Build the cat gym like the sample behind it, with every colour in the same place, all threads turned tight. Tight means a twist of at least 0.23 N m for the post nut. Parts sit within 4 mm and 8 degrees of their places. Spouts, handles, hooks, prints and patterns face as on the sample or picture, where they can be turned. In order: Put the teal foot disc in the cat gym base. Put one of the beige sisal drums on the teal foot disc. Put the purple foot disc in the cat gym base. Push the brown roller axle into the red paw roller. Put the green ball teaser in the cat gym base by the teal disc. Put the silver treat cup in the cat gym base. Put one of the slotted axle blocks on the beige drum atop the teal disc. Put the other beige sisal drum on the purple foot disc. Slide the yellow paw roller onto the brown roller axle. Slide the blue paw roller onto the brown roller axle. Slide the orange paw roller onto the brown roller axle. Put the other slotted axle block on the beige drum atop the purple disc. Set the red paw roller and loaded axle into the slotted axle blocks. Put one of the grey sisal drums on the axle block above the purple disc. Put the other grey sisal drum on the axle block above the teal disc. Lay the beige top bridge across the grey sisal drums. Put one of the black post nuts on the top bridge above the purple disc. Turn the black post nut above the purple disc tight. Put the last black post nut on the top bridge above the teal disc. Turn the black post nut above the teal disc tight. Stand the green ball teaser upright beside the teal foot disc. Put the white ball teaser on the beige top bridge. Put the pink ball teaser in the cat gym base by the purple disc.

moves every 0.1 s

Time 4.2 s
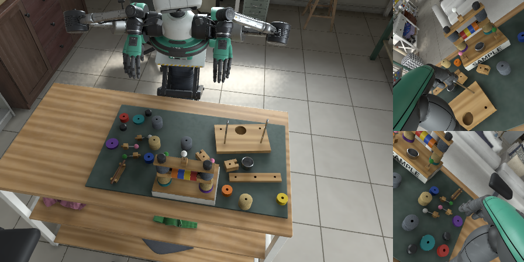C550 R441704511499600500492500400096t515488623i521606624m504606625r487607622l472604602e366681562 L524700501500600501509499600096t515512623i521394624m504394625r487393622l472396602e598689555

hold
R501502500502502495500
R503505499505504488500
R504508496508508478500
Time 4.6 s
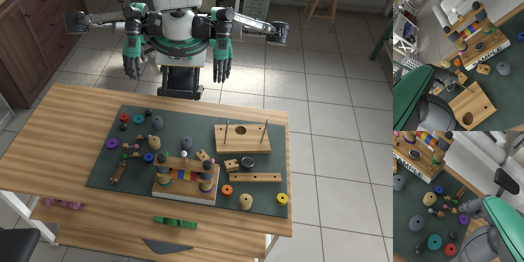C550 R442705511510599504488505401096t515488623i521606624m504606625r487607622l472604602e365683563 L525700501500600501509499600096t515512623i521394624m504394625r487393622l472396602e598689555

R506509494512513468500
R506508493515517462500
R505503492516519460500
R502499491517520461500
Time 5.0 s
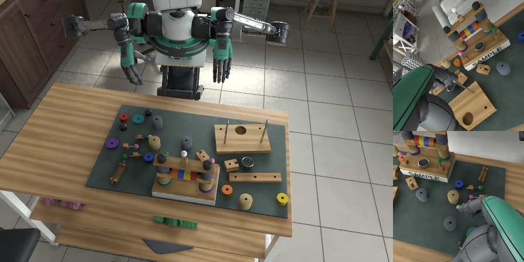C550 R447707508561578514476535410096t515488623i521606624m504606625r487607622l472604602e359692569 L524700501500600501509499600096t515512623i521394624m504394625r487393622l472396602e598689555

R500495489517521462500e487514525
R496492487518522463500
R492490486518522463500
R487490485518522463500
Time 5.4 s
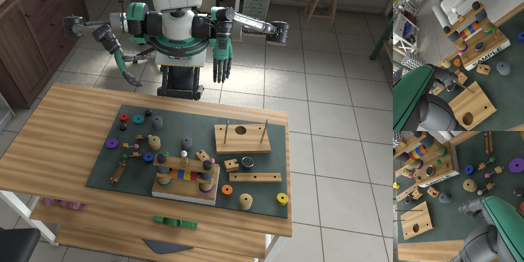C550 R446702502595532503479569431096t515488623i521606624m504606625r487607622l472604602e355698579 L524700501500600501509499600096t515512623i521394624m504394625r487393622l472396602e598689555

R484489484519522464500
R480488483520522464500
R477489482520522464500
R473491481520522464500
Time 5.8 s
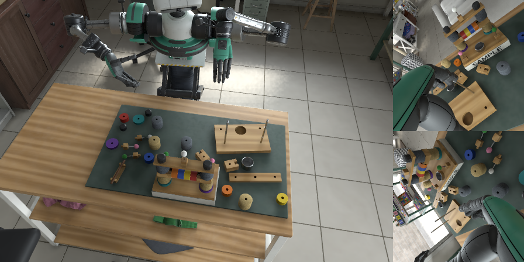C550 R438696494595484474503590457096t515488623i521606624m504606625r487607622l472604602e353702589 L524700501500600501509499600096t515512623i521394624m504394625r487393622l472396602e598689555

R470493481521521465500
R467495482521520465500
R465498482521520464500
R463501483521520464500
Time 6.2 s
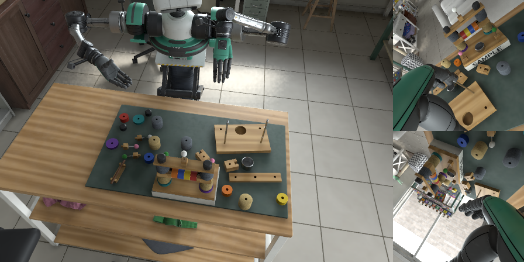C550 R425693486571457444536590476096t515488623i521606624m504606625r487607622l472604602e352703597 L524700501500600501509499600096t515512623i521394624m504394625r487393622l472396602e598689555

R461504483521520464500
R460507484521519464500
R460511485521519464500
R459515486521519464500
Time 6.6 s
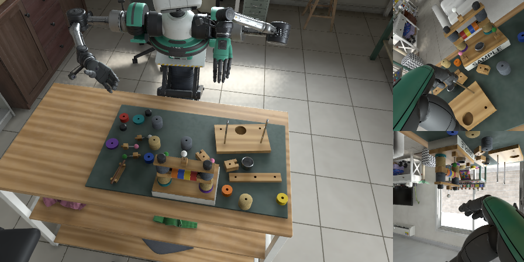C550 R404696477520455413576563484096t515488623i521606624m504606625r487607622l472604602e352703603 L524700501500600501509499600096t515512623i521394624m504394625r487393622l472396602e598689555

R459518488521520463500
R459521489521520463500
R459523491520520464500
R460525492520521464500
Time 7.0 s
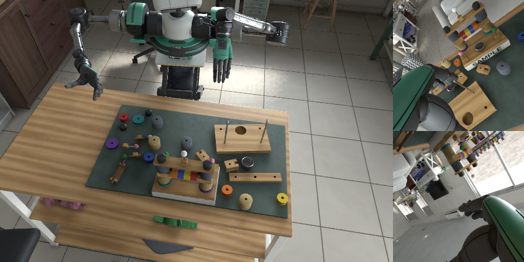C550 R385707473476483404593524472096t515488623i521606624m504606625r487607622l472604602e352704606 L524700501500600501509499600096t515512623i521394624m504394625r487393622l472396602e598689555

R460526493520521464500
R462528495519522464500
R463528497519523465500
R465526499519523465500
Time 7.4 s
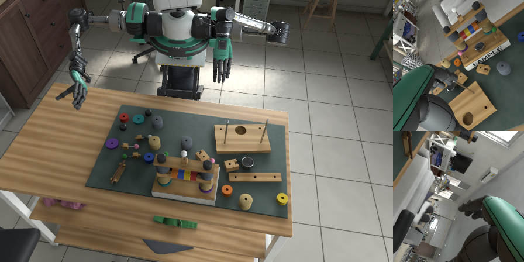C550 R368720471449528419582488445096t515488623i521606624m504606625r487607622l472604602e352704605 L524700501500600501509499600096t515512623i521394624m504394625r487393622l472396602e598689555

R467525501520523465500
R470521503520523465500
R474516505519523465500
R480510507519522464500
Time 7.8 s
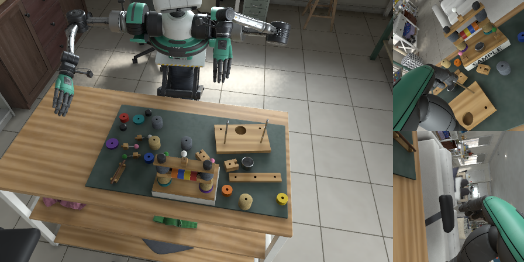C550 R356730474453573449549473417096t515488623i521606624m504606625r487607622l472604602e352704601 L524700501500600501509499600096t515512623i521394624m504394625r487393622l472396602e598689555

R484503508519521463500
R491494510520520463500
R498484511520517462500
R507472514519513461500
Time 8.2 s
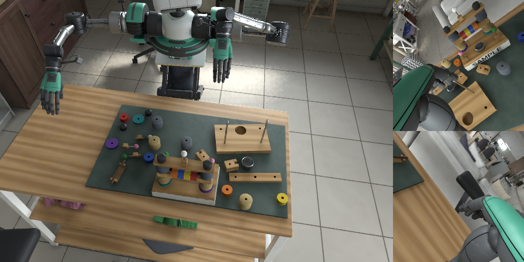C550 R355728479492598482511483402096t515488623i521606624m504606625r487607622l472604602e352703594 L524700501500600501509499600096t515512623i521394624m504394625r487393622l472396602e598689555

R514461516518509459500
R516459516515505465500
R514466513511501474500
R509479509506500485500
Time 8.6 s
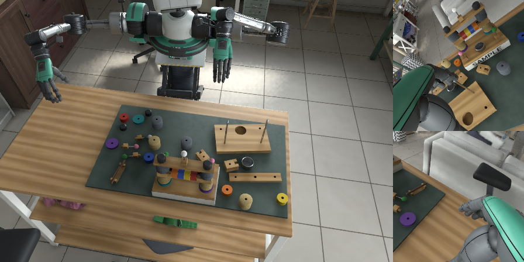C550 R362713486535594499501499400096t515488623i521606624m504606625r487607622l472604602e353700588 L524700501500600501509499600096t515512623i521394624m504394625r487393622l472396602e598689555

R504490504
hold
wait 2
Lm500502500
Li498500500m500519499r500511501l500502501
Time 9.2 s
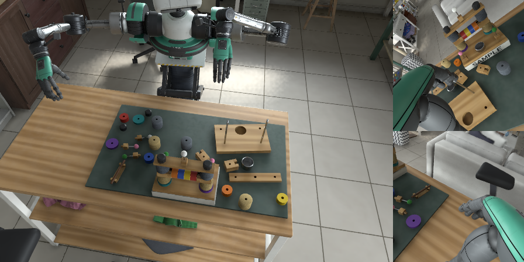C550 R363712486537593500500500400096t515488623i521606624m504606625r487607622l472604602e353700587 L524700501500600501509499600096t515512623i521394624m504396625r487394622l472396602e598689555

Li496500500m500544485r500542494l502524507
Li495500500m501555462r502563467l506554496
Lm502540457r503550448l507560468
Li498500500m502517470l505537455
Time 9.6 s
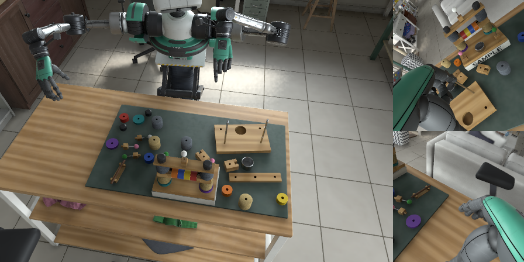C550 R363712486537593500500500400096t515488623i521606624m504606625r487607622l472604602e353700587 L524700501500600501509499600071t515512623i516396624m505455585r490460580l478459586e598689555

Ll501511465
Lm500501494l500500486
Li500501500m500500495r500499495l500499494
L497501500t500494501i500506501
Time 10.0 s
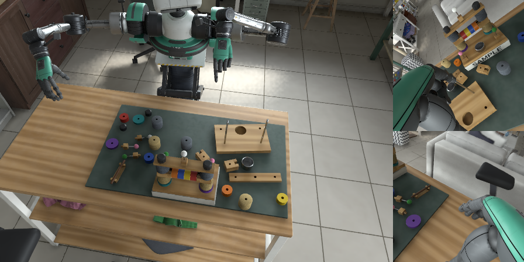C550 R363712486537593500500500400096t515488623i521606624m504606625r487607622l472604602e353700587 L524700501500600501509499600070t515512623i515396624m506457575r490460568l479461561e598689555

L493505501500499501500t500489501i500509501
L483512501499497503500t500491501i500509501
L473519500499496505500t500494500i500507500
L465526500499495506500t500498500i500502500
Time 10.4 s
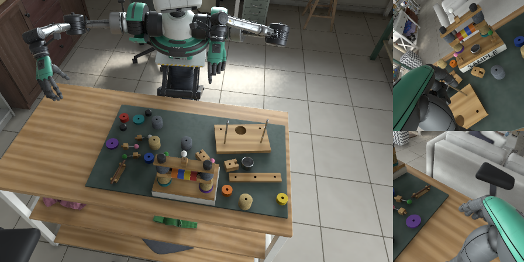C550 R363712486537593500500500400096t515488623i521606624m504606625r487607622l472604602e353700587 L516706501495600500505500600054t515501624i516407625m506457574r490460566l479461560e596689552

R500500500 L459530500499494507500t500487501i500512501m500500499r500500499l500500499
L456532500499493507500t500497500i500501500m500499500r499500500l501500500
L455532500499493508500m500500501r499500500e478500473
L455532500498493508500m500500501r500500501
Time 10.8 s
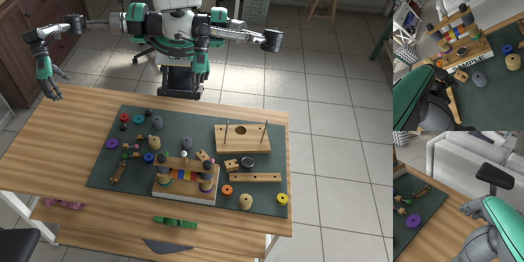C550 R363712486537593500500500400096t515488623i521606624m504606625r487607622l472604602e353700587 L498719501485599498495502600049t515497624i515409625m506456575r490460566l479461560e588690542

L456532500498493508500
L455532501499494508500
L455532501499494508500r500500499
L456533501498493508500e462509474
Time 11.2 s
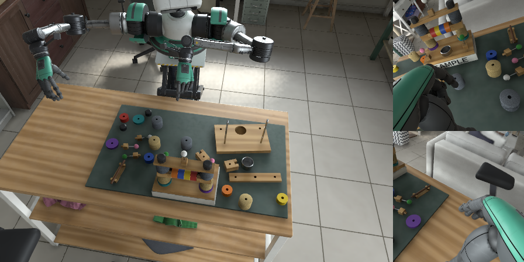C550 R363712486537593500500500400096t515488623i521606624m504606625r487607622l472604602e353700587 L479732502475597494485502599050t515497624i515408625m506456575r490460566l479461560e575693530

L456533500498493508500e460511476
L456532500498493508500e458512479
L456532501499493508500
L456532501499493508500
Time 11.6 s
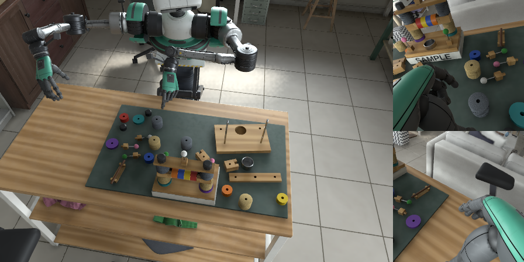C550 R363712486537593500500500400096t515488623i521606624m504606625r487607622l472604602e353700587 L460745502466593490475502597050t515497624i515408625m506456575r490460566l479461560e558697521

L456534501499493508500
L458531500498494507500e457520491
L462528500498494507500e461517495
L471521500499495505500
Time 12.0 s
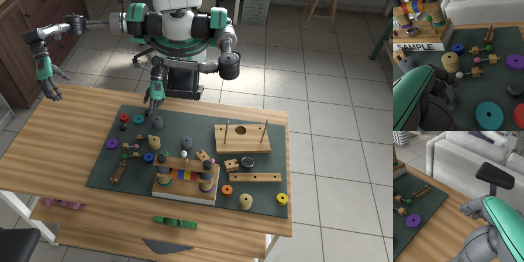C550 R363712486537593500500500400096t515488623i521606624m504606625r487607622l472604602e353700587 L443758502458589485467501594050t515497624i515408625m506456575r490460566l479461560e540706517

L481513501499497504500
L491507501
L497503500
L500500499
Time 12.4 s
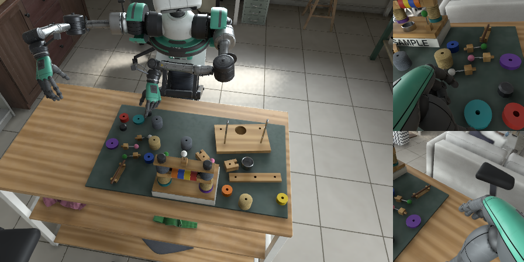C550 R363712486537593500500500400096t515488623i521606624m504606625r487607622l472604602e353700587 L439761502456588483465500594050t515497624i515408625m506456575r490460566l479461560e534709517

hold
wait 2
L500500500t500499500i500502500
L499503500t500497500i500504500m500500499
L496508500t500492501i500509501m500500498r500500498l500500498
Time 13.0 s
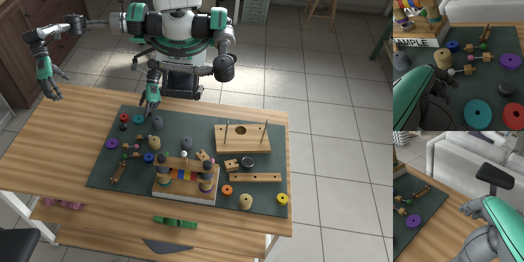C550 R363712486537593500500500400096t515488623i521606624m504606625r487607622l472604602e353700587 L439761502456588483465500594046t515496624i516411625m506456574r490460566l479461560e534709517

L492516500t500498500i500503500m500500499r500499500l499500500
L489522499i500499500m500500501r500500501l500500501
L488524498m500500501r500500501l500500501e486510502
L489523497e487509502
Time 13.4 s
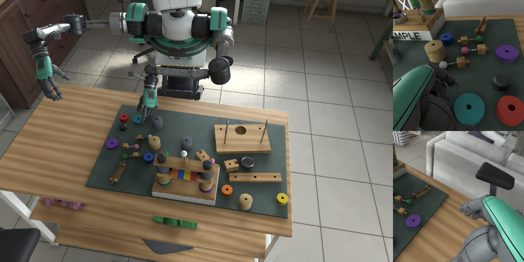C550 R363712486537593500500500400096t515488623i521606624m504606625r487607622l472604602e353700587 L435770502456588483465500594045t515494624i515412625m506456574r490460566l479461560e530714518

L491517497e490507502
L495512499t500497500i500503500
L498506500t500495500i500505500
L499503500i500505500
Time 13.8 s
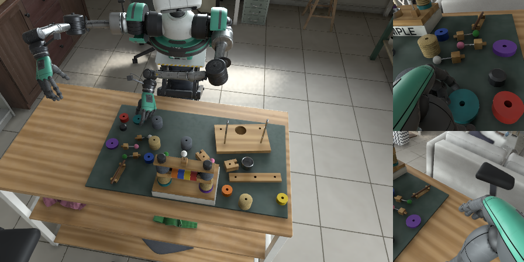C550 R363712486537593500500500400096t515488623i521606624m504606625r487607622l472604602e353700587 L433775501456588483465500594041t515493624i515416625m506456574r490460566l478461560e527716518

Lt500495500i500505500
Li500505500
Li500505500
Lt500495500i500505500
Lt500499500i500501500
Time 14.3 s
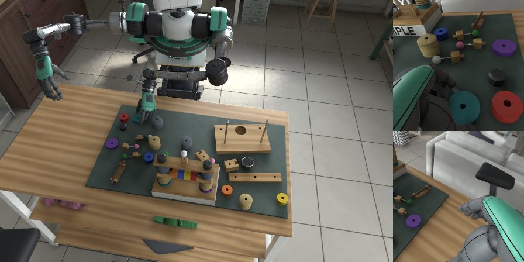C550 R363712486537593500500500400096t515488623i521606624m504606625r487607622l472604602e353700587 L432775501456588484465500594038t515492624i515421625m506456574r490460566l478461560e527716518

L500500499t500494500i500504500m500500499r500500499l501500499
L500499499t500489500i500508499m500500497r500500497l501500497
Lt501486500i501511499
Lm500500497r500500497l501500497
L500499500t500487499i501512498m500500497r500500497l501500497
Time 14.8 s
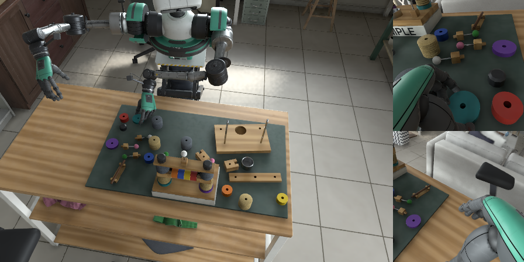C550 R363712486537593500500500400096t515488623i521606624m504606625r487607622l472604602e353700587 L432774501456588484465500594035t515490625i515422626m506456571r490460562l479461556e527716518

Lm500500497r500500497
Lm500500497r500500497l500500498
Lt501487499m500500497r500500497l500500498
L500498500
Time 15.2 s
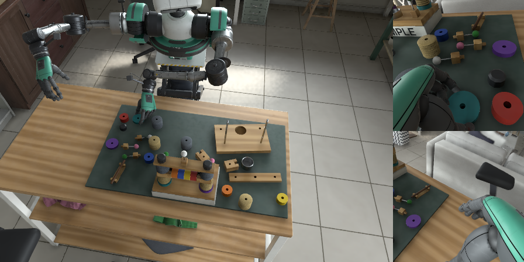C550 R363712486537593500500500400096t515488623i521606624m504606625r487607622l472604602e353700587 L432774501456588483465500594035t515490625i515422625m506456567r491460559l479461553e527716518

L500494500m500500497r500499498l500499498
L502487500
L508476499
L516468497m500499498r499499499l500499499e518482496
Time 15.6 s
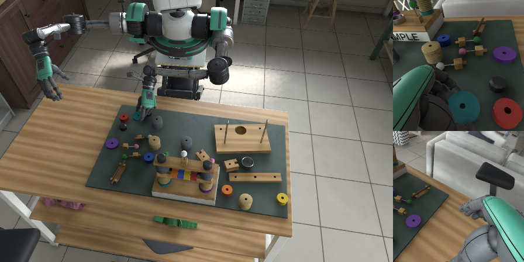C550 R363712486537593500500500400096t515488623i521606624m504606625r487607622l472604602e353700587 L434767500456588483465500594035t515490625i515422625m506456564r491459557l479460552e529714518

L528465494e531479497
L538465492e542480499
L543465491501501500500r500498499l500499500e548481503
L544466491e549482506
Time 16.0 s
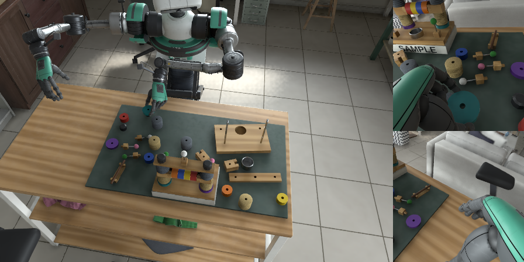C550 R363712486537593500500500400096t515488623i521606624m504606625r487607622l472604602e353700587 L450753497456588484466500594036t515490625i515422625m506455563r490458556l478459551e544706517

L544465490500501500500e548483511
L544467491e548485514
L545467490500501500500e548486519
L546470490e547489522
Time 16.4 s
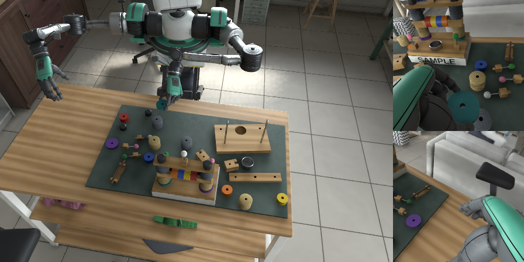C550 R363712486537593500500500400096t515488623i521606624m504606625r487607622l472604602e353700587 L468740493455588484467500594036t515490625i515422625m506455563r490457556l478458551e564699523

L547471490500501500500e545491526
L549475490e546495530
L550477489e542497533
L551480489500501499500e540499536
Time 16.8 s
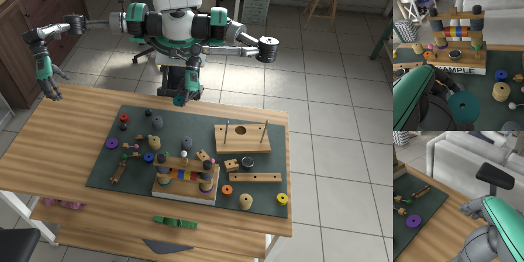C550 R363712486537593500500500400096t515488623i521606624m504606625r487607622l472604602e353700587 L488730488455588485468500595036t515490625i515422625m506455563r490457556l478458551e583697535

L553485489e537501539
L554489489500501500500
L554493489500501500500
L555496489
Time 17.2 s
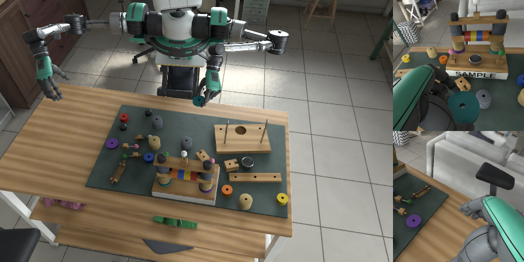C550 R363712486537593500500500400096t515488623i521606624m504606625r487607622l472604602e353700587 L510726483455588486470500595036t515490625i515422625m506455563r490457556l478458551e597698552

L555498488
L554499488
L550501490500501500500
L544500491
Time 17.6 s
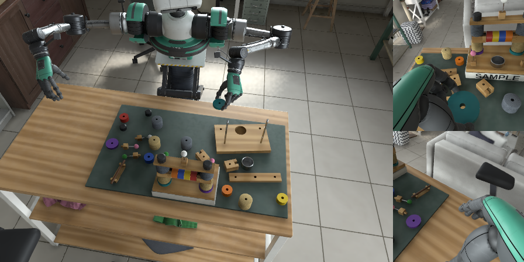C550 R363712486537593500500500400096t515488623i521606624m504606625r487607622l472604602e353700587 L529725479455588486470500595036t515490625i515422625m506455563r490457556l478458551e605701567

L532500494
L519500496
L508500498
hold
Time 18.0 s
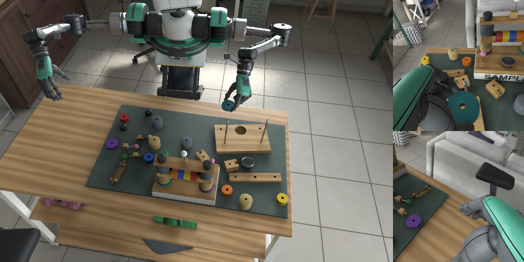C550 R363712486537593500500500400096t515488623i521606624m504606625r487607622l472604602e353700587 L538725477455588486471500596036t515490625i515422625m506455563r490457556l478458551e606702572

hold
hold
L500500496
L499501490
L499502482
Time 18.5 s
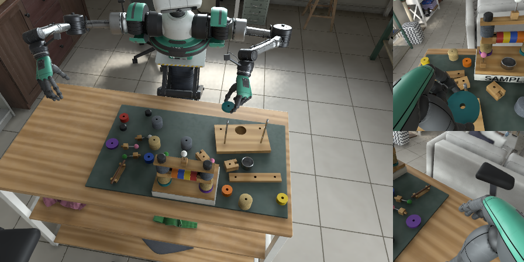C550 R363712486537593500500500400096t515488623i521606624m504606625r487607622l472604602e353700587 L538726474455588486470500596036t515490625i515422625m506455563r490457556l478458551e606702571

L498504475
L498504471
L498504472e492496478
L499502478
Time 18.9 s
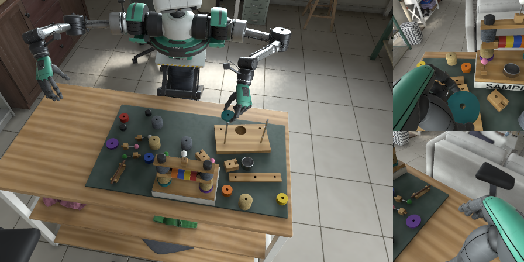C550 R363712486537593500500500400096t515488623i521606624m504606625r487607622l472604602e353700587 L537728463455588486471500596036t515490625i515422625m506455563r490457556l478458551e603702562

L499501486
L499503494
L500505499
L500506500
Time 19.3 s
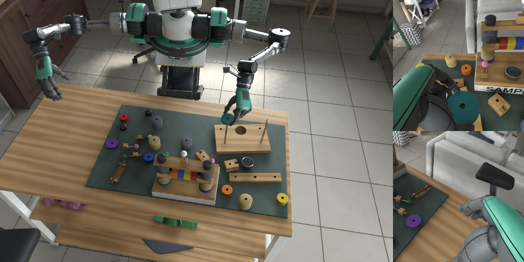C550 R363712486537593500500500400096t515488623i521606624m504606625r487607622l472604602e353700587 L537729460455588486470500596036t515490625i515422625m506455563r490457556l478458551e602701559

L500505500
L500503500
hold
hold
hold
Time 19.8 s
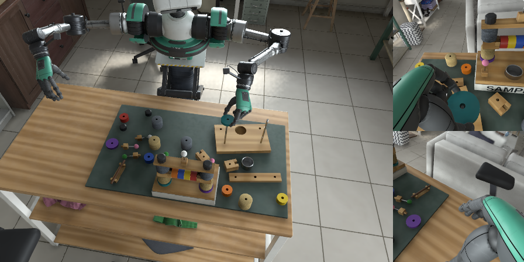C550 R363712486537593500500500400096t515488623i521606624m504606625r487607622l472604602e353700587 L537730460455588486470500596036t515490625i515422625m506455563r490457556l478458551e602702559

L500503501
L500506500
L500508500
L500507500
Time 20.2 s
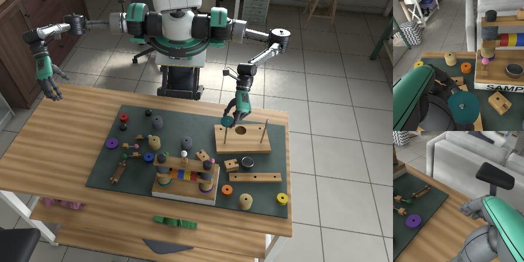C550 R363712486537593500500500400096t515488623i521606624m504606625r487607622l472604602e353700587 L537733460455588486470500596036t515490625i515422625m506455563r490457556l478458551e602702559

hold
hold
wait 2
L500504500
L500511500
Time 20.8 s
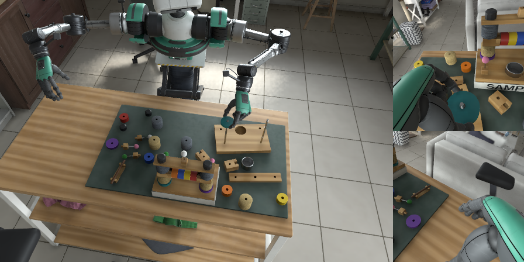C550 R363712486537593500500500400096t515488623i521606624m504606625r487607622l472604602e353700587 L537734460455588486470500596036t515490625i515422625m506455563r490457556l478458551e602702560

L500521500
L500530500
L500538501
L500543501
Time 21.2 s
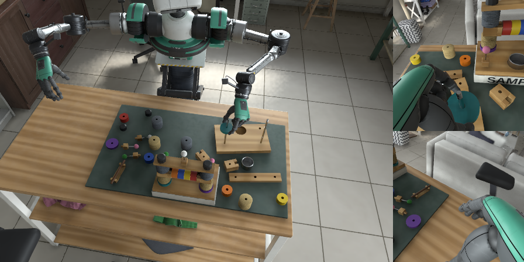C550 R363712486537593500500500400096t515488623i521606624m504606625r487607622l472604602e353700587 L536745460455588486470500596036t515490625i515422625m506455563r490457556l478458551e602705560

L500546501
L500544500500500500500
L500540500
L500533500
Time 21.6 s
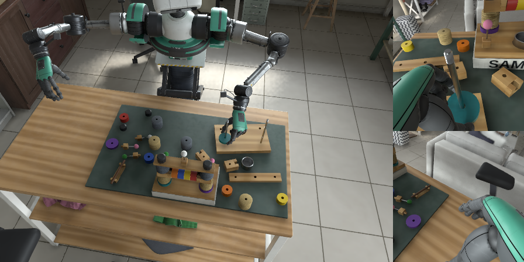C550 R363712486537593500500500400096t515488623i521606624m504606625r487607622l472604602e353700587 L536763460455588486471500596036t515490625i515422625m506455563r490457556l478458551e602709559

L500523500
L500513500t500490499i501509499
L500505500t500497500i500503500
Lt499500500i500499500
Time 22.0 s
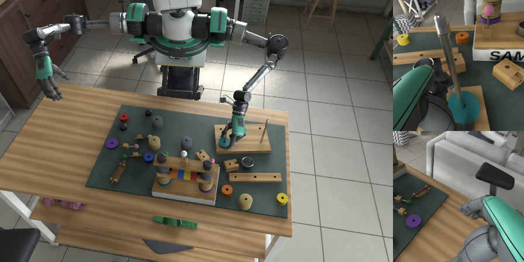C550 R363711486537593500500499400096t515488623i521606624m504606625r487607622l472604602e353700587 L536770460454588486470500596036t515490624i515422625m506455563r490457556l478458551e601710558

L500502500t499501500i500499500
Lt499502500i500499500
L500502501t499503500i500498500
Lt499507500i500493500m500500502r500501501l500501501
Lt499511500i500490500m500501506r500500503l500500503
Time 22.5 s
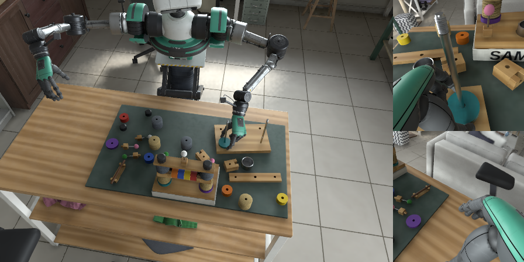C550 R363712486537593500500500400096t515488623i521606624m504606625r487607622l472604602e353700587 L536770460454588486470500596040t516491624i515417625m506455563r490457556l478458551e601710558

Lt499512500r500501504l500501504
L500501501t498510499m500500506r500503504
L502496501m500500506r500502505l501502504
L506490502r500501505
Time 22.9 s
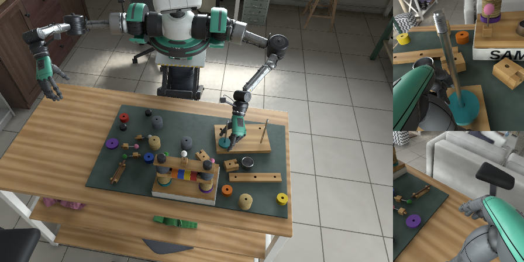C550 R363712486537593500500500400096t515488623i521606624m504606625r487607622l472604602e353700587 L537770461454588487470499596055t515503624i515410625m506456571r490460562l478460556e601710559

L511477503t499498500l501501503
L515466505t500494501m500500501r500500502
L513456505t501493501l500500502e505487512
L508450503t501497500i500502500r500500501l500500501
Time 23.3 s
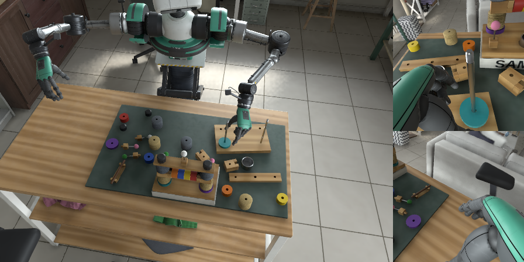C550 R363712486537593500500500400096t515488623i521606624m504606625r487607622l472604602e353700587 L542757462455588486470500595051t514499625i515410625m506456574r490460565l479461559e604707564

L503445502500500500500t500496500
L500444501501499500500t500499500
L492445500t500494500i500506500m500500499r500500499l500500499
L483450500500499500500t501500500i500501500m500500501r499500500l501500500
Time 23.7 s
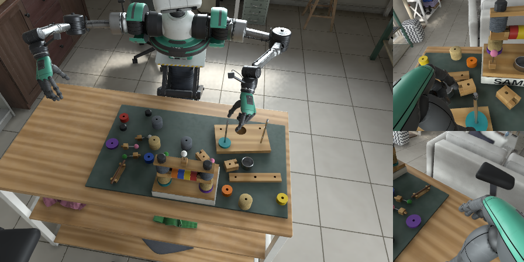C550 R363712486537593500500500400096t515488623i521606624m504606625r487607622l472604602e353700587 L542735462455588486469500595046t515496625i515413625m506456574r490460566l478461559e604703564

L467466500500499500500t500495500i500504500m500500499r500500499
L453484500t500501500i500497500m500500501r500500501e486492471
L445501499500499500500e483493468
L445511499e481497468
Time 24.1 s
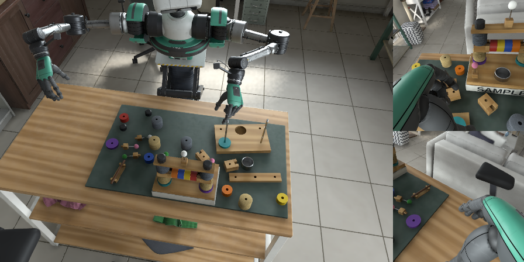C550 R363712486537593500500500400096t515488623i521606624m504606625r487607622l472604602e353700587 L525726462455588485468500595044t515494625i515413626m506456574r490460566l479461559e599700553

L446518500500499500500e479501468
L448522501e477502469
L448523500e474503469
L448524500500499500500e471505469
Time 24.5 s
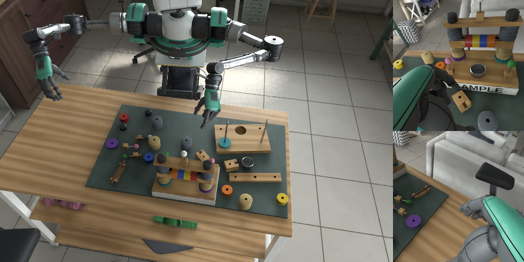C550 R363711486537593500500500400096t515488623i521606624m504606625r487607622l472604602e353700587 L503735463456588485467500594045t515495625i515412625m506456574r490460566l479461560e589700540

L448524500e467506469
L449524500499499500500e464507471
L449524500499499500500e462508473
L450523501e460509476
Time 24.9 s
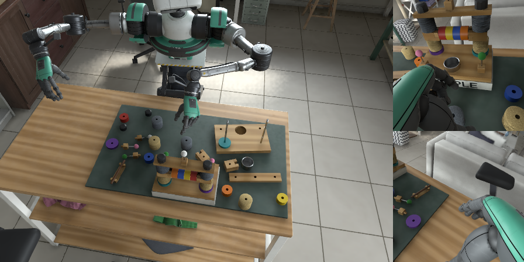C550 R363712486537593500500500400096t515488623i521606624m504606625r487607622l472604602e353700587 L482745463456588484466500594046t515495625i515412625m506456574r490460566l479461560e574703528

L453522501500499500500e460509479
L458519501e464508484
L469515501
L481508500
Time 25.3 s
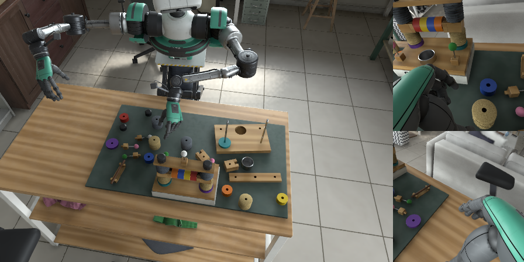C550 R363712486537593500500500400096t515488623i521606624m504606625r487607622l472604602e353700587 L465753463457589484465500594046t515495625i515412625m506456574r490460566l479461560e559707521

L492504500
hold
hold
L500499500
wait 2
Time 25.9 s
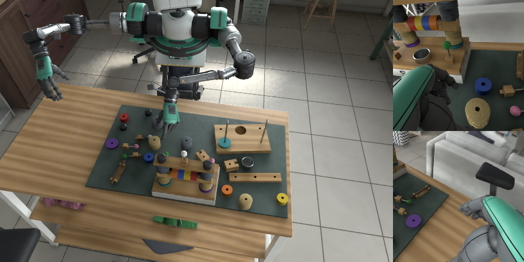C550 R363712486537593500500500400096t515488623i521606624m504606625r487607622l472604602e353700587 L462754463456588484465500594046t515495625i515412625m506456574r490460566l479461560e557707520

L498503500t500499500i500502500
L496507499
L493515498t500494500i500506500m500500498r500500498l500500499
L490520497t500501500i501500500m500500499r500500499l499500500
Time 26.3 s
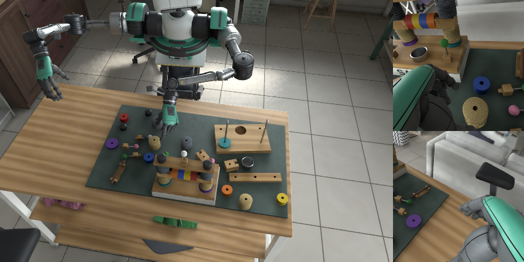C550 R363712486537593500500500400096t515488623i521606624m504606625r487607622l472604602e353700587 L461757463456588484465500594042t515493625i515415625m506456574r490460566l479461559e555709520

L488524497t500496500i500504500l500500499
L489522496t500500499i500499500m500500501r500500501l500500501e487508497
L492518497t500499500
L495510498t500499500i500503500
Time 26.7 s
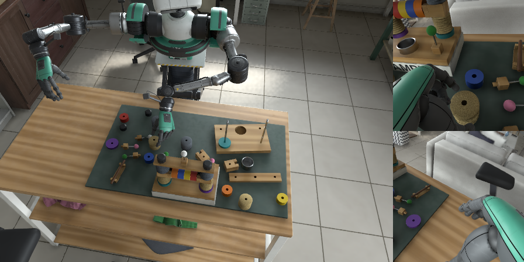C550 R363712486537593500500500400096t515488623i521606624m504606625r487607622l472604602e353700587 L456766461456588484465500594040t515491624i515416626m506456574r490460566l478461560e550713519

L497505499t500495500i500505500
hold
L500501500t500496500i500505500
Lt500496500i500505500
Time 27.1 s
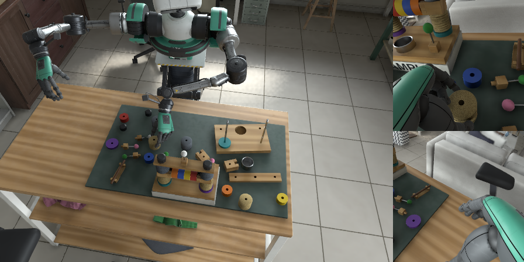C550 R363712486537593500500500400096t515488623i521606624m504606625r487607622l472604602e353700587 L456767461456588484465500594033t515487624i515421626m506456574r490460566l478461560e549714519

Li500505500
Lt500499500i500502500
L500499501t501494500i501506499m500500499r500500499l501500499
L500494501t501490499i501510498m500500497r500500497l501500497
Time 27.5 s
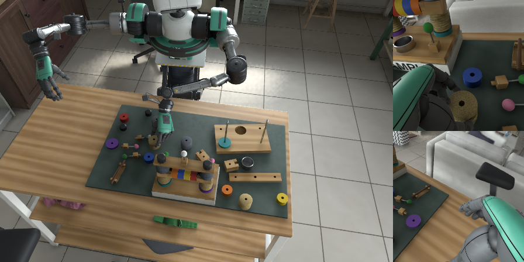C550 R363712486537593500500500400096t515488623i521606624m504606625r487607622l472604602e353700587 L456767461456588484465500594031t515486624i515424625m506456574r490460566l479461559e549714519

L501487500t501488499i501511498
L507477500t501487498i501512498m500500497r500500497l501500497
L515469500m500500497r500500497l501500497
L528465500m500500497r500500497e527482506
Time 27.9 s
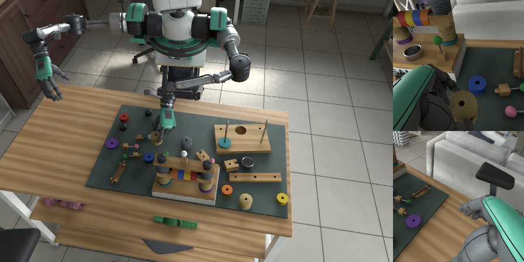C550 R363712486537593500500500400096t515488623i521606624m504606625r487607622l472604602e353700587 L460758461456588483465500594030t515485624i515424625m506456569r490460561l479461555e552711519

L538466500500501500500m500500497r500500497l500500498e536481511
L544467499t500488499m500500497r500500497l500500498e540483515
L545467499500501500500e539486517
L544468500500501500500m500500497r500499498l500499498e537488519
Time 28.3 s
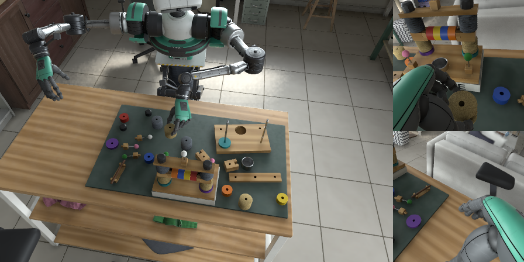C550 R363712486537593500500500400096t515488623i521606624m504606625r487607622l472604602e353700587 L478744461456588483466500594030t514485624i515424625m506456566r490460558l479461553e568704524

L544468500e535489521
L544467499500501500500e532489522
L544468500501501500500t502488498m500499498r499499499l500499499e530490523
L544468500501501500500
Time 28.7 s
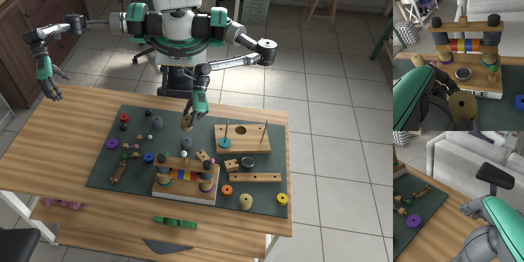C550 R363712486537593500500500400096t515488623i521606624m504606625r487607622l472604602e353700587 L495731460455588484467500594030t515485624i515424625m506456563r490459557l478459551e581699533

L545468500500501500500
L545470500500501500500r500498499l500499499
L546470500500501500500
L548472499
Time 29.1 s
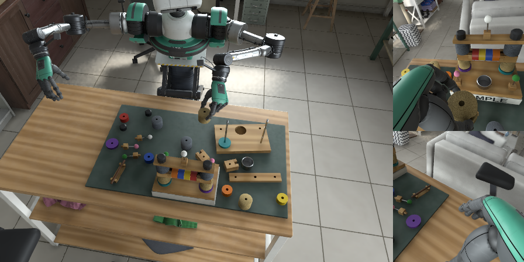C550 R363712486537593500500500400096t515488623i521606624m504606625r487607622l472604602e353700587 L514719460455588485468500595030t515485624i515424625m506455563r490457556l478458551e591697543

L549476499501501500500
L551483499500502500500e517498525
L551491500
L547504500500501499500
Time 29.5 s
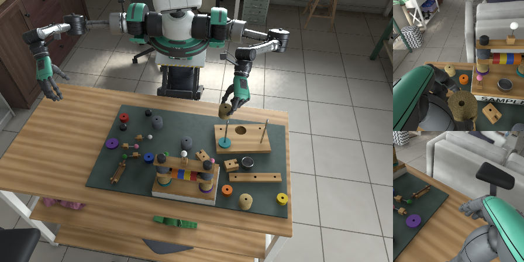C550 R363712486537593500500500400096t515488623i521606624m504606625r487607622l472604602e353700587 L535713459455588486470500595030t515485624i515424625m506455563r490457556l478458550e599697554

L539513500
L527514500
L516509500
L507504500
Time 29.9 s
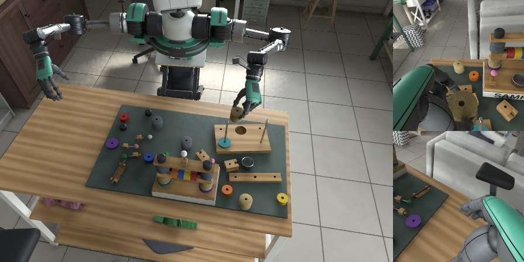C550 R363712486537593500500500400096t515488623i521606624m504606625r487607622l472604602e353700587 L545718459455588486471500596030t515485624i515424625m506455563r490457556l478458550e602700560

hold
hold
hold
L496500501
L491501502
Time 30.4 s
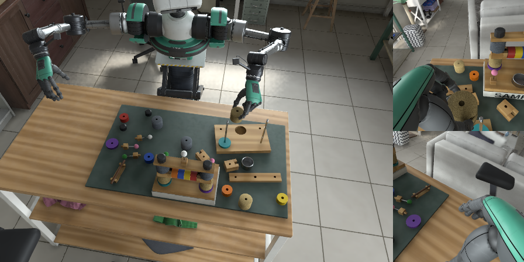C550 R363712486537593500500500400096t515488623i521606624m504606625r487607622l472604602e353700587 L544718459455588486471500596030t515485624i515424625m506455563r490457556l478458550e602700560

L484503503
L480504503
L482504503
L488503502
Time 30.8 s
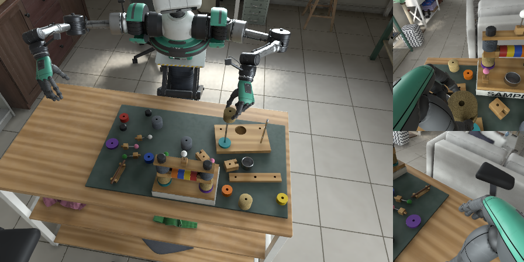C550 R363712486537593500500500400096t515488623i521606624m504606625r487607622l472604602e353700587 L538719460455588486470500596030t515485624i515424625m506455563r490457556l478458550e601700558

L494504502
L498505501
L501506500
L501505500
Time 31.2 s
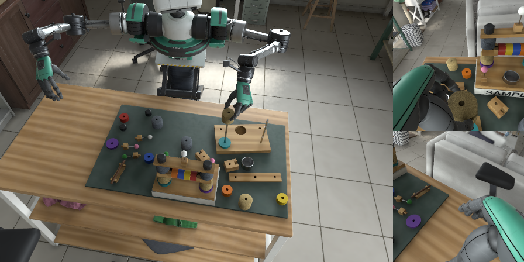C550 R363712486537593500500500400096t515488623i521606624m504606625r487607622l472604602e353700587 L536722461455588486470500596030t515485624i515424625m506455563r490457556l478458550e601701558

hold
hold
L500500500
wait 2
L500504500
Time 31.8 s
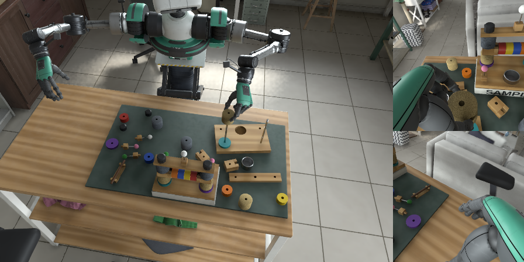C550 R363712486537593500500500400096t515488623i521606624m504606625r487607622l472604602e353700587 L536723461455588486471500596030t515485624i515424625m506455563r490457556l478458550e601701558

L500510501
L500521501
L500530500
L500538500
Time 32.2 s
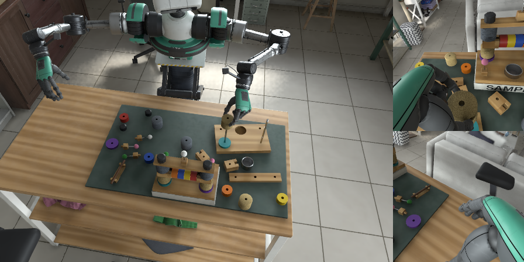C550 R363712486537593500500500400096t515488623i521606624m504606625r487607622l472604602e353700587 L536730461455588486471500596030t515485624i515424625m506455563r490457556l478458550e602703559

L500543500e502505504
L500545500
L500544500
L500540501
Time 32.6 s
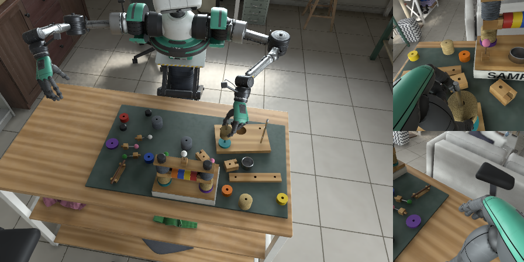C550 R363712486537593500500500400096t515488623i521606624m504606625r487607622l472604602e353700587 L536751461455588486471500596030t515485624i515424625m506455563r490457556l478458550e602705560

L499533501
L500523501500500499500
L500514500t500491499i501509499
Lt500497500i500503500
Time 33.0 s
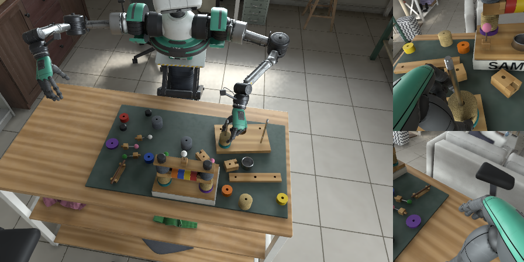C550 R363712486537593500500500400096t515488623i521606624m504606625r487607622l472604602e353700587 L536759461456589486471500596030t515485624i515424625m506455563r490457556l478458550e602708559

Lt500501500i500499500
Lt500501500i500499500
Lt500502500i500499500
Lt500502500i500498500
Lt500505500i500494500m500500502r500501501l500501501
Lt500507500i500491500m500501506r500503503l501503503
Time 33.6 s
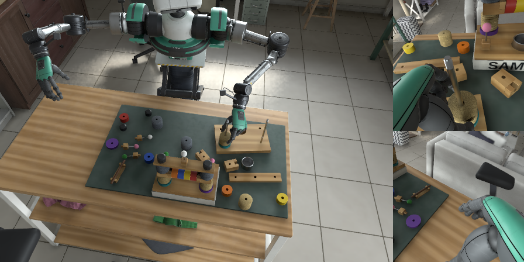C550 R363712486537593500500500400096t515488623i521606624m504606625r487607622l472604602e353700587 L536759461456589486471500596038t515490624i515418625m506455564r490458557l478459551e602708559

Lt500505500m500502507r500502506l500501504
Lm500501507l500501503
Lm500500505r500500503l501500505
L501497501m500499504r500500502l501501504
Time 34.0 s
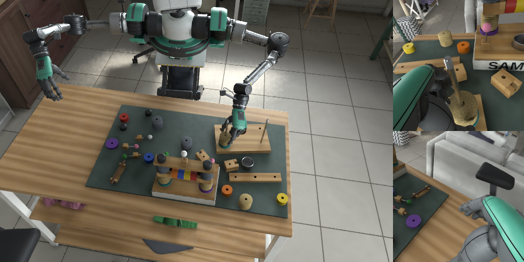C550 R363712486537593500500500400096t515488623i521606624m504606625r487607622l472604602e353700587 L536759461456589486471500596044t515494624i515413625m506457572r490460562l479461557e602708559

L503493502r500500502l501500504
L507484503r500500502l500500502
L512474504r500500502
L514463505r500500502
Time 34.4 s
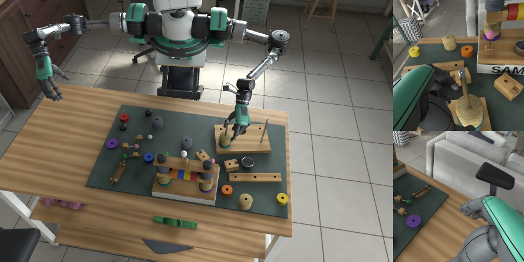C550 R363712486537593500500500400096t515488623i521606624m504606625r487607622l472604602e353700587 L540752462456589486470500596044t515494624i515413625m506456574r490460565l479461559e603707562

L511455504
L507452502
L503454501
L501461500
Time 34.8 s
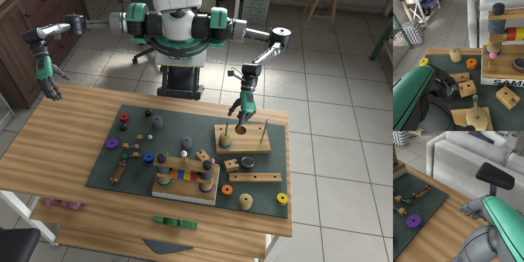C550 R363712486537593500500500400096t515488623i521606624m504606625r487607622l472604602e353700587 L542733463456589486470500596044t515494624i515413625m506456574r490460566l479461559e604704564

L500473500
L499485500
L500494500500500501500
hold
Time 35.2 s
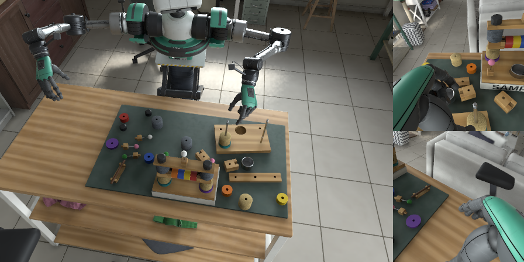C550 R363712486537593500500500400096t515488623i521606624m504606625r487607622l472604602e353700587 L542727463455588486471500596044t515494624i515413625m506456574r490460566l479461559e603702563

hold
hold
Re500503496 L500499500
R501504500502499500500e501501499 L499493500499500499500e498514495
R501503500e501505495 L499495500e496524493
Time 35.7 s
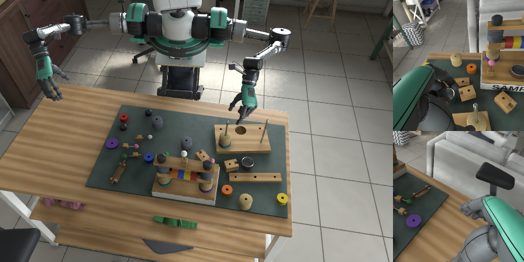C550 R363712486537593501501500400096t515488623i521606624m504606625r487607622l472604602e353700587 L542726462456588486471501596044t515494624i515413625m506456574r490460566l479461559e603704562

R500497500500500499500e505535481 L501503500501500500500e494534492
R499496500e505534483 L501503500e496522496
Le498510499
R494504503
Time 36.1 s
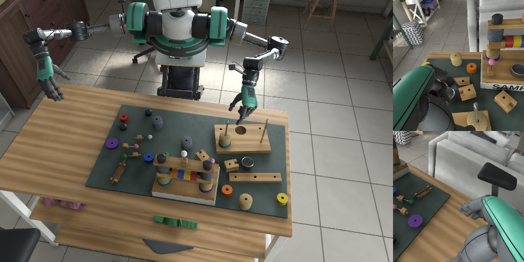C550 R364712486537593501501501400096t515488623i521606624m504606625r487607622l472604602e354708582 L542727463455589487471500596044t515494624i515413625m506456574r490460566l479461559e602713560

R496499502499501500500
B500499498
R501499500 L501500500 B500495490
B500489476
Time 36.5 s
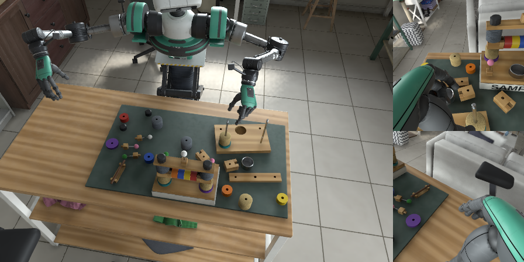C550 R361711487537593500499500400096t515488623i521606624m504606625r487607622l472604602e353709583 L541727462455588487472500596044t515494624i515413625m506456574r490460566l479461559e601713559

B500482462
B499476449
B499471438
B498468430
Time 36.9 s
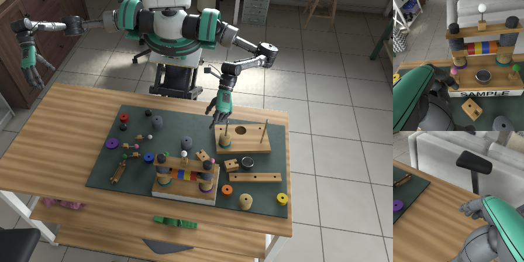C550 R336712506537593495486500401096t515488623i521606624m504606625r487607622l472604602e342709602 L510727456454588493485500599044t515494624i515413625m506456574r490460566l479461559e583713545

B498466425
B498465422
B498465422
B498466426
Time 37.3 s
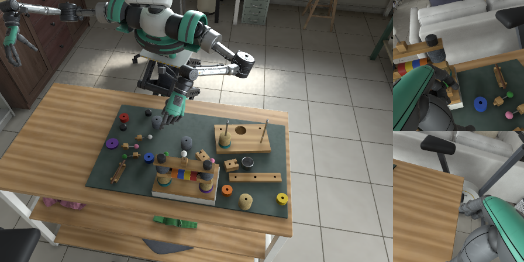C550 R303712543535593487464500407096t515488623i521606624m504606625r487607622l472604602e329709636 L462727456454589503507500600044t515494624i515413625m506456574r490460566l479461559e552713527

B499469432
B499473441
B499478452
B500484465
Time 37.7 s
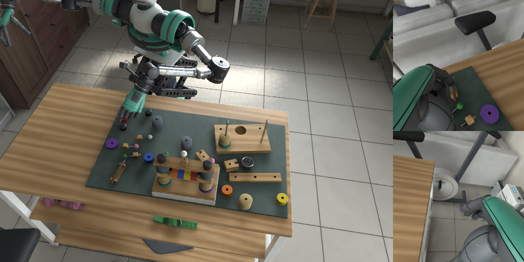C550 R282712577532593481449500414096t515488623i521606624m504606625r487607622l472604602e324709664 L423727464455589511524500597044t515494624i515413625m506456574r490460566l479461559e525713517

B500491479
hold
hold
hold
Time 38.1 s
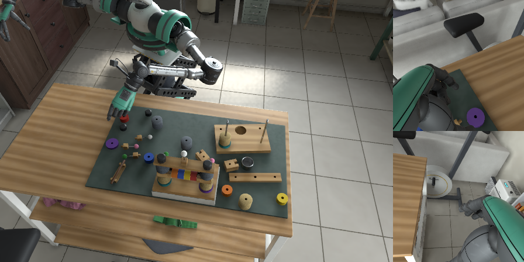C550 R279711584531593479446500416096t515488623i521606624m504606625r487607622l472604602e324709669 L416727467455589513528500596044t515494624i515413625m506456574r490460566l479461559e519713516

hold
hold
hold
hold
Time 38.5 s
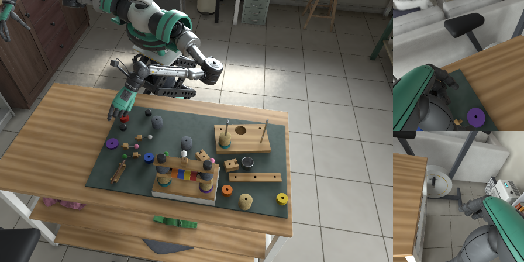C550 R279712584531593480446500416096t515488623i521606624m504606625r487607622l472604602e324709669 L416727467455589513528500596044t515494624i515413625m506456574r490460566l479461559e520713516

L501500500
hold
hold
L499505499500502500500t500501500i500498500
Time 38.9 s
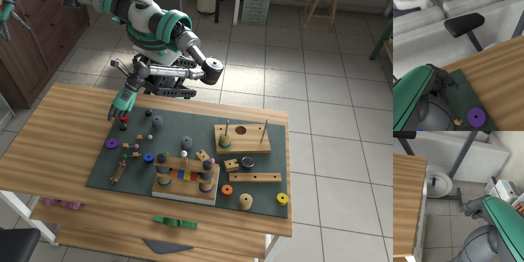C550 R279711584531593480446500416096t515488623i521606624m504606625r487607622l472604602e324709669 L416727467455589513528500596044t515494624i515413625m506456574r490460566l479461559e520713516

L498513496500504500500t500504500i500496500
L496525492500508500500
L495536489500513500500
L493546485500516500500
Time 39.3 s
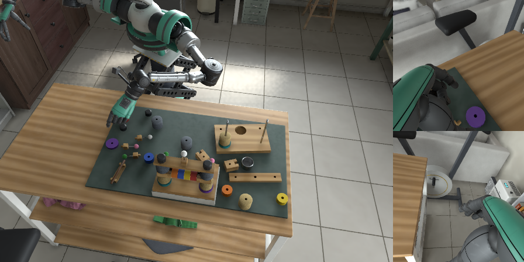C550 R279711584531593480446500416096t515488623i521606624m504606625r487607622l472604602e324709669 L415736464457589518538500592050t515498624i515409625m506456574r490460566l479461559e519716516

L492550484500517500500
L492548485500516500500
L494542487500514500500
L496530491500511501500
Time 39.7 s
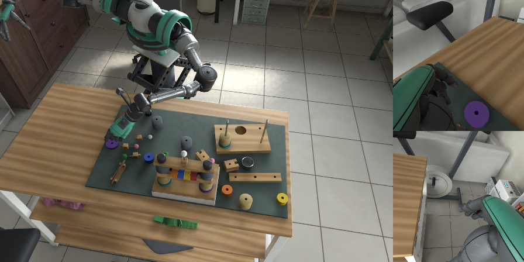C550 R279711584531593480446500416096t515488623i521606624m504606625r487607622l472604602e324709669 L412756458462588528558499581050t515498624i515409625m506456574r490460566l479461559e513723515

L497519494499507501500
L499508497
hold
hold
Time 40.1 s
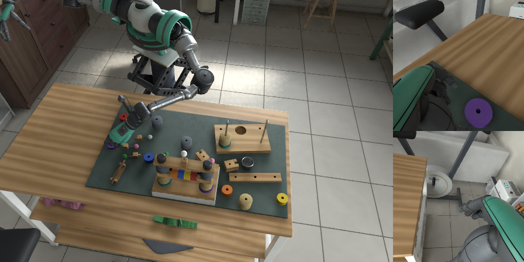C550 R279711584531593480446500416096t515488623i521606624m504606625r487607622l472604602e324709669 L411761457463588530563500577050t515498624i515409625m506456574r490460566l479461559e510726514

hold
hold
L499503502t500497500i500502500
L497508504t500493501i500506501m500500499r500500499l500500499
L494515506t500498500i500502500m500501500r500500501l501500500
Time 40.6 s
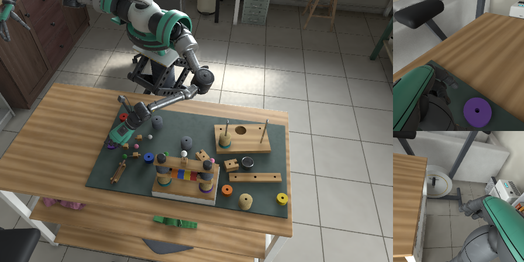C550 R279711584531593480446500416096t515488623i521606624m504606625r487607622l472604602e324709669 L411762457463588529563500578046t515495624i515411626m506456574r490460566l478461559e510726514

L492520508500500499500t500495500i500505500r500500499
L490524509t500502500i500499500m500500501r500500501l500500501
L490523509i500498500
L493517506
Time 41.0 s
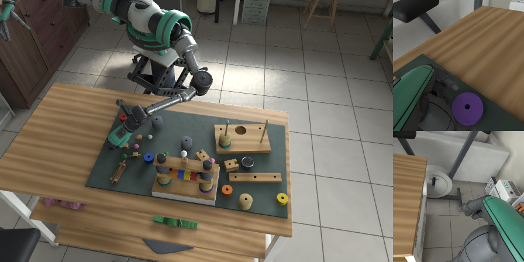C550 R279711584531593480446500416096t515488623i521606624m504606625r487607622l472604602e324709669 L407771461464588530563500578044t515494625i515413626m506456574r490460566l479461560e509730515

L496511504t500498500i500501500e499501500
L498505502t500497500i500503500
L499502501t500497500
Lt500497500i500503500
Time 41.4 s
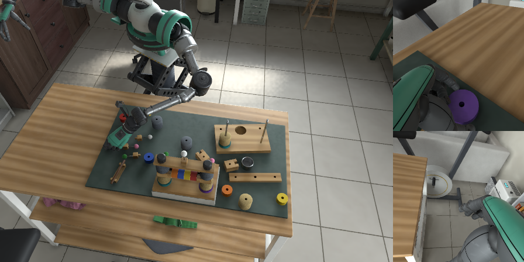C550 R279711584531593480446500416096t515488623i521606624m504606625r487607622l472604602e324709669 L406774462464589529563500578041t515492625i515415626m506456574r490460566l478461560e508730515

Lt500497500i500504500
hold
Lt500497500i500504500
Lt500497500i500504500
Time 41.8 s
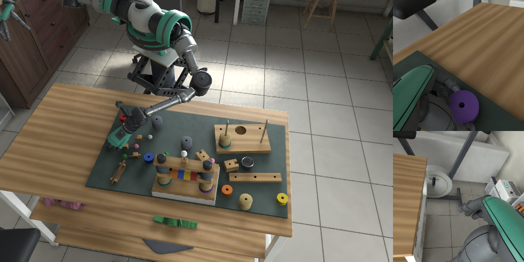C550 R279711584531593480446500416096t515488623i521606624m504606625r487607622l472604602e324709669 L406774462464589530563500578037t515490625i515419626m506456574r490460566l478461560e508730515

Lt500497500i500505500
Lt500496500i500505500
Lt500497500i500503500r500500499
Lt501493499i501507499m500500498r500500498l501500498
Lt500488499i501511498m500500497r500500497l501500497
Lm500500497r500500497
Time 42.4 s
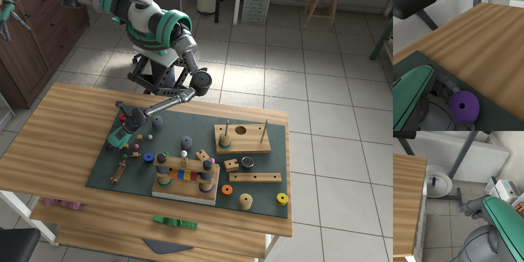C550 R279711584531593480446500416096t515488623i521606624m504606625r487607622l472604602e324709669 L406774462464588530563500578035t515489624i515422625m506456572r490460564l479461558e508730515

Lt500486499i501512498m500500497r500500497l501500497
L500495500m500500497r500500497
L500489500m500500497r500500497l500500498
L508480501500498500500m500500497r500500497l500500498
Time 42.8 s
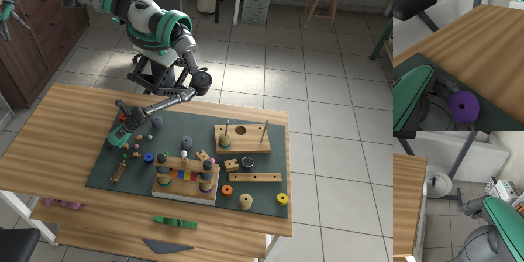C550 R279711584531593480446500416096t515488623i521606624m504606625r487607622l472604602e324709669 L406772462464588530563500578034t515489624i515423625m506456568r490460560l479461555e509730515

L519473502500494500500
L535470503500490500500t501487499m500500497r500499497l500499498
L546474505500486501500
L553476506500484501500m500500497l500499498
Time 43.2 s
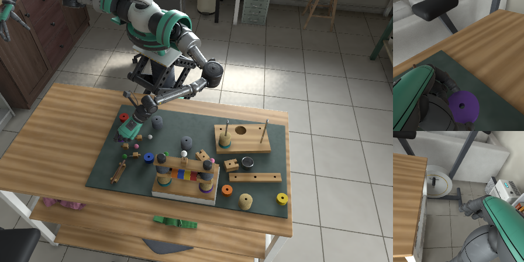C550 R279711584531593480446500416096t515488623i521606624m504606625r487607622l472604602e324709669 L421761463459588523549500587034t515489624i515423625m506456565r490459557l479460552e522720519

L554478507500484500500
L553477506500484500500m500499498r499499499l500499499
L553478506501484500500
L553478506501484500500e522443538
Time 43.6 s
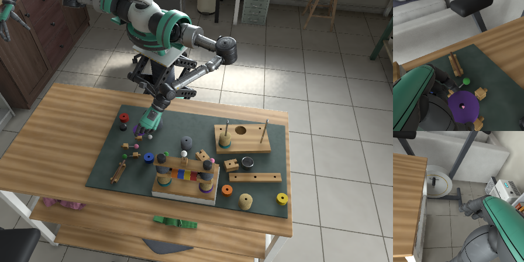C550 R279711584531593480446500416096t515488623i521606624m504606625r487607622l472604602e324709669 L443752465455588513528500596035t515489624i515423625m506455563r490459556l478459551e537696531

L554477506500484500500r500498499e517450541
L554477506500483500500
L554478506500483500500
L553479506501484499500
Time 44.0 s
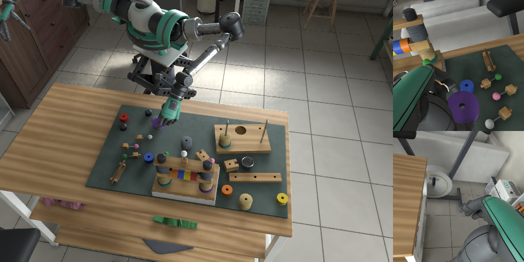C550 R279711584531593480446500416096t515488623i521606624m504606625r487607622l472604602e324709669 L465743467453588501504500600035t515489624i515423625m506455563r490457556l478459551e543677549

L553478505500484499500
L553478506500484500500
L553478506500484500500
L554478506501483500500e501492539
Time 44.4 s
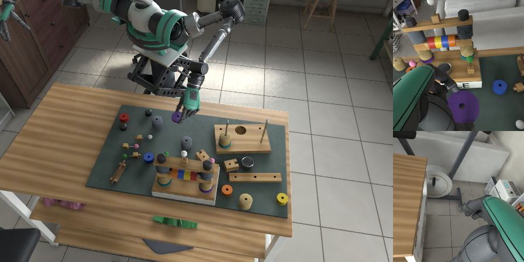C550 R279711584531593480446500416096t515488623i521606624m504606625r487607622l472604602e324709669 L487734468454588490480500598035t515489624i515423625m506455563r490457556l478459551e544668567

L554478506501483500500e506507537
L553479506500483500500e511521534
L553479506500484499500e513528530
L554481506500483499500e512531525
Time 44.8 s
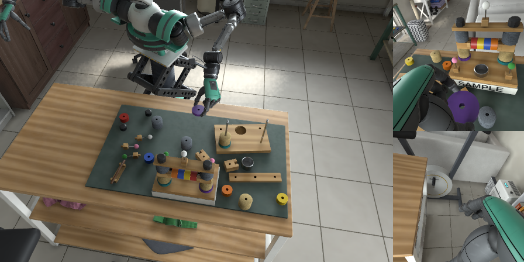C550 R279711584531593480446500416096t515488623i521606624m504606625r487607622l472604602e324709669 L509725470457588480458500591035t515489624i515423625m506455563r490457556l478459551e548674581

L555482506501483500500e510533520
L555484506501483500500e509534515
L555486506500483499500e508534511
L556490506500482499500e506534507
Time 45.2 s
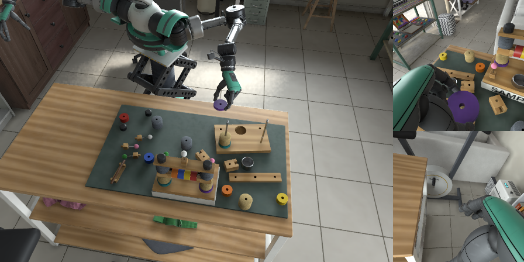C550 R279711584531593480446500416096t515488623i521606624m504606625r487607622l472604602e324709669 L531719472463588470437500578035t515489624i515423625m506455563r490457556l478459551e551688588

L556495506500482500500e505535502
L556501506501482500500e503531500
L555506505500482499500e501517501
L552511505500484499500e500507503
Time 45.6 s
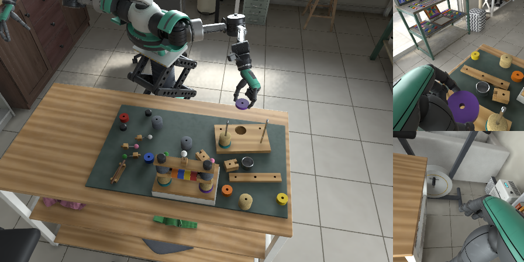C550 R279712584531593480446500416096t515488623i521606624m504606625r487607622l472604602e324709669 L555720474472588462420499560035t515489624i515423625m506455563r490457556l478459551e553700590

L547512504500485499500e500501503
L536510504500488499500
L524507502500492499500
L512503501
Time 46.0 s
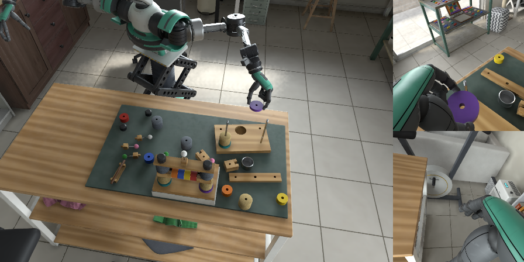C550 R279711584531593480446500416096t515488623i521606624m504606625r487607622l472604602e324709669 L568724475477588459412500547035t515489624i515423625m506455563r490457556l478459551e553701591

hold
hold
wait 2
L503500496
L506501492
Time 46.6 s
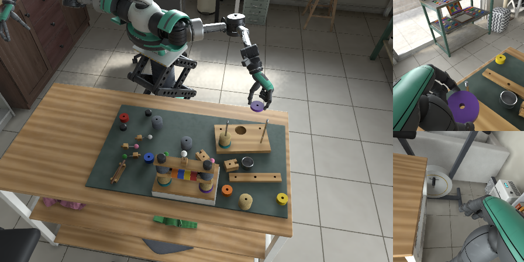C550 R279711584531593480446500416096t515488623i521606624m504606625r487607622l472604602e324709669 L569724474478588459412500547035t515489624i515423625m506455563r490457556l478459551e553700590

L511503485
L516504480
L518505476501500500500
L518505477
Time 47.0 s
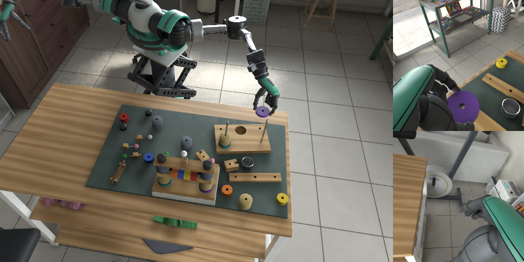C550 R279711584531593480446500416096t515488623i521606624m504606625r487607622l472604602e324709669 L575726467477589459412499548035t515489624i515423625m506455563r490457556l478459551e554700582

L514504482
L510502489
L505503496
L501504499
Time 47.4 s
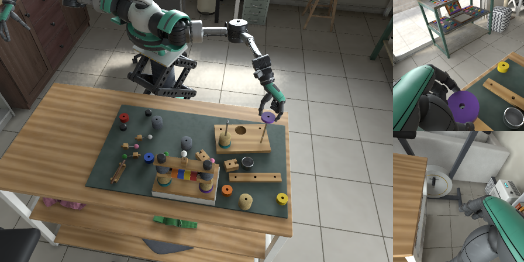C550 R279711584531593480446500416096t515488623i521606624m504606625r487607622l472604602e324709669 L579728461477589460412499548035t515489624i515423625m506455563r490457556l478459551e554700576

L500506500
L500505500
L500504500
hold
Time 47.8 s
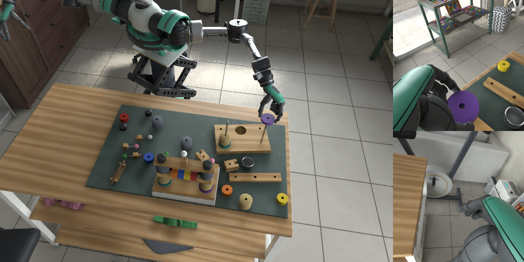C550 R279711584531593480446500416096t515488623i521606624m504606625r487607622l472604602e324709669 L579730461478589459412500547035t515489624i515423625m506455563r490457556l478459551e554700577

hold
hold
L500502501
L500505501
L500507500
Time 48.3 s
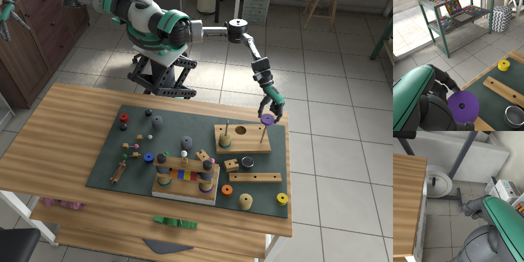C550 R279711584531593480446500416096t515488623i521606624m504606625r487607622l472604602e324709669 L579731461478589459412500547035t515489624i515423625m506455563r490457556l478459551e554701577

L500507499
L500505500
hold
hold
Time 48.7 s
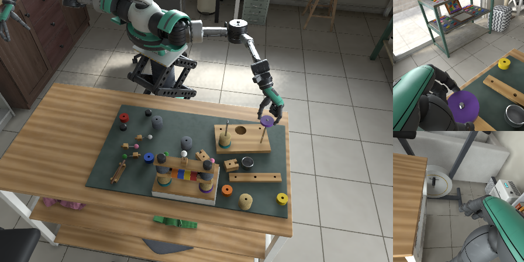C550 R279711584531593480446500416096t515488623i521606624m504606625r487607622l472604602e324709669 L579733461478589459412500547035t515489624i515423625m506455563r490457556l478459551e554701577

L500499500
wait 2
L500504500
L500510500
L500520500
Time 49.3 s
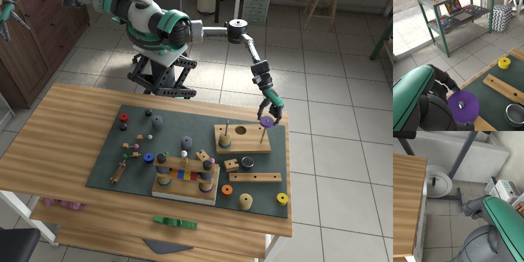C550 R279711584531593480446500416096t515488623i521606624m504606625r487607622l472604602e324709669 L579735461478589459412500547035t515489624i515423625m506455563r490457556l478459551e554701577

L500530500
L500538500t499487499e500511501
L500543500e500513500
L500545500
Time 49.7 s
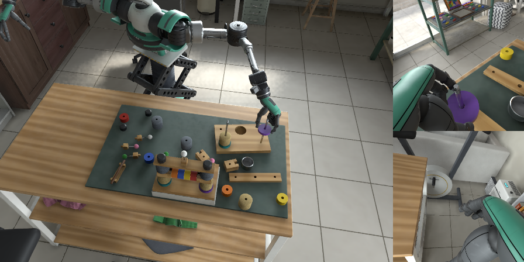C550 R279711584531593480446500416096t515488623i521606624m504606625r487607622l472604602e324709669 L579749461478589459412499547035t514489624i515423625m506455563r490457556l478459551e554705578

L500544501
L500540501
L500533501t502487499
L500523500
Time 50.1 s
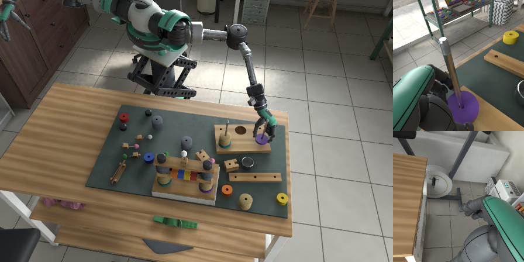C550 R279711584531593480446500416096t515488623i521606624m504606625r487607622l472604602e324709669 L579766461477588459412499547035t514489624i515423625m506455563r490457556l478459551e554708576

L500513500t501490499i501509499
L500505500t500497500i500503500
Lt499500500i500499500
Lt499501500i500499500
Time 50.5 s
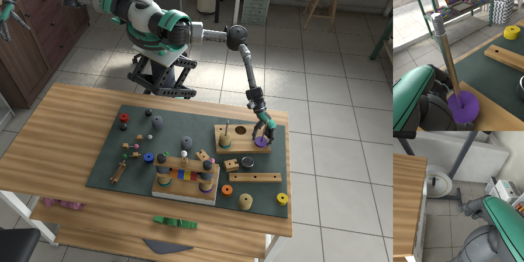C550 R279711584531593480446500416096t515488623i521606624m504606625r487607622l472604602e324709669 L579769461477588459412499547036t515490624i515421625m506455563r490457556l478459551e554709575

Lt499502500i500499500
Lt499503500i500498500
Lt499507500i500493500m500500502r500501501l500501501
Lt500511500i500490500m500501506r500501502l500501504
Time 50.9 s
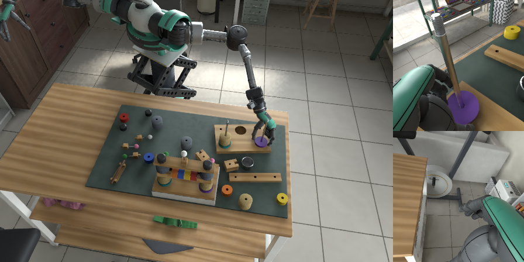C550 R279711584531593480446500416096t515488623i521606624m504606625r487607622l472604602e324709669 L579769461477589459412499547043t514494625i515416625m506455564r490458556l478459552e554709575

Lt500511499m500502507r500502506l500501503
L500499501m500501507r500501504l501501506
L502495503t500502500m500500505r500501507l501501504
L503488505t500496500m500499504l501501504
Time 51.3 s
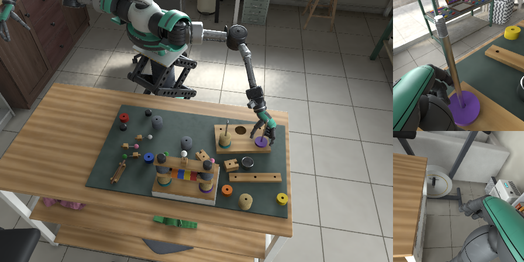C550 R279711584531593480446500416096t515488623i521606624m504606625r487607622l472604602e324709669 L579768462478589459412499547054t514502624i515410625m506457572r490459564l479461558e554709576

L506477510t500495501r500501503l500500502
L507466513500501499500m500500501r500500501e500493516
L506455512498506497500r500500501
L503449508497511494500i500502500
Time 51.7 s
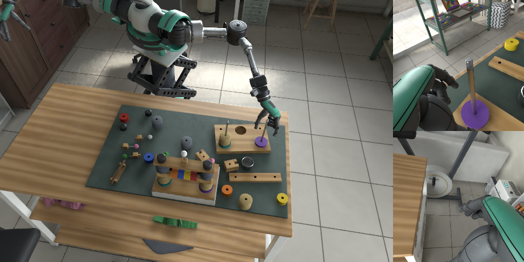C550 R279711584531593480446500416096t515488623i521606624m504606625r487607622l472604602e324709669 L581753466478589459414503552049t515498625i515410625m506456574r490460566l478461559e554706582

L502445504496515491500t500494500i500508500
L499444501496517489500t500490500i500512500
L493444498495520487500i500512500e499497508
L484447496494522486500t500491500i500512500
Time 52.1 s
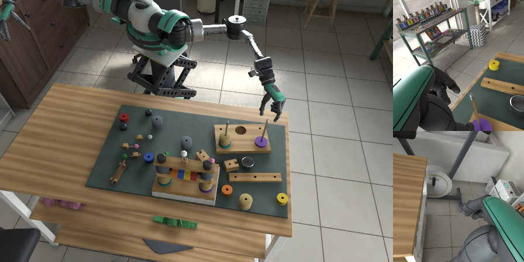C550 R279711584531593480446500416096t515488623i521606624m504606625r487607622l472604602e324709669 L580730466483589458432520571034t514489625i515423625m506456574r490460566l478461559e553702587

L471455493493523485500t500491500i500511500
L460465490493524485500t500491500i500505500
L452476488494524485500t500491500i500504500
L447484486494523486500t501499499i501505499
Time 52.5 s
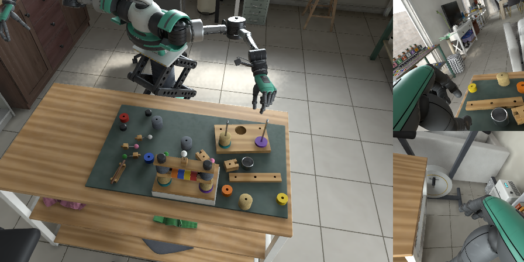C550 R279711584531593480446500416096t515488623i521606624m504606625r487607622l472604602e324709669 L563717463487588455465538586019t515478625i515431626m506457574r490460566l478461559e553703588

L445491486494521487500t501495498i501510498m500500498r500500498l501500498
L444495486495520488500t501496500i500501500m500500501r500501500l501500500
L444498486495519488500t500496500i500501500m500500501r499500500e501506487
L444499485495518489500t500493499i500504499m500500498r500499498l500500499
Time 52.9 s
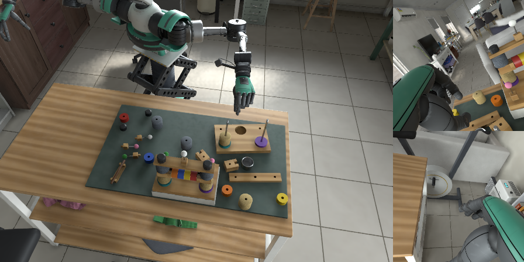C550 R279712584531593480446500416096t515488623i521606624m504606625r487607622l472604602e324709669 L540715457490587451498549587013t515474624i516436625m506457574r490460566l479461559e553704584

L444501486495518489500t499501500i499498500m499500500r500500501l500500501
L444500486495518489500t499501501i499496501m500500501r500500501
L444500486495518489500t500502501
L444500486495518489500
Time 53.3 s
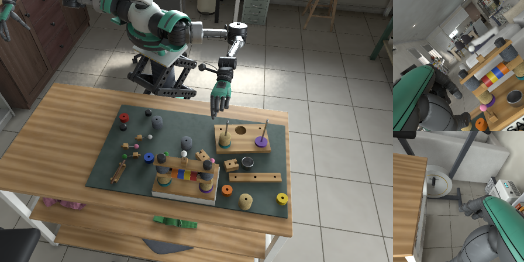C550 R279711584531593480446500416096t515488623i521606624m504606625r487607622l472604602e324709669 L517715451491585448528553580014t515474625i515433625m506457574r490460566l479461560e554704576

L445501486496518488500e498499469
L444501486495518488500e497500468
L444503486495519489500e495500466
L445505487495519489500
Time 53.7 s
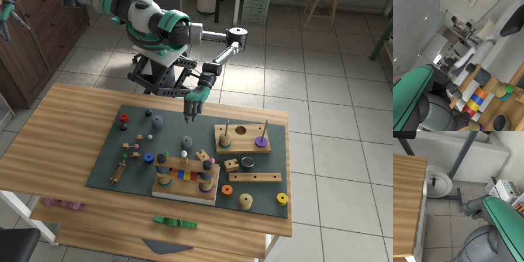C550 R279711584531593480446500416096t515488623i521606624m504606625r487607622l472604602e324709669 L497716447491583445553551568013t515474624i515433625m507457574r490460566l479461560e552703563

L446508487495519488500
L446511486495519488500
L446516486495519488500
L447519487495519488500
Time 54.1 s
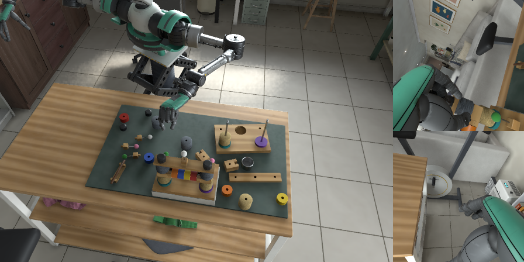C550 R279711584531593480446500416096t515488623i521606624m504606625r487607622l472604602e324709669 L471722440489580441579543544013t515474624i515433625m507457574r490460566l479461560e547702547

L449522488494519488500
L451526488494519488500
L453530489495519488500
L455533489495519488500
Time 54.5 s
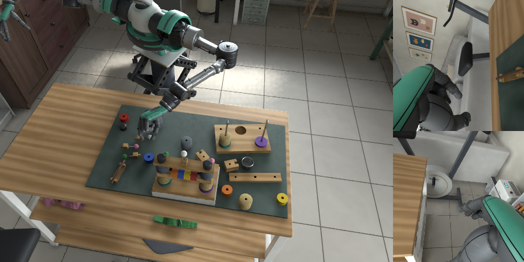C550 R279711584531593480446500416096t515488623i521606624m504606625r487607622l472604602e324709669 L451733436486578439594530517013t515474624i515433625m507457574r490460566l479461560e538703532

L457535489495519488500
L459537490495518488500
L460538490495518488500
L460538490495518489500e463506472
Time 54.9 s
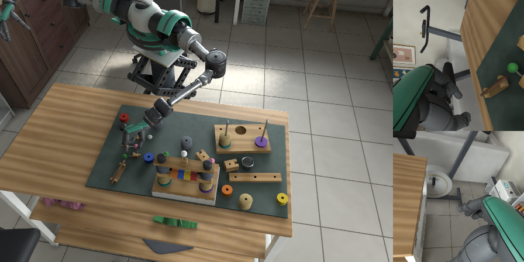C550 R279711584531593480446500416096t515488623i521606624m504606625r487607622l472604602e324709669 L434748431483576437599514490013t515474624i515433625m507457574r490460566l479461560e525706519

L462535491495517490500e463508476
L467530492495515491500
L476524495496511493500
L485515497498507495500
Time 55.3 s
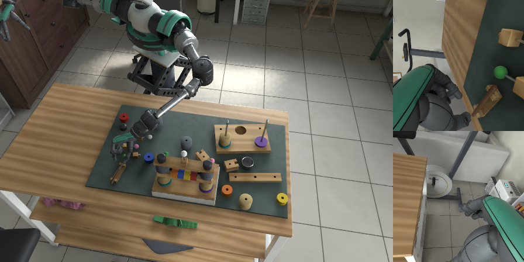C550 R279711584531593480446500416096t515488623i521606624m504606625r487607622l472604602e324709669 L421760429480575437596501471013t515474624i515433625m507457574r490460566l479461560e511710511

L493506498
L498502500499501499500
hold
hold
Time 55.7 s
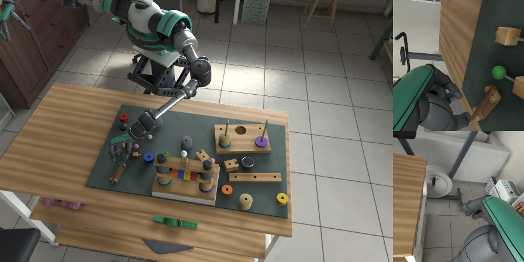C550 R279711584531593480446500416096t515488623i521606624m504606625r487607622l472604602e324709669 L420761428480574436595500469013t515474624i515433625m507457574r490460566l479461560e508710510

hold
L499502497t500497500i500503500
L498506494t500495499i500504499m500500499l500500499
L496513490t500498500i500502500m499500500
L495518487500501500500
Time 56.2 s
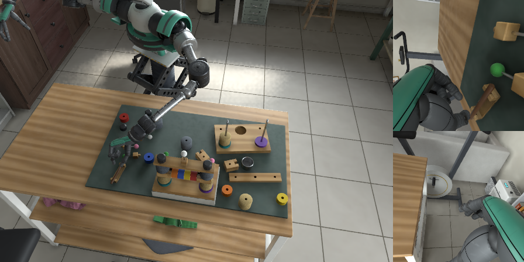C550 R279711584531593480446500416096t515488623i521606624m504606625r487607622l472604602e324709669 L419764426480574436595500469009t515470624i515436625m506457574r490460566l478461559e506712509

L495521484
L495519484l500500501
L496515488
L497510493t500497500i500503500
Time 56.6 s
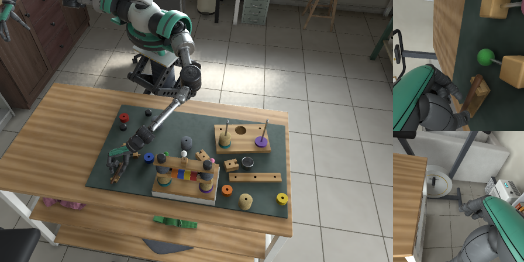C550 R279711584531593480446500416096t515488623i521606624m504606625r487607622l472604602e324709669 L417772420479575437595500468010t515471624i515435626m506457574r490460566l478461560e497717507

L499504496t500495500i501506500l501500500
L500502498t500495500
Lt500495500i501506500m501500500
Lt500495500i500506500
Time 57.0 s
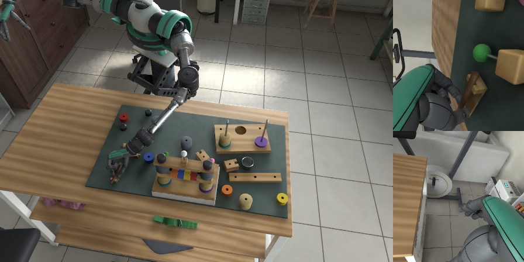C550 R279711584531593480446500416096t515488623i521606624m504606625r487607622l472604602e324709669 L417773419479574437595500468001t515466625i516441626m506457574r490460566l479461560e495718507

L500499500t500495500i500506500
Lt500498499i500503499
Lt500494497i501507497m500500499r500500499l500500499
Lt501489496i502511496m500500497r500500497l500500497
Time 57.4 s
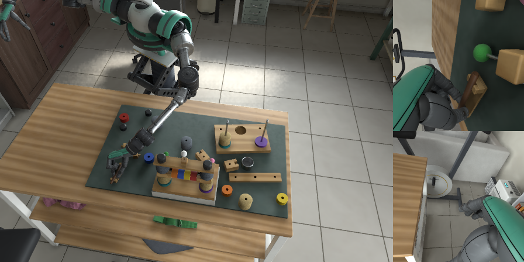C550 R279711584531593480446500416096t515488623i521606624m504606625r487607622l472604602e324709669 L417773419479574436595500468000t515465624i516444626m507457574r490460566l479461560e495718507

L500496500t501488496i502511496
L500490500i502511496m500500497r500500497l501500497
L500482504503500500500m500500497r500500497
L499474511508499499500m500500497l501499498e506482499
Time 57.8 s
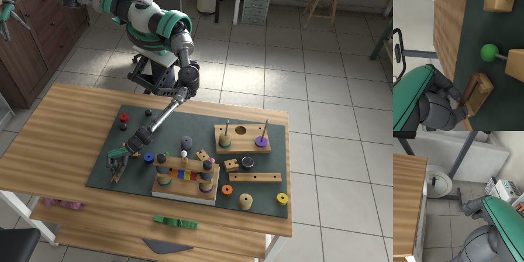C550 R279711584531593480446500416096t515488623i521606624m504606625r487607622l472604602e324709669 L417770419479575438595500468000t515464624i516445626m507457570r490460562l479461556e496716507

L498470521515498497500m500500497r500500497l500499498e505476498
L496471532523497496500
L495474541529496495500m500500497r500499497l500500498
L495474545532496494500
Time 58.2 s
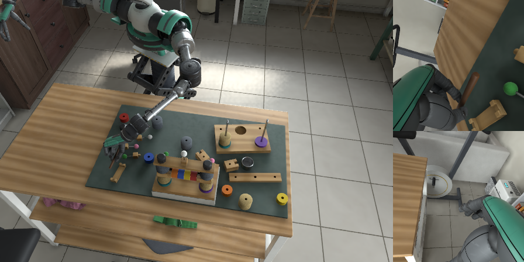C550 R279711584531593480446500416096t515488623i521606624m504606625r487607622l472604602e324709669 L416759432486591461596503473000t515464624i516445626m507456567r490460559l479460554e497708506

L495476548534496493500t502489497m500500497r500499498l500499498
L494481550536496493500
L494488551537496493500e487494498
L494495551537496494500m500499498r500499499l500499499e489499498
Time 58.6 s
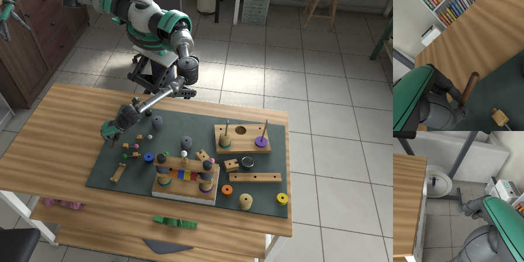C550 R279711584531593480446500416096t515488623i521606624m504606625r487607622l472604602e324709669 L415751454497600508598505480000t515464624i516445626m507456564r490459557l478459552e493704505

L494503552536496494500e492505498
L494512552536496493500
L495516550534496493500r499499499
L495516546531496494500
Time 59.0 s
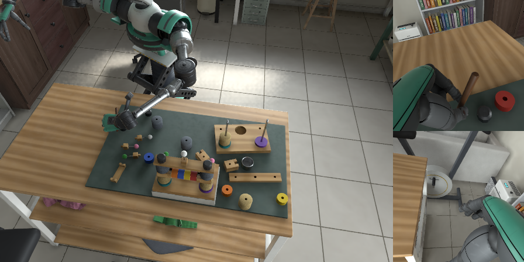C550 R279711584531593480446500416096t515488623i521606624m504606625r487607622l472604602e324709669 L413754477505584554599502488000t515463624i516445626m507455562r490458556l478458551e492707505

L496513537524497496500
L498509525516498498500
L499505514509499499500
L500502506
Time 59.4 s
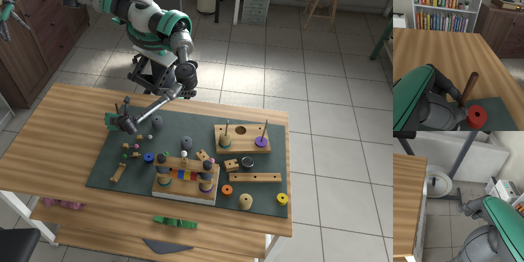C550 R279711584531593480446500416096t515488623i521606624m504606625r487607622l472604602e324709669 L412757489506568573600500492000t515463624i516445626m507455562r489457556l478458551e493712506

L500500502501500500500
hold
hold
L501500504
L501501511
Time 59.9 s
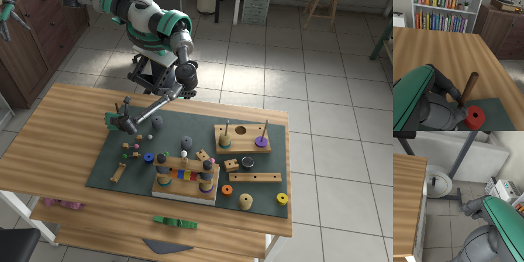C550 R279711584531593480446500416096t515488623i521606624m504606625r487607622l472604602e324709669 L412758490506567574600500492000t515463624i516445626m507455562r489457556l478458551e493712506

L502503520501500500500
L503504526
L504503523
L503502516
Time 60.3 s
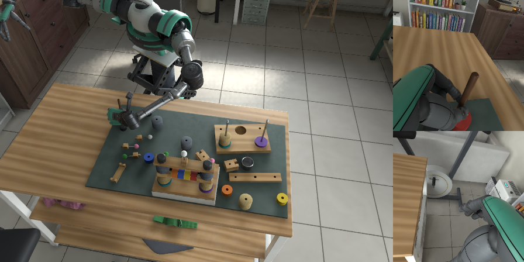C550 R279711584531593480446500416096t515488623i521606624m504606625r487607622l472604602e324709669 L413759499506566575600500492000t515463624i516445626m507455562r489457556l478458551e500713507

L501502508
L500503503500500499500
L499503501
L499503501
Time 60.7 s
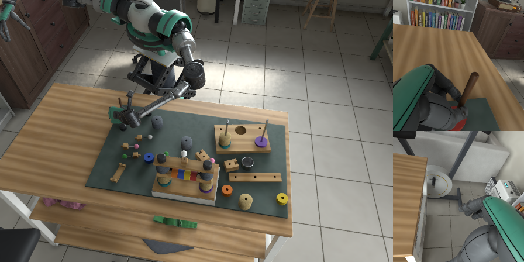C550 R279711584531593480446500416096t515488623i521606624m504606625r487607622l472604602e324709669 L413760501507566575600499492000t515463624i516445626m507455562r489457556l478458551e501713508

L500504501
L501504500
L500503500t503489496r500499500
L500502500
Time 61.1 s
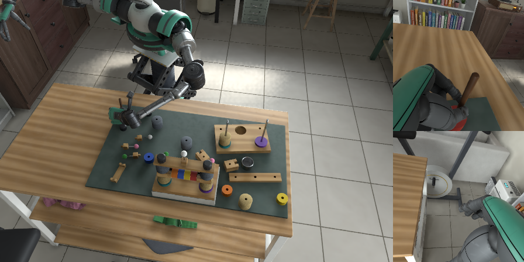C550 R279711584531593480446500416096t515488623i521606624m504606625r487607622l472604602e324709669 L413761501507566575600499492000t516463624i517445625m507455562r489457556l478458551e501713508

hold
hold
L501504500
L501507500
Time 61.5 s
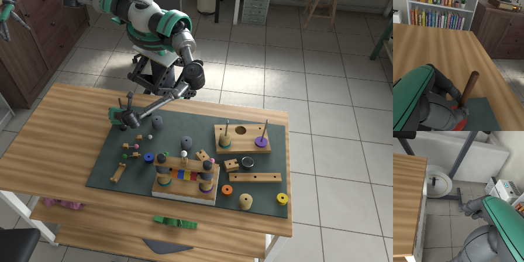C550 R279711584531593480446500416096t515488623i521606624m504606625r487607622l472604602e324709669 L413761501507566575600499492000t516463624i517445625m507455562r490457556l478458551e501713508

L500510500
L500513500
L501515500t499489497
L502516500t498492498i501508497
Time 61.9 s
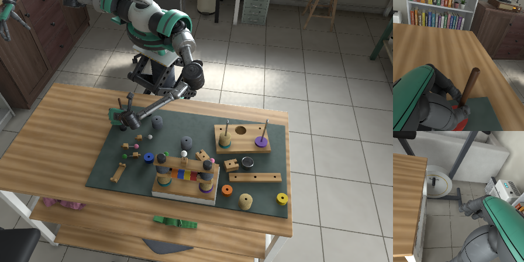C550 R279711585531593479446500416096t515488623i521606624m504606625r487607622l472604602e324709669 L413763501506566575600500492000t519463624i517447625m507455562r490457556l478458551e500714508

Lt499498500i500501500
Lt501504501i500497501
Lt501504500i500497500
Lt501504500i500497500
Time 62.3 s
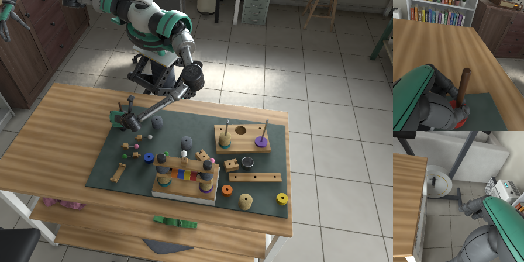C550 R279711584531593480446500416096t515488623i521606624m504606625r487607622l472604602e324709669 L413766501507566575600499492000t518464624i517446625m507455562r490457556l478458551e500715508

Lt499507500i499492500m500501503r500502502l500501502
Lt498508500i498489500m500501504r500502504l500501503
Lm500501508r500502507l501502505
Lt498503500m499500505l501501503
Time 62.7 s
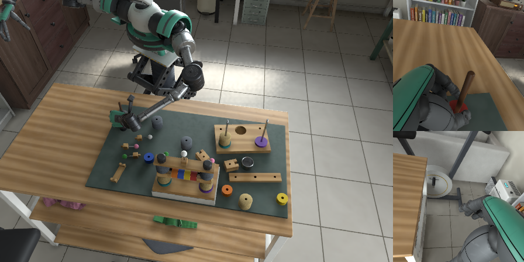C550 R279711584531593480446500416096t515488623i521606624m504606625r487607622l472604602e324709669 L413766501507566575600499492010t517472624i516435625m507457567r490459560l478459554e500715508

L500499500r500500502l501502503
L500497497m500500502r500500502l501501503
L500493493m500500502r500500502
L499486485499499500500m500500502
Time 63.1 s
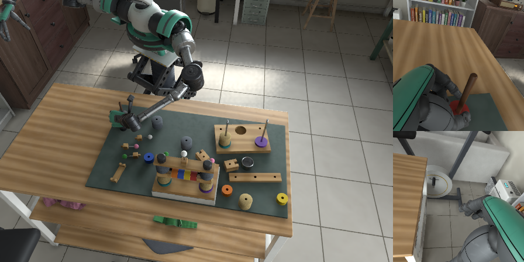C550 R279711584531593480446500416096t515488623i521606624m504606625r487607622l472604602e324709669 L413765500507566575600499492012t516473624i515433625m506457571r490459564l479461558e500715508

L499480476498498498500m500500502r500500502l500500501
L500480472496496495500m500500502l500500501e490487496
L501485474493492492500m500500502
L502492478489489489500
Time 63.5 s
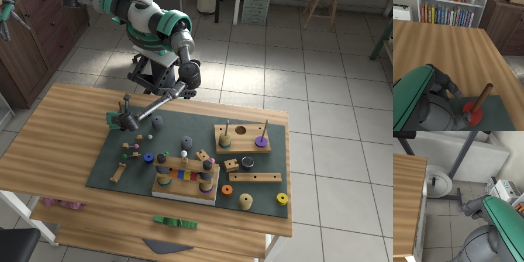C550 R279711584531593480446500416096t515488623i521606624m504606625r487607622l472604602e324709669 L413758489506570571600493498012t515473624i515433625m506457573r490459566l479461559e497711506

L504497482487487487500t500502500i500498500
L505500481485484485500t500507500i500493500
L505500479482481482500
L504501477480480480500
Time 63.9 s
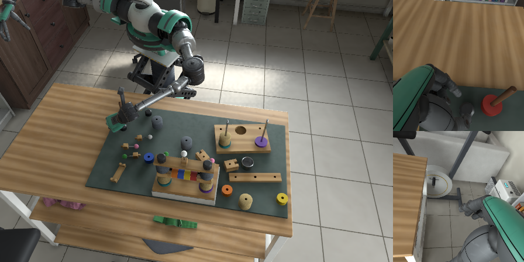C550 R279711584531593480446500416096t515488623i521606624m504606625r487607622l472604602e324709669 L415758481509582557594474524020t515478624i515428625m506457574r490459566l479461559e501705507

L504501476480479479500e499480500
L504501476480479479500e493479499
L504501476480479479500
L503502476479479478500
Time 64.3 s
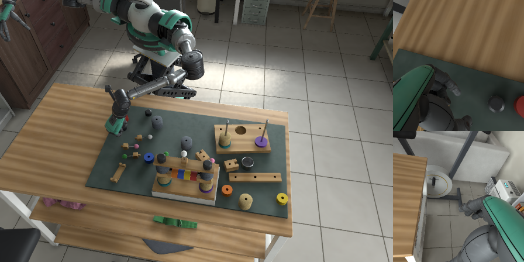C550 R279711584531593480446500416096t515488623i521606624m504606625r487607622l472604602e324709669 L417759470521591536571461558023t515480624i515426625m506457574r490459566l479461559e499697507

L504503476479479478500
L503503476480479478500
L503504476480479478500
L503505475480479478500e453493498
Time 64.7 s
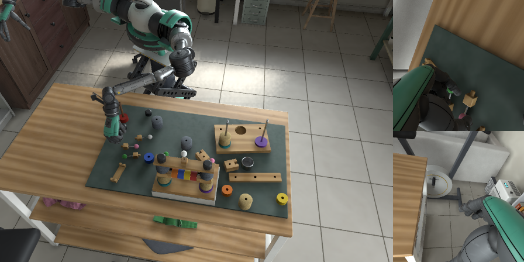C550 R279711584531593480446500416096t515488623i521606624m504606625r487607622l472604602e324709669 L419761459540590519538465586023t515480624i515426625m506457574r490459566l479461559e486693505

L503505475480479478500e449497501
L504505475480479478500e445504504
L504506476480479478500
L503504480482482481500
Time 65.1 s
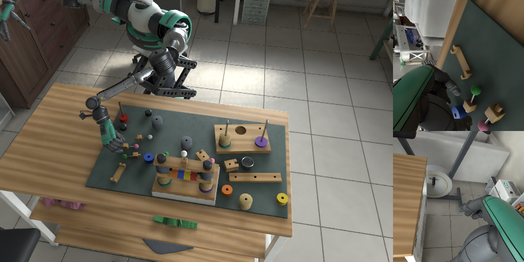C550 R279711584531593480446500416096t515488623i521606624m504606625r487607622l472604602e324709669 L421762449559580510506483598023t515480624i515426625m506457574r490459566l479461559e464694506

L502504486487487486500
L501502493493493492500
L501501498497497496500
hold
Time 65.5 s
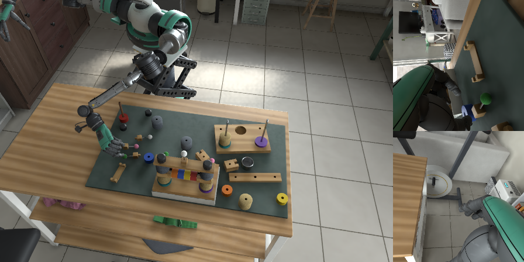C550 R279711584531593480446500416096t515488623i521606624m504606625r487607622l472604602e324709669 L422762443570571508489500599023t515480624i515426625m506457574r490459566l479461559e453700510

L501500501500500500500
hold
L500500500
hold
Li500499500
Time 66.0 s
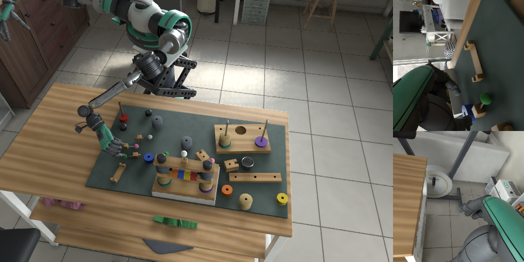C550 R279711584531593480446500416096t515488623i521606624m504606625r487607622l472604602e324709669 L422763443570571508489500599023t515480624i515426625m506457574r490459566l479461559e453700510

L502502501i500501500
L504505501t500496500i500504500r500500499
L510510500t500498500i500501500r500501500
L516517500t500499500
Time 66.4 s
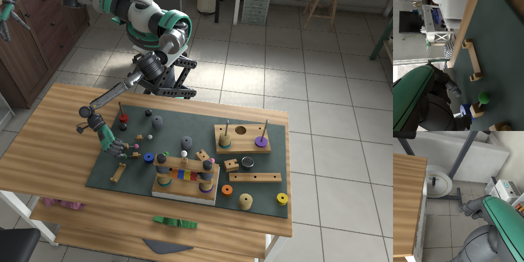C550 R279711584531593480446500416096t515488623i521606624m504606625r487607622l472604602e324709669 L424765443570571508489500599019t516477624i515428625m506457574r490460566l479461559e454701509

L520521502t500496500i500504500m500500499r500500499l500500499
L521521502t500499500i500501500m500500501r500499500l501500500
L517517502t500498500i500502500m500499500e516508495
L512512502t500494499i501506499m500499499r500500499l500500499
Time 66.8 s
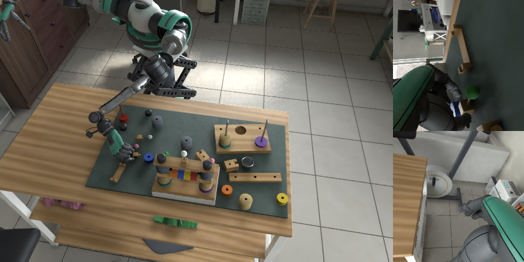C550 R279711584531593480446500416096t515488623i521606624m504606625r487607622l472604602e324709669 L432773444570571508489500599017t516476624i515429625m506457574r490459566l479461559e461703507

L507506501t500497500i500503500m500500501r500501500l500500501
L504502500t499498501i499503501m500500501r500500501l500500501
L501501500t499499501i499501501r500500501l500500501
Lt500497500i500504500
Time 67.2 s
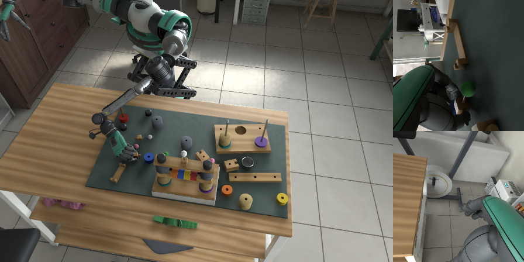C550 R279711584531593480446500416096t515488623i521606624m504606625r487607622l472604602e324709669 L434775444570571508489500599012t515472625i515433626m506457574r490460566l479461560e463704506

Lt500495500i500506500
Lt500495500i500506500
Lt500499499i500502499
Lt501494498i501506498m500500499r500500499l500500499
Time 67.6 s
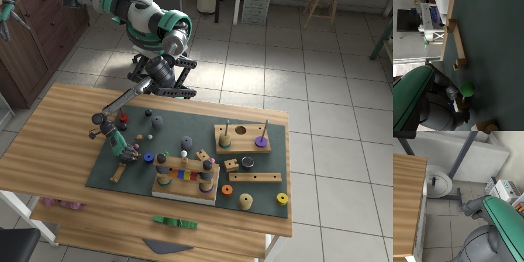C550 R279711584531593480446500416096t515488623i521606624m504606625r487607622l472604602e324709669 L434775444570571508489500599009t515470625i515436626m506456574r490460566l478461560e463704506

Lt501490497i502510497m500500497r500500497l501500497
L500496501t501488497i502511497
L500490501t501488497m500500497r500500497l501499497
L507481504500500502500i501511497m500500497r500500497l501499497
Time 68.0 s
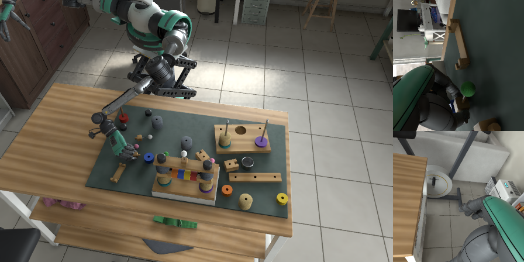C550 R279711584531593480446500416096t515488623i521606624m504606625r487607622l472604602e324709669 L434773444570571508489500599007t515469624i516437625m507456571r490460563l479461557e464703506

L517474509499500506500m500500497r500500497
L530471517499500512500m500500497r500500497l500500498
L541475525499500517500e579477503
L548479530499500519500m500500497r500499497l500500498e589485513
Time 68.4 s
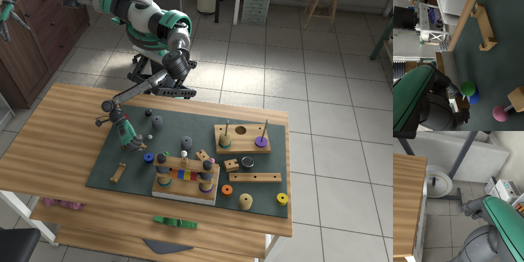C550 R279712584531593480446500416096t515488623i521606624m504606625r487607622l472604602e324709669 L444763450559580507489500599007t515469624i515437626m507456568r490460560l479460554e487694505

L550481532499500520500
L549481532499501520500m500500497r500499498l500499498
L549481531499501519500
L550482531499500519500m500499498r500499499
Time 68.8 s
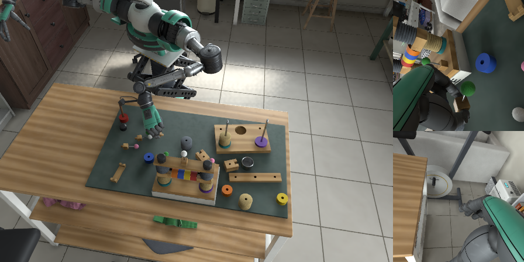C550 R279711584531593480446500416096t515488623i521606624m504606625r487607622l472604602e324709669 L463756463534594504491499600007t515469624i515437626m507456564r490459557l478459552e523698518

L551483532499500519500
L552484531499501520500e551555575
L553486529499501520500m500500499r499499499l500499499
L554489527499501521500
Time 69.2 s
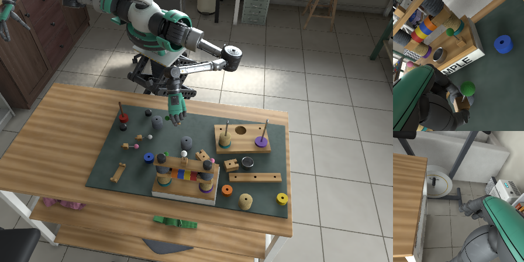C550 R279711584531593480446500416096t515488623i521606624m504606625r487607622l472604602e324709669 L482749475506600502493499600008t515469624i515437626m507455563r490458556l478459551e546719548

L557492525499500521500e507550581
L559497521499500522500e494546573
L559503516499501523500e486539560
L554508510499501521500e489520545
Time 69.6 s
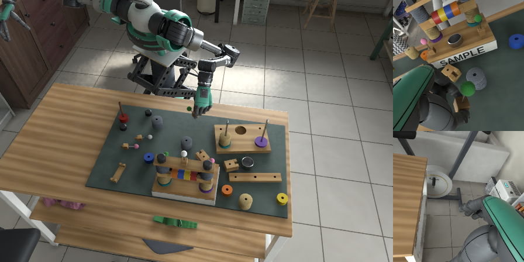C550 R279711584531593479446500416096t515488623i521606624m504606625r487607622l472604602e324709669 L504747483474597500494499600008t515469624i515437626m507455563r490458556l478458551e545738578

L546513504499501518500e506480539
L540513499499501515500e519446535
L543517495499500515500e515454520
L548523491498500517500e503491501
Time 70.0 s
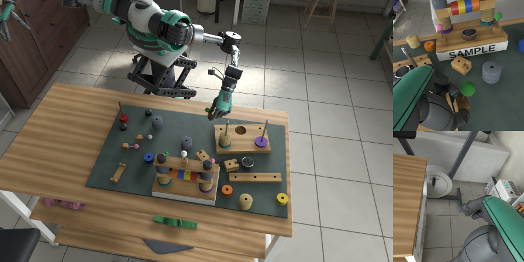C550 R279711584531593480446500416096t515488623i521606624m504606625r487607622l472604602e324709669 L522752483452588499496498600008t515469624i515437626m507455563r490458556l478458551e549725591

L548528488498500519500e496519486
L543527488498501518500
L533521490499501513500
L523513494499500508500
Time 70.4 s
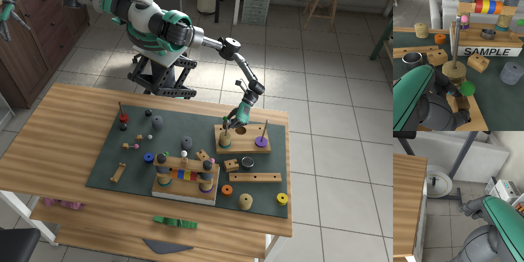C550 R279711584531593480446500416096t515488623i521606624m504606625r487607622l472604602e324709669 L539762478432573498497500600008t515469624i515437626m507455563r490458556l478458551e548732584

L512507497500500504500
hold
L500500500500500500500
hold
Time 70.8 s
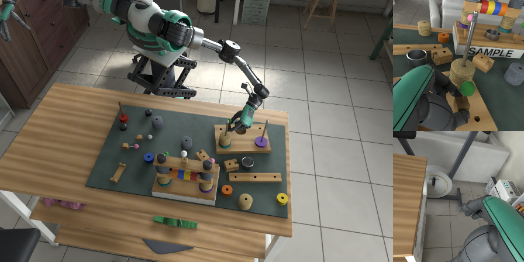C550 R279711584531593480446500416096t515488623i521606624m504606625r487607622l472604602e324709669 L542763477429571498497500600008t515469624i515437626m507455563r490458556l478458551e547734581

hold
hold
L497501502
L493501504
L487502508
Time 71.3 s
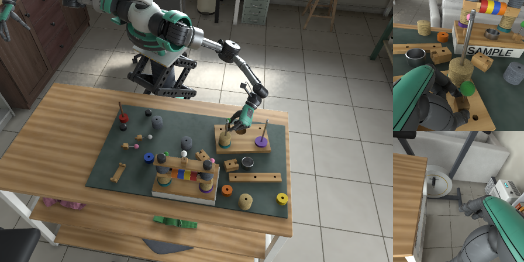C550 R279711584531593480446500416096t515488623i521606624m504606625r487607622l472604602e324709669 L540764478429571498497500600008t515469624i515437626m507455563r490458556l478458551e547734582

L482502510500500501500
L484502509
L489501506e501494510
L495502503e503490507
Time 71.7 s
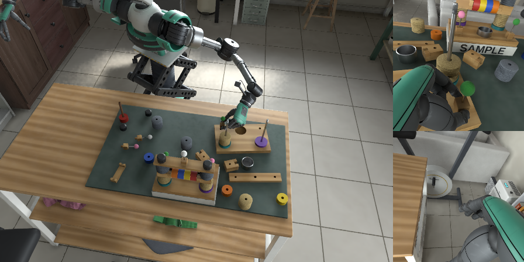C550 R279711584531593480446500416096t515488623i521606624m504606625r487607622l472604602e324709669 L534764482429570498497500600008t515469624i515437626m507455563r490458556l478458551e547734588

L498503501e504490502
L499503499e503493500
L500503499e503492501
L500503500e502495500
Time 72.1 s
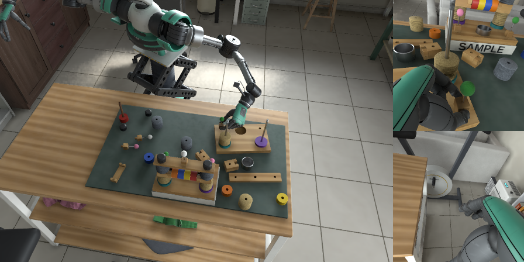C550 R279711584531593480446500416096t515488623i521606624m504606625r487607622l472604602e324709669 L533766482429570498497500600008t515469624i515437626m507455563r490458556l478458551e548730588

L501503500e502494501
L500502500
hold
L500500500
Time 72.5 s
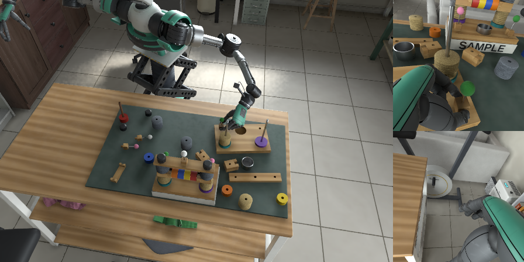C550 R279711584531593480446500416096t515488623i521606624m504606625r487607622l472604602e324709669 L534767482429570498497500600008t515469624i515437626m507455563r490458556l478458551e549729588

hold
Lt501486496i503514495
L500502500t502479493i504521492m500500501l500500501
L500504500t502478492i504522491e501496501
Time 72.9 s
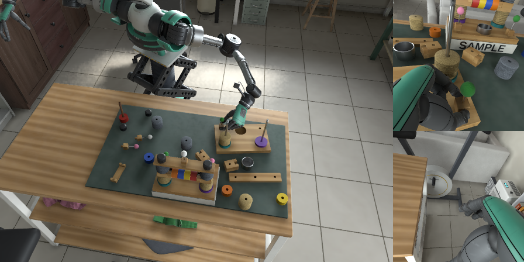C550 R279711584531593480446500416096t515488623i521606624m504606625r487607622l472604602e324709669 L534767482429570498497500600007t515469624i516438625m507455563r490458556l478458551e548729588

L500505500t502477492r500499500e502494500
L500504500m500500499l501500500e502493501
L500503500e501496501
hold
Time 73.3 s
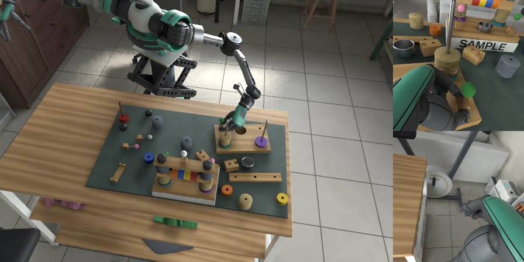C550 R279711584531593480446500416096t515488623i521606624m504606625r487607622l472604602e324709669 L534769482429570498497500600007t515469624i517438625m507455563r490457556l478458551e549727588

hold
Lt502483494i501517494
Lt500494499i500506499
L500500500t500501500i501500500e502494500
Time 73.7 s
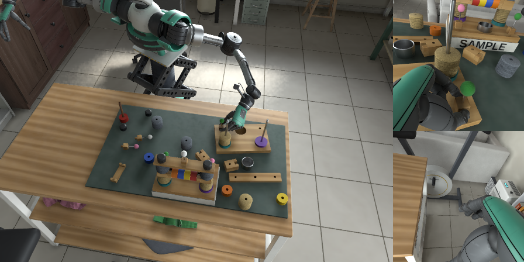C550 R279711584531593480446500416096t515488623i521606624m504606625r487607622l472604602e324709669 L534769482429570498497500600008t515469624i516437626m507455562r490457556l478458551e549727588

Li501499500
Lt500502500i501499500
Lt499502500i500498500
Lt499506500i500495500m500500502r500501501l500501501
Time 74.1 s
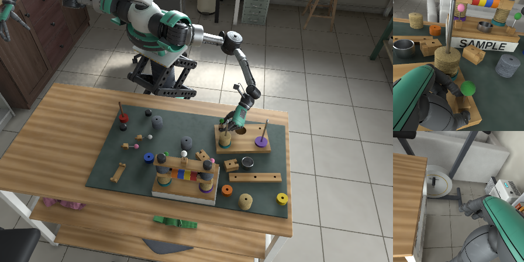C550 R279711584531593480446500416096t515488623i521606624m504606625r487607622l472604602e324710669 L534769482429570498497500600011t515472624i517435626m507455562r490457556l478458551e550725588

Lt500508500i499493500m500501506r500500503l500500503
Lt500506500m500502507r500501504l500501504
Li498497500m499501507r500501503
Lm499500506r500503504l501503504
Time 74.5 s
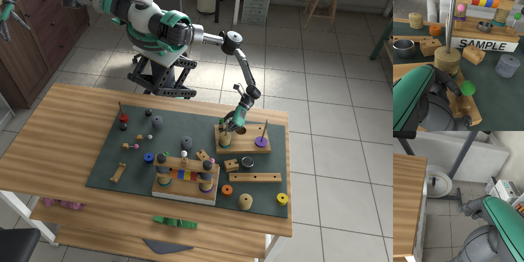C550 R279711584531593480446500416096t515488623i521606624m504606625r487607622l472604602e324710669 L534769482429570498497500600021t515479624i516428626m507457570r490458560l478459555e550725588

Lr500502504l501502503
Lr500502503l501501503
Lr500500502
Lm500500501r500500502l500500502e502494499
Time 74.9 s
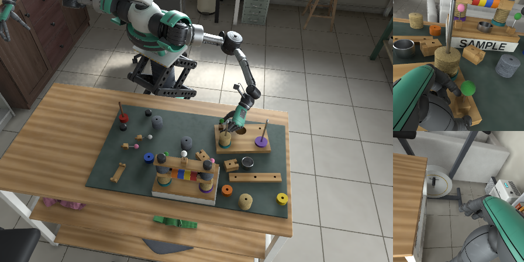C550 R279711584531593480446500416096t515488623i521606624m504606625r487607622l472604602e324710669 L534769482429570498497500600022t515479624i515428626m506457573r490461564l479461559e550725588

Ll500500501
Lr500499501
hold
hold
L504495501
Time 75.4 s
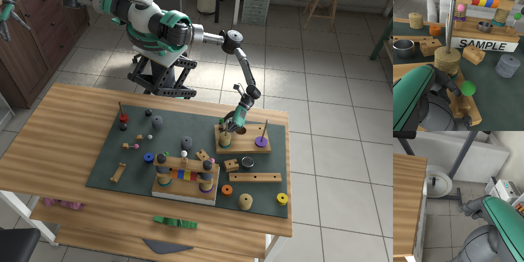C550 R279711584531593480446500416096t515488623i521606624m504606625r487607622l472604602e324710669 L534769482429570498497500600021t515479624i515428626m506457574r490460566l478461560e550724588

L510490501
L518481500500500499500
L524471499500499498500t500502500i500498500
L522460495501497495500t500507500i500493500
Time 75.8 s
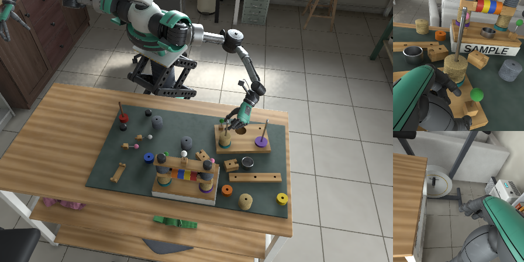C550 R279711584531593480446500416096t515488623i521606624m504606625r487607622l472604602e324710669 L540762482430571498496500600022t515479624i515427626m506457574r490460566l478461560e551721587

L517453489502496492500t500513500i500488500
L511449482502494488500t500514500i500486500
L509451476503493485500
L511464465504492483500
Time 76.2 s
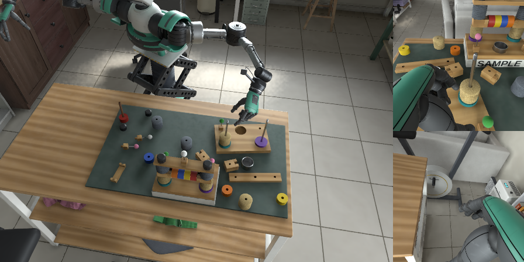C550 R279711584531593480446500416096t515488623i521606624m504606625r487607622l472604602e324710669 L546743475442581495488498599044t515494625i515412626m506457574r490460566l478461560e553707583

L514482455504491482500
L517502450503491483500
L517515450503491484500
L517522452502492485500
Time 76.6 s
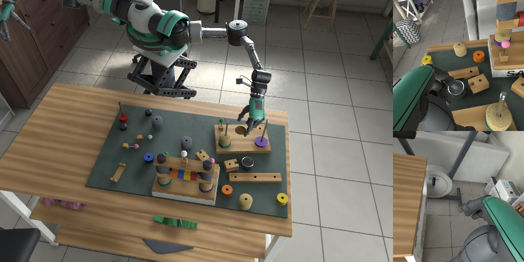C550 R279711584531593480446500416096t515488623i521606624m504606625r487607622l472604602e324710669 L553741456463593494476496597046t515495624i515411626m506457574r490460566l478461560e552697566

L517525454502493485500
L516524457502493486500
L514522462502494488500
L511516473501495491500
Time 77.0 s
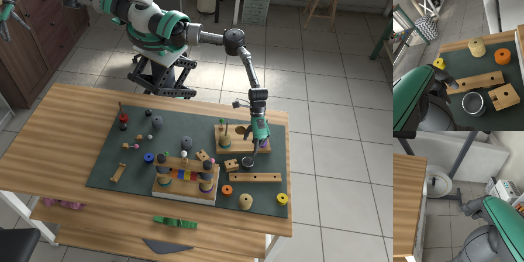C550 R279711584531593480446500416096t515488623i521606624m504606625r487607622l472604602e324710669 L560751438481598495467498594046t515495624i515411626m506457574r490460566l478461560e547698547

L508510484501497494500
L504504493
hold
L501500500
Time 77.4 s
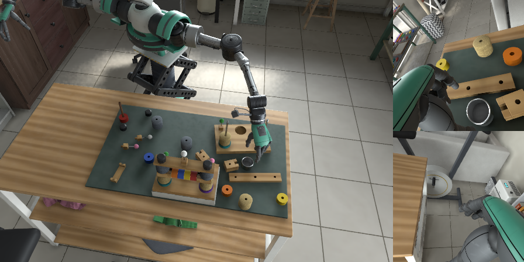C550 R279711584531593480446500416096t515488623i521606624m504606625r487607622l472604602e324710669 L562754433487599496464499593046t515495624i515411626m506457574r490460566l478461560e544699541

hold
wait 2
L500504500t500497500i500502500
L499509500
L496518499i500502500
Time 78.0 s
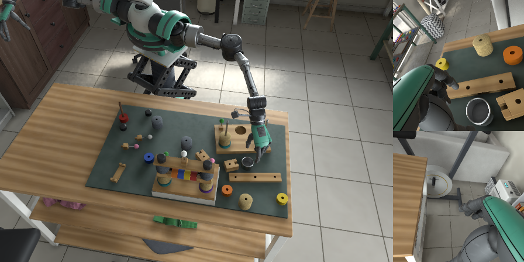C550 R279711584531593480446500416096t515488623i521606624m504606625r487607622l472604602e324710669 L562756433487599495464499593044t515493624i515412626m506457574r490460566l478461560e544699541

L495526499499500499500t500497500
L495529499t501490500i501508500m500500498r500500498l501499498
L496527499t501500500i500498500m500499500r500500501l501500500
L496521499t500493500i500507500m500500499r500500499l500500499
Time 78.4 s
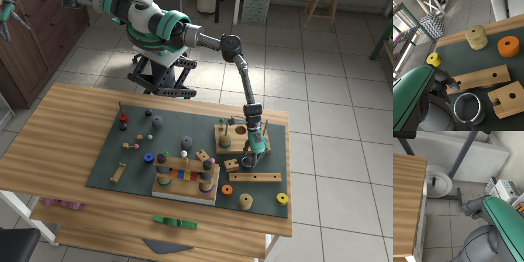C550 R279711584531593480446500416096t515488623i521606624m504606625r487607622l472604602e324710669 L560767433487599495464500593035t515487625i516417626m506457573r490460565l479461559e543700540

L498513499t499500500i500501499m500500501r500500501l500500501
L499507500t500497500i500502499
Lt500497500i500504500
L500501500
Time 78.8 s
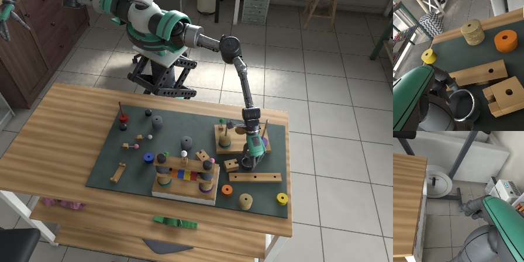C550 R279711584531593480446500416096t515488623i521606624m504606625r487607622l472604602e324710669 L559771433487599495464501593032t515485625i515419625m506457574r490460566l479461560e543701539

L500500500t500496500i500505500
Lt500496499
Lt501487498i501512498m500500498r500500498l500500498
L500499500t502478496i502521496m500500497r500500497
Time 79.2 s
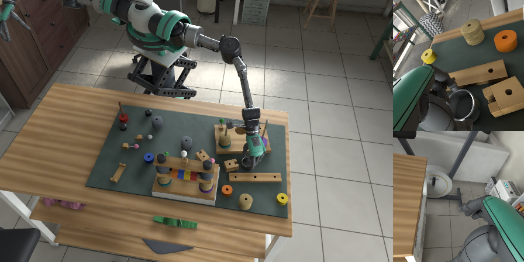C550 R279711584531593480446500416096t515488623i521606624m504606625r487607622l472604602e324710669 L559771433487599495464501593029t515484624i515422625m506456573r490460565l479461559e543701539

L500494500t502477495i502522495m500500497r500500497l501500497
L500487501t501476495i502523495m500500497r500500497
L498476505i502524495m500500497r500500497l501499498
L495466510m500500497r500500497l501500498
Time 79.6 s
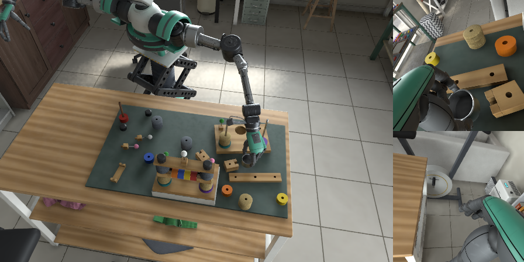C550 R279711584531593480446500416096t515488623i521606624m504606625r487607622l472604602e324710669 L559764434488599495464501593028t515483624i514423625m506456569r490460561l479460556e544700541

L492459519m500500497r500500497l500500498
L488457527500501501500e514485533
L486457531m500500497r500499497l500500498e513486536
L485457531
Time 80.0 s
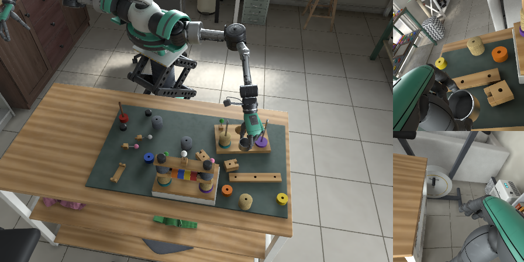C550 R279711584531593480446500416096t515488623i521606624m504606625r487607622l472604602e324709669 L554747445487599494465501594028t515483624i514423625m506456565r490459558l479460553e549693554

L485458532501502500500m500500497l500499498
L485459533
L488462536m500499498r499499499
L493469540500502501500
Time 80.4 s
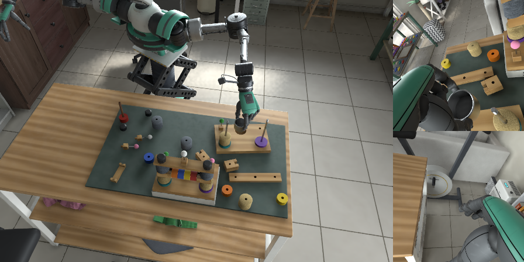C550 R279712584531593480446500416096t515488623i521606624m504606625r487607622l472604602e324709669 L549731459488599495466501594028t515483624i514423625m506456563r490458557l478459552e551688568

L503491540r500499499l500499499
L514515536501502501500
L522535526501502501500
L525544517501502501500
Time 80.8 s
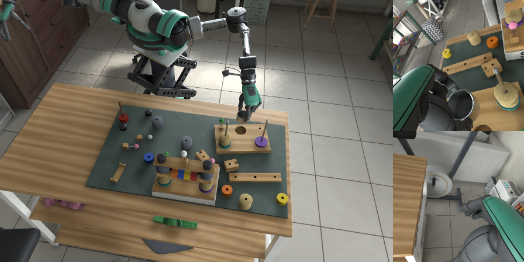C550 R279711584531593480446500416096t515488623i521606624m504606625r487607622l472604602e324709669 L555738472487599495469501595029t515483624i514423625m506455562r490458556l478458551e552688582

L525548511501502500500
L524546509
L523542509
L519537508500501500500
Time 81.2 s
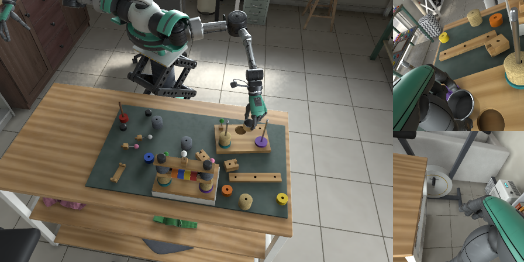C550 R279711584531593480446500416096t515488623i521606624m504606625r487607622l472604602e324709669 L564756475487599496470500596029t515483624i514423625m506455562r490458556l478458551e553694584

L514526505
L509516503
L504507502
hold
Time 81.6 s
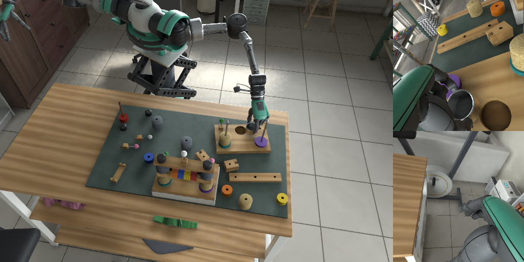C550 R279711584531593480446500416096t515488623i521606624m504606625r487607622l472604602e324709669 L568763477487599496471500596029t515483624i514423625m506455562r490458556l478458551e553698584

Lt500476495r499499500
hold
hold
L495500501
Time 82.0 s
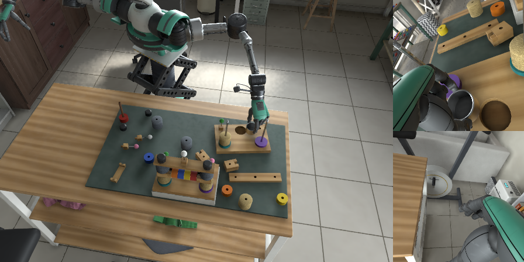C550 R279711584531593480446500416096t515488623i521606624m504606625r487607622l472604602e324709669 L567763477487599496471500596029t514483624i514423625m506455562r490457556l478458551e553698584

L489501503e500501504
L480502505
L474503507
L477503507
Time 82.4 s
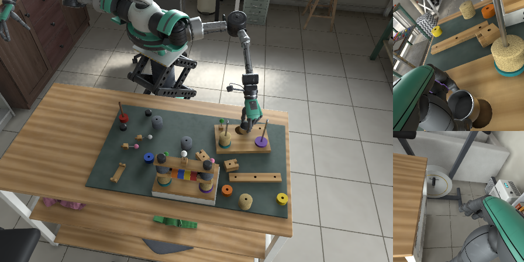C550 R279711584531593480446500416096t515488623i521606624m504606625r487607622l472604602e324709669 L559764479487599496471500596029t514483624i514423625m506455562r489457556l478458551e553696586

L484502505
L492503502
L498505501
L500506500
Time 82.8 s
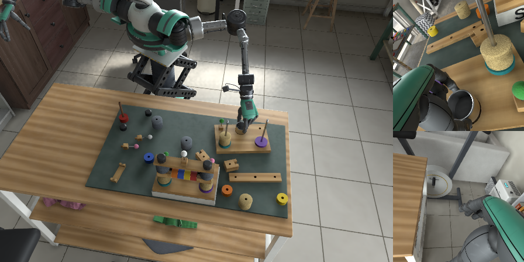C550 R279711584531593480446500416096t515488623i521606624m504606625r487607622l472604602e324709669 L556765480487599496471500596029t514483624i514423625m506455562r489457556l478458551e553695587

L500506500
hold
hold
hold
L500502500
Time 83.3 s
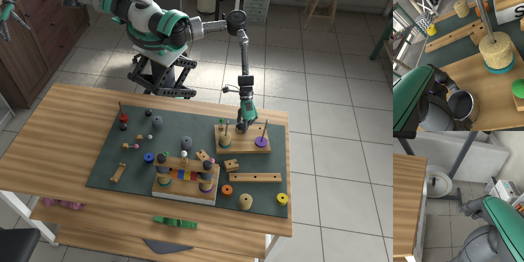C550 R279711584531593480446500416096t515488623i521606624m504606625r487607622l472604602e324709669 L556767480487599496471500596029t514483624i514423625m506455562r489457556l478458551e553695587

L500504500
L500505500
L500505500t501482497i503518497
Lt500494499i501506499
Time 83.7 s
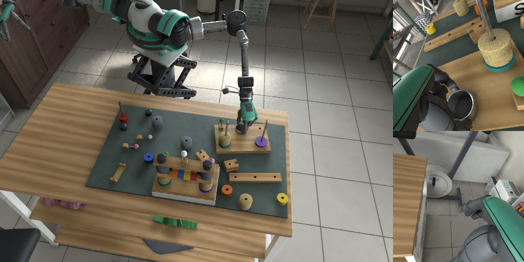C550 R279711584531593480446500416096t515488623i521606624m504606625r487607622l472604602e324709669 L556769480487599496471500596029t514483624i515422625m506455562r489457556l478458551e553696586

L500500500t500501500i500499500
Lt500501500i499499500
Lt500501500i499499500
Lt500502500i500498500
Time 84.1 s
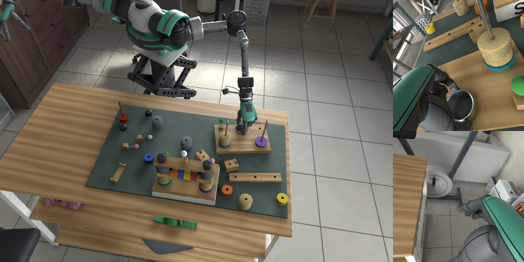C550 R279711584531593480446500416096t515488623i521606624m504606625r487607622l472604602e324709669 L556769480487599496471500596032t514485624i514420625m506455562r489457556l478458551e553696586

Lt500506500i500495500m500500502r500501501l500501501
Lt501510500i501491500m500501506r500501502
Lt501508500i500494500m500501508r500502506l501502505
Lt501504500i501497500m500501507r500501504l501501504
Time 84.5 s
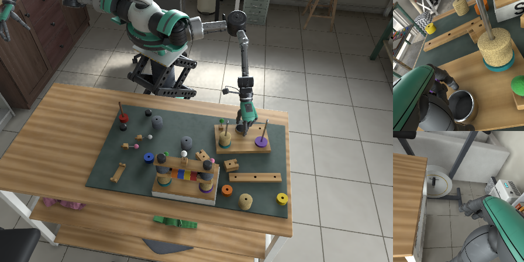C550 R279711584531593480446500416096t515488623i521606624m504606625r487607622l472604602e324709669 L556769480487599496471500596044t514494624i515412625m506457568r490459559l478460553e553696586

Lm500500505l501502504
L501496500m500500504r501502503l501500504
L501490501r501502503
L503479501r500501503l500500502
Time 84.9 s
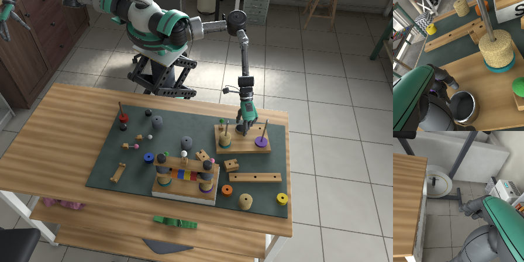C550 R279711584531593480446500416096t515488623i521606624m504606625r487607622l472604602e324709669 L556767480487599496471500596045t515495624i515412625m506457574r490461563l479461558e553695587

L504469501500500501500i500502500r500499503l500500501
L503459497500500502500t500496500i500505500l500500501
L501454491499500503500i500505500r500499501
L499452484499501505500t500496500e501500491
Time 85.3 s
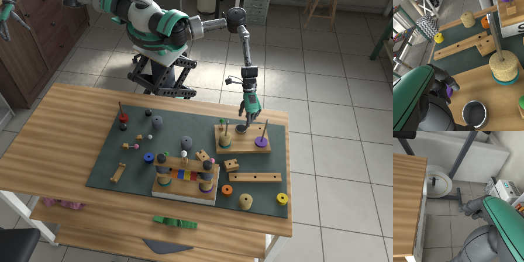C550 R279711584531593480446500416096t515488623i521606624m504606625r487607622l472604602e324709669 L557752478485599496471500596040t515492624i515416625m506457574r490460566l479461560e552693588

L498453478498501506500t500499500e502503483
L495460469498501507500t500493500i500508500m500500499r500500499l500500499
L493469460498501507500t500498500i500501500m500499500r499500500l501500500
L492482453498501508500i500498500
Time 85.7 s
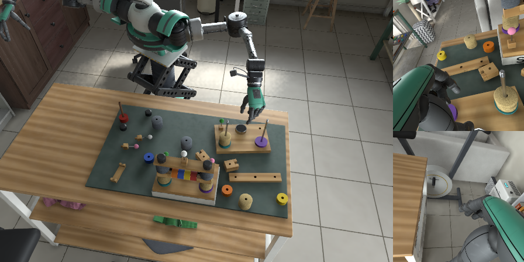C550 R279711584531593480446500416096t515488623i521606624m504606625r487607622l472604602e324709669 L555735466475597494473499596033t515487624i515422625m506456574r490460565l479461559e553693577

L492493449497501507500m500500501r500500501
L491506449497501507500
L492516452497500507500
L493529459498500507500
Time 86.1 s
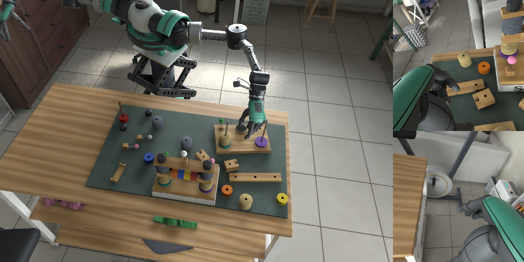C550 R279711584531593480446500416096t515488623i521606624m504606625r487607622l472604602e324709669 L551736446465593491474499597037t515489624i515417625m506456575r490460566l479461560e551697557

L495540467497500506500
L497544476497501506500
L499542483498500505500
L500533488498500503500
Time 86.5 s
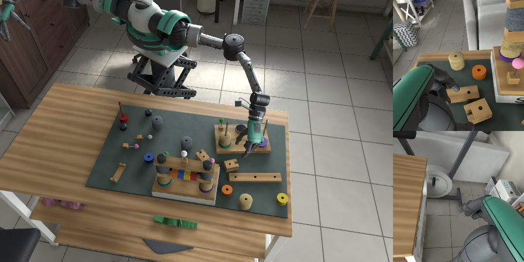C550 R279711584531593480446500416096t515488623i521606624m504606625r487607622l472604602e324709669 L549752435456589490476499597037t515489624i515417625m506456575r490460566l479461560e546703546

L500522493499500502500
L500511497
L500504499
hold
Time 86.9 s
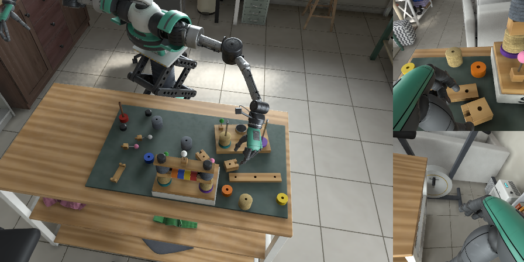C550 R279711584531593480446500416096t515488623i521606624m504606625r487607622l472604602e324709669 L548758432454588489476500597037t515489624i515417625m506456575r490460566l479461560e545705542

hold
L498503500t500498500i500501500
L496507500t500497500i500502500
L492515499t500493500i500507500m500500498r500500498l500500499
L489520498499500500500t500499500i500501500m500500499r500500499l499500500
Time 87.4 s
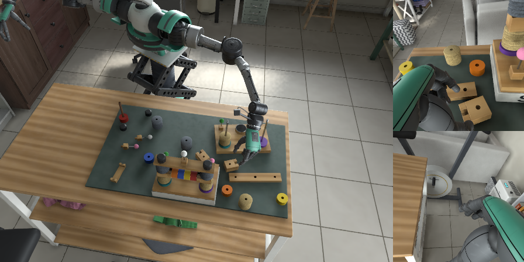C550 R279711584531593480446500416096t515488623i521606624m504606625r487607622l472604602e324709669 L547761432455588489476500597032t515486624i515420625m506456574r490460566l479461559e545705542

L487523497t500495500i500505500m500500499l500500499
L488522497t500502500i500499500m500500501r500500501l500500501
L491517498
L494511499t500498500i500503500
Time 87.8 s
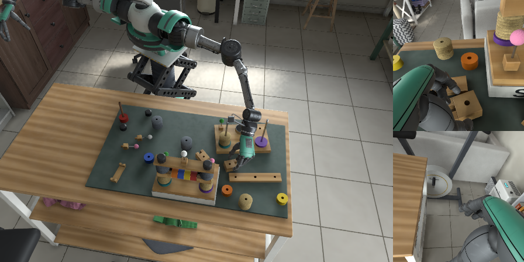C550 R279711584531593480446500416096t515488623i521606624m504606625r487607622l472604602e324709669 L542770431454588488476500597030t515485625i515422625m506456574r490460566l479461560e544706541

L497506500t500495500i500505500
L499502499
Lt500495500i500505500
L499500500t500496500i500505500
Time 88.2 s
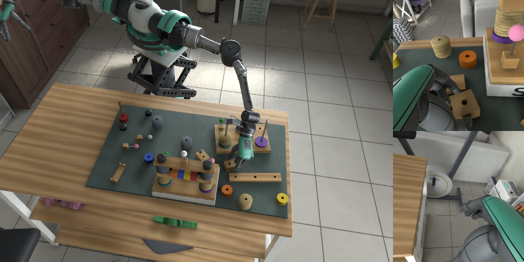C550 R279711584531593480446500416096t515488623i521606624m504606625r487607622l472604602e324709669 L541771431455588488476500597023t515480625i515426625m506456574r490460566l479461560e543706540

Lt500500499i500502500
Lt500496499i500504499m500500499l500500499
L501499500t501491498i501508498m500500497r500500497l500500497
L500494500t501488498i501511498l501500497
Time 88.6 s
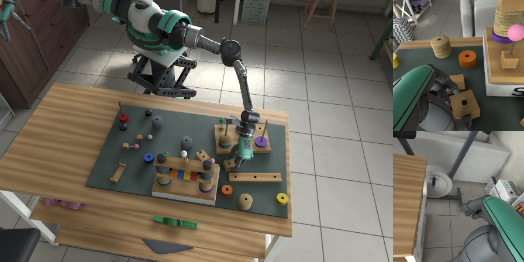C550 R279711584531593480446500416096t515488623i521606624m504606625r487607622l472604602e324709669 L541771431455588488476500597022t515479624i515428625m506456573r490460565l478461559e544706540

L500487500t501488498m500500497r500500497
L500475502500501500500m500500497r500500497l501499497
L500463503500502500500i501511498m500500497r500500497
L501453505500504500500m500500497r500500497l500500498
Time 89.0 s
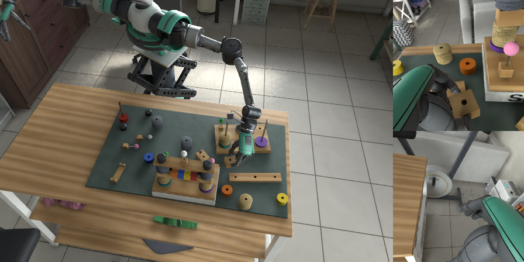C550 R279711584531593480446500416096t515488623i521606624m504606625r487607622l472604602e324709669 L541762431454588489477500597021t515479624i515428625m506456569r490460561l479460555e545705543

L500448507500506500500m500500497r500500497l500500498
L500446510500507500500
L499447514500507500500m500500497r500499498l500499498
L499451521501507501500
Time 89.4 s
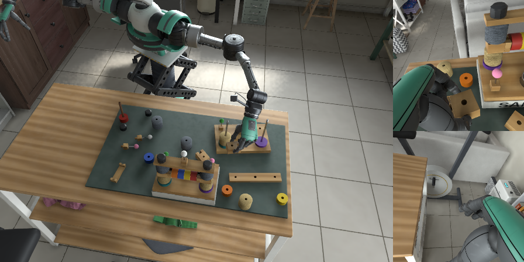C550 R279711584531593480446500416096t515488623i521606624m504606625r487607622l472604602e324709669 L541741435454589493485501599021t515479624i515428625m506456566r490460558l479460553e547702546

L498455528501507501500e507498518
L499463532500506501500m500499498r499499499l500499499
L499471532500506500500
L499481525
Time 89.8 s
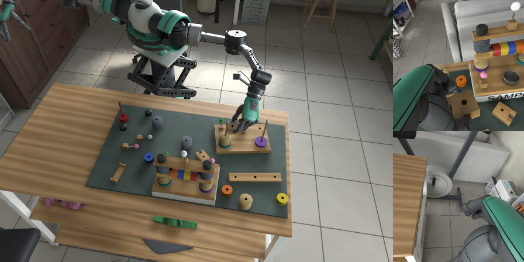C550 R279711584531593480446500416096t515488623i521606624m504606625r487607622l472604602e324709669 L541725448454589497494501600021t515479624i515428625m506455563r490459557l478459552e550701555

L499489515500503501500r500499499
L499496507
hold
hold
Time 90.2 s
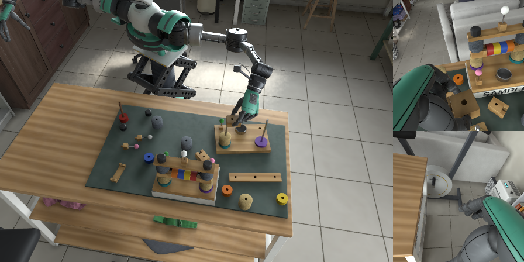C550 R279711584531593480446500416096t515488623i521606624m504606625r487607622l472604602e324709669 L540722452453588498496501600021t515479624i515428625m506455563r490458556l478458551e551700558

hold
L499500503
L497501508499500499500
L495502514
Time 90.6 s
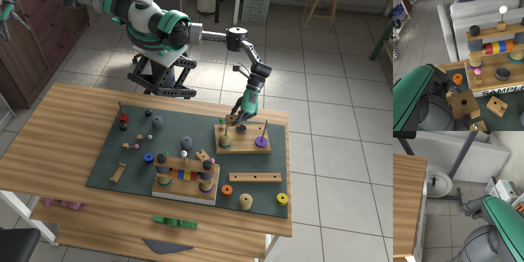C550 R279711584531593480446500416096t515488623i521606624m504606625r487607622l472604602e324709669 L540722454454589497496501600021t515479624i515428625m506455563r490458556l478458551e552701560

L494503519498500499500
L495503517
L496503512499500499500
L498504505
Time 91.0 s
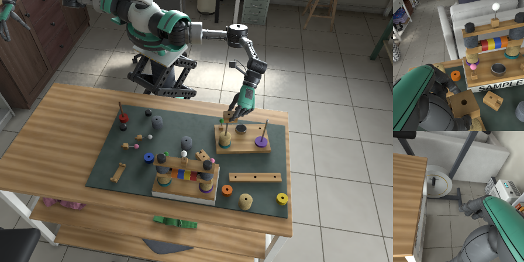C550 R279711584531593480446500416096t515488623i521606624m504606625r487607622l472604602e324709669 L538724460455589495496503600021t515479624i515428625m506455563r490458556l478458551e553701568

L499505501
L500506500
L500506500
hold
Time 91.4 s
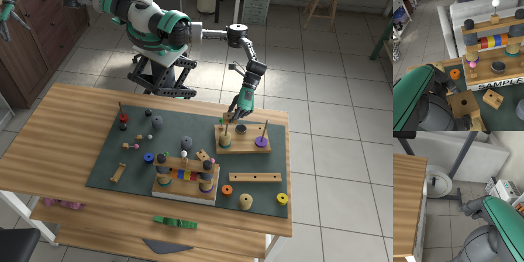C550 R279711584531593480446500416096t515488623i521606624m504606625r487607622l472604602e324709669 L538726460455589496496503600021t515479624i515428625m506455563r490458556l478458551e553702569

hold
hold
L500503500
L500506500
L500507501
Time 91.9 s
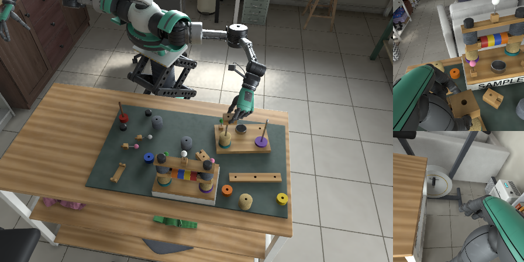C550 R279711584531593480446500416096t515488623i521606624m504606625r487607622l472604602e324709669 L537728460455589496496503600021t515479624i515428625m506455563r490458556l478458551e553702569

L501506501
L501504500
hold
hold
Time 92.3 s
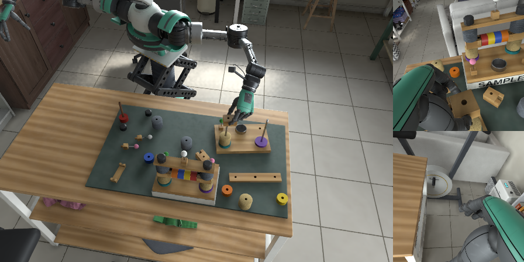C550 R279711584531593480446500416096t515488623i521606624m504606625r487607622l472604602e324709669 L538730460455589496496503600021t515479624i515428625m506455563r490458556l478458551e553702569

hold
L500505501
L500513501
L500525500
L500535500
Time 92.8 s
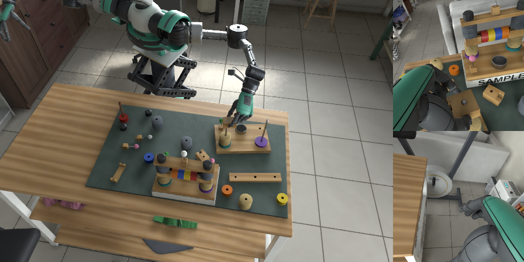C550 R279711584531593480446500416096t515488623i521606624m504606625r487607622l472604602e324709669 L538735460455589496496503600021t515479624i515428625m506455563r490458556l478458551e553704570

L500539500
L500537500
L500528500
L500517500t500492499i501508499r500499499
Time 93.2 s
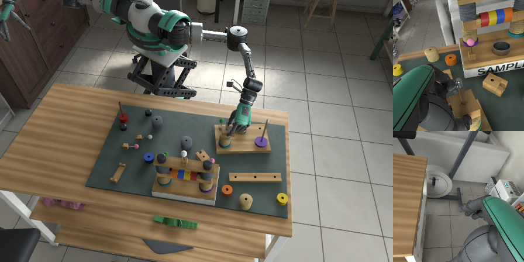C550 R279711584531593480446500416096t515488623i521606624m504606625r487607622l472604602e324709669 L538750460455589496496503600021t515479624i515428625m506455563r490458556l478458551e553707570

Lt500497500i500503500r500499500
Lt500501500i500499500r500501500
Li500499500r500501500
Lt500502500i500498500
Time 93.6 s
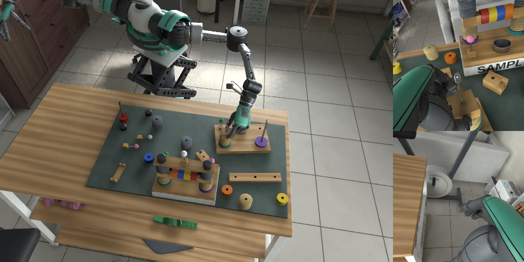C550 R279711584531593480446500416096t515488623i521606624m504606625r487607622l472604602e324709669 L538751460455589496496503600024t515480624i515426626m506455563r490458556l478458551e553707570

Lt500502500i500498500
Lt500506500i500495500m500500502r500500502l500501501
Lt500507500i500493500m500501506r500501504l500502504
Lr500501503l500501503
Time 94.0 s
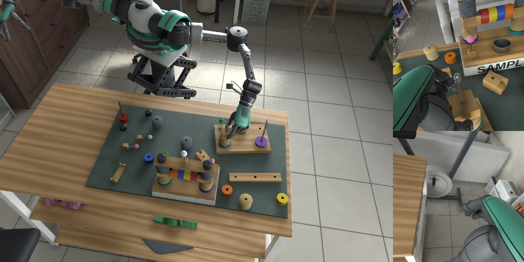C550 R279711584531593480446500416096t515488623i521606624m504606625r487607622l472604602e324709669 L538751460455589496496503600033t515486624i515420626m506456567r490459559l478460554e553707570

Lm500500506r500501506l501502503
L502496501m500500506l501502503
L505491501r500500504
L509481501r500500502
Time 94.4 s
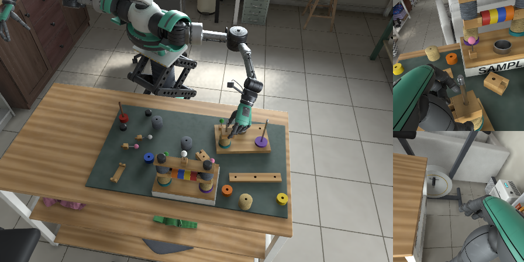C550 R279711584531593480446500416096t515488623i521606624m504606625r487607622l472604602e324709669 L539749460455589496496503600035t515488624i515419626m506456573r490460564l479462557e553707571

L513471502m500500501r500500502l500500501
L513460502
L510453501l500499501
L506452500
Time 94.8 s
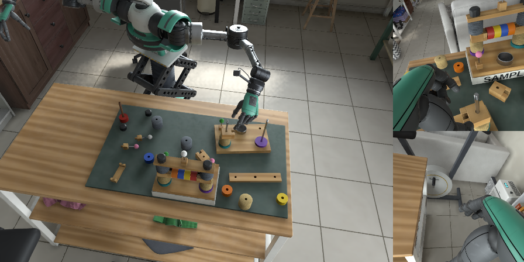C550 R279711584531593480446500416096t515488623i521606624m504606625r487607622l472604602e324709669 L544732461455589495496503600035t515488624i515419626m506456574r490460566l478462558e553704570

L502455500l500499501
L500465501
L499477501e500499494
L500488500e500502495
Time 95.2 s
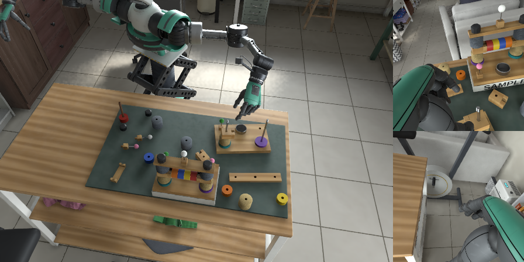C550 R279711584531593480446500416096t515488623i521606624m504606625r487607622l472604602e324709669 L544719461455589496496503600035t515488624i515419626m506456574r490460566l478461559e553701567

Le500501498
hold
hold
hold
B498504500
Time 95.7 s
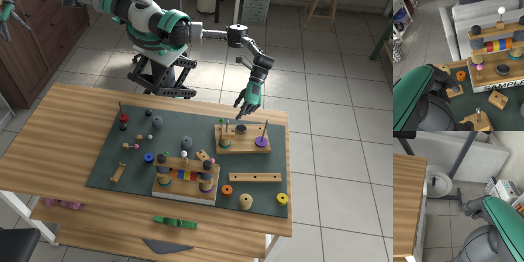C550 R279711584531593480446500416096t515488623i521606624m504606625r487607622l472604602e324709669 L544719461455589496496503600035t515488624i515419626m506456574r490460566l478461559e553701567

B494510500
B490517501
B487523501
B484529502
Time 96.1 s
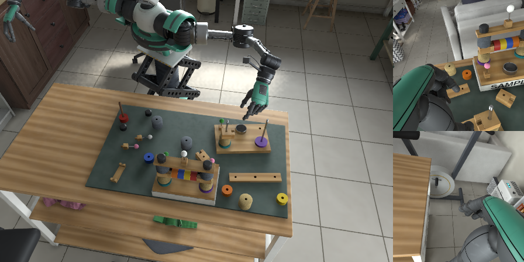C550 R287712583531593480446500416096t515488623i521606624m504606625r487607622l472604602e331709668 L553719460455589495496503600035t515488624i515419626m506456574r490460566l478461559e560701566

B481534501
B479538502
B477541502
L501500500 B475543502
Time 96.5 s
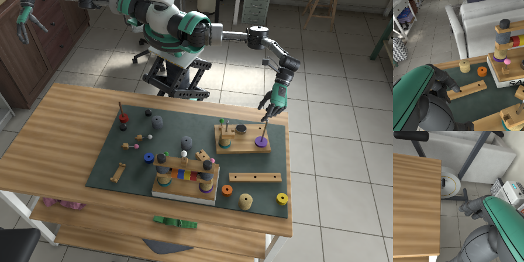C550 R306712579532593480446500416096t515488623i521606624m504606625r487607622l472604602e348709665 L572719458455589495496503600035t515488624i515419626m506456574r490460566l478461559e578701564

B474545502
B474546502
B474546502
B474545502
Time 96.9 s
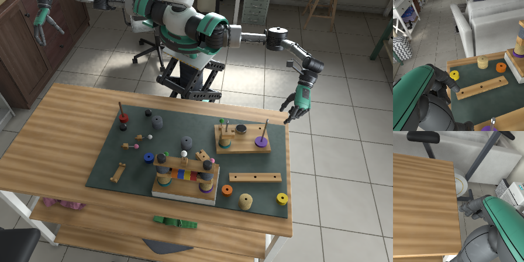C550 R328711575532593480447500415096t515488623i521606624m504606625r487607622l472604602e369709661 L594719455455589495495503600035t515488624i515419626m506456574r490460566l478461559e599701562

B476543502
B478540502
B480536501
B482532501
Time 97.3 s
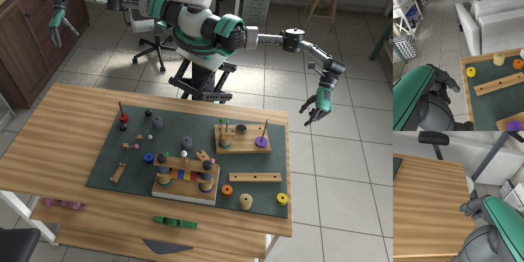C550 R346711572531593480447500415096t515488623i521606624m504606625r487607622l472604602e388709658 L613719453455589495495503600035t515488624i515419626m506456574r490460566l478461559e619701560

B485527501
B488521501
B492514501
B495507500
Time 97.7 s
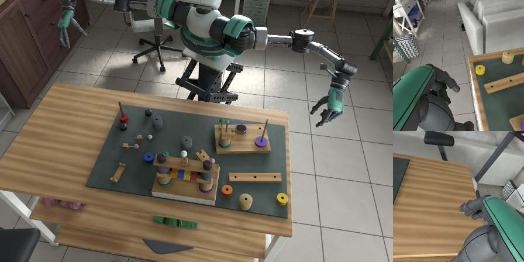C550 R356711570531593480447500415096t515488623i521606624m504606625r487607622l472604602e398709657 L623719452455589495494503600035t515488624i515419626m506456574r490460566l478461559e629701559

hold
hold
hold
hold
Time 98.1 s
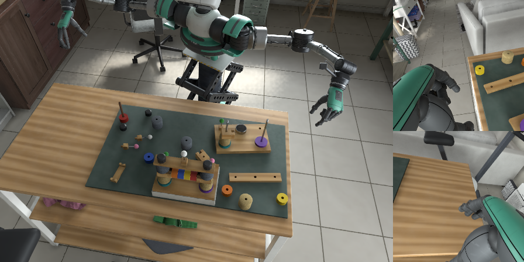C550 R355712571532593480447500415096t515488623i521606624m504606625r487607622l472604602e399709657 L622719452455589495495503600035t515488624i515419626m506456574r490460566l478461559e630701559

hold
hold
hold
hold
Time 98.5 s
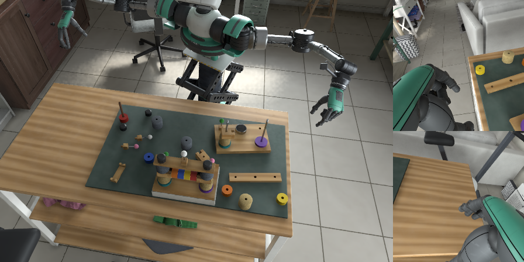C550 R355711571532593480447500415096t515488623i521606624m504606625r487607622l472604602e399709657 L623719452455589495494503600035t515488624i515419626m506456574r490460566l478461559e630701559

L496502496500499500500t500506500i500494500
L491505491500497500500t500507500i500493500
L482509483500493500500
L474513476500490500500
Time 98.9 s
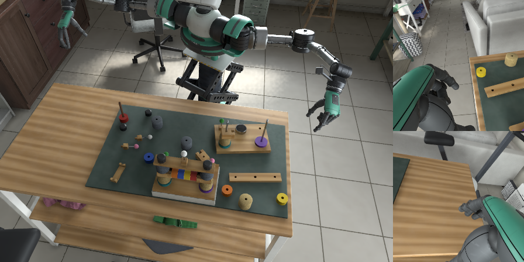C550 R356711571532593480447500415096t515488623i521606624m504606625r487607622l472604602e399709657 L618722447455589492488503599045t514494624i515412626m506456574r490460566l478461559e630700558

L466517470500488500500
L462519466500486501500
L461519465500485501500
L461519465500485501500
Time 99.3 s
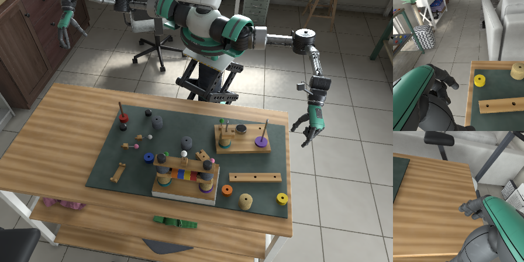C550 R355711571532593480447500415096t515488623i521606624m504606625r487607622l472604602e399709657 L602730434457589484469502595045t514495624i515412626m506456574r490460566l478461559e628697550

L461519465500486500500
L461520464499486500500
L461520464499485501500
L461520464500485501500
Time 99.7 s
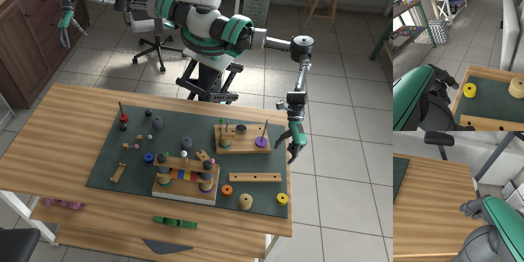C550 R355711571532593480447500415096t515488623i521606624m504606625r487607622l472604602e399709657 L586738419460588476451501587045t514495624i515412626m506456574r490460566l478461559e623696536

L462519465500485501500
L461520465500485500500
L461520465500484500500
L461520465500485500500
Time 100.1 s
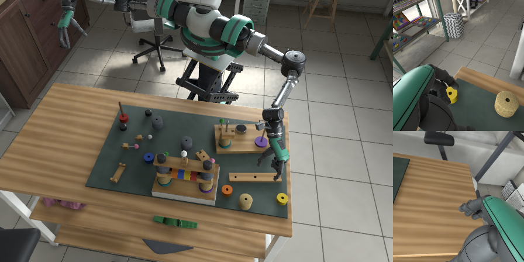C550 R355711571532593480447500415096t515488623i521606624m504606625r487607622l472604602e399709657 L570746405465588469434500575045t514495624i515412626m506456574r490460566l478461559e611704518

L465518467500486501500e458517464
L469515472500488500500
L478509480500491500500
L486507488500494500500
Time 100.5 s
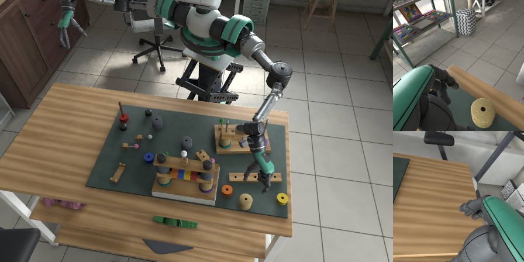C550 R355712571532593480447500415096t515488623i521606624m504606625r487607622l472604602e399709657 L559752394470588465424500564045t514495624i515412626m506456574r490460566l478461559e594710505

L495503494
hold
hold
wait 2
L499503499t501497500i500501500
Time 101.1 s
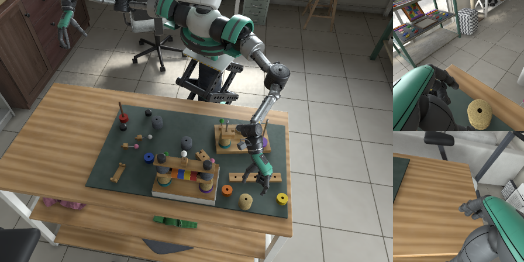C550 R355711571532593480447500415096t515488623i521606624m504606625r487607622l472604602e399709657 L558753393470588464423500563045t514495624i515412626m506456574r490460566l478461559e591711503

L496508497
L492516494t500492500i500505500m500500499r500500499l501500499
L490522492t500499500i500502500m500500501r499500500l501500501
L489525491t500496500i500503500m500501500l501500500
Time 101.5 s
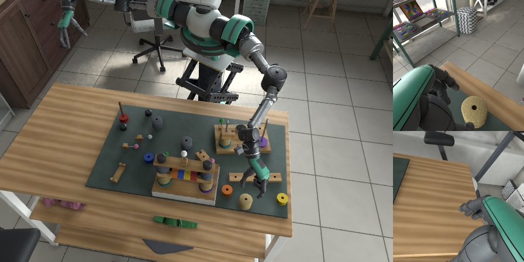C550 R355711571532593480447500415096t515488623i521606624m504606625r487607622l472604602e399709657 L555759391470588464423500563038t515489624i515415626m506456574r490460566l479461559e587713502

L490523491t500503500i500499500m500500501r500500501l500500501
L493518493t500502500
L496512496t500498500i500502500
L498505498t500495500i500503500
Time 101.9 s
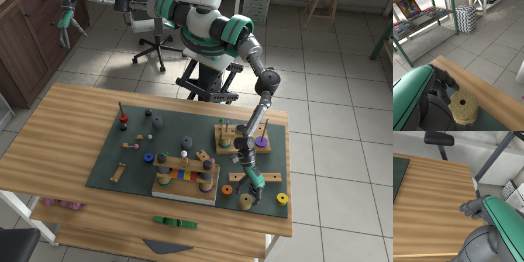C550 R355711571532593480447500415096t515488623i521606624m504606625r487607622l472604602e399709657 L552767388470588464423500563039t515490624i515415626m506456575r490460566l479461560e581716500

L500502499i500503500
Lt500496500i500504500
L500500500t500497500i500504500
Lt500497500i500505500
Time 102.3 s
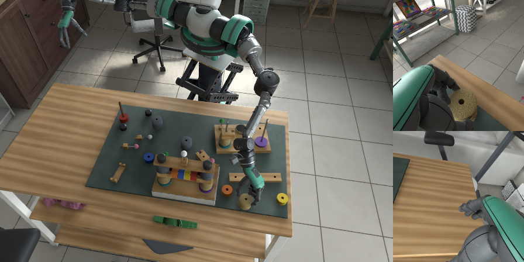C550 R355711571532593480447500415096t515488623i521606624m504606625r487607622l472604602e399709657 L552767388470588464423500563031t515485624i515420626m506456575r490460567l479461560e581716500

Lt500497500i500505500
L500499500t500501500i500501500
L500494500t500497499i500504499m500500499r500500499
L501487501t501492499i501508499m500500497r500500497l500500498
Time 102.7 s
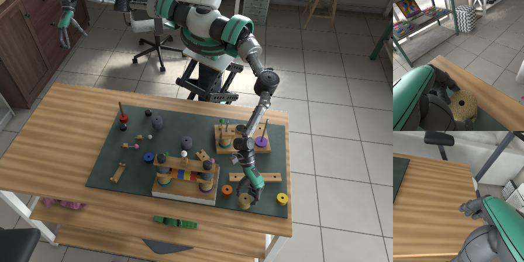C550 R355711571532593480447500415096t515488623i521606624m504606625r487607622l472604602e399709657 L552766388470588464423500563030t515484624i515423625m506456574r490460566l479461560e581716500

L504477507500502500500t501488498i501511498l501500497
L507470515500505500500m500500497r500500497
L513468527500510500500t501488498i501512498m500500497r500500497l501499497
L518470536500514500500t501488499m500500497r500500497
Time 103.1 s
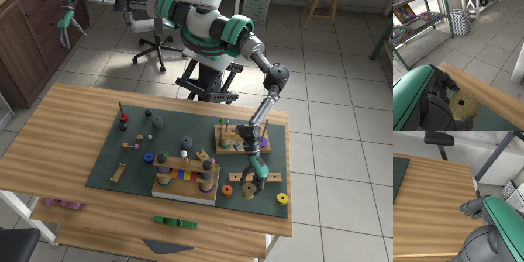C550 R355712571532593480447500415096t515488623i521606624m504606625r487607622l472604602e399709657 L555755395467588466429500570028t515483624i515423625m506456570r490460562l479460556e591712504

L521471542500516500500m500500497r500500497l500500498
L520472543500517500500m500500497r500500497l500500498
L520471543500517500500
L520472543501517500500m500500497r500499497l500499498
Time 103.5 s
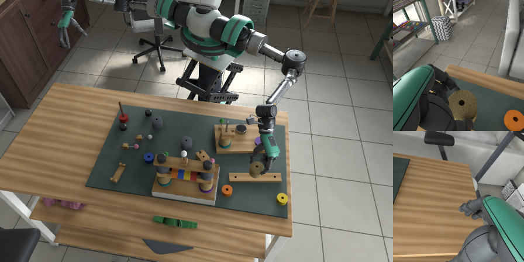C550 R355711571532593480447500415096t515488623i521606624m504606625r487607622l472604602e399709657 L564743413461588474446501584028t515483624i515423625m506456566r490460559l479460553e611703519

L520472543501517500500e531482542
L520472542501517501500m500500497l500499498
L520472542501517501500
L520472542501517500500m500499498r499499499l500499499
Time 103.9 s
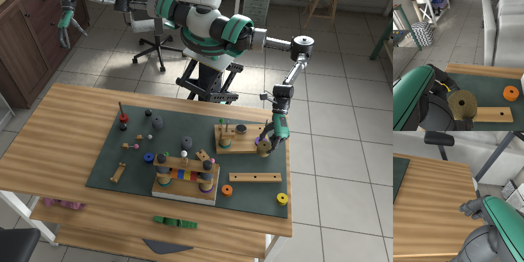C550 R355711571532593480447500415096t515488623i521606624m504606625r487607622l472604602e399709657 L571733428456588483465500594028t515483624i515423625m506456563r490459557l478459551e623697536

L520472543500517500500
L520472542500517501500e512500538
L518474538501516501500r500498499e509505532
L515478533501514500500
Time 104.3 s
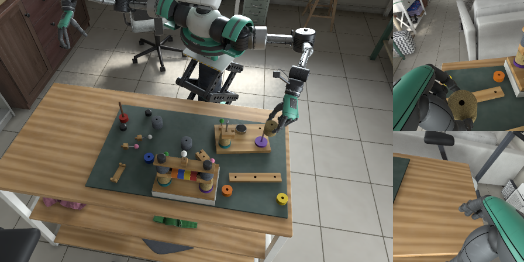C550 R355711571532593480447500415096t515488623i521606624m504606625r487607622l472604602e399709657 L579721447453588495489500599029t515483624i515423625m506455562r490457556l478458551e628696552

L511483524500510500500
L507490515500506500500
L503495507
hold
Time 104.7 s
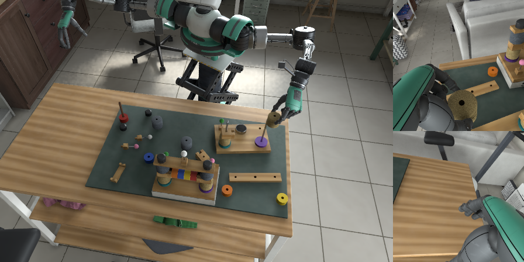C550 R355711571532593480447500415096t515488623i521606624m504606625r487607622l472604602e399709657 L582718453453588498496501600029t515483624i515423625m506455562r490457556l478458551e629696557

L501499500501501501500
hold
L500500500
hold
hold
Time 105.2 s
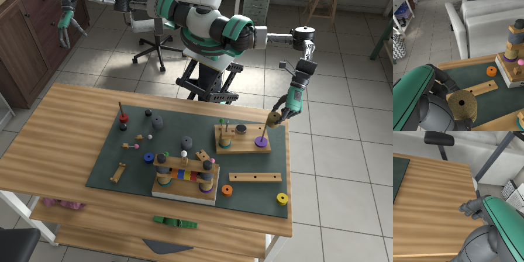C550 R355711571532593480447500415096t515488623i521606624m504606625r487607622l472604602e399709657 L582718453453588499497500600029t515483624i515423625m506455562r490457556l478458551e629697557

L499500504
L498502509
L495503516
L493504520
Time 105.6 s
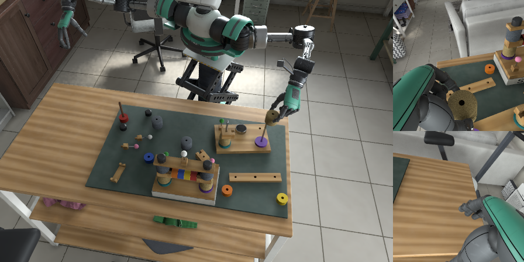C550 R355711571532593480447500415096t515488623i521606624m504606625r487607622l472604602e399709657 L580719457453588499497500600029t515483624i515423625m506455562r490457556l478458551e630697560

L494503518
L496503513
L498504506
L499505502
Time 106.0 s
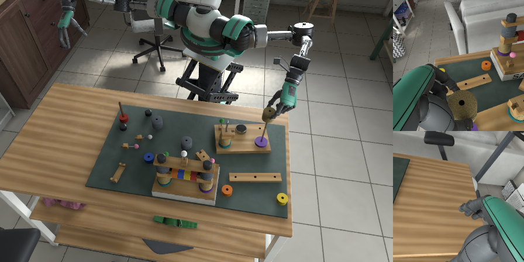C550 R355711571532593480447500415096t515488623i521606624m504606625r487607622l472604602e399709657 L579720462453588499497500600029t515483624i515423625m506455562r490457556l478458551e630697565

L501506500
L501505500
L500503500
hold
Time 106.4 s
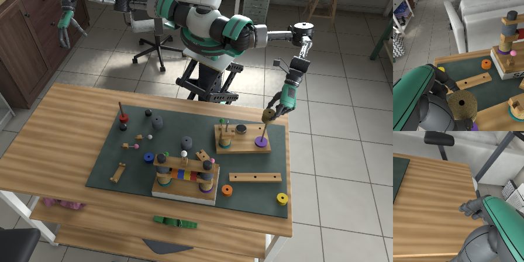C550 R355711571532593480447500415096t515488623i521606624m504606625r487607622l472604602e399709657 L579722462453588499497500600029t515483624i515423625m506455562r490457556l478458551e630697566

hold
hold
L500504501
L500510501
L500521500
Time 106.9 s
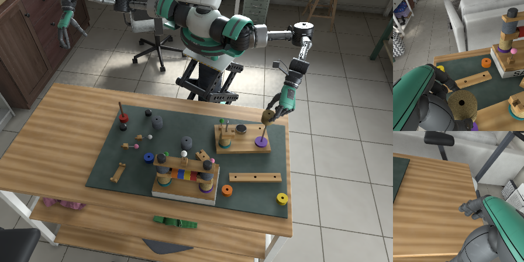C550 R355711571532593480447500415096t515488623i521606624m504606625r487607622l472604602e399709657 L579725462453588499497500600029t515483624i515423625m506455562r490457556l478458551e630697566

L500530499
L501538500
L501543500e501506503
L500545501e500506499
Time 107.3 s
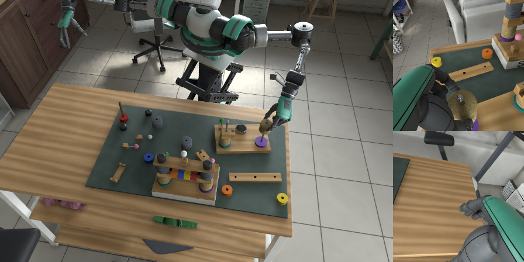C550 R355711571532593480447500415096t515488623i521606624m504606625r487607622l472604602e399709657 L579741462452588499497500600029t515483624i515423625m506455562r490457556l478458551e630698567

L499544500e500504497
L500540500t500488498e500502496
L500533500e500502496
L500523501e500501496
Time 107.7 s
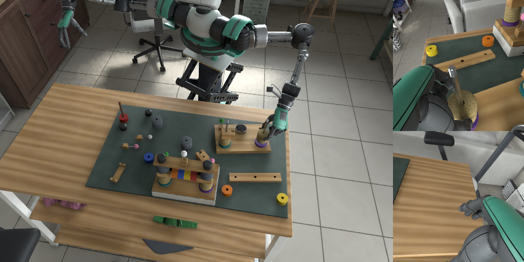C550 R355711571532593480447500415096t515488623i521606624m504606625r487607622l472604602e399709657 L579757462452588499497500600029t515483624i515423625m506455562r490457556l478458551e630700566

L500514501t500491499i501509499e500501497
Lt500497500i500503500
Lt500501500i500499500
Lt500502500i500499500
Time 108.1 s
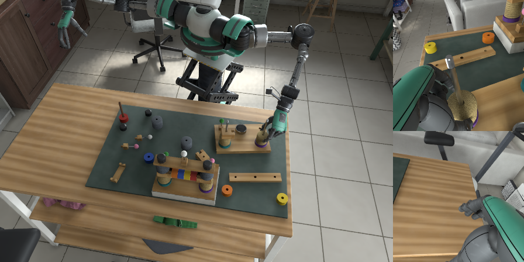C550 R355711571532593480447500415096t515488623i521606624m504606625r487607622l472604602e399709657 L579759462452588499497500600031t515485624i515421625m506455562r490457556l478458551e630700565

Lt500502500i500499500
Lt500502500i500498500
Lt500506500i500494500m500500502r500501501l500501501
Lt500508500i500492500m500501506r500501502l500500503
Lm500502507r500502506l500501504
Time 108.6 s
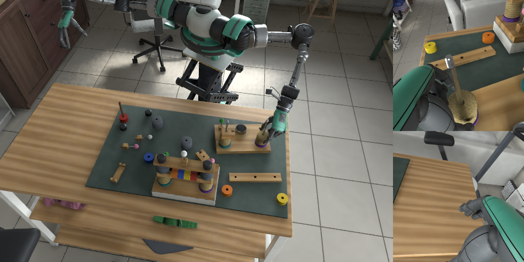C550 R355711571532593480447500415096t515488623i521606624m504606625r487607622l472604602e399709657 L579759462452588499497500600041t514491624i515414625m506456566r490458557l478459553e630700565

Lm500501507r500501504l501502506
Lm500500506r500501507
L502497500r500501505l500500502
L504493500r500501503l500500502
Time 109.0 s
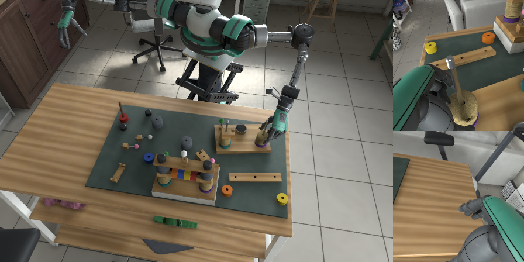C550 R355711571532593480447500415096t515488623i521606624m504606625r487607622l472604602e399709657 L579759462452588499497500600044t515494624i515413625m506457573r490460565l478460558e630700565

L508484500m500500501r500500502
L514474499r500500501
L518471490500497500500
L517479473500492500500t501496500i501505500r500500499l501500500
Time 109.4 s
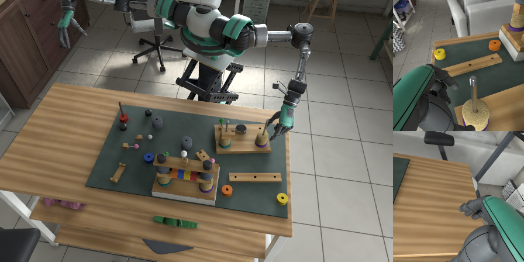C550 R355711571532593480447500415096t515488623i521606624m504606625r487607622l472604602e399709657 L585749459453588497494500600044t515494624i515413625m506457574r490460566l478461559e630700567

L514491458500489500500t500499500i500502500r499500500
L512501449500487500500t500498500i500502500r499500500e496499461
L511507447500486500500r500500501e493501457
L510510447500486500500r501500500e490502457
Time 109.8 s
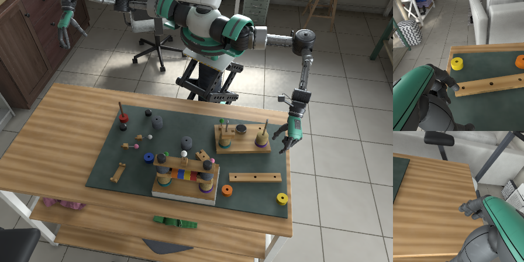C550 R355711571532593480447500415096t515488623i521606624m504606625r487607622l472604602e399709657 L590749438454588490476499597040t515491624i515416625m506457574r490460566l479461559e629699552

L510511448499485499500e487503456
L509511448499485499500
L509511447499485499500
L510513447499485499500
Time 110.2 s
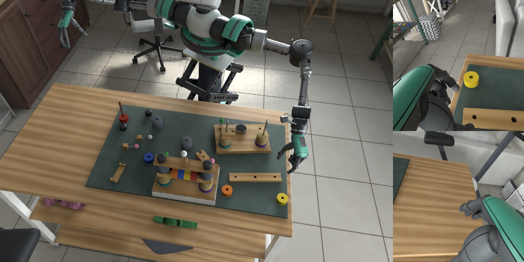C550 R355711571532593480447500415096t515488623i521606624m504606625r487607622l472604602e399709657 L594754417457588481457499590040t515491624i515416625m506457574r490460566l479461559e622701534

L509512450499486499500
L508511455499487499500
L507509463499489499500
L505506474499493499500
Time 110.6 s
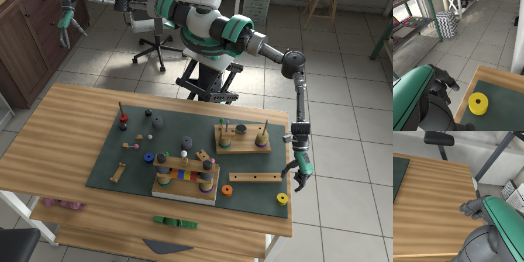C550 R355711571532593480447500415096t515488623i521606624m504606625r487607622l472604602e399709657 L597758399461588474443500582040t515491624i515416625m506457574r490460566l479461559e611705518

L504503485499496499500
L502501494
L500500499500499500500
hold
L500499500
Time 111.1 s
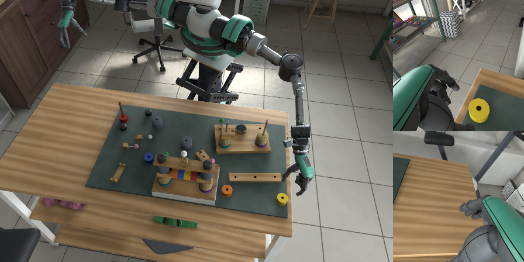C550 R355711571532593480447500415096t515488623i521606624m504606625r487607622l472604602e399709657 L597759397462588473441500581040t515491624i515416625m506457574r490460566l479461559e608706515

hold
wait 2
L499503499t500499500i500502500
L496508497
L492516494t501494500i501507500m500500499r500500499l500500499
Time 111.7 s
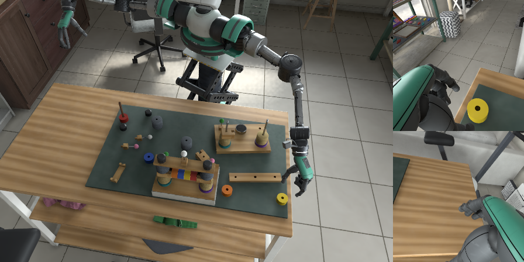C550 R355711571532593480447500415096t515488623i521606624m504606625r487607622l472604602e399709657 L596761396462588472441500581038t515490624i515418625m506457574r490460566l479461559e607706514

L489523492t501500500i500501500m500499500r499500500l500500501
L489526491t500496500i500505500l500501500
L490524492t499500500i500498500m500500501r500500501l500500501
L492518494i500498500
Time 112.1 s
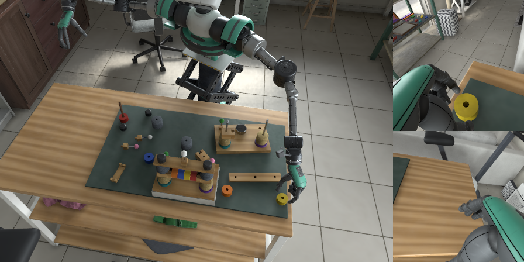C550 R355711571532593480447500415096t515488623i521606624m504606625r487607622l472604602e399709657 L592771392462588473441500581034t515487624i515421625m506456574r490460566l479461559e601710510

L495512497t500498500i500503500
L497505498t501495500
L499502499i500505500
Lt500495500i500505500
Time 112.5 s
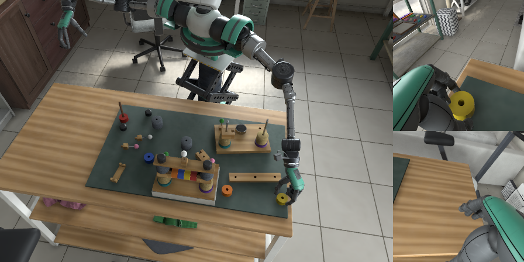C550 R355711571532593480447500415096t515488623i521606624m504606625r487607622l472604602e399709657 L591773392462588473441500581028t515483625i515424626m506456574r490460566l479461560e599711508

Lt500496500i500505500
Lt500496500i500505500
Lt500499500i500502500
L500499500t500494499i500506499m500500498r500500498l500500499
L500494500t501490498i501510498m500500497r500500497l501500497
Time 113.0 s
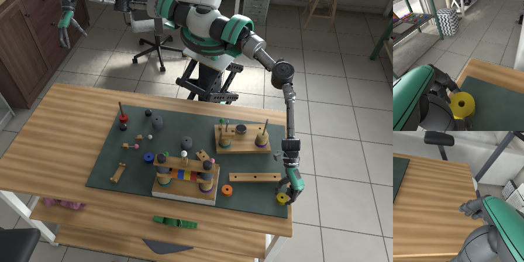C550 R355711571532593480447500415096t515488623i521606624m504606625r487607622l472604602e399709657 L591773392462588473441500581024t515481625i515427626m506456573r490460565l478461559e599711508

L499487501t501489498i501511498m500500497r500500497
L492478506t500487498i501513497m500500497r500500497l501499497
L482471511500501500500t500488498m500500497r500500497
L470471518500503500500m500500497r500500497l500500498
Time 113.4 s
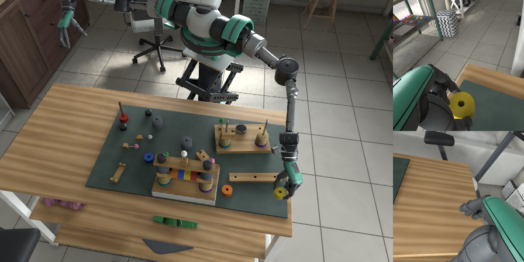C550 R355711571532593480447500415096t515488623i521606624m504606625r487607622l472604602e399709657 L586764395462588473442500581023t515481624i515428625m506456569r490460562l479460556e603708511

L461474523500504500500t501488498m500500497r500500497l500500498
L456476526500504500500
L455477527500504500500m500500497r500499497l500499498
L455477527500504501500
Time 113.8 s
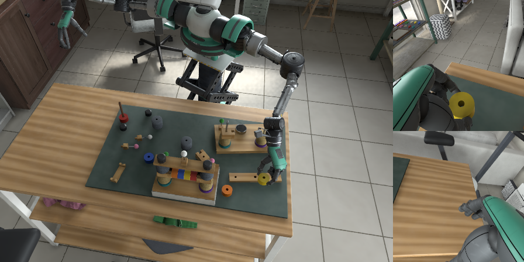C550 R355711571532593480447500415096t515488623i521606624m504606625r487607622l472604602e399709657 L568754406461588474446501584023t515481624i515428625m506456566r490460558l479459553e609705516

L455478527500504501500i502512498m500500497l500499498
L454480527501504501500m500499498r499499498
L453482528501504500500
L452484528501504500500
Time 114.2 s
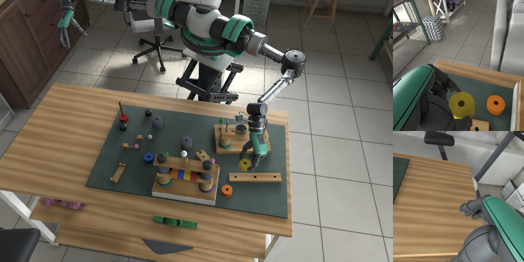C550 R355711571532593480447500415096t515488623i521606624m504606625r487607622l472604602e399709657 L549746417460588476451501587024t515481624i515428625m506455563r490459556l478459552e611704518

L452485528500504500500m500499499r500498499
L453488528500504500500
L452490528500504501500
L452492529501504501500e488500487
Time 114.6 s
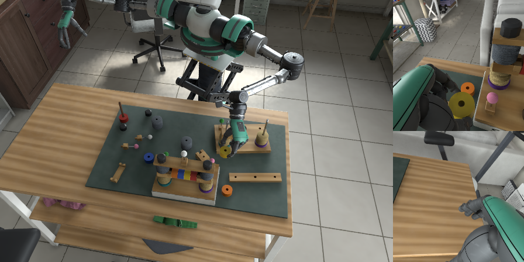C550 R355711571532593480447500415096t515488623i521606624m504606625r487607622l472604602e399709657 L530741429458588478455501589024t515481624i515428625m506455563r490457556l478459551e608704515

L451493529501504500500e484498485
L451495529500504500500
L451497529500504500500
L452499529501504500500
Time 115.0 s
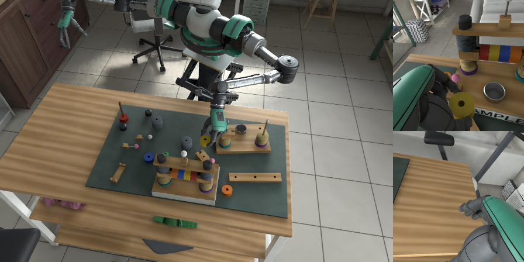C550 R355711571532593480447500415096t515488623i521606624m504606625r487607622l472604602e399709657 L510740442457588481460501592024t515481624i515428625m506455563r490457556l478459551e601704509

L452499529501504500500
L452500529500504500500
L451500529500504500500e466499482
L451500529500503501500e464498483
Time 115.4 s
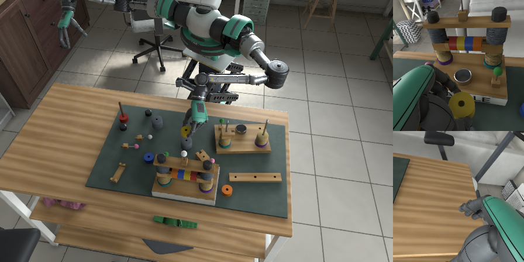C550 R355711571532593480447500415096t515488623i521606624m504606625r487607622l472604602e399709657 L490740454457588483465500594024t515481624i515428625m506455563r490457556l478459551e589705502

L451499529500503501500e463499485
L452500529500504500500e460501487
L452499529500504500500e457500489
L452501530501504500500e455501491
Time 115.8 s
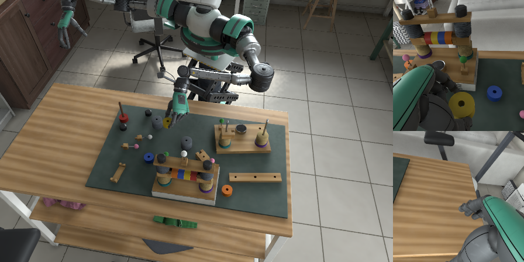C550 R356711571532593480447500415096t515488623i521606624m504606625r487607622l472604602e399708657 L471740466456588485469500595024t515481624i515428625m506455563r490457556l478459551e572705496

L451500530500504500500e455500493
L451500529500504500500e452500497
L452499529500503500500e452500500
L452499529500503501500e451499504
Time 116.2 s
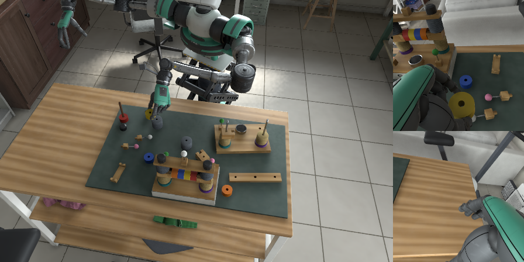C550 R355711571532593480447500415096t515488623i521606624m504606625r487607622l472604602e399709657 L451740479455589488474500597024t515481624i515428625m506455563r490457556l478459551e552704495

L452500530500504501500e453500506
L452499529500504501500e453499510
L453500529500504500500e453499513
L456499527500503500500e458499515
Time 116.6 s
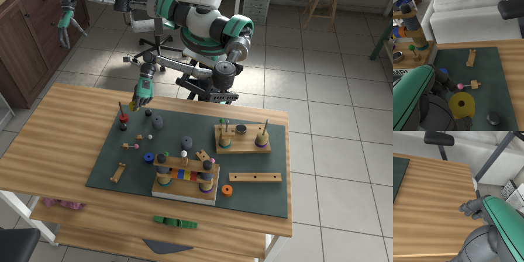C550 R355711571532593480447500415096t515488623i521606624m504606625r487607622l472604602e399709657 L431740491455589490479500598024t515481624i515428625m506455563r490457556l478459551e533704499

L462500524500503500500e462499516
L473499517
L483499511500502501500
L493499505500501501500
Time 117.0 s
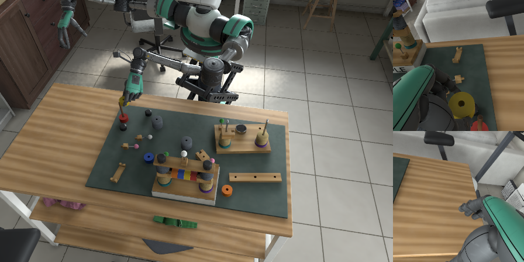C550 R355711571532593480447500415096t515488623i521606624m504606625r487607622l472604602e399709657 L421740498454588492482500598024t515481624i515428625m506455563r490457556l478459551e521704504

L498499501
hold
hold
L498501502
L494501503
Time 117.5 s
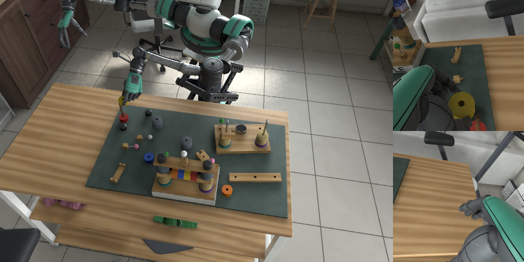C550 R355711571532593480447500415096t515488623i521606624m504606625r487607622l472604602e399709657 L420740498454588492482500598024t515481624i515428625m506455563r490457556l478459551e520704505

L489503506500500499500
L485503507
L487503508
L491502505499500500500
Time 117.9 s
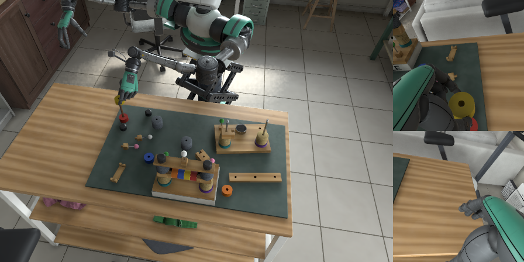C550 R355712571532593480447500415096t515488623i521606624m504606625r487607622l472604602e399709657 L415741501455589491482500598024t515481624i515428625m506455563r490457556l478459551e515705508

L496503502
L499505501
L501506500
L500506500
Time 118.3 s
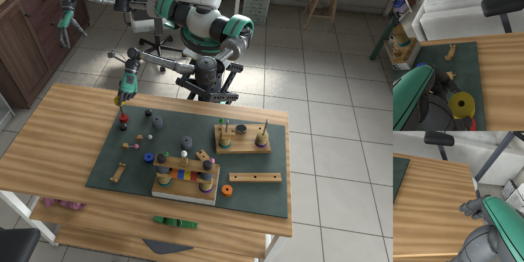C550 R355711571532593480447500415096t515488623i521606624m504606625r487607622l472604602e399709657 L414743501455589491482501598024t515481624i515428625m506455563r490457556l478459551e514706509

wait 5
L501499500
hold
hold
hold
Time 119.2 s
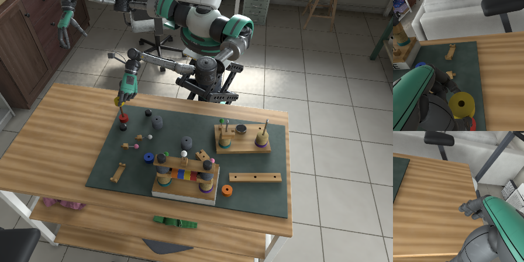C550 R355711571532593480447500415096t515488623i521606624m504606625r487607622l472604602e399709657 L414744501455589491482501598024t515481624i515428625m506455563r490457556l478459551e514706509

L501506500
L501514500
L500527501e500509501
L500537501e499513502
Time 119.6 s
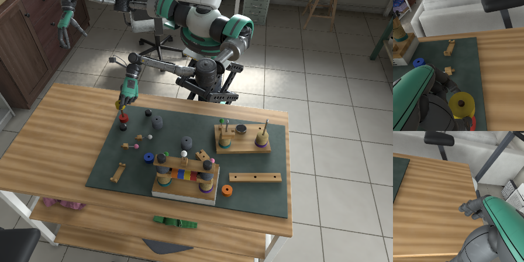C550 R355711571532593480447500415096t515488623i521606624m504606625r487607622l472604602e399709657 L414752501455589491482501598024t515481624i515428625m506455563r490457556l478459551e514708509

L500542501e499517502
L501541501e499519503
L500530500
L500518500t501491498i501509498
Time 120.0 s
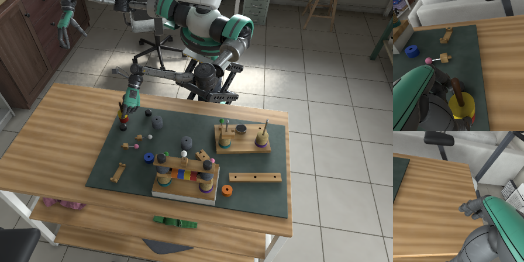C550 R355711571532593480447500415096t515488623i521606624m504606625r487607622l472604602e399709657 L414766501455589491482501598024t515481624i515428625m506455563r490457556l478459551e514715510

Lt500497500i500503500
Lt500501500i500499500
Lt500501500i500499500
Lt500502500i500498500
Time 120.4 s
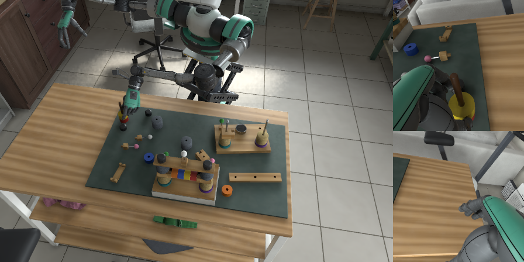C550 R355711571532593480447500415096t515488623i521606624m504606625r487607622l472604602e399709657 L414767501455589491482501598027t515483624i515426626m506455563r490457556l478459551e514716510

Lt500502500i500498500
Lt500505500i500494500m500501502r500501501l500501501
Lt500507500i500491500m500501505r500501502l500501504
Lm500500506r500502506l500501503
L501498500t500503500m500500506r500501504l501502504
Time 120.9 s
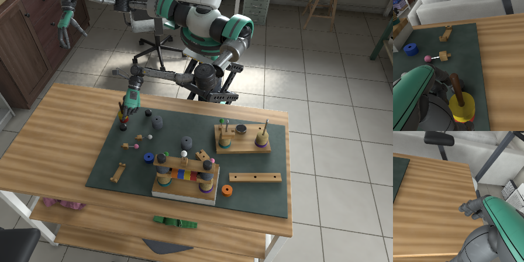C550 R355711571532593480447500415096t515488623i521606624m504606625r487607622l472604602e399709657 L414767501455589491482501598037t515489624i515418626m506456567r490458559l478460554e514716510

L504494501m500500506r500503504l501502503
L507486501m500501505r500502503l501501503
L513476501r500501503
L519471496500498500500l500500502
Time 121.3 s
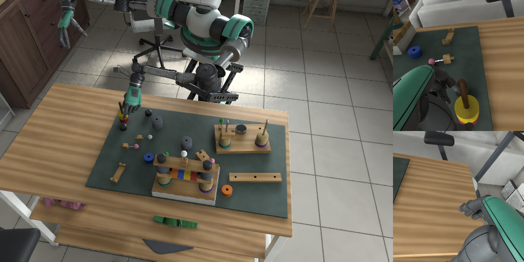C550 R355711571532593480447500415096t515488623i521606624m504606625r487607622l472604602e399709657 L417762502454589491482501598038t515490624i515417626m506456574r490461564l479461558e516714508

L526478483500495500500e520488485
L530487469500492500500t500501500i500499500r500499501e524491485
L532497460501491499500r500499501l500499501e526496486
L531500456501490500500r500499501e525499488
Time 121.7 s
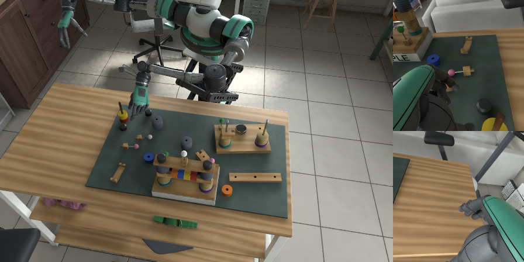C550 R355711571532593480447500415096t515488623i521606624m504606625r487607622l472604602e399709657 L428756491456589487473501596039t515491624i515416626m506456574r490460565l478461559e526711502

L531504455500490500500e524501490
L530503455500489500500r500500501e523501492
L531503455500489500500e522500493
L531503456500489500500e521500494
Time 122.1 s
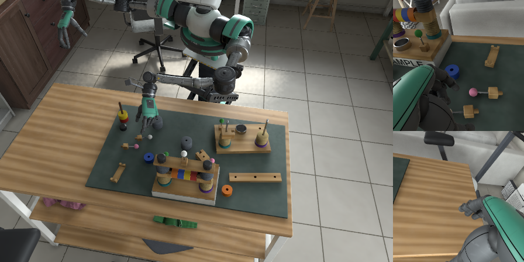C550 R355711571532593480447500415096t515488623i521606624m504606625r487607622l472604602e399709657 L441757472458589481458500591040t515491624i515416626m506456574r490460566l478461560e535711498

L531503456499490500500e519500495
L530503457499490500500e517500496
L528503461500491500500e514501497
L523502467500492500500e510501498
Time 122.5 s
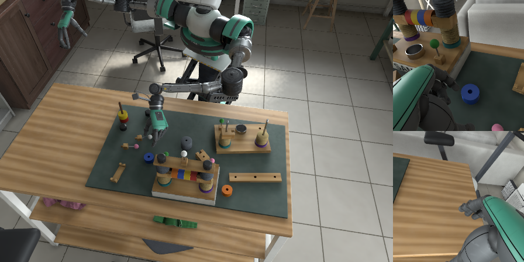C550 R355712571532593480447500415096t515488623i521606624m504606625r487607622l472604602e399709657 L453759454461589475446500584040t515491624i515416626m506456574r490460566l478461560e543711496

L516501477500494501500e506500499
L510501487500496500500
L504500494
hold
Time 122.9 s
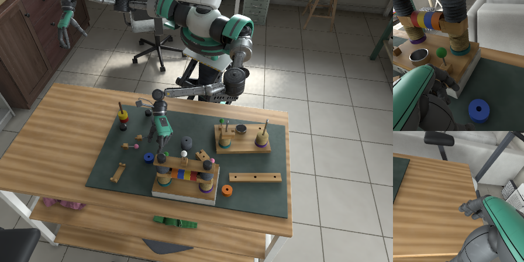C550 R355711571532593480447500415096t515488623i521606624m504606625r487607622l472604602e399709657 L457759447462589473441500581040t515491624i515416626m506456574r490460566l478461560e544711496

hold
hold
L499503499t500499500
L497507498i500501500
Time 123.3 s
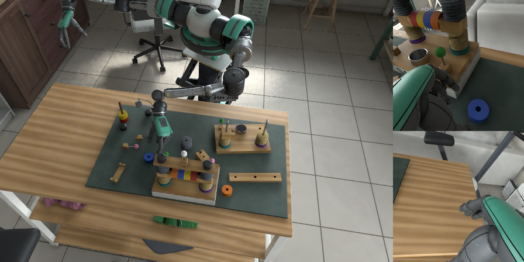C550 R355711571532593480447500415096t515488623i521606624m504606625r487607622l472604602e399709657 L457760446462589473441500581039t515491624i515416626m506456574r490460566l478461560e544711496

L493515495t500494500i500505500m500500499r500500499l501500499
L490521493t500501500i500499500m500500501r499500500l501500500
L489525492t500496500i500504500m500501500r500500499l500500499
L490524493t499500500i500501500m500500501r500500501l500501500
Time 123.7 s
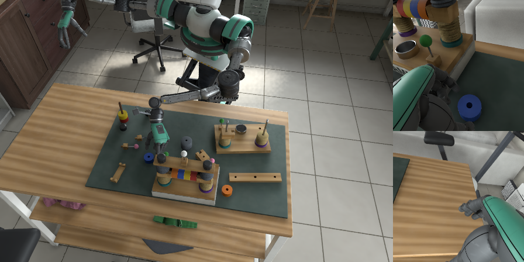C550 R355711571532593480447500415096t515488623i521606624m504606625r487607622l472604602e399709657 L453769443463589473441500581035t515488624i515419626m506457574r490460566l479461559e539715498

L493518494t500499500i500501500
L495512497t500499500i500502500
L497505498t500496500i500505500
L499502499t500496500l500499500
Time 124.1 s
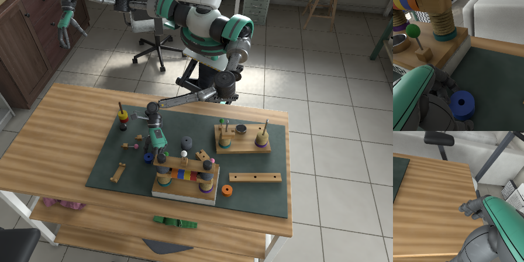C550 R355711571532593480447500415096t515488623i521606624m504606625r487607622l472604602e399709657 L451773442462589473441500581031t515485625i515422626m506456574r490460567l479462560e535718499

Lt500496500i500506500
Lt500496500i500506500
Lt500496500i500506500r500500499
Lt500496500i500503500
Li500505499m500500499
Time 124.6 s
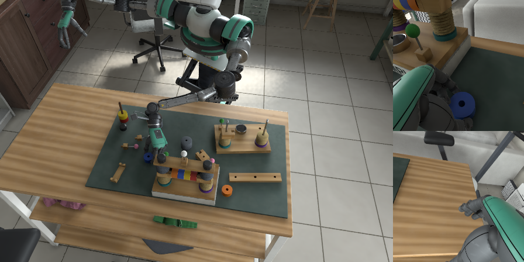C550 R355711571532593480447500415096t515488623i521606624m504606625r487607622l472604602e399709657 L451773442462588473441500581025t515482625i515427626m506456574r490460566l478461560e535718500

L500495500t501492499i501509498m500500497r500499498l501500498
L500488501t501488498i502513497r500500497
L497478507499502500500m500500497r500500497l501500497e504488496
L493471514500503500500t501487497i501513497m500500497r500500497e504485496
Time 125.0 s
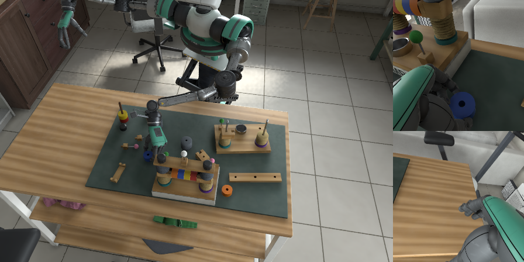C550 R355711571532593480447500415096t515488623i521606624m504606625r487607622l472604602e399709657 L450769443462588473442500581024t515481625i516429625m506456571r490460563l479461557e536716499

L486470526500506500500m500500497r500500497l500500498e502487498
L481473535500508500500t501487498m500500497r500500497l500500498e499489499
L478475541500510500500e496490500
L478476541500510500500m500500497r500499497l500499498e494491501
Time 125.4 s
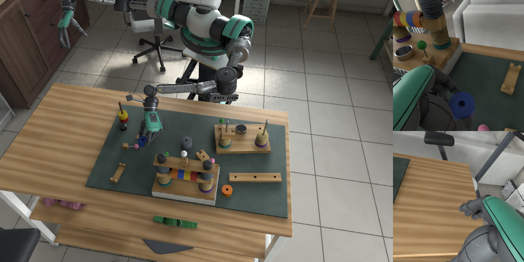C550 R355712571532593480447500415096t515488623i521606624m504606625r487607622l472604602e399709657 L444758456459588476451501587024t515481624i515429625m506456568r490460560l479460555e536711498

L477474541500510500500e492490502
L478476541501510500500m500500497r500499498l500499498e489490503
L477477542501510500500e488491504
L477476542500510500500t500487498m500499498r499499498l500499498e486490505
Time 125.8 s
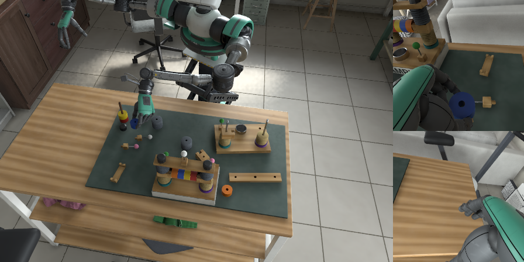C550 R355711571532593480447500415096t515488623i521606624m504606625r487607622l472604602e399709657 L434748473456588483463500593024t515481624i515429625m506456564r490459558l478459552e532707499

L477479543500510500500e484492506
L477480542500509500500e483492507
L479486539500509500500r500498499e482494508
L482493534500508500500e485497507
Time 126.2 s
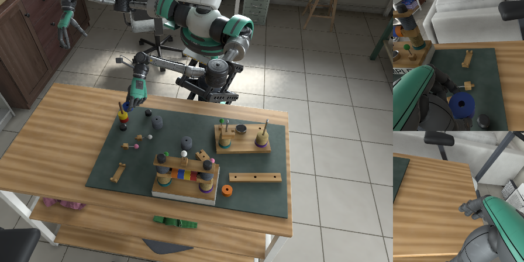C550 R355712571532593480447500415096t515488623i521606624m504606625r487607622l472604602e399709657 L425740491455588488476501597024t515481624i515429625m506455563r490458556l478458551e524704502

L486497525501506501500e488499506
L492499516
L496499507500501500500
L499500502500501500500
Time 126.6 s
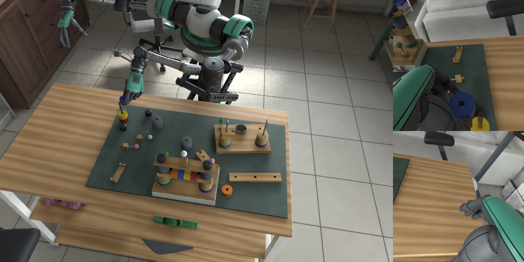C550 R355711571532593480447500415096t515488623i521606624m504606625r487607622l472604602e399709657 L421740498454588491481500598024t515481624i515429625m506455563r490457556l478458551e521703504

hold
hold
hold
L497500501
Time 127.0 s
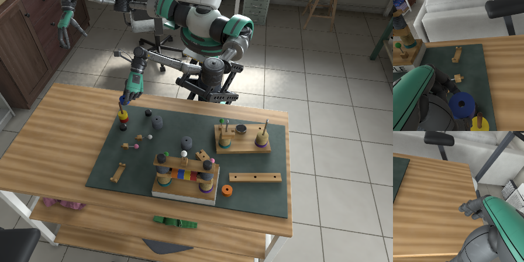C550 R355711571532593480447500415096t515488623i521606624m504606625r487607622l472604602e399709657 L421740498454588492482500598024t515481624i515429625m506455563r490457556l478458551e521703504

L493501502
L488503504
L484505505500500499500
L486504505
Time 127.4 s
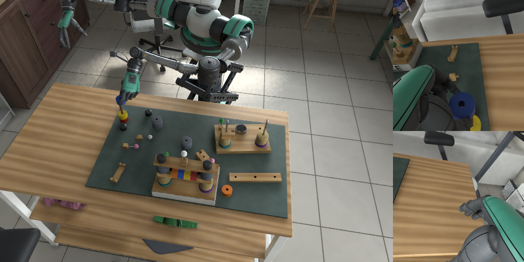C550 R355711571532593480447500415096t515488623i521606624m504606625r487607622l472604602e399709657 L416741500454589492482500598024t515481624i515429625m506455563r490457556l478458551e517704507

L490503504
L496503502
L499505501
L500506499
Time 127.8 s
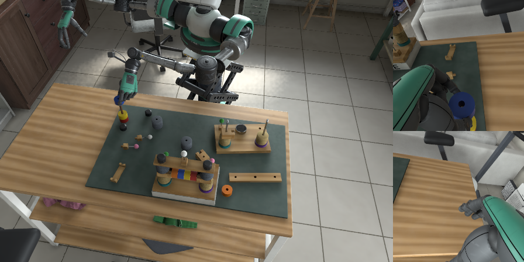C550 R355711571532593480447500415096t515488623i521606624m504606625r487607622l472604602e399709657 L414743501454589492482500598024t515481624i515429625m506455563r490457556l478458551e514705508

L500506499
hold
hold
hold
L501504500
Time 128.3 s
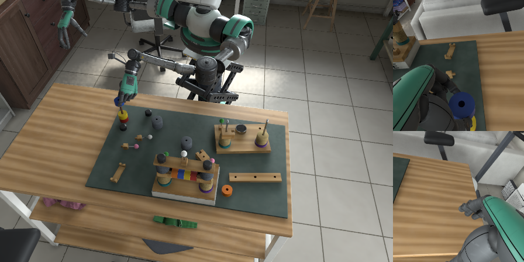C550 R355711571532593480447500415096t515488623i521606624m504606625r487607622l472604602e399709657 L414744501454589492482500598024t515481624i515429625m506455563r490457556l478458551e514706508

L501510501
L501521501e500507500
L500528501e500510501
L501532501e500513501
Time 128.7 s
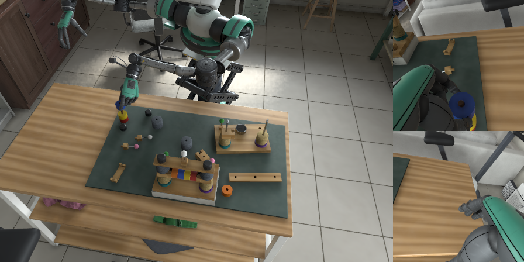C550 R355711571532593480447500415096t515488623i521606624m504606625r487607622l472604602e399709657 L414750501454589492482500598024t515481624i515429625m506455563r490457556l478458551e514709508

L501530501e501513501
L501523501
L500513500t500490498i501509498
Lt500497500i500503500
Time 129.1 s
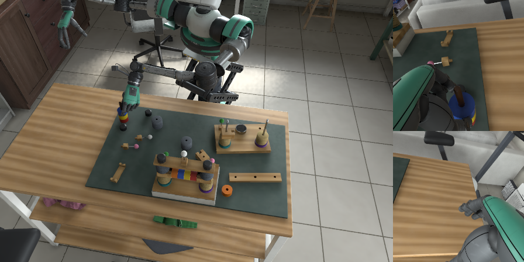C550 R355711571532593480447500415096t515488623i521606624m504606625r487607622l472604602e399709657 L414762501454589492482500598024t514481624i515429625m506455563r490457556l478458551e514713509

Lt500501500i500499500
Lt500501500i500499500
Lt500502500i500498500
Lt500502500i500498500
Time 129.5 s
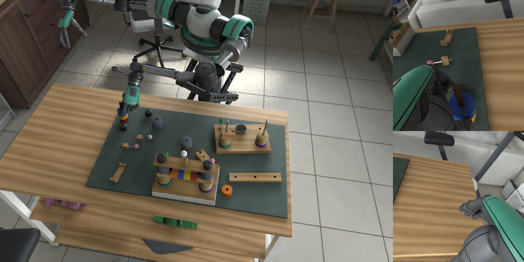C550 R355711571532593480447500415096t515488623i521606624m504606625r487607622l472604602e399709657 L414762501454589492482500598028t515484624i514426626m506455563r490457556l478458551e514713509

Lt500505500i500494500m500500502r500501501l500501501
Lt500507500i500490500m500501505r500501502
Lt501505500m500502507r500502506l501502505
L501498500i501496500m500501507r500501504l501501504
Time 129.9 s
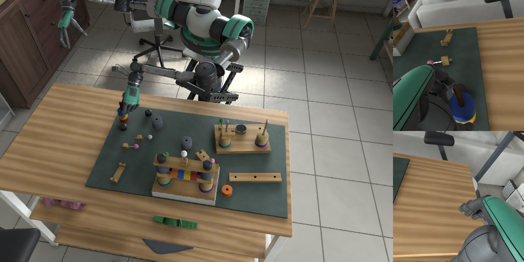C550 R355711571532593480447500415096t515488623i521606624m504606625r487607622l472604602e399709657 L414762501454589492482500598038t515490625i514417626m506457569r490459560l478460554e514713509

L503494501m500500505r500501506l501502504
L507487501m500499503r500501505l500500504
L513477502m500500502r500502503
L520470501r500500502l500500502
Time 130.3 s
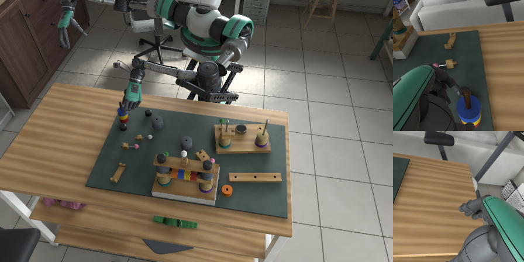C550 R355711571532593480447500415096t515488623i521606624m504606625r487607622l472604602e399709657 L418755502454589492482500598038t515490625i515417626m506457574r490460565l478461559e517711507

L530471494500498500500m500500501r500500501e525486484
L539477486500497500500e533488482
L546483480500496500500e540491481
L549487478500496500500i500499500e544494483
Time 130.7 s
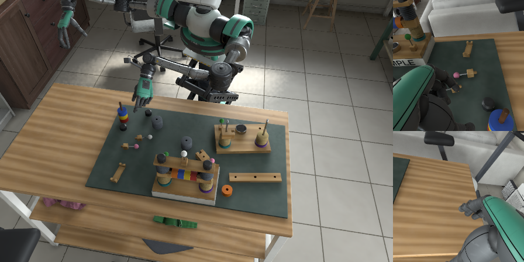C550 R355711571532593480447500415096t515488623i521606624m504606625r487607622l472604602e399709657 L434746496454588490478500598038t515490625i515417626m506457574r490460566l478461559e530706500

L550490477500496499500e546496486
L549488476500496500500e547495489
L549489476500496500500e548495492
L549489476500496499500e548496495
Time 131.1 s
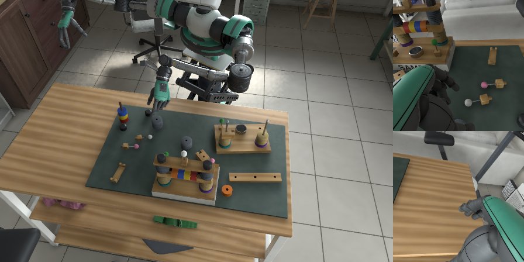C550 R355712571532593480447500415096t515488623i521606624m504606625r487607622l472604602e399709657 L454742486455588487473500596039t515490625i515416626m506457574r490460566l478461559e549705495

L548488477500496499500e547496499
L549489477500495500500e546496503
L549489477500495500500e547496506
L549489477500496500500e547497509
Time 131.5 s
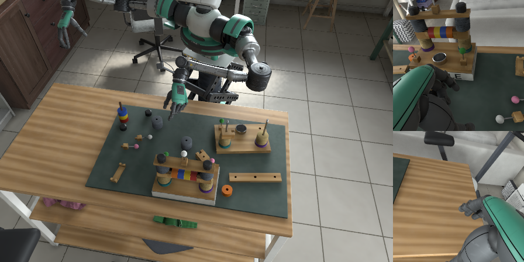C550 R355711571532593480447500415096t515488623i521606624m504606625r487607622l472604602e399709657 L474737476456588484467500594039t515490625i515416626m506457574r490460566l478461559e569703496

L548489477500496499500e546498511
L548489477500496499500e544497514
L548490476500496500500e544496518
L549492474501496500500
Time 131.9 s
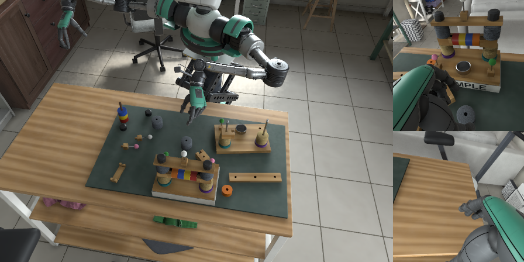C550 R355711571532593480447500415096t515488623i521606624m504606625r487607622l472604602e399709657 L494733466457588482462500592039t515490625i515416626m506457574r490460566l478461559e588702501

L548494473500495500500
L547499471500495500500
L544501468500495500500
L542505466500495499500
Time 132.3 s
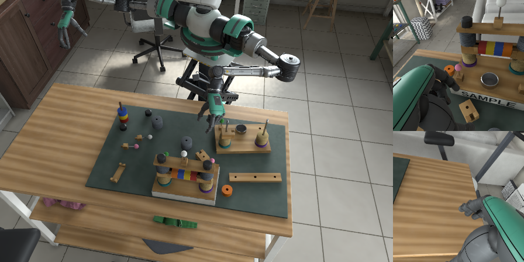C550 R355711571532593480447500415096t515488623i521606624m504606625r487607622l472604602e399709657 L513733453458588479455500590039t515490625i515416626m506457574r490460566l478461559e602702510

L539509464500495499500
L537513462499496500500
L533518461499496500500
L530522460500495500500
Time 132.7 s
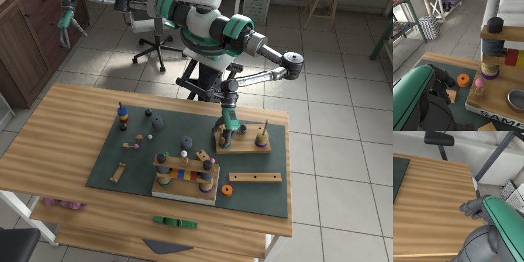C550 R355711571532593480447500415096t515488623i521606624m504606625r487607622l472604602e399709657 L527739437460588477450500587039t515490625i515416626m506457574r490460566l478461559e607703514

L525525459500495500500
L522528459499496500500
L521529459499496500500
L520528460500496500500
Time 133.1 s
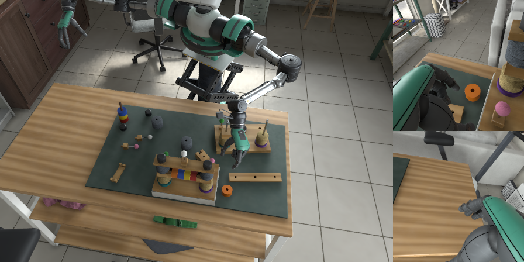C550 R355711571532593480447500415096t515488623i521606624m504606625r487607622l472604602e399709657 L536750419461588474445500584039t515490625i515416626m506457574r490460566l478461559e605705512

L518526464500496500500
L515523469499496500500e486503489
L510516478499497500500
L505508486
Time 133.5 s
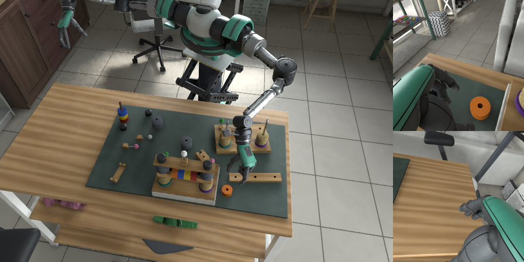C550 R355711571532593480447500415096t515488623i521606624m504606625r487607622l472604602e399709657 L542759408462588473442500581039t515490625i515416626m506457574r490460566l478461559e600707508

L502504494
hold
hold
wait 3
L499500501
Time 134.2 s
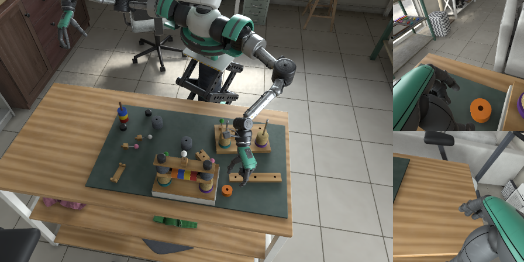C550 R355711571532593480447500415096t515488623i521606624m504606625r487607622l472604602e399709657 L542759407462588472442500581039t515490625i515416626m506457574r490460566l478461559e599707508

hold
hold
L499500500
L498503498t500499500i500501500
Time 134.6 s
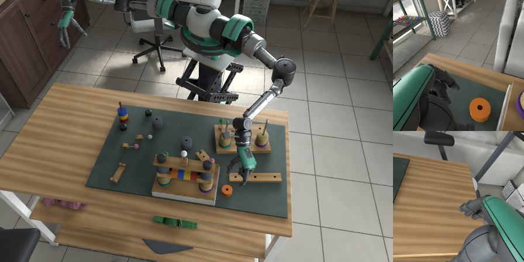C550 R355711571532593480447500415096t515488623i521606624m504606625r487607622l472604602e399709657 L542759407462588472442500581039t515490625i515416626m506457574r490460566l478461559e599707508

L496507496t500494500i500506500m500500499r500500499l501500499
L492515493t499500500i500501500m499500500r500500501l501500500
L488521491t500495500i500504500m500500499r500499500
L487524491t500501500i500499500m500500501r500500501l500500501
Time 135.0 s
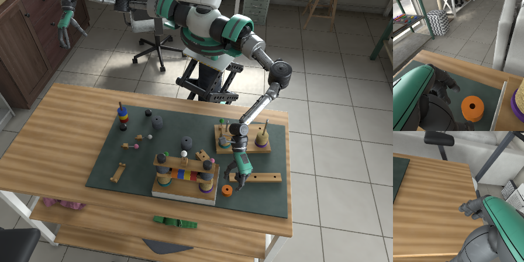C550 R355711571532593480447500415096t515488623i521606624m504606625r487607622l472604602e399709657 L538766404462588473442500581033t515487625i515420626m506457574r490460566l479461559e595709505

L489523492
L492518494
L495512496t500498500i500503500
L498506498t500495500i500505500
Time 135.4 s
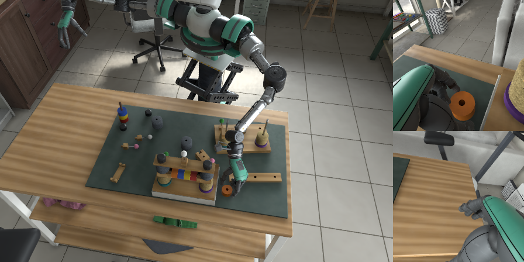C550 R355711571532593480447500415096t515488623i521606624m504606625r487607622l472604602e399709657 L535773402462588473442500581033t515487625i515421626m506457575r490460566l479461560e589712503

L499502499
Lt500495500i500506500
Lt500496500i500505500
Lt500496500i500506500
Lt499500500i500502500
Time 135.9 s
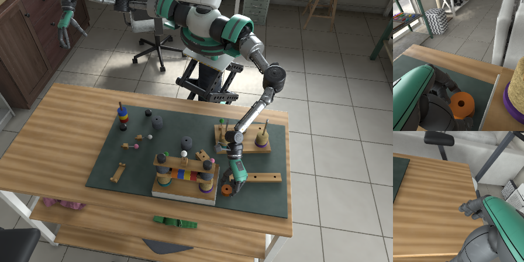C550 R355711571532593480447500415096t515488623i521606624m504606625r487607622l472604602e399709657 L535773401462588472442500581025t515482625i515426626m506457575r490460566l479461560e589712502

Lt500495499i500506499m500500499r500500499l500500499
Lt500491498i501510498m500500497r500500497l500500497
Lt501488498i501512498l501500497
L501500500i501511498m500500497r500500497l501499497
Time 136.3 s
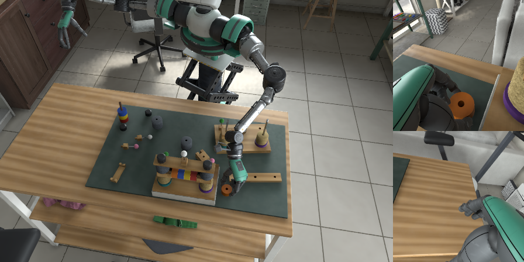C550 R355711571532593480447500415096t515488623i521606624m504606625r487607622l472604602e399709657 L535773401462588472442500581023t515481624i515428626m506456572r490460564l479461557e589712502

Lt501487498i501512497m500500497r500500497l501499497
Lm500500497r500500497
Lm500500497r500500497l500500498
hold
L500496501m500500497r500499497l500500498
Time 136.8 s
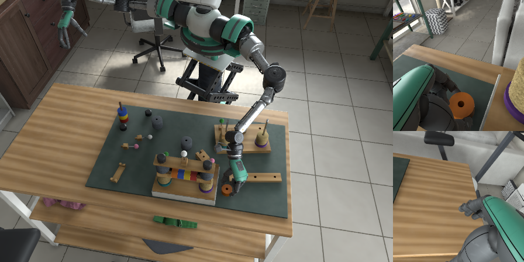C550 R355711571532593480447500415096t515488623i521606624m504606625r487607622l472604602e399709657 L535773401462588472441500581023t515481624i515428625m506456568r490460560l479460554e589712502

L500491501
L500480500m500500497l500499498
L500468500m500500497r499499499
L500456500500501500500e507486503
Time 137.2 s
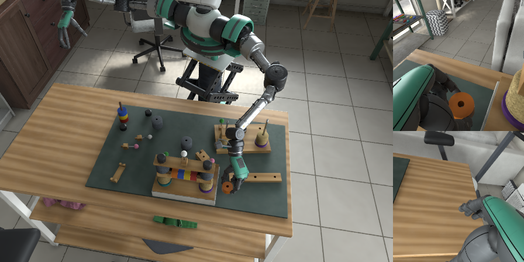C550 R355711571532593480447500415096t515488623i521606624m504606625r487607622l472604602e399709657 L535766401462588472441500581023t515481624i515428625m506456564r490459557l479459552e590710503

L500448501500503500500m500499499r500499499l500499499e507484502
L500445500500503500500e505485502
L500445500501503500500
L499444500501504500500m500499499r499499499
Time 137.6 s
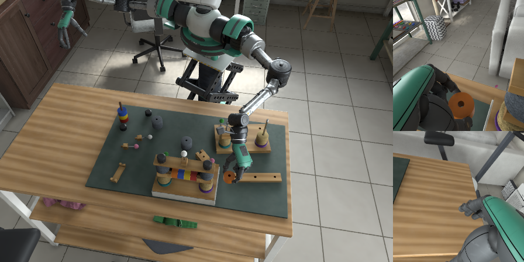C550 R355711571532593480447500415096t515488623i521606624m504606625r487607622l472604602e399709657 L535744401461588474445500583024t515481624i515428625m506455563r490458556l478458551e592704504

L499444502500504500500
L495445505500504501500
L490447509500504501500
L481453515500504500500
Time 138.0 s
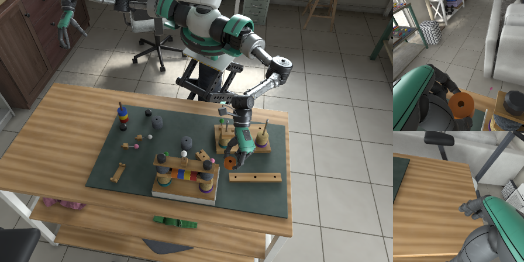C550 R355711571532593480447500415096t515488623i521606624m504606625r487607622l472604602e399709657 L533722403459588476449500586024t515481624i515428625m506455562r490458556l478458551e591700503

L471462523500505500500e495487498
L464474529500505500500
L460486532500505500500
L457497534500505500500
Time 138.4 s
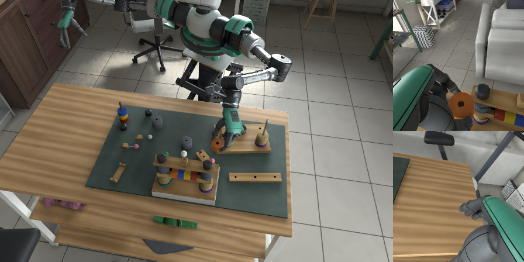C550 R355711571532593480447500415096t515488623i521606624m504606625r487607622l472604602e399709657 L520710415458588479455500589024t515481624i515428625m506455562r490458556l478458551e589696502

L457505534500504500500
L458509534500503500500
L457511534501504500500
L457513534501504500500e488500495
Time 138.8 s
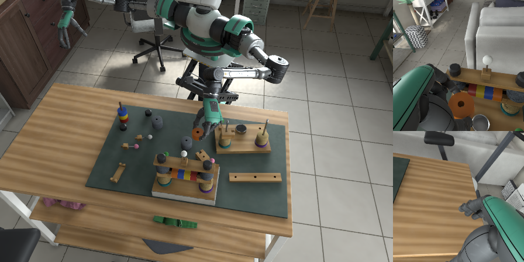C550 R355711571532593480447500415096t515488623i521606624m504606625r487607622l472604602e399709657 L502713429457588481460501592024t515481624i515428625m506455562r490458556l478458551e585697500

L458513534500504500500e484498494
L458513534500503500500e483499494
L458513534500503500500e479501493
L458513534501504500500e477501493
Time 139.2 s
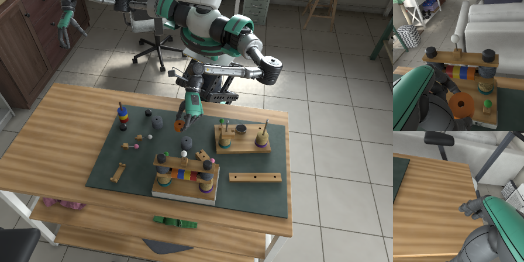C550 R355711571532593480447500415096t515488623i521606624m504606625r487607622l472604602e399709657 L485719444456588483464501593024t515481624i515428625m506455562r490458556l478458551e578697498

L458513534501504500500e472500493
L458513534501503500500e471500494
L458513534500503500500e469500495
L458512534500504500500
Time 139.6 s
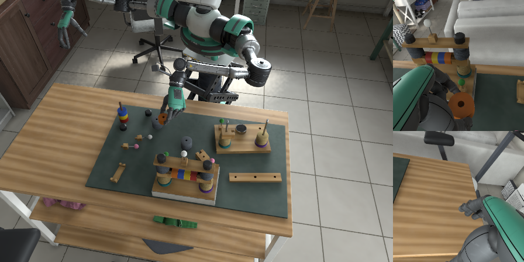C550 R355711571532593480447500415096t515488623i521606624m504606625r487607622l472604602e399709657 L468724458456588485469500595024t515481624i515428625m506455562r490458556l478458551e566697495

L458513535500504500500
L458513534500503501500
L458513534500503501500e462503501
L458513534500504500500e459499504
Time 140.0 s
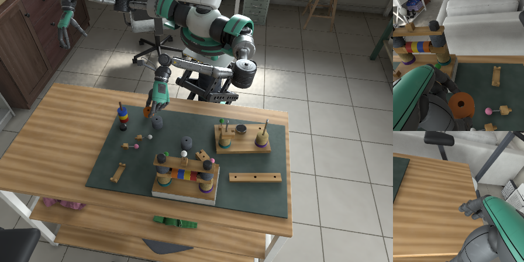C550 R355711571532593480447500415096t515488623i521606624m504606625r487607622l472604602e399709657 L450730472454588488473500596024t515481624i515428625m506455562r490458556l478458551e550698495

L458512535500504500500
L458511534500503500500
L459513534500503500500
L461513533500504500500e461504513
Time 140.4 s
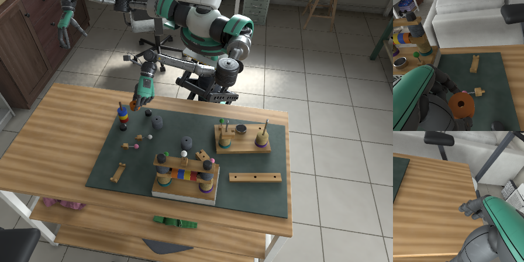C550 R355711571532593480447500415096t515488623i521606624m504606625r487607622l472604602e399709657 L433735487455588490478500598024t515481624i515428625m506455562r490458556l478458551e533700499

L464511530e466502514
L471508524500502501500e472502513
L481505516500502501500
L491503508
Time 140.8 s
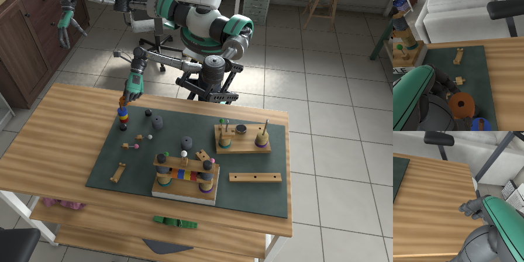C550 R355711571532593480447500415096t515488623i521606624m504606625r487607622l472604602e399709657 L421739497454588491482500598024t515481624i515428625m506455562r490458556l478458551e521701504

L497501503
hold
hold
hold
L498501501
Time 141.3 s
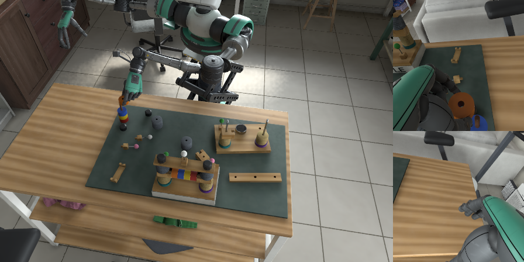C550 R355711571532593480447500415096t515488623i521606624m504606625r487607622l472604602e399709657 L420739498454588492482500598024t515481624i515428625m506455562r490458556l478458551e520701504

L495502503
L489503506500500499500
L486504507
L488504508
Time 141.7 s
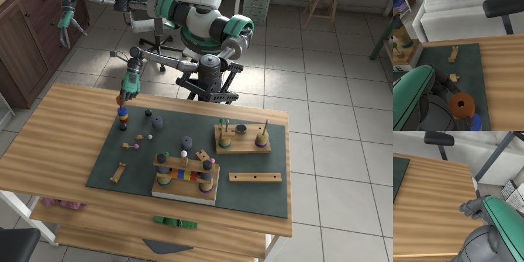C550 R355711571532593480447500415096t515488623i521606624m504606625r487607622l472604602e399709657 L416741500454589492482500598024t515481624i515428625m506455562r490458556l478458551e516702507

L492503505
L497503502
L499505501
L500506500
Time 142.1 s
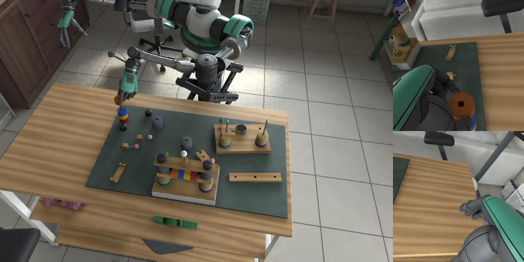C550 R355711571532593480447500415096t515488623i521606624m504606625r487607622l472604602e399709657 L414743501454589492482500598024t515481624i515428625m506455562r490458556l478458551e514703508

L500506500
hold
hold
hold
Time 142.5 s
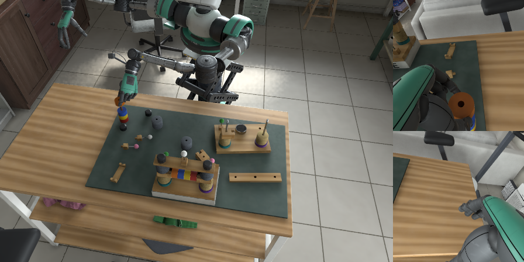C550 R355711571532593480447500415096t515488623i521606624m504606625r487607622l472604602e399709657 L414744501454589492482500598024t515481624i515428625m506455562r490458556l478458551e514704508

L500504500
L500511500
L500521500e498507501
L500527500e499509501
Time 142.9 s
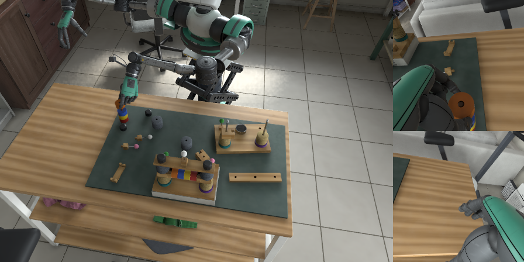C550 R355711571532593480447500415096t515488623i521606624m504606625r487607622l472604602e399709657 L414750501454589491482500598024t515481624i515428625m506455562r490458556l478458551e514705508

L500524500
L500516501t500490499i501509499
Lt500497500i500503500
Lt500501500i500499500
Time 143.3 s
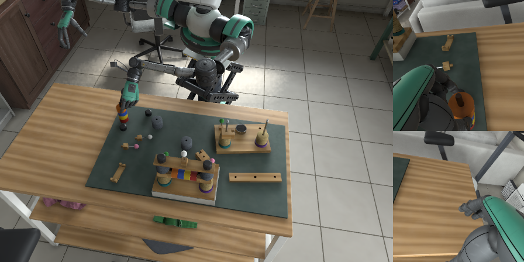C550 R355711571532593480447500415096t515488623i521606624m504606625r487607622l472604602e399709657 L414756501454588492482500598025t515481625i515427626m506455562r490458556l478458551e514708509

L501500500t500502500
Lt500502500i500499500
Lt500502500i500498500
Lt500505500i500493500m500501502r500501501l500501501
Lt500507500i500491500m500502506r501503503
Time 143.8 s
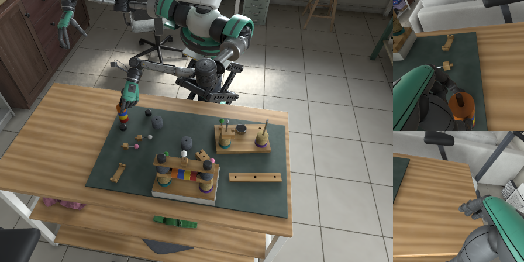C550 R355711571532593480447500415096t515488623i521606624m504606625r487607622l472604602e399709657 L414756501454589492482500598030t515485625i515424625m506455563r490458556l478459551e514708509

Lt500505500m500502507r500502506l501502505
Lm500501507l501501504
Lm500500506r500500503
L501497500r500500502l500500502
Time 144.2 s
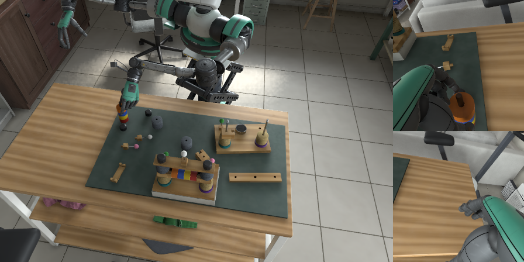C550 R355711571532593480447500415096t515488623i521606624m504606625r487607622l472604602e399709657 L414756501454589492482500598037t515490625i515417625m506457572r490460562l478460555e514708509

L504492501r500500502
L508485501r500500502l500500502
L514475502m500500501r500500502
L523469499500502499500r500500502l500500502e520484487
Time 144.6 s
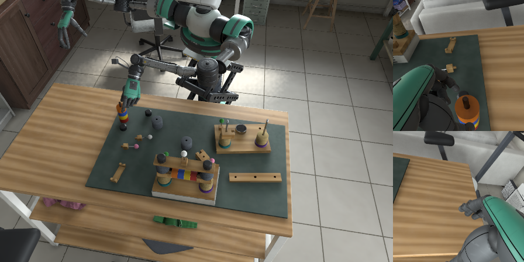C550 R355711571532593480447500415096t515488623i521606624m504606625r487607622l472604602e399709657 L416752502454589492482500598038t515490625i515417625m506457574r490460564l478460557e517706507

L534470490500505499500r500500502e535483480
L542476481500508499500l501500501e548487477
L547482475500511499500l501500501e558493478
L548484472499512499500e563494482
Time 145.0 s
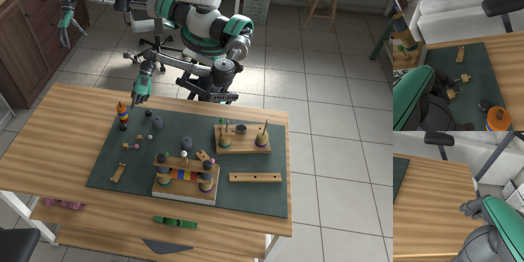C550 R355711571532593480447500415096t515488623i521606624m504606625r487607622l472604602e399709657 L433740495454589496492501600038t515490625i515417625m506457574r490460566l479461559e535701498

L549486472500512498500
L548486473500511498500
L548484473500511498500
L548485473500512498500e559496505
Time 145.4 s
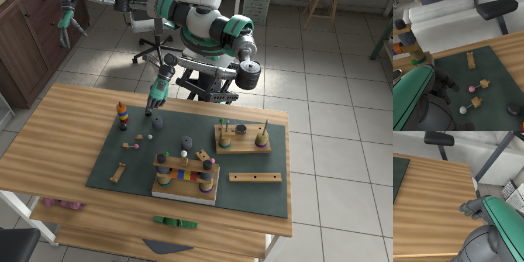C550 R355711571532593480447500415096t515488623i521606624m504606625r487607622l472604602e399709657 L453734484456590503509501600038t515490625i515417625m506457574r490460566l479461559e561700495

L548486472500512499500
L548486472499512499500
L549487473500511498500
L548485473500511498500
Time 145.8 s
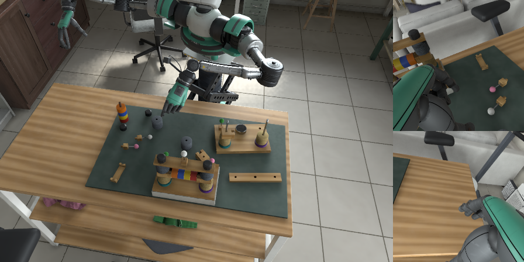C550 R356711571532593480447500415096t515488623i521606624m504606625r487607622l472604602e399708657 L472728473459591509525501597038t515490625i515417625m506457574r490460566l479461559e583700500

L548485473500512498500
L548486473499512499500
L548486473499512499500
L548486473500512498500
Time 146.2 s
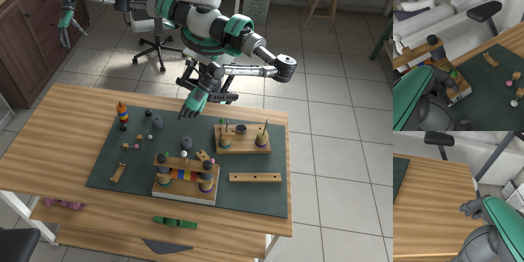C550 R355711571532593480447500415096t515488623i521606624m504606625r487607622l472604602e399708657 L492722462462591515541502591038t515490625i515417625m506457574r490460566l479461559e598700507

L548486473500512498500
L547486473500512498500
L548486473499512498500
L546486474499511498500
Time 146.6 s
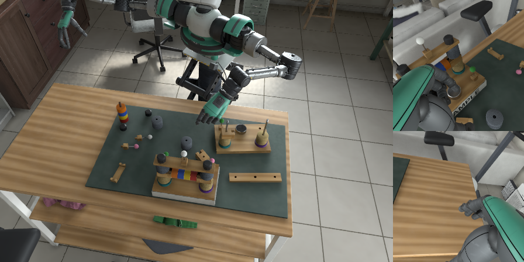C550 R355711571532593480447500415096t515488623i521606624m504606625r487607622l472604602e399708657 L511717450467592521556501583038t515490625i515417625m506457574r490460566l479461559e603700511

L542488477500510499500
L535490481500509499500
L524493487500507499500
L514495492
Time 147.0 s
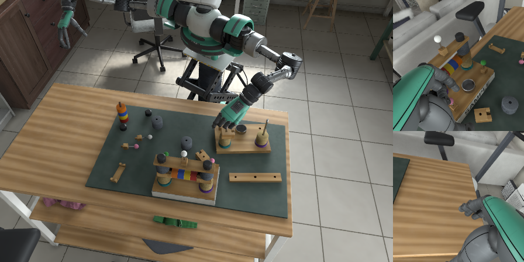C550 R356711571532593480447500415096t515488623i521606624m504606625r487607622l472604602e399708657 L526712442471592525566500575038t515490625i515417625m506457574r490460566l479461559e603700511

hold
hold
hold
B500501501
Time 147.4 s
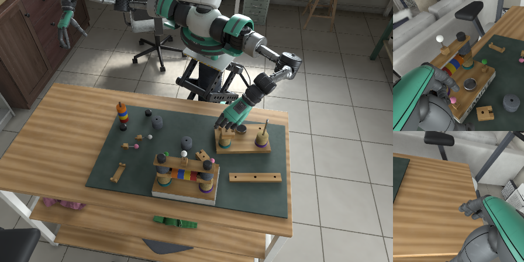C550 R355711571532593480447500415096t515488623i521606624m504606625r487607622l472604602e399708657 L527712441472593525566500575038t515490625i515417625m506457574r490460566l479461559e603700510

B499506506
B498515513
B497525521
B496534528
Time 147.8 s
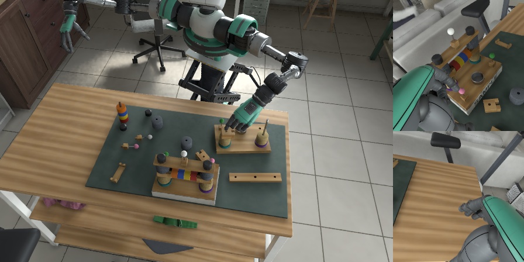C550 R363712561533593481451500413096t515488623i521606624m504606625r487607622l472604602e402708650 L540711439471593523563500578038t515490625i515417625m506457574r490460566l479461559e611700510

B494541535
B493547541
B492552545
B491556548
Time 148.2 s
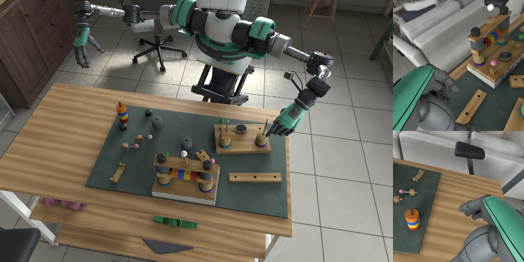C550 R389712532535593486462500408096t515488623i521606624m504606625r487607622l472604602e416708628 L579712432468593520553500585038t515490625i515417625m506457574r490460566l479461559e638700512

L502500500 B490559551
B490560552
B491559551
B491556549
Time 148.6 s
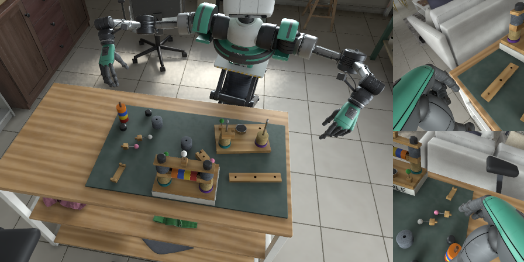C550 R425711503536593491476500403096t515488623i521606624m504606625r487607622l472604602e437708601 L629712432465593515540500592038t515490625i515417625m506457574r490460566l479461559e674700520

B492553546
B492548542
B494542537
B495535531
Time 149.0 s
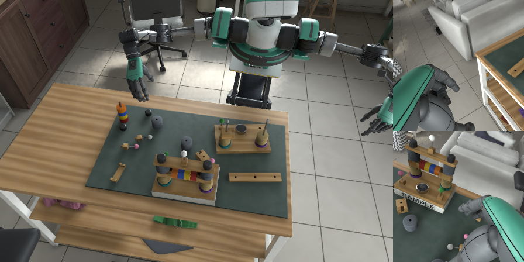C550 R456711483537593495487500401096t515488623i521606624m504606625r487607622l472604602e458708582 L667712437464593511529500596038t515490625i515417625m506457574r490460566l479461559e703700530

B497527523
B498518515
hold
hold
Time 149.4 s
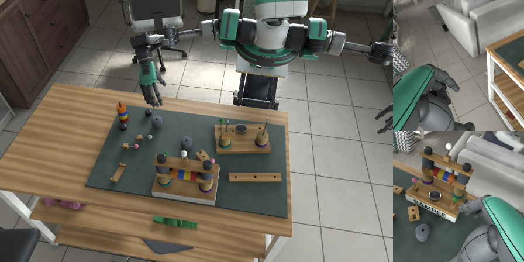C550 R467711478537593497491500400096t515488623i521606624m504606625r487607622l472604602e467708574 L679712439463592510526500597038t515490625i515417625m506457574r490460566l479461559e714700535

hold
hold
hold
hold
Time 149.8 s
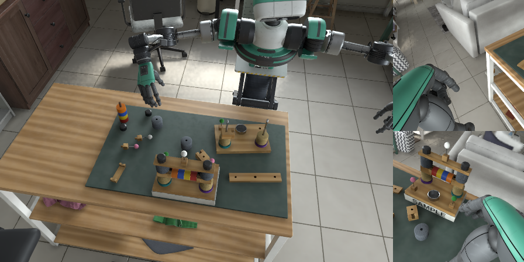C550 R466711478537593496491500400096t515488623i521606624m504606625r487607622l472604602e466708575 L677712439464593510526500597038t515490625i515417625m506457574r490460566l479461559e714700534

hold
hold
hold
hold
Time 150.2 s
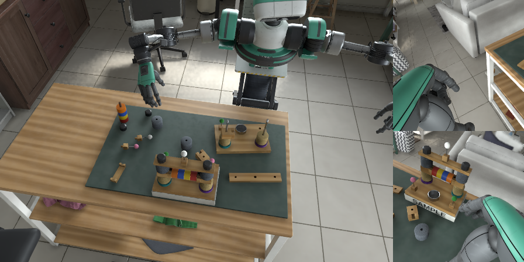C550 R466712478537593496491500400096t515488623i521606624m504606625r487607622l472604602e466708575 L677712439464593510526500597038t515490625i515417625m506457574r490460566l479461559e714700534

hold
hold
Ri499500500m500487500r500495501
Ri496500500m500461491r500472499l501485506
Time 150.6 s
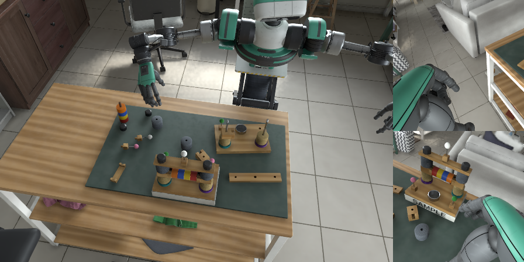C550 R466711478537593496491500400096t515488623i520606624m504598625r488603622l472604603e466708575 L677712439464593510526500597038t515490625i515417625m506457574r490460566l479461559e714700535

Ri495500500m501444468r501440477l505454502
Ri496500500m502455454r502442452l507437477
Rm502479461r505468448l506454454
Rm501495480r502494469l504483458
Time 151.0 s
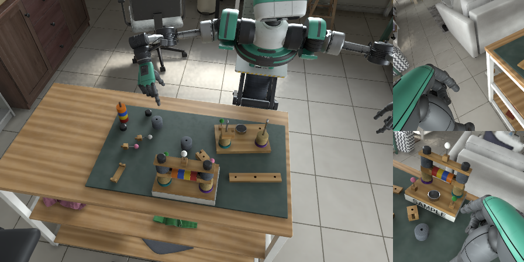C550 R466711478537593496491500400072t515488623i516605624m506544578r490540572l478537572e466708575 L677712439464593510526500597038t515490625i515417625m506457574r490460566l479461559e714700535

Rr500500489l501500481
Rl500502495
R501501499500501500500t500504501i499491501r500500499l500501497
R505505497500503500500t500510501i499485501
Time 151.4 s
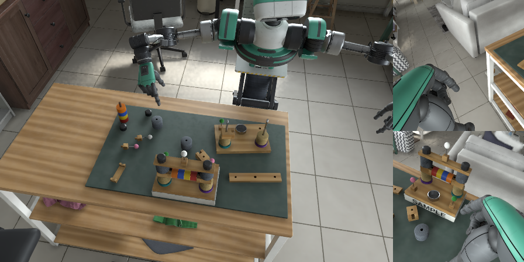C550 R466712478537593496490500401066t515490624i515599625m506544575r490540566l478539560e466708575 L677712439464593510526500597038t515490625i515417625m506457574r490460566l479461559e714700535

R511511493500506500500t500511501i500485501
R518519488500510500500t500513500i500487500
R525526483501515501500t500512500i500494500
R531532479501518501500t500511500i500495500
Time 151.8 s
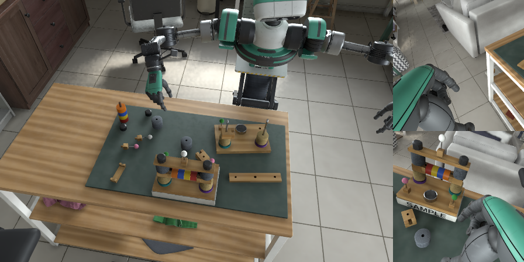C550 R474720472535593491474501404043t515506624i515585625m506544575r490540566l478539559e466709577 L677712439464593510526500597038t515490625i515417625m506457574r490460566l479461559e714700534

R534535477500520501500t500509500i501490500m500500499r500500499
R535536476500520500500t500501500i500499500r499500500
R535536476500520500500t500501500i500501500
R535536476500520501500
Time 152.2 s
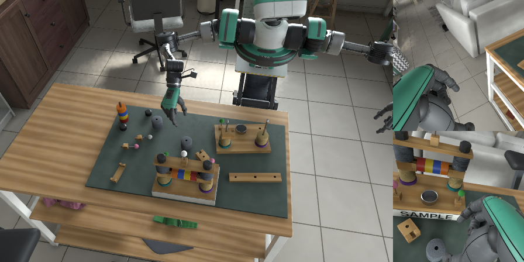C550 R488736462531593482448501414037t515511624i515582625m506544574r490540566l478539559e467715573 L677712439464593510526500597038t515490625i515417625m506457574r490460566l479461559e714700534

R535536476500521501500m500500501l501500500
R535536476500521501500r501500500
R534534477500520501500
R531531479501518501500
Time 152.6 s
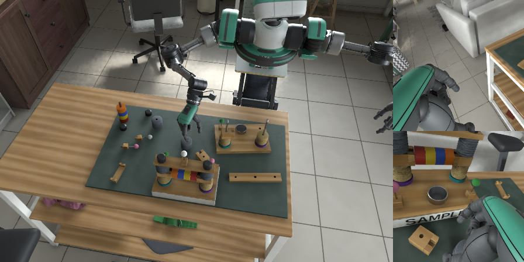C550 R502750452524594474426500432036t515511624i515582625m506544575r490540566l479539559e474725559 L677712439464593510526500597038t515490625i515417625m506457574r490460566l479461559e714700534

R525526483501515501500
R518518488500511501500
R510510493499507501500
R504504497500503500500
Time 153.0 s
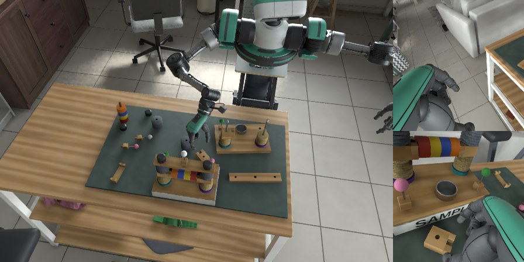C550 R508757447519594472418499443036t515511624i515582625m506544575r490540566l479539559e481731549 L678712439464593510526500597038t515490625i515417625m506457574r490460566l479461559e714700534

hold
hold
R500503499t500501500i500498500
R501508497t500502500i500497500m500500499e500499499
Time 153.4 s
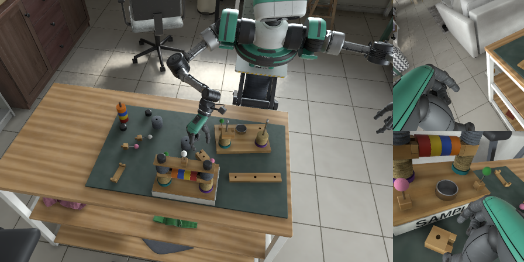C550 R508758446519594472418500443036t515512624i515581625m506544575r490540566l479539559e481731549 L677712439464593510526500597038t515490625i515417625m506457574r490460566l479461559e714700535

R502516494t500507500i500493500m500500498r500500498l500500499
R503521491t500501500i500499500m500500499r499500500l500499500
R504525490t500501500m500500501l500500501
R504523491t500499500m500500501r500500501l500500501
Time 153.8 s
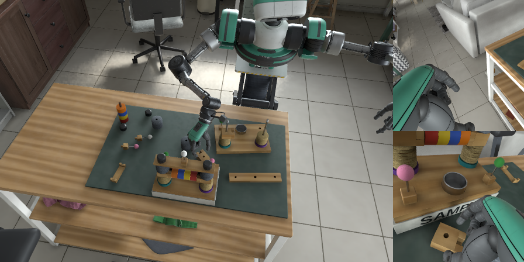C550 R510767443519594472418500443032t515515624i515579625m506544574r490540566l479539560e484733547 L677712439464593510526500597038t515490625i515417625m506457574r490460566l479461559e714700535

R504517494
R503512497t500502500i500497500
R501506499t500505500i500495500
R500503499
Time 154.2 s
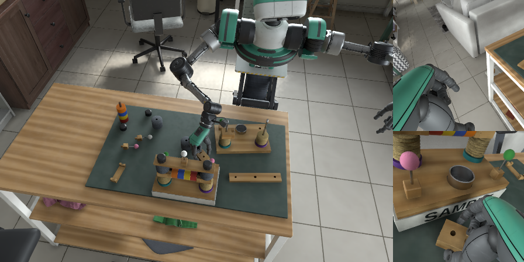C550 R511771441519594472418500443027t515518624i515576625m506544574r490540566l479539560e485735546 L677712439464593510526500597038t515490625i515417625m506457574r490460566l479461559e714700534

Rt500505500i500495500
Rt500504500i500495500
Rt500504500i500495500
Rt500502500i500498500
R500498501t500506499i500494499m500500498r500500498l500500498
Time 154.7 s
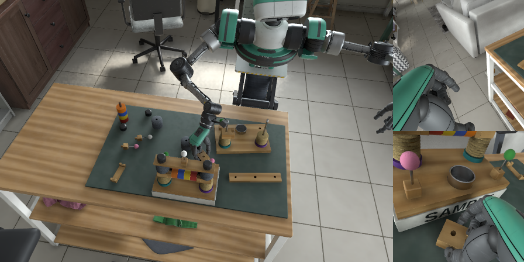C550 R511772441519594472418500443023t515520625i515573626m506544574r490540566l479539560e486735546 L677712439464593510526500597038t515490625i515417625m506457574r490460566l479461559e714700534

R500494501t500510498i501490498m500500497r500500497l501500497
R500487500t500511498i501489498m500500497r500500497
R502475501500498500500t501512497i502487497m500500497r500500497l501501497
R504463502500495500500m500500497r500500497
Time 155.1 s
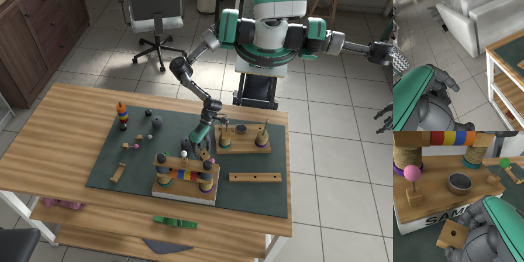C550 R511765442520594472419500442021t515522624i516572625m506544570r490540562l479540556e485734546 L677712439464593510526500597038t515490625i515417625m506457574r490460566l479461559e714700534

R507453503500491500500t501512498m500500497r500500497l500500498e493482497
R509449503500487500500i501488498m500500497r500500497l500500498e492480497
R511446504500485500500e494480496
R512447504500484500500m500500497r500501497l500501498e497482495
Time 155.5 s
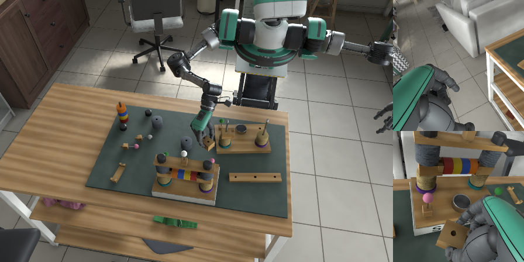C550 R515744443524594476430500428021t515522624i516572626m506544567r491540559l479540553e482726544 L677712439464593510526500597038t515490625i515417625m506457574r490460566l479461559e714700534

R514446505500484500500e498481493
R517449506500483500500m500500497l500501498
R524453508500481500500m500501498r499501499
R531458510500480499500
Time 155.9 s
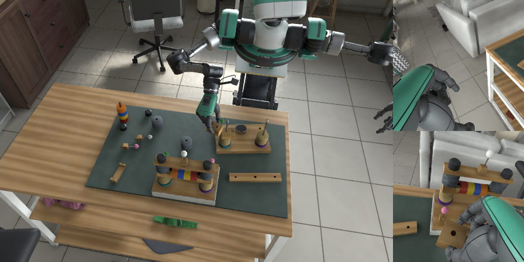C550 R524723446529594483451500413021t515522624i516572626m506544563r490541557l478541551e482719541 L677712439464593510526500597038t515490625i515417625m506457574r490460566l479461559e714700534

R539469514500480499500
R545480516500480500500r500502499l500501499
R549493517500481500500
R550501517500483500500
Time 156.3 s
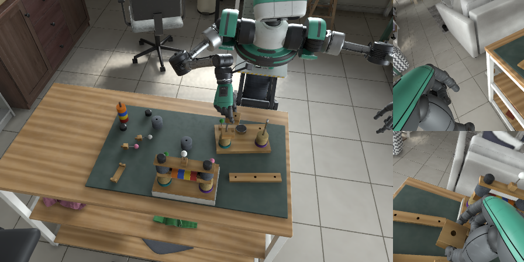C550 R543717452533594492476500403022t515522624i516572626m506545563r490543556l478542551e486717536 L678712439464593510526500597038t515490625i515417625m506457574r490460566l479461559e714700534

R550507518500484500500e510505492
R550510518500484499500e511505492
R546510516500486499500
R539509514501488500500
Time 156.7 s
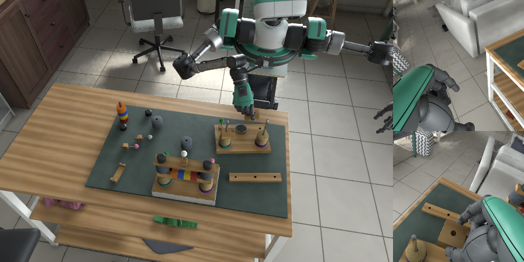C550 R562721459534594499497500400022t515522624i516572626m506545563r490543556l478542550e491720533 L677712439464593510526500597038t515490625i515417625m506457574r490460566l479461559e714699535

R528506510500491500500
R518503506500495499500
R508501503500498499500
hold
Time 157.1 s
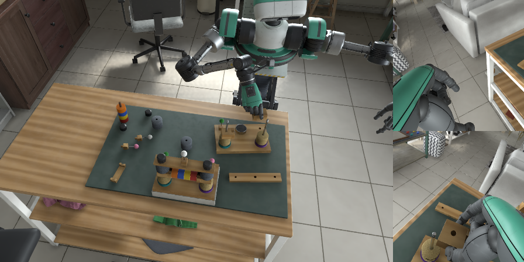C550 R569722462534594501504500400022t515522624i516572626m506545563r490543556l478542550e494721530 L677712439464593510526500597038t515490625i515417625m506457574r490460566l479461559e714700535

hold
hold
R503500500
R507501499
R514503499501500501500
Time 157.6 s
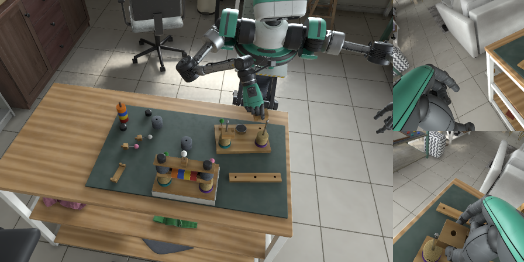C550 R571722461534594501504500400022t515522624i516572626m506545563r490543556l478542550e494721530 L677712439464593510526500597038t515490625i515417625m506457574r490460566l479461559e714700535

R518504499t502512497i501488497
R516503500
R510502500
R505503500
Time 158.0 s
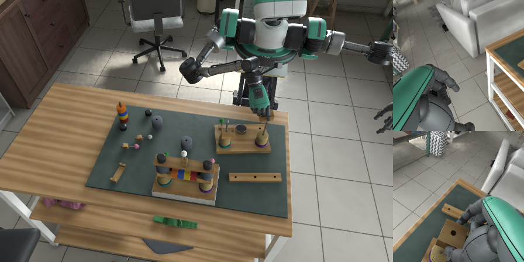C550 R577724461534594502504501400022t516521624i515571625m506545563r490543556l478542550e498721527 L678712439464593510526500597038t515490625i515417625m506457574r490460566l479461559e714700535

R502505500
R500506500
R499506500
hold
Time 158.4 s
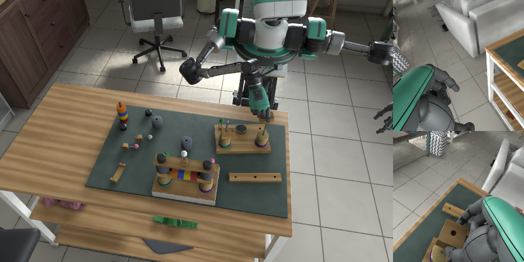C550 R577727461534594502504501400022t516521624i515571625m506545563r490543556l478542550e498722527 L678712439464593510526500597038t515490625i515417625m506457574r490460566l479461559e714700535

hold
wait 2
R500503501
R500506500
R500508500
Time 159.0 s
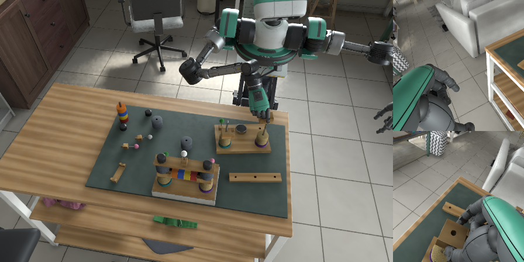C550 R577728461534594502504501400022t516521624i515571625m506545563r490543556l478542550e498723528 L678712439464593510526500597038t515490625i515417625m506457574r490460566l479461559e714700535

R500507500
R500504501500500501500
hold
Rt499512498
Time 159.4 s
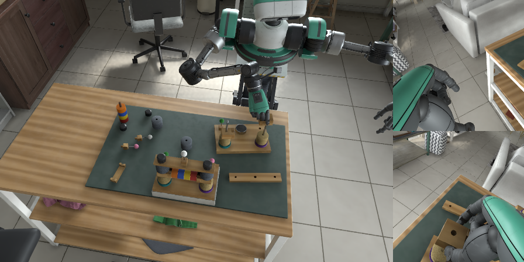C550 R577730461533594502504501400022t516522624i515571625m506545563r490543556l478542550e498724528 L678712439464593510526500597038t515490625i515417625m506457574r490460566l479461559e714700535

hold
R500500500
R500505500
R500512500
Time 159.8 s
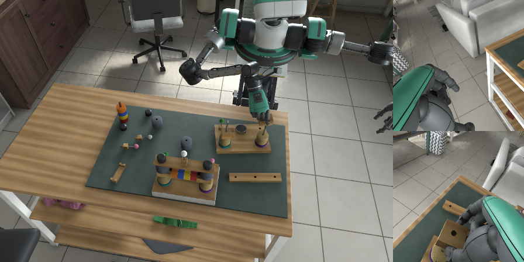C550 R577731461533594502504501400022t515521624i515571625m506545563r490543556l478542550e498724528 L678712439464593510526500597038t515490625i515417625m506457574r490460566l479461559e714699535

R499524500
R499535500e494514510
R499539500e494515511
R499537500e496515511
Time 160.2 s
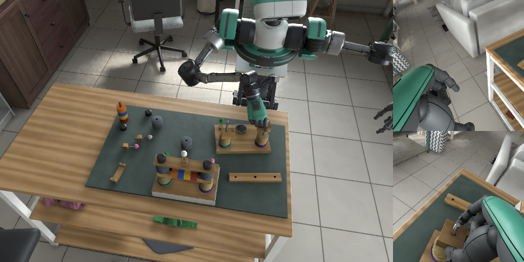C550 R577743461533594502504501400022t515521624i515571625m506545563r490543556l478542550e496730532 L678712439464593510526500597038t515490625i515417625m506457574r490460566l479461559e714700535

R499528500e498511508
R499517500t501509498i501491498
R499507500t500503500i500497500
Rt500499500i500501500
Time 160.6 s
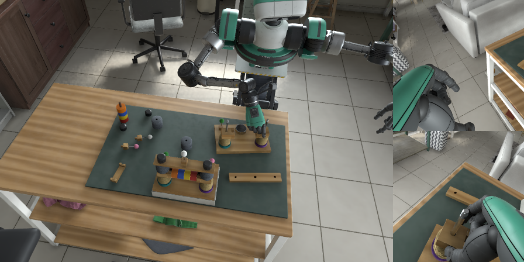C550 R577751461533594502504501400022t516521624i515572625m506545563r490543556l478542550e496733534 L678712439464593510526500597038t515490625i515417625m506457574r490460566l479461559e714700535

Rt499499500i500501500
Rt499498500i500502500
Rt499498500i500502500
Rt500495500i500506500m500500502r500499501l500499501
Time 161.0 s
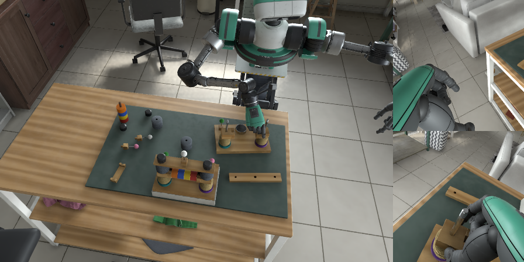C550 R577751461533594502504501400026t515518624i515574625m506545563r490543556l478542550e496733534 L677712439464593510526500597038t515490625i515417625m506457574r490460566l479461559e714700535

Rt500494500i500507500m500499505r500499502l501497503
Rm500500506r500498506l500499504
R501499501m500500506r500499504l501498504
Ri500501500m500500505l501499505
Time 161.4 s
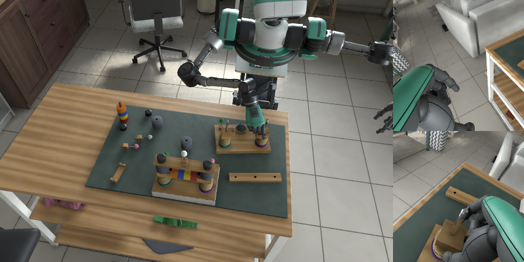C550 R577751461533594502504501400035t515513624i515581625m506544569r490541561l478540555e496733534 L677712439464593510526500597038t515490625i515417625m506457574r490460566l479461559e714700535

Rm500499504r500500502
R500499500m500499503l500500503
Rr500500502
Rm500500501r500500502l500500502
R499497500r500500502
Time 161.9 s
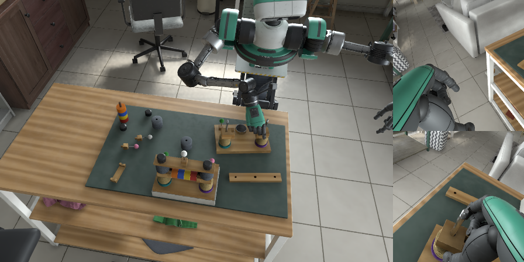C550 R577751461533594502504501400035t515512624i515581625m506543574r490541564l478539559e496733534 L677712439464593510526500597038t515490625i515417625m506457574r490460566l479461559e714700535

R497491500r500500502
R493481500
R489469500r500499501
R485458499500502499500t500494500i500506500
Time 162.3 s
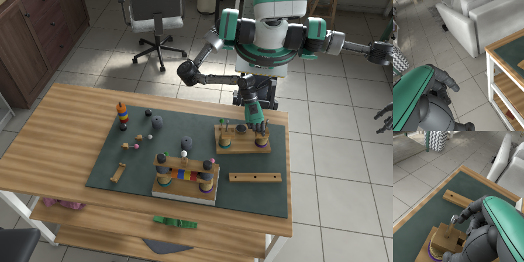C550 R574744461533594502504501400035t515512624i515581625m506543574r490541566l479539560e495730533 L677712439464593510526500597038t515490625i515417625m506457574r490460566l479461559e714700535

R483452500500504498500t500489500i500511500
R475455503499506498500t500484500i500515500
R463464507499507498500t500483499i500516499
R452476511499508497500t500488499i500512499e470491525
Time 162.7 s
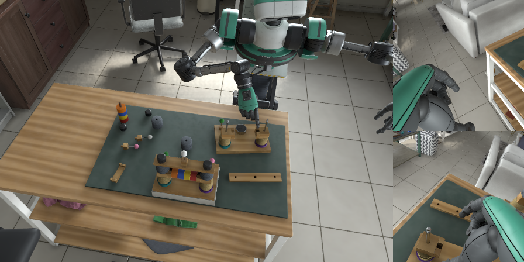C550 R564726462535594498496500400060t515496624i515598625m506543574r490540566l479539560e490724534 L678712439464593510526500597038t515490625i515417625m506457574r490460566l479461559e714700535

R446486514499509496500e466494535
R444492516498509497500
R445495517499508497500
R445498517499507497500
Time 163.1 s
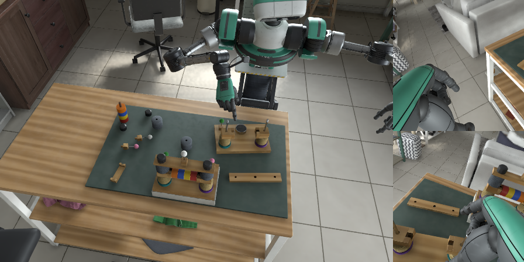C550 R542722468539591491483498401068t515490624i515602625m506543574r490540566l479539560e477722551 L677712439464593510526500597038t515490625i515417625m506457574r490460566l479461559e714700534

R445499517499507497500
R444500517499508498500
R445500517499508498500
R445501517499507497500e485465560
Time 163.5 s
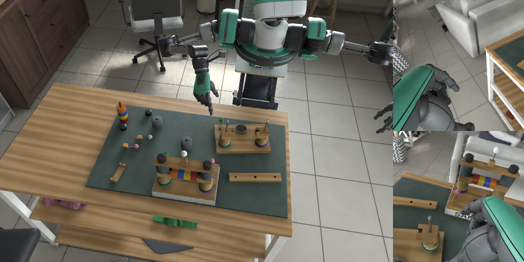C550 R519722475541590485472497404068t515490624i515602625m506543574r490540566l479539560e467716573 L677712439464593510526500597038t515490625i515417625m506457574r490460566l479461559e714700535

R445500517499507497500e491452561
R444500517499508497500e499442559
R445499517499508498500
R444499517498508498500
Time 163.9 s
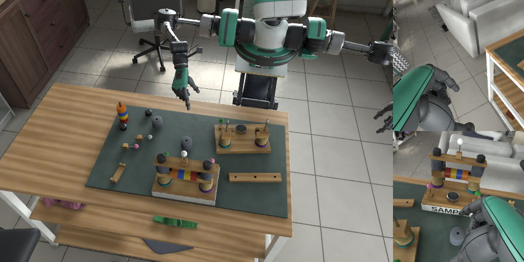C550 R497722482543588479463497407068t515490624i515602625m506543574r490540566l479539560e467695597 L677712439464593510526500597038t515490625i515417625m506457574r490460566l479461559e714699535

R444500517498508497500
R444500517498508497500
R444500517499508497500
R445500517499508497500
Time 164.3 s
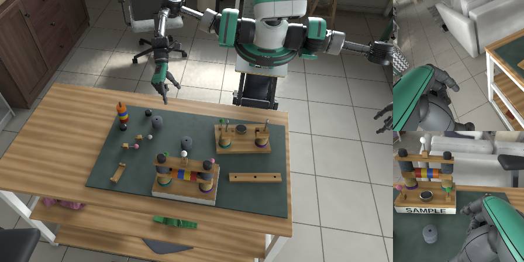C550 R474722489544585472452496412068t515490624i515602625m506543574r490540566l479539560e471684608 L678712439464593510526500597038t515490625i515417625m506457574r490460566l479461559e714699535

R445500517499507498500
R445501517499507498500
R446503516499508497500
R446506516499508497500
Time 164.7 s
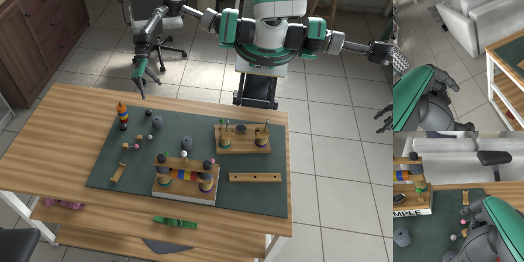C550 R451722496544583466443496418068t515490624i515602625m506543574r490540566l479539560e472685612 L677712439464593510526500597038t515490625i515417625m506457574r490460566l479461559e714699535

R446509516499508497500
R447514516498509498500
R449519516498509498500
R453526515498509497500
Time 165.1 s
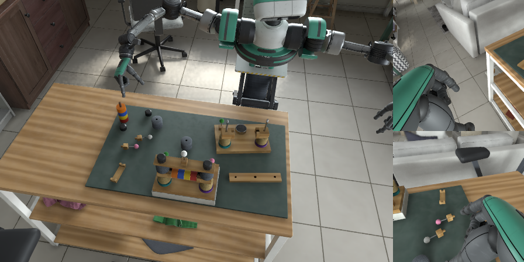C550 R429727502543580458433497426068t515490624i515602625m506543574r490540566l479539560e471689611 L677712439464593510526500597038t515490625i515417625m506457574r490460566l479461559e714699535

R458534513499509497500
R464542510499509497500
R471548508499509497500
R477549507498508498500
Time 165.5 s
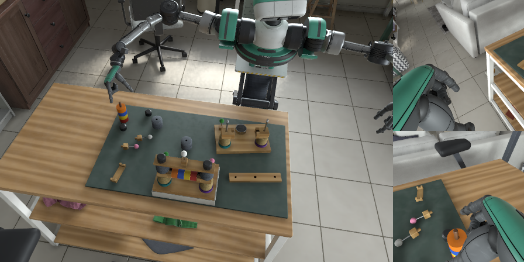C550 R414744507541577452425499434068t515490624i515602625m506543574r490540566l479539560e469695607 L677712439464593510526500597038t515490625i515417625m506457574r490460566l479461559e714699535

R481546507499507499500
R485537505499506499500
R490525503500504499500
R494514502500502499500
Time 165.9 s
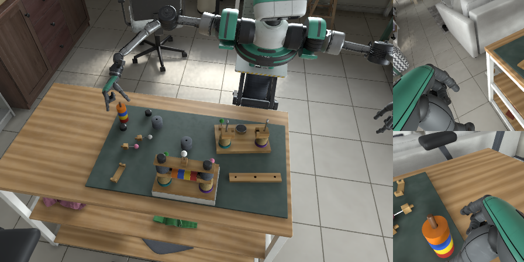C550 R407759509539576447420500440068t515490624i515602625m506543574r490540566l479539560e467699602 L677712439464593510526500597038t515490625i515417625m506457574r490460566l479461559e714699535

hold
hold
hold
hold
hold
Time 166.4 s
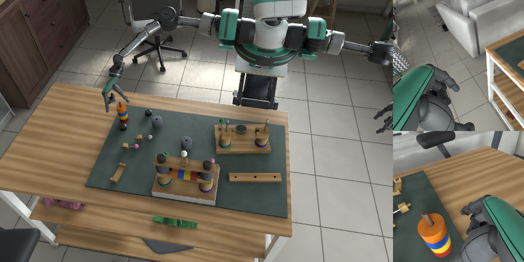C550 R407761509539575447419500441068t515490624i515602625m506543574r490540566l479539560e467700602 L677712439464593510526500597038t515490625i515417625m506457574r490460566l479461559e714699535

Ri501502499m500500504
Rt500499500i504503500m499505523
Rt500498499i507504499m499522541
Ri507504499m500554543
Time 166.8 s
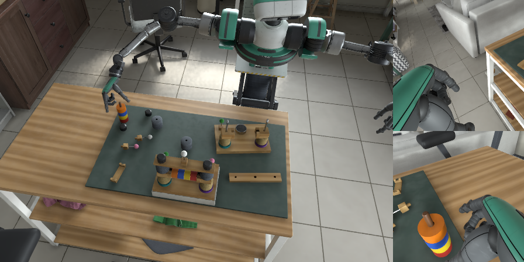C550 R407761509539575447419500441077t515488623i521605624m505556609r490540566l479539560e467700602 L677712439464593510526500597038t515490625i515417625m506457574r490460566l479461559e714699535

Rm501552526
Rm502539507
Rm501517500
hold
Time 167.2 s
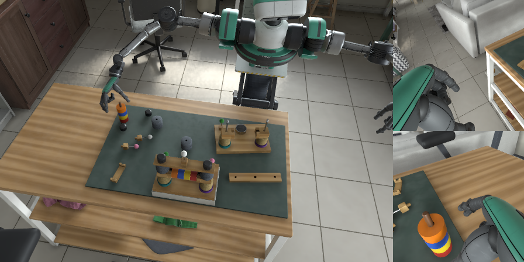C550 R407761509539575447419500441096t515488623i523606624m506605625r490540566l479539560e467700602 L677712439464593510526500597038t515490625i515417625m506457574r490460566l479461559e714699535

Rt500499500
hold
hold
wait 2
R501501499t500504501i500492501m500496500
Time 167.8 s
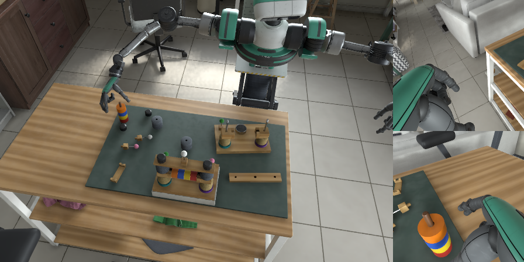C550 R407761509539575447419500441096t515488623i523606624m507606625r490540566l479539560e467700602 L677712439464593510526500597038t515490625i515417625m506457574r490460566l479461559e714699535

R501503499t500510501i500486501m500490500
R502504498t500513501i500486501m500488500
R502504498t500513500i500488500m500488500
R502505498t500512500i500489500m500488500
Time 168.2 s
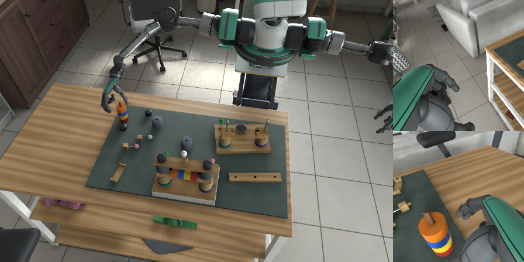C550 R407762508539575447419500441075t515501624i523589625m506593625r490540566l479539560e467700601 L677712439464593510526500597038t515490625i515417625m506457574r490460566l479461559e714699535

R502505498t500506500i500496500m500488500
R502504498t500507500i500496500m500495500
R502504498t500501500i501500500
R502505498t500505500i500497500m500499500l500500499
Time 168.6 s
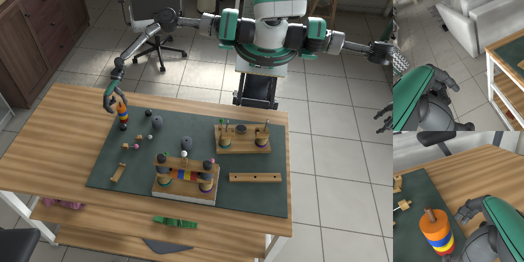C550 R408764507539575447419500441059t515510624i524583625m506584625r490540566l479539560e467701601 L677712439464593510526500597038t515490625i515417625m506457574r490460566l479461559e714699535

R502506498t500502500m500497500
R502507497t500504500m500498500
R504509496t500508500i500495500m500495500r500501498l501501498
R506512493t500501500i501500500m500499500r500501500l501500500
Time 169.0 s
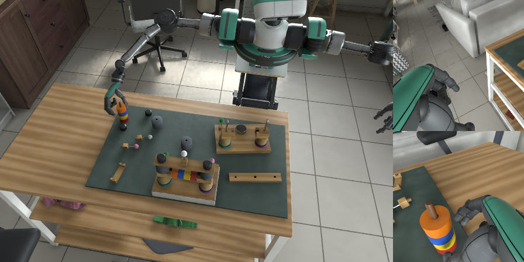C550 R409767506539575447419500441051t515514624i523580625m506581625r490540565l479539559e467702600 L677712439464593510526500597038t515490625i515417625m506457574r490460566l479461559e714699535

R507515491t500498500i500501500r500500501l500500501
R507514491m500502500
R506511492t500503500i500496500m500497500
R504507495t500505500i500495500m500495500
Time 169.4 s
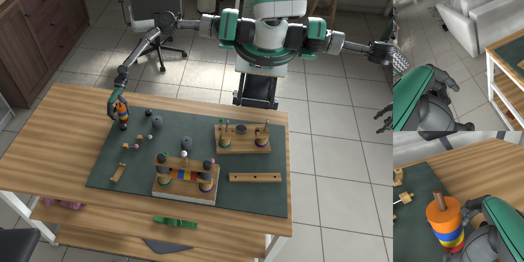C550 R412773502539575447419500441052t515513624i524580626m506580625r490540566l478539560e466704597 L677712439464593510526500597038t515490625i515417625m506457574r490460566l479461559e714699535

R502503498t500505500i500495500m500495500
Rt500504500i500495500m500495500
Rt500504500i500495500m500495500
Rt500504500i500495500m500494500
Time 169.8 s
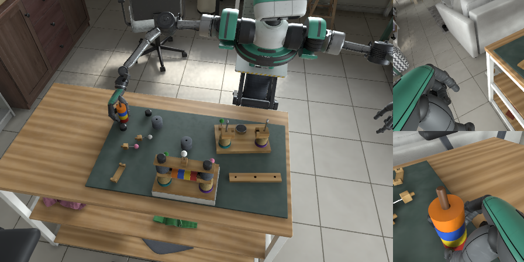C550 R412773502539575447419500441041t515518624i524574626m507575626r490540566l478539560e466704597 L677712439464593510526500597038t515490625i515417625m506457574r490460566l479461559e714699535

Rt500499500i500500499m500494500
Rm499494500
Rt500504499i500497499m499498499
R500501500t501510499i499494500m499497499r500500498l501500499
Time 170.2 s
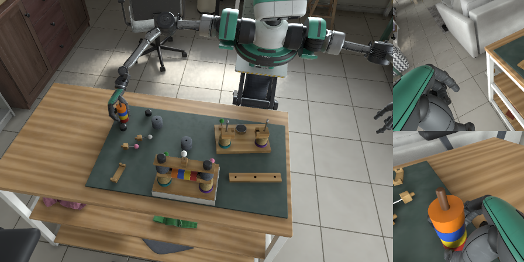C550 R412773502539575447419500441040t515518624i524573625m507573626r490540566l478539560e466704597 L678712439464593510526500597038t515490625i515417625m506457574r490460566l479461559e714699535

Rt501515498i499492500m500494498r500500497l501500497
Ri499492499m500493498r500500497
R500497501t501514498r500500497l501500497
R500493500r500500497
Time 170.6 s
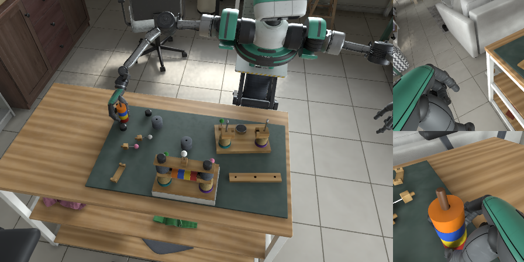C550 R412773502539576447419500441038t515519625i524572626m507572626r490540562l479539556e466704597 L677712439464593510526500597038t515490625i515417625m506457574r490460566l479461559e714699535

R500490500t501512498m499495498r500500497l500500498
R500490500t501510498i499494499m499496499r500500497l500500498
R500493501l500500498
Rt501512498m500495499r500501497l500501498
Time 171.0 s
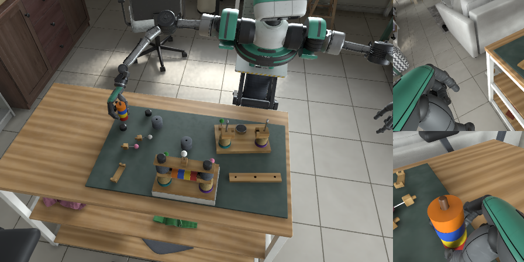C550 R412770502539576447419500441038t515519624i524572626m506572625r491540559l479539554e466703598 L677712439464593510526500597038t515490625i515417625m506457574r490460566l479461559e714699535

Rt501513498i499493499l500501498
Rt501514497i499492498m500494498
R500499500500500501500r499501499l500501499
R501499499502500502500
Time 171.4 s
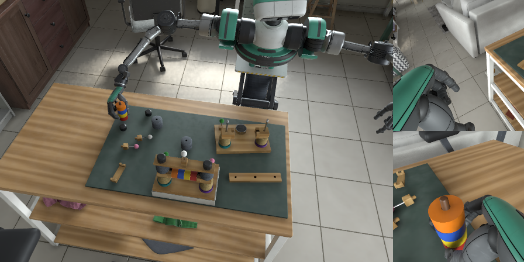C550 R412770502538576447419500441038t515519624i523572625m506572625r490541557l479541552e466703598 L677712439464593510526500597038t515490625i515417625m506457574r490460566l479461559e714699535

R501499499505500504500t501514498r499501499l500501499
R501498499510500507500
R502498499513500509500
R502497498515500511500r500502499
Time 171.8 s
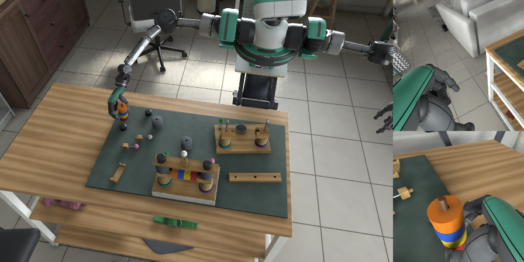C550 R413770502530586459420500441038t514519624i523572625m506572625r490542556l478542551e466701598 L677712439464593510526500597038t515490625i515417625m506457574r490460566l479461559e714699535

R502497498516500512500
R501497498516501512500
R501498497516501512500
R501497497515500512500
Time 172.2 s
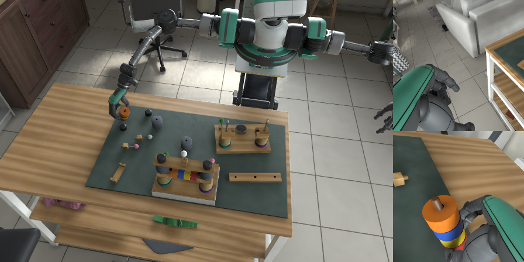C550 R413769501515597480419500441038t514519624i523572625m506572625r490543556l478542551e466700597 L677712439464593510526500597038t515490625i515417625m506457574r490460566l479461559e714699535

R502496497515500512500
R502493498516500512500
R502490498516500512500
R502488497516499512500
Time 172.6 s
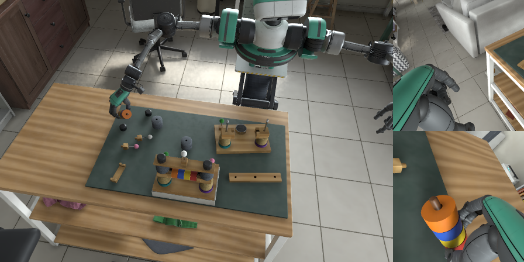C550 R413766501498600502419500441038t514519624i523572625m506572625r490543556l478542551e466703593 L677712439464593510526500597038t515490625i515417625m506457574r490460566l479461559e714699535

R502487497515499511500
R502485497515500511500
R503484497515500512500
R503483497516500512500
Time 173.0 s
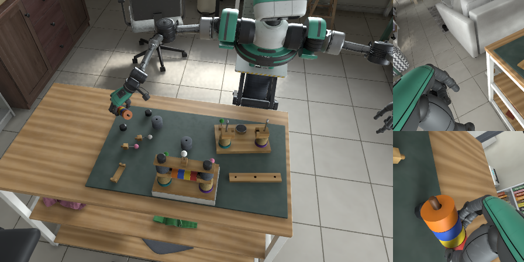C550 R413760500482596523419499441038t514519624i523572625m506572625r490543556l478542551e465707587 L677712439464593510526500597038t515490625i515417625m506457574r490460566l479461559e714699535

R503481497516500511500
R503481498516500511500
R504480498515498511500
R509479497512494511500m500496499
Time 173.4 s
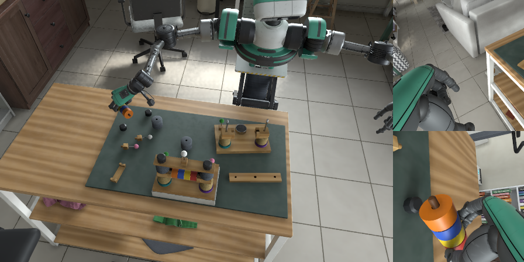C550 R414752500468584543420500440038t514519624i523572625m506572625r490543556l478542551e466710579 L677712439464593510526500597038t515490625i515417625m506457574r490460566l479461559e714699535

R516478496509488509500
R526477495506480508500
R535475495503473506500
R542473494502468505500
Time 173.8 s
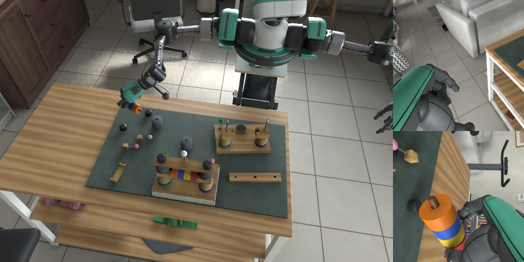C550 R422743498449577538438497422038t514519624i523572625m506572625r490543556l478542551e465707584 L677712439464593510526500597038t515490625i515417625m506457574r490460566l479461559e714699535

R544472494501465504500
R545472494501464504500
R545472494501464504500
R547473493501465504500e505487527
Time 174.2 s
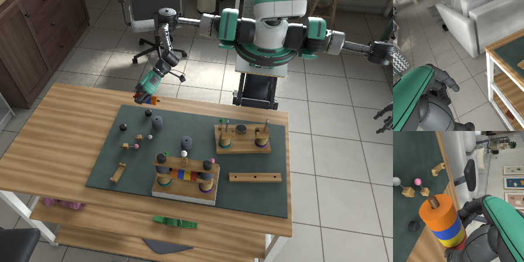C550 R442730493430571505489497401038t514519624i523572625m506572625r490543556l478542551e466699597 L677712439464593510526500597038t515490625i515417625m506457574r490460566l479461559e714699535

R549475492501465504500e505492523
R551479491501466504500
R552481490501467504500
R554485490501469503500
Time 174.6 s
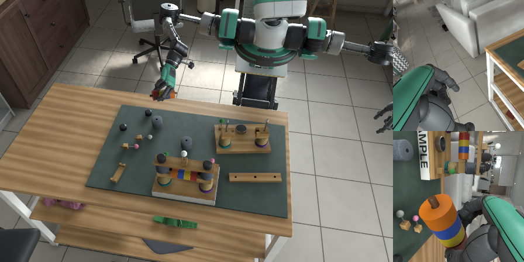C550 R463722488430566473536500407038t514519624i523572625m506572625r490543556l478542551e468696604 L677712439464593510526500597038t515490625i515417625m506457574r490460566l479461559e714700535

R554487489501471503500
R554490489501473503500
R554493489501474502500
R555495488501476502500
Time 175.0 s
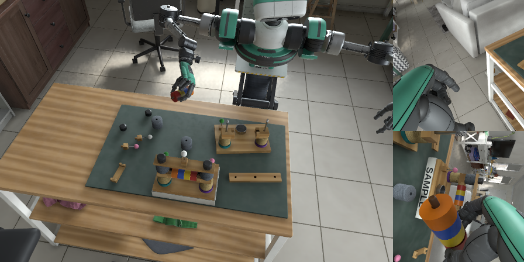C550 R486718483442564450567504426038t515519624i523572625m506572625r490543556l478542551e467696602 L677712439464593510526500597038t515490625i515417625m506457574r490460566l479461559e714700535

R555497488501477502500
R555499488501478502500
R554500488500479502500
R554500488500479503500
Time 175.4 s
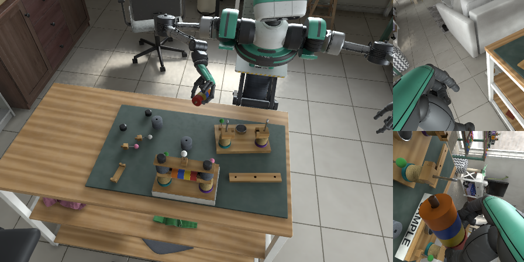C550 R509718477457562435586508450038t515519624i523572625m506572625r490543556l478542551e465702590 L677712439464593510526500597038t515490625i515417625m506457574r490460566l479461559e714700535

R553500488501479503500
R553499488501479502500e505514455
R553499488501478502500e507512456
R554501488501477503500e510512455
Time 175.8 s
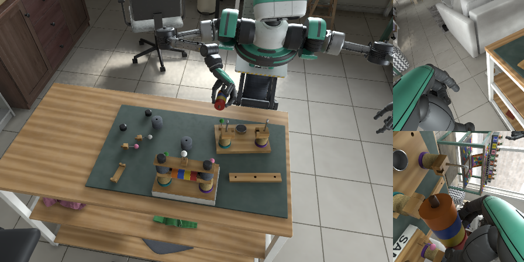C550 R531718471476562426597513479038t515519624i523572625m506572625r490543556l478542551e467708572 L677712439464593510526500597038t515490625i515417625m506457574r490460566l479461559e714700534

R553502488501475504500
R551504488501472504500
R548506488501469504500
R541509489501466504500
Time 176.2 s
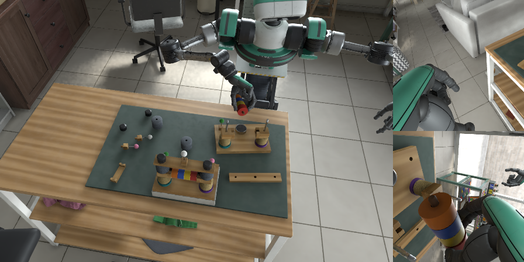C550 R553720466503563422596519519038t515519624i523572625m506572625r490543556l478542551e474713553 L677712439464593510526500597038t515490625i515417625m506457574r490460566l479461559e714700534

R533511491501465504500
R524513492501465505500
R517514494501464505500
R509516495501464505500e523503474
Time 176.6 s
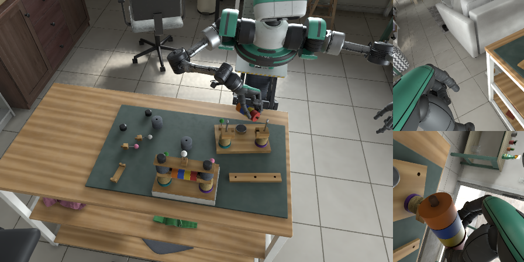C550 R564726463536566434573524564038t515519624i524572625m506572625r490543556l478542551e483717539 L677712439464593510526500597038t515490625i515417625m506457574r490460566l479461559e714700534

R503518496501464505500
R499519496501464505500
R499520497501464505500
R499519497500465506500
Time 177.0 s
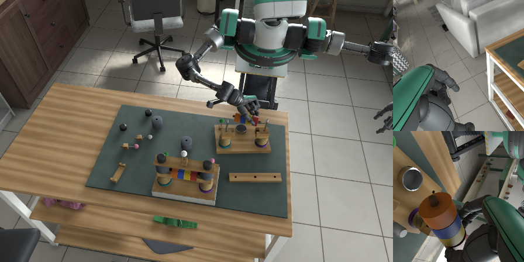C550 R565735463559570460531526592038t515519624i524572625m506572625r490543556l478542551e494718529 L677712439464593510526500597038t515490625i515417625m506457574r490460566l479461559e714700535

R499518496500467506500
R499514497501474505500
R499509498501482504500
R499505499500491502500
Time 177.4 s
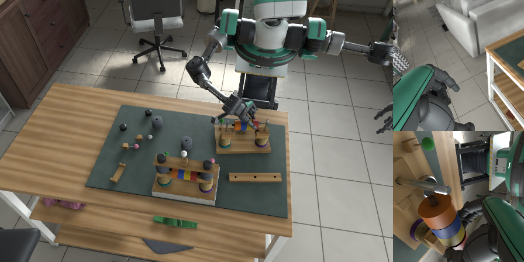C550 R565740462565574483497525597038t515519624i524572625m506572625r490543556l478542551e506715521 L678712439464593510526500597038t515490625i515417625m506457574r490460566l479461559e714700534

Re501495499
hold
hold
hold
R500499500500500501500
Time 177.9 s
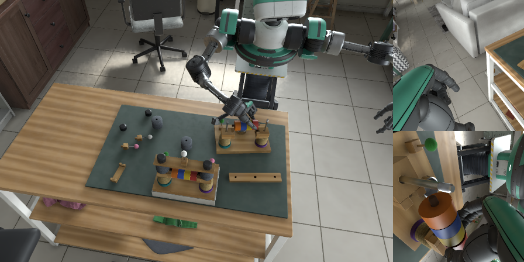C550 R565741462565574483497526597038t515519624i524572625m506572625r490543556l478542551e506714520 L677712439464593510526500597038t515490625i515417625m506457574r490460566l479461559e714700534

hold
R501500500500500500500
R502502499500501498500
R503503498500501497500
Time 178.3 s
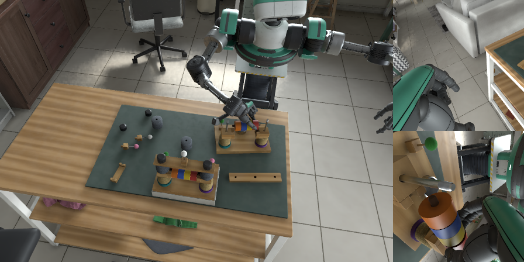C550 R565741462566573483497525597038t515519624i524572625m506572625r490543556l478542551e507714520 L677712439464593510526500597038t515490625i515417625m506457574r490460566l479461559e714700534

R503503498500501497500
R502504498500501498500
R501506499
R499505500
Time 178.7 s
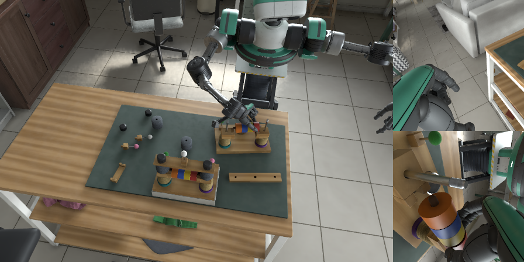C550 R566743461568571482499525597038t515519624i524572625m506572625r490543556l478542551e507716520 L677712439464593510526500597038t515490625i515417625m506457574r490460566l479461559e714700534

R496503501
R495502501
R497504500500500501500
R500505500500500502500
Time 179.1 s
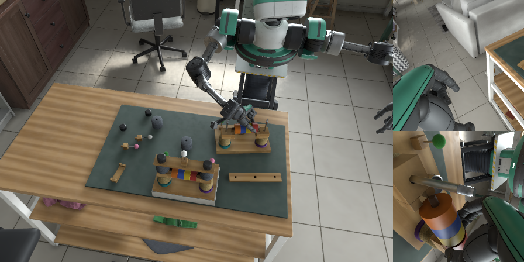C550 R565745461567572482499525597038t515519624i524572625m506572625r490543556l478542551e506716521 L677712439464593510526500597038t515490625i515417625m506457574r490460566l479461559e714700534

R501506500500500503500
R501507501500500504500
R501507501
R501507501499500503500
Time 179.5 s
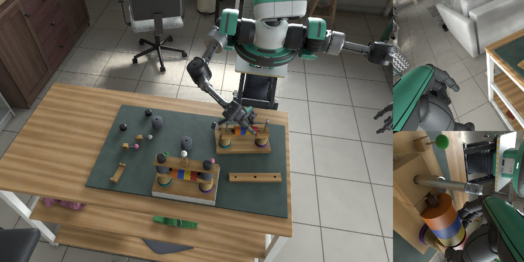C550 R565748461564574482498525597038t515519624i524572625m506572625r490543556l478542551e507717521 L678712439464593510526500597038t515490625i515417625m506457574r490460566l479461559e714700534

R500506500
R500504500
R500502500
hold
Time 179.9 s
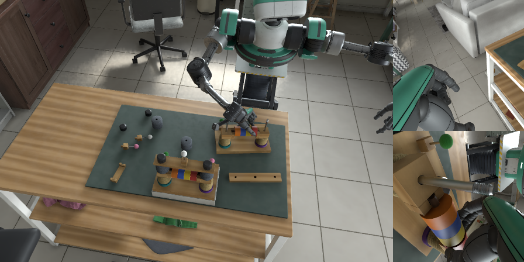C550 R565750461563575481497526597038t515519624i524572625m506572625r490543556l478542551e507717521 L677712439464593510526500597038t515490625i515417625m506457574r490460566l479461559e714700534

hold
hold
R500502500
R500506500
R500508500500500499500
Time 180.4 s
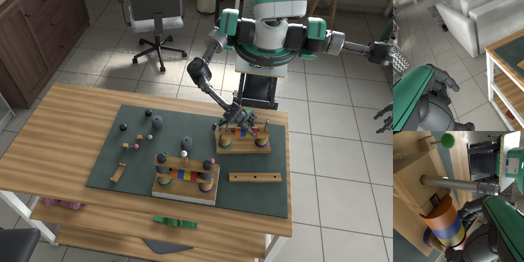C550 R565751461563575481497526597038t515519624i524572625m506572625r490543556l478542551e507718521 L677712439464593510526500597038t515490625i515417625m506457574r490460566l479461559e714700534

R499507501t501511498i499493499m500497500
R499504501500500499500t500504500i500498500m500499500
R500500501t500499500i500501500m500501500
R500500500t500499500i500501500
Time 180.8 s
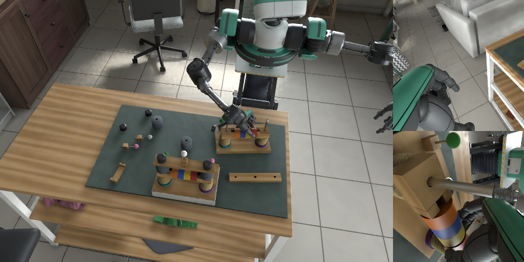C550 R565753461564574481498526597040t514518625i524573625m506573625r490543556l478542551e507719521 L677712439464593510526500597038t515490625i515417625m506457574r490460566l479461559e714700534

Rt500498500i500502500m500502500
Rt500498500i500502500m500503500
Rt501495500i500505500m500506500r500499501l500499501
Rt501492500i500510500m500510500r500499502
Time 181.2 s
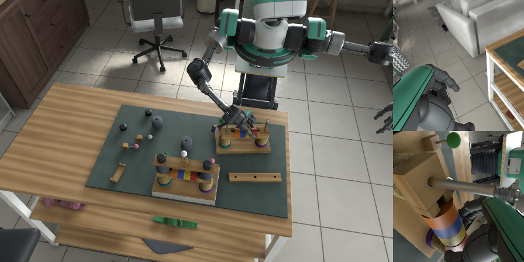C550 R565753461564575481498526597046t514515625i524576625m506577625r490543556l478541551e507719521 L677712439464593510526500597038t515490625i515417625m506457574r490460566l479461559e714700534

Rr500498506l501498505
Rr500499504l501499504
Rr500499506
Rr500499505l500500502
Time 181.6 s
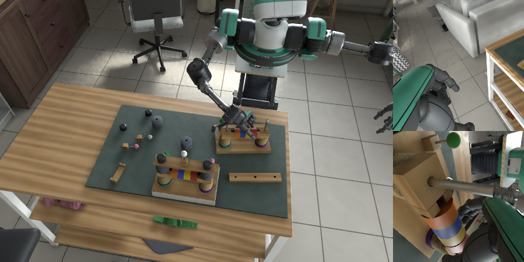C550 R565753461564575481498526597061t515509625i524585625m506584625r490541562l479540555e507719521 L677712439464593510526500597038t515490625i515417625m506457574r490460566l479461559e714700534

Rr500498503
Rr500500502l500500502
Rr500500501
Rl501500502
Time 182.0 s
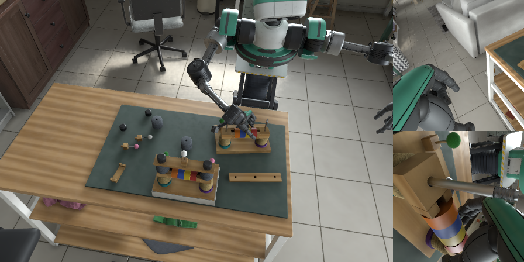C550 R565753461564575481498526597061t515508625i524585625m506585625r490540566l478539558e507719521 L677712439464593510526500597038t515490625i515417625m506457574r490460566l479461559e714700534

R500497500
R500491500
R500482501501500500500l500500501
R499471501501501499500
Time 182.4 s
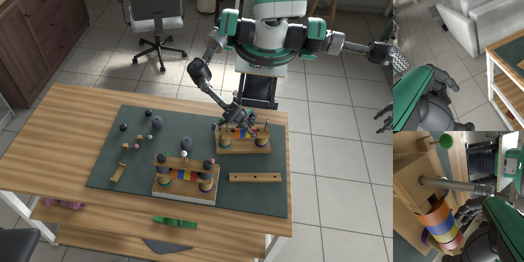C550 R565748461564575482498525597061t515508625i524585625m506585625r490540566l479539559e507718521 L677712439464593510526500597038t515490625i515417625m506457574r490460566l479461559e714700534

R498466500503505498500
R495469501506509497500e494489501
R492475501509513495500
R491481501510516494500
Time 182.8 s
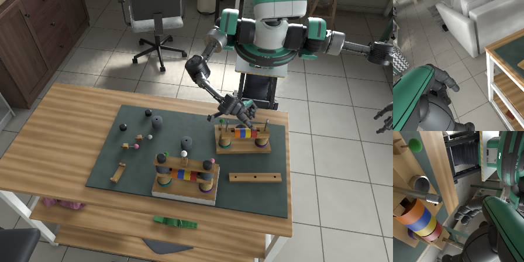C550 R563736461565573479513516598061t515508625i524585625m506585625r490540566l479539560e505714521 L678712439464593510526500597038t515490625i515417625m506457574r490460566l479461559e714700534

R490484501512519493500t500495500i500506500m500506500
R487482501515522492500t500489500i500511500m500512500
R485480501517526490500t500485500i500515500m500516500
R484479502518527489500t500486499m500514500e474508520
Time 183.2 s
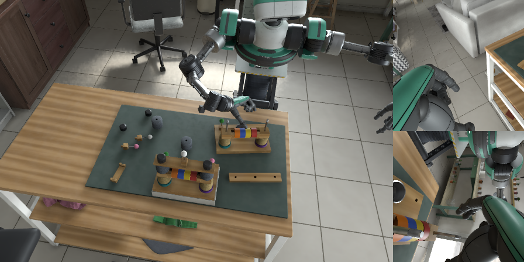C550 R558729461566570472546492589089t515495625i524599626m506599626r490540566l479539560e498717526 L678712439464593510526500597038t515490625i515417625m506457574r490460566l479461559e714700534

R482480502518528489500i500506500e472507523
R480482502518528489500i500504499e472508526
R479484502518528489500e472509529
R476486502519527489500e473507532
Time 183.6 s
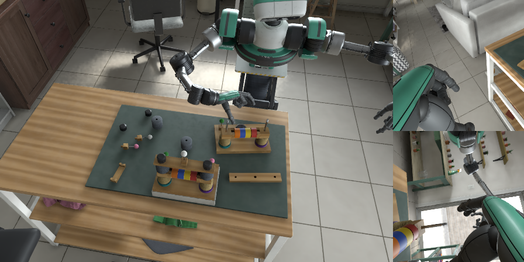C550 R549721462564568464572463559096t515490624i524604625m506604626r490540566l479539560e487720536 L677712439464593510526500597038t515490625i515417625m506457574r490460566l479461559e714700535

R473488502518527490500
R470489502518527490500
R468492502518528490500
R465494502518528489500
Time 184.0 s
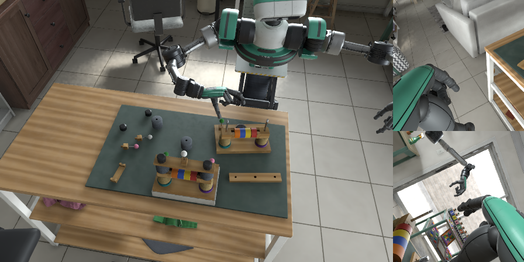C550 R536717462558570458580442515096t515490624i524604625m506604626r490540566l479539560e476721551 L677712439464593510526500597038t515490625i515417625m506457574r490460566l479461559e714699535

R463496502518527489500e478491542
R461498501518527490500
R460499501517527490500
R461502501517527490500
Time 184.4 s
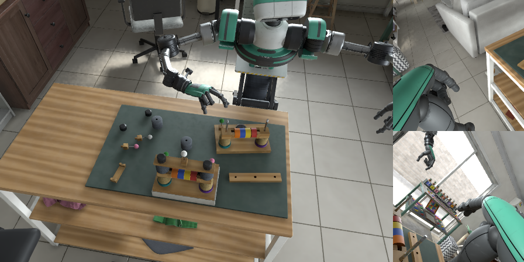C550 R520717463551572454567433470096t515490624i524604625m506604626r490540566l479539560e469716568 L677712439464593510526500597038t515490625i515417625m506457574r490460566l479461559e714700534

R463506501518527490500
R466509501518528490500
R468513501518528490500
R470516500518528490500
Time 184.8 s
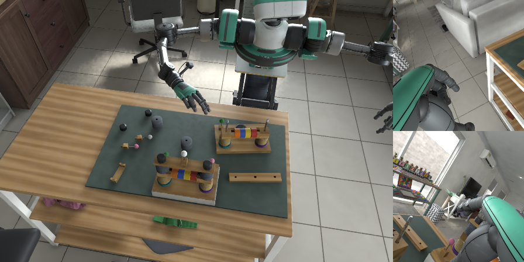C550 R506721463544577454538438431096t515490624i524604625m506604626r490540566l479539560e466709582 L677712439464593510526500597038t515490625i515417625m506457574r490460566l479461559e714700534

R473519500519527490500
R477521500518527490500
R480524500518527491500
R482528500518527491500
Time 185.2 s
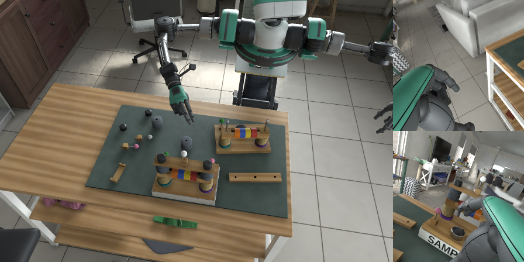C550 R496731464539582459499456410096t515490624i524604625m506604626r490540566l479539560e465705588 L677712439464593510526500597038t515490625i515417625m506457574r490460566l479461559e714700534

R483530499518527490500
R484532499518528490500
R484533499518528490500
R484533499517528491500
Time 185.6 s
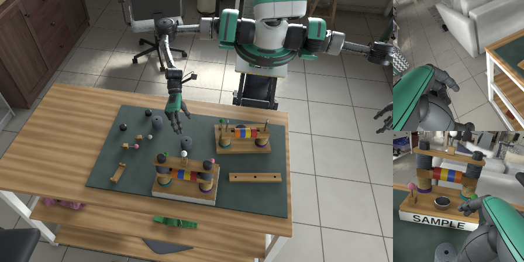C550 R490744464537586466460482410096t515490624i524604625m506604626r490540566l479539560e465706587 L677712439464593510526500597038t515490625i515417625m506457574r490460566l479461559e714700534

R486531499516526491500
R490523499513520493500
R493514500508513496500
R497506500504506499500
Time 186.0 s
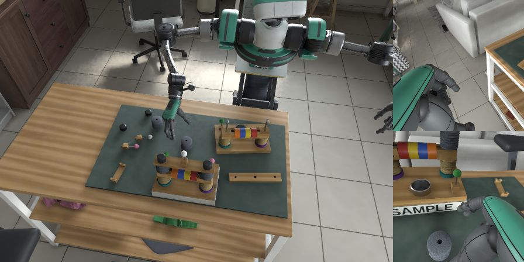C550 R486753464536588470437499422096t515490624i524604625m506604626r490540566l479539560e466710582 L677712439464593510526500597038t515490625i515417625m506457574r490460566l479461559e714700534

hold
hold
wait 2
Ri498500500m499490500
Rt500499500i495501500m498468492
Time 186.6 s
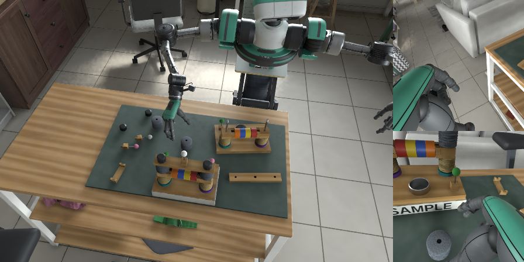C550 R486753464536589470437499422096t515490624i523605625m506598625r490540566l479539560e466711581 L677712439464593510526500597038t515490625i515417625m506457574r490460566l479461559e714700534

Rt500498499i493501499m499445467
Ri494500499m501453453
Rm501476461
hold
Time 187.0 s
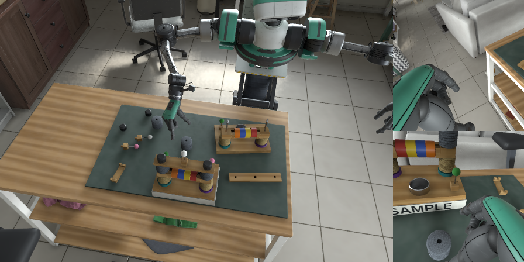C550 R486753464536589470437499422069t515488623i516601625m506544578r490540566l479539560e466710581 L677712439464593510526500597038t515490625i515417625m506457574r490460566l479461559e714700534

Rm501499494
hold
Rm500500499
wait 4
R501502500t500510502i499497500
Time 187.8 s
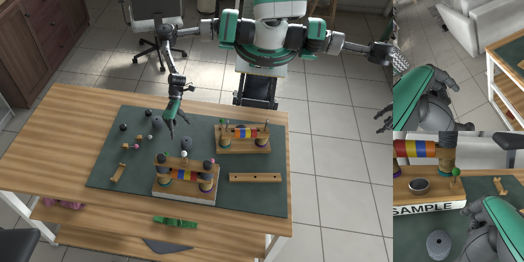C550 R486753464536589470437499422069t515488623i516601625m506543575r490540566l479539560e466710581 L677712439464593510526500597038t515490625i515417625m506457574r490460566l479461559e714700534

R502505499t500516502i499492500
R503507498t500517501i500491499
R503507498t500512500i500494499
R503507498t500504500
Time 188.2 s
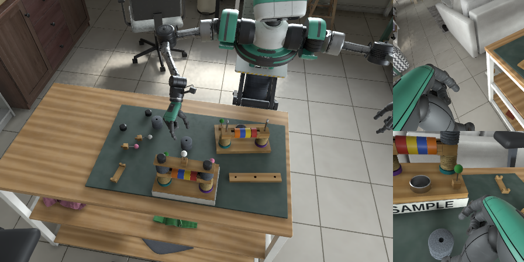C550 R487756463536589470437499422045t515507624i515590625m506543575r490540566l479539560e466711580 L677712439464593510526500597038t515490625i515417625m506457574r490460566l479461559e714700534

R503507498t500502500i500499500
R504508498500500499500t500506500i500494500m500500499l500500499
R505510497t500501500i500498500l501500500
R506514496t500501500i500499500e501503494
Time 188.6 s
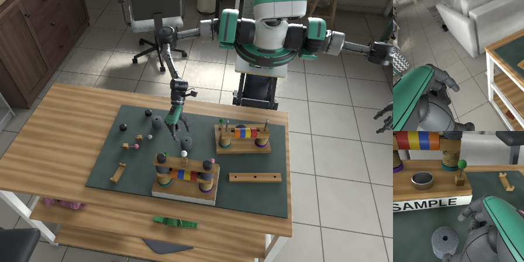C550 R489760462537588470437500422040t515510624i515587625m506544574r490540566l479539559e466713579 L677712439464593510526500597038t515490625i515417625m506457574r490460566l479461559e714700534

R507518495t500498500i500499500e502504492
R507516495m500500501
R506514496t500502500i500498500
R504509497t500504500i500495500
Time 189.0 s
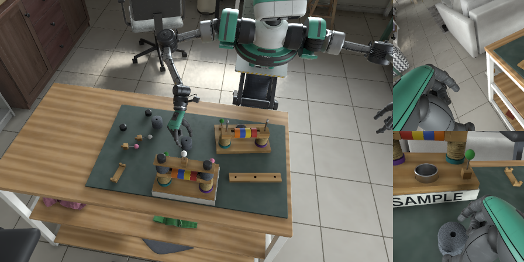C550 R491767460537588471437500422040t515510624i515585625m506543575r490540566l479539559e467715576 L677712439464593510526500597038t515490625i515417625m506457574r490460566l479461559e714699535

Ri500495500
Rt500504500i500495500
Rt500503500i500495500
Rt500503500i500495500
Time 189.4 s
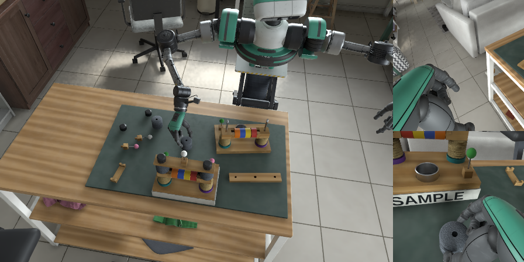C550 R491767460537588470437500422032t515514624i515578625m506543575r490540566l479539559e467716575 L677712439464593510526500597038t515490625i515417625m506457574r490460566l479461559e714699535

R500500500t500503500i500495500
Rt500504500i500499500
Rt500503500i500497500m500500499
Rt501507499i501492499m500500497r500500498l500500498
R499500500t501511498i501488498r500500497
Rm500500497r500500497l500500497
R500500500t501512498i501488498m500500497r500500497
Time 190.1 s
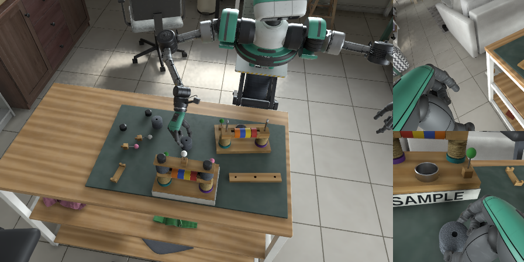C550 R491767460537588470437500422029t515516624i515576625m506544571r490540563l479539557e467716575 L677712439464593510526500597038t515490625i515417625m506457574r490460566l479461559e714699535

Rm500500497r500500497l501501498
Rm500500497r500500497l501501498
R500497500
R500491500m500500497r500501497l500500498
R503481498
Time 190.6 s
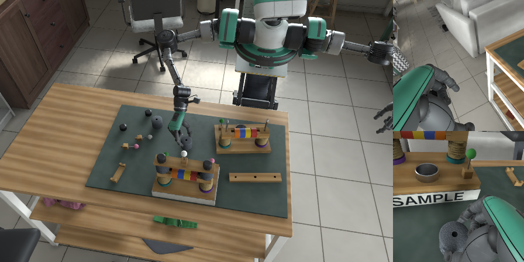C550 R491766460537588471437500422029t515516624i515576625m506544567r490540559l479540554e467715575 L677712439464593510526500597038t515490625i515417625m506457574r490460566l479461559e714699535

R508470493500499500500t500512499m500500497r500501497l500500498
R516463486500498500500
R524461478500497500500m500501498r499501499l500501498
R530461474500497500500
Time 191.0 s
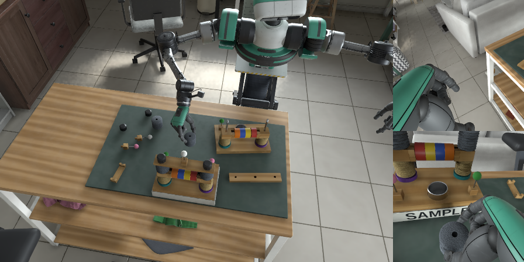C550 R497752454537588471439500421029t515516624i515576625m506544564r490541557l479541552e468716569 L677712439464593510526500597038t515490625i515417625m506457574r490460566l479461559e714699535

R532461473500497501500
R535463477500497501500t501512498m500501499r500502499e513497463
R539465483500497500500
R544468491500497500500
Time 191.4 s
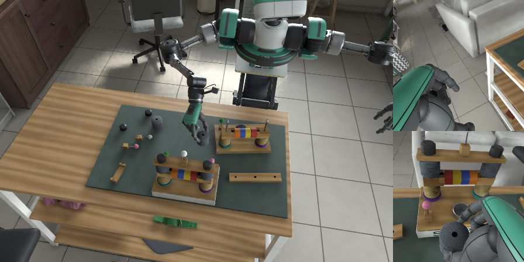C550 R511738444538589473442500418030t515516624i515576625m506545563r490543556l478541551e473715554 L677712439464593510526500597038t515490625i515417625m506457574r490460566l479461559e714700535

R548471498499496500500
R550475505499496500500
R551479512500497500500
R551482517500497500500e511493483
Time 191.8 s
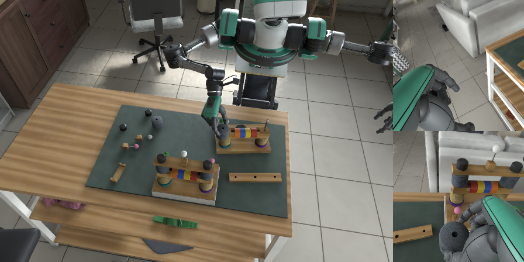C550 R532727446539588475446500416030t515516624i515576625m506545563r490543556l478541551e479714544 L677712439464593510526500597038t515490625i515417625m506457574r490460566l479461559e714700535

R550485520500497500500e511493484
R550487521500496500500e512495483
R550489522e515496481
R548489521500497500500
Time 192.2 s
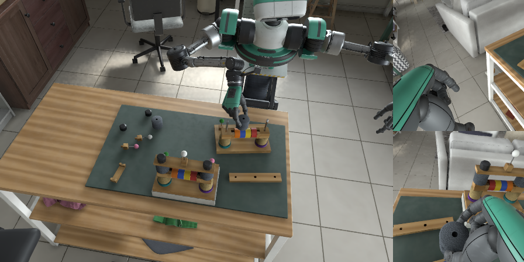C550 R553722454540588476450499413030t515516624i515576625m506545563r490543556l478541551e484712537 L677712439464593510526500597038t515490625i515417625m506457574r490460566l479461559e714700534

R544489520500497500500
R535492516501497500500
R523494511
R512497506
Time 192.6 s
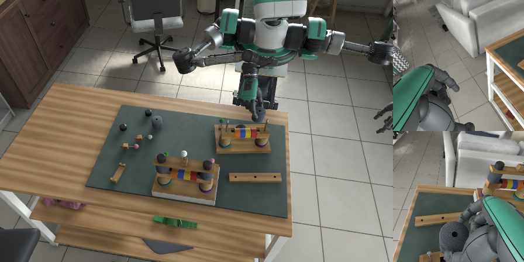C550 R568718460541589478453500412030t515516624i515576625m506545563r490543556l478541551e490710531 L678712439464593510526500597038t515490625i515417625m506457574r490460566l479461559e714700535

R505498503
R501499501
hold
hold
R503501500
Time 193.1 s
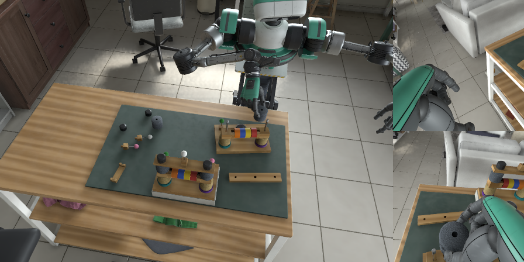C550 R569718461541588478453500412030t515516624i515576625m506545563r490543556l478541551e491710530 L677712439464593510526500597038t515490625i515417625m506457574r490460566l479461559e714700535

R508501501500500499500
R516502501499500499500
R521503502499500499500
R519503502
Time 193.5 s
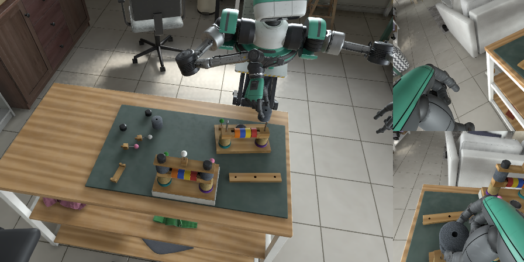C550 R574719461542588477453500412030t515516624i515576625m506545563r490543556l478541551e495710527 L677712439464593510526500597038t515490625i515417625m506457574r490460566l479461559e714700535

R513502501
R506503501e502498498
R501505501
R499506500
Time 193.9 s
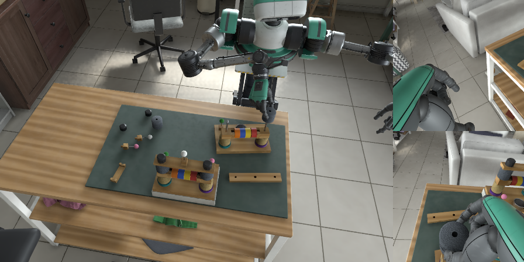C550 R578720462542588477453500412030t515516624i515576625m506545563r490543556l478541551e496710526 L678712439464593510526500597038t515490625i515417625m506457574r490460566l479461559e714700534

R500505500
R500503500
hold
hold
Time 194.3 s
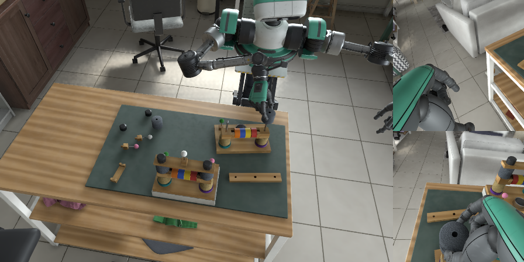C550 R578722461542588477453500412030t515516624i515576625m506545563r490543556l478541551e496711526 L678712439464593510526500597038t515490625i515417625m506457574r490460566l479461559e714700535

hold
R500504501
R500510501
R500520500
R500528500
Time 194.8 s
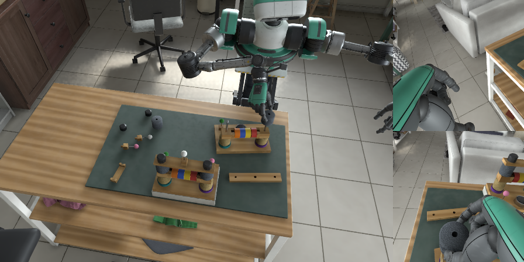C550 R578726462542588477453500412030t515516624i515576625m506545563r490543556l478541551e496713527 L678712439464593510526500597038t515490625i515417625m506457574r490460566l479461559e714700535

R500531500
R499529500
R499522500e496508505
R500514500t502509499i501491499e497503503
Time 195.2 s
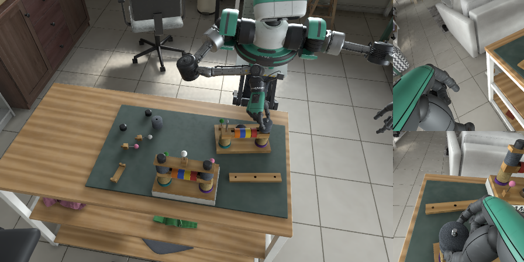C550 R578738462542588477453500412030t515516624i515576625m506545563r490543556l478541551e494719529 L678712439464593510526500597038t515490625i515417625m506457574r490460566l479461559e714700534

Rt500503500i500497500
Rt499500500i500501500
Rt499499500i500501500
Rt500498500i500502500
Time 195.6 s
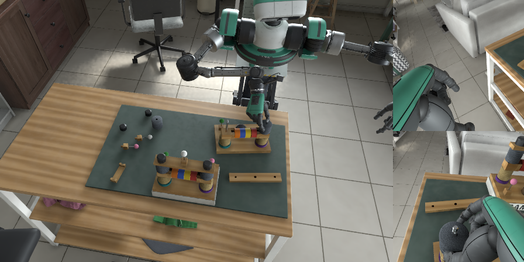C550 R578740461542588477453500412032t515514624i515578625m506545563r490543556l478541551e494719529 L678712439464593510526500597038t515490625i515417625m506457574r490460566l479461559e714700535

Rt500498500i500502500
Rt500495500i500506500m500499502r500499501l500499501
R500499500t500493500i500509500m500499505r500500503l501498503
Ri500507500m500500506r500498506l500498505
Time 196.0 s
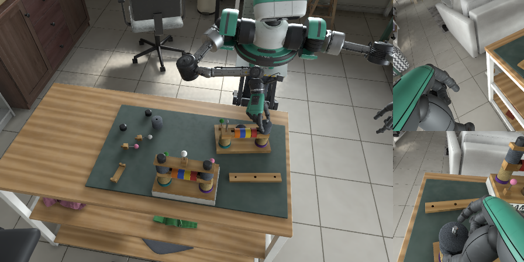C550 R578739461542588477453500412041t514508624i515585626m506544566r490543558l479540553e494719529 L677712439464593510526500597038t515490625i515417625m506457574r490460566l479461559e714700535

R499498501m500500506r500499503
R497495502m500500505r500497504l500500502
R494489503m500499505r500498504l501500502
R489479506
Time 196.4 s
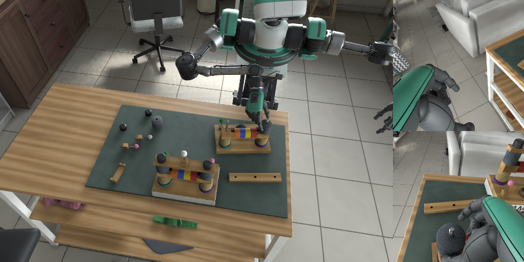C550 R576736462542588477453500412044t515506624i515587625m506544573r490539564l479539557e493718530 L678712439464593510526500597038t515490625i515417625m506457574r490460566l479461559e714700535

R483470508t500499500i500501500
R473468511r500501501l500500502
R462471511500499500500r500501501
R454478512r500501501l500500502e468489532
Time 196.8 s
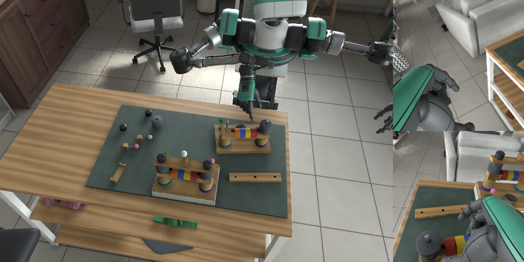C550 R564724466542588477453499412045t515505624i515588625m506544574r490540565l478539559e486714535 L678712439464593510526500597038t515490625i515417625m506457574r490460566l479461559e714700535

R450484512e467490538
R448491512500499500500e469493544
R447498511e471496549
R447505512
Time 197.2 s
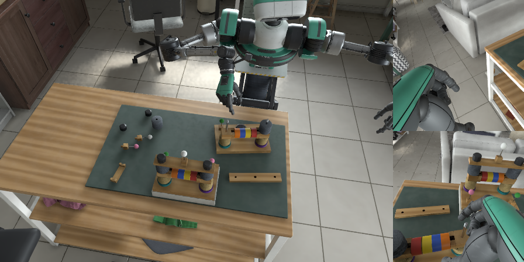C550 R542721471543588477454499411045t515505624i515588625m506544574r490540566l478539560e473711553 L677712439464593510526500597038t515490625i515417625m506457574r490460566l479461559e714700535

R447510512501499500500
R448512512
R449514511500499500500
R449515511
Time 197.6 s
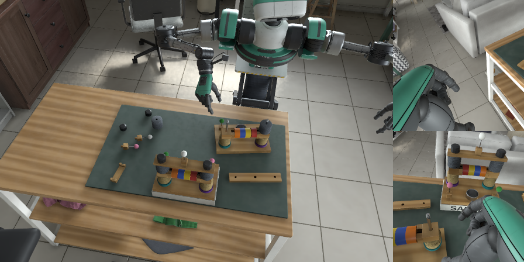C550 R521727476543588478456500410045t515505624i515588625m506544574r490540566l478539560e466708576 L677712439464593510526500597038t515490625i515417625m506457574r490460566l479461559e714700534

R449516511500499500500
R449517511
R449518511
R450518511500499500500
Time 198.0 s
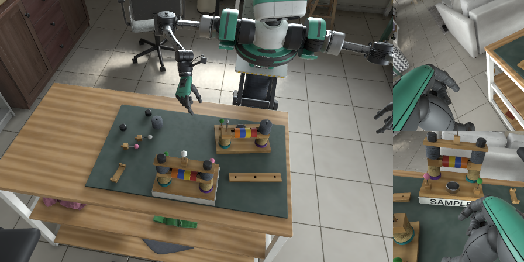C550 R500734481543588479456500410045t515505624i515588625m506544574r490540566l478539560e466700594 L677712439464593510526500597038t515490625i515417625m506457574r490460566l479461559e714700534

R450518511
R450518511
R450518511500499501500e503496515
R450518511
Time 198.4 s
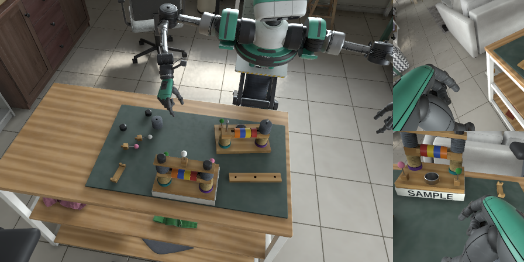C550 R479741486543588480458500409045t515505624i515588625m506544574r490540566l478539560e468696602 L678712439464593510526500597038t515490625i515417625m506457574r490460566l479461559e714699535

R449517511
R449519512501499500500
R451517511
R455516510500499501500
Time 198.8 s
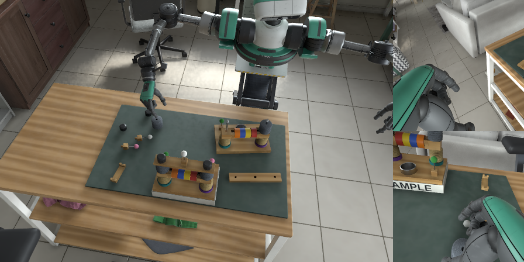C550 R459749491543588481459500409045t515505624i515588625m506544574r490540566l478539560e468696604 L677712439464593510526500597038t515490625i515417625m506457574r490460566l479461559e714699535

R461514509
R472510506
R483506504
R492503502
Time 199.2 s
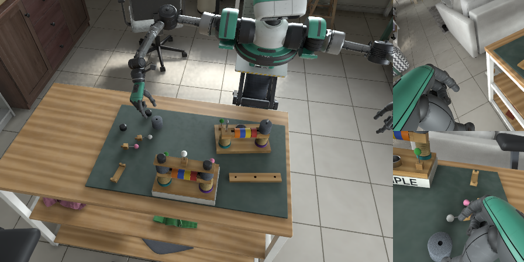C550 R448753493543588481459500409045t515505624i515588625m506544574r490540566l478539560e467698602 L677712439464593510526500597038t515490625i515417625m506457574r490460566l479461559e714699535

hold
hold
hold
R501503500t500501500i500499500
R504508499t501506500i501495500m500500499r500500499l500500499
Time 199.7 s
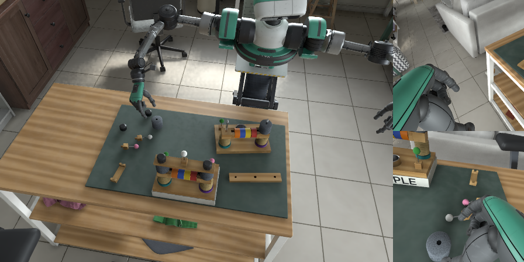C550 R448753493543588481459500409045t515505624i515588625m506544574r490540566l478539560e467698602 L677712439464593510526500597038t515490625i515417625m506457574r490460566l479461559e714699535

R508516499t500502500i500498500m500500501r500499500l501500500
R511522498t500503500i500497500m500500501r500499500
R512524497t500499500i500501500r500500501
R511523496
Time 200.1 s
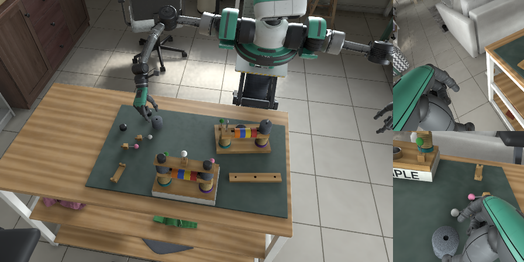C550 R452761492543588481459500409040t515509624i515584625m506544575r490540566l479539559e467699601 L677712439464593510526500597038t515490625i515417625m506457574r490460566l479461559e714699535

R509518497
R506512498t500502500i500497500
R503506499t500505500i500495500
hold
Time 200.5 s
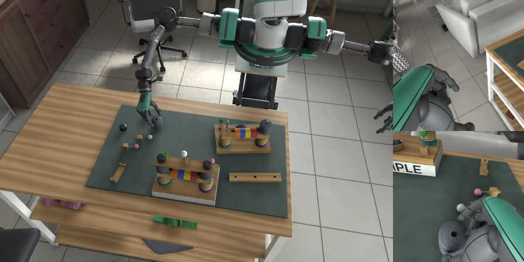C550 R455767491543588481459500409038t515510624i515582625m506544575r490540566l479539560e467700600 L677712439464593510526500597038t515490625i515417625m506457574r490460566l479461559e714699535

Rt500504500i500495500
Rt500503500i500495500
Rt500503500i500495500
R500500500t500504500i500495500
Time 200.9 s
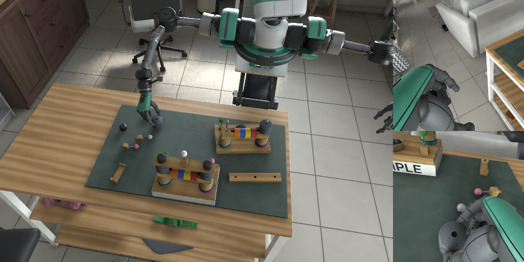C550 R455767491543588481459500409031t515514624i515577626m506544575r490540566l479539560e467700600 L677712439464593510526500597038t515490625i515417625m506457574r490460566l479461559e714699535

R500499500t500501500i500498500
R500494500t500505499i500495499m500500498r500500498l500500499
R502487500t501510499i501490498m500500497r500500497l500500497
R509477497t501512499i501489498m500500497r500500497
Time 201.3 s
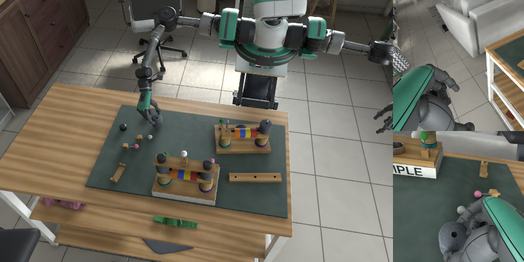C550 R455764491543588481459500409030t515515624i515575625m506544572r490540564l479539558e467699600 L677712439464593510526500597038t515490625i515417625m506457574r490460566l479461559e714699535

R518470494t501513498i501488498m500500497r500500497l501500497
R530468490m500500497r500500497
R541470487500501500500m500500497r500500497l501501498
R546472485m500500497r500500497l500500498
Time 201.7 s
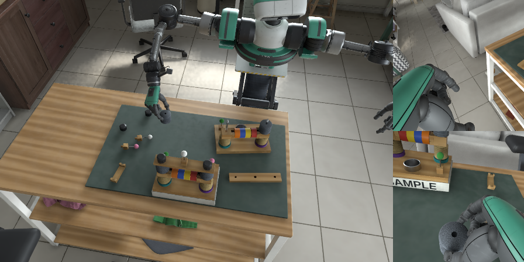C550 R466753487542588480459499409029t515515624i515575625m506544569r490540561l479539555e467697602 L677712439464593510526500597038t515490625i515417625m506457574r490460566l479461559e714699535

R547472484500501499500
R546472484500502499500m500500497r500501497l500500498
R546472484
R547473484m500500497l500501498
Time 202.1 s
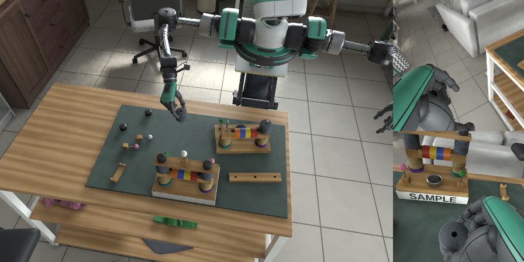C550 R488740480542588479457500410029t515515624i515575625m506544565r491541558l479540553e466699597 L677712439464593510526500597038t515490625i515417625m506457574r490460566l479461559e714699535

R547473484500501500500
R546472484t500512499m500501498r499501499l500501499
R546472484500501500500
R547472484500501499500
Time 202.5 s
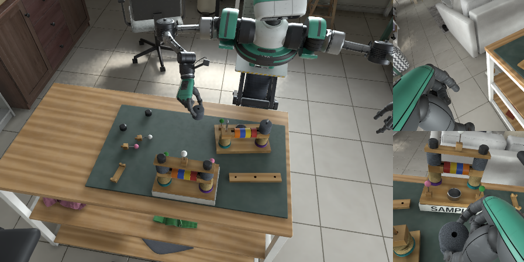C550 R507729473542588479455500411030t515515624i515575625m506545563r490541557l479541551e465704585 L677712439464593510526500597038t515490625i515417625m506457574r490460566l479461559e714699535

R546473485500502499500r500501499l500501499
R542475486
R537478488e509503459
R527484491
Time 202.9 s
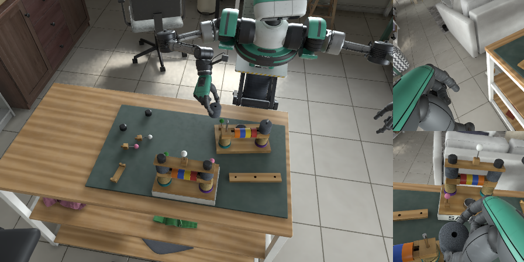C550 R523719467542588478454500411030t515515624i515575625m506545563r490542556l478542551e468709567 L678712439464593510526500597038t515490625i515417625m506457574r490460566l479461559e714699535

R517490495500501501500
R508495498
R503498500500500500500
hold
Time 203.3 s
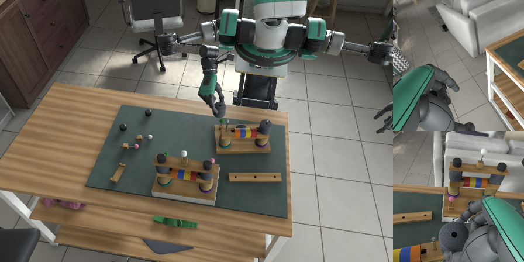C550 R526718466541588478453500412030t515515624i515575625m506545563r490542556l478542551e470708561 L677712439464593510526500597038t515490625i515417625m506457574r490460566l479461559e714700534

R499500500
hold
hold
R504500498
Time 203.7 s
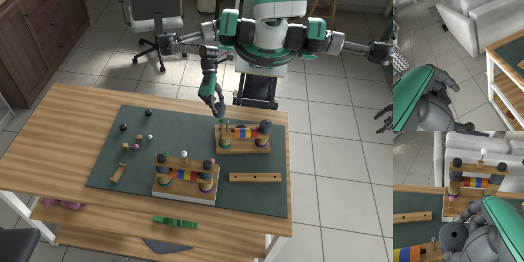C550 R526718466541588478453500412030t515515624i515575625m506545563r490542556l478542551e469708561 L677712439464593510526500597038t515490625i515417625m506457574r490460566l479461559e714700534

R509501495500500499500
R516502491500500498500
R519503488500500498500
R518503490499500498500
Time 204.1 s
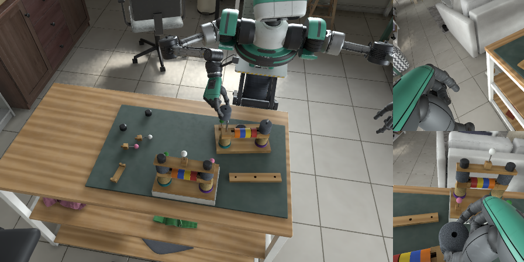C550 R533719462544587478453501412030t515515624i515575625m506545563r490542556l478542551e472710556 L677712439464593510526500597038t515490625i515417625m506457574r490460566l479461559e714700534

R512503493
R506504497
R502505499
R500505500
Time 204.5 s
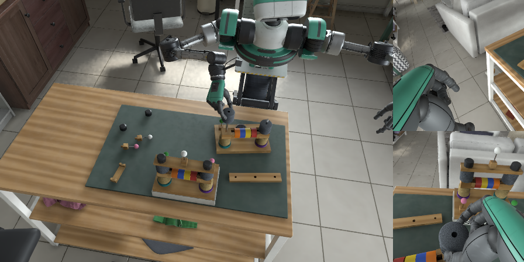C550 R535721460544587477453500412030t515515624i515575625m506545563r490542556l478542551e473711553 L677712439464593510526500597038t515490625i515417625m506457574r490460566l479461559e714700534

R500505501
R500503501
hold
hold
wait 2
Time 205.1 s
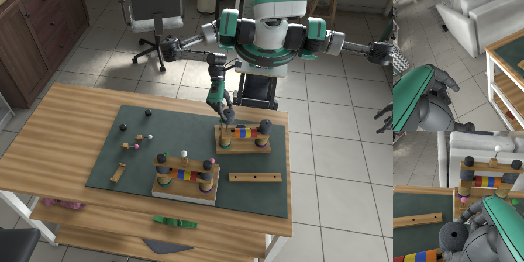C550 R535722460544587477453500412030t515515624i515575625m506545563r490542556l478542551e473712554 L677712439464593510526500597038t515490625i515417625m506457574r490460566l479461559e714700534

R499504500
R499510500
R500520500
R500528500
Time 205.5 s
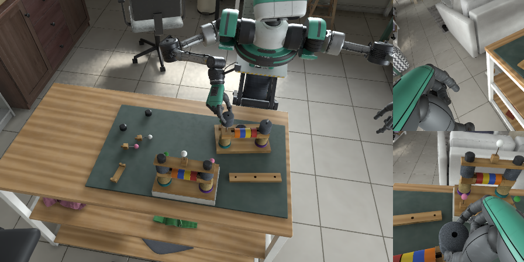C550 R535728460544587477453500412030t515515624i515575625m506545563r490542556l478542551e473713555 L678712439464593510526500597038t515490625i515417625m506457574r490460566l479461559e714700534

R500532500500500499500
R500530500e498506508
R500522501
R500513501t501509499i501491499r500501500
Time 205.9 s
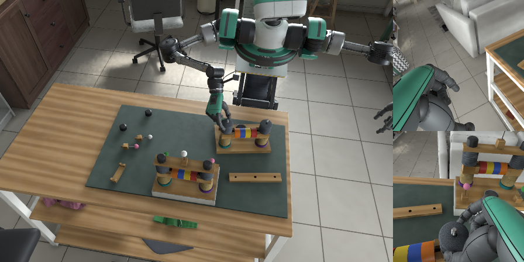C550 R535738460545586477453501411030t515515624i515575625m506545563r490542556l478542551e472716558 L677712439464593510526500597038t515490625i515417625m506457574r490460566l479461559e714699535

Rt500503500i500497500
Rt500499500i500501500r500499500
Rt500499500i500501500r500499500
Rt500498500i500502500
Rt500498500i500502500
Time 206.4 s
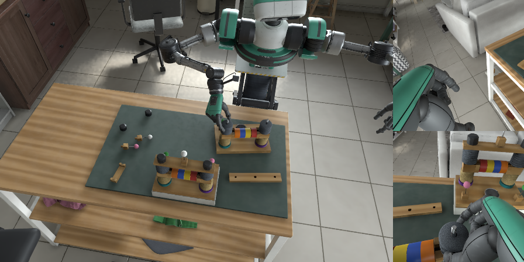C550 R535739460545586477453501412033t515513625i515578625m506545563r490542556l478542550e472716558 L677712439464593510526500597038t515490625i515417625m506457574r490460566l479461559e714700535

Rt500495500i500506500m500500502r500500501l500499501
Rt500493500i500509500m500499506r500498503l500499503
Rm500500506r500499506l500499503
R499498500m500500506r500499504l501499506
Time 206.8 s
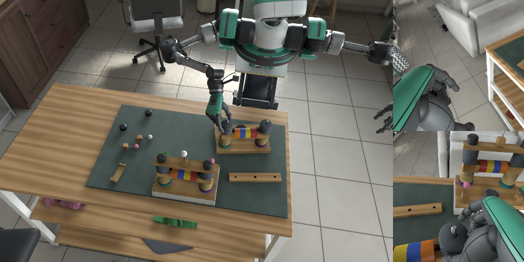C550 R535739460545586477453501412044t514506625i515586625m506544569r490540560l478540554e472716558 L677712439464593510526500597038t515490625i515417625m506457574r490460566l479461559e714700535

R497495501m500500505r500500503l500499504
R494489503m500499504r500500502l500500503
R490479505m500499503r500500502l500500502
R489469504500499501500t500503500i500497500r500500504l501499503
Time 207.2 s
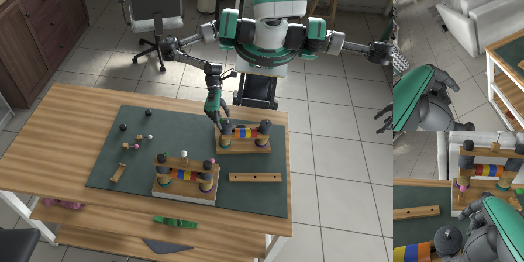C550 R532733462545586477453500412044t515506625i515587625m506543574r490540563l478540558e471715560 L677712439464593510526500597038t515490625i515417625m506457574r490460566l479461559e714700535

R497463495501496504500t500504500i500496500m500500501l501499502
R510465483502493507500i500496500
R523482471502491509500t501500500i500499500
R530502464502489511500t501504500i501495500m500500499r500500499l500500499e527497455
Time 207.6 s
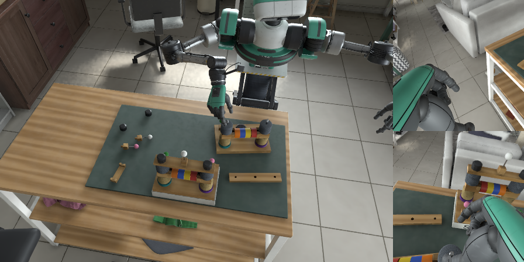C550 R537723454538591484463499407039t515509625i515583625m506543574r490540566l479539560e476711549 L677712439464593510526500597038t515490625i515417625m506457574r490460566l479461559e714699535

R532518463502489511500t500501500i500499500m500501500r499500500l500501500e529499459
R530525465502489511500t500502500i500497500m500501500l500501500
R529530467502490510500i500502500m500500501r500500501l500500501
R528532468501491510500
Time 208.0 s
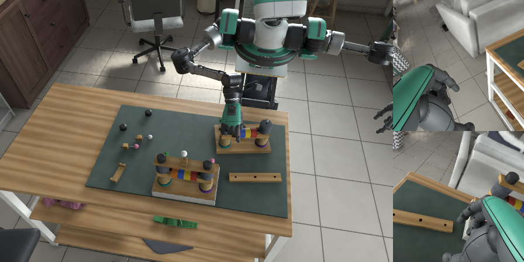C550 R549733440526596493478498402036t515511625i515581625m506544575r490540566l478539560e488712533 L677712439464593510526500597038t515490625i515417625m506457574r490460566l479461559e714700534

R528534468501491510500
R527535468501491509500
R527535468501490509500
R526535470501491509500
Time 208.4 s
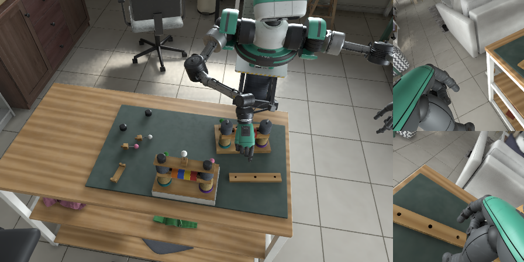C550 R559748427513599498492499400037t515511625i515582625m506544575r490540566l478539560e503714522 L677712439464593510526500597038t515490625i515417625m506457574r490460566l479461559e714700535

R524531473501492508500
R520527477500493507500
R514519484500495505500
R508512490499497503500
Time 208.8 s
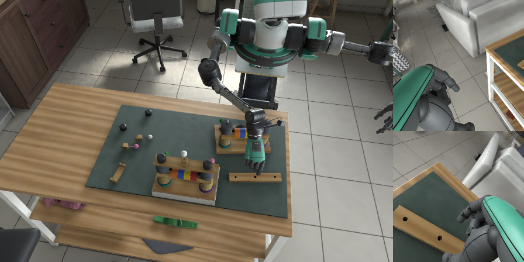C550 R566757418504600501501501400037t515511625i515582625m506544575r490540566l478539560e519715516 L678712439464593510526500597038t515490625i515417625m506457574r490460566l479461559e714700535

R503505495
hold
hold
Ri500499500
R500504500t500501500i500498500m500500499
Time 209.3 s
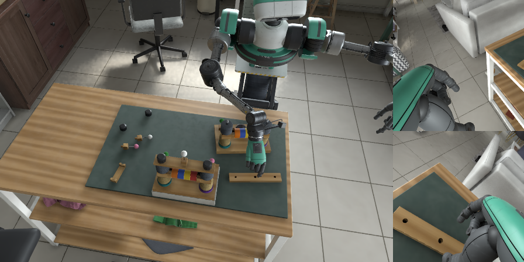C550 R567758418504600500502500400037t515511625i515582625m506544575r490540566l478539560e521715515 L677712439464593510526500597038t515490625i515417625m506457574r490460566l479461559e714700535

R500509499t500506500i500493500m500500498r500500498l500500499
R500518499t500501500i500499500m500500499r500500499
R500525498t500506499i500494499e504507500
R500529499t499500500i500502500m500500501r500500501l501500500
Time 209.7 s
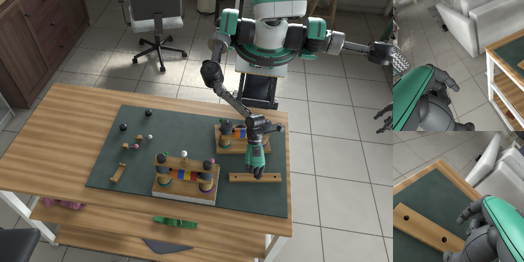C550 R567765417504600500502500400031t515515624i515578625m506544573r490540565l478539559e522717515 L677712439464593510526500597038t515490625i515417625m506457574r490460566l479461559e714700535

R501527499500500500500t500499500
R501521500
R500514500t500503500i500497500
R500506500t500505500i500495500
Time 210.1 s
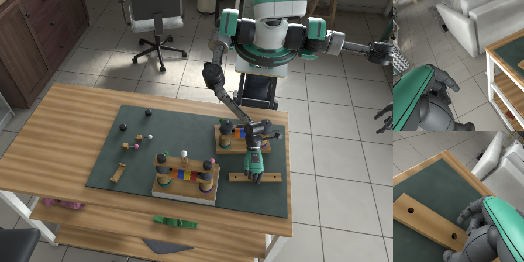C550 R567774417504600500502500400031t515515624i515579625m506544574r490540566l479539559e524721516 L678712439464593510526500597038t515490625i515417625m506457574r490460566l479461559e714700535

R500503500t500505500i500495500
Rt500504500i500495500
Rt500504500i500495500
Rt500504500i500495500
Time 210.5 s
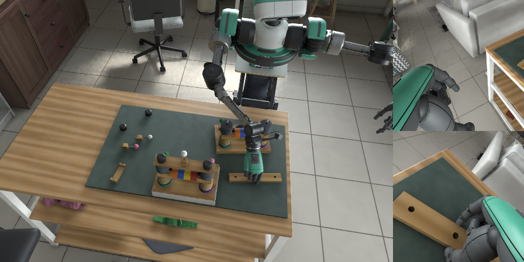C550 R567775417504600500502500400023t515520625i515574626m506544574r490540566l479539559e524721516 L678712439464593510526500597038t515490625i515417625m506457574r490460566l479461559e714700535

Rt500499500i500494500
R500499501t500503499i500495499
R500495501t500509498i501490498m500500497r500500498l500500498
R499489501t501516497i502487497r500500497
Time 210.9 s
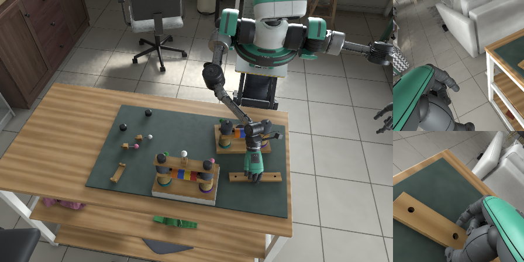C550 R567774417504600500502500400022t515521624i515571625m506544573r490540565l479539558e524721516 L677712439464593510526500597038t515490625i515417625m506457574r490460566l479461559e714700535

R498476503m500500497r500500497l501500497
R497466508t501516497i501486497m500500497r500500497
R495458516m500500497r500500497l501500498e476484503
R493457523m500500497r500500497l500500498
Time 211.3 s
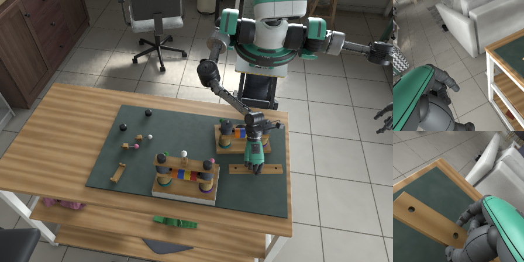C550 R565760421504600500501500400021t515522624i515571625m506544569r490540561l479539556e518717517 L678712439464593510526500597038t515490625i515417625m506457574r490460566l479461559e714700535

R491455527500499500500
R491456528m500500497r500500497l500500498
R490456530501499500500
R490458532m500500497r500501498l500501498
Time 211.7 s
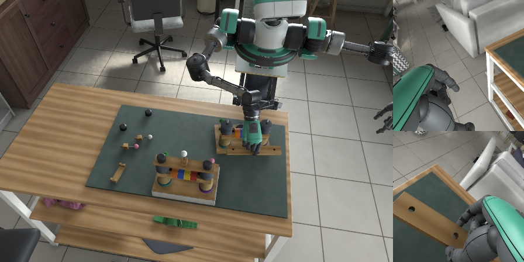C550 R562742433504600499502499400021t515522624i514571625m506544566r491540558l479539553e506711520 L677712439464593510526500597038t515490625i515417625m506457574r490460566l479461559e714700535

R489461535501499500500e474484513
R488465537m500501498r499501499l500501499
R488470536
R490476532501499500500m500501499r500501499l500501499
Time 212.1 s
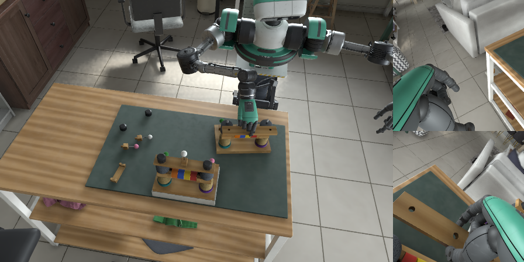C550 R557729447504600499503499400021t515522624i514571625m506545563r490541557l478541552e495706526 L677712439464593510526500597038t515490625i515417625m506457574r490460566l479461559e714699535

R493484523
R496490514
R498495507t501515497r499501499
hold
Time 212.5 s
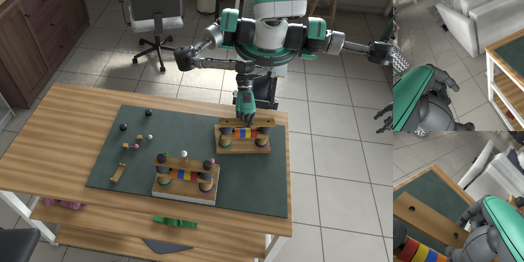C550 R556725453504600500504500400021t515522624i514571625m506545563r490542556l478541551e491705529 L677712439464593510526500597038t515490625i515417625m506457574r490460566l479461559e714700535

hold
hold
R501500503
R502501508
R503503514501499500500
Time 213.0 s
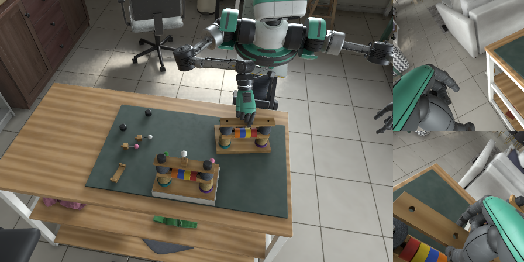C550 R556725454504600500504500400021t515522624i514571625m506545563r490542556l478541551e491705530 L677712439464593510526500597038t515490625i515417625m506457574r490460566l479461559e714699535

R503504518501499499500
R503504516501499499500
R502503511
R502502506
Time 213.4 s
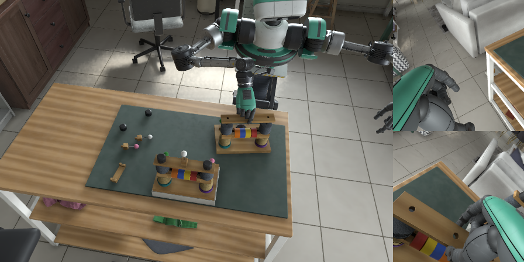C550 R557727460505600501505501400021t515522624i514571625m506545563r490542556l478541551e489707532 L677712439464593510526500597038t515490625i515417625m506457574r490460566l479461559e714699535

R501503502
R500505500
R500506500
R500505500
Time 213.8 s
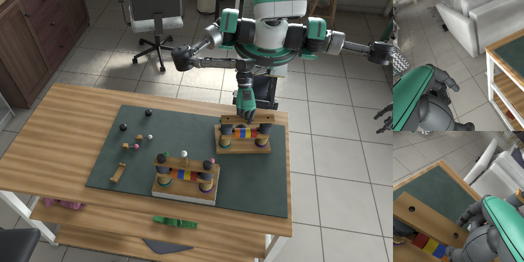C550 R558729460505600501505501400021t515522624i514571625m506545563r490542556l478541551e488708532 L677712439464593510526500597038t515490625i515417625m506457574r490460566l479461559e714699535

R500504500
hold
hold
hold
hold
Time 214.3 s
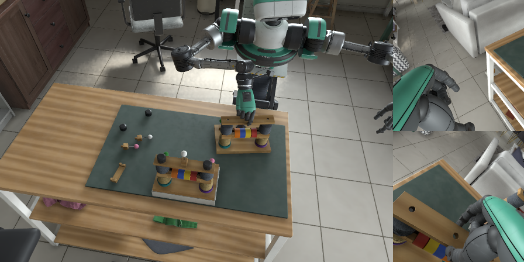C550 R558730460505600501505501400021t515522624i514571625m506545563r490542556l478541551e488708532 L677712439464593510526500597038t515490625i515417625m506457574r490460566l479461559e714699535

R499502501
R500504501
R500506500
R500505500
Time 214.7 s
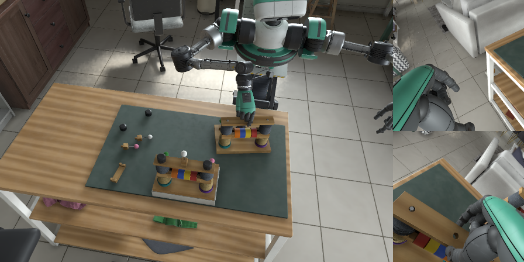C550 R558732460505600501505501400021t515522624i514571625m506545563r490542556l478541551e488709533 L677712439464593510526500597038t515490625i515417625m506457574r490460566l479461559e714699535

R500504500
hold
hold
hold
R500501501
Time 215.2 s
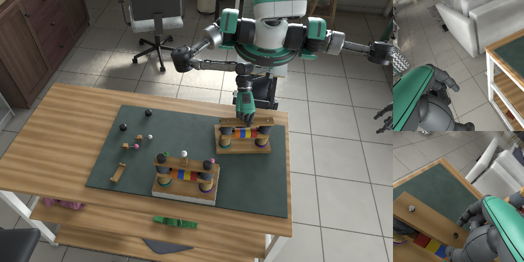C550 R558733460505600501505501400021t515522624i514571625m506545563r490542556l478541551e488709533 L677712439464593510526500597038t515490625i515417625m506457574r490460566l479461559e714699535

R500503501
R500505500
R499505500t500511498i502489498r500501500e498499501
Rt500504499i501496499
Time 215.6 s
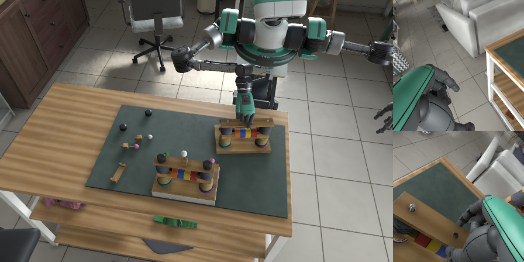C550 R558735460505600502505501400022t515522624i515572625m506545563r490542556l478541551e488710533 L677712439464593510526500597038t515490625i515417625m506457574r490460566l479461559e714700535

R500499500t500499500i500501500r500499500
Rt500499500r500499500
Rt500498500i500502500
Rt500498500i500502500
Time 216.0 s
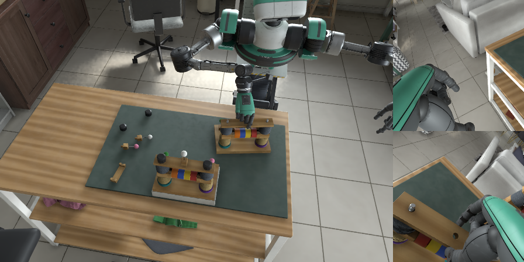C550 R557735460505600501505501400025t515519624i515574625m506545563r490542556l478541551e487709533 L677712439464593510526500597038t515490625i515417625m506457574r490460566l479461559e714700534

Rt500495500i500506500m500499502r500500501l500499501
Rt500493500i500507500m500499505r500499502l500499504
Rm500498507r500499506l500499503
Rm500499507l501499506
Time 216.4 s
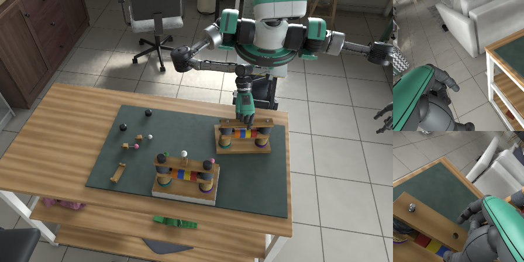C550 R557735460505600501505501400034t515513624i515580625m506543568r490541559l478540554e487709533 L677712439464593510526500597038t515490625i515417625m506457574r490460566l479461559e714700534

Rm500500506l501499504
R500497501r500500502l501499504
R499492501r500500502
R498482500r500500502
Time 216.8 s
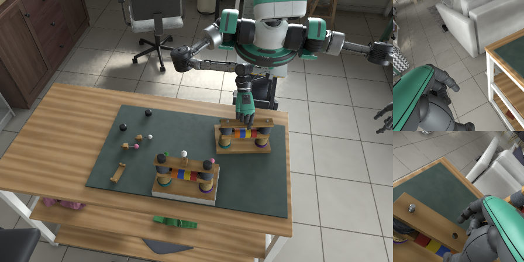C550 R557734461505600501505501400035t515512624i515581625m506543574r490540564l479539559e487709533 L677712439464593510526500597038t515490625i515417625m506457574r490460566l479461559e714700534

R496470500r500500502
R487467502t500495500i500505500
R470475505500501500500t500490500i500511500r500500501
R454487507t500485500i500515500m500500501
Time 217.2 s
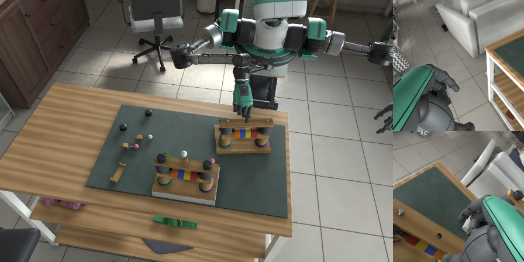C550 R552722461505600501504501400042t515507624i515586626m506543574r490540565l479539560e486705535 L678712439464593510526500597038t515490625i515417625m506457574r490460566l479461559e714700534

R446496509500501500500t500483499i500516499e473499533
R445503509500502501500t500487499i500512499e473500537
R446506509
R447510509
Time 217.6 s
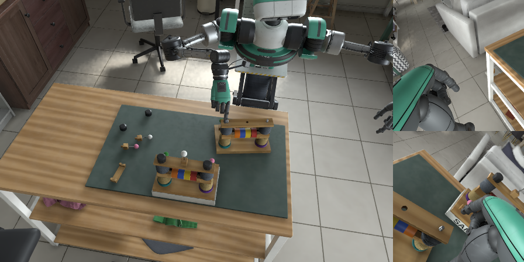C550 R529723465504600501502501400069t515490624i515603624m506543575r490540566l479539560e475705549 L677712439464593510526500597038t515490625i515417625m506457574r490460566l479461559e714699535

R446512509500501501500
R446513509500502500500
R447514509500502500500
R447515508500502501500
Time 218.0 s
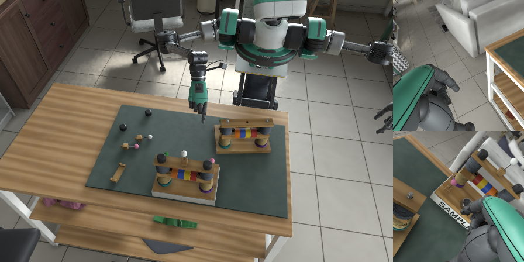C550 R507728469504600501500501400068t515489623i515602625m506543575r490540566l479539560e468707564 L677712439464593510526500597038t515490625i515417625m506457574r490460566l479461559e714699535

R448516508500502501500
R448516508
R448516509500501501500
R447516509500502501500
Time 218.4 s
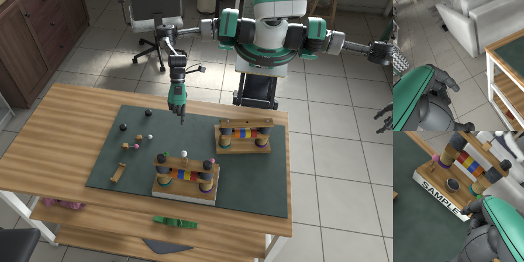C550 R486735472503600501499501400068t515489623i515602625m506543575r490540566l479539560e466706576 L677712439464593510526500597038t515490625i515417625m506457574r490460566l479461559e714699535

R448517509
R448517508500502500500
R448517508500502501500
R448516509
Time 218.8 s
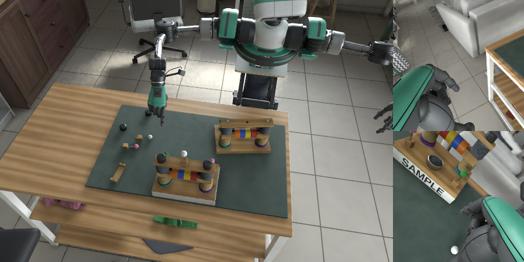C550 R464742476502600501496501400068t515489623i515602625m506543575r490540566l479539560e465705583 L677712439464593510526500597038t515490625i515417625m506457574r490460566l479461559e714699535

R448516509499501501500
R448516509499502501500
R448517509
R448516508500502501500
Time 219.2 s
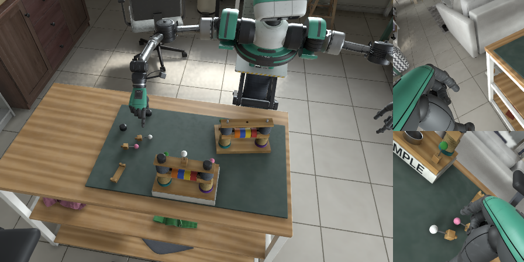C550 R442749480501600500494500400068t515489623i515602625m506543575r490540566l479539560e465706584 L677712439464593510526500597038t515490625i515417625m506457574r490460566l479461559e714699535

R448517508
R451516508500502501500e501504486
R455514507
R463510506499501501500
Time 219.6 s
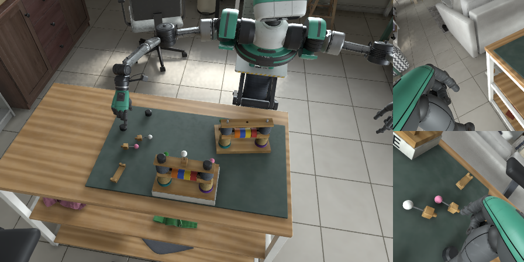C550 R422755484501600501491501400068t515489623i515602625m506543575r490540566l479539560e466708578 L677712439464593510526500597038t515490625i515417625m506457574r490460566l479461559e714700535

R475508504
R485504502500501501500
R494501501
hold
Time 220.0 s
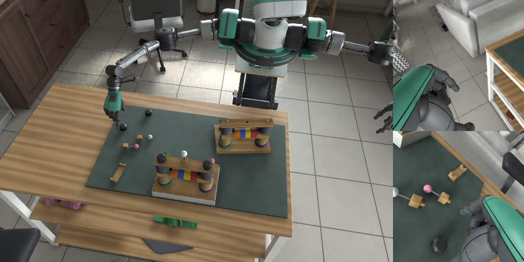C550 R415758485500600500491500400068t515489623i515602625m506543575r490540566l479539560e467710573 L677712439464593510526500597038t515490625i515417625m506457574r490460566l479461559e714700535

hold
hold
R500500500
Ri502502500m500500503
Ri504503500m499504520
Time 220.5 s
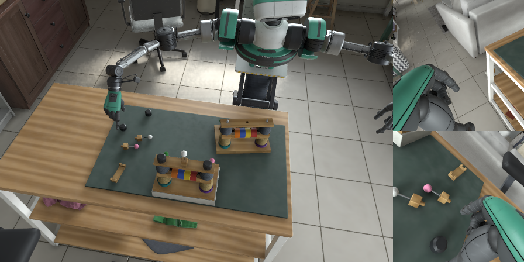C550 R415758485500600500491500400069t515489623i516603625m506543577r490540566l479539560e467710574 L677712439464593510526500597038t515490625i515417625m506457574r490460566l479461559e714700535

Rt500499500i507503500m498520540
Rt500498500i507502500m500553544
Rm501553528
Rm502540509
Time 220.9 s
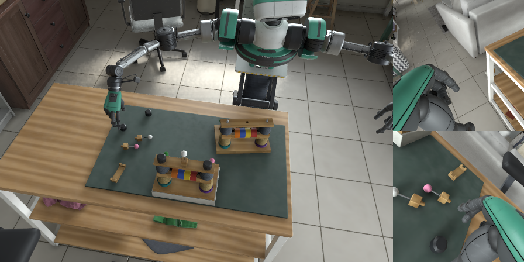C550 R415758485500600500491500400096t515488623i523605624m506595626r490540566l479539560e467710574 L677712439464593510526500597038t515490625i515417625m506457574r490460566l479461559e714700535

Rm501518500
hold
hold
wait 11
R500501500t500510502i500496501m500496500
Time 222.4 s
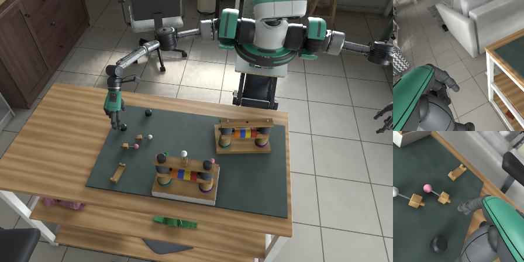C550 R415758485500600500491500400096t515488623i524605625m506606625r490540566l479539560e467710574 L677712439464593510526500597038t515490625i515417625m506457574r490460566l479461559e714700535

R500502501t500516502i500490501m500490500
R500503501t500516501i500489500m500488500
R500504501t500512500i500492499m500488500
R500504500t500511500i500492499m500488500
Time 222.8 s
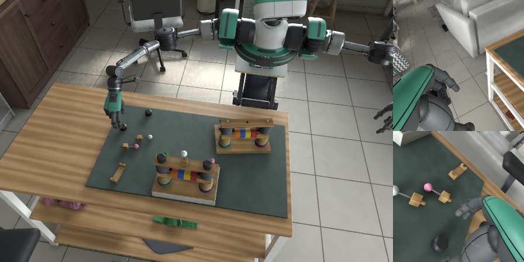C550 R415759485500600500491500400072t515505624i523592625m506594625r490540566l479539560e466710574 L677712439464593510526500597038t515490625i515417625m506457574r490460566l479461559e714700535

R500504500i500489500m500488500
R500504501t500508500i500488500m500488500
R500505501t500504500i500489500m500490500
R499504501t500503500i500495500m500495500
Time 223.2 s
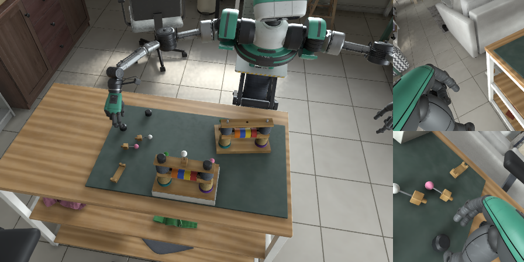C550 R414761485500600500491500400049t515515624i523579625m506579625r490540566l479539560e467710574 L677712439464593510526500597038t515490625i515417625m506457574r490460566l479461559e714700535

R499504501t500503500i500497500m500497500
R500504501t500501500
R500504501t501505499i500496499m500496499r500500499l500500499
R500505501t500501500i500499500m500499500r500500501l500501500
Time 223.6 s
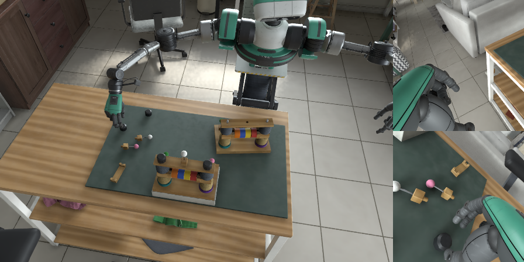C550 R414763485500600500491500400042t515518624i523575625m506575625r490540565l479539559e467711574 L677712439464593510526500597038t515490625i515417625m506457574r490460566l479461559e714700535

R499506501m500501500r500500501l500500501
R499508501l500500501
R500510501m500501500
R500515501
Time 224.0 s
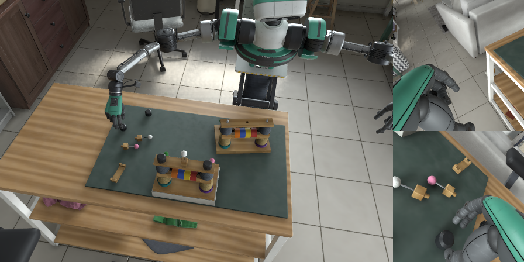C550 R414766486500600500491500400042t515518624i523575625m506576625r490540566l478539560e467712574 L677712439464593510526500597038t515490625i515417625m506457574r490460566l479461559e714700535

R500518500
R500518500
R500515500t500503500i500497500m500498500
R500508500t500506500i500495500m500495500
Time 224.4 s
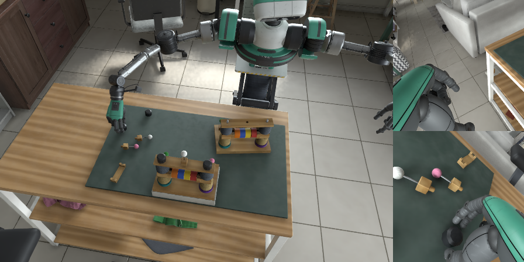C550 R414773486500600500491500400041t515518624i523574625m506575625r490540566l478539560e467714573 L677712439464593510526500597038t515490625i515417625m506457574r490460566l479461559e714700535

R500503501i500495500
Rt500505500i500495500m500495500
R500500500t500504500i500495500m500495500
Rt500504500i500495500m500495500
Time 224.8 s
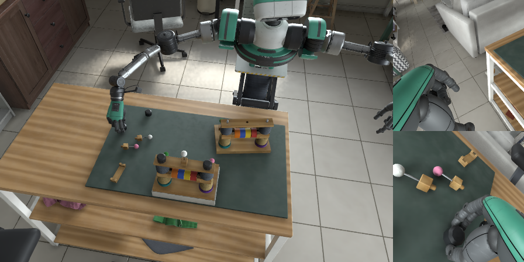C550 R414774486500600500491500400030t515524625i524569626m506569625r490540566l478539560e467715573 L677712439464593510526500597038t515490625i515417625m506457574r490460566l479461559e714700535

Rt500499500i500500499m500495500
R500499501t500503500i500498500m500499500
R500494501t501508498i500496499m500499499r500500499l501500499
R501488500500499500500t501511497i500495499m500498498r500500497l501500497
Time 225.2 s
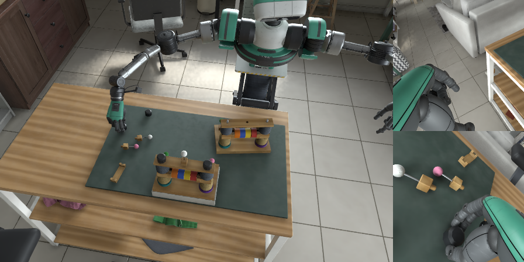C550 R414773486500600501491501400028t515524625i524567626m506567625r490540566l479539560e467714573 L677712439464593510526500597038t515490625i515417625m506457574r490460566l479461559e714700535

R509478498499496500500t501508498m500498499
R519473497499493500500t501508498i499495499m500497499r500500497l501500497
R534472495500487500500m500496499r500500497l501500497
R545476493500483500500r500500497
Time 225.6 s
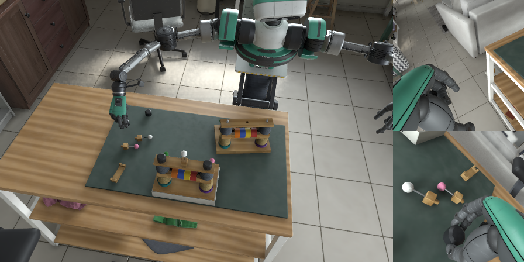C550 R421764485499600500501500400027t515525624i524568626m506567625r490540562l479539556e466711577 L677712439464593510526500597038t515490625i515417625m506457574r490460566l479461559e714700534

R550479491500480500500t501509499i499494499r500500497l500500498
R551480491500480499500t501510498m500496499r500500497l500500498e499493503
R551480491500480499500t501512497i499493498m500495498l500500498
R551479492500480499500r500501498l500501498
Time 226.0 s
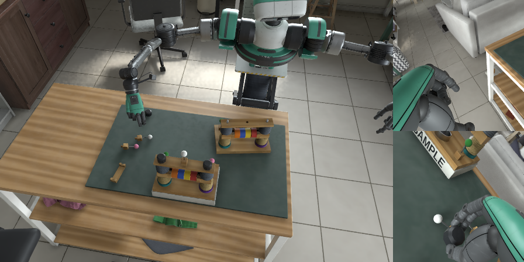C550 R442755481499600500528500404026t515526624i524567626m506567625r490540559l479539553e466708579 L677712439464593510526500597038t515490625i515417625m506457574r490460566l479461559e714699535

R551480492500480500500r500501498
R551479491500480500500l500501499
R551480491501480499500
R551479491501480499500t501511498m500496499r499501499l500501499
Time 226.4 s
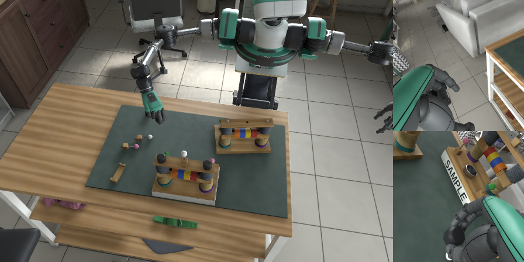C550 R463747477499600500554500416026t515526624i524567625m506567625r490541557l479540552e466709576 L677712439464593510526500597038t515490625i515417625m506457574r490460566l479461559e714699535

R551480491500480499500
R551480491500480500500e504498478
R550479491500480500500r500502499l500501500e506498475
R550479492500480500500
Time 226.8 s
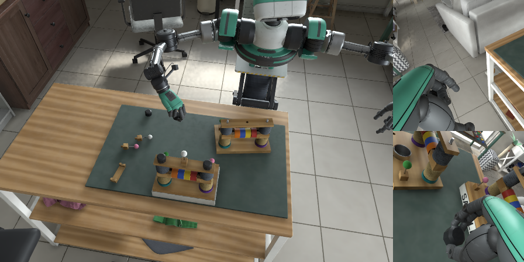C550 R484739473499600500576501435026t515525624i524567625m506567625r490542556l478541551e468709567 L677712439464593510526500597038t515490625i515417625m506457574r490460566l479461559e714700534

R551480492500480499500
R551480492500480499500
R550479491500480500500
R550480491500480500500
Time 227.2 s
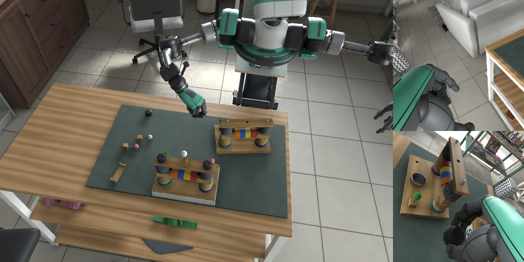C550 R505730469499600500591500459026t515525624i524567625m506567625r490543556l478542551e473709554 L677712439464593510526500597038t515490625i515417625m506457574r490460566l479461559e714699535

R551481491500480500500e520493464
R551481491500480499500e523491464
R551482491500480500500e527491464
R552484491500480500500e531491464
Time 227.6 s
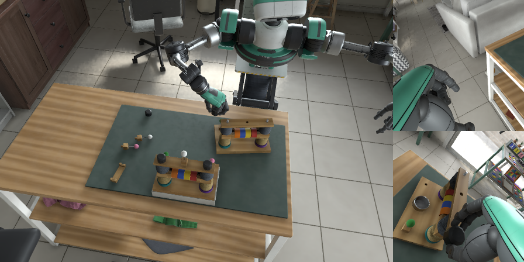C550 R526723465500600500599500487026t515525624i524567625m506567625r490543556l478542551e482706538 L677712439464593510526500597038t515490625i515417625m506457574r490460566l479461559e714700534

R553487492500480500500e534491465
R553490492500480500500e538491467
R554494491500480500500e542491469
R554497490500480499500e546490471
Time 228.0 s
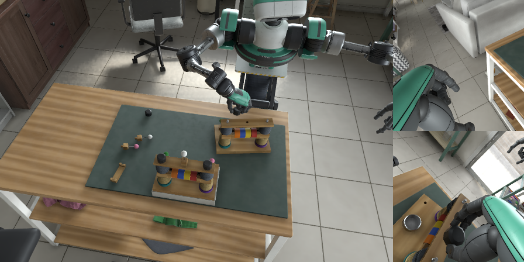C550 R548719461500600500599500516026t515525624i524567625m506567625r490543556l478542551e498702524 L677712439464593510526500597038t515490625i515417625m506457574r490460566l479461559e714699535

R553505491500480500500
R552510491499480500500
R548512492499482500500
R541511493500484500500
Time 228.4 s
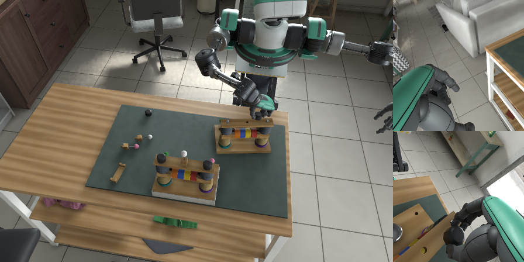C550 R569722457500600500591500542026t515525624i524567625m506567625r490543556l478542551e519700515 L678712439464593510526500597038t515490625i515417625m506457574r490460566l479461559e714700535

R529509495500489500500
R518506497500493500500
R508502499
R502500500499499499500
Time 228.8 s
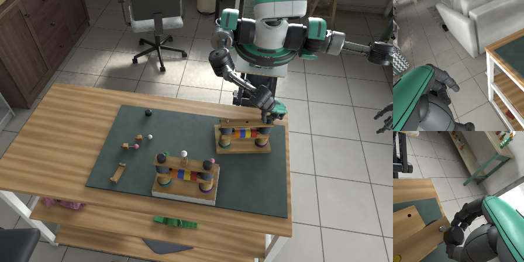C550 R578725455499600501585500553026t515525624i524567625m506567625r490543556l478542551e531698513 L678712439464593510526500597038t515490625i515417625m506457574r490460566l479461559e714700535

hold
hold
hold
R500500505501500501500e494499501
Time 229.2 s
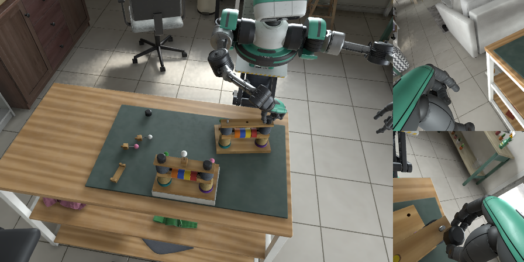C550 R578725455500600500585500553026t515525624i524567625m506567625r490543556l478542551e530698513 L677712439464593510526500597038t515490625i515417625m506457574r490460566l479461559e714700535

R500502511e485501501
R500503514501500501500e482503502
R500503513501500501500e485504502
R500503509501500501500e491504502
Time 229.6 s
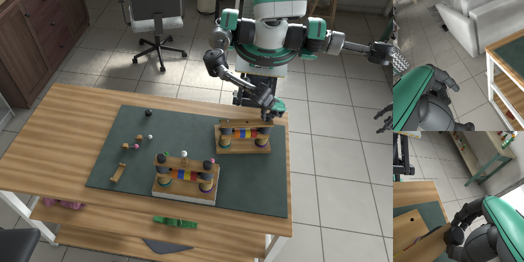C550 R578726460499600501585501553026t515525624i524567625m506567625r490543556l478542551e524699514 L677712439464593510526500597038t515490625i515417625m506457574r490460566l479461559e714700535

R501504504e496503501
R502503500
R501503500
R500503500
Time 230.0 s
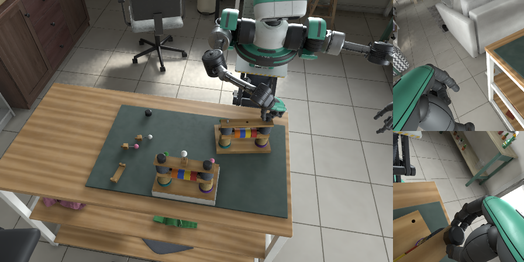C550 R579727461498600502585501553026t515525624i524567625m506567625r490543556l478542551e523700514 L678712439464593510526500597038t515490625i515417625m506457574r490460566l479461559e714700535

R499503500
R500502500
R500501501
hold
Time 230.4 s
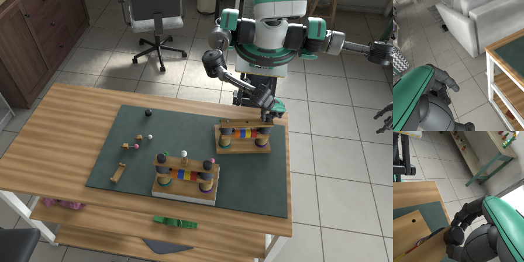C550 R579728461498600502585501553026t515525624i524567625m506567625r490543556l478542551e523700514 L677712439464593510526500597038t515490625i515417625m506457574r490460566l479461559e714700535

hold
R500502500t501513497i498492498m500495499
R500504500t501516496i498491497m500494498
R500506500
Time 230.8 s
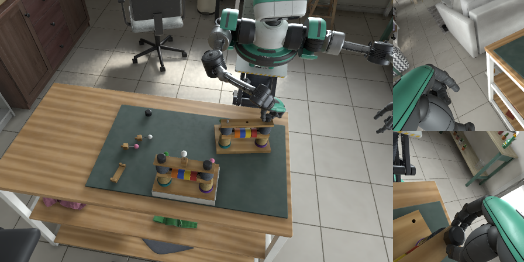C550 R579729461498600502585501553026t515525624i523566625m506566625r490543556l478542551e523701514 L677712439464593510526500597038t515490625i515417625m506457574r490460566l479461559e714700535

R499507500500502500500t502517496
R499507499500512500500i499491498
R499506499500524501500
R499506499501539501500
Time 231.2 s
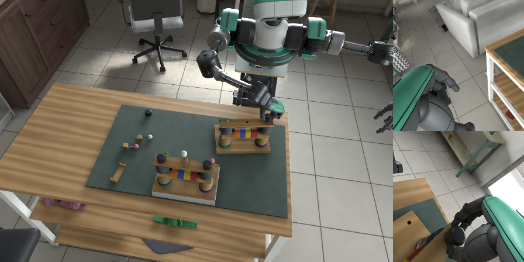C550 R579729461498600501594501533026t514525624i524566625m506566624r490543556l478542551e517702515 L678712439464593510526500597038t515490625i515417625m506457574r490460566l479461559e714700535

R498507499501549501500e452508519
R498507499500555500500e452502522
R498507500500556500500e458496523
R498507500500556500500
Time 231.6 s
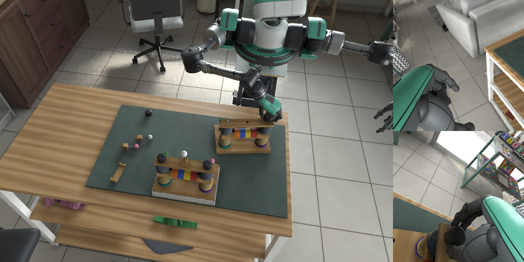C550 R578729461500600502591501459026t514525624i524566625m506566624r490543556l478542551e500703523 L678712439464593510526500597038t515490625i515417625m506457574r490460566l479461559e714700535

R498507499500555500500
R499507500500555500500
R499507500500556501500
R499508500501556501500t504518496
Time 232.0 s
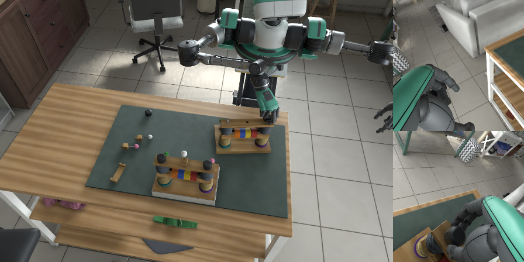C550 R578728461502600501546500411026t514525624i524566625m506566624r490543556l478542551e495696527 L677712439464593510526500597038t515490625i515417625m506457574r490460566l479461559e714700535

R500508500500556501500e523483487
R500507500500555501500e531483484
R500507500500555501500e538486482
R500507500501556501500e544489482
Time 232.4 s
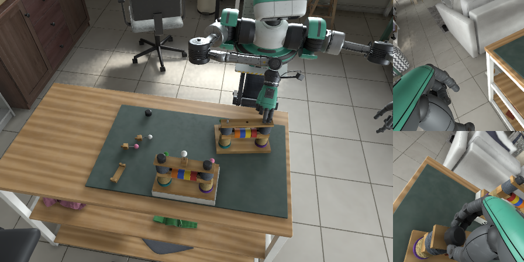C550 R578729462503600499462500408026t514526624i524566625m506566624r490543556l478542551e506690521 L677712439464593510526500597038t515490625i515417625m506457574r490460566l479461559e714700535

R501507501501554501500e548480486
R501507501501546501500t505517496e543470494
R500507500500535502500e536471499 Le500500499
R499506500501520501500e522484500
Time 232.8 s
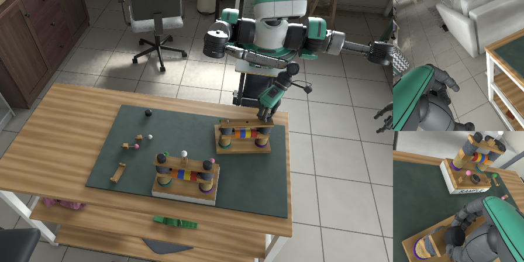C550 R578729462501600498417500444026t515526624i524566625m506566625r490543556l478542551e523679518 L678712439464593510526500597038t515490625i515417625m506457574r490460566l479461559e714700534

R499506499501508501500
hold
hold
Rt502513497i499493499m500496499
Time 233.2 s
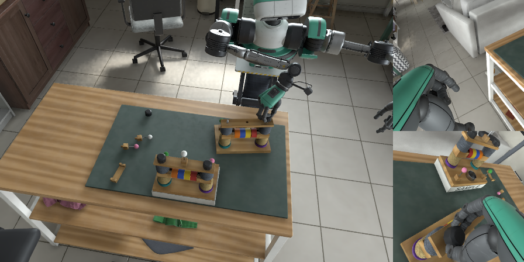C550 R578729462501600498415500447026t516525624i524566625m506566625r490543556l478542551e525678518 L678712439464593510526500597038t515490625i515417625m506457574r490460566l479461559e714699535

R500506499501499500500t500504499i500498499m500499499
R500506499501498500500t500499500i500501500m500501500
R500506499501496500500
R500505500501487500500m500501500
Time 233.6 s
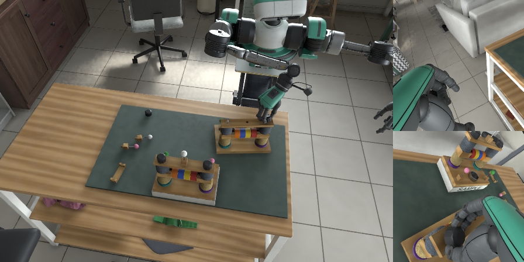C550 R578730462501600499418500443029t516523625i524567625m506567625r490543556l478542551e525678518 L677712439464593510526500597038t515490625i515417625m506457574r490460566l479461559e714699535

R499502500500476500500t500499500i500501500m500501500
R499500500500462500500t499496500i500505500m500505500e467499510
R499500501500452500500t499495500i500506500r500499502l500500503
R499500500500447499500t499497500m500504500r500498506l501498505e455507516
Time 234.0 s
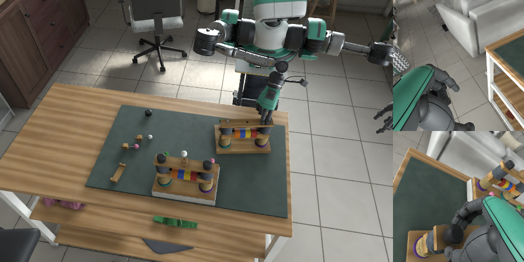C550 R578731462501600500461501408038t516520625i524573625m506572625r490542557l478542553e513679521 L678712439464593510526500597038t515490625i515417625m506457574r490460566l479461559e714700534

R499498500500446499500r500499504l501497506
R500498500500446499500t499501500r500497504l500499503
R500501501500446499500r500498504l500500502e470519513
R500500499500446499500l500500502
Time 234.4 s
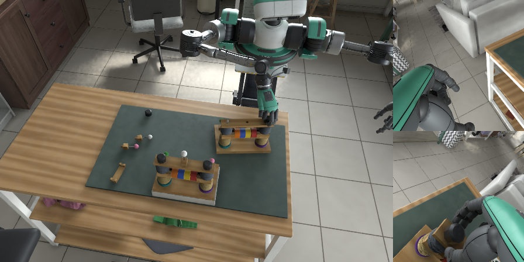C550 R578731462501600502535501406038t515520625i524574625m506573625r490539563l478540557e497684528 L677712439464593510526500597038t515490625i515417625m506457574r490460566l479461559e714699535

R500499499500446499500l501499502
R500498499500446498500r500501502l501500501
R500498499500446498500l501500501
R500499500500446499500
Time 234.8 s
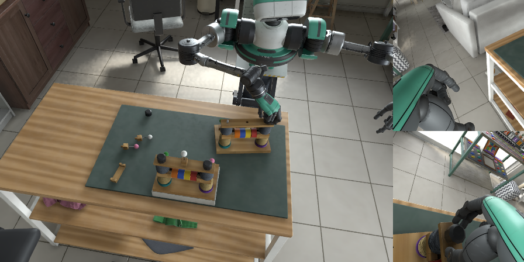C550 R578730462500600502590501456038t515520625i524574625m506573625r490540566l479540559e495694527 L677712439464593510526500597038t515490625i515417625m506457574r490460566l479461559e714700535

R501500500500446499500e529515480
R501500500500446499500
R501499500500447499500t500503500i500498501m500501501
R500500500500455500500t500506500i500496501
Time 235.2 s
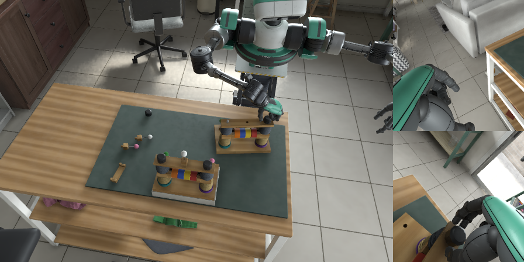C550 R578730462500600502596500529037t515522625i524573626m506574625r490540566l479539560e510699518 L677712439464593510526500597038t515490625i515417625m506457574r490460566l479461559e714699535

R500500500500466500500i500495500
R500500500500481501500t500502500m500499500
R500499501500495501500t500504499i499497499m500496499
R500499500499512501500t501510497i499495499m500493498r500500497l500500498e485498504
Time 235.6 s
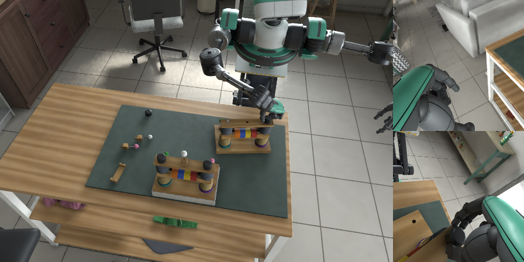C550 R578730462498600502587500549030t515525624i524568625m506572625r490540566l479539559e520699515 L678712439464593510526500597038t515490625i515417625m506457574r490460566l479461559e714699535

R499500500499526500500t501517495i499493498m500491497
R499500500500540500500i499493498r500500497l501500497
R499500500500550500500t501515496i499492498m500493498r500500497e454496521
R499500500500556501500i499491498r500500497l501500498
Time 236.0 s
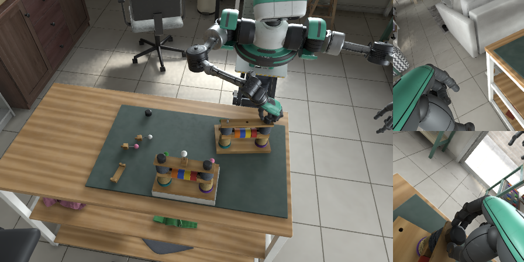C550 R578730461499600503600501492027t515528624i524568625m506570625r490540562l479540556e505699520 L677712439464593510526500597038t515490625i515417625m506457574r490460566l479461559e714700534

R499500500499557500500r500500497l500500498
R499500500499555500500r500500497l500500498
R499500500499553500500e487474514
R498500499500553501500r500501498l500501498
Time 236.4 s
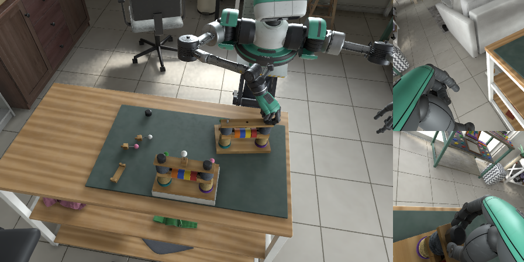C550 R579730462501600502566501425026t515528624i524568625m507570625r490540559l479540554e494691528 L678712439464593510526500597038t515490625i515417625m506457574r490460566l479461559e714700535

R498501500500554501500
R498501500499555501500
R498501500499556501500t502514496r499501499l500501498e529474490
R498501500500557501500
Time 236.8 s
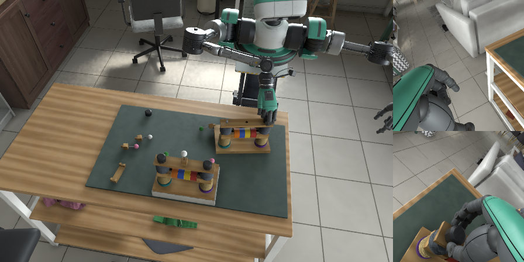C550 R579730462503600500495501400026t516528624i524568625m507570625r490541557l478541552e501681527 L678712439464593510526500597038t515490625i515417625m506457574r490460566l479461559e714699535

R498500500500558501500
R499500500500557501500r500501499e548490483
R499500500500557501500
R499500501500550501500
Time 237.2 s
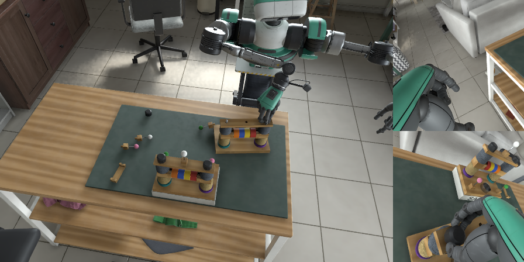C550 R579730461502600499424501435026t516527624i524568625m507569625r490542556l478541551e519676520 L678712439464593510526500597038t515490625i515417625m506457574r490460566l479461559e714699535

R499500501500539501500e538495494
R499500502500524501500
hold
hold
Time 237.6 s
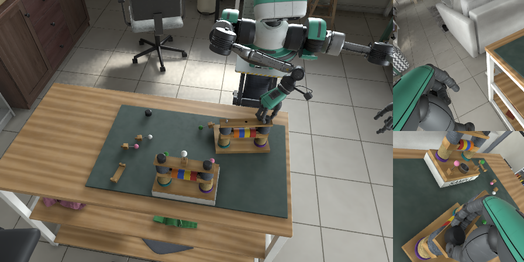C550 R579730461500600498409500459026t516527624i524567625m507569625r490542556l478541551e530675518 L678712439464593510526500597038t515490625i515417625m506457574r490460566l479461559e714700534

hold
hold
hold
Rt499512497i499493498m500495499r500501500
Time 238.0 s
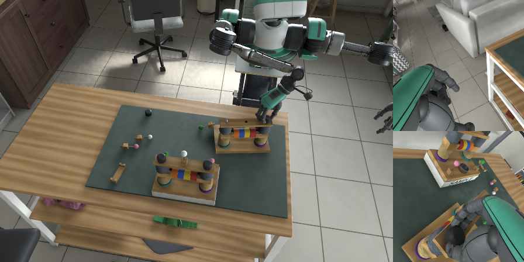C550 R579730461500600498409500459026t516527624i524568625m507569625r490542556l478541551e530675518 L678712439464593510526500597038t515490625i515417625m506457574r490460566l479461559e714700534

R499500500500498499500t500505499i499497499m500498499
Rt500499500i500501500m500501500r500499500
R499500501500496500500r500499500
R500500501500487500500i500501500m500501500e490494504
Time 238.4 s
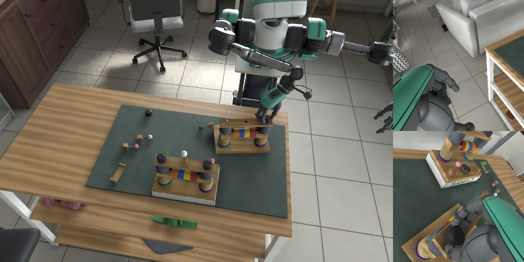C550 R578730462501600498410500455030t517525624i524569625m507570625r490542556l478541551e529675518 L678712439464593510526500597038t515490625i515417625m506457574r490460566l479461559e714700534

R500500500501476500500t500499500i500502500m500502500
R499500500501463499500t499497500i500503500m500504500
R499500500500453499500m500503500e458499512
R499499500500448499500t499497500i500502500m500501500r500499502l500499502
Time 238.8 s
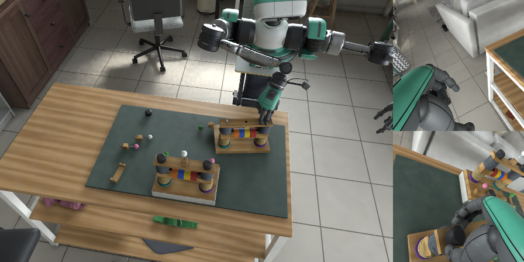C550 R578731461502600500447501415035t516522624i524572625m507574625r490541556l478541551e517673522 L677712439464593510526500597038t515490625i515417625m506457574r490460566l479461559e714700534

R500499500500447500500t499498500r500499506l501498505
R500499500500448499500t499498500i499501500l500499504e456514516
R500499500500448499500
R500499500500447499500r500500502l500500502e470518513
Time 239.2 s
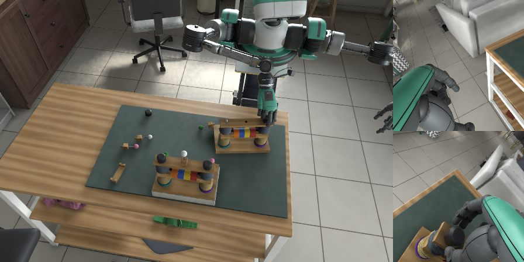C550 R578730462501600501519501402038t515520624i524573625m507574625r490541562l478540555e501678528 L677712439464593510526500597038t515490625i515417625m506457574r490460566l479461559e714700534

R500500500500447499500r500500502
R500499500500448498500r500500502
R499500500501448499500r500500502l500500502
R500499499500447499500r500500502
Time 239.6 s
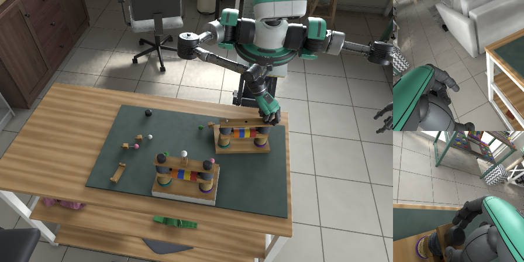C550 R578731462499600502580502440038t515520624i523573625m507574625r490540565l478540558e494688529 L677712439464593510526500597038t515490625i515417625m506457574r490460566l479461559e714700535

R500499499500447499500
R500499500500447499500l501500501e526518480
R500499501500447499500
R501500501500447499500
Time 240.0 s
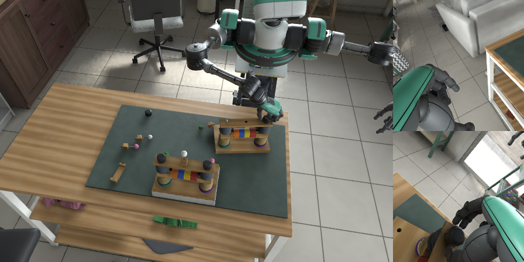C550 R578730462499600502599501510038t515520624i523573625m507573625r490540566l479540559e504697521 L677712439464593510526500597038t515490625i515417625m506457574r490460566l479461559e714700534

R501500500500449499500t500502500i500498500m500498500l500499501e551500479
R501500500500456500500t500504500i500496500m500496500
R500499501500467501500
R500500501500481501500t499504500i500496500m500496500
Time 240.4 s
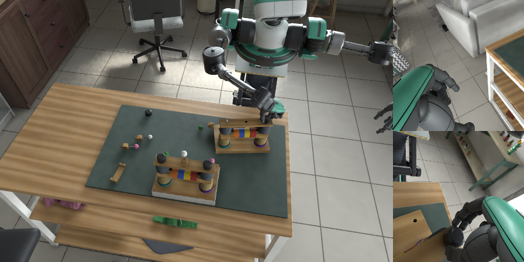C550 R578730462499600502579499562032t516522624i523569625m507570625r490540566l479539560e522697514 L678712439464593510526500597038t515490625i515417625m506457574r490460566l479461559e714699535

R499499500500495501500t499499500i500496500m500496500
R499500500499511501500t499502500i500501500m500501500
R499500500499524501500t500508498i500499499m500499499r500500499l500501498
R499500500500537501500t501515497i499496499m499496499r500500497l501500497e457501513
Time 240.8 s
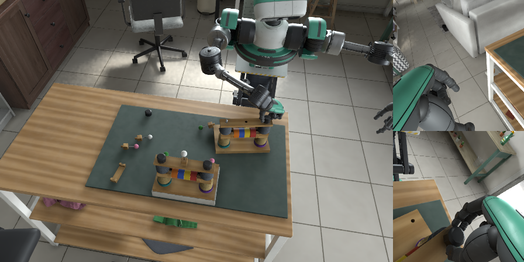C550 R578731462498600502589501545028t514524624i523568625m507568624r490540565l478539559e519697515 L678712439464593510526500597038t515490625i515417625m506457574r490460566l479461559e714700535

R500499500500547501500t502516496i499494498m499494498l501501497
R500499501500552500500t502515496i499493498m500493498r500500497l501501497
R500499501499553500500t501515496i499492498r500500497e457489524
R500499501499553500500r500500497l500500498
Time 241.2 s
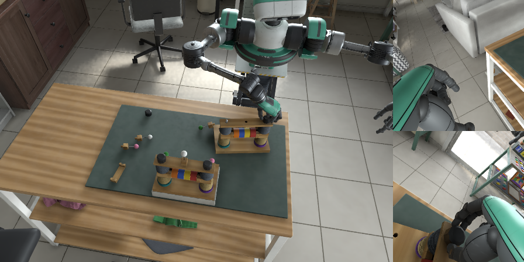C550 R578731461499600503597502474026t514526624i523567624m507567624r490540561l479540555e501695523 L677712439464593510526500597038t515490625i515417625m506457574r490460566l479461559e714699535

R500499501499553500500r500500497l500500498
R500499501500552500500l500500498
R500500500500551500500t503515496r500501497l500501498e498468510
R500500500500552501500
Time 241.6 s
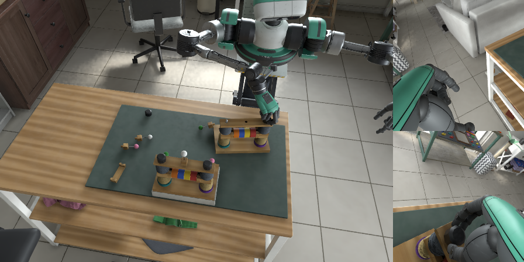C550 R578731462502600502555501417026t513526624i523567624m507567624r490541558l479541553e494685530 L677712439464593510526500597038t515490625i515417625m506457574r490460566l479461559e714699535

R500500500499553501500
R500500500499554501500r499501499l500501499
R500500500500554501500
R500500500500553502500e542481485
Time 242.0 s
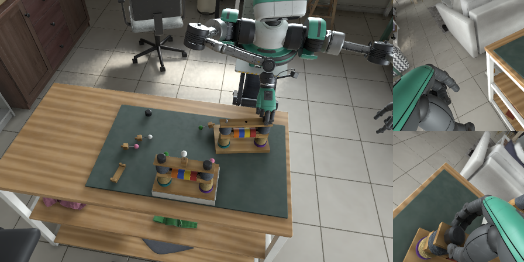C550 R578731462503600500483501401026t514526624i523567625m507567624r490542557l478542552e503676527 L677712439464593510526500597038t515490625i515417625m506457574r490460566l479461559e714700534

R500500500500553502500m499493498r500501499l500500499
R500499500500554502500
R500500500500553501500e550498485
R500500500501545501500
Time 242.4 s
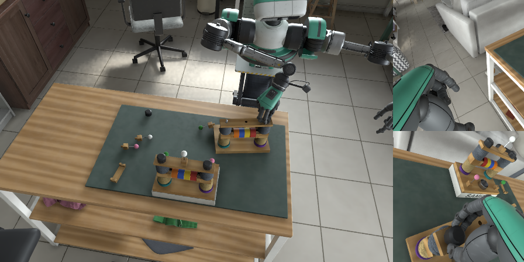C550 R578731462503600498422501438025t514526624i523567625m506567624r490543556l478542551e521672521 L678712439464593510526500597038t515490625i515417625m506457574r490460566l479461559e714699535

R500499501501535501500
R500499501501521501500
hold
hold
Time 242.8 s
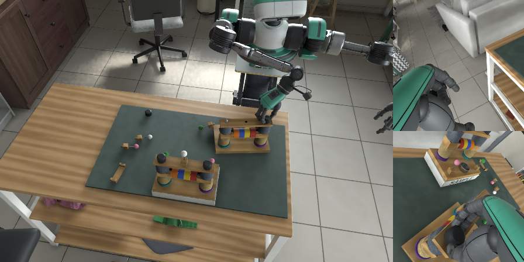C550 R578731462501600498409501459025t514526624i523567625m506567624r490543556l478542551e530673519 L678712439464593510526500597038t515490625i515417625m506457574r490460566l479461559e714700535

hold
hold
R500499500500499500500t501508498i500496499m500497499
Rt500501500i500499500m500499500
R500499500500498500500t500499500i500501500m500501500
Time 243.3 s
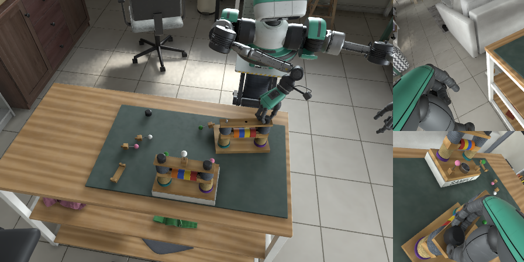C550 R578731462501600498409500458027t514525624i523568625m506567625r490543556l478542551e530673519 L677712439464593510526500597038t515490625i515417625m506457574r490460566l479461559e714700535

R500500500500496500500
R500500500500488500500i500501500m500501500
R500500500500477500500t500499500i500501500m500502500e481494506
R499500500500463500500t500497500i500503500m500503500
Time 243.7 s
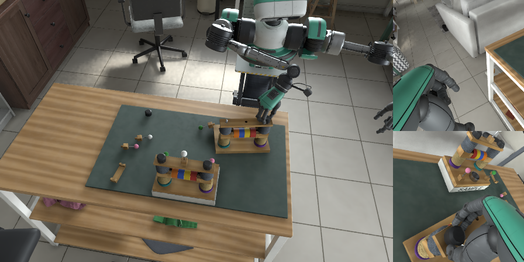C550 R578731462501600499421500438030t514524624i523569625m506569624r490543556l478542551e526672520 L678712439464593510526500597038t515490625i515417625m506457574r490460566l479461559e714700535

R499500500500453500500t500497500m500503500
R499499500500449499500i500501500m500503500e454502515
R500499500501448499500i500501500r500498503l500499501
R500500501501447500500t501499500i500501500r500498506l501498505
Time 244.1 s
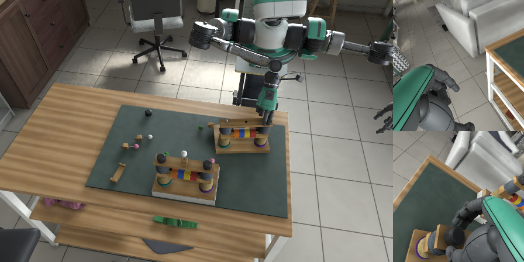C550 R578731462501600501482501402036t514522624i523572625m506573625r490541558l478541551e509673525 L677712439464593510526500597038t515490625i515417625m506457574r490460566l479461559e714700534

R500500500500447499500i500502501m501501501r500499505l501499504e461519514
R499500500500448499500r500500503l501498504
R499499500500448499500r500500502l500499505
R500500500501449499500t500499501r500500502
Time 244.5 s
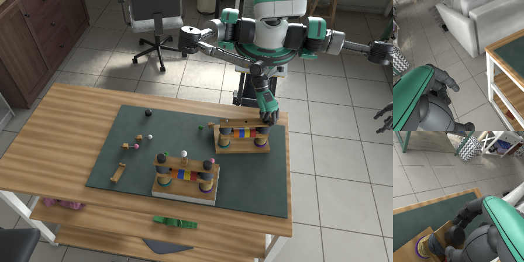C550 R578730462500600501553501415038t515521624i523573626m507574625r490541563l478539558e496682530 L677712439464593510526500597038t515490625i515417625m506457574r490460566l479461559e714699535

R500500499501449498500r500500502l500500502
R500500499501449499500r500500502l501500501e505527489
R500499500500448499500r500500502
R501499500500447499500e525518481
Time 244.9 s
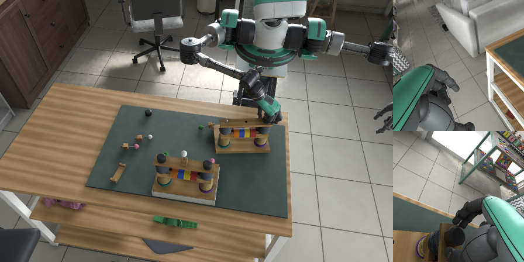C550 R578731462499600502596501472038t515520625i523573626m507574625r490541565l479539560e497693526 L677712439464593510526500597038t515490625i515417625m506457574r490460566l479461559e714700534

R500499500500447499500
R500500501500447499500
R500501501500448500500t500503500i500496500m500497500
R501500500500455500500t500506500i500494500m500495500
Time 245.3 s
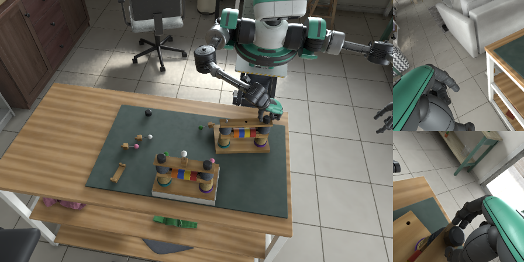C550 R578730462499600502590500543035t515522625i523571626m507572626r490541565l479539560e513697517 L677712439464593510526500597038t515490625i515417625m506457574r490460566l479461559e714699535

R501500500500466500500t500506500i500494500m500494500
R500500501500480501500t500502499i500498499m500499499
R500499501500493501500t500506498i500498499m500499499l500500499e510494498
R500499500500509501500t500513496i500495498m499496498r500500497l500500498
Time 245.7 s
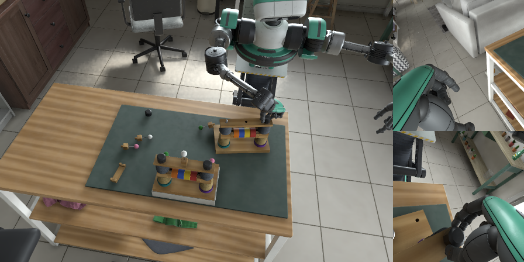C550 R578731462499600502578500563029t516524624i523567625m507568625r490541565l479539559e525696514 L677712439464593510526500597038t515490625i515417625m506457574r490460566l479461559e714700535

R500500500499523501500t501518495i499493498m499494498l501500497
R500499500499536501500t501517496r500500497
R500499501500546501500i499493498m500495498r500500497l501501497e451499518
R500499500500552500500
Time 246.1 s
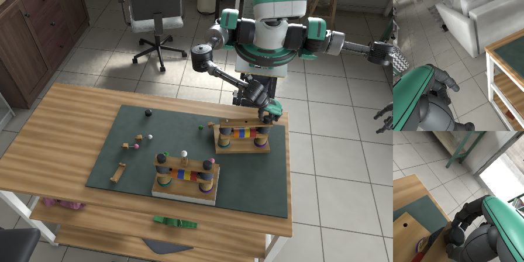C550 R578731462498600503599501514026t515526624i524566625m506567624r490541561l479539556e510697518 L677712439464593510526500597038t515490625i515417625m506457574r490460566l479461559e714700534

R500499500500553500500r500500497l500500498
R500499500499553500500r500501497l500500498e465483524
R500500500499553500500
R500500501500552500500m500494499r500501498l500501498
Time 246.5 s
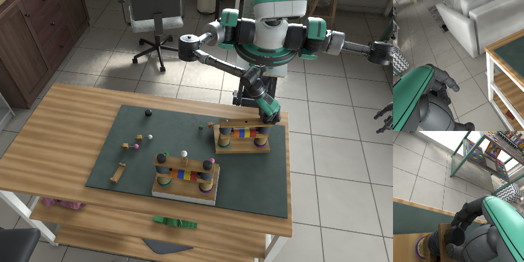C550 R578731462500600502582501443026t515526624i524567625m506567624r490541558l479540553e495690528 L678712439464593510526500597038t515490625i515417625m506457574r490460566l479461559e714700535

R500500500500552500500e497469511
R500500500500552500500i499492498r499501498
R500500500500553500500
R500500500500553500500t502515496m500494498l500501499e527473493
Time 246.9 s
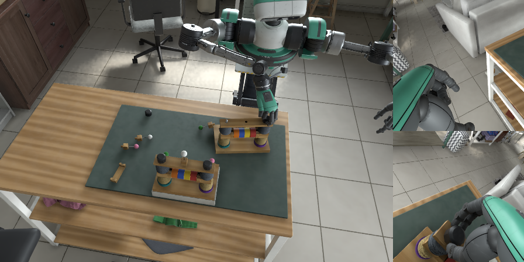C550 R578731462502600501523501403026t515526624i524567625m506568625r490542556l479540552e497679530 L678712439464593510526500597038t515490625i515417625m506457574r490460566l479461559e714700535

R500500500500553501500
R500500500500554501500
R500500500500554501500e546488484
R500500500500553500500
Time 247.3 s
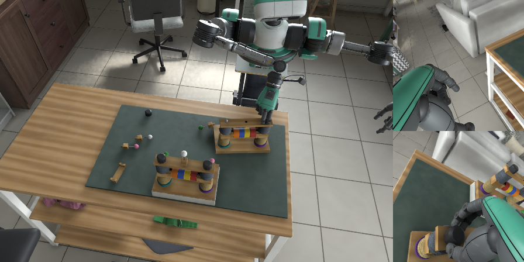C550 R578731462502600499450500413026t516526624i524567625m507567625r490542556l478541551e512671525 L678712439464593510526500597038t515490625i515417625m506457574r490460566l479461559e714700535

R500500500500552500500e549497486
R500500501500545501500
R500500501500536501500
R500500501500521500500
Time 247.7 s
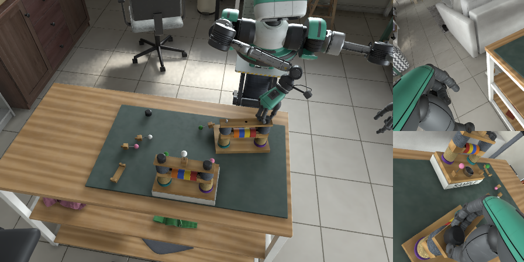C550 R578731462501600498410500456026t516526624i524567625m507567624r490542556l478541551e529671520 L678712439464593510526500597038t515490625i515417625m506457574r490460566l479461559e714700534

R500500501500509500500
hold
hold
R500500501500499500500t502513497i498493499r500501500
R499500500500498500500t501505499i499497499m500498499
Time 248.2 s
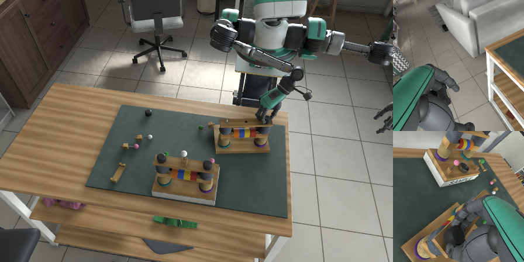C550 R578731462500600498409500459026t516526624i524567625m507567624r490542556l478541551e531672519 L678712439464593510526500597038t515490625i515417625m506457574r490460566l479461559e714700534

R499500500500498499500t500499500i501500500m500501500r500499500
R500500500500496499500i501500500r500499500
R500500500500487500500t499500500i500501500m500501500
R500500500500476500500t499499500i500502500m500502500
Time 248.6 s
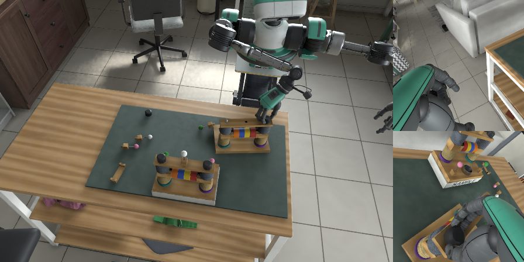C550 R578731462501600498413500452029t516524624i525568625m507569624r490542556l478541551e529672520 L678712439464593510526500597038t515490625i515417625m506457574r490460566l479461559e714700534

R500500500500463500500t500497500i500504500m500504500e469493510
R499500500500454500500t500497500m500504500
R499499500500449500500i500501500
R500499500501447499500i499501500r500500503l500500503e453509515
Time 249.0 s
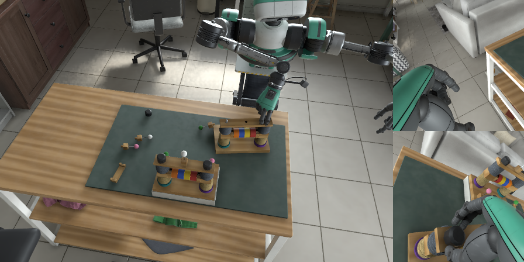C550 R578731462501600499456500410036t516521624i525572625m507573624r490542556l478541551e514671524 L678712439464593510526500597038t515490625i515417625m506457574r490460566l479461559e714700534

R500500500501447499500t499499500i499501500m500501501r500499504l500499503
R500500501500448499500r500499507l501498506
R499500501500448499500i500501500e468522511
R499499500501448499500r500499504l500500503
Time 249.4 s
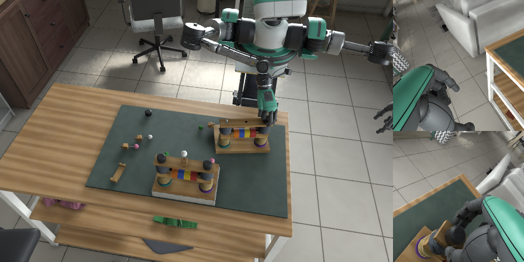C550 R578731462501600501519501402037t515521624i524573625m507574625r490541562l478539556e498678530 L677712439464593510526500597038t515490625i515417625m506457574r490460566l479461559e714700535

R500499499501448499500r500500502l500500502
R500499499500449498500r500500502
R500500499500449499500
R500500500500448499500e515524484
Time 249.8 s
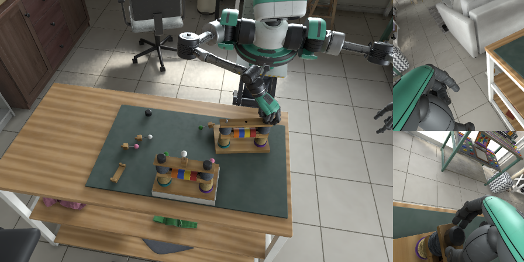C550 R578731462500600502585501447038t515521624i524573625m507574625r490540565l478539559e495690528 L677712439464593510526500597038t515490625i515417625m506457574r490460566l479461559e714700534

R501500500501447499500
R500499500500447499500
R500500500500447499500
R500500500500448500500t500502500i500499500m500497500e551502478
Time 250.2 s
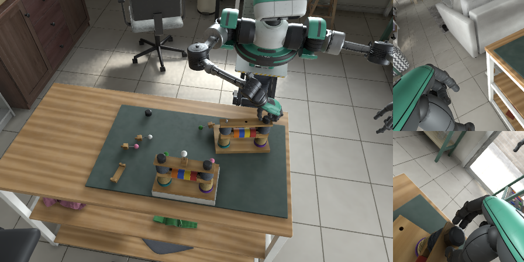C550 R578731462499600502598500518038t515521624i524573625m507574625r490540566l478539559e508697519 L677712439464593510526500597038t515490625i515417625m506457574r490460566l479461559e714699535

R501500501500455500500t500505500i500496500m500495500
R501499501500465500500m500495500
R500499501500480501500t500499500i500496500m500495500
R500499500499492501500i500496500m500496500
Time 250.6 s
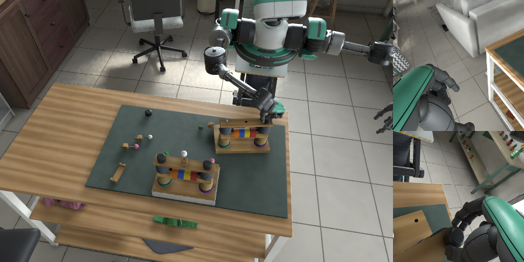C550 R578731462499600503577499563031t516522625i524569625m507568625r490540566l478539559e524696514 L678712439464593510526500597038t515490625i515417625m506457574r490460566l479461559e714700534

Ri500496500
R499500500499501501500t500509499i499499500m500497499
R499501500500511501500t500515497i499497499m499494497r500500497l501500497
R499502500500523501500t501515497i499496499m499494497e471501507
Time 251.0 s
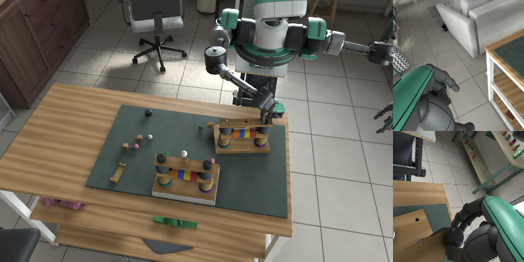C550 R578731462498600502580500561027t515524624i523566625m506566625r490540565l479539558e523696514 L678712439464593510526500597038t515490625i515417625m506457574r490460566l479461559e714700535

R500502500500536501500t501516496i499494498m500492497r500500497
R500502500500546500500t501518495i499493498m500491497r500500497l501501498
R499502500500552500500t502521494i499491497m500489496l501501498e449496523
R499502500500554500500t502524492i499490497m499488495r500500497l500500498
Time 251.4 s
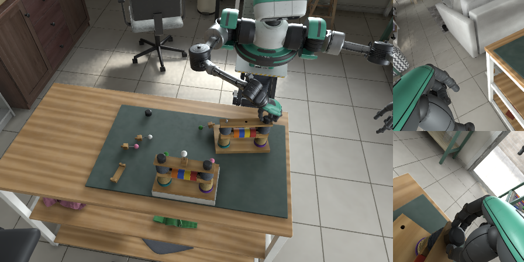C550 R578731462499600503600501505025t515525624i523566625m506566625r490540561l479540555e505696521 L677712439464593510526500597038t515490625i515417625m506457574r490460566l479461559e714700535

R499502501499554500500t503527491i499489496m499487494r500500497l500500498
R499502501499553500500t503528490i499488496m499486494l500500498e475474522
R500502501500552500500r500501498l500501498
R500502501500551501500t503527491r500501498
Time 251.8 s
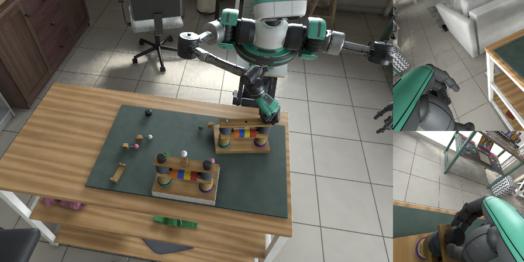C550 R578731462501600502577501436025t515526624i524566624m505566624r490540558l479540552e494686529 L677712439464593510526500597038t515490625i515417625m506457574r490460566l479461559e714700535

R500502501500552501500
R500502501500553501500
R499502501500554501500r499501499l500501499
R499502501500554501500e536476489
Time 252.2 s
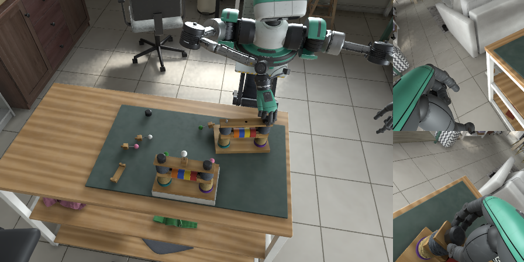C550 R578731462503600501514501401024t514527624i524566624m505566624r490541557l478541551e500676529 L677712439464593510526500597038t515490625i515417625m506457574r490460566l479461559e714700535

R500502501500553502500
R500502501500553502500
R500502501500554502500e549492485
R500502501500553501500
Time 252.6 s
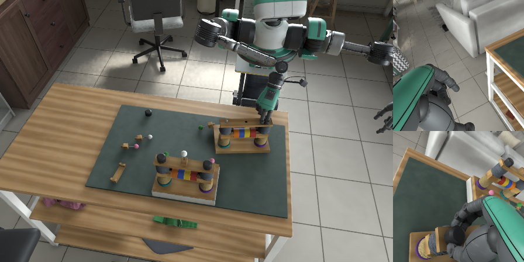C550 R578731462503600499442501418024t515527624i524566624m505566624r490542556l478542551e517669524 L678712439464593510526500597038t515490625i515417625m506457574r490460566l479461559e714700534

R500502501500546501500
R500502501501536501500
R500502502501522501500e520504495
hold
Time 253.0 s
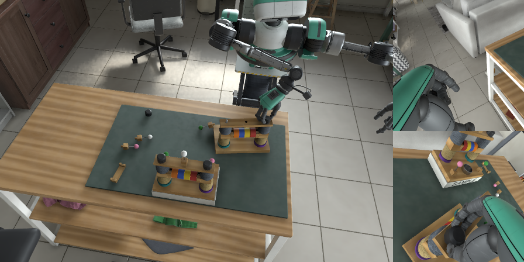C550 R578731462501600498409500458024t515527624i524566624m505566624r490542556l478542551e530671520 L678712439464593510526500597038t515490625i515417625m506457574r490460566l479461559e714700534

hold
hold
R500502501t502516495i499492498m500491497r500501500
R500502501501499500500t500503500i500499500m500498500r500501500
R500502501501498500500t500499500i500501500m500501500r500499500
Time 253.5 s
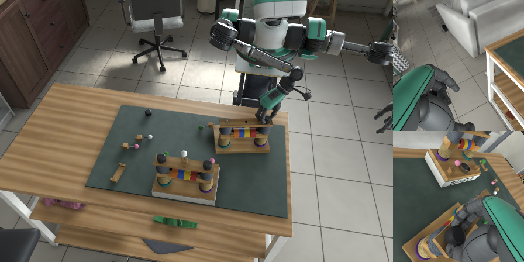C550 R578731462501600498409500459026t516526624i524567624m506566625r490542556l478542551e531671520 L678712439464593510526500597038t515490625i515417625m506457574r490460566l479461559e714700535

R500502501501496501500r500499500
R500501501500486501500t499500500i500501500m500501500
R500501501500473500500t499499500i500501500m500501500
R500501500501459500500t499496500i500504500m500504500e466493511
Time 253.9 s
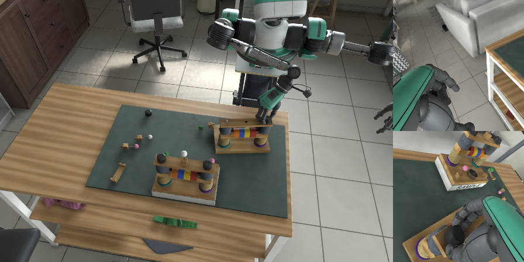C550 R578731462501600498419500442029t515524624i524569625m505568625r490541556l478542551e526670521 L678712439464593510526500597038t515490625i515417625m506457574r490460566l479461559e714700534

R500500500501448500500i500504500m500505500
R500499500500443500500
R500499500500441499500i500500501r500499502l500499501e449513516
R499499500500441499500r500499506l501498505
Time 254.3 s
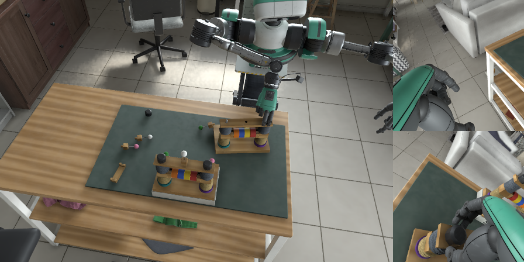C550 R578732462502600501482501402037t515521624i524573625m505573625r490541557l478541551e507672527 L678712439464593510526500597038t515490625i515417625m506457574r490460566l479461559e714700534

R499498500500442499500i500500501l500499504
R499499500500445499500i500501500m501500501l500499503e472525508
R499499499500447499500r500500502l500500502
R500498499500449499500r500500502
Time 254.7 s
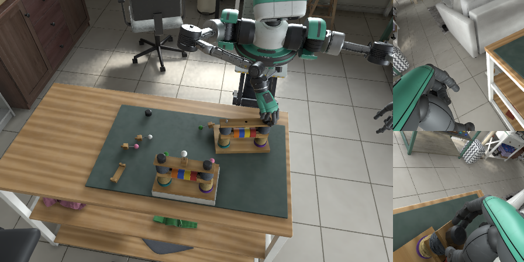C550 R578731462501600502557501418037t515521624i524573625m506573625r490540562l478540556e495681531 L677712439464593510526500597038t515490625i515417625m506457574r490460566l479461559e714700534

R500499499500449499500r500500502l501500502e501538488
R500499499501448499500r500500502
R500500500501444499500r500500502l500500502
R500499500500442499500
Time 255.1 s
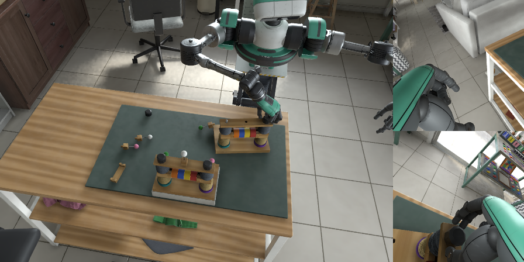C550 R578731462499600503598501478038t515521624i524573625m506573626r490540565l478540558e499695524 L677712439464593510526500597038t515490625i515417625m506457574r490460566l479461559e714699535

R500499500500441499500r500500501l500500501
R501499500500446500500t500504501i500495500m500494500l501499501e553501478
R501500501500456500500
R500499501499470500500t500504500i500495500m500494500
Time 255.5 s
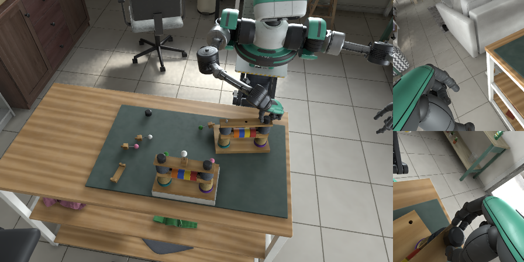C550 R578731462499600502587500550032t515522625i524569625m506569626r490540566l479539559e518697515 L678712439464593510526500597038t515490625i515417625m506457574r490460566l479461559e714700534

R500499501500485501500i499499499m500499499
R500499500500495501500t500512497i499496499m500496498r500500499l500500499
Rt501524493i499491497m499490496r500500497l500500497
R500500500499505501500t502531489i499487496m499486494l501500497
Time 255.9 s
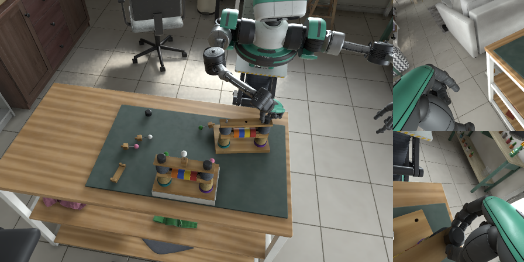C550 R578731462499600502579500561027t516525624i523566625m506567625r490540565l479539558e523697514 L677712439464593510526500597038t515490625i515417625m506457574r490460566l479461559e714700534

R500501501499515501500r500500497
R500502501500528501500t502530490i498487497m500486495r500500497l501501497e466501510
R500502501500540501500
R500502500500548500500r500500497l500500498
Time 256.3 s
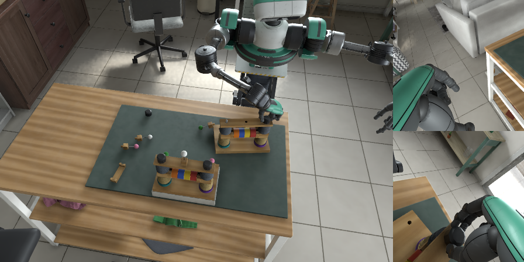C550 R578731462498600502595501530025t515525624i524565625m506566625r490540561l479540555e512697517 L677712439464593510526500597038t515490625i515417625m506457574r490460566l479461559e714700535

R500502500500551500500t503529490i498489496m499487495r500501497l500500498e455494523
R499502500500551500500t503525492i498491497m499489496l500500498
R499502501500551501500t503522493i499492497m500490496r500501498l500501498
R499502500500547500500t503521494i499492498r500501498
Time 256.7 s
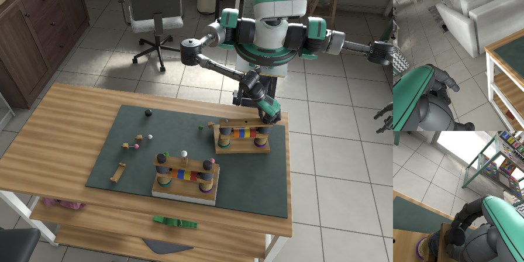C550 R578731462500600503592501460025t515526624i523566624m506566625r490541558l479540552e496693526 L678712439464593510526500597038t515490625i515417625m506457574r490460566l479461559e714699535

R500503500499538500500l500501499e490478512
R500502501499526500500t504523493i499490497m500489496r500501499l500501499
R499502501500513500500t503524492m499488496
Rt504526492i498488497r499501499
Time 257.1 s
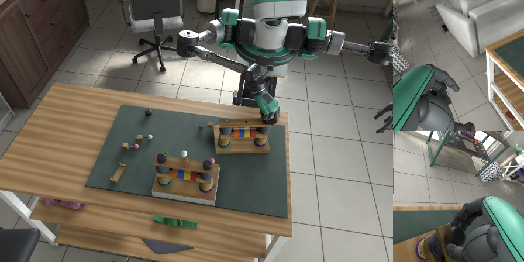C550 R578731462502600501569500428025t515526624i524566624m506567625r490542557l478541551e493687530 L677712439464593510526500597038t515490625i515417625m506457574r490460566l479461559e714700535

Rt504527491m499486495r499501499
Rt504528490i498487496
R500502500500505501500t504527491
R500503500501514502500
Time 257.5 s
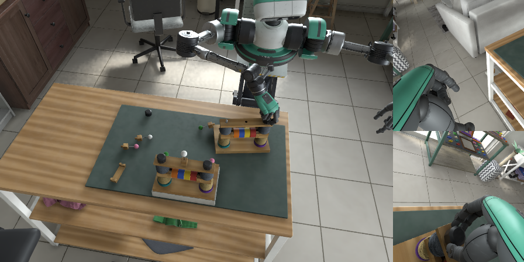C550 R578731462502600501567499426025t515526624i523566625m505566625r490543556l478541551e493686530 L677712439464593510526500597038t515490625i515417625m506457574r490460566l479461559e714700535

R499503501501525502500t504526491i498488496m500488495
R499503501500535501500t503525492m500488496
R499503501500539501500t503523493i499489497m500489496
R499503501500534501500e518481495
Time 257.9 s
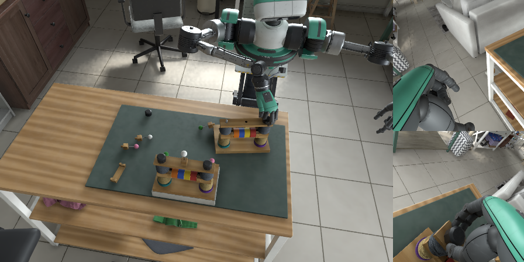C550 R578731462502600501530500405025t515526624i523566625m506566625r490543556l478541551e497680530 L678712439464593510526500597038t515490625i515417625m506457574r490460566l479461559e714700535

R499503501500524501500
R499502501500512501500
hold
hold
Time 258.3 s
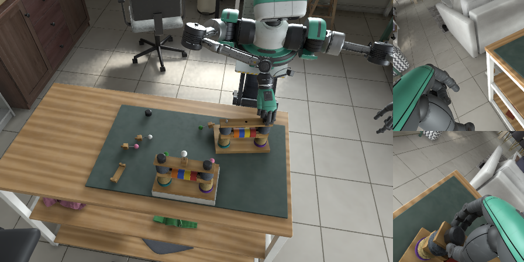C550 R578731462502600500509500400025t516526624i524566625m506566625r490543556l478541551e500677529 L678712439464593510526500597038t515490625i515417625m506457574r490460566l479461559e714700534

R499503501501511501500
R499503501501524501500
R499503501501538501500
R499503501501546501500e538489486
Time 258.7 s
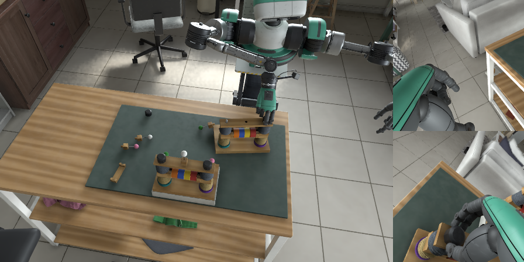C550 R578731462502600500480500402025t516526624i524566625m506566625r490543556l478541551e506674526 L678712439464593510526500597038t515490625i515417625m506457574r490460566l479461559e714700534

R500503501500542501500
R500502501500533501500
R499502501501519501500
Rt502523493i498487496
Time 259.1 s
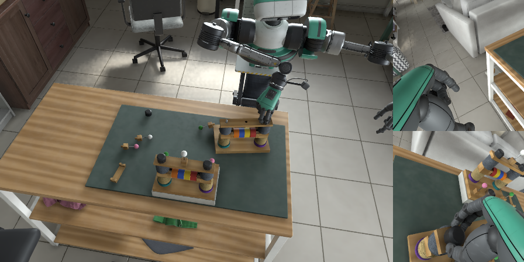C550 R578731462502600498438500422025t516526624i524566625m506566625r490543556l478541551e518672522 L678712439464593510526500597038t515490625i515417625m506457574r490460566l479461559e714699535

hold
hold
R500502502500508500500
R500502502500516500500
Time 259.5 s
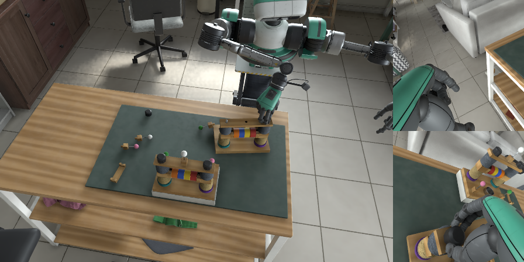C550 R578731462502600498434500425025t516526624i524566625m506566625r490543556l478541551e519672522 L677712439464593510526500597038t515490625i515417625m506457574r490460566l479461559e714699535

R500502501501520500500e518501495
R500502501501518501500
R500502502501512501500
hold
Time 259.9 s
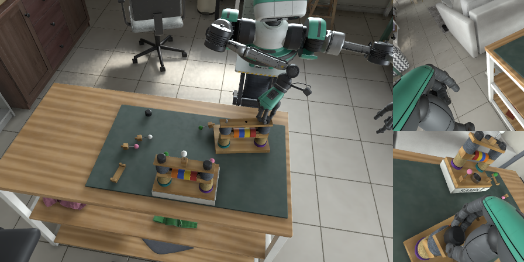C550 R578731462501600498418500442025t516526624i524566625m506566625r490543556l478541551e525673520 L678712439464593510526500597038t515490625i515417625m506457574r490460566l479461559e714700534

hold
hold
Rt500512497i499493498m500494498
R500502501501499500500t499500500i500499500m500499500
R500502501501498500500t500499500i500501500m500501500
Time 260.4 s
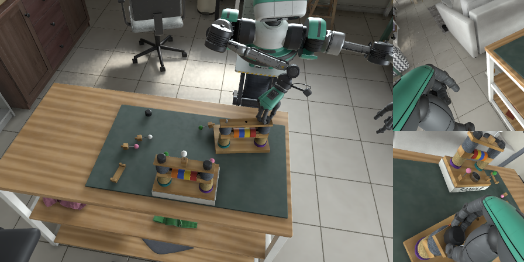C550 R578731462501600498418500442027t516525624i524567625m506567625r490543556l478541551e525673520 L678712439464593510526500597038t515490625i515417625m506457574r490460566l479461559e714700534

R500502501500496500500
R500502501500487500500t500500499i500501500m500501500
R500502501501475500500t500499500i500501500m500501500e478497507
R499501501501461500500t499495500i500505500m500506500r500499502l500499501
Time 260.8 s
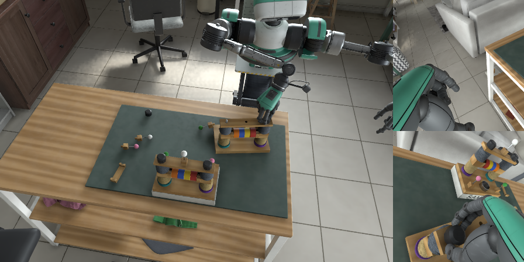C550 R578732462502600499434500425030t516524624i524569625m506569625r490543556l478541551e521672521 L678712439464593510526500597038t515490625i515417625m506457574r490460566l479461559e714700534

R499501500501451500500i500506500m500507500r501497503l501497503
R499500500500446500500t499497500i500506500r500498506l501498505e453510516
R499499500500445499500i500501500m500501500r500499504
R500498500500445499500e461519515
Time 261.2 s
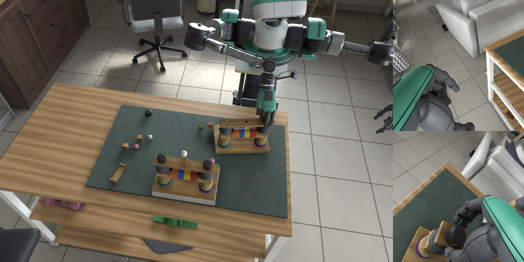C550 R578732462502600501504501400040t516520624i524575625m506575625r490540562l479539556e503676527 L678712439464593510526500597038t515490625i515417625m506457574r490460566l479461559e714700534

R500498500500445499500r500500502l500500502
R499499499500447499500r500500502e478523507
R499500499500449499500r500500502l500500502
R500499499500449499500r500500502
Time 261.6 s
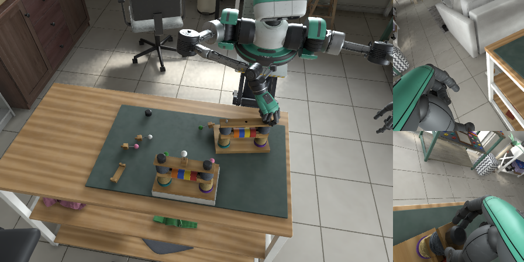C550 R578731462500600502571501429039t515520624i524574625m506574625r490540564l478539558e494685530 L677712439464593510526500597038t515490625i515417625m506457574r490460566l479461559e714700535

R500499499500448499500r500500502l501500502
R500499499500447499500r500500502
R500499500500446499500e529518478
R500499500500452499500t500504500i500495500m501496500
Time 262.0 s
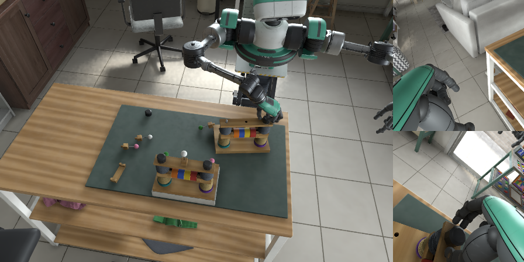C550 R578731462499600502600501495039t515520624i524573625m506574625r490540566l479539559e501696523 L677712439464593510526500597038t515490625i515417625m506457574r490460566l479461559e714700535

R500499500500461499500i500491500
R500499501500476500500t499504500i500496500m500496500
Rt499503500i500496500m500496500
Rt499499500m500496500
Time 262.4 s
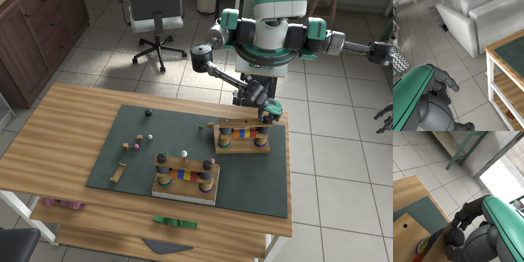C550 R578731462499600502597500524029t515523624i524567625m506568625r490540566l479539559e509697518 L678712439464593510526500597038t515490625i515417625m506457574r490460566l479461559e714700534

Rt500501500i499500500m500498500
R500501500500506500500t501513497i499496499m500496498r500500499l500500499
R500503499500515500500t502525493i498490497m499490496r500500497l500500497e486497507
R500503500500526501500t503530490i498487496m499487495l501500497
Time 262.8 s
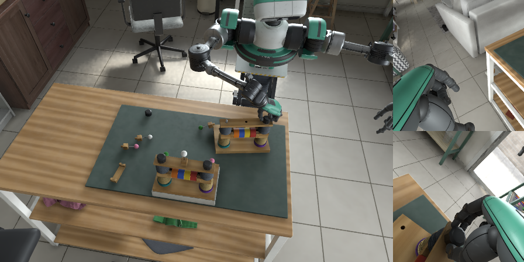C550 R578731462499600503599500510025t516526624i523565625m506567624r490540564l479539558e507697520 L677712439464593510526500597038t515490625i515417625m506457574r490460566l479461559e714700534

R500501500500536501500t502528490i498487496r500500497
R500501500500541500500t502528490i499486496m500486495r500500497l501501497
R500501500499542500500e476482518
R499502500500536500500t501528490r500500497l500500498
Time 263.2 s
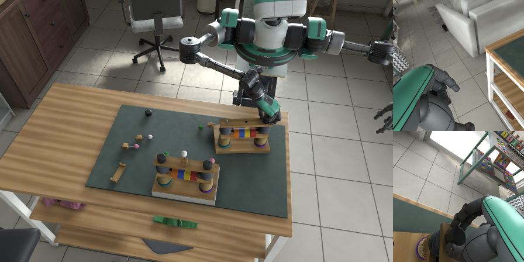C550 R578731462501600502590500456024t516527624i524564625m507567624r490540561l479540554e496693526 L677712439464593510526500597038t515490625i515417625m506457574r490460566l479461559e714699535

R499502500500529500500r500501497l500500498
R500502500500518501500t501526491i497488496m499487495l500500498
R499501500500508501500t502525492m499487496r500501498l500501498
Rt502524492i498489497m499488496r500501498
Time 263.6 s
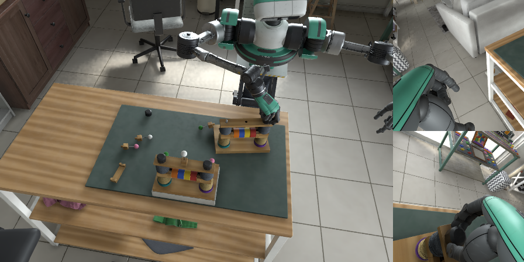C550 R578731462501600501578500437024t515527624i523565625m506567624r490541558l479540552e494688529 L678712439464593510526500597038t515490625i515417625m506457574r490460566l479461559e714699535

R499502500l500501499
Rt501523493r499501499l500501499
R499502500501507501500r499501499
R499502499501517501500t501522493
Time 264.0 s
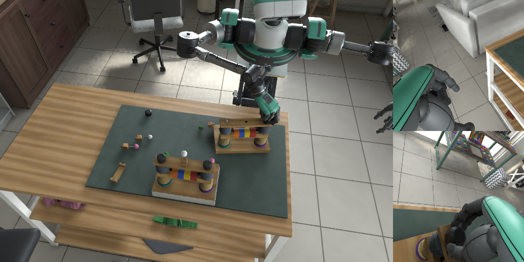C550 R578731462501600501574500432024t515526624i524565625m506567624r490542556l478541551e494688529 L678712439464593510526500597038t515490625i515417625m506457574r490460566l479461559e714700535

R499502499501529501500i498489497m500489496r500501499l500501500
R499502499501538501500e508477502
R499502499501544501500t501523493
R499502499500545501500
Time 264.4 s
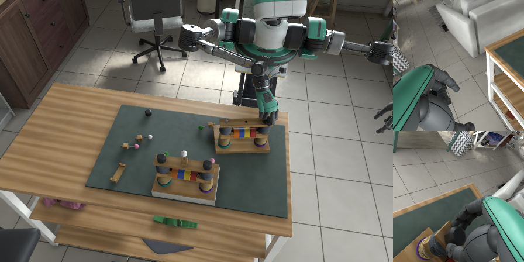C550 R579731462502600501529500404025t515526624i523565625m507567624r490543556l478542551e496680530 L678712439464593510526500597038t515490625i515417625m506457574r490460566l479461559e714699535

R499502499500540501500e524482492
R499502499500532501500
R499502499501521501500
hold
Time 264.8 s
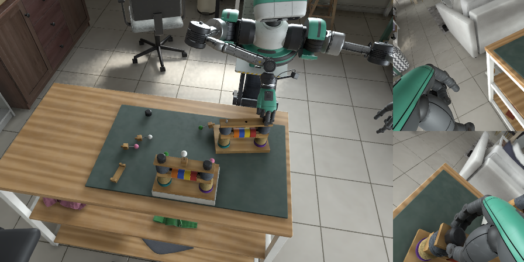C550 R579731461503600500491500400024t515526624i523564625m507567624r490543556l478542551e504674528 L678712439464593510526500597038t515490625i515417625m506457574r490460566l479461559e714700534

hold
R499502500501511501500
R499502499501522501500
R499502499501528501500e524492492
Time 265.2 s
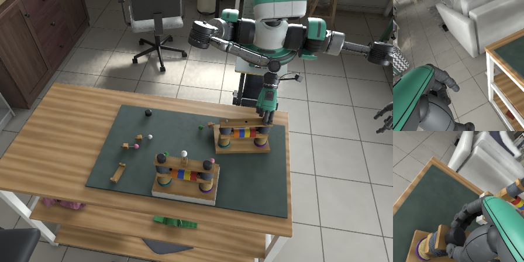C550 R579731461502600499471500404024t515526624i523564625m507567624r490543556l478542551e508673526 L678712439464593510526500597038t515490625i515417625m506457574r490460566l479461559e714700534

R499502499501526501500
R499502500501517501500
hold
hold
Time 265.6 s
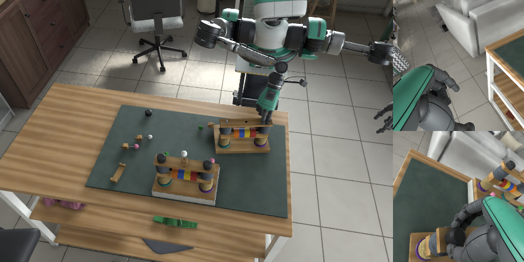C550 R579731461502600499453500412025t514526624i523564625m507567624r490543556l478542551e514671524 L678712439464593510526500597038t515490625i515417625m506457574r490460566l479461559e714700534

hold
R498502500501510500500
R498502499501520500500
R498502499501525501500t502523493i499490497m499490497
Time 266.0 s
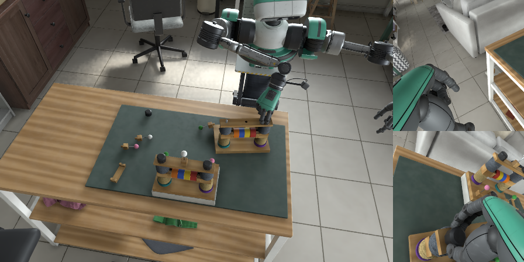C550 R578731461502600499438500421025t515526624i523564625m507566624r490543556l478542551e517671523 L678712439464593510526500597038t515490625i515417625m506457574r490460566l479461559e714700535

R498502500501524501500e523499494
R499502500501516501500
hold
hold
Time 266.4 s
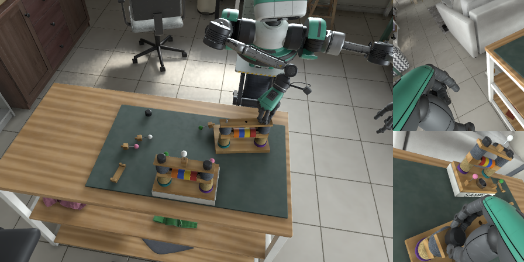C550 R578731461501600498425500434024t514526624i524564625m506567624r490543556l478542551e524671521 L678712439464593510526500597038t515490625i515417625m506457574r490460566l479461559e714700534

R498502500
Rt502517495i499494498m500493498
R498502500501499500500t501506499i500498500m500498500
Rt500499500i500501500m500501500
R499502500501499500500i500501500
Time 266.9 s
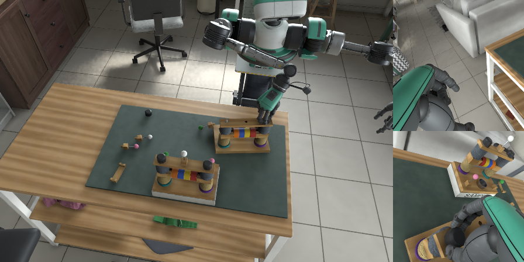C550 R578731461501600498426500433028t515523624i524564625m506567625r490543556l478542551e523671521 L678712439464593510526500597038t515490625i515417625m506457574r490460566l479461559e714700534

R499502500501497500500
R500501500500487500500t500501500i500501500m500501500
R499501500500475500500t500497500i500505500m500504500
R499501501501462500500t500496500i500508500m500505500r500498504l501498503e466501511
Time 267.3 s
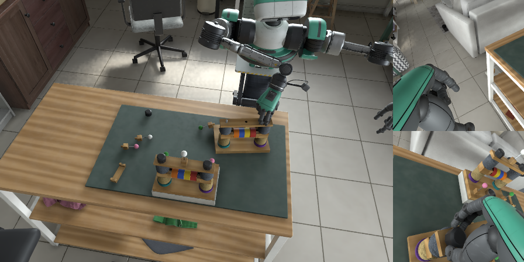C550 R578732461502600499443500418032t516521624i524568625m506570624r490543556l478542551e519671522 L678712439464593510526500597038t515490625i515417625m506457574r490460566l479461559e714700534

R499500501501452500500t499496500m500504501r500499504l500499503
R499498501501447500500r500498507l500499504
R499498501501445500500t500501500m500502500l500499502e458517515
R500499501500445499500m500501500r500500503l501498504
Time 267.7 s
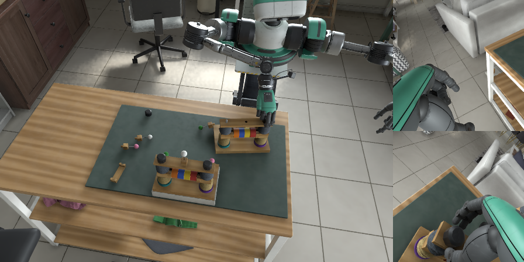C550 R578732461501600502514501401039t515519624i524573625m506573625r490540563l478540555e502675528 L677712439464593510526500597038t515490625i515417625m506457574r490460566l479461559e714700534

R500499501500445499500r500500502
R499499500500446499500r500500502
R499498500500447499500r500500502l500500502
R500498500500447499500e503527490
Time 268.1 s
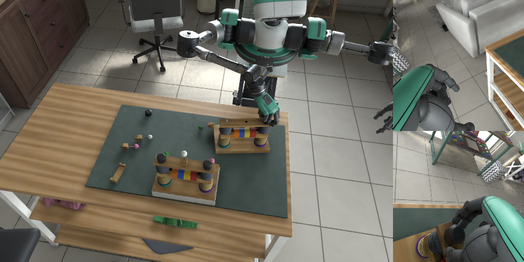C550 R578732462500600502577502437038t515520624i524573625m506574625r490541565l478539559e494687529 L677712439464593510526500597038t515490625i515417625m506457574r490460566l479461559e714700535

R500498500500446499500r500500501
R501498500500446499500
R501499501501447499500t500502500i500499500m500498500e534516477
R501499501500454499500t500505500i500496500m500495500
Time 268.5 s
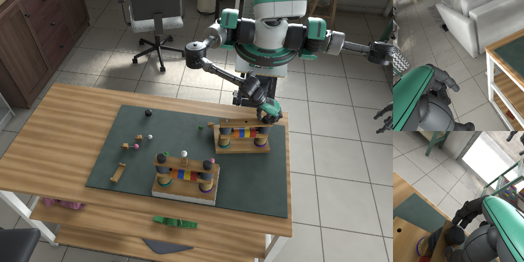C550 R578731462499600503600501506036t515521624i524572625m506573625r490540566l478539559e503695522 L677712439464593510526500597038t515490625i515417625m506457574r490460566l479461559e714700535

R500499501500465499500m500495500
R499499501500480500500t500504500i500496500m500495500
R500499500500492500500t500504500i500497500m500495500
R500500500t500499500i500496501m500500499
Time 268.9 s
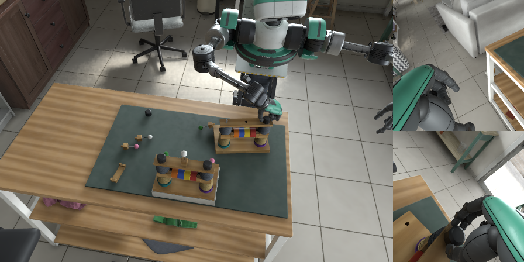C550 R578731462499600502595500531028t516525625i524568625m506568626r490540566l478539559e511697518 L678712439464593510526500597038t515490625i515417625m506457574r490460566l479461559e714700534

R500500500500501500500t500504499i499500500m500497499
R499501500500508500500t500516495i499495498m500492497r500500498l501501498
R499503500500517501500t502528491i498489496m499487495r500500497e482497509
R499502500500527501500t502530489i498487496m499485494r500500497l501501497
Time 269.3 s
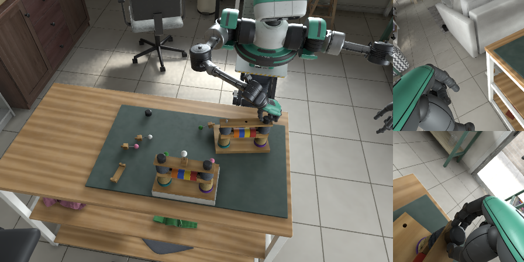C550 R578732462499600502599501516024t515527624i524566624m506567625r490541564l479540557e508697519 L677712439464593510526500597038t515490625i515417625m506457574r490460566l479461559e714700535

R500502500500535501500r500500497
R500502500500539500500r500500497l500500498
R499502499499539500500r500500497l500500498e474487518
R499502499499534500500t504528490r500500497l500500498
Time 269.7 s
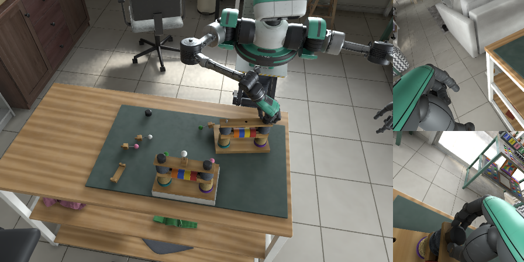C550 R578732462500600502593501464024t514528624i523566624m506568625r490540560l479540555e497693526 L677712439464593510526500597038t515490625i515417625m506457574r490460566l479461559e714700535

R499502499500526500500
R499502499500516500500t504526491r500501497l500501498
Rt504525491i499490497l500501498
Rt505524492m500486495l500501498
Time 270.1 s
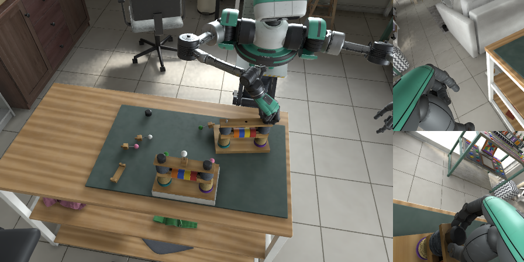C550 R578731462501600502585500447024t514528624i524566624m506568625r490541557l478541552e494690528 L678712439464593510526500597038t515490625i515417625m506457574r490460566l479461559e714700534

Rt505523492r500501498
R499502498500501501500t505523493i498491498m499487496l500501499
R499502499501509501500t504522493r499501499
R499502499500519501500i498492498r499501499e498487505
R498502498500531501500
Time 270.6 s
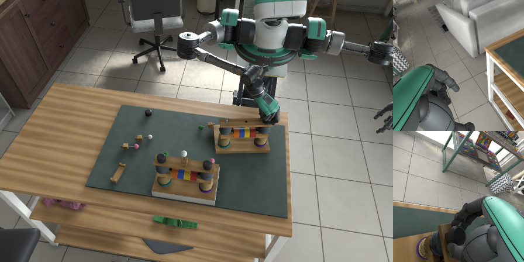C550 R578731462501600502578501437024t514527624i524566625m506568625r490542556l478542551e494688529 L678712439464593510526500597038t515490625i515417625m506457574r490460566l479461559e714700534

R498503498500540501500t505521494m500488496r500501500
R498503498500545501500e510474502
R498503499500545501500
R498503499500539501500t508520494e520479495
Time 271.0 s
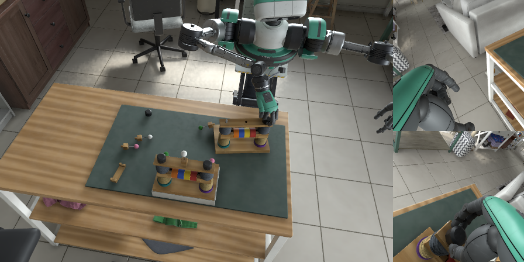C550 R578731462502600501531500405024t511528624i524565624m507568625r490543556l478542551e497678530 L678712439464593510526500597038t515490625i515417625m506457574r490460566l479461559e714700535

R497502499500531501500t510520494i498493498
R496502499500519501500t512520494m498486495
Rt513521494
hold
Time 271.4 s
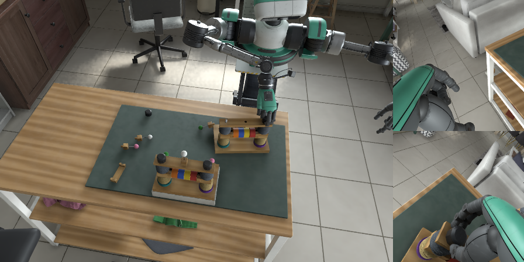C550 R579731462502600500505500400024t509528623i524564624m507569625r490543556l478542551e502674529 L678712439464593510526500597038t515490625i515417625m506457574r490460566l479461559e714699535

hold
R497502499501511501500t515521493
R497502499501518501500
R498502499500515501500
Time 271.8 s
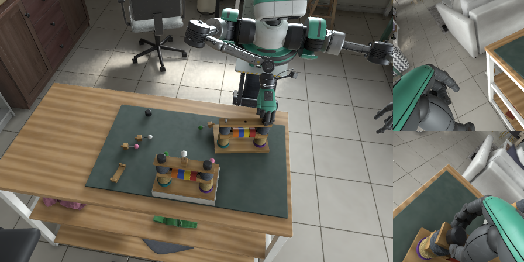C550 R578731462502600500494500400024t510528623i524564624m507569625r490543556l478542551e504673528 L678712439464593510526500597038t515490625i515417625m506457574r490460566l479461559e714699535

Rt515523493m499485495
R497502500501503500500t516524492i498493498
hold
Rt517524492
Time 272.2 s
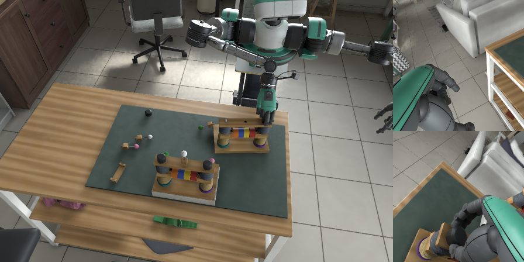C550 R578731461503600500489500401024t510528623i524564624m507569625r490543556l478542551e505673528 L678712439464593510526500597038t515490625i515417625m506457574r490460566l479461559e714699535

R498502500501501501500t513518495i499495498m498489496
R498501500501494501500t505506499i500498500m499496499e497500502
R498501500501487501500t500499500i500501500m500501500
R498500500500483500500t500499500i500501500
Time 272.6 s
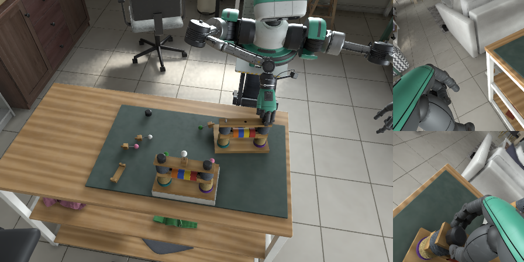C550 R578731462502600500499500400026t510526624i524565625m507569625r490543556l478542551e503673528 L678712439464593510526500597038t515490625i515417625m506457574r490460566l479461559e714700534

R498499500500483500500t500499500i499502500m500502500
R498499500500489500500t500498500i499502500m500502500
Rt500494500i500506500m500506500r500499501l500499501
Rt502490500i500511500m500507500r500500503l500500503
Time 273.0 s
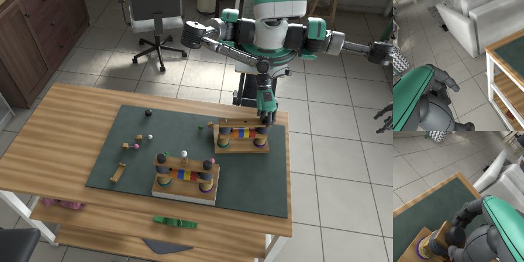C550 R578731462502600501515500401033t511523624i524569625m507573625r490543556l478542551e500676530 L677712439464593510526500597038t515490625i515417625m506457574r490460566l479461559e714700534

Rt503492500i500511500r500499504l500499504
Rt503496501i500505501m499502500r500497505l501498506
R500497500r500498506
R500491500l500500502
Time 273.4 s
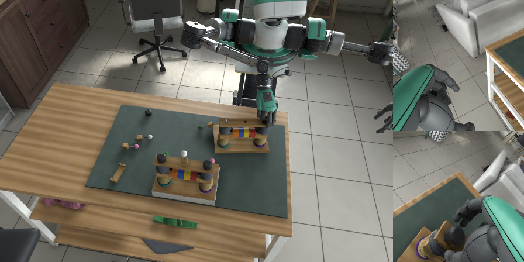C550 R578731461502600501514500401047t514515625i524578625m506578625r490540562l478540557e500676530 L677712439464593510526500597038t515490625i515417625m506457574r490460566l479461559e714700534

R496483502t501501500r500501503l500500502e499492505
R488475505r500500502e492490511
R475475509t501499500i500501500m500501500e482493518
R460484513500501500500l501499501e471500525
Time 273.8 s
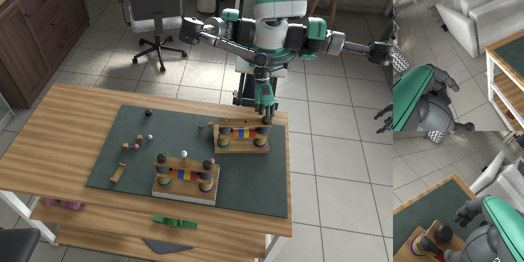C550 R573722463502600500514500401047t515516625i524578626m506578625r490540566l478540559e496672534 L678712439463593510526500597038t515490625i515417625m506457574r490460566l479461559e714700535

R449497517t500499500e462507533
R445504519501501500500
R445508519501502501500
R446510519
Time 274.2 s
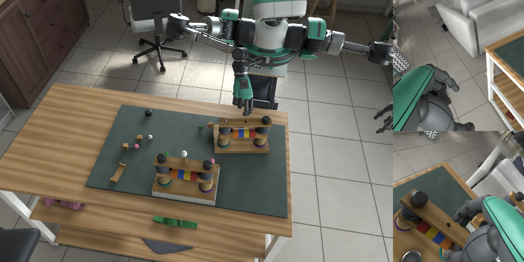C550 R551723471502600501512500401048t515515625i524578626m506578625r490540566l479539560e481677548 L677712439464593510526500597038t515490625i515417625m506457574r490460566l479461559e714700534

R447512518500501501500
R448514518500501500500e474523543
R448515518500502500500e479521544
R448515518
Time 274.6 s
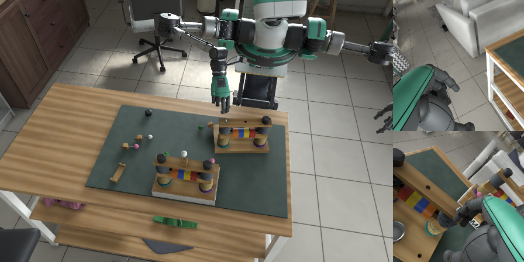C550 R530729478502600500510500401048t515515625i524579626m506578625r490540566l479539560e470687566 L677712439464593510526500597038t515490625i515417625m506457574r490460566l479461559e714700535

R448516518500501501500
R448517518501501501500
R448517517501502501500
R448517518
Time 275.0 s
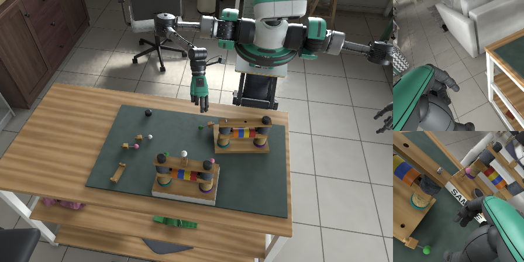C550 R508735486501600500508500400048t515515625i524579626m506578625r490540566l479539560e465698584 L677712439464593510526500597038t515490625i515417625m506457574r490460566l479461559e714700535

R448517518500502500500
R448517518
R448517517500502500500e506519531
R448517517
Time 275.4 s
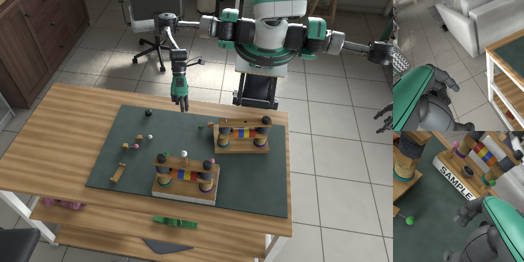C550 R487743494501600500506500400048t515515625i524579626m506578625r490540566l479539560e467706599 L677712439464593510526500597038t515490625i515417625m506457574r490460566l479461559e714700535

R449516517500501501500
R449517518500501501500
R448517518500502501500
R448517518e505508512
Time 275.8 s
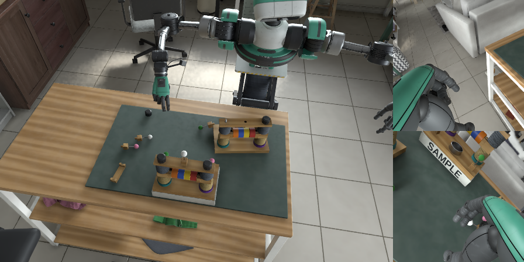C550 R465750501500600500504500400048t515515625i524579626m506578625r490540566l479539560e469710608 L677712439464593510526500597038t515490625i515417625m506457574r490460566l479461559e714700534

R450516517e504509509
R454515516500501500500
R462512513500502500500
R474508509
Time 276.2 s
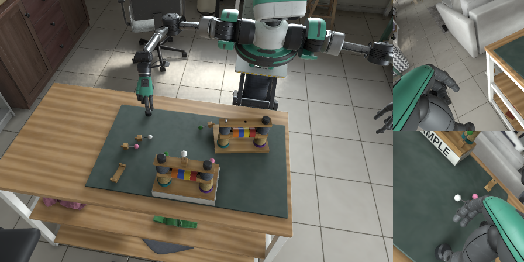C550 R447756508501600500502500400048t515515625i524579626m506578625r490540566l479539560e470713611 L677712439464593510526500597038t515490625i515417625m506457574r490460566l479461559e714700534

R486504505
R495502502500500501500
R499500500
hold
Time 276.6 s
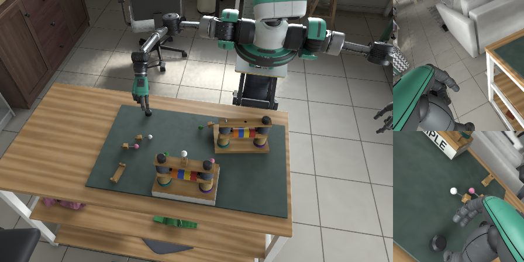C550 R443757509500600500502500400048t515515625i524579626m506578625r490540566l479539560e470713611 L677712439464593510526500597038t515490625i515417625m506457574r490460566l479461559e714700534

hold
R500503500t500502500i500499500m500499500
R500509501500501500500t500507499i499497499m500497499r500500499l500500499
R500518502t500503500i500497500m500498500r500501500l500500499
R500525503500501500500t500503500i500498500r500500499
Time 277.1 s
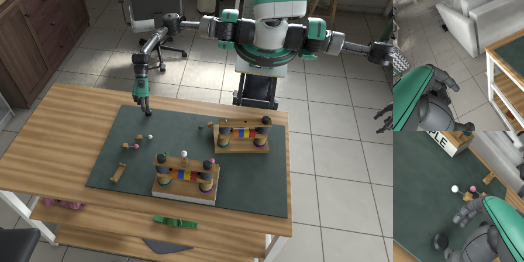C550 R443761509500600500501500400042t515520624i523576625m506576625r490540566l479539559e471713611 L677712439464593510526500597038t515490625i515417625m506457574r490460566l479461559e714700534

R500528502500501500500t500499500m500499500r500500501l500500501e501503501
R500526501t500499500m500499500e501503501
R500520500e501503501
R500514501t500502500i500497500m500498500
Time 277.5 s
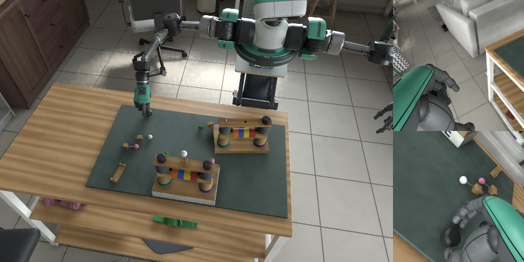C550 R443772510500600500500500400042t515519624i524576625m506576625r490540566l478539560e471714611 L677712439464593510526500597038t515490625i515417625m506457574r490460566l479461559e714700535

R500507500t500505500i500495500m500495500
Ri500495500
Rt500504500i500495500m500495500
Rt500504500i500495500m500495500
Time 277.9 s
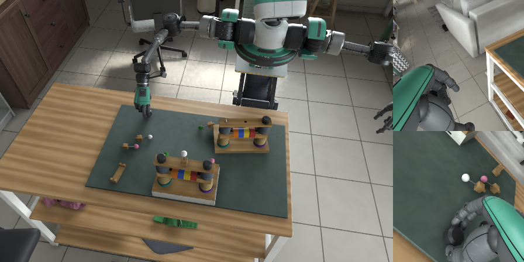C550 R443774510500600500500500400033t515523624i524570625m506571625r490540567l478539560e471714611 L677712439464593510526500597038t515490625i515417625m506457574r490460566l479461559e714700534

Rt500504500i500495500m500495500
R500500500t500499500i500499500m500495500
R500499500t500503499i500498499m500500499r500500499
R500494500t501508498i499497499m500499499r500500498l501500498
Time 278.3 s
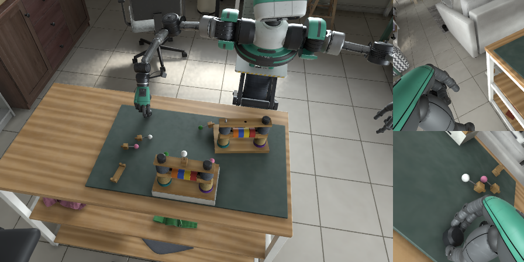C550 R443773510500600500500500400029t515523625i524567625m506567625r490540566l478539560e471714611 L677712439464593510526500597038t515490625i515417625m506457574r490460566l479461559e714700534

R502487500t501513497i499495499m500497499r500500497l501500497
R508477496500496500500i499494499m500495499r500500497
R516471492500491500500r500500497l501500497
R527468485500485500500i499493498r500500497
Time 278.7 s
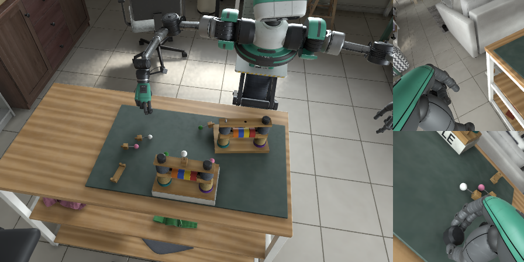C550 R446765508500600500506500400026t515526624i524567626m506567625r490540563l479539557e470713611 L677712439464593510526500597038t515490625i515417625m506457574r490460566l479461559e714700534

R535470480500480500500t501511498r500500497l501500498
R541471476500476500500r500500497l500500498
R542471475500475500500
R542470476500476499500i499494499r500501497l500500498
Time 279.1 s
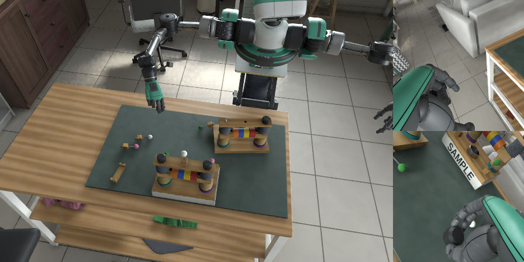C550 R461753499499600500537500407026t515525624i524567625m506567625r490540559l479539554e467708602 L677712439464593510526500597038t515490625i515417625m506457574r490460566l479461559e714700534

R542470477500476499500
R543471477500476500500
R542471476500476500500r499501499l500501499
R542471476501476499500e501476459
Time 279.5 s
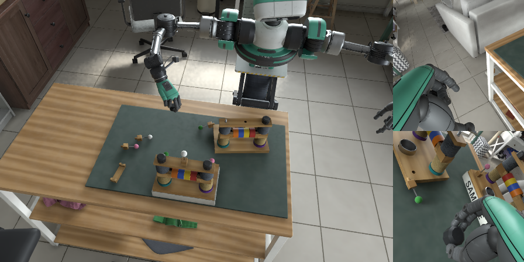C550 R479741489499600500566501425026t515526624i524567626m506567625r490541557l479539552e465700588 L677712439464593510526500597038t515490625i515417625m506457574r490460566l479461559e714700534

R542471476500476499500e504473457 Le501498501
R543471476500476500500r500501499l500501499e509471456
R542472476500476500500e512475454
R543473475500475500500e516480453
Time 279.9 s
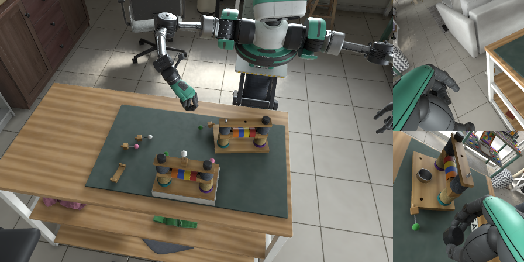C550 R496730479499600501588501452026t515526624i524567626m506567625r490542556l478541551e468689569 L677712439464593510526500597038t515490625i515417625m506457574r490460566l479461559e714700534

R544474475500475499500e521480451
R545478475500475499500e527481449
R546480474500474500500
R547489473500474500500
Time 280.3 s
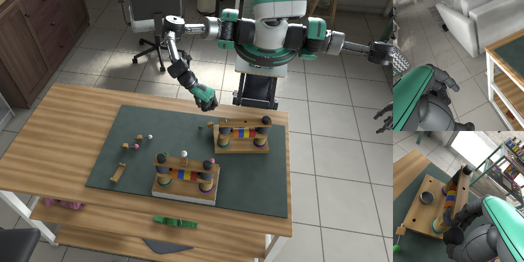C550 R514720468500600501599501486026t515526624i524567626m506567625r490542556l478541551e479682548 L677712439464593510526500597038t515490625i515417625m506457574r490460566l479461559e714700534

R548497473500474500500
R543508476500476500500
R537514480499480500500e540504462
R525514485499486500500
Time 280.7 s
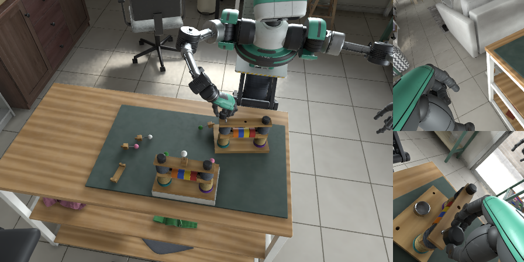C550 R532722458500600501598500520026t515526624i524567626m506567625r490542556l478541551e496683529 L678712439464593510526500597038t515490625i515417625m506457574r490460566l479461559e714700534

R516508491499492500500
R507504497500496500500
R502501499
hold
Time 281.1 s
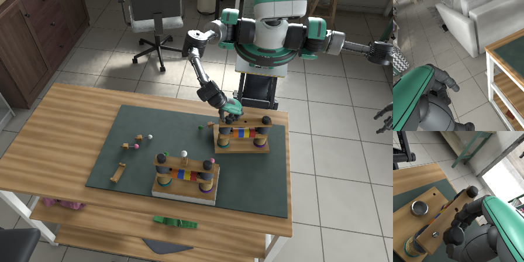C550 R537724455499600500596500528026t515526624i524567626m506567625r490542556l478541551e502684525 L677712439464593510526500597038t515490625i515417625m506457574r490460566l479461559e714699535

hold
hold
R497502505
R495504510
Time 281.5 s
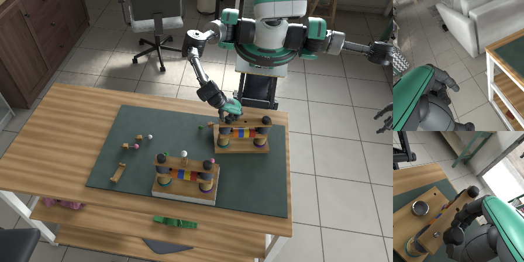C550 R536725456499600500596501528026t515526624i524567626m506567625r490542556l478541551e501684526 L678712439464593510526500597038t515490625i515417625m506457574r490460566l479461559e714699535

R494505513501500499500
R495504513
R498505508501500500500
R500504503
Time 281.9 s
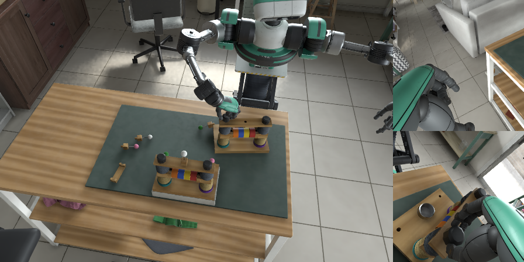C550 R534727460500600501596500528026t515526624i524567626m506567625r490542556l478541551e495685529 L677712439464593510526500597038t515490625i515417625m506457574r490460566l479461559e714699535

R501503500
R501503500
R500505500
R500506501t500511498m500495498r500501499l500501500
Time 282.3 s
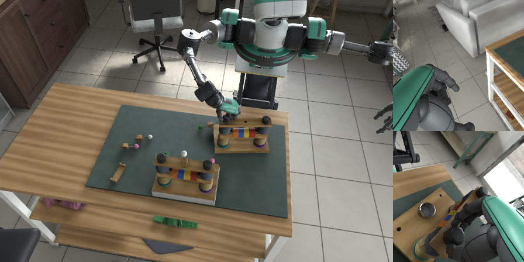C550 R535729460500600501596500528026t515526624i524567626m506567625r490542556l478541551e495685529 L678712439464593510526500597038t515490625i515417625m506457574r490460566l479461559e714699535

R500504501
R500502500
hold
hold
R500501500
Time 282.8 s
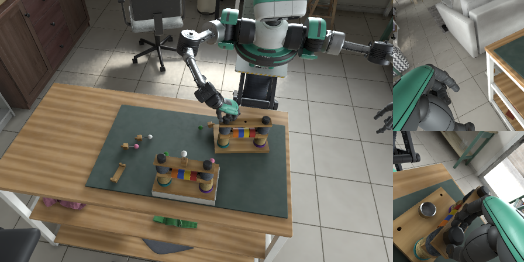C550 R535730460500600501596500528026t515525624i524567626m506567625r490543556l478542551e495686529 L678712439464593510526500597038t515490625i515417625m506457574r490460566l479461559e714699535

R500503500500502500500
R500503500500512500500e490496509
R499502500500524500500
R498502500500539500500
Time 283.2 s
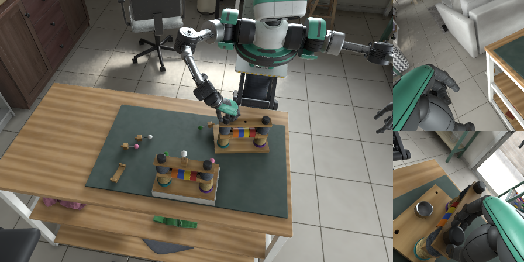C550 R535731460500600501599500513026t514525624i524566626m507567625r490543556l478542551e491685533 L678712439464593510526500597038t515490625i515417625m506457574r490460566l479461559e714700534

R498502500500549500500e468489539
R498502500500555500500
R498502500500555500500
R498503500500552500500e489477532
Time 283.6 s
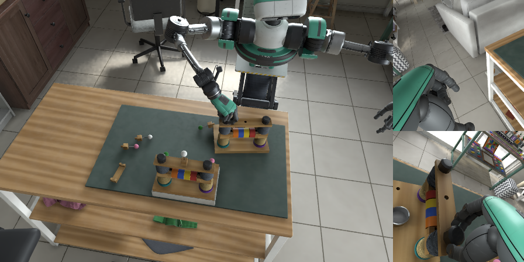C550 R534730460500600501583500444026t514526624i524567626m507567625r490543556l478542551e480680547 L678712439464593510526500597038t515490625i515417625m506457574r490460566l479461559e714699535

R498502500500549500500
R498502501500546500500
R498503501500544500500e511471510
R498503501500544501500e510483501
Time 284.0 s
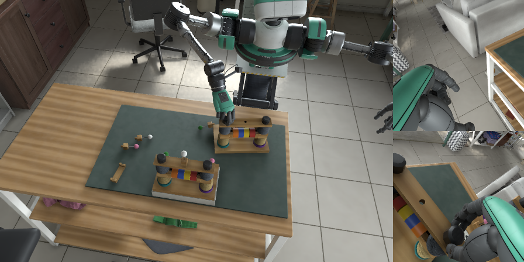C550 R535730461502600501532500405026t515526624i524567626m507567625r490543556l478542551e482668554 L678712439464593510526500597038t515490625i515417625m506457574r490460566l479461559e714700535

R498503501500547501500e508496491
R498503501500550501500e509504481
R498502501500553501500
R498502501500555501500
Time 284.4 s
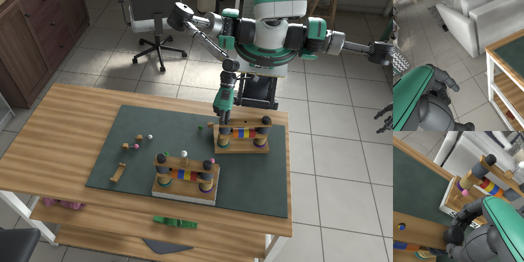C550 R535730461502600500465500406026t515526625i524567626m507567625r490543556l478542551e487666548 L678712439464593510526500597038t515490625i515417625m506457574r490460566l479461559e714700535

R499502501500556501500
R499502501500555501500
R499502502500547501500e537496473
R499502502501537501500
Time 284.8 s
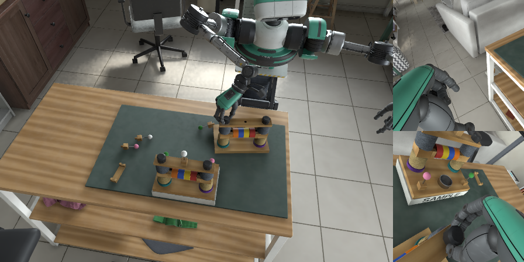C550 R535730461501600498411500454026t515526625i524567626m507567625r490543556l478542551e502662536 L678712439464593510526500597038t515490625i515417625m506457574r490460566l479461559e714700535

R499502502501522500500
hold
hold
Rt500508498i500496499m499497499
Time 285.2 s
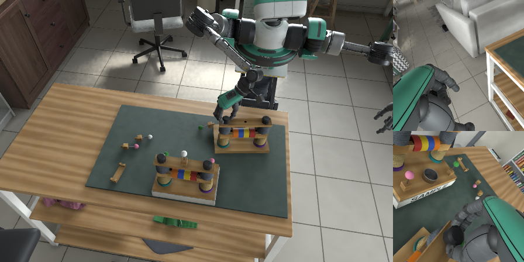C550 R535730461501600498404500472026t515526625i524567626m507567625r490543556l478542551e506663533 L678712439464593510526500597038t515490625i515417625m506457574r490460566l479461559e714700534

R498502501500499501500t500503500i500498500m500499500
Rt500499500i500501500m500501500
R498502501500496500500
R499502501501487500500t499500500i499502500m500501500
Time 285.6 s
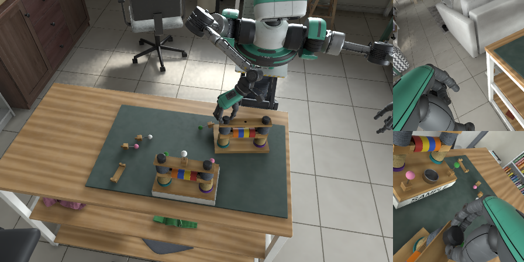C550 R535731461500600498405499469029t516524625i524568626m506568625r490543556l478542551e506663534 L678712439464593510526500597038t515490625i515417625m506457574r490460566l479461559e714700534

R499501501501476500500t499499500i500502500m500502500e482498514
R498501501500462500500t499496500i500505500m500505500
R498500501500452500500t499495499i500505499r500498504l501498502e462506528
R499499501500446499500t499497500i500504500r500499504l500499503
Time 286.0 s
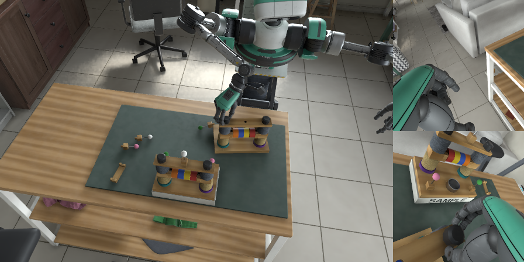C550 R534731461501600499430500428037t515520625i524572625m507572625r490542557l478541551e495664541 L678712439464593510526500597038t515490625i515417625m506457574r490460566l479461559e714700534

R500499500500445499500t500499500i500501500r500498507l501498506e461518530
R500500500500445499500t500501500m500501500l500500504
R500500500499446499500r500500504l500500502
R500499500499448499500r500500502l500500502e478526514
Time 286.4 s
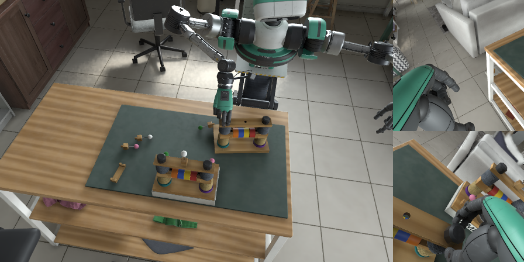C550 R535731461501600501500501400039t515520624i524574625m507573625r490540563l478540557e481673552 L677712439464593510526500597038t515490625i515417625m506457574r490460566l479461559e714700534

R500499499499451499500r500500502e485527505
R501499499499451499500e489537494
R500500500500450499500r500500501l501500501e494542485 Le500499500
R498500500500448499500r500500501
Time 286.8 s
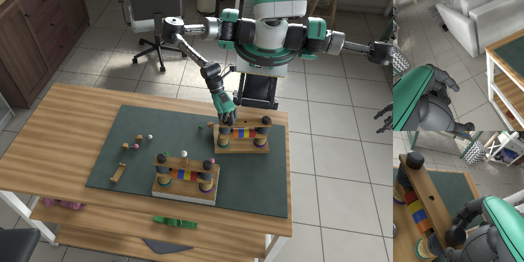C550 R535731461500600501564500423039t515520624i524573625m507573625r490540565l478540559e476686551 L678712439464593510526500597038t515490625i515417625m506457574r490460566l479461559e714699535

R499500500500446499500
R501499500500445499500l500499501
R501499500500445499500t500501500i500499500e530507462
R501500500500451499500t500505500i500495500m500496500
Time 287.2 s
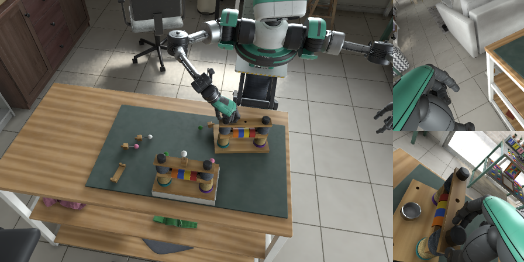C550 R534731461501600502599500489038t515520624i524573625m507573625r490540566l479539560e484693537 L677712439464593510526500597038t515490625i515417625m506457574r490460566l479461559e714699535

R501499500500461500500i500495500
R500500500500475501500t500505500i500495500m500496500
R500500500500489501500t500504500i500496500m500496500
R500500500500505501500t500502499i500499499m499500500
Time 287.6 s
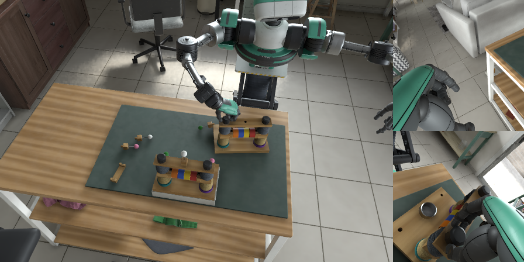C550 R534731461500600502596499528028t516525625i524567625m507569625r490540566l479539560e493693529 L678712439464593510526500597038t515490625i515417625m506457574r490460566l479461559e714699535

R500500500500520500500t500508498i499497499m500498499r500500498l500501498e483497515
R499500500500535500500t501514496i499495498m500495498r500500497l501500497
R499499501500547501500t501516496i499493499m500494498r500500497l501501497
R500499501500555501500i499492498m500492498r500500497l501501497e468492540
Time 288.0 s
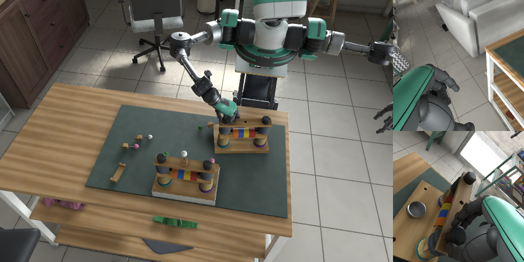C550 R534731461500600502599501484025t516528624i524567625m506569625r490540563l479539557e484692538 L677712439464593510526500597038t515490625i515417625m506457574r490460566l479461559e714700535

R500500501499557500500r500500497
R499500500499555500500r500500497l500500498
R499500500499553500500i499492498r500500497l500500498e491483523
R499500500500551500500
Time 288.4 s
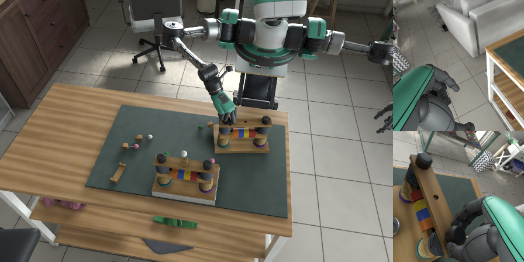C550 R535731461501600501559500420025t516528624i524566625m507568625r490540560l479540554e476687551 L678712439464593510526500597038t515490625i515417625m506457574r490460566l479461559e714699535

R499500500500550500500r500501497l500501498
R498500500500551501500
R498500500500553501500e517478485
R499500500500556500500m499492497r499501499l500501499
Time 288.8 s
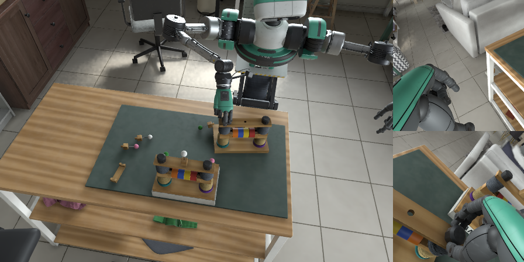C550 R535731461501600500492500400025t516528624i524566625m507568625r490541557l479541552e479680550 L678712439464593510526500597038t515490625i515417625m506457574r490460566l479461559e714699535

R499500500500557500500e531478471
R499500500500558500500
R499500500500558501500r500501499l500500499e542486465
R500500501500556501500
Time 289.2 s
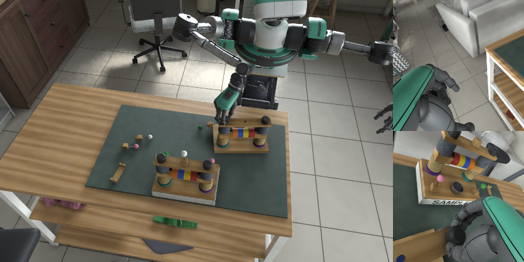C550 R535731461501600498422500437024t516527624i524566625m506568624r490542556l478542551e493672537 L678712439464593510526500597038t515490625i515417625m506457574r490460566l479461559e714699535

R500500501500547501500
R500500501501535500500e527500481
R500499502501520500500
hold
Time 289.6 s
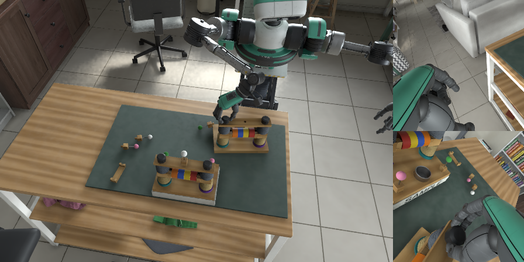C550 R535731461500600499401500485024t516527624i524566625m506568625r490543556l478542551e504672529 L677712439464593510526500597038t515490625i515417625m506457574r490460566l479461559e714699535

hold
hold
Rt500510498i499495499m500495499
R500500501500498500500t500502500i500499500m500499500
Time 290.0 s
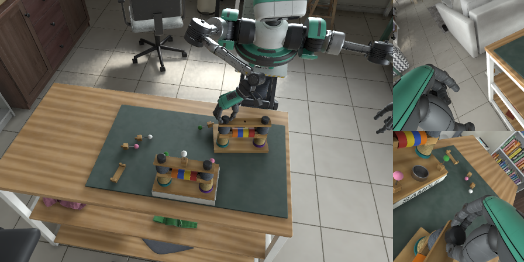C550 R534731461499600499401499486025t516527624i524566625m506568625r490543556l478542551e504672528 L677712439464593510526500597038t515490625i515417625m506457574r490460566l479461559e714699535

Rt500499500i500501500m500501500
R500500500500496499500t500500499i500499500m500500499
R500500500500486499500t499500500i500500499m500500499
R500500500500474500500t500499500i500501500m500501500
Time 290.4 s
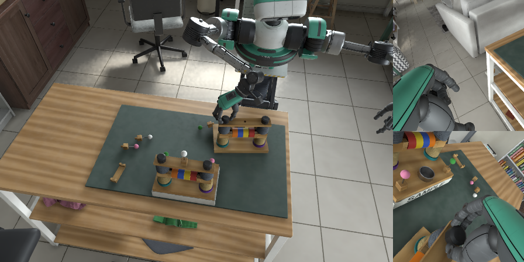C550 R535731461500600499404500472028t516525624i524567625m506569624r490543556l478542551e502672530 L678712439464593510526500597038t515490625i515417625m506457574r490460566l479461559e714699535

R500500500499461500500t500496500i500505500m500504500
R499499500499451500500t500495500m500504500e464502529
R499499501500446499500t499497500i500502500m500502500
R499499501500445499500t499498500i500501500r500500503l500499503
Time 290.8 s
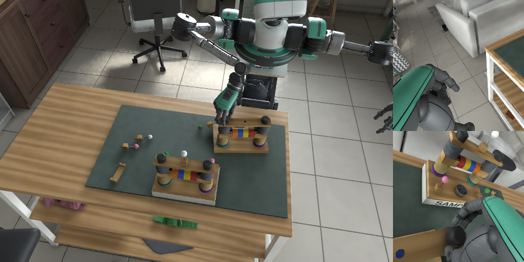C550 R535731461501600500443500418036t516521624i524572625m506573624r490543556l478542551e489673540 L678712439464593510526500597038t515490625i515417625m506457574r490460566l479461559e714699535

R500499500500445499500i500501500r500499504e466519531
R500500500500445500500r500498507l501498506
R500500500499446499500i499501500m500501500l501499504e479517523
R499499500499448499500r500501503l500500503
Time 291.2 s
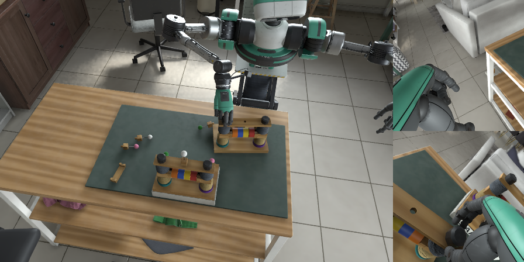C550 R535731461501600500516500401037t516521624i524573625m506573625r490541563l478540557e478681551 L677712439464593510526500597038t515490625i515417625m506457574r490460566l479461559e714699535

R499499500500449499500r500500502l500500502
R500499500500450499500r500500502e497525493 Le500500501
R500499499500449498500m500500501r500499502
R499500499500446498500l501500501
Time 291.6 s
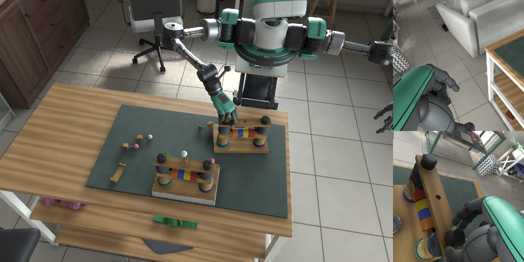C550 R534731461501600501577500436038t516521624i523573625m506574625r490541565l478540558e476689549 L677712439464593510526500597038t515490625i515417625m506457574r490460566l479461559e714699535

R500499500500444499500
R500499500500444499500m500499500
R501499500500451499500t499504500i500496500m500495500e530504464
R501500500500460500500m500495500
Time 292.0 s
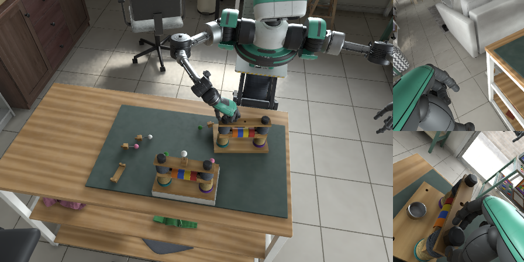C550 R534731461501600502600499504033t515522624i523571625m506571626r490540566l479540559e486694535 L677712439464593510526500597038t515490625i515417625m506457574r490460566l479461559e714699535

R500500500499474501500i500496500m500495500
Rt500499500m500499500
R500500501500505500500t500504499m500498499
R500500501501519500500t500510498i500497499m500496498r500500497l500500498
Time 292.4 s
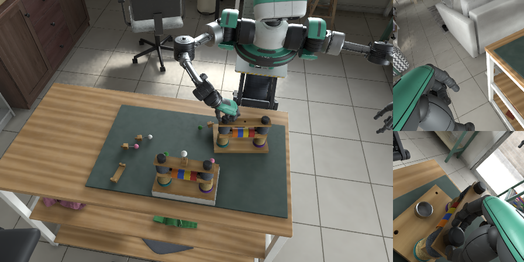C550 R534731461501600501599499513029t515523624i523568625m506567625r490540566l479540559e490694531 L678712439464593510526500597038t515490625i515417625m506457574r490460566l479461559e714700535

R499500500500534501500t501517496i499494498m500493497e476497524
R500499500500546501500r500500497l501500497
R500499501500554500500t502515497i499494499m500493498r500500497e471489539
R500499501500556500500l501500498
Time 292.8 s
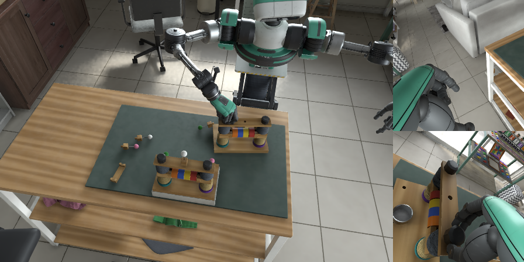C550 R534731461501600502586500450026t514526624i523567625m506567624r490540562l479540556e479692543 L677712439464593510526500597038t515490625i515417625m506457574r490460566l479461559e714699535

R501500501500554500500i500493499r500500497l500500498
R501500501499552500500l500500498
R501500501499551500500t503515496r500501497l500500498
R501500501500551501500e506479500
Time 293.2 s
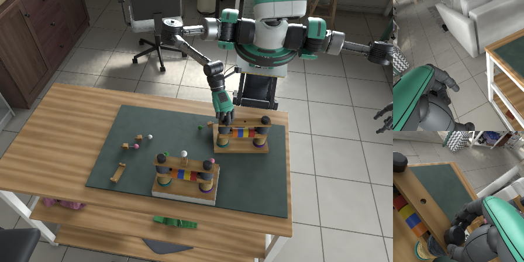C550 R534731461502600500531499405025t514526624i524567625m507567625r490541558l479540553e475687552 L677712439464593510526500597038t515490625i515417625m506457574r490460566l479461559e714699535

R501500500500552501500r500501498l500501498
R501500500500554501500
R501500500500556501500
R501500500501556501500t505514496r499501499l500501499e534479467
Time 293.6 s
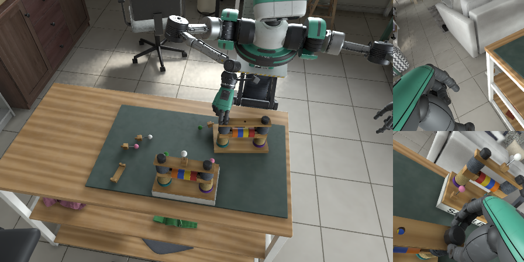C550 R534731461502600499457500410025t514526624i524567625m507567625r490541557l479541552e481679546 L677712439464593510526500597038t515490625i515417625m506457574r490460566l479461559e714699535

R501500500501556501500
R501500500501556502500
R502500499501553502500e542494466
R502500499501545501500e538493474
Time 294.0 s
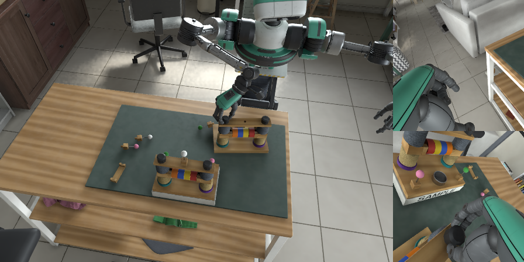C550 R534731461501600498407500464025t515526624i524567625m507567625r490542556l478542551e496674533 L677712439464593510526500597038t515490625i515417625m506457574r490460566l479461559e714699535

R502500500501533501500e531490484
R501499500501517501500
hold
Ri498492498r500501499
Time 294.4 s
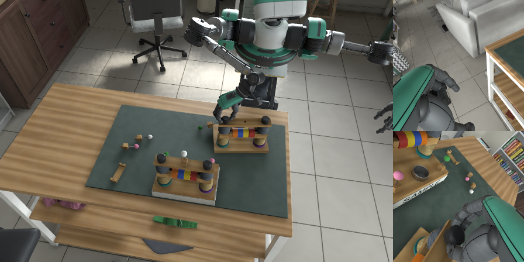C550 R534731461500600498401500485025t515526624i524567625m507567625r490542556l478542551e504672529 L677712439464593510526500597038t515490625i515417625m506457574r490460566l479461559e714699535

hold
Rt502509498i499495498m499495498
Rt500502500i500499500m500499500r500499500
R501500500500499500500t500499500i501501500m500501500
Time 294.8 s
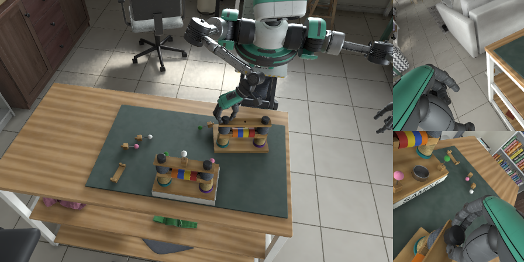C550 R534731461500600498401500485027t515526624i523568625m506567625r490542556l478542551e504672529 L677712439464593510526500597038t515490625i515417625m506457574r490460566l479461559e714699535

Rt500499500i501501500m501501500
R500500500501495500500
R500500500501484500500t500499500m500501500
R500499499500471500500t500496500i500503500m500503500
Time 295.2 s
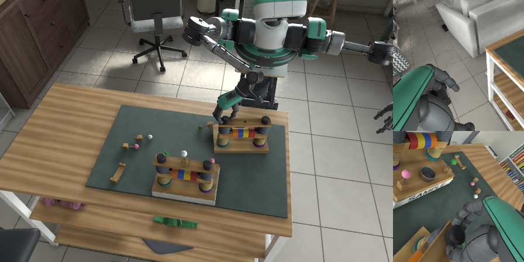C550 R535731461500600499405500470030t515524624i524570625m506569625r490542556l478542551e502672530 L678712439464593510526500597038t515490625i515417625m506457574r490460566l479461559e714699535

R500499500500458500500i500504500m500504500e470499523
R499500500500449500500t500498500
R499500501500445499500m500502500r500499502l500499501e460509534
R499500501500444499500t500499500r500499504l500499504
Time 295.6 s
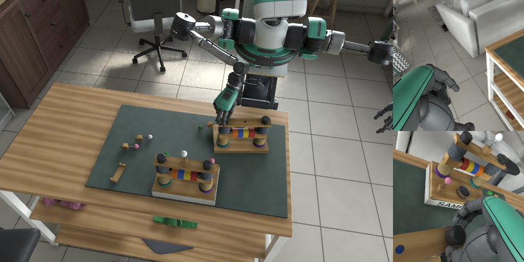C550 R535731461501600500448500415037t515522624i524573625m507573625r490541557l478541551e488673541 L678712439464593510526500597038t515490625i515417625m506457574r490460566l479461559e714699535

R500499500500444499500l501497504
R500500500500445500500i499500500r500500506l501499505e474521525
R499500500500447499500
R499499499500450499500r500500504l500500503
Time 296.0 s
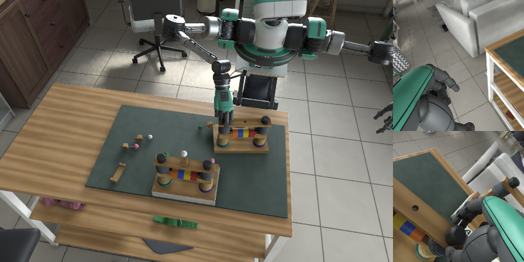C550 R535731461501600501522501402037t515521624i524573625m507573625r490541563l479539557e477681551 L677712439464593510526500597038t515490625i515417625m506457574r490460566l479461559e714699535

R499499499500451499500
R500499499500451499500r500500502l500500502
R499500500500449498500
R500500500500447499500
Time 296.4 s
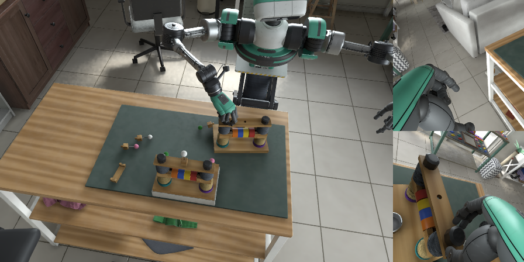C550 R534731461501600501580500439037t515521624i523573625m507573625r490541566l478539559e477689549 L677712439464593510526500597038t515490625i515417625m506457574r490460566l479461559e714699535

R500500500500451499500t500504500i500496500m500496500
R501499500500459499500
R501500500500473499500i500496500m500496500
Rt500498500i500496500m500496500
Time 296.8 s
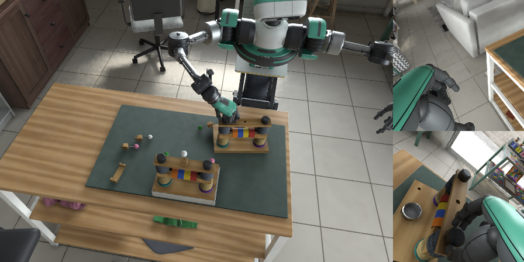C550 R534731461501600502599499485031t516523624i523569625m507569625r490541566l478539559e483694538 L677712439464593510526500597038t515490625i515417625m506457574r490460566l479461559e714699535

R500500500500505500500t500501500i501500500m499500500
R499500500500520501500t500508499i500498499m500498499r500500498l501500499
R499500500500535501500t501514497i499496499m500496498r500500497l501500497e483493523
R500500501500547501500t501517496i499493499m500493498r500500497
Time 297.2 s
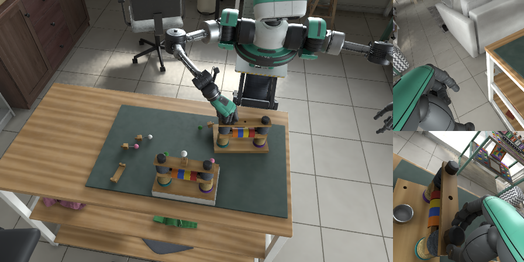C550 R534731461500600502588501452027t515526624i523568625m506567624r490541563l479539557e480693543 L677712439464593510526500597038t515490625i515417625m506457574r490460566l479461559e714699535

R500500501499552500500i499493499r500500497l501500497e484485529
R501500501499552500500i499492498m500493498r500500497
R501500501500550500500t503515497m500492498l500501498
R501500500500551500500r500500497l500500498
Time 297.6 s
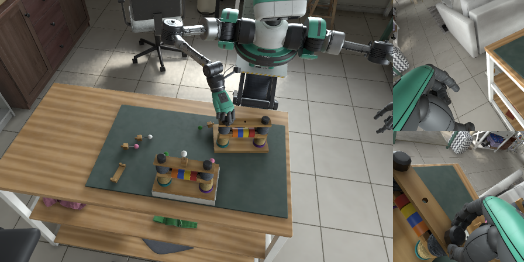C550 R534731461502600501535500406026t513526624i524567625m507567625r490540560l479540555e475687552 L677712439464593510526500597038t515490625i515417625m506457574r490460566l479461559e714699535

R501500500500552500500l500500498e511480492
R501500500500554501500
R501500500500556501500t504515496r500501498l500501498
R501500500500557501500e532479469
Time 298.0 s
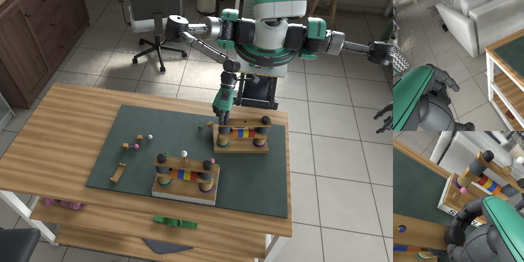C550 R534731461502600499460500408026t514526624i524567625m507567625r490541558l479540552e481679546 L677712439464593510526500597038t515490625i515417625m506457574r490460566l479461559e714699535

R501500500500557501500
R501500500501557501500t505515496r499501499l500501499e542487464
R501500500501555501500
R501500500501546501500e536497473
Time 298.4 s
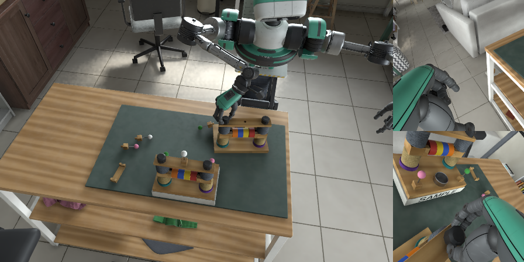C550 R534731461501600498407500463026t515526624i524567625m507567625r490542557l478541551e496674533 L677712439464593510526500597038t515490625i515417625m506457574r490460566l479461559e714699535

R502500500501535501500m499493497r500501499e529496482
R501500500501519500500
R501500500501507500500
hold
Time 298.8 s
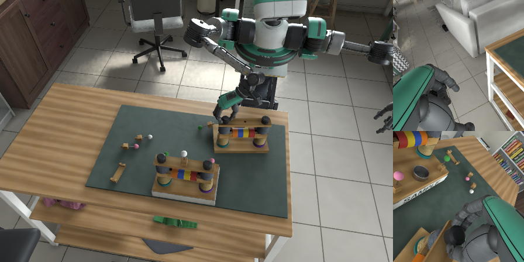C550 R534731461500600498401500485026t515526624i524567625m506567625r490543556l478541551e503673529 L677712439464593510526500597038t515490625i515417625m506457574r490460566l479461559e714699535

hold
Rt502510498i499494499m500495499
R501500500500499500500t501503500i500498500m500499500
R501500500500498500500t500499500i500501500m500501500
R501500500500496500500i500499500m500500499
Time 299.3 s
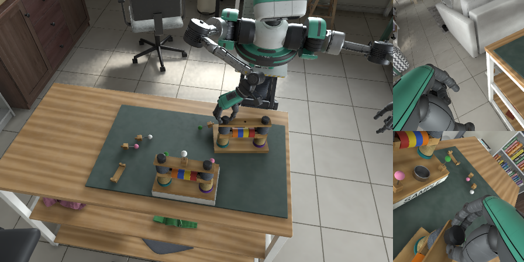C550 R534731461500600498401500484028t515525624i524569625m506568625r490543556l478541551e503673529 L677712439464593510526500597038t515490625i515417625m506457574r490460566l479461559e714699535

R500500500500486500500i500500499
R500500500500474500500t500499500i500501500m500501500e482497514
R500500500500459500500t500496500i500504500m500503500
R500500500500448500500t500496500m500504500e463503530
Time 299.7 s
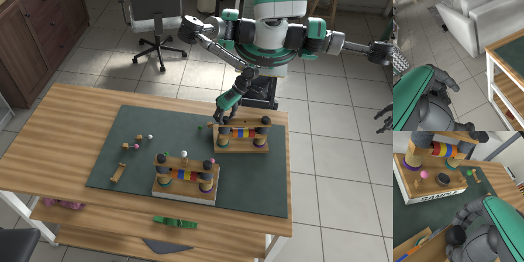C550 R535732461500600499418499443033t515523624i524572625m505571625r490543556l478541551e497672534 L678712439464593510526500597038t515490625i515417625m506457574r490460566l479461559e714699535

R499499500500443499500i500502500
R499500500500442499500r500498502l500499502e461515535
R499500500500442499500r500498506l501498505
R499499500500442500500m501501500r500500505l500499504
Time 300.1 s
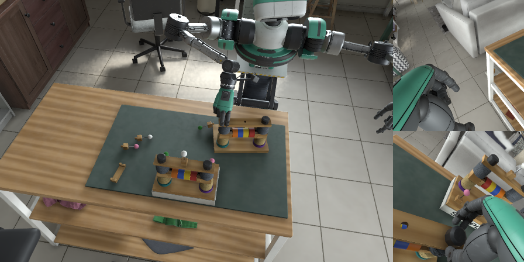C550 R535731461501600500486500401037t515521624i524573625m505573625r490541560l478540554e481678547 L677712439464593510526500597038t515490625i515417625m506457574r490460566l479461559e714699535

R499500500500445499500i500501500r500500503
R499499499500449499500t500499500r500500502l500500502e488517511
R500500499500451499500r500500502
R500499499500452499500r500500502e499523491 Le499500500
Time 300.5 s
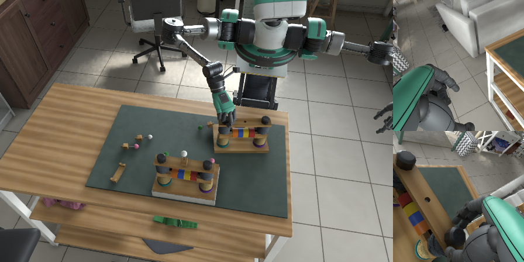C550 R535731461500600501555501417038t515520624i524574625m506574625r490541563l478540557e476685552 L677712439464593510526500597038t515490625i515417625m506457574r490460566l479461559e714700535

R500500500500450499500r500500502l501500502e504530482
R499500500500446499500r500500502
R500501500500446499500t500503500i500496500m500497500r500499502l501499502
R501499500500454499500t500504500i500495500m500496500
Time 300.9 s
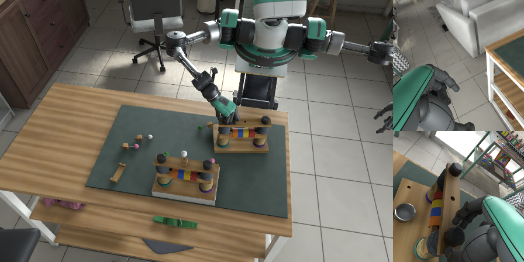C550 R534731461500600501597500474035t515522624i524572625m506572625r490540565l479539559e480695541 L677712439464593510526500597038t515490625i515417625m506457574r490460566l479461559e714700535

R501499501500466499500i500495500
R500499501500482500500t500503500i500495500m500496500
R500500500500497500500t500499500i500497500m500496500
R500500500500513501500t500502500i500499500m500501500e492496509
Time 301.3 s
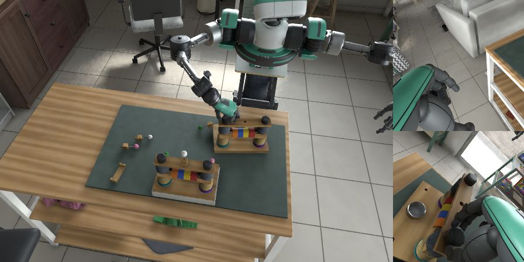C550 R535731461501600502600499494029t516522624i524566625m506567625r490540566l479539559e485696535 L677712439464593510526500597038t515490625i515417625m506457574r490460566l479461559e714700534

R500500500500526501500t500507498i499498499m500499499r500500498l500501499
R499500500500539501500t500508498r500500497l501500497
R499500500500547500500t500507499i500497499m500498500r500500497l501500497e478492532
R500500501500551500500m500498500r500500497l501500497
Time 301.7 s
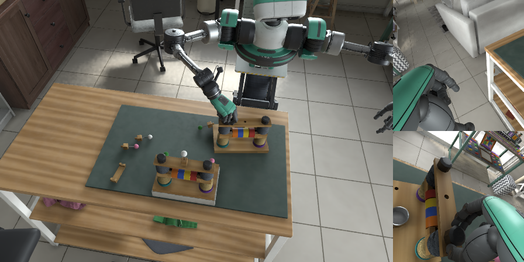C550 R534731461501600501581500441027t515525624i524567625m506568624r490540563l479539557e478694545 L677712439464593510526500597038t515490625i515417625m506457574r490460566l479461559e714700534

R500500500500552500500t501508499i499495499m500497499r500500497
R501500500500552500500t501509498i499494499m500495499r500500497l500500498
R500500500500552500500t502511498r500500497l500500498e500484505
R500500500500552500500t502513497i499493498m499494498l500500498
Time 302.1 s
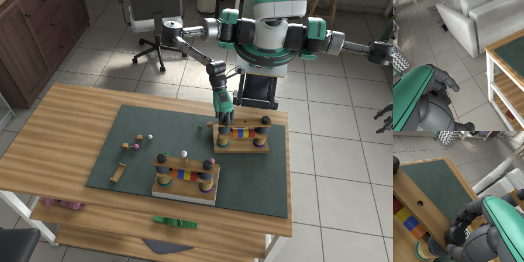C550 R534731461502600501521500402026t515526624i524566625m507567625r490540559l479539554e475689551 L677712439464593510526500597038t515490625i515417625m506457574r490460566l479461559e714700535

R500500500500552501500t503515497i499492498r500501498l500501498
R501501500500552501500m500493498e519483478
R501500500500553501500t502514496r500501498l500501499
R500500500500553501500r499501499l500501499e532483468
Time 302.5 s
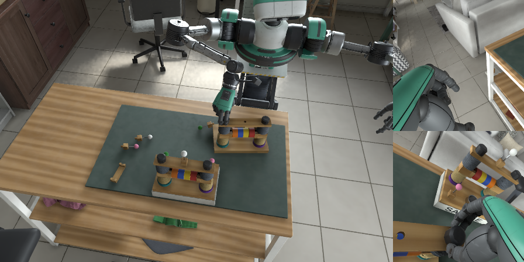C550 R534731461502600499450500413025t515526624i524566625m507567625r490541557l479540552e482682544 L677712439464593510526500597038t515490625i515417625m506457574r490460566l479461559e714700534

R500500500501552501500
R501500500501552501500e538489468
R501500500501550500500r500502499l500501499
R501500501501541500500e534489479
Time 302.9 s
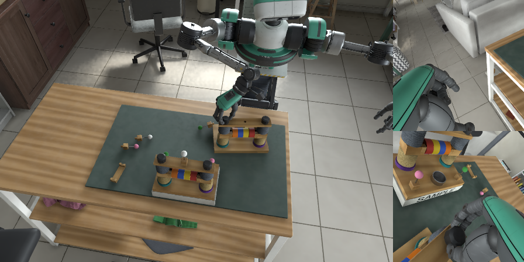C550 R534732461501600498406500466025t515526624i524565625m507567625r490542556l478542551e496678531 L677712439464593510526500597038t515490625i515417625m506457574r490460566l479461559e714699535

R501500501501530500500e527488487
R501500501501516501500
Rt502511498i499494499m499495498
R501500500501501500500t502510498
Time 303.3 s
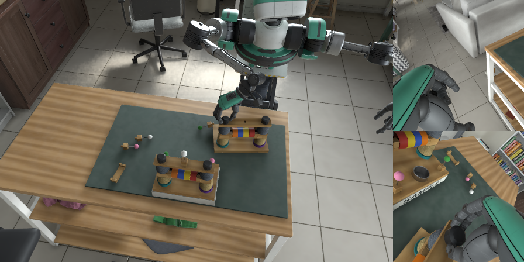C550 R534731461499600498401499485025t515526624i524566625m506567625r490543556l478542551e503675528 L677712439464593510526500597038t515490625i515417625m506457574r490460566l479461559e714700534

Rt502509498i499495498m500495498
hold
Rt501506499i499496499m500497499
R501500500500499500500t500501500i500499500m499499500e501495502
Rt500499500i500500501m499500500e502492503
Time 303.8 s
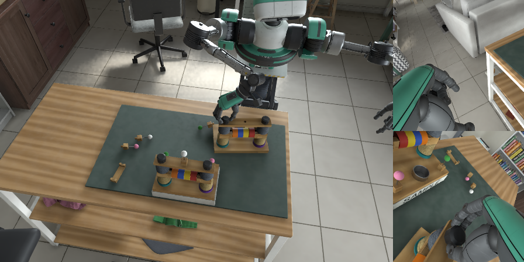C550 R534732461500600499401499485027t515526624i524567625m506568625r490543556l478542551e503674528 L677712439464593510526500597038t515490625i515417625m506457574r490460566l479461559e714700534

R501500501500498500500t500498500i500501500m500501500
R500500500500495500500t500499500e499494504
R500500500500484500500t500499500i500501500m500501500e491494509
R500500500500471499500t500496500i500504500m500504500
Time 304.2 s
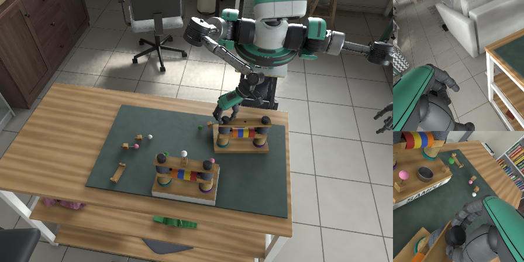C550 R535732461500600499403499475030t515524624i524568625m506569625r490543556l478542551e503671530 L678712439464593510526500597038t515490625i515417625m506457574r490460566l479461559e714700534

R499499501500457499500t500497500i500503500m500505500e468500524
R498499501500447500500i500503500m500503500r500500501l500500501
R499499501500443500500t500499500i500503500r500497503l500498504e459511534
R499500500500442499500i500502500r500498506l500499503
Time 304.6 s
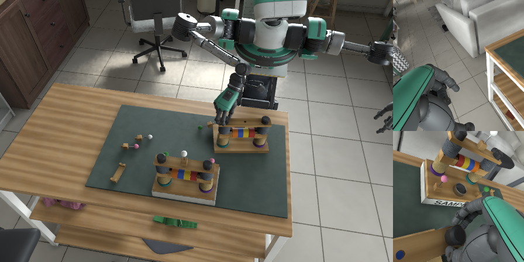C550 R535732461501600500442500419037t515521624i524572626m506574625r490542557l478541552e488673541 L677712439464593510526500597038t515490625i515417625m506457574r490460566l479461559e714700535

R500499500500442499500r500499504l501498505e466519533
R499499500499443499500r500500503l500500503
R499499500499446499500m501500500r500500502l500500503
R499499500500450499500r500500502l500500502
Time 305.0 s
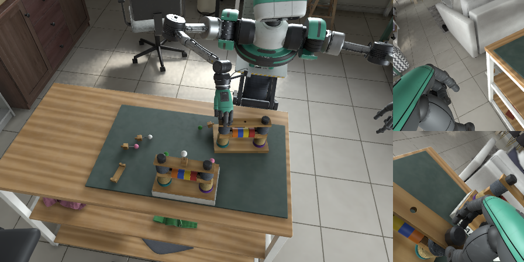C550 R535732461501600500518500402038t515521624i524573626m506574625r490541562l478540557e477682552 L677712439464593510526500597038t515490625i515417625m506457574r490460566l479461559e714700534

R500499499500452499500r500500502
R500499499500452499500r500500502l501500501e500525490
R499500500500450499500r500500502l501500501
R499500500500446499500
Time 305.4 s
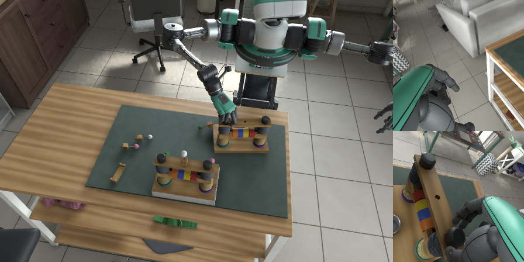C550 R534731461500600501576501435038t515521624i524573626m507574625r490541565l478540559e477691548 L677712439464593510526500597038t515490625i515417625m506457574r490460566l479461559e714700535

R500500500500447499500t500504501i500494500m500496501r500500501l500499501
R501500500500455499500l500499501
R501500500500469499500t500504500i500494500m500495500
R500499500500485500500t500502499i499499499m500499499
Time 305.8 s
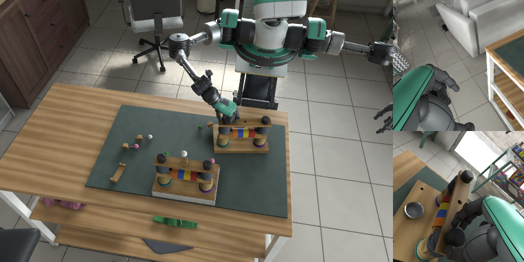C550 R534732461501600502600499491030t516523625i524568626m507570626r490541566l478539560e484695536 L677712439464593510526500597038t515490625i515417625m506457574r490460566l479461559e714700534

R500500500500502501500t500507498i499498499m499497498r500500499l501500499
R500500500500518501500t500513497i499495499m499495498r500500497l501500497
R500500500499533501500t501518496i499493499m500493498
R500499501499546501500i499493498r500500497l501500497e477490532
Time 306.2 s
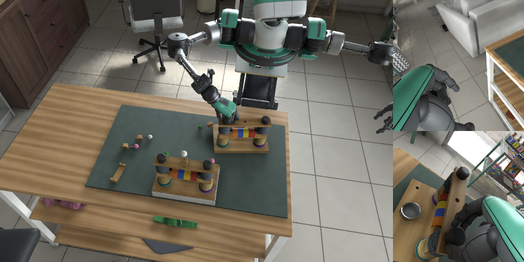C550 R534732461500600502596500471026t515525624i523566625m506567624r490540563l479539557e481695540 L677712439464593510526500597038t515490625i515417625m506457574r490460566l479461559e714700534

R500500501500553500500t501517496i499492498m500494498r500500497l501500497
R500500500500554500500
R500500500500552500500m499493498r500500497l500500498
R500500500500551500500t503516496l500500498e499484508
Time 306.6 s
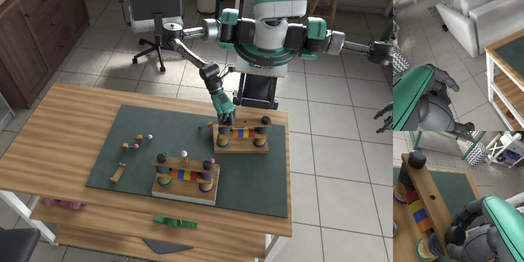C550 R534732461501600501552500414026t515526624i524567625m506567624r490540560l479539554e475690551 L678712439464593510526500597038t515490625i515417625m506457574r490460566l479461559e714700535

R500500500500552500500m500493498r500501497
R500500500500554501500
R500501500500557501500i499491498l500501499e520480478
R501501500500559501500
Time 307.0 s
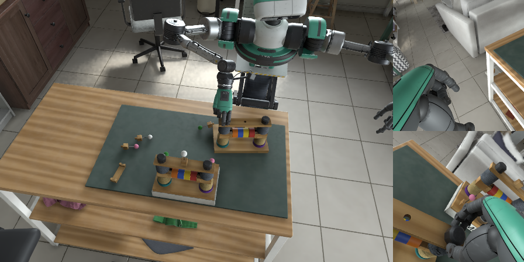C550 R534732461502600500479500402026t515526624i524567625m506567625r490541558l479539553e479683547 L677712439464593510526500597038t515490625i515417625m506457574r490460566l479461559e714699535

R500500500500559501500r499501499l500501499
R500500500500559501500e540486463
R500500500501559500500
R501500501501551500500t502515496r500501499l500501499e540491471
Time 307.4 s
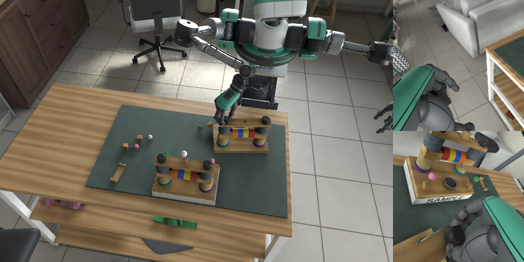C550 R534731461501600498414500449026t515526624i524566625m506567625r490542557l478540552e494677533 L678712439464593510526500597038t515490625i515417625m506457574r490460566l479461559e714699535

R501501501501540501500e535487481
R501500501501524501500t502514496i499492498m500494498r500501499l500501499e525488489
R501500501501510500500
R500500501t502513497
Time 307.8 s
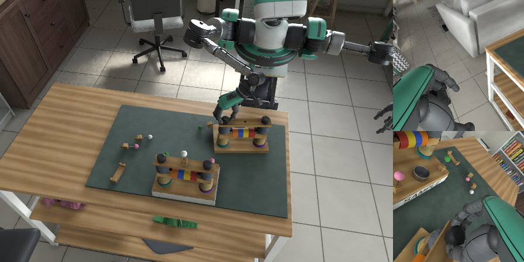C550 R534732461500600498401499485026t515526624i524567625m506567625r490543556l478542551e503673528 L678712439464593510526500597038t515490625i515417625m506457574r490460566l479461559e714700535

Rt502514497
Rt502513497i498493498
Rt501505499i499497499m500498499
R501500500500499500500t499500500i500501500m500501500
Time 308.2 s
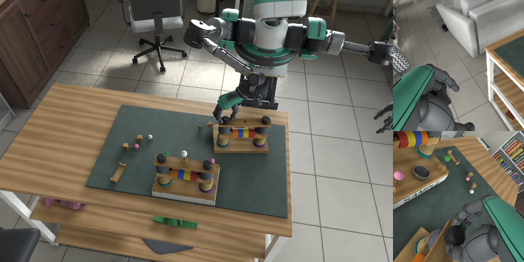C550 R534732461500600498401500485026t516526624i524567625m506568625r490543556l478542551e503674528 L678712439464593510526500597038t515490625i515417625m506457574r490460566l479461559e714700535

Rt500499500m500501500
R500500501500498500500
R500500500500489500500t500499500i501500500
R500500500500477500500t500497500i500503500m500503500e485496512
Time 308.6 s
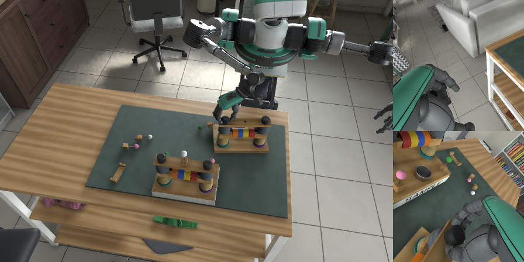C550 R535732461500600498402499479029t516524624i524569626m506569625r490543556l478542551e502673529 L678712439464593510526500597038t515490625i515417625m506457574r490460566l479461559e714700535

R500500500500463500500t499495500i500506500m500506500r500499504l500499503
R499500501500452499500t499496500i499505500m500506500
R499500501500446499500i499502500m500503500r500498507l501498506e460508533
R499499500500444500500m500499500l501499504
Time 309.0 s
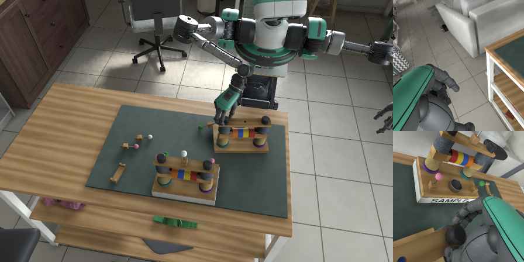C550 R535732461501600499433500426039t515520624i524574626m506575625r490541560l478540554e489674539 L678712439464593510526500597038t515490625i515417625m506457574r490460566l479461559e714700535

R499499500500444500500r500500503l500500503
R499500500500444499500r500500502l500500502e471520529
R500499501500446499500r500500502
R499499500500448499500
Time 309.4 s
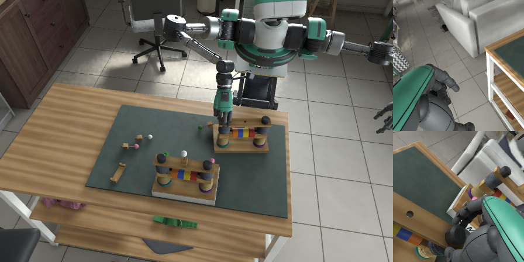C550 R535732461501600501506501400039t515520624i523574626m506573625r490541564l478539558e478682551 L677712439464593510526500597038t515490625i515417625m506457574r490460566l479461559e714700534

R499499500500449499500r500500502l501500501
R499499499500450498500
R500499499500450498500
R500500500500448499500l500500501
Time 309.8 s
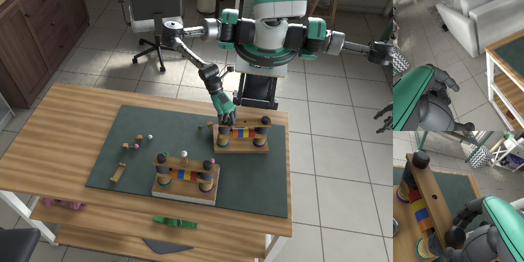C550 R534732461500600501569501428039t515520624i523574626m506573625r490541566l479539559e476689549 L677712439464593510526500597038t515490625i515417625m506457574r490460566l479461559e714700534

R500500500500445499500
R500499500500444499500
R501499500500447499500t500505500i500495500m500496501
R501500500500456499500i500494500m500491501e531502468
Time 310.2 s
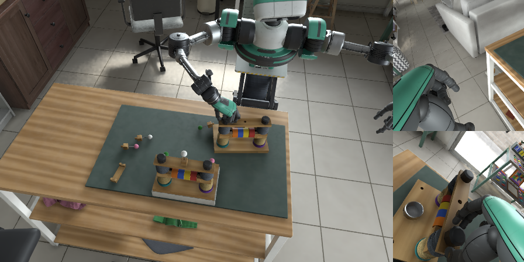C550 R534732461500600501600500496037t515521624i523573626m506572625r490541566l479539560e485695536 L677712439464593510526500597038t515490625i515417625m506457574r490460566l479461559e714700534

R501500501500469500500t500505500i500494500m500495500
R500499501500484501500t499500500i500494500m500495500
R500500500500495501500t500507498i500497499m500498498r500500499l500500499
Rt501520495i499493498m500492497r500500497l500500497
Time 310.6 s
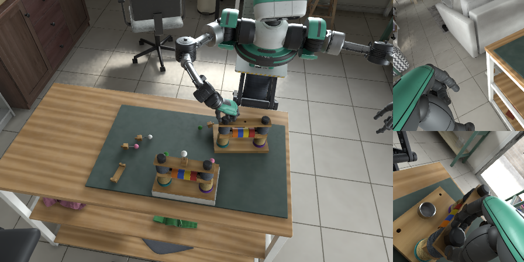C550 R534732461500600502597499524028t516522625i523565626m506566626r490541566l479539560e492694530 L677712439464593510526500597038t515490625i515417625m506457574r490460566l479461559e714700535

R500501500500505500500t502530490i498489496m499488494l501500497
R500502500500516500500t502531489i498487495m499487494r500500497
R500502500500530501500t502531489i499486495m499485494r500500497l501501498
R500502500500544501500l501500498e469496533
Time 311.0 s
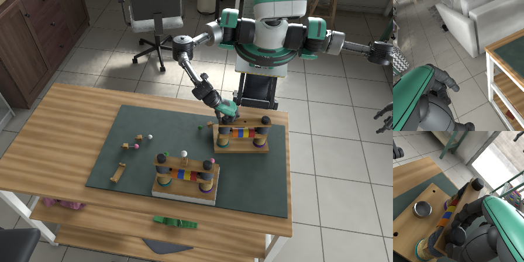C550 R534732461500600501600500503024t516526624i523564625m506565624r490541562l479540556e487695534 L677712439464593510526500597038t515490625i515417625m506457574r490460566l479461559e714700535

R500502500500553501500r500500497l500500498
R500503500500556500500r500500497l500500498
R500503500500556500500e481487532
R499503500500554500500t502529490r500501497l500501498
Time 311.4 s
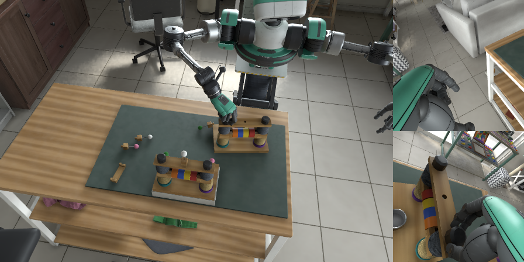C550 R534732461500600501581500442024t515526624i524564624m506566625r490540559l479540554e476691548 L678712439464593510526500597038t515490625i515417625m506457574r490460566l479461559e714700534

R499503500500551500500t503528490i497488496l500501498
R499503501500551500500
R499503501500552500500t503527491m500486495r500501499l500501499
R499503501500554501500e514481486
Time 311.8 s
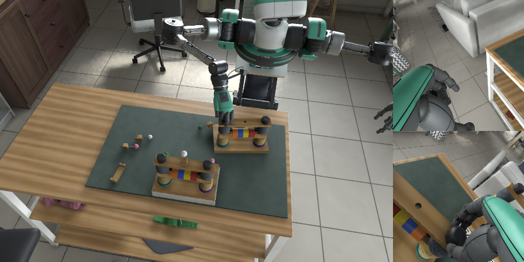C550 R535732461502600500513500401024t515526624i523565625m506566625r490541557l478541552e476685551 L678712439464593510526500597038t515490625i515417625m506457574r490460566l479461559e714700534

R499503501500556501500
R499503501500557501500r499501499e529480470
R499503501500557501500
R499503502501557501500e540485465
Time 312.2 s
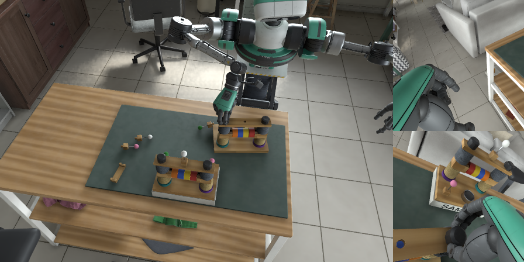C550 R535732461502600499440500420024t514526624i523564624m507566625r490543556l478542551e487677540 L678712439464593510526500597038t515490625i515417625m506457574r490460566l479461559e714700534

R499503502501557501500t505526491
R499503502501550501500i498488497m499485494
R500503502501539501500t507525492i498489497e532494480
R500502503501524501500
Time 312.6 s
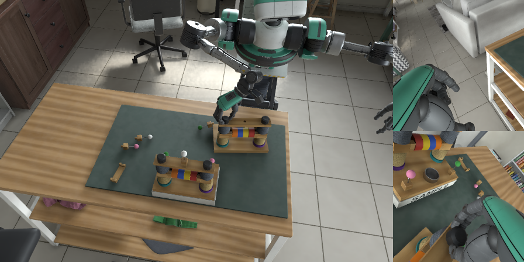C550 R534732460500600498403500476023t510527623i523563625m507567625r490543556l478542551e501675529 L678712439464593510526500597038t515490625i515417625m506457574r490460566l479461559e714700534

R500502503t511524493
R500503502500503500500
Rt513523493i498491497
R500502502t514523493
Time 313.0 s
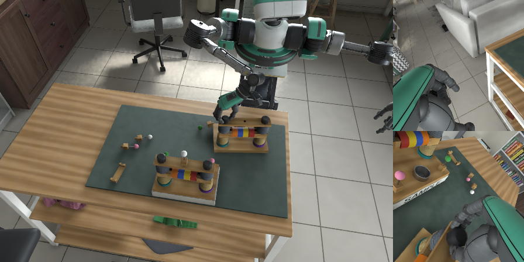C550 R534732461500600498401499484023t509527623i523563625m507567625r490543556l478542551e503674528 L677712439464593510526500597038t515490625i515417625m506457574r490460566l479461559e714700535

hold
Rt514523493
R500503501500505500500e506495499
R500503501500513500500e514492496
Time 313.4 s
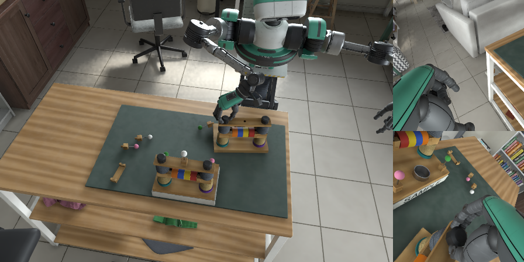C550 R534732461500600498401499486024t511526624i523563625m507567625r490543556l478542551e504673528 L677712439464593510526500597038t515490625i515417625m506457574r490460566l479461559e714700535

R500502501501519500500t514524492
R500503501501521500500e519495493
R500503501500518500500t515525492m498484494e517494495
R501502501500511500500
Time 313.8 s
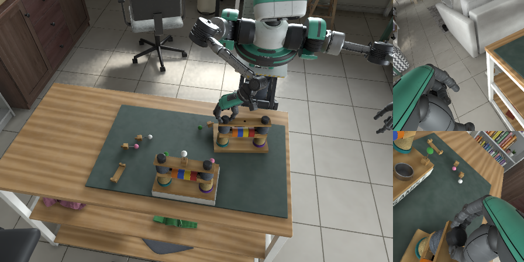C550 R534732461499600499401499510023t511527624i523563625m507567625r490543556l478542551e511670526 L677712439464593510526500597038t515490625i515417625m506457574r490460566l479461559e714700534

Rt517526491i498490497
hold
hold
R501502501500491500500t510514496i499494498m499491497
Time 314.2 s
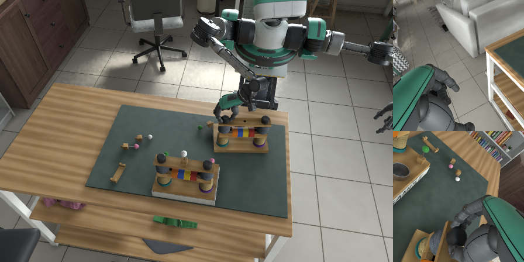C550 R534732461499600499401499513023t512527624i523563625m507567625r490543556l478542551e511670526 L677712439464593510526500597038t515490625i515417625m506457574r490460566l479461559e714700534

R500501501500480500500t501501500i500499500m500499500
R500500501500474499500t499499500i500501500m500501500e483491514
R500500500500476499500t498499500i500501500m500502500
R500500500500484500500t498499500i500501500m500502500
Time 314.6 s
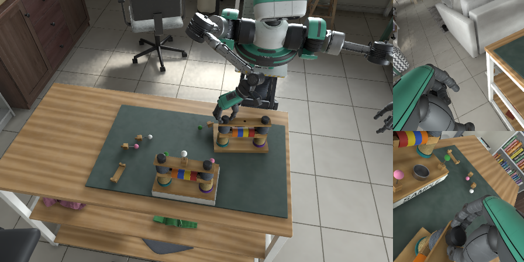C550 R534732461500600499402500481028t513524624i524566625m506569625r490543556l478542551e506667530 L677712439464593510526500597038t515490625i515417625m506457574r490460566l479461559e714699535

Rt498499499i500501499m500503500
Rt500493500i500508500m500508500r500498502l500499501
Rt502492500i500512500m500508500r500499504l500500503
Rt503494500i500509500m500505500l500499503
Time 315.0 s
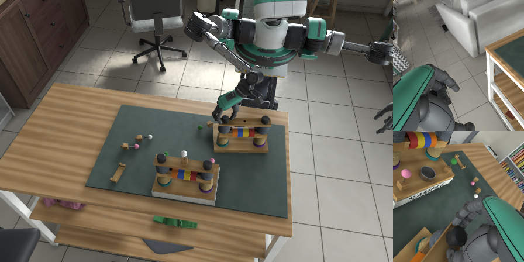C550 R534732461500600499403500476042t512518624i524574625m506576625r490541558l478541553e505667531 L678712439464593510526500597038t515490625i515417625m506457574r490460566l479461559e714700535

Rt502498500i500504500r500499506l501497504
R500497501l501498504
R500492501r500499505l501499503
R499485503501501499500r500500502
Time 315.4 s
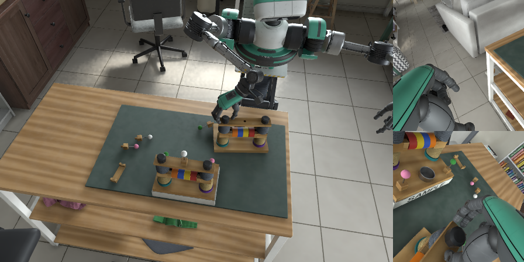C550 R534731461500600499403500476047t514516624i524578625m506577625r490540564l478539557e504667532 L677712439464593510526500597038t515490625i515417625m506457574r490460566l479461559e714700535

R499478507502504498500r500500502l500500502
R497480514504508496500t501495500i500505500m500506500
R496492522507513494500t501489500i500511500m500511500
R494506531510519491500t500484500i500515500m500515500
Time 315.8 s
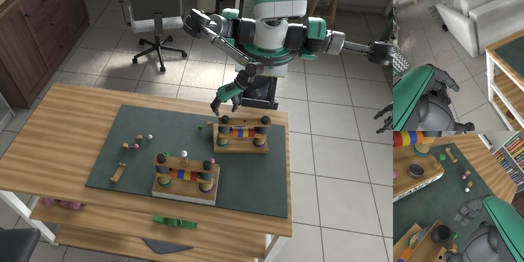C550 R534724467506600504401506487057t515511624i524583625m506583625r490540566l478539559e503665534 L678712439464593510526500597038t515490625i515417625m506457574r490460566l479461559e714699535

R493514539512524489500t500482500i500514500m500517500e484503510
R490518543514527487500t500484499i500515500m500516500e482501514
R488520542515528486500e478506515
R485522536515528486500e474515513
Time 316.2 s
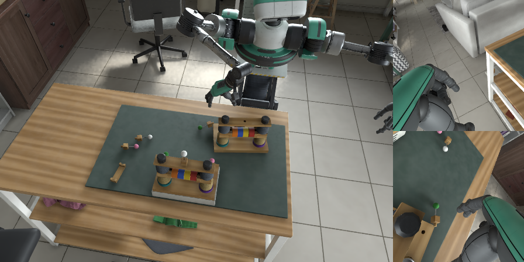C550 R531731484527595515406522525096t515491623i524603625m506603625r490540566l478539559e495667539 L678712439464593510526500597038t515490625i515417625m506457574r490460566l479461559e714700534

R481525528515528486500t500498500i500501500e474521511
R477530519516528486500
R474533510516528485500
R470535502515528486500
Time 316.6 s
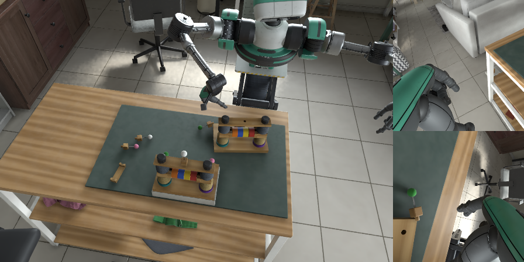C550 R523742492552583519429530564096t515489623i524603625m506604625r490540566l478539559e485677543 L677712439464593510526500597038t515490625i515417625m506457574r490460566l479461559e714700534

R467537496514528486500
R467538493514527487500
R468536492513525488500
R474529493510520490500
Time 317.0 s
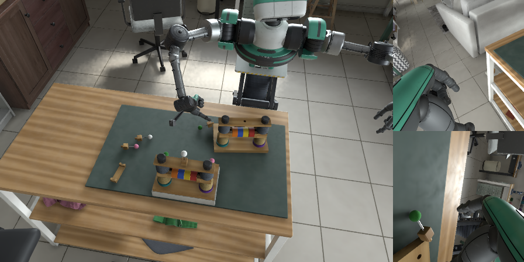C550 R511756490572568510465524591096t515489623i524603625m506604625r490540566l478539559e481691542 L677712439464593510526500597038t515490625i515417625m506457574r490460566l479461559e714700534

R482520495507514493500
R490511498504508496500
hold
hold
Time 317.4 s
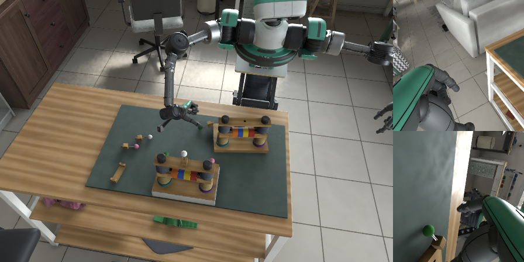C550 R506762488578562504480519596096t515489623i524603625m506604625r490540566l478539559e481697540 L677712439464593510526500597038t515490625i515417625m506457574r490460566l479461559e714700534

hold
hold
Ri499501500
Ri497502499m499488500
Rt500499500i495502499m498461489
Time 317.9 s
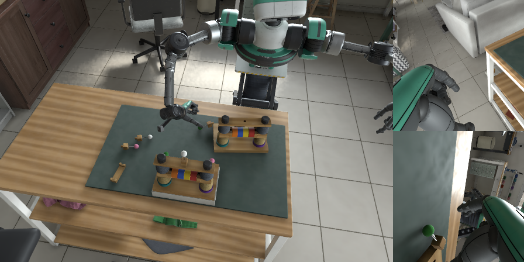C550 R506762489578562504480520596096t515489623i523604625m506604625r490540566l478539559e481696540 L677712439464593510526500597038t515490625i515417625m506457574r490460566l479461559e714700534

Ri493502499m499446466
R500500500t500499499i494501499m501457453
Rt500499500m501480463
Rm501495483
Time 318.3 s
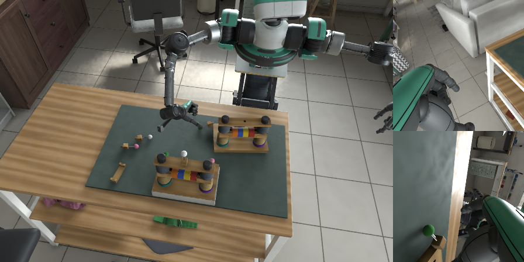C550 R506762488578562504480520596072t515488623i515605624m506544580r490540566l478539559e481697540 L677712439464593510526500597038t515490625i515417625m506457574r490460566l479461559e714700534

Rm500499494
hold
Rm500500499
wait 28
R501500500t500504501i500494502
R502501500t500509502i500487502
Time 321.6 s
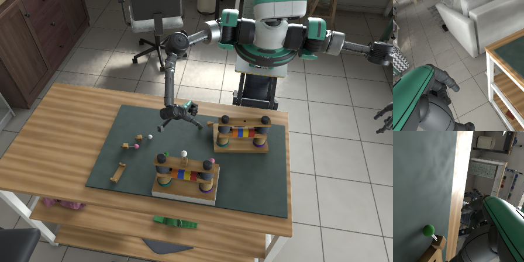C550 R506762488578562504480520596070t515488623i515604624m506543574r490540566l478539559e481697540 L677712439464593510526500597038t515490625i515417625m506457574r490460566l479461559e714700534

R503501500t500514501i500483501
R503502500500500501500t500512501i500488500
R503502501t500507499i500490500
R503502501499500501500t500506499i500488500
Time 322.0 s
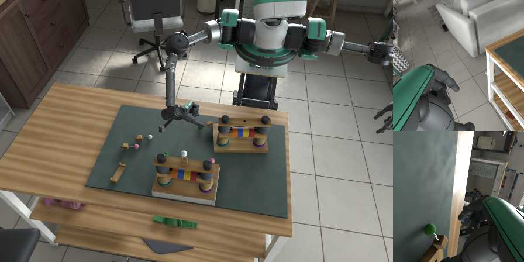C550 R507763488577563504479519596047t515503625i515586625m506543574r490540566l478539559e481697540 L677712439464593510526500597038t515490625i515417625m506457574r490460566l479461559e714700534

R502501501t500509499i500488500
R502502500t500510500i500488500
R503502500t500511500i500495500
R503502500500500501500t500510500i500496500
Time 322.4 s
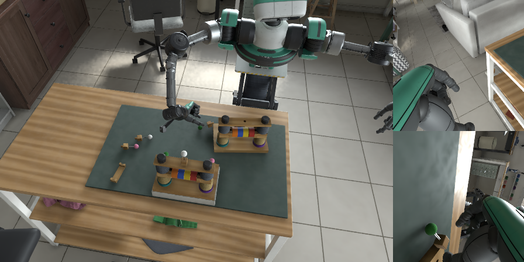C550 R508764488577563503479520596029t515514625i515572626m506543574r490540566l478539559e481697540 L677712439464593510526500597038t515490625i515417625m506457574r490460566l479461559e714700534

R503502501t500509500
R503502501t500501500i500494499m500500499r500500499l501500500
R503502501499500500500t500500499i500499500m501500500r501500500
R503502500499500501500t500501500i500499500m500500501r501500500
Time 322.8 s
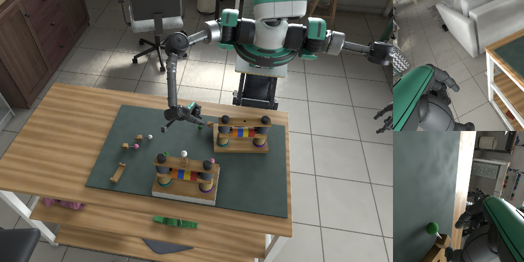C550 R509765489577564503479520596021t515520624i515569625m506543574r490540566l479539559e481697540 L677712439464593510526500597038t515490625i515417625m506457574r490460566l479461559e714700534

R504502500t500506499i500496499m500500499r500500499l500500499
R505503501t500501500i500501500m499500500r499500500l500500501
R506504501499500501500t500501500i500499500l500500501
R508506501i500503501m500500501
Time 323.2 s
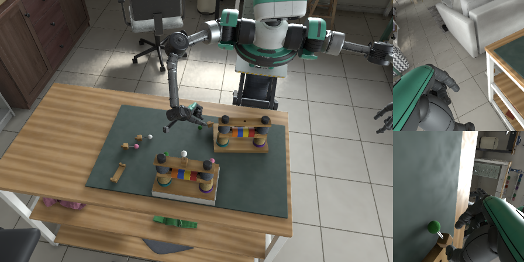C550 R511766489576565503479521595018t515523624i516569625m506543574r490540566l479539560e481697540 L677712439464593510526500597038t515490625i515417625m506457574r490460566l479461559e714700534

R511509501499500501500
R514512501
R514511501
R512509501t500502500i499496499
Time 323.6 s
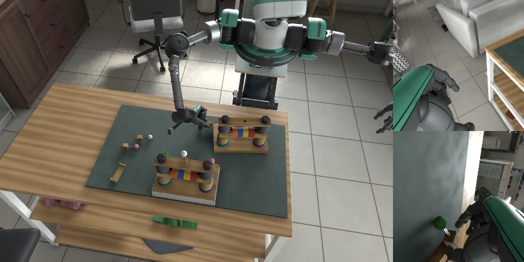C550 R516771489575566502478521595019t515523624i516570626m506543574r490540566l479539560e481698540 L677712439464593510526500597038t515490625i515417625m506457574r490460566l479461559e714700534

R507506500t500504500i500494499
R503503500t500504500i500494500
Rt500504500
Rt500503500i500496500
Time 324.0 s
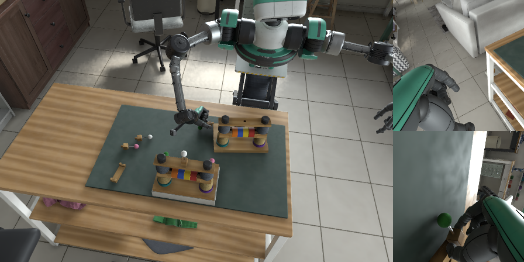C550 R518772489575566502479521595012t515527624i515565626m506543574r490540566l479539560e482699539 L677712439464593510526500597038t515490625i515417625m506457574r490460566l479461559e714700534

Rt500503500i500494500
Rt500504500
Rt500503499i500497499l500500499
Rt500508498i501493497m500500498r500501498l500500498
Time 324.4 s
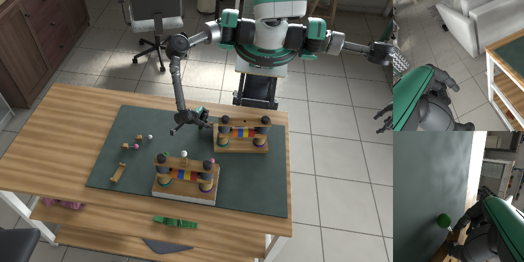C550 R518772489575566502479521595009t515528624i515562626m506543574r490540566l479539560e482699539 L677712439464593510526500597038t515490625i515417625m506457574r490460566l479461559e714700534

R500499500t501511497i502489496m500500497r500500497l501500497
R500494500m500500497
R500488501499499500500t501512497m500500497r500500497l501501497
R500482500496496500500m500500497r500500497
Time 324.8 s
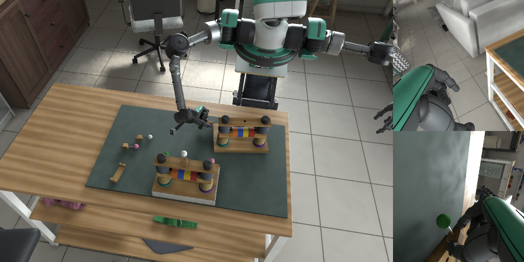C550 R518770489575566502478522595008t515529624i516561625m506543571r490540563l479539557e481698540 L677712439464593510526500597038t515490625i515417625m506457574r490460566l479461559e714700534

R500479500492493500500m500500497l501500498
R500482499487490500500m500500497r500500497l500500498
R500488499483487500500
R500491498479483499500m500500497r500501497l500500498
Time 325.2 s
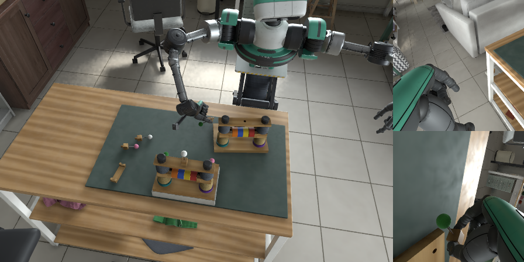C550 R518763489575566501466537586008t515529624i516561625m506544567r490540559l479540554e479693544 L678712439464593510526500597038t515490625i515417625m506457574r490460566l479461559e714700534

R500492498475481499500
R500491497473479499500m500500497r500501498l500501498
R499491497473479499500
R499491497473479499500e488498525
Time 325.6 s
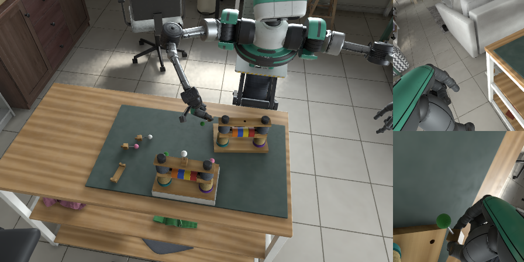C550 R518760487576565499446564554008t515529624i516561625m507544564r490541557l478541552e473692554 L677712439464593510526500597038t515490625i515417625m506457574r490460566l479461559e714700534

R500492498473479499500m500501499r500501499l500501499e488499528
R500493498472479500500
R500495498472479500500
R499496498473479499500r499501499
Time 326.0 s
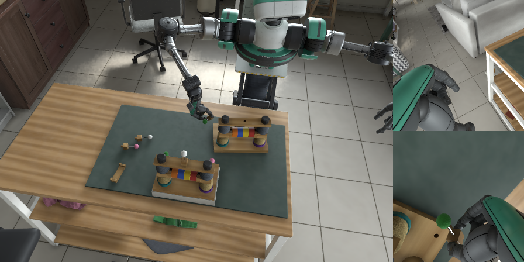C550 R518757486577564496436577507009t515529624i516561625m507545563r490542556l478541551e469693565 L677712439464593510526500597038t515490625i515417625m506457574r490460566l479461559e714700534

R499497498473479499500
R499499498473479499500
R500501499473479499500
R500502499473479499500
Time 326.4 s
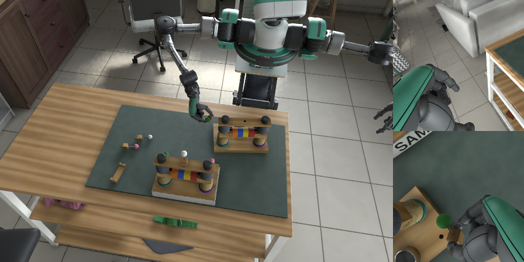C550 R518757485579562496442571459009t515529624i516561625m507545563r489543556l478542551e466699577 L677712439464593510526500597038t515490625i515417625m506457574r490460566l479461559e714700535

R500504498472479499500
R499506498472479499500
R500508499473478498500
R500509500474479498500
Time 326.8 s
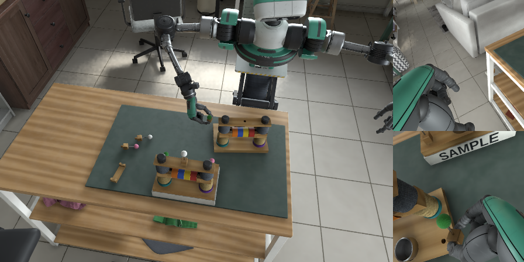C550 R518758484580560497459551424009t515529624i516561625m507545563r489543556l478542551e465703586 L677712439464593510526500597038t515490625i515417625m506457574r490460566l479461559e714700535

R500509500474480499500
R499508499474481499500
R499508499475481499500
R499507498479484499500
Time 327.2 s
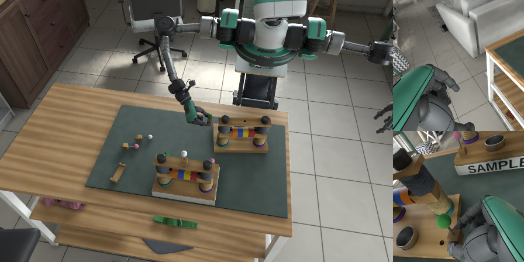C550 R518762484582558499488515402009t515529624i516561625m507545563r489543556l478542551e465705587 L677712439464593510526500597038t515490625i515417625m506457574r490460566l479461559e714700535

R500504499484489499500
R500501499490493500500
hold
R501500501499499500500
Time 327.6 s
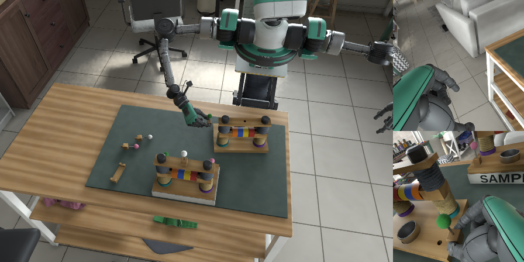C550 R518764484582558500499500400009t515529624i516561625m507545563r489543556l478542551e465706585 L677712439464593510526500597038t515490625i515417625m506457574r490460566l479461559e714700535

hold
hold
R501500500
R505500500
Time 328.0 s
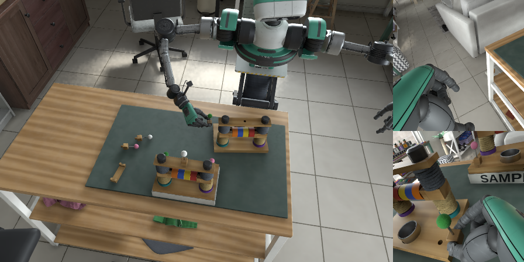C550 R518764484582557499499500400009t515529624i516561625m507545563r489543556l478542551e465706585 L677712439464593510526500597038t515490625i515417625m506457574r490460566l479461559e714700535

R511501501499501499500
R520502501499502498500
R527503501499502498500
R524503500500502498500
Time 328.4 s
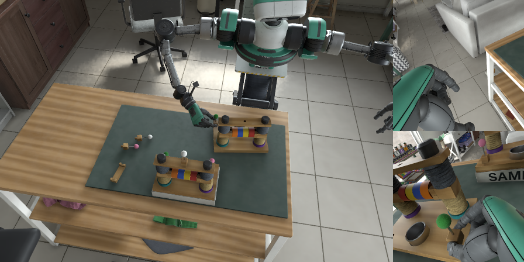C550 R527765484583556497497499400009t515529624i516561625m507545563r489543556l478542551e465706584 L677712439464593510526500597038t515490625i515417625m506457574r490460566l479461559e714700535

R517502500
R509502500500501499500
R504503500t502512497r500501500
R501503500
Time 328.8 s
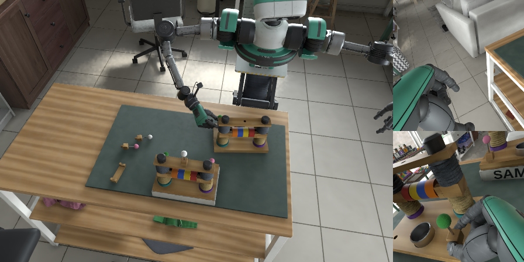C550 R530766484584554496496499400009t515529624i516561625m507545563r490543556l478542551e465707582 L677712439464593510526500597038t515490625i515417625m506457574r490460566l479461559e714700535

R501503500
R500503500e500504502
R499504500e500505502
hold
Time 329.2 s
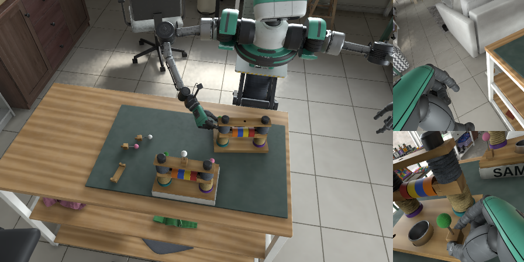C550 R530768484584555496496499400009t516529624i516561625m507545563r490543556l478542551e465709582 L677712439464593510526500597038t515490625i515417625m506457574r490460566l479461559e714700534

hold
hold
R500502500t502514496i502487496
R500504500t502521493i503480493l501500501
R500505500t502522492i503479492
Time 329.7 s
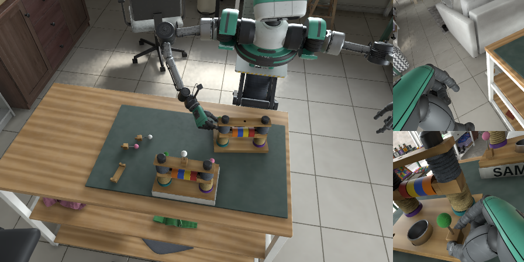C550 R530768484584555496496499400008t516530624i515561625m507545563r490543556l478542551e466709582 L678712439464593510526500597038t515490625i515417625m506457574r490460566l479461559e714700534

R500505500t503523492i504478491
hold
hold
hold
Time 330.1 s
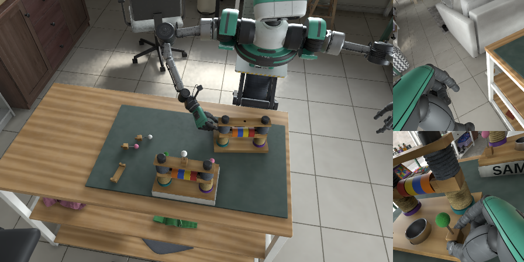C550 R530770484584555496496499400008t516530624i517562626m507545563r490543556l478542551e466709581 L677712439464593510526500597038t515490625i515417625m506457574r490460566l479461559e714700534

Rt501512497i502489497
Rt499500500i499500500
Rt500499500i500501500
Rt500499500i499501500e500503503
Rt500498500i500501500
R500501501t500498500i500502500
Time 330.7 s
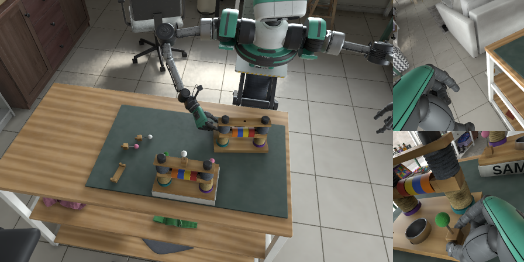C550 R530770484584555496496499400012t516527624i516564626m507545563r490543556l478542551e466710582 L677712439464593510526500597038t515490625i515417625m506457574r490460566l479461559e714700535

Rt500492500i500509499m500500502r500498503l500499502
Rt499494500m500499507r500499503l501498505
Ri499506500m500498508r500498506l500499504
Rm500499507r500499504
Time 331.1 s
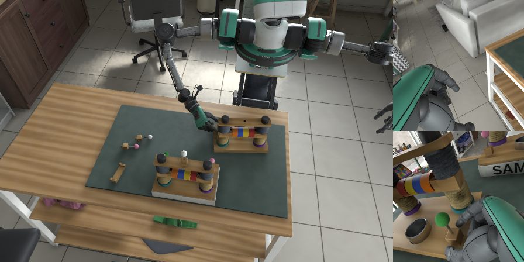C550 R530770484584555496496499400021t516521624i515572625m507543570r490541561l478540555e466710582 L677712439464593510526500597038t515490625i515417625m506457574r490460566l479461559e714700535

Rm500500504r500500503l500500502
Rm500501503r500500502
Rr500500502l500500502
Rr500500502
Rr500500502l501500501
Rl501500501
Rr500499501
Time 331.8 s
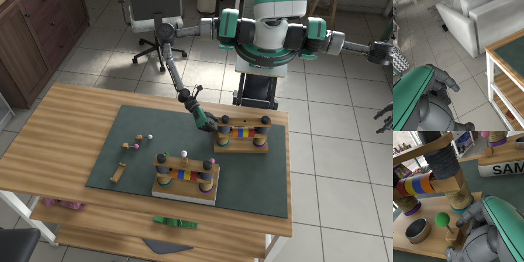C550 R530770484584555496496499400022t515521624i515573626m507544574r490541565l479540559e466710582 L677712439464593510526500597038t515490625i515417625m506457574r490460566l479461559e714700535

R497498500l500499501
R493495500
R484489500
R474483501500500501500
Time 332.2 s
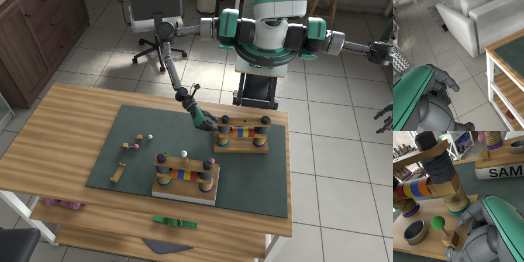C550 R526767484584555496496499400022t515521624i515573626m507544574r490540566l478539559e466709583 L677712439464593510526500597038t515490625i515417625m506457574r490460566l479461559e714700535

R467482500499500505500
R464485498499499511500l501500500
R462490495499498518500
R459494492499497525500
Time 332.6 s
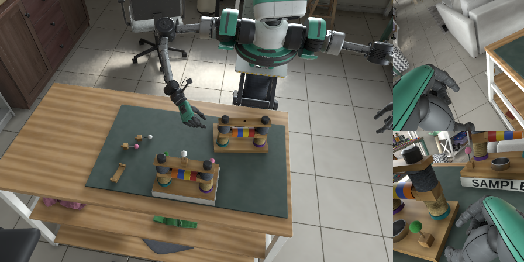C550 R510762483572569496498497400022t515521624i515573626m507544574r490540566l479539559e465706588 L677712439464593510526500597038t515490625i515417625m506457574r490460566l479461559e714700535

R456496490499497531500t500499500i500501500
R453497489498498534500
R451497489498498535500
R450497489498498535500
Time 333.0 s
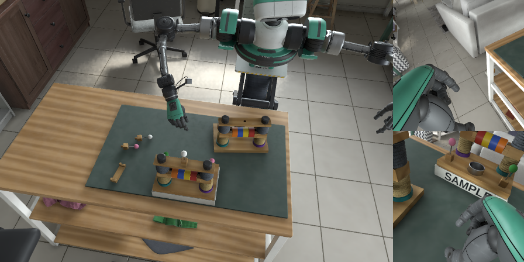C550 R489762479533594497503496400023t515520624i515574626m507544574r490540566l479539559e465705587 L677712439464593510526500597038t515490625i515417625m506457574r490460566l479461559e714700535

R450498489498497536500
R451499488498497536500
R452500489499497536500
R452501489499497535500
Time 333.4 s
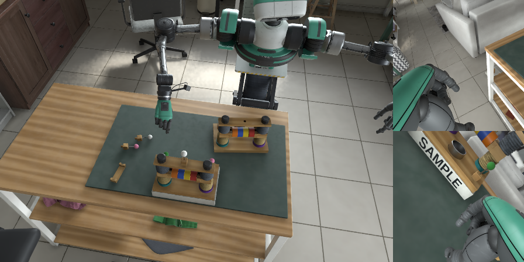C550 R467761474484599496509497400023t515520624i515574626m507544574r490540566l479539559e465705584 L677712439464593510526500597038t515490625i515417625m506457574r490460566l479461559e714700535

R454501490498497534500
R458502491498497531500
R467502493499497525500
R478502495499498517500
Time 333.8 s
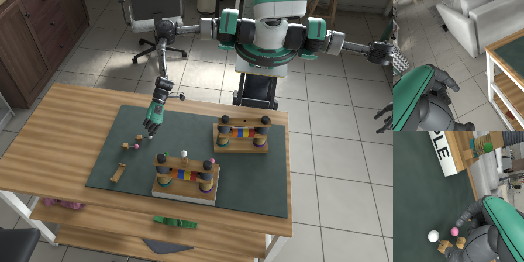C550 R449761471448585493513500401023t515520624i515574626m507544574r490540566l479539559e465706581 L677712439464593510526500597038t515490625i515417625m506457574r490460566l479461559e714700535

R489502497499499510500
R496502499
hold
hold
hold
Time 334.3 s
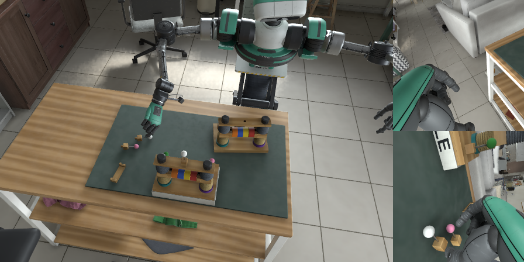C550 R447762470443582492513500401023t515520624i515574626m507544574r490540566l479539559e465706580 L677712439464593510526500597038t515490625i515417625m506457574r490460566l479461559e714700535

R498503500t500501500i500498500
R495506500t500506499i501494499m500500499r500500499l500500499
R490513500501499500500t500502500i500497500m499500500r500500501l500500501
R485518500t500502500i500497500r501500500l500500501
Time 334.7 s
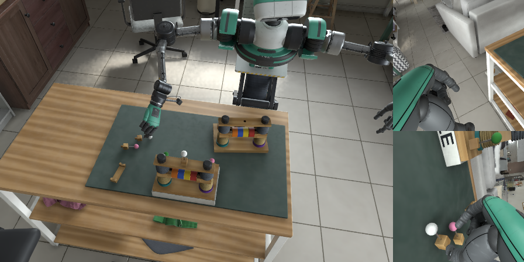C550 R444765470443582492514500401018t515523624i515570625m506544574r490540566l479539560e466707580 L678712439464593510526500597038t515490625i515417625m506457574r490460566l479461559e714700535

R484522500500499500500t500505499i500494499m500500499r500500499l500500499
R485520499t500501500i500498500m500500501r500500499l501500500
R489515499t500499500i500502500m500500501r499500500
R493510499t499500501i499500501r500500501l500500501
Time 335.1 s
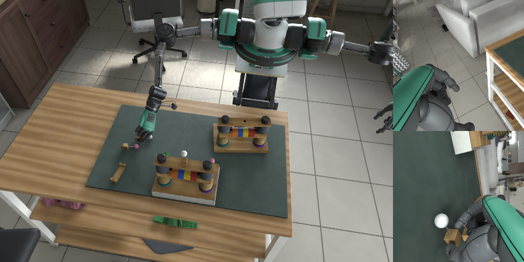C550 R439773470443582492515500401017t515525624i516569625m506544574r490540566l479539560e466708578 L677712439464593510526500597038t515490625i515417625m506457574r490460566l479461559e714700535

R497505500t500503501i500496500
R498502500i500495500
Rt500505500i500494500e500496499
Rt500506500i500495500
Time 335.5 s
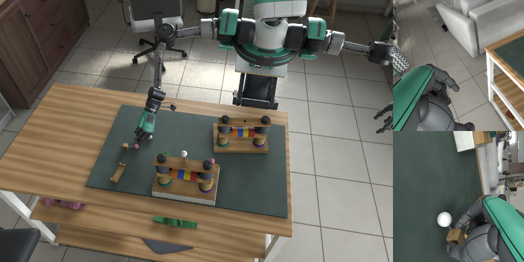C550 R438774470443582492515500401010t515529625i515564626m506544574r490540566l478539560e466708577 L677712439464593510526500597038t515490625i515417625m506457574r490460566l479461559e714700535

hold
Rt500503499i500495499l500500499
Rt500507497i501491497m500500498r500500498l500500498
Rt501512496i502487496m500500497r500500497l501500497
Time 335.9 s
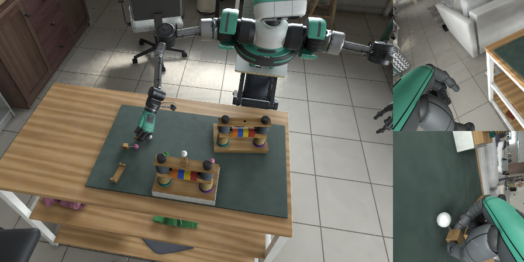C550 R438774470443582492515500401008t515529624i515562626m506544573r490540565l478539559e466708577 L677712439464593510526500597038t515490625i515417625m506457574r490460566l479461559e714699535

R500499500m500500497r500500497
R500494500t501513497m500500497r500500497l501501497
R500487500m500500497r500500497
R501480500503497503500m500500497r500500497l501501498
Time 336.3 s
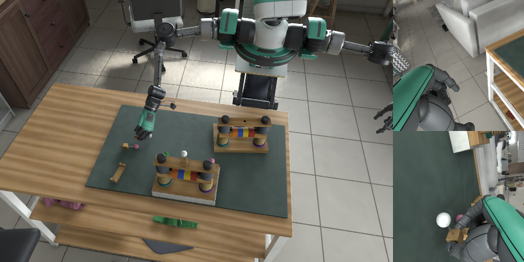C550 R438771470443582492515500401008t515530624i515562626m506544570r490540561l479540555e466707578 L677712439464593510526500597038t515490625i515417625m506457574r490460566l479461559e714699535

R501477500506493507500m500500497r500500497l500500498
R502480500509489511500
R502485500511487513500m500500497r500501497l500500498
R502488500514484516500
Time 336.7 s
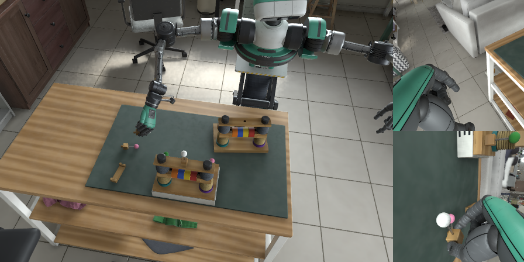C550 R438763470432573492529517406008t515530624i515562626m506544566r490540558l479540553e466706578 L677712439464593510526500597038t515490625i515417625m506457574r490460566l479461559e714699535

R502487501517481519500m500500497l500501498
R502486501518479521500
R503486501518478521500m500501498r499501499l500501499
R506486502518479521500
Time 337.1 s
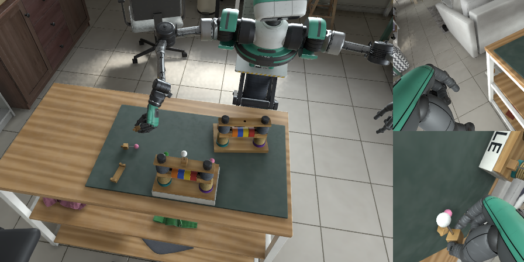C550 R439757470416553486545550426008t515530624i515562626m506545564r490541557l478541551e466705575 L677712439464593510526500597038t515490625i515417625m506457574r490460566l479461559e714699535

R511485502519479522500
R517484502518479522500m500500499r500502499
R523483503518479521500
R531482504518479521500
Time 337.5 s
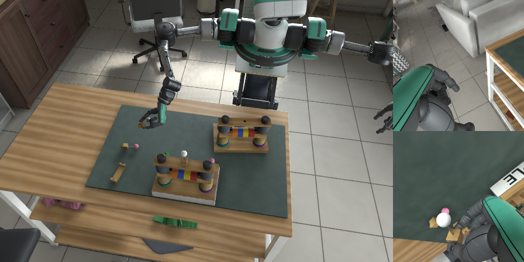C550 R446749470410532470543579457008t515530624i515562626m506545563r490543556l478541551e466704574 L677712439464593510526500597038t515490625i515417625m506457574r490460566l479461559e714699535

R538480503518480520500e501493492
R545480503517481519500
R549480503515483518500
R551481503514485516500
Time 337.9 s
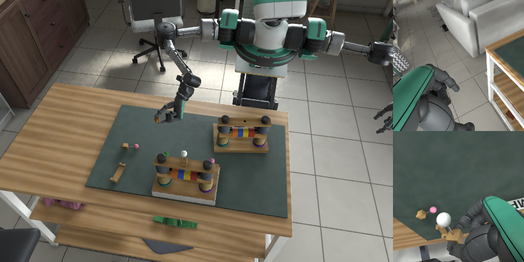C550 R465741470414517452526596487008t515530624i515562626m506545563r490543556l478541551e467702569 L677712439464593510526500597038t515490625i515417625m506457574r490460566l479461559e714700534

R552481503513486515500
R552482503512487514500
R552483502511487513500e510489473
R552483502511488512500
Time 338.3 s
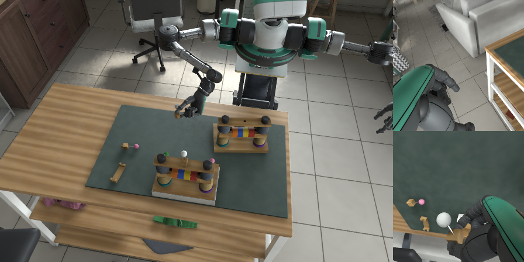C550 R487733471422510438508599507008t515530624i515562626m506545563r490543556l478541551e470699559 L677712439464593510526500597038t515490625i515417625m506457574r490460566l479461559e714700534

R552482503511488512500
R552483503511488513500
R551482502511487513500
R551483502512486514500e525482467
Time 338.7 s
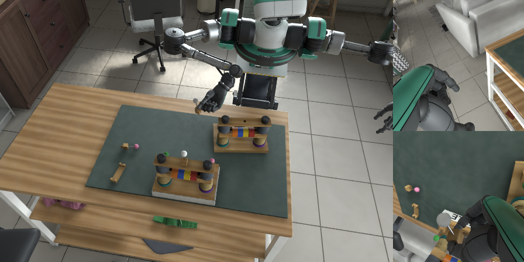C550 R509726471433508426487597522008t515530624i515562626m506545563r490543556l478541551e478694546 L677712439464593510526500597038t515490625i515417625m506457574r490460566l479461559e714699535

R551484502513485515500e530470469
R550485503515483518500e536459473 Le500501499
R548486503516481519500e540454479
R542490503517480520500e539452488
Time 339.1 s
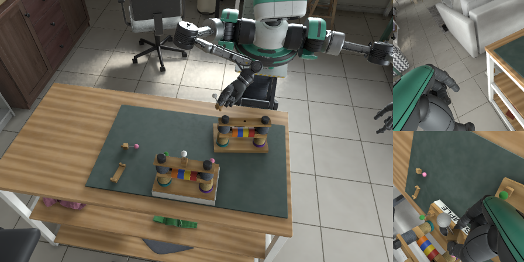C550 R530720471452511413456583535008t515530624i515562626m506545563r490543556l478541551e492679534 L678712439464593510526500597038t515490625i515417625m506457574r490460566l479461559e714700534

R536493502518480520500e540453495
R528497501518480521500e537457501
R522499501518479521500e527471503
R516502501519479521500e516483503
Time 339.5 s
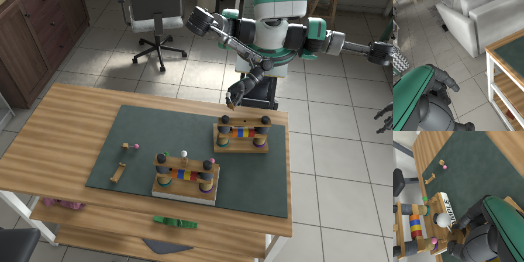C550 R542720472474523406424555535008t515530624i515562626m506545563r490543556l478541551e506662534 L678712439464593510526500597038t515490625i515417625m506457574r490460566l479461559e714700534

R512505501519479520500
R509506500518479520500
R509506499518479521500
R508506499518479521500
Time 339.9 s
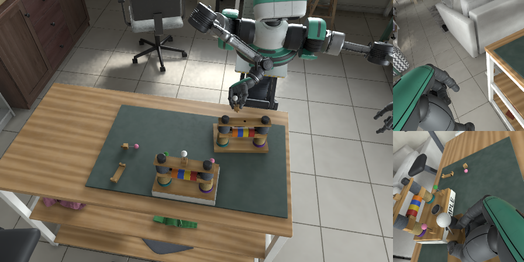C550 R547723472492543410404522519008t515530624i515562626m506545563r490543556l478541551e509659535 L677712439464593510526500597038t515490625i515417625m506457574r490460566l479461559e714700534

R508505499517480520500
R506504500514485516500
R505503500509490511500
R503502500505494505500
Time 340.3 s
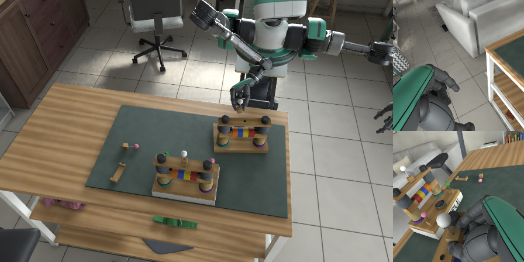C550 R550725472499557418400500501008t515530624i515562626m506545563r490543556l478541551e510657536 L677712439464593510526500597038t515490625i515417625m506457574r490460566l479461559e714700534

hold
hold
hold
R502500497499500500500
R505502492499500501500
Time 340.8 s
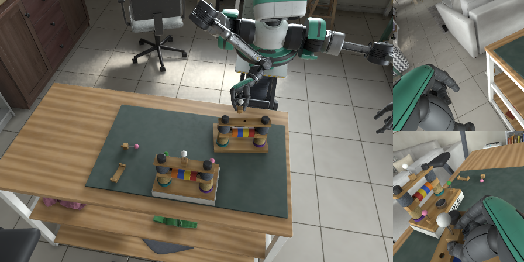C550 R550726471500557418400500500008t515530624i515562626m506545563r490543556l478541551e510657536 L677712439464593510526500597038t515490625i515417625m506457574r490460566l479461559e714700534

R510504486499500501500
R514506482498500502500
R513505484
R508503489499500501500
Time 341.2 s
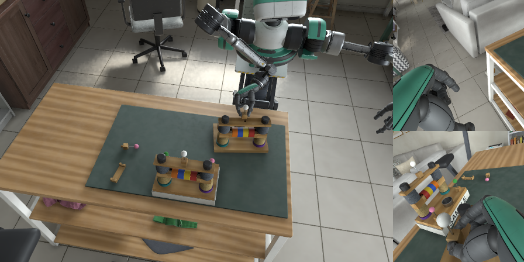C550 R554728465498556417400497500008t515530624i515562626m506545563r490543556l478541551e517659531 L678712439464593510526500597038t515490625i515417625m506457574r490460566l479461559e714700534

R503502494
R500503498
R499503499
R500503500
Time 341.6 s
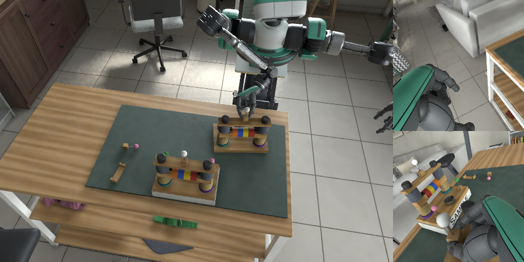C550 R555729463498555417400497500008t515530624i515562626m506545563r490543556l478541551e518660530 L677712439464593510526500597038t515490625i515417625m506457574r490460566l479461559e714700534

R500504500
R500504501
hold
R500502500500500500500
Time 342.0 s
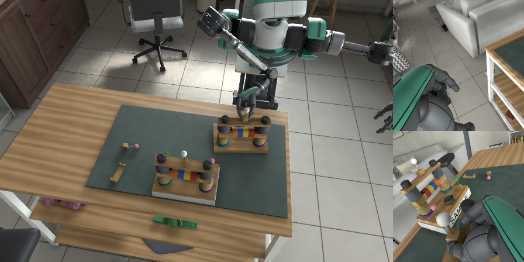C550 R555730463498555417400497500008t516530624i515562626m506545563r490543556l478541551e518660529 L678712439464593510526500597038t515490625i515417625m506457574r490460566l479461559e714700534

hold
hold
R500503500t501515495i502485495m500500501
R500504500t502525491i504476490r500500501l500500501
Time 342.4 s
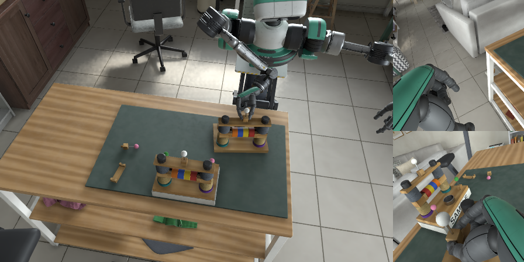C550 R555730463498555416400497500008t516530624i515562626m506545563r490543556l478541551e518661529 L678712439464593510526500597038t515490625i515417625m506457574r490460566l479461559e714700534

R500504500t503530487i506471486
Ri506470486
Rt501530488i506470486r500500499l500500499
Rm500500499
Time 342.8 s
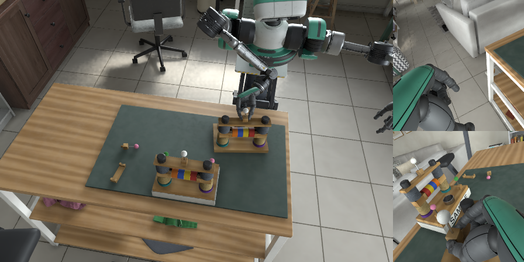C550 R555731463498555416400497500007t517531624i515561625m506545563r490543557l478541552e518661529 L677712439464593510526500597038t515490625i515417625m506457574r490460566l479461559e714700534

R500502500500499500500t501535484i507465482
R500503500500492503500t503541478i509460476
R500504500500486505500t503542478i509459475
R499504500500489504500i509458474e496494506
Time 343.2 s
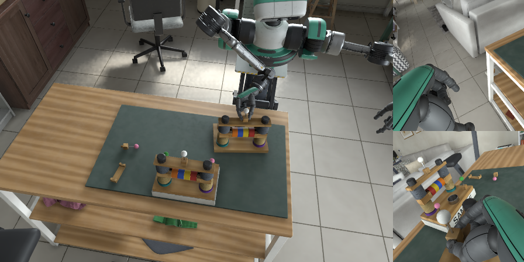C550 R555731463504554416401494491006t517532624i515562625m506545562r490543556l478541551e517660530 L678712439464593510526500597038t515490625i515417625m506457574r490460566l479461559e714700534

R500503500501496502500
R501503499501506501500
R502503499501515500500
R503503499500519500500
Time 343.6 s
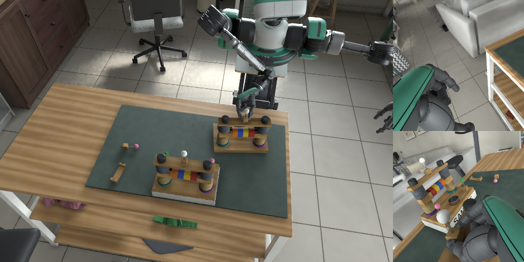C550 R555731463499555416400492496006t517532624i516562625m506545562r490543556l478541551e520660529 L678712439464593510526500597038t515490625i515417625m506457574r490460566l479461559e714700535

R503503500500518500500
hold
R500502500501499500500
R497502500501489500500
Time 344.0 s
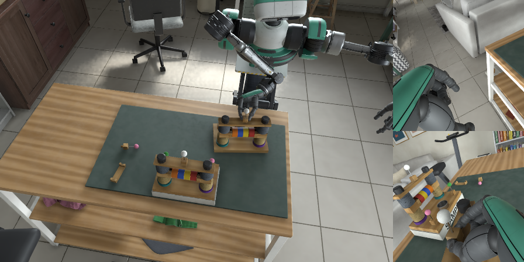C550 R556731463487555417401492510006t517533624i516562625m506545562r490543556l478541551e525662526 L678712439464593510526500597038t515490625i515417625m506457574r490460566l479461559e714700534

R496502500501484500500t501540478i509456473
R497502500500488500500
R499502500
hold
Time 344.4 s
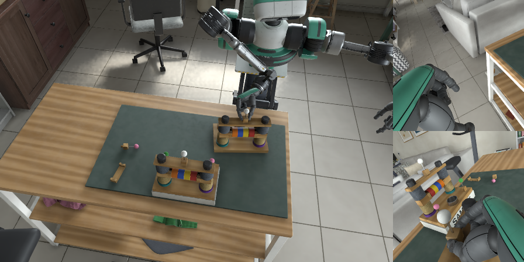C550 R556731463500554416400492495006t517533624i516562625m506545562r490543556l478541551e520660529 L678712439464593510526500597038t515490625i515417625m506457574r490460566l479461559e714700535

R500502500501500500500
R499502500501499500500
R498503500501495500500
R498504500501492500500
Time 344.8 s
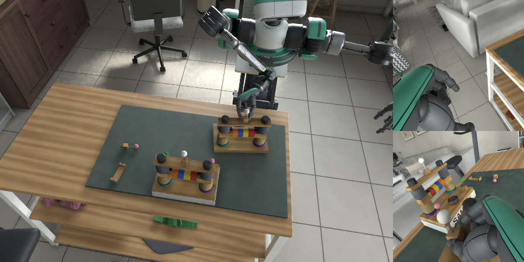C550 R556731463502555416401492493006t517533624i516563626m506545562r490543556l478541551e519660529 L678712439464593510526500597038t515490625i515417625m506457574r490460566l479461559e714700534

R498504500500493500500
R498504500500498500500
R500504500501507500500
R501503499501515500500
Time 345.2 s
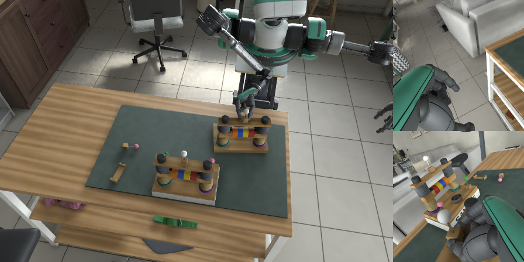C550 R556732463504554416401492490006t517533624i516563626m506545562r490543556l478541551e518660530 L678712439464593510526500597038t515490625i515417625m506457574r490460566l479461559e714700535

R502503499501519500500
R502503500501518500500
hold
R499503500500499500500t502539479i509455472
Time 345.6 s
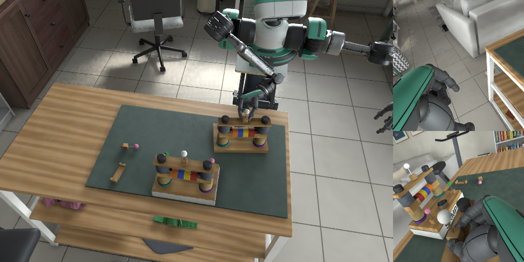C550 R556732463486555418401492512006t516533623i516563626m506545562r490543556l478541551e525663525 L678712439464593510526500597038t515490625i515417625m506457574r490460566l479461559e714700534

R497503500500489500500
R496503500501484500500
R497503500501488500500
hold
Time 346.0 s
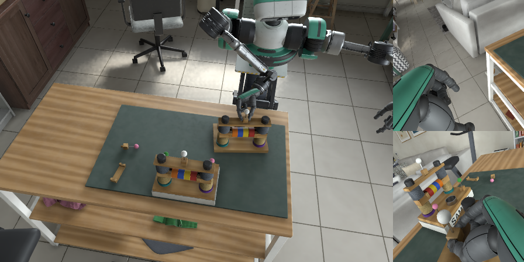C550 R556732463499555416400492496006t516533623i516563625m506545562r490543556l478541551e520661528 L677712439464593510526500597038t515490625i515417625m506457574r490460566l479461559e714700535

R499503500
hold
Rt500530487i506464482
R499501500t500511497i502487496
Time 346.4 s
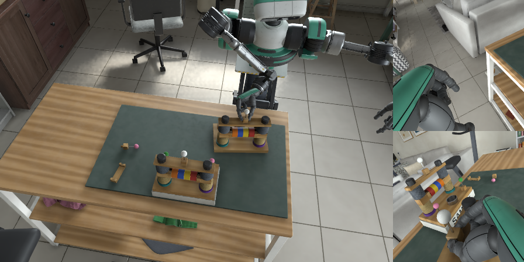C550 R556732463500555416400492495006t516533624i516563626m506545562r490543556l478541551e520661528 L678712439464593510526500597038t515490625i515417625m506457574r490460566l479461559e714700534

R499500500t500499500i500501500
R499499500
Rt500499499i500502500
Rt500499500i500502500
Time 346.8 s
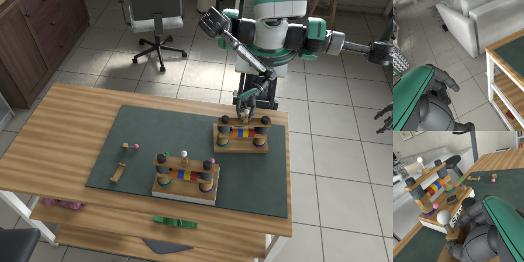C550 R556732463500555417400492495010t517530624i516565626m506545562r490543556l478541551e519661529 L678712439464593510526500597038t515490625i515417625m506457574r490460566l479461559e714700534

Rt499495500i499506500m500500502r500499501l500499501
Rt499490500i500508500m500499506r500499502
Rt499492500i500505499m500498507r500498506l501498505
Rt499496500m500499507r500499504l501499504
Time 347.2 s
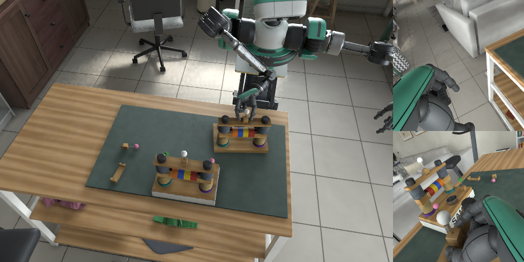C550 R555732463500555417400492495022t515521624i516572625m506543569r490541560l478539554e519660529 L677712439464593510526500597038t515490625i515417625m506457574r490460566l479461559e714700534

Ri499500500m500500506r500498504
R500499501r500498503l501500502
R500496505r500499503
R500492511m500500501l500500502
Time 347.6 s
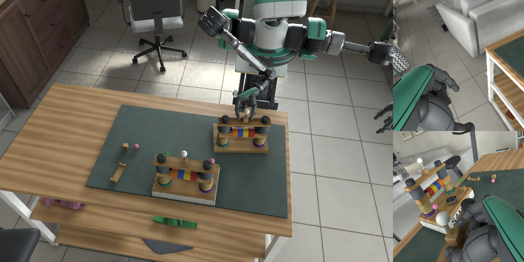C550 R555731464500555417400492495022t515521624i515573625m506543573r490539564l479539557e519660529 L677712439464593510526500597038t515490625i515417625m506457574r490460566l479461559e714700534

R499486520499501499500r500500502l500500502
R497482526497502497500r500500502
R493483523493505494500r500501501l500500502
R490488514490508490500r500501501
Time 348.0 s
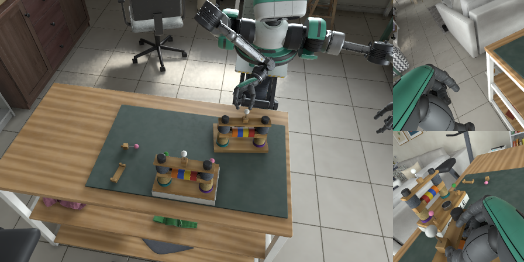C550 R554724473499549413400498500022t515521624i515573625m506543574r490540565l478539559e516656533 L678712439464593510526500597038t515490625i515417625m506457574r490460566l479461559e714700534

R488493506488510487500
R487495501486511486500i500501500e493502501
R484495499483513483500
R481494498479515480500
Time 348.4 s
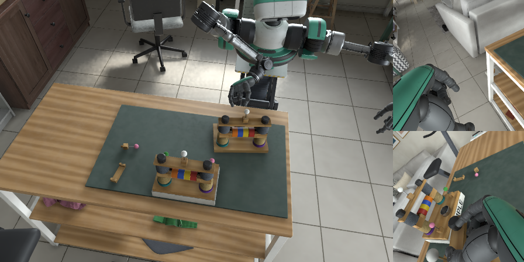C550 R548721474492530405404522515022t515521624i515573626m506543574r490540566l478539560e512658534 L678712439464593510526500597038t515490625i515417625m506457574r490460566l479461559e714700534

R479494498478516478500
R478494497478517478500
R476494496478517478500
R473495495478517478500
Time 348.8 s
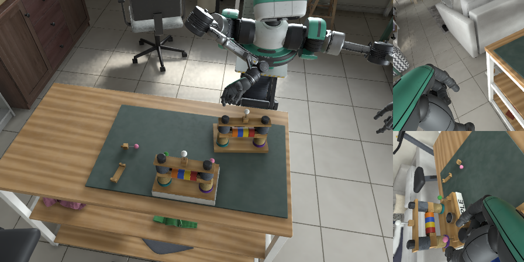C550 R537718472474505403421556524022t515521624i515574626m506543574r490540566l478539560e506662534 L678712439464593510526500597038t515490625i515417625m506457574r490460566l479461559e714700535

R469496494477517478500
R466496494477517478500
R462497493478516478500
R459497492478516478500
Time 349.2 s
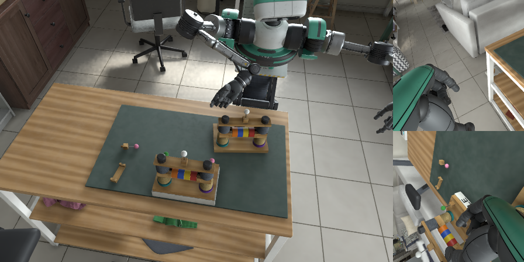C550 R522716469451487414448584517022t515521624i515574626m506543574r490540566l478539560e496668537 L678712439464593510526500597038t515490625i515417625m506457574r490460566l479461559e714700535

R455498491478516478500
R452498491479516478500e473515520
R449499490479516479500e474514522
R447499490479515480500e475514524
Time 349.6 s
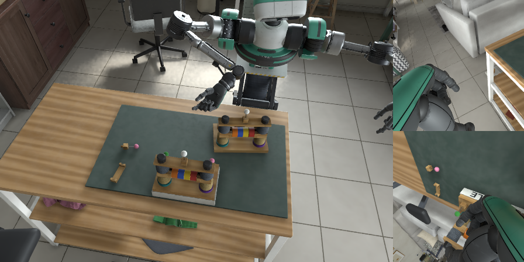C550 R500715466427482434478598497022t515521624i515574626m506543574r490540566l478539560e484674545 L677712439464593510526500597038t515490625i515417625m506457574r490460566l479461559e714700535

R447501490480515480500
R447502490480515479500
R448505490479516479500
R450508490478516478500
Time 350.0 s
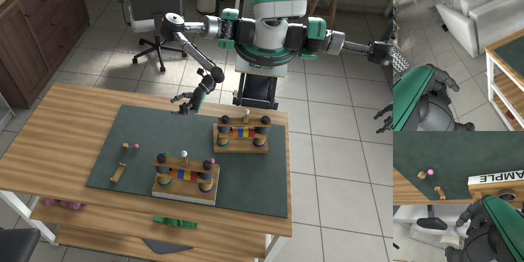C550 R478717463410489457503595469022t515521624i515574626m506543574r490540566l478539560e476681554 L677712439464593510526500597038t515490625i515417625m506457574r490460566l479461559e714699535

R453512489478516478500
R456516490478516478500
R460520491478516479500e493513509
R463523492478516479500e494511508
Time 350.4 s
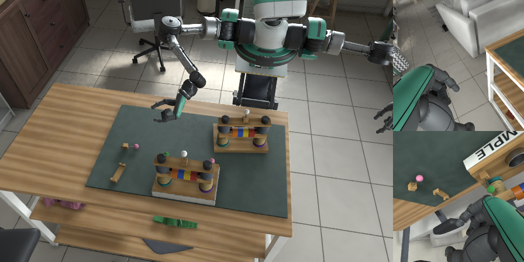C550 R459724460402509481519577439022t515521624i515574626m506543574r490540566l478539560e472688558 L677712439464593510526500597038t515490625i515417625m506457574r490460566l479461559e714700535

R467528492478516478500e495511506
R470531493478516478500
R474535494478516478500
R476538495477516478500
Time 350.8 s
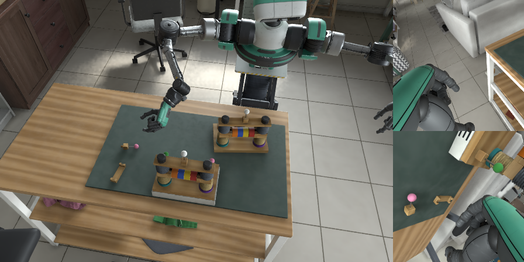C550 R447739458407536497521546414022t515521624i515574626m506543574r490540566l478539560e470693560 L677712439464593510526500597038t515490625i515417625m506457574r490460566l479461559e714700534

R477540495477516478500
R478541496478516478500
R479539496479515479500
R481536497480513481500
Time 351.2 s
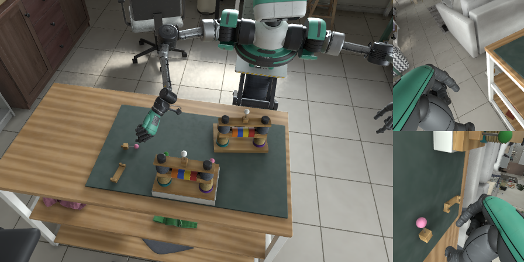C550 R438756457422562502508513401022t515521624i515574626m506543574r490540566l478539560e469700561 L677712439464593510526500597038t515490625i515417625m506457574r490460566l479461559e714700534

R486527498485510486500e500506500
R491517499490506491500e500503499
R497506499495503496500e500503500
R499504500e500503500
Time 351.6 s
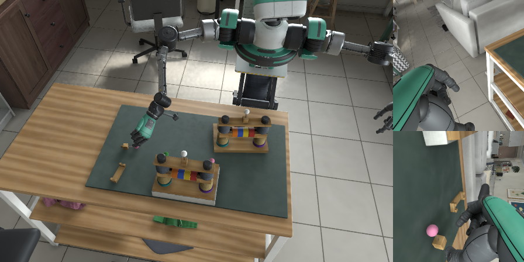C550 R435763457429571500500500400022t515521624i515574626m506543574r490540566l478539560e469703562 L677712439464593510526500597038t515490625i515417625m506457574r490460566l479461559e714700534

hold
hold
hold
R498502501t500502501i500497500
R494505501t500502500
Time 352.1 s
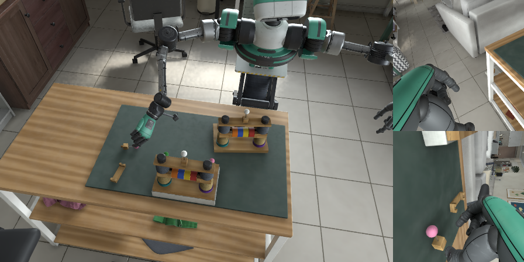C550 R435763457429570500501500400022t515521624i515573626m506543574r490540566l478539560e469703562 L677712439464593510526500597038t515490625i515417625m506457574r490460566l479461559e714700534

R487512501t500507499i501492499m500500498r500500498l501500498
R482517501500499499500t500502500i500498500m500501500r499500500l501500500
R481519501t500499500m500500501
R482518501r500500501l500500501
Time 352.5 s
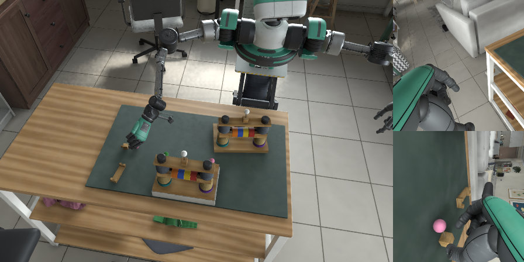C550 R429769457430571499501500400016t515525624i515569625m507544573r490540565l479539559e470705560 L677712439464593510526500597038t515490625i515417625m506457574r490460566l479461559e714700534

R486514500t500499500i500501500
R491508500t500502500i500497500
R495504500t500504500i500495500
Rt500504500i500495500
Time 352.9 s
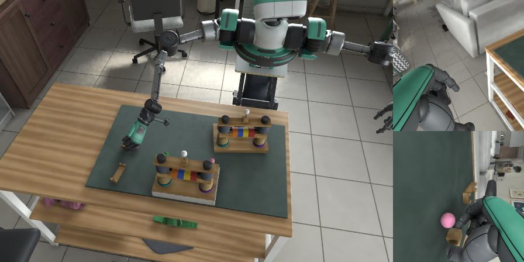C550 R424774457430571499501500400015t515525624i515567626m507543574r490540566l479539560e470706559 L677712439464593510526500597038t515490625i515417625m506457574r490460566l479461559e714700534

Rt500504500i500494500
R500500500t500503500i500494500
Rt500503501i501494500
Rt500501500i500497499
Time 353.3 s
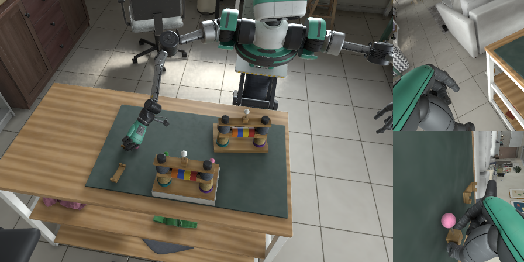C550 R424774457430571499502500400010t515528625i515562626m507543574r490540566l479539560e470707558 L678712439464593510526500597038t515490625i515417625m506457574r490460566l479461559e714700534

Rt500506498i501493497m500500498r500500498l500500499
Rt501511496i501490496m500500497r500500497l501500497
R500499500t501512497i502490497m500500497r500500497
R500493500m500500497r500500497l501500497
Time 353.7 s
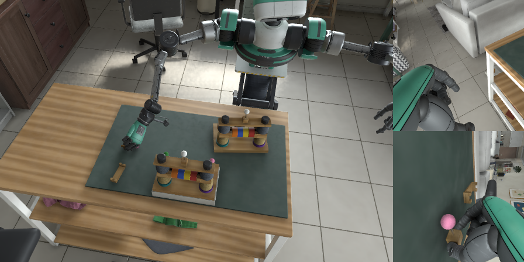C550 R424774457430571499501500400008t515529624i516561625m507543572r490540563l479539557e470707558 L677712439464593510526500597038t515490625i515417625m506457574r490460566l479461559e714700534

R501486500500500501500m500500497r500500497
R504479501503497503500i501489497m500500497r500500497l500500498
R509475503507493507500m500500497r500500497l500500498
R515476504511489511500
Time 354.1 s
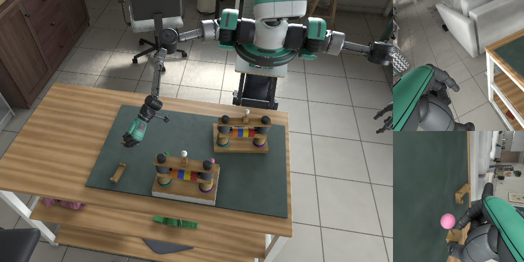C550 R425767457426568499506505400008t515529624i515561625m507544568r490540560l479539554e469704561 L677712439464593510526500597038t515490625i515417625m506457574r490460566l479461559e714700534

R520479505514486515500m500500497r500501497l500501498
R525480506518482518500e498488507
R527479507520480520500m500500497l500501498e498488508
R528479508520480520500e499488505
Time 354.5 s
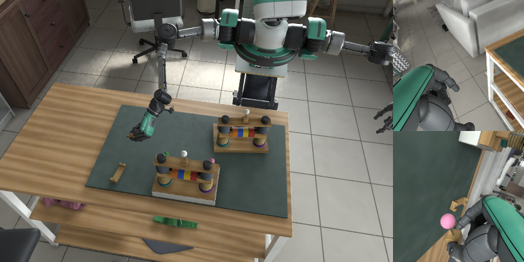C550 R435757459413549493525531408008t515529624i515561626m507544565r490541557l479540552e468700564 L677712439464593510526500597038t515490625i515417625m506457574r490460566l479461559e714700534

R529480508521480521500m500501498r499501499l500501499e499490506
R531480508521479521500
R533484510521479520500
R537483510520480520500r500502499
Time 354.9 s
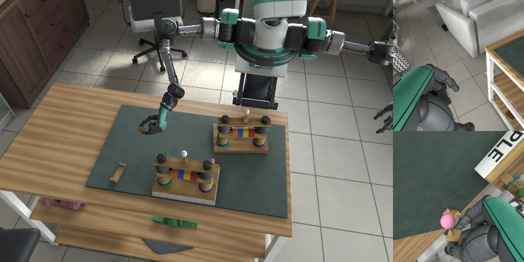C550 R447749462406526477535564432009t515529624i515561626m507545563r490541556l478541551e468696567 L677712439464593510526500597038t515490625i515417625m506457574r490460566l479461559e714700535

R540486512520480520500
R545488513520480521500
R549490514520481520500
R553492513519481519500
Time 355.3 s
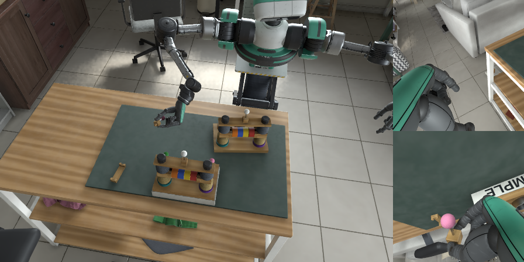C550 R466743466411509455528589463009t515529624i515561626m507545563r490543556l478541551e468694567 L677712439464593510526500597038t515490625i515417625m506457574r490460566l479461559e714700535

R553494514518482519500
R554496514517483518500
R554498514516485516500
R554499513515485515500
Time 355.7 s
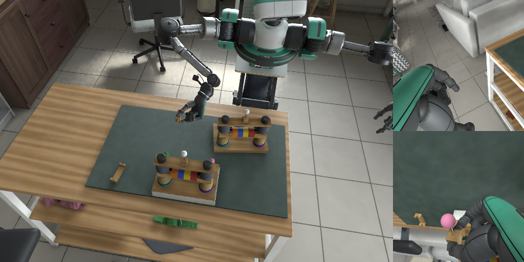C550 R488741471424502435510599491009t515529624i515561626m507545563r490543556l478541551e471691559 L677712439464593510526500597038t515490625i515417625m506457574r490460566l479461559e714700535

R554500513515485515500
R554501513515486515500
R554500513515486516500e527486461
R554501513516484516500e531485461
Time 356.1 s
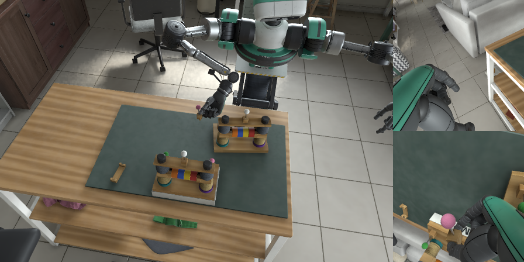C550 R508741475437502423491599510009t515529624i515561626m507545563r490543556l478541551e479686545 L677712439464593510526500597038t515490625i515417625m506457574r490460566l479461559e714699535

R554502513517483517500e538481463
R552505514518482518500e543482464
R550506513519481519500
R547507511519480520500
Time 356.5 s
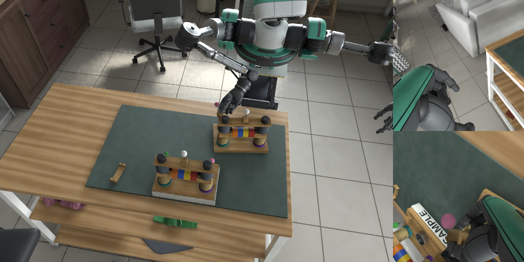C550 R534743481460511409458586529009t515529624i515561626m507545563r490543556l478541551e496679531 L678712439464593510526500597038t515490625i515417625m506457574r490460566l479461559e714700534

R543509510520480520500
R539511509520480520500
R535513508520480520500
R531515506520480520500
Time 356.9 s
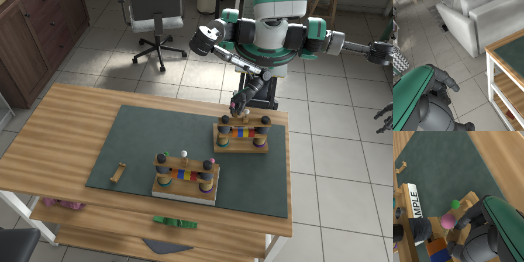C550 R551748484481529406427560533009t515529624i515561626m507545563r490543556l478541551e512678522 L678712439464593510526500597038t515490625i515417625m506457574r490460566l479461559e714700534

R528516505520480521500
R526517505520479521500
R525517505520479520500
R525517504521480520500
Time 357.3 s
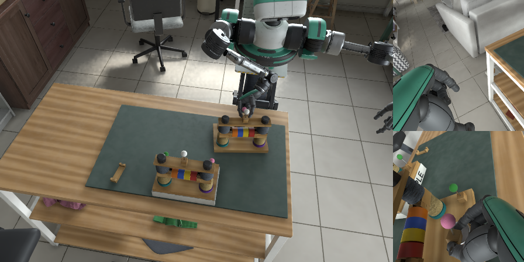C550 R563756486496552415406526521009t515529624i515561626m507545563r490543556l478541551e524679518 L678712439464593510526500597038t515490625i515417625m506457574r490460566l479461559e714700534

R524516503520481519500
R519513503515485515500
R513508502510489510500e514505498
R507504501505494505500e504505498
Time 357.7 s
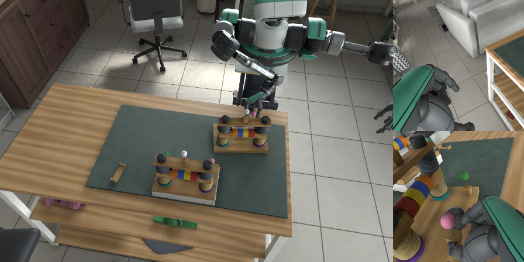C550 R571762488500569428400502502009t515529624i515561626m507545563r490543556l478541551e533680516 L678712439464593510526500597038t515490625i515417625m506457574r490460566l479461559e714700534

R502501500502498502500t502511497i502490497
hold
hold
hold
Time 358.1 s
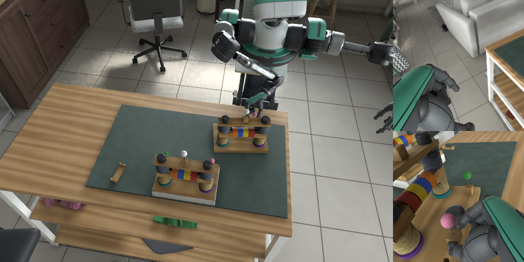C550 R572763488500571429400500500009t516529624i516561626m507545563r490543556l478541551e533681516 L677712439464593510526500597038t515490625i515417625m506457574r490460566l479461559e714700534

R503500500e499506498
R507502498e502511497 Le500499500
R514504495500500501500e506518495
R518504493e509521495
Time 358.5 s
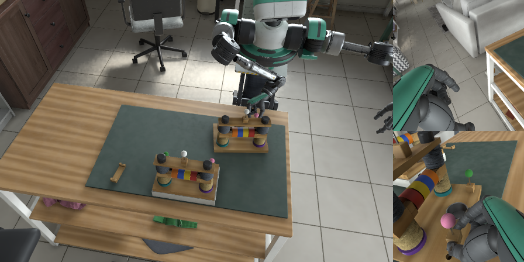C550 R575763487499571429400500501009t516529624i516561626m507545563r490543556l478541551e534685515 L677711439464593510526500597038t515490625i515417625m506457574r490460566l479461559e714699535

R516506495e507522495
R511504496499500501500e503516496
R505503497e502511498
R501503499e499509499
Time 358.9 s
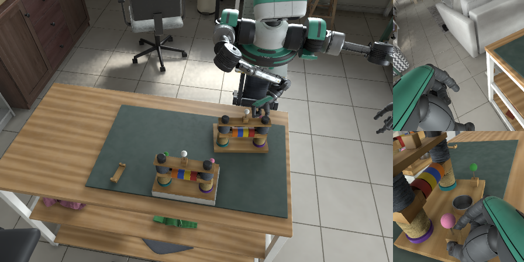C550 R579765485498570429400498501009t516529624i516561626m507545563r490543556l478541551e537692513 L678712439464593510526500597038t515490625i515417625m506457574r490460566l479461559e714700534

R499502500e495510499
R499503501e495511499
R500503500e495511499
R500503500e496510499
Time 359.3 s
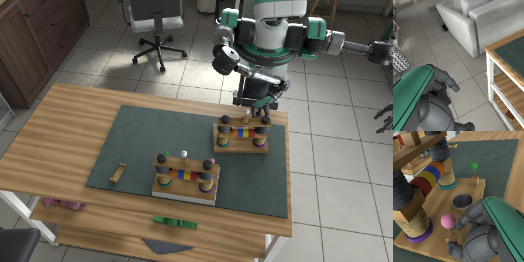C550 R579767485498570429400498501009t516529624i516561626m507545563r490543556l478541551e535696513 L677712439464593510526500597038t515490625i515417625m506457574r490460566l479461559e714699535

R500503501
hold
hold
hold
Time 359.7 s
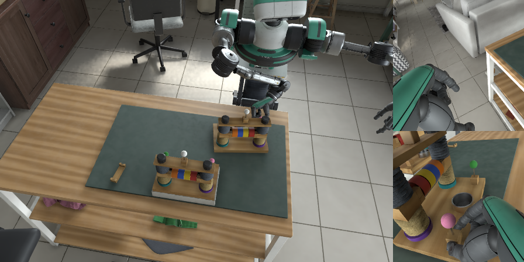C550 R579767485498570429400498501009t516529624i516561626m507545563r490543556l478541551e534698512 L678712439464593510526500597038t515490625i515417625m506457574r490460566l479461559e714700534

R500502500t502514496i502487496
R500504500t502521493i503480492
R500505500t502522492i503479491e498507500
R500505500t502523492i503478491e497509500
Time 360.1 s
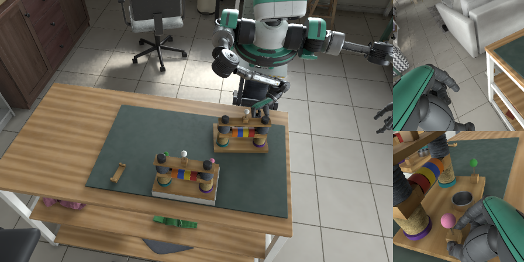C550 R579769485498570429400498501008t516530624i516561625m507545563r490543556l478541551e534699512 L678712439464593510526500597038t515490625i515417625m506457574r490460566l479461559e714700534

Re497507500
hold
hold
R500501500t502518494i503483494
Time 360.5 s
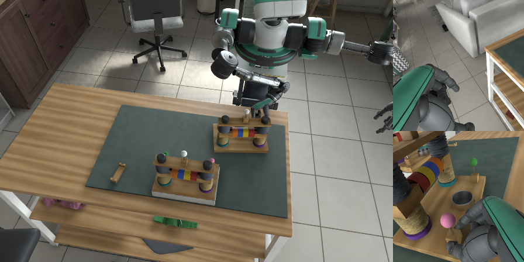C550 R579769485498570429400498501008t516530624i515561625m507545563r490543556l478541551e534701512 L677712439464593510526500597038t515490625i515417625m506457574r490460566l479461559e714699535

R500499501t501506499i501494499
Rt500499500i500501500
Rt500499500
Rt500498500i500501500
Rt500498500i500502500
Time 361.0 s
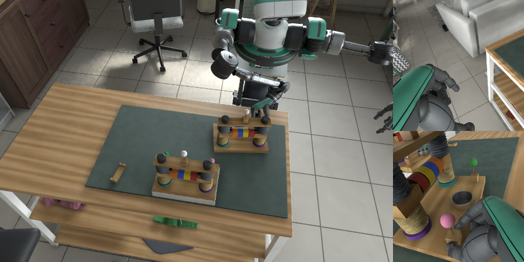C550 R579769485498570429400498501012t516527624i515563626m507545563r490543556l478541551e534701512 L678712439464593510526500597038t515490625i515417625m506457574r490460566l479461559e714700535

Rt500494500i500507500m500500502r500499501l500499501
Rt499493500i499509499m500498504r500499502l500499504
Rt499496500m500498507r500498506l500499503
Ri500503500m499499507r500499504l501499506
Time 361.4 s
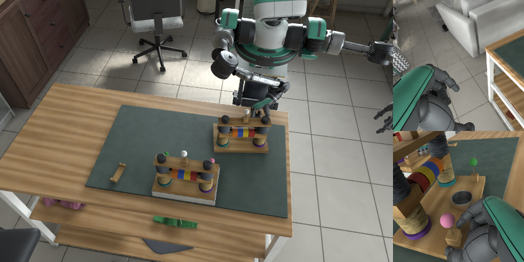C550 R579769485498570429400498501021t515521624i515572625m507543569r490541560l478540554e534701512 L678712439464593510526500597038t515490625i515417625m506457574r490460566l479461559e714700535

R499497502m499501506r500497504l501499504
R499493506r500498503l501499504e501491500
R499485514r500499503e503483501
R499477522m500500502e505474502
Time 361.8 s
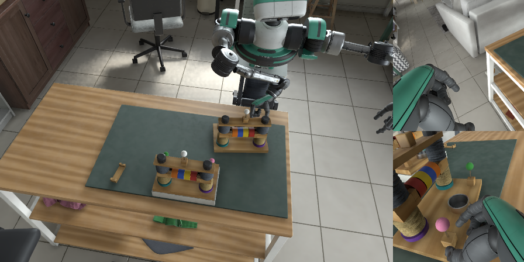C550 R579765489498570429400498501022t515521624i515573625m506544573r490539564l479539559e534697512 L677712439464593510526500597038t515490625i515417625m506457574r490460566l479461559e714700534

R494468526e501461505
R485463525r500501501e498448511
R476459521r500501501e490438519
R470458518r500501501e484433528
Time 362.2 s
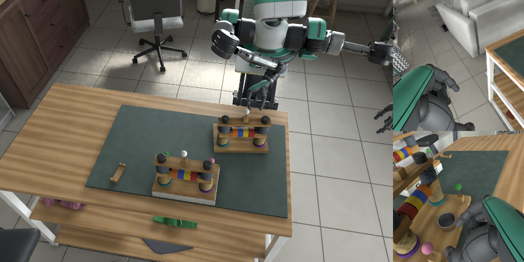C550 R572750498499570429400499500021t515521624i515572625m506543574r490540565l479539559e533678517 L678712439464593510526500597038t515490625i515417625m506457574r490460566l479461559e714700534

R469459516r500500501e480439534
R472463514e479447537
R479471511e482463531
R486480507e485479521
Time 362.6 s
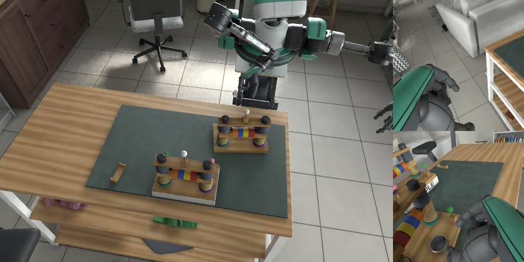C550 R562736504499570429400499500021t515521624i515572625m506543574r490540566l479539559e525656530 L677712439464593510526500597038t515490625i515417625m506457574r490460566l479461559e714700534

R492490504e490492509
Re496498503
R499499500
hold
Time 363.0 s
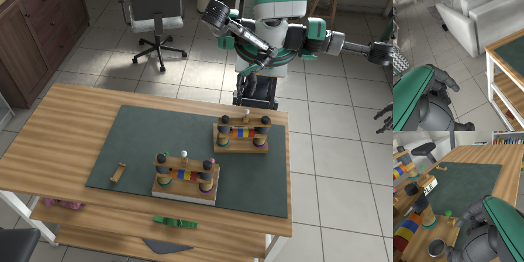C550 R561735505499570429400498501021t515521624i515572625m506543574r490540566l479539559e522654533 L678712439464593510526500597038t515490625i515417625m506457574r490460566l479461559e714700534

hold
hold
hold
hold
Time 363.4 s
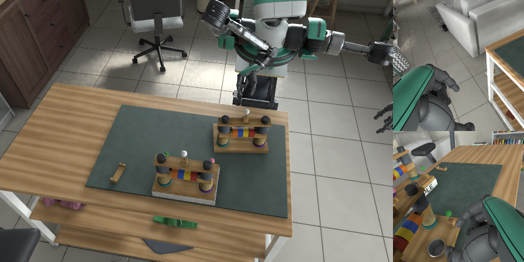C550 R561734505498570429400498501021t515521624i515572625m506543574r490540566l479539559e522654533 L677712439464593510526500597038t515490625i515417625m506457574r490460566l479461559e714700534

hold
hold
hold
hold
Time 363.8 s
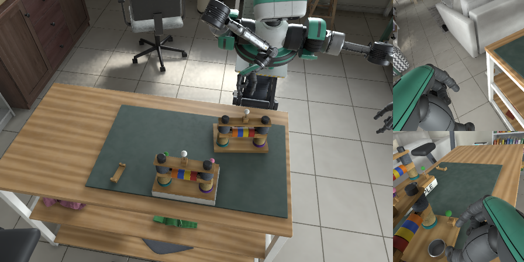C550 R561734505498570429400498501021t515521624i515572625m506543574r490540566l479539559e522654533 L678712439464593510526500597038t515490625i515417625m506457574r490460566l479461559e714700534

done
